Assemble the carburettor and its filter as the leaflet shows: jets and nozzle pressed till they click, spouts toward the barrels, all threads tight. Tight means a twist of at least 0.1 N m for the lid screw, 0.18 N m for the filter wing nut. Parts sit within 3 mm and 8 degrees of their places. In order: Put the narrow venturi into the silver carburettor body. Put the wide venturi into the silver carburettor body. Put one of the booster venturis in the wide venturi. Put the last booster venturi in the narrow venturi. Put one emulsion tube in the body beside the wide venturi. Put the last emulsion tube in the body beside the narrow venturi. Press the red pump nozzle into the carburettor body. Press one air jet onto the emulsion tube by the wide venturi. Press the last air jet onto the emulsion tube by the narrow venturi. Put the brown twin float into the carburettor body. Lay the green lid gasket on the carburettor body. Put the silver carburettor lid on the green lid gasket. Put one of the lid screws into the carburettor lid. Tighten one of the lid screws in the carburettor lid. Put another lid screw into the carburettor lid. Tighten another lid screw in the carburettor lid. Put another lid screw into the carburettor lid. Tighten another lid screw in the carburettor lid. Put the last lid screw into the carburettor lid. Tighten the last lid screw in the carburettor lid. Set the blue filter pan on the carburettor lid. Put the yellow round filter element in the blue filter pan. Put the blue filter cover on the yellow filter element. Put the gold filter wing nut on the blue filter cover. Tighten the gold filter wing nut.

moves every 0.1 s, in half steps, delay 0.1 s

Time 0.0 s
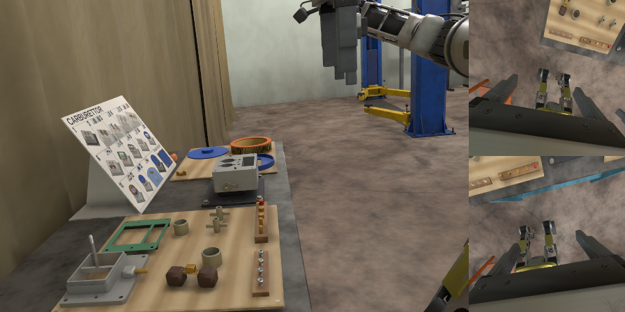C516 R560525464500600500507500600110e581487531 L538512388500600500506500600110e559488326

hold
R501500513
R502500532
R503500557
R506500581
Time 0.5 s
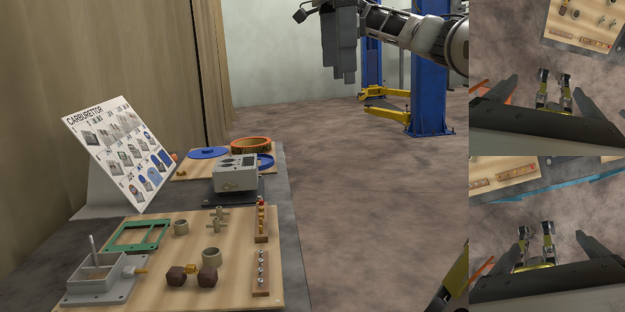C516 R560525471500600500507500600110e586490536 L537512388500600500507500600110e559488326

R507500594
R506500597
R506500580
R504500554e542514518
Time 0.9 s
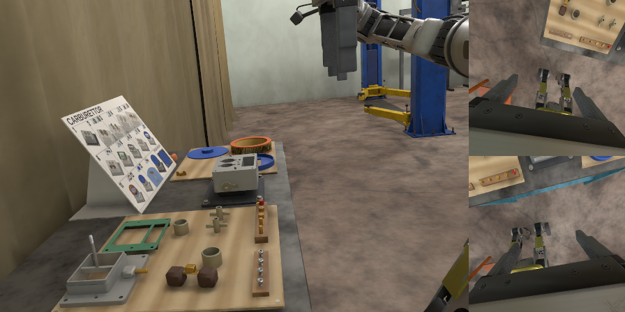C516 R562525491500600499507501600110e600498545 L538511388500600500507500600110e559488326

R501500530
R501500513
hold
hold
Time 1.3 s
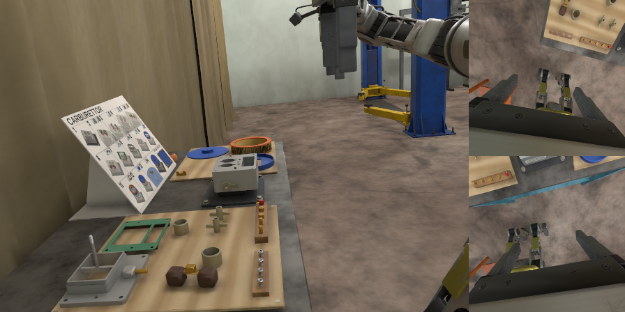C516 R562525495500600500507500600110e603499547 L537512388500600500506500600110e559488326

hold
B500500498
B500500491
B500500482
B500500474
B500500466
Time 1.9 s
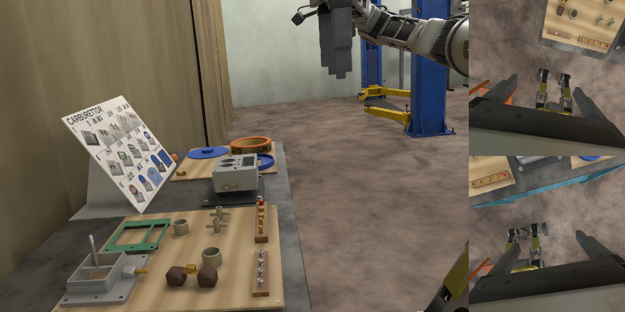C516 R565525498500600500511500599110e610499548 L536512391500600500510500599110e554488330

B500500457
R501500502 L499500503 B500500450
B500500444
B500500438
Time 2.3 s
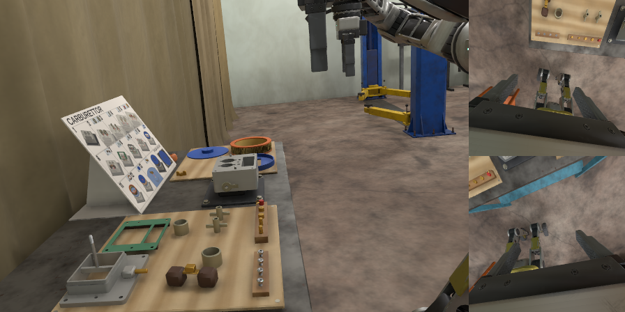C516 R576525507500600500524500597110e629499550 L533511405500600500524500597110e542487343

B500500432
B500500428
B500500425
B500500423
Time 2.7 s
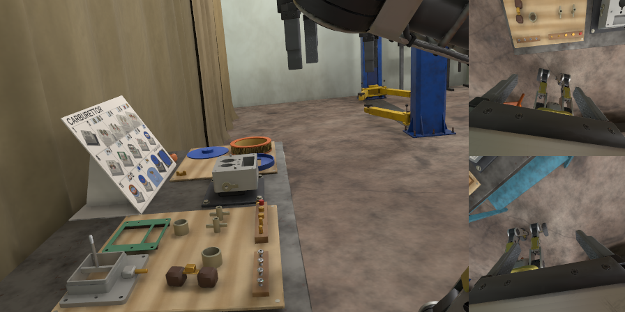C516 R596525517500600500544500590110e658499548 L532512427500600500544500590110e527488365

B500500421
B500500420
B500500420
B500500421
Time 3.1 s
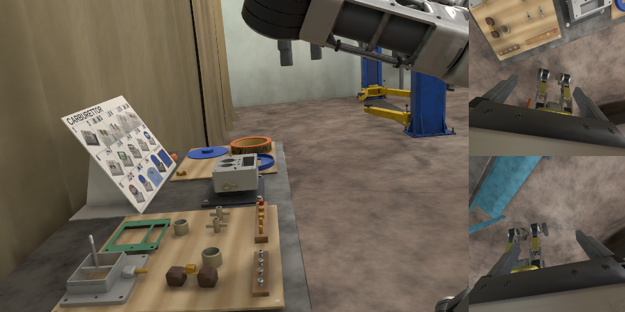C516 R621525523500600500565500576110e688499538 L537512451500600500565500576110e517488393

B500500423
B500500427
B500500431
B500500436
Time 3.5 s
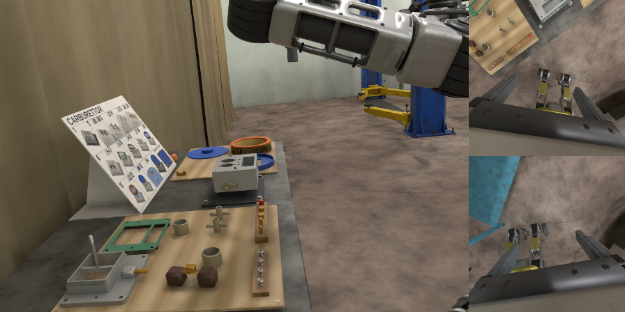C516 R642525523500600500579500561110e708499526 L546512471500600500579500561110e514488414

B500500442
B500500448
B500500455
B500500463
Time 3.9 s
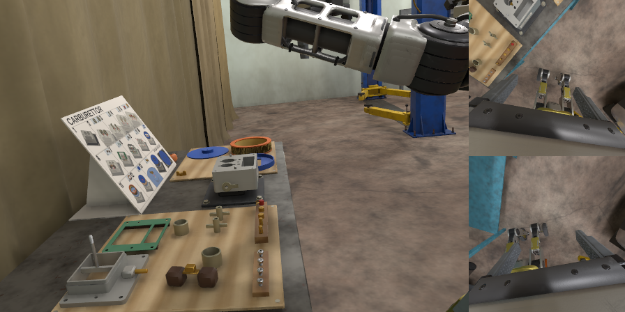C516 R661525520500600500589500546110e726499511 L556512486500600500589500546110e515487436

B500500471
B500500479
L498500498 B500500488
R498500500 B501500496
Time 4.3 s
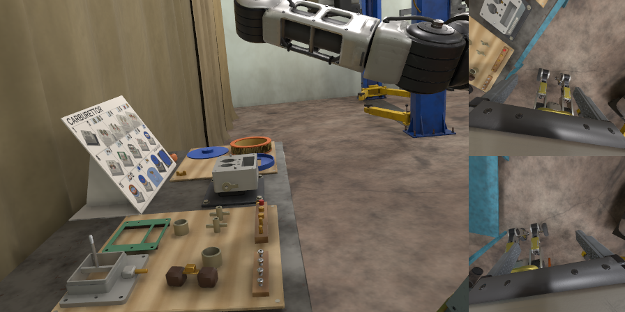C516 R671525516500600500593500537110e735499501 L563512493500600500593500537110e517488447

B507500500
B517500500
B529500499
B539500499
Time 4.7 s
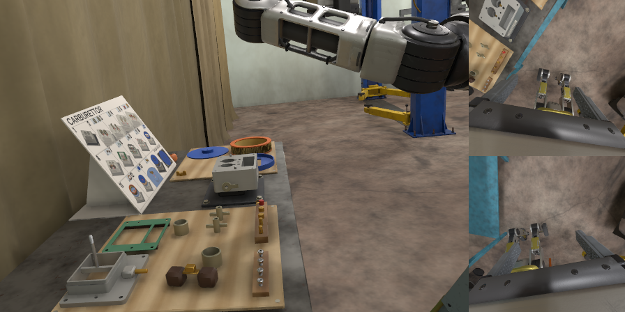C516 R669525521500600500593500536110e732499507 L561511497500600500593500536110e514488454

B548500500
B554500500
B560500499
R500500502 B563500499
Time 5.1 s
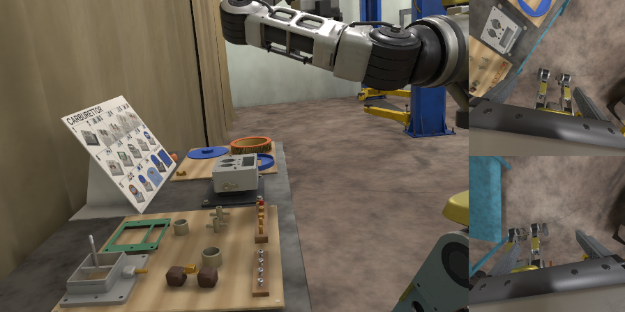C516 R661525541500600500593500536110e724499529 L553511518500600500593500536110e505488476

B565500499
B565500499
B563500499
B558500499
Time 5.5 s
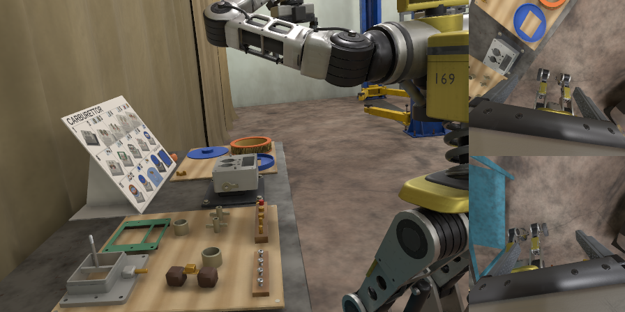C516 R652525565500600500593500536110e716499549 L544512542500600500593500536110e498488497

B553500499
B546500500
B537500500
B527500500
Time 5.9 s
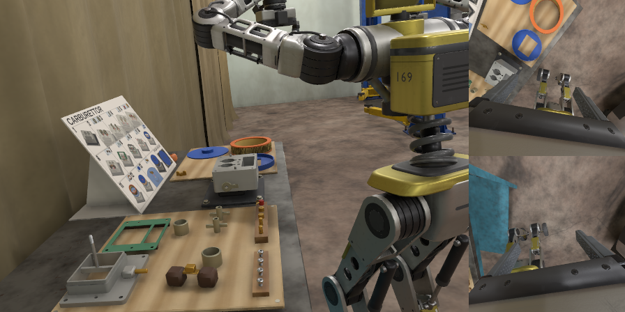C516 R643525590500600500593500536110e706499575 L535512567500600500593500536110e488488523

B517500500
B507500500
B501500504
B499500512
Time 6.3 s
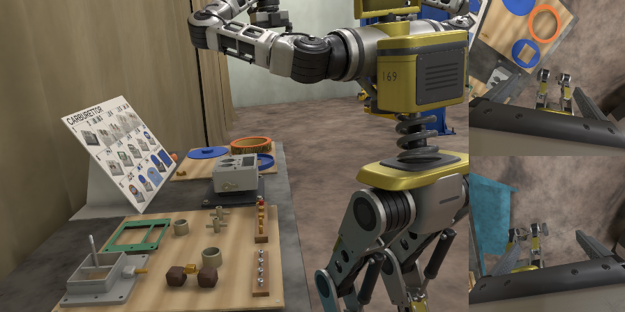C516 R641525596500600500593500536110e704499580 L533512573500600500593500536110e486488527

B500500521
R498500502 B500500530
L498500500 B501500538
B501500546
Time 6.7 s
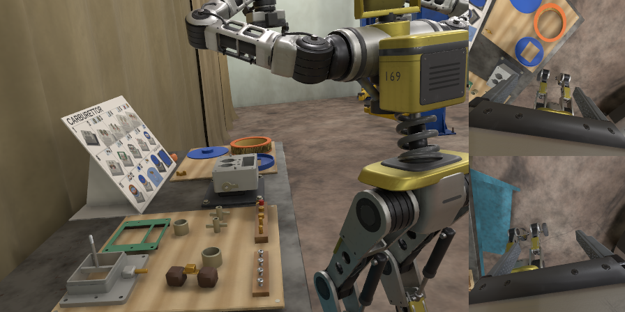C516 R635525597500600500591500541110e700499585 L529512568500600500591500541110e485488520

R498500500 B500500553
B500500559
L500500498 B500500564
B500500569
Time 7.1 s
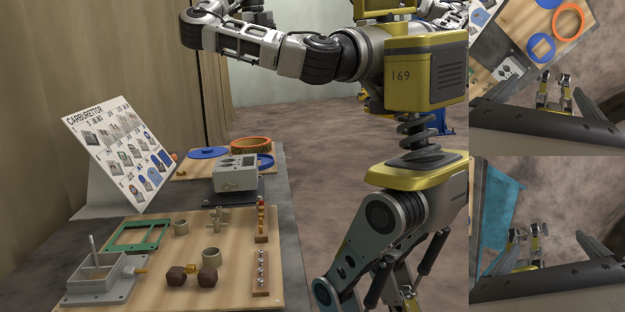C516 R616525601500600500582500557110e679499604 L517511553500600500582500558110e483488495

B500500573
B500500577
R498500499 B500500579
B500500580
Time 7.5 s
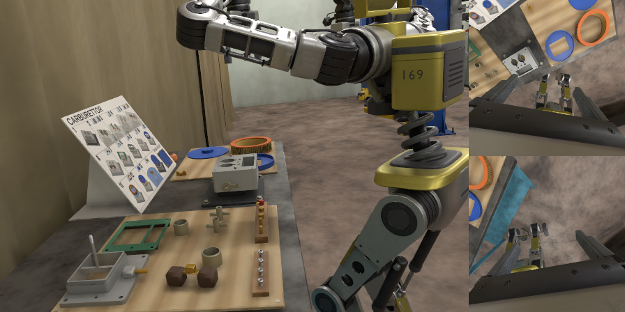C516 R592525602500600500567500575110e652499619 L507512532500600500566500575110e487488467

R500500500 B500500580
B500500579
B500500578
B500500575
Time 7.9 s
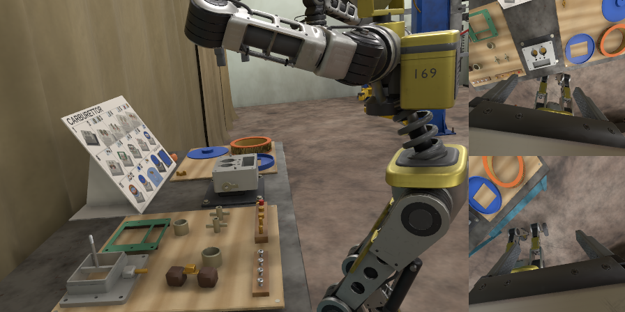C516 R570525597500600500549500587110e629499626 L502512511500600500549500587110e495488446

B500500572
B500500567
B500500562
B500500556
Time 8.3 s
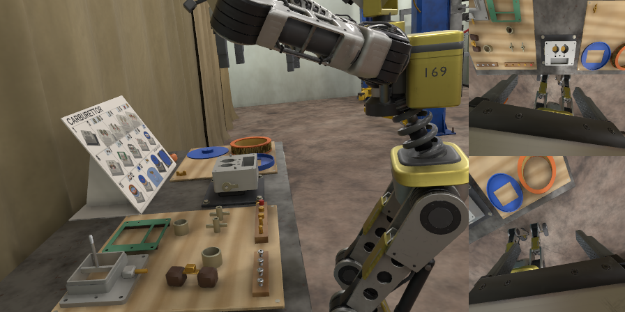C516 R549525587500600500528500596110e600499629 L502512488500600500528500596110e510488423

B500500549
B500500542
R501500502 B500500534
B500500526
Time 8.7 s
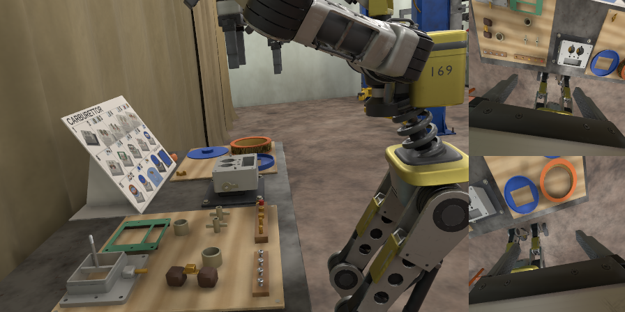C516 R536525578500600500513500599110e580499627 L505512472500600500513500599110e523488410

B500500518
R503500501 L499500503 B500500509
hold
hold
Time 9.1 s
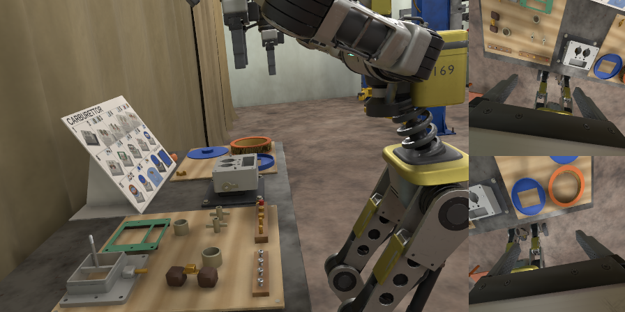C516 R532525574500600500507500600110e573499626 L507512467500600500507500600110e528488406

hold
hold
E503501
E520507
E544515
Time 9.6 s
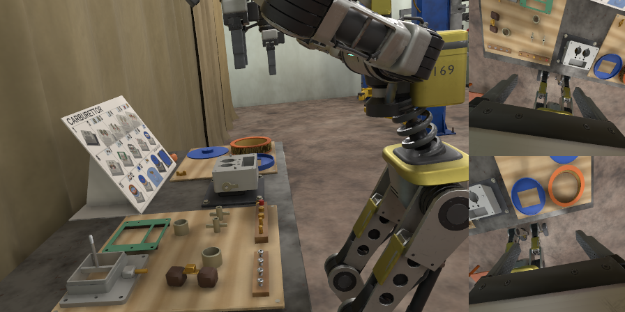C516 R532525574500600500507500600110e573499626 L507512467500600500507500600110e528488406

E561520
E557519
hold
hold
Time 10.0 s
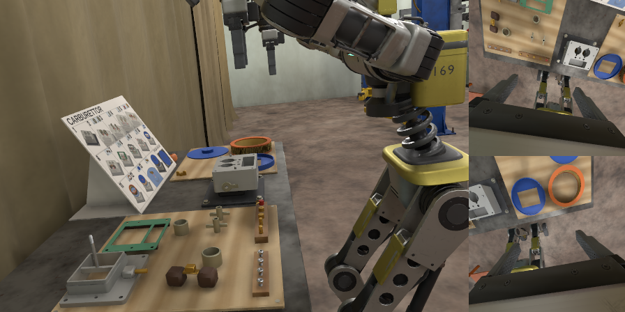C516 R532525574500600500507500600110e573499626 L507512467500600500507500600110e528488406

hold
hold
hold
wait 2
L487510493e505498493
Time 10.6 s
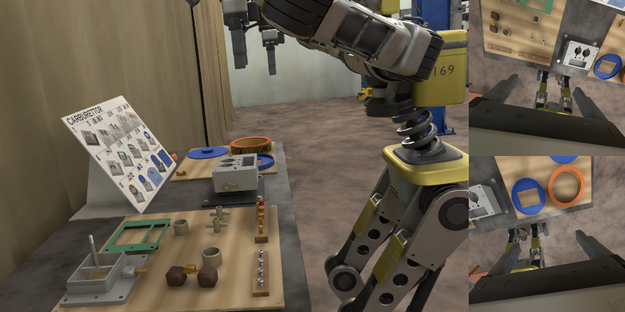C516 R532525574500600500507500600110e573499626 L507512467500600500507500600110e528488406

L472522487e511494489
L460546482e514496482
L451568479500500500460e514500480
L447580476500500500460e506514483
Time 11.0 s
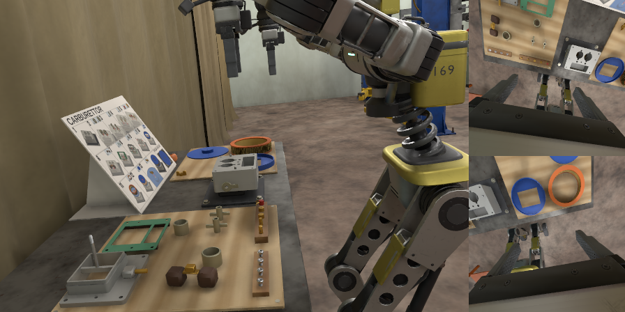C516 R532525574500600500507500600110e573499626 L501517465500600500507500600110e530487403

L447582476500500500460
L449584475500500502474
L451586477
L451584477
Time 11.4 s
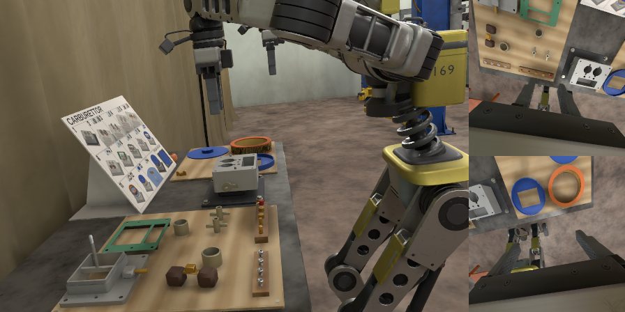C516 R532525574500600500507500600110e573499626 L488538459500600500507500600044e529495400

L451584477500500500500
L451586477
L453586479
L454586481e487530511
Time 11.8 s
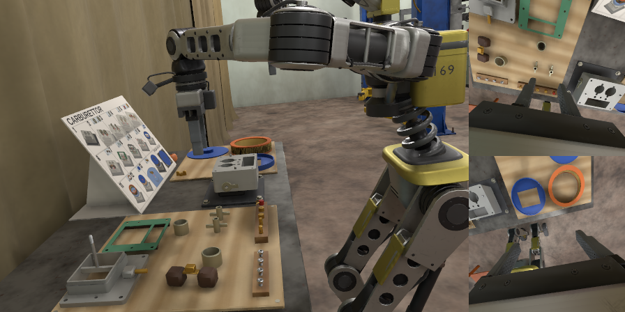C516 R532525574500600500507500600110e573499626 L478557454501600500507500600044e526504401

L456586481
L458586480
L462582482
L473564489
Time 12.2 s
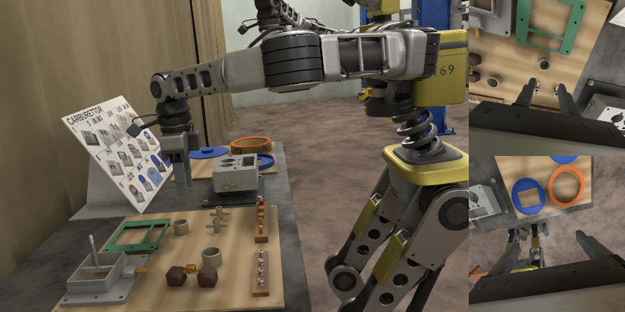C516 R532525574500600500507500600110e573499626 L468576449501600500507500600044e523512405

L485542494
L494520499
hold
hold
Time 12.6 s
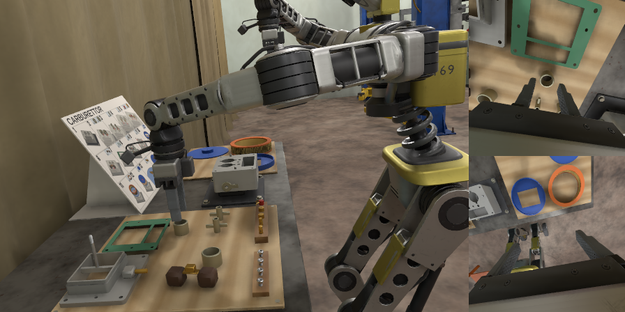C516 R532525574500600500507500600110e573499626 L465584448500600500507500600044e522515406

hold
hold
L500508498
L500516498
L500522500
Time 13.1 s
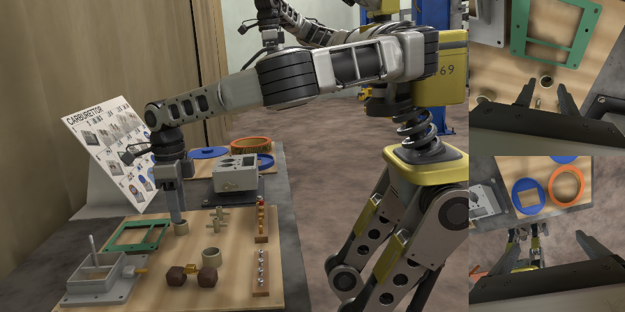C516 R532525574500600500507500600110e573499626 L465585448500600500507500600044e522515406

L500520502
L500514500
L500508500
hold
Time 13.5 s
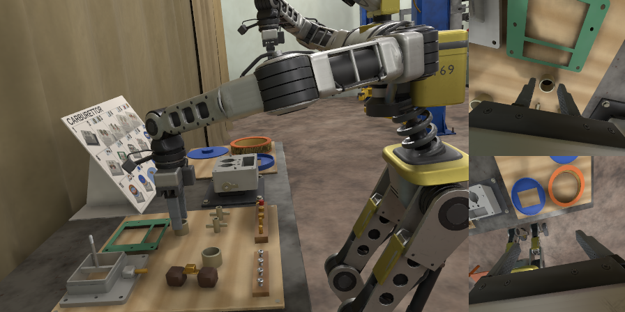C516 R532525574500600500507500600110e573499626 L465589448500600500507500600044e522517407

hold
L500500500500500500473
hold
hold
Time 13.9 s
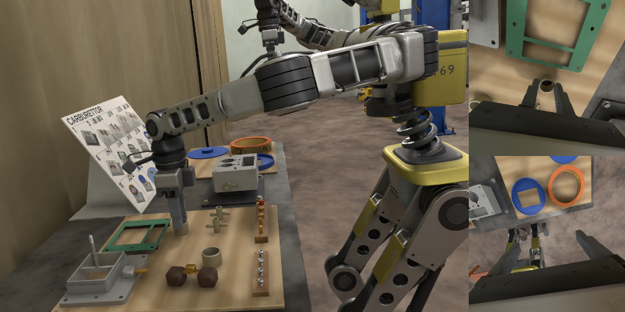C516 R532525574500600500507500600110e573499626 L465589448500600500507500600031e522517407

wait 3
L502482504
L505462511
L514446533
L526440554
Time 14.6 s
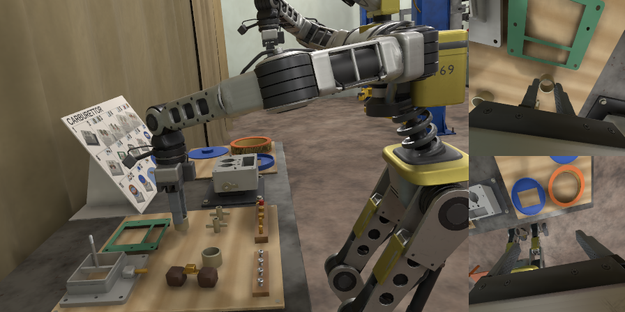C516 R532525574500600500507500600110e573499626 L466584450500600500507500600031e522514407

L534442569
L536450575
L537458579e484472534
L537462582
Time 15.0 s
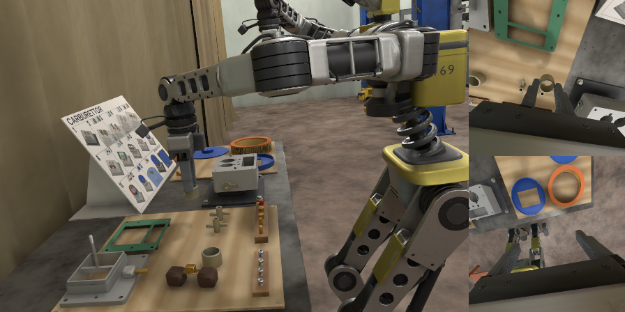C516 R532525574500600500507500600110e573499626 L473572465500600500507500600031e519508412

L539468584
L541472584
L539478584
L540484586
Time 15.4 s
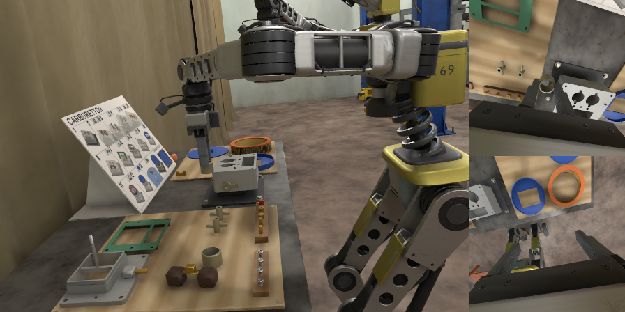C516 R532525574500600500507500600110e573499626 L482565484500600500507500600031e515504422

L539496584
L536510577
L523524548
L508530517
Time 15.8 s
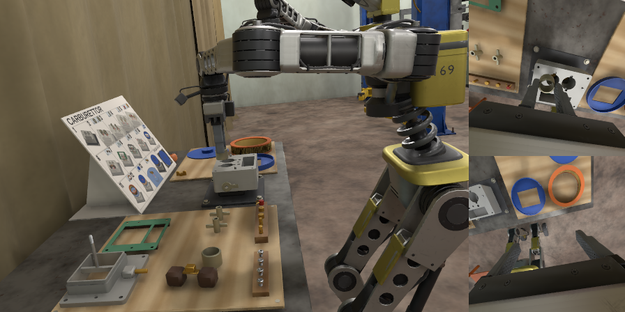C516 R532525574500600500507500600110e573499626 L490565501500600500507500600031e513505433

L500520502
hold
hold
hold
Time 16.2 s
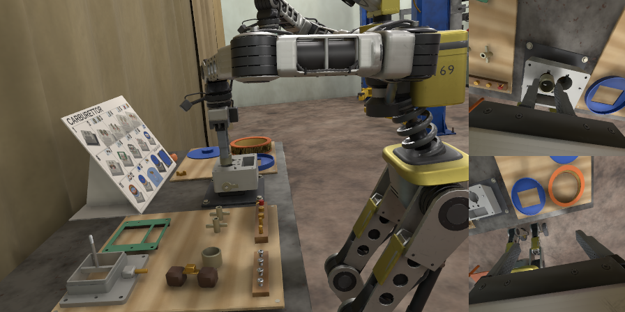C516 R532525574500600500507500600110e573499626 L490569502500600500507500600031e513506434

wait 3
L500502498
L500504498
L500512500
L500520500
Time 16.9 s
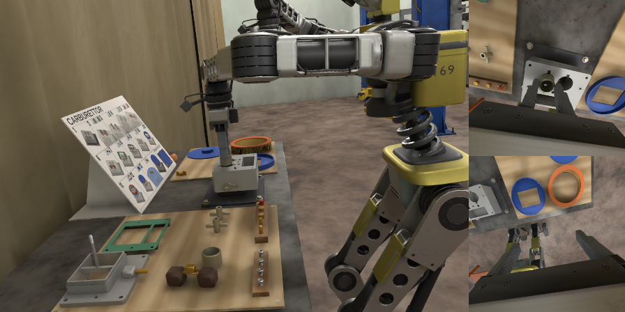C516 R532525574500600500507500600110e573499626 L490570502500600500507500600031e513507434

L500522500
L500520500
L500516500
L500510500
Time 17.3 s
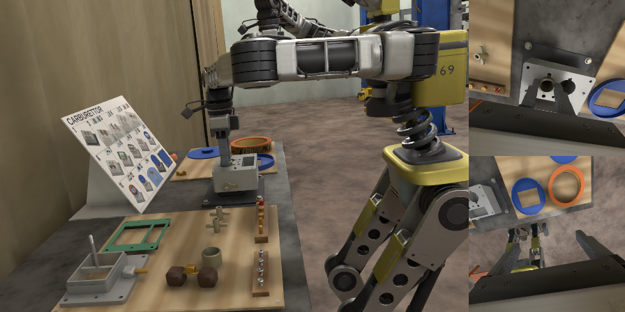C516 R532525574500600500507500600110e573499626 L490574502500600500507500600031e512509434

hold
hold
hold
L500500500500500500514
L500500500500500500509
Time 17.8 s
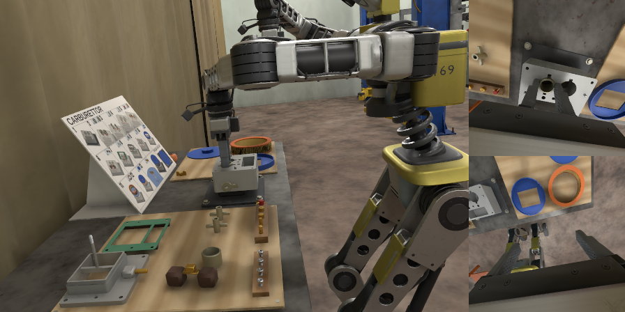C516 R532525574500600500507500600110e573499626 L490575502500600500507500600033e512510434

hold
hold
hold
hold
L500480498
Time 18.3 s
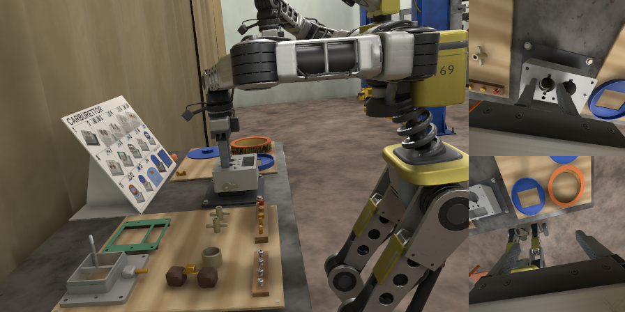C516 R532525574500600500507500600110e573499626 L490575502500600500507500600040e512510434

L499464490
L497464456
L495472420500500500508e518480428
L494484404e525484417
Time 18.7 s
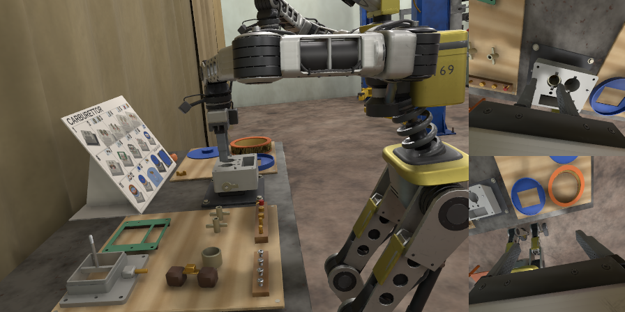C516 R532525575500600500507500600110e573499626 L490568495500600500507500600041e513507430

L493496402
L491504400
L491508400
L493510400
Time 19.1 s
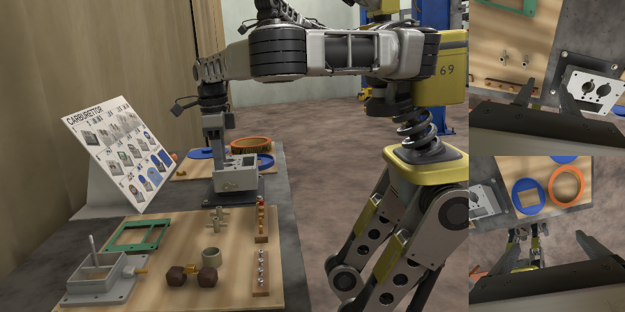C516 R532525574500600500507500600110e573499626 L488568470500600501507500600048e522506407

L493512402
L493514402
L491514402
L491516402e545506453
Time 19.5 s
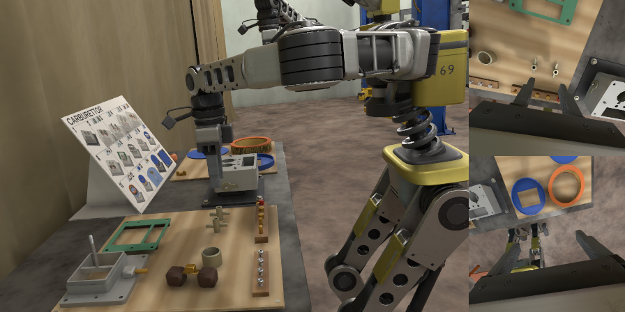C516 R532525574500600500507500600110e573499626 L487571448500600500507500600048e532508393

L491520402e546506457
L491524402e542508463
L494528404
L494532408
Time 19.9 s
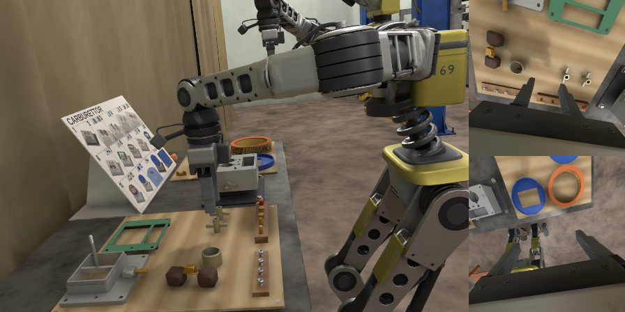C516 R532525574500600500507500600110e573499626 L485576427500600500507500600048e542510384

L495536416
L496534442
L497530468
L499516488
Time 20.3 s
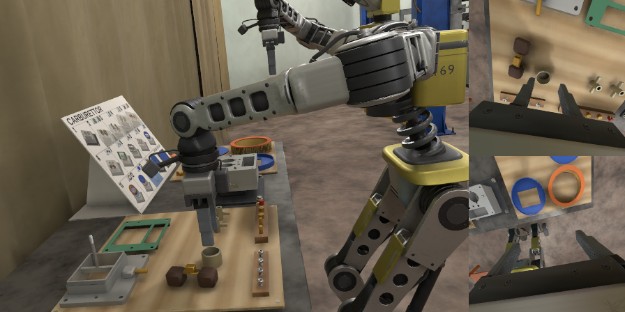C516 R532525574500600500507500600110e573499626 L484583414500600500507500600048e547513381

hold
L500500500
hold
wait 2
L498508498
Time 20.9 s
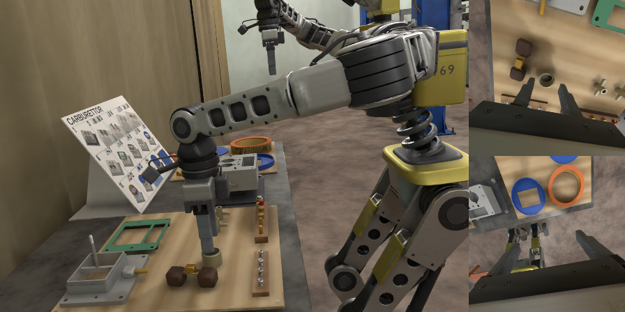C516 R532525574500600500507500600110e573499626 L484584413500600500507500600048e547513381

L498518496
L498520498
L500518500
L500514500
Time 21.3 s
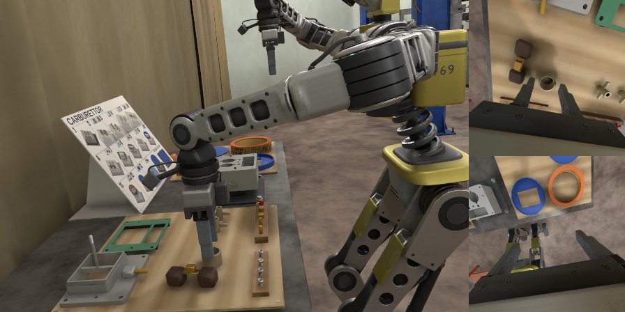C516 R532525574500600500507500600110e573499626 L483587413500600500507500600048e546514382

L500510500
hold
hold
L500500500500500500473
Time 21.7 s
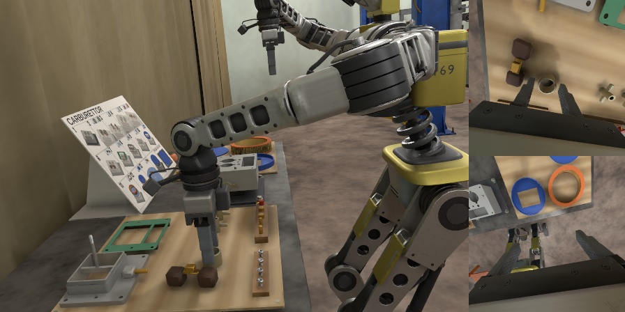C516 R532525574500600500507500600110e573499626 L484589413500600500507500600048e546515382

hold
hold
hold
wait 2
L501480512
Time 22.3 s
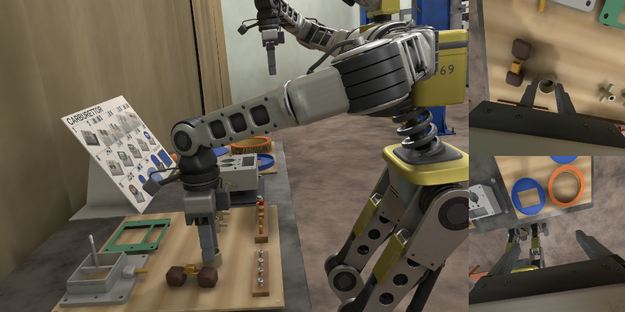C516 R532525574500600500507500600110e573499626 L484589413500600500507500600035e546515382

L501462528
L504448554
L507442580e478478517
L506444592e468474524
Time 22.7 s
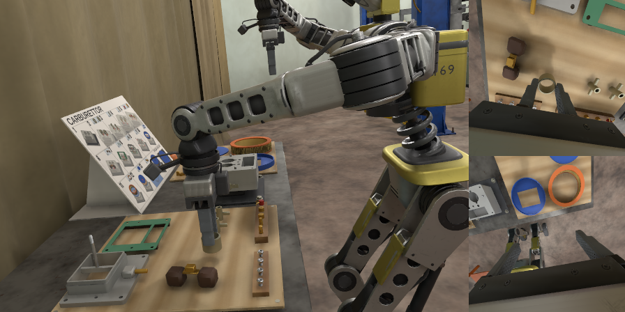C516 R532525574500600500507500600110e573499626 L484582419500600500507500600035e545513383

L508450596
L509454598
L507456600
L507460600
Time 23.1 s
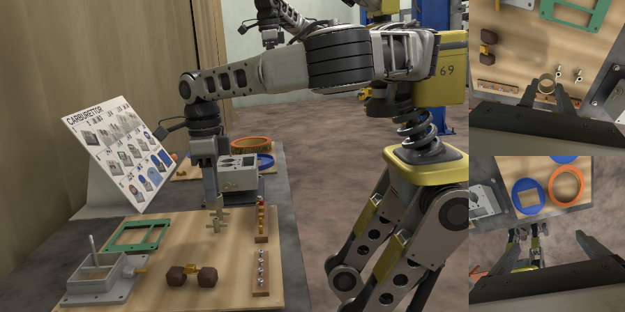C516 R532525574500600500507500600110e573499626 L486570443500600500507500600035e534507392

L509462602
L507464602e456474559
L507466602
L507470604
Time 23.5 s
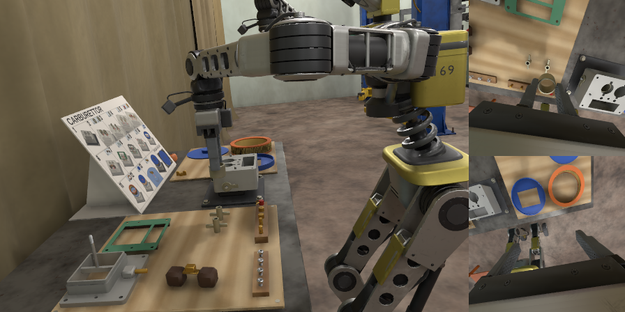C516 R532525574500600500507500600110e573499626 L487561465500600500507500600035e523502406

L509474604
L509478606
L507482606
L507492606
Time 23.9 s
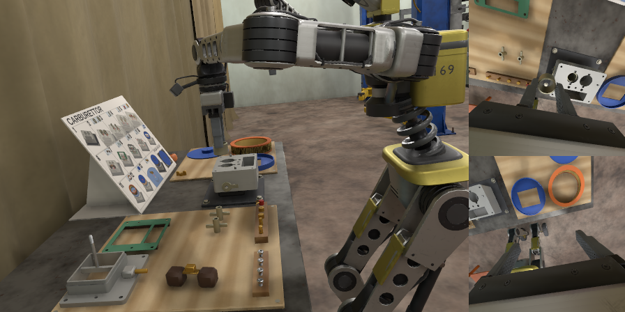C516 R532525574500600500507500600110e573499626 L490556489500600500507500600035e515499425

L509506604e482496594
L508536588e488510578
L505560564
L502562534
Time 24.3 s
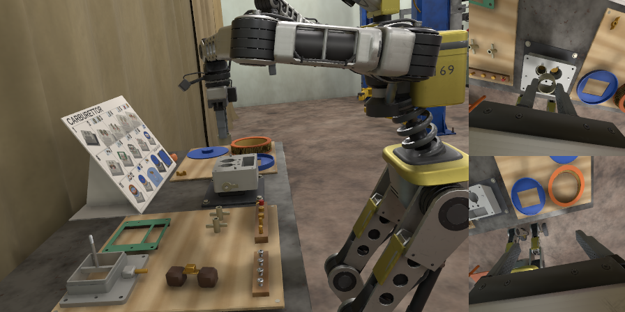C516 R532525574500600500507500600110e573499626 L491560510500600500507500600035e512502442

L499548510
L500526500
hold
hold
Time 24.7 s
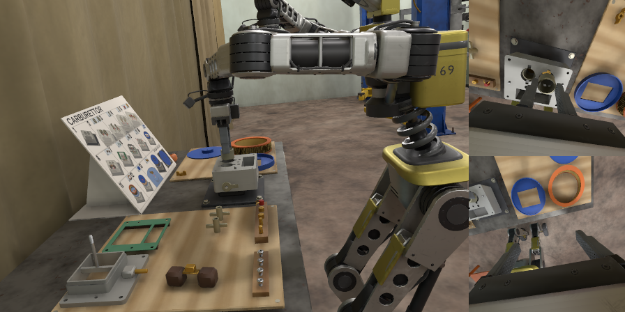C516 R532525574500600500507500600110e573499626 L491569513500600500507500600035e512506444

hold
L500502498
L500504498
L500512500
L500518500
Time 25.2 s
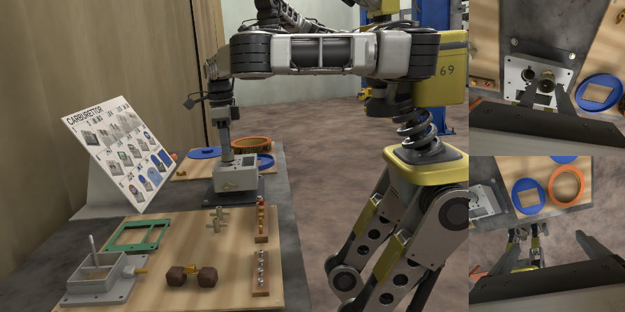C516 R532525574500600500507500600110e573499626 L491570512500600500507500600035e512506443

L500522500
L500522500
L500516500
L500510500
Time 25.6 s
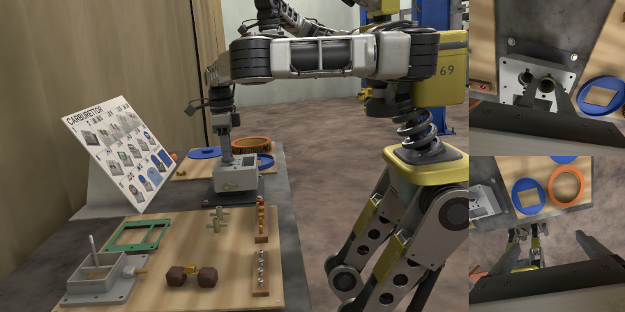C516 R532525574500600500507500600110e573499626 L491575512500600500507500600035e512508444

hold
hold
hold
L500500500500500500514
L500500500500500500509
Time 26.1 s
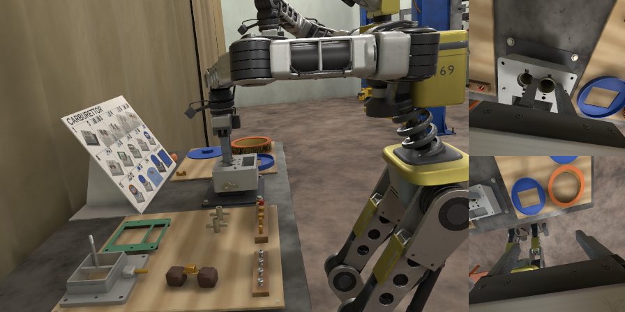C516 R532525574500600500507500600110e573499626 L491575512500600500507500600040e512509444

hold
hold
hold
hold
L500482498500496500500
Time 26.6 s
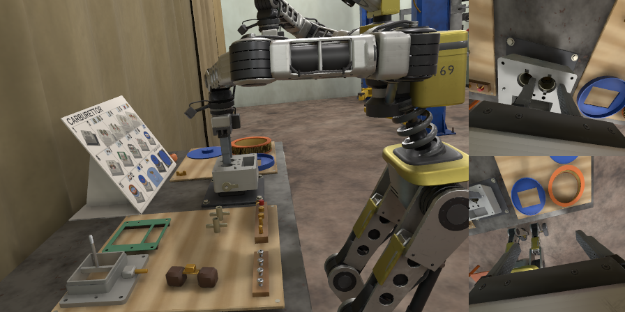C516 R532525574500600500507500600110e573499626 L491575512500600500507500600044e512509444

L499464492500488500500
L496466464500468500500
L493478438500448500482
L492492422500438500500
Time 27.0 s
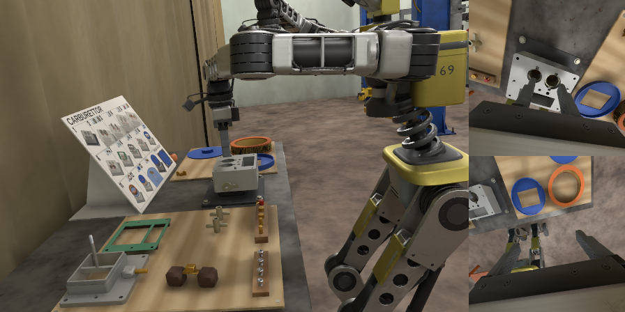C516 R532525574500600500507500600110e573499626 L491569507500600500489500599039e512506440

L491502420500438500500
L491510420500438500500
L491514420500438498500
L492516422500438498500e520498442
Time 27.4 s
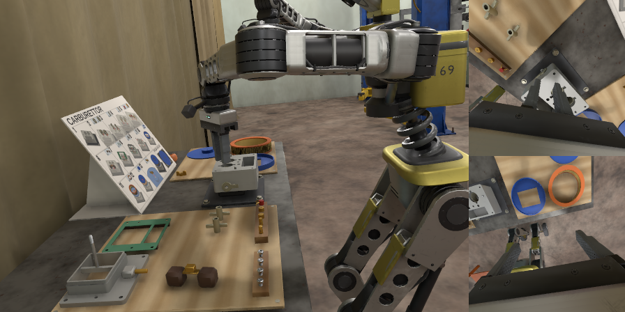C516 R532525574500600500507500600110e573499626 L488570487500600500440500580026e516505421

L492520422498438500500
L492522424498438500500
L492526424500438500500
L492532428500438500500
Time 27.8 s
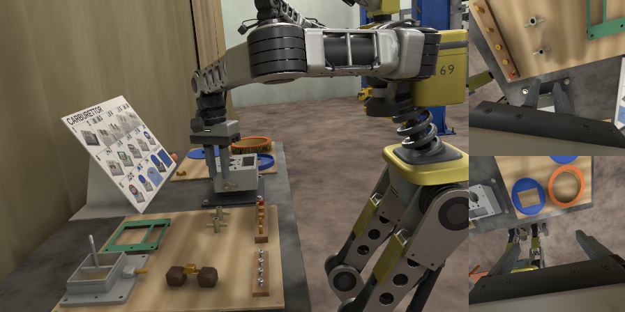C516 R532525574500600500507500600110e573499626 L487575470500600500409500543026e521506408

L493536436500442500500
L495532456500456500500
L497526476500470500500
L499514490500486500500
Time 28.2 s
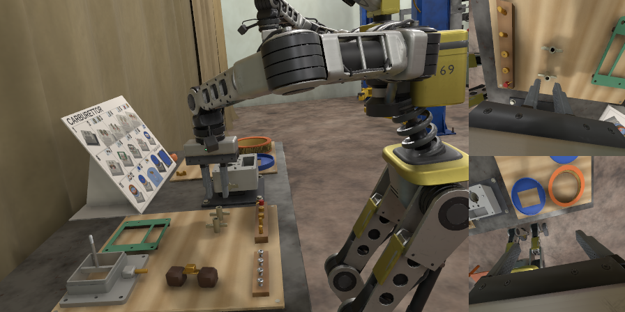C516 R532525574500600500507500600110e573499626 L486582460500600500400500509026e525509402

L498504496
L498500500
L500500502500500500500
hold
hold
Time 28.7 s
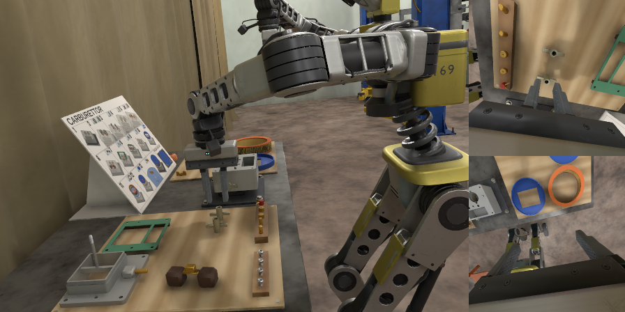C516 R532525574500600500507500600110e573499626 L485583460500600500400500507026e525510402

L500508502
L500518504500498500500
L500526502
L500528500
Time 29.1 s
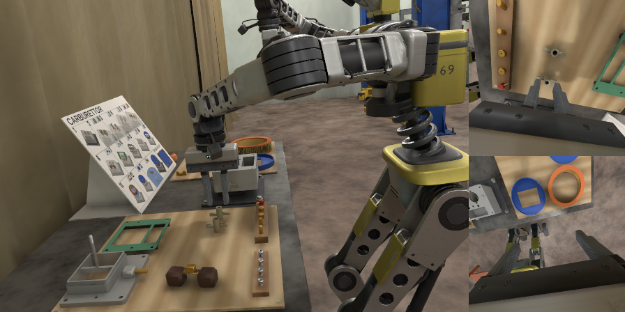C516 R532525574500600500507500600110e573499626 L486586460500600500400500506026e524511403

L500520500
L500510500
L500504500
hold
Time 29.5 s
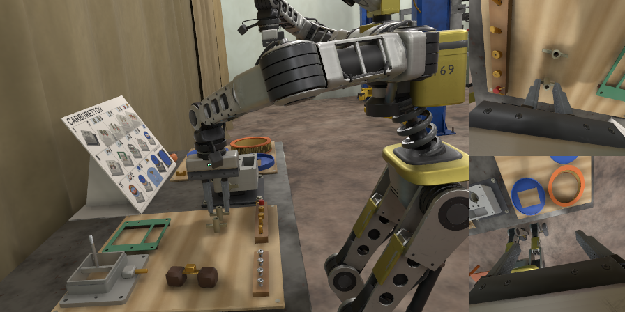C516 R532525574500600500507500600110e573499626 L485589460500600500400500506026e524513403

L500500500500500500474
hold
hold
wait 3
L500480500
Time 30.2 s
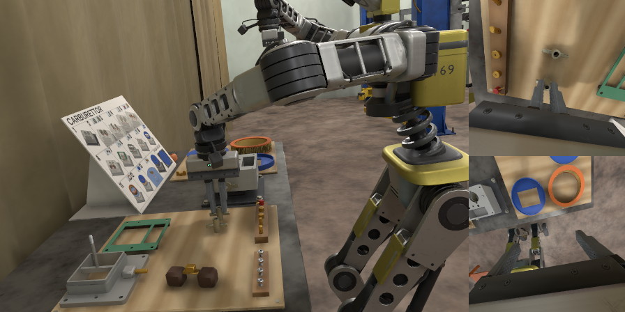C516 R532525574500600500507500600110e573499626 L485589460500600500400500506013e524513403

L500458504e500474502
L504440522
L507428542
L507430564
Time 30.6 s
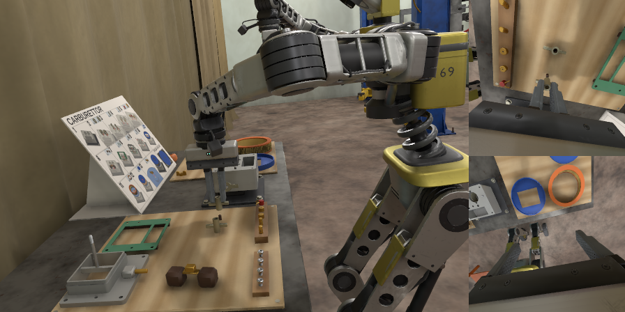C516 R532525574500600500507500600110e573500626 L486581462500600500400500506013e524508403

L508442578
L509452585
L510456589500502500500
L510460589
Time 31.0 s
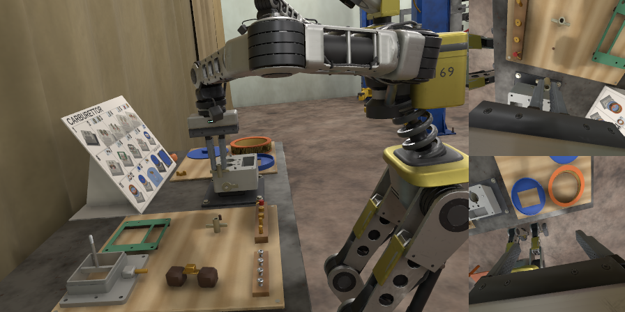C516 R532525574500600500507500600110e573500625 L488568478500600500400500506013e519502414

L510464591
L510472595
L510486593e485488584
L509514580
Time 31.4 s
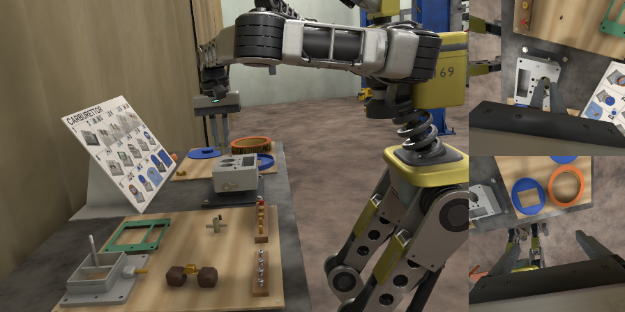C516 R532525574500600500507500600110e573500625 L490560499500600500400500507013e514499431

L507542562
L504548534
L501538510
L500522500
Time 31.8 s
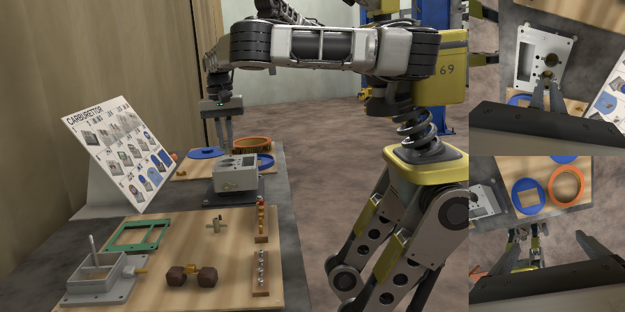C516 R532525574500600500507500600110e573499626 L492567513500600500400500507013e512503444

hold
hold
hold
hold
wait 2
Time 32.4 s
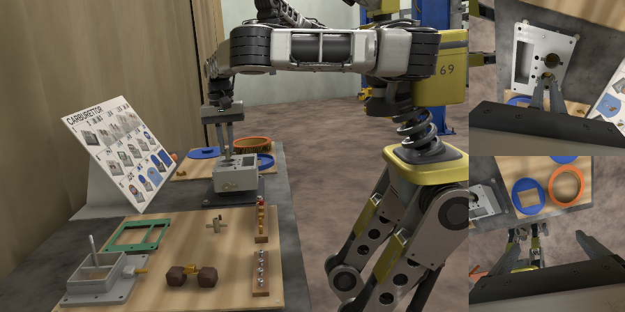C516 R532525574500600500507500600110e573499626 L492569512500600500400500507013e512503444

L500502500500498500500
L500504498
L500512498500498500500
L500518500
L500522502
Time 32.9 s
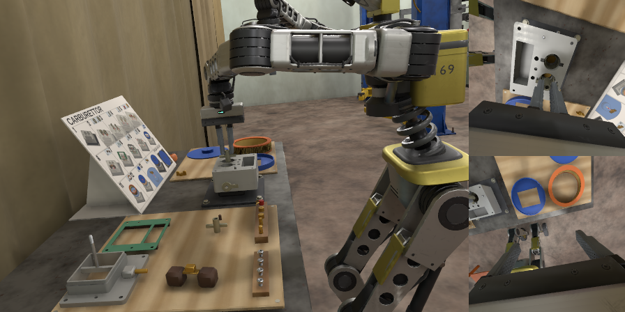C516 R532525574500600500507500600110e573499626 L491571512500600500400500506013e512504444

L500522500
L500516500
L500508500
L500504500
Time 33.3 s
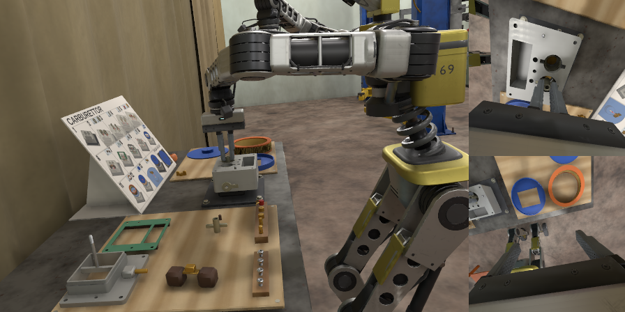C516 R532525574500600500507500600110e573499626 L491575512500600500400500506013e512506444

hold
hold
L500502500500500500514
L500502500500500500508
hold
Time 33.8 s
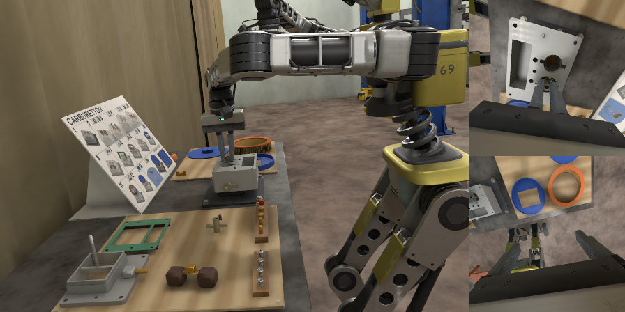C516 R532525574500600500507500600110e573499626 L491575512500600500400500506025e512506444

hold
hold
hold
L499482492
L498466478500500500505
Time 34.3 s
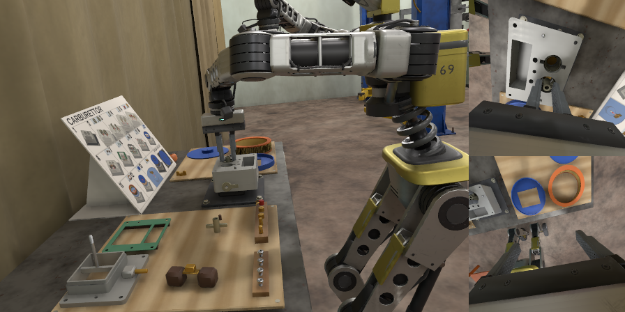C516 R532525574500600500507500600110e573499626 L491575512500600500400500506021e512506444

L494462448
L491468420
L490480405
L489494401
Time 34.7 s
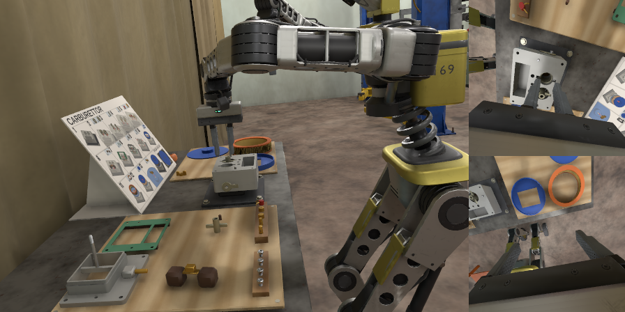C516 R532525574500600500507500600110e573499626 L490567496500600500400500506026e514502429

L489506401
L489512401e530498422
L491516402
L490518405500502500500
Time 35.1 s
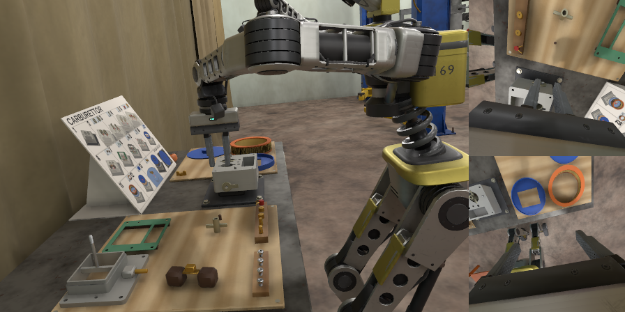C516 R532525574500600500507500600110e573499626 L487569474500600500400500506026e521502411

L489526403
L490532405
L490538411
L491542420
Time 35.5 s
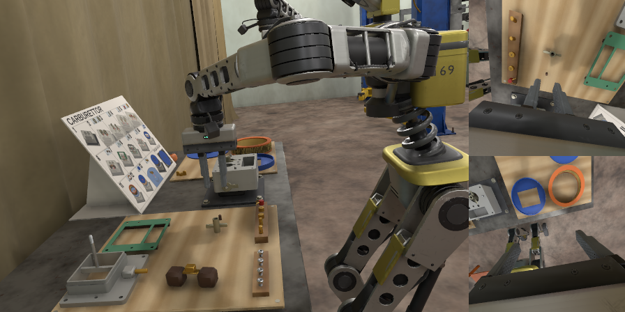C516 R532525574500600500507500600110e573499626 L485575456500600501400500507026e527505400

L494540444498500500500
L497532470
L499518488
hold
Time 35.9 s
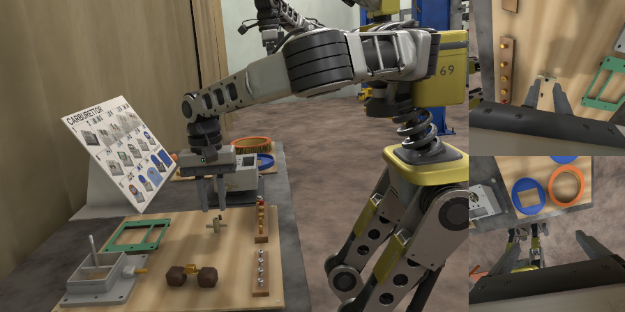C516 R532525574500600500507500600110e573499626 L484583445500600500400500507026e532510394

hold
L500500502
hold
hold
hold
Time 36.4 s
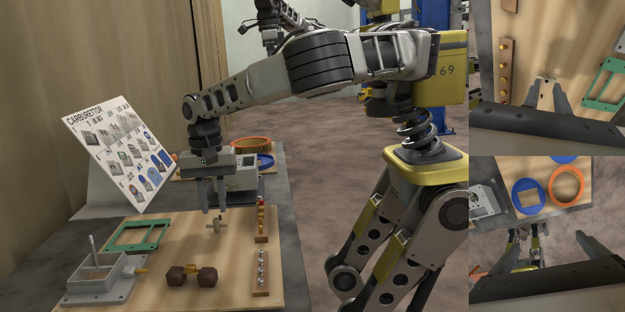C516 R532525574500600500507500600110e573499626 L484583445500600500400500507026e532510394

L500508500
L500518502
L500526502
L500528500
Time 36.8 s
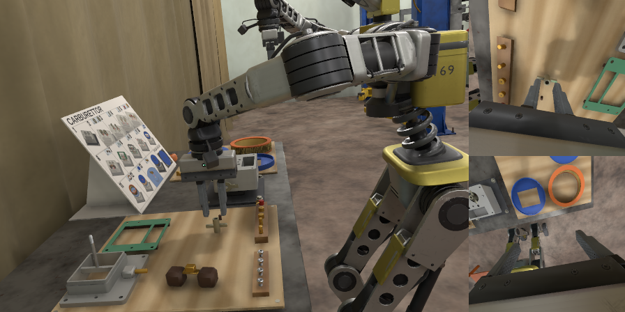C516 R532525574500600500507500600110e573499626 L484585445500600500400500507026e531510394

L500520500
L500510500
hold
hold
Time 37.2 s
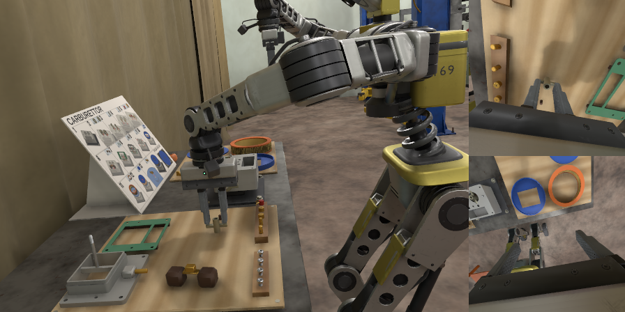C516 R532525574500600500507500600110e573499626 L484589445500600500400500507026e531512394

L500500500500500500474
hold
hold
hold
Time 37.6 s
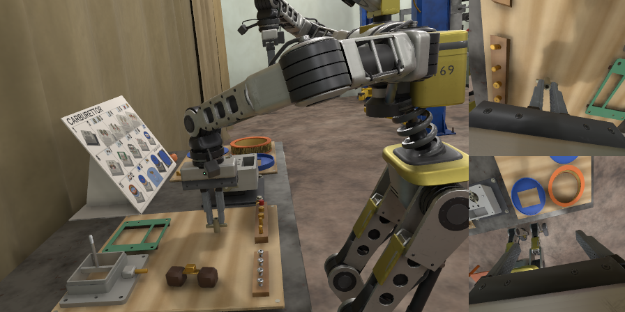C516 R532525574500600500507500600110e573499626 L484589445500600500400500507013e531512394

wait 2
L500480500e504482498
L500456500
L500426500
L500408504
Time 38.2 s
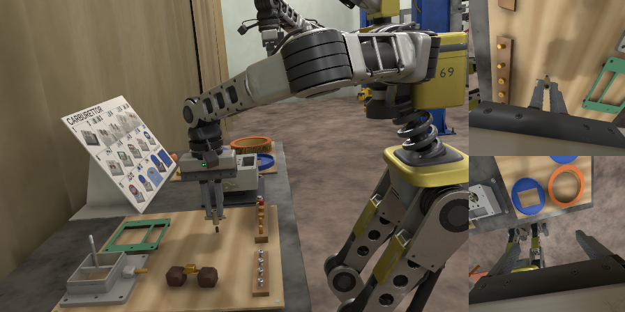C516 R532525574500600500507500600110e573500625 L484580445500600500400500507013e532508394

L503410526
L506422552
L508438576
L509452587
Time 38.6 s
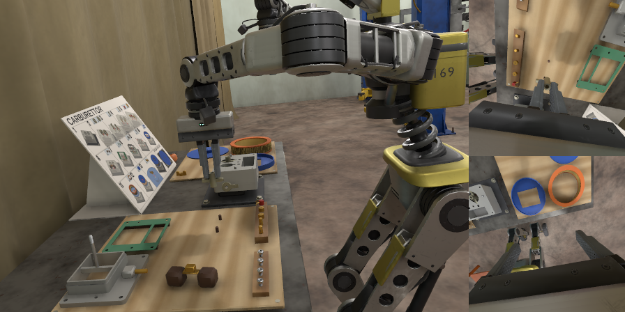C516 R532525574500600500507500600110e573500625 L486562456500600500400500507013e529501398

L510464595
L511474597e461474569
L511482599
L511490601
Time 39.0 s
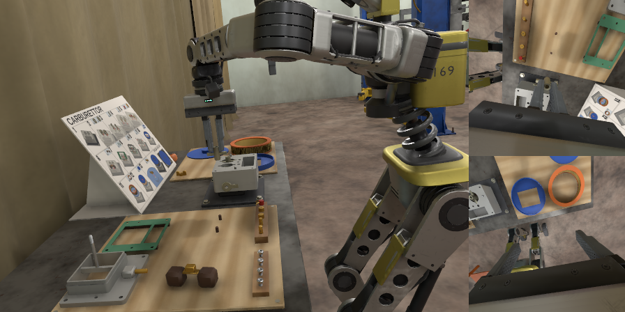C516 R532525574500600500507500600110e573499626 L488556474500600499400500507013e523497409

L511502601
L509512598
L509536582
L506558560
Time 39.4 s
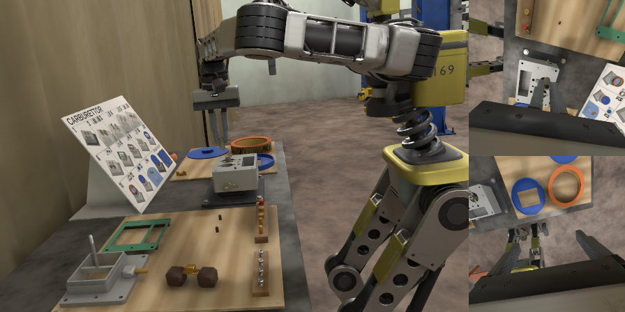C516 R532525574500600500507500600110e573499626 L490559498500600499400500507013e515497431

L503558532
L501542508500502500500
L500522500
hold
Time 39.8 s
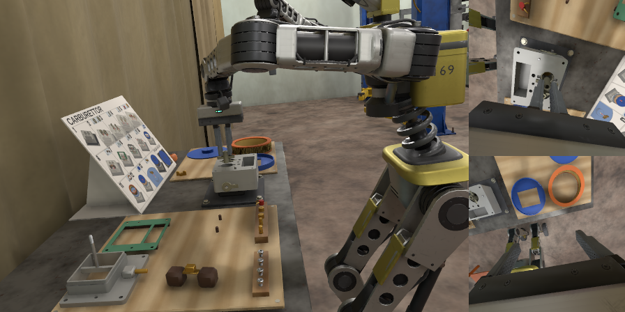C516 R532525574500600500507500600110e573499626 L491569502500600499400500507013e513502435

hold
hold
L500502498500498500500
L500504500500496500500
L500512500
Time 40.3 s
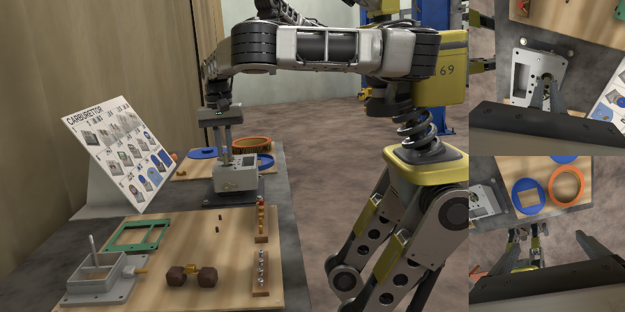C516 R532525574500600500507500600110e573499626 L491569502500600499400500506013e513502435

L500518500
L500520500
L500520500
L500514500
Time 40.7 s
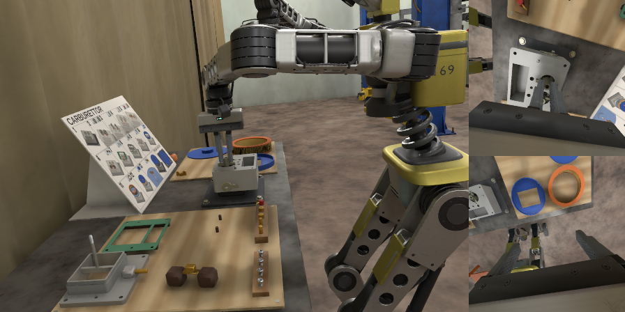C516 R532525574500600500507500600110e573499626 L491574502500600499400500506013e513504435

L500508500
L500504500
hold
hold
L500502500500500500515
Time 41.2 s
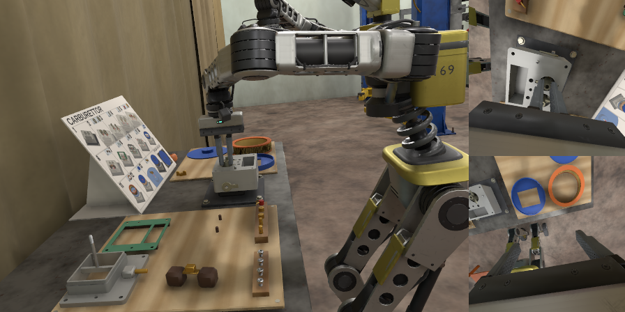C516 R532525574500600500507500600110e573499626 L491575502500600499400500506013e512505435

L500502500500500500508
hold
hold
hold
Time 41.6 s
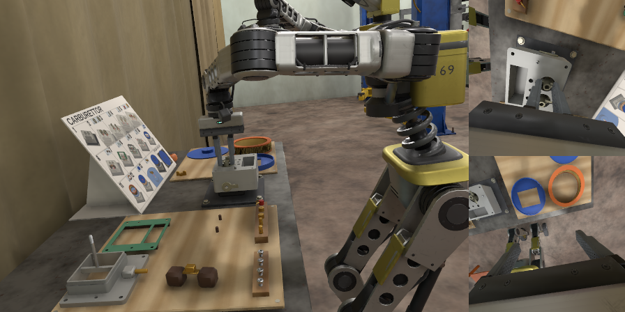C516 R532525574500600500507500600110e573499626 L491575502500600499400500506021e512505435

hold
L500478500
L501458494500504500500
L509450469500520500500e510468465
L516456442500538500503e517470438
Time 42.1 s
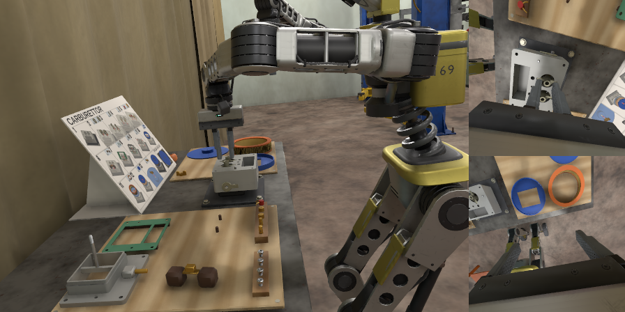C516 R532525574500600500507500600110e573499626 L491569501500600499400500509021e513503434

L523476419500550500500
L526498407500554500495
L526512403500554500500
L528518402500554498500
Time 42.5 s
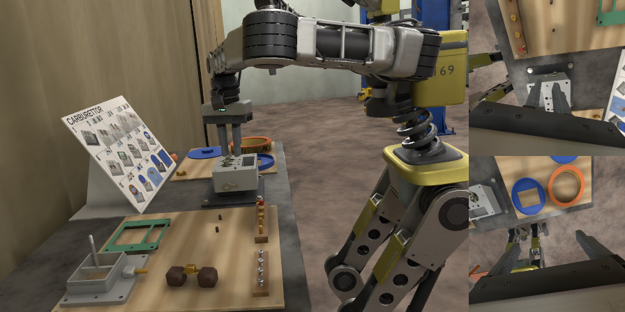C516 R532525574500600500507500600110e573499626 L496565483499600500411499545019e518499417

L528522402498556498500
L526526405498556498500
L526530407500556498500e560518423
L526536407500556500500e565516431
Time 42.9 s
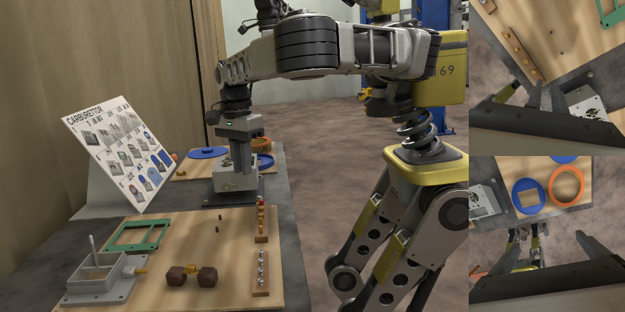C516 R532525574500600500507500600110e573499626 L502570461500600500438500578019e529504398

L525542413500554500500
L522546421500552500500
L514542446498540500500
L507534471498526500500
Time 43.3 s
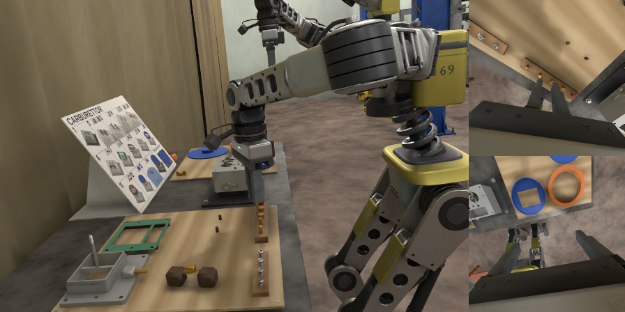C516 R532525574500600500507500600110e573499626 L507581442500600500476499597019e545509382

L503518488
L500506496500504500500
L500500500
hold
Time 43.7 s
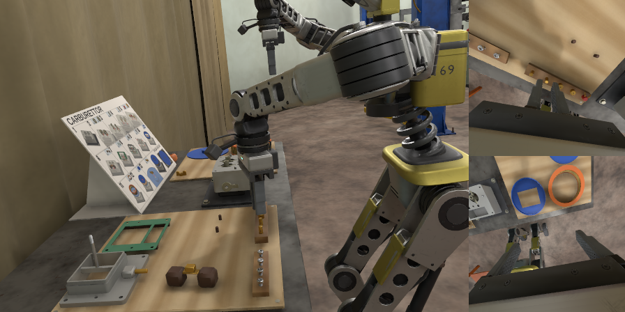C516 R532525574500600500507500600110e573499626 L508583440500600500482500598019e546510382

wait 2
L502508500
L502518500
L502522500
L500520500
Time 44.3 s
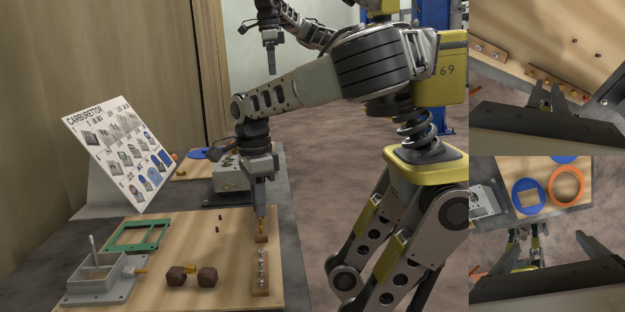C516 R532525574500600500507500600110e573499626 L508585440500600500482500598019e546511382

L500514500
L500508500
L500504500
hold
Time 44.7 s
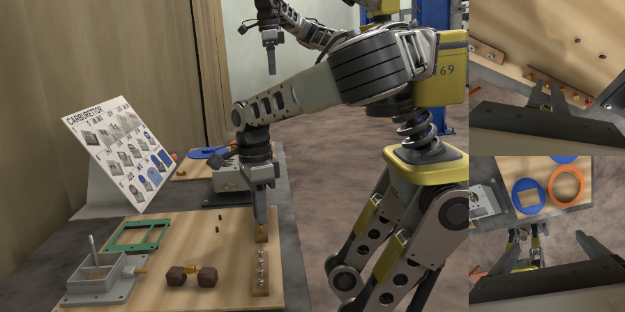C516 R532525574500600500507500600110e573499626 L508588440500600500482500598019e545512382

hold
L500500500500500500481
hold
hold
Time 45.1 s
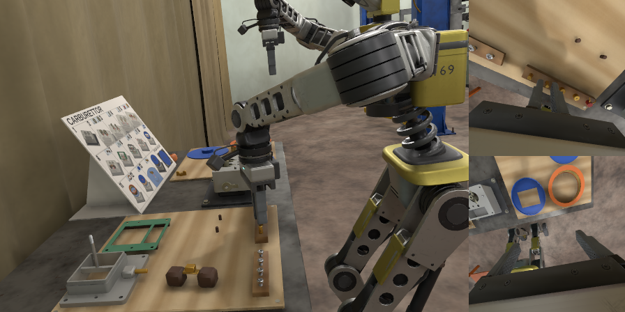C516 R532525574500600500507500600110e573499626 L508588440500600500482500598007e545512382

hold
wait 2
L500478500
L498454504
L498434518500502500500
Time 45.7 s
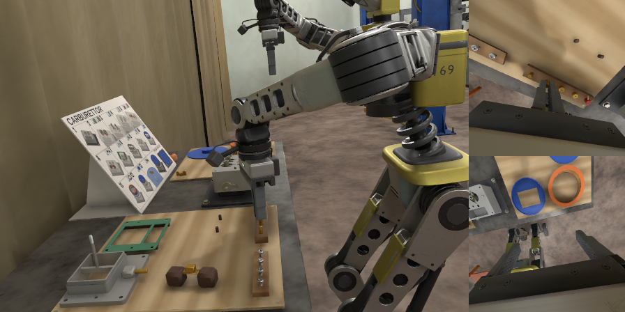C516 R532525574500600500507500600110e573499626 L508585440499600500482500598007e546512382

L494424539500506498500e474466521
L493430565500510498500
L491446583500510500500
L488460594500510500500
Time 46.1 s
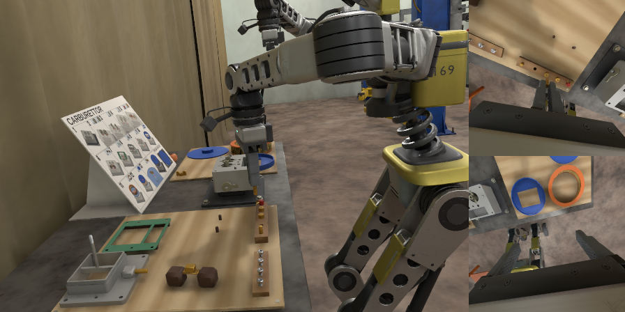C516 R532525574500600500507500600110e573499626 L507570451500600500487500599007e541505386

L487468598500510500500
L489474600500510500500e438478581
L489478600500510500500e445478586
L487482600502510502500e453484588
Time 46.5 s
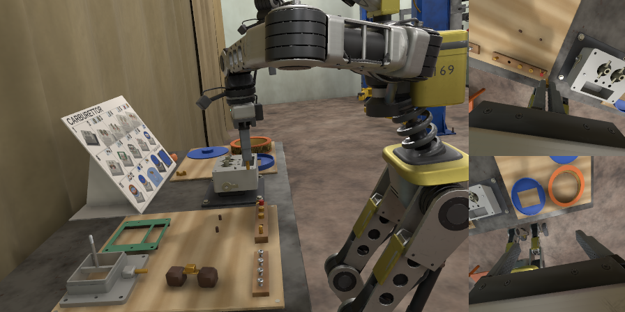C516 R532525574500600500507500600110e573499626 L504562476500600499496501600007e523499407

L487488602502508502500e459490589
L487492602502510500500e464496594
L487498602500510500500e470500598
L489512600500510502500e478508593
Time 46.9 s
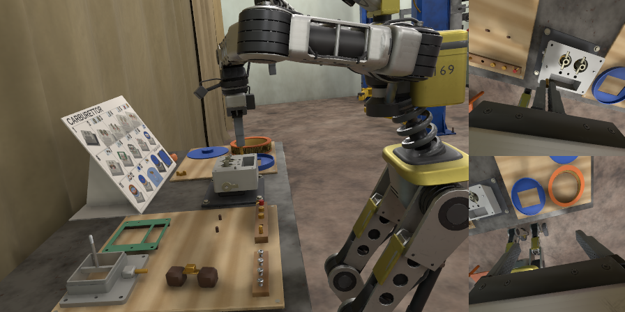C516 R532525574500600500507500600110e573499626 L501561496500600500502500600007e516497423

L490524590502510502500e483518588
L492532555e491518551
L496534521
L498522504
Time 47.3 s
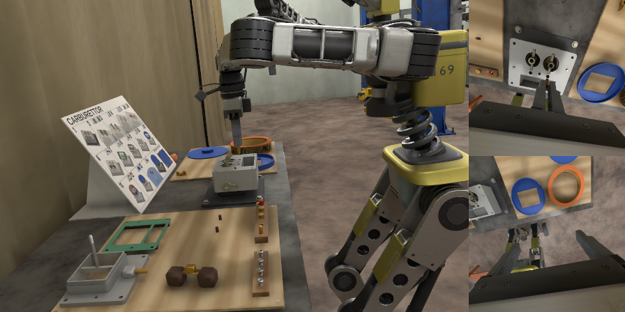C516 R532525574500600500507500600110e573499626 L499566512500600500507500600007e513500441

L500508500500502500500
hold
hold
L500502498498498500500
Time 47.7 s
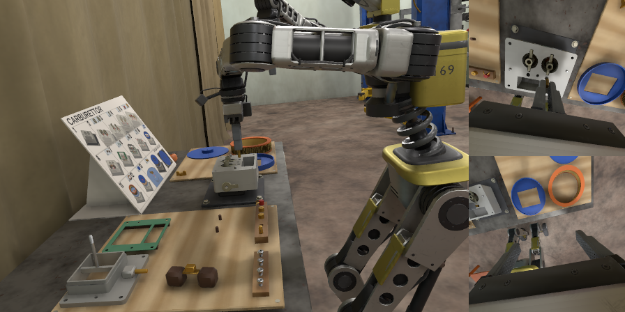C516 R532525574500600500507500600110e573499626 L499568512500600500508500600007e512502442

L500504498496498500500
L500514500496500500500
L500522500
L500526500
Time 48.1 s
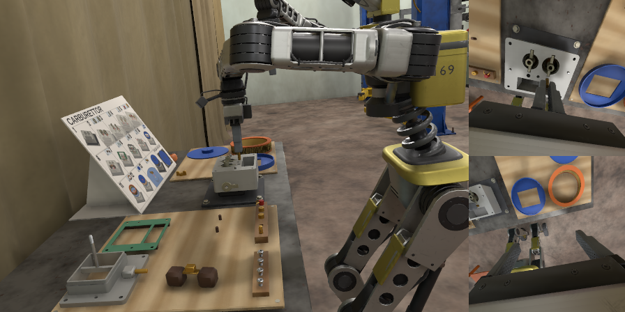C516 R532525574500600500507500600110e573499626 L499570512500600498507502600007e512502443

L500526500
L500520500
L500510500
hold
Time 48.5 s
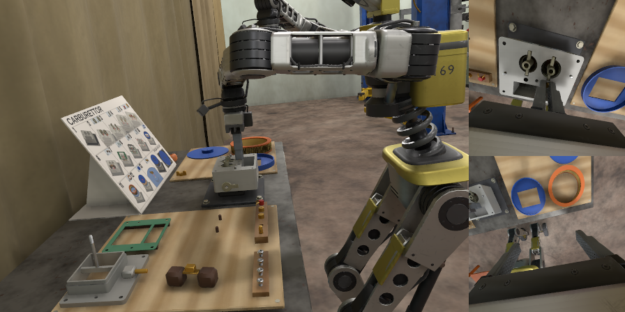C516 R532525574500600500507500600110e573499626 L499575512500600498507502600007e512505443

hold
L500500500500500500514
L500500500500500500508
hold
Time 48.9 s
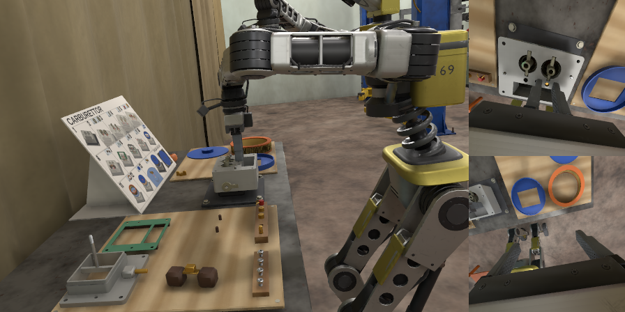C516 R532525574500600500507500600110e573499626 L499575512500600498507502600015e512505443

hold
hold
hold
L500480498
L501462488500500500504
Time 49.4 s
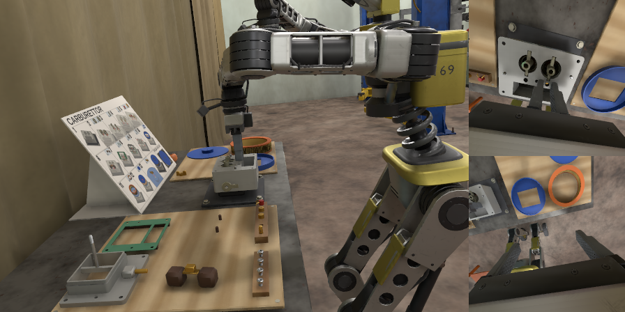C516 R532525574500600500507500600110e573499626 L499575512500600498507502600015e512505443

L505462453
L507472419
L509486400
L509496398
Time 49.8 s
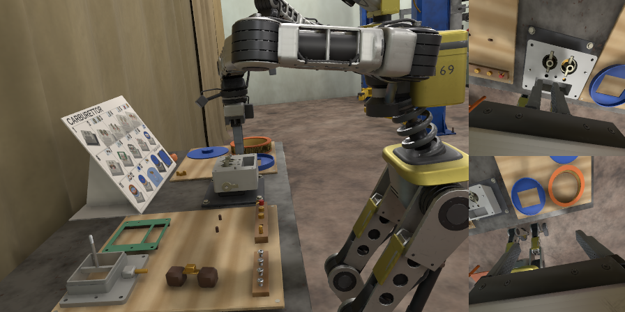C516 R532525574500600500507500600110e573499626 L500567499499600498507502600019e513501433

L509504398500500500500
L511508396e540502405
L511512396e548502406
L509514398500500498500e553508414
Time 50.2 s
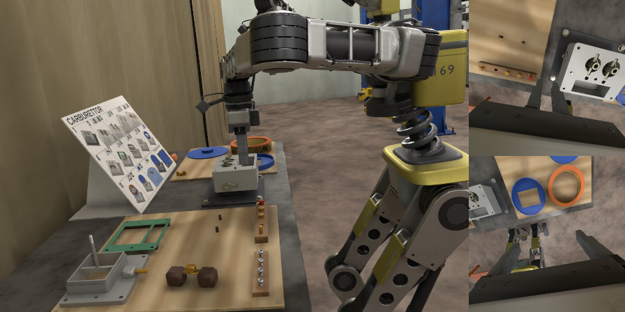C516 R532525574500600500507500600110e573499626 L503569473499600499508501600019e523501406

L509518400
L509520400500500500500
L511524400
L510526402
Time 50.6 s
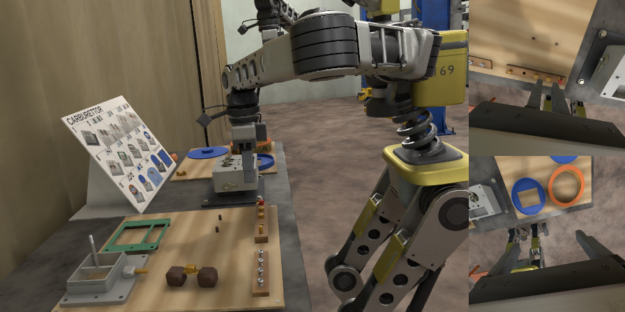C516 R532525574500600500507500600110e573499626 L505573451499600500508500600019e538505388

L508532405500500498500
L509538413
L505538439
L504532467
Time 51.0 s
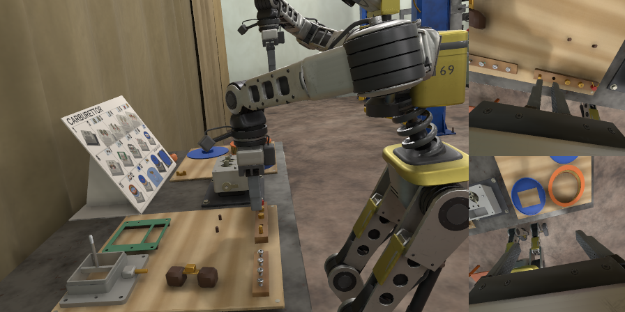C516 R532525574500600500507500600110e573499626 L507581433500600500508500600019e551510379

L501518488
L500504496
hold
hold
hold
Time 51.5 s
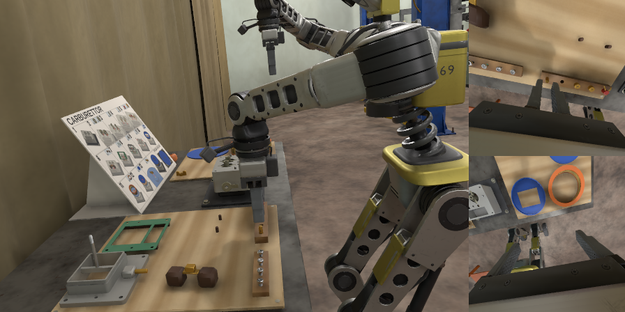C516 R532525574500600500507500600110e573499626 L507583431500600500508500600019e552511378

L500508500
L502518500
L502522500e496498502
L500520500
L498514500
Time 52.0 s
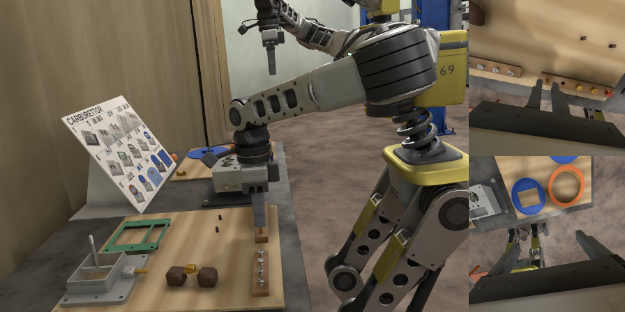C516 R532525574500600500507500600110e573499626 L507586431500600500508500600019e552511378

L500510500
hold
hold
L500500500502500500481
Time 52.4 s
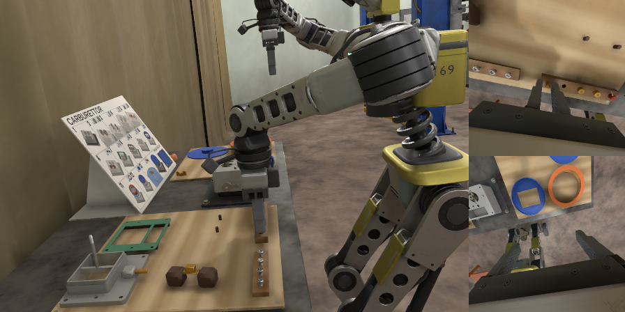C516 R532525574500600500507500600110e573499626 L507588431500600499508501600019e551512379

hold
hold
hold
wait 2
L500480502
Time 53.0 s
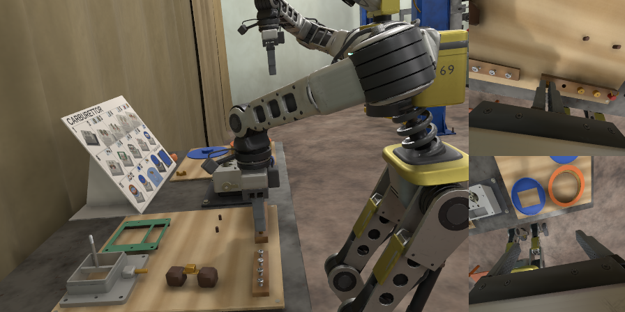C516 R532525574500600500507500600110e573499626 L507588431500600500508500600007e552512378

L500456502
L499432506
L498416516
L497420543
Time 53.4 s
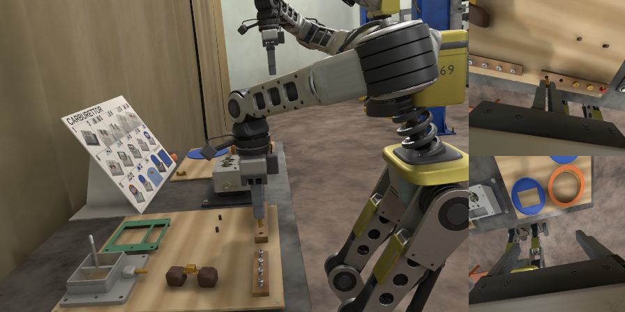C516 R532525574500600500507500600110e573499626 L507579432500600501508500600007e553510378

L491432567
L489446582e436462545
L490458590e433464553
L488464594e432466564
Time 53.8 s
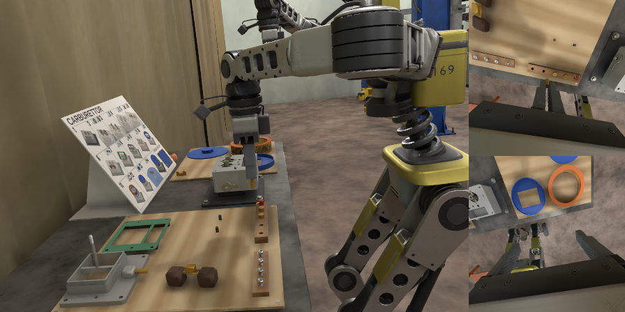C516 R532525574500600500507500600110e573499626 L505563448500600500508500600007e540501387

L486470596
L488476596
L488480598
L486486598
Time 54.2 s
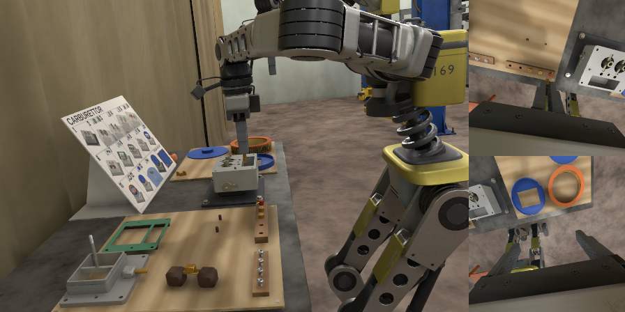C516 R532525574500600500507500600110e573499626 L503557466500600500508500600007e529497399

L487492600
L488500598e462490591
L488512596e468496590
L489536580e474512575
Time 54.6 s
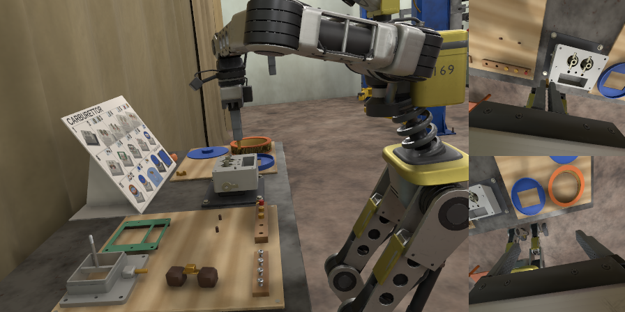C516 R532525574500600500507500600110e573499626 L500555491501600500508500600007e517494424

L492558557
L495556529
L499542508
L500522498
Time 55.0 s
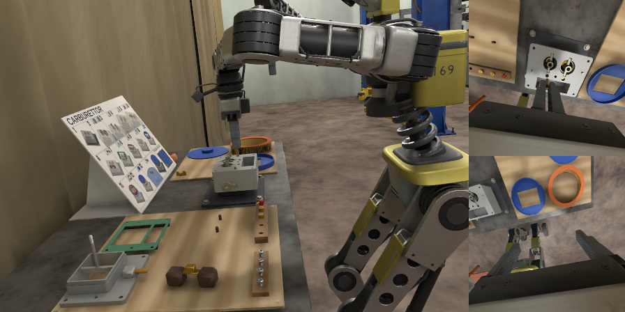C516 R532525574500600500507500600110e573499626 L498566502500600500508500600007e514499432

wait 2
L500500500
hold
L500502500498500498500
L500504500496500498500
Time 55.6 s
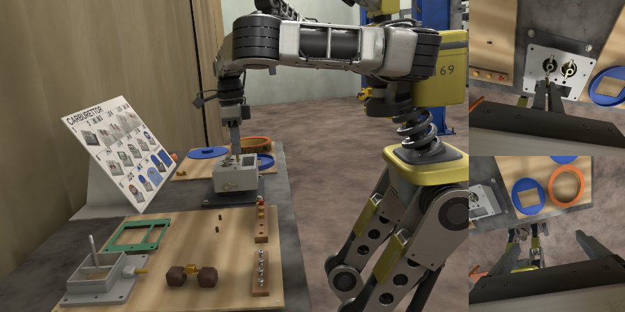C516 R532525574500600500507500600110e573499626 L498568501500600500508500600007e514500432

L500514500496500498500
L500524500
L500528500
L500526500
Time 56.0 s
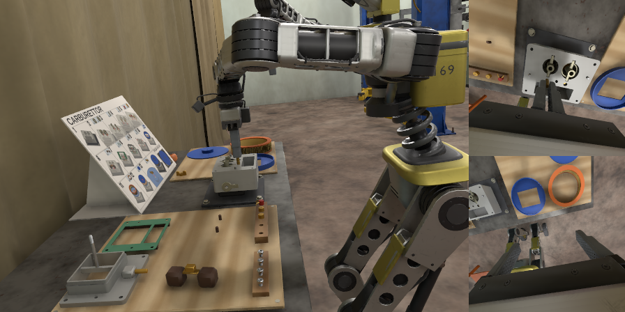C516 R532525574500600500507500600110e573499626 L498571501502600498508502600007e513501434

L500518500
L500510500
hold
hold
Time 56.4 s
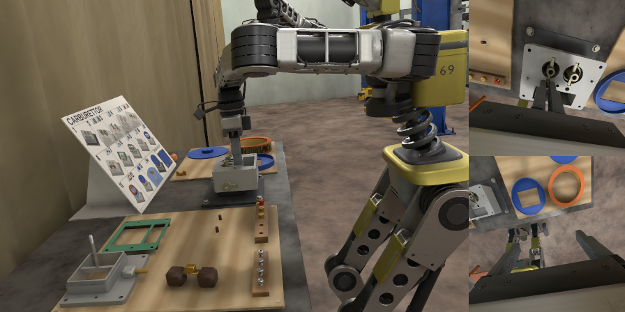C516 R532525574500600500507500600110e573499626 L498575501501600498508502600007e513504434

hold
L500500500500500500514
L500500500500500500508
hold
hold
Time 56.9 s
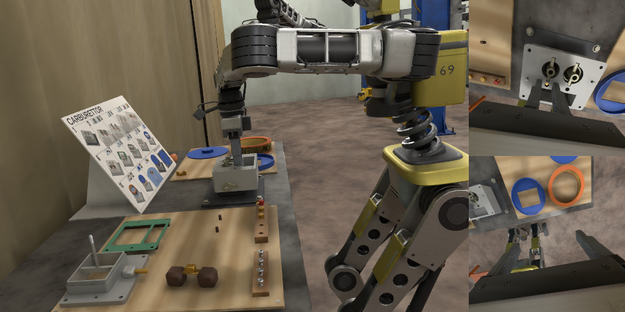C516 R532525574500600500507500600110e573499626 L498575501501600498508502600015e513504434

hold
hold
L500482500
L503466492
L514468464
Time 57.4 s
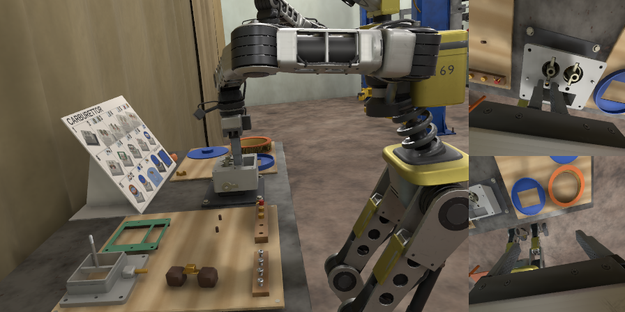C516 R532525574500600500507500600110e573499626 L498572501501600498508502600015e513502433

L527482433500500500508
L531496416502500502500
L533510414e531496416
L533520416
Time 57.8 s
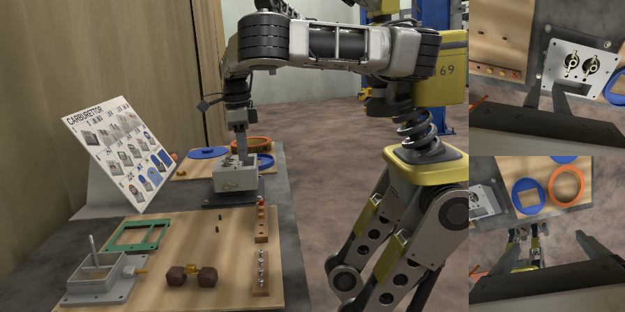C516 R532525574500600500507500600110e573499626 L504570486500600499508501600023e519500415

L532530420
L527546431500500500500
L520556445
L513550470500500500500
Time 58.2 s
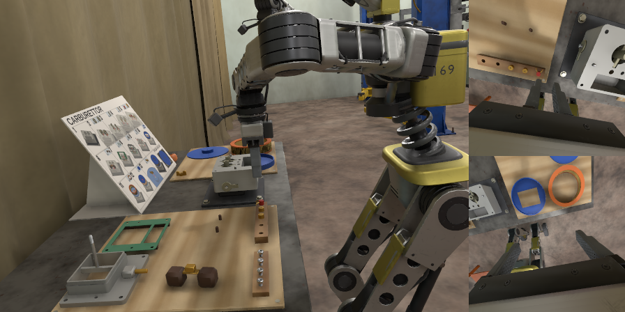C516 R532525574500600500507500600110e573499626 L510576471500600500508500600023e525503403

L505536491
L500518498
hold
hold
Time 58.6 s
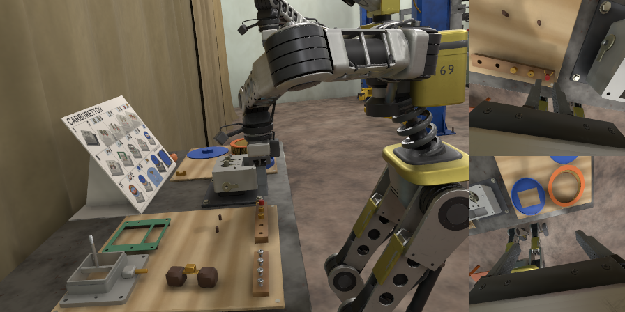C516 R532525574500600500507500600110e573499626 L512584467500600500508500600023e526507400

L500500500
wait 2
L500508500500504500500
L500518498500506500500
L500526498500504500500
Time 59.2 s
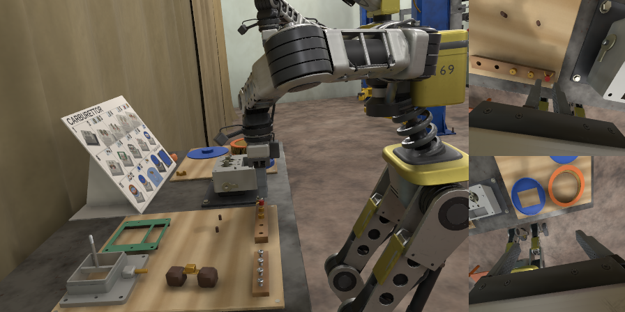C516 R532525574500600500507500600110e573499626 L511585467500600500510500600023e526507401

L498526500
L500518500
L500510500
L500504500
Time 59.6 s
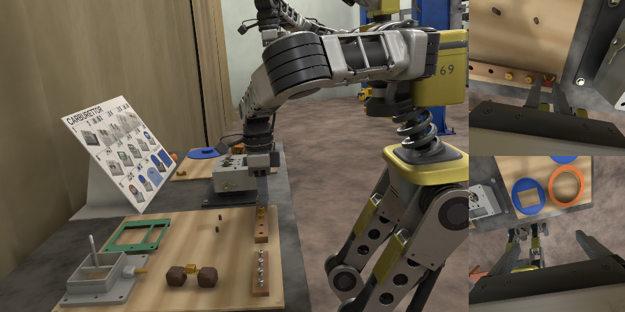C516 R532525574500600500507500600110e573499626 L511590467500600500511500599023e525510401

hold
L500500500500500500477
hold
hold
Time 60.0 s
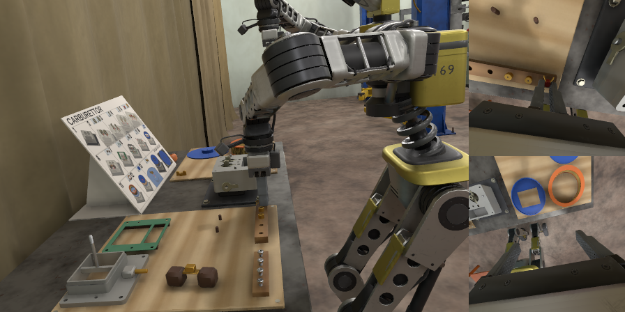C516 R532525574500600500507500600110e573499626 L511591467500600500511500599011e525510401

hold
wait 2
L500480502
L498458504e504472496
L496436517
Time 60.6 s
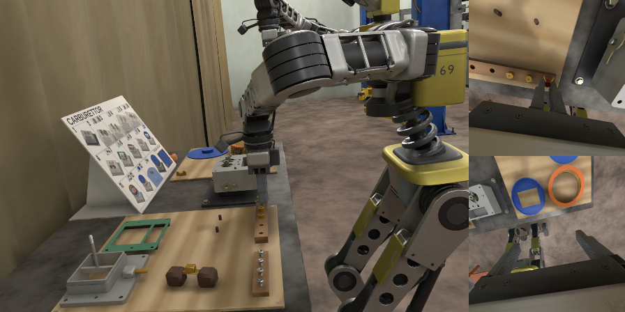C516 R532525574500600500507500600110e573499626 L511586468500600500511500599011e526508401

L492422533
L485422550500498500500
L481430562
L478442575500498500500
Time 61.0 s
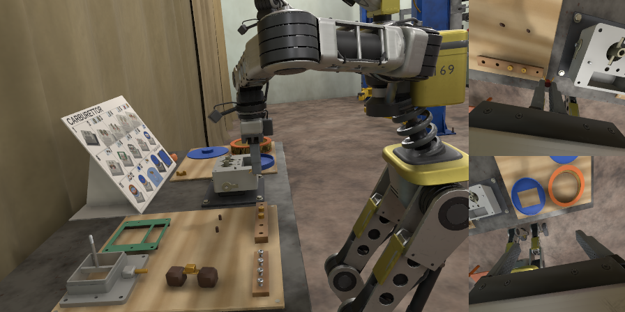C516 R532525574500600500507500600110e573499626 L509571476499600500510500600011e524501405

L477454583e470472578
L473468587500498500500e471480586
L473486589e473494589
L477518581502498500500
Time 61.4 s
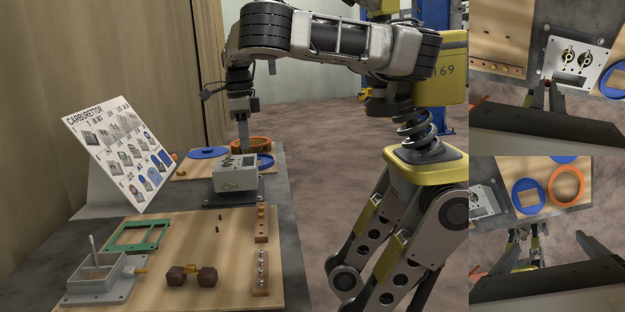C516 R532525574500600500507500600110e573499626 L503562497500600499508501600011e516496427

L479544567
L486548540500498502500
L496538515
L498522502
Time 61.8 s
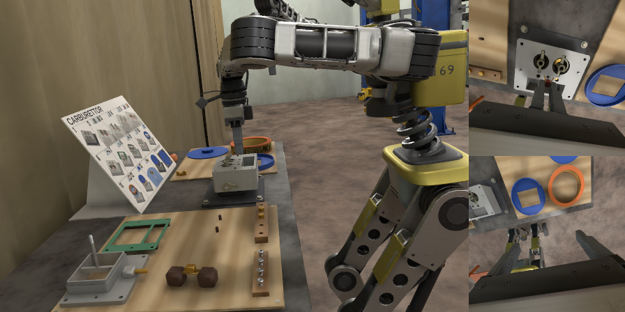C516 R532525574500600500507500600110e573499626 L500571507500600499507501600011e513501438

hold
hold
hold
L500502498
L500504498
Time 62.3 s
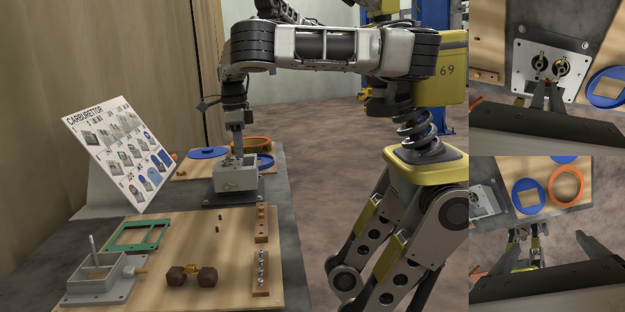C516 R532525574500600500507500600110e573499626 L500572507499600499507501600011e513502438

L500508500
L500512500
L500512500
L500508500
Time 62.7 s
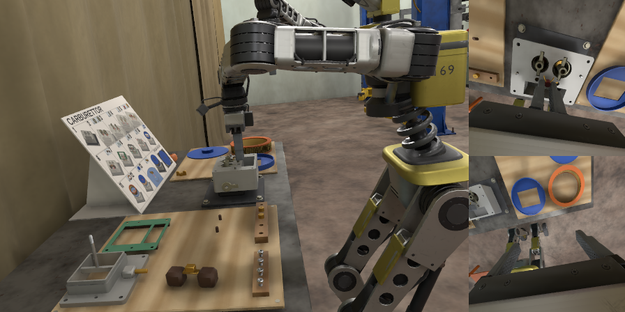C516 R532525574500600500507500600110e573499626 L500574506499600499507501600011e513502438

L500510500
L500512500
L500512500
L500514500
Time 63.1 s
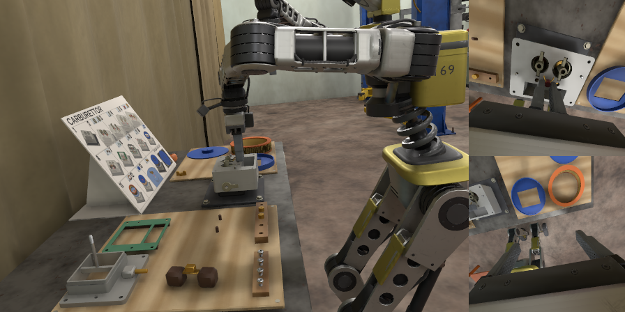C516 R532525574500600500507500600110e573499626 L500574506499600499507501600011e513503438

L500516500
L500514500
hold
L500512500
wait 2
L500508500
L500504500
L500500500
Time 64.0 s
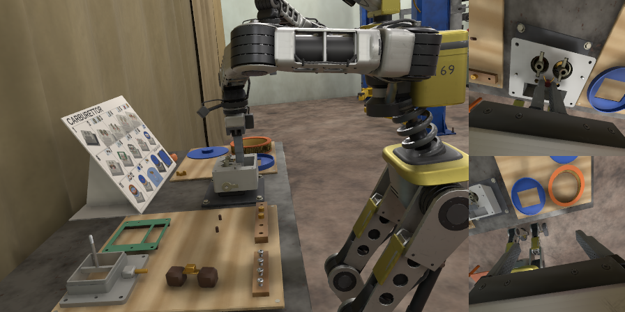C516 R532525574500600500507500600110e573499626 L500575506499600499507501600011e512503438

L500498500
hold
hold
L500498500500498500515
L500498500500498500509
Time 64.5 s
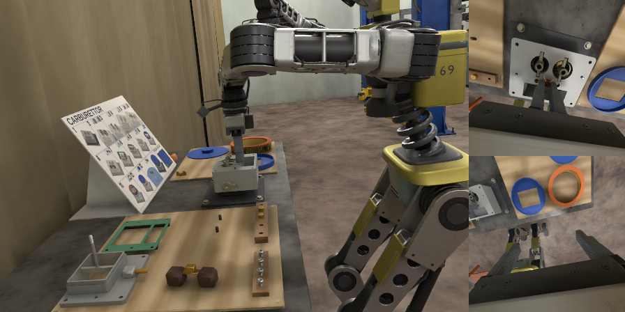C516 R532525574500600500507500600110e573499626 L500575506500600499507501600016e512503438

hold
hold
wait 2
L500478500
L502454496
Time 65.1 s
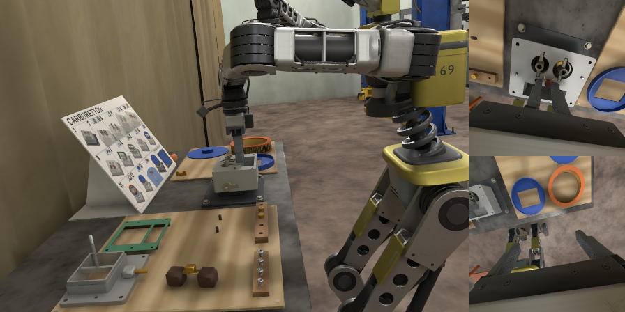C516 R532525574500600500507500600110e573499626 L500574506500600499506501600020e513502438

L507442471500490500500
L512444444500480500503
L517468418500476500500e523474419
L522498403500474498500e530488406
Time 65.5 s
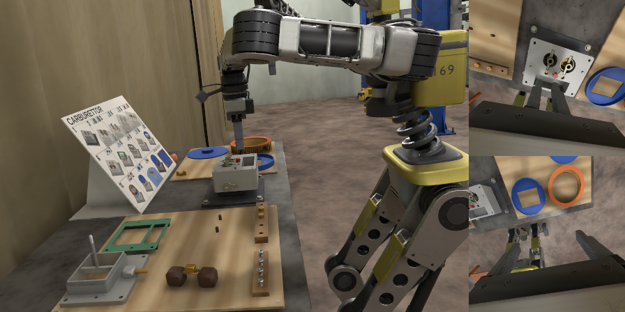C516 R532525574500600500507500600110e573499626 L502562498499600500497500600023e516496425

L521518399500474498500e534504406
L519530401500474500500e538512409
L520540403500474500500
L520548409500474498500
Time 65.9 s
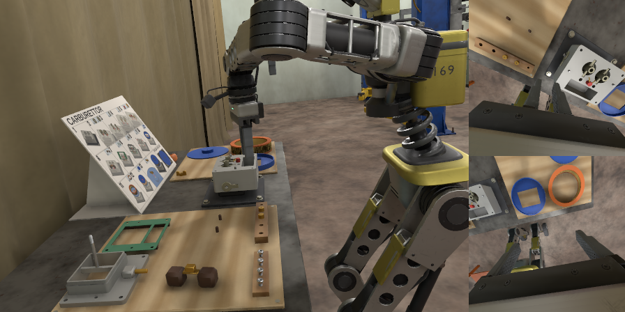C516 R532525574500600500507500600110e573499626 L506566478499600500479500598023e522497410

L519562419500474498500
L515570434500476500500
L508560459498482500500
L502544486
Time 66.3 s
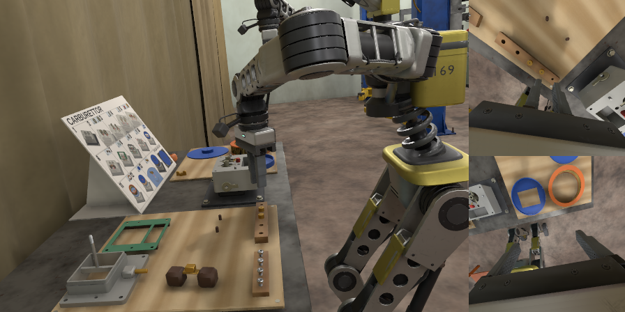C516 R532525574500600500507500600110e573499626 L510580459500600500459500591023e532506394

L500524498500498500500
L500508500
hold
hold
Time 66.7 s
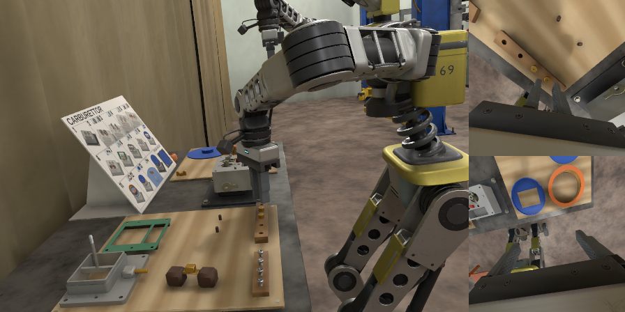C516 R532525574500600500507500600110e573499626 L510585459500600500457500590023e532507394

hold
L500508500
L500518500
L500522500
L500520500e495504507
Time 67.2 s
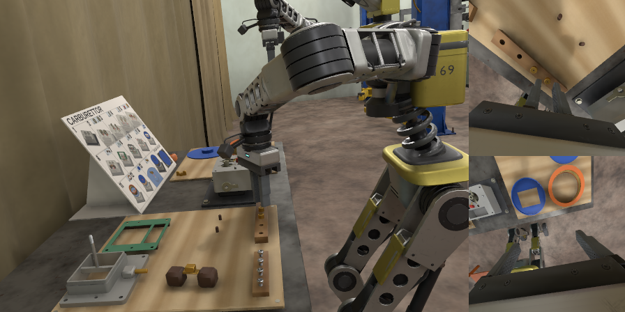C516 R532525574500600500507500600110e573499626 L510587459500600500457500590023e532508394

L500516500e495498507
L500508500e498502502
L500504500
hold
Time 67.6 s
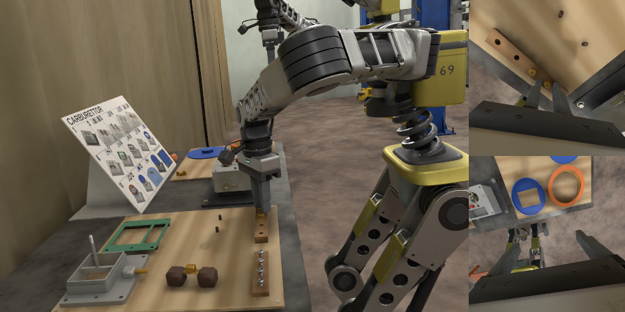C516 R532525574500600500507500600110e573499626 L510590459500600500457500590023e531509395

hold
L500500500500498500478
hold
hold
hold
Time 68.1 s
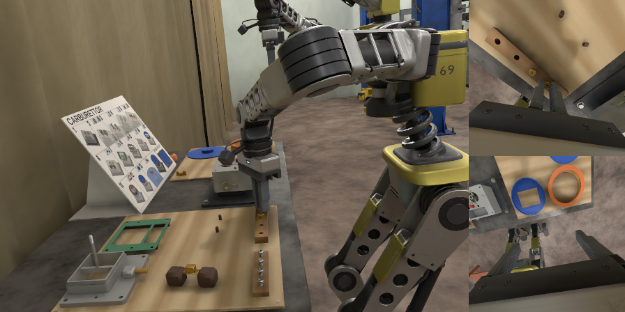C516 R532525574500600500507500600110e573499626 L510590459500600500456500590012e531509395

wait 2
L500476500
L498450504500496500500
L495430527500482500500
L490420553500466500500
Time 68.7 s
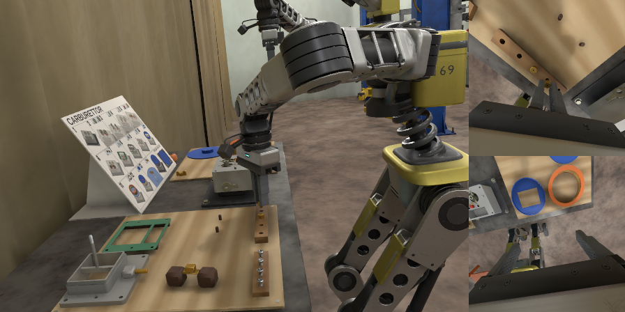C516 R532525574500600500507500600110e573499626 L510585459500600500455500589012e532507394

L486420572500458500500e464454556
L485426580500456498500
L483434586500456498500
L482440591500456500500
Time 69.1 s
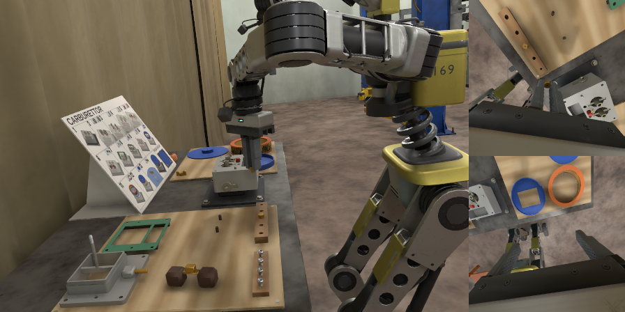C516 R532525574500600500507500600110e573499626 L507566476500600500428500569012e523496409

L482448594500456502500
L481460599500456502500
L479480601500456500500e479482599
L481506599502456500500e483494598
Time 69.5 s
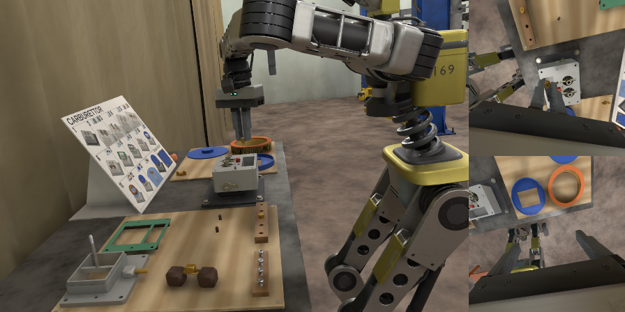C516 R532525574500600500507500600110e573499626 L503556494500600499411500545012e517491425

L484546578502458502500
L489576551500460502500
L493574525500472502500
L497554506502486502500
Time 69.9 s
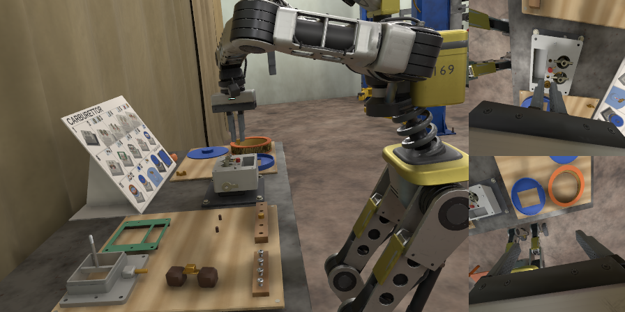C516 R532525574500600500507500600110e573499626 L500564512500600499401500514012e514494443

L500528498502494500500
L500510498
L500502500
hold
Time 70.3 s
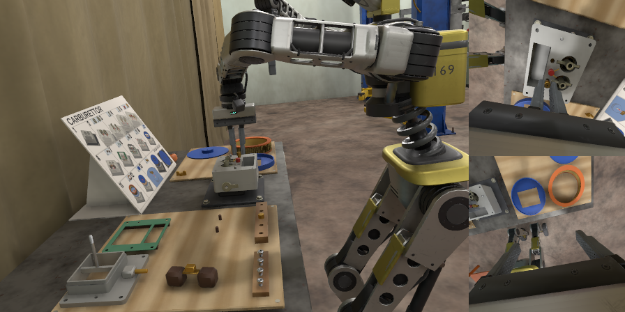C516 R532525574500600500507500600110e573499626 L499572513500600500400500507012e513498444

hold
L500502500
L500504500
L500508498
L500510498
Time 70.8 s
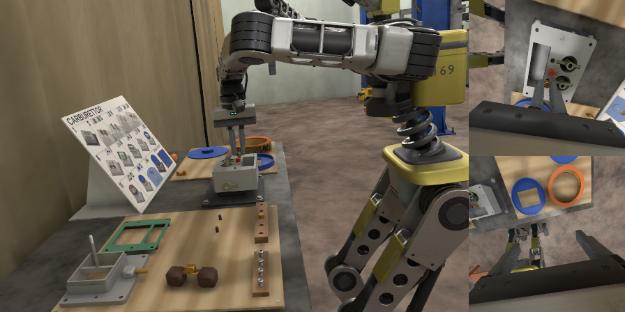C516 R532525574500600500507500600110e573499626 L499572513500600500400500507012e513498444

L500510500
L500508502
L500506500
L500504500
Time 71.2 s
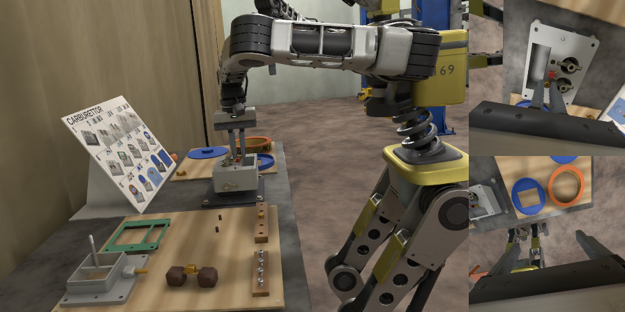C516 R532525574500600500507500600110e573499626 L499574513500600500400500507012e513499445

L500506500
L500508500
L500508500
L500510500
L500510500500500500500
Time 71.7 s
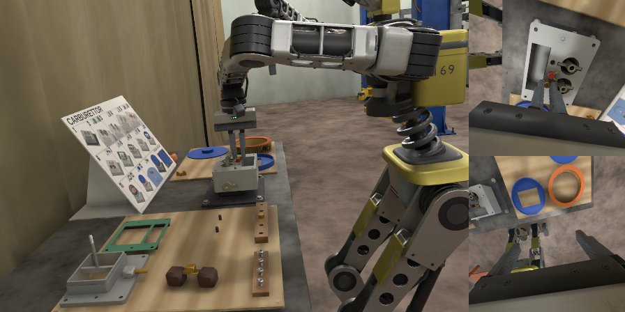C516 R532525574500600500507500600110e573499626 L499575513500600500400500507012e513500445

hold
hold
L500508500
L500504500
L500500500
L500498500
hold
hold
L500498502500500500514
L500498500500500500505
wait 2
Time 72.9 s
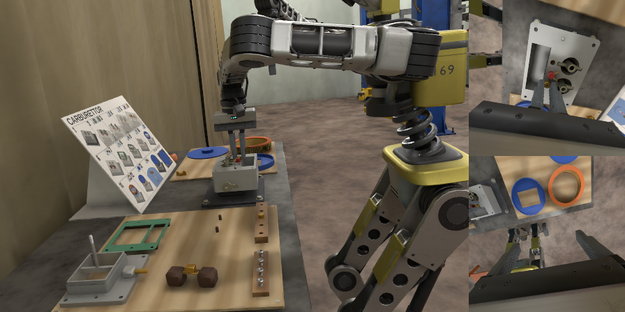C516 R532525574500600500507500600110e573499626 L499575513500600500400500507012e513499445

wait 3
L500500500
hold
hold
L500480500
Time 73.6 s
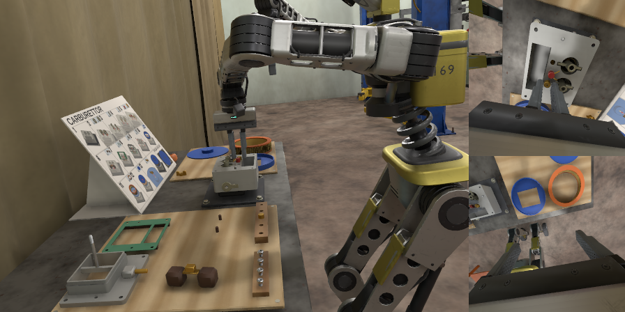C516 R532525574500600500507500600110e573499626 L499574513500600500400500507017e513499445

L502458496
L505452467
L509458437500500500506
L513478414
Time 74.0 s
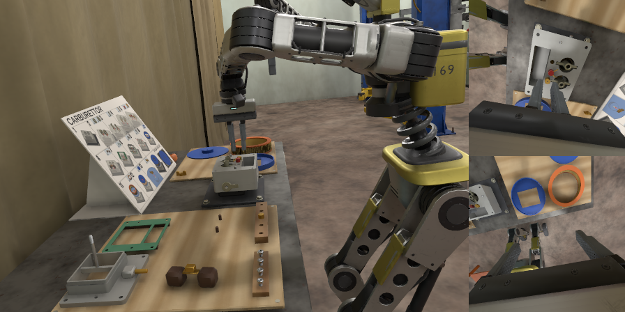C516 R532525575500600500507500600110e573499626 L500567510500600500400500507017e514495441

L516502404e521490411
L515516400e526498409
L513520400e530506410
L515526400e536512410
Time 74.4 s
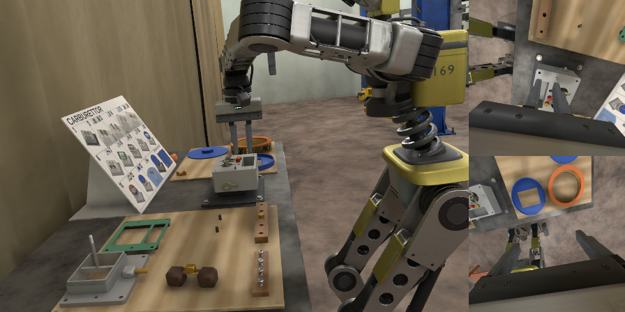C516 R532525574500600500507500600110e573499626 L503566487499600500400499507023e520493416

L515530400
L514534404
L514538406
L512544410
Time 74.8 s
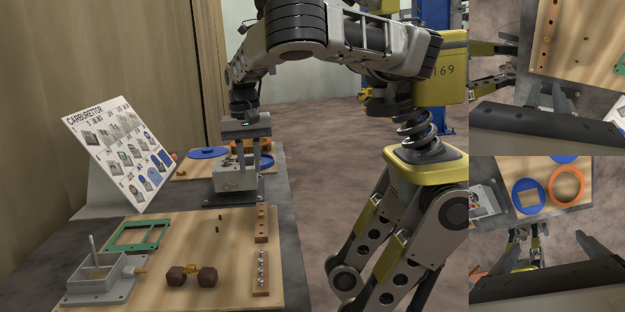C516 R532525574500600500507500600110e573499626 L506573465500600501400500507023e531498397

L511550418
L508544443
L505534469e513510489
L503520490
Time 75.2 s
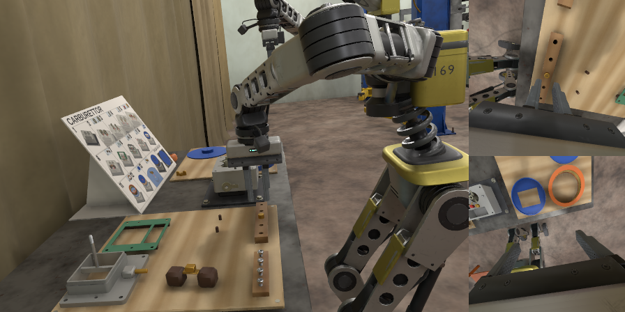C516 R532525574500600500507500600110e573499626 L509583450500600500400500507023e538504388

L500506498
hold
hold
hold
L500508500
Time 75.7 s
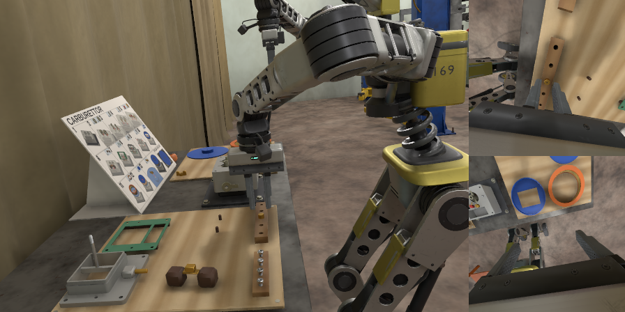C516 R532525574500600500507500600110e573499626 L509585449500600500400500507023e538504388

L500518500
L500522500
L498520500
L498516500
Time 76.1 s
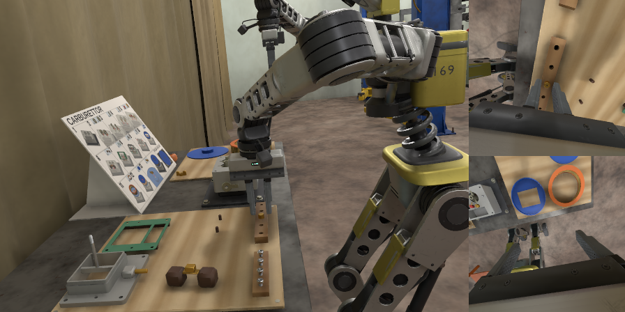C516 R532525574500600500507500600110e573499626 L509588449500600500400500507023e537505389

L500510500
hold
hold
L500500500500502500477
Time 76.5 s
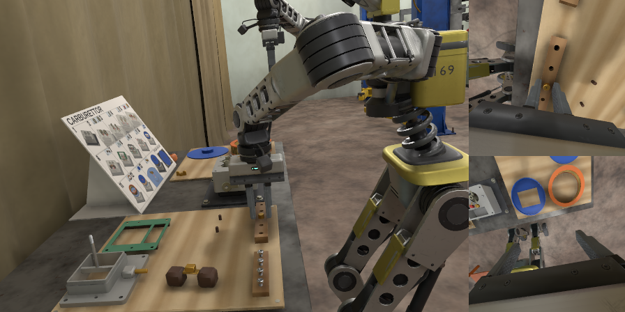C516 R532525574500600500507500600110e573499626 L509590449500600500400500507023e537506389

hold
hold
hold
hold
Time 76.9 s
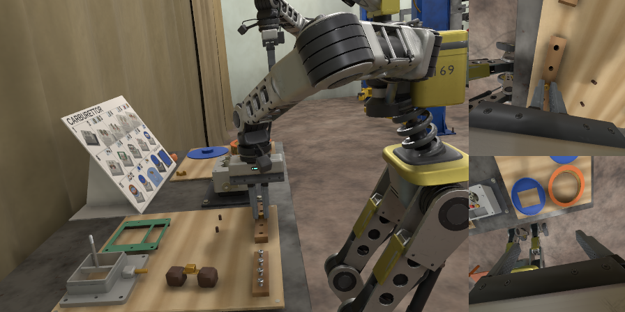C516 R532525574500600500507500600110e573499626 L509590449500600500400500508012e537506389

hold
L500478500
L498456504
L495442531
L488438560
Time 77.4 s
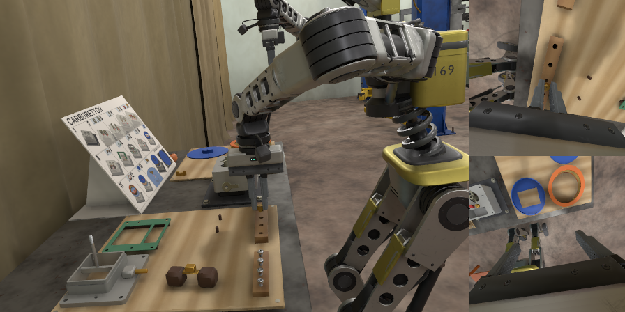C516 R532525574500600500507500600110e573499626 L508582452500600500400500508012e537503390

L485444580e450464560
L484454590e446466574
L480462595e448474580
L480470597e453482582
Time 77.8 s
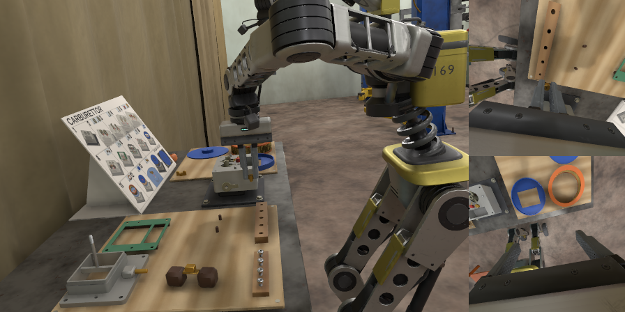C516 R532525574500600500507500600110e573499626 L504571471500600499400500508012e525496405

L481474599e457486587
L483480598
L481490599
L482502592
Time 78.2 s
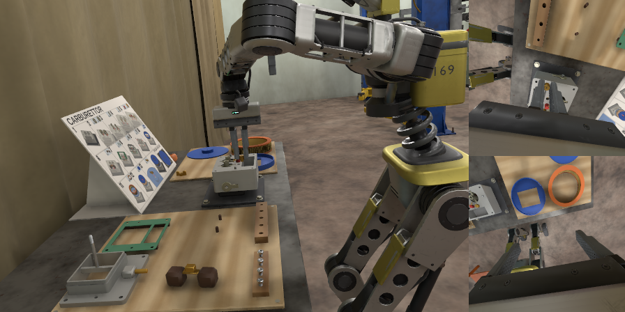C516 R532525574500600500507500600110e573499626 L500567493500600499400500508012e517494425

L488520560
L494530523
L498522502
hold
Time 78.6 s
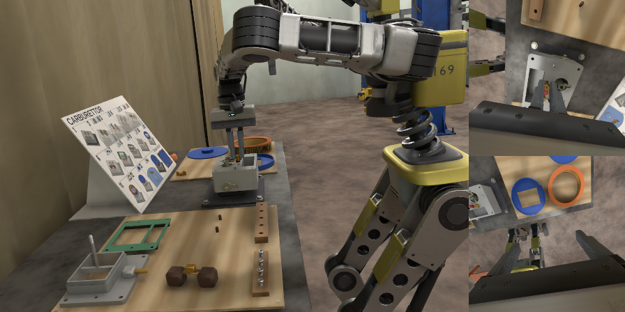C516 R532525574500600500507500600110e573499626 L498571501500600500400500507012e514497433

L500500500
hold
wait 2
L500504500
L500508500
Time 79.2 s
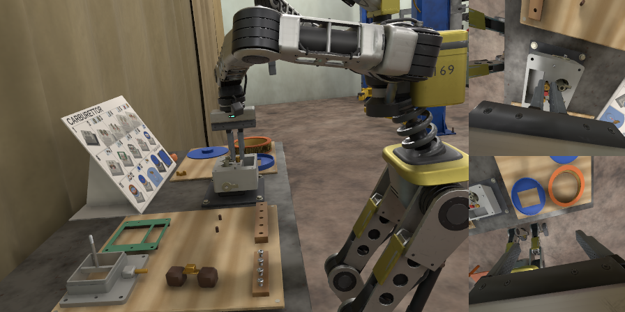C516 R532525574500600500507500600110e573499626 L498572501500600500400500508012e514497433

L500512500
L500510500
L500508500
L500506500
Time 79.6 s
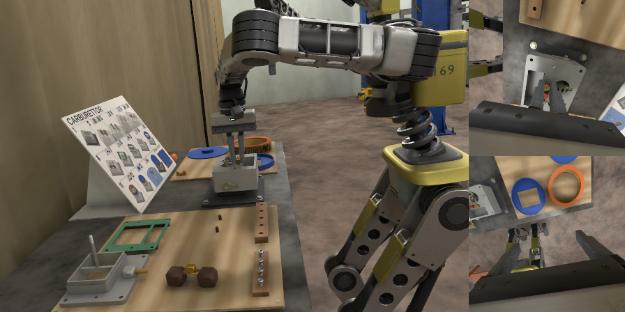C516 R532525574500600500507500600110e573499626 L498574501500600500400500508012e514498433

L500506500
L500506500
L500508500
L500508500
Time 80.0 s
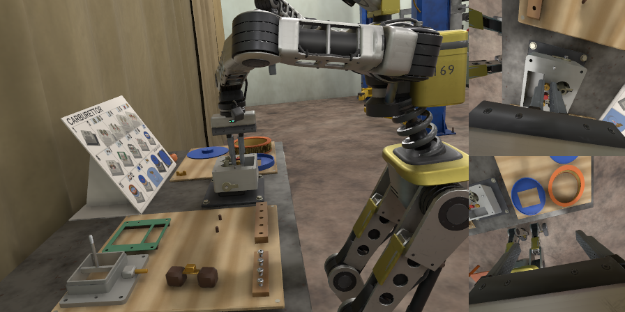C516 R532525574500600500507500600110e573499626 L498575501500600500400500508012e514499433

L500510500
hold
hold
L500506500
L500504500
L500500500
L500498500
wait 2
L500498500500500500514
L500498500500500500506
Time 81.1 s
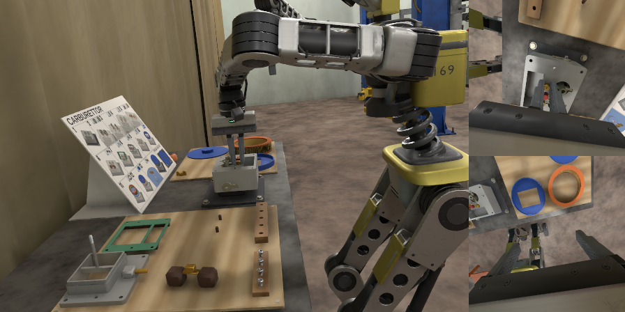C516 R532525574500600500507500600110e573499626 L498575501500600500400500508016e514499433

hold
hold
L500500500
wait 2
L500478498
L499458490
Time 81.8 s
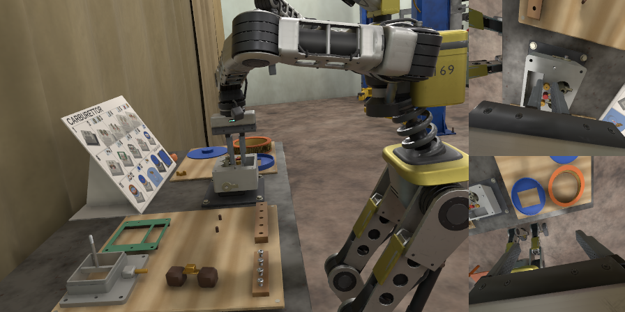C516 R532525574500600500507500600110e573499626 L498574501500600500400500508018e514499433

L491454459500502500500
L482460424500504500511e523476431
L479474404500504500500e529484418
L479486400500504500500e531498418
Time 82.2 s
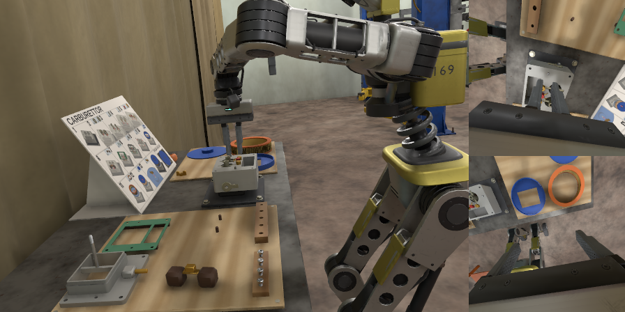C516 R532525574500600500507500600110e573499626 L496565492500600500400500509028e517494424

L477496398500504500500e534508422
L477502398498504498500e536510428
L479508398498504498500e539512433
L477508398500504500500e541512437
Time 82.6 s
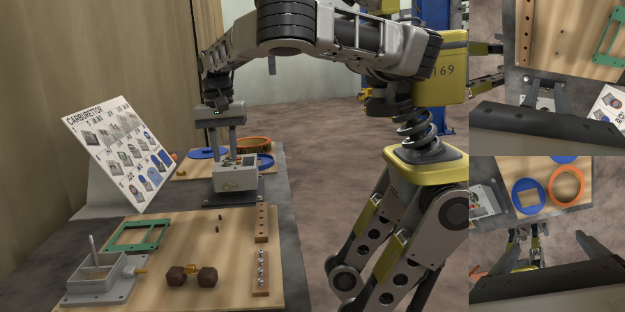C516 R532525574500600500507500600110e573499626 L491564466500600500401500513029e527495403

L477510398
L477512398500504500500
L479518400498504500500
L479518400498504500500
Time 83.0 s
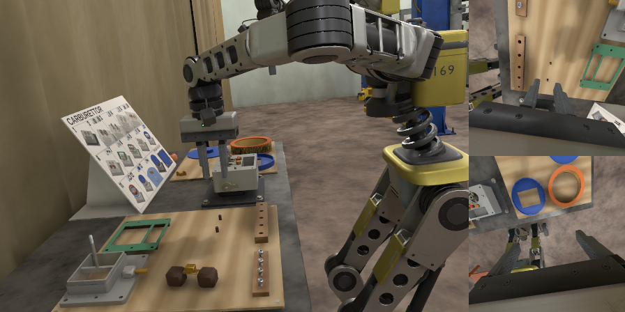C516 R532525574500600500507500600110e573499626 L486566444500600501401500516029e536500391

L477520400
L477522400500504500500
L477524400e524512479
L479528402498504500500e520512484
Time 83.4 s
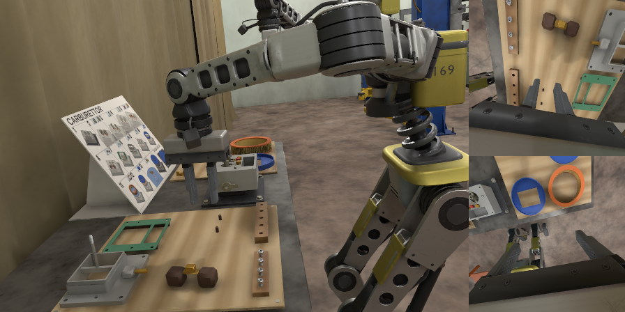C516 R532525574500600500507500600110e573499626 L482570424500600500402500518029e541503386

L480534406498504500500e515516488
L481538414e507518493
L485534437500502500500e502514498
L490530465e496508502
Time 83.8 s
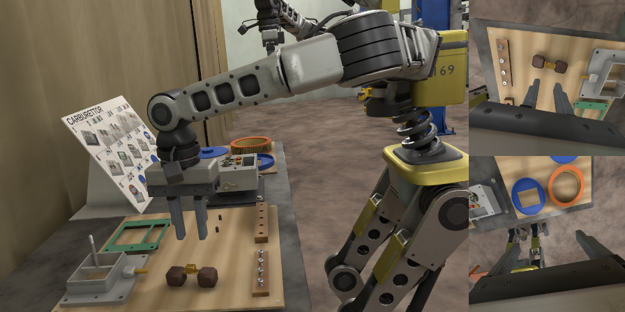C516 R532525574500600500507500600110e573499626 L477579401501600500402501520029e544507383

L497518486498502502500
hold
L500498500
hold
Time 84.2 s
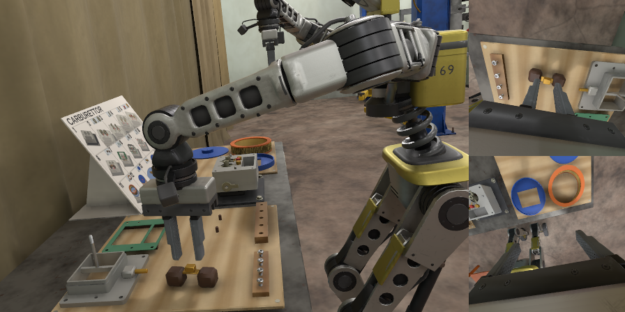C516 R532525574500600500507500600110e573499626 L476582398500600500402500522029e544508383

hold
hold
L500508502
L500518502
L500524500
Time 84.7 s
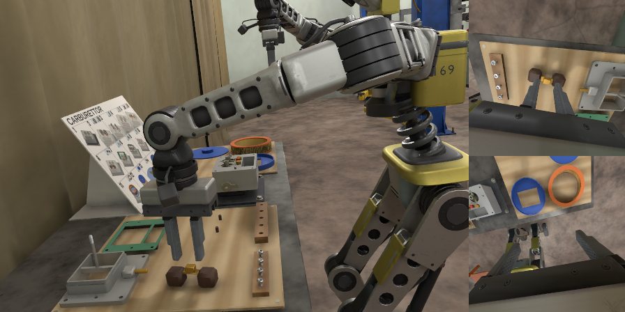C516 R532525574500600500507500600110e573499626 L476583399500600500402500522029e544508383

L500522500
L500516500
L500510500
hold
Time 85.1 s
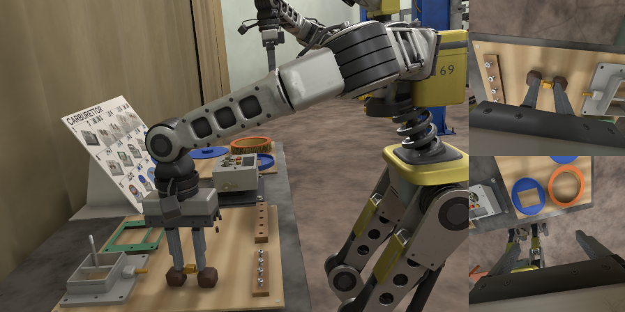C516 R532525574500600500507500600110e573499626 L476587399500600500402500522029e543509384

hold
L500500500500500500472
hold
hold
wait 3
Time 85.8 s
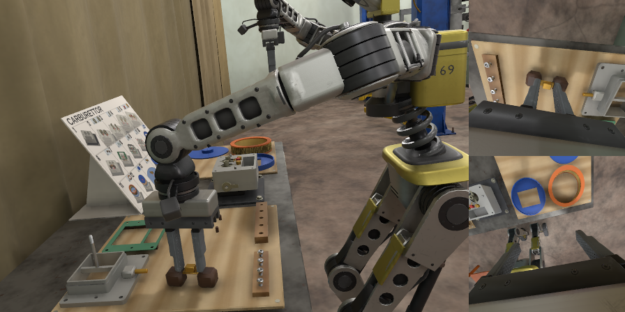C516 R532525574500600500507500600110e573499626 L476587399500600500402500522015e543510384

hold
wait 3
L501478508500506500500
L504456522500516500500
L513444549500526500500
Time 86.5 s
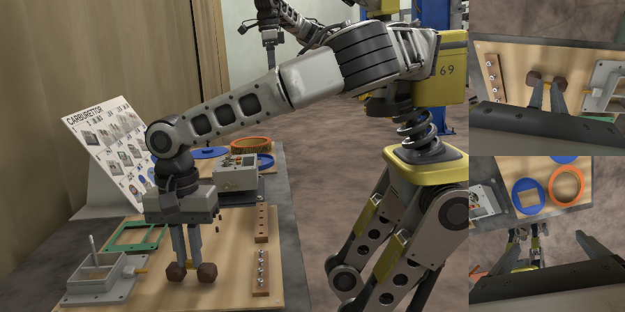C516 R532525574500600500507500600110e573499626 L476583401500600500404500527015e544508383

L520440572500532500500
L523442586500534498500
L526448594500534498500
L526454596502536498500e484474516
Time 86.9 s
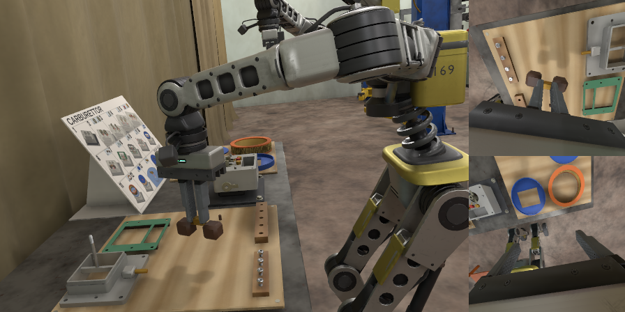C516 R532525574500600500507500600110e573499626 L481570419500600499414500551015e544504384

L524458596502536500500e480470520
L527462598500536500500
L527466600500534500500
L527468602502534500500
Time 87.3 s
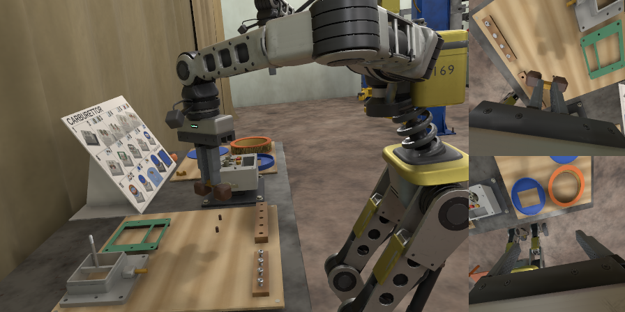C516 R532525574500600500507500600110e573499626 L486562438499600499429500570015e540499388

L527468602502536498500
L527472600500536498500
L527476602500536500500e460474559
L527480604500534500500e461474565
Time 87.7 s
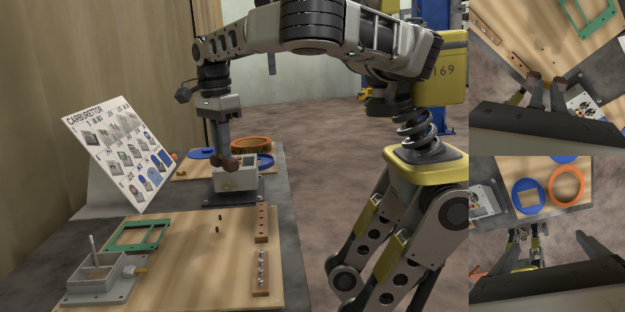C516 R532525574500600500507500600110e573499626 L493555463500600500453500588015e529493401

L527482604502534500500e461480569
L527486604502536500500e464484572
L527492604500536500500
L527502604500534500500
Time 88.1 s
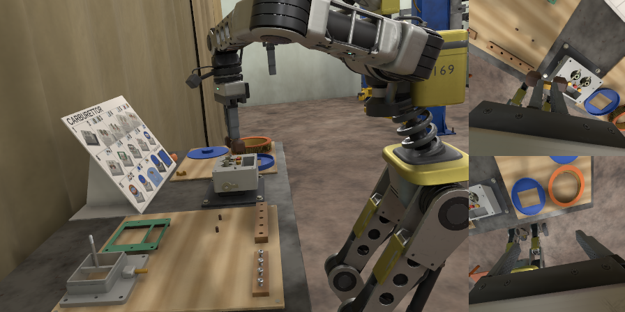C516 R532525574500600500507500600110e573499626 L499552486500600499479501598015e521489418

L527516600502534500500
L523542582502534500500
L517562563500532502500
L508562535500520502500
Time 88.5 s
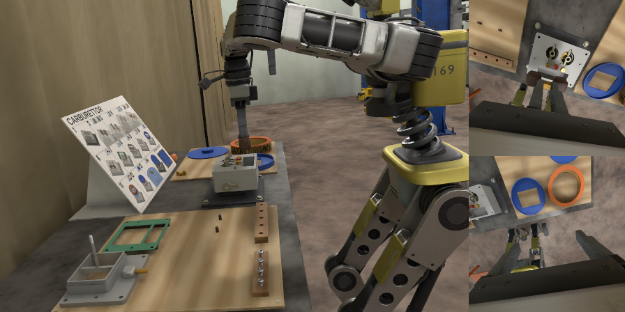C516 R532525574500600500507500600110e573499626 L504559503500600500502500600015e516492431

L501548510502506500500e493520513
L500526498
hold
hold
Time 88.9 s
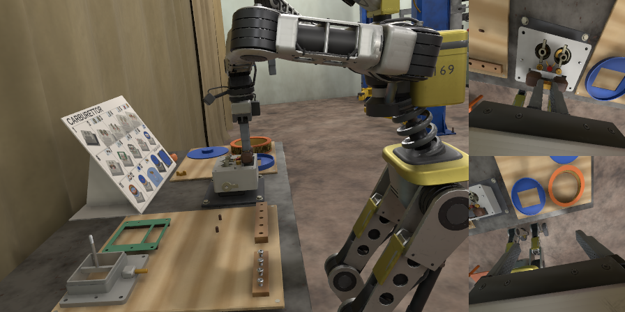C516 R532525574500600500507500600110e573499626 L505567506500600500507500600015e514497436

hold
L500500500
L500506500
L500522500
L500536500
L500542500
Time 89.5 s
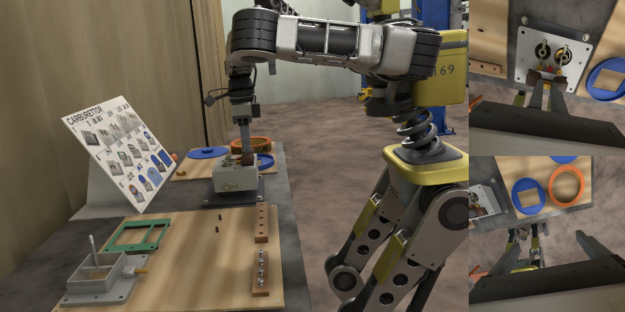C516 R532525574500600500507500600110e573499626 L505569506500600500507500600015e514498436

L500542500
L500528500
L500512500
hold
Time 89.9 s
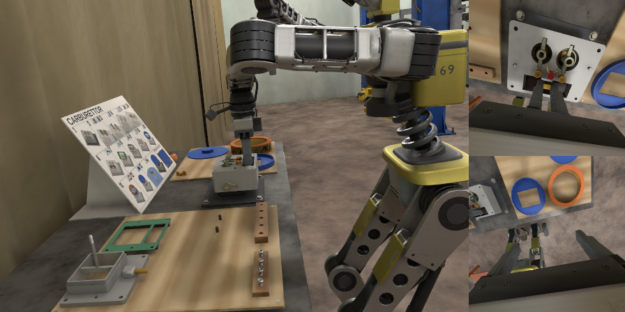C516 R532525574500600500507500600110e573499626 L505577506500600500507500600015e513502437

hold
hold
L500502500500500500515
L500502500500500500509
hold
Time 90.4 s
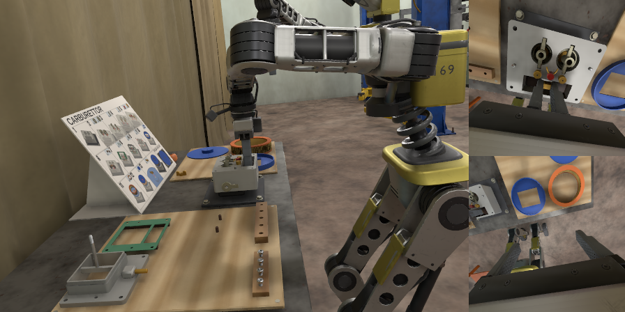C516 R532525574500600500507500600110e573499626 L505578506500600500507500600028e513502437

hold
hold
hold
L500480500
L500456498
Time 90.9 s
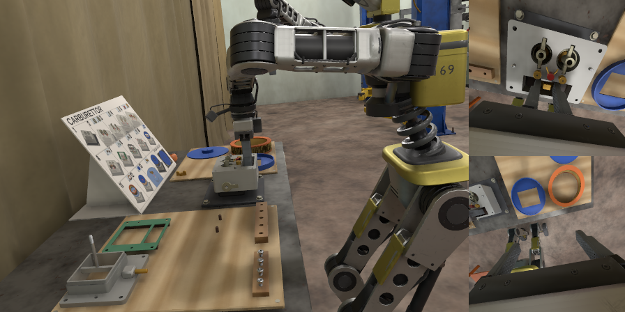C516 R532525574500600500507500600110e573499626 L505576506500600500507500600024e513502437

L495434492500492500500
L486424483500482500494
L465448458500468500500e514468462
L445480434500454500500
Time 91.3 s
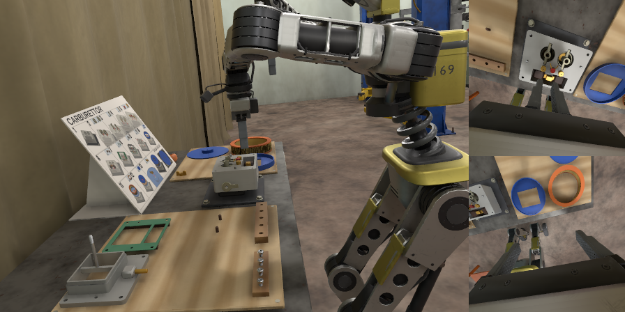C516 R532525574500600500507500600110e573499626 L502563503499600500498500600018e514496434

L437502424500448500500
L437512422500446500500
L437516424500446498500
L437520424500448500500
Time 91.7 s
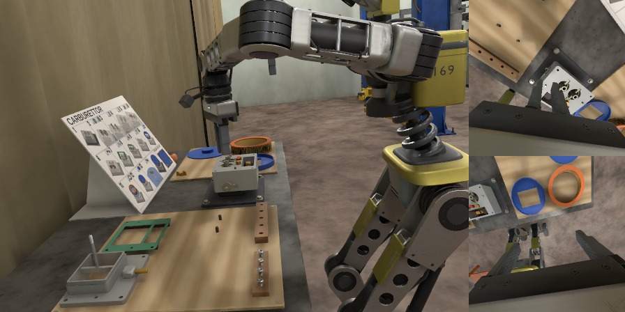C516 R532525574500600500507500600110e573499626 L489564486500600500458499591018e517495422

L437522424498448500500
L437524424500448500500
L440528426500448500500
L440530426500448500500e503514488
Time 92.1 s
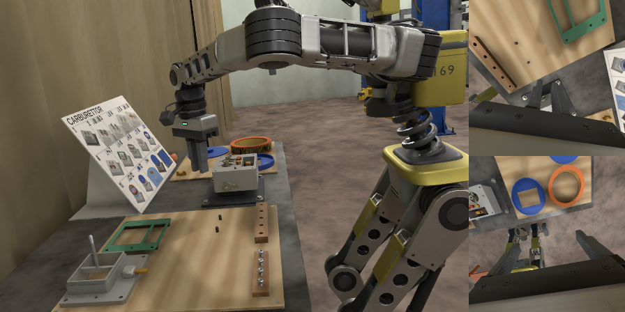C516 R532525574500600500507500600110e573499626 L473570468500600500423500563018e519500414

L440534428500448500500
L440536430498448502500
L444542432498448502500
L451546439500450500500
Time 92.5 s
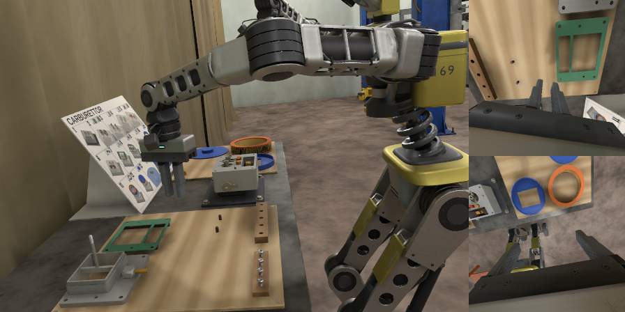C516 R532525574500600500507500600110e573499626 L462577454500600500405500532018e519504413

L465542458500462500500
L482532478500476502500
L493518493
L498504498498498500500
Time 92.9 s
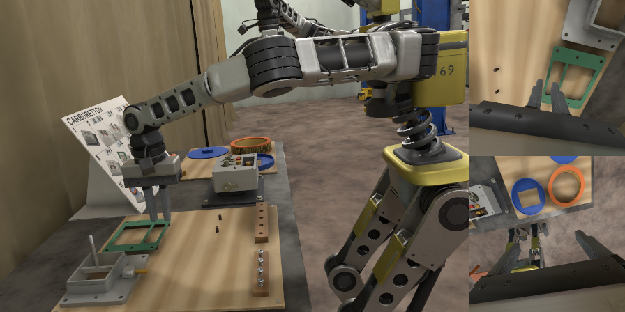C516 R532525574500600500507500600110e573499626 L455585445500600501400500507018e518510415

hold
hold
hold
L500510502
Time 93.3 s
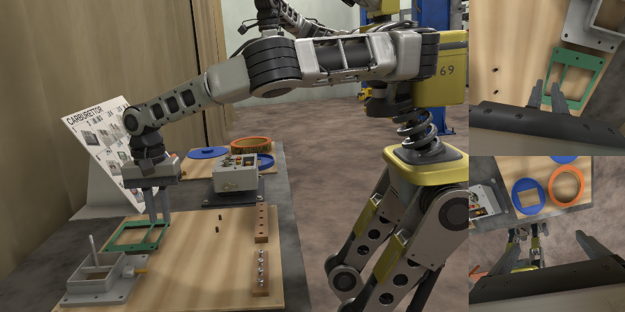C516 R532525574500600500507500600110e573499626 L455585445500600500400500507018e518510415

L500520502
L500530500
L500534500
L500526500
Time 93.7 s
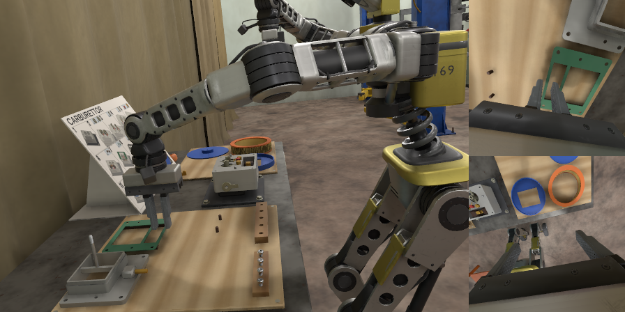C516 R532525574500600500507500600110e573499626 L455590446500600500400500507018e517513416

L500512500
hold
hold
L500500498500500500482
hold
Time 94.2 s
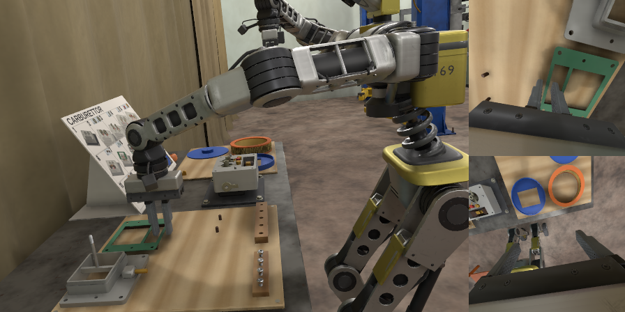C516 R532525574500600500507500600110e573499626 L455593446500600500400500507018e517514417

L500500500
hold
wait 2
L505480506
L512460515
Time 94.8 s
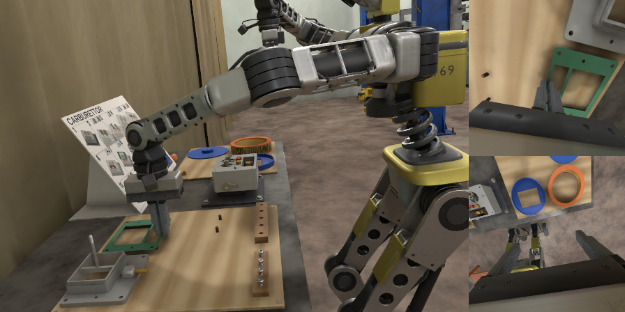C516 R532525574500600500507500600110e573499626 L455592446500600500400500507005e517513416

L530446533
L548444553
L559448564e509452491
L564456570
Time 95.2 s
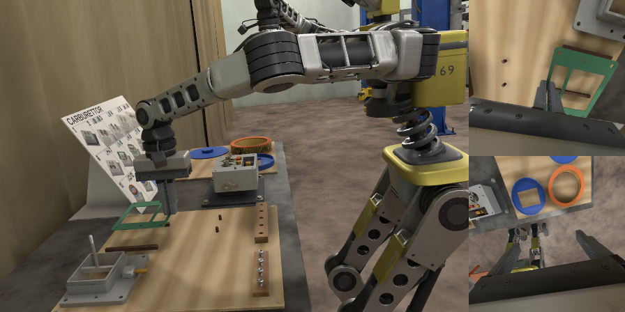C516 R532525574500600500507500600110e573499626 L463581455500600500400500507005e519504413

L566464573
L567470575
L567474575
L568476573
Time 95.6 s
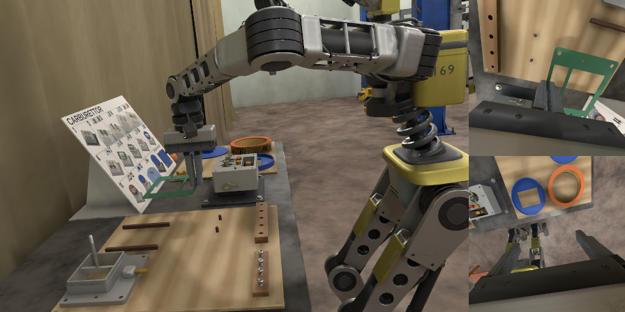C516 R532525574500600500507500600110e573499626 L478573471500600499400500507005e519498416

L568480575
L568484575
L569488577e491478545
L569492577
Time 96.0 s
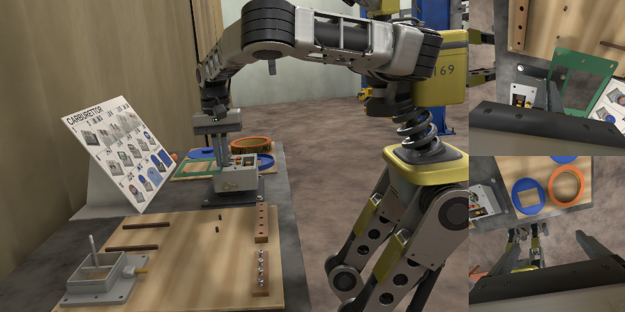C516 R532525574500600500507500600110e573499626 L493569487500600500400500507005e517494424

L568500575
L564508572
L546516551
L525522529
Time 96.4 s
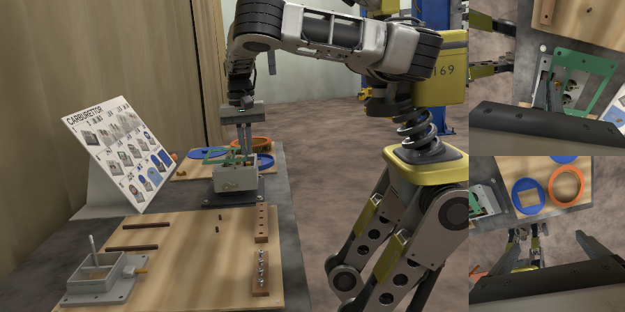C516 R532525574500600500507500600110e573499626 L506569502500600499400500507005e515492434

L511516511
hold
L500500500
hold
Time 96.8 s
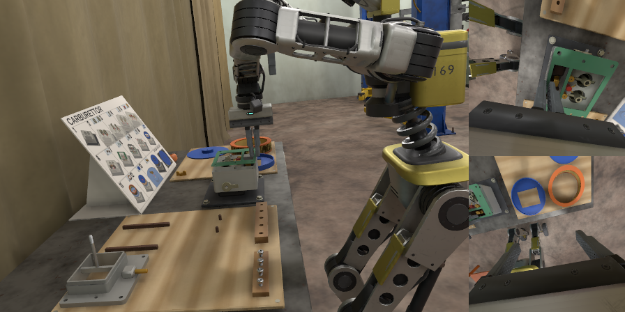C516 R532525574500600500507500600110e573499626 L510572506500600500400500507005e514494438

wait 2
L500504500
L500512500
L500516500
L498514500
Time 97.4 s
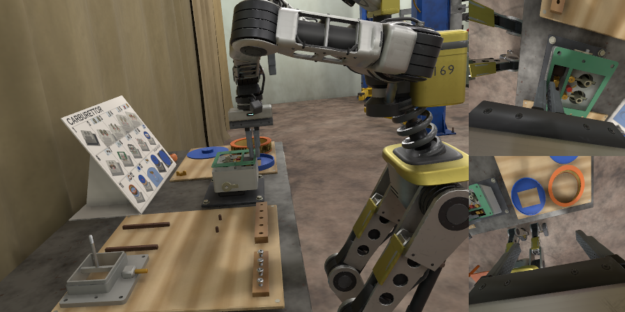C516 R532525574500600500507500600110e573499626 L510574506500600500400500507005e514495438

L498508500
L500504500
hold
hold
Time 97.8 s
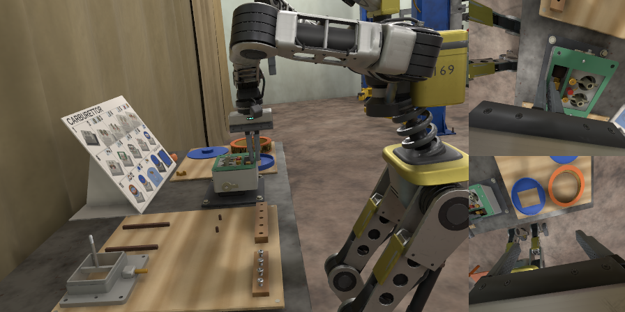C516 R532525574500600500507500600110e573499626 L510575506500600500400500507005e514495438

hold
L500500500500500500514
L500500500500500500509
hold
hold
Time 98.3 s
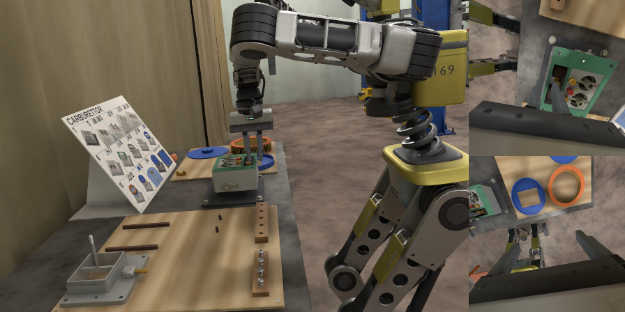C516 R532525574500600500507500600110e573499626 L510575506500600500400500508014e514495438

hold
hold
L500482498
L495462494
L479446474
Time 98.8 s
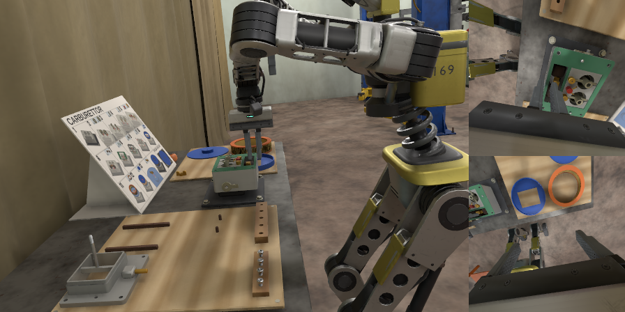C516 R532525574500600500507500600110e573499626 L509571505500600500400500507014e515493437

L463440452
L453446439e520474442
L448454433
L446460431
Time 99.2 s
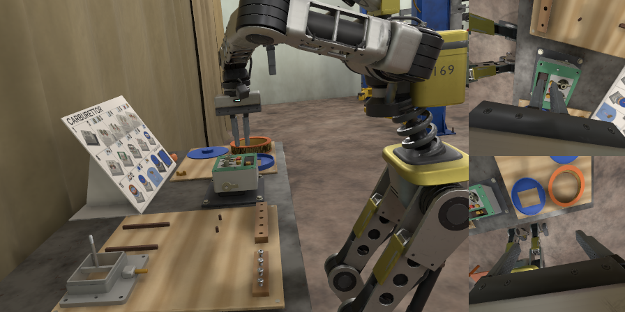C516 R532525574500600500507500600110e573499626 L501560495500600500400500507014e517489428

L444462430
L444466428
L442470426
L442474426
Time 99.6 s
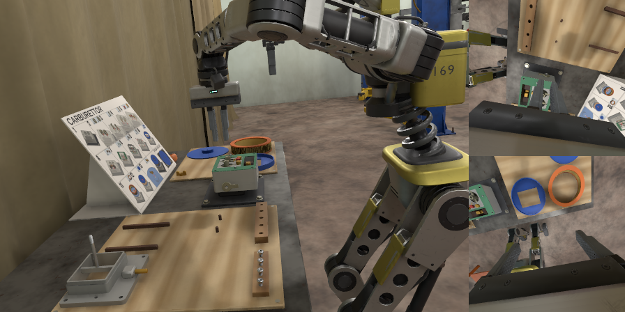C516 R532525574500600500507500600110e573499626 L489552479500600500400500508014e522488417

L442478426
L442488426
L446498429e506504485
L462508450
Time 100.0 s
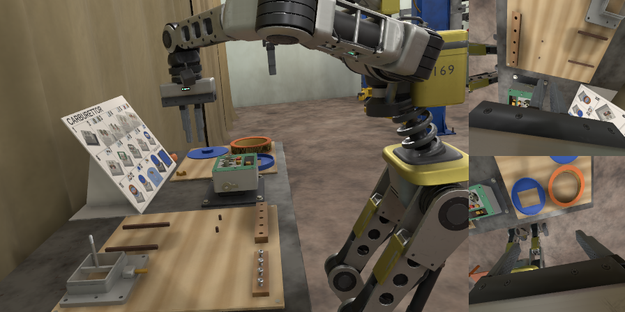C516 R532525574500600500507500600110e573499626 L476549462500600500400500508014e524490410

L479514472
L491514489
hold
hold
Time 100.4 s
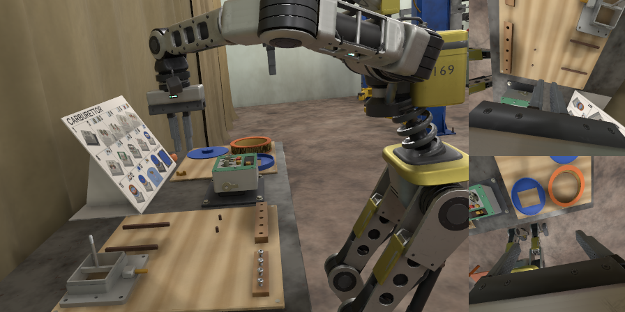C516 R532525574500600500507500600110e573499626 L471551457500600500400500508014e525491408

hold
hold
L493492493500508502500
L484486482501520506500
L472494463499532512500
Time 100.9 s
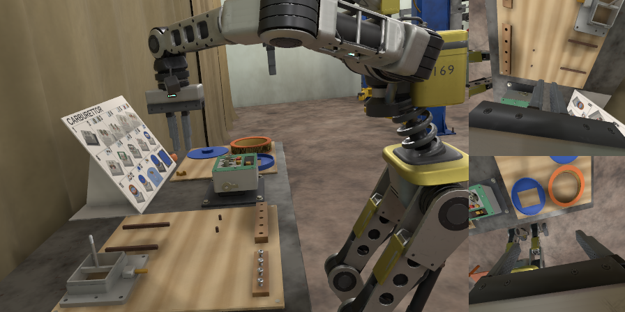C516 R532525574500600500507500600110e573499626 L470550456499600500401499512014e525491408

L460508448498540514540
L458518442498544514540
L456524442498546514540
L458526444494546517540
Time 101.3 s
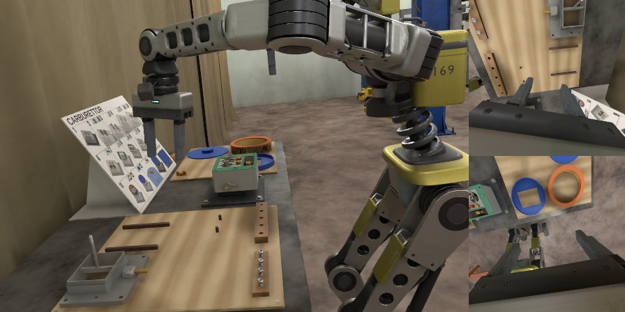C516 R532525574500600500507500600110e573499626 L461553443487599501412488546066e528495402

L458528446492546517540
L458530446492546517516
L458532446492544515500
L460532448490544515500
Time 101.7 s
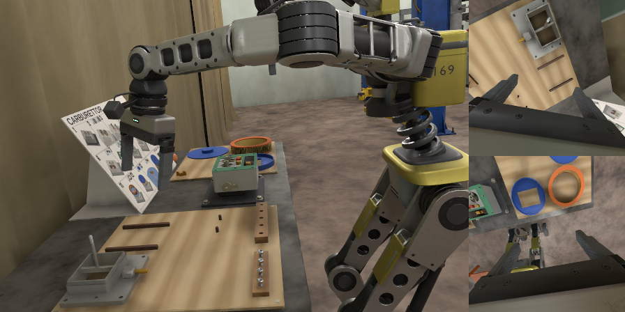C516 R532525574500600500507500600110e573499626 L452558432477597501432483571110e529499399

L460534448488544517500
L460536448486544518500
L460536450486544518500
L462538450484544518500
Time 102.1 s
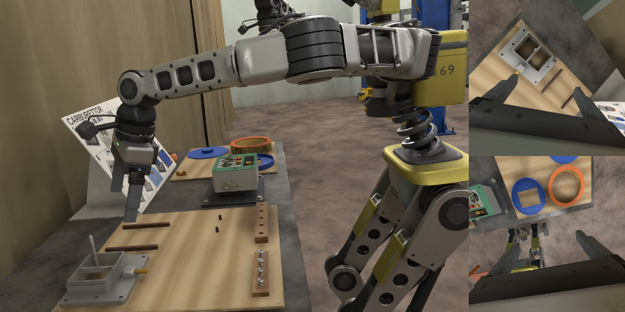C516 R532525574500600500507500600110e573499626 L444566421465594502462484591110e530505396

L463542452482542516500
L465544456482540516500
L470544463482538516500
L479538474485530514500
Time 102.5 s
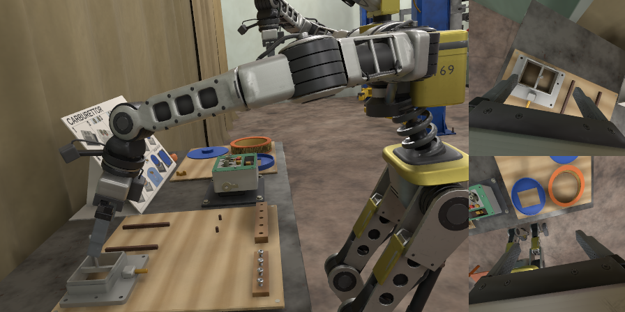C516 R532525574500600500507500600110e573499626 L435577409454589503498495600110e530513395

L489528487491520509500
L496514496
hold
hold
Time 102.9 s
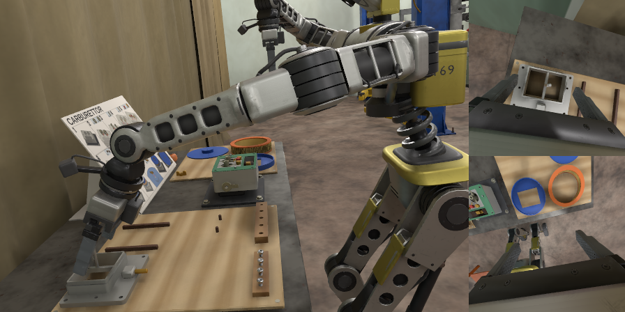C516 R532525574500600500507500600110e573499626 L433581408450587504507500600110e530516396

L500500500
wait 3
L500508500
L500518500e496500504
L500526500
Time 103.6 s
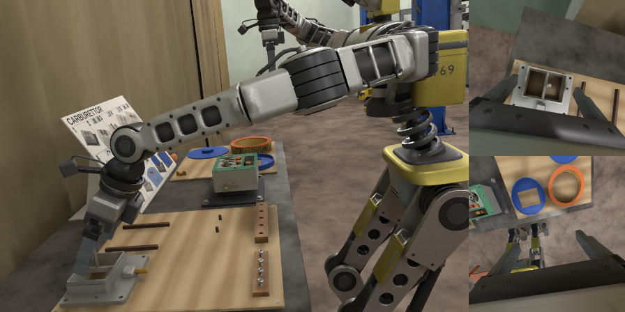C516 R532525574500600500507500600110e573499626 L433582408451587504506499600110e529516396

L500526500
L502530498
L500528498
L500520500
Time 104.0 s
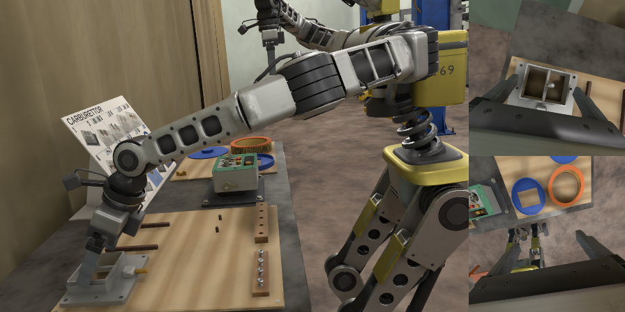C516 R532525574500600500507500600110e573499626 L433588408451587504506499600110e529519397

L500510500
hold
hold
L500500502498502500476
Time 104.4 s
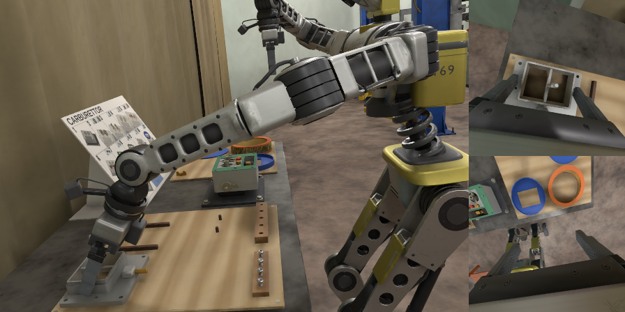C516 R532525574500600500507500600110e573499626 L433590407450587504506499600110e529519398

hold
L500500500500500500500
hold
hold
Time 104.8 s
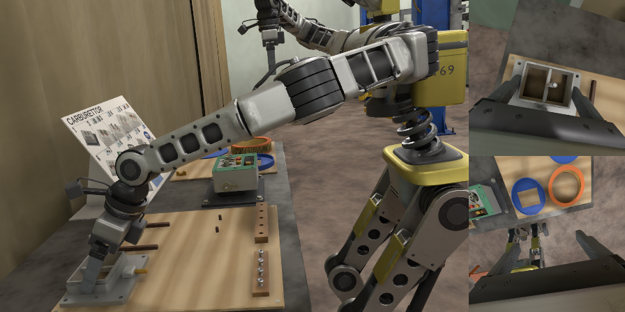C516 R532525574500600500507500600110e573499626 L433590408450587503507500600100e528519398

hold
L505480506
L512460519
L525444544
L539440564
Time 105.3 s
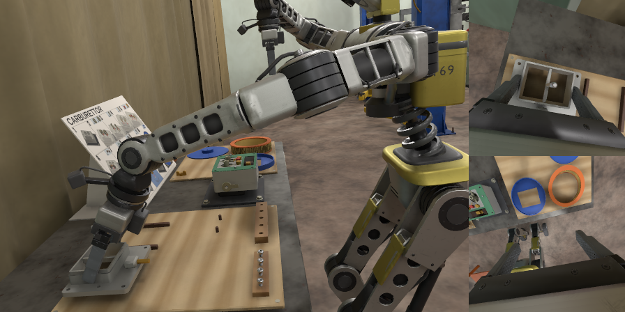C516 R532525574500600500507500600110e573499626 L435585411451587503507500600100e530517396

L547446577
L549454583
L549462585
L550466587
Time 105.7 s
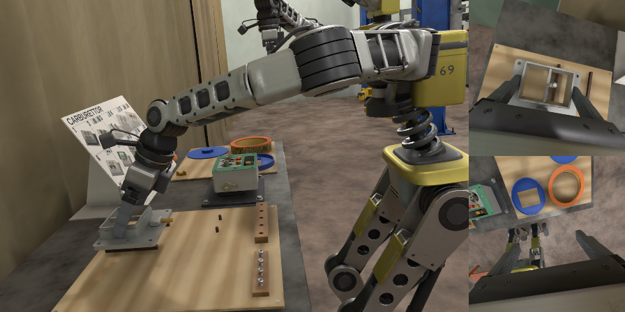C516 R532525574500600500507500600110e573499626 L447573430450587503507500600100e534508392

L552468587e495474509
L552470587
L552472589
L552476589
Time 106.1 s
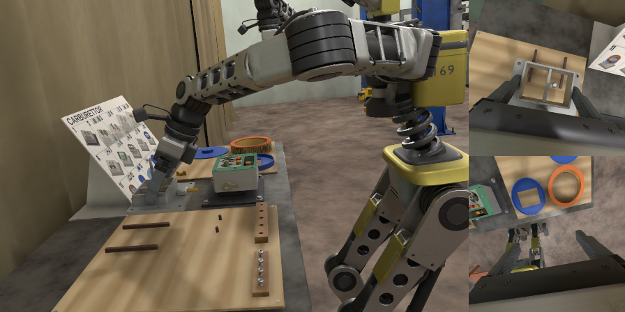C516 R532525574500600500507500600110e573499626 L458567449450587503507500600100e532503394

L552476589
L554478589
L554482589
L554484589e468478556
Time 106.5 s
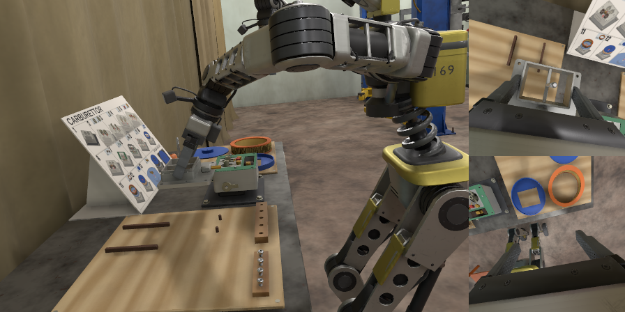C516 R532525574500600500507500600110e573499626 L470563469450587503507500600100e526500403

L554486589
L554488589
L552494589
L554500589
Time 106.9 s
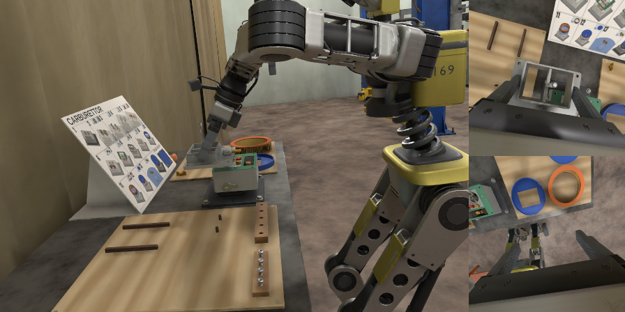C516 R532525574500600500507500600110e573499626 L481560486450587503507500600100e520496413

L554508589
L549516581
L532524557
L517528530
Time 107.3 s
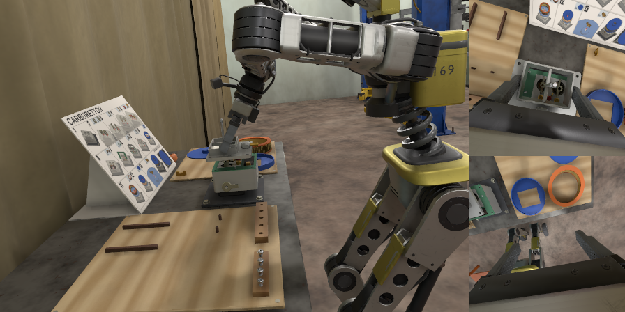C516 R532525574500600500507500600110e573499626 L492564506450587503507500600100e514497434

L507518509
hold
hold
hold
hold
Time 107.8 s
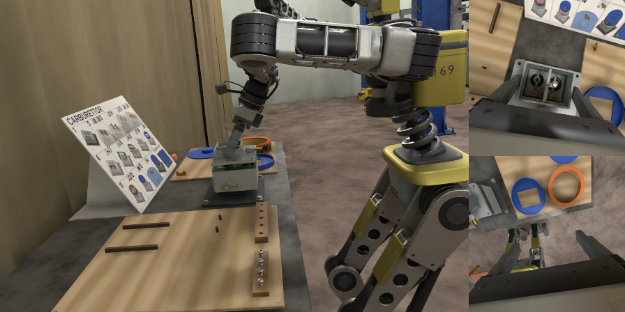C516 R532525574500600500507500600110e573499626 L493567507450587503507500600100e513499436

L500500500
L500506500
L500512500
L500512500
L502510500
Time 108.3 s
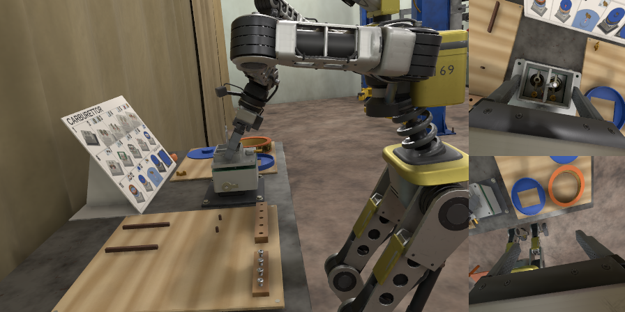C516 R532525574500600500507500600110e573499626 L493569507450587503507500600100e513500436

L502508500
L500506500
L500502500
hold
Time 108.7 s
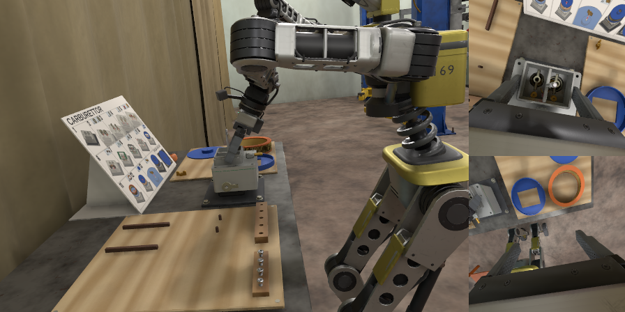C516 R532525574500600500507500600110e573499626 L493571507450587503507500600100e513501437

hold
L500500500500500500514
hold
hold
hold
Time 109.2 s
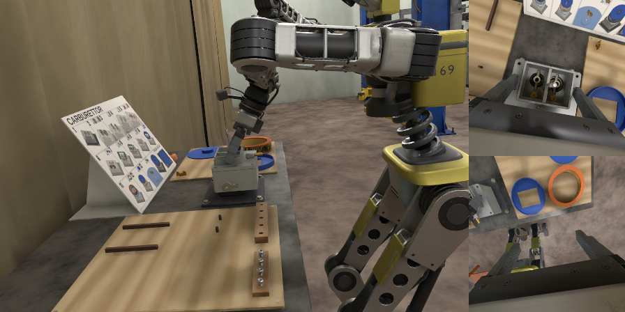C516 R532525574500600500507500600110e573499626 L493570507450587503507500600110e513501437

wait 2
L500478500
L500450498
L503422494504494496500
L504406483507486489500
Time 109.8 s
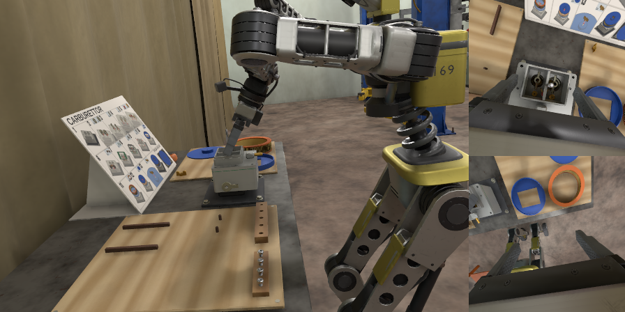C516 R532525574500600500507500600110e573499626 L493560506451587504505499600110e514496434

L506406463507482487500e521454453
L508418441506482485460e527460437
L511444416506482485460
L513470400506482485460
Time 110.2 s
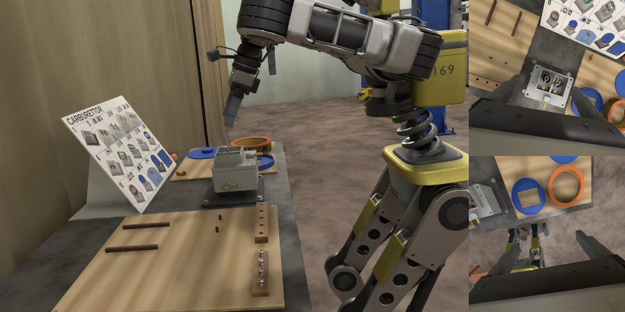C516 R532525574500600500507500600110e573499626 L495543494460592503491493599072e520488420

L513494394506480485460
L512512392506480485460
L515526394504482485488
L515534396504480485500
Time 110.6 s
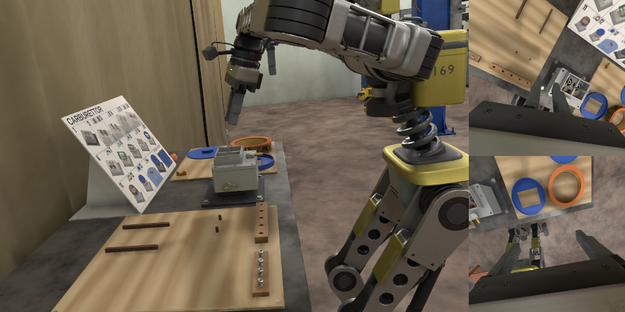C516 R532525574500600500507500600110e573499626 L498544470470595503476490597021e531494399

L513540398502480486500e564532423
L513546400502480486500
L512548402503480488500
L512552404503480488500
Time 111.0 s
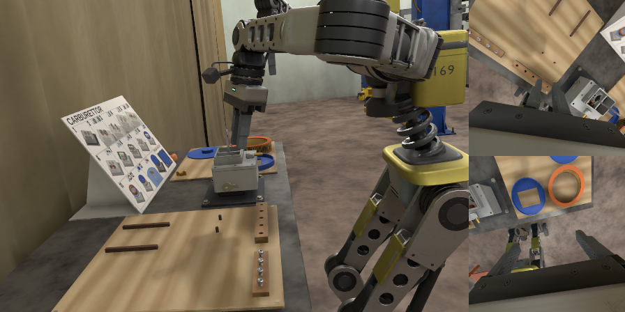C516 R532525574500600500507500600110e573499626 L501554448480598502461490591021e545502383

L514556406500480486500
L512558408500480486500
L510562410500480486500
L513566414500480486500
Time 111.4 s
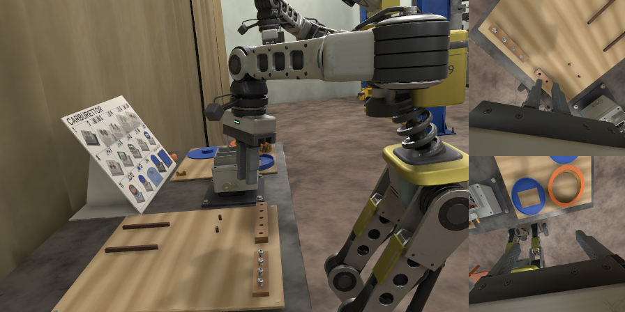C516 R532525574500600500507500600110e573499626 L504567427491600501446494584021e559510375

L511570420501480488500
L510572428499482488500
L507562453499488492500
L502546480500494496500
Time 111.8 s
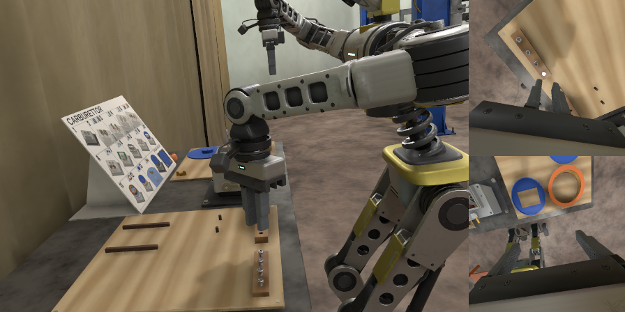C516 R532525574500600500507500600110e573499626 L506582413499600501436499576021e565513373

L501524494
hold
hold
hold
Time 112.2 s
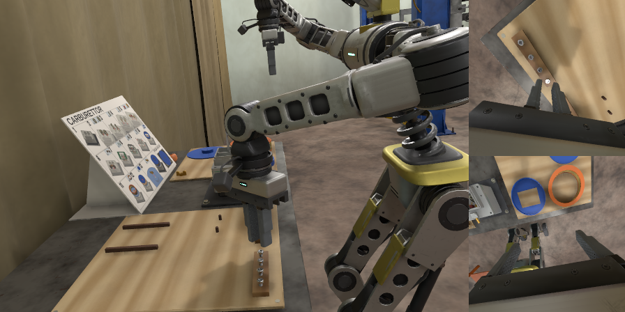C516 R532525574500600500507500600110e573499626 L506585412500600500435500576021e565514373

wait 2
L498508502
L498518502
L500522500
L500522500
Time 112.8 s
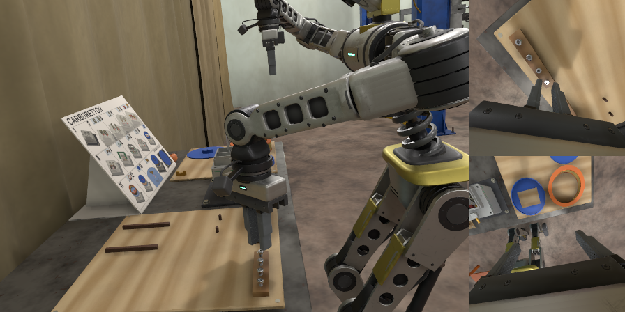C516 R532525574500600500507500600110e573499626 L506588412500600500435500576021e564514373

L500516500
L500510500
hold
hold
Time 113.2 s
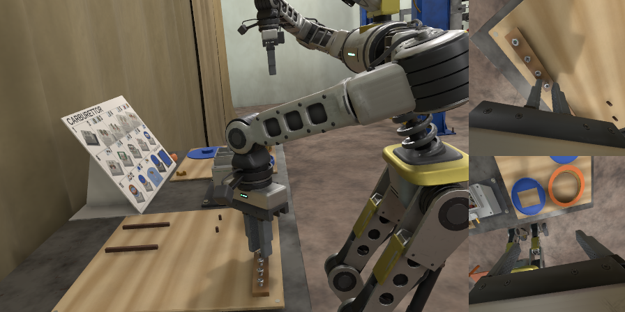C516 R532525574500600500507500600110e573499626 L506591412500600500435500576021e563515374

L500500500500498500480
hold
hold
hold
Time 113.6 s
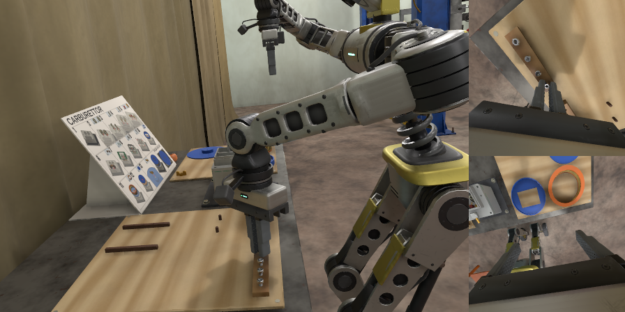C516 R532525574500600500507500600110e573499626 L506591412500600500434500575010e563515374

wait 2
L500480500
L500456502500498500500
Re500500500 L501438512500480500500e504484500
L501430526500458500500
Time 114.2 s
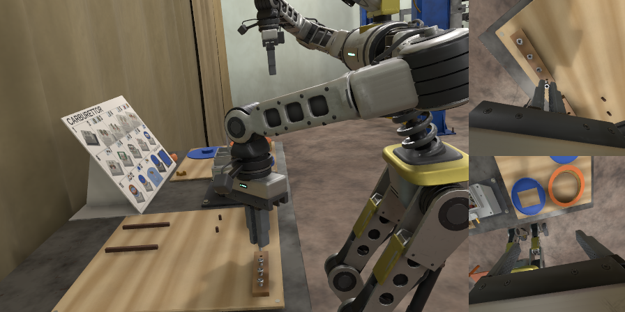C516 R532525574500600500507500600110e573499626 L506582413500600500430499571010e565513373

L499438546500444498500
L501450562500440498500
L502460570500438500500
L502466572500436500500
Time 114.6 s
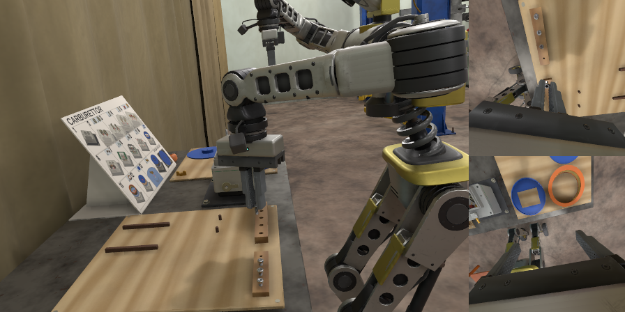C516 R532525574500600500507500600110e573499626 L506571426500600500406500533010e558510376

L502470574500436500500
L500472576500436500500e445478530
L500476578502436500500e444474536
L500478578502436500500e444476540
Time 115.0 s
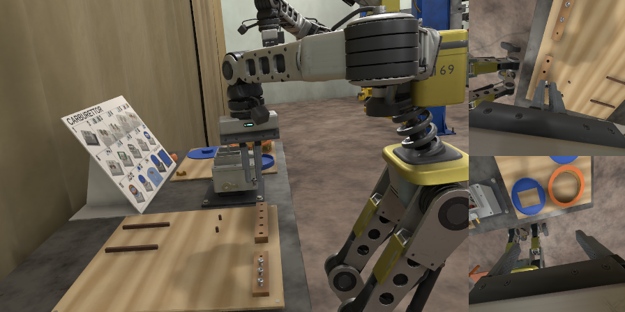C516 R532525574500600500507500600110e573499626 L506564443500600500401500485010e546505382

L500482578500436500500e443478546
L500482578500436500500
L500486578500436500500
L502486578500436500500
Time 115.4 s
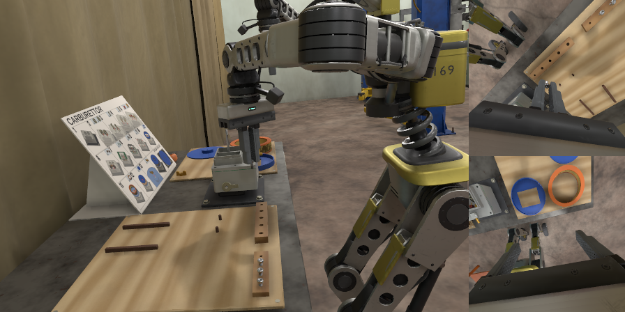C516 R532525574500600500507500600110e573499626 L507561458500600499416500446010e536502390

L501490580502436502500
L501492580502436502500
L501496580500436500500e459480569
L501502580500436500500e463482570
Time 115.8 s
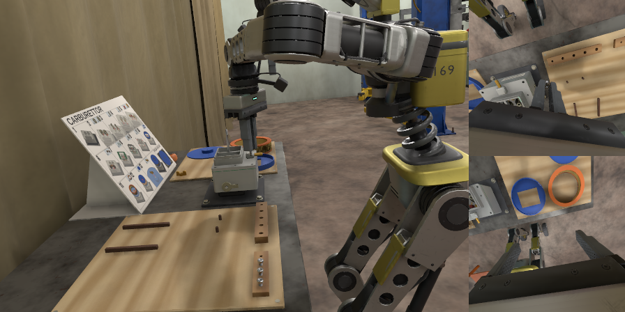C516 R532525574500600500507500600110e573499626 L507559476500600500451500413010e525498404

L502520570500440500500e469494566
L502536556500446500500
L499542532502468502500
L499538510
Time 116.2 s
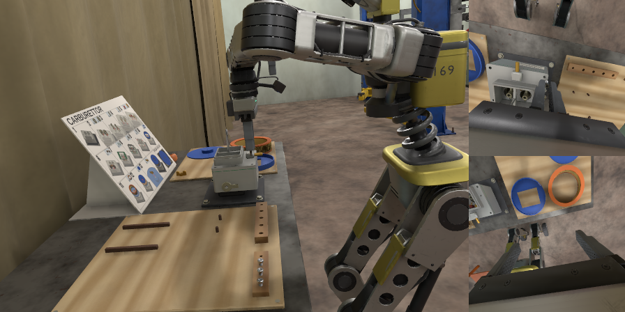C516 R532525574500600500507500600110e573499626 L507565490500600499493499400009e517497420

L500522500500498500500
hold
L500500500500500500500
hold
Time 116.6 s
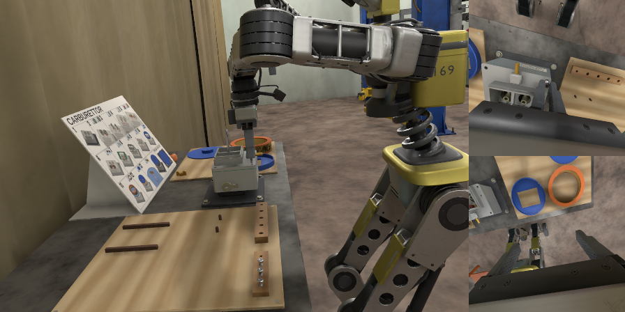C516 R532525574500600500507500600110e573499626 L507568490500600499494499400009e517499420

hold
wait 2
L500502500
L502504500
L502508500
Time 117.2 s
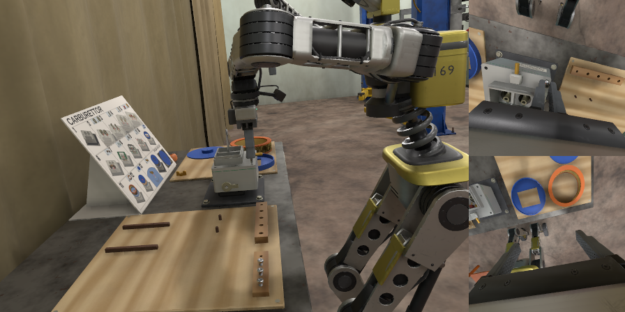C516 R532525574500600500507500600110e573499626 L507568490500600500493500400009e517499420

L500512500
L500512500
L500512500
L500510500
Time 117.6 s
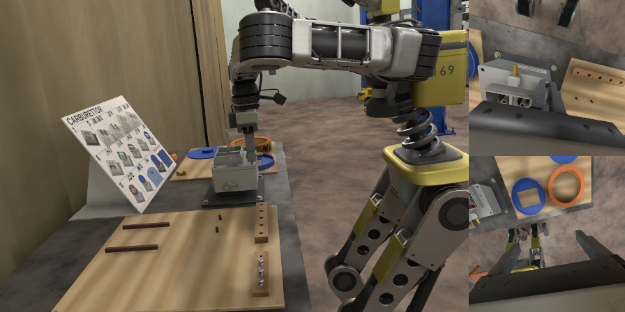C516 R532525574500600500507500600110e573499626 L507571490500600500493500400009e517500421

L500508500
hold
hold
L500504500500548500500
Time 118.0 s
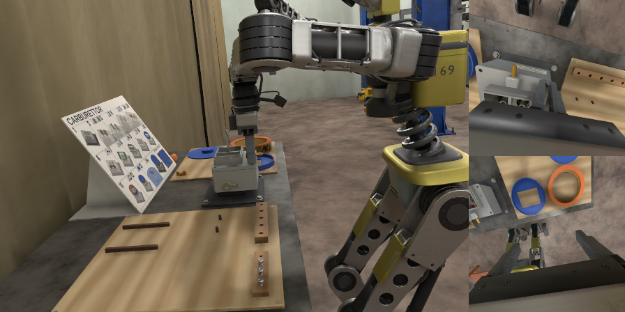C516 R532525574500600500507500600110e573499626 L507572490500600500493500400010e517501421

L500504498500596500500
L500504498500610498500
L500504498500612498500e500504498
L500504498500614500500
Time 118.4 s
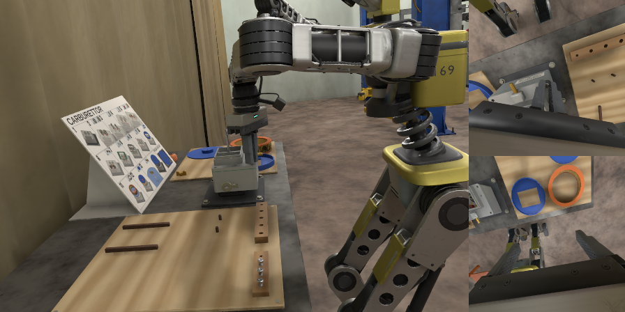C516 R532525574500600500507500600110e573499626 L507572490500600500433500426009e516502420

L500504498500614500500
L500504498500614500500
L500504498500614500500
L500504498500612500500e500502500
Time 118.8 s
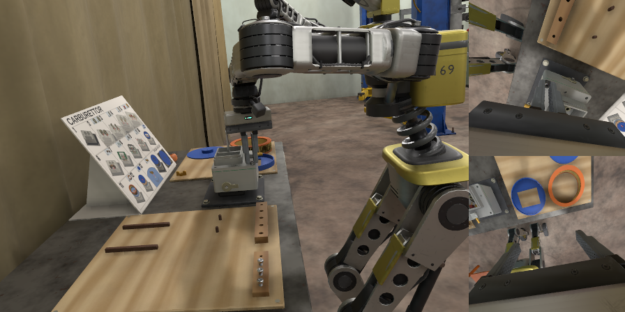C516 R532525574500600500507500600110e573499626 L507572490499600500401499513009e516504419

L500504498498612500500
L500504498498614500500
L500504498500614500500
L500504498500614498500
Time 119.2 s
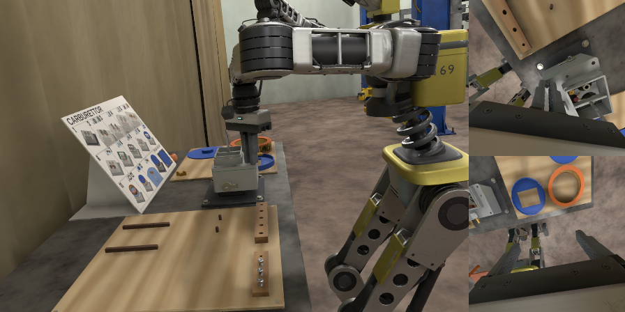C516 R532525574500600500507500600110e573499626 L507572490499600501445499584009e516505419

L500504498498614500500
L500504498498612500500e500498500
L500504500498612500500
L500504500498614500500
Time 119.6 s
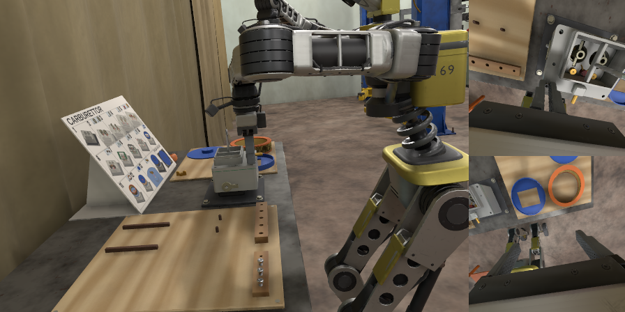C516 R532525574500600500507500600110e573499626 L507572490500600500527500596009e516505419

L500504500500614500500
L500504500500614500500
L500504500498598500515
L500506498498516500505e500496500
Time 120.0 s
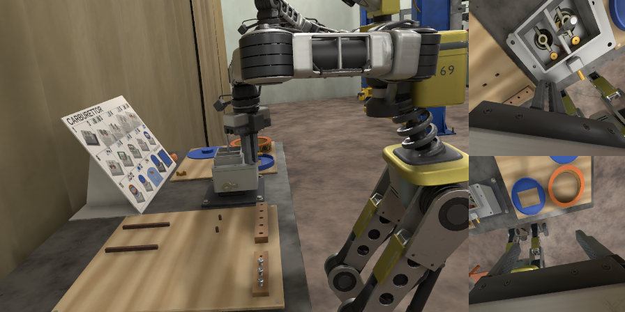C516 R532525574500600500507500600110e573499626 L507572490500600500589500546011e516507419

L500506498500432500500
L500500500500394500500
L500500500500386500500
L500500500500386500500
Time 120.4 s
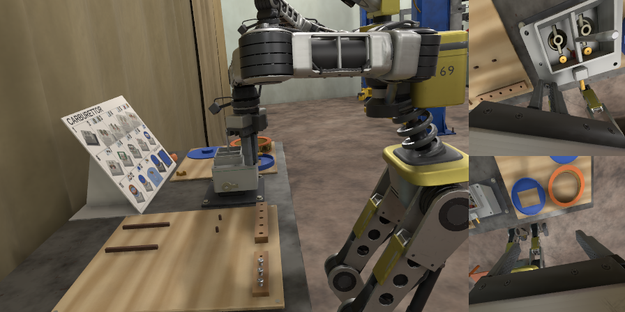C516 R532525574500600500507500600110e573499626 L507573490500600500550500587014e516506419

L500500500500386500500e500494500
L500500500500384500500
L500500500500384500500
L500500500500386500500e500494502
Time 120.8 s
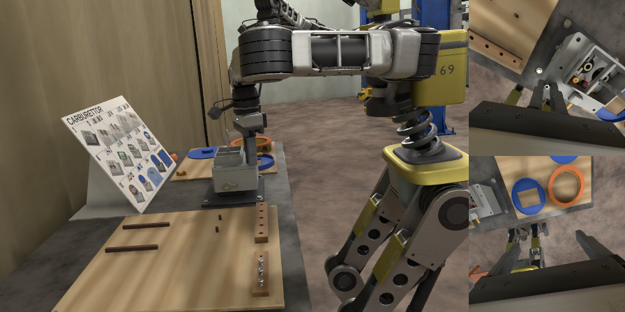C516 R532525574500600500507500600110e573499626 L507573490500600500465500594014e516505420

L500500500500386500500
L500500500500386500500
L500500500500386500500
L500500500500386500500e502490498
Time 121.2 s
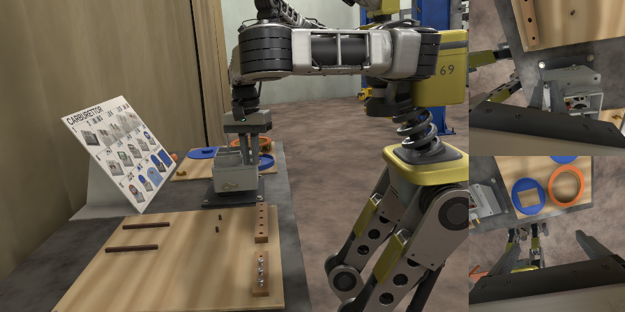C516 R532525574500600500507500600110e573499626 L507573490500600500403500523014e516505420

L502500500500386500500
L500500500500386500500
L500500500500386502500
L500500500500384500500
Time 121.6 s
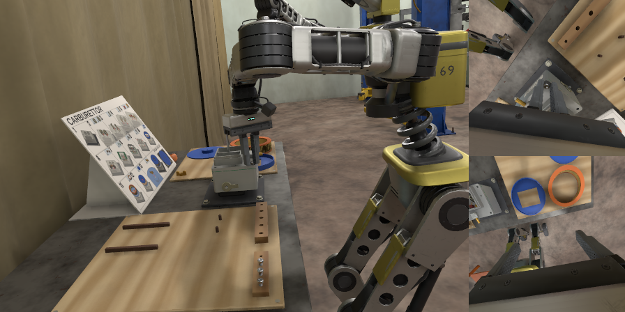C516 R532525574500600500507500600110e573499626 L507573490500600500414500449014e516503420

L500500500500384500500e500490502
L500500500500386500500
L500500500500386500500
L500500500500386500500
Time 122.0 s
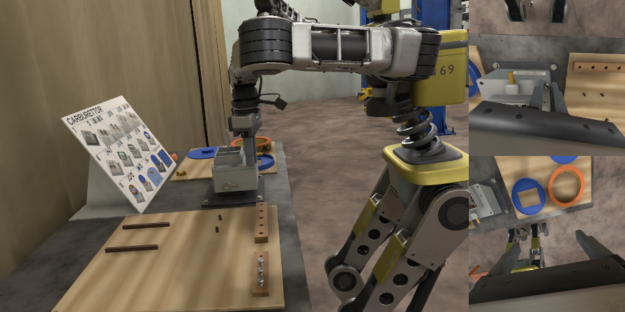C516 R532525574500600500507500600110e573499626 L507573490500600500495500400014e516502420

L500500500500386500500
L500500500500386500500e501488506
L500500500500386500500
L500500500500384500500
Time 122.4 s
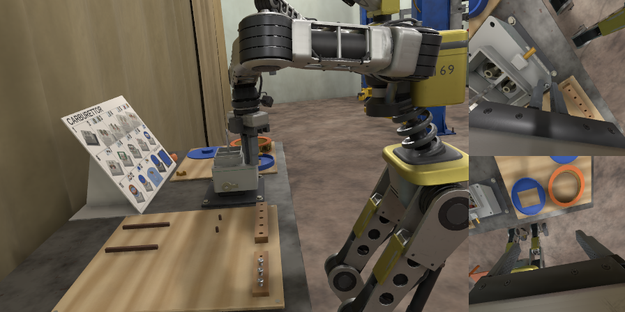C516 R532525574500600500507500600110e573499626 L507573490500600500573500432014e517500421

L500500500500400500486
L500498500500482500500
L500498500500570500500
L500498500500608500500
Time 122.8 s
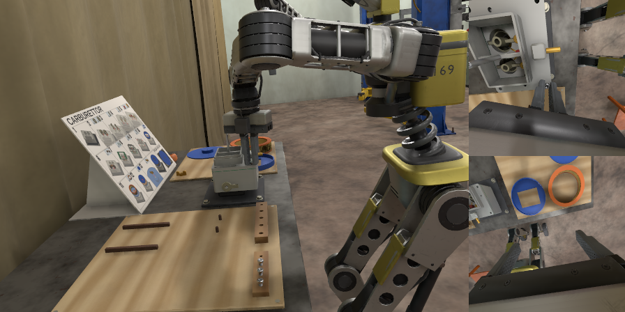C516 R532525574500600500507500600110e573499626 L507573490500600500588500453010e517500421

L500498500500614500500e500502500
L500498500500614500500
L500498500500616500500
L500498500500616500500
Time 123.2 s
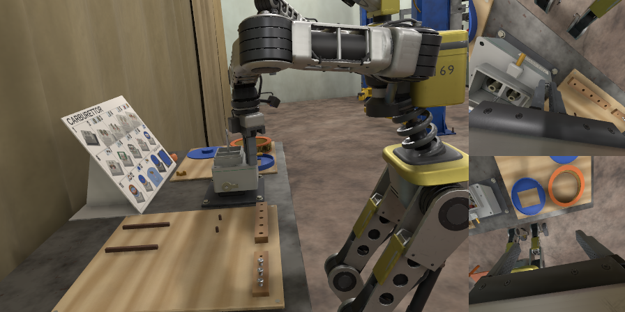C516 R532525574500600500507500600110e573499626 L507573490500600500510500400010e517502420

L500498500500614500500
L500498498500614500500e500500500
L500498498500614500500
L500498498500614502500
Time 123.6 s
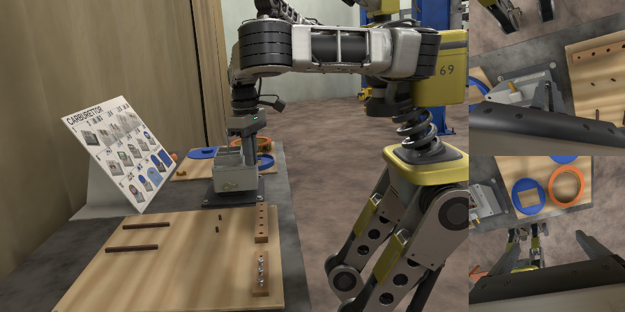C516 R532525574500600500507500600110e573499626 L507573490500600500438501421010e516503420

L500498498500614502500
L500498498498614500500
L500498498498614500500e500500500
L500498498500616500500
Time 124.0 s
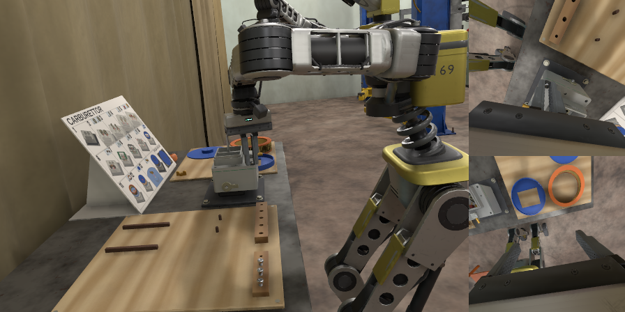C516 R532525574500600500507500600110e573499626 L507573490500600500400500508010e516504420

L500498498500616500500
L500498498500614500500
L500498498500614500500e500498500
L498498498500614502500
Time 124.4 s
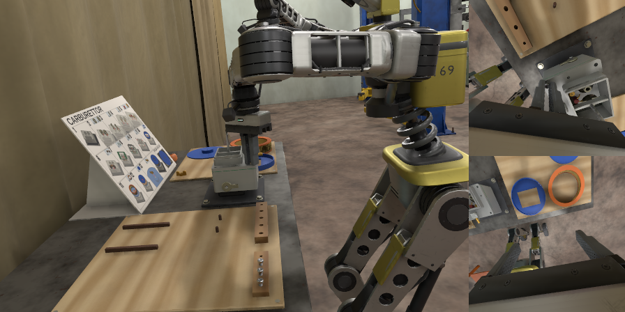C516 R532525574500600500507500600110e573499626 L507573490501600500434500575010e516506420

L498498498500614502500
L498498498500614500500
L498500498500614500500
L498500498500614502500e500498502
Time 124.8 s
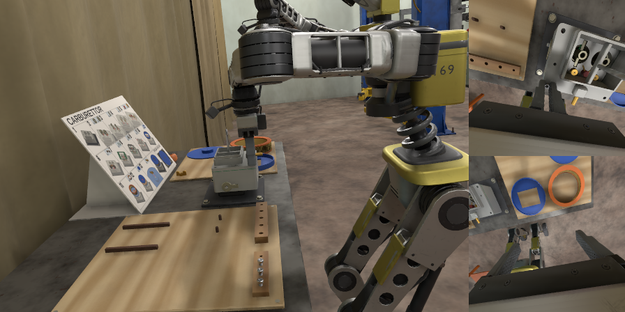C516 R532525574500600500507500600110e573499626 L507573490501600500526500597010e516507419

L498500498500614502500
L498500500500614500500
L498500500500606500500
L498500500500566502500
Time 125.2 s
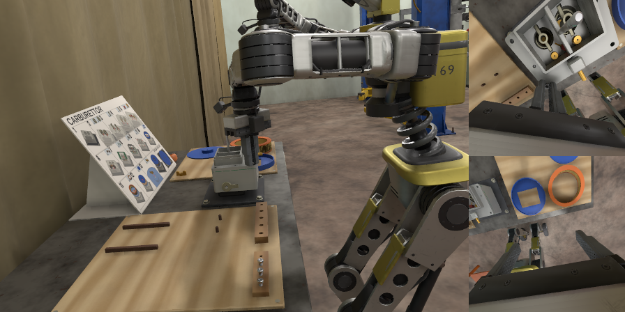C516 R532525574500600500507500600110e573499626 L507573490501600500589499545010e516507419

L500500500500524502500
hold
hold
hold
L500498500500452500514
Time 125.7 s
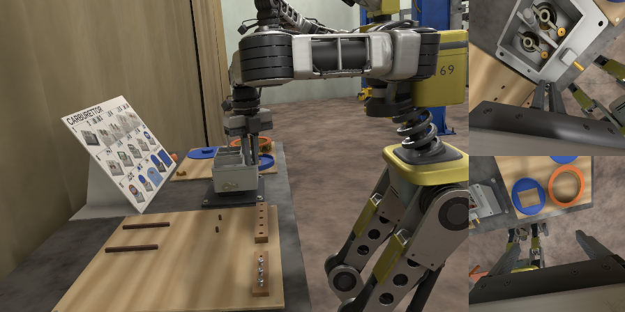C516 R532525574500600500507500600110e573499626 L507573490500600500594500535010e516507419

L500498500500402500504e500492502
L500498500500386500500
L500500500500386500500
L500502500500386500500
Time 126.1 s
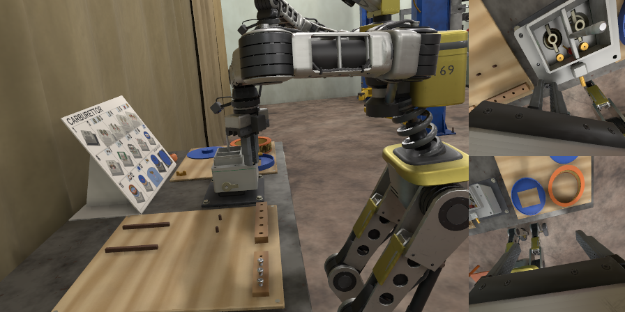C516 R532525574500600500507500600110e573499626 L507573490500600500559500581014e516506419

L500500500500386500500e500492502
L500500500500386500500
L500500500500386500500
L500500500502386500500
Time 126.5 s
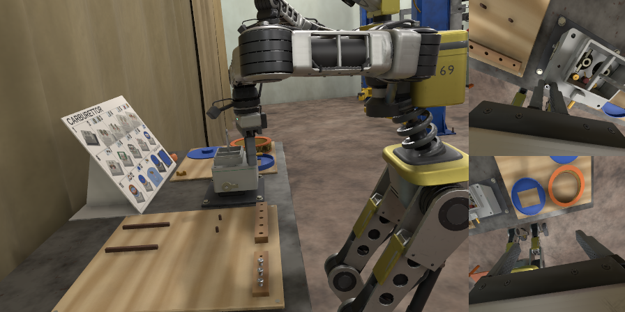C516 R532525574500600500507500600110e573499626 L507573490500600500476500597014e516505420

L500500500502384500500e502492498
L500500500500384500500
L500500500500386500500
L500500500500386500500
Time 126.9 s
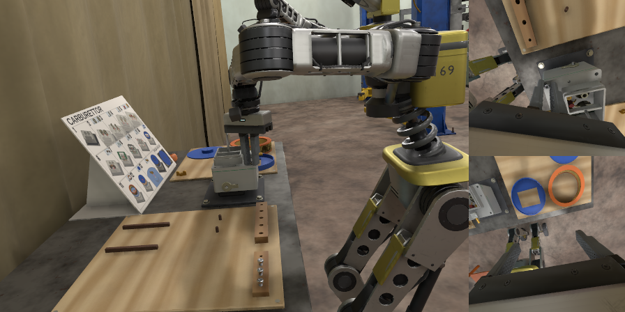C516 R532525574500600500507500600110e573499626 L507573490500600500406500533014e516504420

L500500500500386500500
L500500500500386500500e500492502
L500500500500386500500
L500500500500386500500
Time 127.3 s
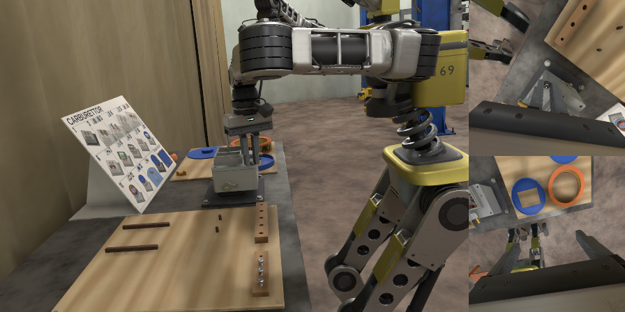C516 R532525574500600500507500600110e573499626 L507573490500600500409500459014e516504420

L500500500500386500500
L500500500500386500500e500492502
L500500500500384500500
L500500500500384500500
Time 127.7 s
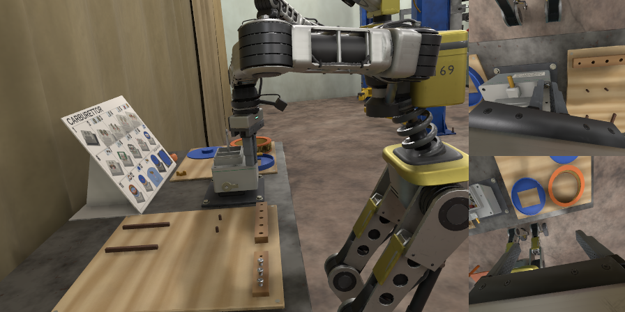C516 R532525574500600500507500600110e573499626 L507573490500600500484500401014e516502420

L500500500500386500500e500492504
L500500500500386500500
L500498500500386500500
L500500500500386500500
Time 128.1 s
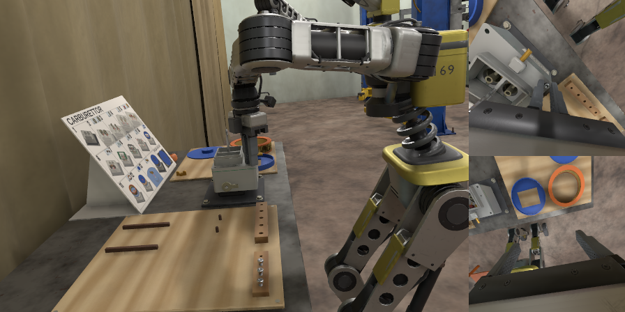C516 R532525574500600500507500600110e573499626 L507573490500600500557500418014e517501420

L500500500500402500486e500490504
L500500500500482500500
L500498500500568500500
L500498500500608500500
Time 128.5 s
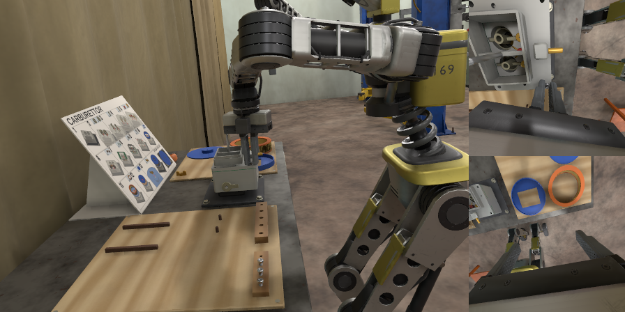C516 R532525574500600500507500600110e573499626 L507573490500600500592500460010e517500421

L500498500500614500500
L500498500500614500500
L500498500500616500500e500502500
L500498500500616500500
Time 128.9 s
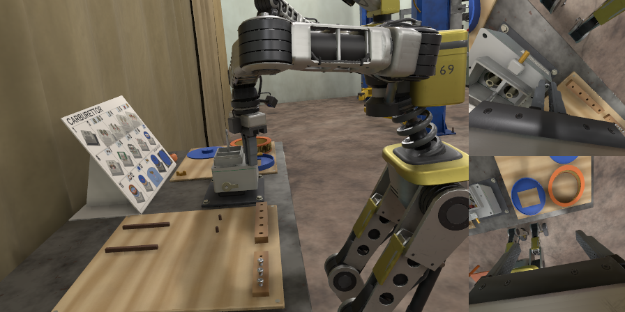C516 R532525574500600500507500600110e573499626 L507573490500600500521500402010e516502420

L500498500500614500500
L500498498500614500500
L500498498500614500500e500502500
L500498498500614500500
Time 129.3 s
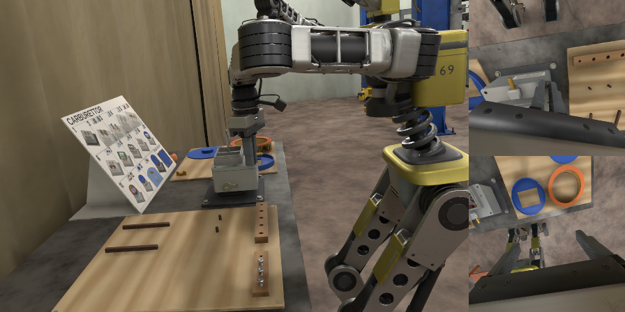C516 R532525574500600500507500600110e573499626 L507573490500600500447500415010e516503420

L500498498500614500500
L500498498500614500500
L500498498500614500500e500502500
L500498498500616500500
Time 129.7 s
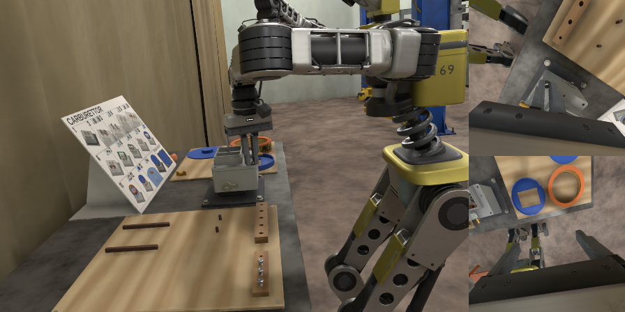C516 R532525574500600500507500600110e573499626 L507573490500600500401500486010e516505420

L500498498500616500500
L500498498500614500500
L500498498500614500500e500498502
L500500498500614500500
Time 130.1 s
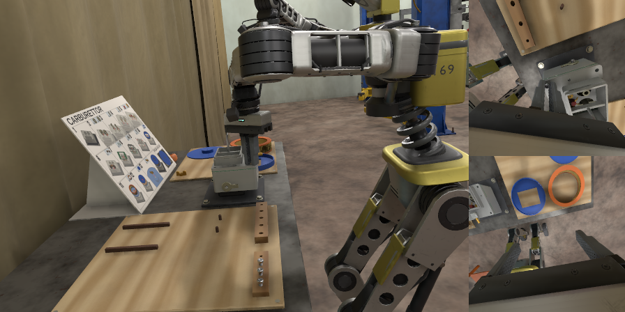C516 R532525574500600500507500600110e573499626 L507573490500600500434500575010e516505420

L498500498500614502500
L498500498500614502500
L498500498500614500500
L498500498500614500500e500496502
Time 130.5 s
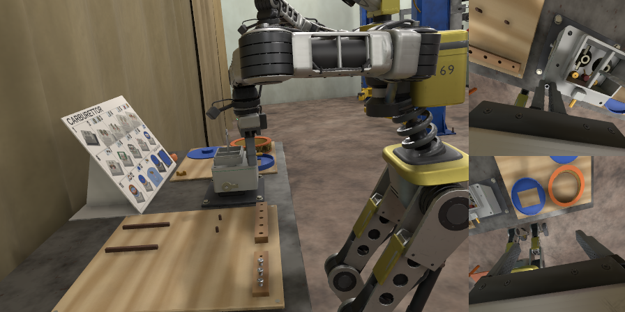C516 R532525574500600500507500600110e573499626 L507573490500600500515500599010e516507419

L498500498500614500500
L498500500500616502500
L498500500500608502500
L498500500500566502500
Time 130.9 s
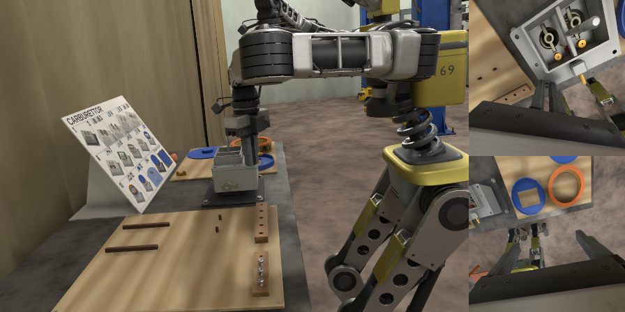C516 R532525574500600500507500600110e573499626 L507573490500600500579499561010e516507419

L500500500500522500500
hold
hold
L500500500500452500515
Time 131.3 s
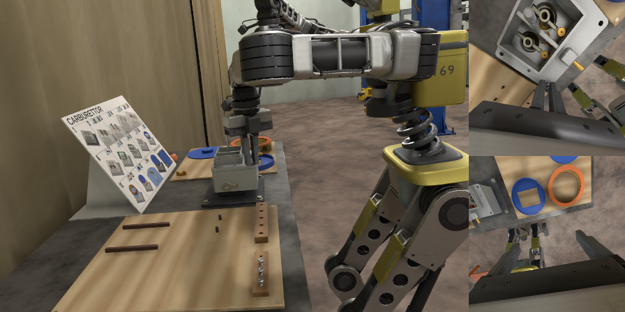C516 R532525574500600500507500600110e573499626 L507573490500600500594500535010e516507419

L500500500500402500504
L500500500500386500500e500492502
L500500500500386500500
L500500500500386500500
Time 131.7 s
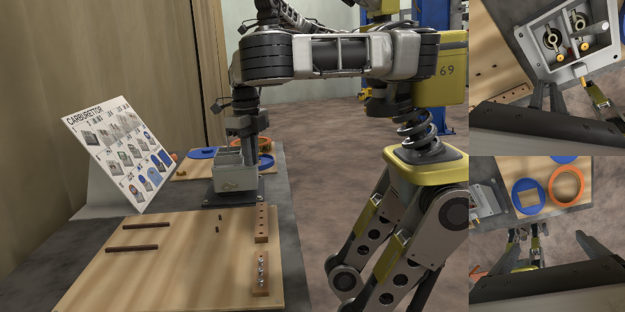C516 R532525574500600500507500600110e573499626 L507573490500600500550500587014e516506419

L500500500500386500500
L500500500500386500500e500492502
L500500500500386500500
L500500500500384500500
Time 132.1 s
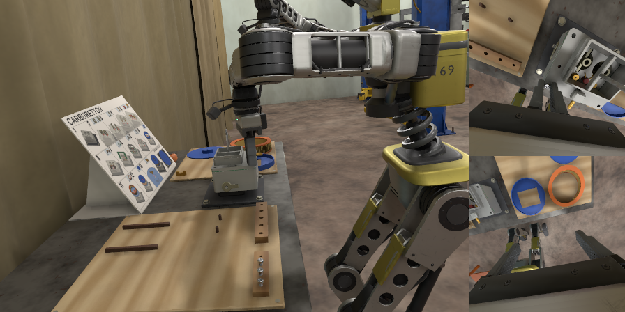C516 R532525574500600500507500600110e573499626 L507573490500600500476500597014e516505419

L500500500500384500500
L500500500500386500500
L500500500502386500500e502492498
L500500500502386500500
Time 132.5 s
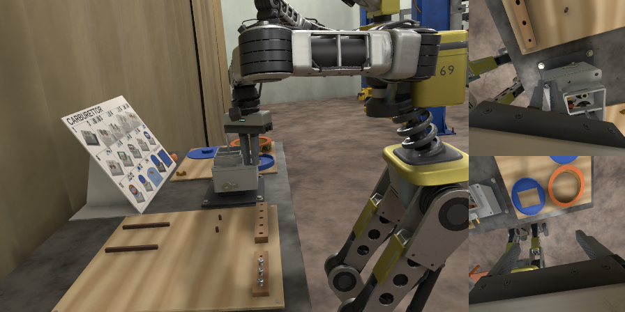C516 R532525574500600500507500600110e573499626 L507573490500600500406500533014e516504420

L500500500500386500500
L500500500500386500500
L500500500500386500500
L500500500500386500500e500490502
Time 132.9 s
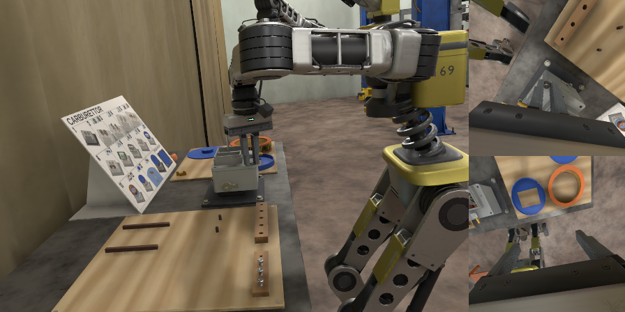C516 R532525574500600500507500600110e573499626 L507573490500600500409500459014e516504420

L500500500500386500500
L500500502500384500500
L500500500500384500500
L500500500500386500500e500490504
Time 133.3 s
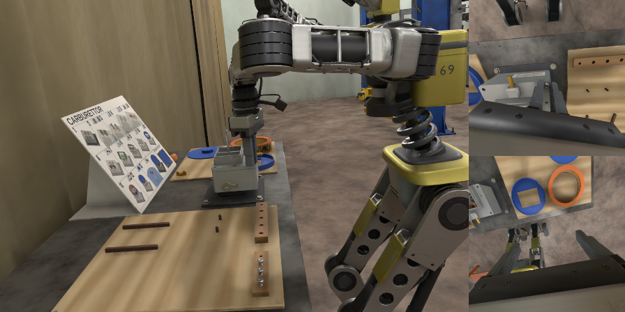C516 R532525574500600500507500600110e573499626 L507573490500600500473500404014e516503420

L500500500500386500500
L500500500500386500500
L500500500500386500500
L500500500500386500500e500492504
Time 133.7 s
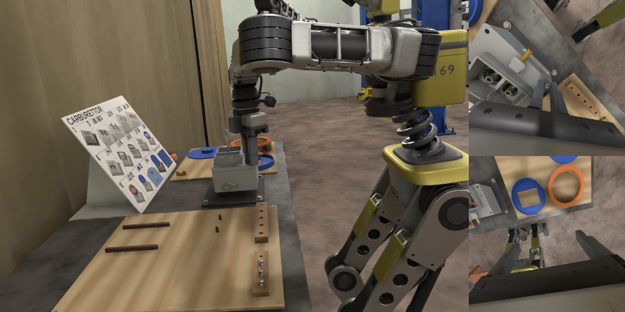C516 R532525574500600500507500600110e573499626 L507573490500600500565500424014e516501421

L500500500500402500486
L500498500500482500500
L500498500500568500500
L500498500500608500500
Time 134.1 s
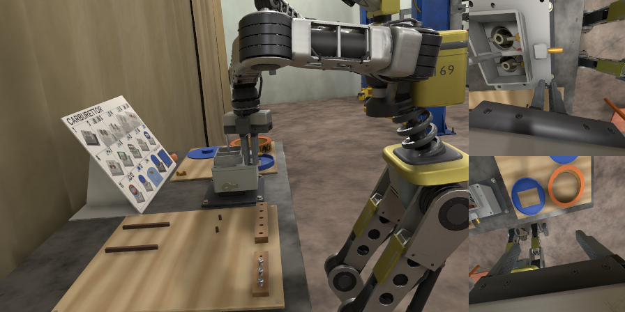C516 R532525574500600500507500600110e573499626 L507573490500600500592500460010e517500421

L500498500500614500500e500504498
L500498500500614500500
L500498500500614500500
L500498500500614500500
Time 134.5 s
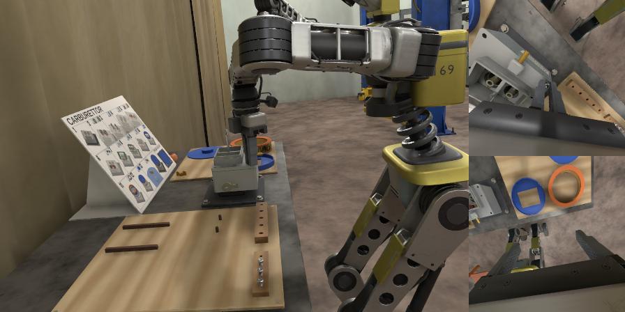C516 R532525574500600500507500600110e573499626 L507573490500600500521500402010e516502420

L500498500500616500500e500500500
L500498498500616500500
L500498498500614500500
L500498498500614500500
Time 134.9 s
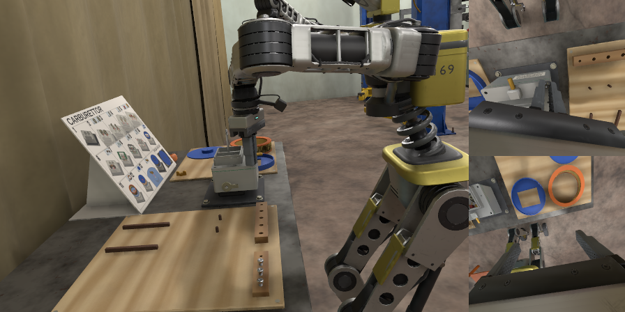C516 R532525574500600500507500600110e573499626 L507573490500600500438500422010e516503420

L500498498500614500500
L500500498500614500500e500498502
L500500498500614500500
L500500498500616500500
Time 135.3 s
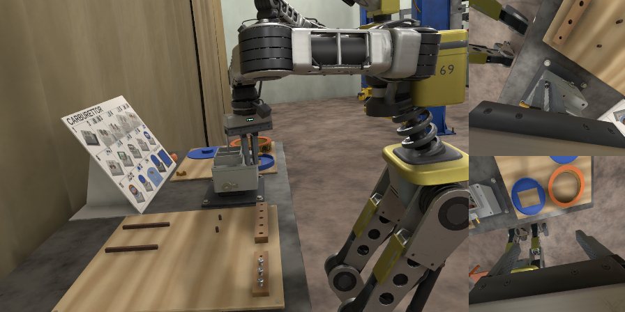C516 R532525574500600500507500600110e573499626 L507573490500600500400500497010e516504420

L500500498500616500500
L500500498500614502500
L500500498500614502500
L500500498498614500500
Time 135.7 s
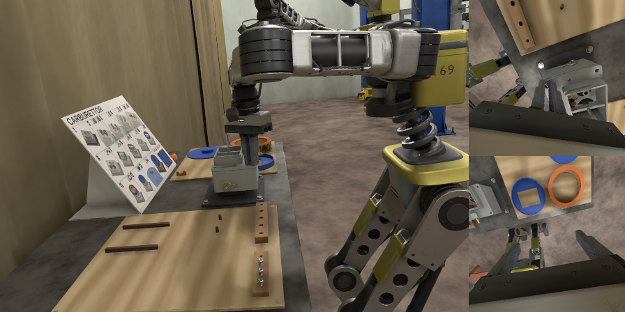C516 R532525574500600500507500600110e573499626 L507573490500600501434499575010e516506419

L500500498498614500500e500496500
L500500498500614500500
L500500498500616500500
L500500498500616500500
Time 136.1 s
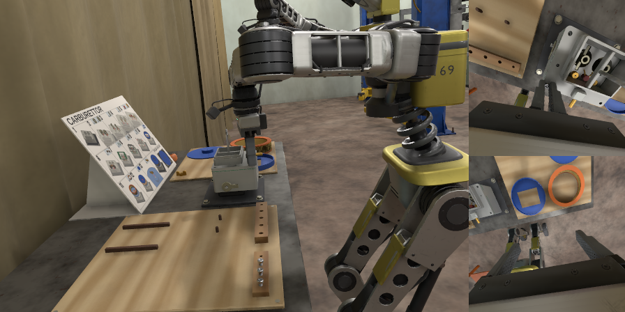C516 R532525574500600500507500600110e573499626 L507573490500600500515500599010e516506419

L500500498500614500500
L500500500500614500500e500496500
L500500500500606500500
L500500500500566500500
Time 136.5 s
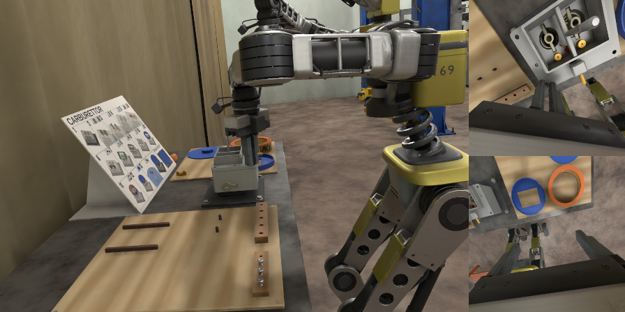C516 R532525574500600500507500600110e573499626 L507573490500600500579499561010e516507419

L500500500500524500500
hold
hold
L500500500500450500514
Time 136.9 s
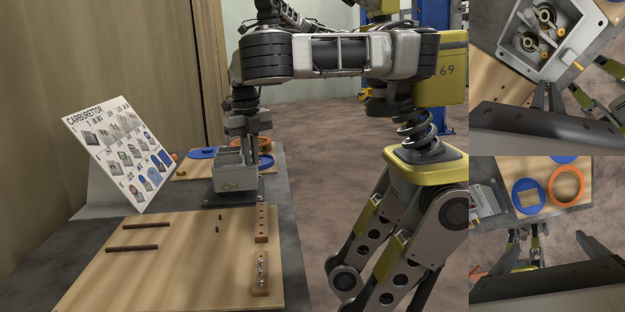C516 R532525574500600500507500600110e573499626 L507573490501600500594499535010e516507419

L500500500500402500504
L500500500498386500500
L500500500498386500500
L500500500500386500500e500492502
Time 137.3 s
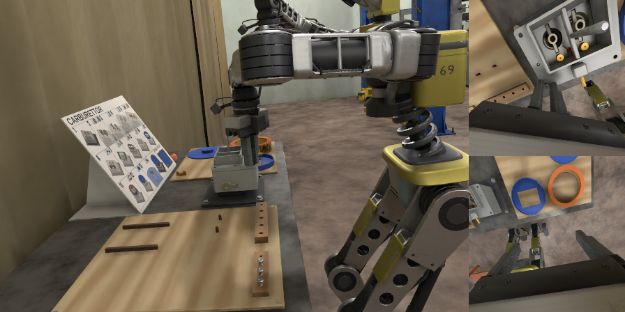C516 R532525574500600500507500600110e573499626 L507573490500600500559500581014e516507419

L500500500500386500500
L500500500500386500500
L500500500500386500500
L500500500500386500500
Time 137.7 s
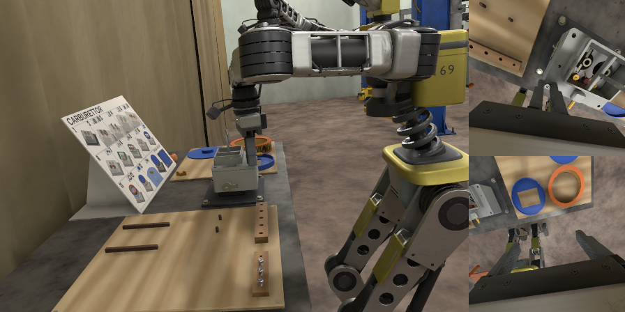C516 R532525574500600500507500600110e573499626 L507573490500600500466500594014e516506420

L500500500500386502500e500494502
L500500500500384502500
L500500500500384500500e500494502
L500500500500386500500
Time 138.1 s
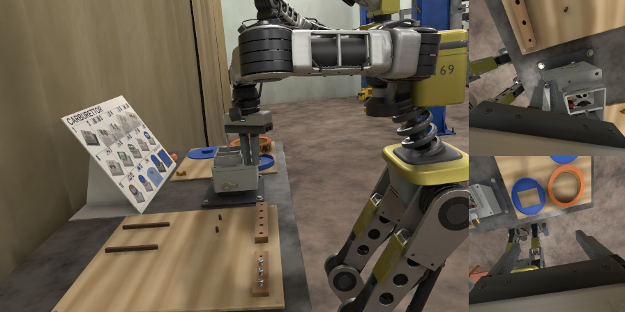C516 R532525574500600500507500600110e573499626 L507573490500600500410500544014e516505420

L500500500500386500500
L500500500500386500500e500494502
L500500500500386500500
L500500500500386500500
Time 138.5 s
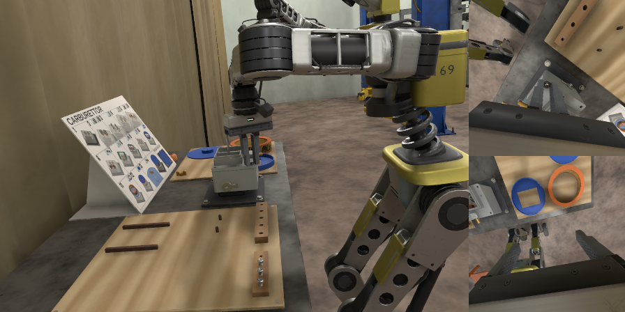C516 R532525574500600500507500600110e573499626 L507573490500600500409500459014e516504420

L500500500500386500500e500494502
L500500500500386500500
L500500500500386500500
L500500500500384500500e500492504
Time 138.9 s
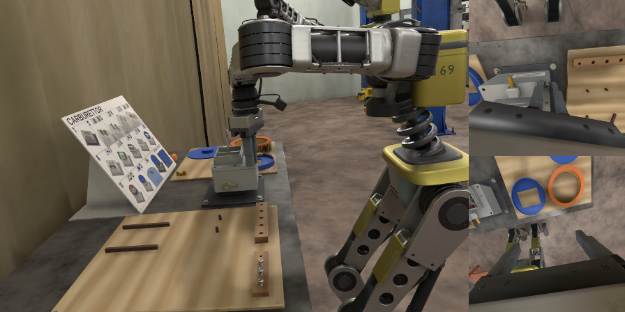C516 R532525574500600500507500600110e573499626 L507573490500600500473500404014e516503420

L500500500500384500500
L500500500500386500500
L500500500500386500500
L500500500500386500500e501488506
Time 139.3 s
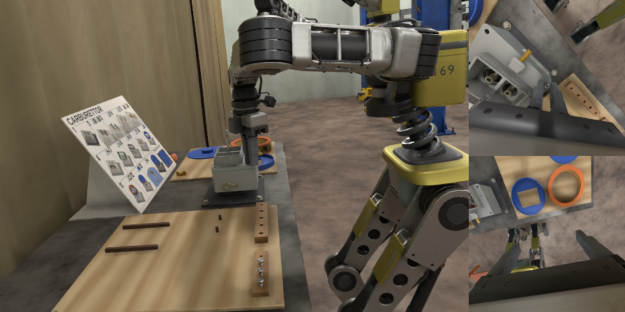C516 R532525574500600500507500600110e573499626 L507573490500600500557500418014e516502420

L500500500500402500486
L500500500500482500500
L500498500500568500500
L500498500500608500500
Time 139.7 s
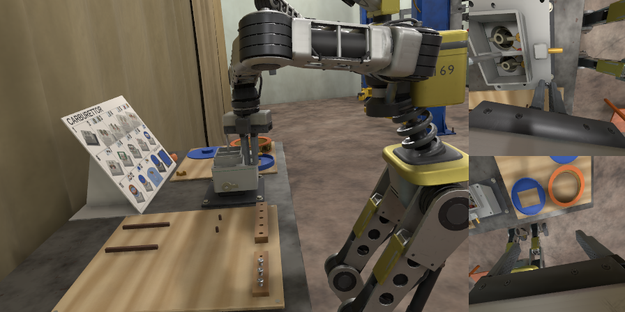C516 R532525574500600500507500600110e573499626 L507573490500600500588500453010e517501421

L500498500500616500500
L500498500500614500500
L500498500500614500500e500500500
L500498500500614500500
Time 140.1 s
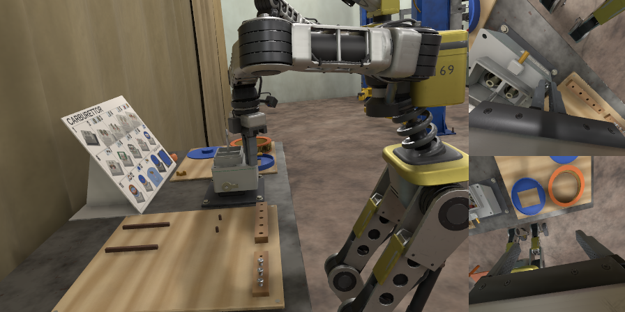C516 R532525574500600500507500600110e573499626 L507573490500600500521500402010e516502420

L500500500500614500500
L500500498500614500500
L500500498500616500500
L500500498500616500500e500502500
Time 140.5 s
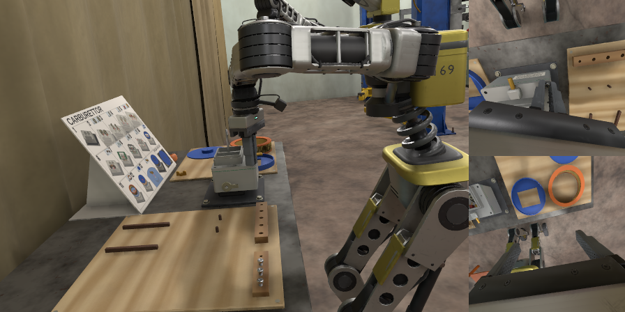C516 R532525574500600500507500600110e573499626 L507573490500600500438500421010e516504420

L500500498500614500500
L500500498500614500500
L500500498500614500500
L500500498500614500500e500502500
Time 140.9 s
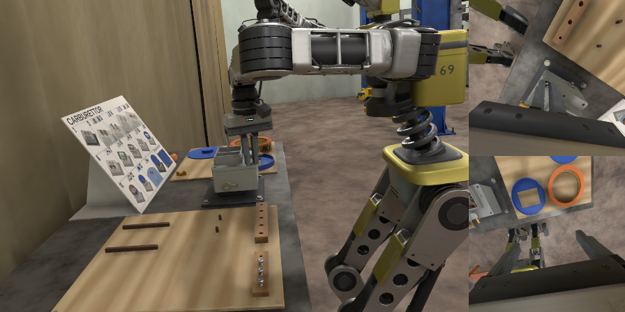C516 R532525574500600500507500600110e573499626 L507573490500600500400500497010e516505420

L500500498500614500500
L500500498500616500500
L500500498500616500500
L500500498500614500500e500496502
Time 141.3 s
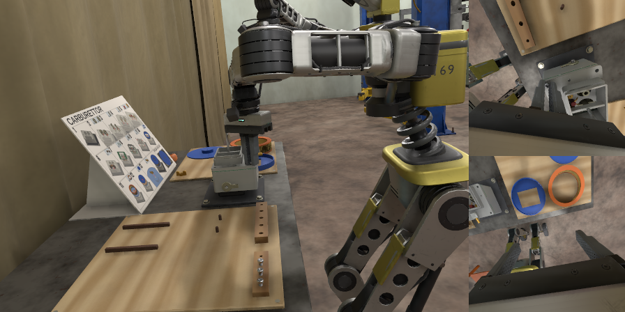C516 R532525574500600500507500600110e573499626 L507573490500600500426500567010e516506420

L500500498500614500500
L500500498500614500500
L500500498500614500500
L500500498500614500500
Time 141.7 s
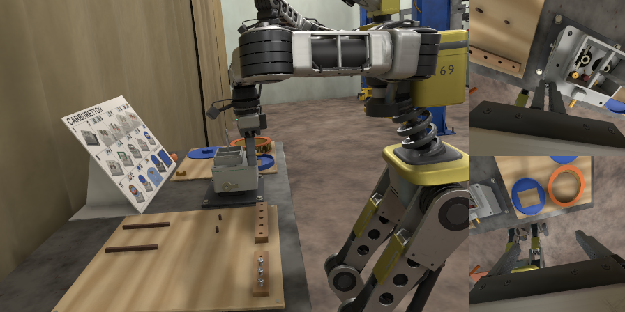C516 R532525574500600500507500600110e573499626 L507573490500600500515500599010e516506419

L500500498500616500500
L500500500500616500500e500498500
L498500500500600502515
L498500500500530502504
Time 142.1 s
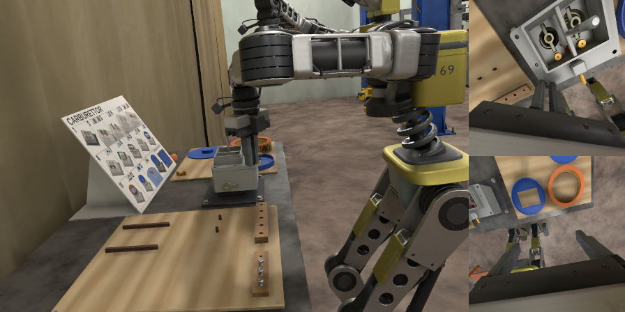C516 R532525574500600500507500600110e573499626 L507573490501600500579499561010e516507419

L500500498498454500500
L502500500500418500500
L500500502500412500500
L500500500500412500500e500496500
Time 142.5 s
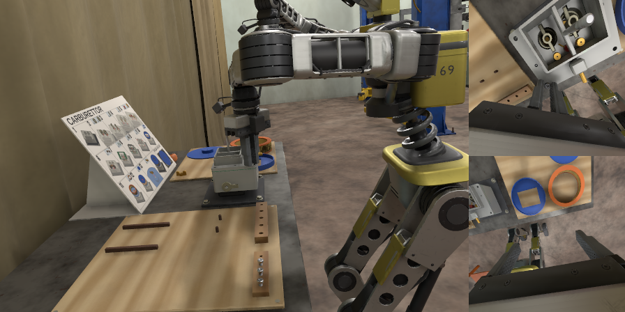C516 R532525574500600500507500600110e573499626 L507573490500600500569500572014e516507419

L500500500500424500486
L500500500500492500500
L500500498500556500500
L500500498500552500500
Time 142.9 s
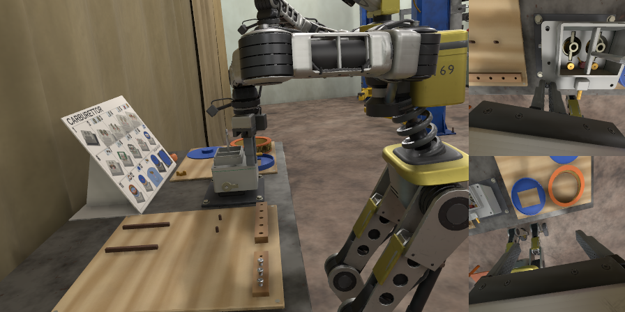C516 R532525574500600500507500600110e573499626 L507573490500600500534500594010e516507419

L500500498500520500500
hold
hold
L500500498500512500500
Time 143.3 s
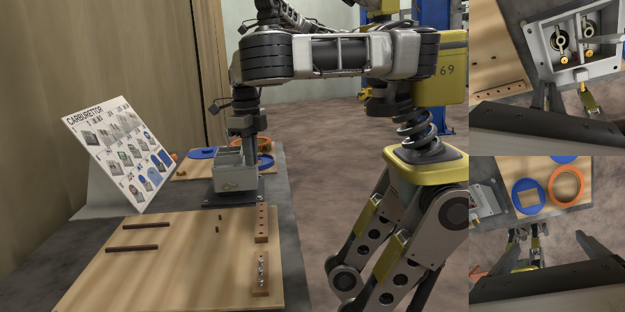C516 R532525574500600500507500600110e573499626 L507573490500600500555500584010e516507419

L500500498500524500500
L500500498498528500500
L500500500498528500500e499492506
L498500500500528500500
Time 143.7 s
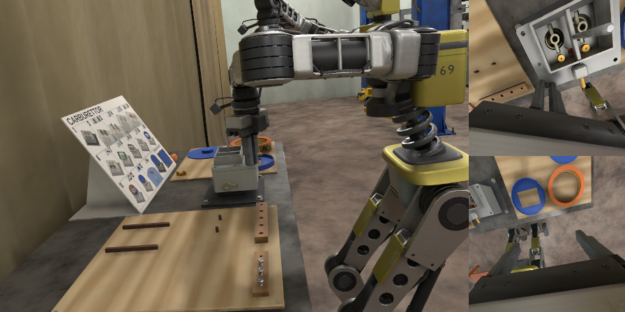C516 R532525574500600500507500600110e573499626 L507573490500600500566500575010e516507419

L498500500500528500500
L500500500500528500500
L500500498500528500500
L500500498500526500500
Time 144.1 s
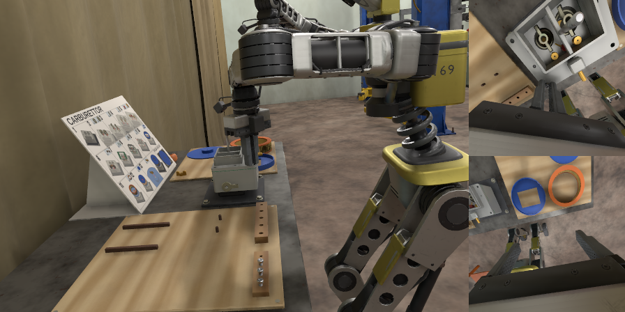C516 R532525574500600500507500600110e573499626 L507573490500600500582500557010e516507419

L500500498500526500500
L500500500500528500500
L498500500500526500500
L498500500500516500500
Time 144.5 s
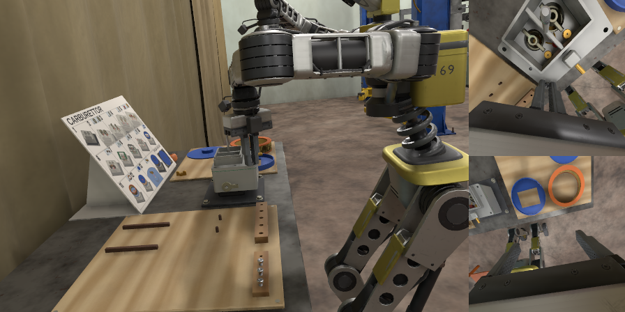C516 R532525574500600500507500600110e573499626 L507573490500600500591499542010e516507419

L500500500500506502514
L500500500500500502505
hold
hold
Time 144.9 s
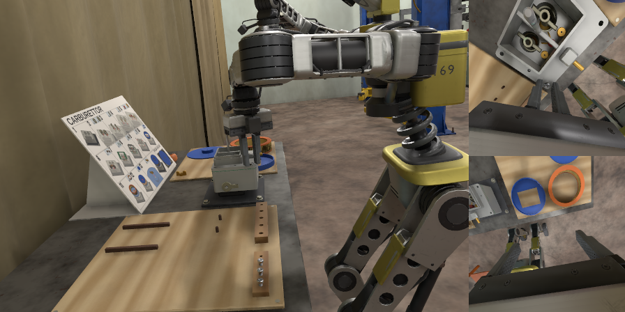C516 R532525574500600500507500600110e573499626 L507573490500600500594500535015e516507419

hold
hold
L500478496500494500500
L499456488500486500506
L499454454500464500500
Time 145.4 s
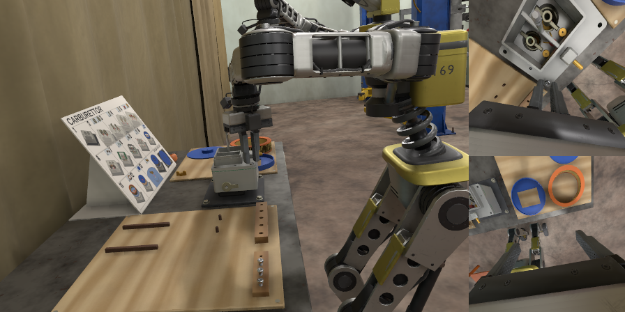C516 R532525574500600500507500600110e573499626 L507568489500600500592500540015e517505418

L499464416500444498500
L499482396500436500500e553490410
L500498391500434500500e561496413
L498508392500434500500
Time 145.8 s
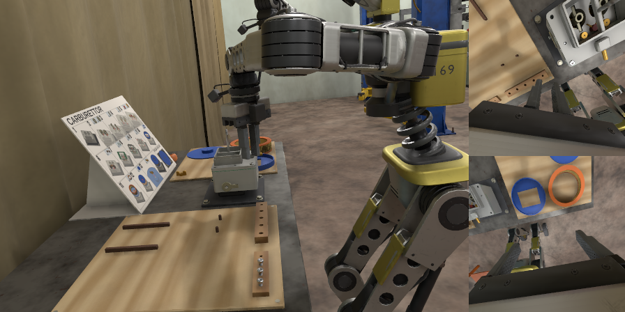C516 R532525574500600500507500600110e573499626 L507563471499600500569500573021e524503404

L498516390500436498500
L498522392498436498500
L499524394498434498500
L499526394500434500500
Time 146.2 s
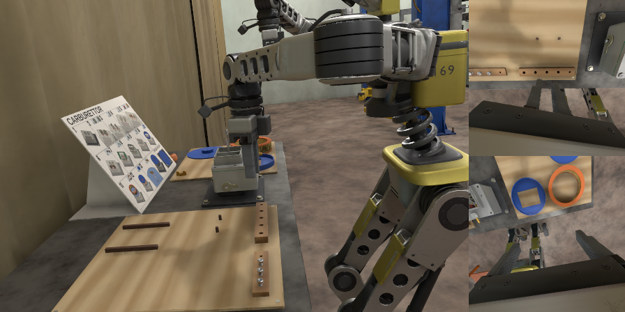C516 R532525574500600500507500600110e573499626 L506568444500600500518500598021e545507383

L499530394500436500500
L499534396498436500500
L499538398498436500500
L499544400500436500500
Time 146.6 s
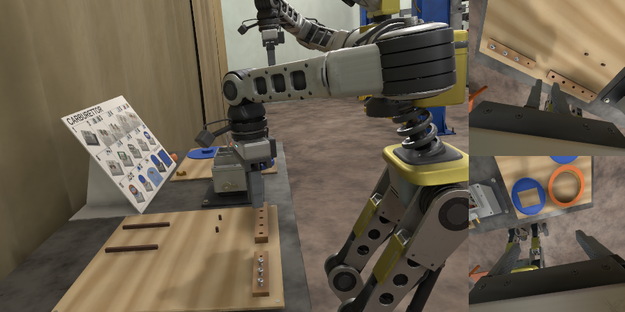C516 R532525574500600500507500600110e573499626 L506575420500600500469500595021e561512374

L498548408500438500500
L499544436498452500500
L500536464498468500500
L498520484500484500500
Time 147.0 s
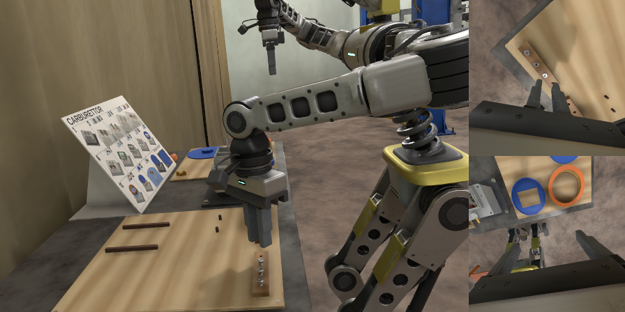C516 R532525574500600500507500600110e573499626 L506584406500600500438500578021e568514372

L500506496
hold
hold
hold
hold
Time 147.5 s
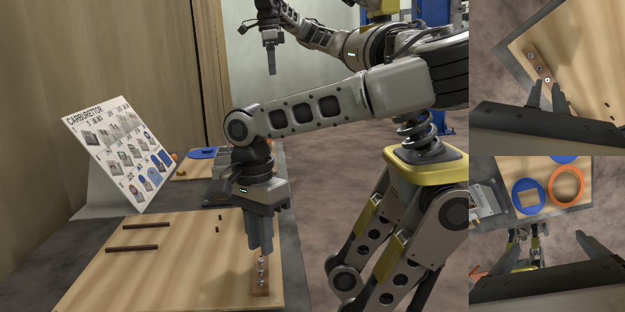C516 R532525574500600500507500600110e573499626 L506586405500600500435500576021e568514372

L500508500
L500518500
L500522500
L500520500
L500516502
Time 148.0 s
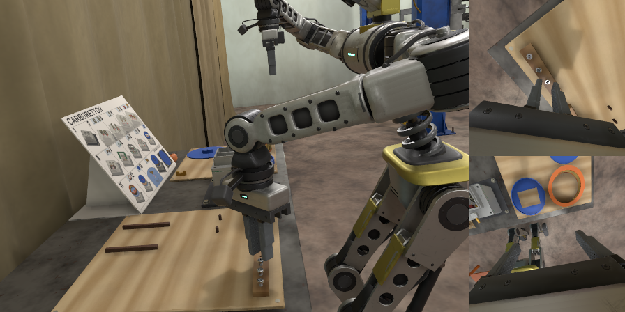C516 R532525574500600500507500600110e573499626 L506589405500600500435500576021e567515372

L500510502
L500504500
hold
L500500500498500500480
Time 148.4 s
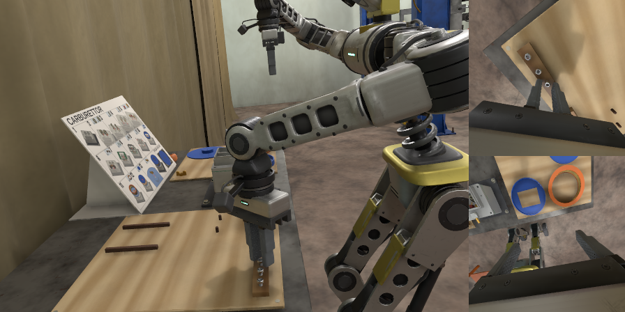C516 R532525574500600500507500600110e573499626 L506591405500600500435500576021e567515373

hold
L500500500500500500500
hold
hold
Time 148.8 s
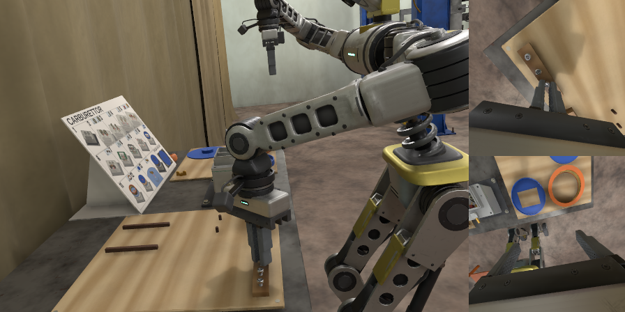C516 R532525574500600500507500600110e573499626 L506591405500600500435500576010e567515373

hold
L500478500
L498456504
L496434519500494500500
Re500500500 L494422539500488500500e486482503
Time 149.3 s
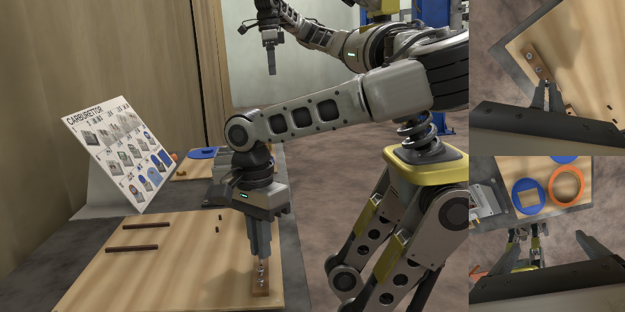C516 R532525574500600500507500600110e573499626 L506585406500600500434500575010e568514372

L491424561500486500500
L486436576500484498500
L485446584500484498500
L486450590500484500500
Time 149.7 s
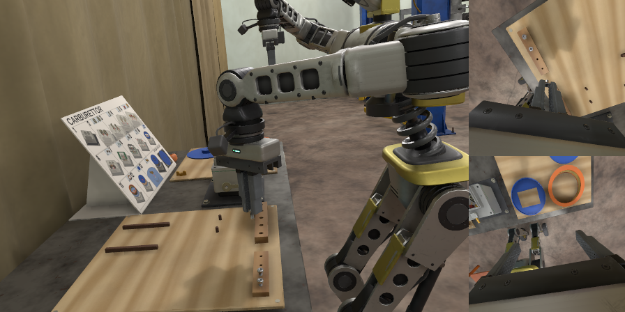C516 R532525574500600500507500600110e573499626 L504570418500600500427500568010e561510374

L486454592502484500500
L484456592502482500500e430468544
L484458592500482500500e431466550
L484460592500484500500e434468555
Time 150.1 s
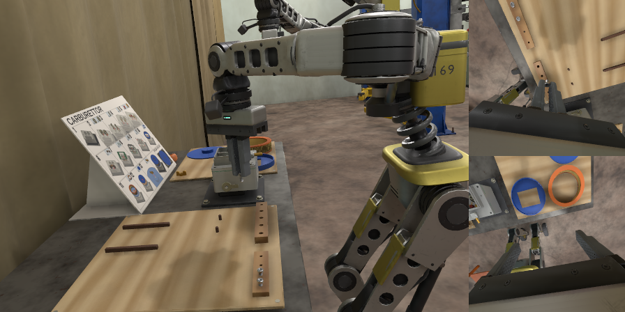C516 R532525574500600500507500600110e573499626 L500558440500600500418500557010e542503385

L484464594502484500500e436468563
L482466596502484502500
L482468596500484502500
L484470596500484500500
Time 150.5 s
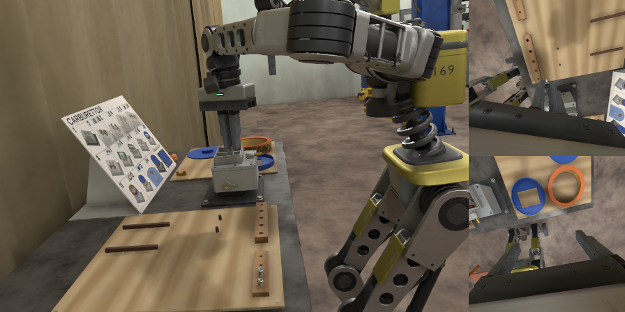C516 R532525574500600500507500600110e573499626 L496551462500600500411500546010e529496400

L485472598502484500500
L483476598502484500500
L483480600500484502500
L483484600500484502500
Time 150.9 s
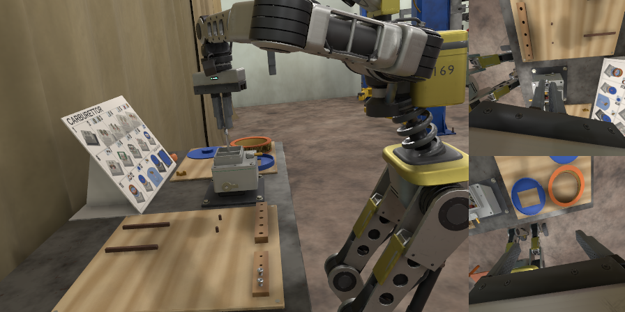C516 R532525574500600500507500600110e573499626 L492545483501600500406501534010e519492420

L483490600500482500500e480482595
L483498600500482500500e485490598
L483508600500484502500
L484520596502484502500
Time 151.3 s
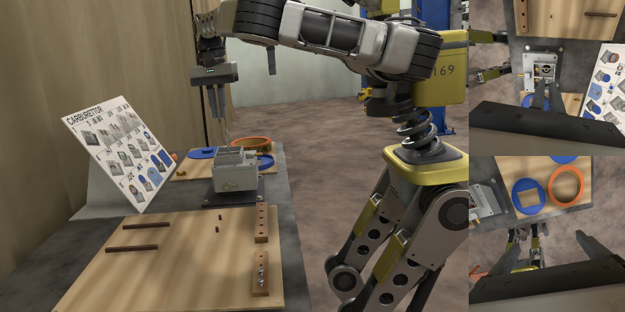C516 R532525574500600500507500600110e573499626 L489543506501600499402501522010e515491442

L485544584502484502500
L487566568500486502500
L490586539500488500500
L496592515502492500500
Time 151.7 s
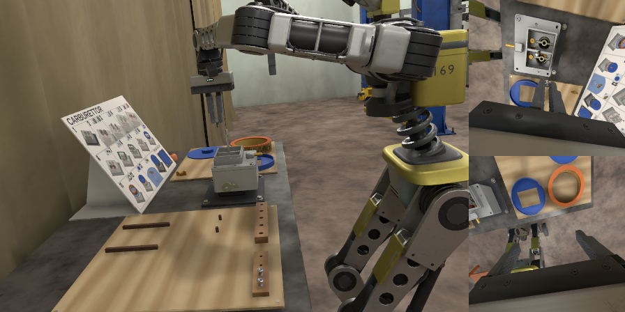C516 R532525574500600500507500600110e573499626 L486554523500600499401501510010e514498458

L498576502
L500550500
L500524498
hold
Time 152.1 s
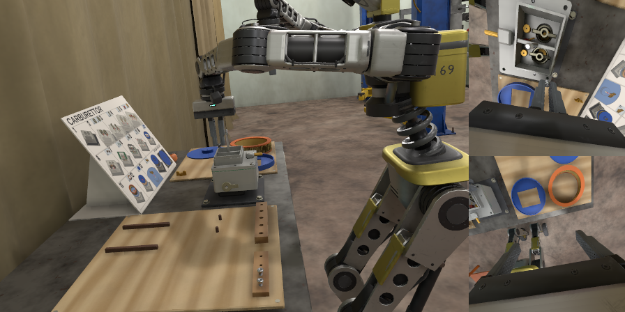C516 R532525574500600500507500600110e573499626 L486568524501600500400501508010e513504458

hold
L500500500
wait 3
L500502500
L500504502
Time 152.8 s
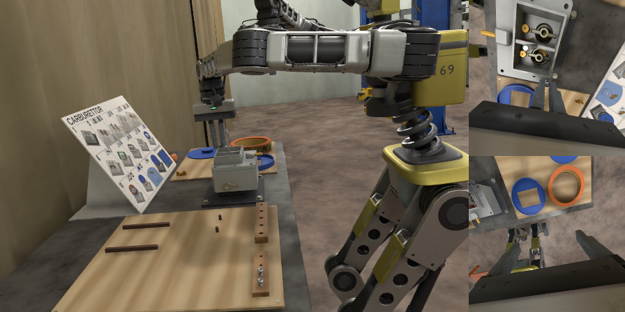C516 R532525574500600500507500600110e573499626 L486569524500600500400500508010e513504458

L500508502
L500510500
L500512500
L500512500
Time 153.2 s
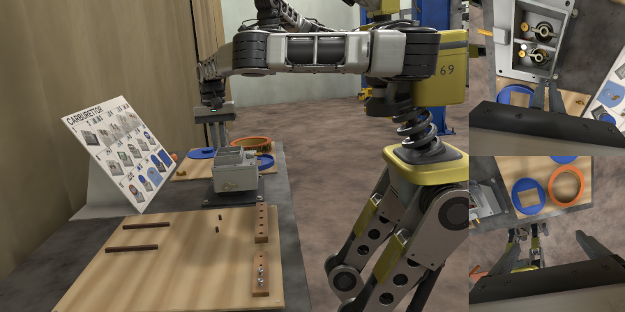C516 R532525574500600500507500600110e573499626 L486571524500600500400500508010e513506458

L500510500
L500508498
hold
L500502500
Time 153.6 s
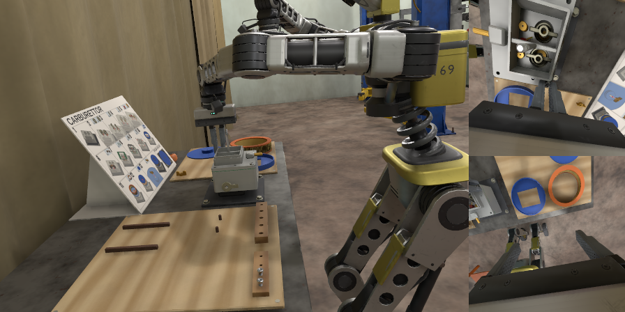C516 R532525574500600500507500600110e573499626 L486572524500600500400500508010e513506458

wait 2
L500502500500500500514
L500502500500500500504
L498502502500480500500
L497502506500444500500
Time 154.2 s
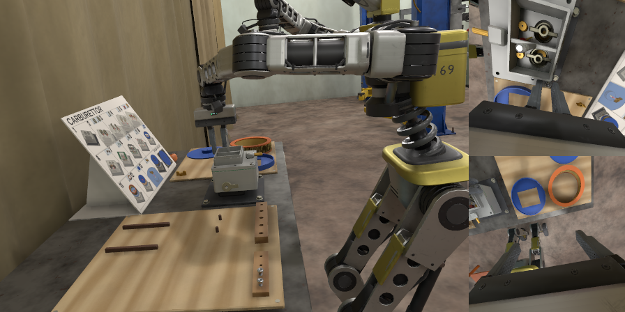C516 R532525574500600500507500600110e573499626 L486573524500600500400500506014e513506458

L497502506500420500500
L496500502500414502500
L496500498500414500500
L496500496500414500500e502486502
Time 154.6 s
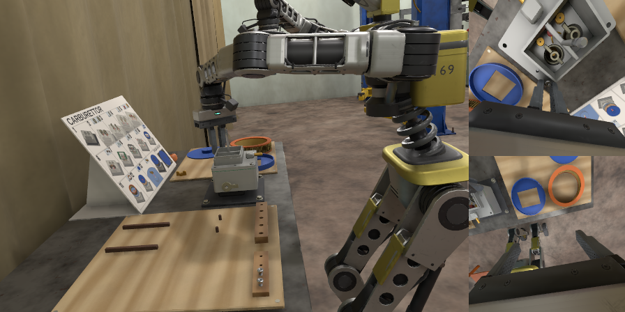C516 R532525574500600500507500600110e573499626 L485573525500600500414500449014e513506460

L498500498500458500486
L502500502500538500500
L504500504500592500500
L506500503500608500500
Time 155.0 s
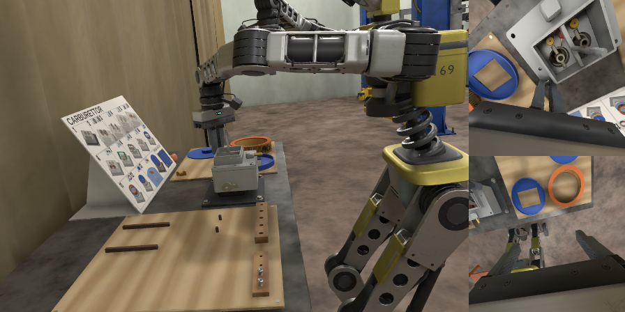C516 R532525574500600500507500600110e573499626 L485573525500600500416500445010e514505460

L506500501500610500500
L506500499500610500500
L506500499500610500500
L506500497500610500500
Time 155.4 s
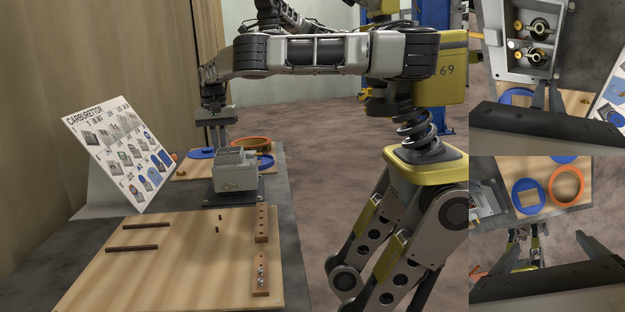C516 R532525574500600500507500600110e573499626 L486573525500600500403500526010e513507459

L502500498500560500514
L498500500500470500504
L494500503500410500500
L494500503500392500500
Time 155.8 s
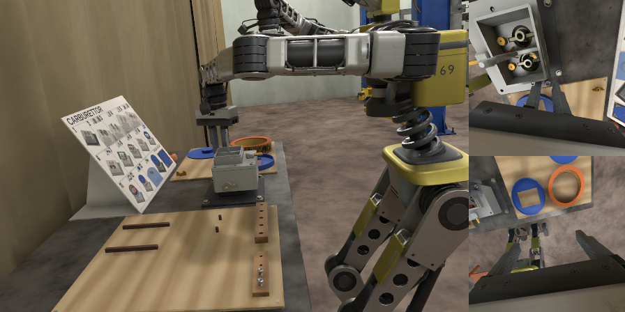C516 R532525574500600500507500600110e573499626 L486573525500600500405500530014e513507459

L494500501500390500500
L494500499500390500500
L494500499500390500500
L496500496500392500500e502486502
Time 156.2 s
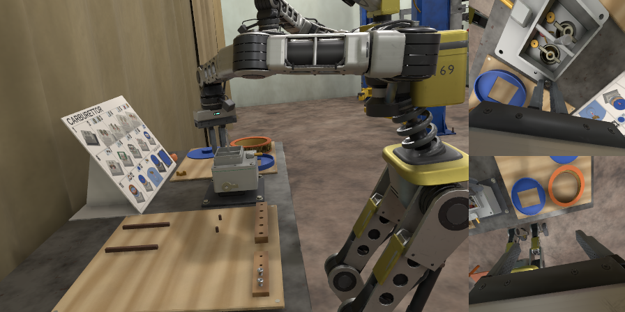C516 R532525574500600500507500600110e573499626 L485573525500600500409500458014e513506459

L498500498500442500486
L502500502500530500500
L504500504500588500500
L506500503500608500500
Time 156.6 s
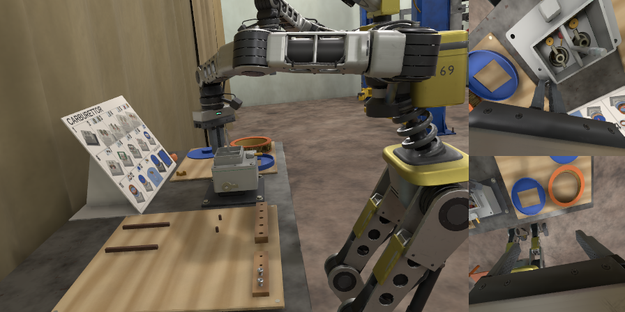C516 R532525574500600500507500600110e573499626 L485573525500600500416500446010e514505460

L506500501500610500500
L506500501500610500500
L506500499500610500500
L506500497500610500500
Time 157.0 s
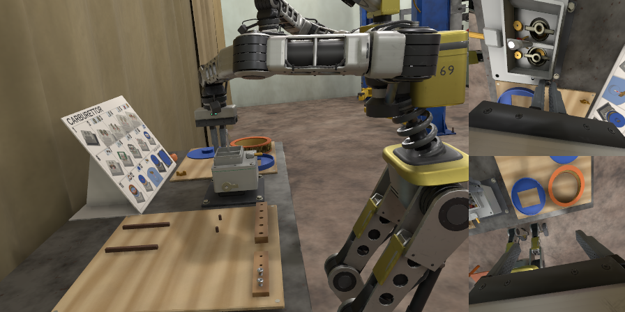C516 R532525574500600500507500600110e573499626 L486573525500600500407500536010e513507459

L502500498500560500514
L498500500500470498504
L496500502500410498500
L494500503500392500500
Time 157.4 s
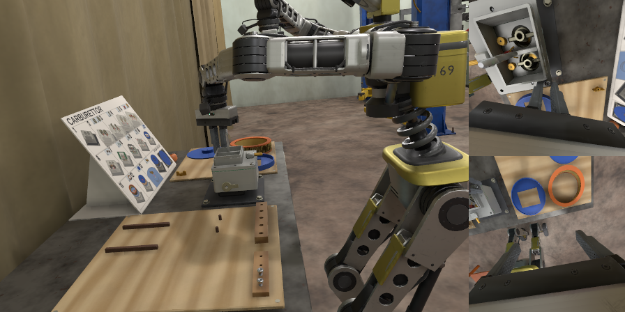C516 R532525574500600500507500600110e573499626 L487573525500600500408500540014e513508458

L492500501500390500500
L494500499500390500500e501488508
L496500498500390500500
L496500496500390500500
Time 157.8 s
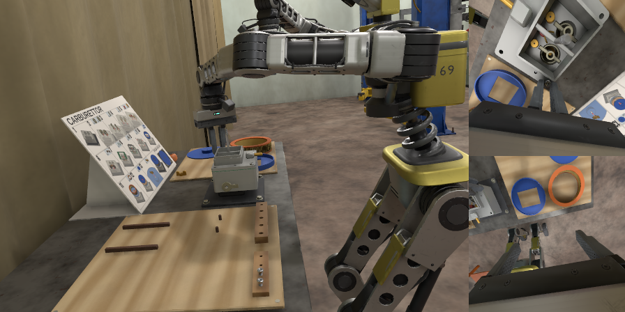C516 R532525574500600500507500600110e573499626 L485573525500600500414500449014e513505460

L496500496500440500486
L500500500500530500500
L504500504500590500500
L506500503500608500500
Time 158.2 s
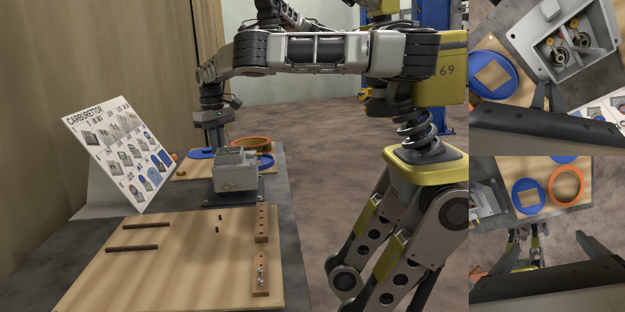C516 R532525574500600500507500600110e573499626 L485573525500600500411500455010e513506460

L506500501500610500500
L506500501500610500500
L506500499500610500500
L506500497500610500500
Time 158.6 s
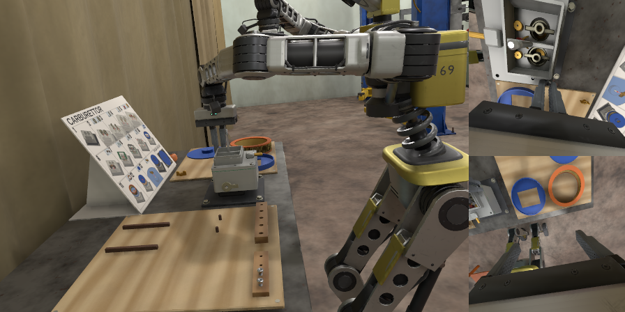C516 R532525574500600500507500600110e573499626 L486573525500600500407500536010e513507459

L502500498500560500514
L498500502500470500504
L496500502500410500500
L494500503500392500500
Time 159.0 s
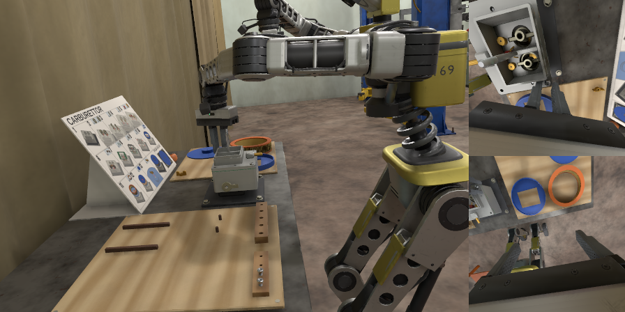C516 R532525574500600500507500600110e573499626 L486573525500600500405500530014e513507459

L494500501500390500500e502490504
L494500499500390500500
L494500497500390500500
L494500497500390500500
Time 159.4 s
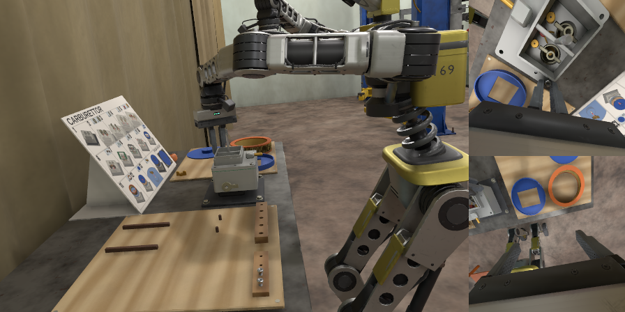C516 R532525574500600500507500600110e573499626 L485573525500600500414500449014e513506460

L498500498500440500486
L502500502500530500500
L504500504500590500500
L506500503500608500500
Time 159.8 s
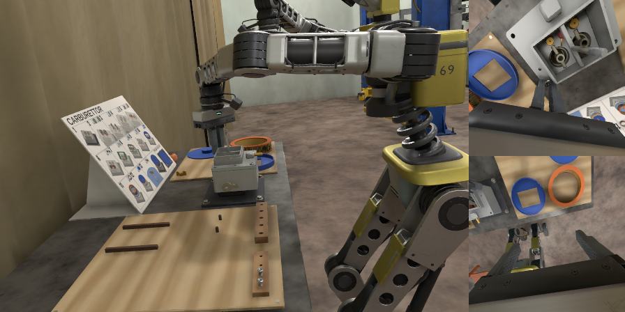C516 R532525574500600500507500600110e573499626 L485573525500600500411500454010e513506460

L506500501500610500500
L506500499500610500500
L506500499500610500500
L506500497500610500500e499498494
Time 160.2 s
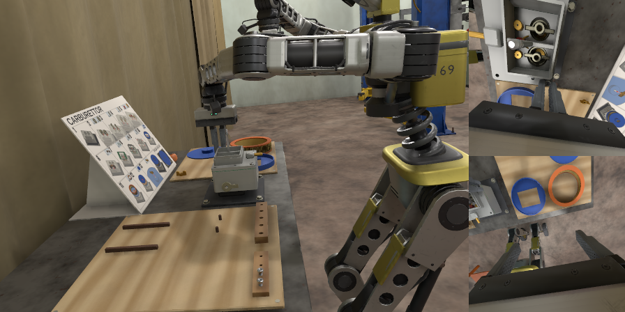C516 R532525574500600500507500600110e573499626 L486573525500600500403500526010e513507459

L502500498500562500514
L498500500500474500504
L496500502500414500500
L494500503500396500500
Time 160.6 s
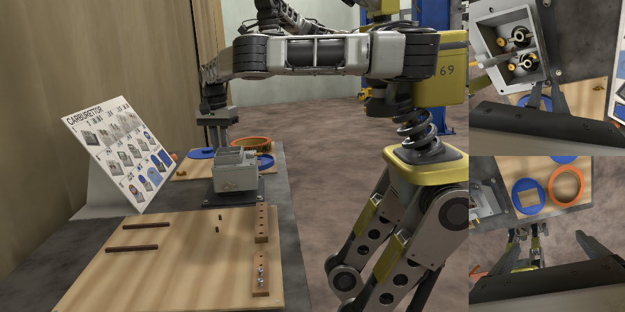C516 R532525574500600500507500600110e573499626 L487573525500600500409500541014e513507458

L494500501500394500500
L494500499500394500500
L494500499500396500500
L494500499500396500500
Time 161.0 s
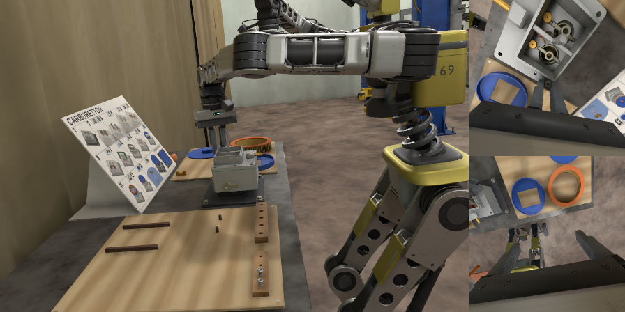C516 R532525574500600500507500600110e573499626 L485573525500600500411500454014e513506460

L496500496500420500500
L498500498500462500500
L500500498500490500500
L500500500
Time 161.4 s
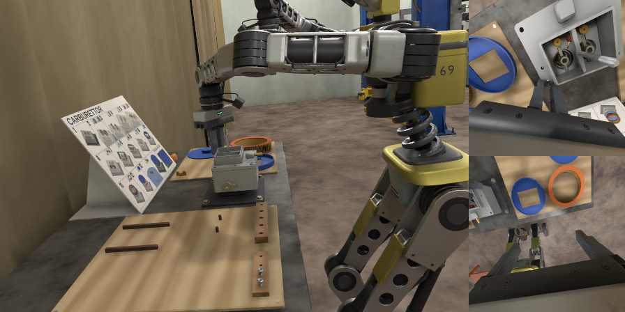C516 R532525574500600500507500600110e573499626 L484573525500600500434500425014e513505460

hold
L502500502500524500486
L504500502500566500500
L506500501500596500500
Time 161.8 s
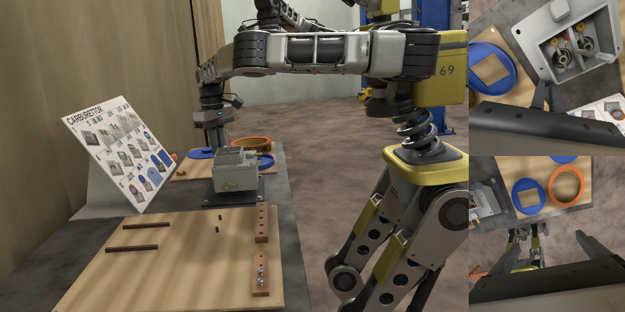C516 R532525574500600500507500600110e573499626 L485573525500600500419500442010e513506460

L506500501500604500500
L506500501500606500500
L506500499500606500500
L506500497500604500500
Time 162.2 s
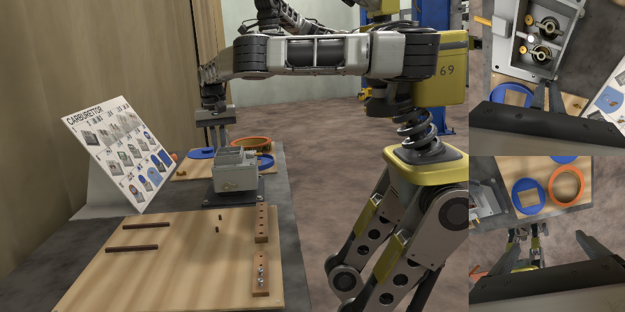C516 R532525574500600500507500600110e573499626 L486573525500600500400500508010e513507459

L506500495500604500500
L502500498500556500514
L498500500500470500504e500494504
L496500500500410500500
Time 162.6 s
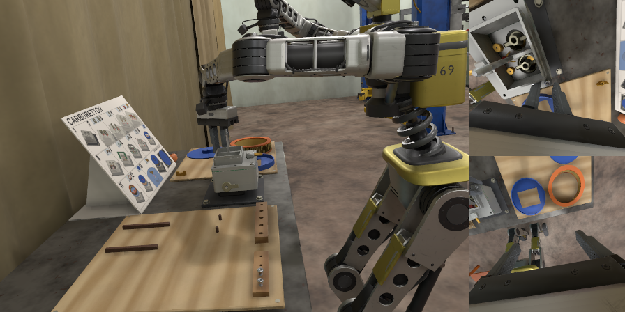C516 R532525574500600500507500600110e573499626 L487573525500600500413500549019e513508458

L494500503500392500500
L494500501500390500500
L494500499500390500500
L494500499500390500500
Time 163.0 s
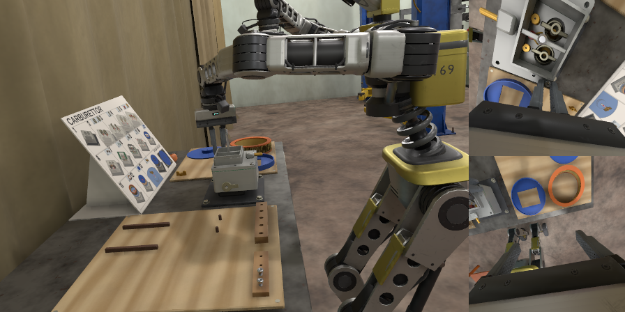C516 R532525574500600500507500600110e573499626 L485573525500600500405500468014e513506459

L496500498500392500500e502488504
L498500498500442500486
L500500502500530500500
L504500504500590500500
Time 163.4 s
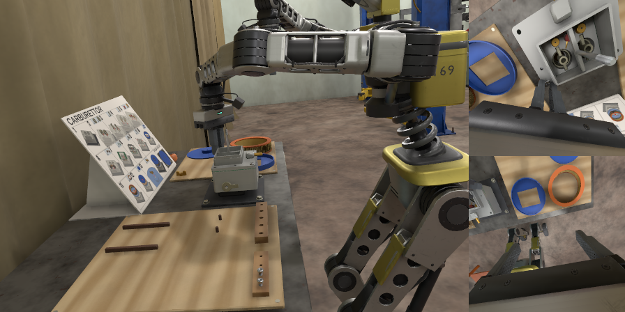C516 R532525574500600500507500600110e573499626 L485573524500600500427500432010e513505459

L504500504500608500500
L506500501500610500500
L506500501500610500500
L506500499500610500500
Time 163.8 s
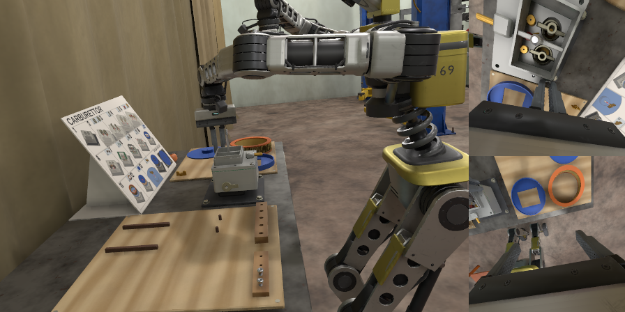C516 R532525574500600500507500600110e573499626 L486573525500600500400500506010e513507459

L506500497500608500500
L504500498500558500514
L498500500500472500504
L494500503500412498500
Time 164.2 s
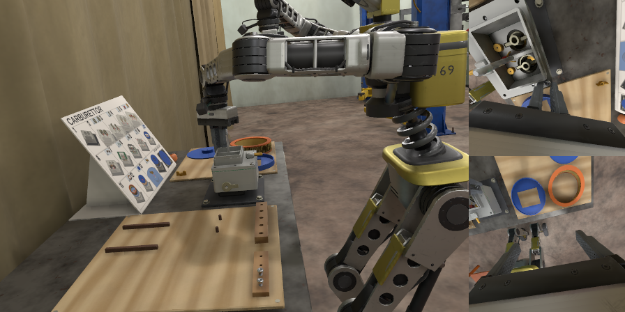C516 R532525574500600500507500600110e573499626 L487573525500600500417499556021e513508458

L494500503500392498500
L494500501500390500500e502488504
L494500499500390500500
L494500497500390500500
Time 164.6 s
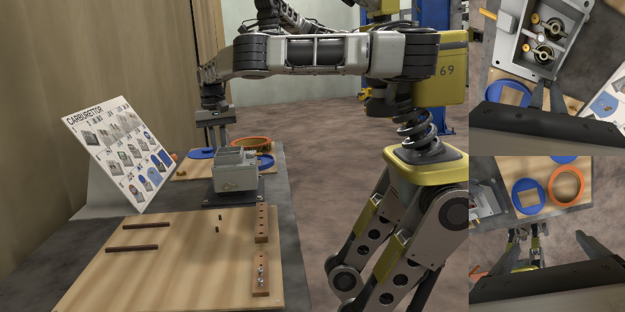C516 R532525574500600500507500600110e573499626 L485573525500600500402500478014e513507459

L496500496500390500500
L498500498500440500486
L502500502500530500500
L504500504500590500500
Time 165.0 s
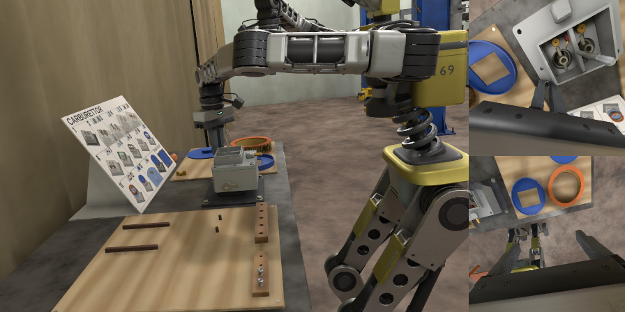C516 R532525574500600500507500600110e573499626 L485573525500600500422500438010e513506459

L504500504500608500500
L506500501500610500500
L506500501500610500500
L506500499500610500500
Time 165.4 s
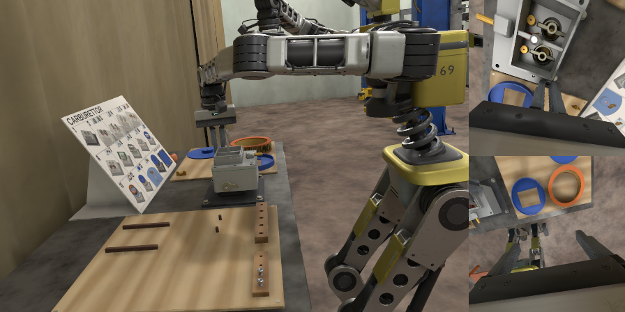C516 R532525574500600500507500600110e573499626 L486573525500600500401500516010e513507459

L506500497500610500500
L504500498500560500514
L498500502500470500504
L496500502500410500500
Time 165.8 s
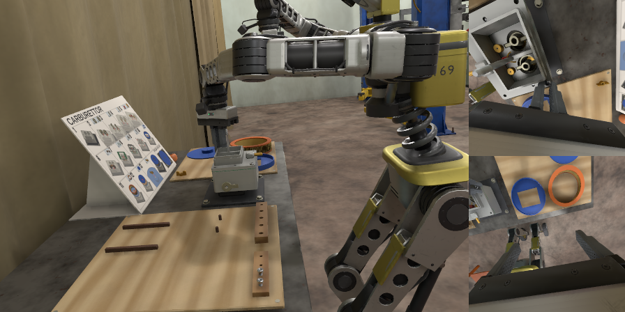C516 R532525574500600500507500600110e573499626 L487573525500600500413500549014e513508459

L494500501500392500500e503486506
L492502501500390500500
L494500499500390500500
L494500497500390500500
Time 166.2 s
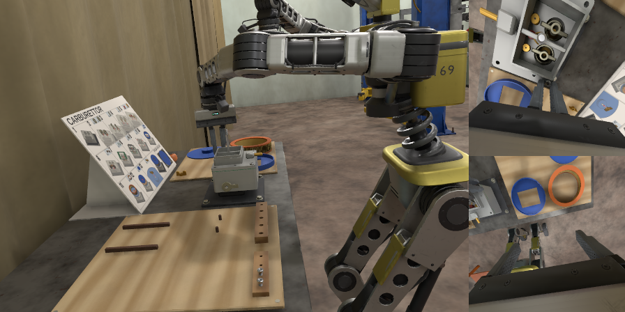C516 R532525574500600500507500600110e573499626 L485573525500600500405500468014e513506460

L494500497500390500500
L498500498500440500486
L502500502500530500500
L504500502500590500500
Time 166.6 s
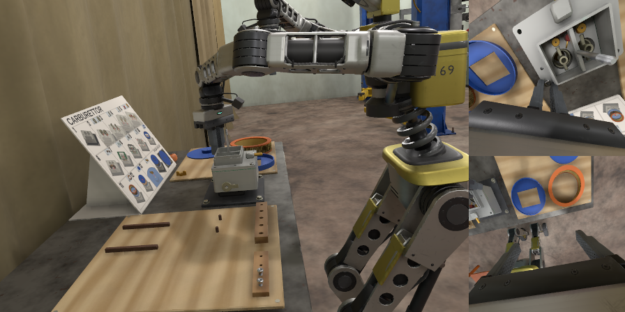C516 R532525574500600500507500600110e573499626 L485573525500600500422500438010e513505460

L506500503500608500500
L506500501500610500500
L506500499500610500500
L506502499500610500500
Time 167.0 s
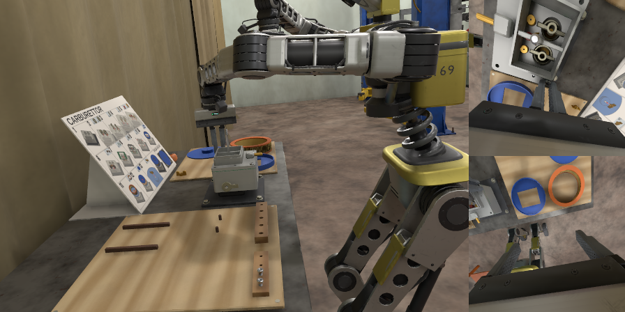C516 R532525574500600500507500600110e573499626 L486573525500600500400500506010e513507459

L506502497500610500500
L502502498500560500514
L498502500500470500504
L496502502500410500500
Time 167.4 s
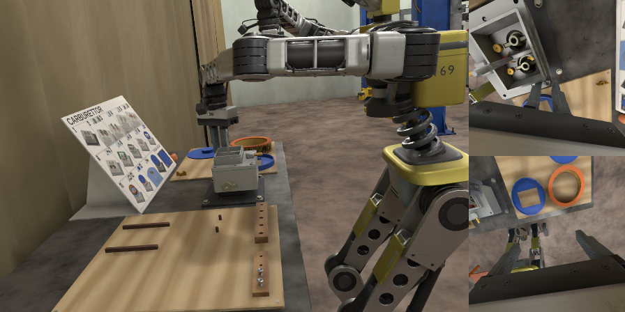C516 R532525574500600500507500600110e573499626 L487573525500600500417500556021e513508458

L494500503500392500500
L494502503500388500500
L494502501500388500500e502488504
L494500497500390500500
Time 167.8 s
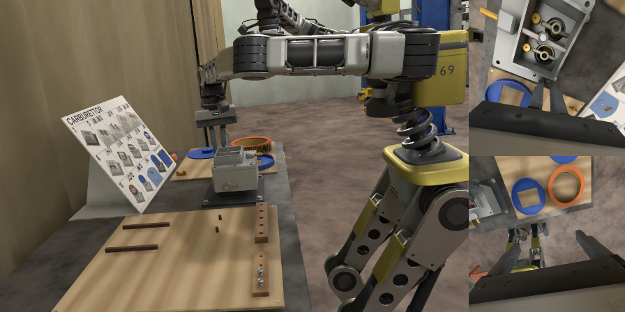C516 R532525574500600500507500600110e573499626 L486573525500600500405500468014e513506460

L493500495500392500500
L496500496500440500487
L500500500500526500500
L504500504500586500500
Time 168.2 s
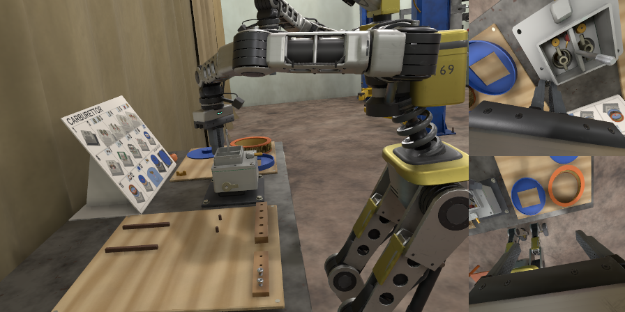C516 R532525574500600500507500600110e573499626 L485573525500600500422500437010e513506460

L506500503500604500500
L506502501500604500500
L506502499500604500500
L506502499500606500500
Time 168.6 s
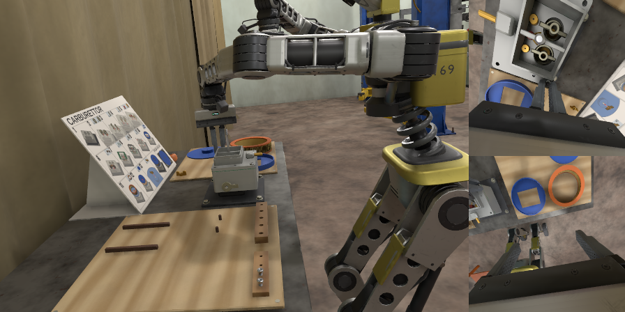C516 R532525574500600500507500600110e573499626 L486573525500600500401500511010e513507459

L506502497500606500500
L504502498500580500500
L502502498500538500500
L500502500500510500500
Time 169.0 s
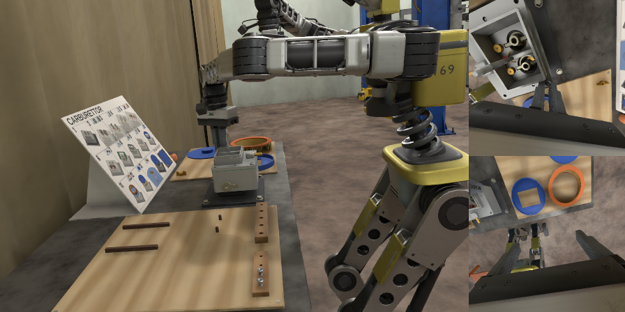C516 R532525574500600500507500600110e573499626 L487573525500600500421500562010e513508458

hold
hold
L498502500500456500514
L494502503500410500504
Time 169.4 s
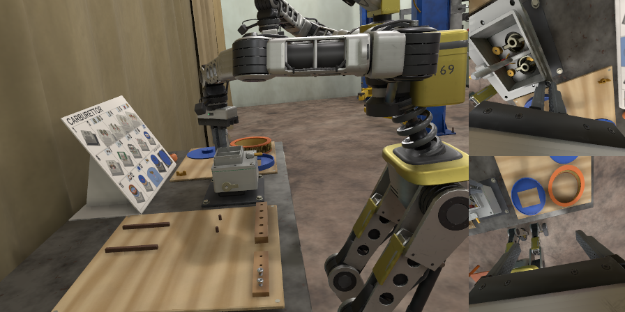C516 R532525574500600500507500600110e573499626 L487573525500600500415500553014e513508458

L494502501500394500500
L494502503500394500500e503488508
L494502501500396500500
L494502499500396500500
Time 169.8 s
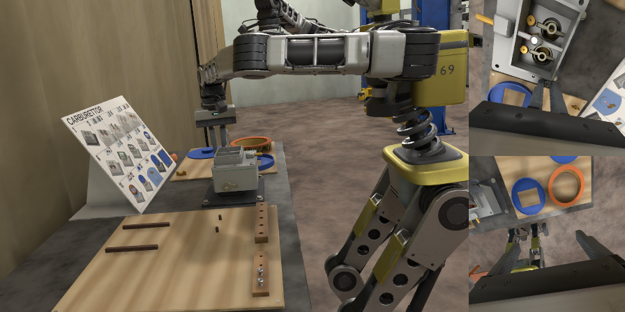C516 R532525574500600500507500600110e573499626 L486573525500600500403500475014e513506459

L494502497500394500500
L496502496500410500487
L500502498500486500500
L504502502500568500500
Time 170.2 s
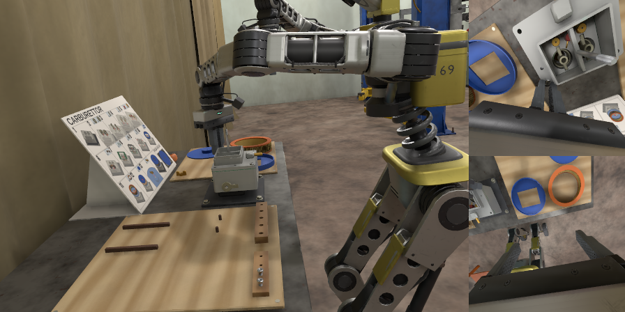C516 R532525574500600500507500600110e573499626 L485573525500600500427500431010e513505459

L506502501500604500500
L506502501500610500500
L506502499500612500500
L506502497500612500500
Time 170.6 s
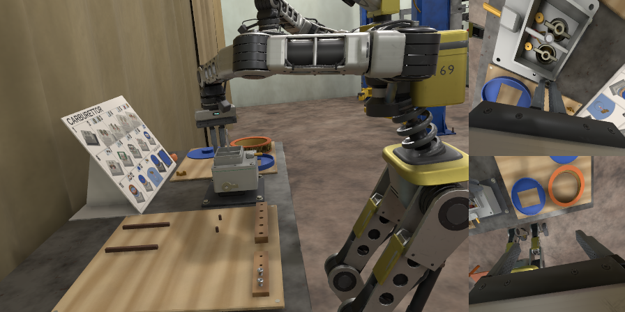C516 R532525574500600500507500600110e573499626 L486573525500600500400500504010e513507459

L506502497500612500500
L506502495500596500514
L500502498500518500504
L496502500498434500500
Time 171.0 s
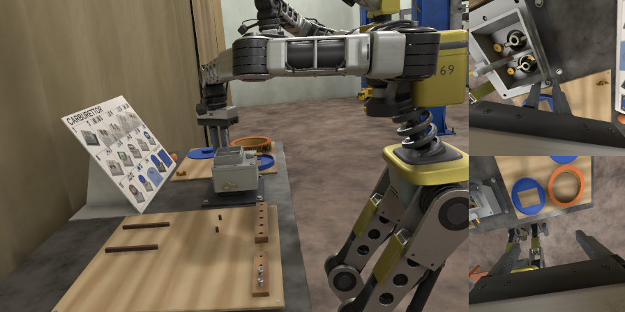C516 R532525574500600500507500600110e573499626 L487573525500600500417500556024e513508458

L496502500500398500500
L494502501500390500500
L492502501500390500500e503490506
L494502501500390500500e502488504
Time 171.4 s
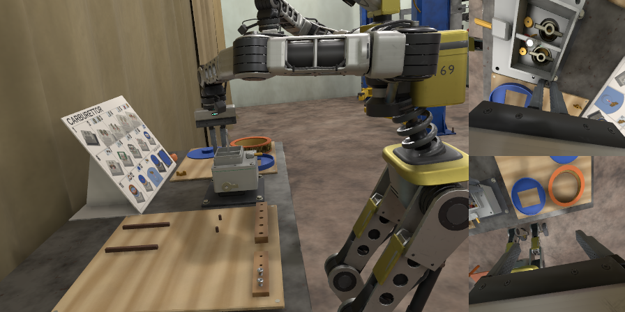C516 R532525574500600500507500600110e573499626 L485573525500600500402500478014e513507459

L494502497500390500500
L493502495500406500487
L500502498500484500500
L504502502500566500500
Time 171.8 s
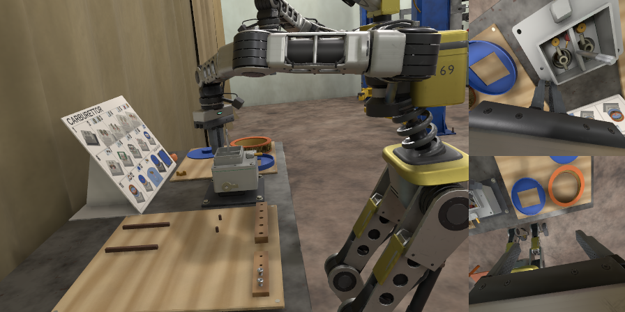C516 R532525574500600500507500600110e573499626 L485573525500600500431500428010e513505459

L506502501500602500500
L506502501500612500500
L506502499500614500500
L506502497500612500500
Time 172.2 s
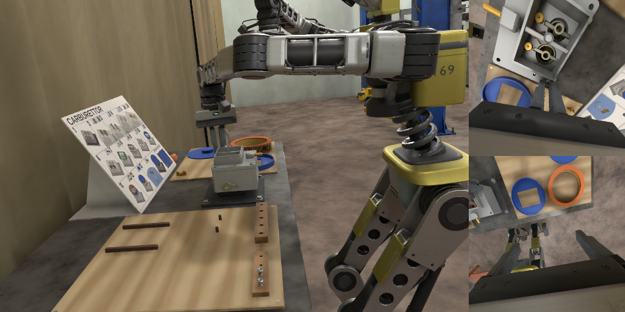C516 R532525574500600500507500600110e573499626 L486573525500600500400500494010e513507459

L506502497500610500500
L506502495500596500514
L500502498500518500504
L496502500500436500500
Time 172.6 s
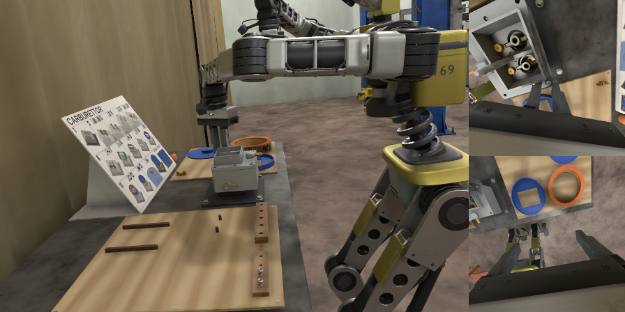C516 R532525574500600500507500600110e573499626 L487573525500600500417500555014e513508458

L494502501500398500500
L494502503500390500500e503486508
L494502501500390500500
L494502499500390500500
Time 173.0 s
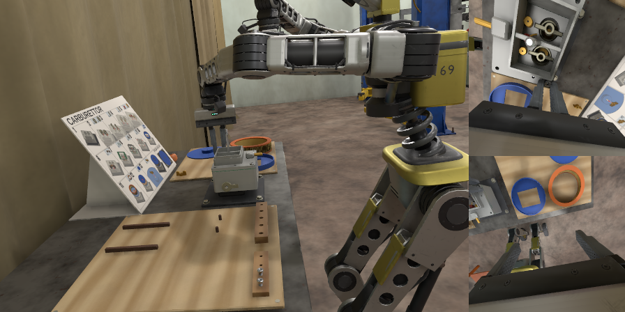C516 R532525574500600500507500600110e573499626 L485573525500600500402500478014e513506459

L494502497500390500500
L496502498500406500486
L500502500500484500500
L502502502500566500500
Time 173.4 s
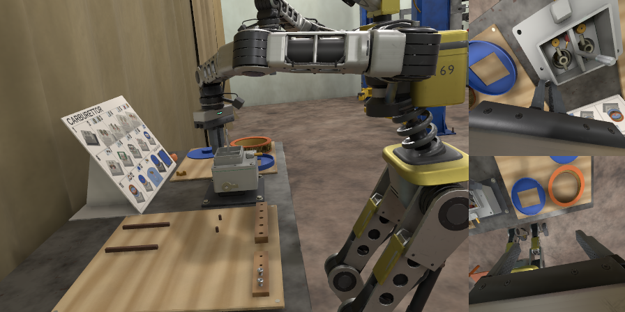C516 R532525574500600500507500600110e573499626 L485573524500600500431500428010e513505459

L504502504500604500500
L506502501500612500500
L506502501500612500500
L506502499500612500500
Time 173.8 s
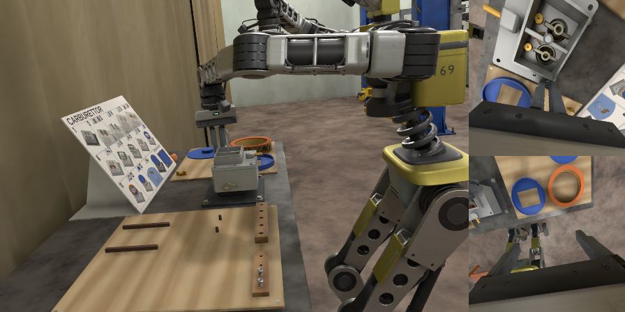C516 R532525574500600500507500600110e573499626 L486573525500600500400500505010e513507459

L506502497500612500500
L506502497500596500515
L502502500500518500504
L498502500500434498500
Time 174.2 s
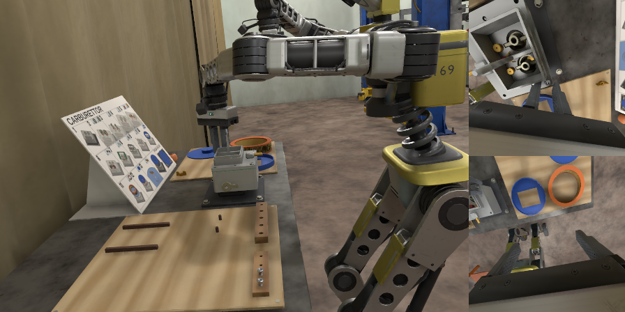C516 R532525574500600500507500600110e573499626 L487573525500600500417500556017e513508458

L494502501500396500500
L492502501500390500500
L492502499500390500500
L492502497500390500500
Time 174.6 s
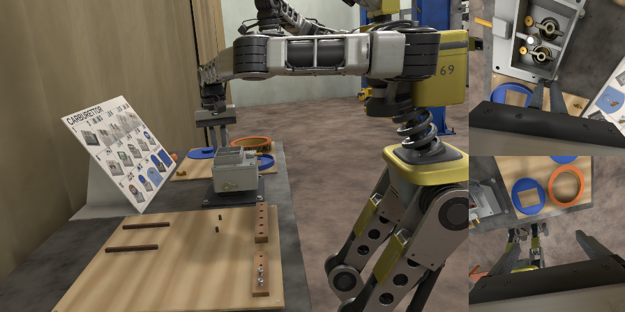C516 R532525574500600500507500600110e573499626 L485573525500600500402500478014e513507459

L494502497500390500500e502488500
L498502496500406500486
L502502498500484500500
L504502500498566500500
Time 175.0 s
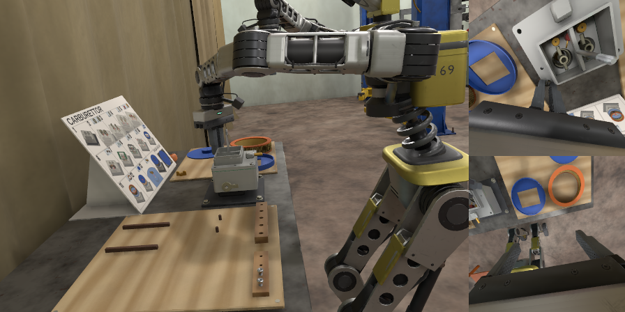C516 R532525574500600500507500600110e573499626 L485573525500600501431500428010e513505459

L506502501498604500500
L506502499500612500500
L506502499500612500500
L506502497500612500500
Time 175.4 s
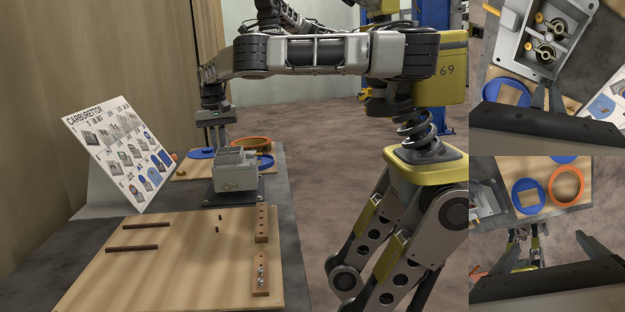C516 R532525574500600500507500600110e573499626 L486573525500600500400500504010e513507459

L506502495500612500500
L506502495498598500514
L500502496498522500504
L496502500500440500500
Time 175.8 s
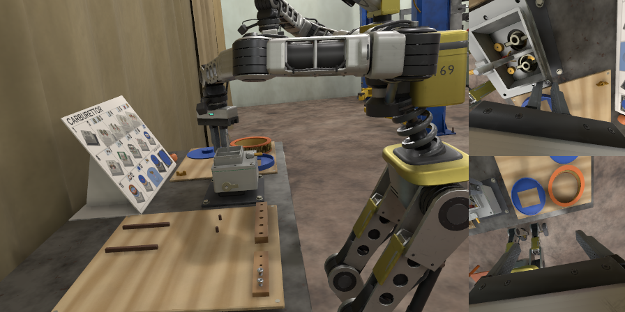C516 R532525574500600500507500600110e573499626 L487573525500600500420500560023e513508458

L494502501500402500500
L494502503500396500500
L494502503500396500500e503488506
L494502499500396500500
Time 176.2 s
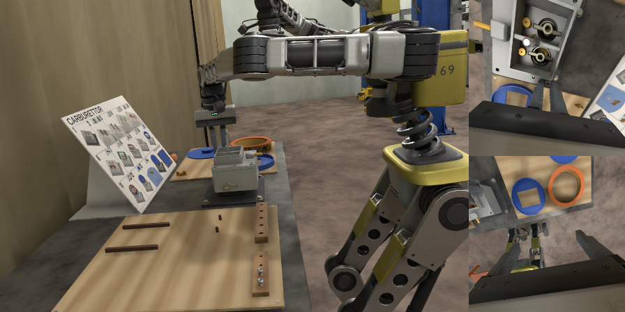C516 R532525574500600500507500600110e573499626 L486573525500600500402500482014e513507459

L493502495500394500500
L493502495500402500500
L496502496500440500500
L500502498500478500500
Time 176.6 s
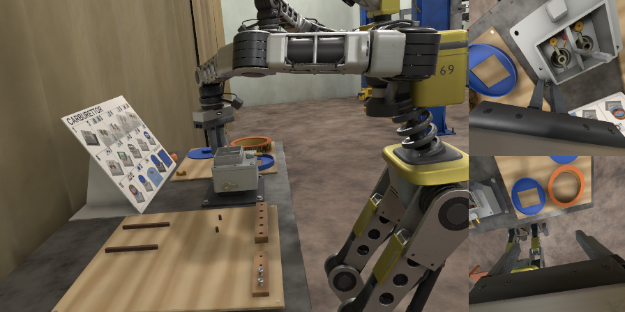C516 R532525574500600500507500600110e573499626 L484573524500600500433500426014e513505459

hold
hold
L504502502500546500486
L506502503498592500500
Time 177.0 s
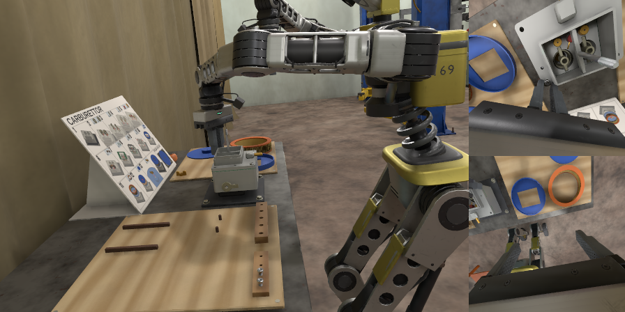C516 R532525574500600500507500600110e573499626 L485573524500600500425500434010e513506459

L504502502498606500500
L506502501500608500500
L506502499500608500500
L506502499500606500500
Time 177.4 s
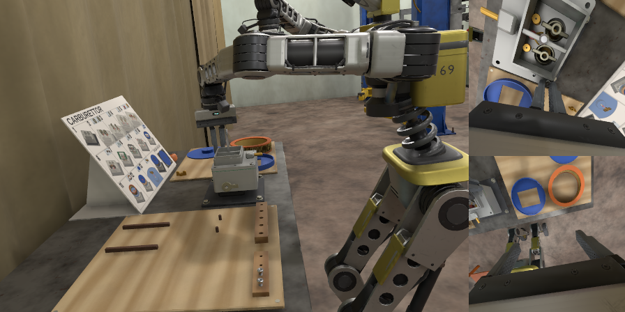C516 R532525574500600500507500600110e573499626 L486573525500600500400500498010e513507459

L506502497500606500500
L506502495500592500514
L502502498500516500504
L498502500500436498500
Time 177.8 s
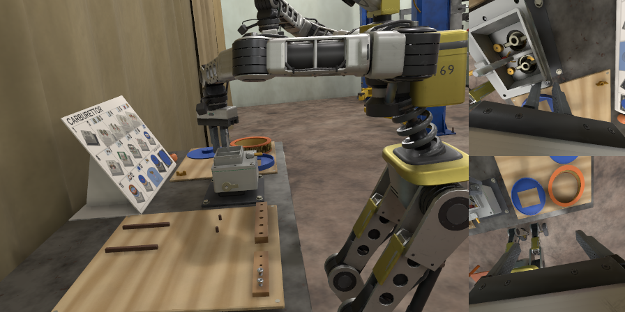C516 R532525574500600500507500600110e573499626 L487573524500600500417500555014e513508458

L492504503500398500500
L492502503500390500500
L494502501500390500500e502492502
L494502499500390500500
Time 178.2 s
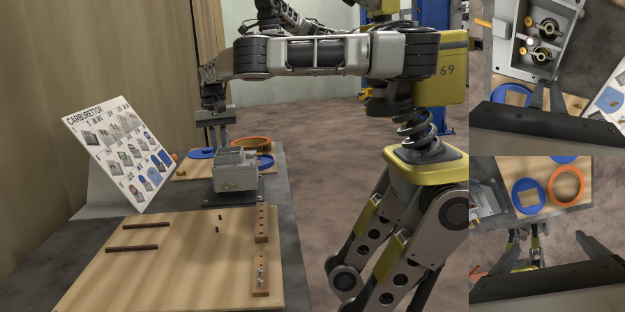C516 R532525574500600500507500600110e573499626 L486573525500600500401500489014e513508459

L494502497500390500500
L496502496500406500486
L498502498500484500500
L502502502500566500500
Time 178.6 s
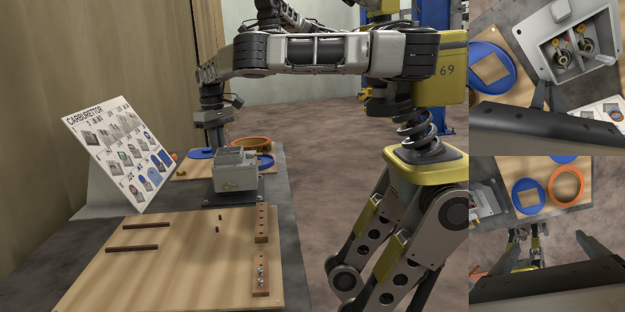C516 R532525574500600500507500600110e573499626 L485573524500600500431500428010e513506459

L504502502500602500500
L506502501500612500500
L506502499500612500500
L506502497500612500500
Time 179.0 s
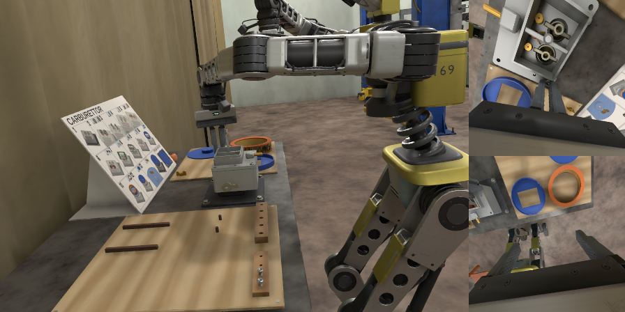C516 R532525574500600500507500600110e573499626 L486573525500600500400500504010e513508459

L506502497500612500500
L506502495500596500515e499496494
L502502498500520500504
L498502500500436500500
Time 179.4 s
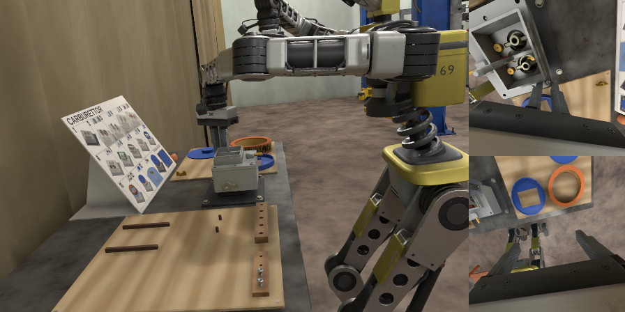C516 R532525574500600500507500600110e573499626 L487573525500600500417500555014e513507458

L494502501500398500500
L492502503500392500500
L494502503500390500500
L494502499500390500500
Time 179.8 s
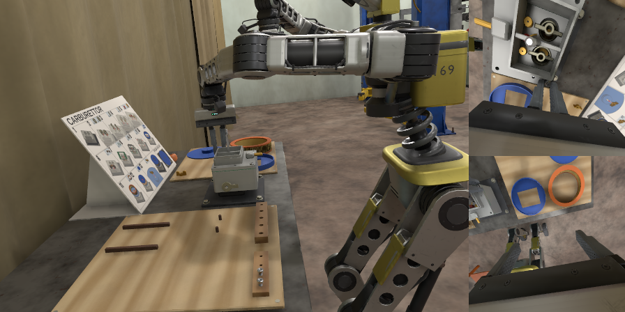C516 R532525574500600500507500600110e573499626 L486573525500600500402500478014e513506459

L494502497500390500500
L493502495500406500487
L498502498500484500500
L502502502500566500500
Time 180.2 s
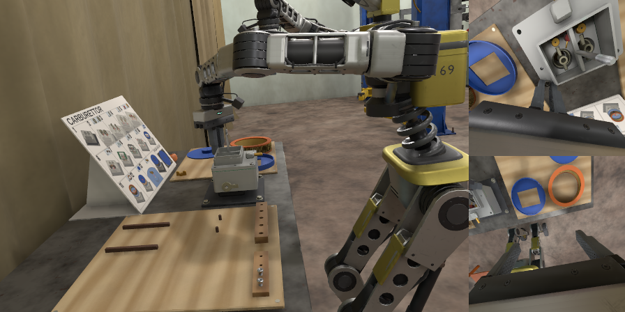C516 R532525574500600500507500600110e573499626 L485573525500600500427500431010e513506459

L504502502500604500500
L506502501500612500500
L506502499500612500500
L506502497500612500500
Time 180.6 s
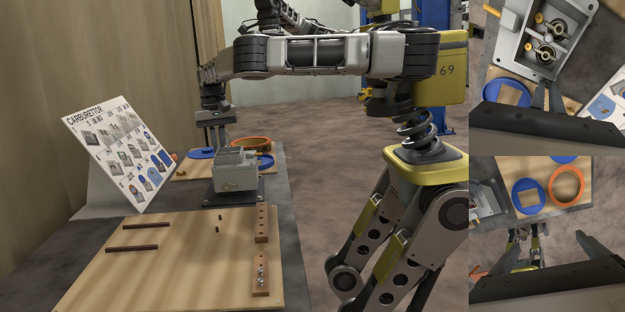C516 R532525574500600500507500600110e573499626 L486573525500600500400500494010e513507459

L506502497500612500500
L506502495500596500515
L502502498500518500504
L496504500500436500500
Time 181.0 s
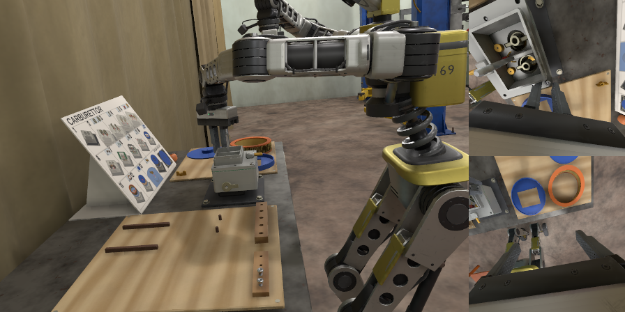C516 R532525574500600500507500600110e573499626 L487573525500600500416500555014e513508458

L494502501500398500500e501492508
L494502503500392500500
L494502503500390500500
L494502499500390500500
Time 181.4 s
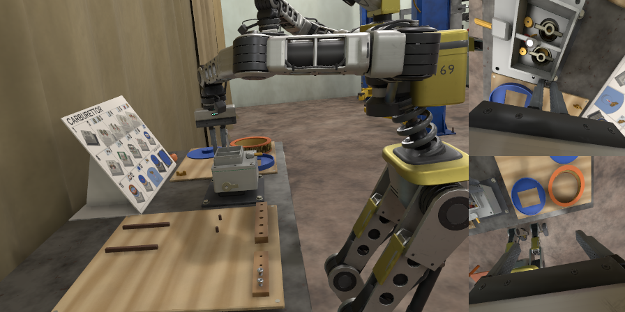C516 R532525574500600500507500600110e573499626 L486573525500600500401500489014e513507459

L494502497500390500500
L494502497500406500486
L498502500500484500500
L502502502500566500500
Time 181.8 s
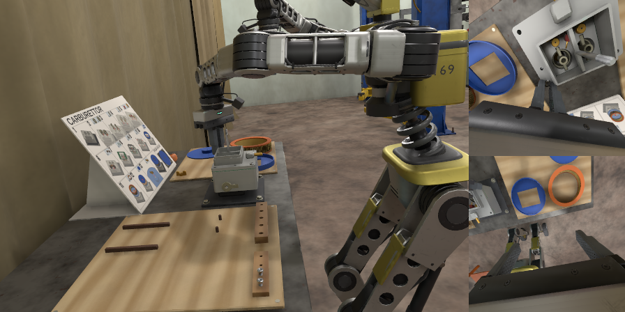C516 R532525574500600500507500600110e573499626 L485573524500600500427500431010e513506459

L504502502500604500500
L506502501500612500500
L506502499500612500500
L506502499500612500500
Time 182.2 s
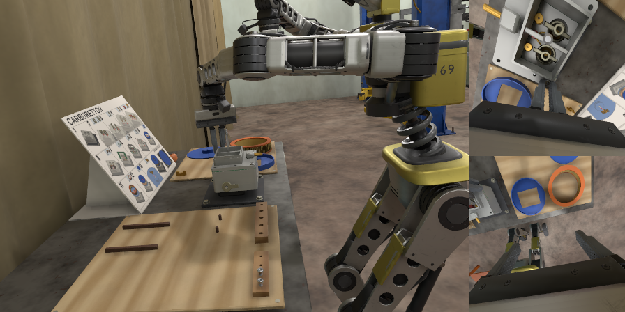C516 R532525574500600500507500600110e573499626 L486573525500600500400500505010e513508459

L506502497500612500500
L506502497500596500515
L502502498500518500504
L498502500500436500500e501492506
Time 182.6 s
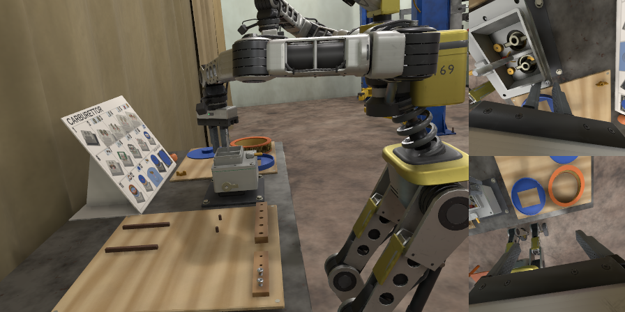C516 R532525574500600500507500600110e573499626 L487573525500600500420500560024e513508458

L494502501500398500500
L492502501500390500500
L494502501500390500500
L494502499500390500500
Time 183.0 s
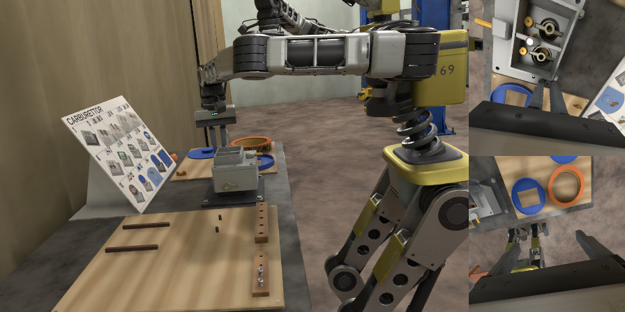C516 R532525574500600500507500600110e573499626 L486573525500600500402500478014e513507459

L494502497500390500500
L496502496500406500486
L500502498500482500500
L502502500500562500500
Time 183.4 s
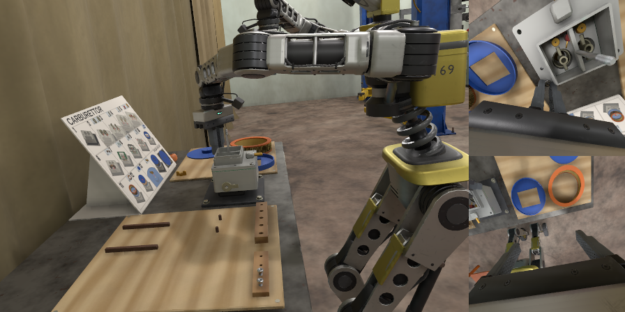C516 R532525574500600500507500600110e573499626 L485573525500600500428500431010e513506459

L504502502498598500500
L506502499498606500500
L506502499500608500500
L506502497500608500500
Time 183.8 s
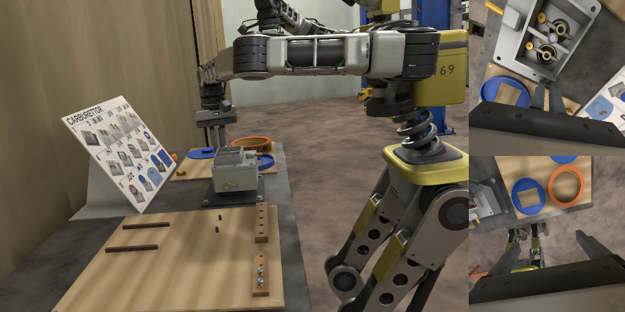C516 R532525574500600500507500600110e573499626 L486573525500600500400500500010e513508459

L506504495500608500500
L506504495500600500500
L504504496500562500500
hold
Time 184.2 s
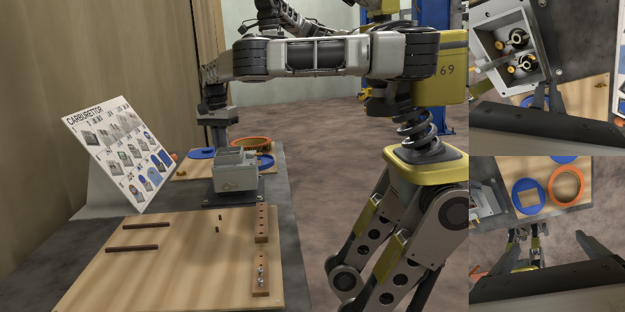C516 R532525574500600500507500600110e573499626 L487573525500600500420500559010e513508458

L500504498498506500500
hold
hold
L498504498500456500514e500492504
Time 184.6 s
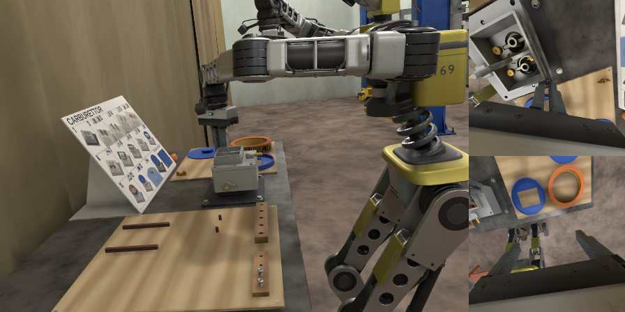C516 R532525574500600500507500600110e573499626 L487573525500600500422500563010e513509458

L496502500500412500504
L496504500500396498500
L494504503500394500500
L494502499500396500500
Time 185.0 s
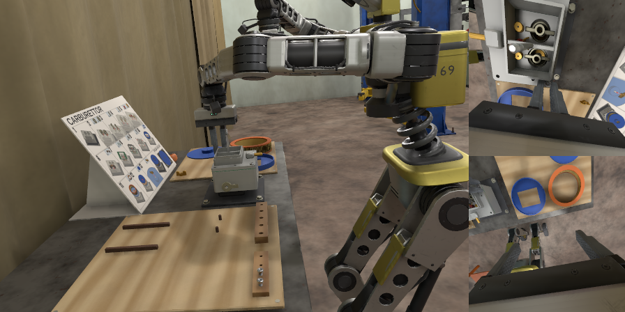C516 R532525574500600500507500600110e573499626 L486573525500600500400500495014e513507459

L494502497500396500500
L494502497500394500500
L496502496500410500486
L500502498500486500500
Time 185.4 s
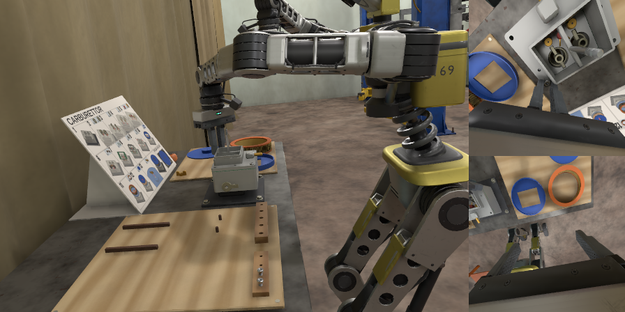C516 R532525574500600500507500600110e573499626 L485573524500600500431500428010e513506459

L502502500500566500500
L504502502500604500500
L506504501500612500500
L506504499500612500500
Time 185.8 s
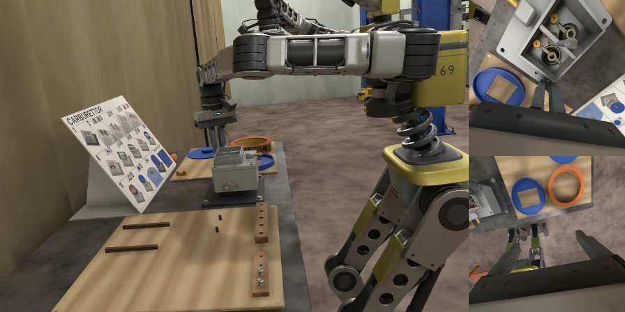C516 R532525574500600500507500600110e573499626 L485573525500600500404500473010e513507459

L506504499500614500500
L506504497500614500500
L506504497500598500514
L502504498500520500504
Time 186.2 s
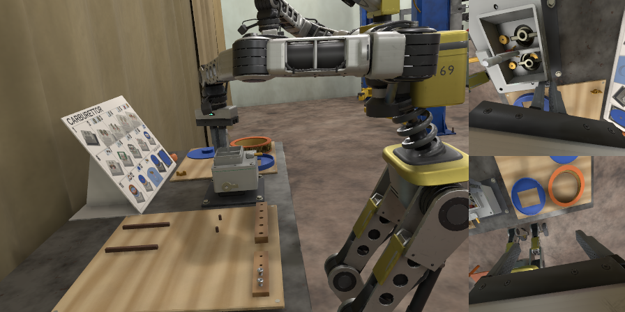C516 R532525574500600500507500600110e573499626 L487573524500600500415500552010e513508458

L498504500500438498500
L498504500500398498500e503488506
L494504501500390500500
L494504499500390500500
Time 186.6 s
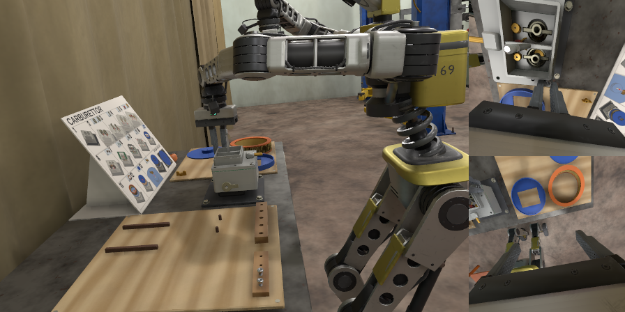C516 R532525574500600500507500600110e573499626 L486573525500600500400500510014e513507459

L494504499500390500500
L494504497500390500500
L496504496500406500486
L500502498500482500500
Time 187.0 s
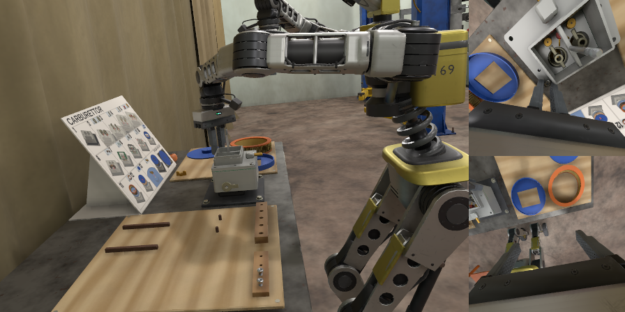C516 R532525574500600500507500600110e573499626 L485573524500600500430500428014e513505459

L502502502500566500500
L504504502500604500500
L504504502500612500500
L504504502500614500500
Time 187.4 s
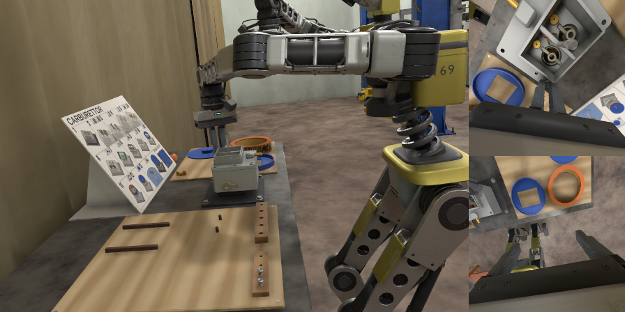C516 R532525574500600500507500600110e573499626 L486573524500600500404500472010e513506459

L506504499500614500500
L506504497500614500500
L506504497500598500515
L502504500500518500504
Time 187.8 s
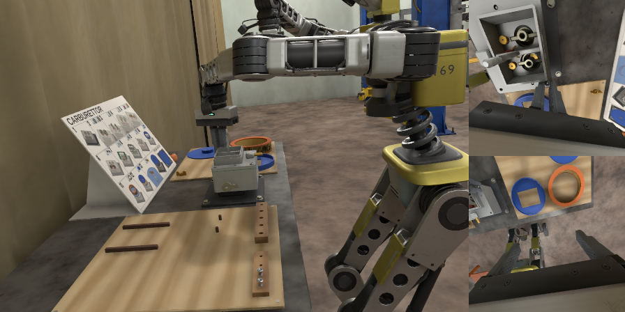C516 R532525574500600500507500600110e573499626 L487573524500600500415500552010e513508458

L498504502500434500500
L494504503500396500500
L494504503500390500500
L492504503500388500500
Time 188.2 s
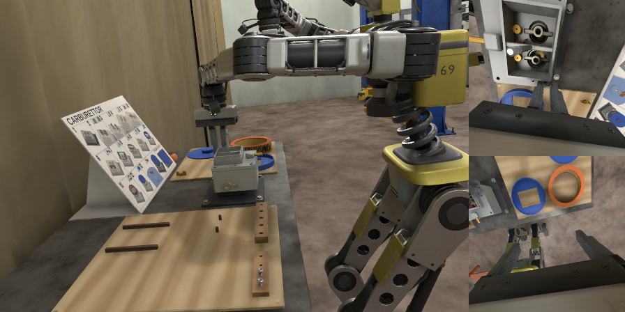C516 R532525574500600500507500600110e573499626 L486573524500600500400500508014e513508458

L492504499500402500486
L496504498500476500500
L502504500500550502500
L502504502500552502500
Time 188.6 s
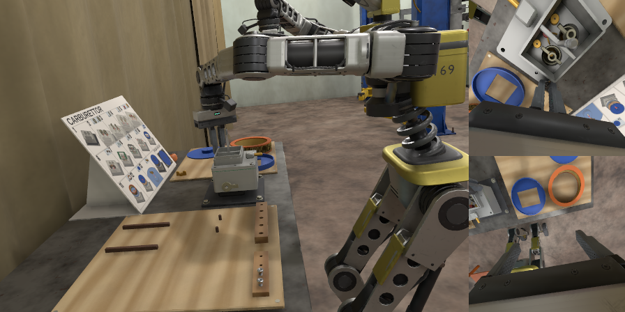C516 R532525574500600500507500600110e573499626 L486573525500600500403500475010e513507459

L500504500500522500500
L500504500
hold
L500504500500504500500
L500504500500514500500
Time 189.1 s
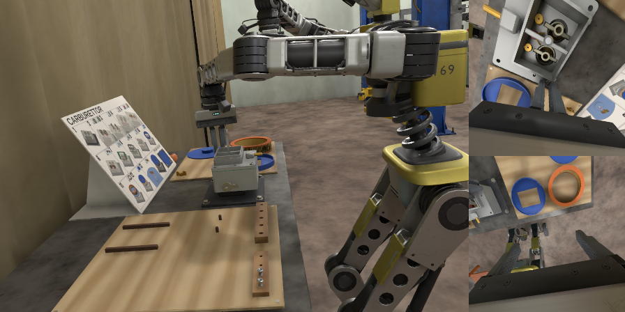C516 R532525574500600500507500600110e573499626 L486573525500600500401500484010e513508459

L500504500500526500500
L502504500500530500500
L502504500500530500500
L502504500500530500500
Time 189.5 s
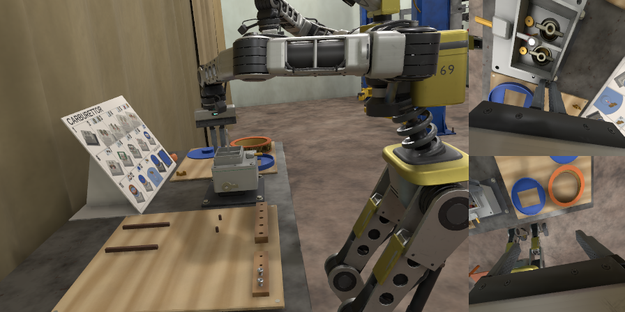C516 R532525574500600500507500600110e573499626 L486573525500600500400500500010e513508459

L502504500500530500500
L502504500500530500500
L502504498500530500500
L502504498500530500500e500498498
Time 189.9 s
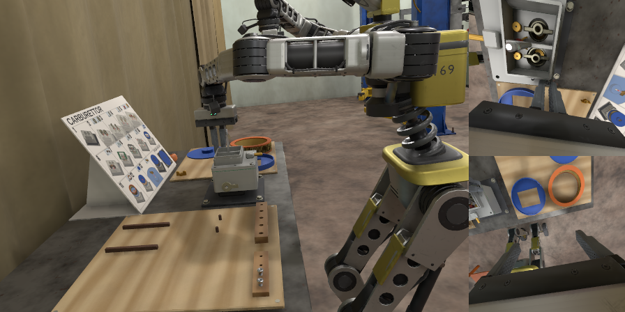C516 R532525574500600500507500600110e573499626 L486573525500600500403500523010e513508458

L502504498500530500500
L502504498500532500500
L502504496500530500500
L500504496498518500500
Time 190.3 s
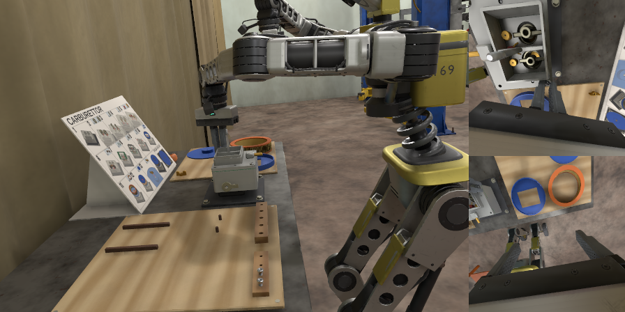C516 R532525574500600500507500600110e573499626 L487573525500600501409500541010e513508458

L500504498498508500514
L500504498500502500504
hold
L498504498500502500500
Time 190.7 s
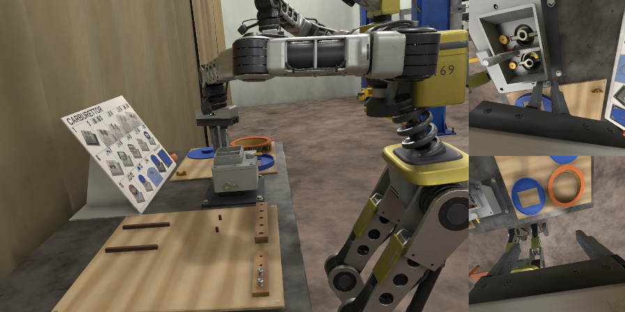C516 R532525574500600500507500600110e573499626 L487573525500600500411500545014e513508458

hold
hold
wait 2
L500482500
L500458498
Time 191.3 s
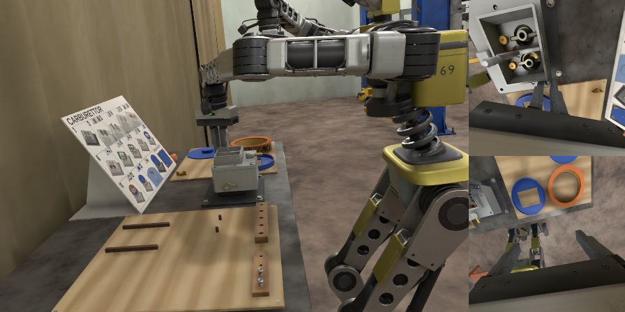C516 R532525574500600500507500600110e573499626 L487573525500600500411500545014e513507458

L500426498
L501406492500500500500
L505410467500498500500
L509426439500498500506
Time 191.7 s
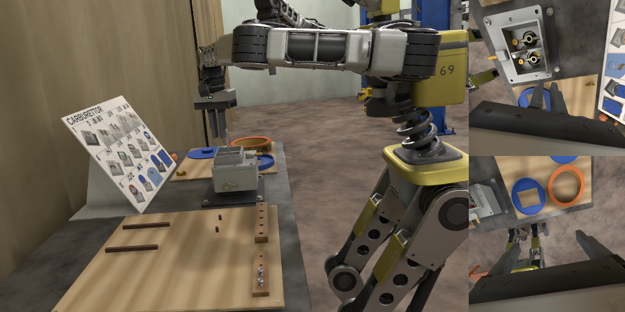C516 R532525574500600500507500600110e573499626 L487556523500600500411500545014e514498454

L511450416500498500500
L514470404500496500500
L515488398e513486398
L515498398500498498500
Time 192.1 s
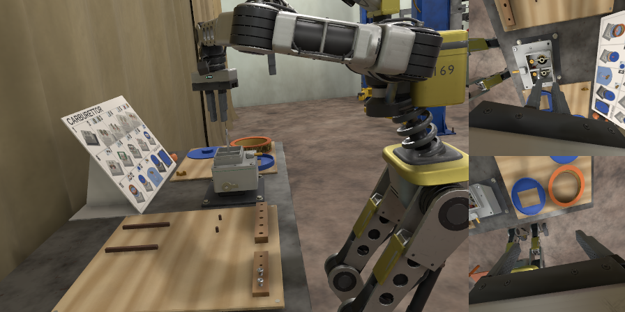C516 R532525574500600500507500600110e573499626 L490546504499600501410499543020e515493433

L513506398498496498500
L513514396
L515518396500498498500
L515520398500498498500
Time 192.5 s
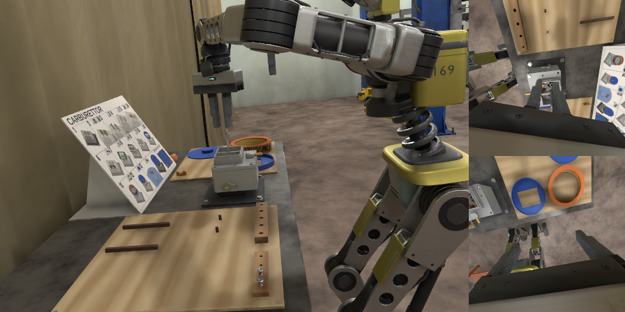C516 R532525574500600500507500600110e573499626 L493548481499600500409499541020e522495412

L513524400498496500500
L514526402e552516422
L515528402500498498500e557518427
L513530402500496498500e561522431
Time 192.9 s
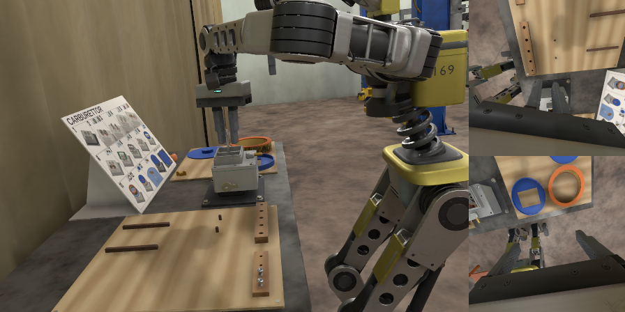C516 R532525574500600500507500600110e573499626 L496553459499600500408499540020e533499394

L514534402
L514534402498498500500
L514536404
L514538406500496500500
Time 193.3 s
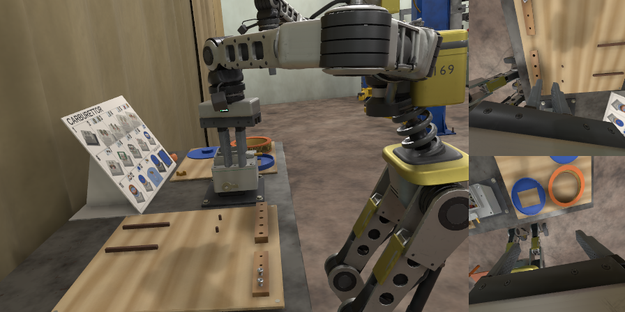C516 R532525574500600500507500600110e573499626 L499559440500600500407500538020e544504384

L512540406
L512544406
L512546408498498500500
L513550412498496500500
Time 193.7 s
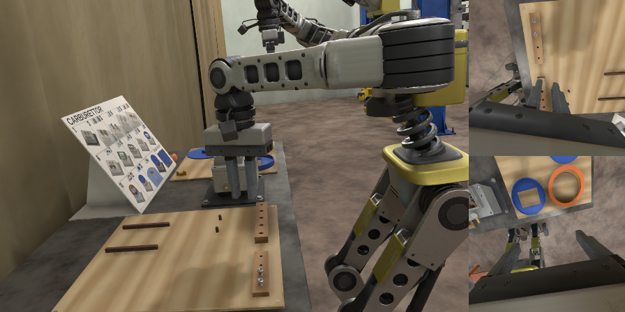C516 R532525574500600500507500600110e573499626 L501568419500600500407500536020e559510375

L513556416500496500500
L510560424500496500500
L507552449
L503538474
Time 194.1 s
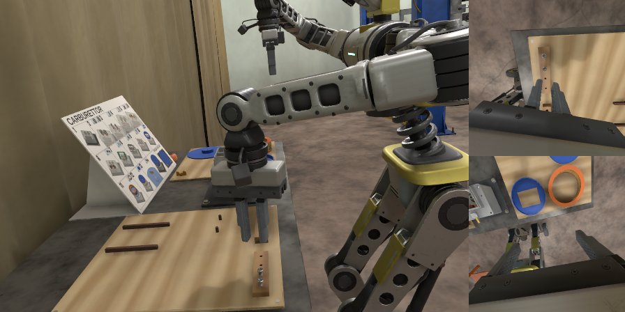C516 R532525574500600500507500600110e573499626 L504581400500600500406500533020e570513372

L501520490
hold
hold
hold
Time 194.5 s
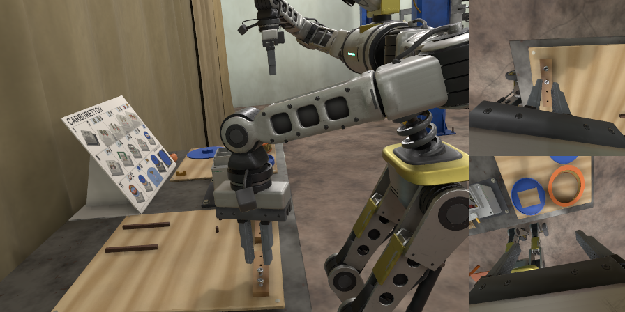C516 R532525574500600500507500600110e573499626 L505586397500600500406500533020e570514372

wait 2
L500508502
L500518502
L500522500
L500520498
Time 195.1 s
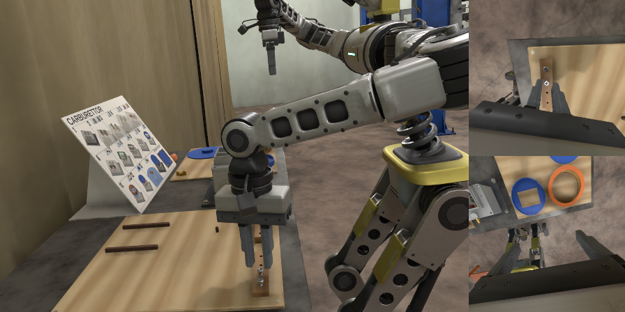C516 R532525574500600500507500600110e573499626 L505589397500600500406500533020e570514372

L500516500
L500510500
hold
hold
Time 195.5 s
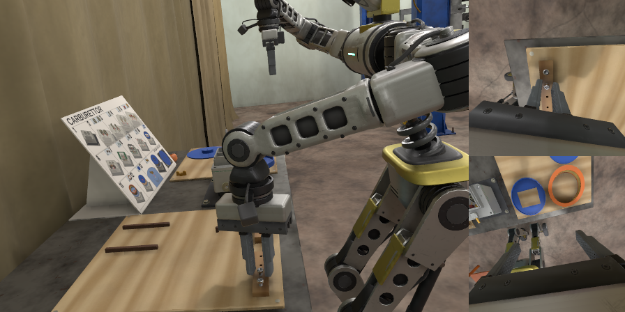C516 R532525574500600500507500600110e573499626 L505591397500600500406500533020e569515372

L500498502500500500480
hold
L500500500
hold
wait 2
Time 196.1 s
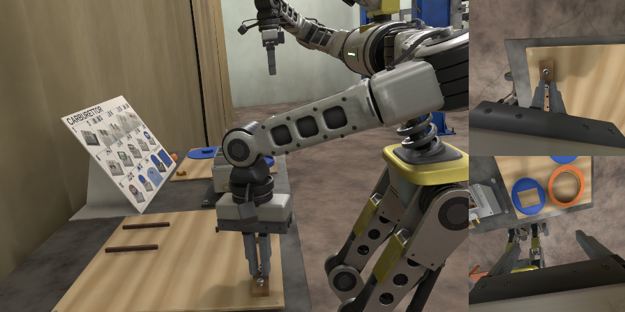C516 R532525574500600500507500600110e573499626 L505591397500600500406500533010e569515372

L500480500
L500456502500498500500
L502432516500486500500
L502420536500472500500
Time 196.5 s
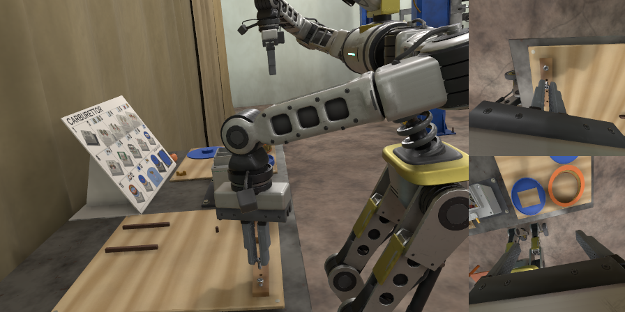C516 R532525574500600500507500600110e573499626 L505585397500600500405500531010e570514372

L502426560500464498500
L503442580500460498500
Re500502500 L504456592500460500500e455480513
L502464596500460500500
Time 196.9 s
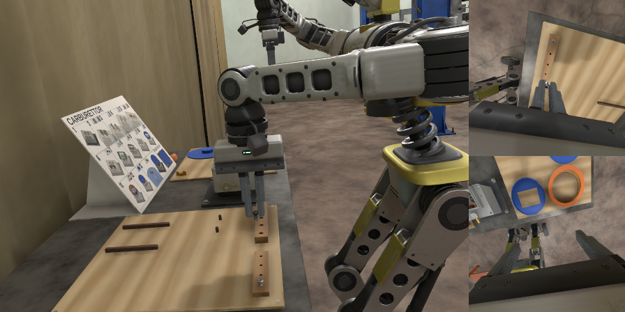C516 R532525574500600500507500600110e573499626 L505569415500600499400500500010e564511373

L503470598502460500500
L505478600502458500500
L505480600500458500500
L505480602500460500500
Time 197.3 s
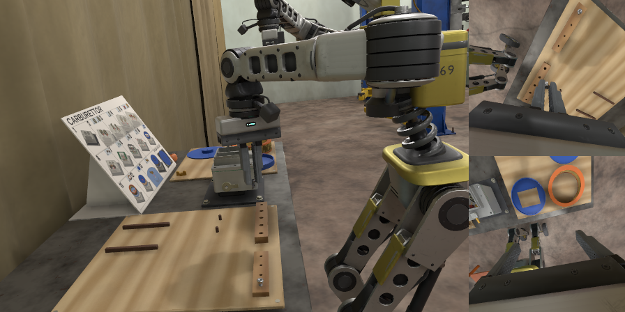C516 R532525574500600500507500600110e573499626 L506563434500600499404500473010e554508377

L503482602502460500500
L503486602502458500500e428472560
L503488602502458500500
L503490602500458500500
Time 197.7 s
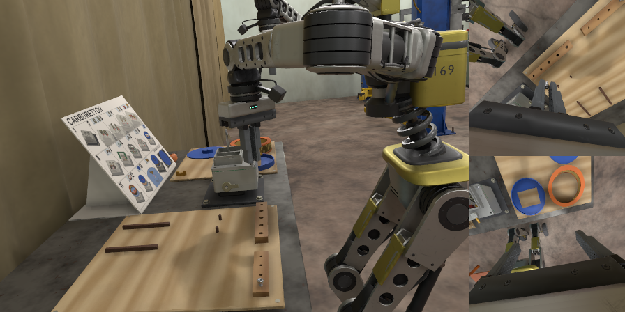C516 R532525574500600500507500600110e573499626 L507559460500600500419500442010e534501393

L505494602500458500500
L505494602502460500500
L503496602502460500500e453478588
L503498602500458500500e458480595
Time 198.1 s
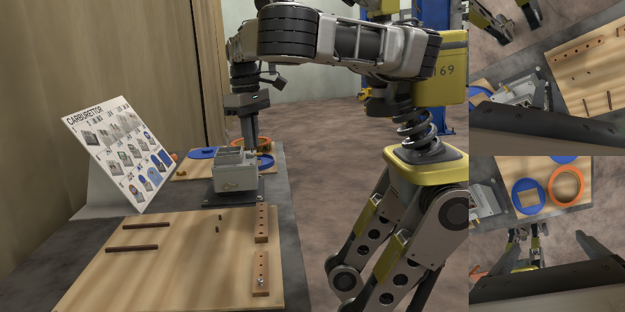C516 R532525574500600500507500600110e573499626 L508558482501600500441500419010e521497412

L503498602500458502500
L503502602502460502500
L505506602502460500500
L505512600500460500500
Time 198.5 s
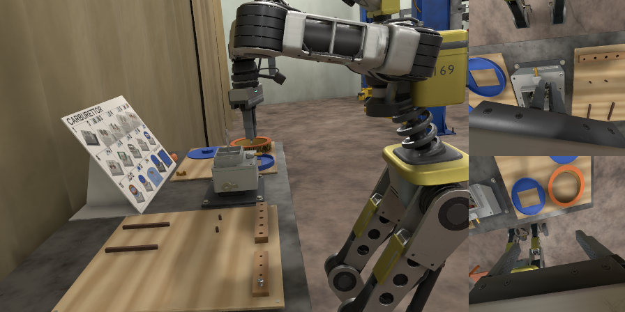C516 R532525574500600500507500600110e573499626 L509559505501600500469500405010e514495434

L504526592500462502500
L502538576500466502500
L501542544502478500500
L500540514
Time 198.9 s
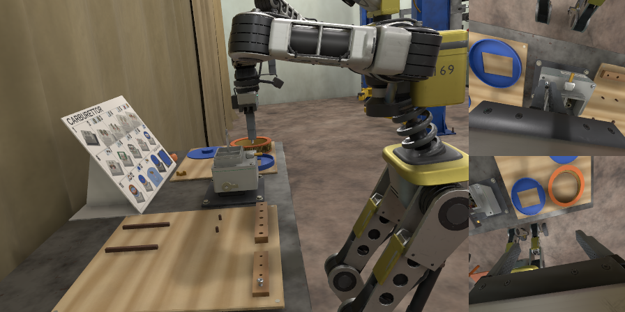C516 R532525574500600500507500600110e573499626 L510565521500600499491499400010e513498449

L498524498
hold
hold
L500500500
hold
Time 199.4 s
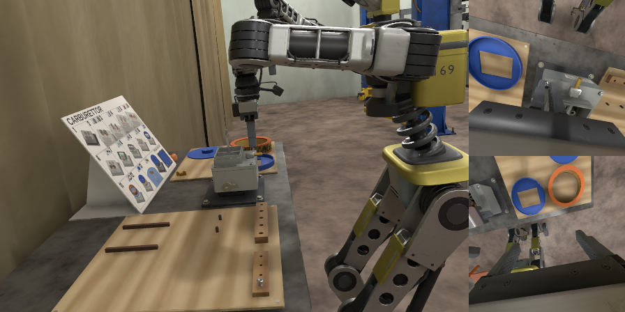C516 R532525574500600500507500600110e573499626 L510569521500600500493500400010e513501451

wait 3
L500502500
L500508500
L500512500
L500512500
L500512500
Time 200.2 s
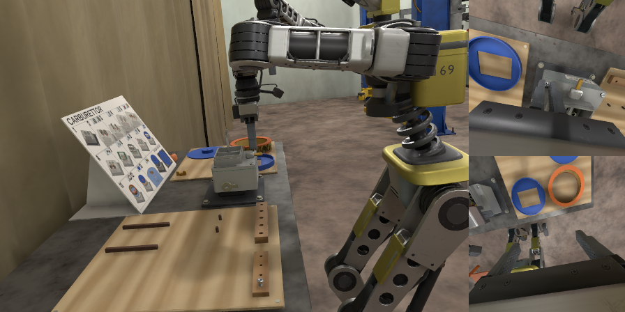C516 R532525574500600500507500600110e573499626 L510571521500600500493500400010e513502451

L500510500
L500508498
hold
hold
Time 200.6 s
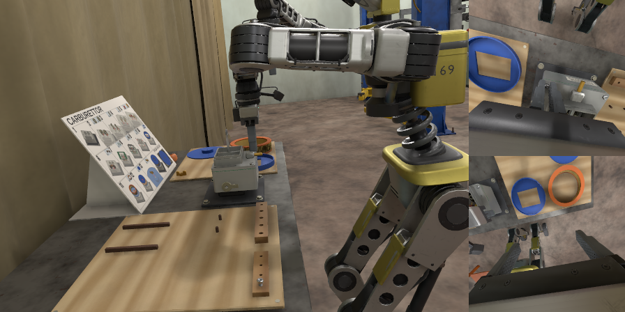C516 R532525574500600500507500600110e573499626 L510572522500600500493500400010e512502451

L500504498498548500500
L500504498498596500500
L498504498500614500500
L498504498500616500500
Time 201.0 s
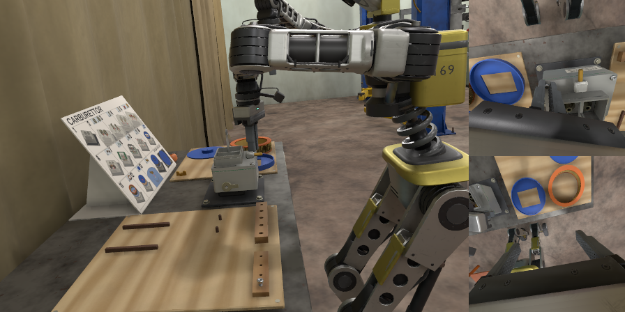C516 R532525574500600500507500600110e573499626 L510572521500600500440500420010e512504451

L498504498500616500500
L498504498500614500500e500502498
L498504498500614500500
L498504498500616500500
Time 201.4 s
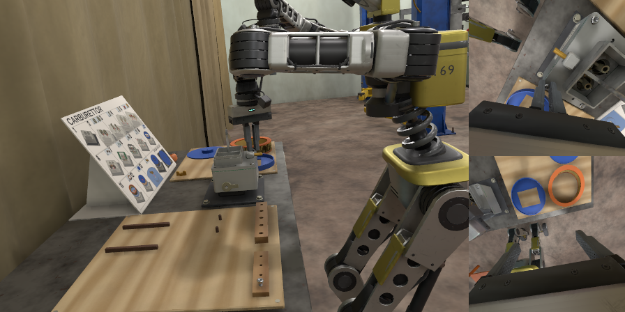C516 R532525574500600500507500600110e573499626 L509572521500600500400500495010e512505450

L498504500500616500500
L498504500500616500500
L500504500500616500500
L500504500500616500500
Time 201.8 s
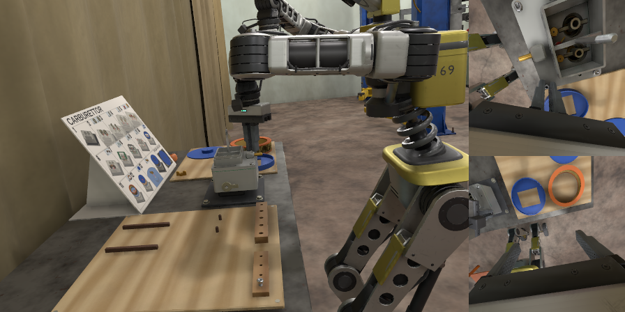C516 R532525574500600500507500600110e573499626 L509573521500600500432500573010e512507450

L500504500500616500500
L500504500500616500500
L500504500500614500500
L500504500500614500500
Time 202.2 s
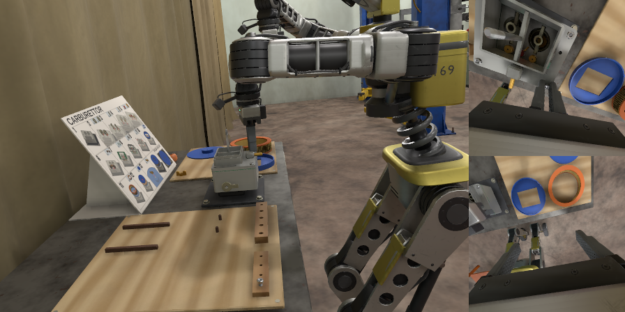C516 R532525574500600500507500600110e573499626 L509573522500600500512500599010e512509450

L500504500498616500500
L500504500498616500500
L500504500500616500500
L500504498500600500515
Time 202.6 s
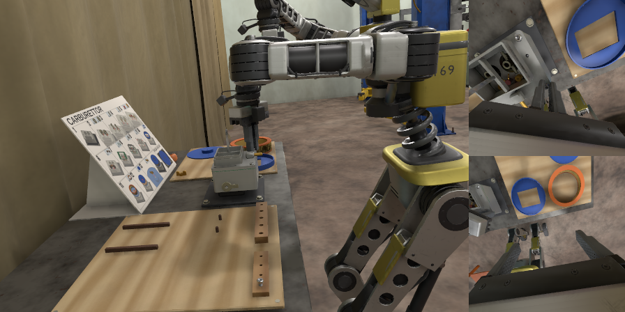C516 R532525574500600500507500600110e573499626 L509573522500600500578500563010e512510450

L500504498500518500504e500494502
L502504498500432500500
L502502498498394500500
L502502500500386500500
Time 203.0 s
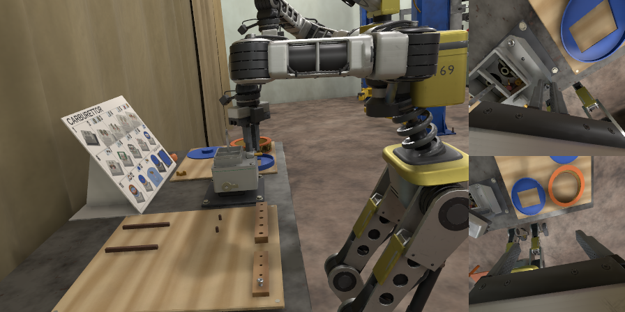C516 R532525574500600500507500600110e573499626 L509573521500600500566500575014e512509450

L500502500500384500500
L498502500500384500500
L498502500500386500500
L500502500500386500500
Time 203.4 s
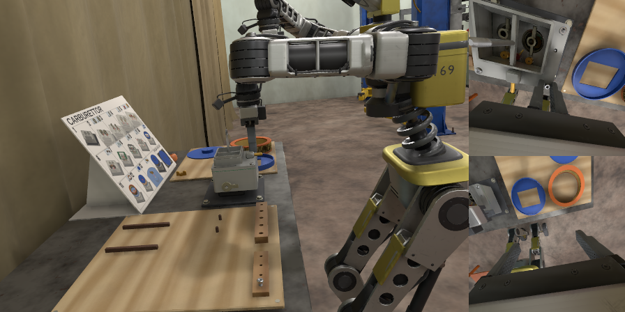C516 R532525574500600500507500600110e573499626 L509573521500600500495500600014e512508450

L500502500500386500500
L500502500500386500500
L498502500500384502500
L498502498500384500500e500490504
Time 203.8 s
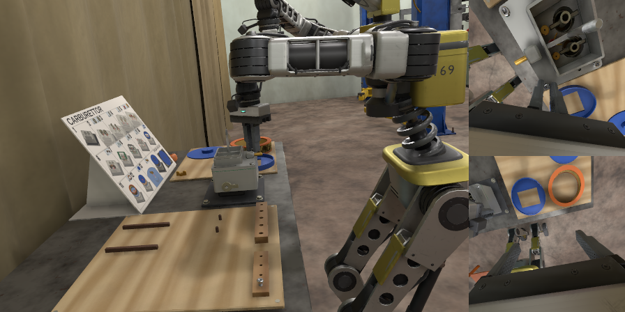C516 R532525574500600500507500600110e573499626 L509573522500600500414500551014e512507450

L500502500500386500500
L500502500500386500500
L500502500500386500500
L500502500500386500500
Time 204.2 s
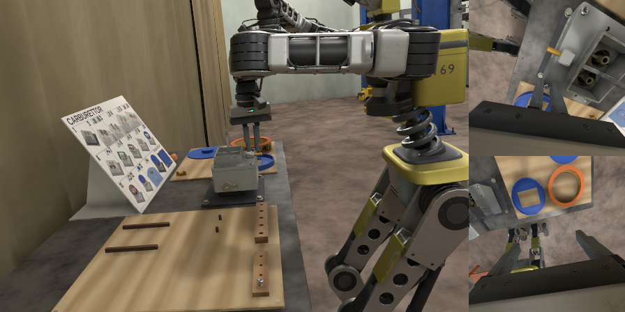C516 R532525574500600500507500600110e573499626 L509573521500600500403500478014e512506450

L500502500500384500500
L500502500500384500500e502486504
L500502500498384500500
L502502500500386500500
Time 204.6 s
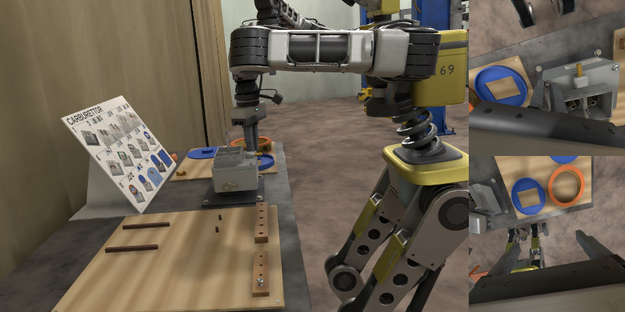C516 R532525574500600500507500600110e573499626 L509573522500600500465500406014e512503451

L500502500500386500500
L498502498500384500500
L500502500500384500500
L500502500500386500500
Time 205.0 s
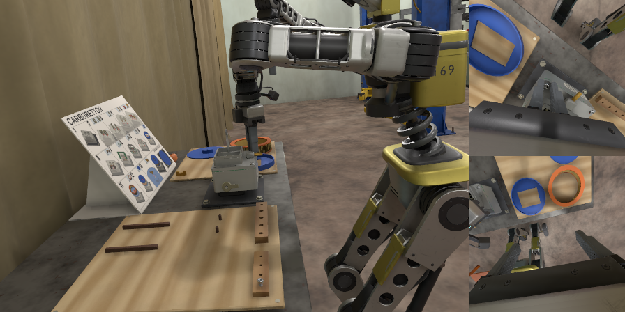C516 R532525574500600500507500600110e573499626 L509573521500600500540500408014e513501451

L500502502500386500500
L500502502500402500486
L500502500500482500500
L500500500500568500500
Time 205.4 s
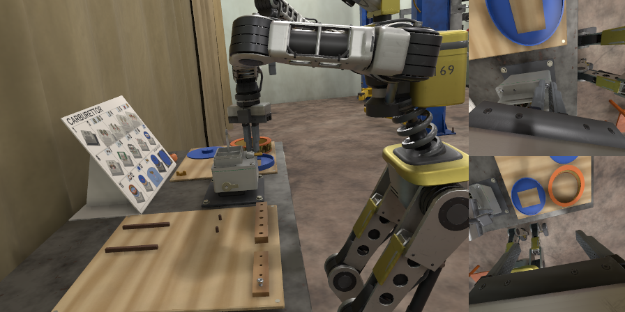C516 R532525574500600500507500600110e573499626 L509573521500600500588500453010e513499452

L500500500500608500500
L500500500500616500500
L500500500500616500500
L500500500500614500500
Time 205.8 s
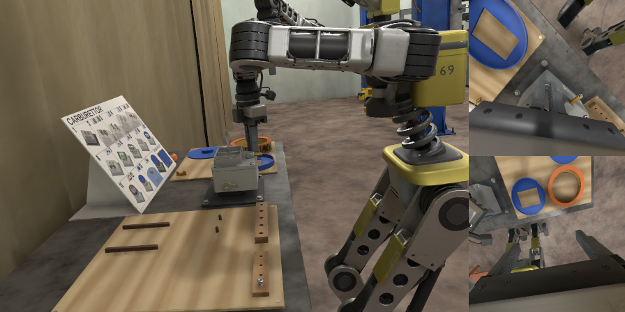C516 R532525574500600500507500600110e573499626 L509573522500600500523500403010e513502451

L500500500500614500500
L500500498500614500500e500502496
L500502498500614500500
L500502498500616500500
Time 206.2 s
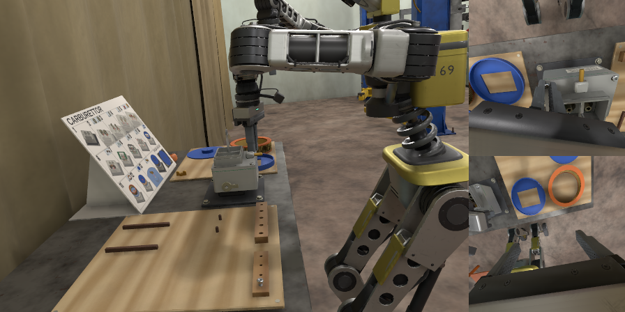C516 R532525574500600500507500600110e573499626 L509573522500600500440500420010e512504451

L500502498500616500500
L500502498500614500500
L500502498498614500500
L500502498500614500500
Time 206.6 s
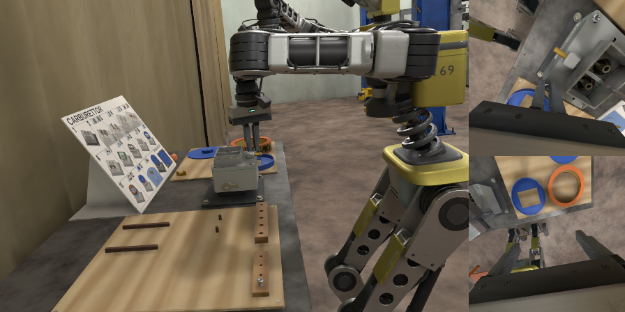C516 R532525574500600500507500600110e573499626 L509573522500600500400500495010e512506450

L500502498500614500500
L500502500500614500500
L500502500498614500500
L500502498500616500500
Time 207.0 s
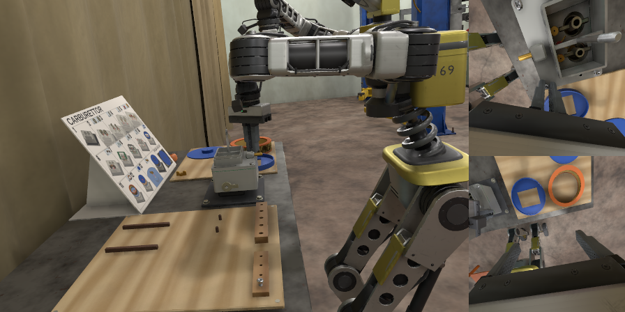C516 R532525574500600500507500600110e573499626 L509573522500600500432500573010e512508450

L500502498500616500500
L500502498500614500500
L500502498500614500500e500498500
L500502498500616500500
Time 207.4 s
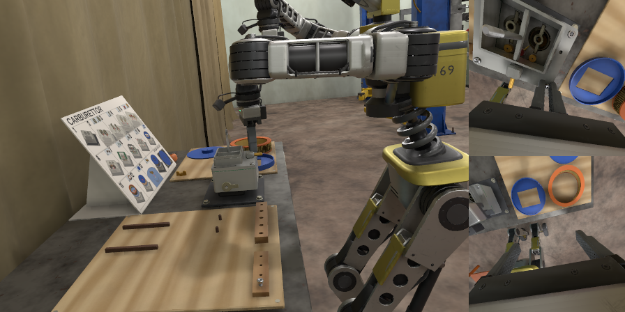C516 R532525574500600500507500600110e573499626 L509573522500600500513500599010e512509450

L500502498498614500500
L500502498498614500500
L500502498500614500500
L500502498500606500500
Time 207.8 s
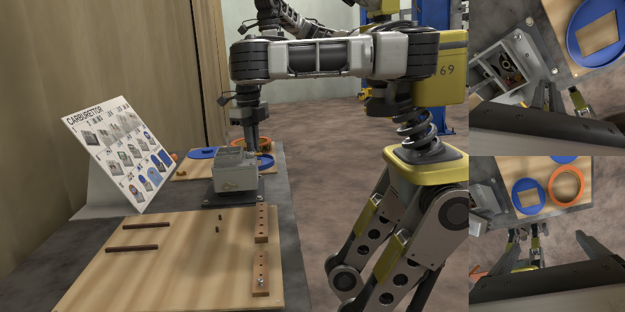C516 R532525574500600500507500600110e573499626 L509573522500600500584500554010e512509450

L500502500500566500500
L500502500500524500500
hold
hold
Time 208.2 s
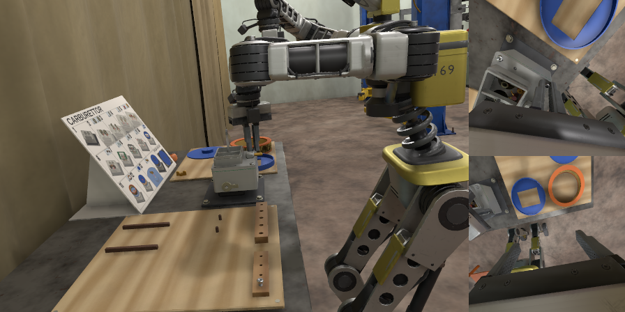C516 R532525574500600500507500600110e573499626 L509573522500600500596500527010e512510450

L500502500500452500514
L500502500500402500504
L498502498500384500500
L500502500500384500500
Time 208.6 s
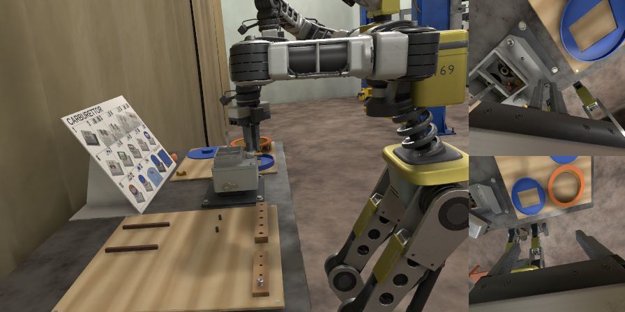C516 R532525574500600500507500600110e573499626 L509573521500600500574500568014e512510450

L500502500500386500500e500492504
L500502500500386500500
L500502500500386500500
L500502502500386500500
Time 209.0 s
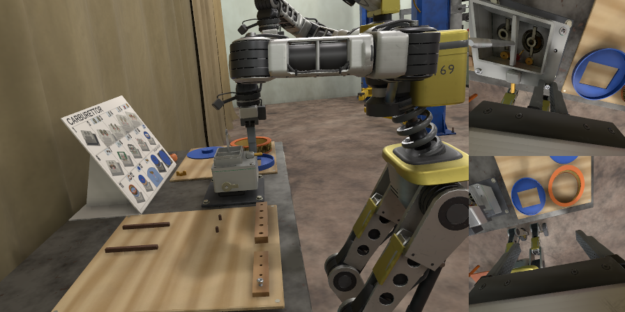C516 R532525574500600500507500600110e573499626 L509573521500600500485500599014e512508450

L500502502500384500500
L500502500500384500500
L498502500500386500500
L498502498500386500500e502486498
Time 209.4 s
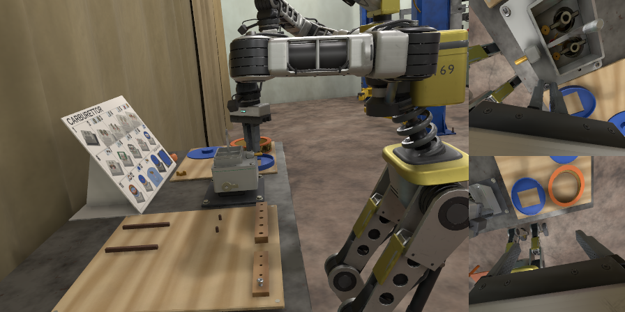C516 R532525574500600500507500600110e573499626 L509573522500600500414500551014e512507450

L498502498500386500500
L500502498500386500500
L500502500500384500500
L500502500500384500500
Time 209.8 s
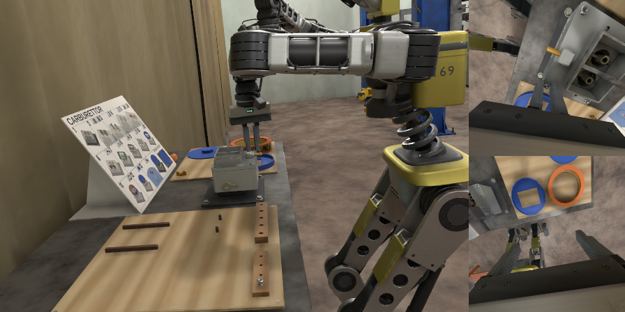C516 R532525574500600500507500600110e573500626 L509573521500600500406500467014e512505450

L502502500500386500500
L502502500500386500500
L500502502500386500500
L498502502500386500500
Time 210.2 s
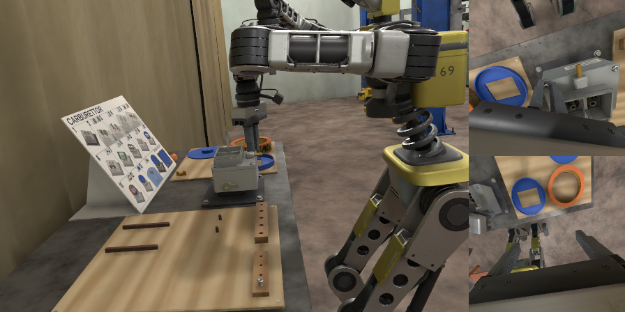C516 R532525574500600500507500600110e573500626 L509573521500600500465500406014e512503451

L500502500500384500500
L500502500500384500500
L500502500500386500500
L498502500500386500500
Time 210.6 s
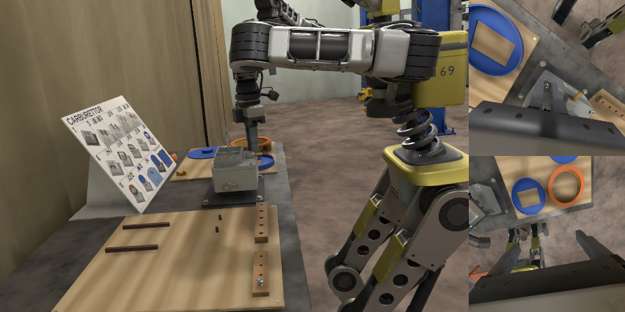C516 R532525574500600500507500600110e573500626 L509573521500600500549500413014e513501451

L500502500500386500500
L502502500500402500486
L500502502500482500500
L500502500500568500500
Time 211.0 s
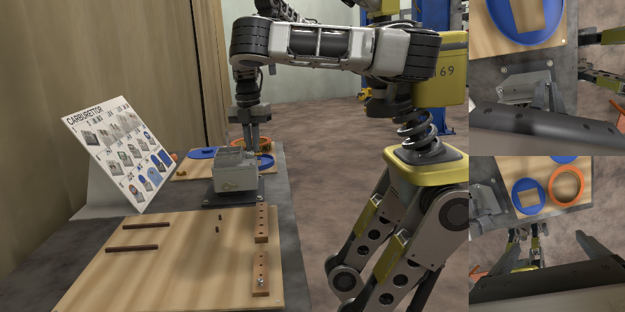C516 R532525574500600500507500600110e573500626 L509573521500600500588500453010e513500452

L500502500500608500500
L500502500500616500500
L502502500500616500500
L502502500500616500500
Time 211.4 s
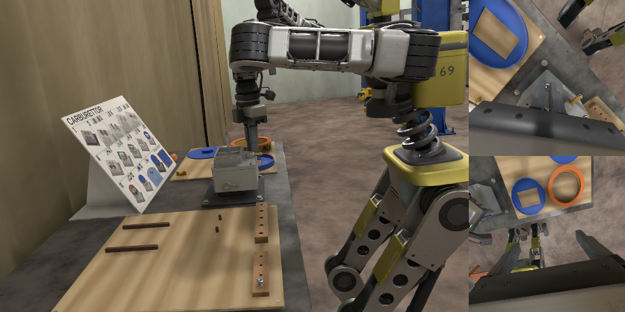C516 R532525574500600500507500600110e573500626 L509573522500600500524500403010e513502451

L502502500500616500500e498508500
L502502498500616498500
L502502498500616498500
L500502498498616500500
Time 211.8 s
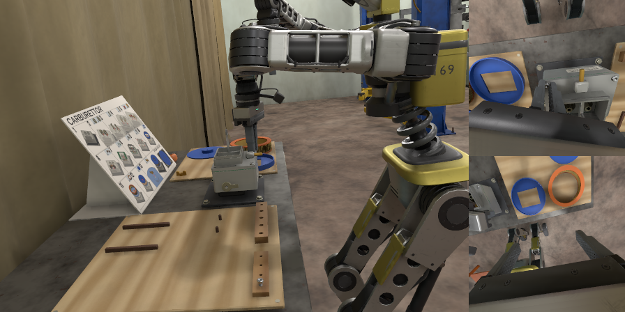C516 R532525574500600500507500600110e573499626 L509573522500600500450500414010e512504451

L500502498500616500500
L500502498500616500500
L500502498500616500500
L500502498498616500500
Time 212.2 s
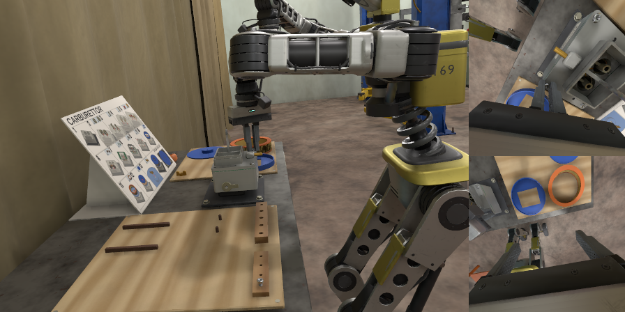C516 R532525574500600500507500600110e573499626 L509573522500600500401500484010e512506450

L500502498498616500500
L500502498500614500500
L500502498500614500500
L500502498500616500500e500500500
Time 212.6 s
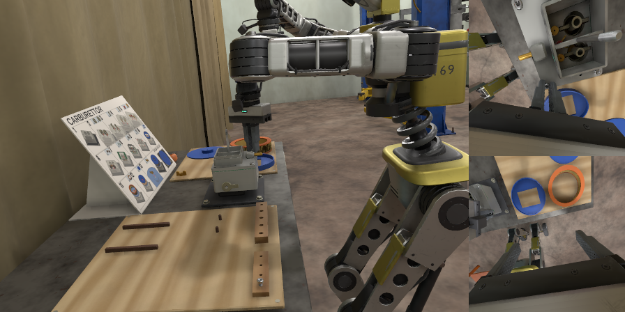C516 R532525574500600500507500600110e573499626 L509573522500600500432500573010e512508450

L500502498500616500500
L498502498500614500500
L498502498500614500500
L498504498500614500500
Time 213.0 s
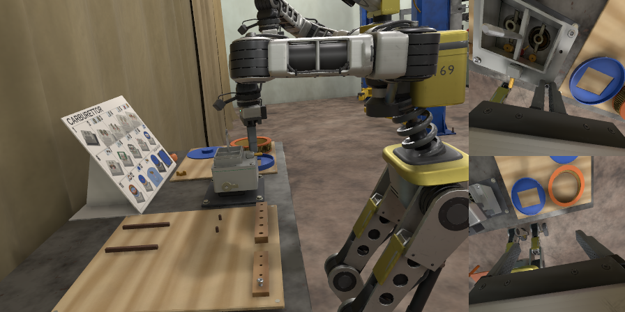C516 R532525574500600500507500600110e573499626 L509573522500600500502500600010e512508450

L498504498500614500500
L498504500500614500500
L498504500500616500500
L498504500500608502500
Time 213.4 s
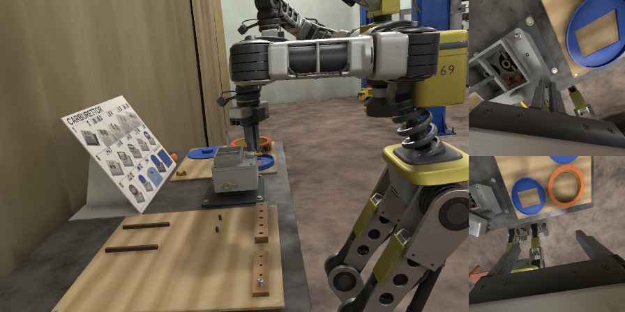C516 R532525574500600500507500600110e573499626 L509573521501600500578500563010e512510450

L498504500500566502500
L498504500500522500500
hold
hold
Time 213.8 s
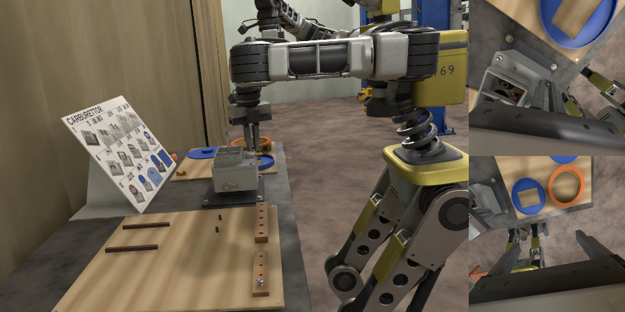C516 R532525574500600500507500600110e573499626 L509573521500600500596500526010e512510450

L500504500500450500514
L500504500500402500504
L498504500500386500500e500492504
L498504500500384500500
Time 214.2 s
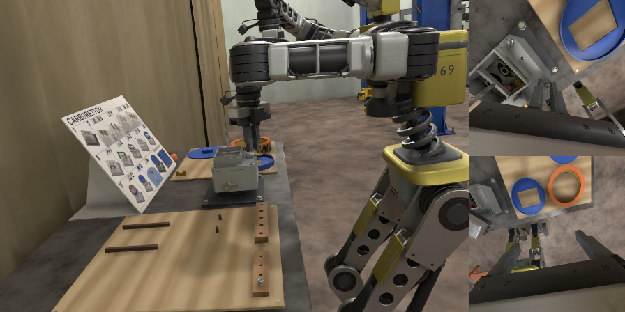C516 R532525574500600500507500600110e573499626 L509573521500600500574500567014e512510450

L500504500500384500500
L500502500500384500500
L500502500500384500500
L498502502500384500500
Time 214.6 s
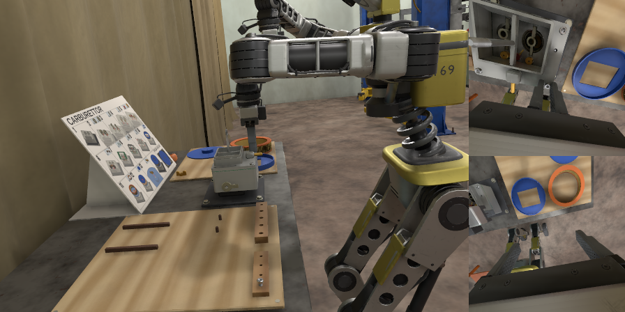C516 R532525574500600500507500600110e573499626 L509573521500600500484500599014e512508450

L498504500500386500500
L500504500500386500500
L498502498500384500500
L498502498500384500500e500490504
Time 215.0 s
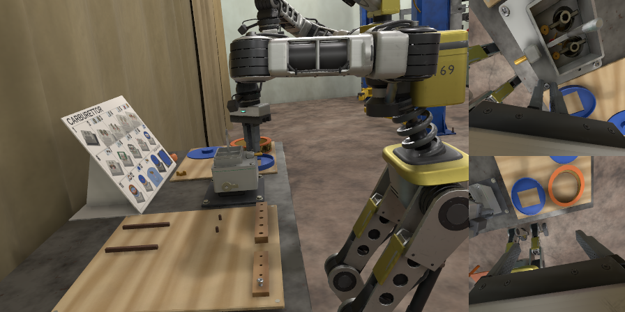C516 R532525574500600500507500600110e573499626 L509573522500600500414500551014e512508450

L500504498500386500500
L500502500500386500500
L502502500500386500500
L502502502500386500500
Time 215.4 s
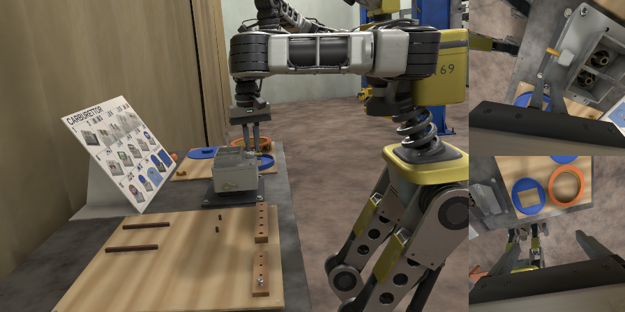C516 R532525574500600500507500600110e573499626 L509573521500600500406500467014e512506450

L500502502500386500500
L498502500500386500500e502486504
L498502500500384500500
L500504500500384500500
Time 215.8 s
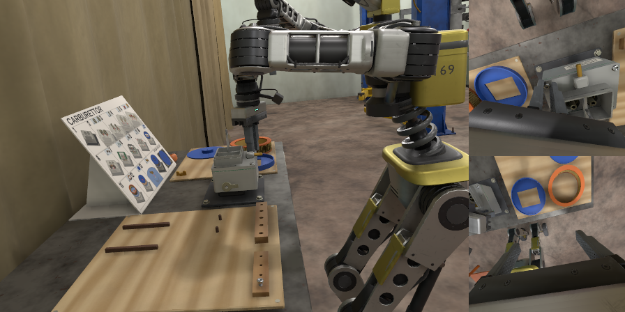C516 R532525574500600500507500600110e573499626 L509573521500600500465500406014e512503451

L500504500500386500500
L500502500500386500500
L500504500500384500500
L500504500500384500500
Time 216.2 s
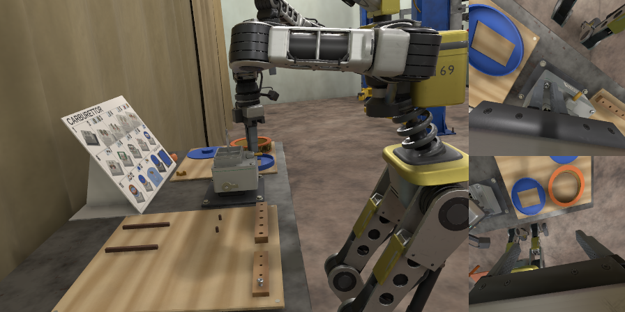C516 R532525574500600500507500600110e573499626 L509573521500600500539500408014e513502451

L500504500500386500500
L502502502500402500486
L500502502500482500500
L500502502500568500500
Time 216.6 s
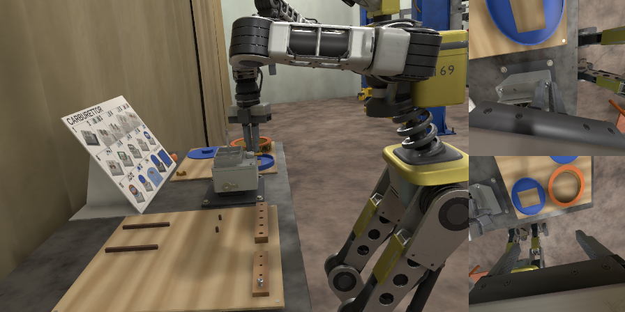C516 R532525574500600500507500600110e573499626 L509573521500600500588500453010e513500452

L500502502500608500500
L502502502500618498500
L502502500500618498500
L502502500500616500500
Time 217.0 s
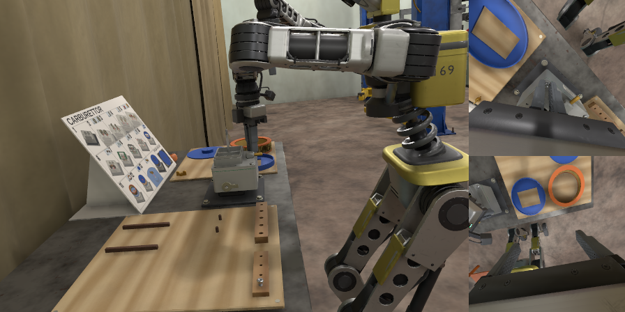C516 R532525574500600500507500600110e573499626 L509573521500600500524500403010e513503451

L502502500500618500500
L502502500500618498500
L502502498500616498500
L502502498500616500500
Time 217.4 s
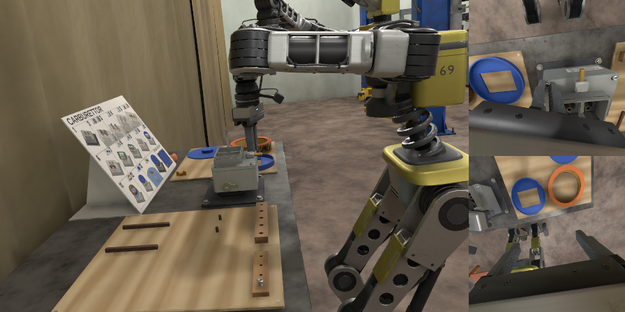C516 R532525574500600500507500600110e573499626 L509573522500600500450500413010e512504451

L502502498500618500500
L502502498498618500500e500502498
L502502496498618500500
L500502496498618500500
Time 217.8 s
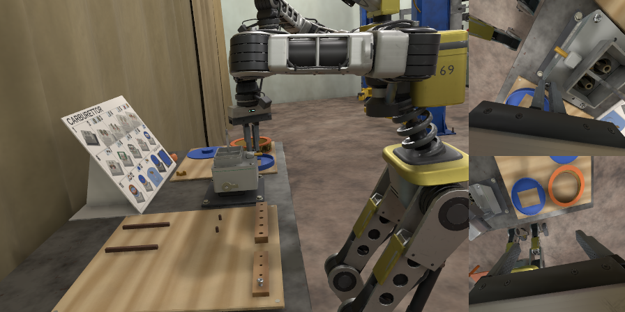C516 R532525574500600500507500600110e573499626 L509573522499600500400500494010e512506451

L500502496498616498500
L500504496498616500500
L500504496500618500500
L498504496500618500500
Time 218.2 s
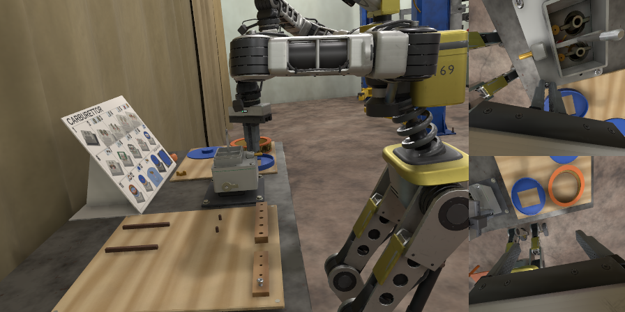C516 R532525574500600500507500600110e573499626 L510573522500600500431500573010e512508450

L498504496498616500500
L498504496498616500500
L496504498498616500500
L496504498500618500500
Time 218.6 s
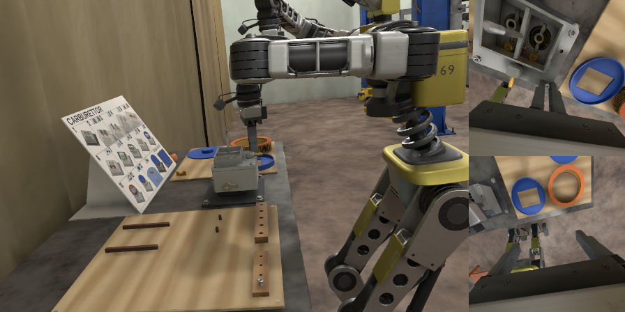C516 R532525574500600500507500600110e573499626 L510573522500600500501500600010e512509450

L496504498500618500500
L496504500500616500500
L496504500500616500500
L498504500500610502500e500496502
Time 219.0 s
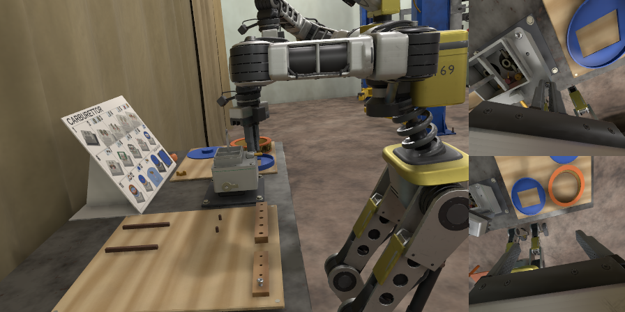C516 R532525574500600500507500600110e573499626 L510573521501600500577500564010e512510450

L498504502502570502500
L498504502
L498504502500506500500
hold
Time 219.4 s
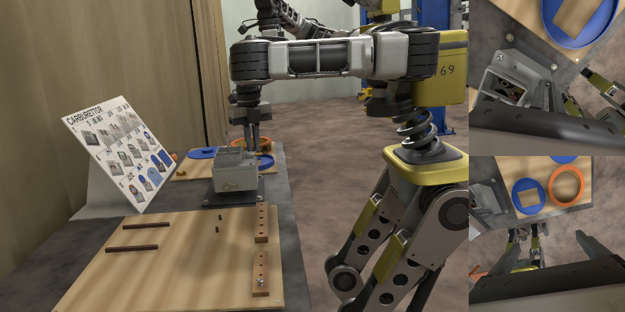C516 R532525574500600500507500600110e573499626 L509573521500600500596500527010e512509450

hold
L498504502500452500514
L498504502500404500504
L498504502500388500500
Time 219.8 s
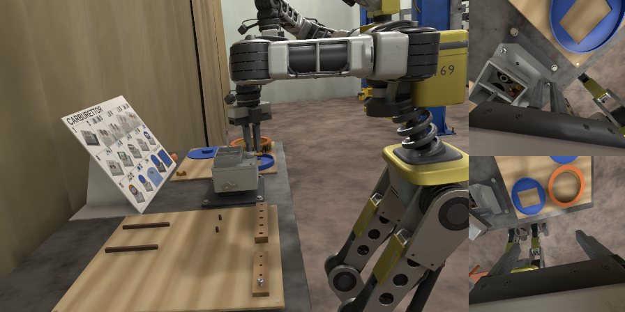C516 R532525574500600500507500600110e573499626 L509573522500600500581500559017e512509450

L500504500500386500500
L500504498500384500500
L498504498500384500500
L498504500500386500500
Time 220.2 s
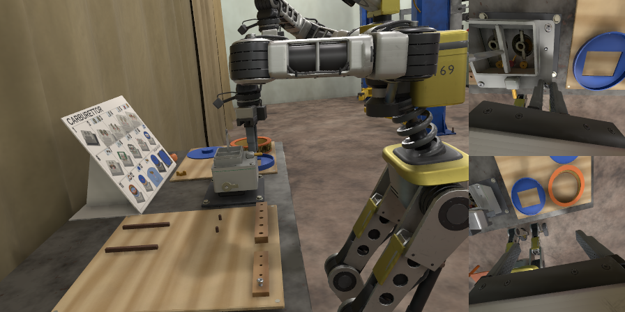C516 R532525574500600500507500600110e573499626 L509573521500600500506500600014e512509450

L500504500500386500500
L500504500500384500500
L500504500500384500500
L500504500500386500500e500492504
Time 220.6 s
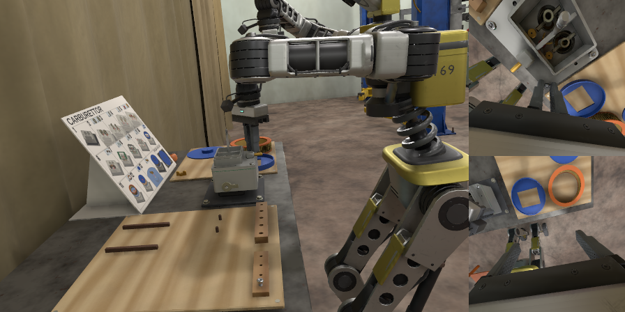C516 R532525574500600500507500600110e573499626 L509573521500600500435500576014e512508450

L500504500500386500500
L498504500500384500500
L498504498500384500500
L498504500500386500500
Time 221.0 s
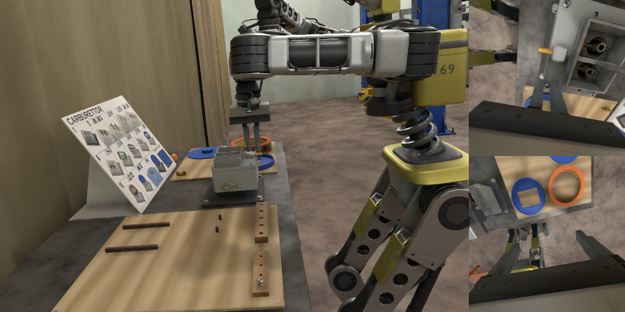C516 R532525574500600500507500600110e573499626 L509573521500600500401500488014e512506450

L500504500500386500500
L500504500500384500500e502486500
L500504500500384500500
L502504500500386500500
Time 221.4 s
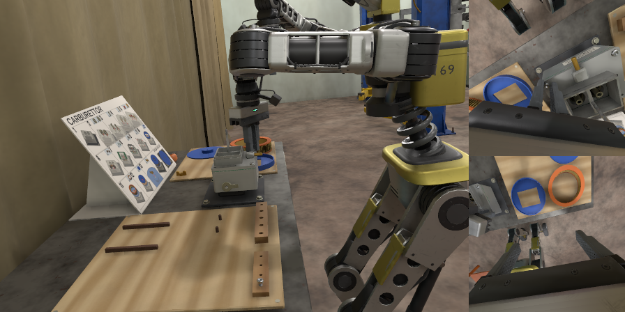C516 R532525574500600500507500600110e573499626 L509573521500600500437500423014e512505450

L500504500500386500500
L498504500500386500500
L502504502500386500500
L500504502500384500500
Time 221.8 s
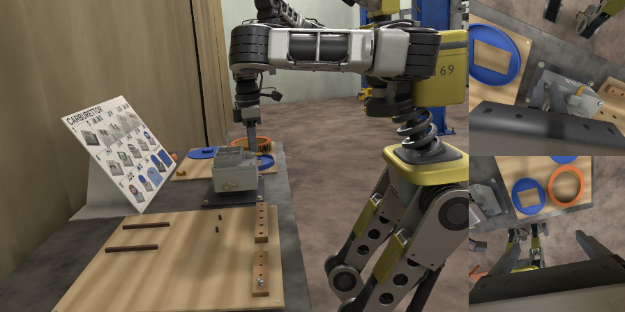C516 R532525574500600500507500600110e573499626 L509573521499600500529500404014e513502451

L500504500500384498500
L498504500500384500500
L498504500500402500486
L500502498500482500500
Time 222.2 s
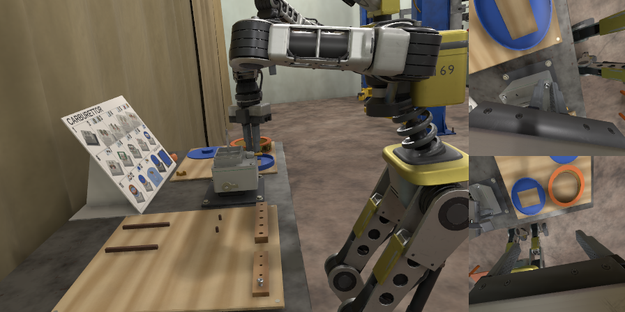C516 R532525574500600500507500600110e573499626 L509573522500600500590500457010e513500452

L500502500500568500500
L500502500500608500500
L500502498500616500500
L500502498500618500500
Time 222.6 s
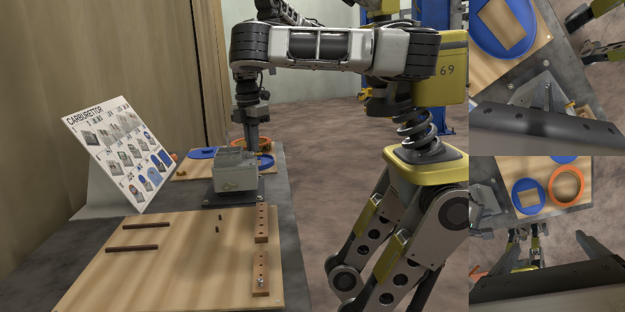C516 R532525574500600500507500600110e573499626 L509573522500600500554500416010e513502451

L500502498500618500500
L500502498500616500500
L500502498500616500500
L500502498500618500500
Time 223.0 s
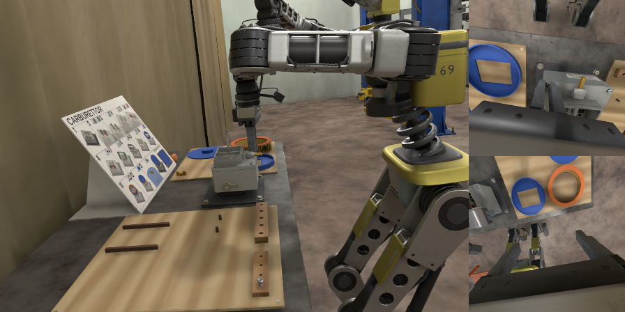C516 R532525574500600500507500600110e573499626 L509573522500600500470500405010e512504451

L500502498500618500500
L500504498500616500500e500500500
L500504498500616500500
L500504500500618500500
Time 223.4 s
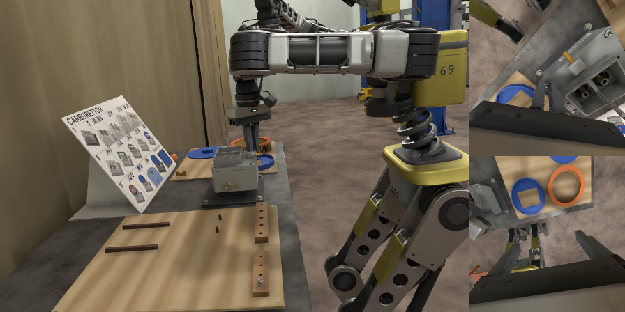C516 R532525574500600500507500600110e573499626 L509573522500600500404500472010e512505450

L500504500498618500500
L500504500500616500500
L500504500500616500500
L500504500500618500500
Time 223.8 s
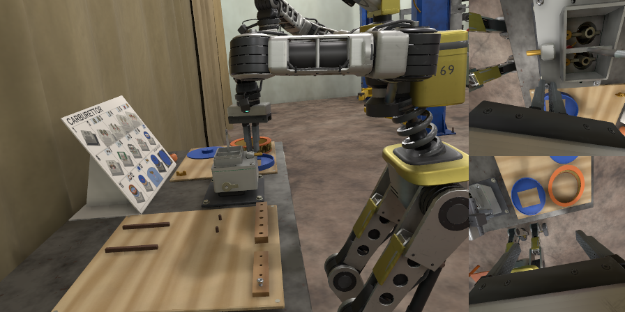C516 R532525574500600500507500600110e573499626 L509573522500600500417500556010e512507450

L500504500500618500500
L500504498500616500500
L500504498500616500500
L500504498500618500500
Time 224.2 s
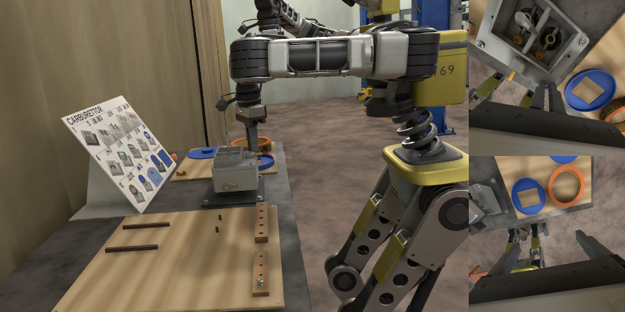C516 R532525574500600500507500600110e573499626 L509573522500600500479500598010e512508450

L500504498498618500500
L500504498498616500500
L500504498498616500500
L500504498500618500500
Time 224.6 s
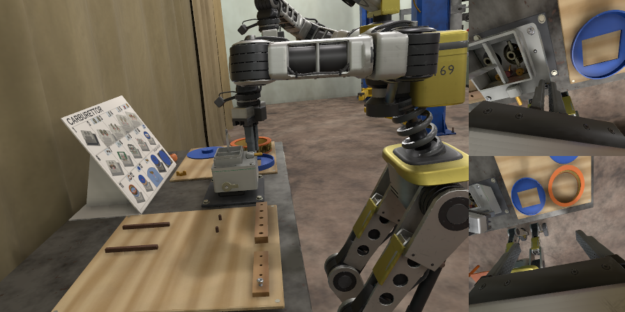C516 R532525574500600500507500600110e573499626 L509573522500600500569500572010e512510450

L498504500500604500514
L498504500500532500504
L498504500500454500500
L500504498500420500500e500492502
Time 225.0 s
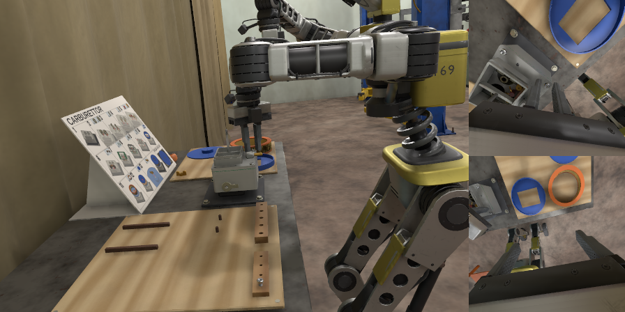C516 R532525574500600500507500600110e573499626 L509573521500600500589500546014e512510450

L500504500500412500500
L500504502500412500500
L500504502500424500486
L498504500500492500500
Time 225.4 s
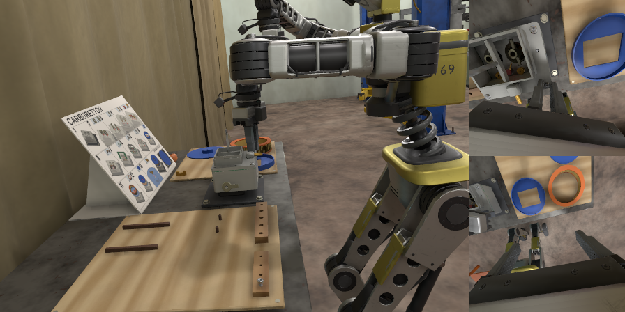C516 R532525574500600500507500600110e573499626 L509573522500600500543500590010e512509450

L498504500500556500500
L498504500500552500500
L500504500500522500500
hold
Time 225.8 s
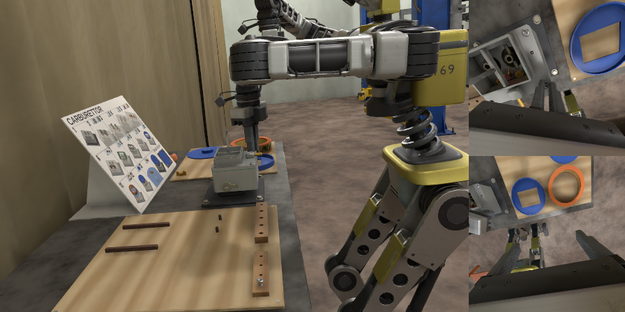C516 R532525574500600500507500600110e573499626 L509573522500600500561500579010e512509450

hold
L500504500500514500500
L500504500500526500500
L500504500500530500500
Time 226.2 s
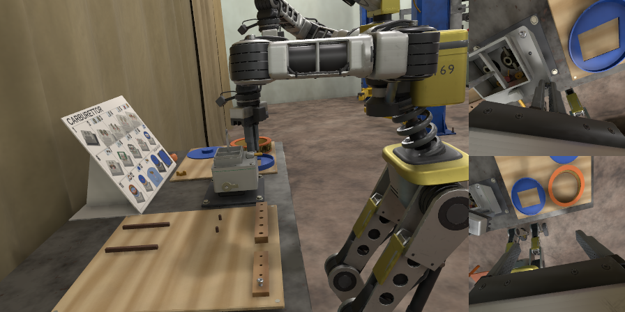C516 R532525574500600500507500600110e573499626 L509573522500600500568500573010e512509450

L500504500500530500500
L500504500500530500500
L500504500500530500500
L500504498500530500500
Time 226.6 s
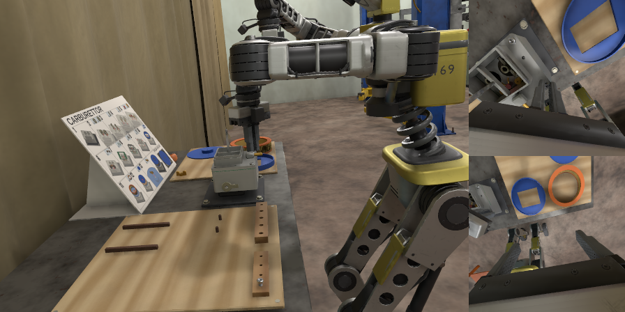C516 R532525574500600500507500600110e573499626 L509573522500600500580500560010e512510450

L500504500500530500500
L500504500500528500500
L500504500500528500500
L500504500500530500500
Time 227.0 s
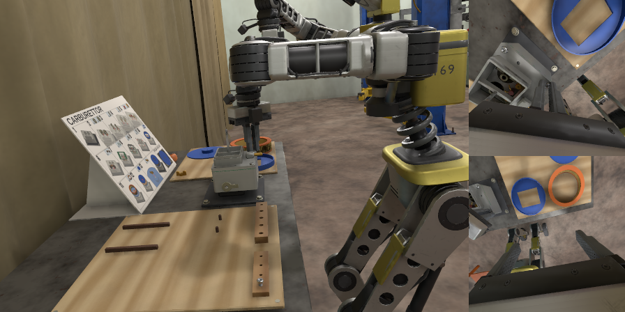C516 R532525574500600500507500600110e573499626 L509573521500600500592500539010e512510450

L500504500500528500500
L500504500500518500500
L500504500500506500515
L500504500500502500505
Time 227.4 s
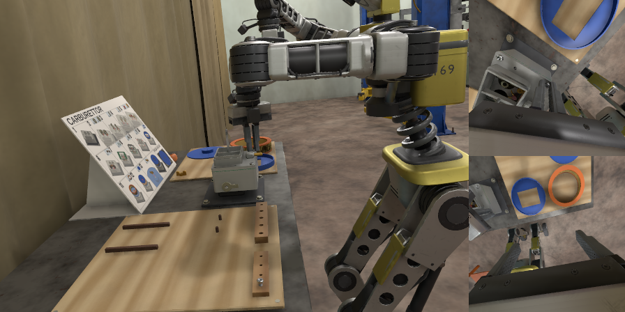C516 R532525574500600500507500600110e573499626 L509573521500600500596500527010e512510450

hold
hold
hold
hold
L498484500
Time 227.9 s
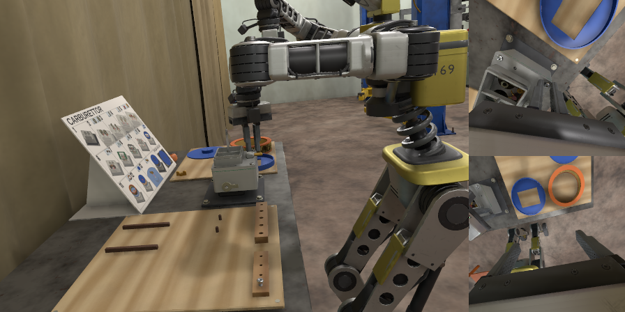C516 R532525574500600500507500600110e573499626 L509573521500600500596500527015e512510450

L500462496500498500500
L499442472500486500500
L498442442500474500506
L495458416500468500500
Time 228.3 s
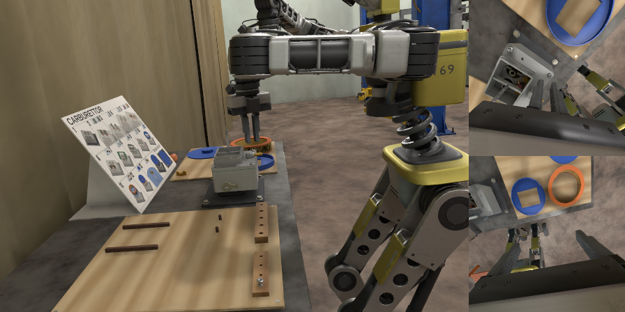C516 R532525574500600500507500600110e573499626 L509562515500600500593500537015e512504443

L495480402500464500500
L495492398500462500500e520488403
L495498398500462498500
L495502398500464498500
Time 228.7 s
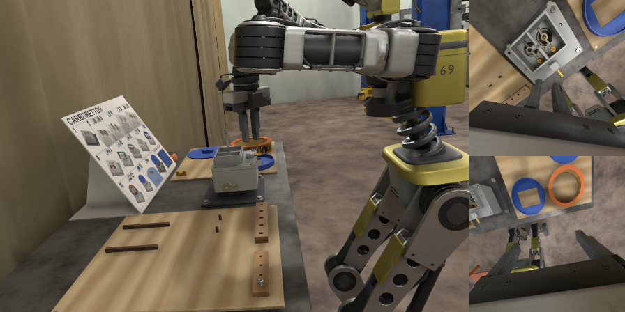C516 R532525574500600500507500600110e573499626 L508560493500600501579500561021e516502421

L495506396498464500500
L497508396498464500500
L497510398500464498500
L495512398500462498500
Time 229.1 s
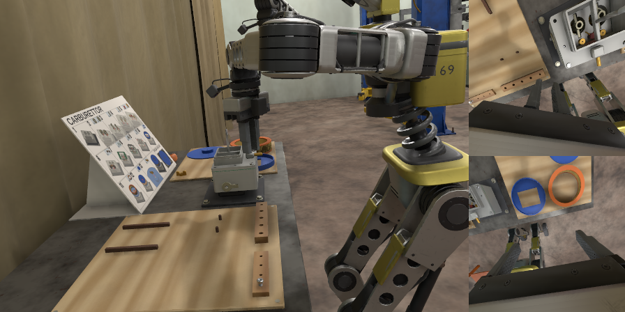C516 R532525574500600500507500600110e573499626 L507561470500600501559499581021e527505400

L495514396498462500500e566508424
L495514398498464500500e569506432
L495514400500464500500
L495518398500464500500
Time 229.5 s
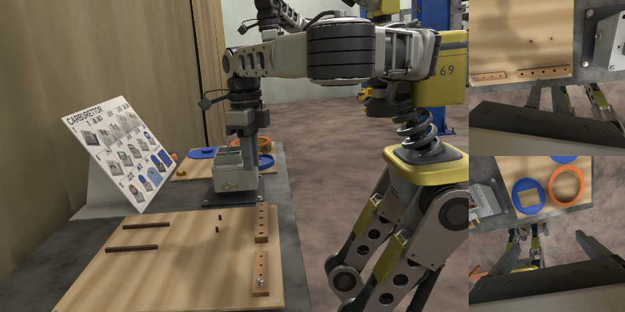C516 R532525574500600500507500600110e573499626 L506564447500600501533499594021e542507384

L495520398498464500500
L495522400498462500500
L495522400498462500500
L495524400500464500500
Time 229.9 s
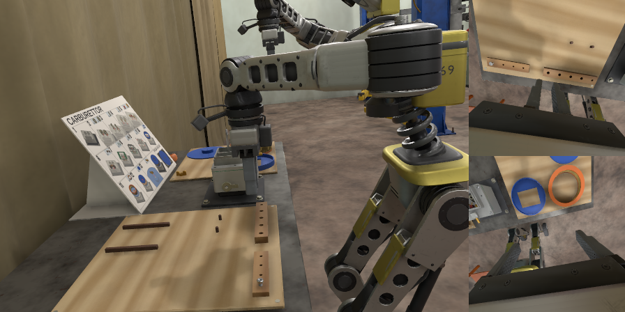C516 R532525574500600500507500600110e573499626 L505569424500600500505500600021e558511376

L495528400500464500500
L495532402500464500500
L496534404498464500500
L496540408498464500500
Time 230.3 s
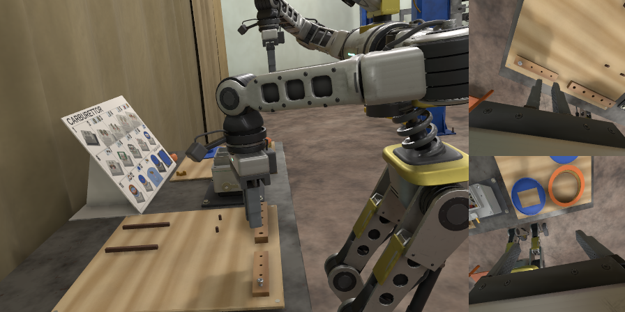C516 R532525574500600500507500600110e573499626 L504575405500600501481499598021e567513372

L497546418500464500500
L498544442500472500500
L499536470498482500500
L499520490
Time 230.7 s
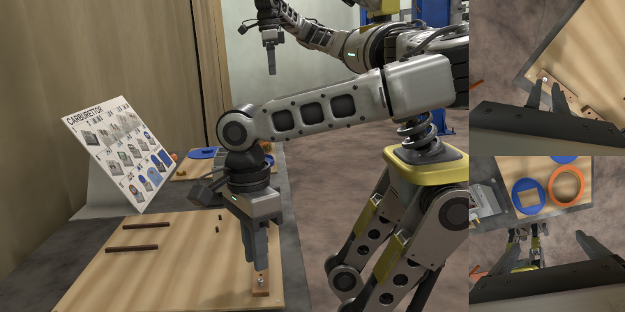C516 R532525574500600500507500600110e573499626 L504585389500600500457500590021e572514371

L500506498
hold
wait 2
L500508500
L500516500
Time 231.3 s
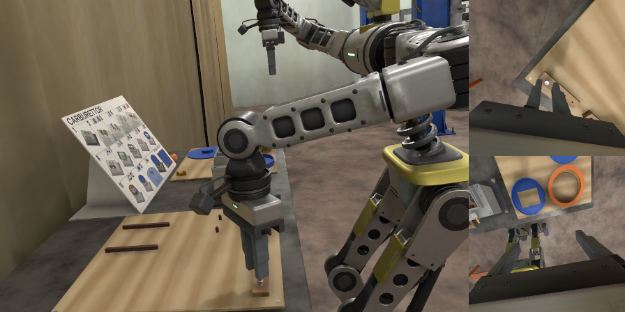C516 R532525574500600500507500600110e573499626 L503586389500600500457500590021e571515371

L500520500
L500520500
L500516500
L500510500
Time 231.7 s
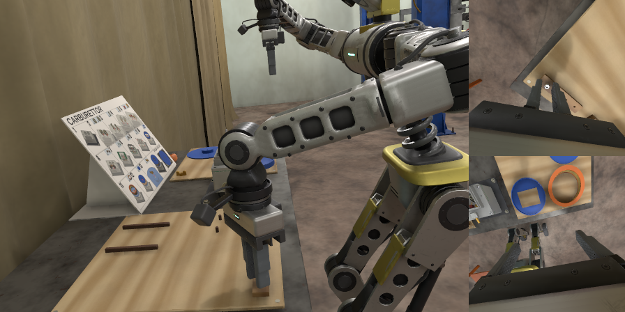C516 R532525574500600500507500600110e573499626 L503591389500600500457500590021e570515372

hold
hold
L500500500500500500480
hold
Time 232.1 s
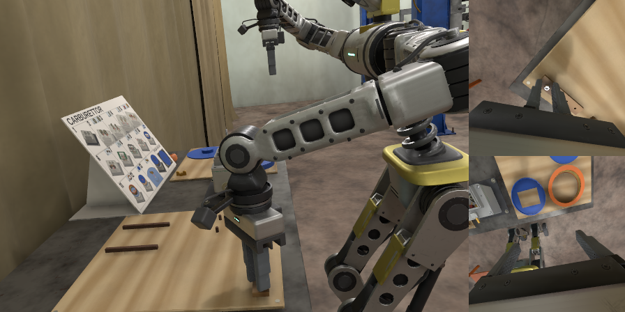C516 R532525574500600500507500600110e573499626 L504591389500600500457500590021e570515372

hold
hold
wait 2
L500478500
L500454504500498500500
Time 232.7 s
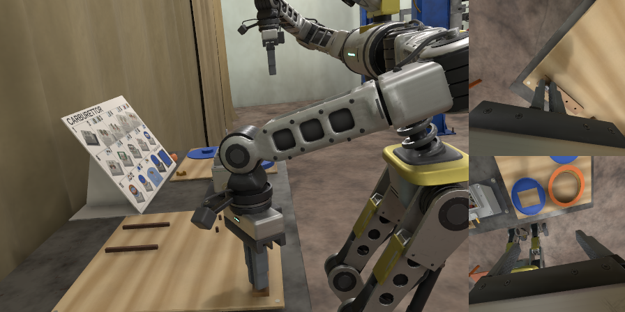C516 R532525574500600500507500600110e573499626 L503590389500600499457501590010e571515372

L496434523500490500500
L491424545500480500500
L485432568500476500500
Re500500500 L483446584500474498500e455484511
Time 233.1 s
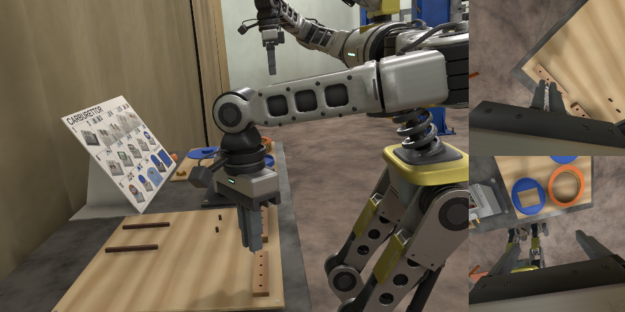C516 R532525574500600500507500600110e573499626 L502576396499600499447500585010e571514372

L482458592502472498500e442480518
L480462595500472500500
L481468599500472500500
L481470599502472500500
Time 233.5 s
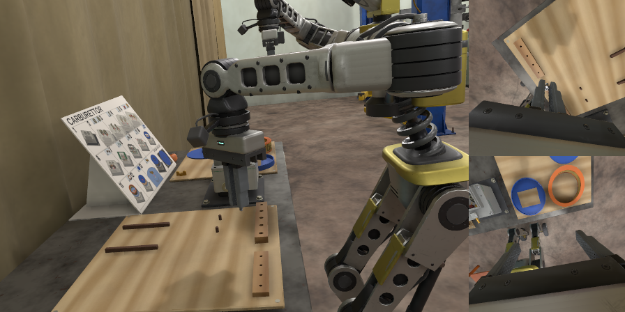C516 R532525574500600500507500600110e573499626 L497566419500600499429501570010e555510377

L481474601502472500500
L481476601500472500500
L481480601500472500500e431476552
L479482601500472502500
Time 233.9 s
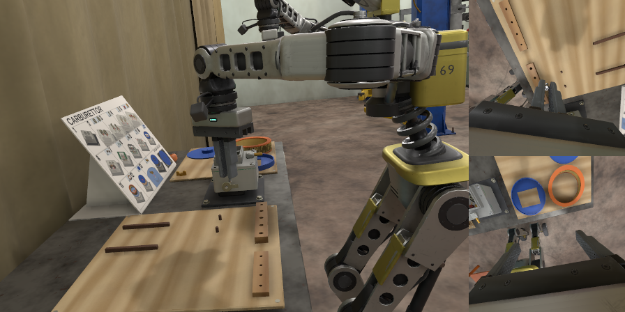C516 R532525574500600500507500600110e573499626 L493560442501600499416501554010e539506387

L479482601500472502500
L479486601502472500500
L481490603502472500500
L479494603500472500500
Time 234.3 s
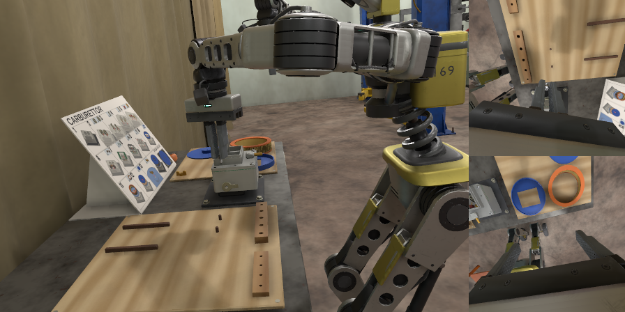C516 R532525574500600500507500600110e573500626 L489557464501600499406501534010e525502403

L479500603500472500500
L481510601500472502500
L483530588500474502500
L485550570502476502500e477514563
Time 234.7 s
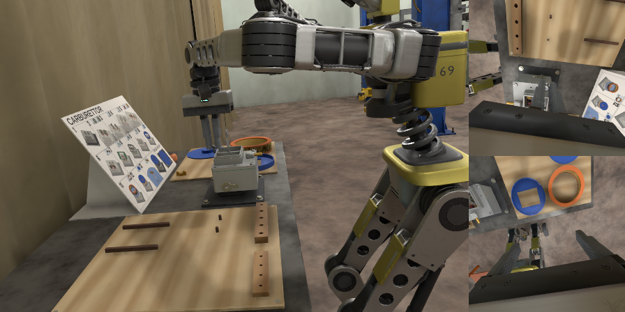C516 R532525574500600500507500600110e573500626 L485559484501600499401501516010e517502418

L492552537502486502500
L497542510
L500524500
L500508498
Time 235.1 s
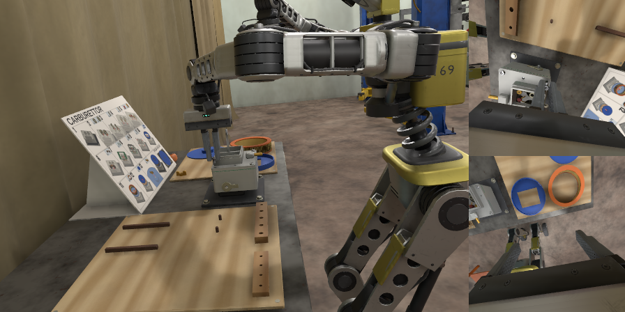C516 R532525574500600500507500600110e573499626 L484569491500600500400500508010e514506427

hold
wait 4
L500502500
L500504500
L500508500
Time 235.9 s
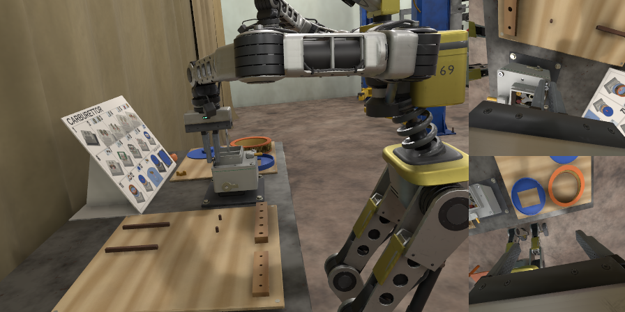C516 R532525574500600500507500600110e573499626 L483569491500600500400500508010e514506426

L500512500
L500512500
L500512500
L500510500
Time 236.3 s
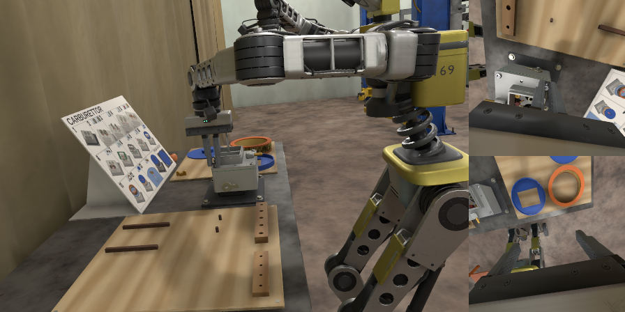C516 R532525574500600500507500600110e573499626 L483571491500600500400500508010e514507426

L500508500
hold
hold
L500504500500500500514
L500504500500500500504
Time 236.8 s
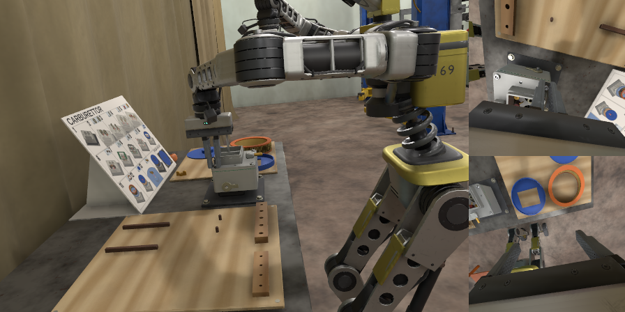C516 R532525574500600500507500600110e573499626 L483572491500600500400500508010e514508426

L500504500500494500500
L500500498500462500500
L503500494500428500500
L506500495500414502500
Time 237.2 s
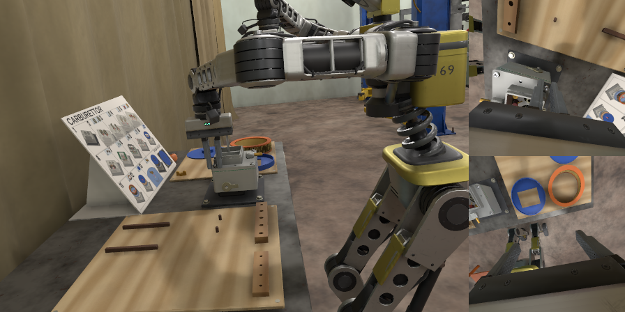C516 R532525574500600500507500600110e573499626 L484573491501600500401501488014e514508426

L504500500500424502486
L500500500500494500500
L496500498500570500500
L494500499500604500500
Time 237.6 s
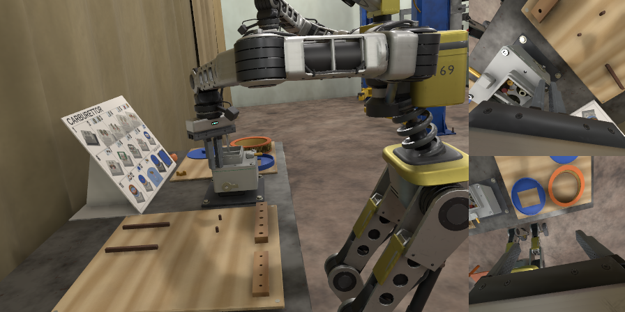C516 R532525574500600500507500600110e573499626 L484573490500600500406500465010e514508425

L494500501500610500500
L494500501500610500500
L494502503500610500500e499496506
L494502503500610500500
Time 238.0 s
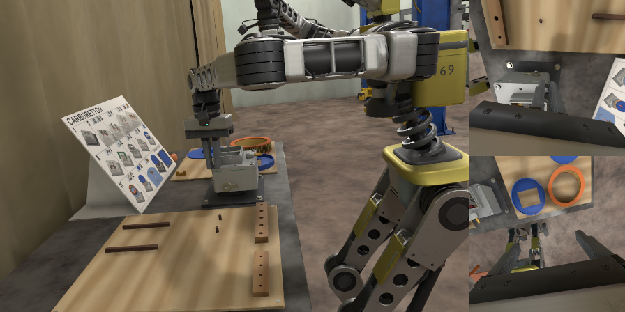C516 R532525574500600500507500600110e573499626 L483573490500600500411500546010e514509426

L496502504500594500515
L498502500500516500504
L502502496500434500500
L506502495500398500500
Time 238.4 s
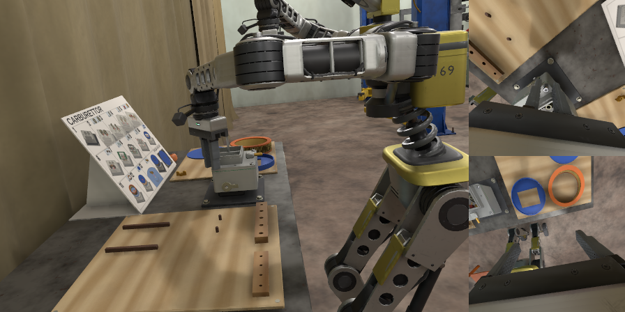C516 R532525574500600500507500600110e573500626 L482573491500600500432500573014e514509426

L508500497500390500500
L506500499500390500500
L506502499500390500500
L506502501500390500500
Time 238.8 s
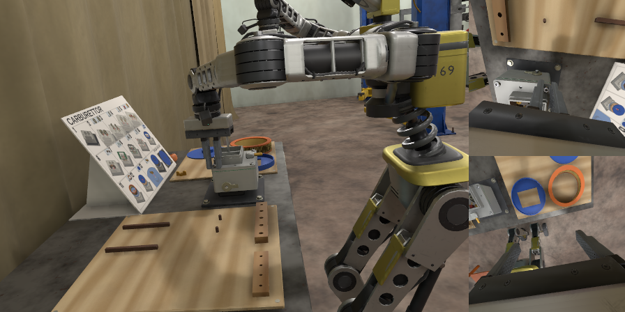C516 R532525574500600500507500600110e573500626 L483573490500600500400500510014e514509426

L504502502500406500486
L500500502500484500500
L496502498500566500500e500498500
L494502499500602500500
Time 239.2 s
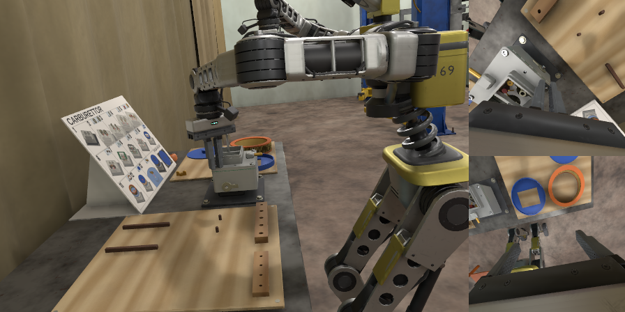C516 R532525574500600500507500600110e573500626 L484573490500600500409500458010e514508425

L494502501500608500500
L494502503500610500500
L494502503500610500500
L494502505500610500500
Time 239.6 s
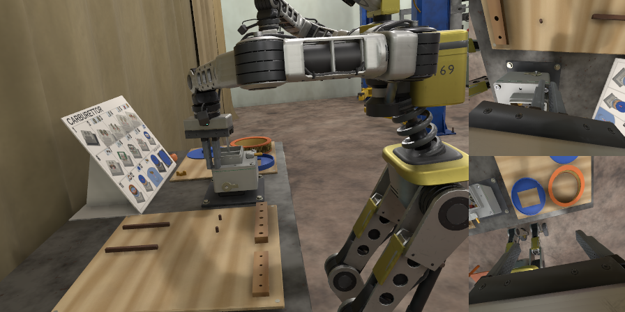C516 R532525574500600500507500600110e573499626 L483573490500600500407500536010e514509426

L496502504500594500514
L500502502500516500504
L502502498500434500500e500492500
L504502496500398500500
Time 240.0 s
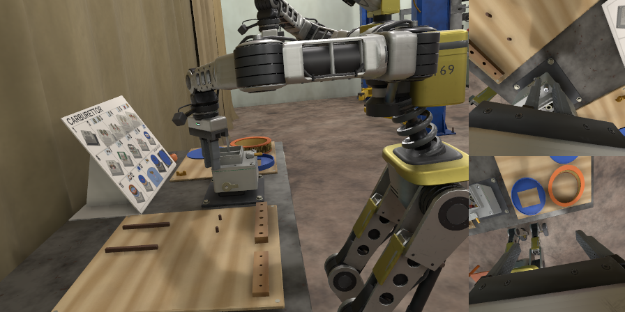C516 R532525574500600500507500600110e573499626 L482573491500600500432500573014e514509426

L506502495500390500500
L506502497500390500500
L506502499500390500500
L506502501500390500500
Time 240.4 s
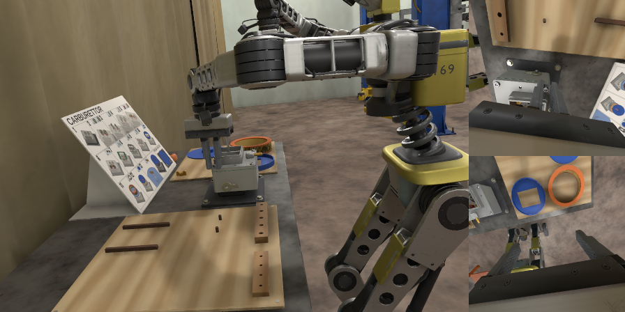C516 R532525574500600500507500600110e573499626 L484573490500600500400500499014e514509425

L506502501500406500486
L500502500500484500500
L496502498500566500500
L494502499500602500500e500496502
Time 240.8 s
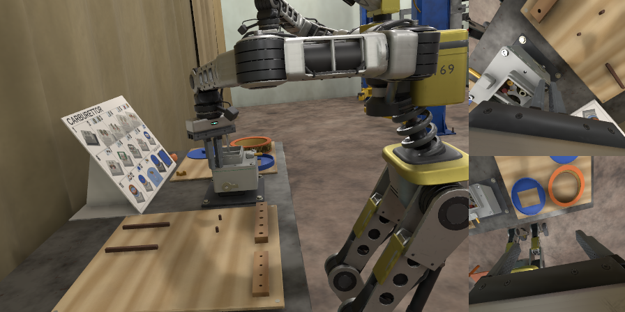C516 R532525574500600500507500600110e573499626 L484573490500600500406500465010e514509425

L494502501500610500500
L494502501500612500500
L494502503500612500500
L494502505500612500500
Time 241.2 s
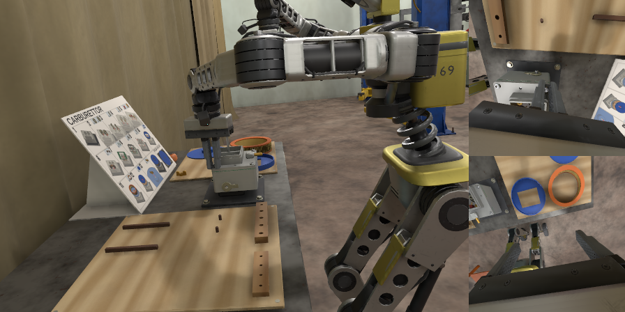C516 R532525574500600500507500600110e573500626 L483573490500600500406500534010e514509426

L496502504500598500514
L498502500500520500504
L502502496500434500500
L504502496500396500500
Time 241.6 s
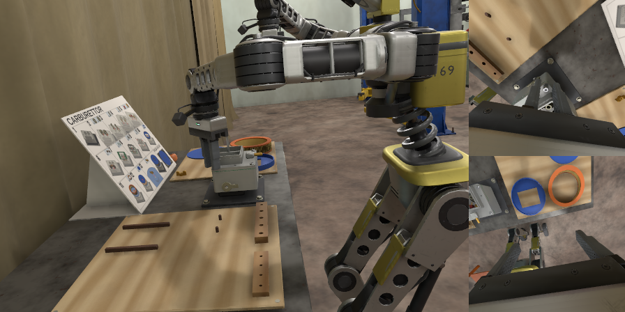C516 R532525574500600500507500600110e573500626 L482573491500600500432500573024e514510426

L506502495500390500500
L508502499500390500500e500490500
L508502501500390500500
L504502502500390500500
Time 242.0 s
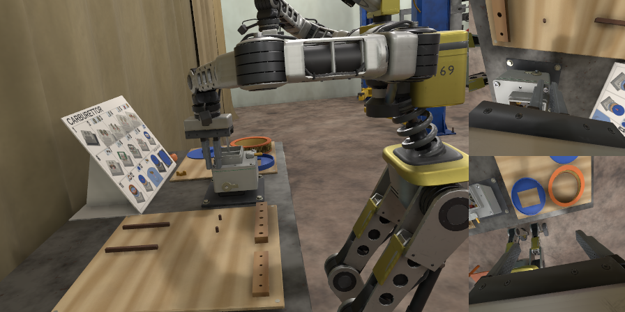C516 R532525574500600500507500600110e573499626 L484573490500600500400500499014e514508426

L502502502500406500486
L500502500500484500500
L496502498500566500500
L494502499500602500500
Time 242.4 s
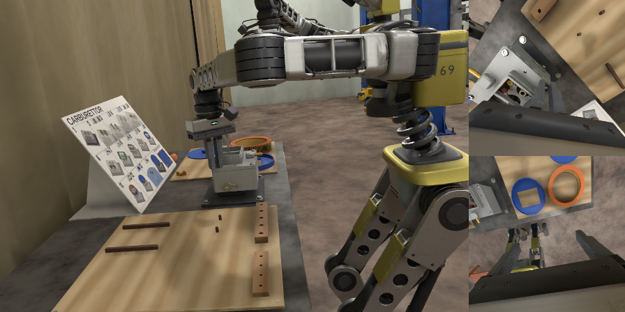C516 R532525574500600500507500600110e573499626 L484573490500600500406500465010e514508425

L494502499500610500500
L494502501500612500500
L494502503500612500500
L494502505500610500500e499498506
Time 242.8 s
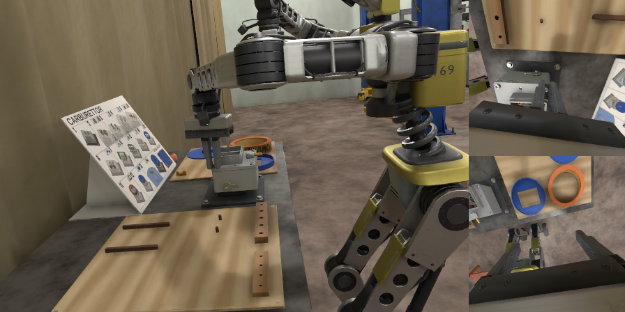C516 R532525574500600500507500600110e573499626 L483573490500600500406500535010e514509426

L496502504500596500514
L498502500500520500504
L502502498500438500500
L504502496500400500500
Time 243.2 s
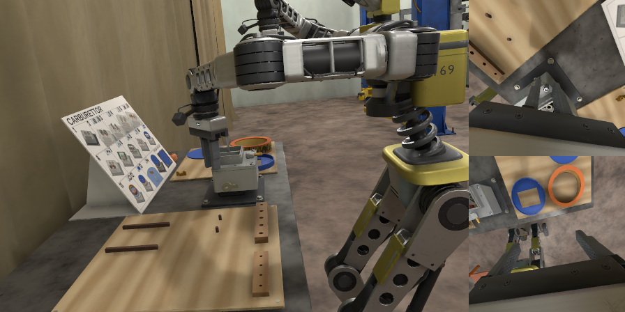C516 R532525574500600500507500600110e573499626 L482573491500600500433500574014e514509426

L506502497500394500500
L508502497500396500500
L506502499500396500500
L504502502500394500500e500490502
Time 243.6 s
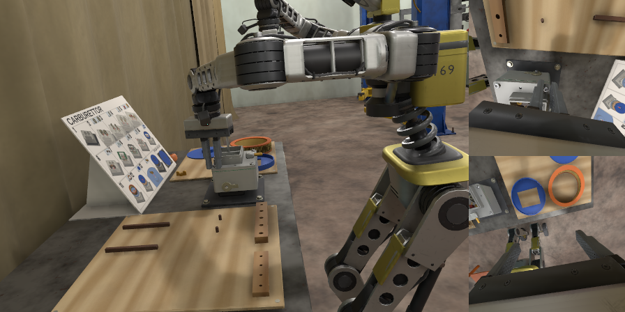C516 R532525574500600500507500600110e573499626 L484573490500600500400500504014e514509425

L506502503500402500500
L504502502500438500500
hold
hold
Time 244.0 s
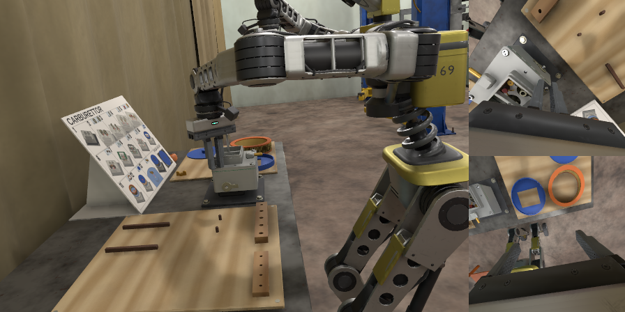C516 R532525574500600500507500600110e573499626 L485573490500600500413500450014e514507426

L498502500500500500500
L498502500500508500486
L496502500500546500500
L496502498500584500500
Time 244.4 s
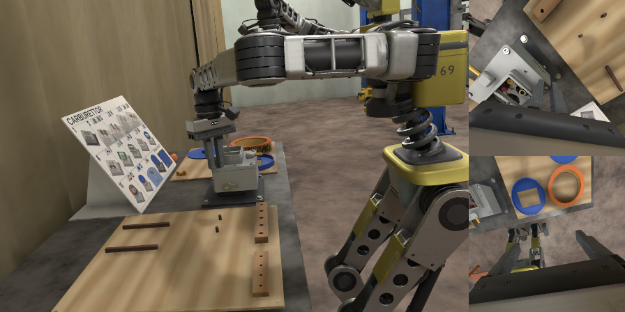C516 R532525574500600500507500600110e573499626 L484573490500600500411500455010e514508426

L494502499500602500500
L494502501500606500500
L494502503500608500500
L494502503500608500500
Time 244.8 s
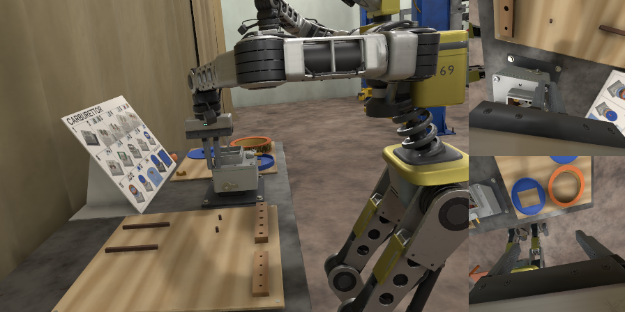C516 R532525574500600500507500600110e573499626 L483573490500600500404500528010e514509426

L494502505500606500500
L496502504500590500515
L500502502500516500504
L502502498500434500500e500492500
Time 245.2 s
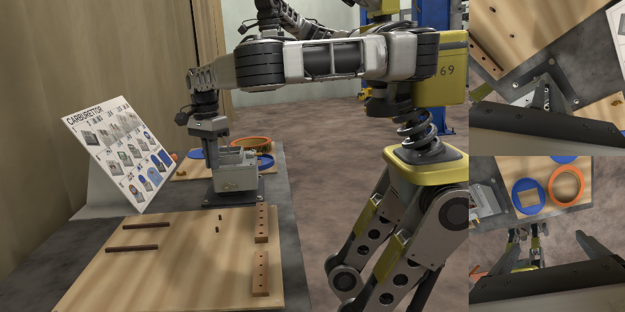C516 R532525574500600500507500600110e573499626 L482573491500600500442500582025e514510426

L504502496500398500500
L504502496500390500500
L506502497500390500500
L506502499500390500500
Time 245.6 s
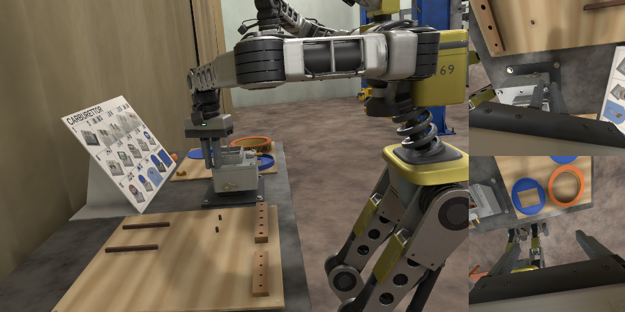C516 R532525574500600500507500600110e573499626 L483573490500600500405500530014e514509426

L506502501500390500500
L506502501500406500486
L502502502500484500500
L496502498500566500500e500498500
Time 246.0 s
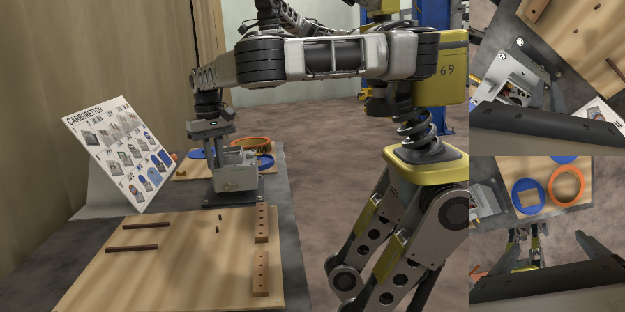C516 R532525574500600500507500600110e573499626 L484573490500600500412500453010e514509425

L494502499500602500500
L494502501500610500500
L494502503500612500500
L494502503500612500500
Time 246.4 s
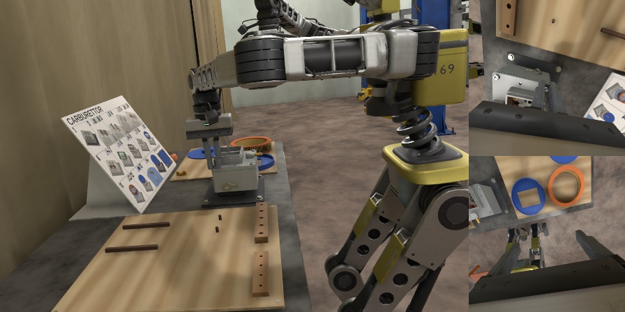C516 R532525574500600500507500600110e573499626 L483573490500600500403500525010e514509426

L494502505500610500500
L496502504500594500515
L498502502500518500504
L502502498500436500500
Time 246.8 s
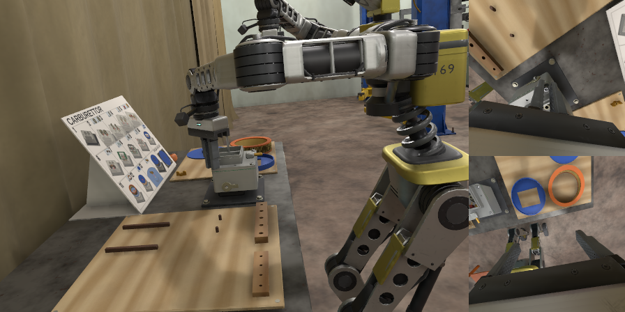C516 R532525574500600500507500600110e573499626 L482573491500600500442500581025e514510427

L504502496500398500500e502492496
L506502495500390500500
L506502497500390500500
L506502501500390500500
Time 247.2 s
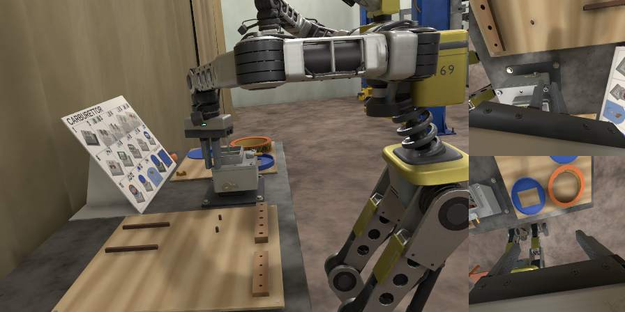C516 R532525574500600500507500600110e573499626 L483573490500600500405500530014e514509426

L506502501500390500500
L506502503500406500486
L502502500500482500500
L496502500500566500500
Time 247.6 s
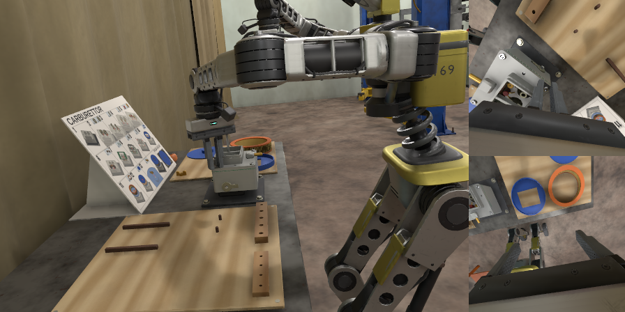C516 R532525574500600500507500600110e573499626 L484573490500600500412500453010e514509425

L494502499500604500500e498498504
L494502501500610500500
L494502503500610500500
L494502503500610500500
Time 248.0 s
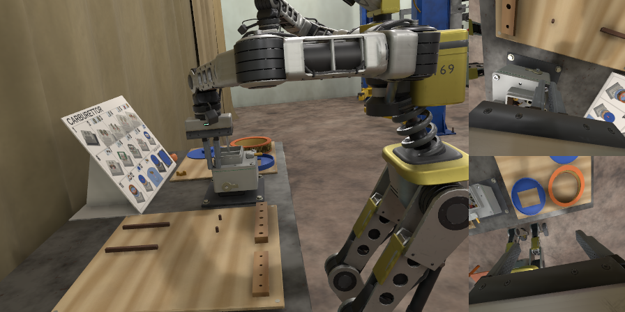C516 R532525574500600500507500600110e573499626 L483573490500600500401500515010e514508426

L494502505500612500500
L496502504500596500515
L498502502500518500504
L502502498500434500500
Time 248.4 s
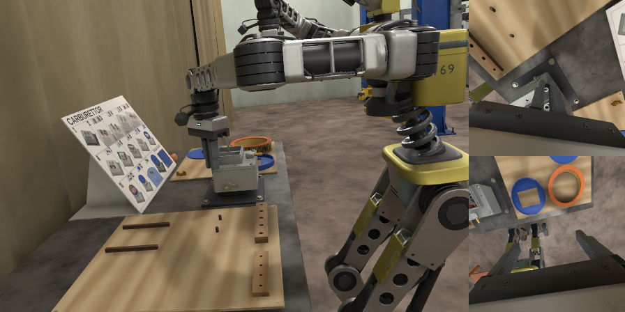C516 R532525574500600500507500600110e573499626 L482573491500600500443500582025e514510427

L504502496500396500500
L504502496500390500500e502492496
L506502497500390500500
L506502497500390500500
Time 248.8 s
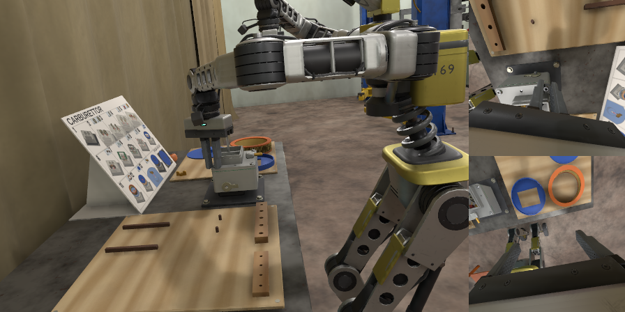C516 R532525574500600500507500600110e573499626 L483573490500600500402500520014e514508426

L506502499500390500500
L506502501500406500486
L500502502500484500500
L496502500500566500500
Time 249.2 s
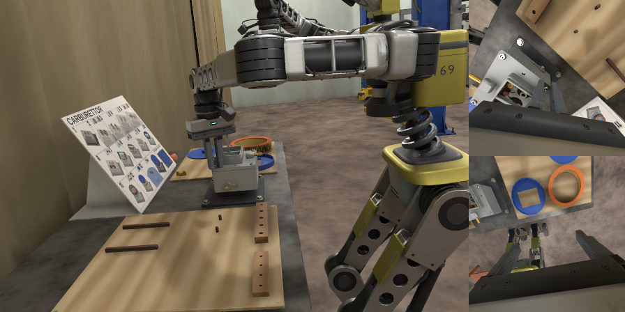C516 R532525574500600500507500600110e573499626 L484573490500600500412500453010e514508425

L494502501500602500500
L494502501500610500500
L494502503500612500500
L494502503500614500500e499496506
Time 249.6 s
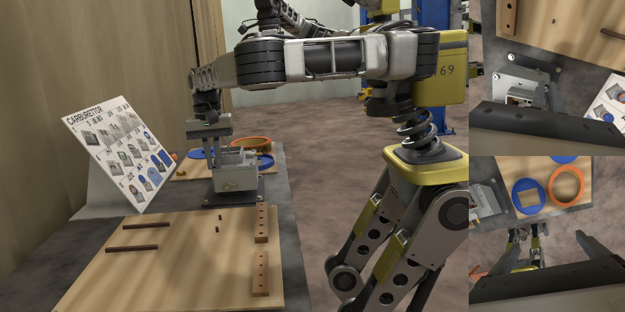C516 R532525574500600500507500600110e573499626 L483573490500600500403500524010e514510426

L494502505500612500500
L496502504500596500514
L500502502500518500504
L502502498500436500500
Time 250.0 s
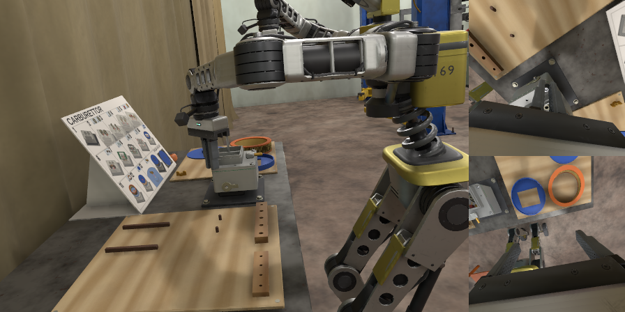C516 R532525574500600500507500600110e573499626 L482573491500600500442500581019e514509427

L504502496500398500500
L506502497500390500500
L506502499500390500500
L506502499500390500500
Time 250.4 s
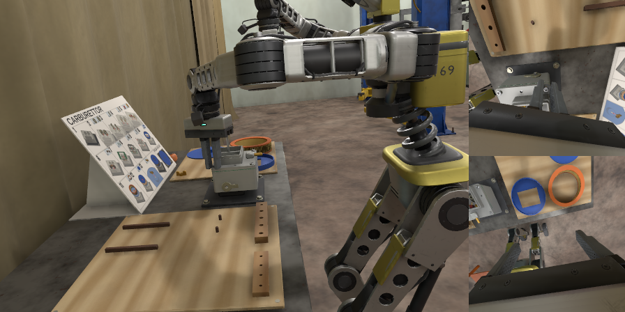C516 R532525574500600500507500600110e573499626 L483573490500600500402500520014e514509426

L506502499500390500500
L504502502500406500486
L500502500500482500500e500496500
L496502500500562500500
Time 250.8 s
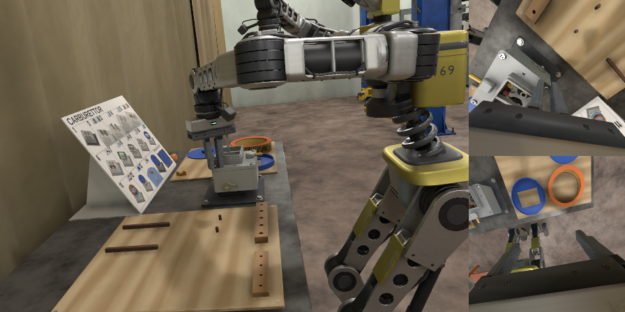C516 R532525574500600500507500600110e573499626 L484573490500600500412500452010e514508425

L494502499500598500500
L494502501500606500500
L494502503500606500500
L494502503500606500500
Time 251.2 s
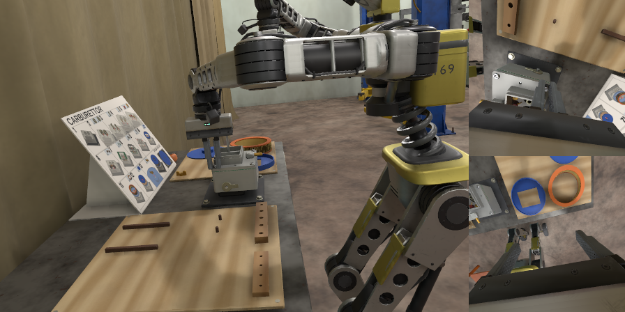C516 R532525574500600500507500600110e573499626 L483573490500600500402500522010e514509426

L494502505500606500500
L494502505500600500500
L496502504500562500500
L498502502500522500500
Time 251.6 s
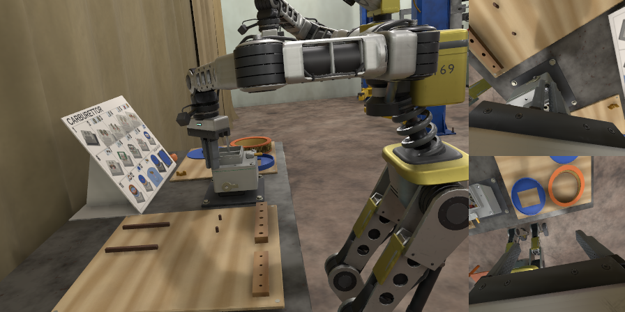C516 R532525574500600500507500600110e573499626 L482573491500600500442500582010e514510427

hold
hold
L502502500500454500514e502492498
L504502498500410500504
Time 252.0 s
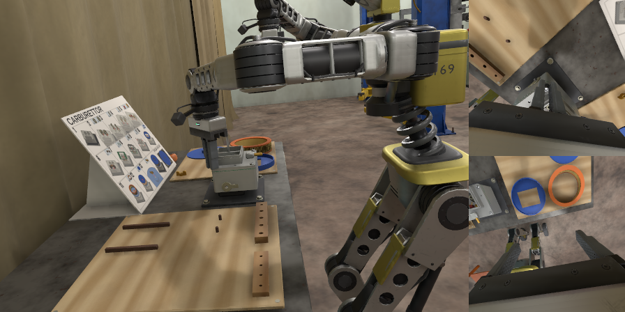C516 R532525574500600500507500600110e573499626 L482573491500600500442500582010e514509427

L504502498500396500500
L504502498500394500500
L506502497500394500500
L506502499500396500500
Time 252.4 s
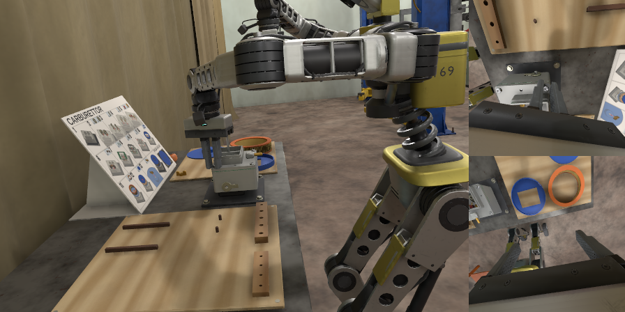C516 R532525574500600500507500600110e573500626 L483573491500600500401500516014e514509426

L506502499498396500500
L504502500500410500486
L500502502500484500500
L496502500500566500500e498498504
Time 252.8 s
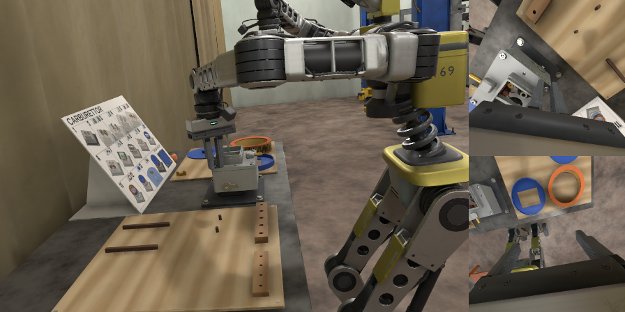C516 R532525574500600500507500600110e573500626 L484573490500600500412500452010e514509425

L494502501500604500500
L494502501500612500500
L494502503500612500500
L494502505500610500500
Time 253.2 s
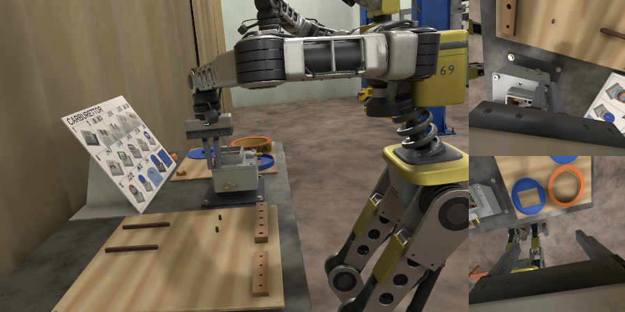C516 R532525574500600500507500600110e573499626 L483573490500600500401500515010e514509426

L494502505500610500500
L496504504500596500514
L500502502500518500504
L502502500500436500500
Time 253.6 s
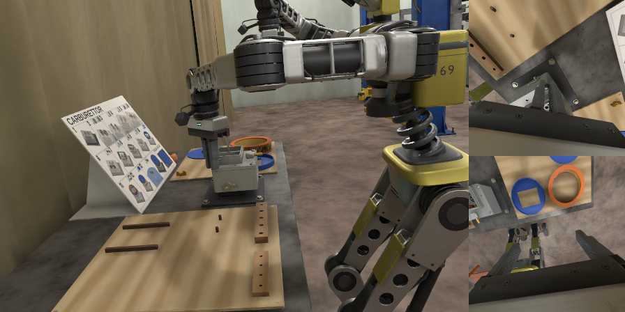C516 R532525574500600500507500600110e573499626 L482573491500600500442500581019e514510427

L504502498500398500500e502494496
L504502496500390500500
L506502497500390500500
L506502499500390500500
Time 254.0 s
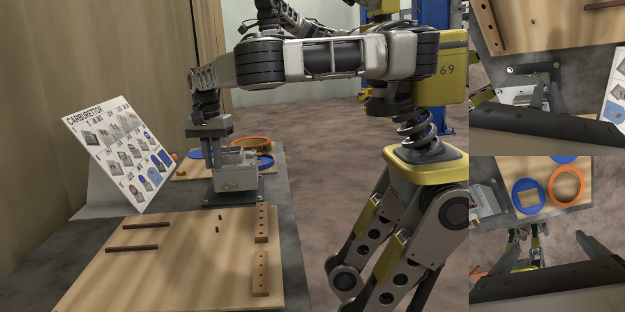C516 R532525574500600500507500600110e573499626 L483573490500600500402500520014e514509426

L506502501500390500500e500490502
L506502501500406500486
L500502502500484500500
L496502500500566500500
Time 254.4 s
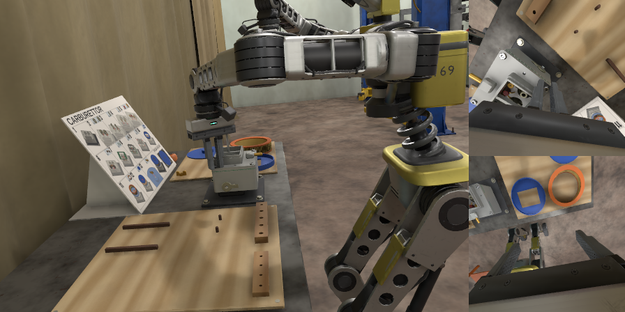C516 R532525574500600500507500600110e573500626 L484573490500600499412500453010e514508426

L494502501500604500500
L494502501500612500500
L494504503500612500500
L494504503500612500500
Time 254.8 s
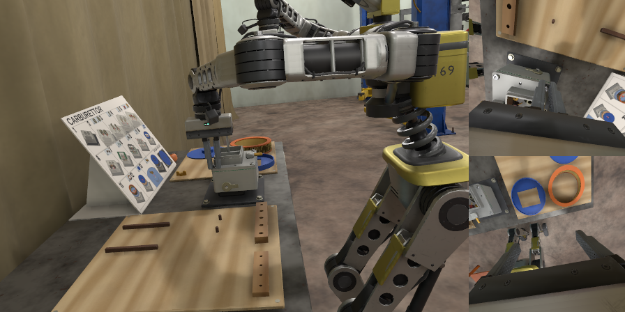C516 R532525574500600500507500600110e573499626 L483573490500600500403500525010e514509426

L494504505500612500500
L496504504500598498515
L498504502500520498504
L502504498500436500500e500492500
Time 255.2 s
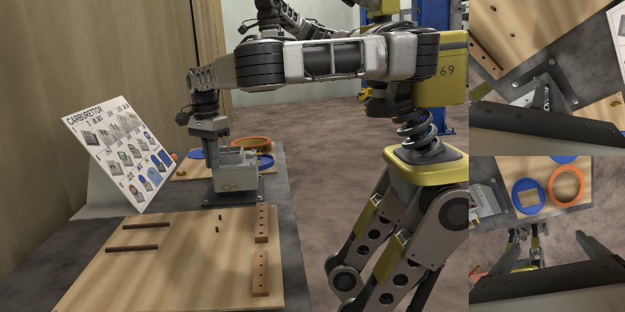C516 R532525574500600500507500600110e573500626 L482573491500600500441500581021e514510427

L506504495500398500500
L504504496500390500500
L506502497500390500500
L506504499500390500500
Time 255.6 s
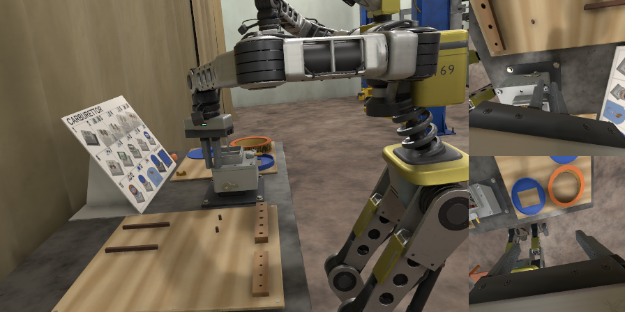C516 R532525574500600500507500600110e573499626 L483573491500600500405500530014e514509426

L506504499500390500500
L506504501500406500486
L500502502500484500500
L496504500500566500500
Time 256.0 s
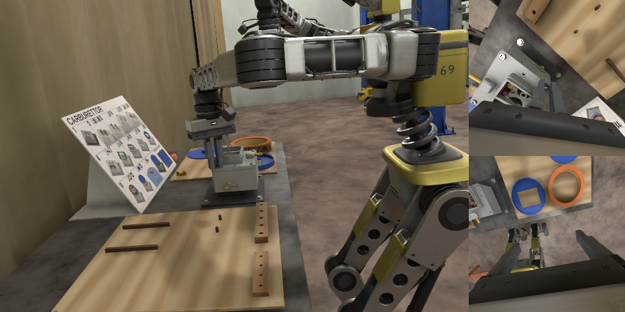C516 R532525574500600500507500600110e573499626 L484573490500600500412500453010e514508425

L494504501500604500500
L494504503500612500500
L494504505500612500500e499498506
L494504505500612500500
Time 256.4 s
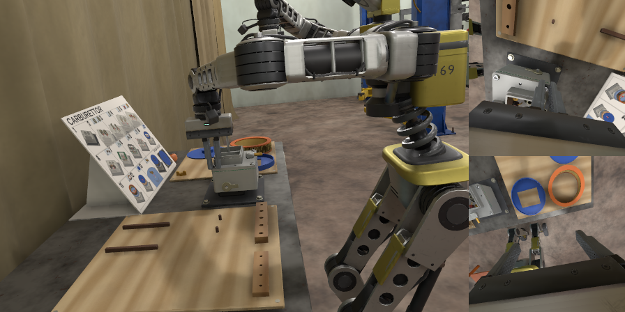C516 R532525574500600500507500600110e573499626 L483573490500600500403500525010e514509426

L495504507500612500500
L497504506500598498514
L500504504500520500504
L504504498500436500500
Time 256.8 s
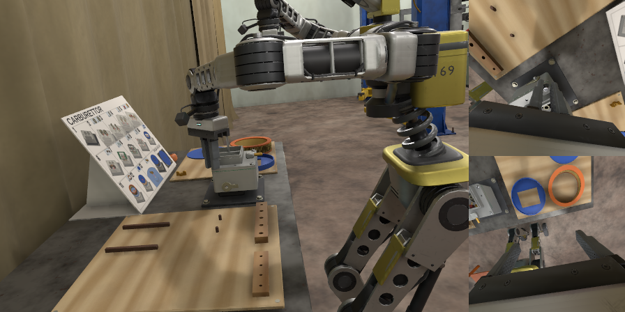C516 R532525574500600500507500600110e573500626 L482573491500600500441500581024e514510427

L504504496500398500500
L506504499500392500500
L506504501500390500500
L506504503500390500500e502490498
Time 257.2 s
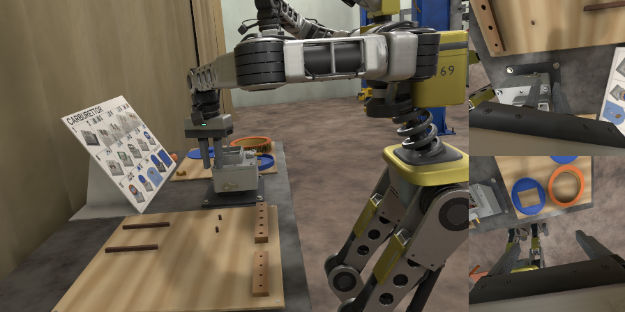C516 R532525574500600500507500600110e573500626 L483573490500600499402500520014e514509426

L506504499500390500500
L504504500500406500486
L500504498500484500500
L498504496500566500500
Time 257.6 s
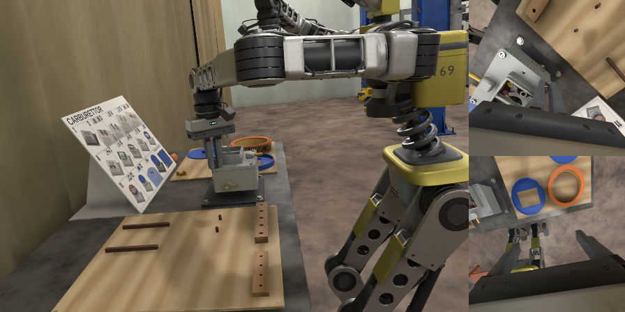C516 R532525574500600500507500600110e573500626 L484573491500600500412500452010e514508426

L496504496500602500500
L494504497500612500500
L494504499498612500500
L494504501498612500500
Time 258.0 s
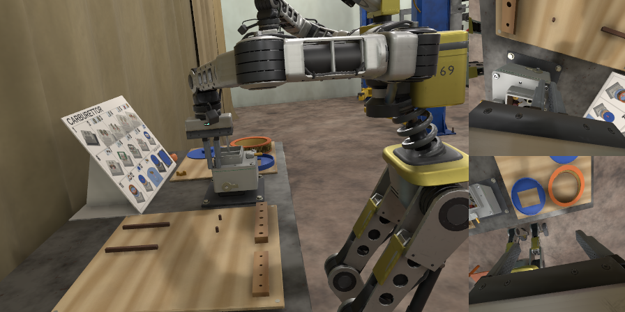C516 R532525574500600500507500600110e573500626 L483573491500600501401500515010e514509426

L494504501500612500500
L494504503500598500515
L496504498500522500504
L500504496500440500500e500492500
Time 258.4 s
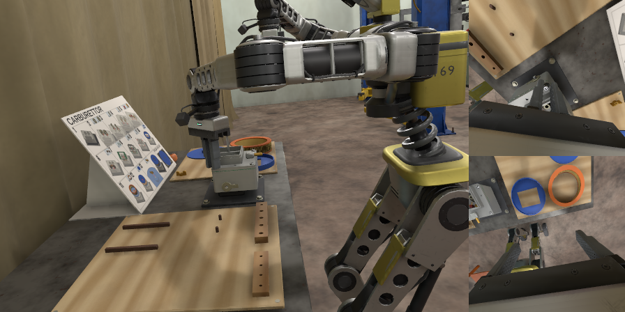C516 R532525574500600500507500600110e573500626 L482573491500600500442500582025e514510426

L504504496500402500500
L504504498498394500500
L506504497500394500500
L506504499500394500500
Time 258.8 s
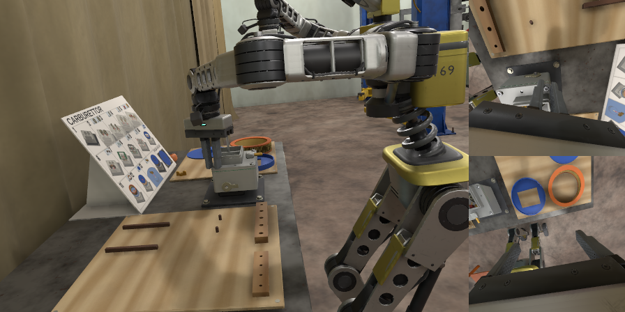C516 R532525574500600500507500600110e573499626 L483573491500600500406500533014e514509426

L506504499500394500500
L504504502500402500500
L502504502500440500500
L500504502500480500500
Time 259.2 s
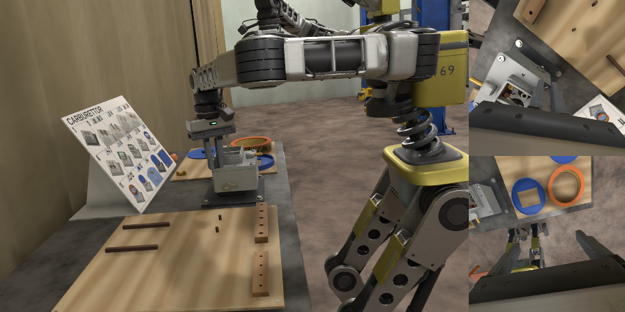C516 R532525574500600500507500600110e573499626 L484573491500600500412500452014e514508426

hold
L500504500500500500500
hold
L498504500500508500487
L496504500500546500500
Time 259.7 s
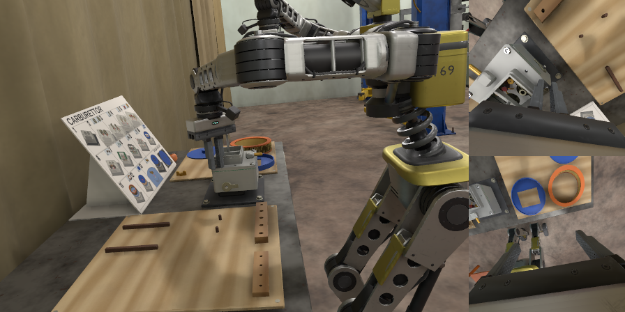C516 R532525574500600500507500600110e573499626 L485573491500600500414500448014e514508426

L496504500500586500500
L494504501500602500500
L494504503500606500500e498502504
L494504503500608500500
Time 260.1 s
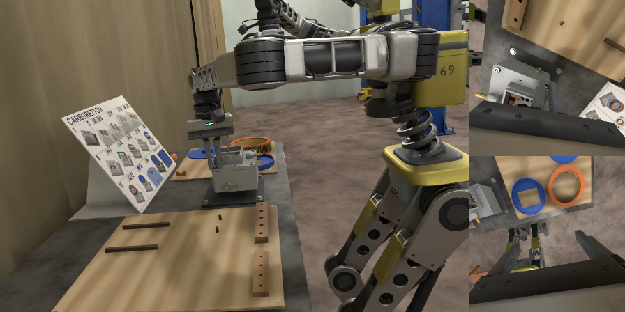C516 R532525574500600500507500600110e573499626 L483573490500600500400500508010e514509426

L494504505500608500500
L495504507500606500500
L497504506500592500515
L500504502500516500504
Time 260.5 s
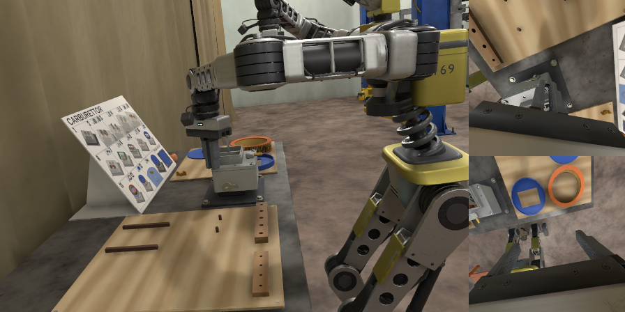C516 R532525574500600500507500600110e573499626 L482573491500600500436500577014e514510427

L502504500500434500500
L504504496500398500500e502494496
L504504496500392500500
L504504498500390500500
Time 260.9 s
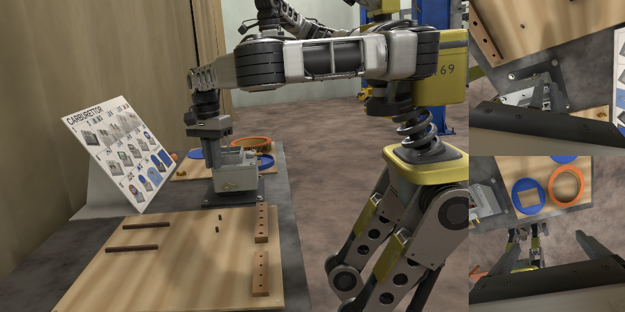C516 R532525574500600500507500600110e573499626 L483573491500600500408500540014e514509426

L506504499500390500500
L506504501500390500500
L504504504500404500486
L502504502500482500500
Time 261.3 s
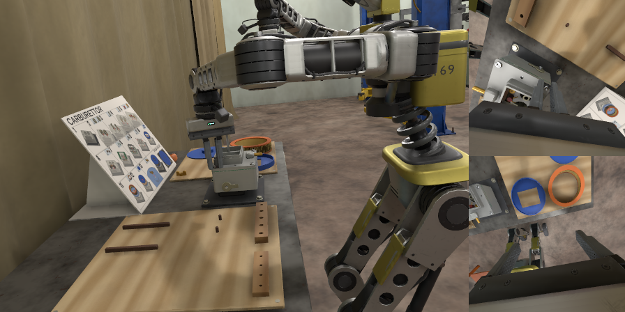C516 R532525574500600500507500600110e573499626 L484573491500600500405500468014e514509426

L498504500500566500500e500494502
L496504500500604500500
L494504501500612500500
L494504503500614500500
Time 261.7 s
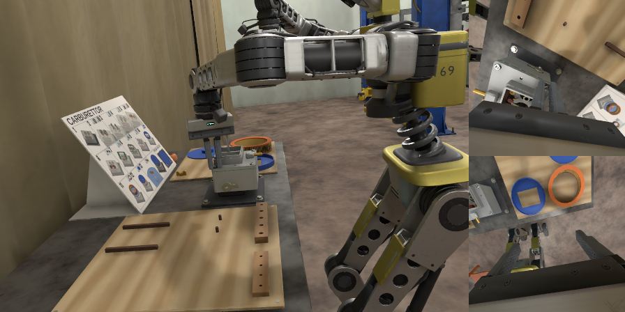C516 R532525574500600500507500600110e573500626 L484573490500600500400500493010e514508426

L494504503500612500500
L494504505500612500500
L494504505500598500515
L498504502500520500504
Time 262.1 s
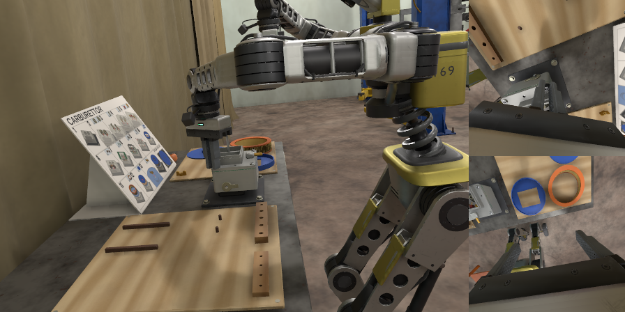C516 R532525574500600500507500600110e573500626 L482573491500600500435500576010e514510427

L502504498500436500500
L506504495500398500500
L506504499500392500500e500492500
L508504501500390500500
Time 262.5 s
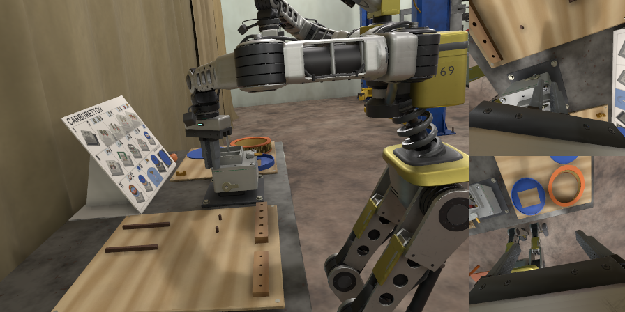C516 R532525574500600500507500600110e573500626 L483573490500600500413500549014e514510426

L508504501500390500500
L506504501500390500500
L504504504500406500486
L500504502500482500500
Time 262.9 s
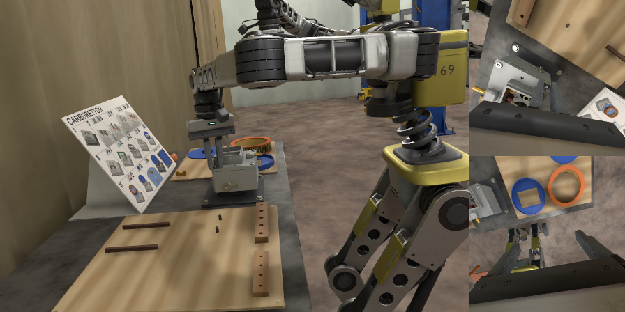C516 R532525574500600500507500600110e573499626 L484573491500600500408500460013e514508426

L498504500500566500500
L494504501500604500500
L494504501500612498500
L494504503500612500500
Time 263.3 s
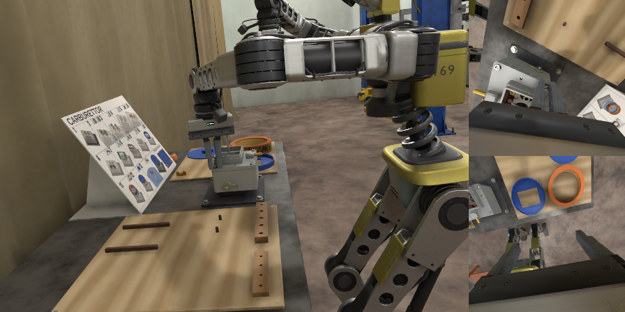C516 R532525574500600500507500600110e573499626 L484573490500600500400500493010e514509426

L494504503500612500500e500500502
L494504505500612500500
L494504505500598500515
L498504502500520500504
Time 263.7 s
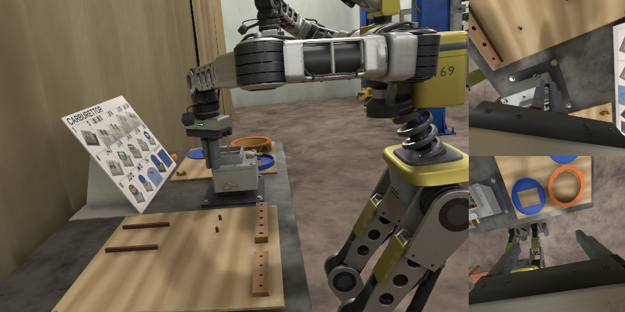C516 R532525574500600500507500600110e573500626 L482573491500600500435500576010e514510427

L502504500500436500500
L504504498500398500500
L504504496500390500500
L506504495500390500500e502490496
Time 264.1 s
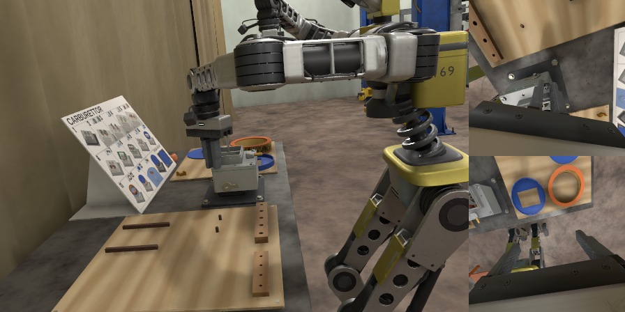C516 R532525574500600500507500600110e573500626 L483573491500600500413500549014e514510426

L506504499500390500500
L506504501500390500500
L504504502500406500486
L500504500500484500500
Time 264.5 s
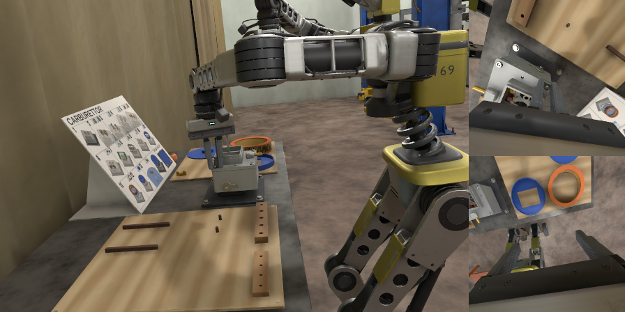C516 R532525574500600500507500600110e573499626 L484573491500600500405500468014e514508426

L496504498500566500500
L496504500500602500500
L494504501500610500500
L494504503500612500500
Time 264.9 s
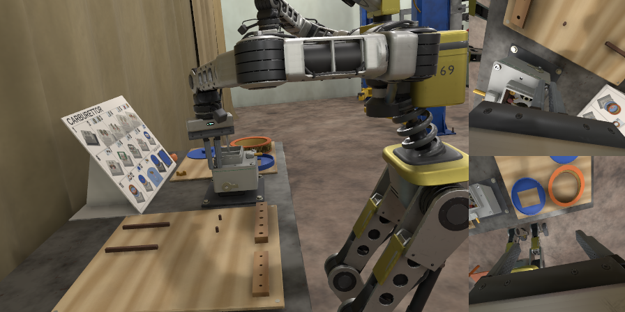C516 R532525574500600500507500600110e573499626 L484573490500600500400500504010e514509426

L494504503500614500500
L494504505500614500500
L494504505500596500514
L498504502500518500504e500496502
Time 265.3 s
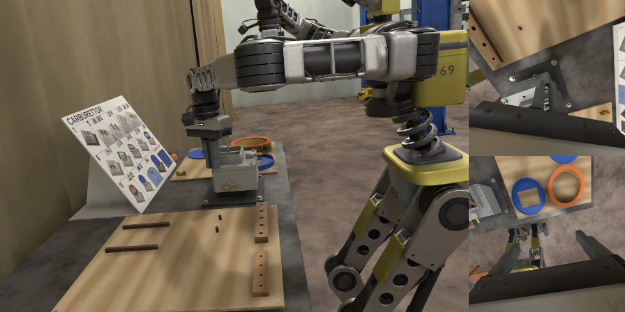C516 R532525574500600500507500600110e573499626 L483573491500600500435500576010e514510427

L502504498500436500500
L504504498500400500500
L506504497500392500500
L506504497500390500500
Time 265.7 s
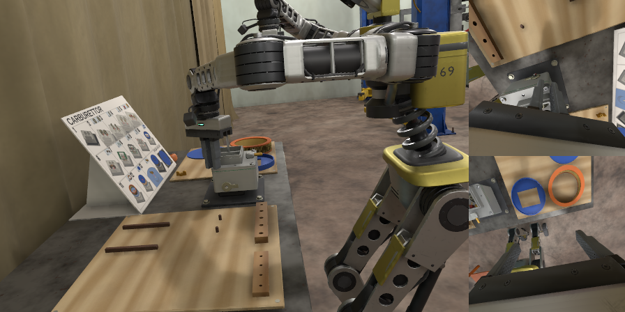C516 R532525574500600500507500600110e573500626 L483573491500600500413500549014e514509426

L506504499500390500500
L504504502500390500500
L506504501500404500487
L500504502500480500500
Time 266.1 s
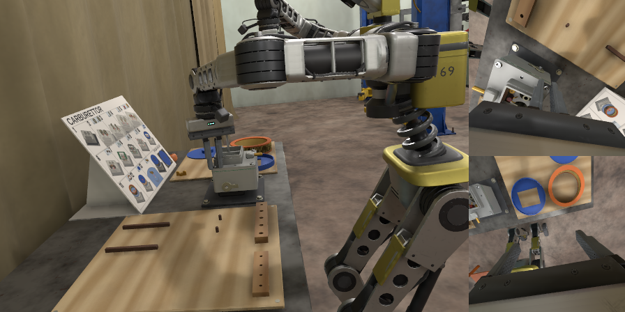C516 R532525574500600500507500600110e573500626 L484573491500600500405500468014e514509426

L498504500500562500500e500498500
L496504498500600500500
L494504501500608500500
L494504501500608500500
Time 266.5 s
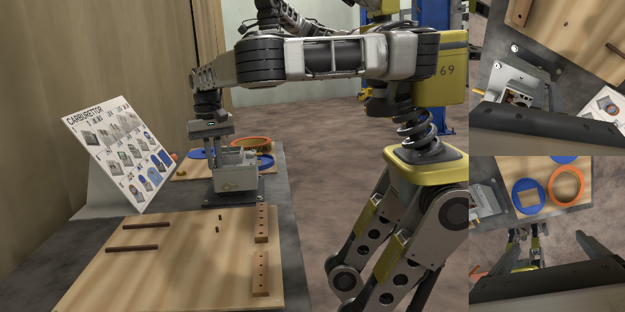C516 R532525574500600500507500600110e573499626 L484573491500600500400500501010e514509426

L494504503500608500500
L494504505500608500500
L494504505500600500500
L496504504500562500500
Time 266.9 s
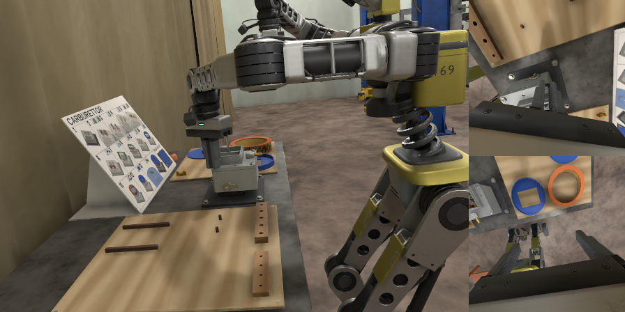C516 R532525574500600500507500600110e573499626 L483573491500600500425500566010e514510426

L496504502500524500500
hold
hold
L500504500500456500514
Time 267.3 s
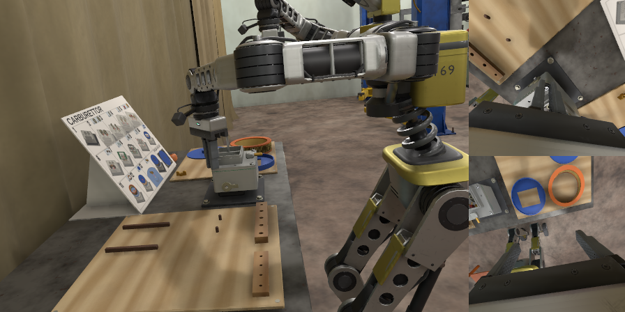C516 R532525574500600500507500600110e573499626 L482573491500600500445500584010e514510427

L502504498500412500504e502494496
L502504498500398500500
L504504496498396500500
L506504497498394500500
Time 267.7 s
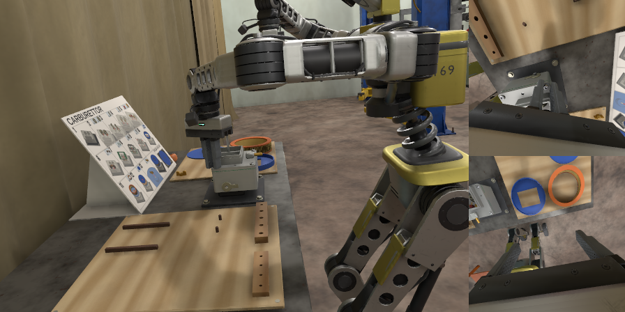C516 R532525574500600500507500600110e573499626 L483573491500600500411500545014e514509426

L506504499500394500500
L506504499500394500500
L504504502500410500486
L502504502500486500500e500492502
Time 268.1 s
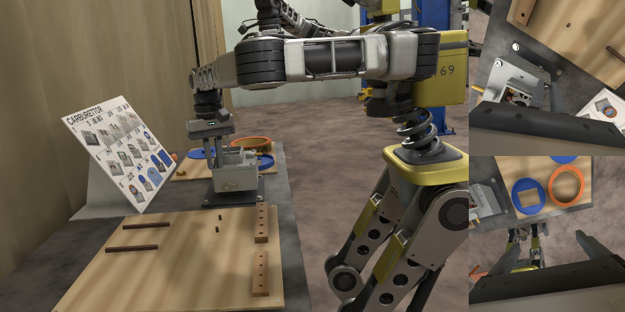C516 R532525574500600500507500600110e573499626 L484573491500600500406500467014e514509426

L498504500500568500500
L496504500500604500500
L494504503500612498500
L494504503500612498500
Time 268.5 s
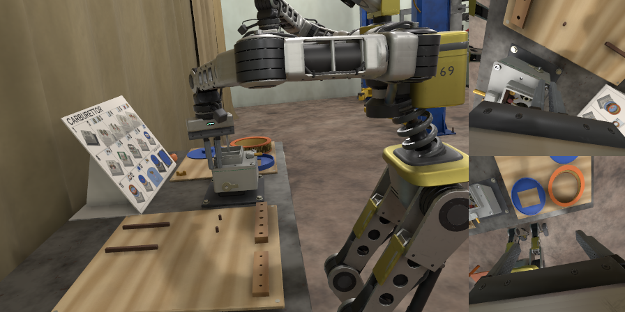C516 R532525574500600500507500600110e573500626 L484573490500600500400500493010e514508426

L494504505500612500500
L495504507500612500500
L495504507500598500515
L498504504502520500504
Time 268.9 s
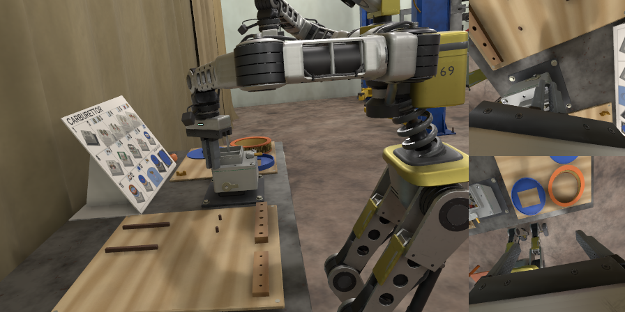C516 R532525574500600500507500600110e573500626 L482573491500600499435501576010e514510427

L502504500502438500500
L504504498500400500500e502490496
L506504497500392500500
L506504497500390500500
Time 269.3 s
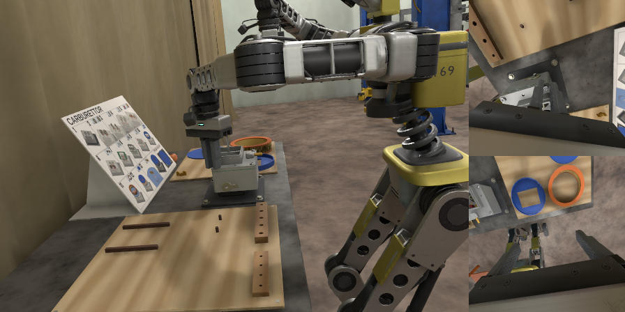C516 R532525574500600500507500600110e573499626 L483573491500600500413500549014e514509426

L506504499500390500500
L506504501500390500500
L506504503500404500487
L500504502500482500500
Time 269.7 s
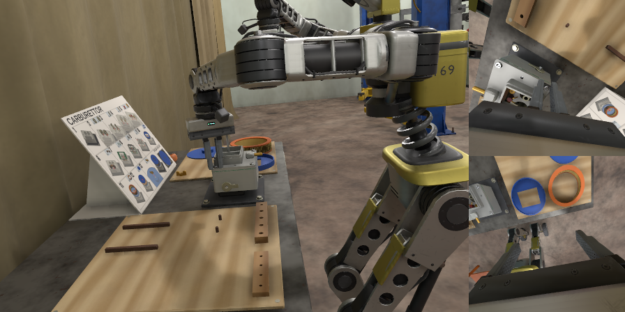C516 R532525574500600500507500600110e573499626 L484573491500600500408500460014e514508426

L496504500500566500500
L496504500500604500500
L494504501500612500500
L494504501500614500500
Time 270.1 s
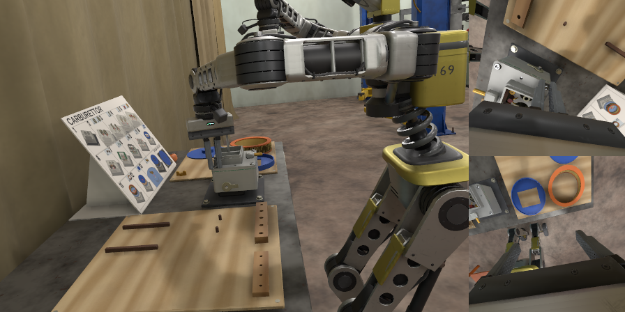C516 R532525574500600500507500600110e573499626 L483573491500600500400500503010e514509426

L494504503500614500500
L494504503498612500500e499500506
L494504503500598500514
L496504500500520500504
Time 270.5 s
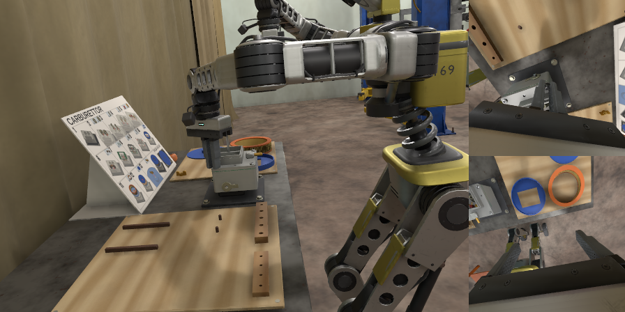C516 R532525574500600500507500600110e573499626 L483573491500600500435500576010e514510427

L500504498500434500500
L504504498500396500500
L506504497500388500500
L506504497500386500500e502494496
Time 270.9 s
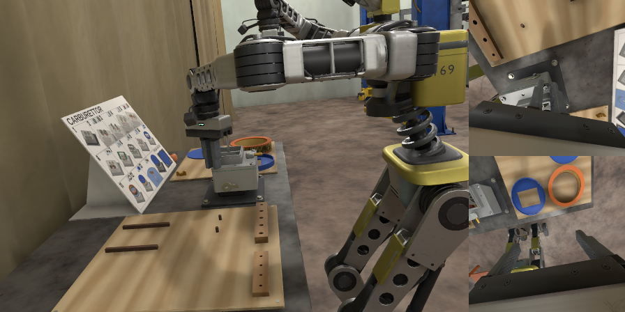C516 R532525574500600500507500600110e573499626 L483573491500600500412500548014e514510426

L506504499500402500486
L502504500500478500500
L498504500500550500500
L498504500500552500500
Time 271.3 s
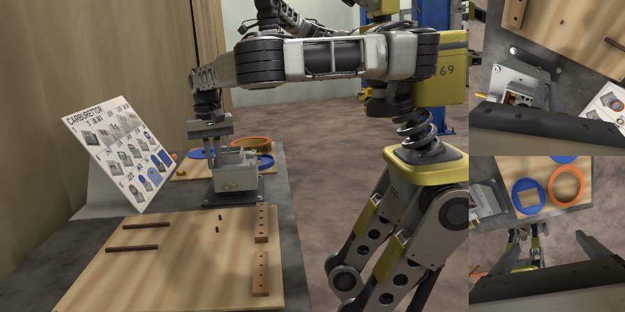C516 R532525574500600500507500600110e573499626 L484573491500600500400500499010e514509426

hold
hold
hold
L500504498500514500500
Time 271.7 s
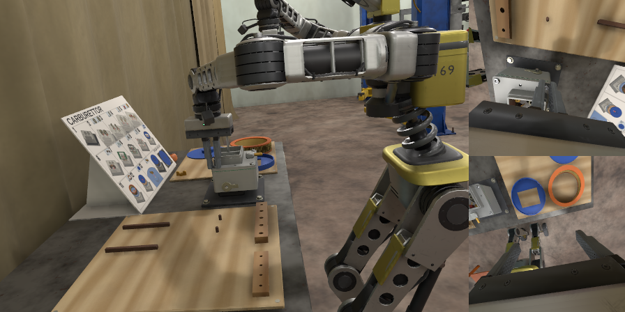C516 R532525574500600500507500600110e573499626 L483573491500600500401500515010e514509426

L498504498500526500500
L498504498498530500500
L498504498498530500500
L498504500500528500500
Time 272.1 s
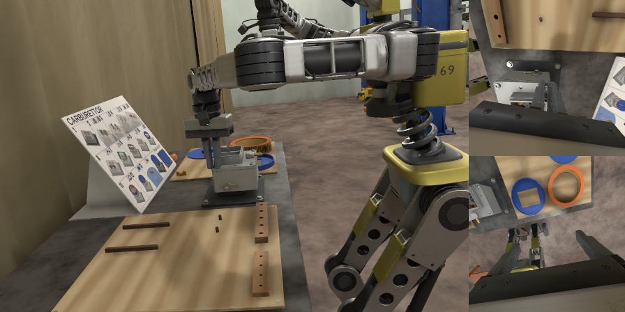C516 R532525574500600500507500600110e573499626 L483573491500600500404500529010e514509426

L498504500500528500500
L498504498500530500500
L498504498500530500500
L496504498500530500500
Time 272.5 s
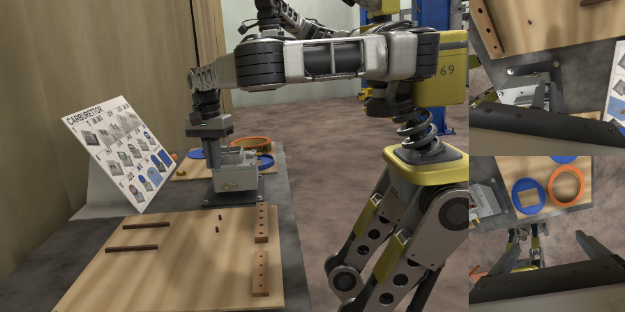C516 R532525574500600500507500600110e573499626 L483573491500600500414500550010e514510426

L496504500500530500500
L496504500500528500500
L496504500500526500500
L498504500500518500500
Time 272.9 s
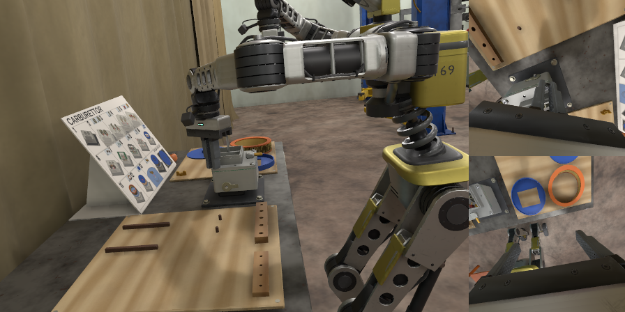C516 R532525574500600500507500600110e573499626 L483573491500600500426500567010e514510426

L498504500500508500515
L498504500500502500504
hold
hold
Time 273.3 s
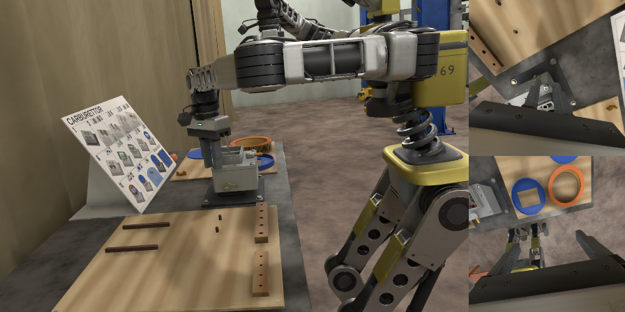C516 R532525574500600500507500600110e573499626 L482573491500600500429500570017e514510426

hold
hold
R498518498500508500500 L500482500
R494540497500518500500 L501458494
R491564495500530500500 L507434469e513458468
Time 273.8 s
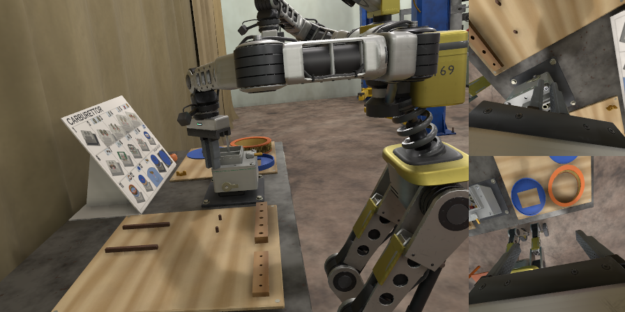C516 R532526574500600500510500600110e573500626 L483572491501600500429500571014e514510426

R489582491500542500460 L514426442e522454445
R487592489500546500460 L520432423e529468432
R487594491500544500460 L523444415500502500500
R487594491500544500460 L524452409
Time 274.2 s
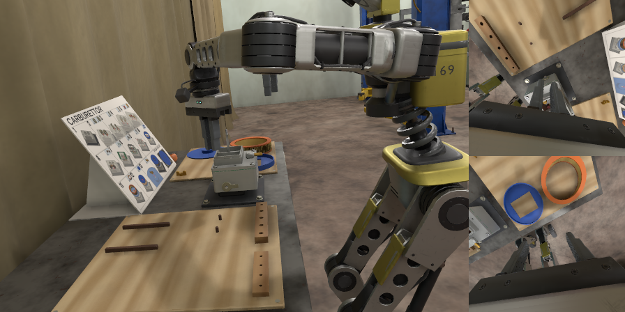C516 R529544572500600500538500593070e574504627 L485557480500600500429500571014e518502415

R489594491500546502469 L524458405
R487594491500546502500e490520499 L523466401
R487592491498546500500e483516494 L525472401
R487590491498544500500 L525480401
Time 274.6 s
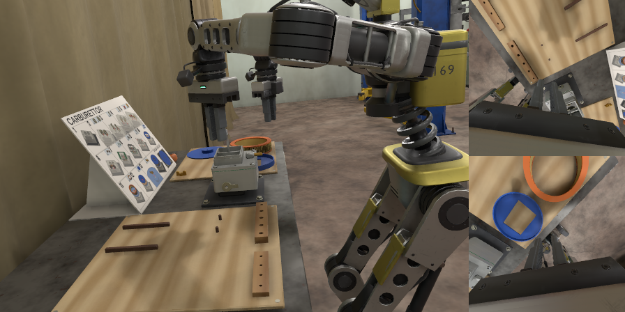C516 R526565571500600501567499574018e571510626 L491548459500600500430499571014e529500398

R489586493500540502500 L526490405
R493564495500532502500 L519506430
R496540496500520500500 L510516459
R496520498500510500500 L504514481
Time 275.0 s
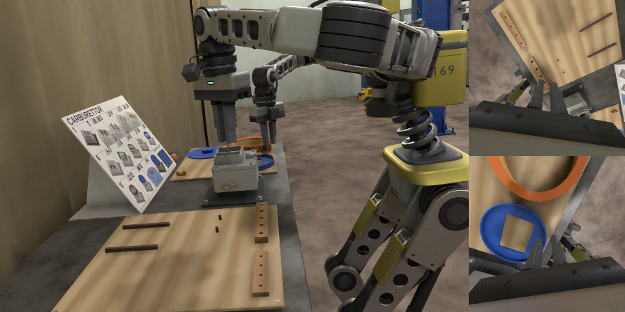C516 R524583569500600500586500551018e567514625 L496546439500600501430499571014e542502385

hold
R500500500
hold
hold
R500508502
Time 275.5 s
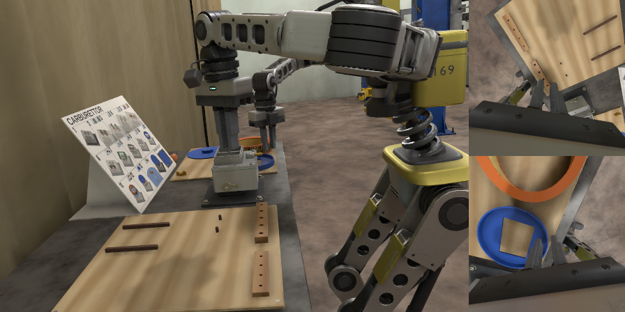C516 R524585569500600500588500547018e566515625 L496547437500600500430500571014e544503384

R500518504
R500532502
R500538500
R500528500
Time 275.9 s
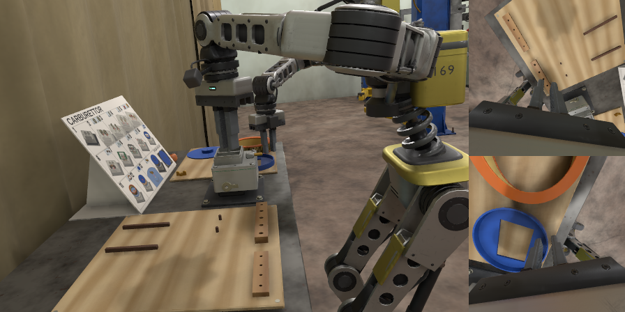C516 R524591569500600500588500547018e566517624 L496547437500600500430500571014e544503384

R500512500
R500504500
hold
hold
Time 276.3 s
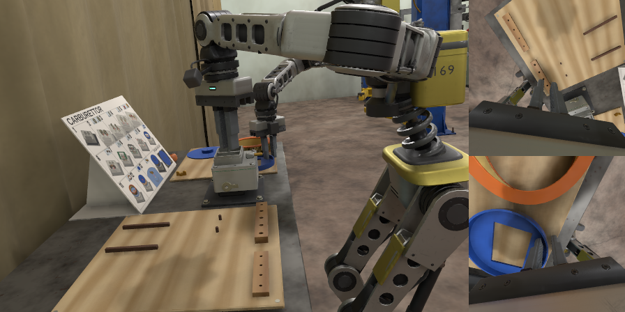C516 R524593569500600500588500547018e565518624 L496547437500600500430500571014e544503384

R500500500500500500482
hold
hold
hold
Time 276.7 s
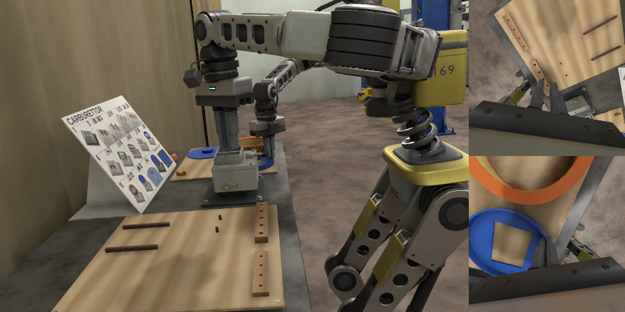C516 R524593569500600500588500547003e565518624 L496547437500600500430500571014e544503384

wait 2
R500480500
R498454498
R495428489
R493410475e487466495 Le500500500
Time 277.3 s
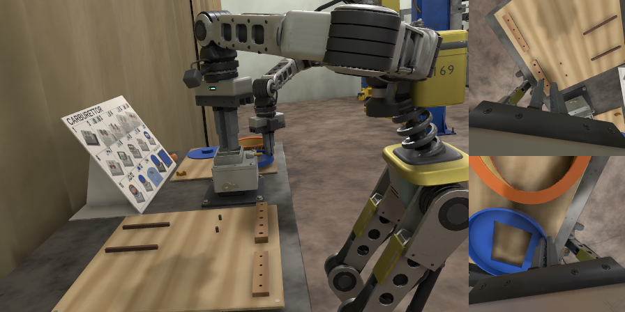C516 R524587569501600500588499547003e566515624 L496547437500600500430500571014e544503384

R490404463
R489408453
R486416445
R483420439
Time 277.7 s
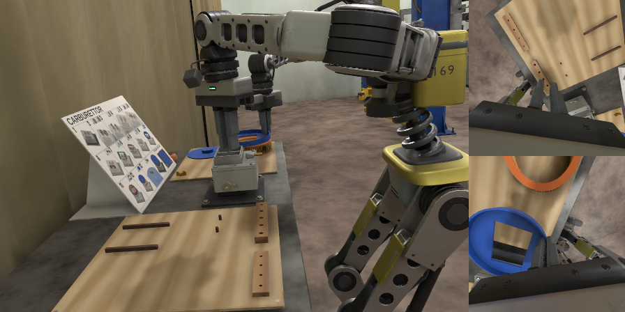C516 R521566560500600500588499547003e557507620 L496547437500600500430500571014e544503384

R483422433
R482426429e442456450
R480436424e444454444
R479444418
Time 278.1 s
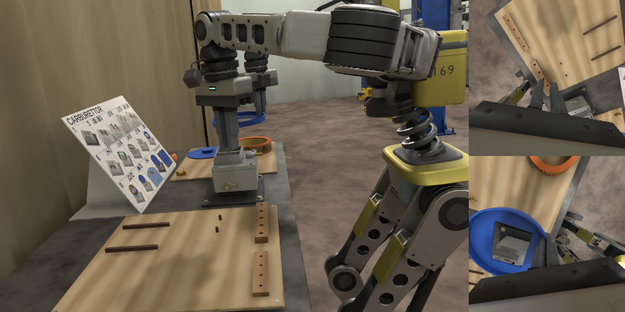C516 R518551547501600501588499547003e547501612 L496547437500600500430500571014e544503384

R478460412
R476482410
R477518416
R482554429
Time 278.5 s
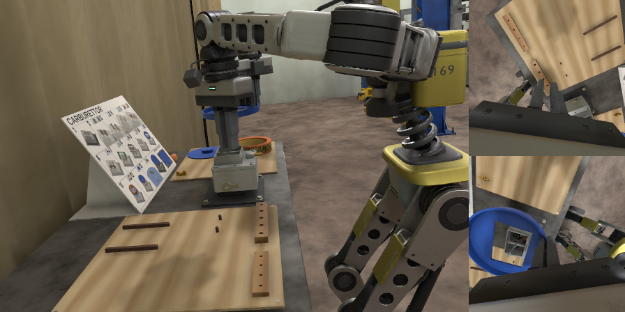C516 R513543528501600501588499547003e534494596 L496547437500600500430500571014e544503384

R487580453
R493590475e482536480
R497574490
R500548498
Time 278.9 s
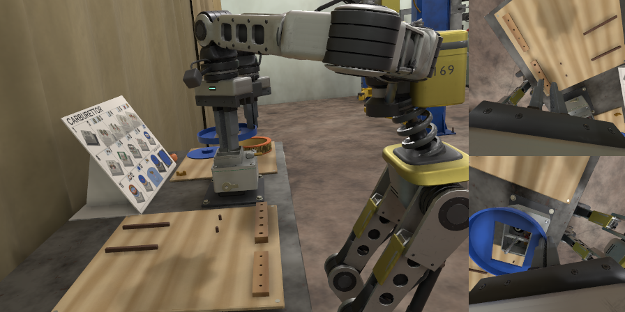C516 R510558516501600501588499547003e527500586 L496547437500600500430500571014e544503384

R500524500
hold
hold
hold
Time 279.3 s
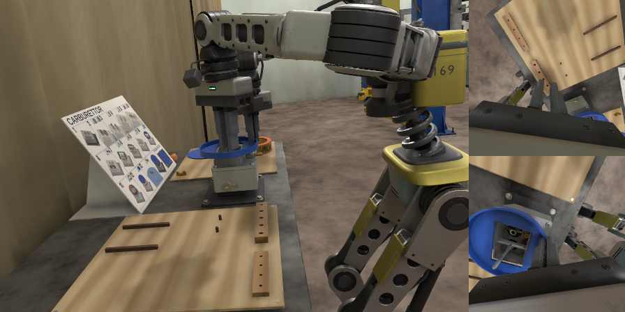C516 R510565516501600500588499547003e527503586 L496547437500600500430500571014e544503384

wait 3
R498500502498496502500
R498502502498496504500
R498506502498498504500
R500508500
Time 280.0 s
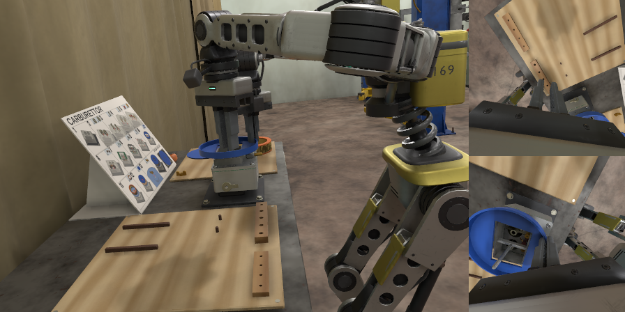C516 R510565517499600500587501549003e527503587 L496547437500600500430500571014e544503384

R500508500
R500506500
R500506500
R500506500
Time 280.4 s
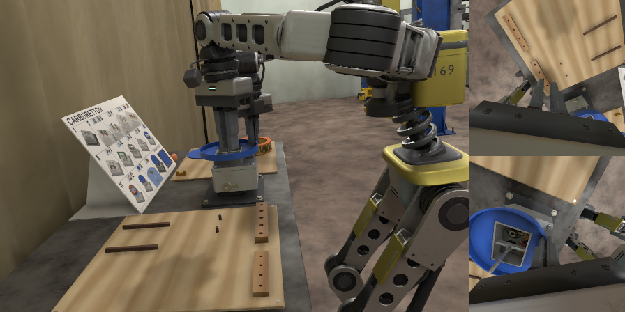C516 R510567517499600499587502549003e527504587 L496547437500600500430500571014e544503384

hold
hold
R500502500500500498514
R500502500500500498513
hold
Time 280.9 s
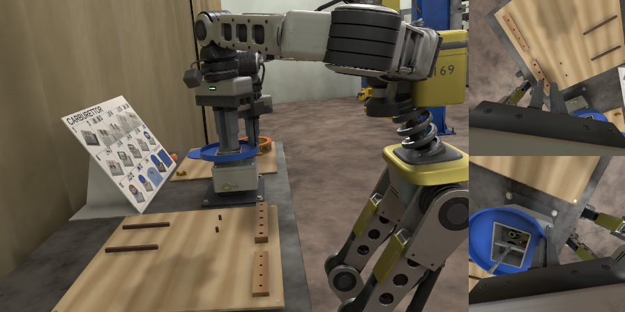C516 R510568517499600499587501549016e527505587 L496547437500600500430500571014e544503384

hold
hold
hold
R500478500
R501456506500498500500
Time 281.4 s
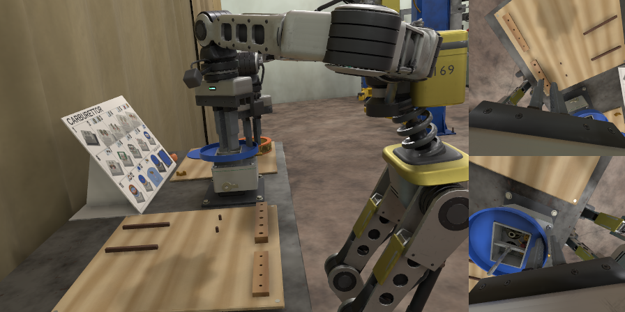C516 R510566517499600499587501549016e527504587 L496547437500600500430500571014e544503384

R501444530500492500500
R503444562500484500516
R504464588500482500500
R505490600502480500500
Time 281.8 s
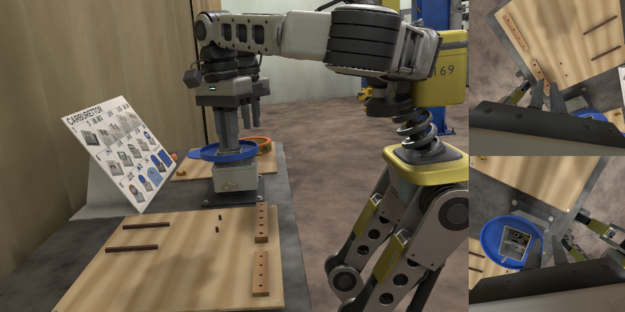C516 R510555529499600499582501557032e534500598 L496547437500600500430500571014e544503384

R505504604502480500500e563510578
R505512606500480500500e570512573
R505516606500480500500
R505518604502480500500
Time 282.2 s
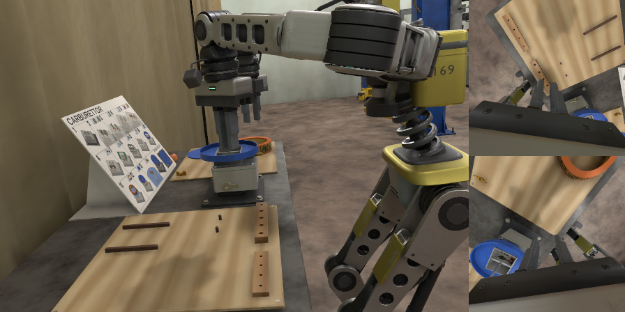C516 R511557549499600499574502568032e545502611 L496547437500600500430500571014e544503384

R505520604502480500500
R505524604502480498500
R503526604502480498500
R503528602502478500500
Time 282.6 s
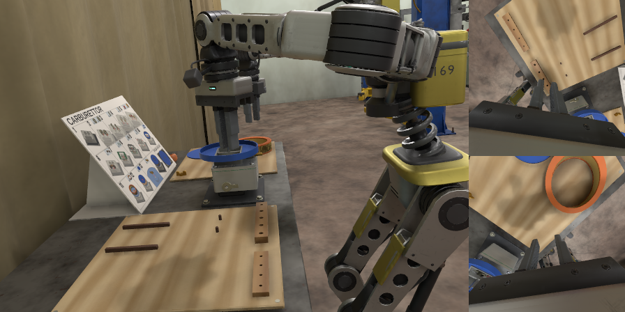C516 R513562573500600499562501578032e562507623 L496547437500600500430500571014e544503384

R505530602502478500500
R505532600500480500500
R505534600500480500500
R505538598502480500500
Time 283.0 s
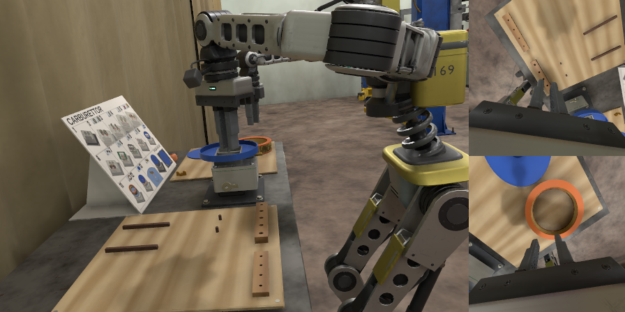C516 R514569595500600499549501587032e577511628 L496547437500600500430500571014e544503384

R504542596502480500500
R504546588502480500500
R501542562502484502500
R500534536500490502500
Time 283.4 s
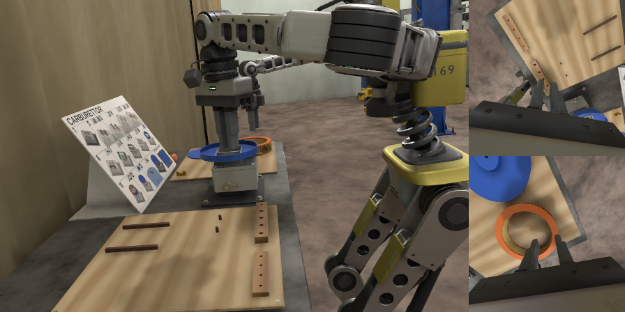C516 R515578615500600500536500593032e584514629 L496547437500600500430500571014e544503384

R502518514
hold
hold
hold
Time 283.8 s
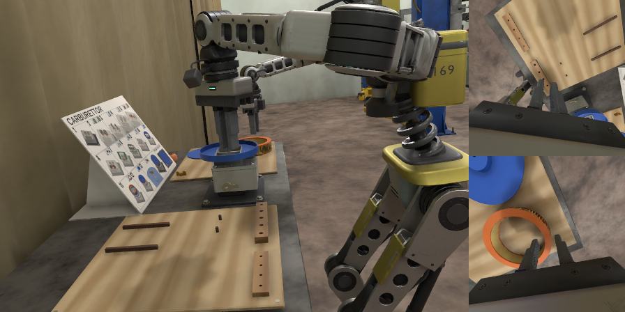C516 R515582618500600500533500594032e585514629 L496547437500600500430500571014e544503384

R498500500
hold
R500500500
hold
R500502500
R500508500
R502516502
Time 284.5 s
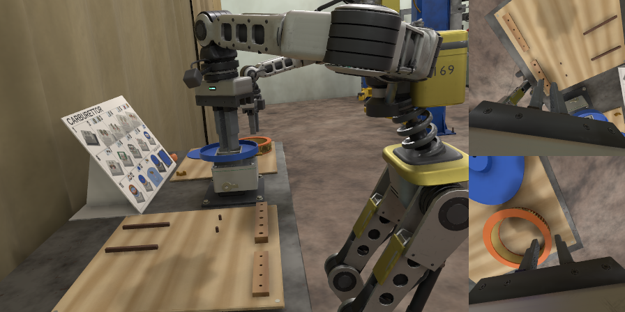C516 R515582618500600500533500594032e585514629 L496547437500600500430500571014e544503384

R502522502
R500526500
R500526500
R500524500
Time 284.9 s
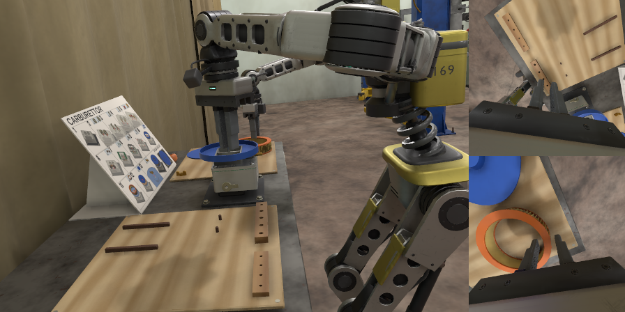C516 R515586618500600500533500594032e585515629 L496547437500600500430500571014e544503384

R500518500
R500510500
Re496494502
hold
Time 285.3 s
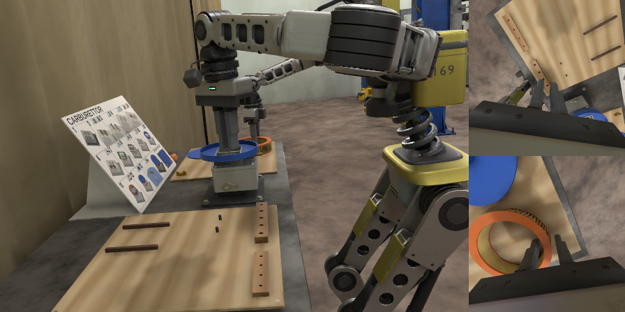C516 R515590618500600500533500594032e583515629 L496547437500600500430500571014e544503384

hold
R500500500500500500468
R500500500
hold
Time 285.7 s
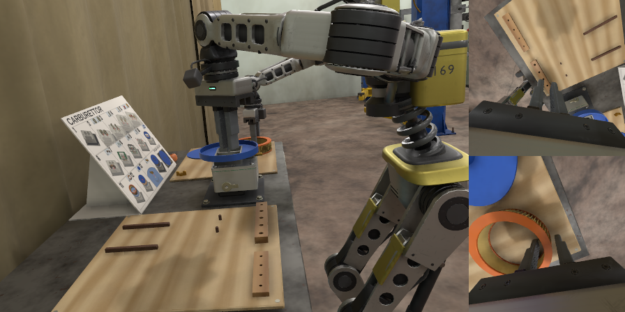C516 R515590618500600500533500594015e583515629 L496547437500600500430500571014e544503384

hold
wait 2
R499480494500498500500
R496460484
R492440465500496500500
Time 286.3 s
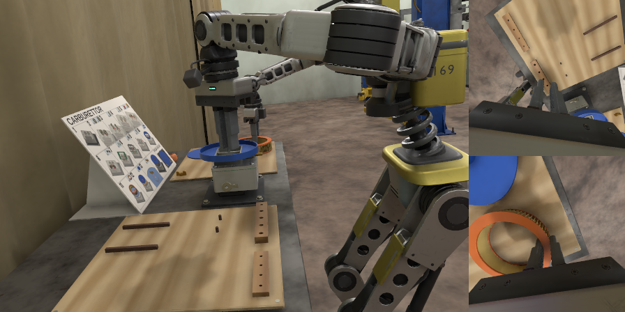C516 R515589618500600500532500595014e584515629 L496547437500600500430500571014e544503384

R488430443500494498500
R484428429500494500500
R481434422500494500500
R481440420500492500500
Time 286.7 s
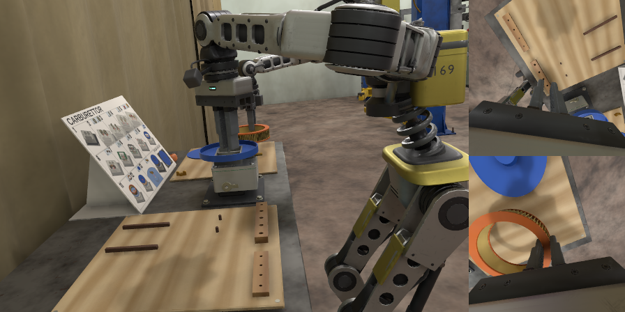C516 R512572605500600501528500596014e578512628 L496547437500600500430500571014e544503384

R481442418498492498500e450476485
R483444415498494498500
R481448414500494500500
R480452412500494500500
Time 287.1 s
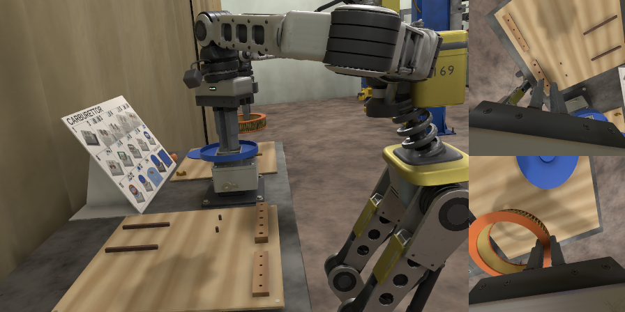C516 R508561588500600500524500597014e570508626 L496547437500600500430500571014e544503384

R480454410498494500500
R480458410498494500500
R478462408498494500500
R478464406500494500500
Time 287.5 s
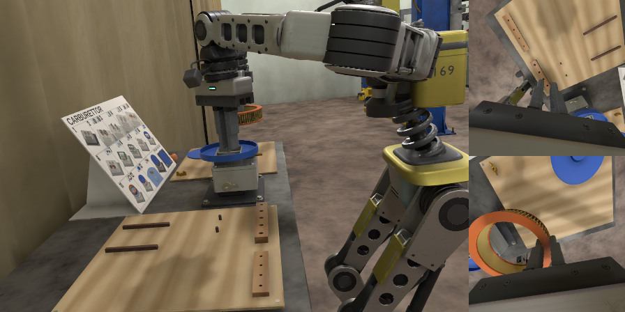C516 R503550566500600500519500598014e551502616 L496547437500600500430500571014e544503384

R478468406500492500500e437470442
R479476404498492500500e443472440
R479486402498494500500
R477502402500494502500
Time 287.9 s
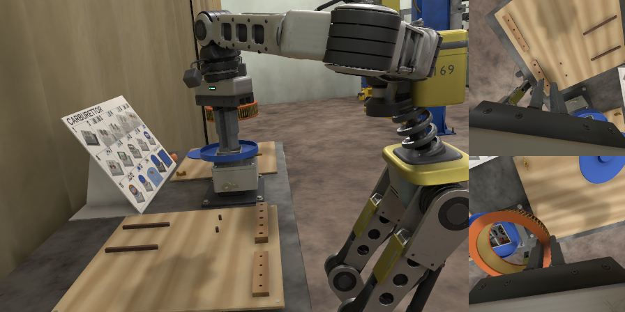C516 R498544545500600500513500599014e537496601 L496547437500600500430500571014e544503384

R478520408500494502500
R484548427498494500500
R488570449498494500500
R493564475
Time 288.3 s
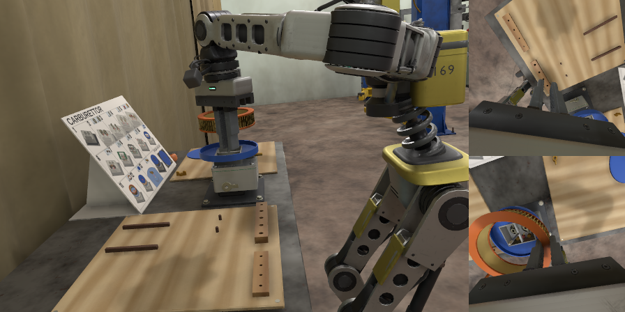C516 R495549528500600501509499600014e530498590 L496547437500600500430500571014e544503384

R499544492
R500522500498498500500
hold
R500500500
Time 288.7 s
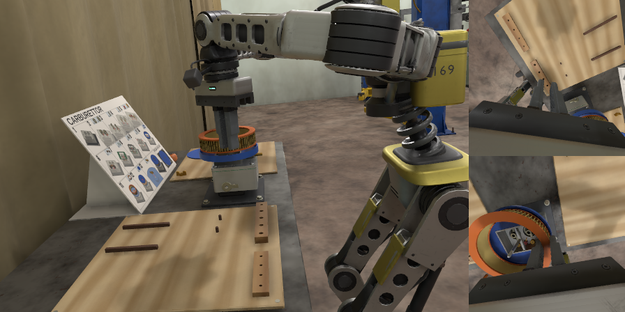C516 R494559524500600500507500600014e528503588 L496547437500600500430500571014e544503384

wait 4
R500500500
R498502500
R498508500
R500514500
R500514500
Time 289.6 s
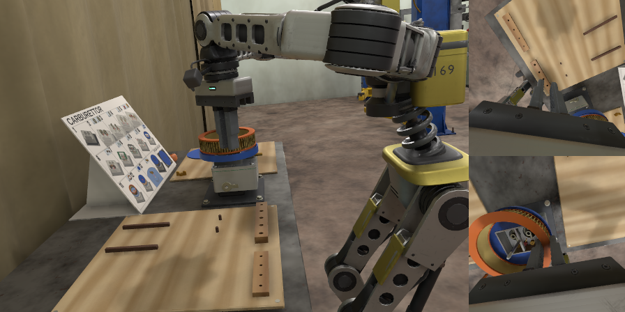C516 R493561524500600500507500600014e527504588 L496547437500600500430500571014e544503384

R500514500
R500512500
R500508500
Re500494496
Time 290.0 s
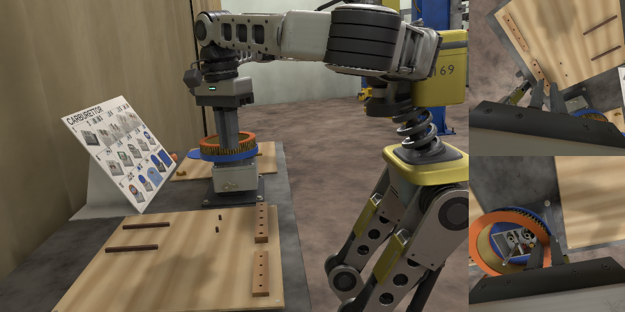C516 R493563524500600500507500600014e527505588 L496547437500600500430500571014e544503384

hold
hold
R500502500502500498514
hold
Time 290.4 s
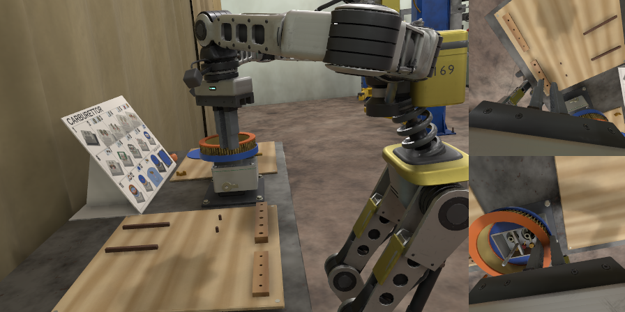C516 R493563524500600500507500600014e527505588 L496547437500600500430500571014e544503384

R500502498500500500500
R502500500
hold
hold
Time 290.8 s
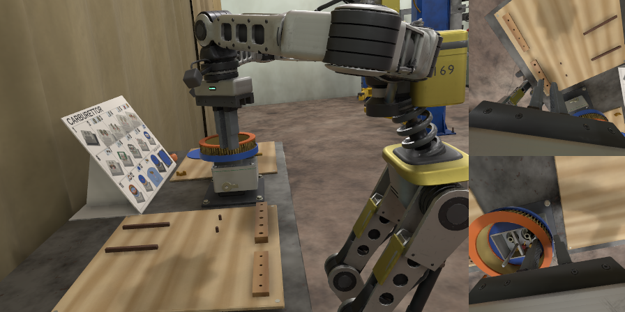C516 R494564524500600500507500600028e527505588 L496547437500600500430500571014e544503384

hold
R500480500
R498456500
R498430502500502500500
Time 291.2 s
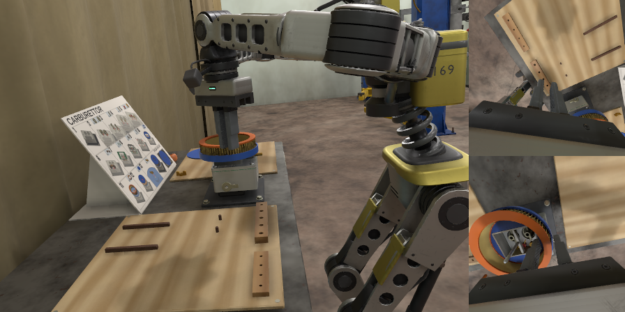C516 R494561524500600500507500600028e527504588 L496547437500600500430500571014e544503384

R497414510
R488426541500504500500
R480452573500506500530e526480539
R473482589500508500500e531492549
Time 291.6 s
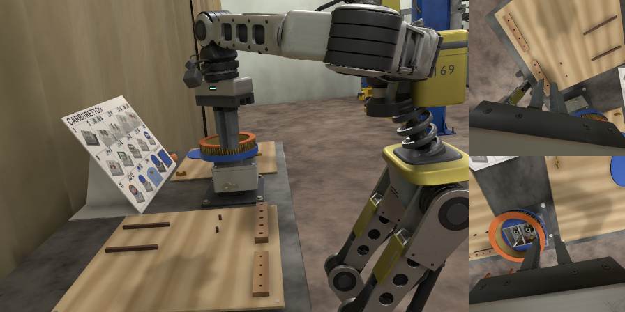C516 R492545531500600500510500600028e530497590 L496547437500600500430500571014e544503384

R472504594500508500500
R472518596500506498500
R474526595500506498500
R474530593502508500500
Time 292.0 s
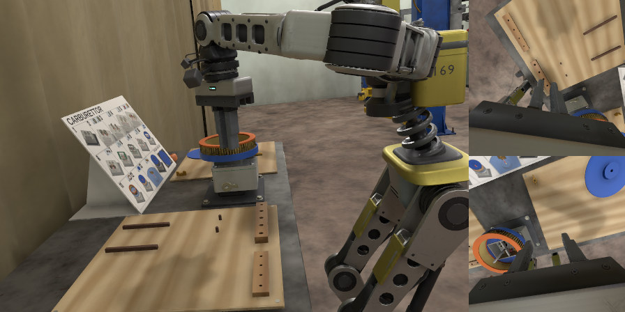C516 R486546551501600500515500599058e536498600 L496547437500600500430500571014e544503384

R474534591502508502500
R473538589500506502500
R473540589500506500500
R475544587500508500500
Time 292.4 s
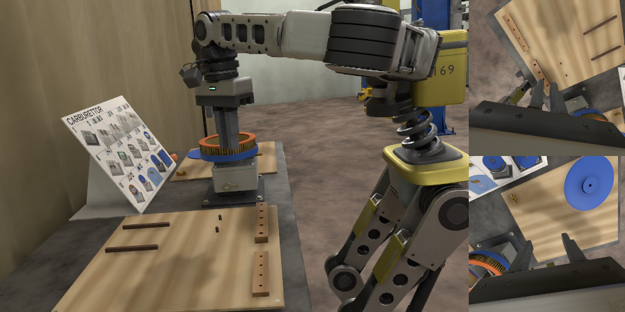C516 R479555574501600500521500598058e542504608 L496547437500600500430500571014e544503384

R475546585502508500500
R475548585502506502500
R477552583500506502500
R477556581500508500500e500516498
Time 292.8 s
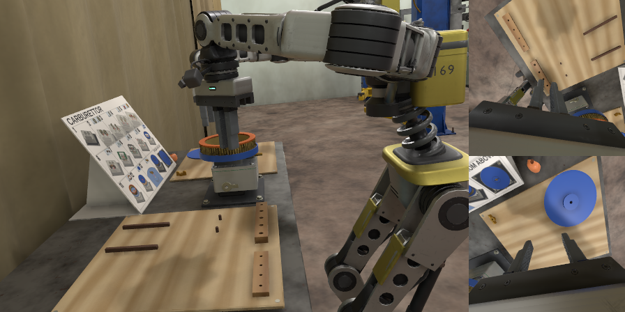C516 R474564591500600500525500597058e544508610 L496547437500600500430500571014e544503384

R476558577500508500500
R478562571500506502500
R483566562500506502500
R488556540
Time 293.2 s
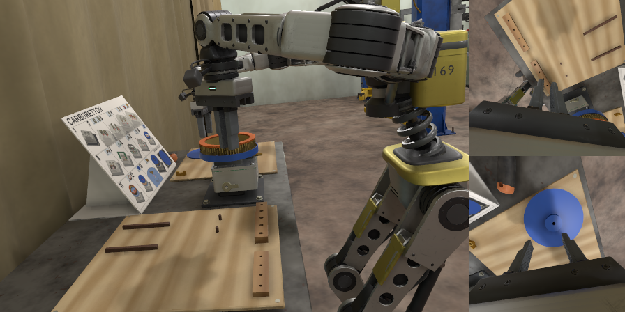C516 R470578608500600499531500595058e542513609 L496547437500600500430500571014e544503384

R494540517502504500500
R496520504
hold
hold
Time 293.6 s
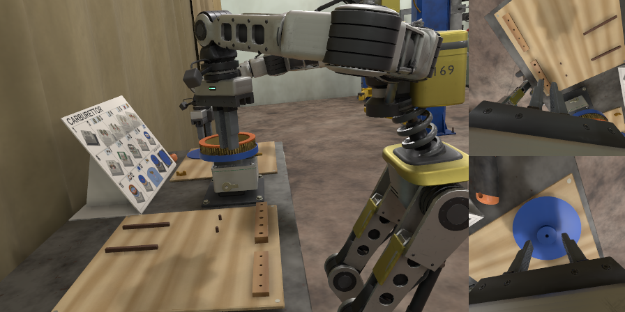C516 R469585612501600500533500594058e539518606 L496547437500600500430500571014e544503384

R500500500
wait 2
R500508500
R500518502
R498530502
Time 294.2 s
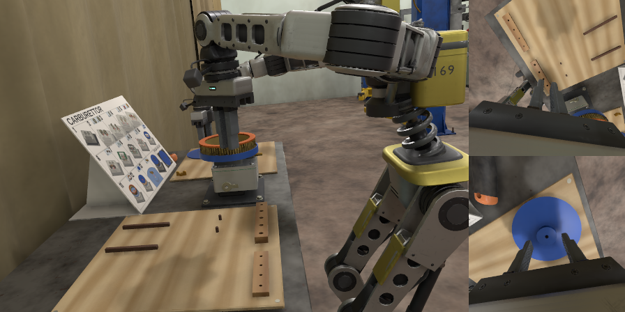C516 R469587612501600500533499594058e539518606 L496547437500600500430500571014e544503384

R500538500
R500528498
R500512498
R500504500
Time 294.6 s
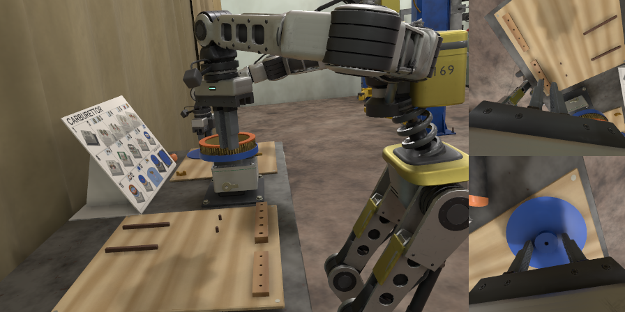C516 R469593612501600500533500594058e538522604 L496547437500600500430500571014e544503384

hold
hold
R500500500500500500471
hold
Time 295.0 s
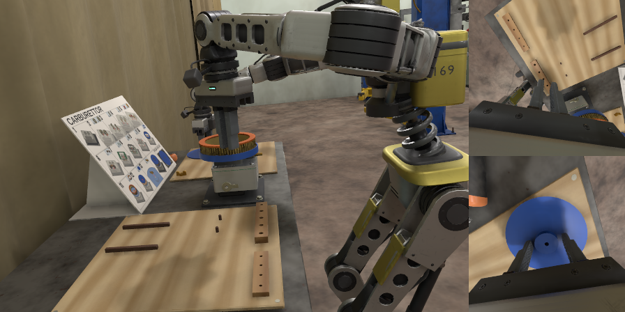C516 R469593612501600500533500594057e538522604 L496547437500600500430500571014e544503384

hold
hold
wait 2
R502480496
R503458488500498500500
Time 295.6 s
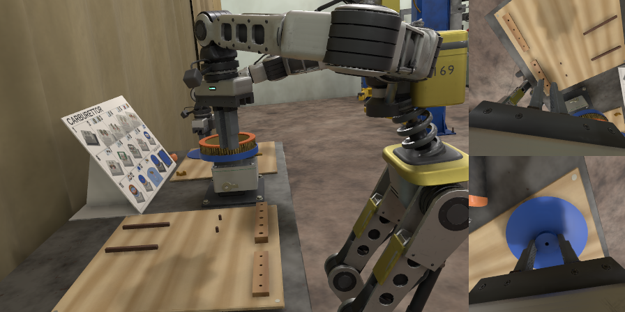C516 R469593612501600500533499594043e538522604 L496547437500600500430500571014e544503384

R506436467500494502500
R512424444500494500500
R517428430500494500500
R519436419498494500500
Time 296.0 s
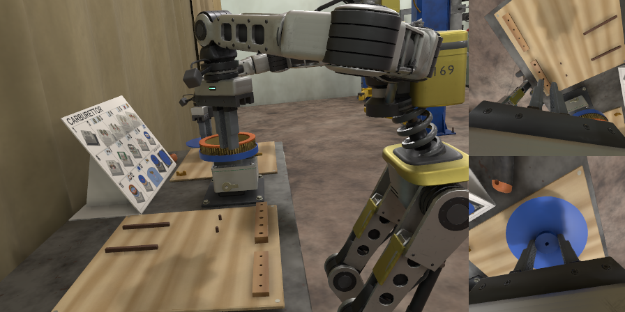C516 R471579603500600501530499596043e542516608 L496547437500600500430500571014e544503384

R521444415498494498500
R521448411500494498500
R520454407500492500500
R520458407500492500500
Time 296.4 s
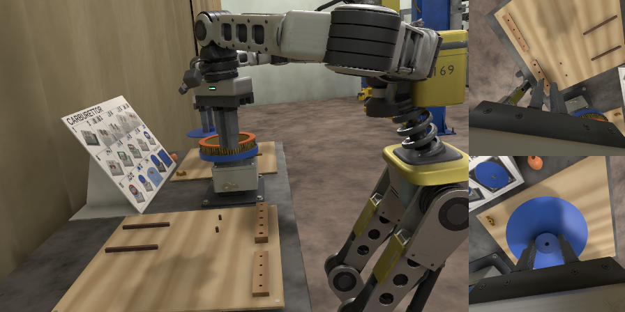C516 R475567584500600501525499597043e543510610 L496547437500600500430500571014e544503384

R522460409500494498500e482478480
R522462407498494498500e479476476
R522464407498494500500e479480474
R522468405500494500500e474478465
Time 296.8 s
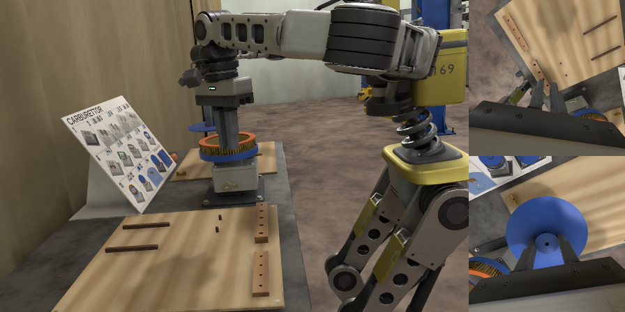C516 R481558561500600500519500598043e538504604 L496547437500600500430500571014e544503384

R522468403500494500500
R522470403500494498500
R522474405500494500500
R522476403500492500500
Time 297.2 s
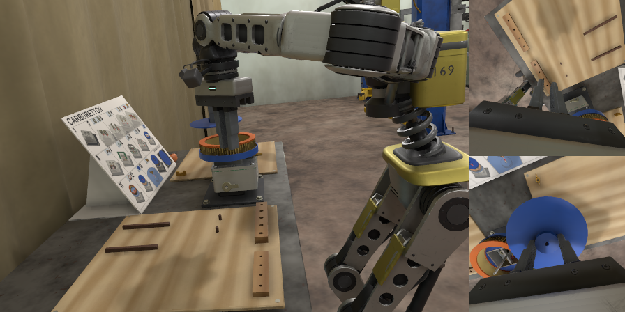C516 R485552542501600501516499599043e533501597 L496547437500600500430500571014e544503384

R524478403500492500500
R524482403498494500500
R524488403498494500500
R520496409500494500500
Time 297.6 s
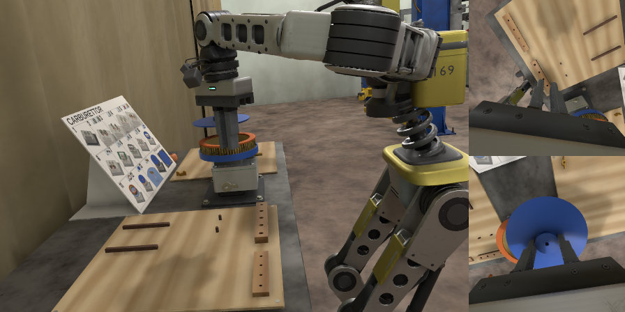C516 R490548518500600501510499600043e525498580 L496547437500600500430500571014e544503384

R515506432500496500500
R510514459
R504510483
hold
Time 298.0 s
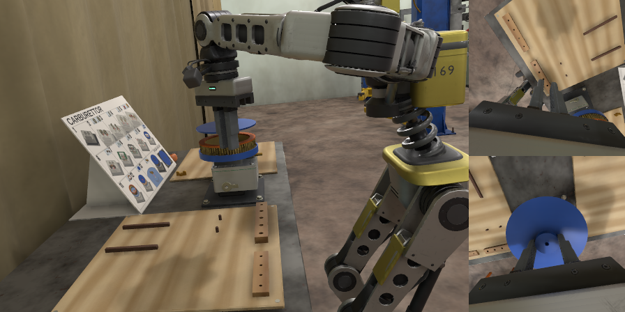C516 R493550507500600501508499600043e523498573 L496547437500600500430500571014e544503384

hold
R500500500500498500500
R500504500
R500514500
R500524500
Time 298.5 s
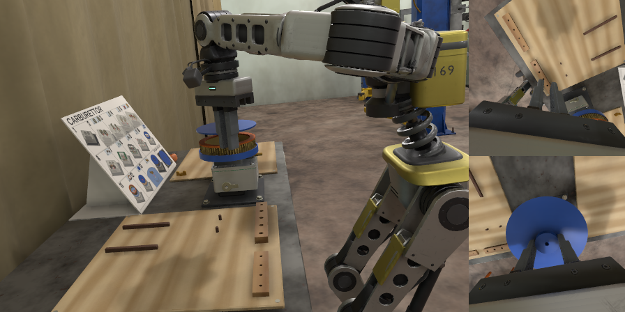C516 R493550507500600501507499600043e523498572 L496547437500600500430500571014e544503384

R500530500
R500530500e498510500
R500520500e500502502
R500508500
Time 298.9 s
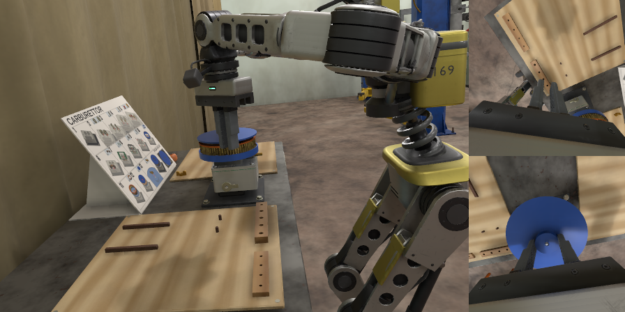C516 R493557507500600501507499600043e522501573 L496547437500600500430500571014e544503384

R500502500
hold
hold
R500502500500500500515
R500502500500500500513
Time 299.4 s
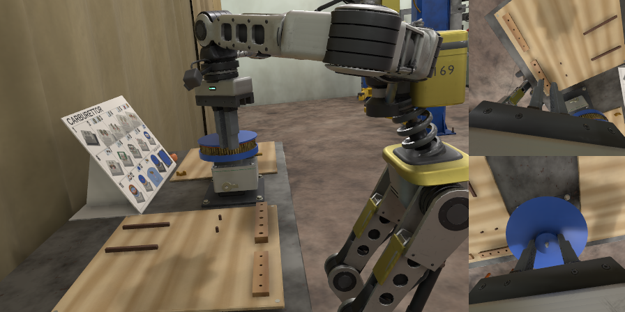C516 R493557507500600501507499600048e522501573 L496547437500600500430500571014e544503384

hold
hold
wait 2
R500480502
R496460504
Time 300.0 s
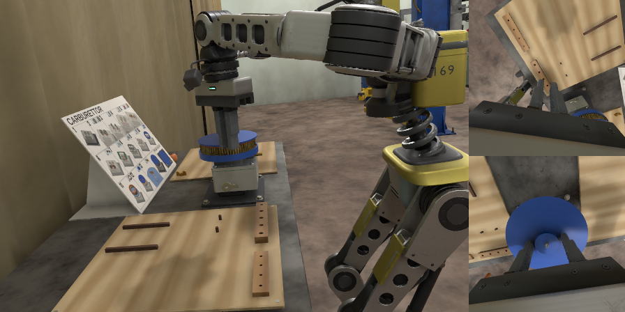C516 R493556507500600500507499600056e523501573 L496547437500600500430500571014e544503384

R480446520500502500500
R462446540500502500470
R446472558
R437504567500502500500
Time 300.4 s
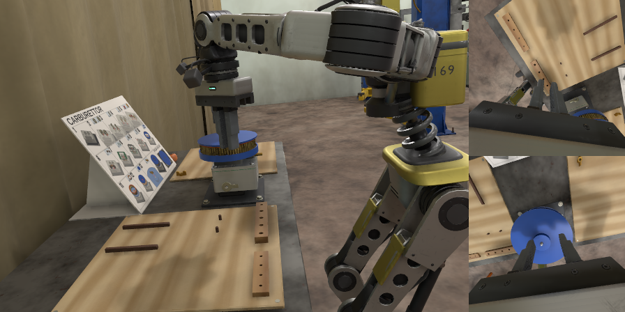C516 R485546515500600500508500600026e524497576 L496547437500600500430500571014e544503384

R435528569
R437538565
R438544563500502500500
R440550563
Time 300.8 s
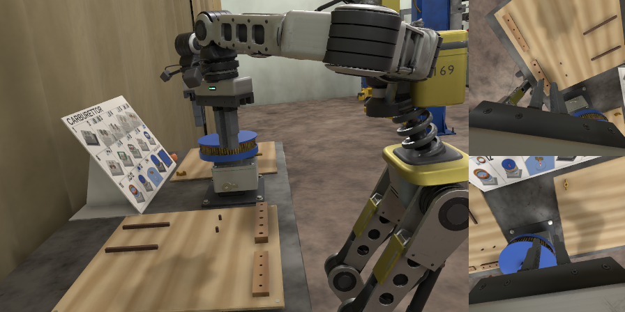C516 R471554530501600500509500600026e524502579 L496547437500600500430500571014e544503384

R442556561
R446558558500502502500
R447564552
R451568550
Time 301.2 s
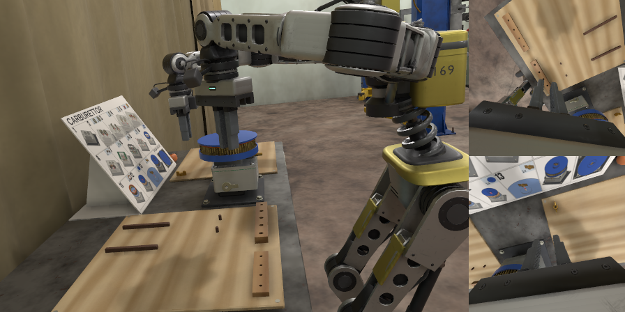C516 R459567543501600500511500599026e522510576 L496547437500600500430500571014e544503384

R458574543500502502500
R467576534
R480564518
R492544505
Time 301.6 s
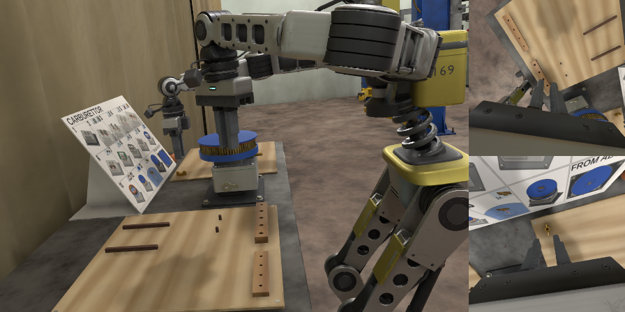C516 R452583551501600500512500599026e521519569 L496547437500600500430500571014e544503384

R498522500
hold
hold
hold
hold
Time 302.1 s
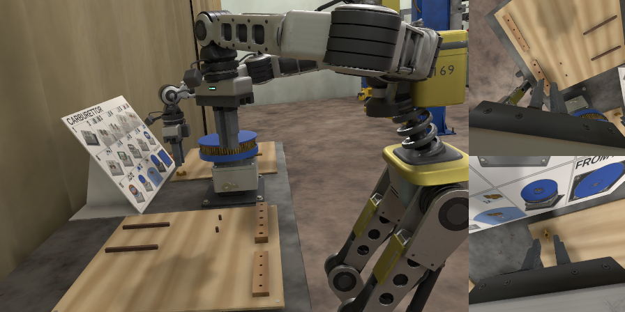C516 R452585551500600500511500599026e521520569 L496547437500600500430500571014e544503384

R500508498500498500500
R500518498500496500500
R500524500
R500524500
R500524500
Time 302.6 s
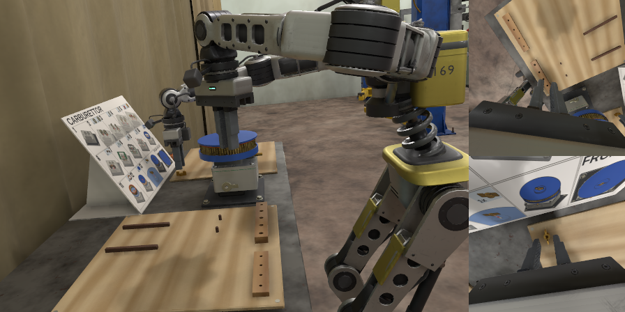C516 R452589551500600500510500600026e521522568 L496547437500600500430500571014e544503384

R500524500
R500518500
R500510500
hold
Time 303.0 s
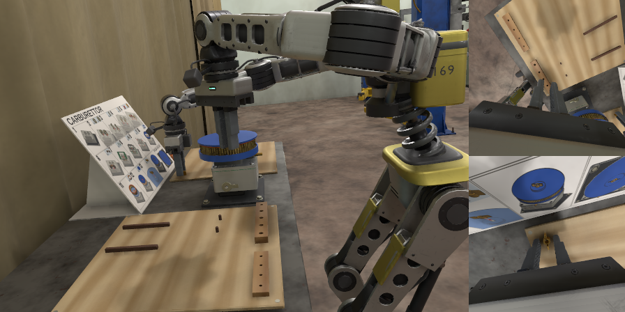C516 R452594551500600500510500600026e521525566 L496547437500600500430500571014e544503384

hold
R500500500500500500474
hold
hold
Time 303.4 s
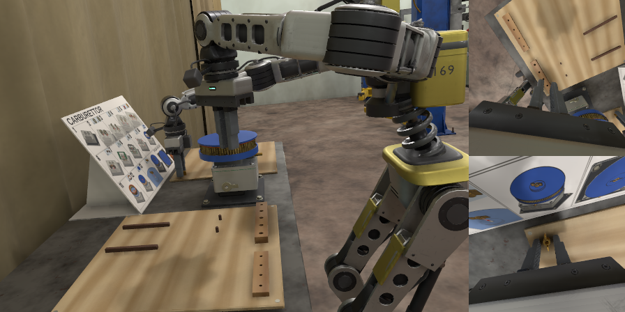C516 R452594551500600500510500600013e521525565 L496547437500600500430500571014e544503384

hold
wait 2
R500476498
R504450496500504500500
R518426482500514500500
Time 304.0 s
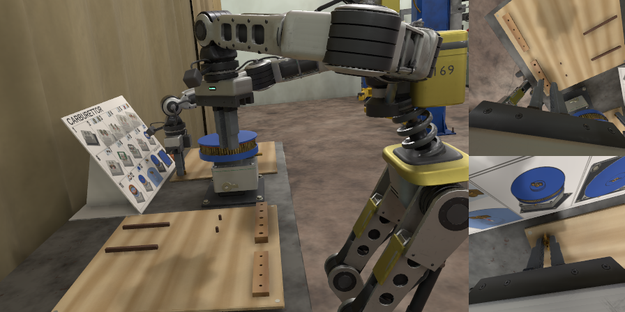C516 R452590551500600500510500599013e521522568 L496547437500600500430500571014e544503384

R534414464500522500500
R545414453500526498500
R552420446500526498500
R556426442500526498500
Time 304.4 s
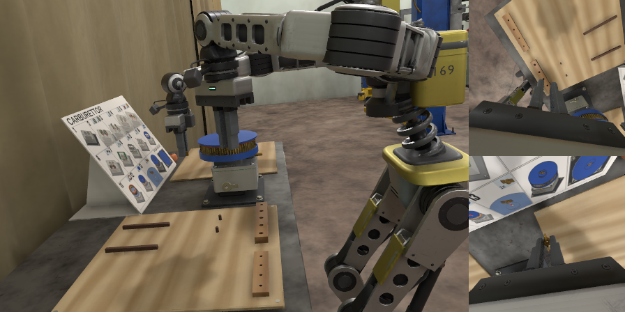C516 R459573542500600500526500596013e523511578 L496547437500600500430500571014e544503384

R560432437500526498500e507452509
R561436435500526498500e506458503
R563440433500526498500e504466496
R565444431498524500500e501468490
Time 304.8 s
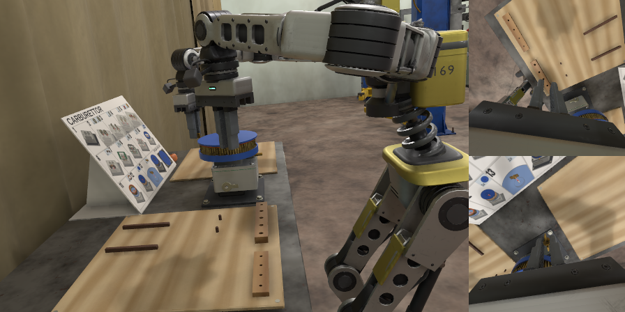C516 R473558529500600500545500589013e524502579 L496547437500600500430500571014e544503384

R567450428498524500500e500466484
R570462426500526498500
R567476428500524498500
R549502448500518500500
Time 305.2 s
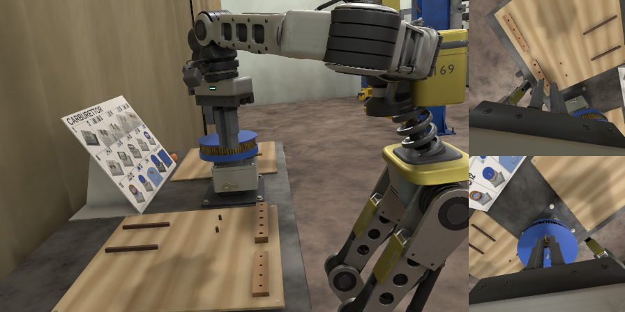C516 R488548513500600500561500579013e524496574 L496547437500600500430500571014e544503384

R527522473500514500500
R509520491
hold
hold
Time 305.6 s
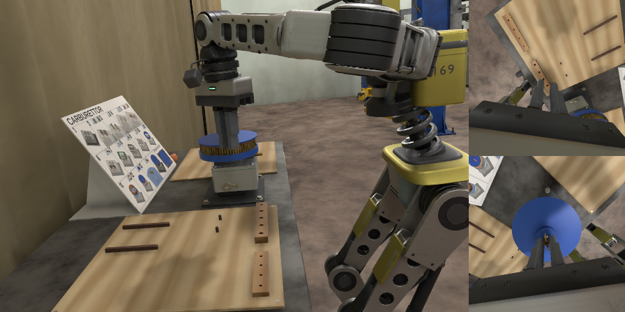C516 R493550507500600500567500574013e523497572 L496547437500600500430500571014e544503384

R500500500
hold
R500502500
R500504500
R500508500
R500512500
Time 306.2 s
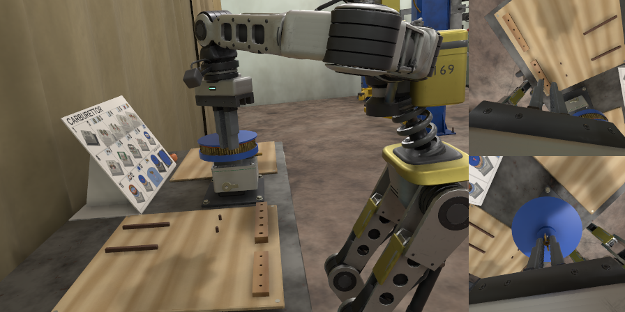C516 R493551507500600500567500574013e523497572 L496547437500600500430500571014e544503384

R500512500
R500508500
R500504500
hold
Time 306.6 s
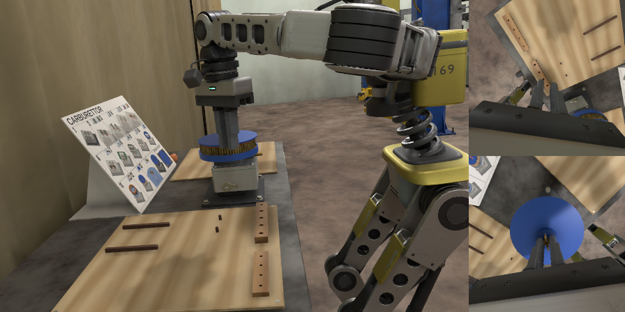C516 R493553507500600500567500574013e523498573 L496547437500600500430500571014e544503384

hold
R500502500500548500500
R500502500500588500523
R500502500500564500500
R500498500498524500500
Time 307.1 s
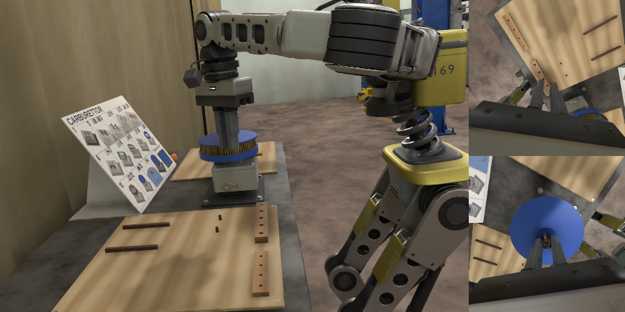C516 R493554507500600501590500543036e523498572 L496547437500600500430500571014e544503384

R500498500
R500500502500498500500
R502500514500492500500
R505500526500488500500
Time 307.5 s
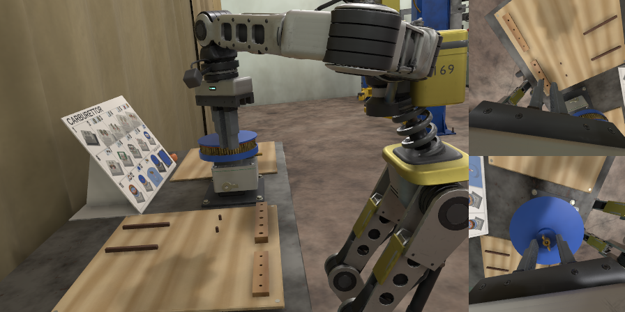C516 R493553508500600500592500540036e523498574 L496547437500600500430500571014e544503384

R505500530500486500500
R507500527500486500500
R512500521500486500500
R518500516500488500500
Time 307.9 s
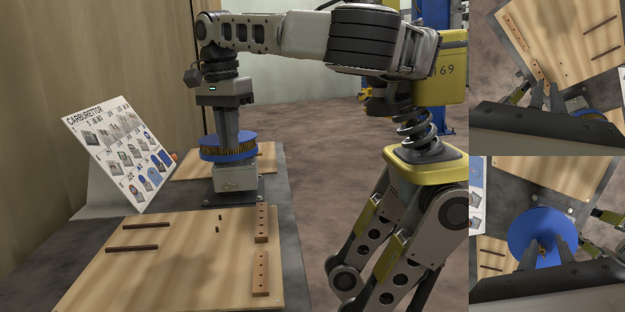C516 R494553514500600500587501549037e525498580 L496547437500600500430500571014e544503384

R523500510502488498500
R524500499502486498500
R526500481500486500500
R525500469500486500500
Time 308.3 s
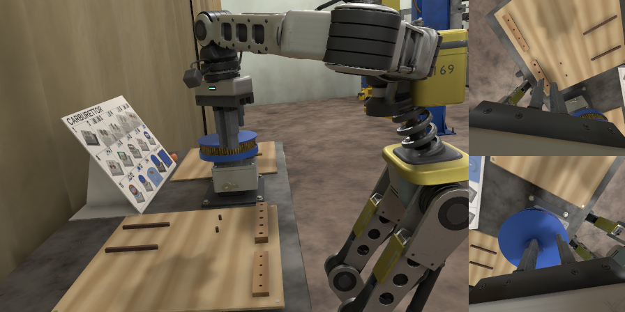C516 R498553515500600500583500556036e526498581 L496547437500600500430500571014e544503384

R518500466500486498500
R503500472500486500500e493496477
R490500479500486500500e496494480
R482500484498486500500
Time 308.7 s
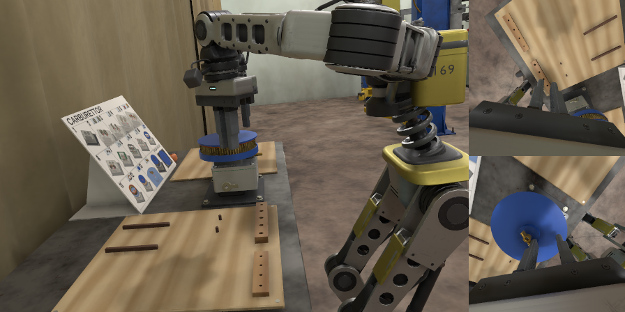C516 R501553509500600501577500564036e524497577 L496547437500600500430500571014e544503384

R477500488498486500500
R472500499500486500500
R466500516500486500500
R463500528500486500500
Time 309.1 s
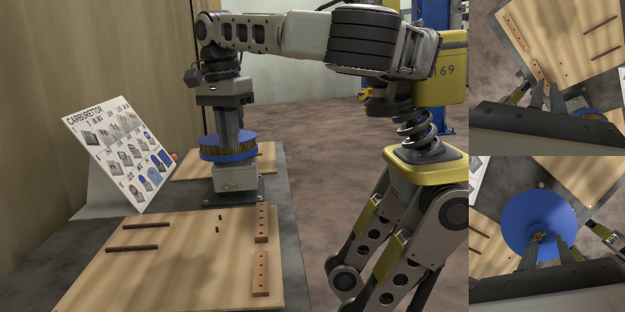C516 R497553507500600500569500572036e523498574 L496547437500600500430500571014e544503384

R471500533500488502500
R489502531500488500500
R503500526500486500500
R511500523500486500500
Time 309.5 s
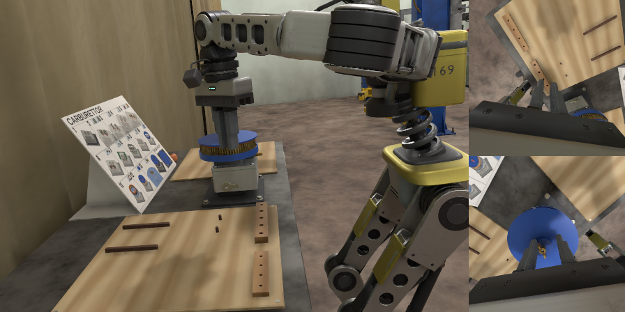C516 R491553513500600500561500579036e524499577 L496547437500600500430500571014e544503384

R518500518500488500500
R523500510500488500500
R530500495500486500500
R534500482502486500500
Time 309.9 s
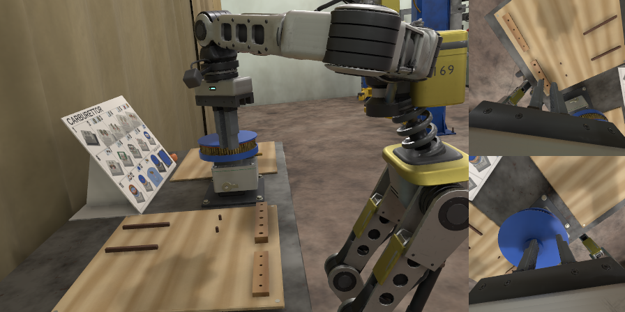C516 R495554517500600500553500585036e526499582 L496547437500600500430500571014e544503384

R529500475500486498500
R515498474500486498500
R499500476500486500500
R489500477500486500500
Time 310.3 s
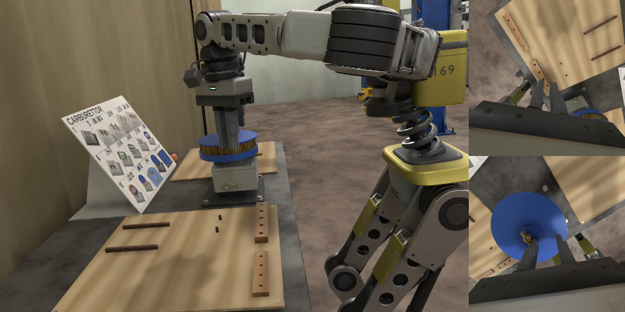C516 R500553512500600500544500590036e525499580 L496547437500600500430500571014e544503384

R482500482498486500500
R474500487498486500500
R464500500500486500500
R457500511500486500500
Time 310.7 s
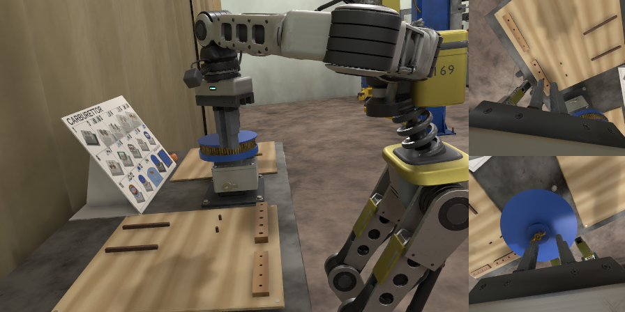C516 R496553509501600500532500595036e523500575 L496547437500600500430500571014e544503384

R462500520500488502500
R476500523500488502500
R491500525500486500500
R499500526500486500500
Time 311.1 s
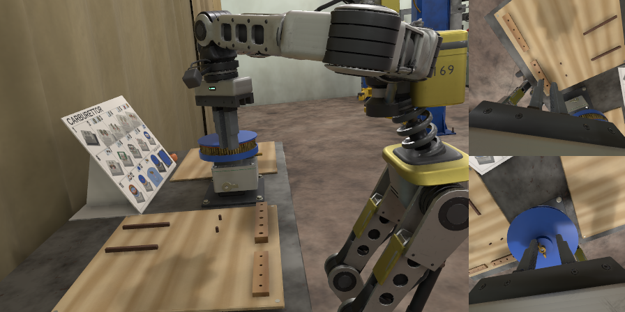C516 R489553512500600500522500597037e523501577 L496547437500600500430500571014e544503384

R507500523500488500500
R518500518500488500500
R531500509502486500500
R540500500502486500500
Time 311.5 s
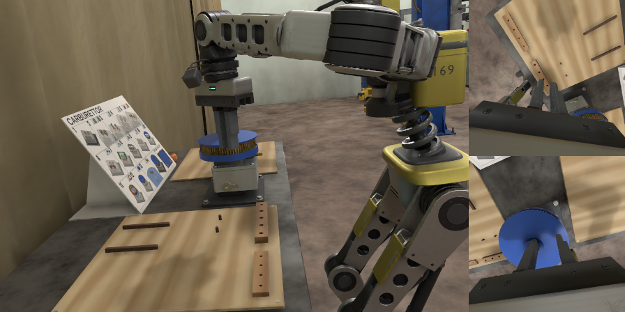C516 R492553517500600500513500599036e525501581 L496547437500600500430500571014e544503384

R535500490500486500500
R522500482500486500500
R508500477500486498500
R501500474500486498500
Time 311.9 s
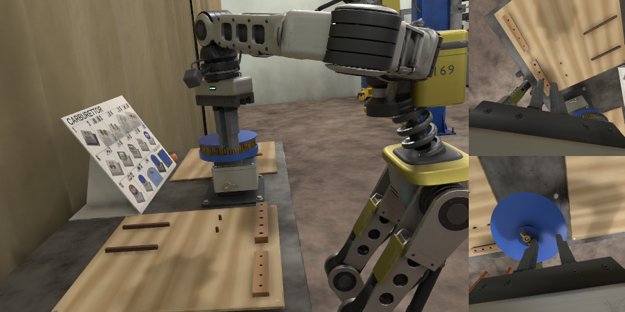C516 R497553515500600500502500600036e525501580 L496547437500600500430500571014e544503384

R491500475498486500500
R482500478498486500500
R466500484500486500500
R455500493500486500500
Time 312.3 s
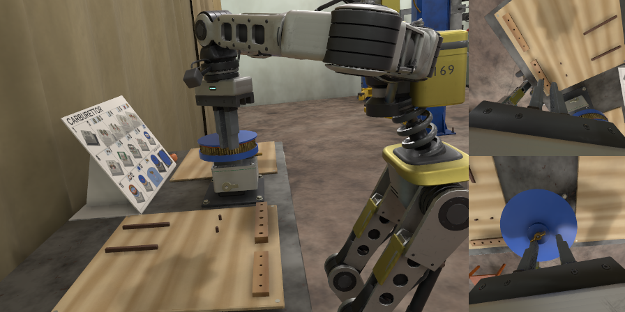C516 R496553510500600500493500600036e523501577 L496547437500600500430500571014e544503384

R458500503500488502500
R471500511500488502500
R482500518500486500500
R488500523500486500500
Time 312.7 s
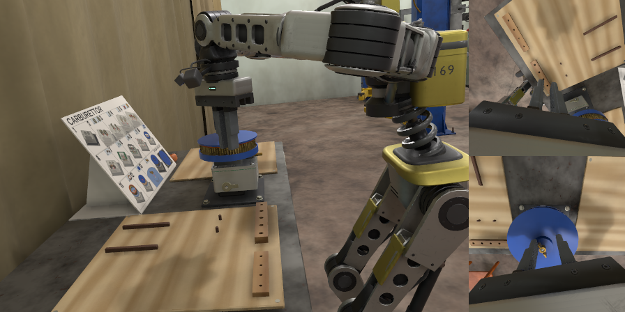C516 R488553510500600500482500598036e522502573 L496547437500600500430500571014e544503384

R497500526500488500500
R509500525500488502500e509492525
R524500521500486502500
R536500514500486500500
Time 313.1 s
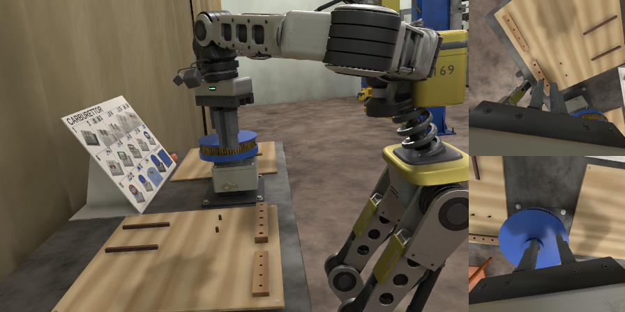C516 R488553515499600500471500596036e524501579 L496547437500600500430500571014e544503384

R537500506502486498500
R528500495502486498500
R516500482500486500500
R511500475500486500500
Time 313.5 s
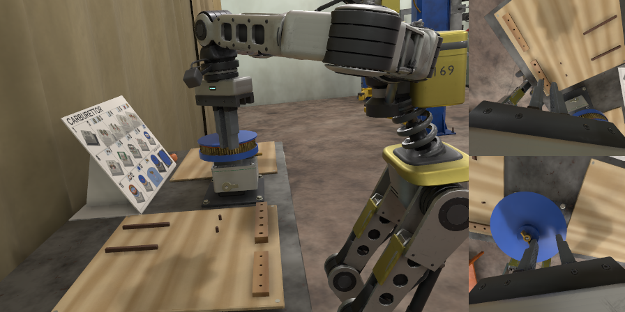C516 R494553516500600500462500593036e525501581 L496547437500600500430500571014e544503384

R503500474500486498500
R493500473500486498500
R477500470498486500500
R463500474498486500500
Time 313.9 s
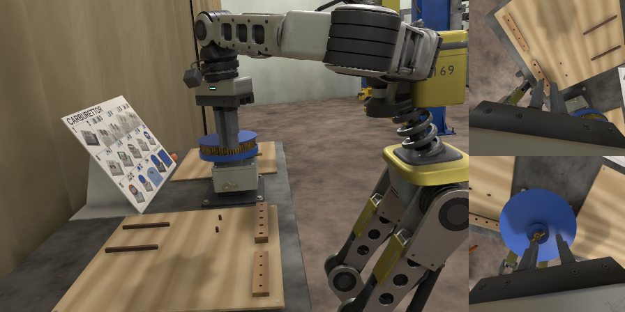C516 R494553511500600501451500587036e523502575 L496547437500600500430500571014e544503384

R460500484500486500500
R470500497500488500500
R484500502
R494500503500498502500
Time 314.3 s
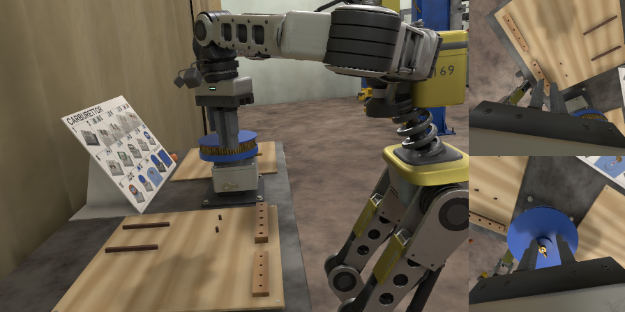C516 R487553508501600500443500582036e522502571 L496547437500600500430500571014e544503384

hold
hold
hold
R518500498
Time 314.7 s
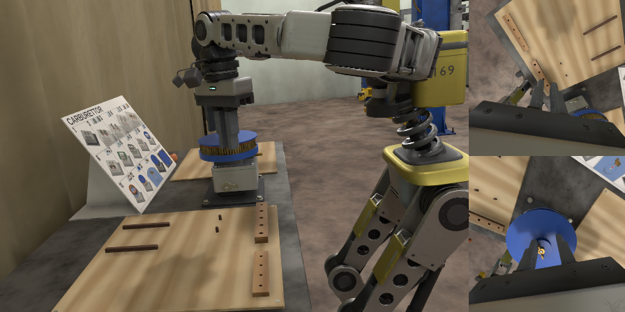C516 R486553508500600500443500582036e522502571 L496547437500600500430500571014e544503384

R536500494500500500486
R534502496
R518504498500500500466
R508504499
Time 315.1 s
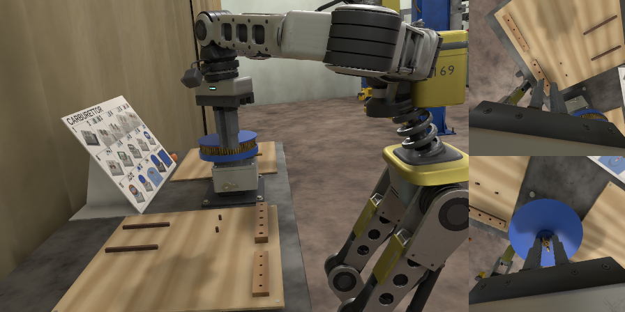C516 R492554507500600500443500582013e522502573 L496547437500600500430500571014e544503384

hold
hold
R504504502500506498500
R504504502500542498500
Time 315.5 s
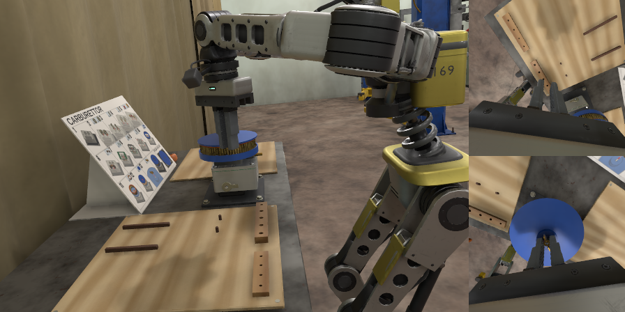C516 R492554507499600500445500583013e522502573 L496547437500600500430500571014e544503384

R504504502500580498500
R504504502500596498500
R504504502500600498500
R504504502500600498500e502486500
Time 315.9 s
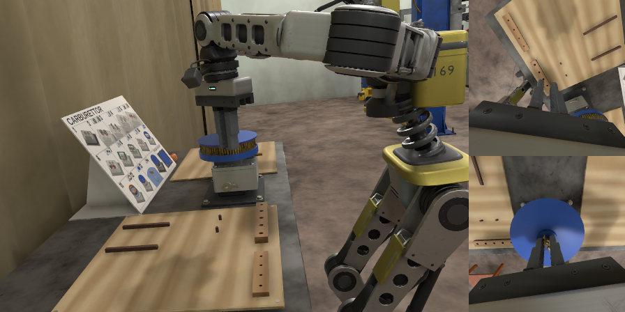C516 R492554507499600500508500600013e523501573 L496547437500600500430500571014e544503384

R504504500500600498500
R504504500500600498500
R504504500500600498500
R504504498500600498500
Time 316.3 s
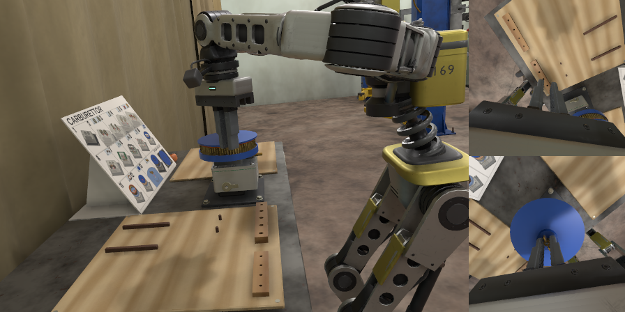C516 R492554508499600500568500574013e523499573 L496547437500600500430500571014e544503384

R502504498500600498500
R502504498500600498500
R500504500500598500500
R500504500500586500500
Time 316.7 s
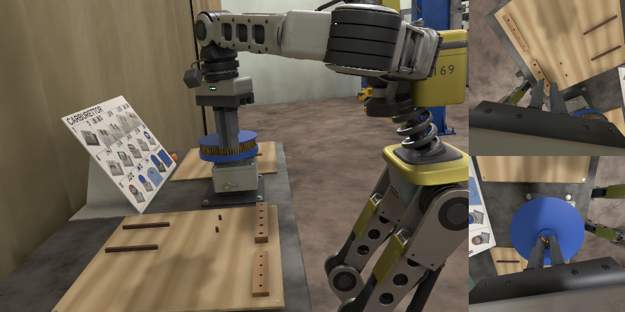C516 R493554507500600500600500499013e523497572 L496547437500600500430500571014e544503384

R500504500500570500500e504488502
R500504500500542500500
hold
hold
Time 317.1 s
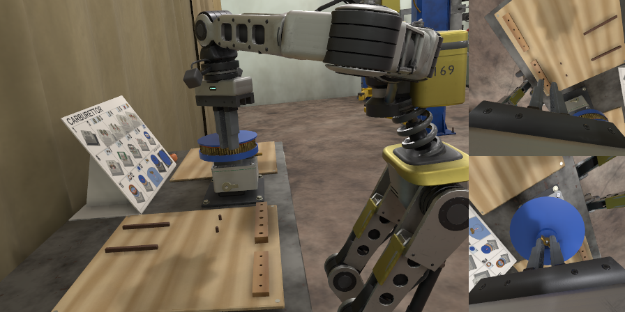C516 R493554507500600500595500469013e524495572 L496547437500600500430500571014e544503384

R500504500500504500514
R500504500500504500513
hold
hold
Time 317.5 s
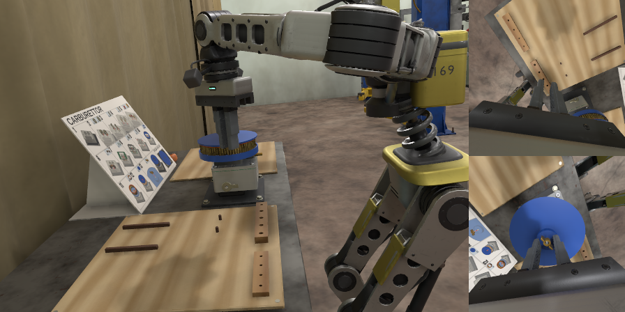C516 R493554507500600500594500467026e524495572 L496547437500600500430500571014e544503384

hold
hold
R503480508
R504462520
R509452549
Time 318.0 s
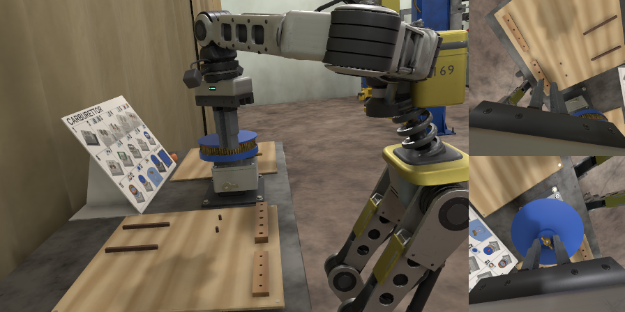C516 R493551509500600500594500467026e524494573 L496547437500600500430500571014e544503384

R514452575
R518460591
R519472597
R519482599
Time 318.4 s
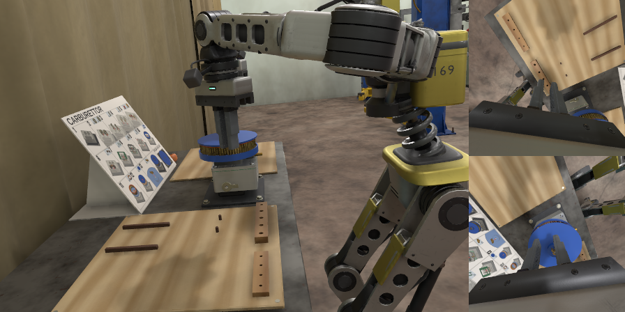C516 R497541528499600500594501467026e532490591 L496547437500600500430500571014e544503384

R521488600
R521492600e556504572
R519496601
R519502601
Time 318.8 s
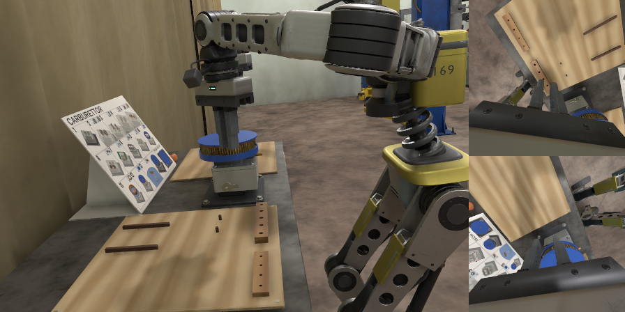C516 R501539551499600500594500467026e545492608 L496547437500600500430500571014e544503384

R519508601
R519516599
R518524589
R513528563
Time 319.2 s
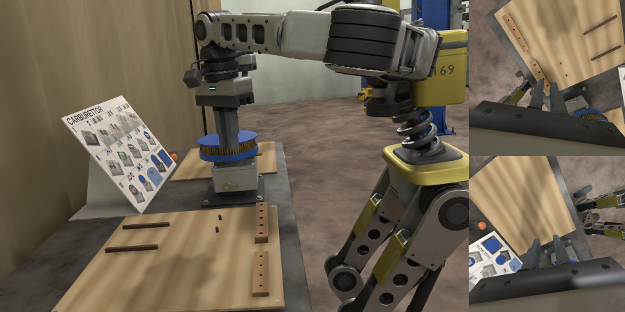C516 R505542570500600500594500467026e556497617 L496547437500600500430500571014e544503384

R508528533
R502516514
R500506504
hold
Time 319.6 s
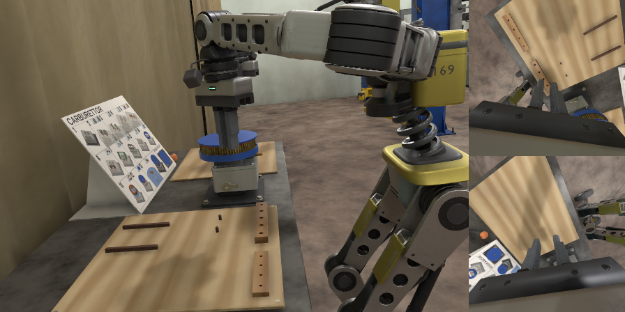C516 R506547577500600500594500467026e562501622 L496547437500600500430500571014e544503384

hold
hold
hold
hold
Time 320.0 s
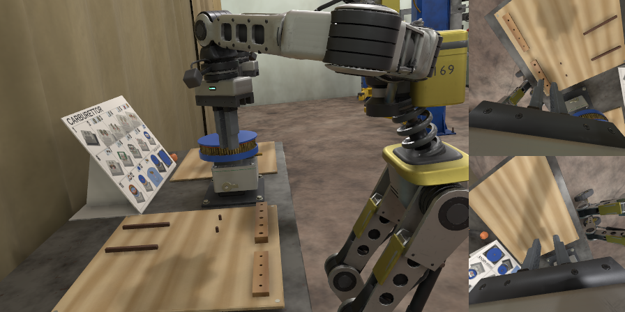C516 R506547577500600500594500467026e562501622 L496547437500600500430500571014e544503384

hold
hold
hold
hold
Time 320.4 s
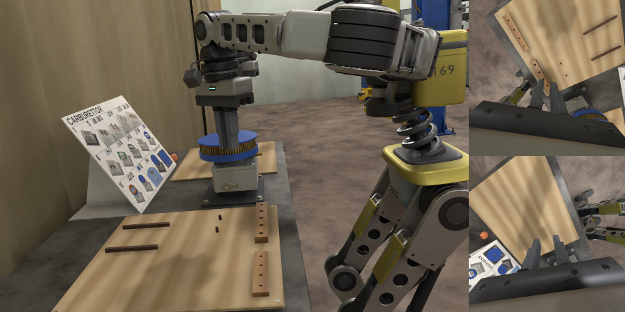C516 R506547577500600500594500467026e562501622 L496547437500600500430500571014e544503384

done
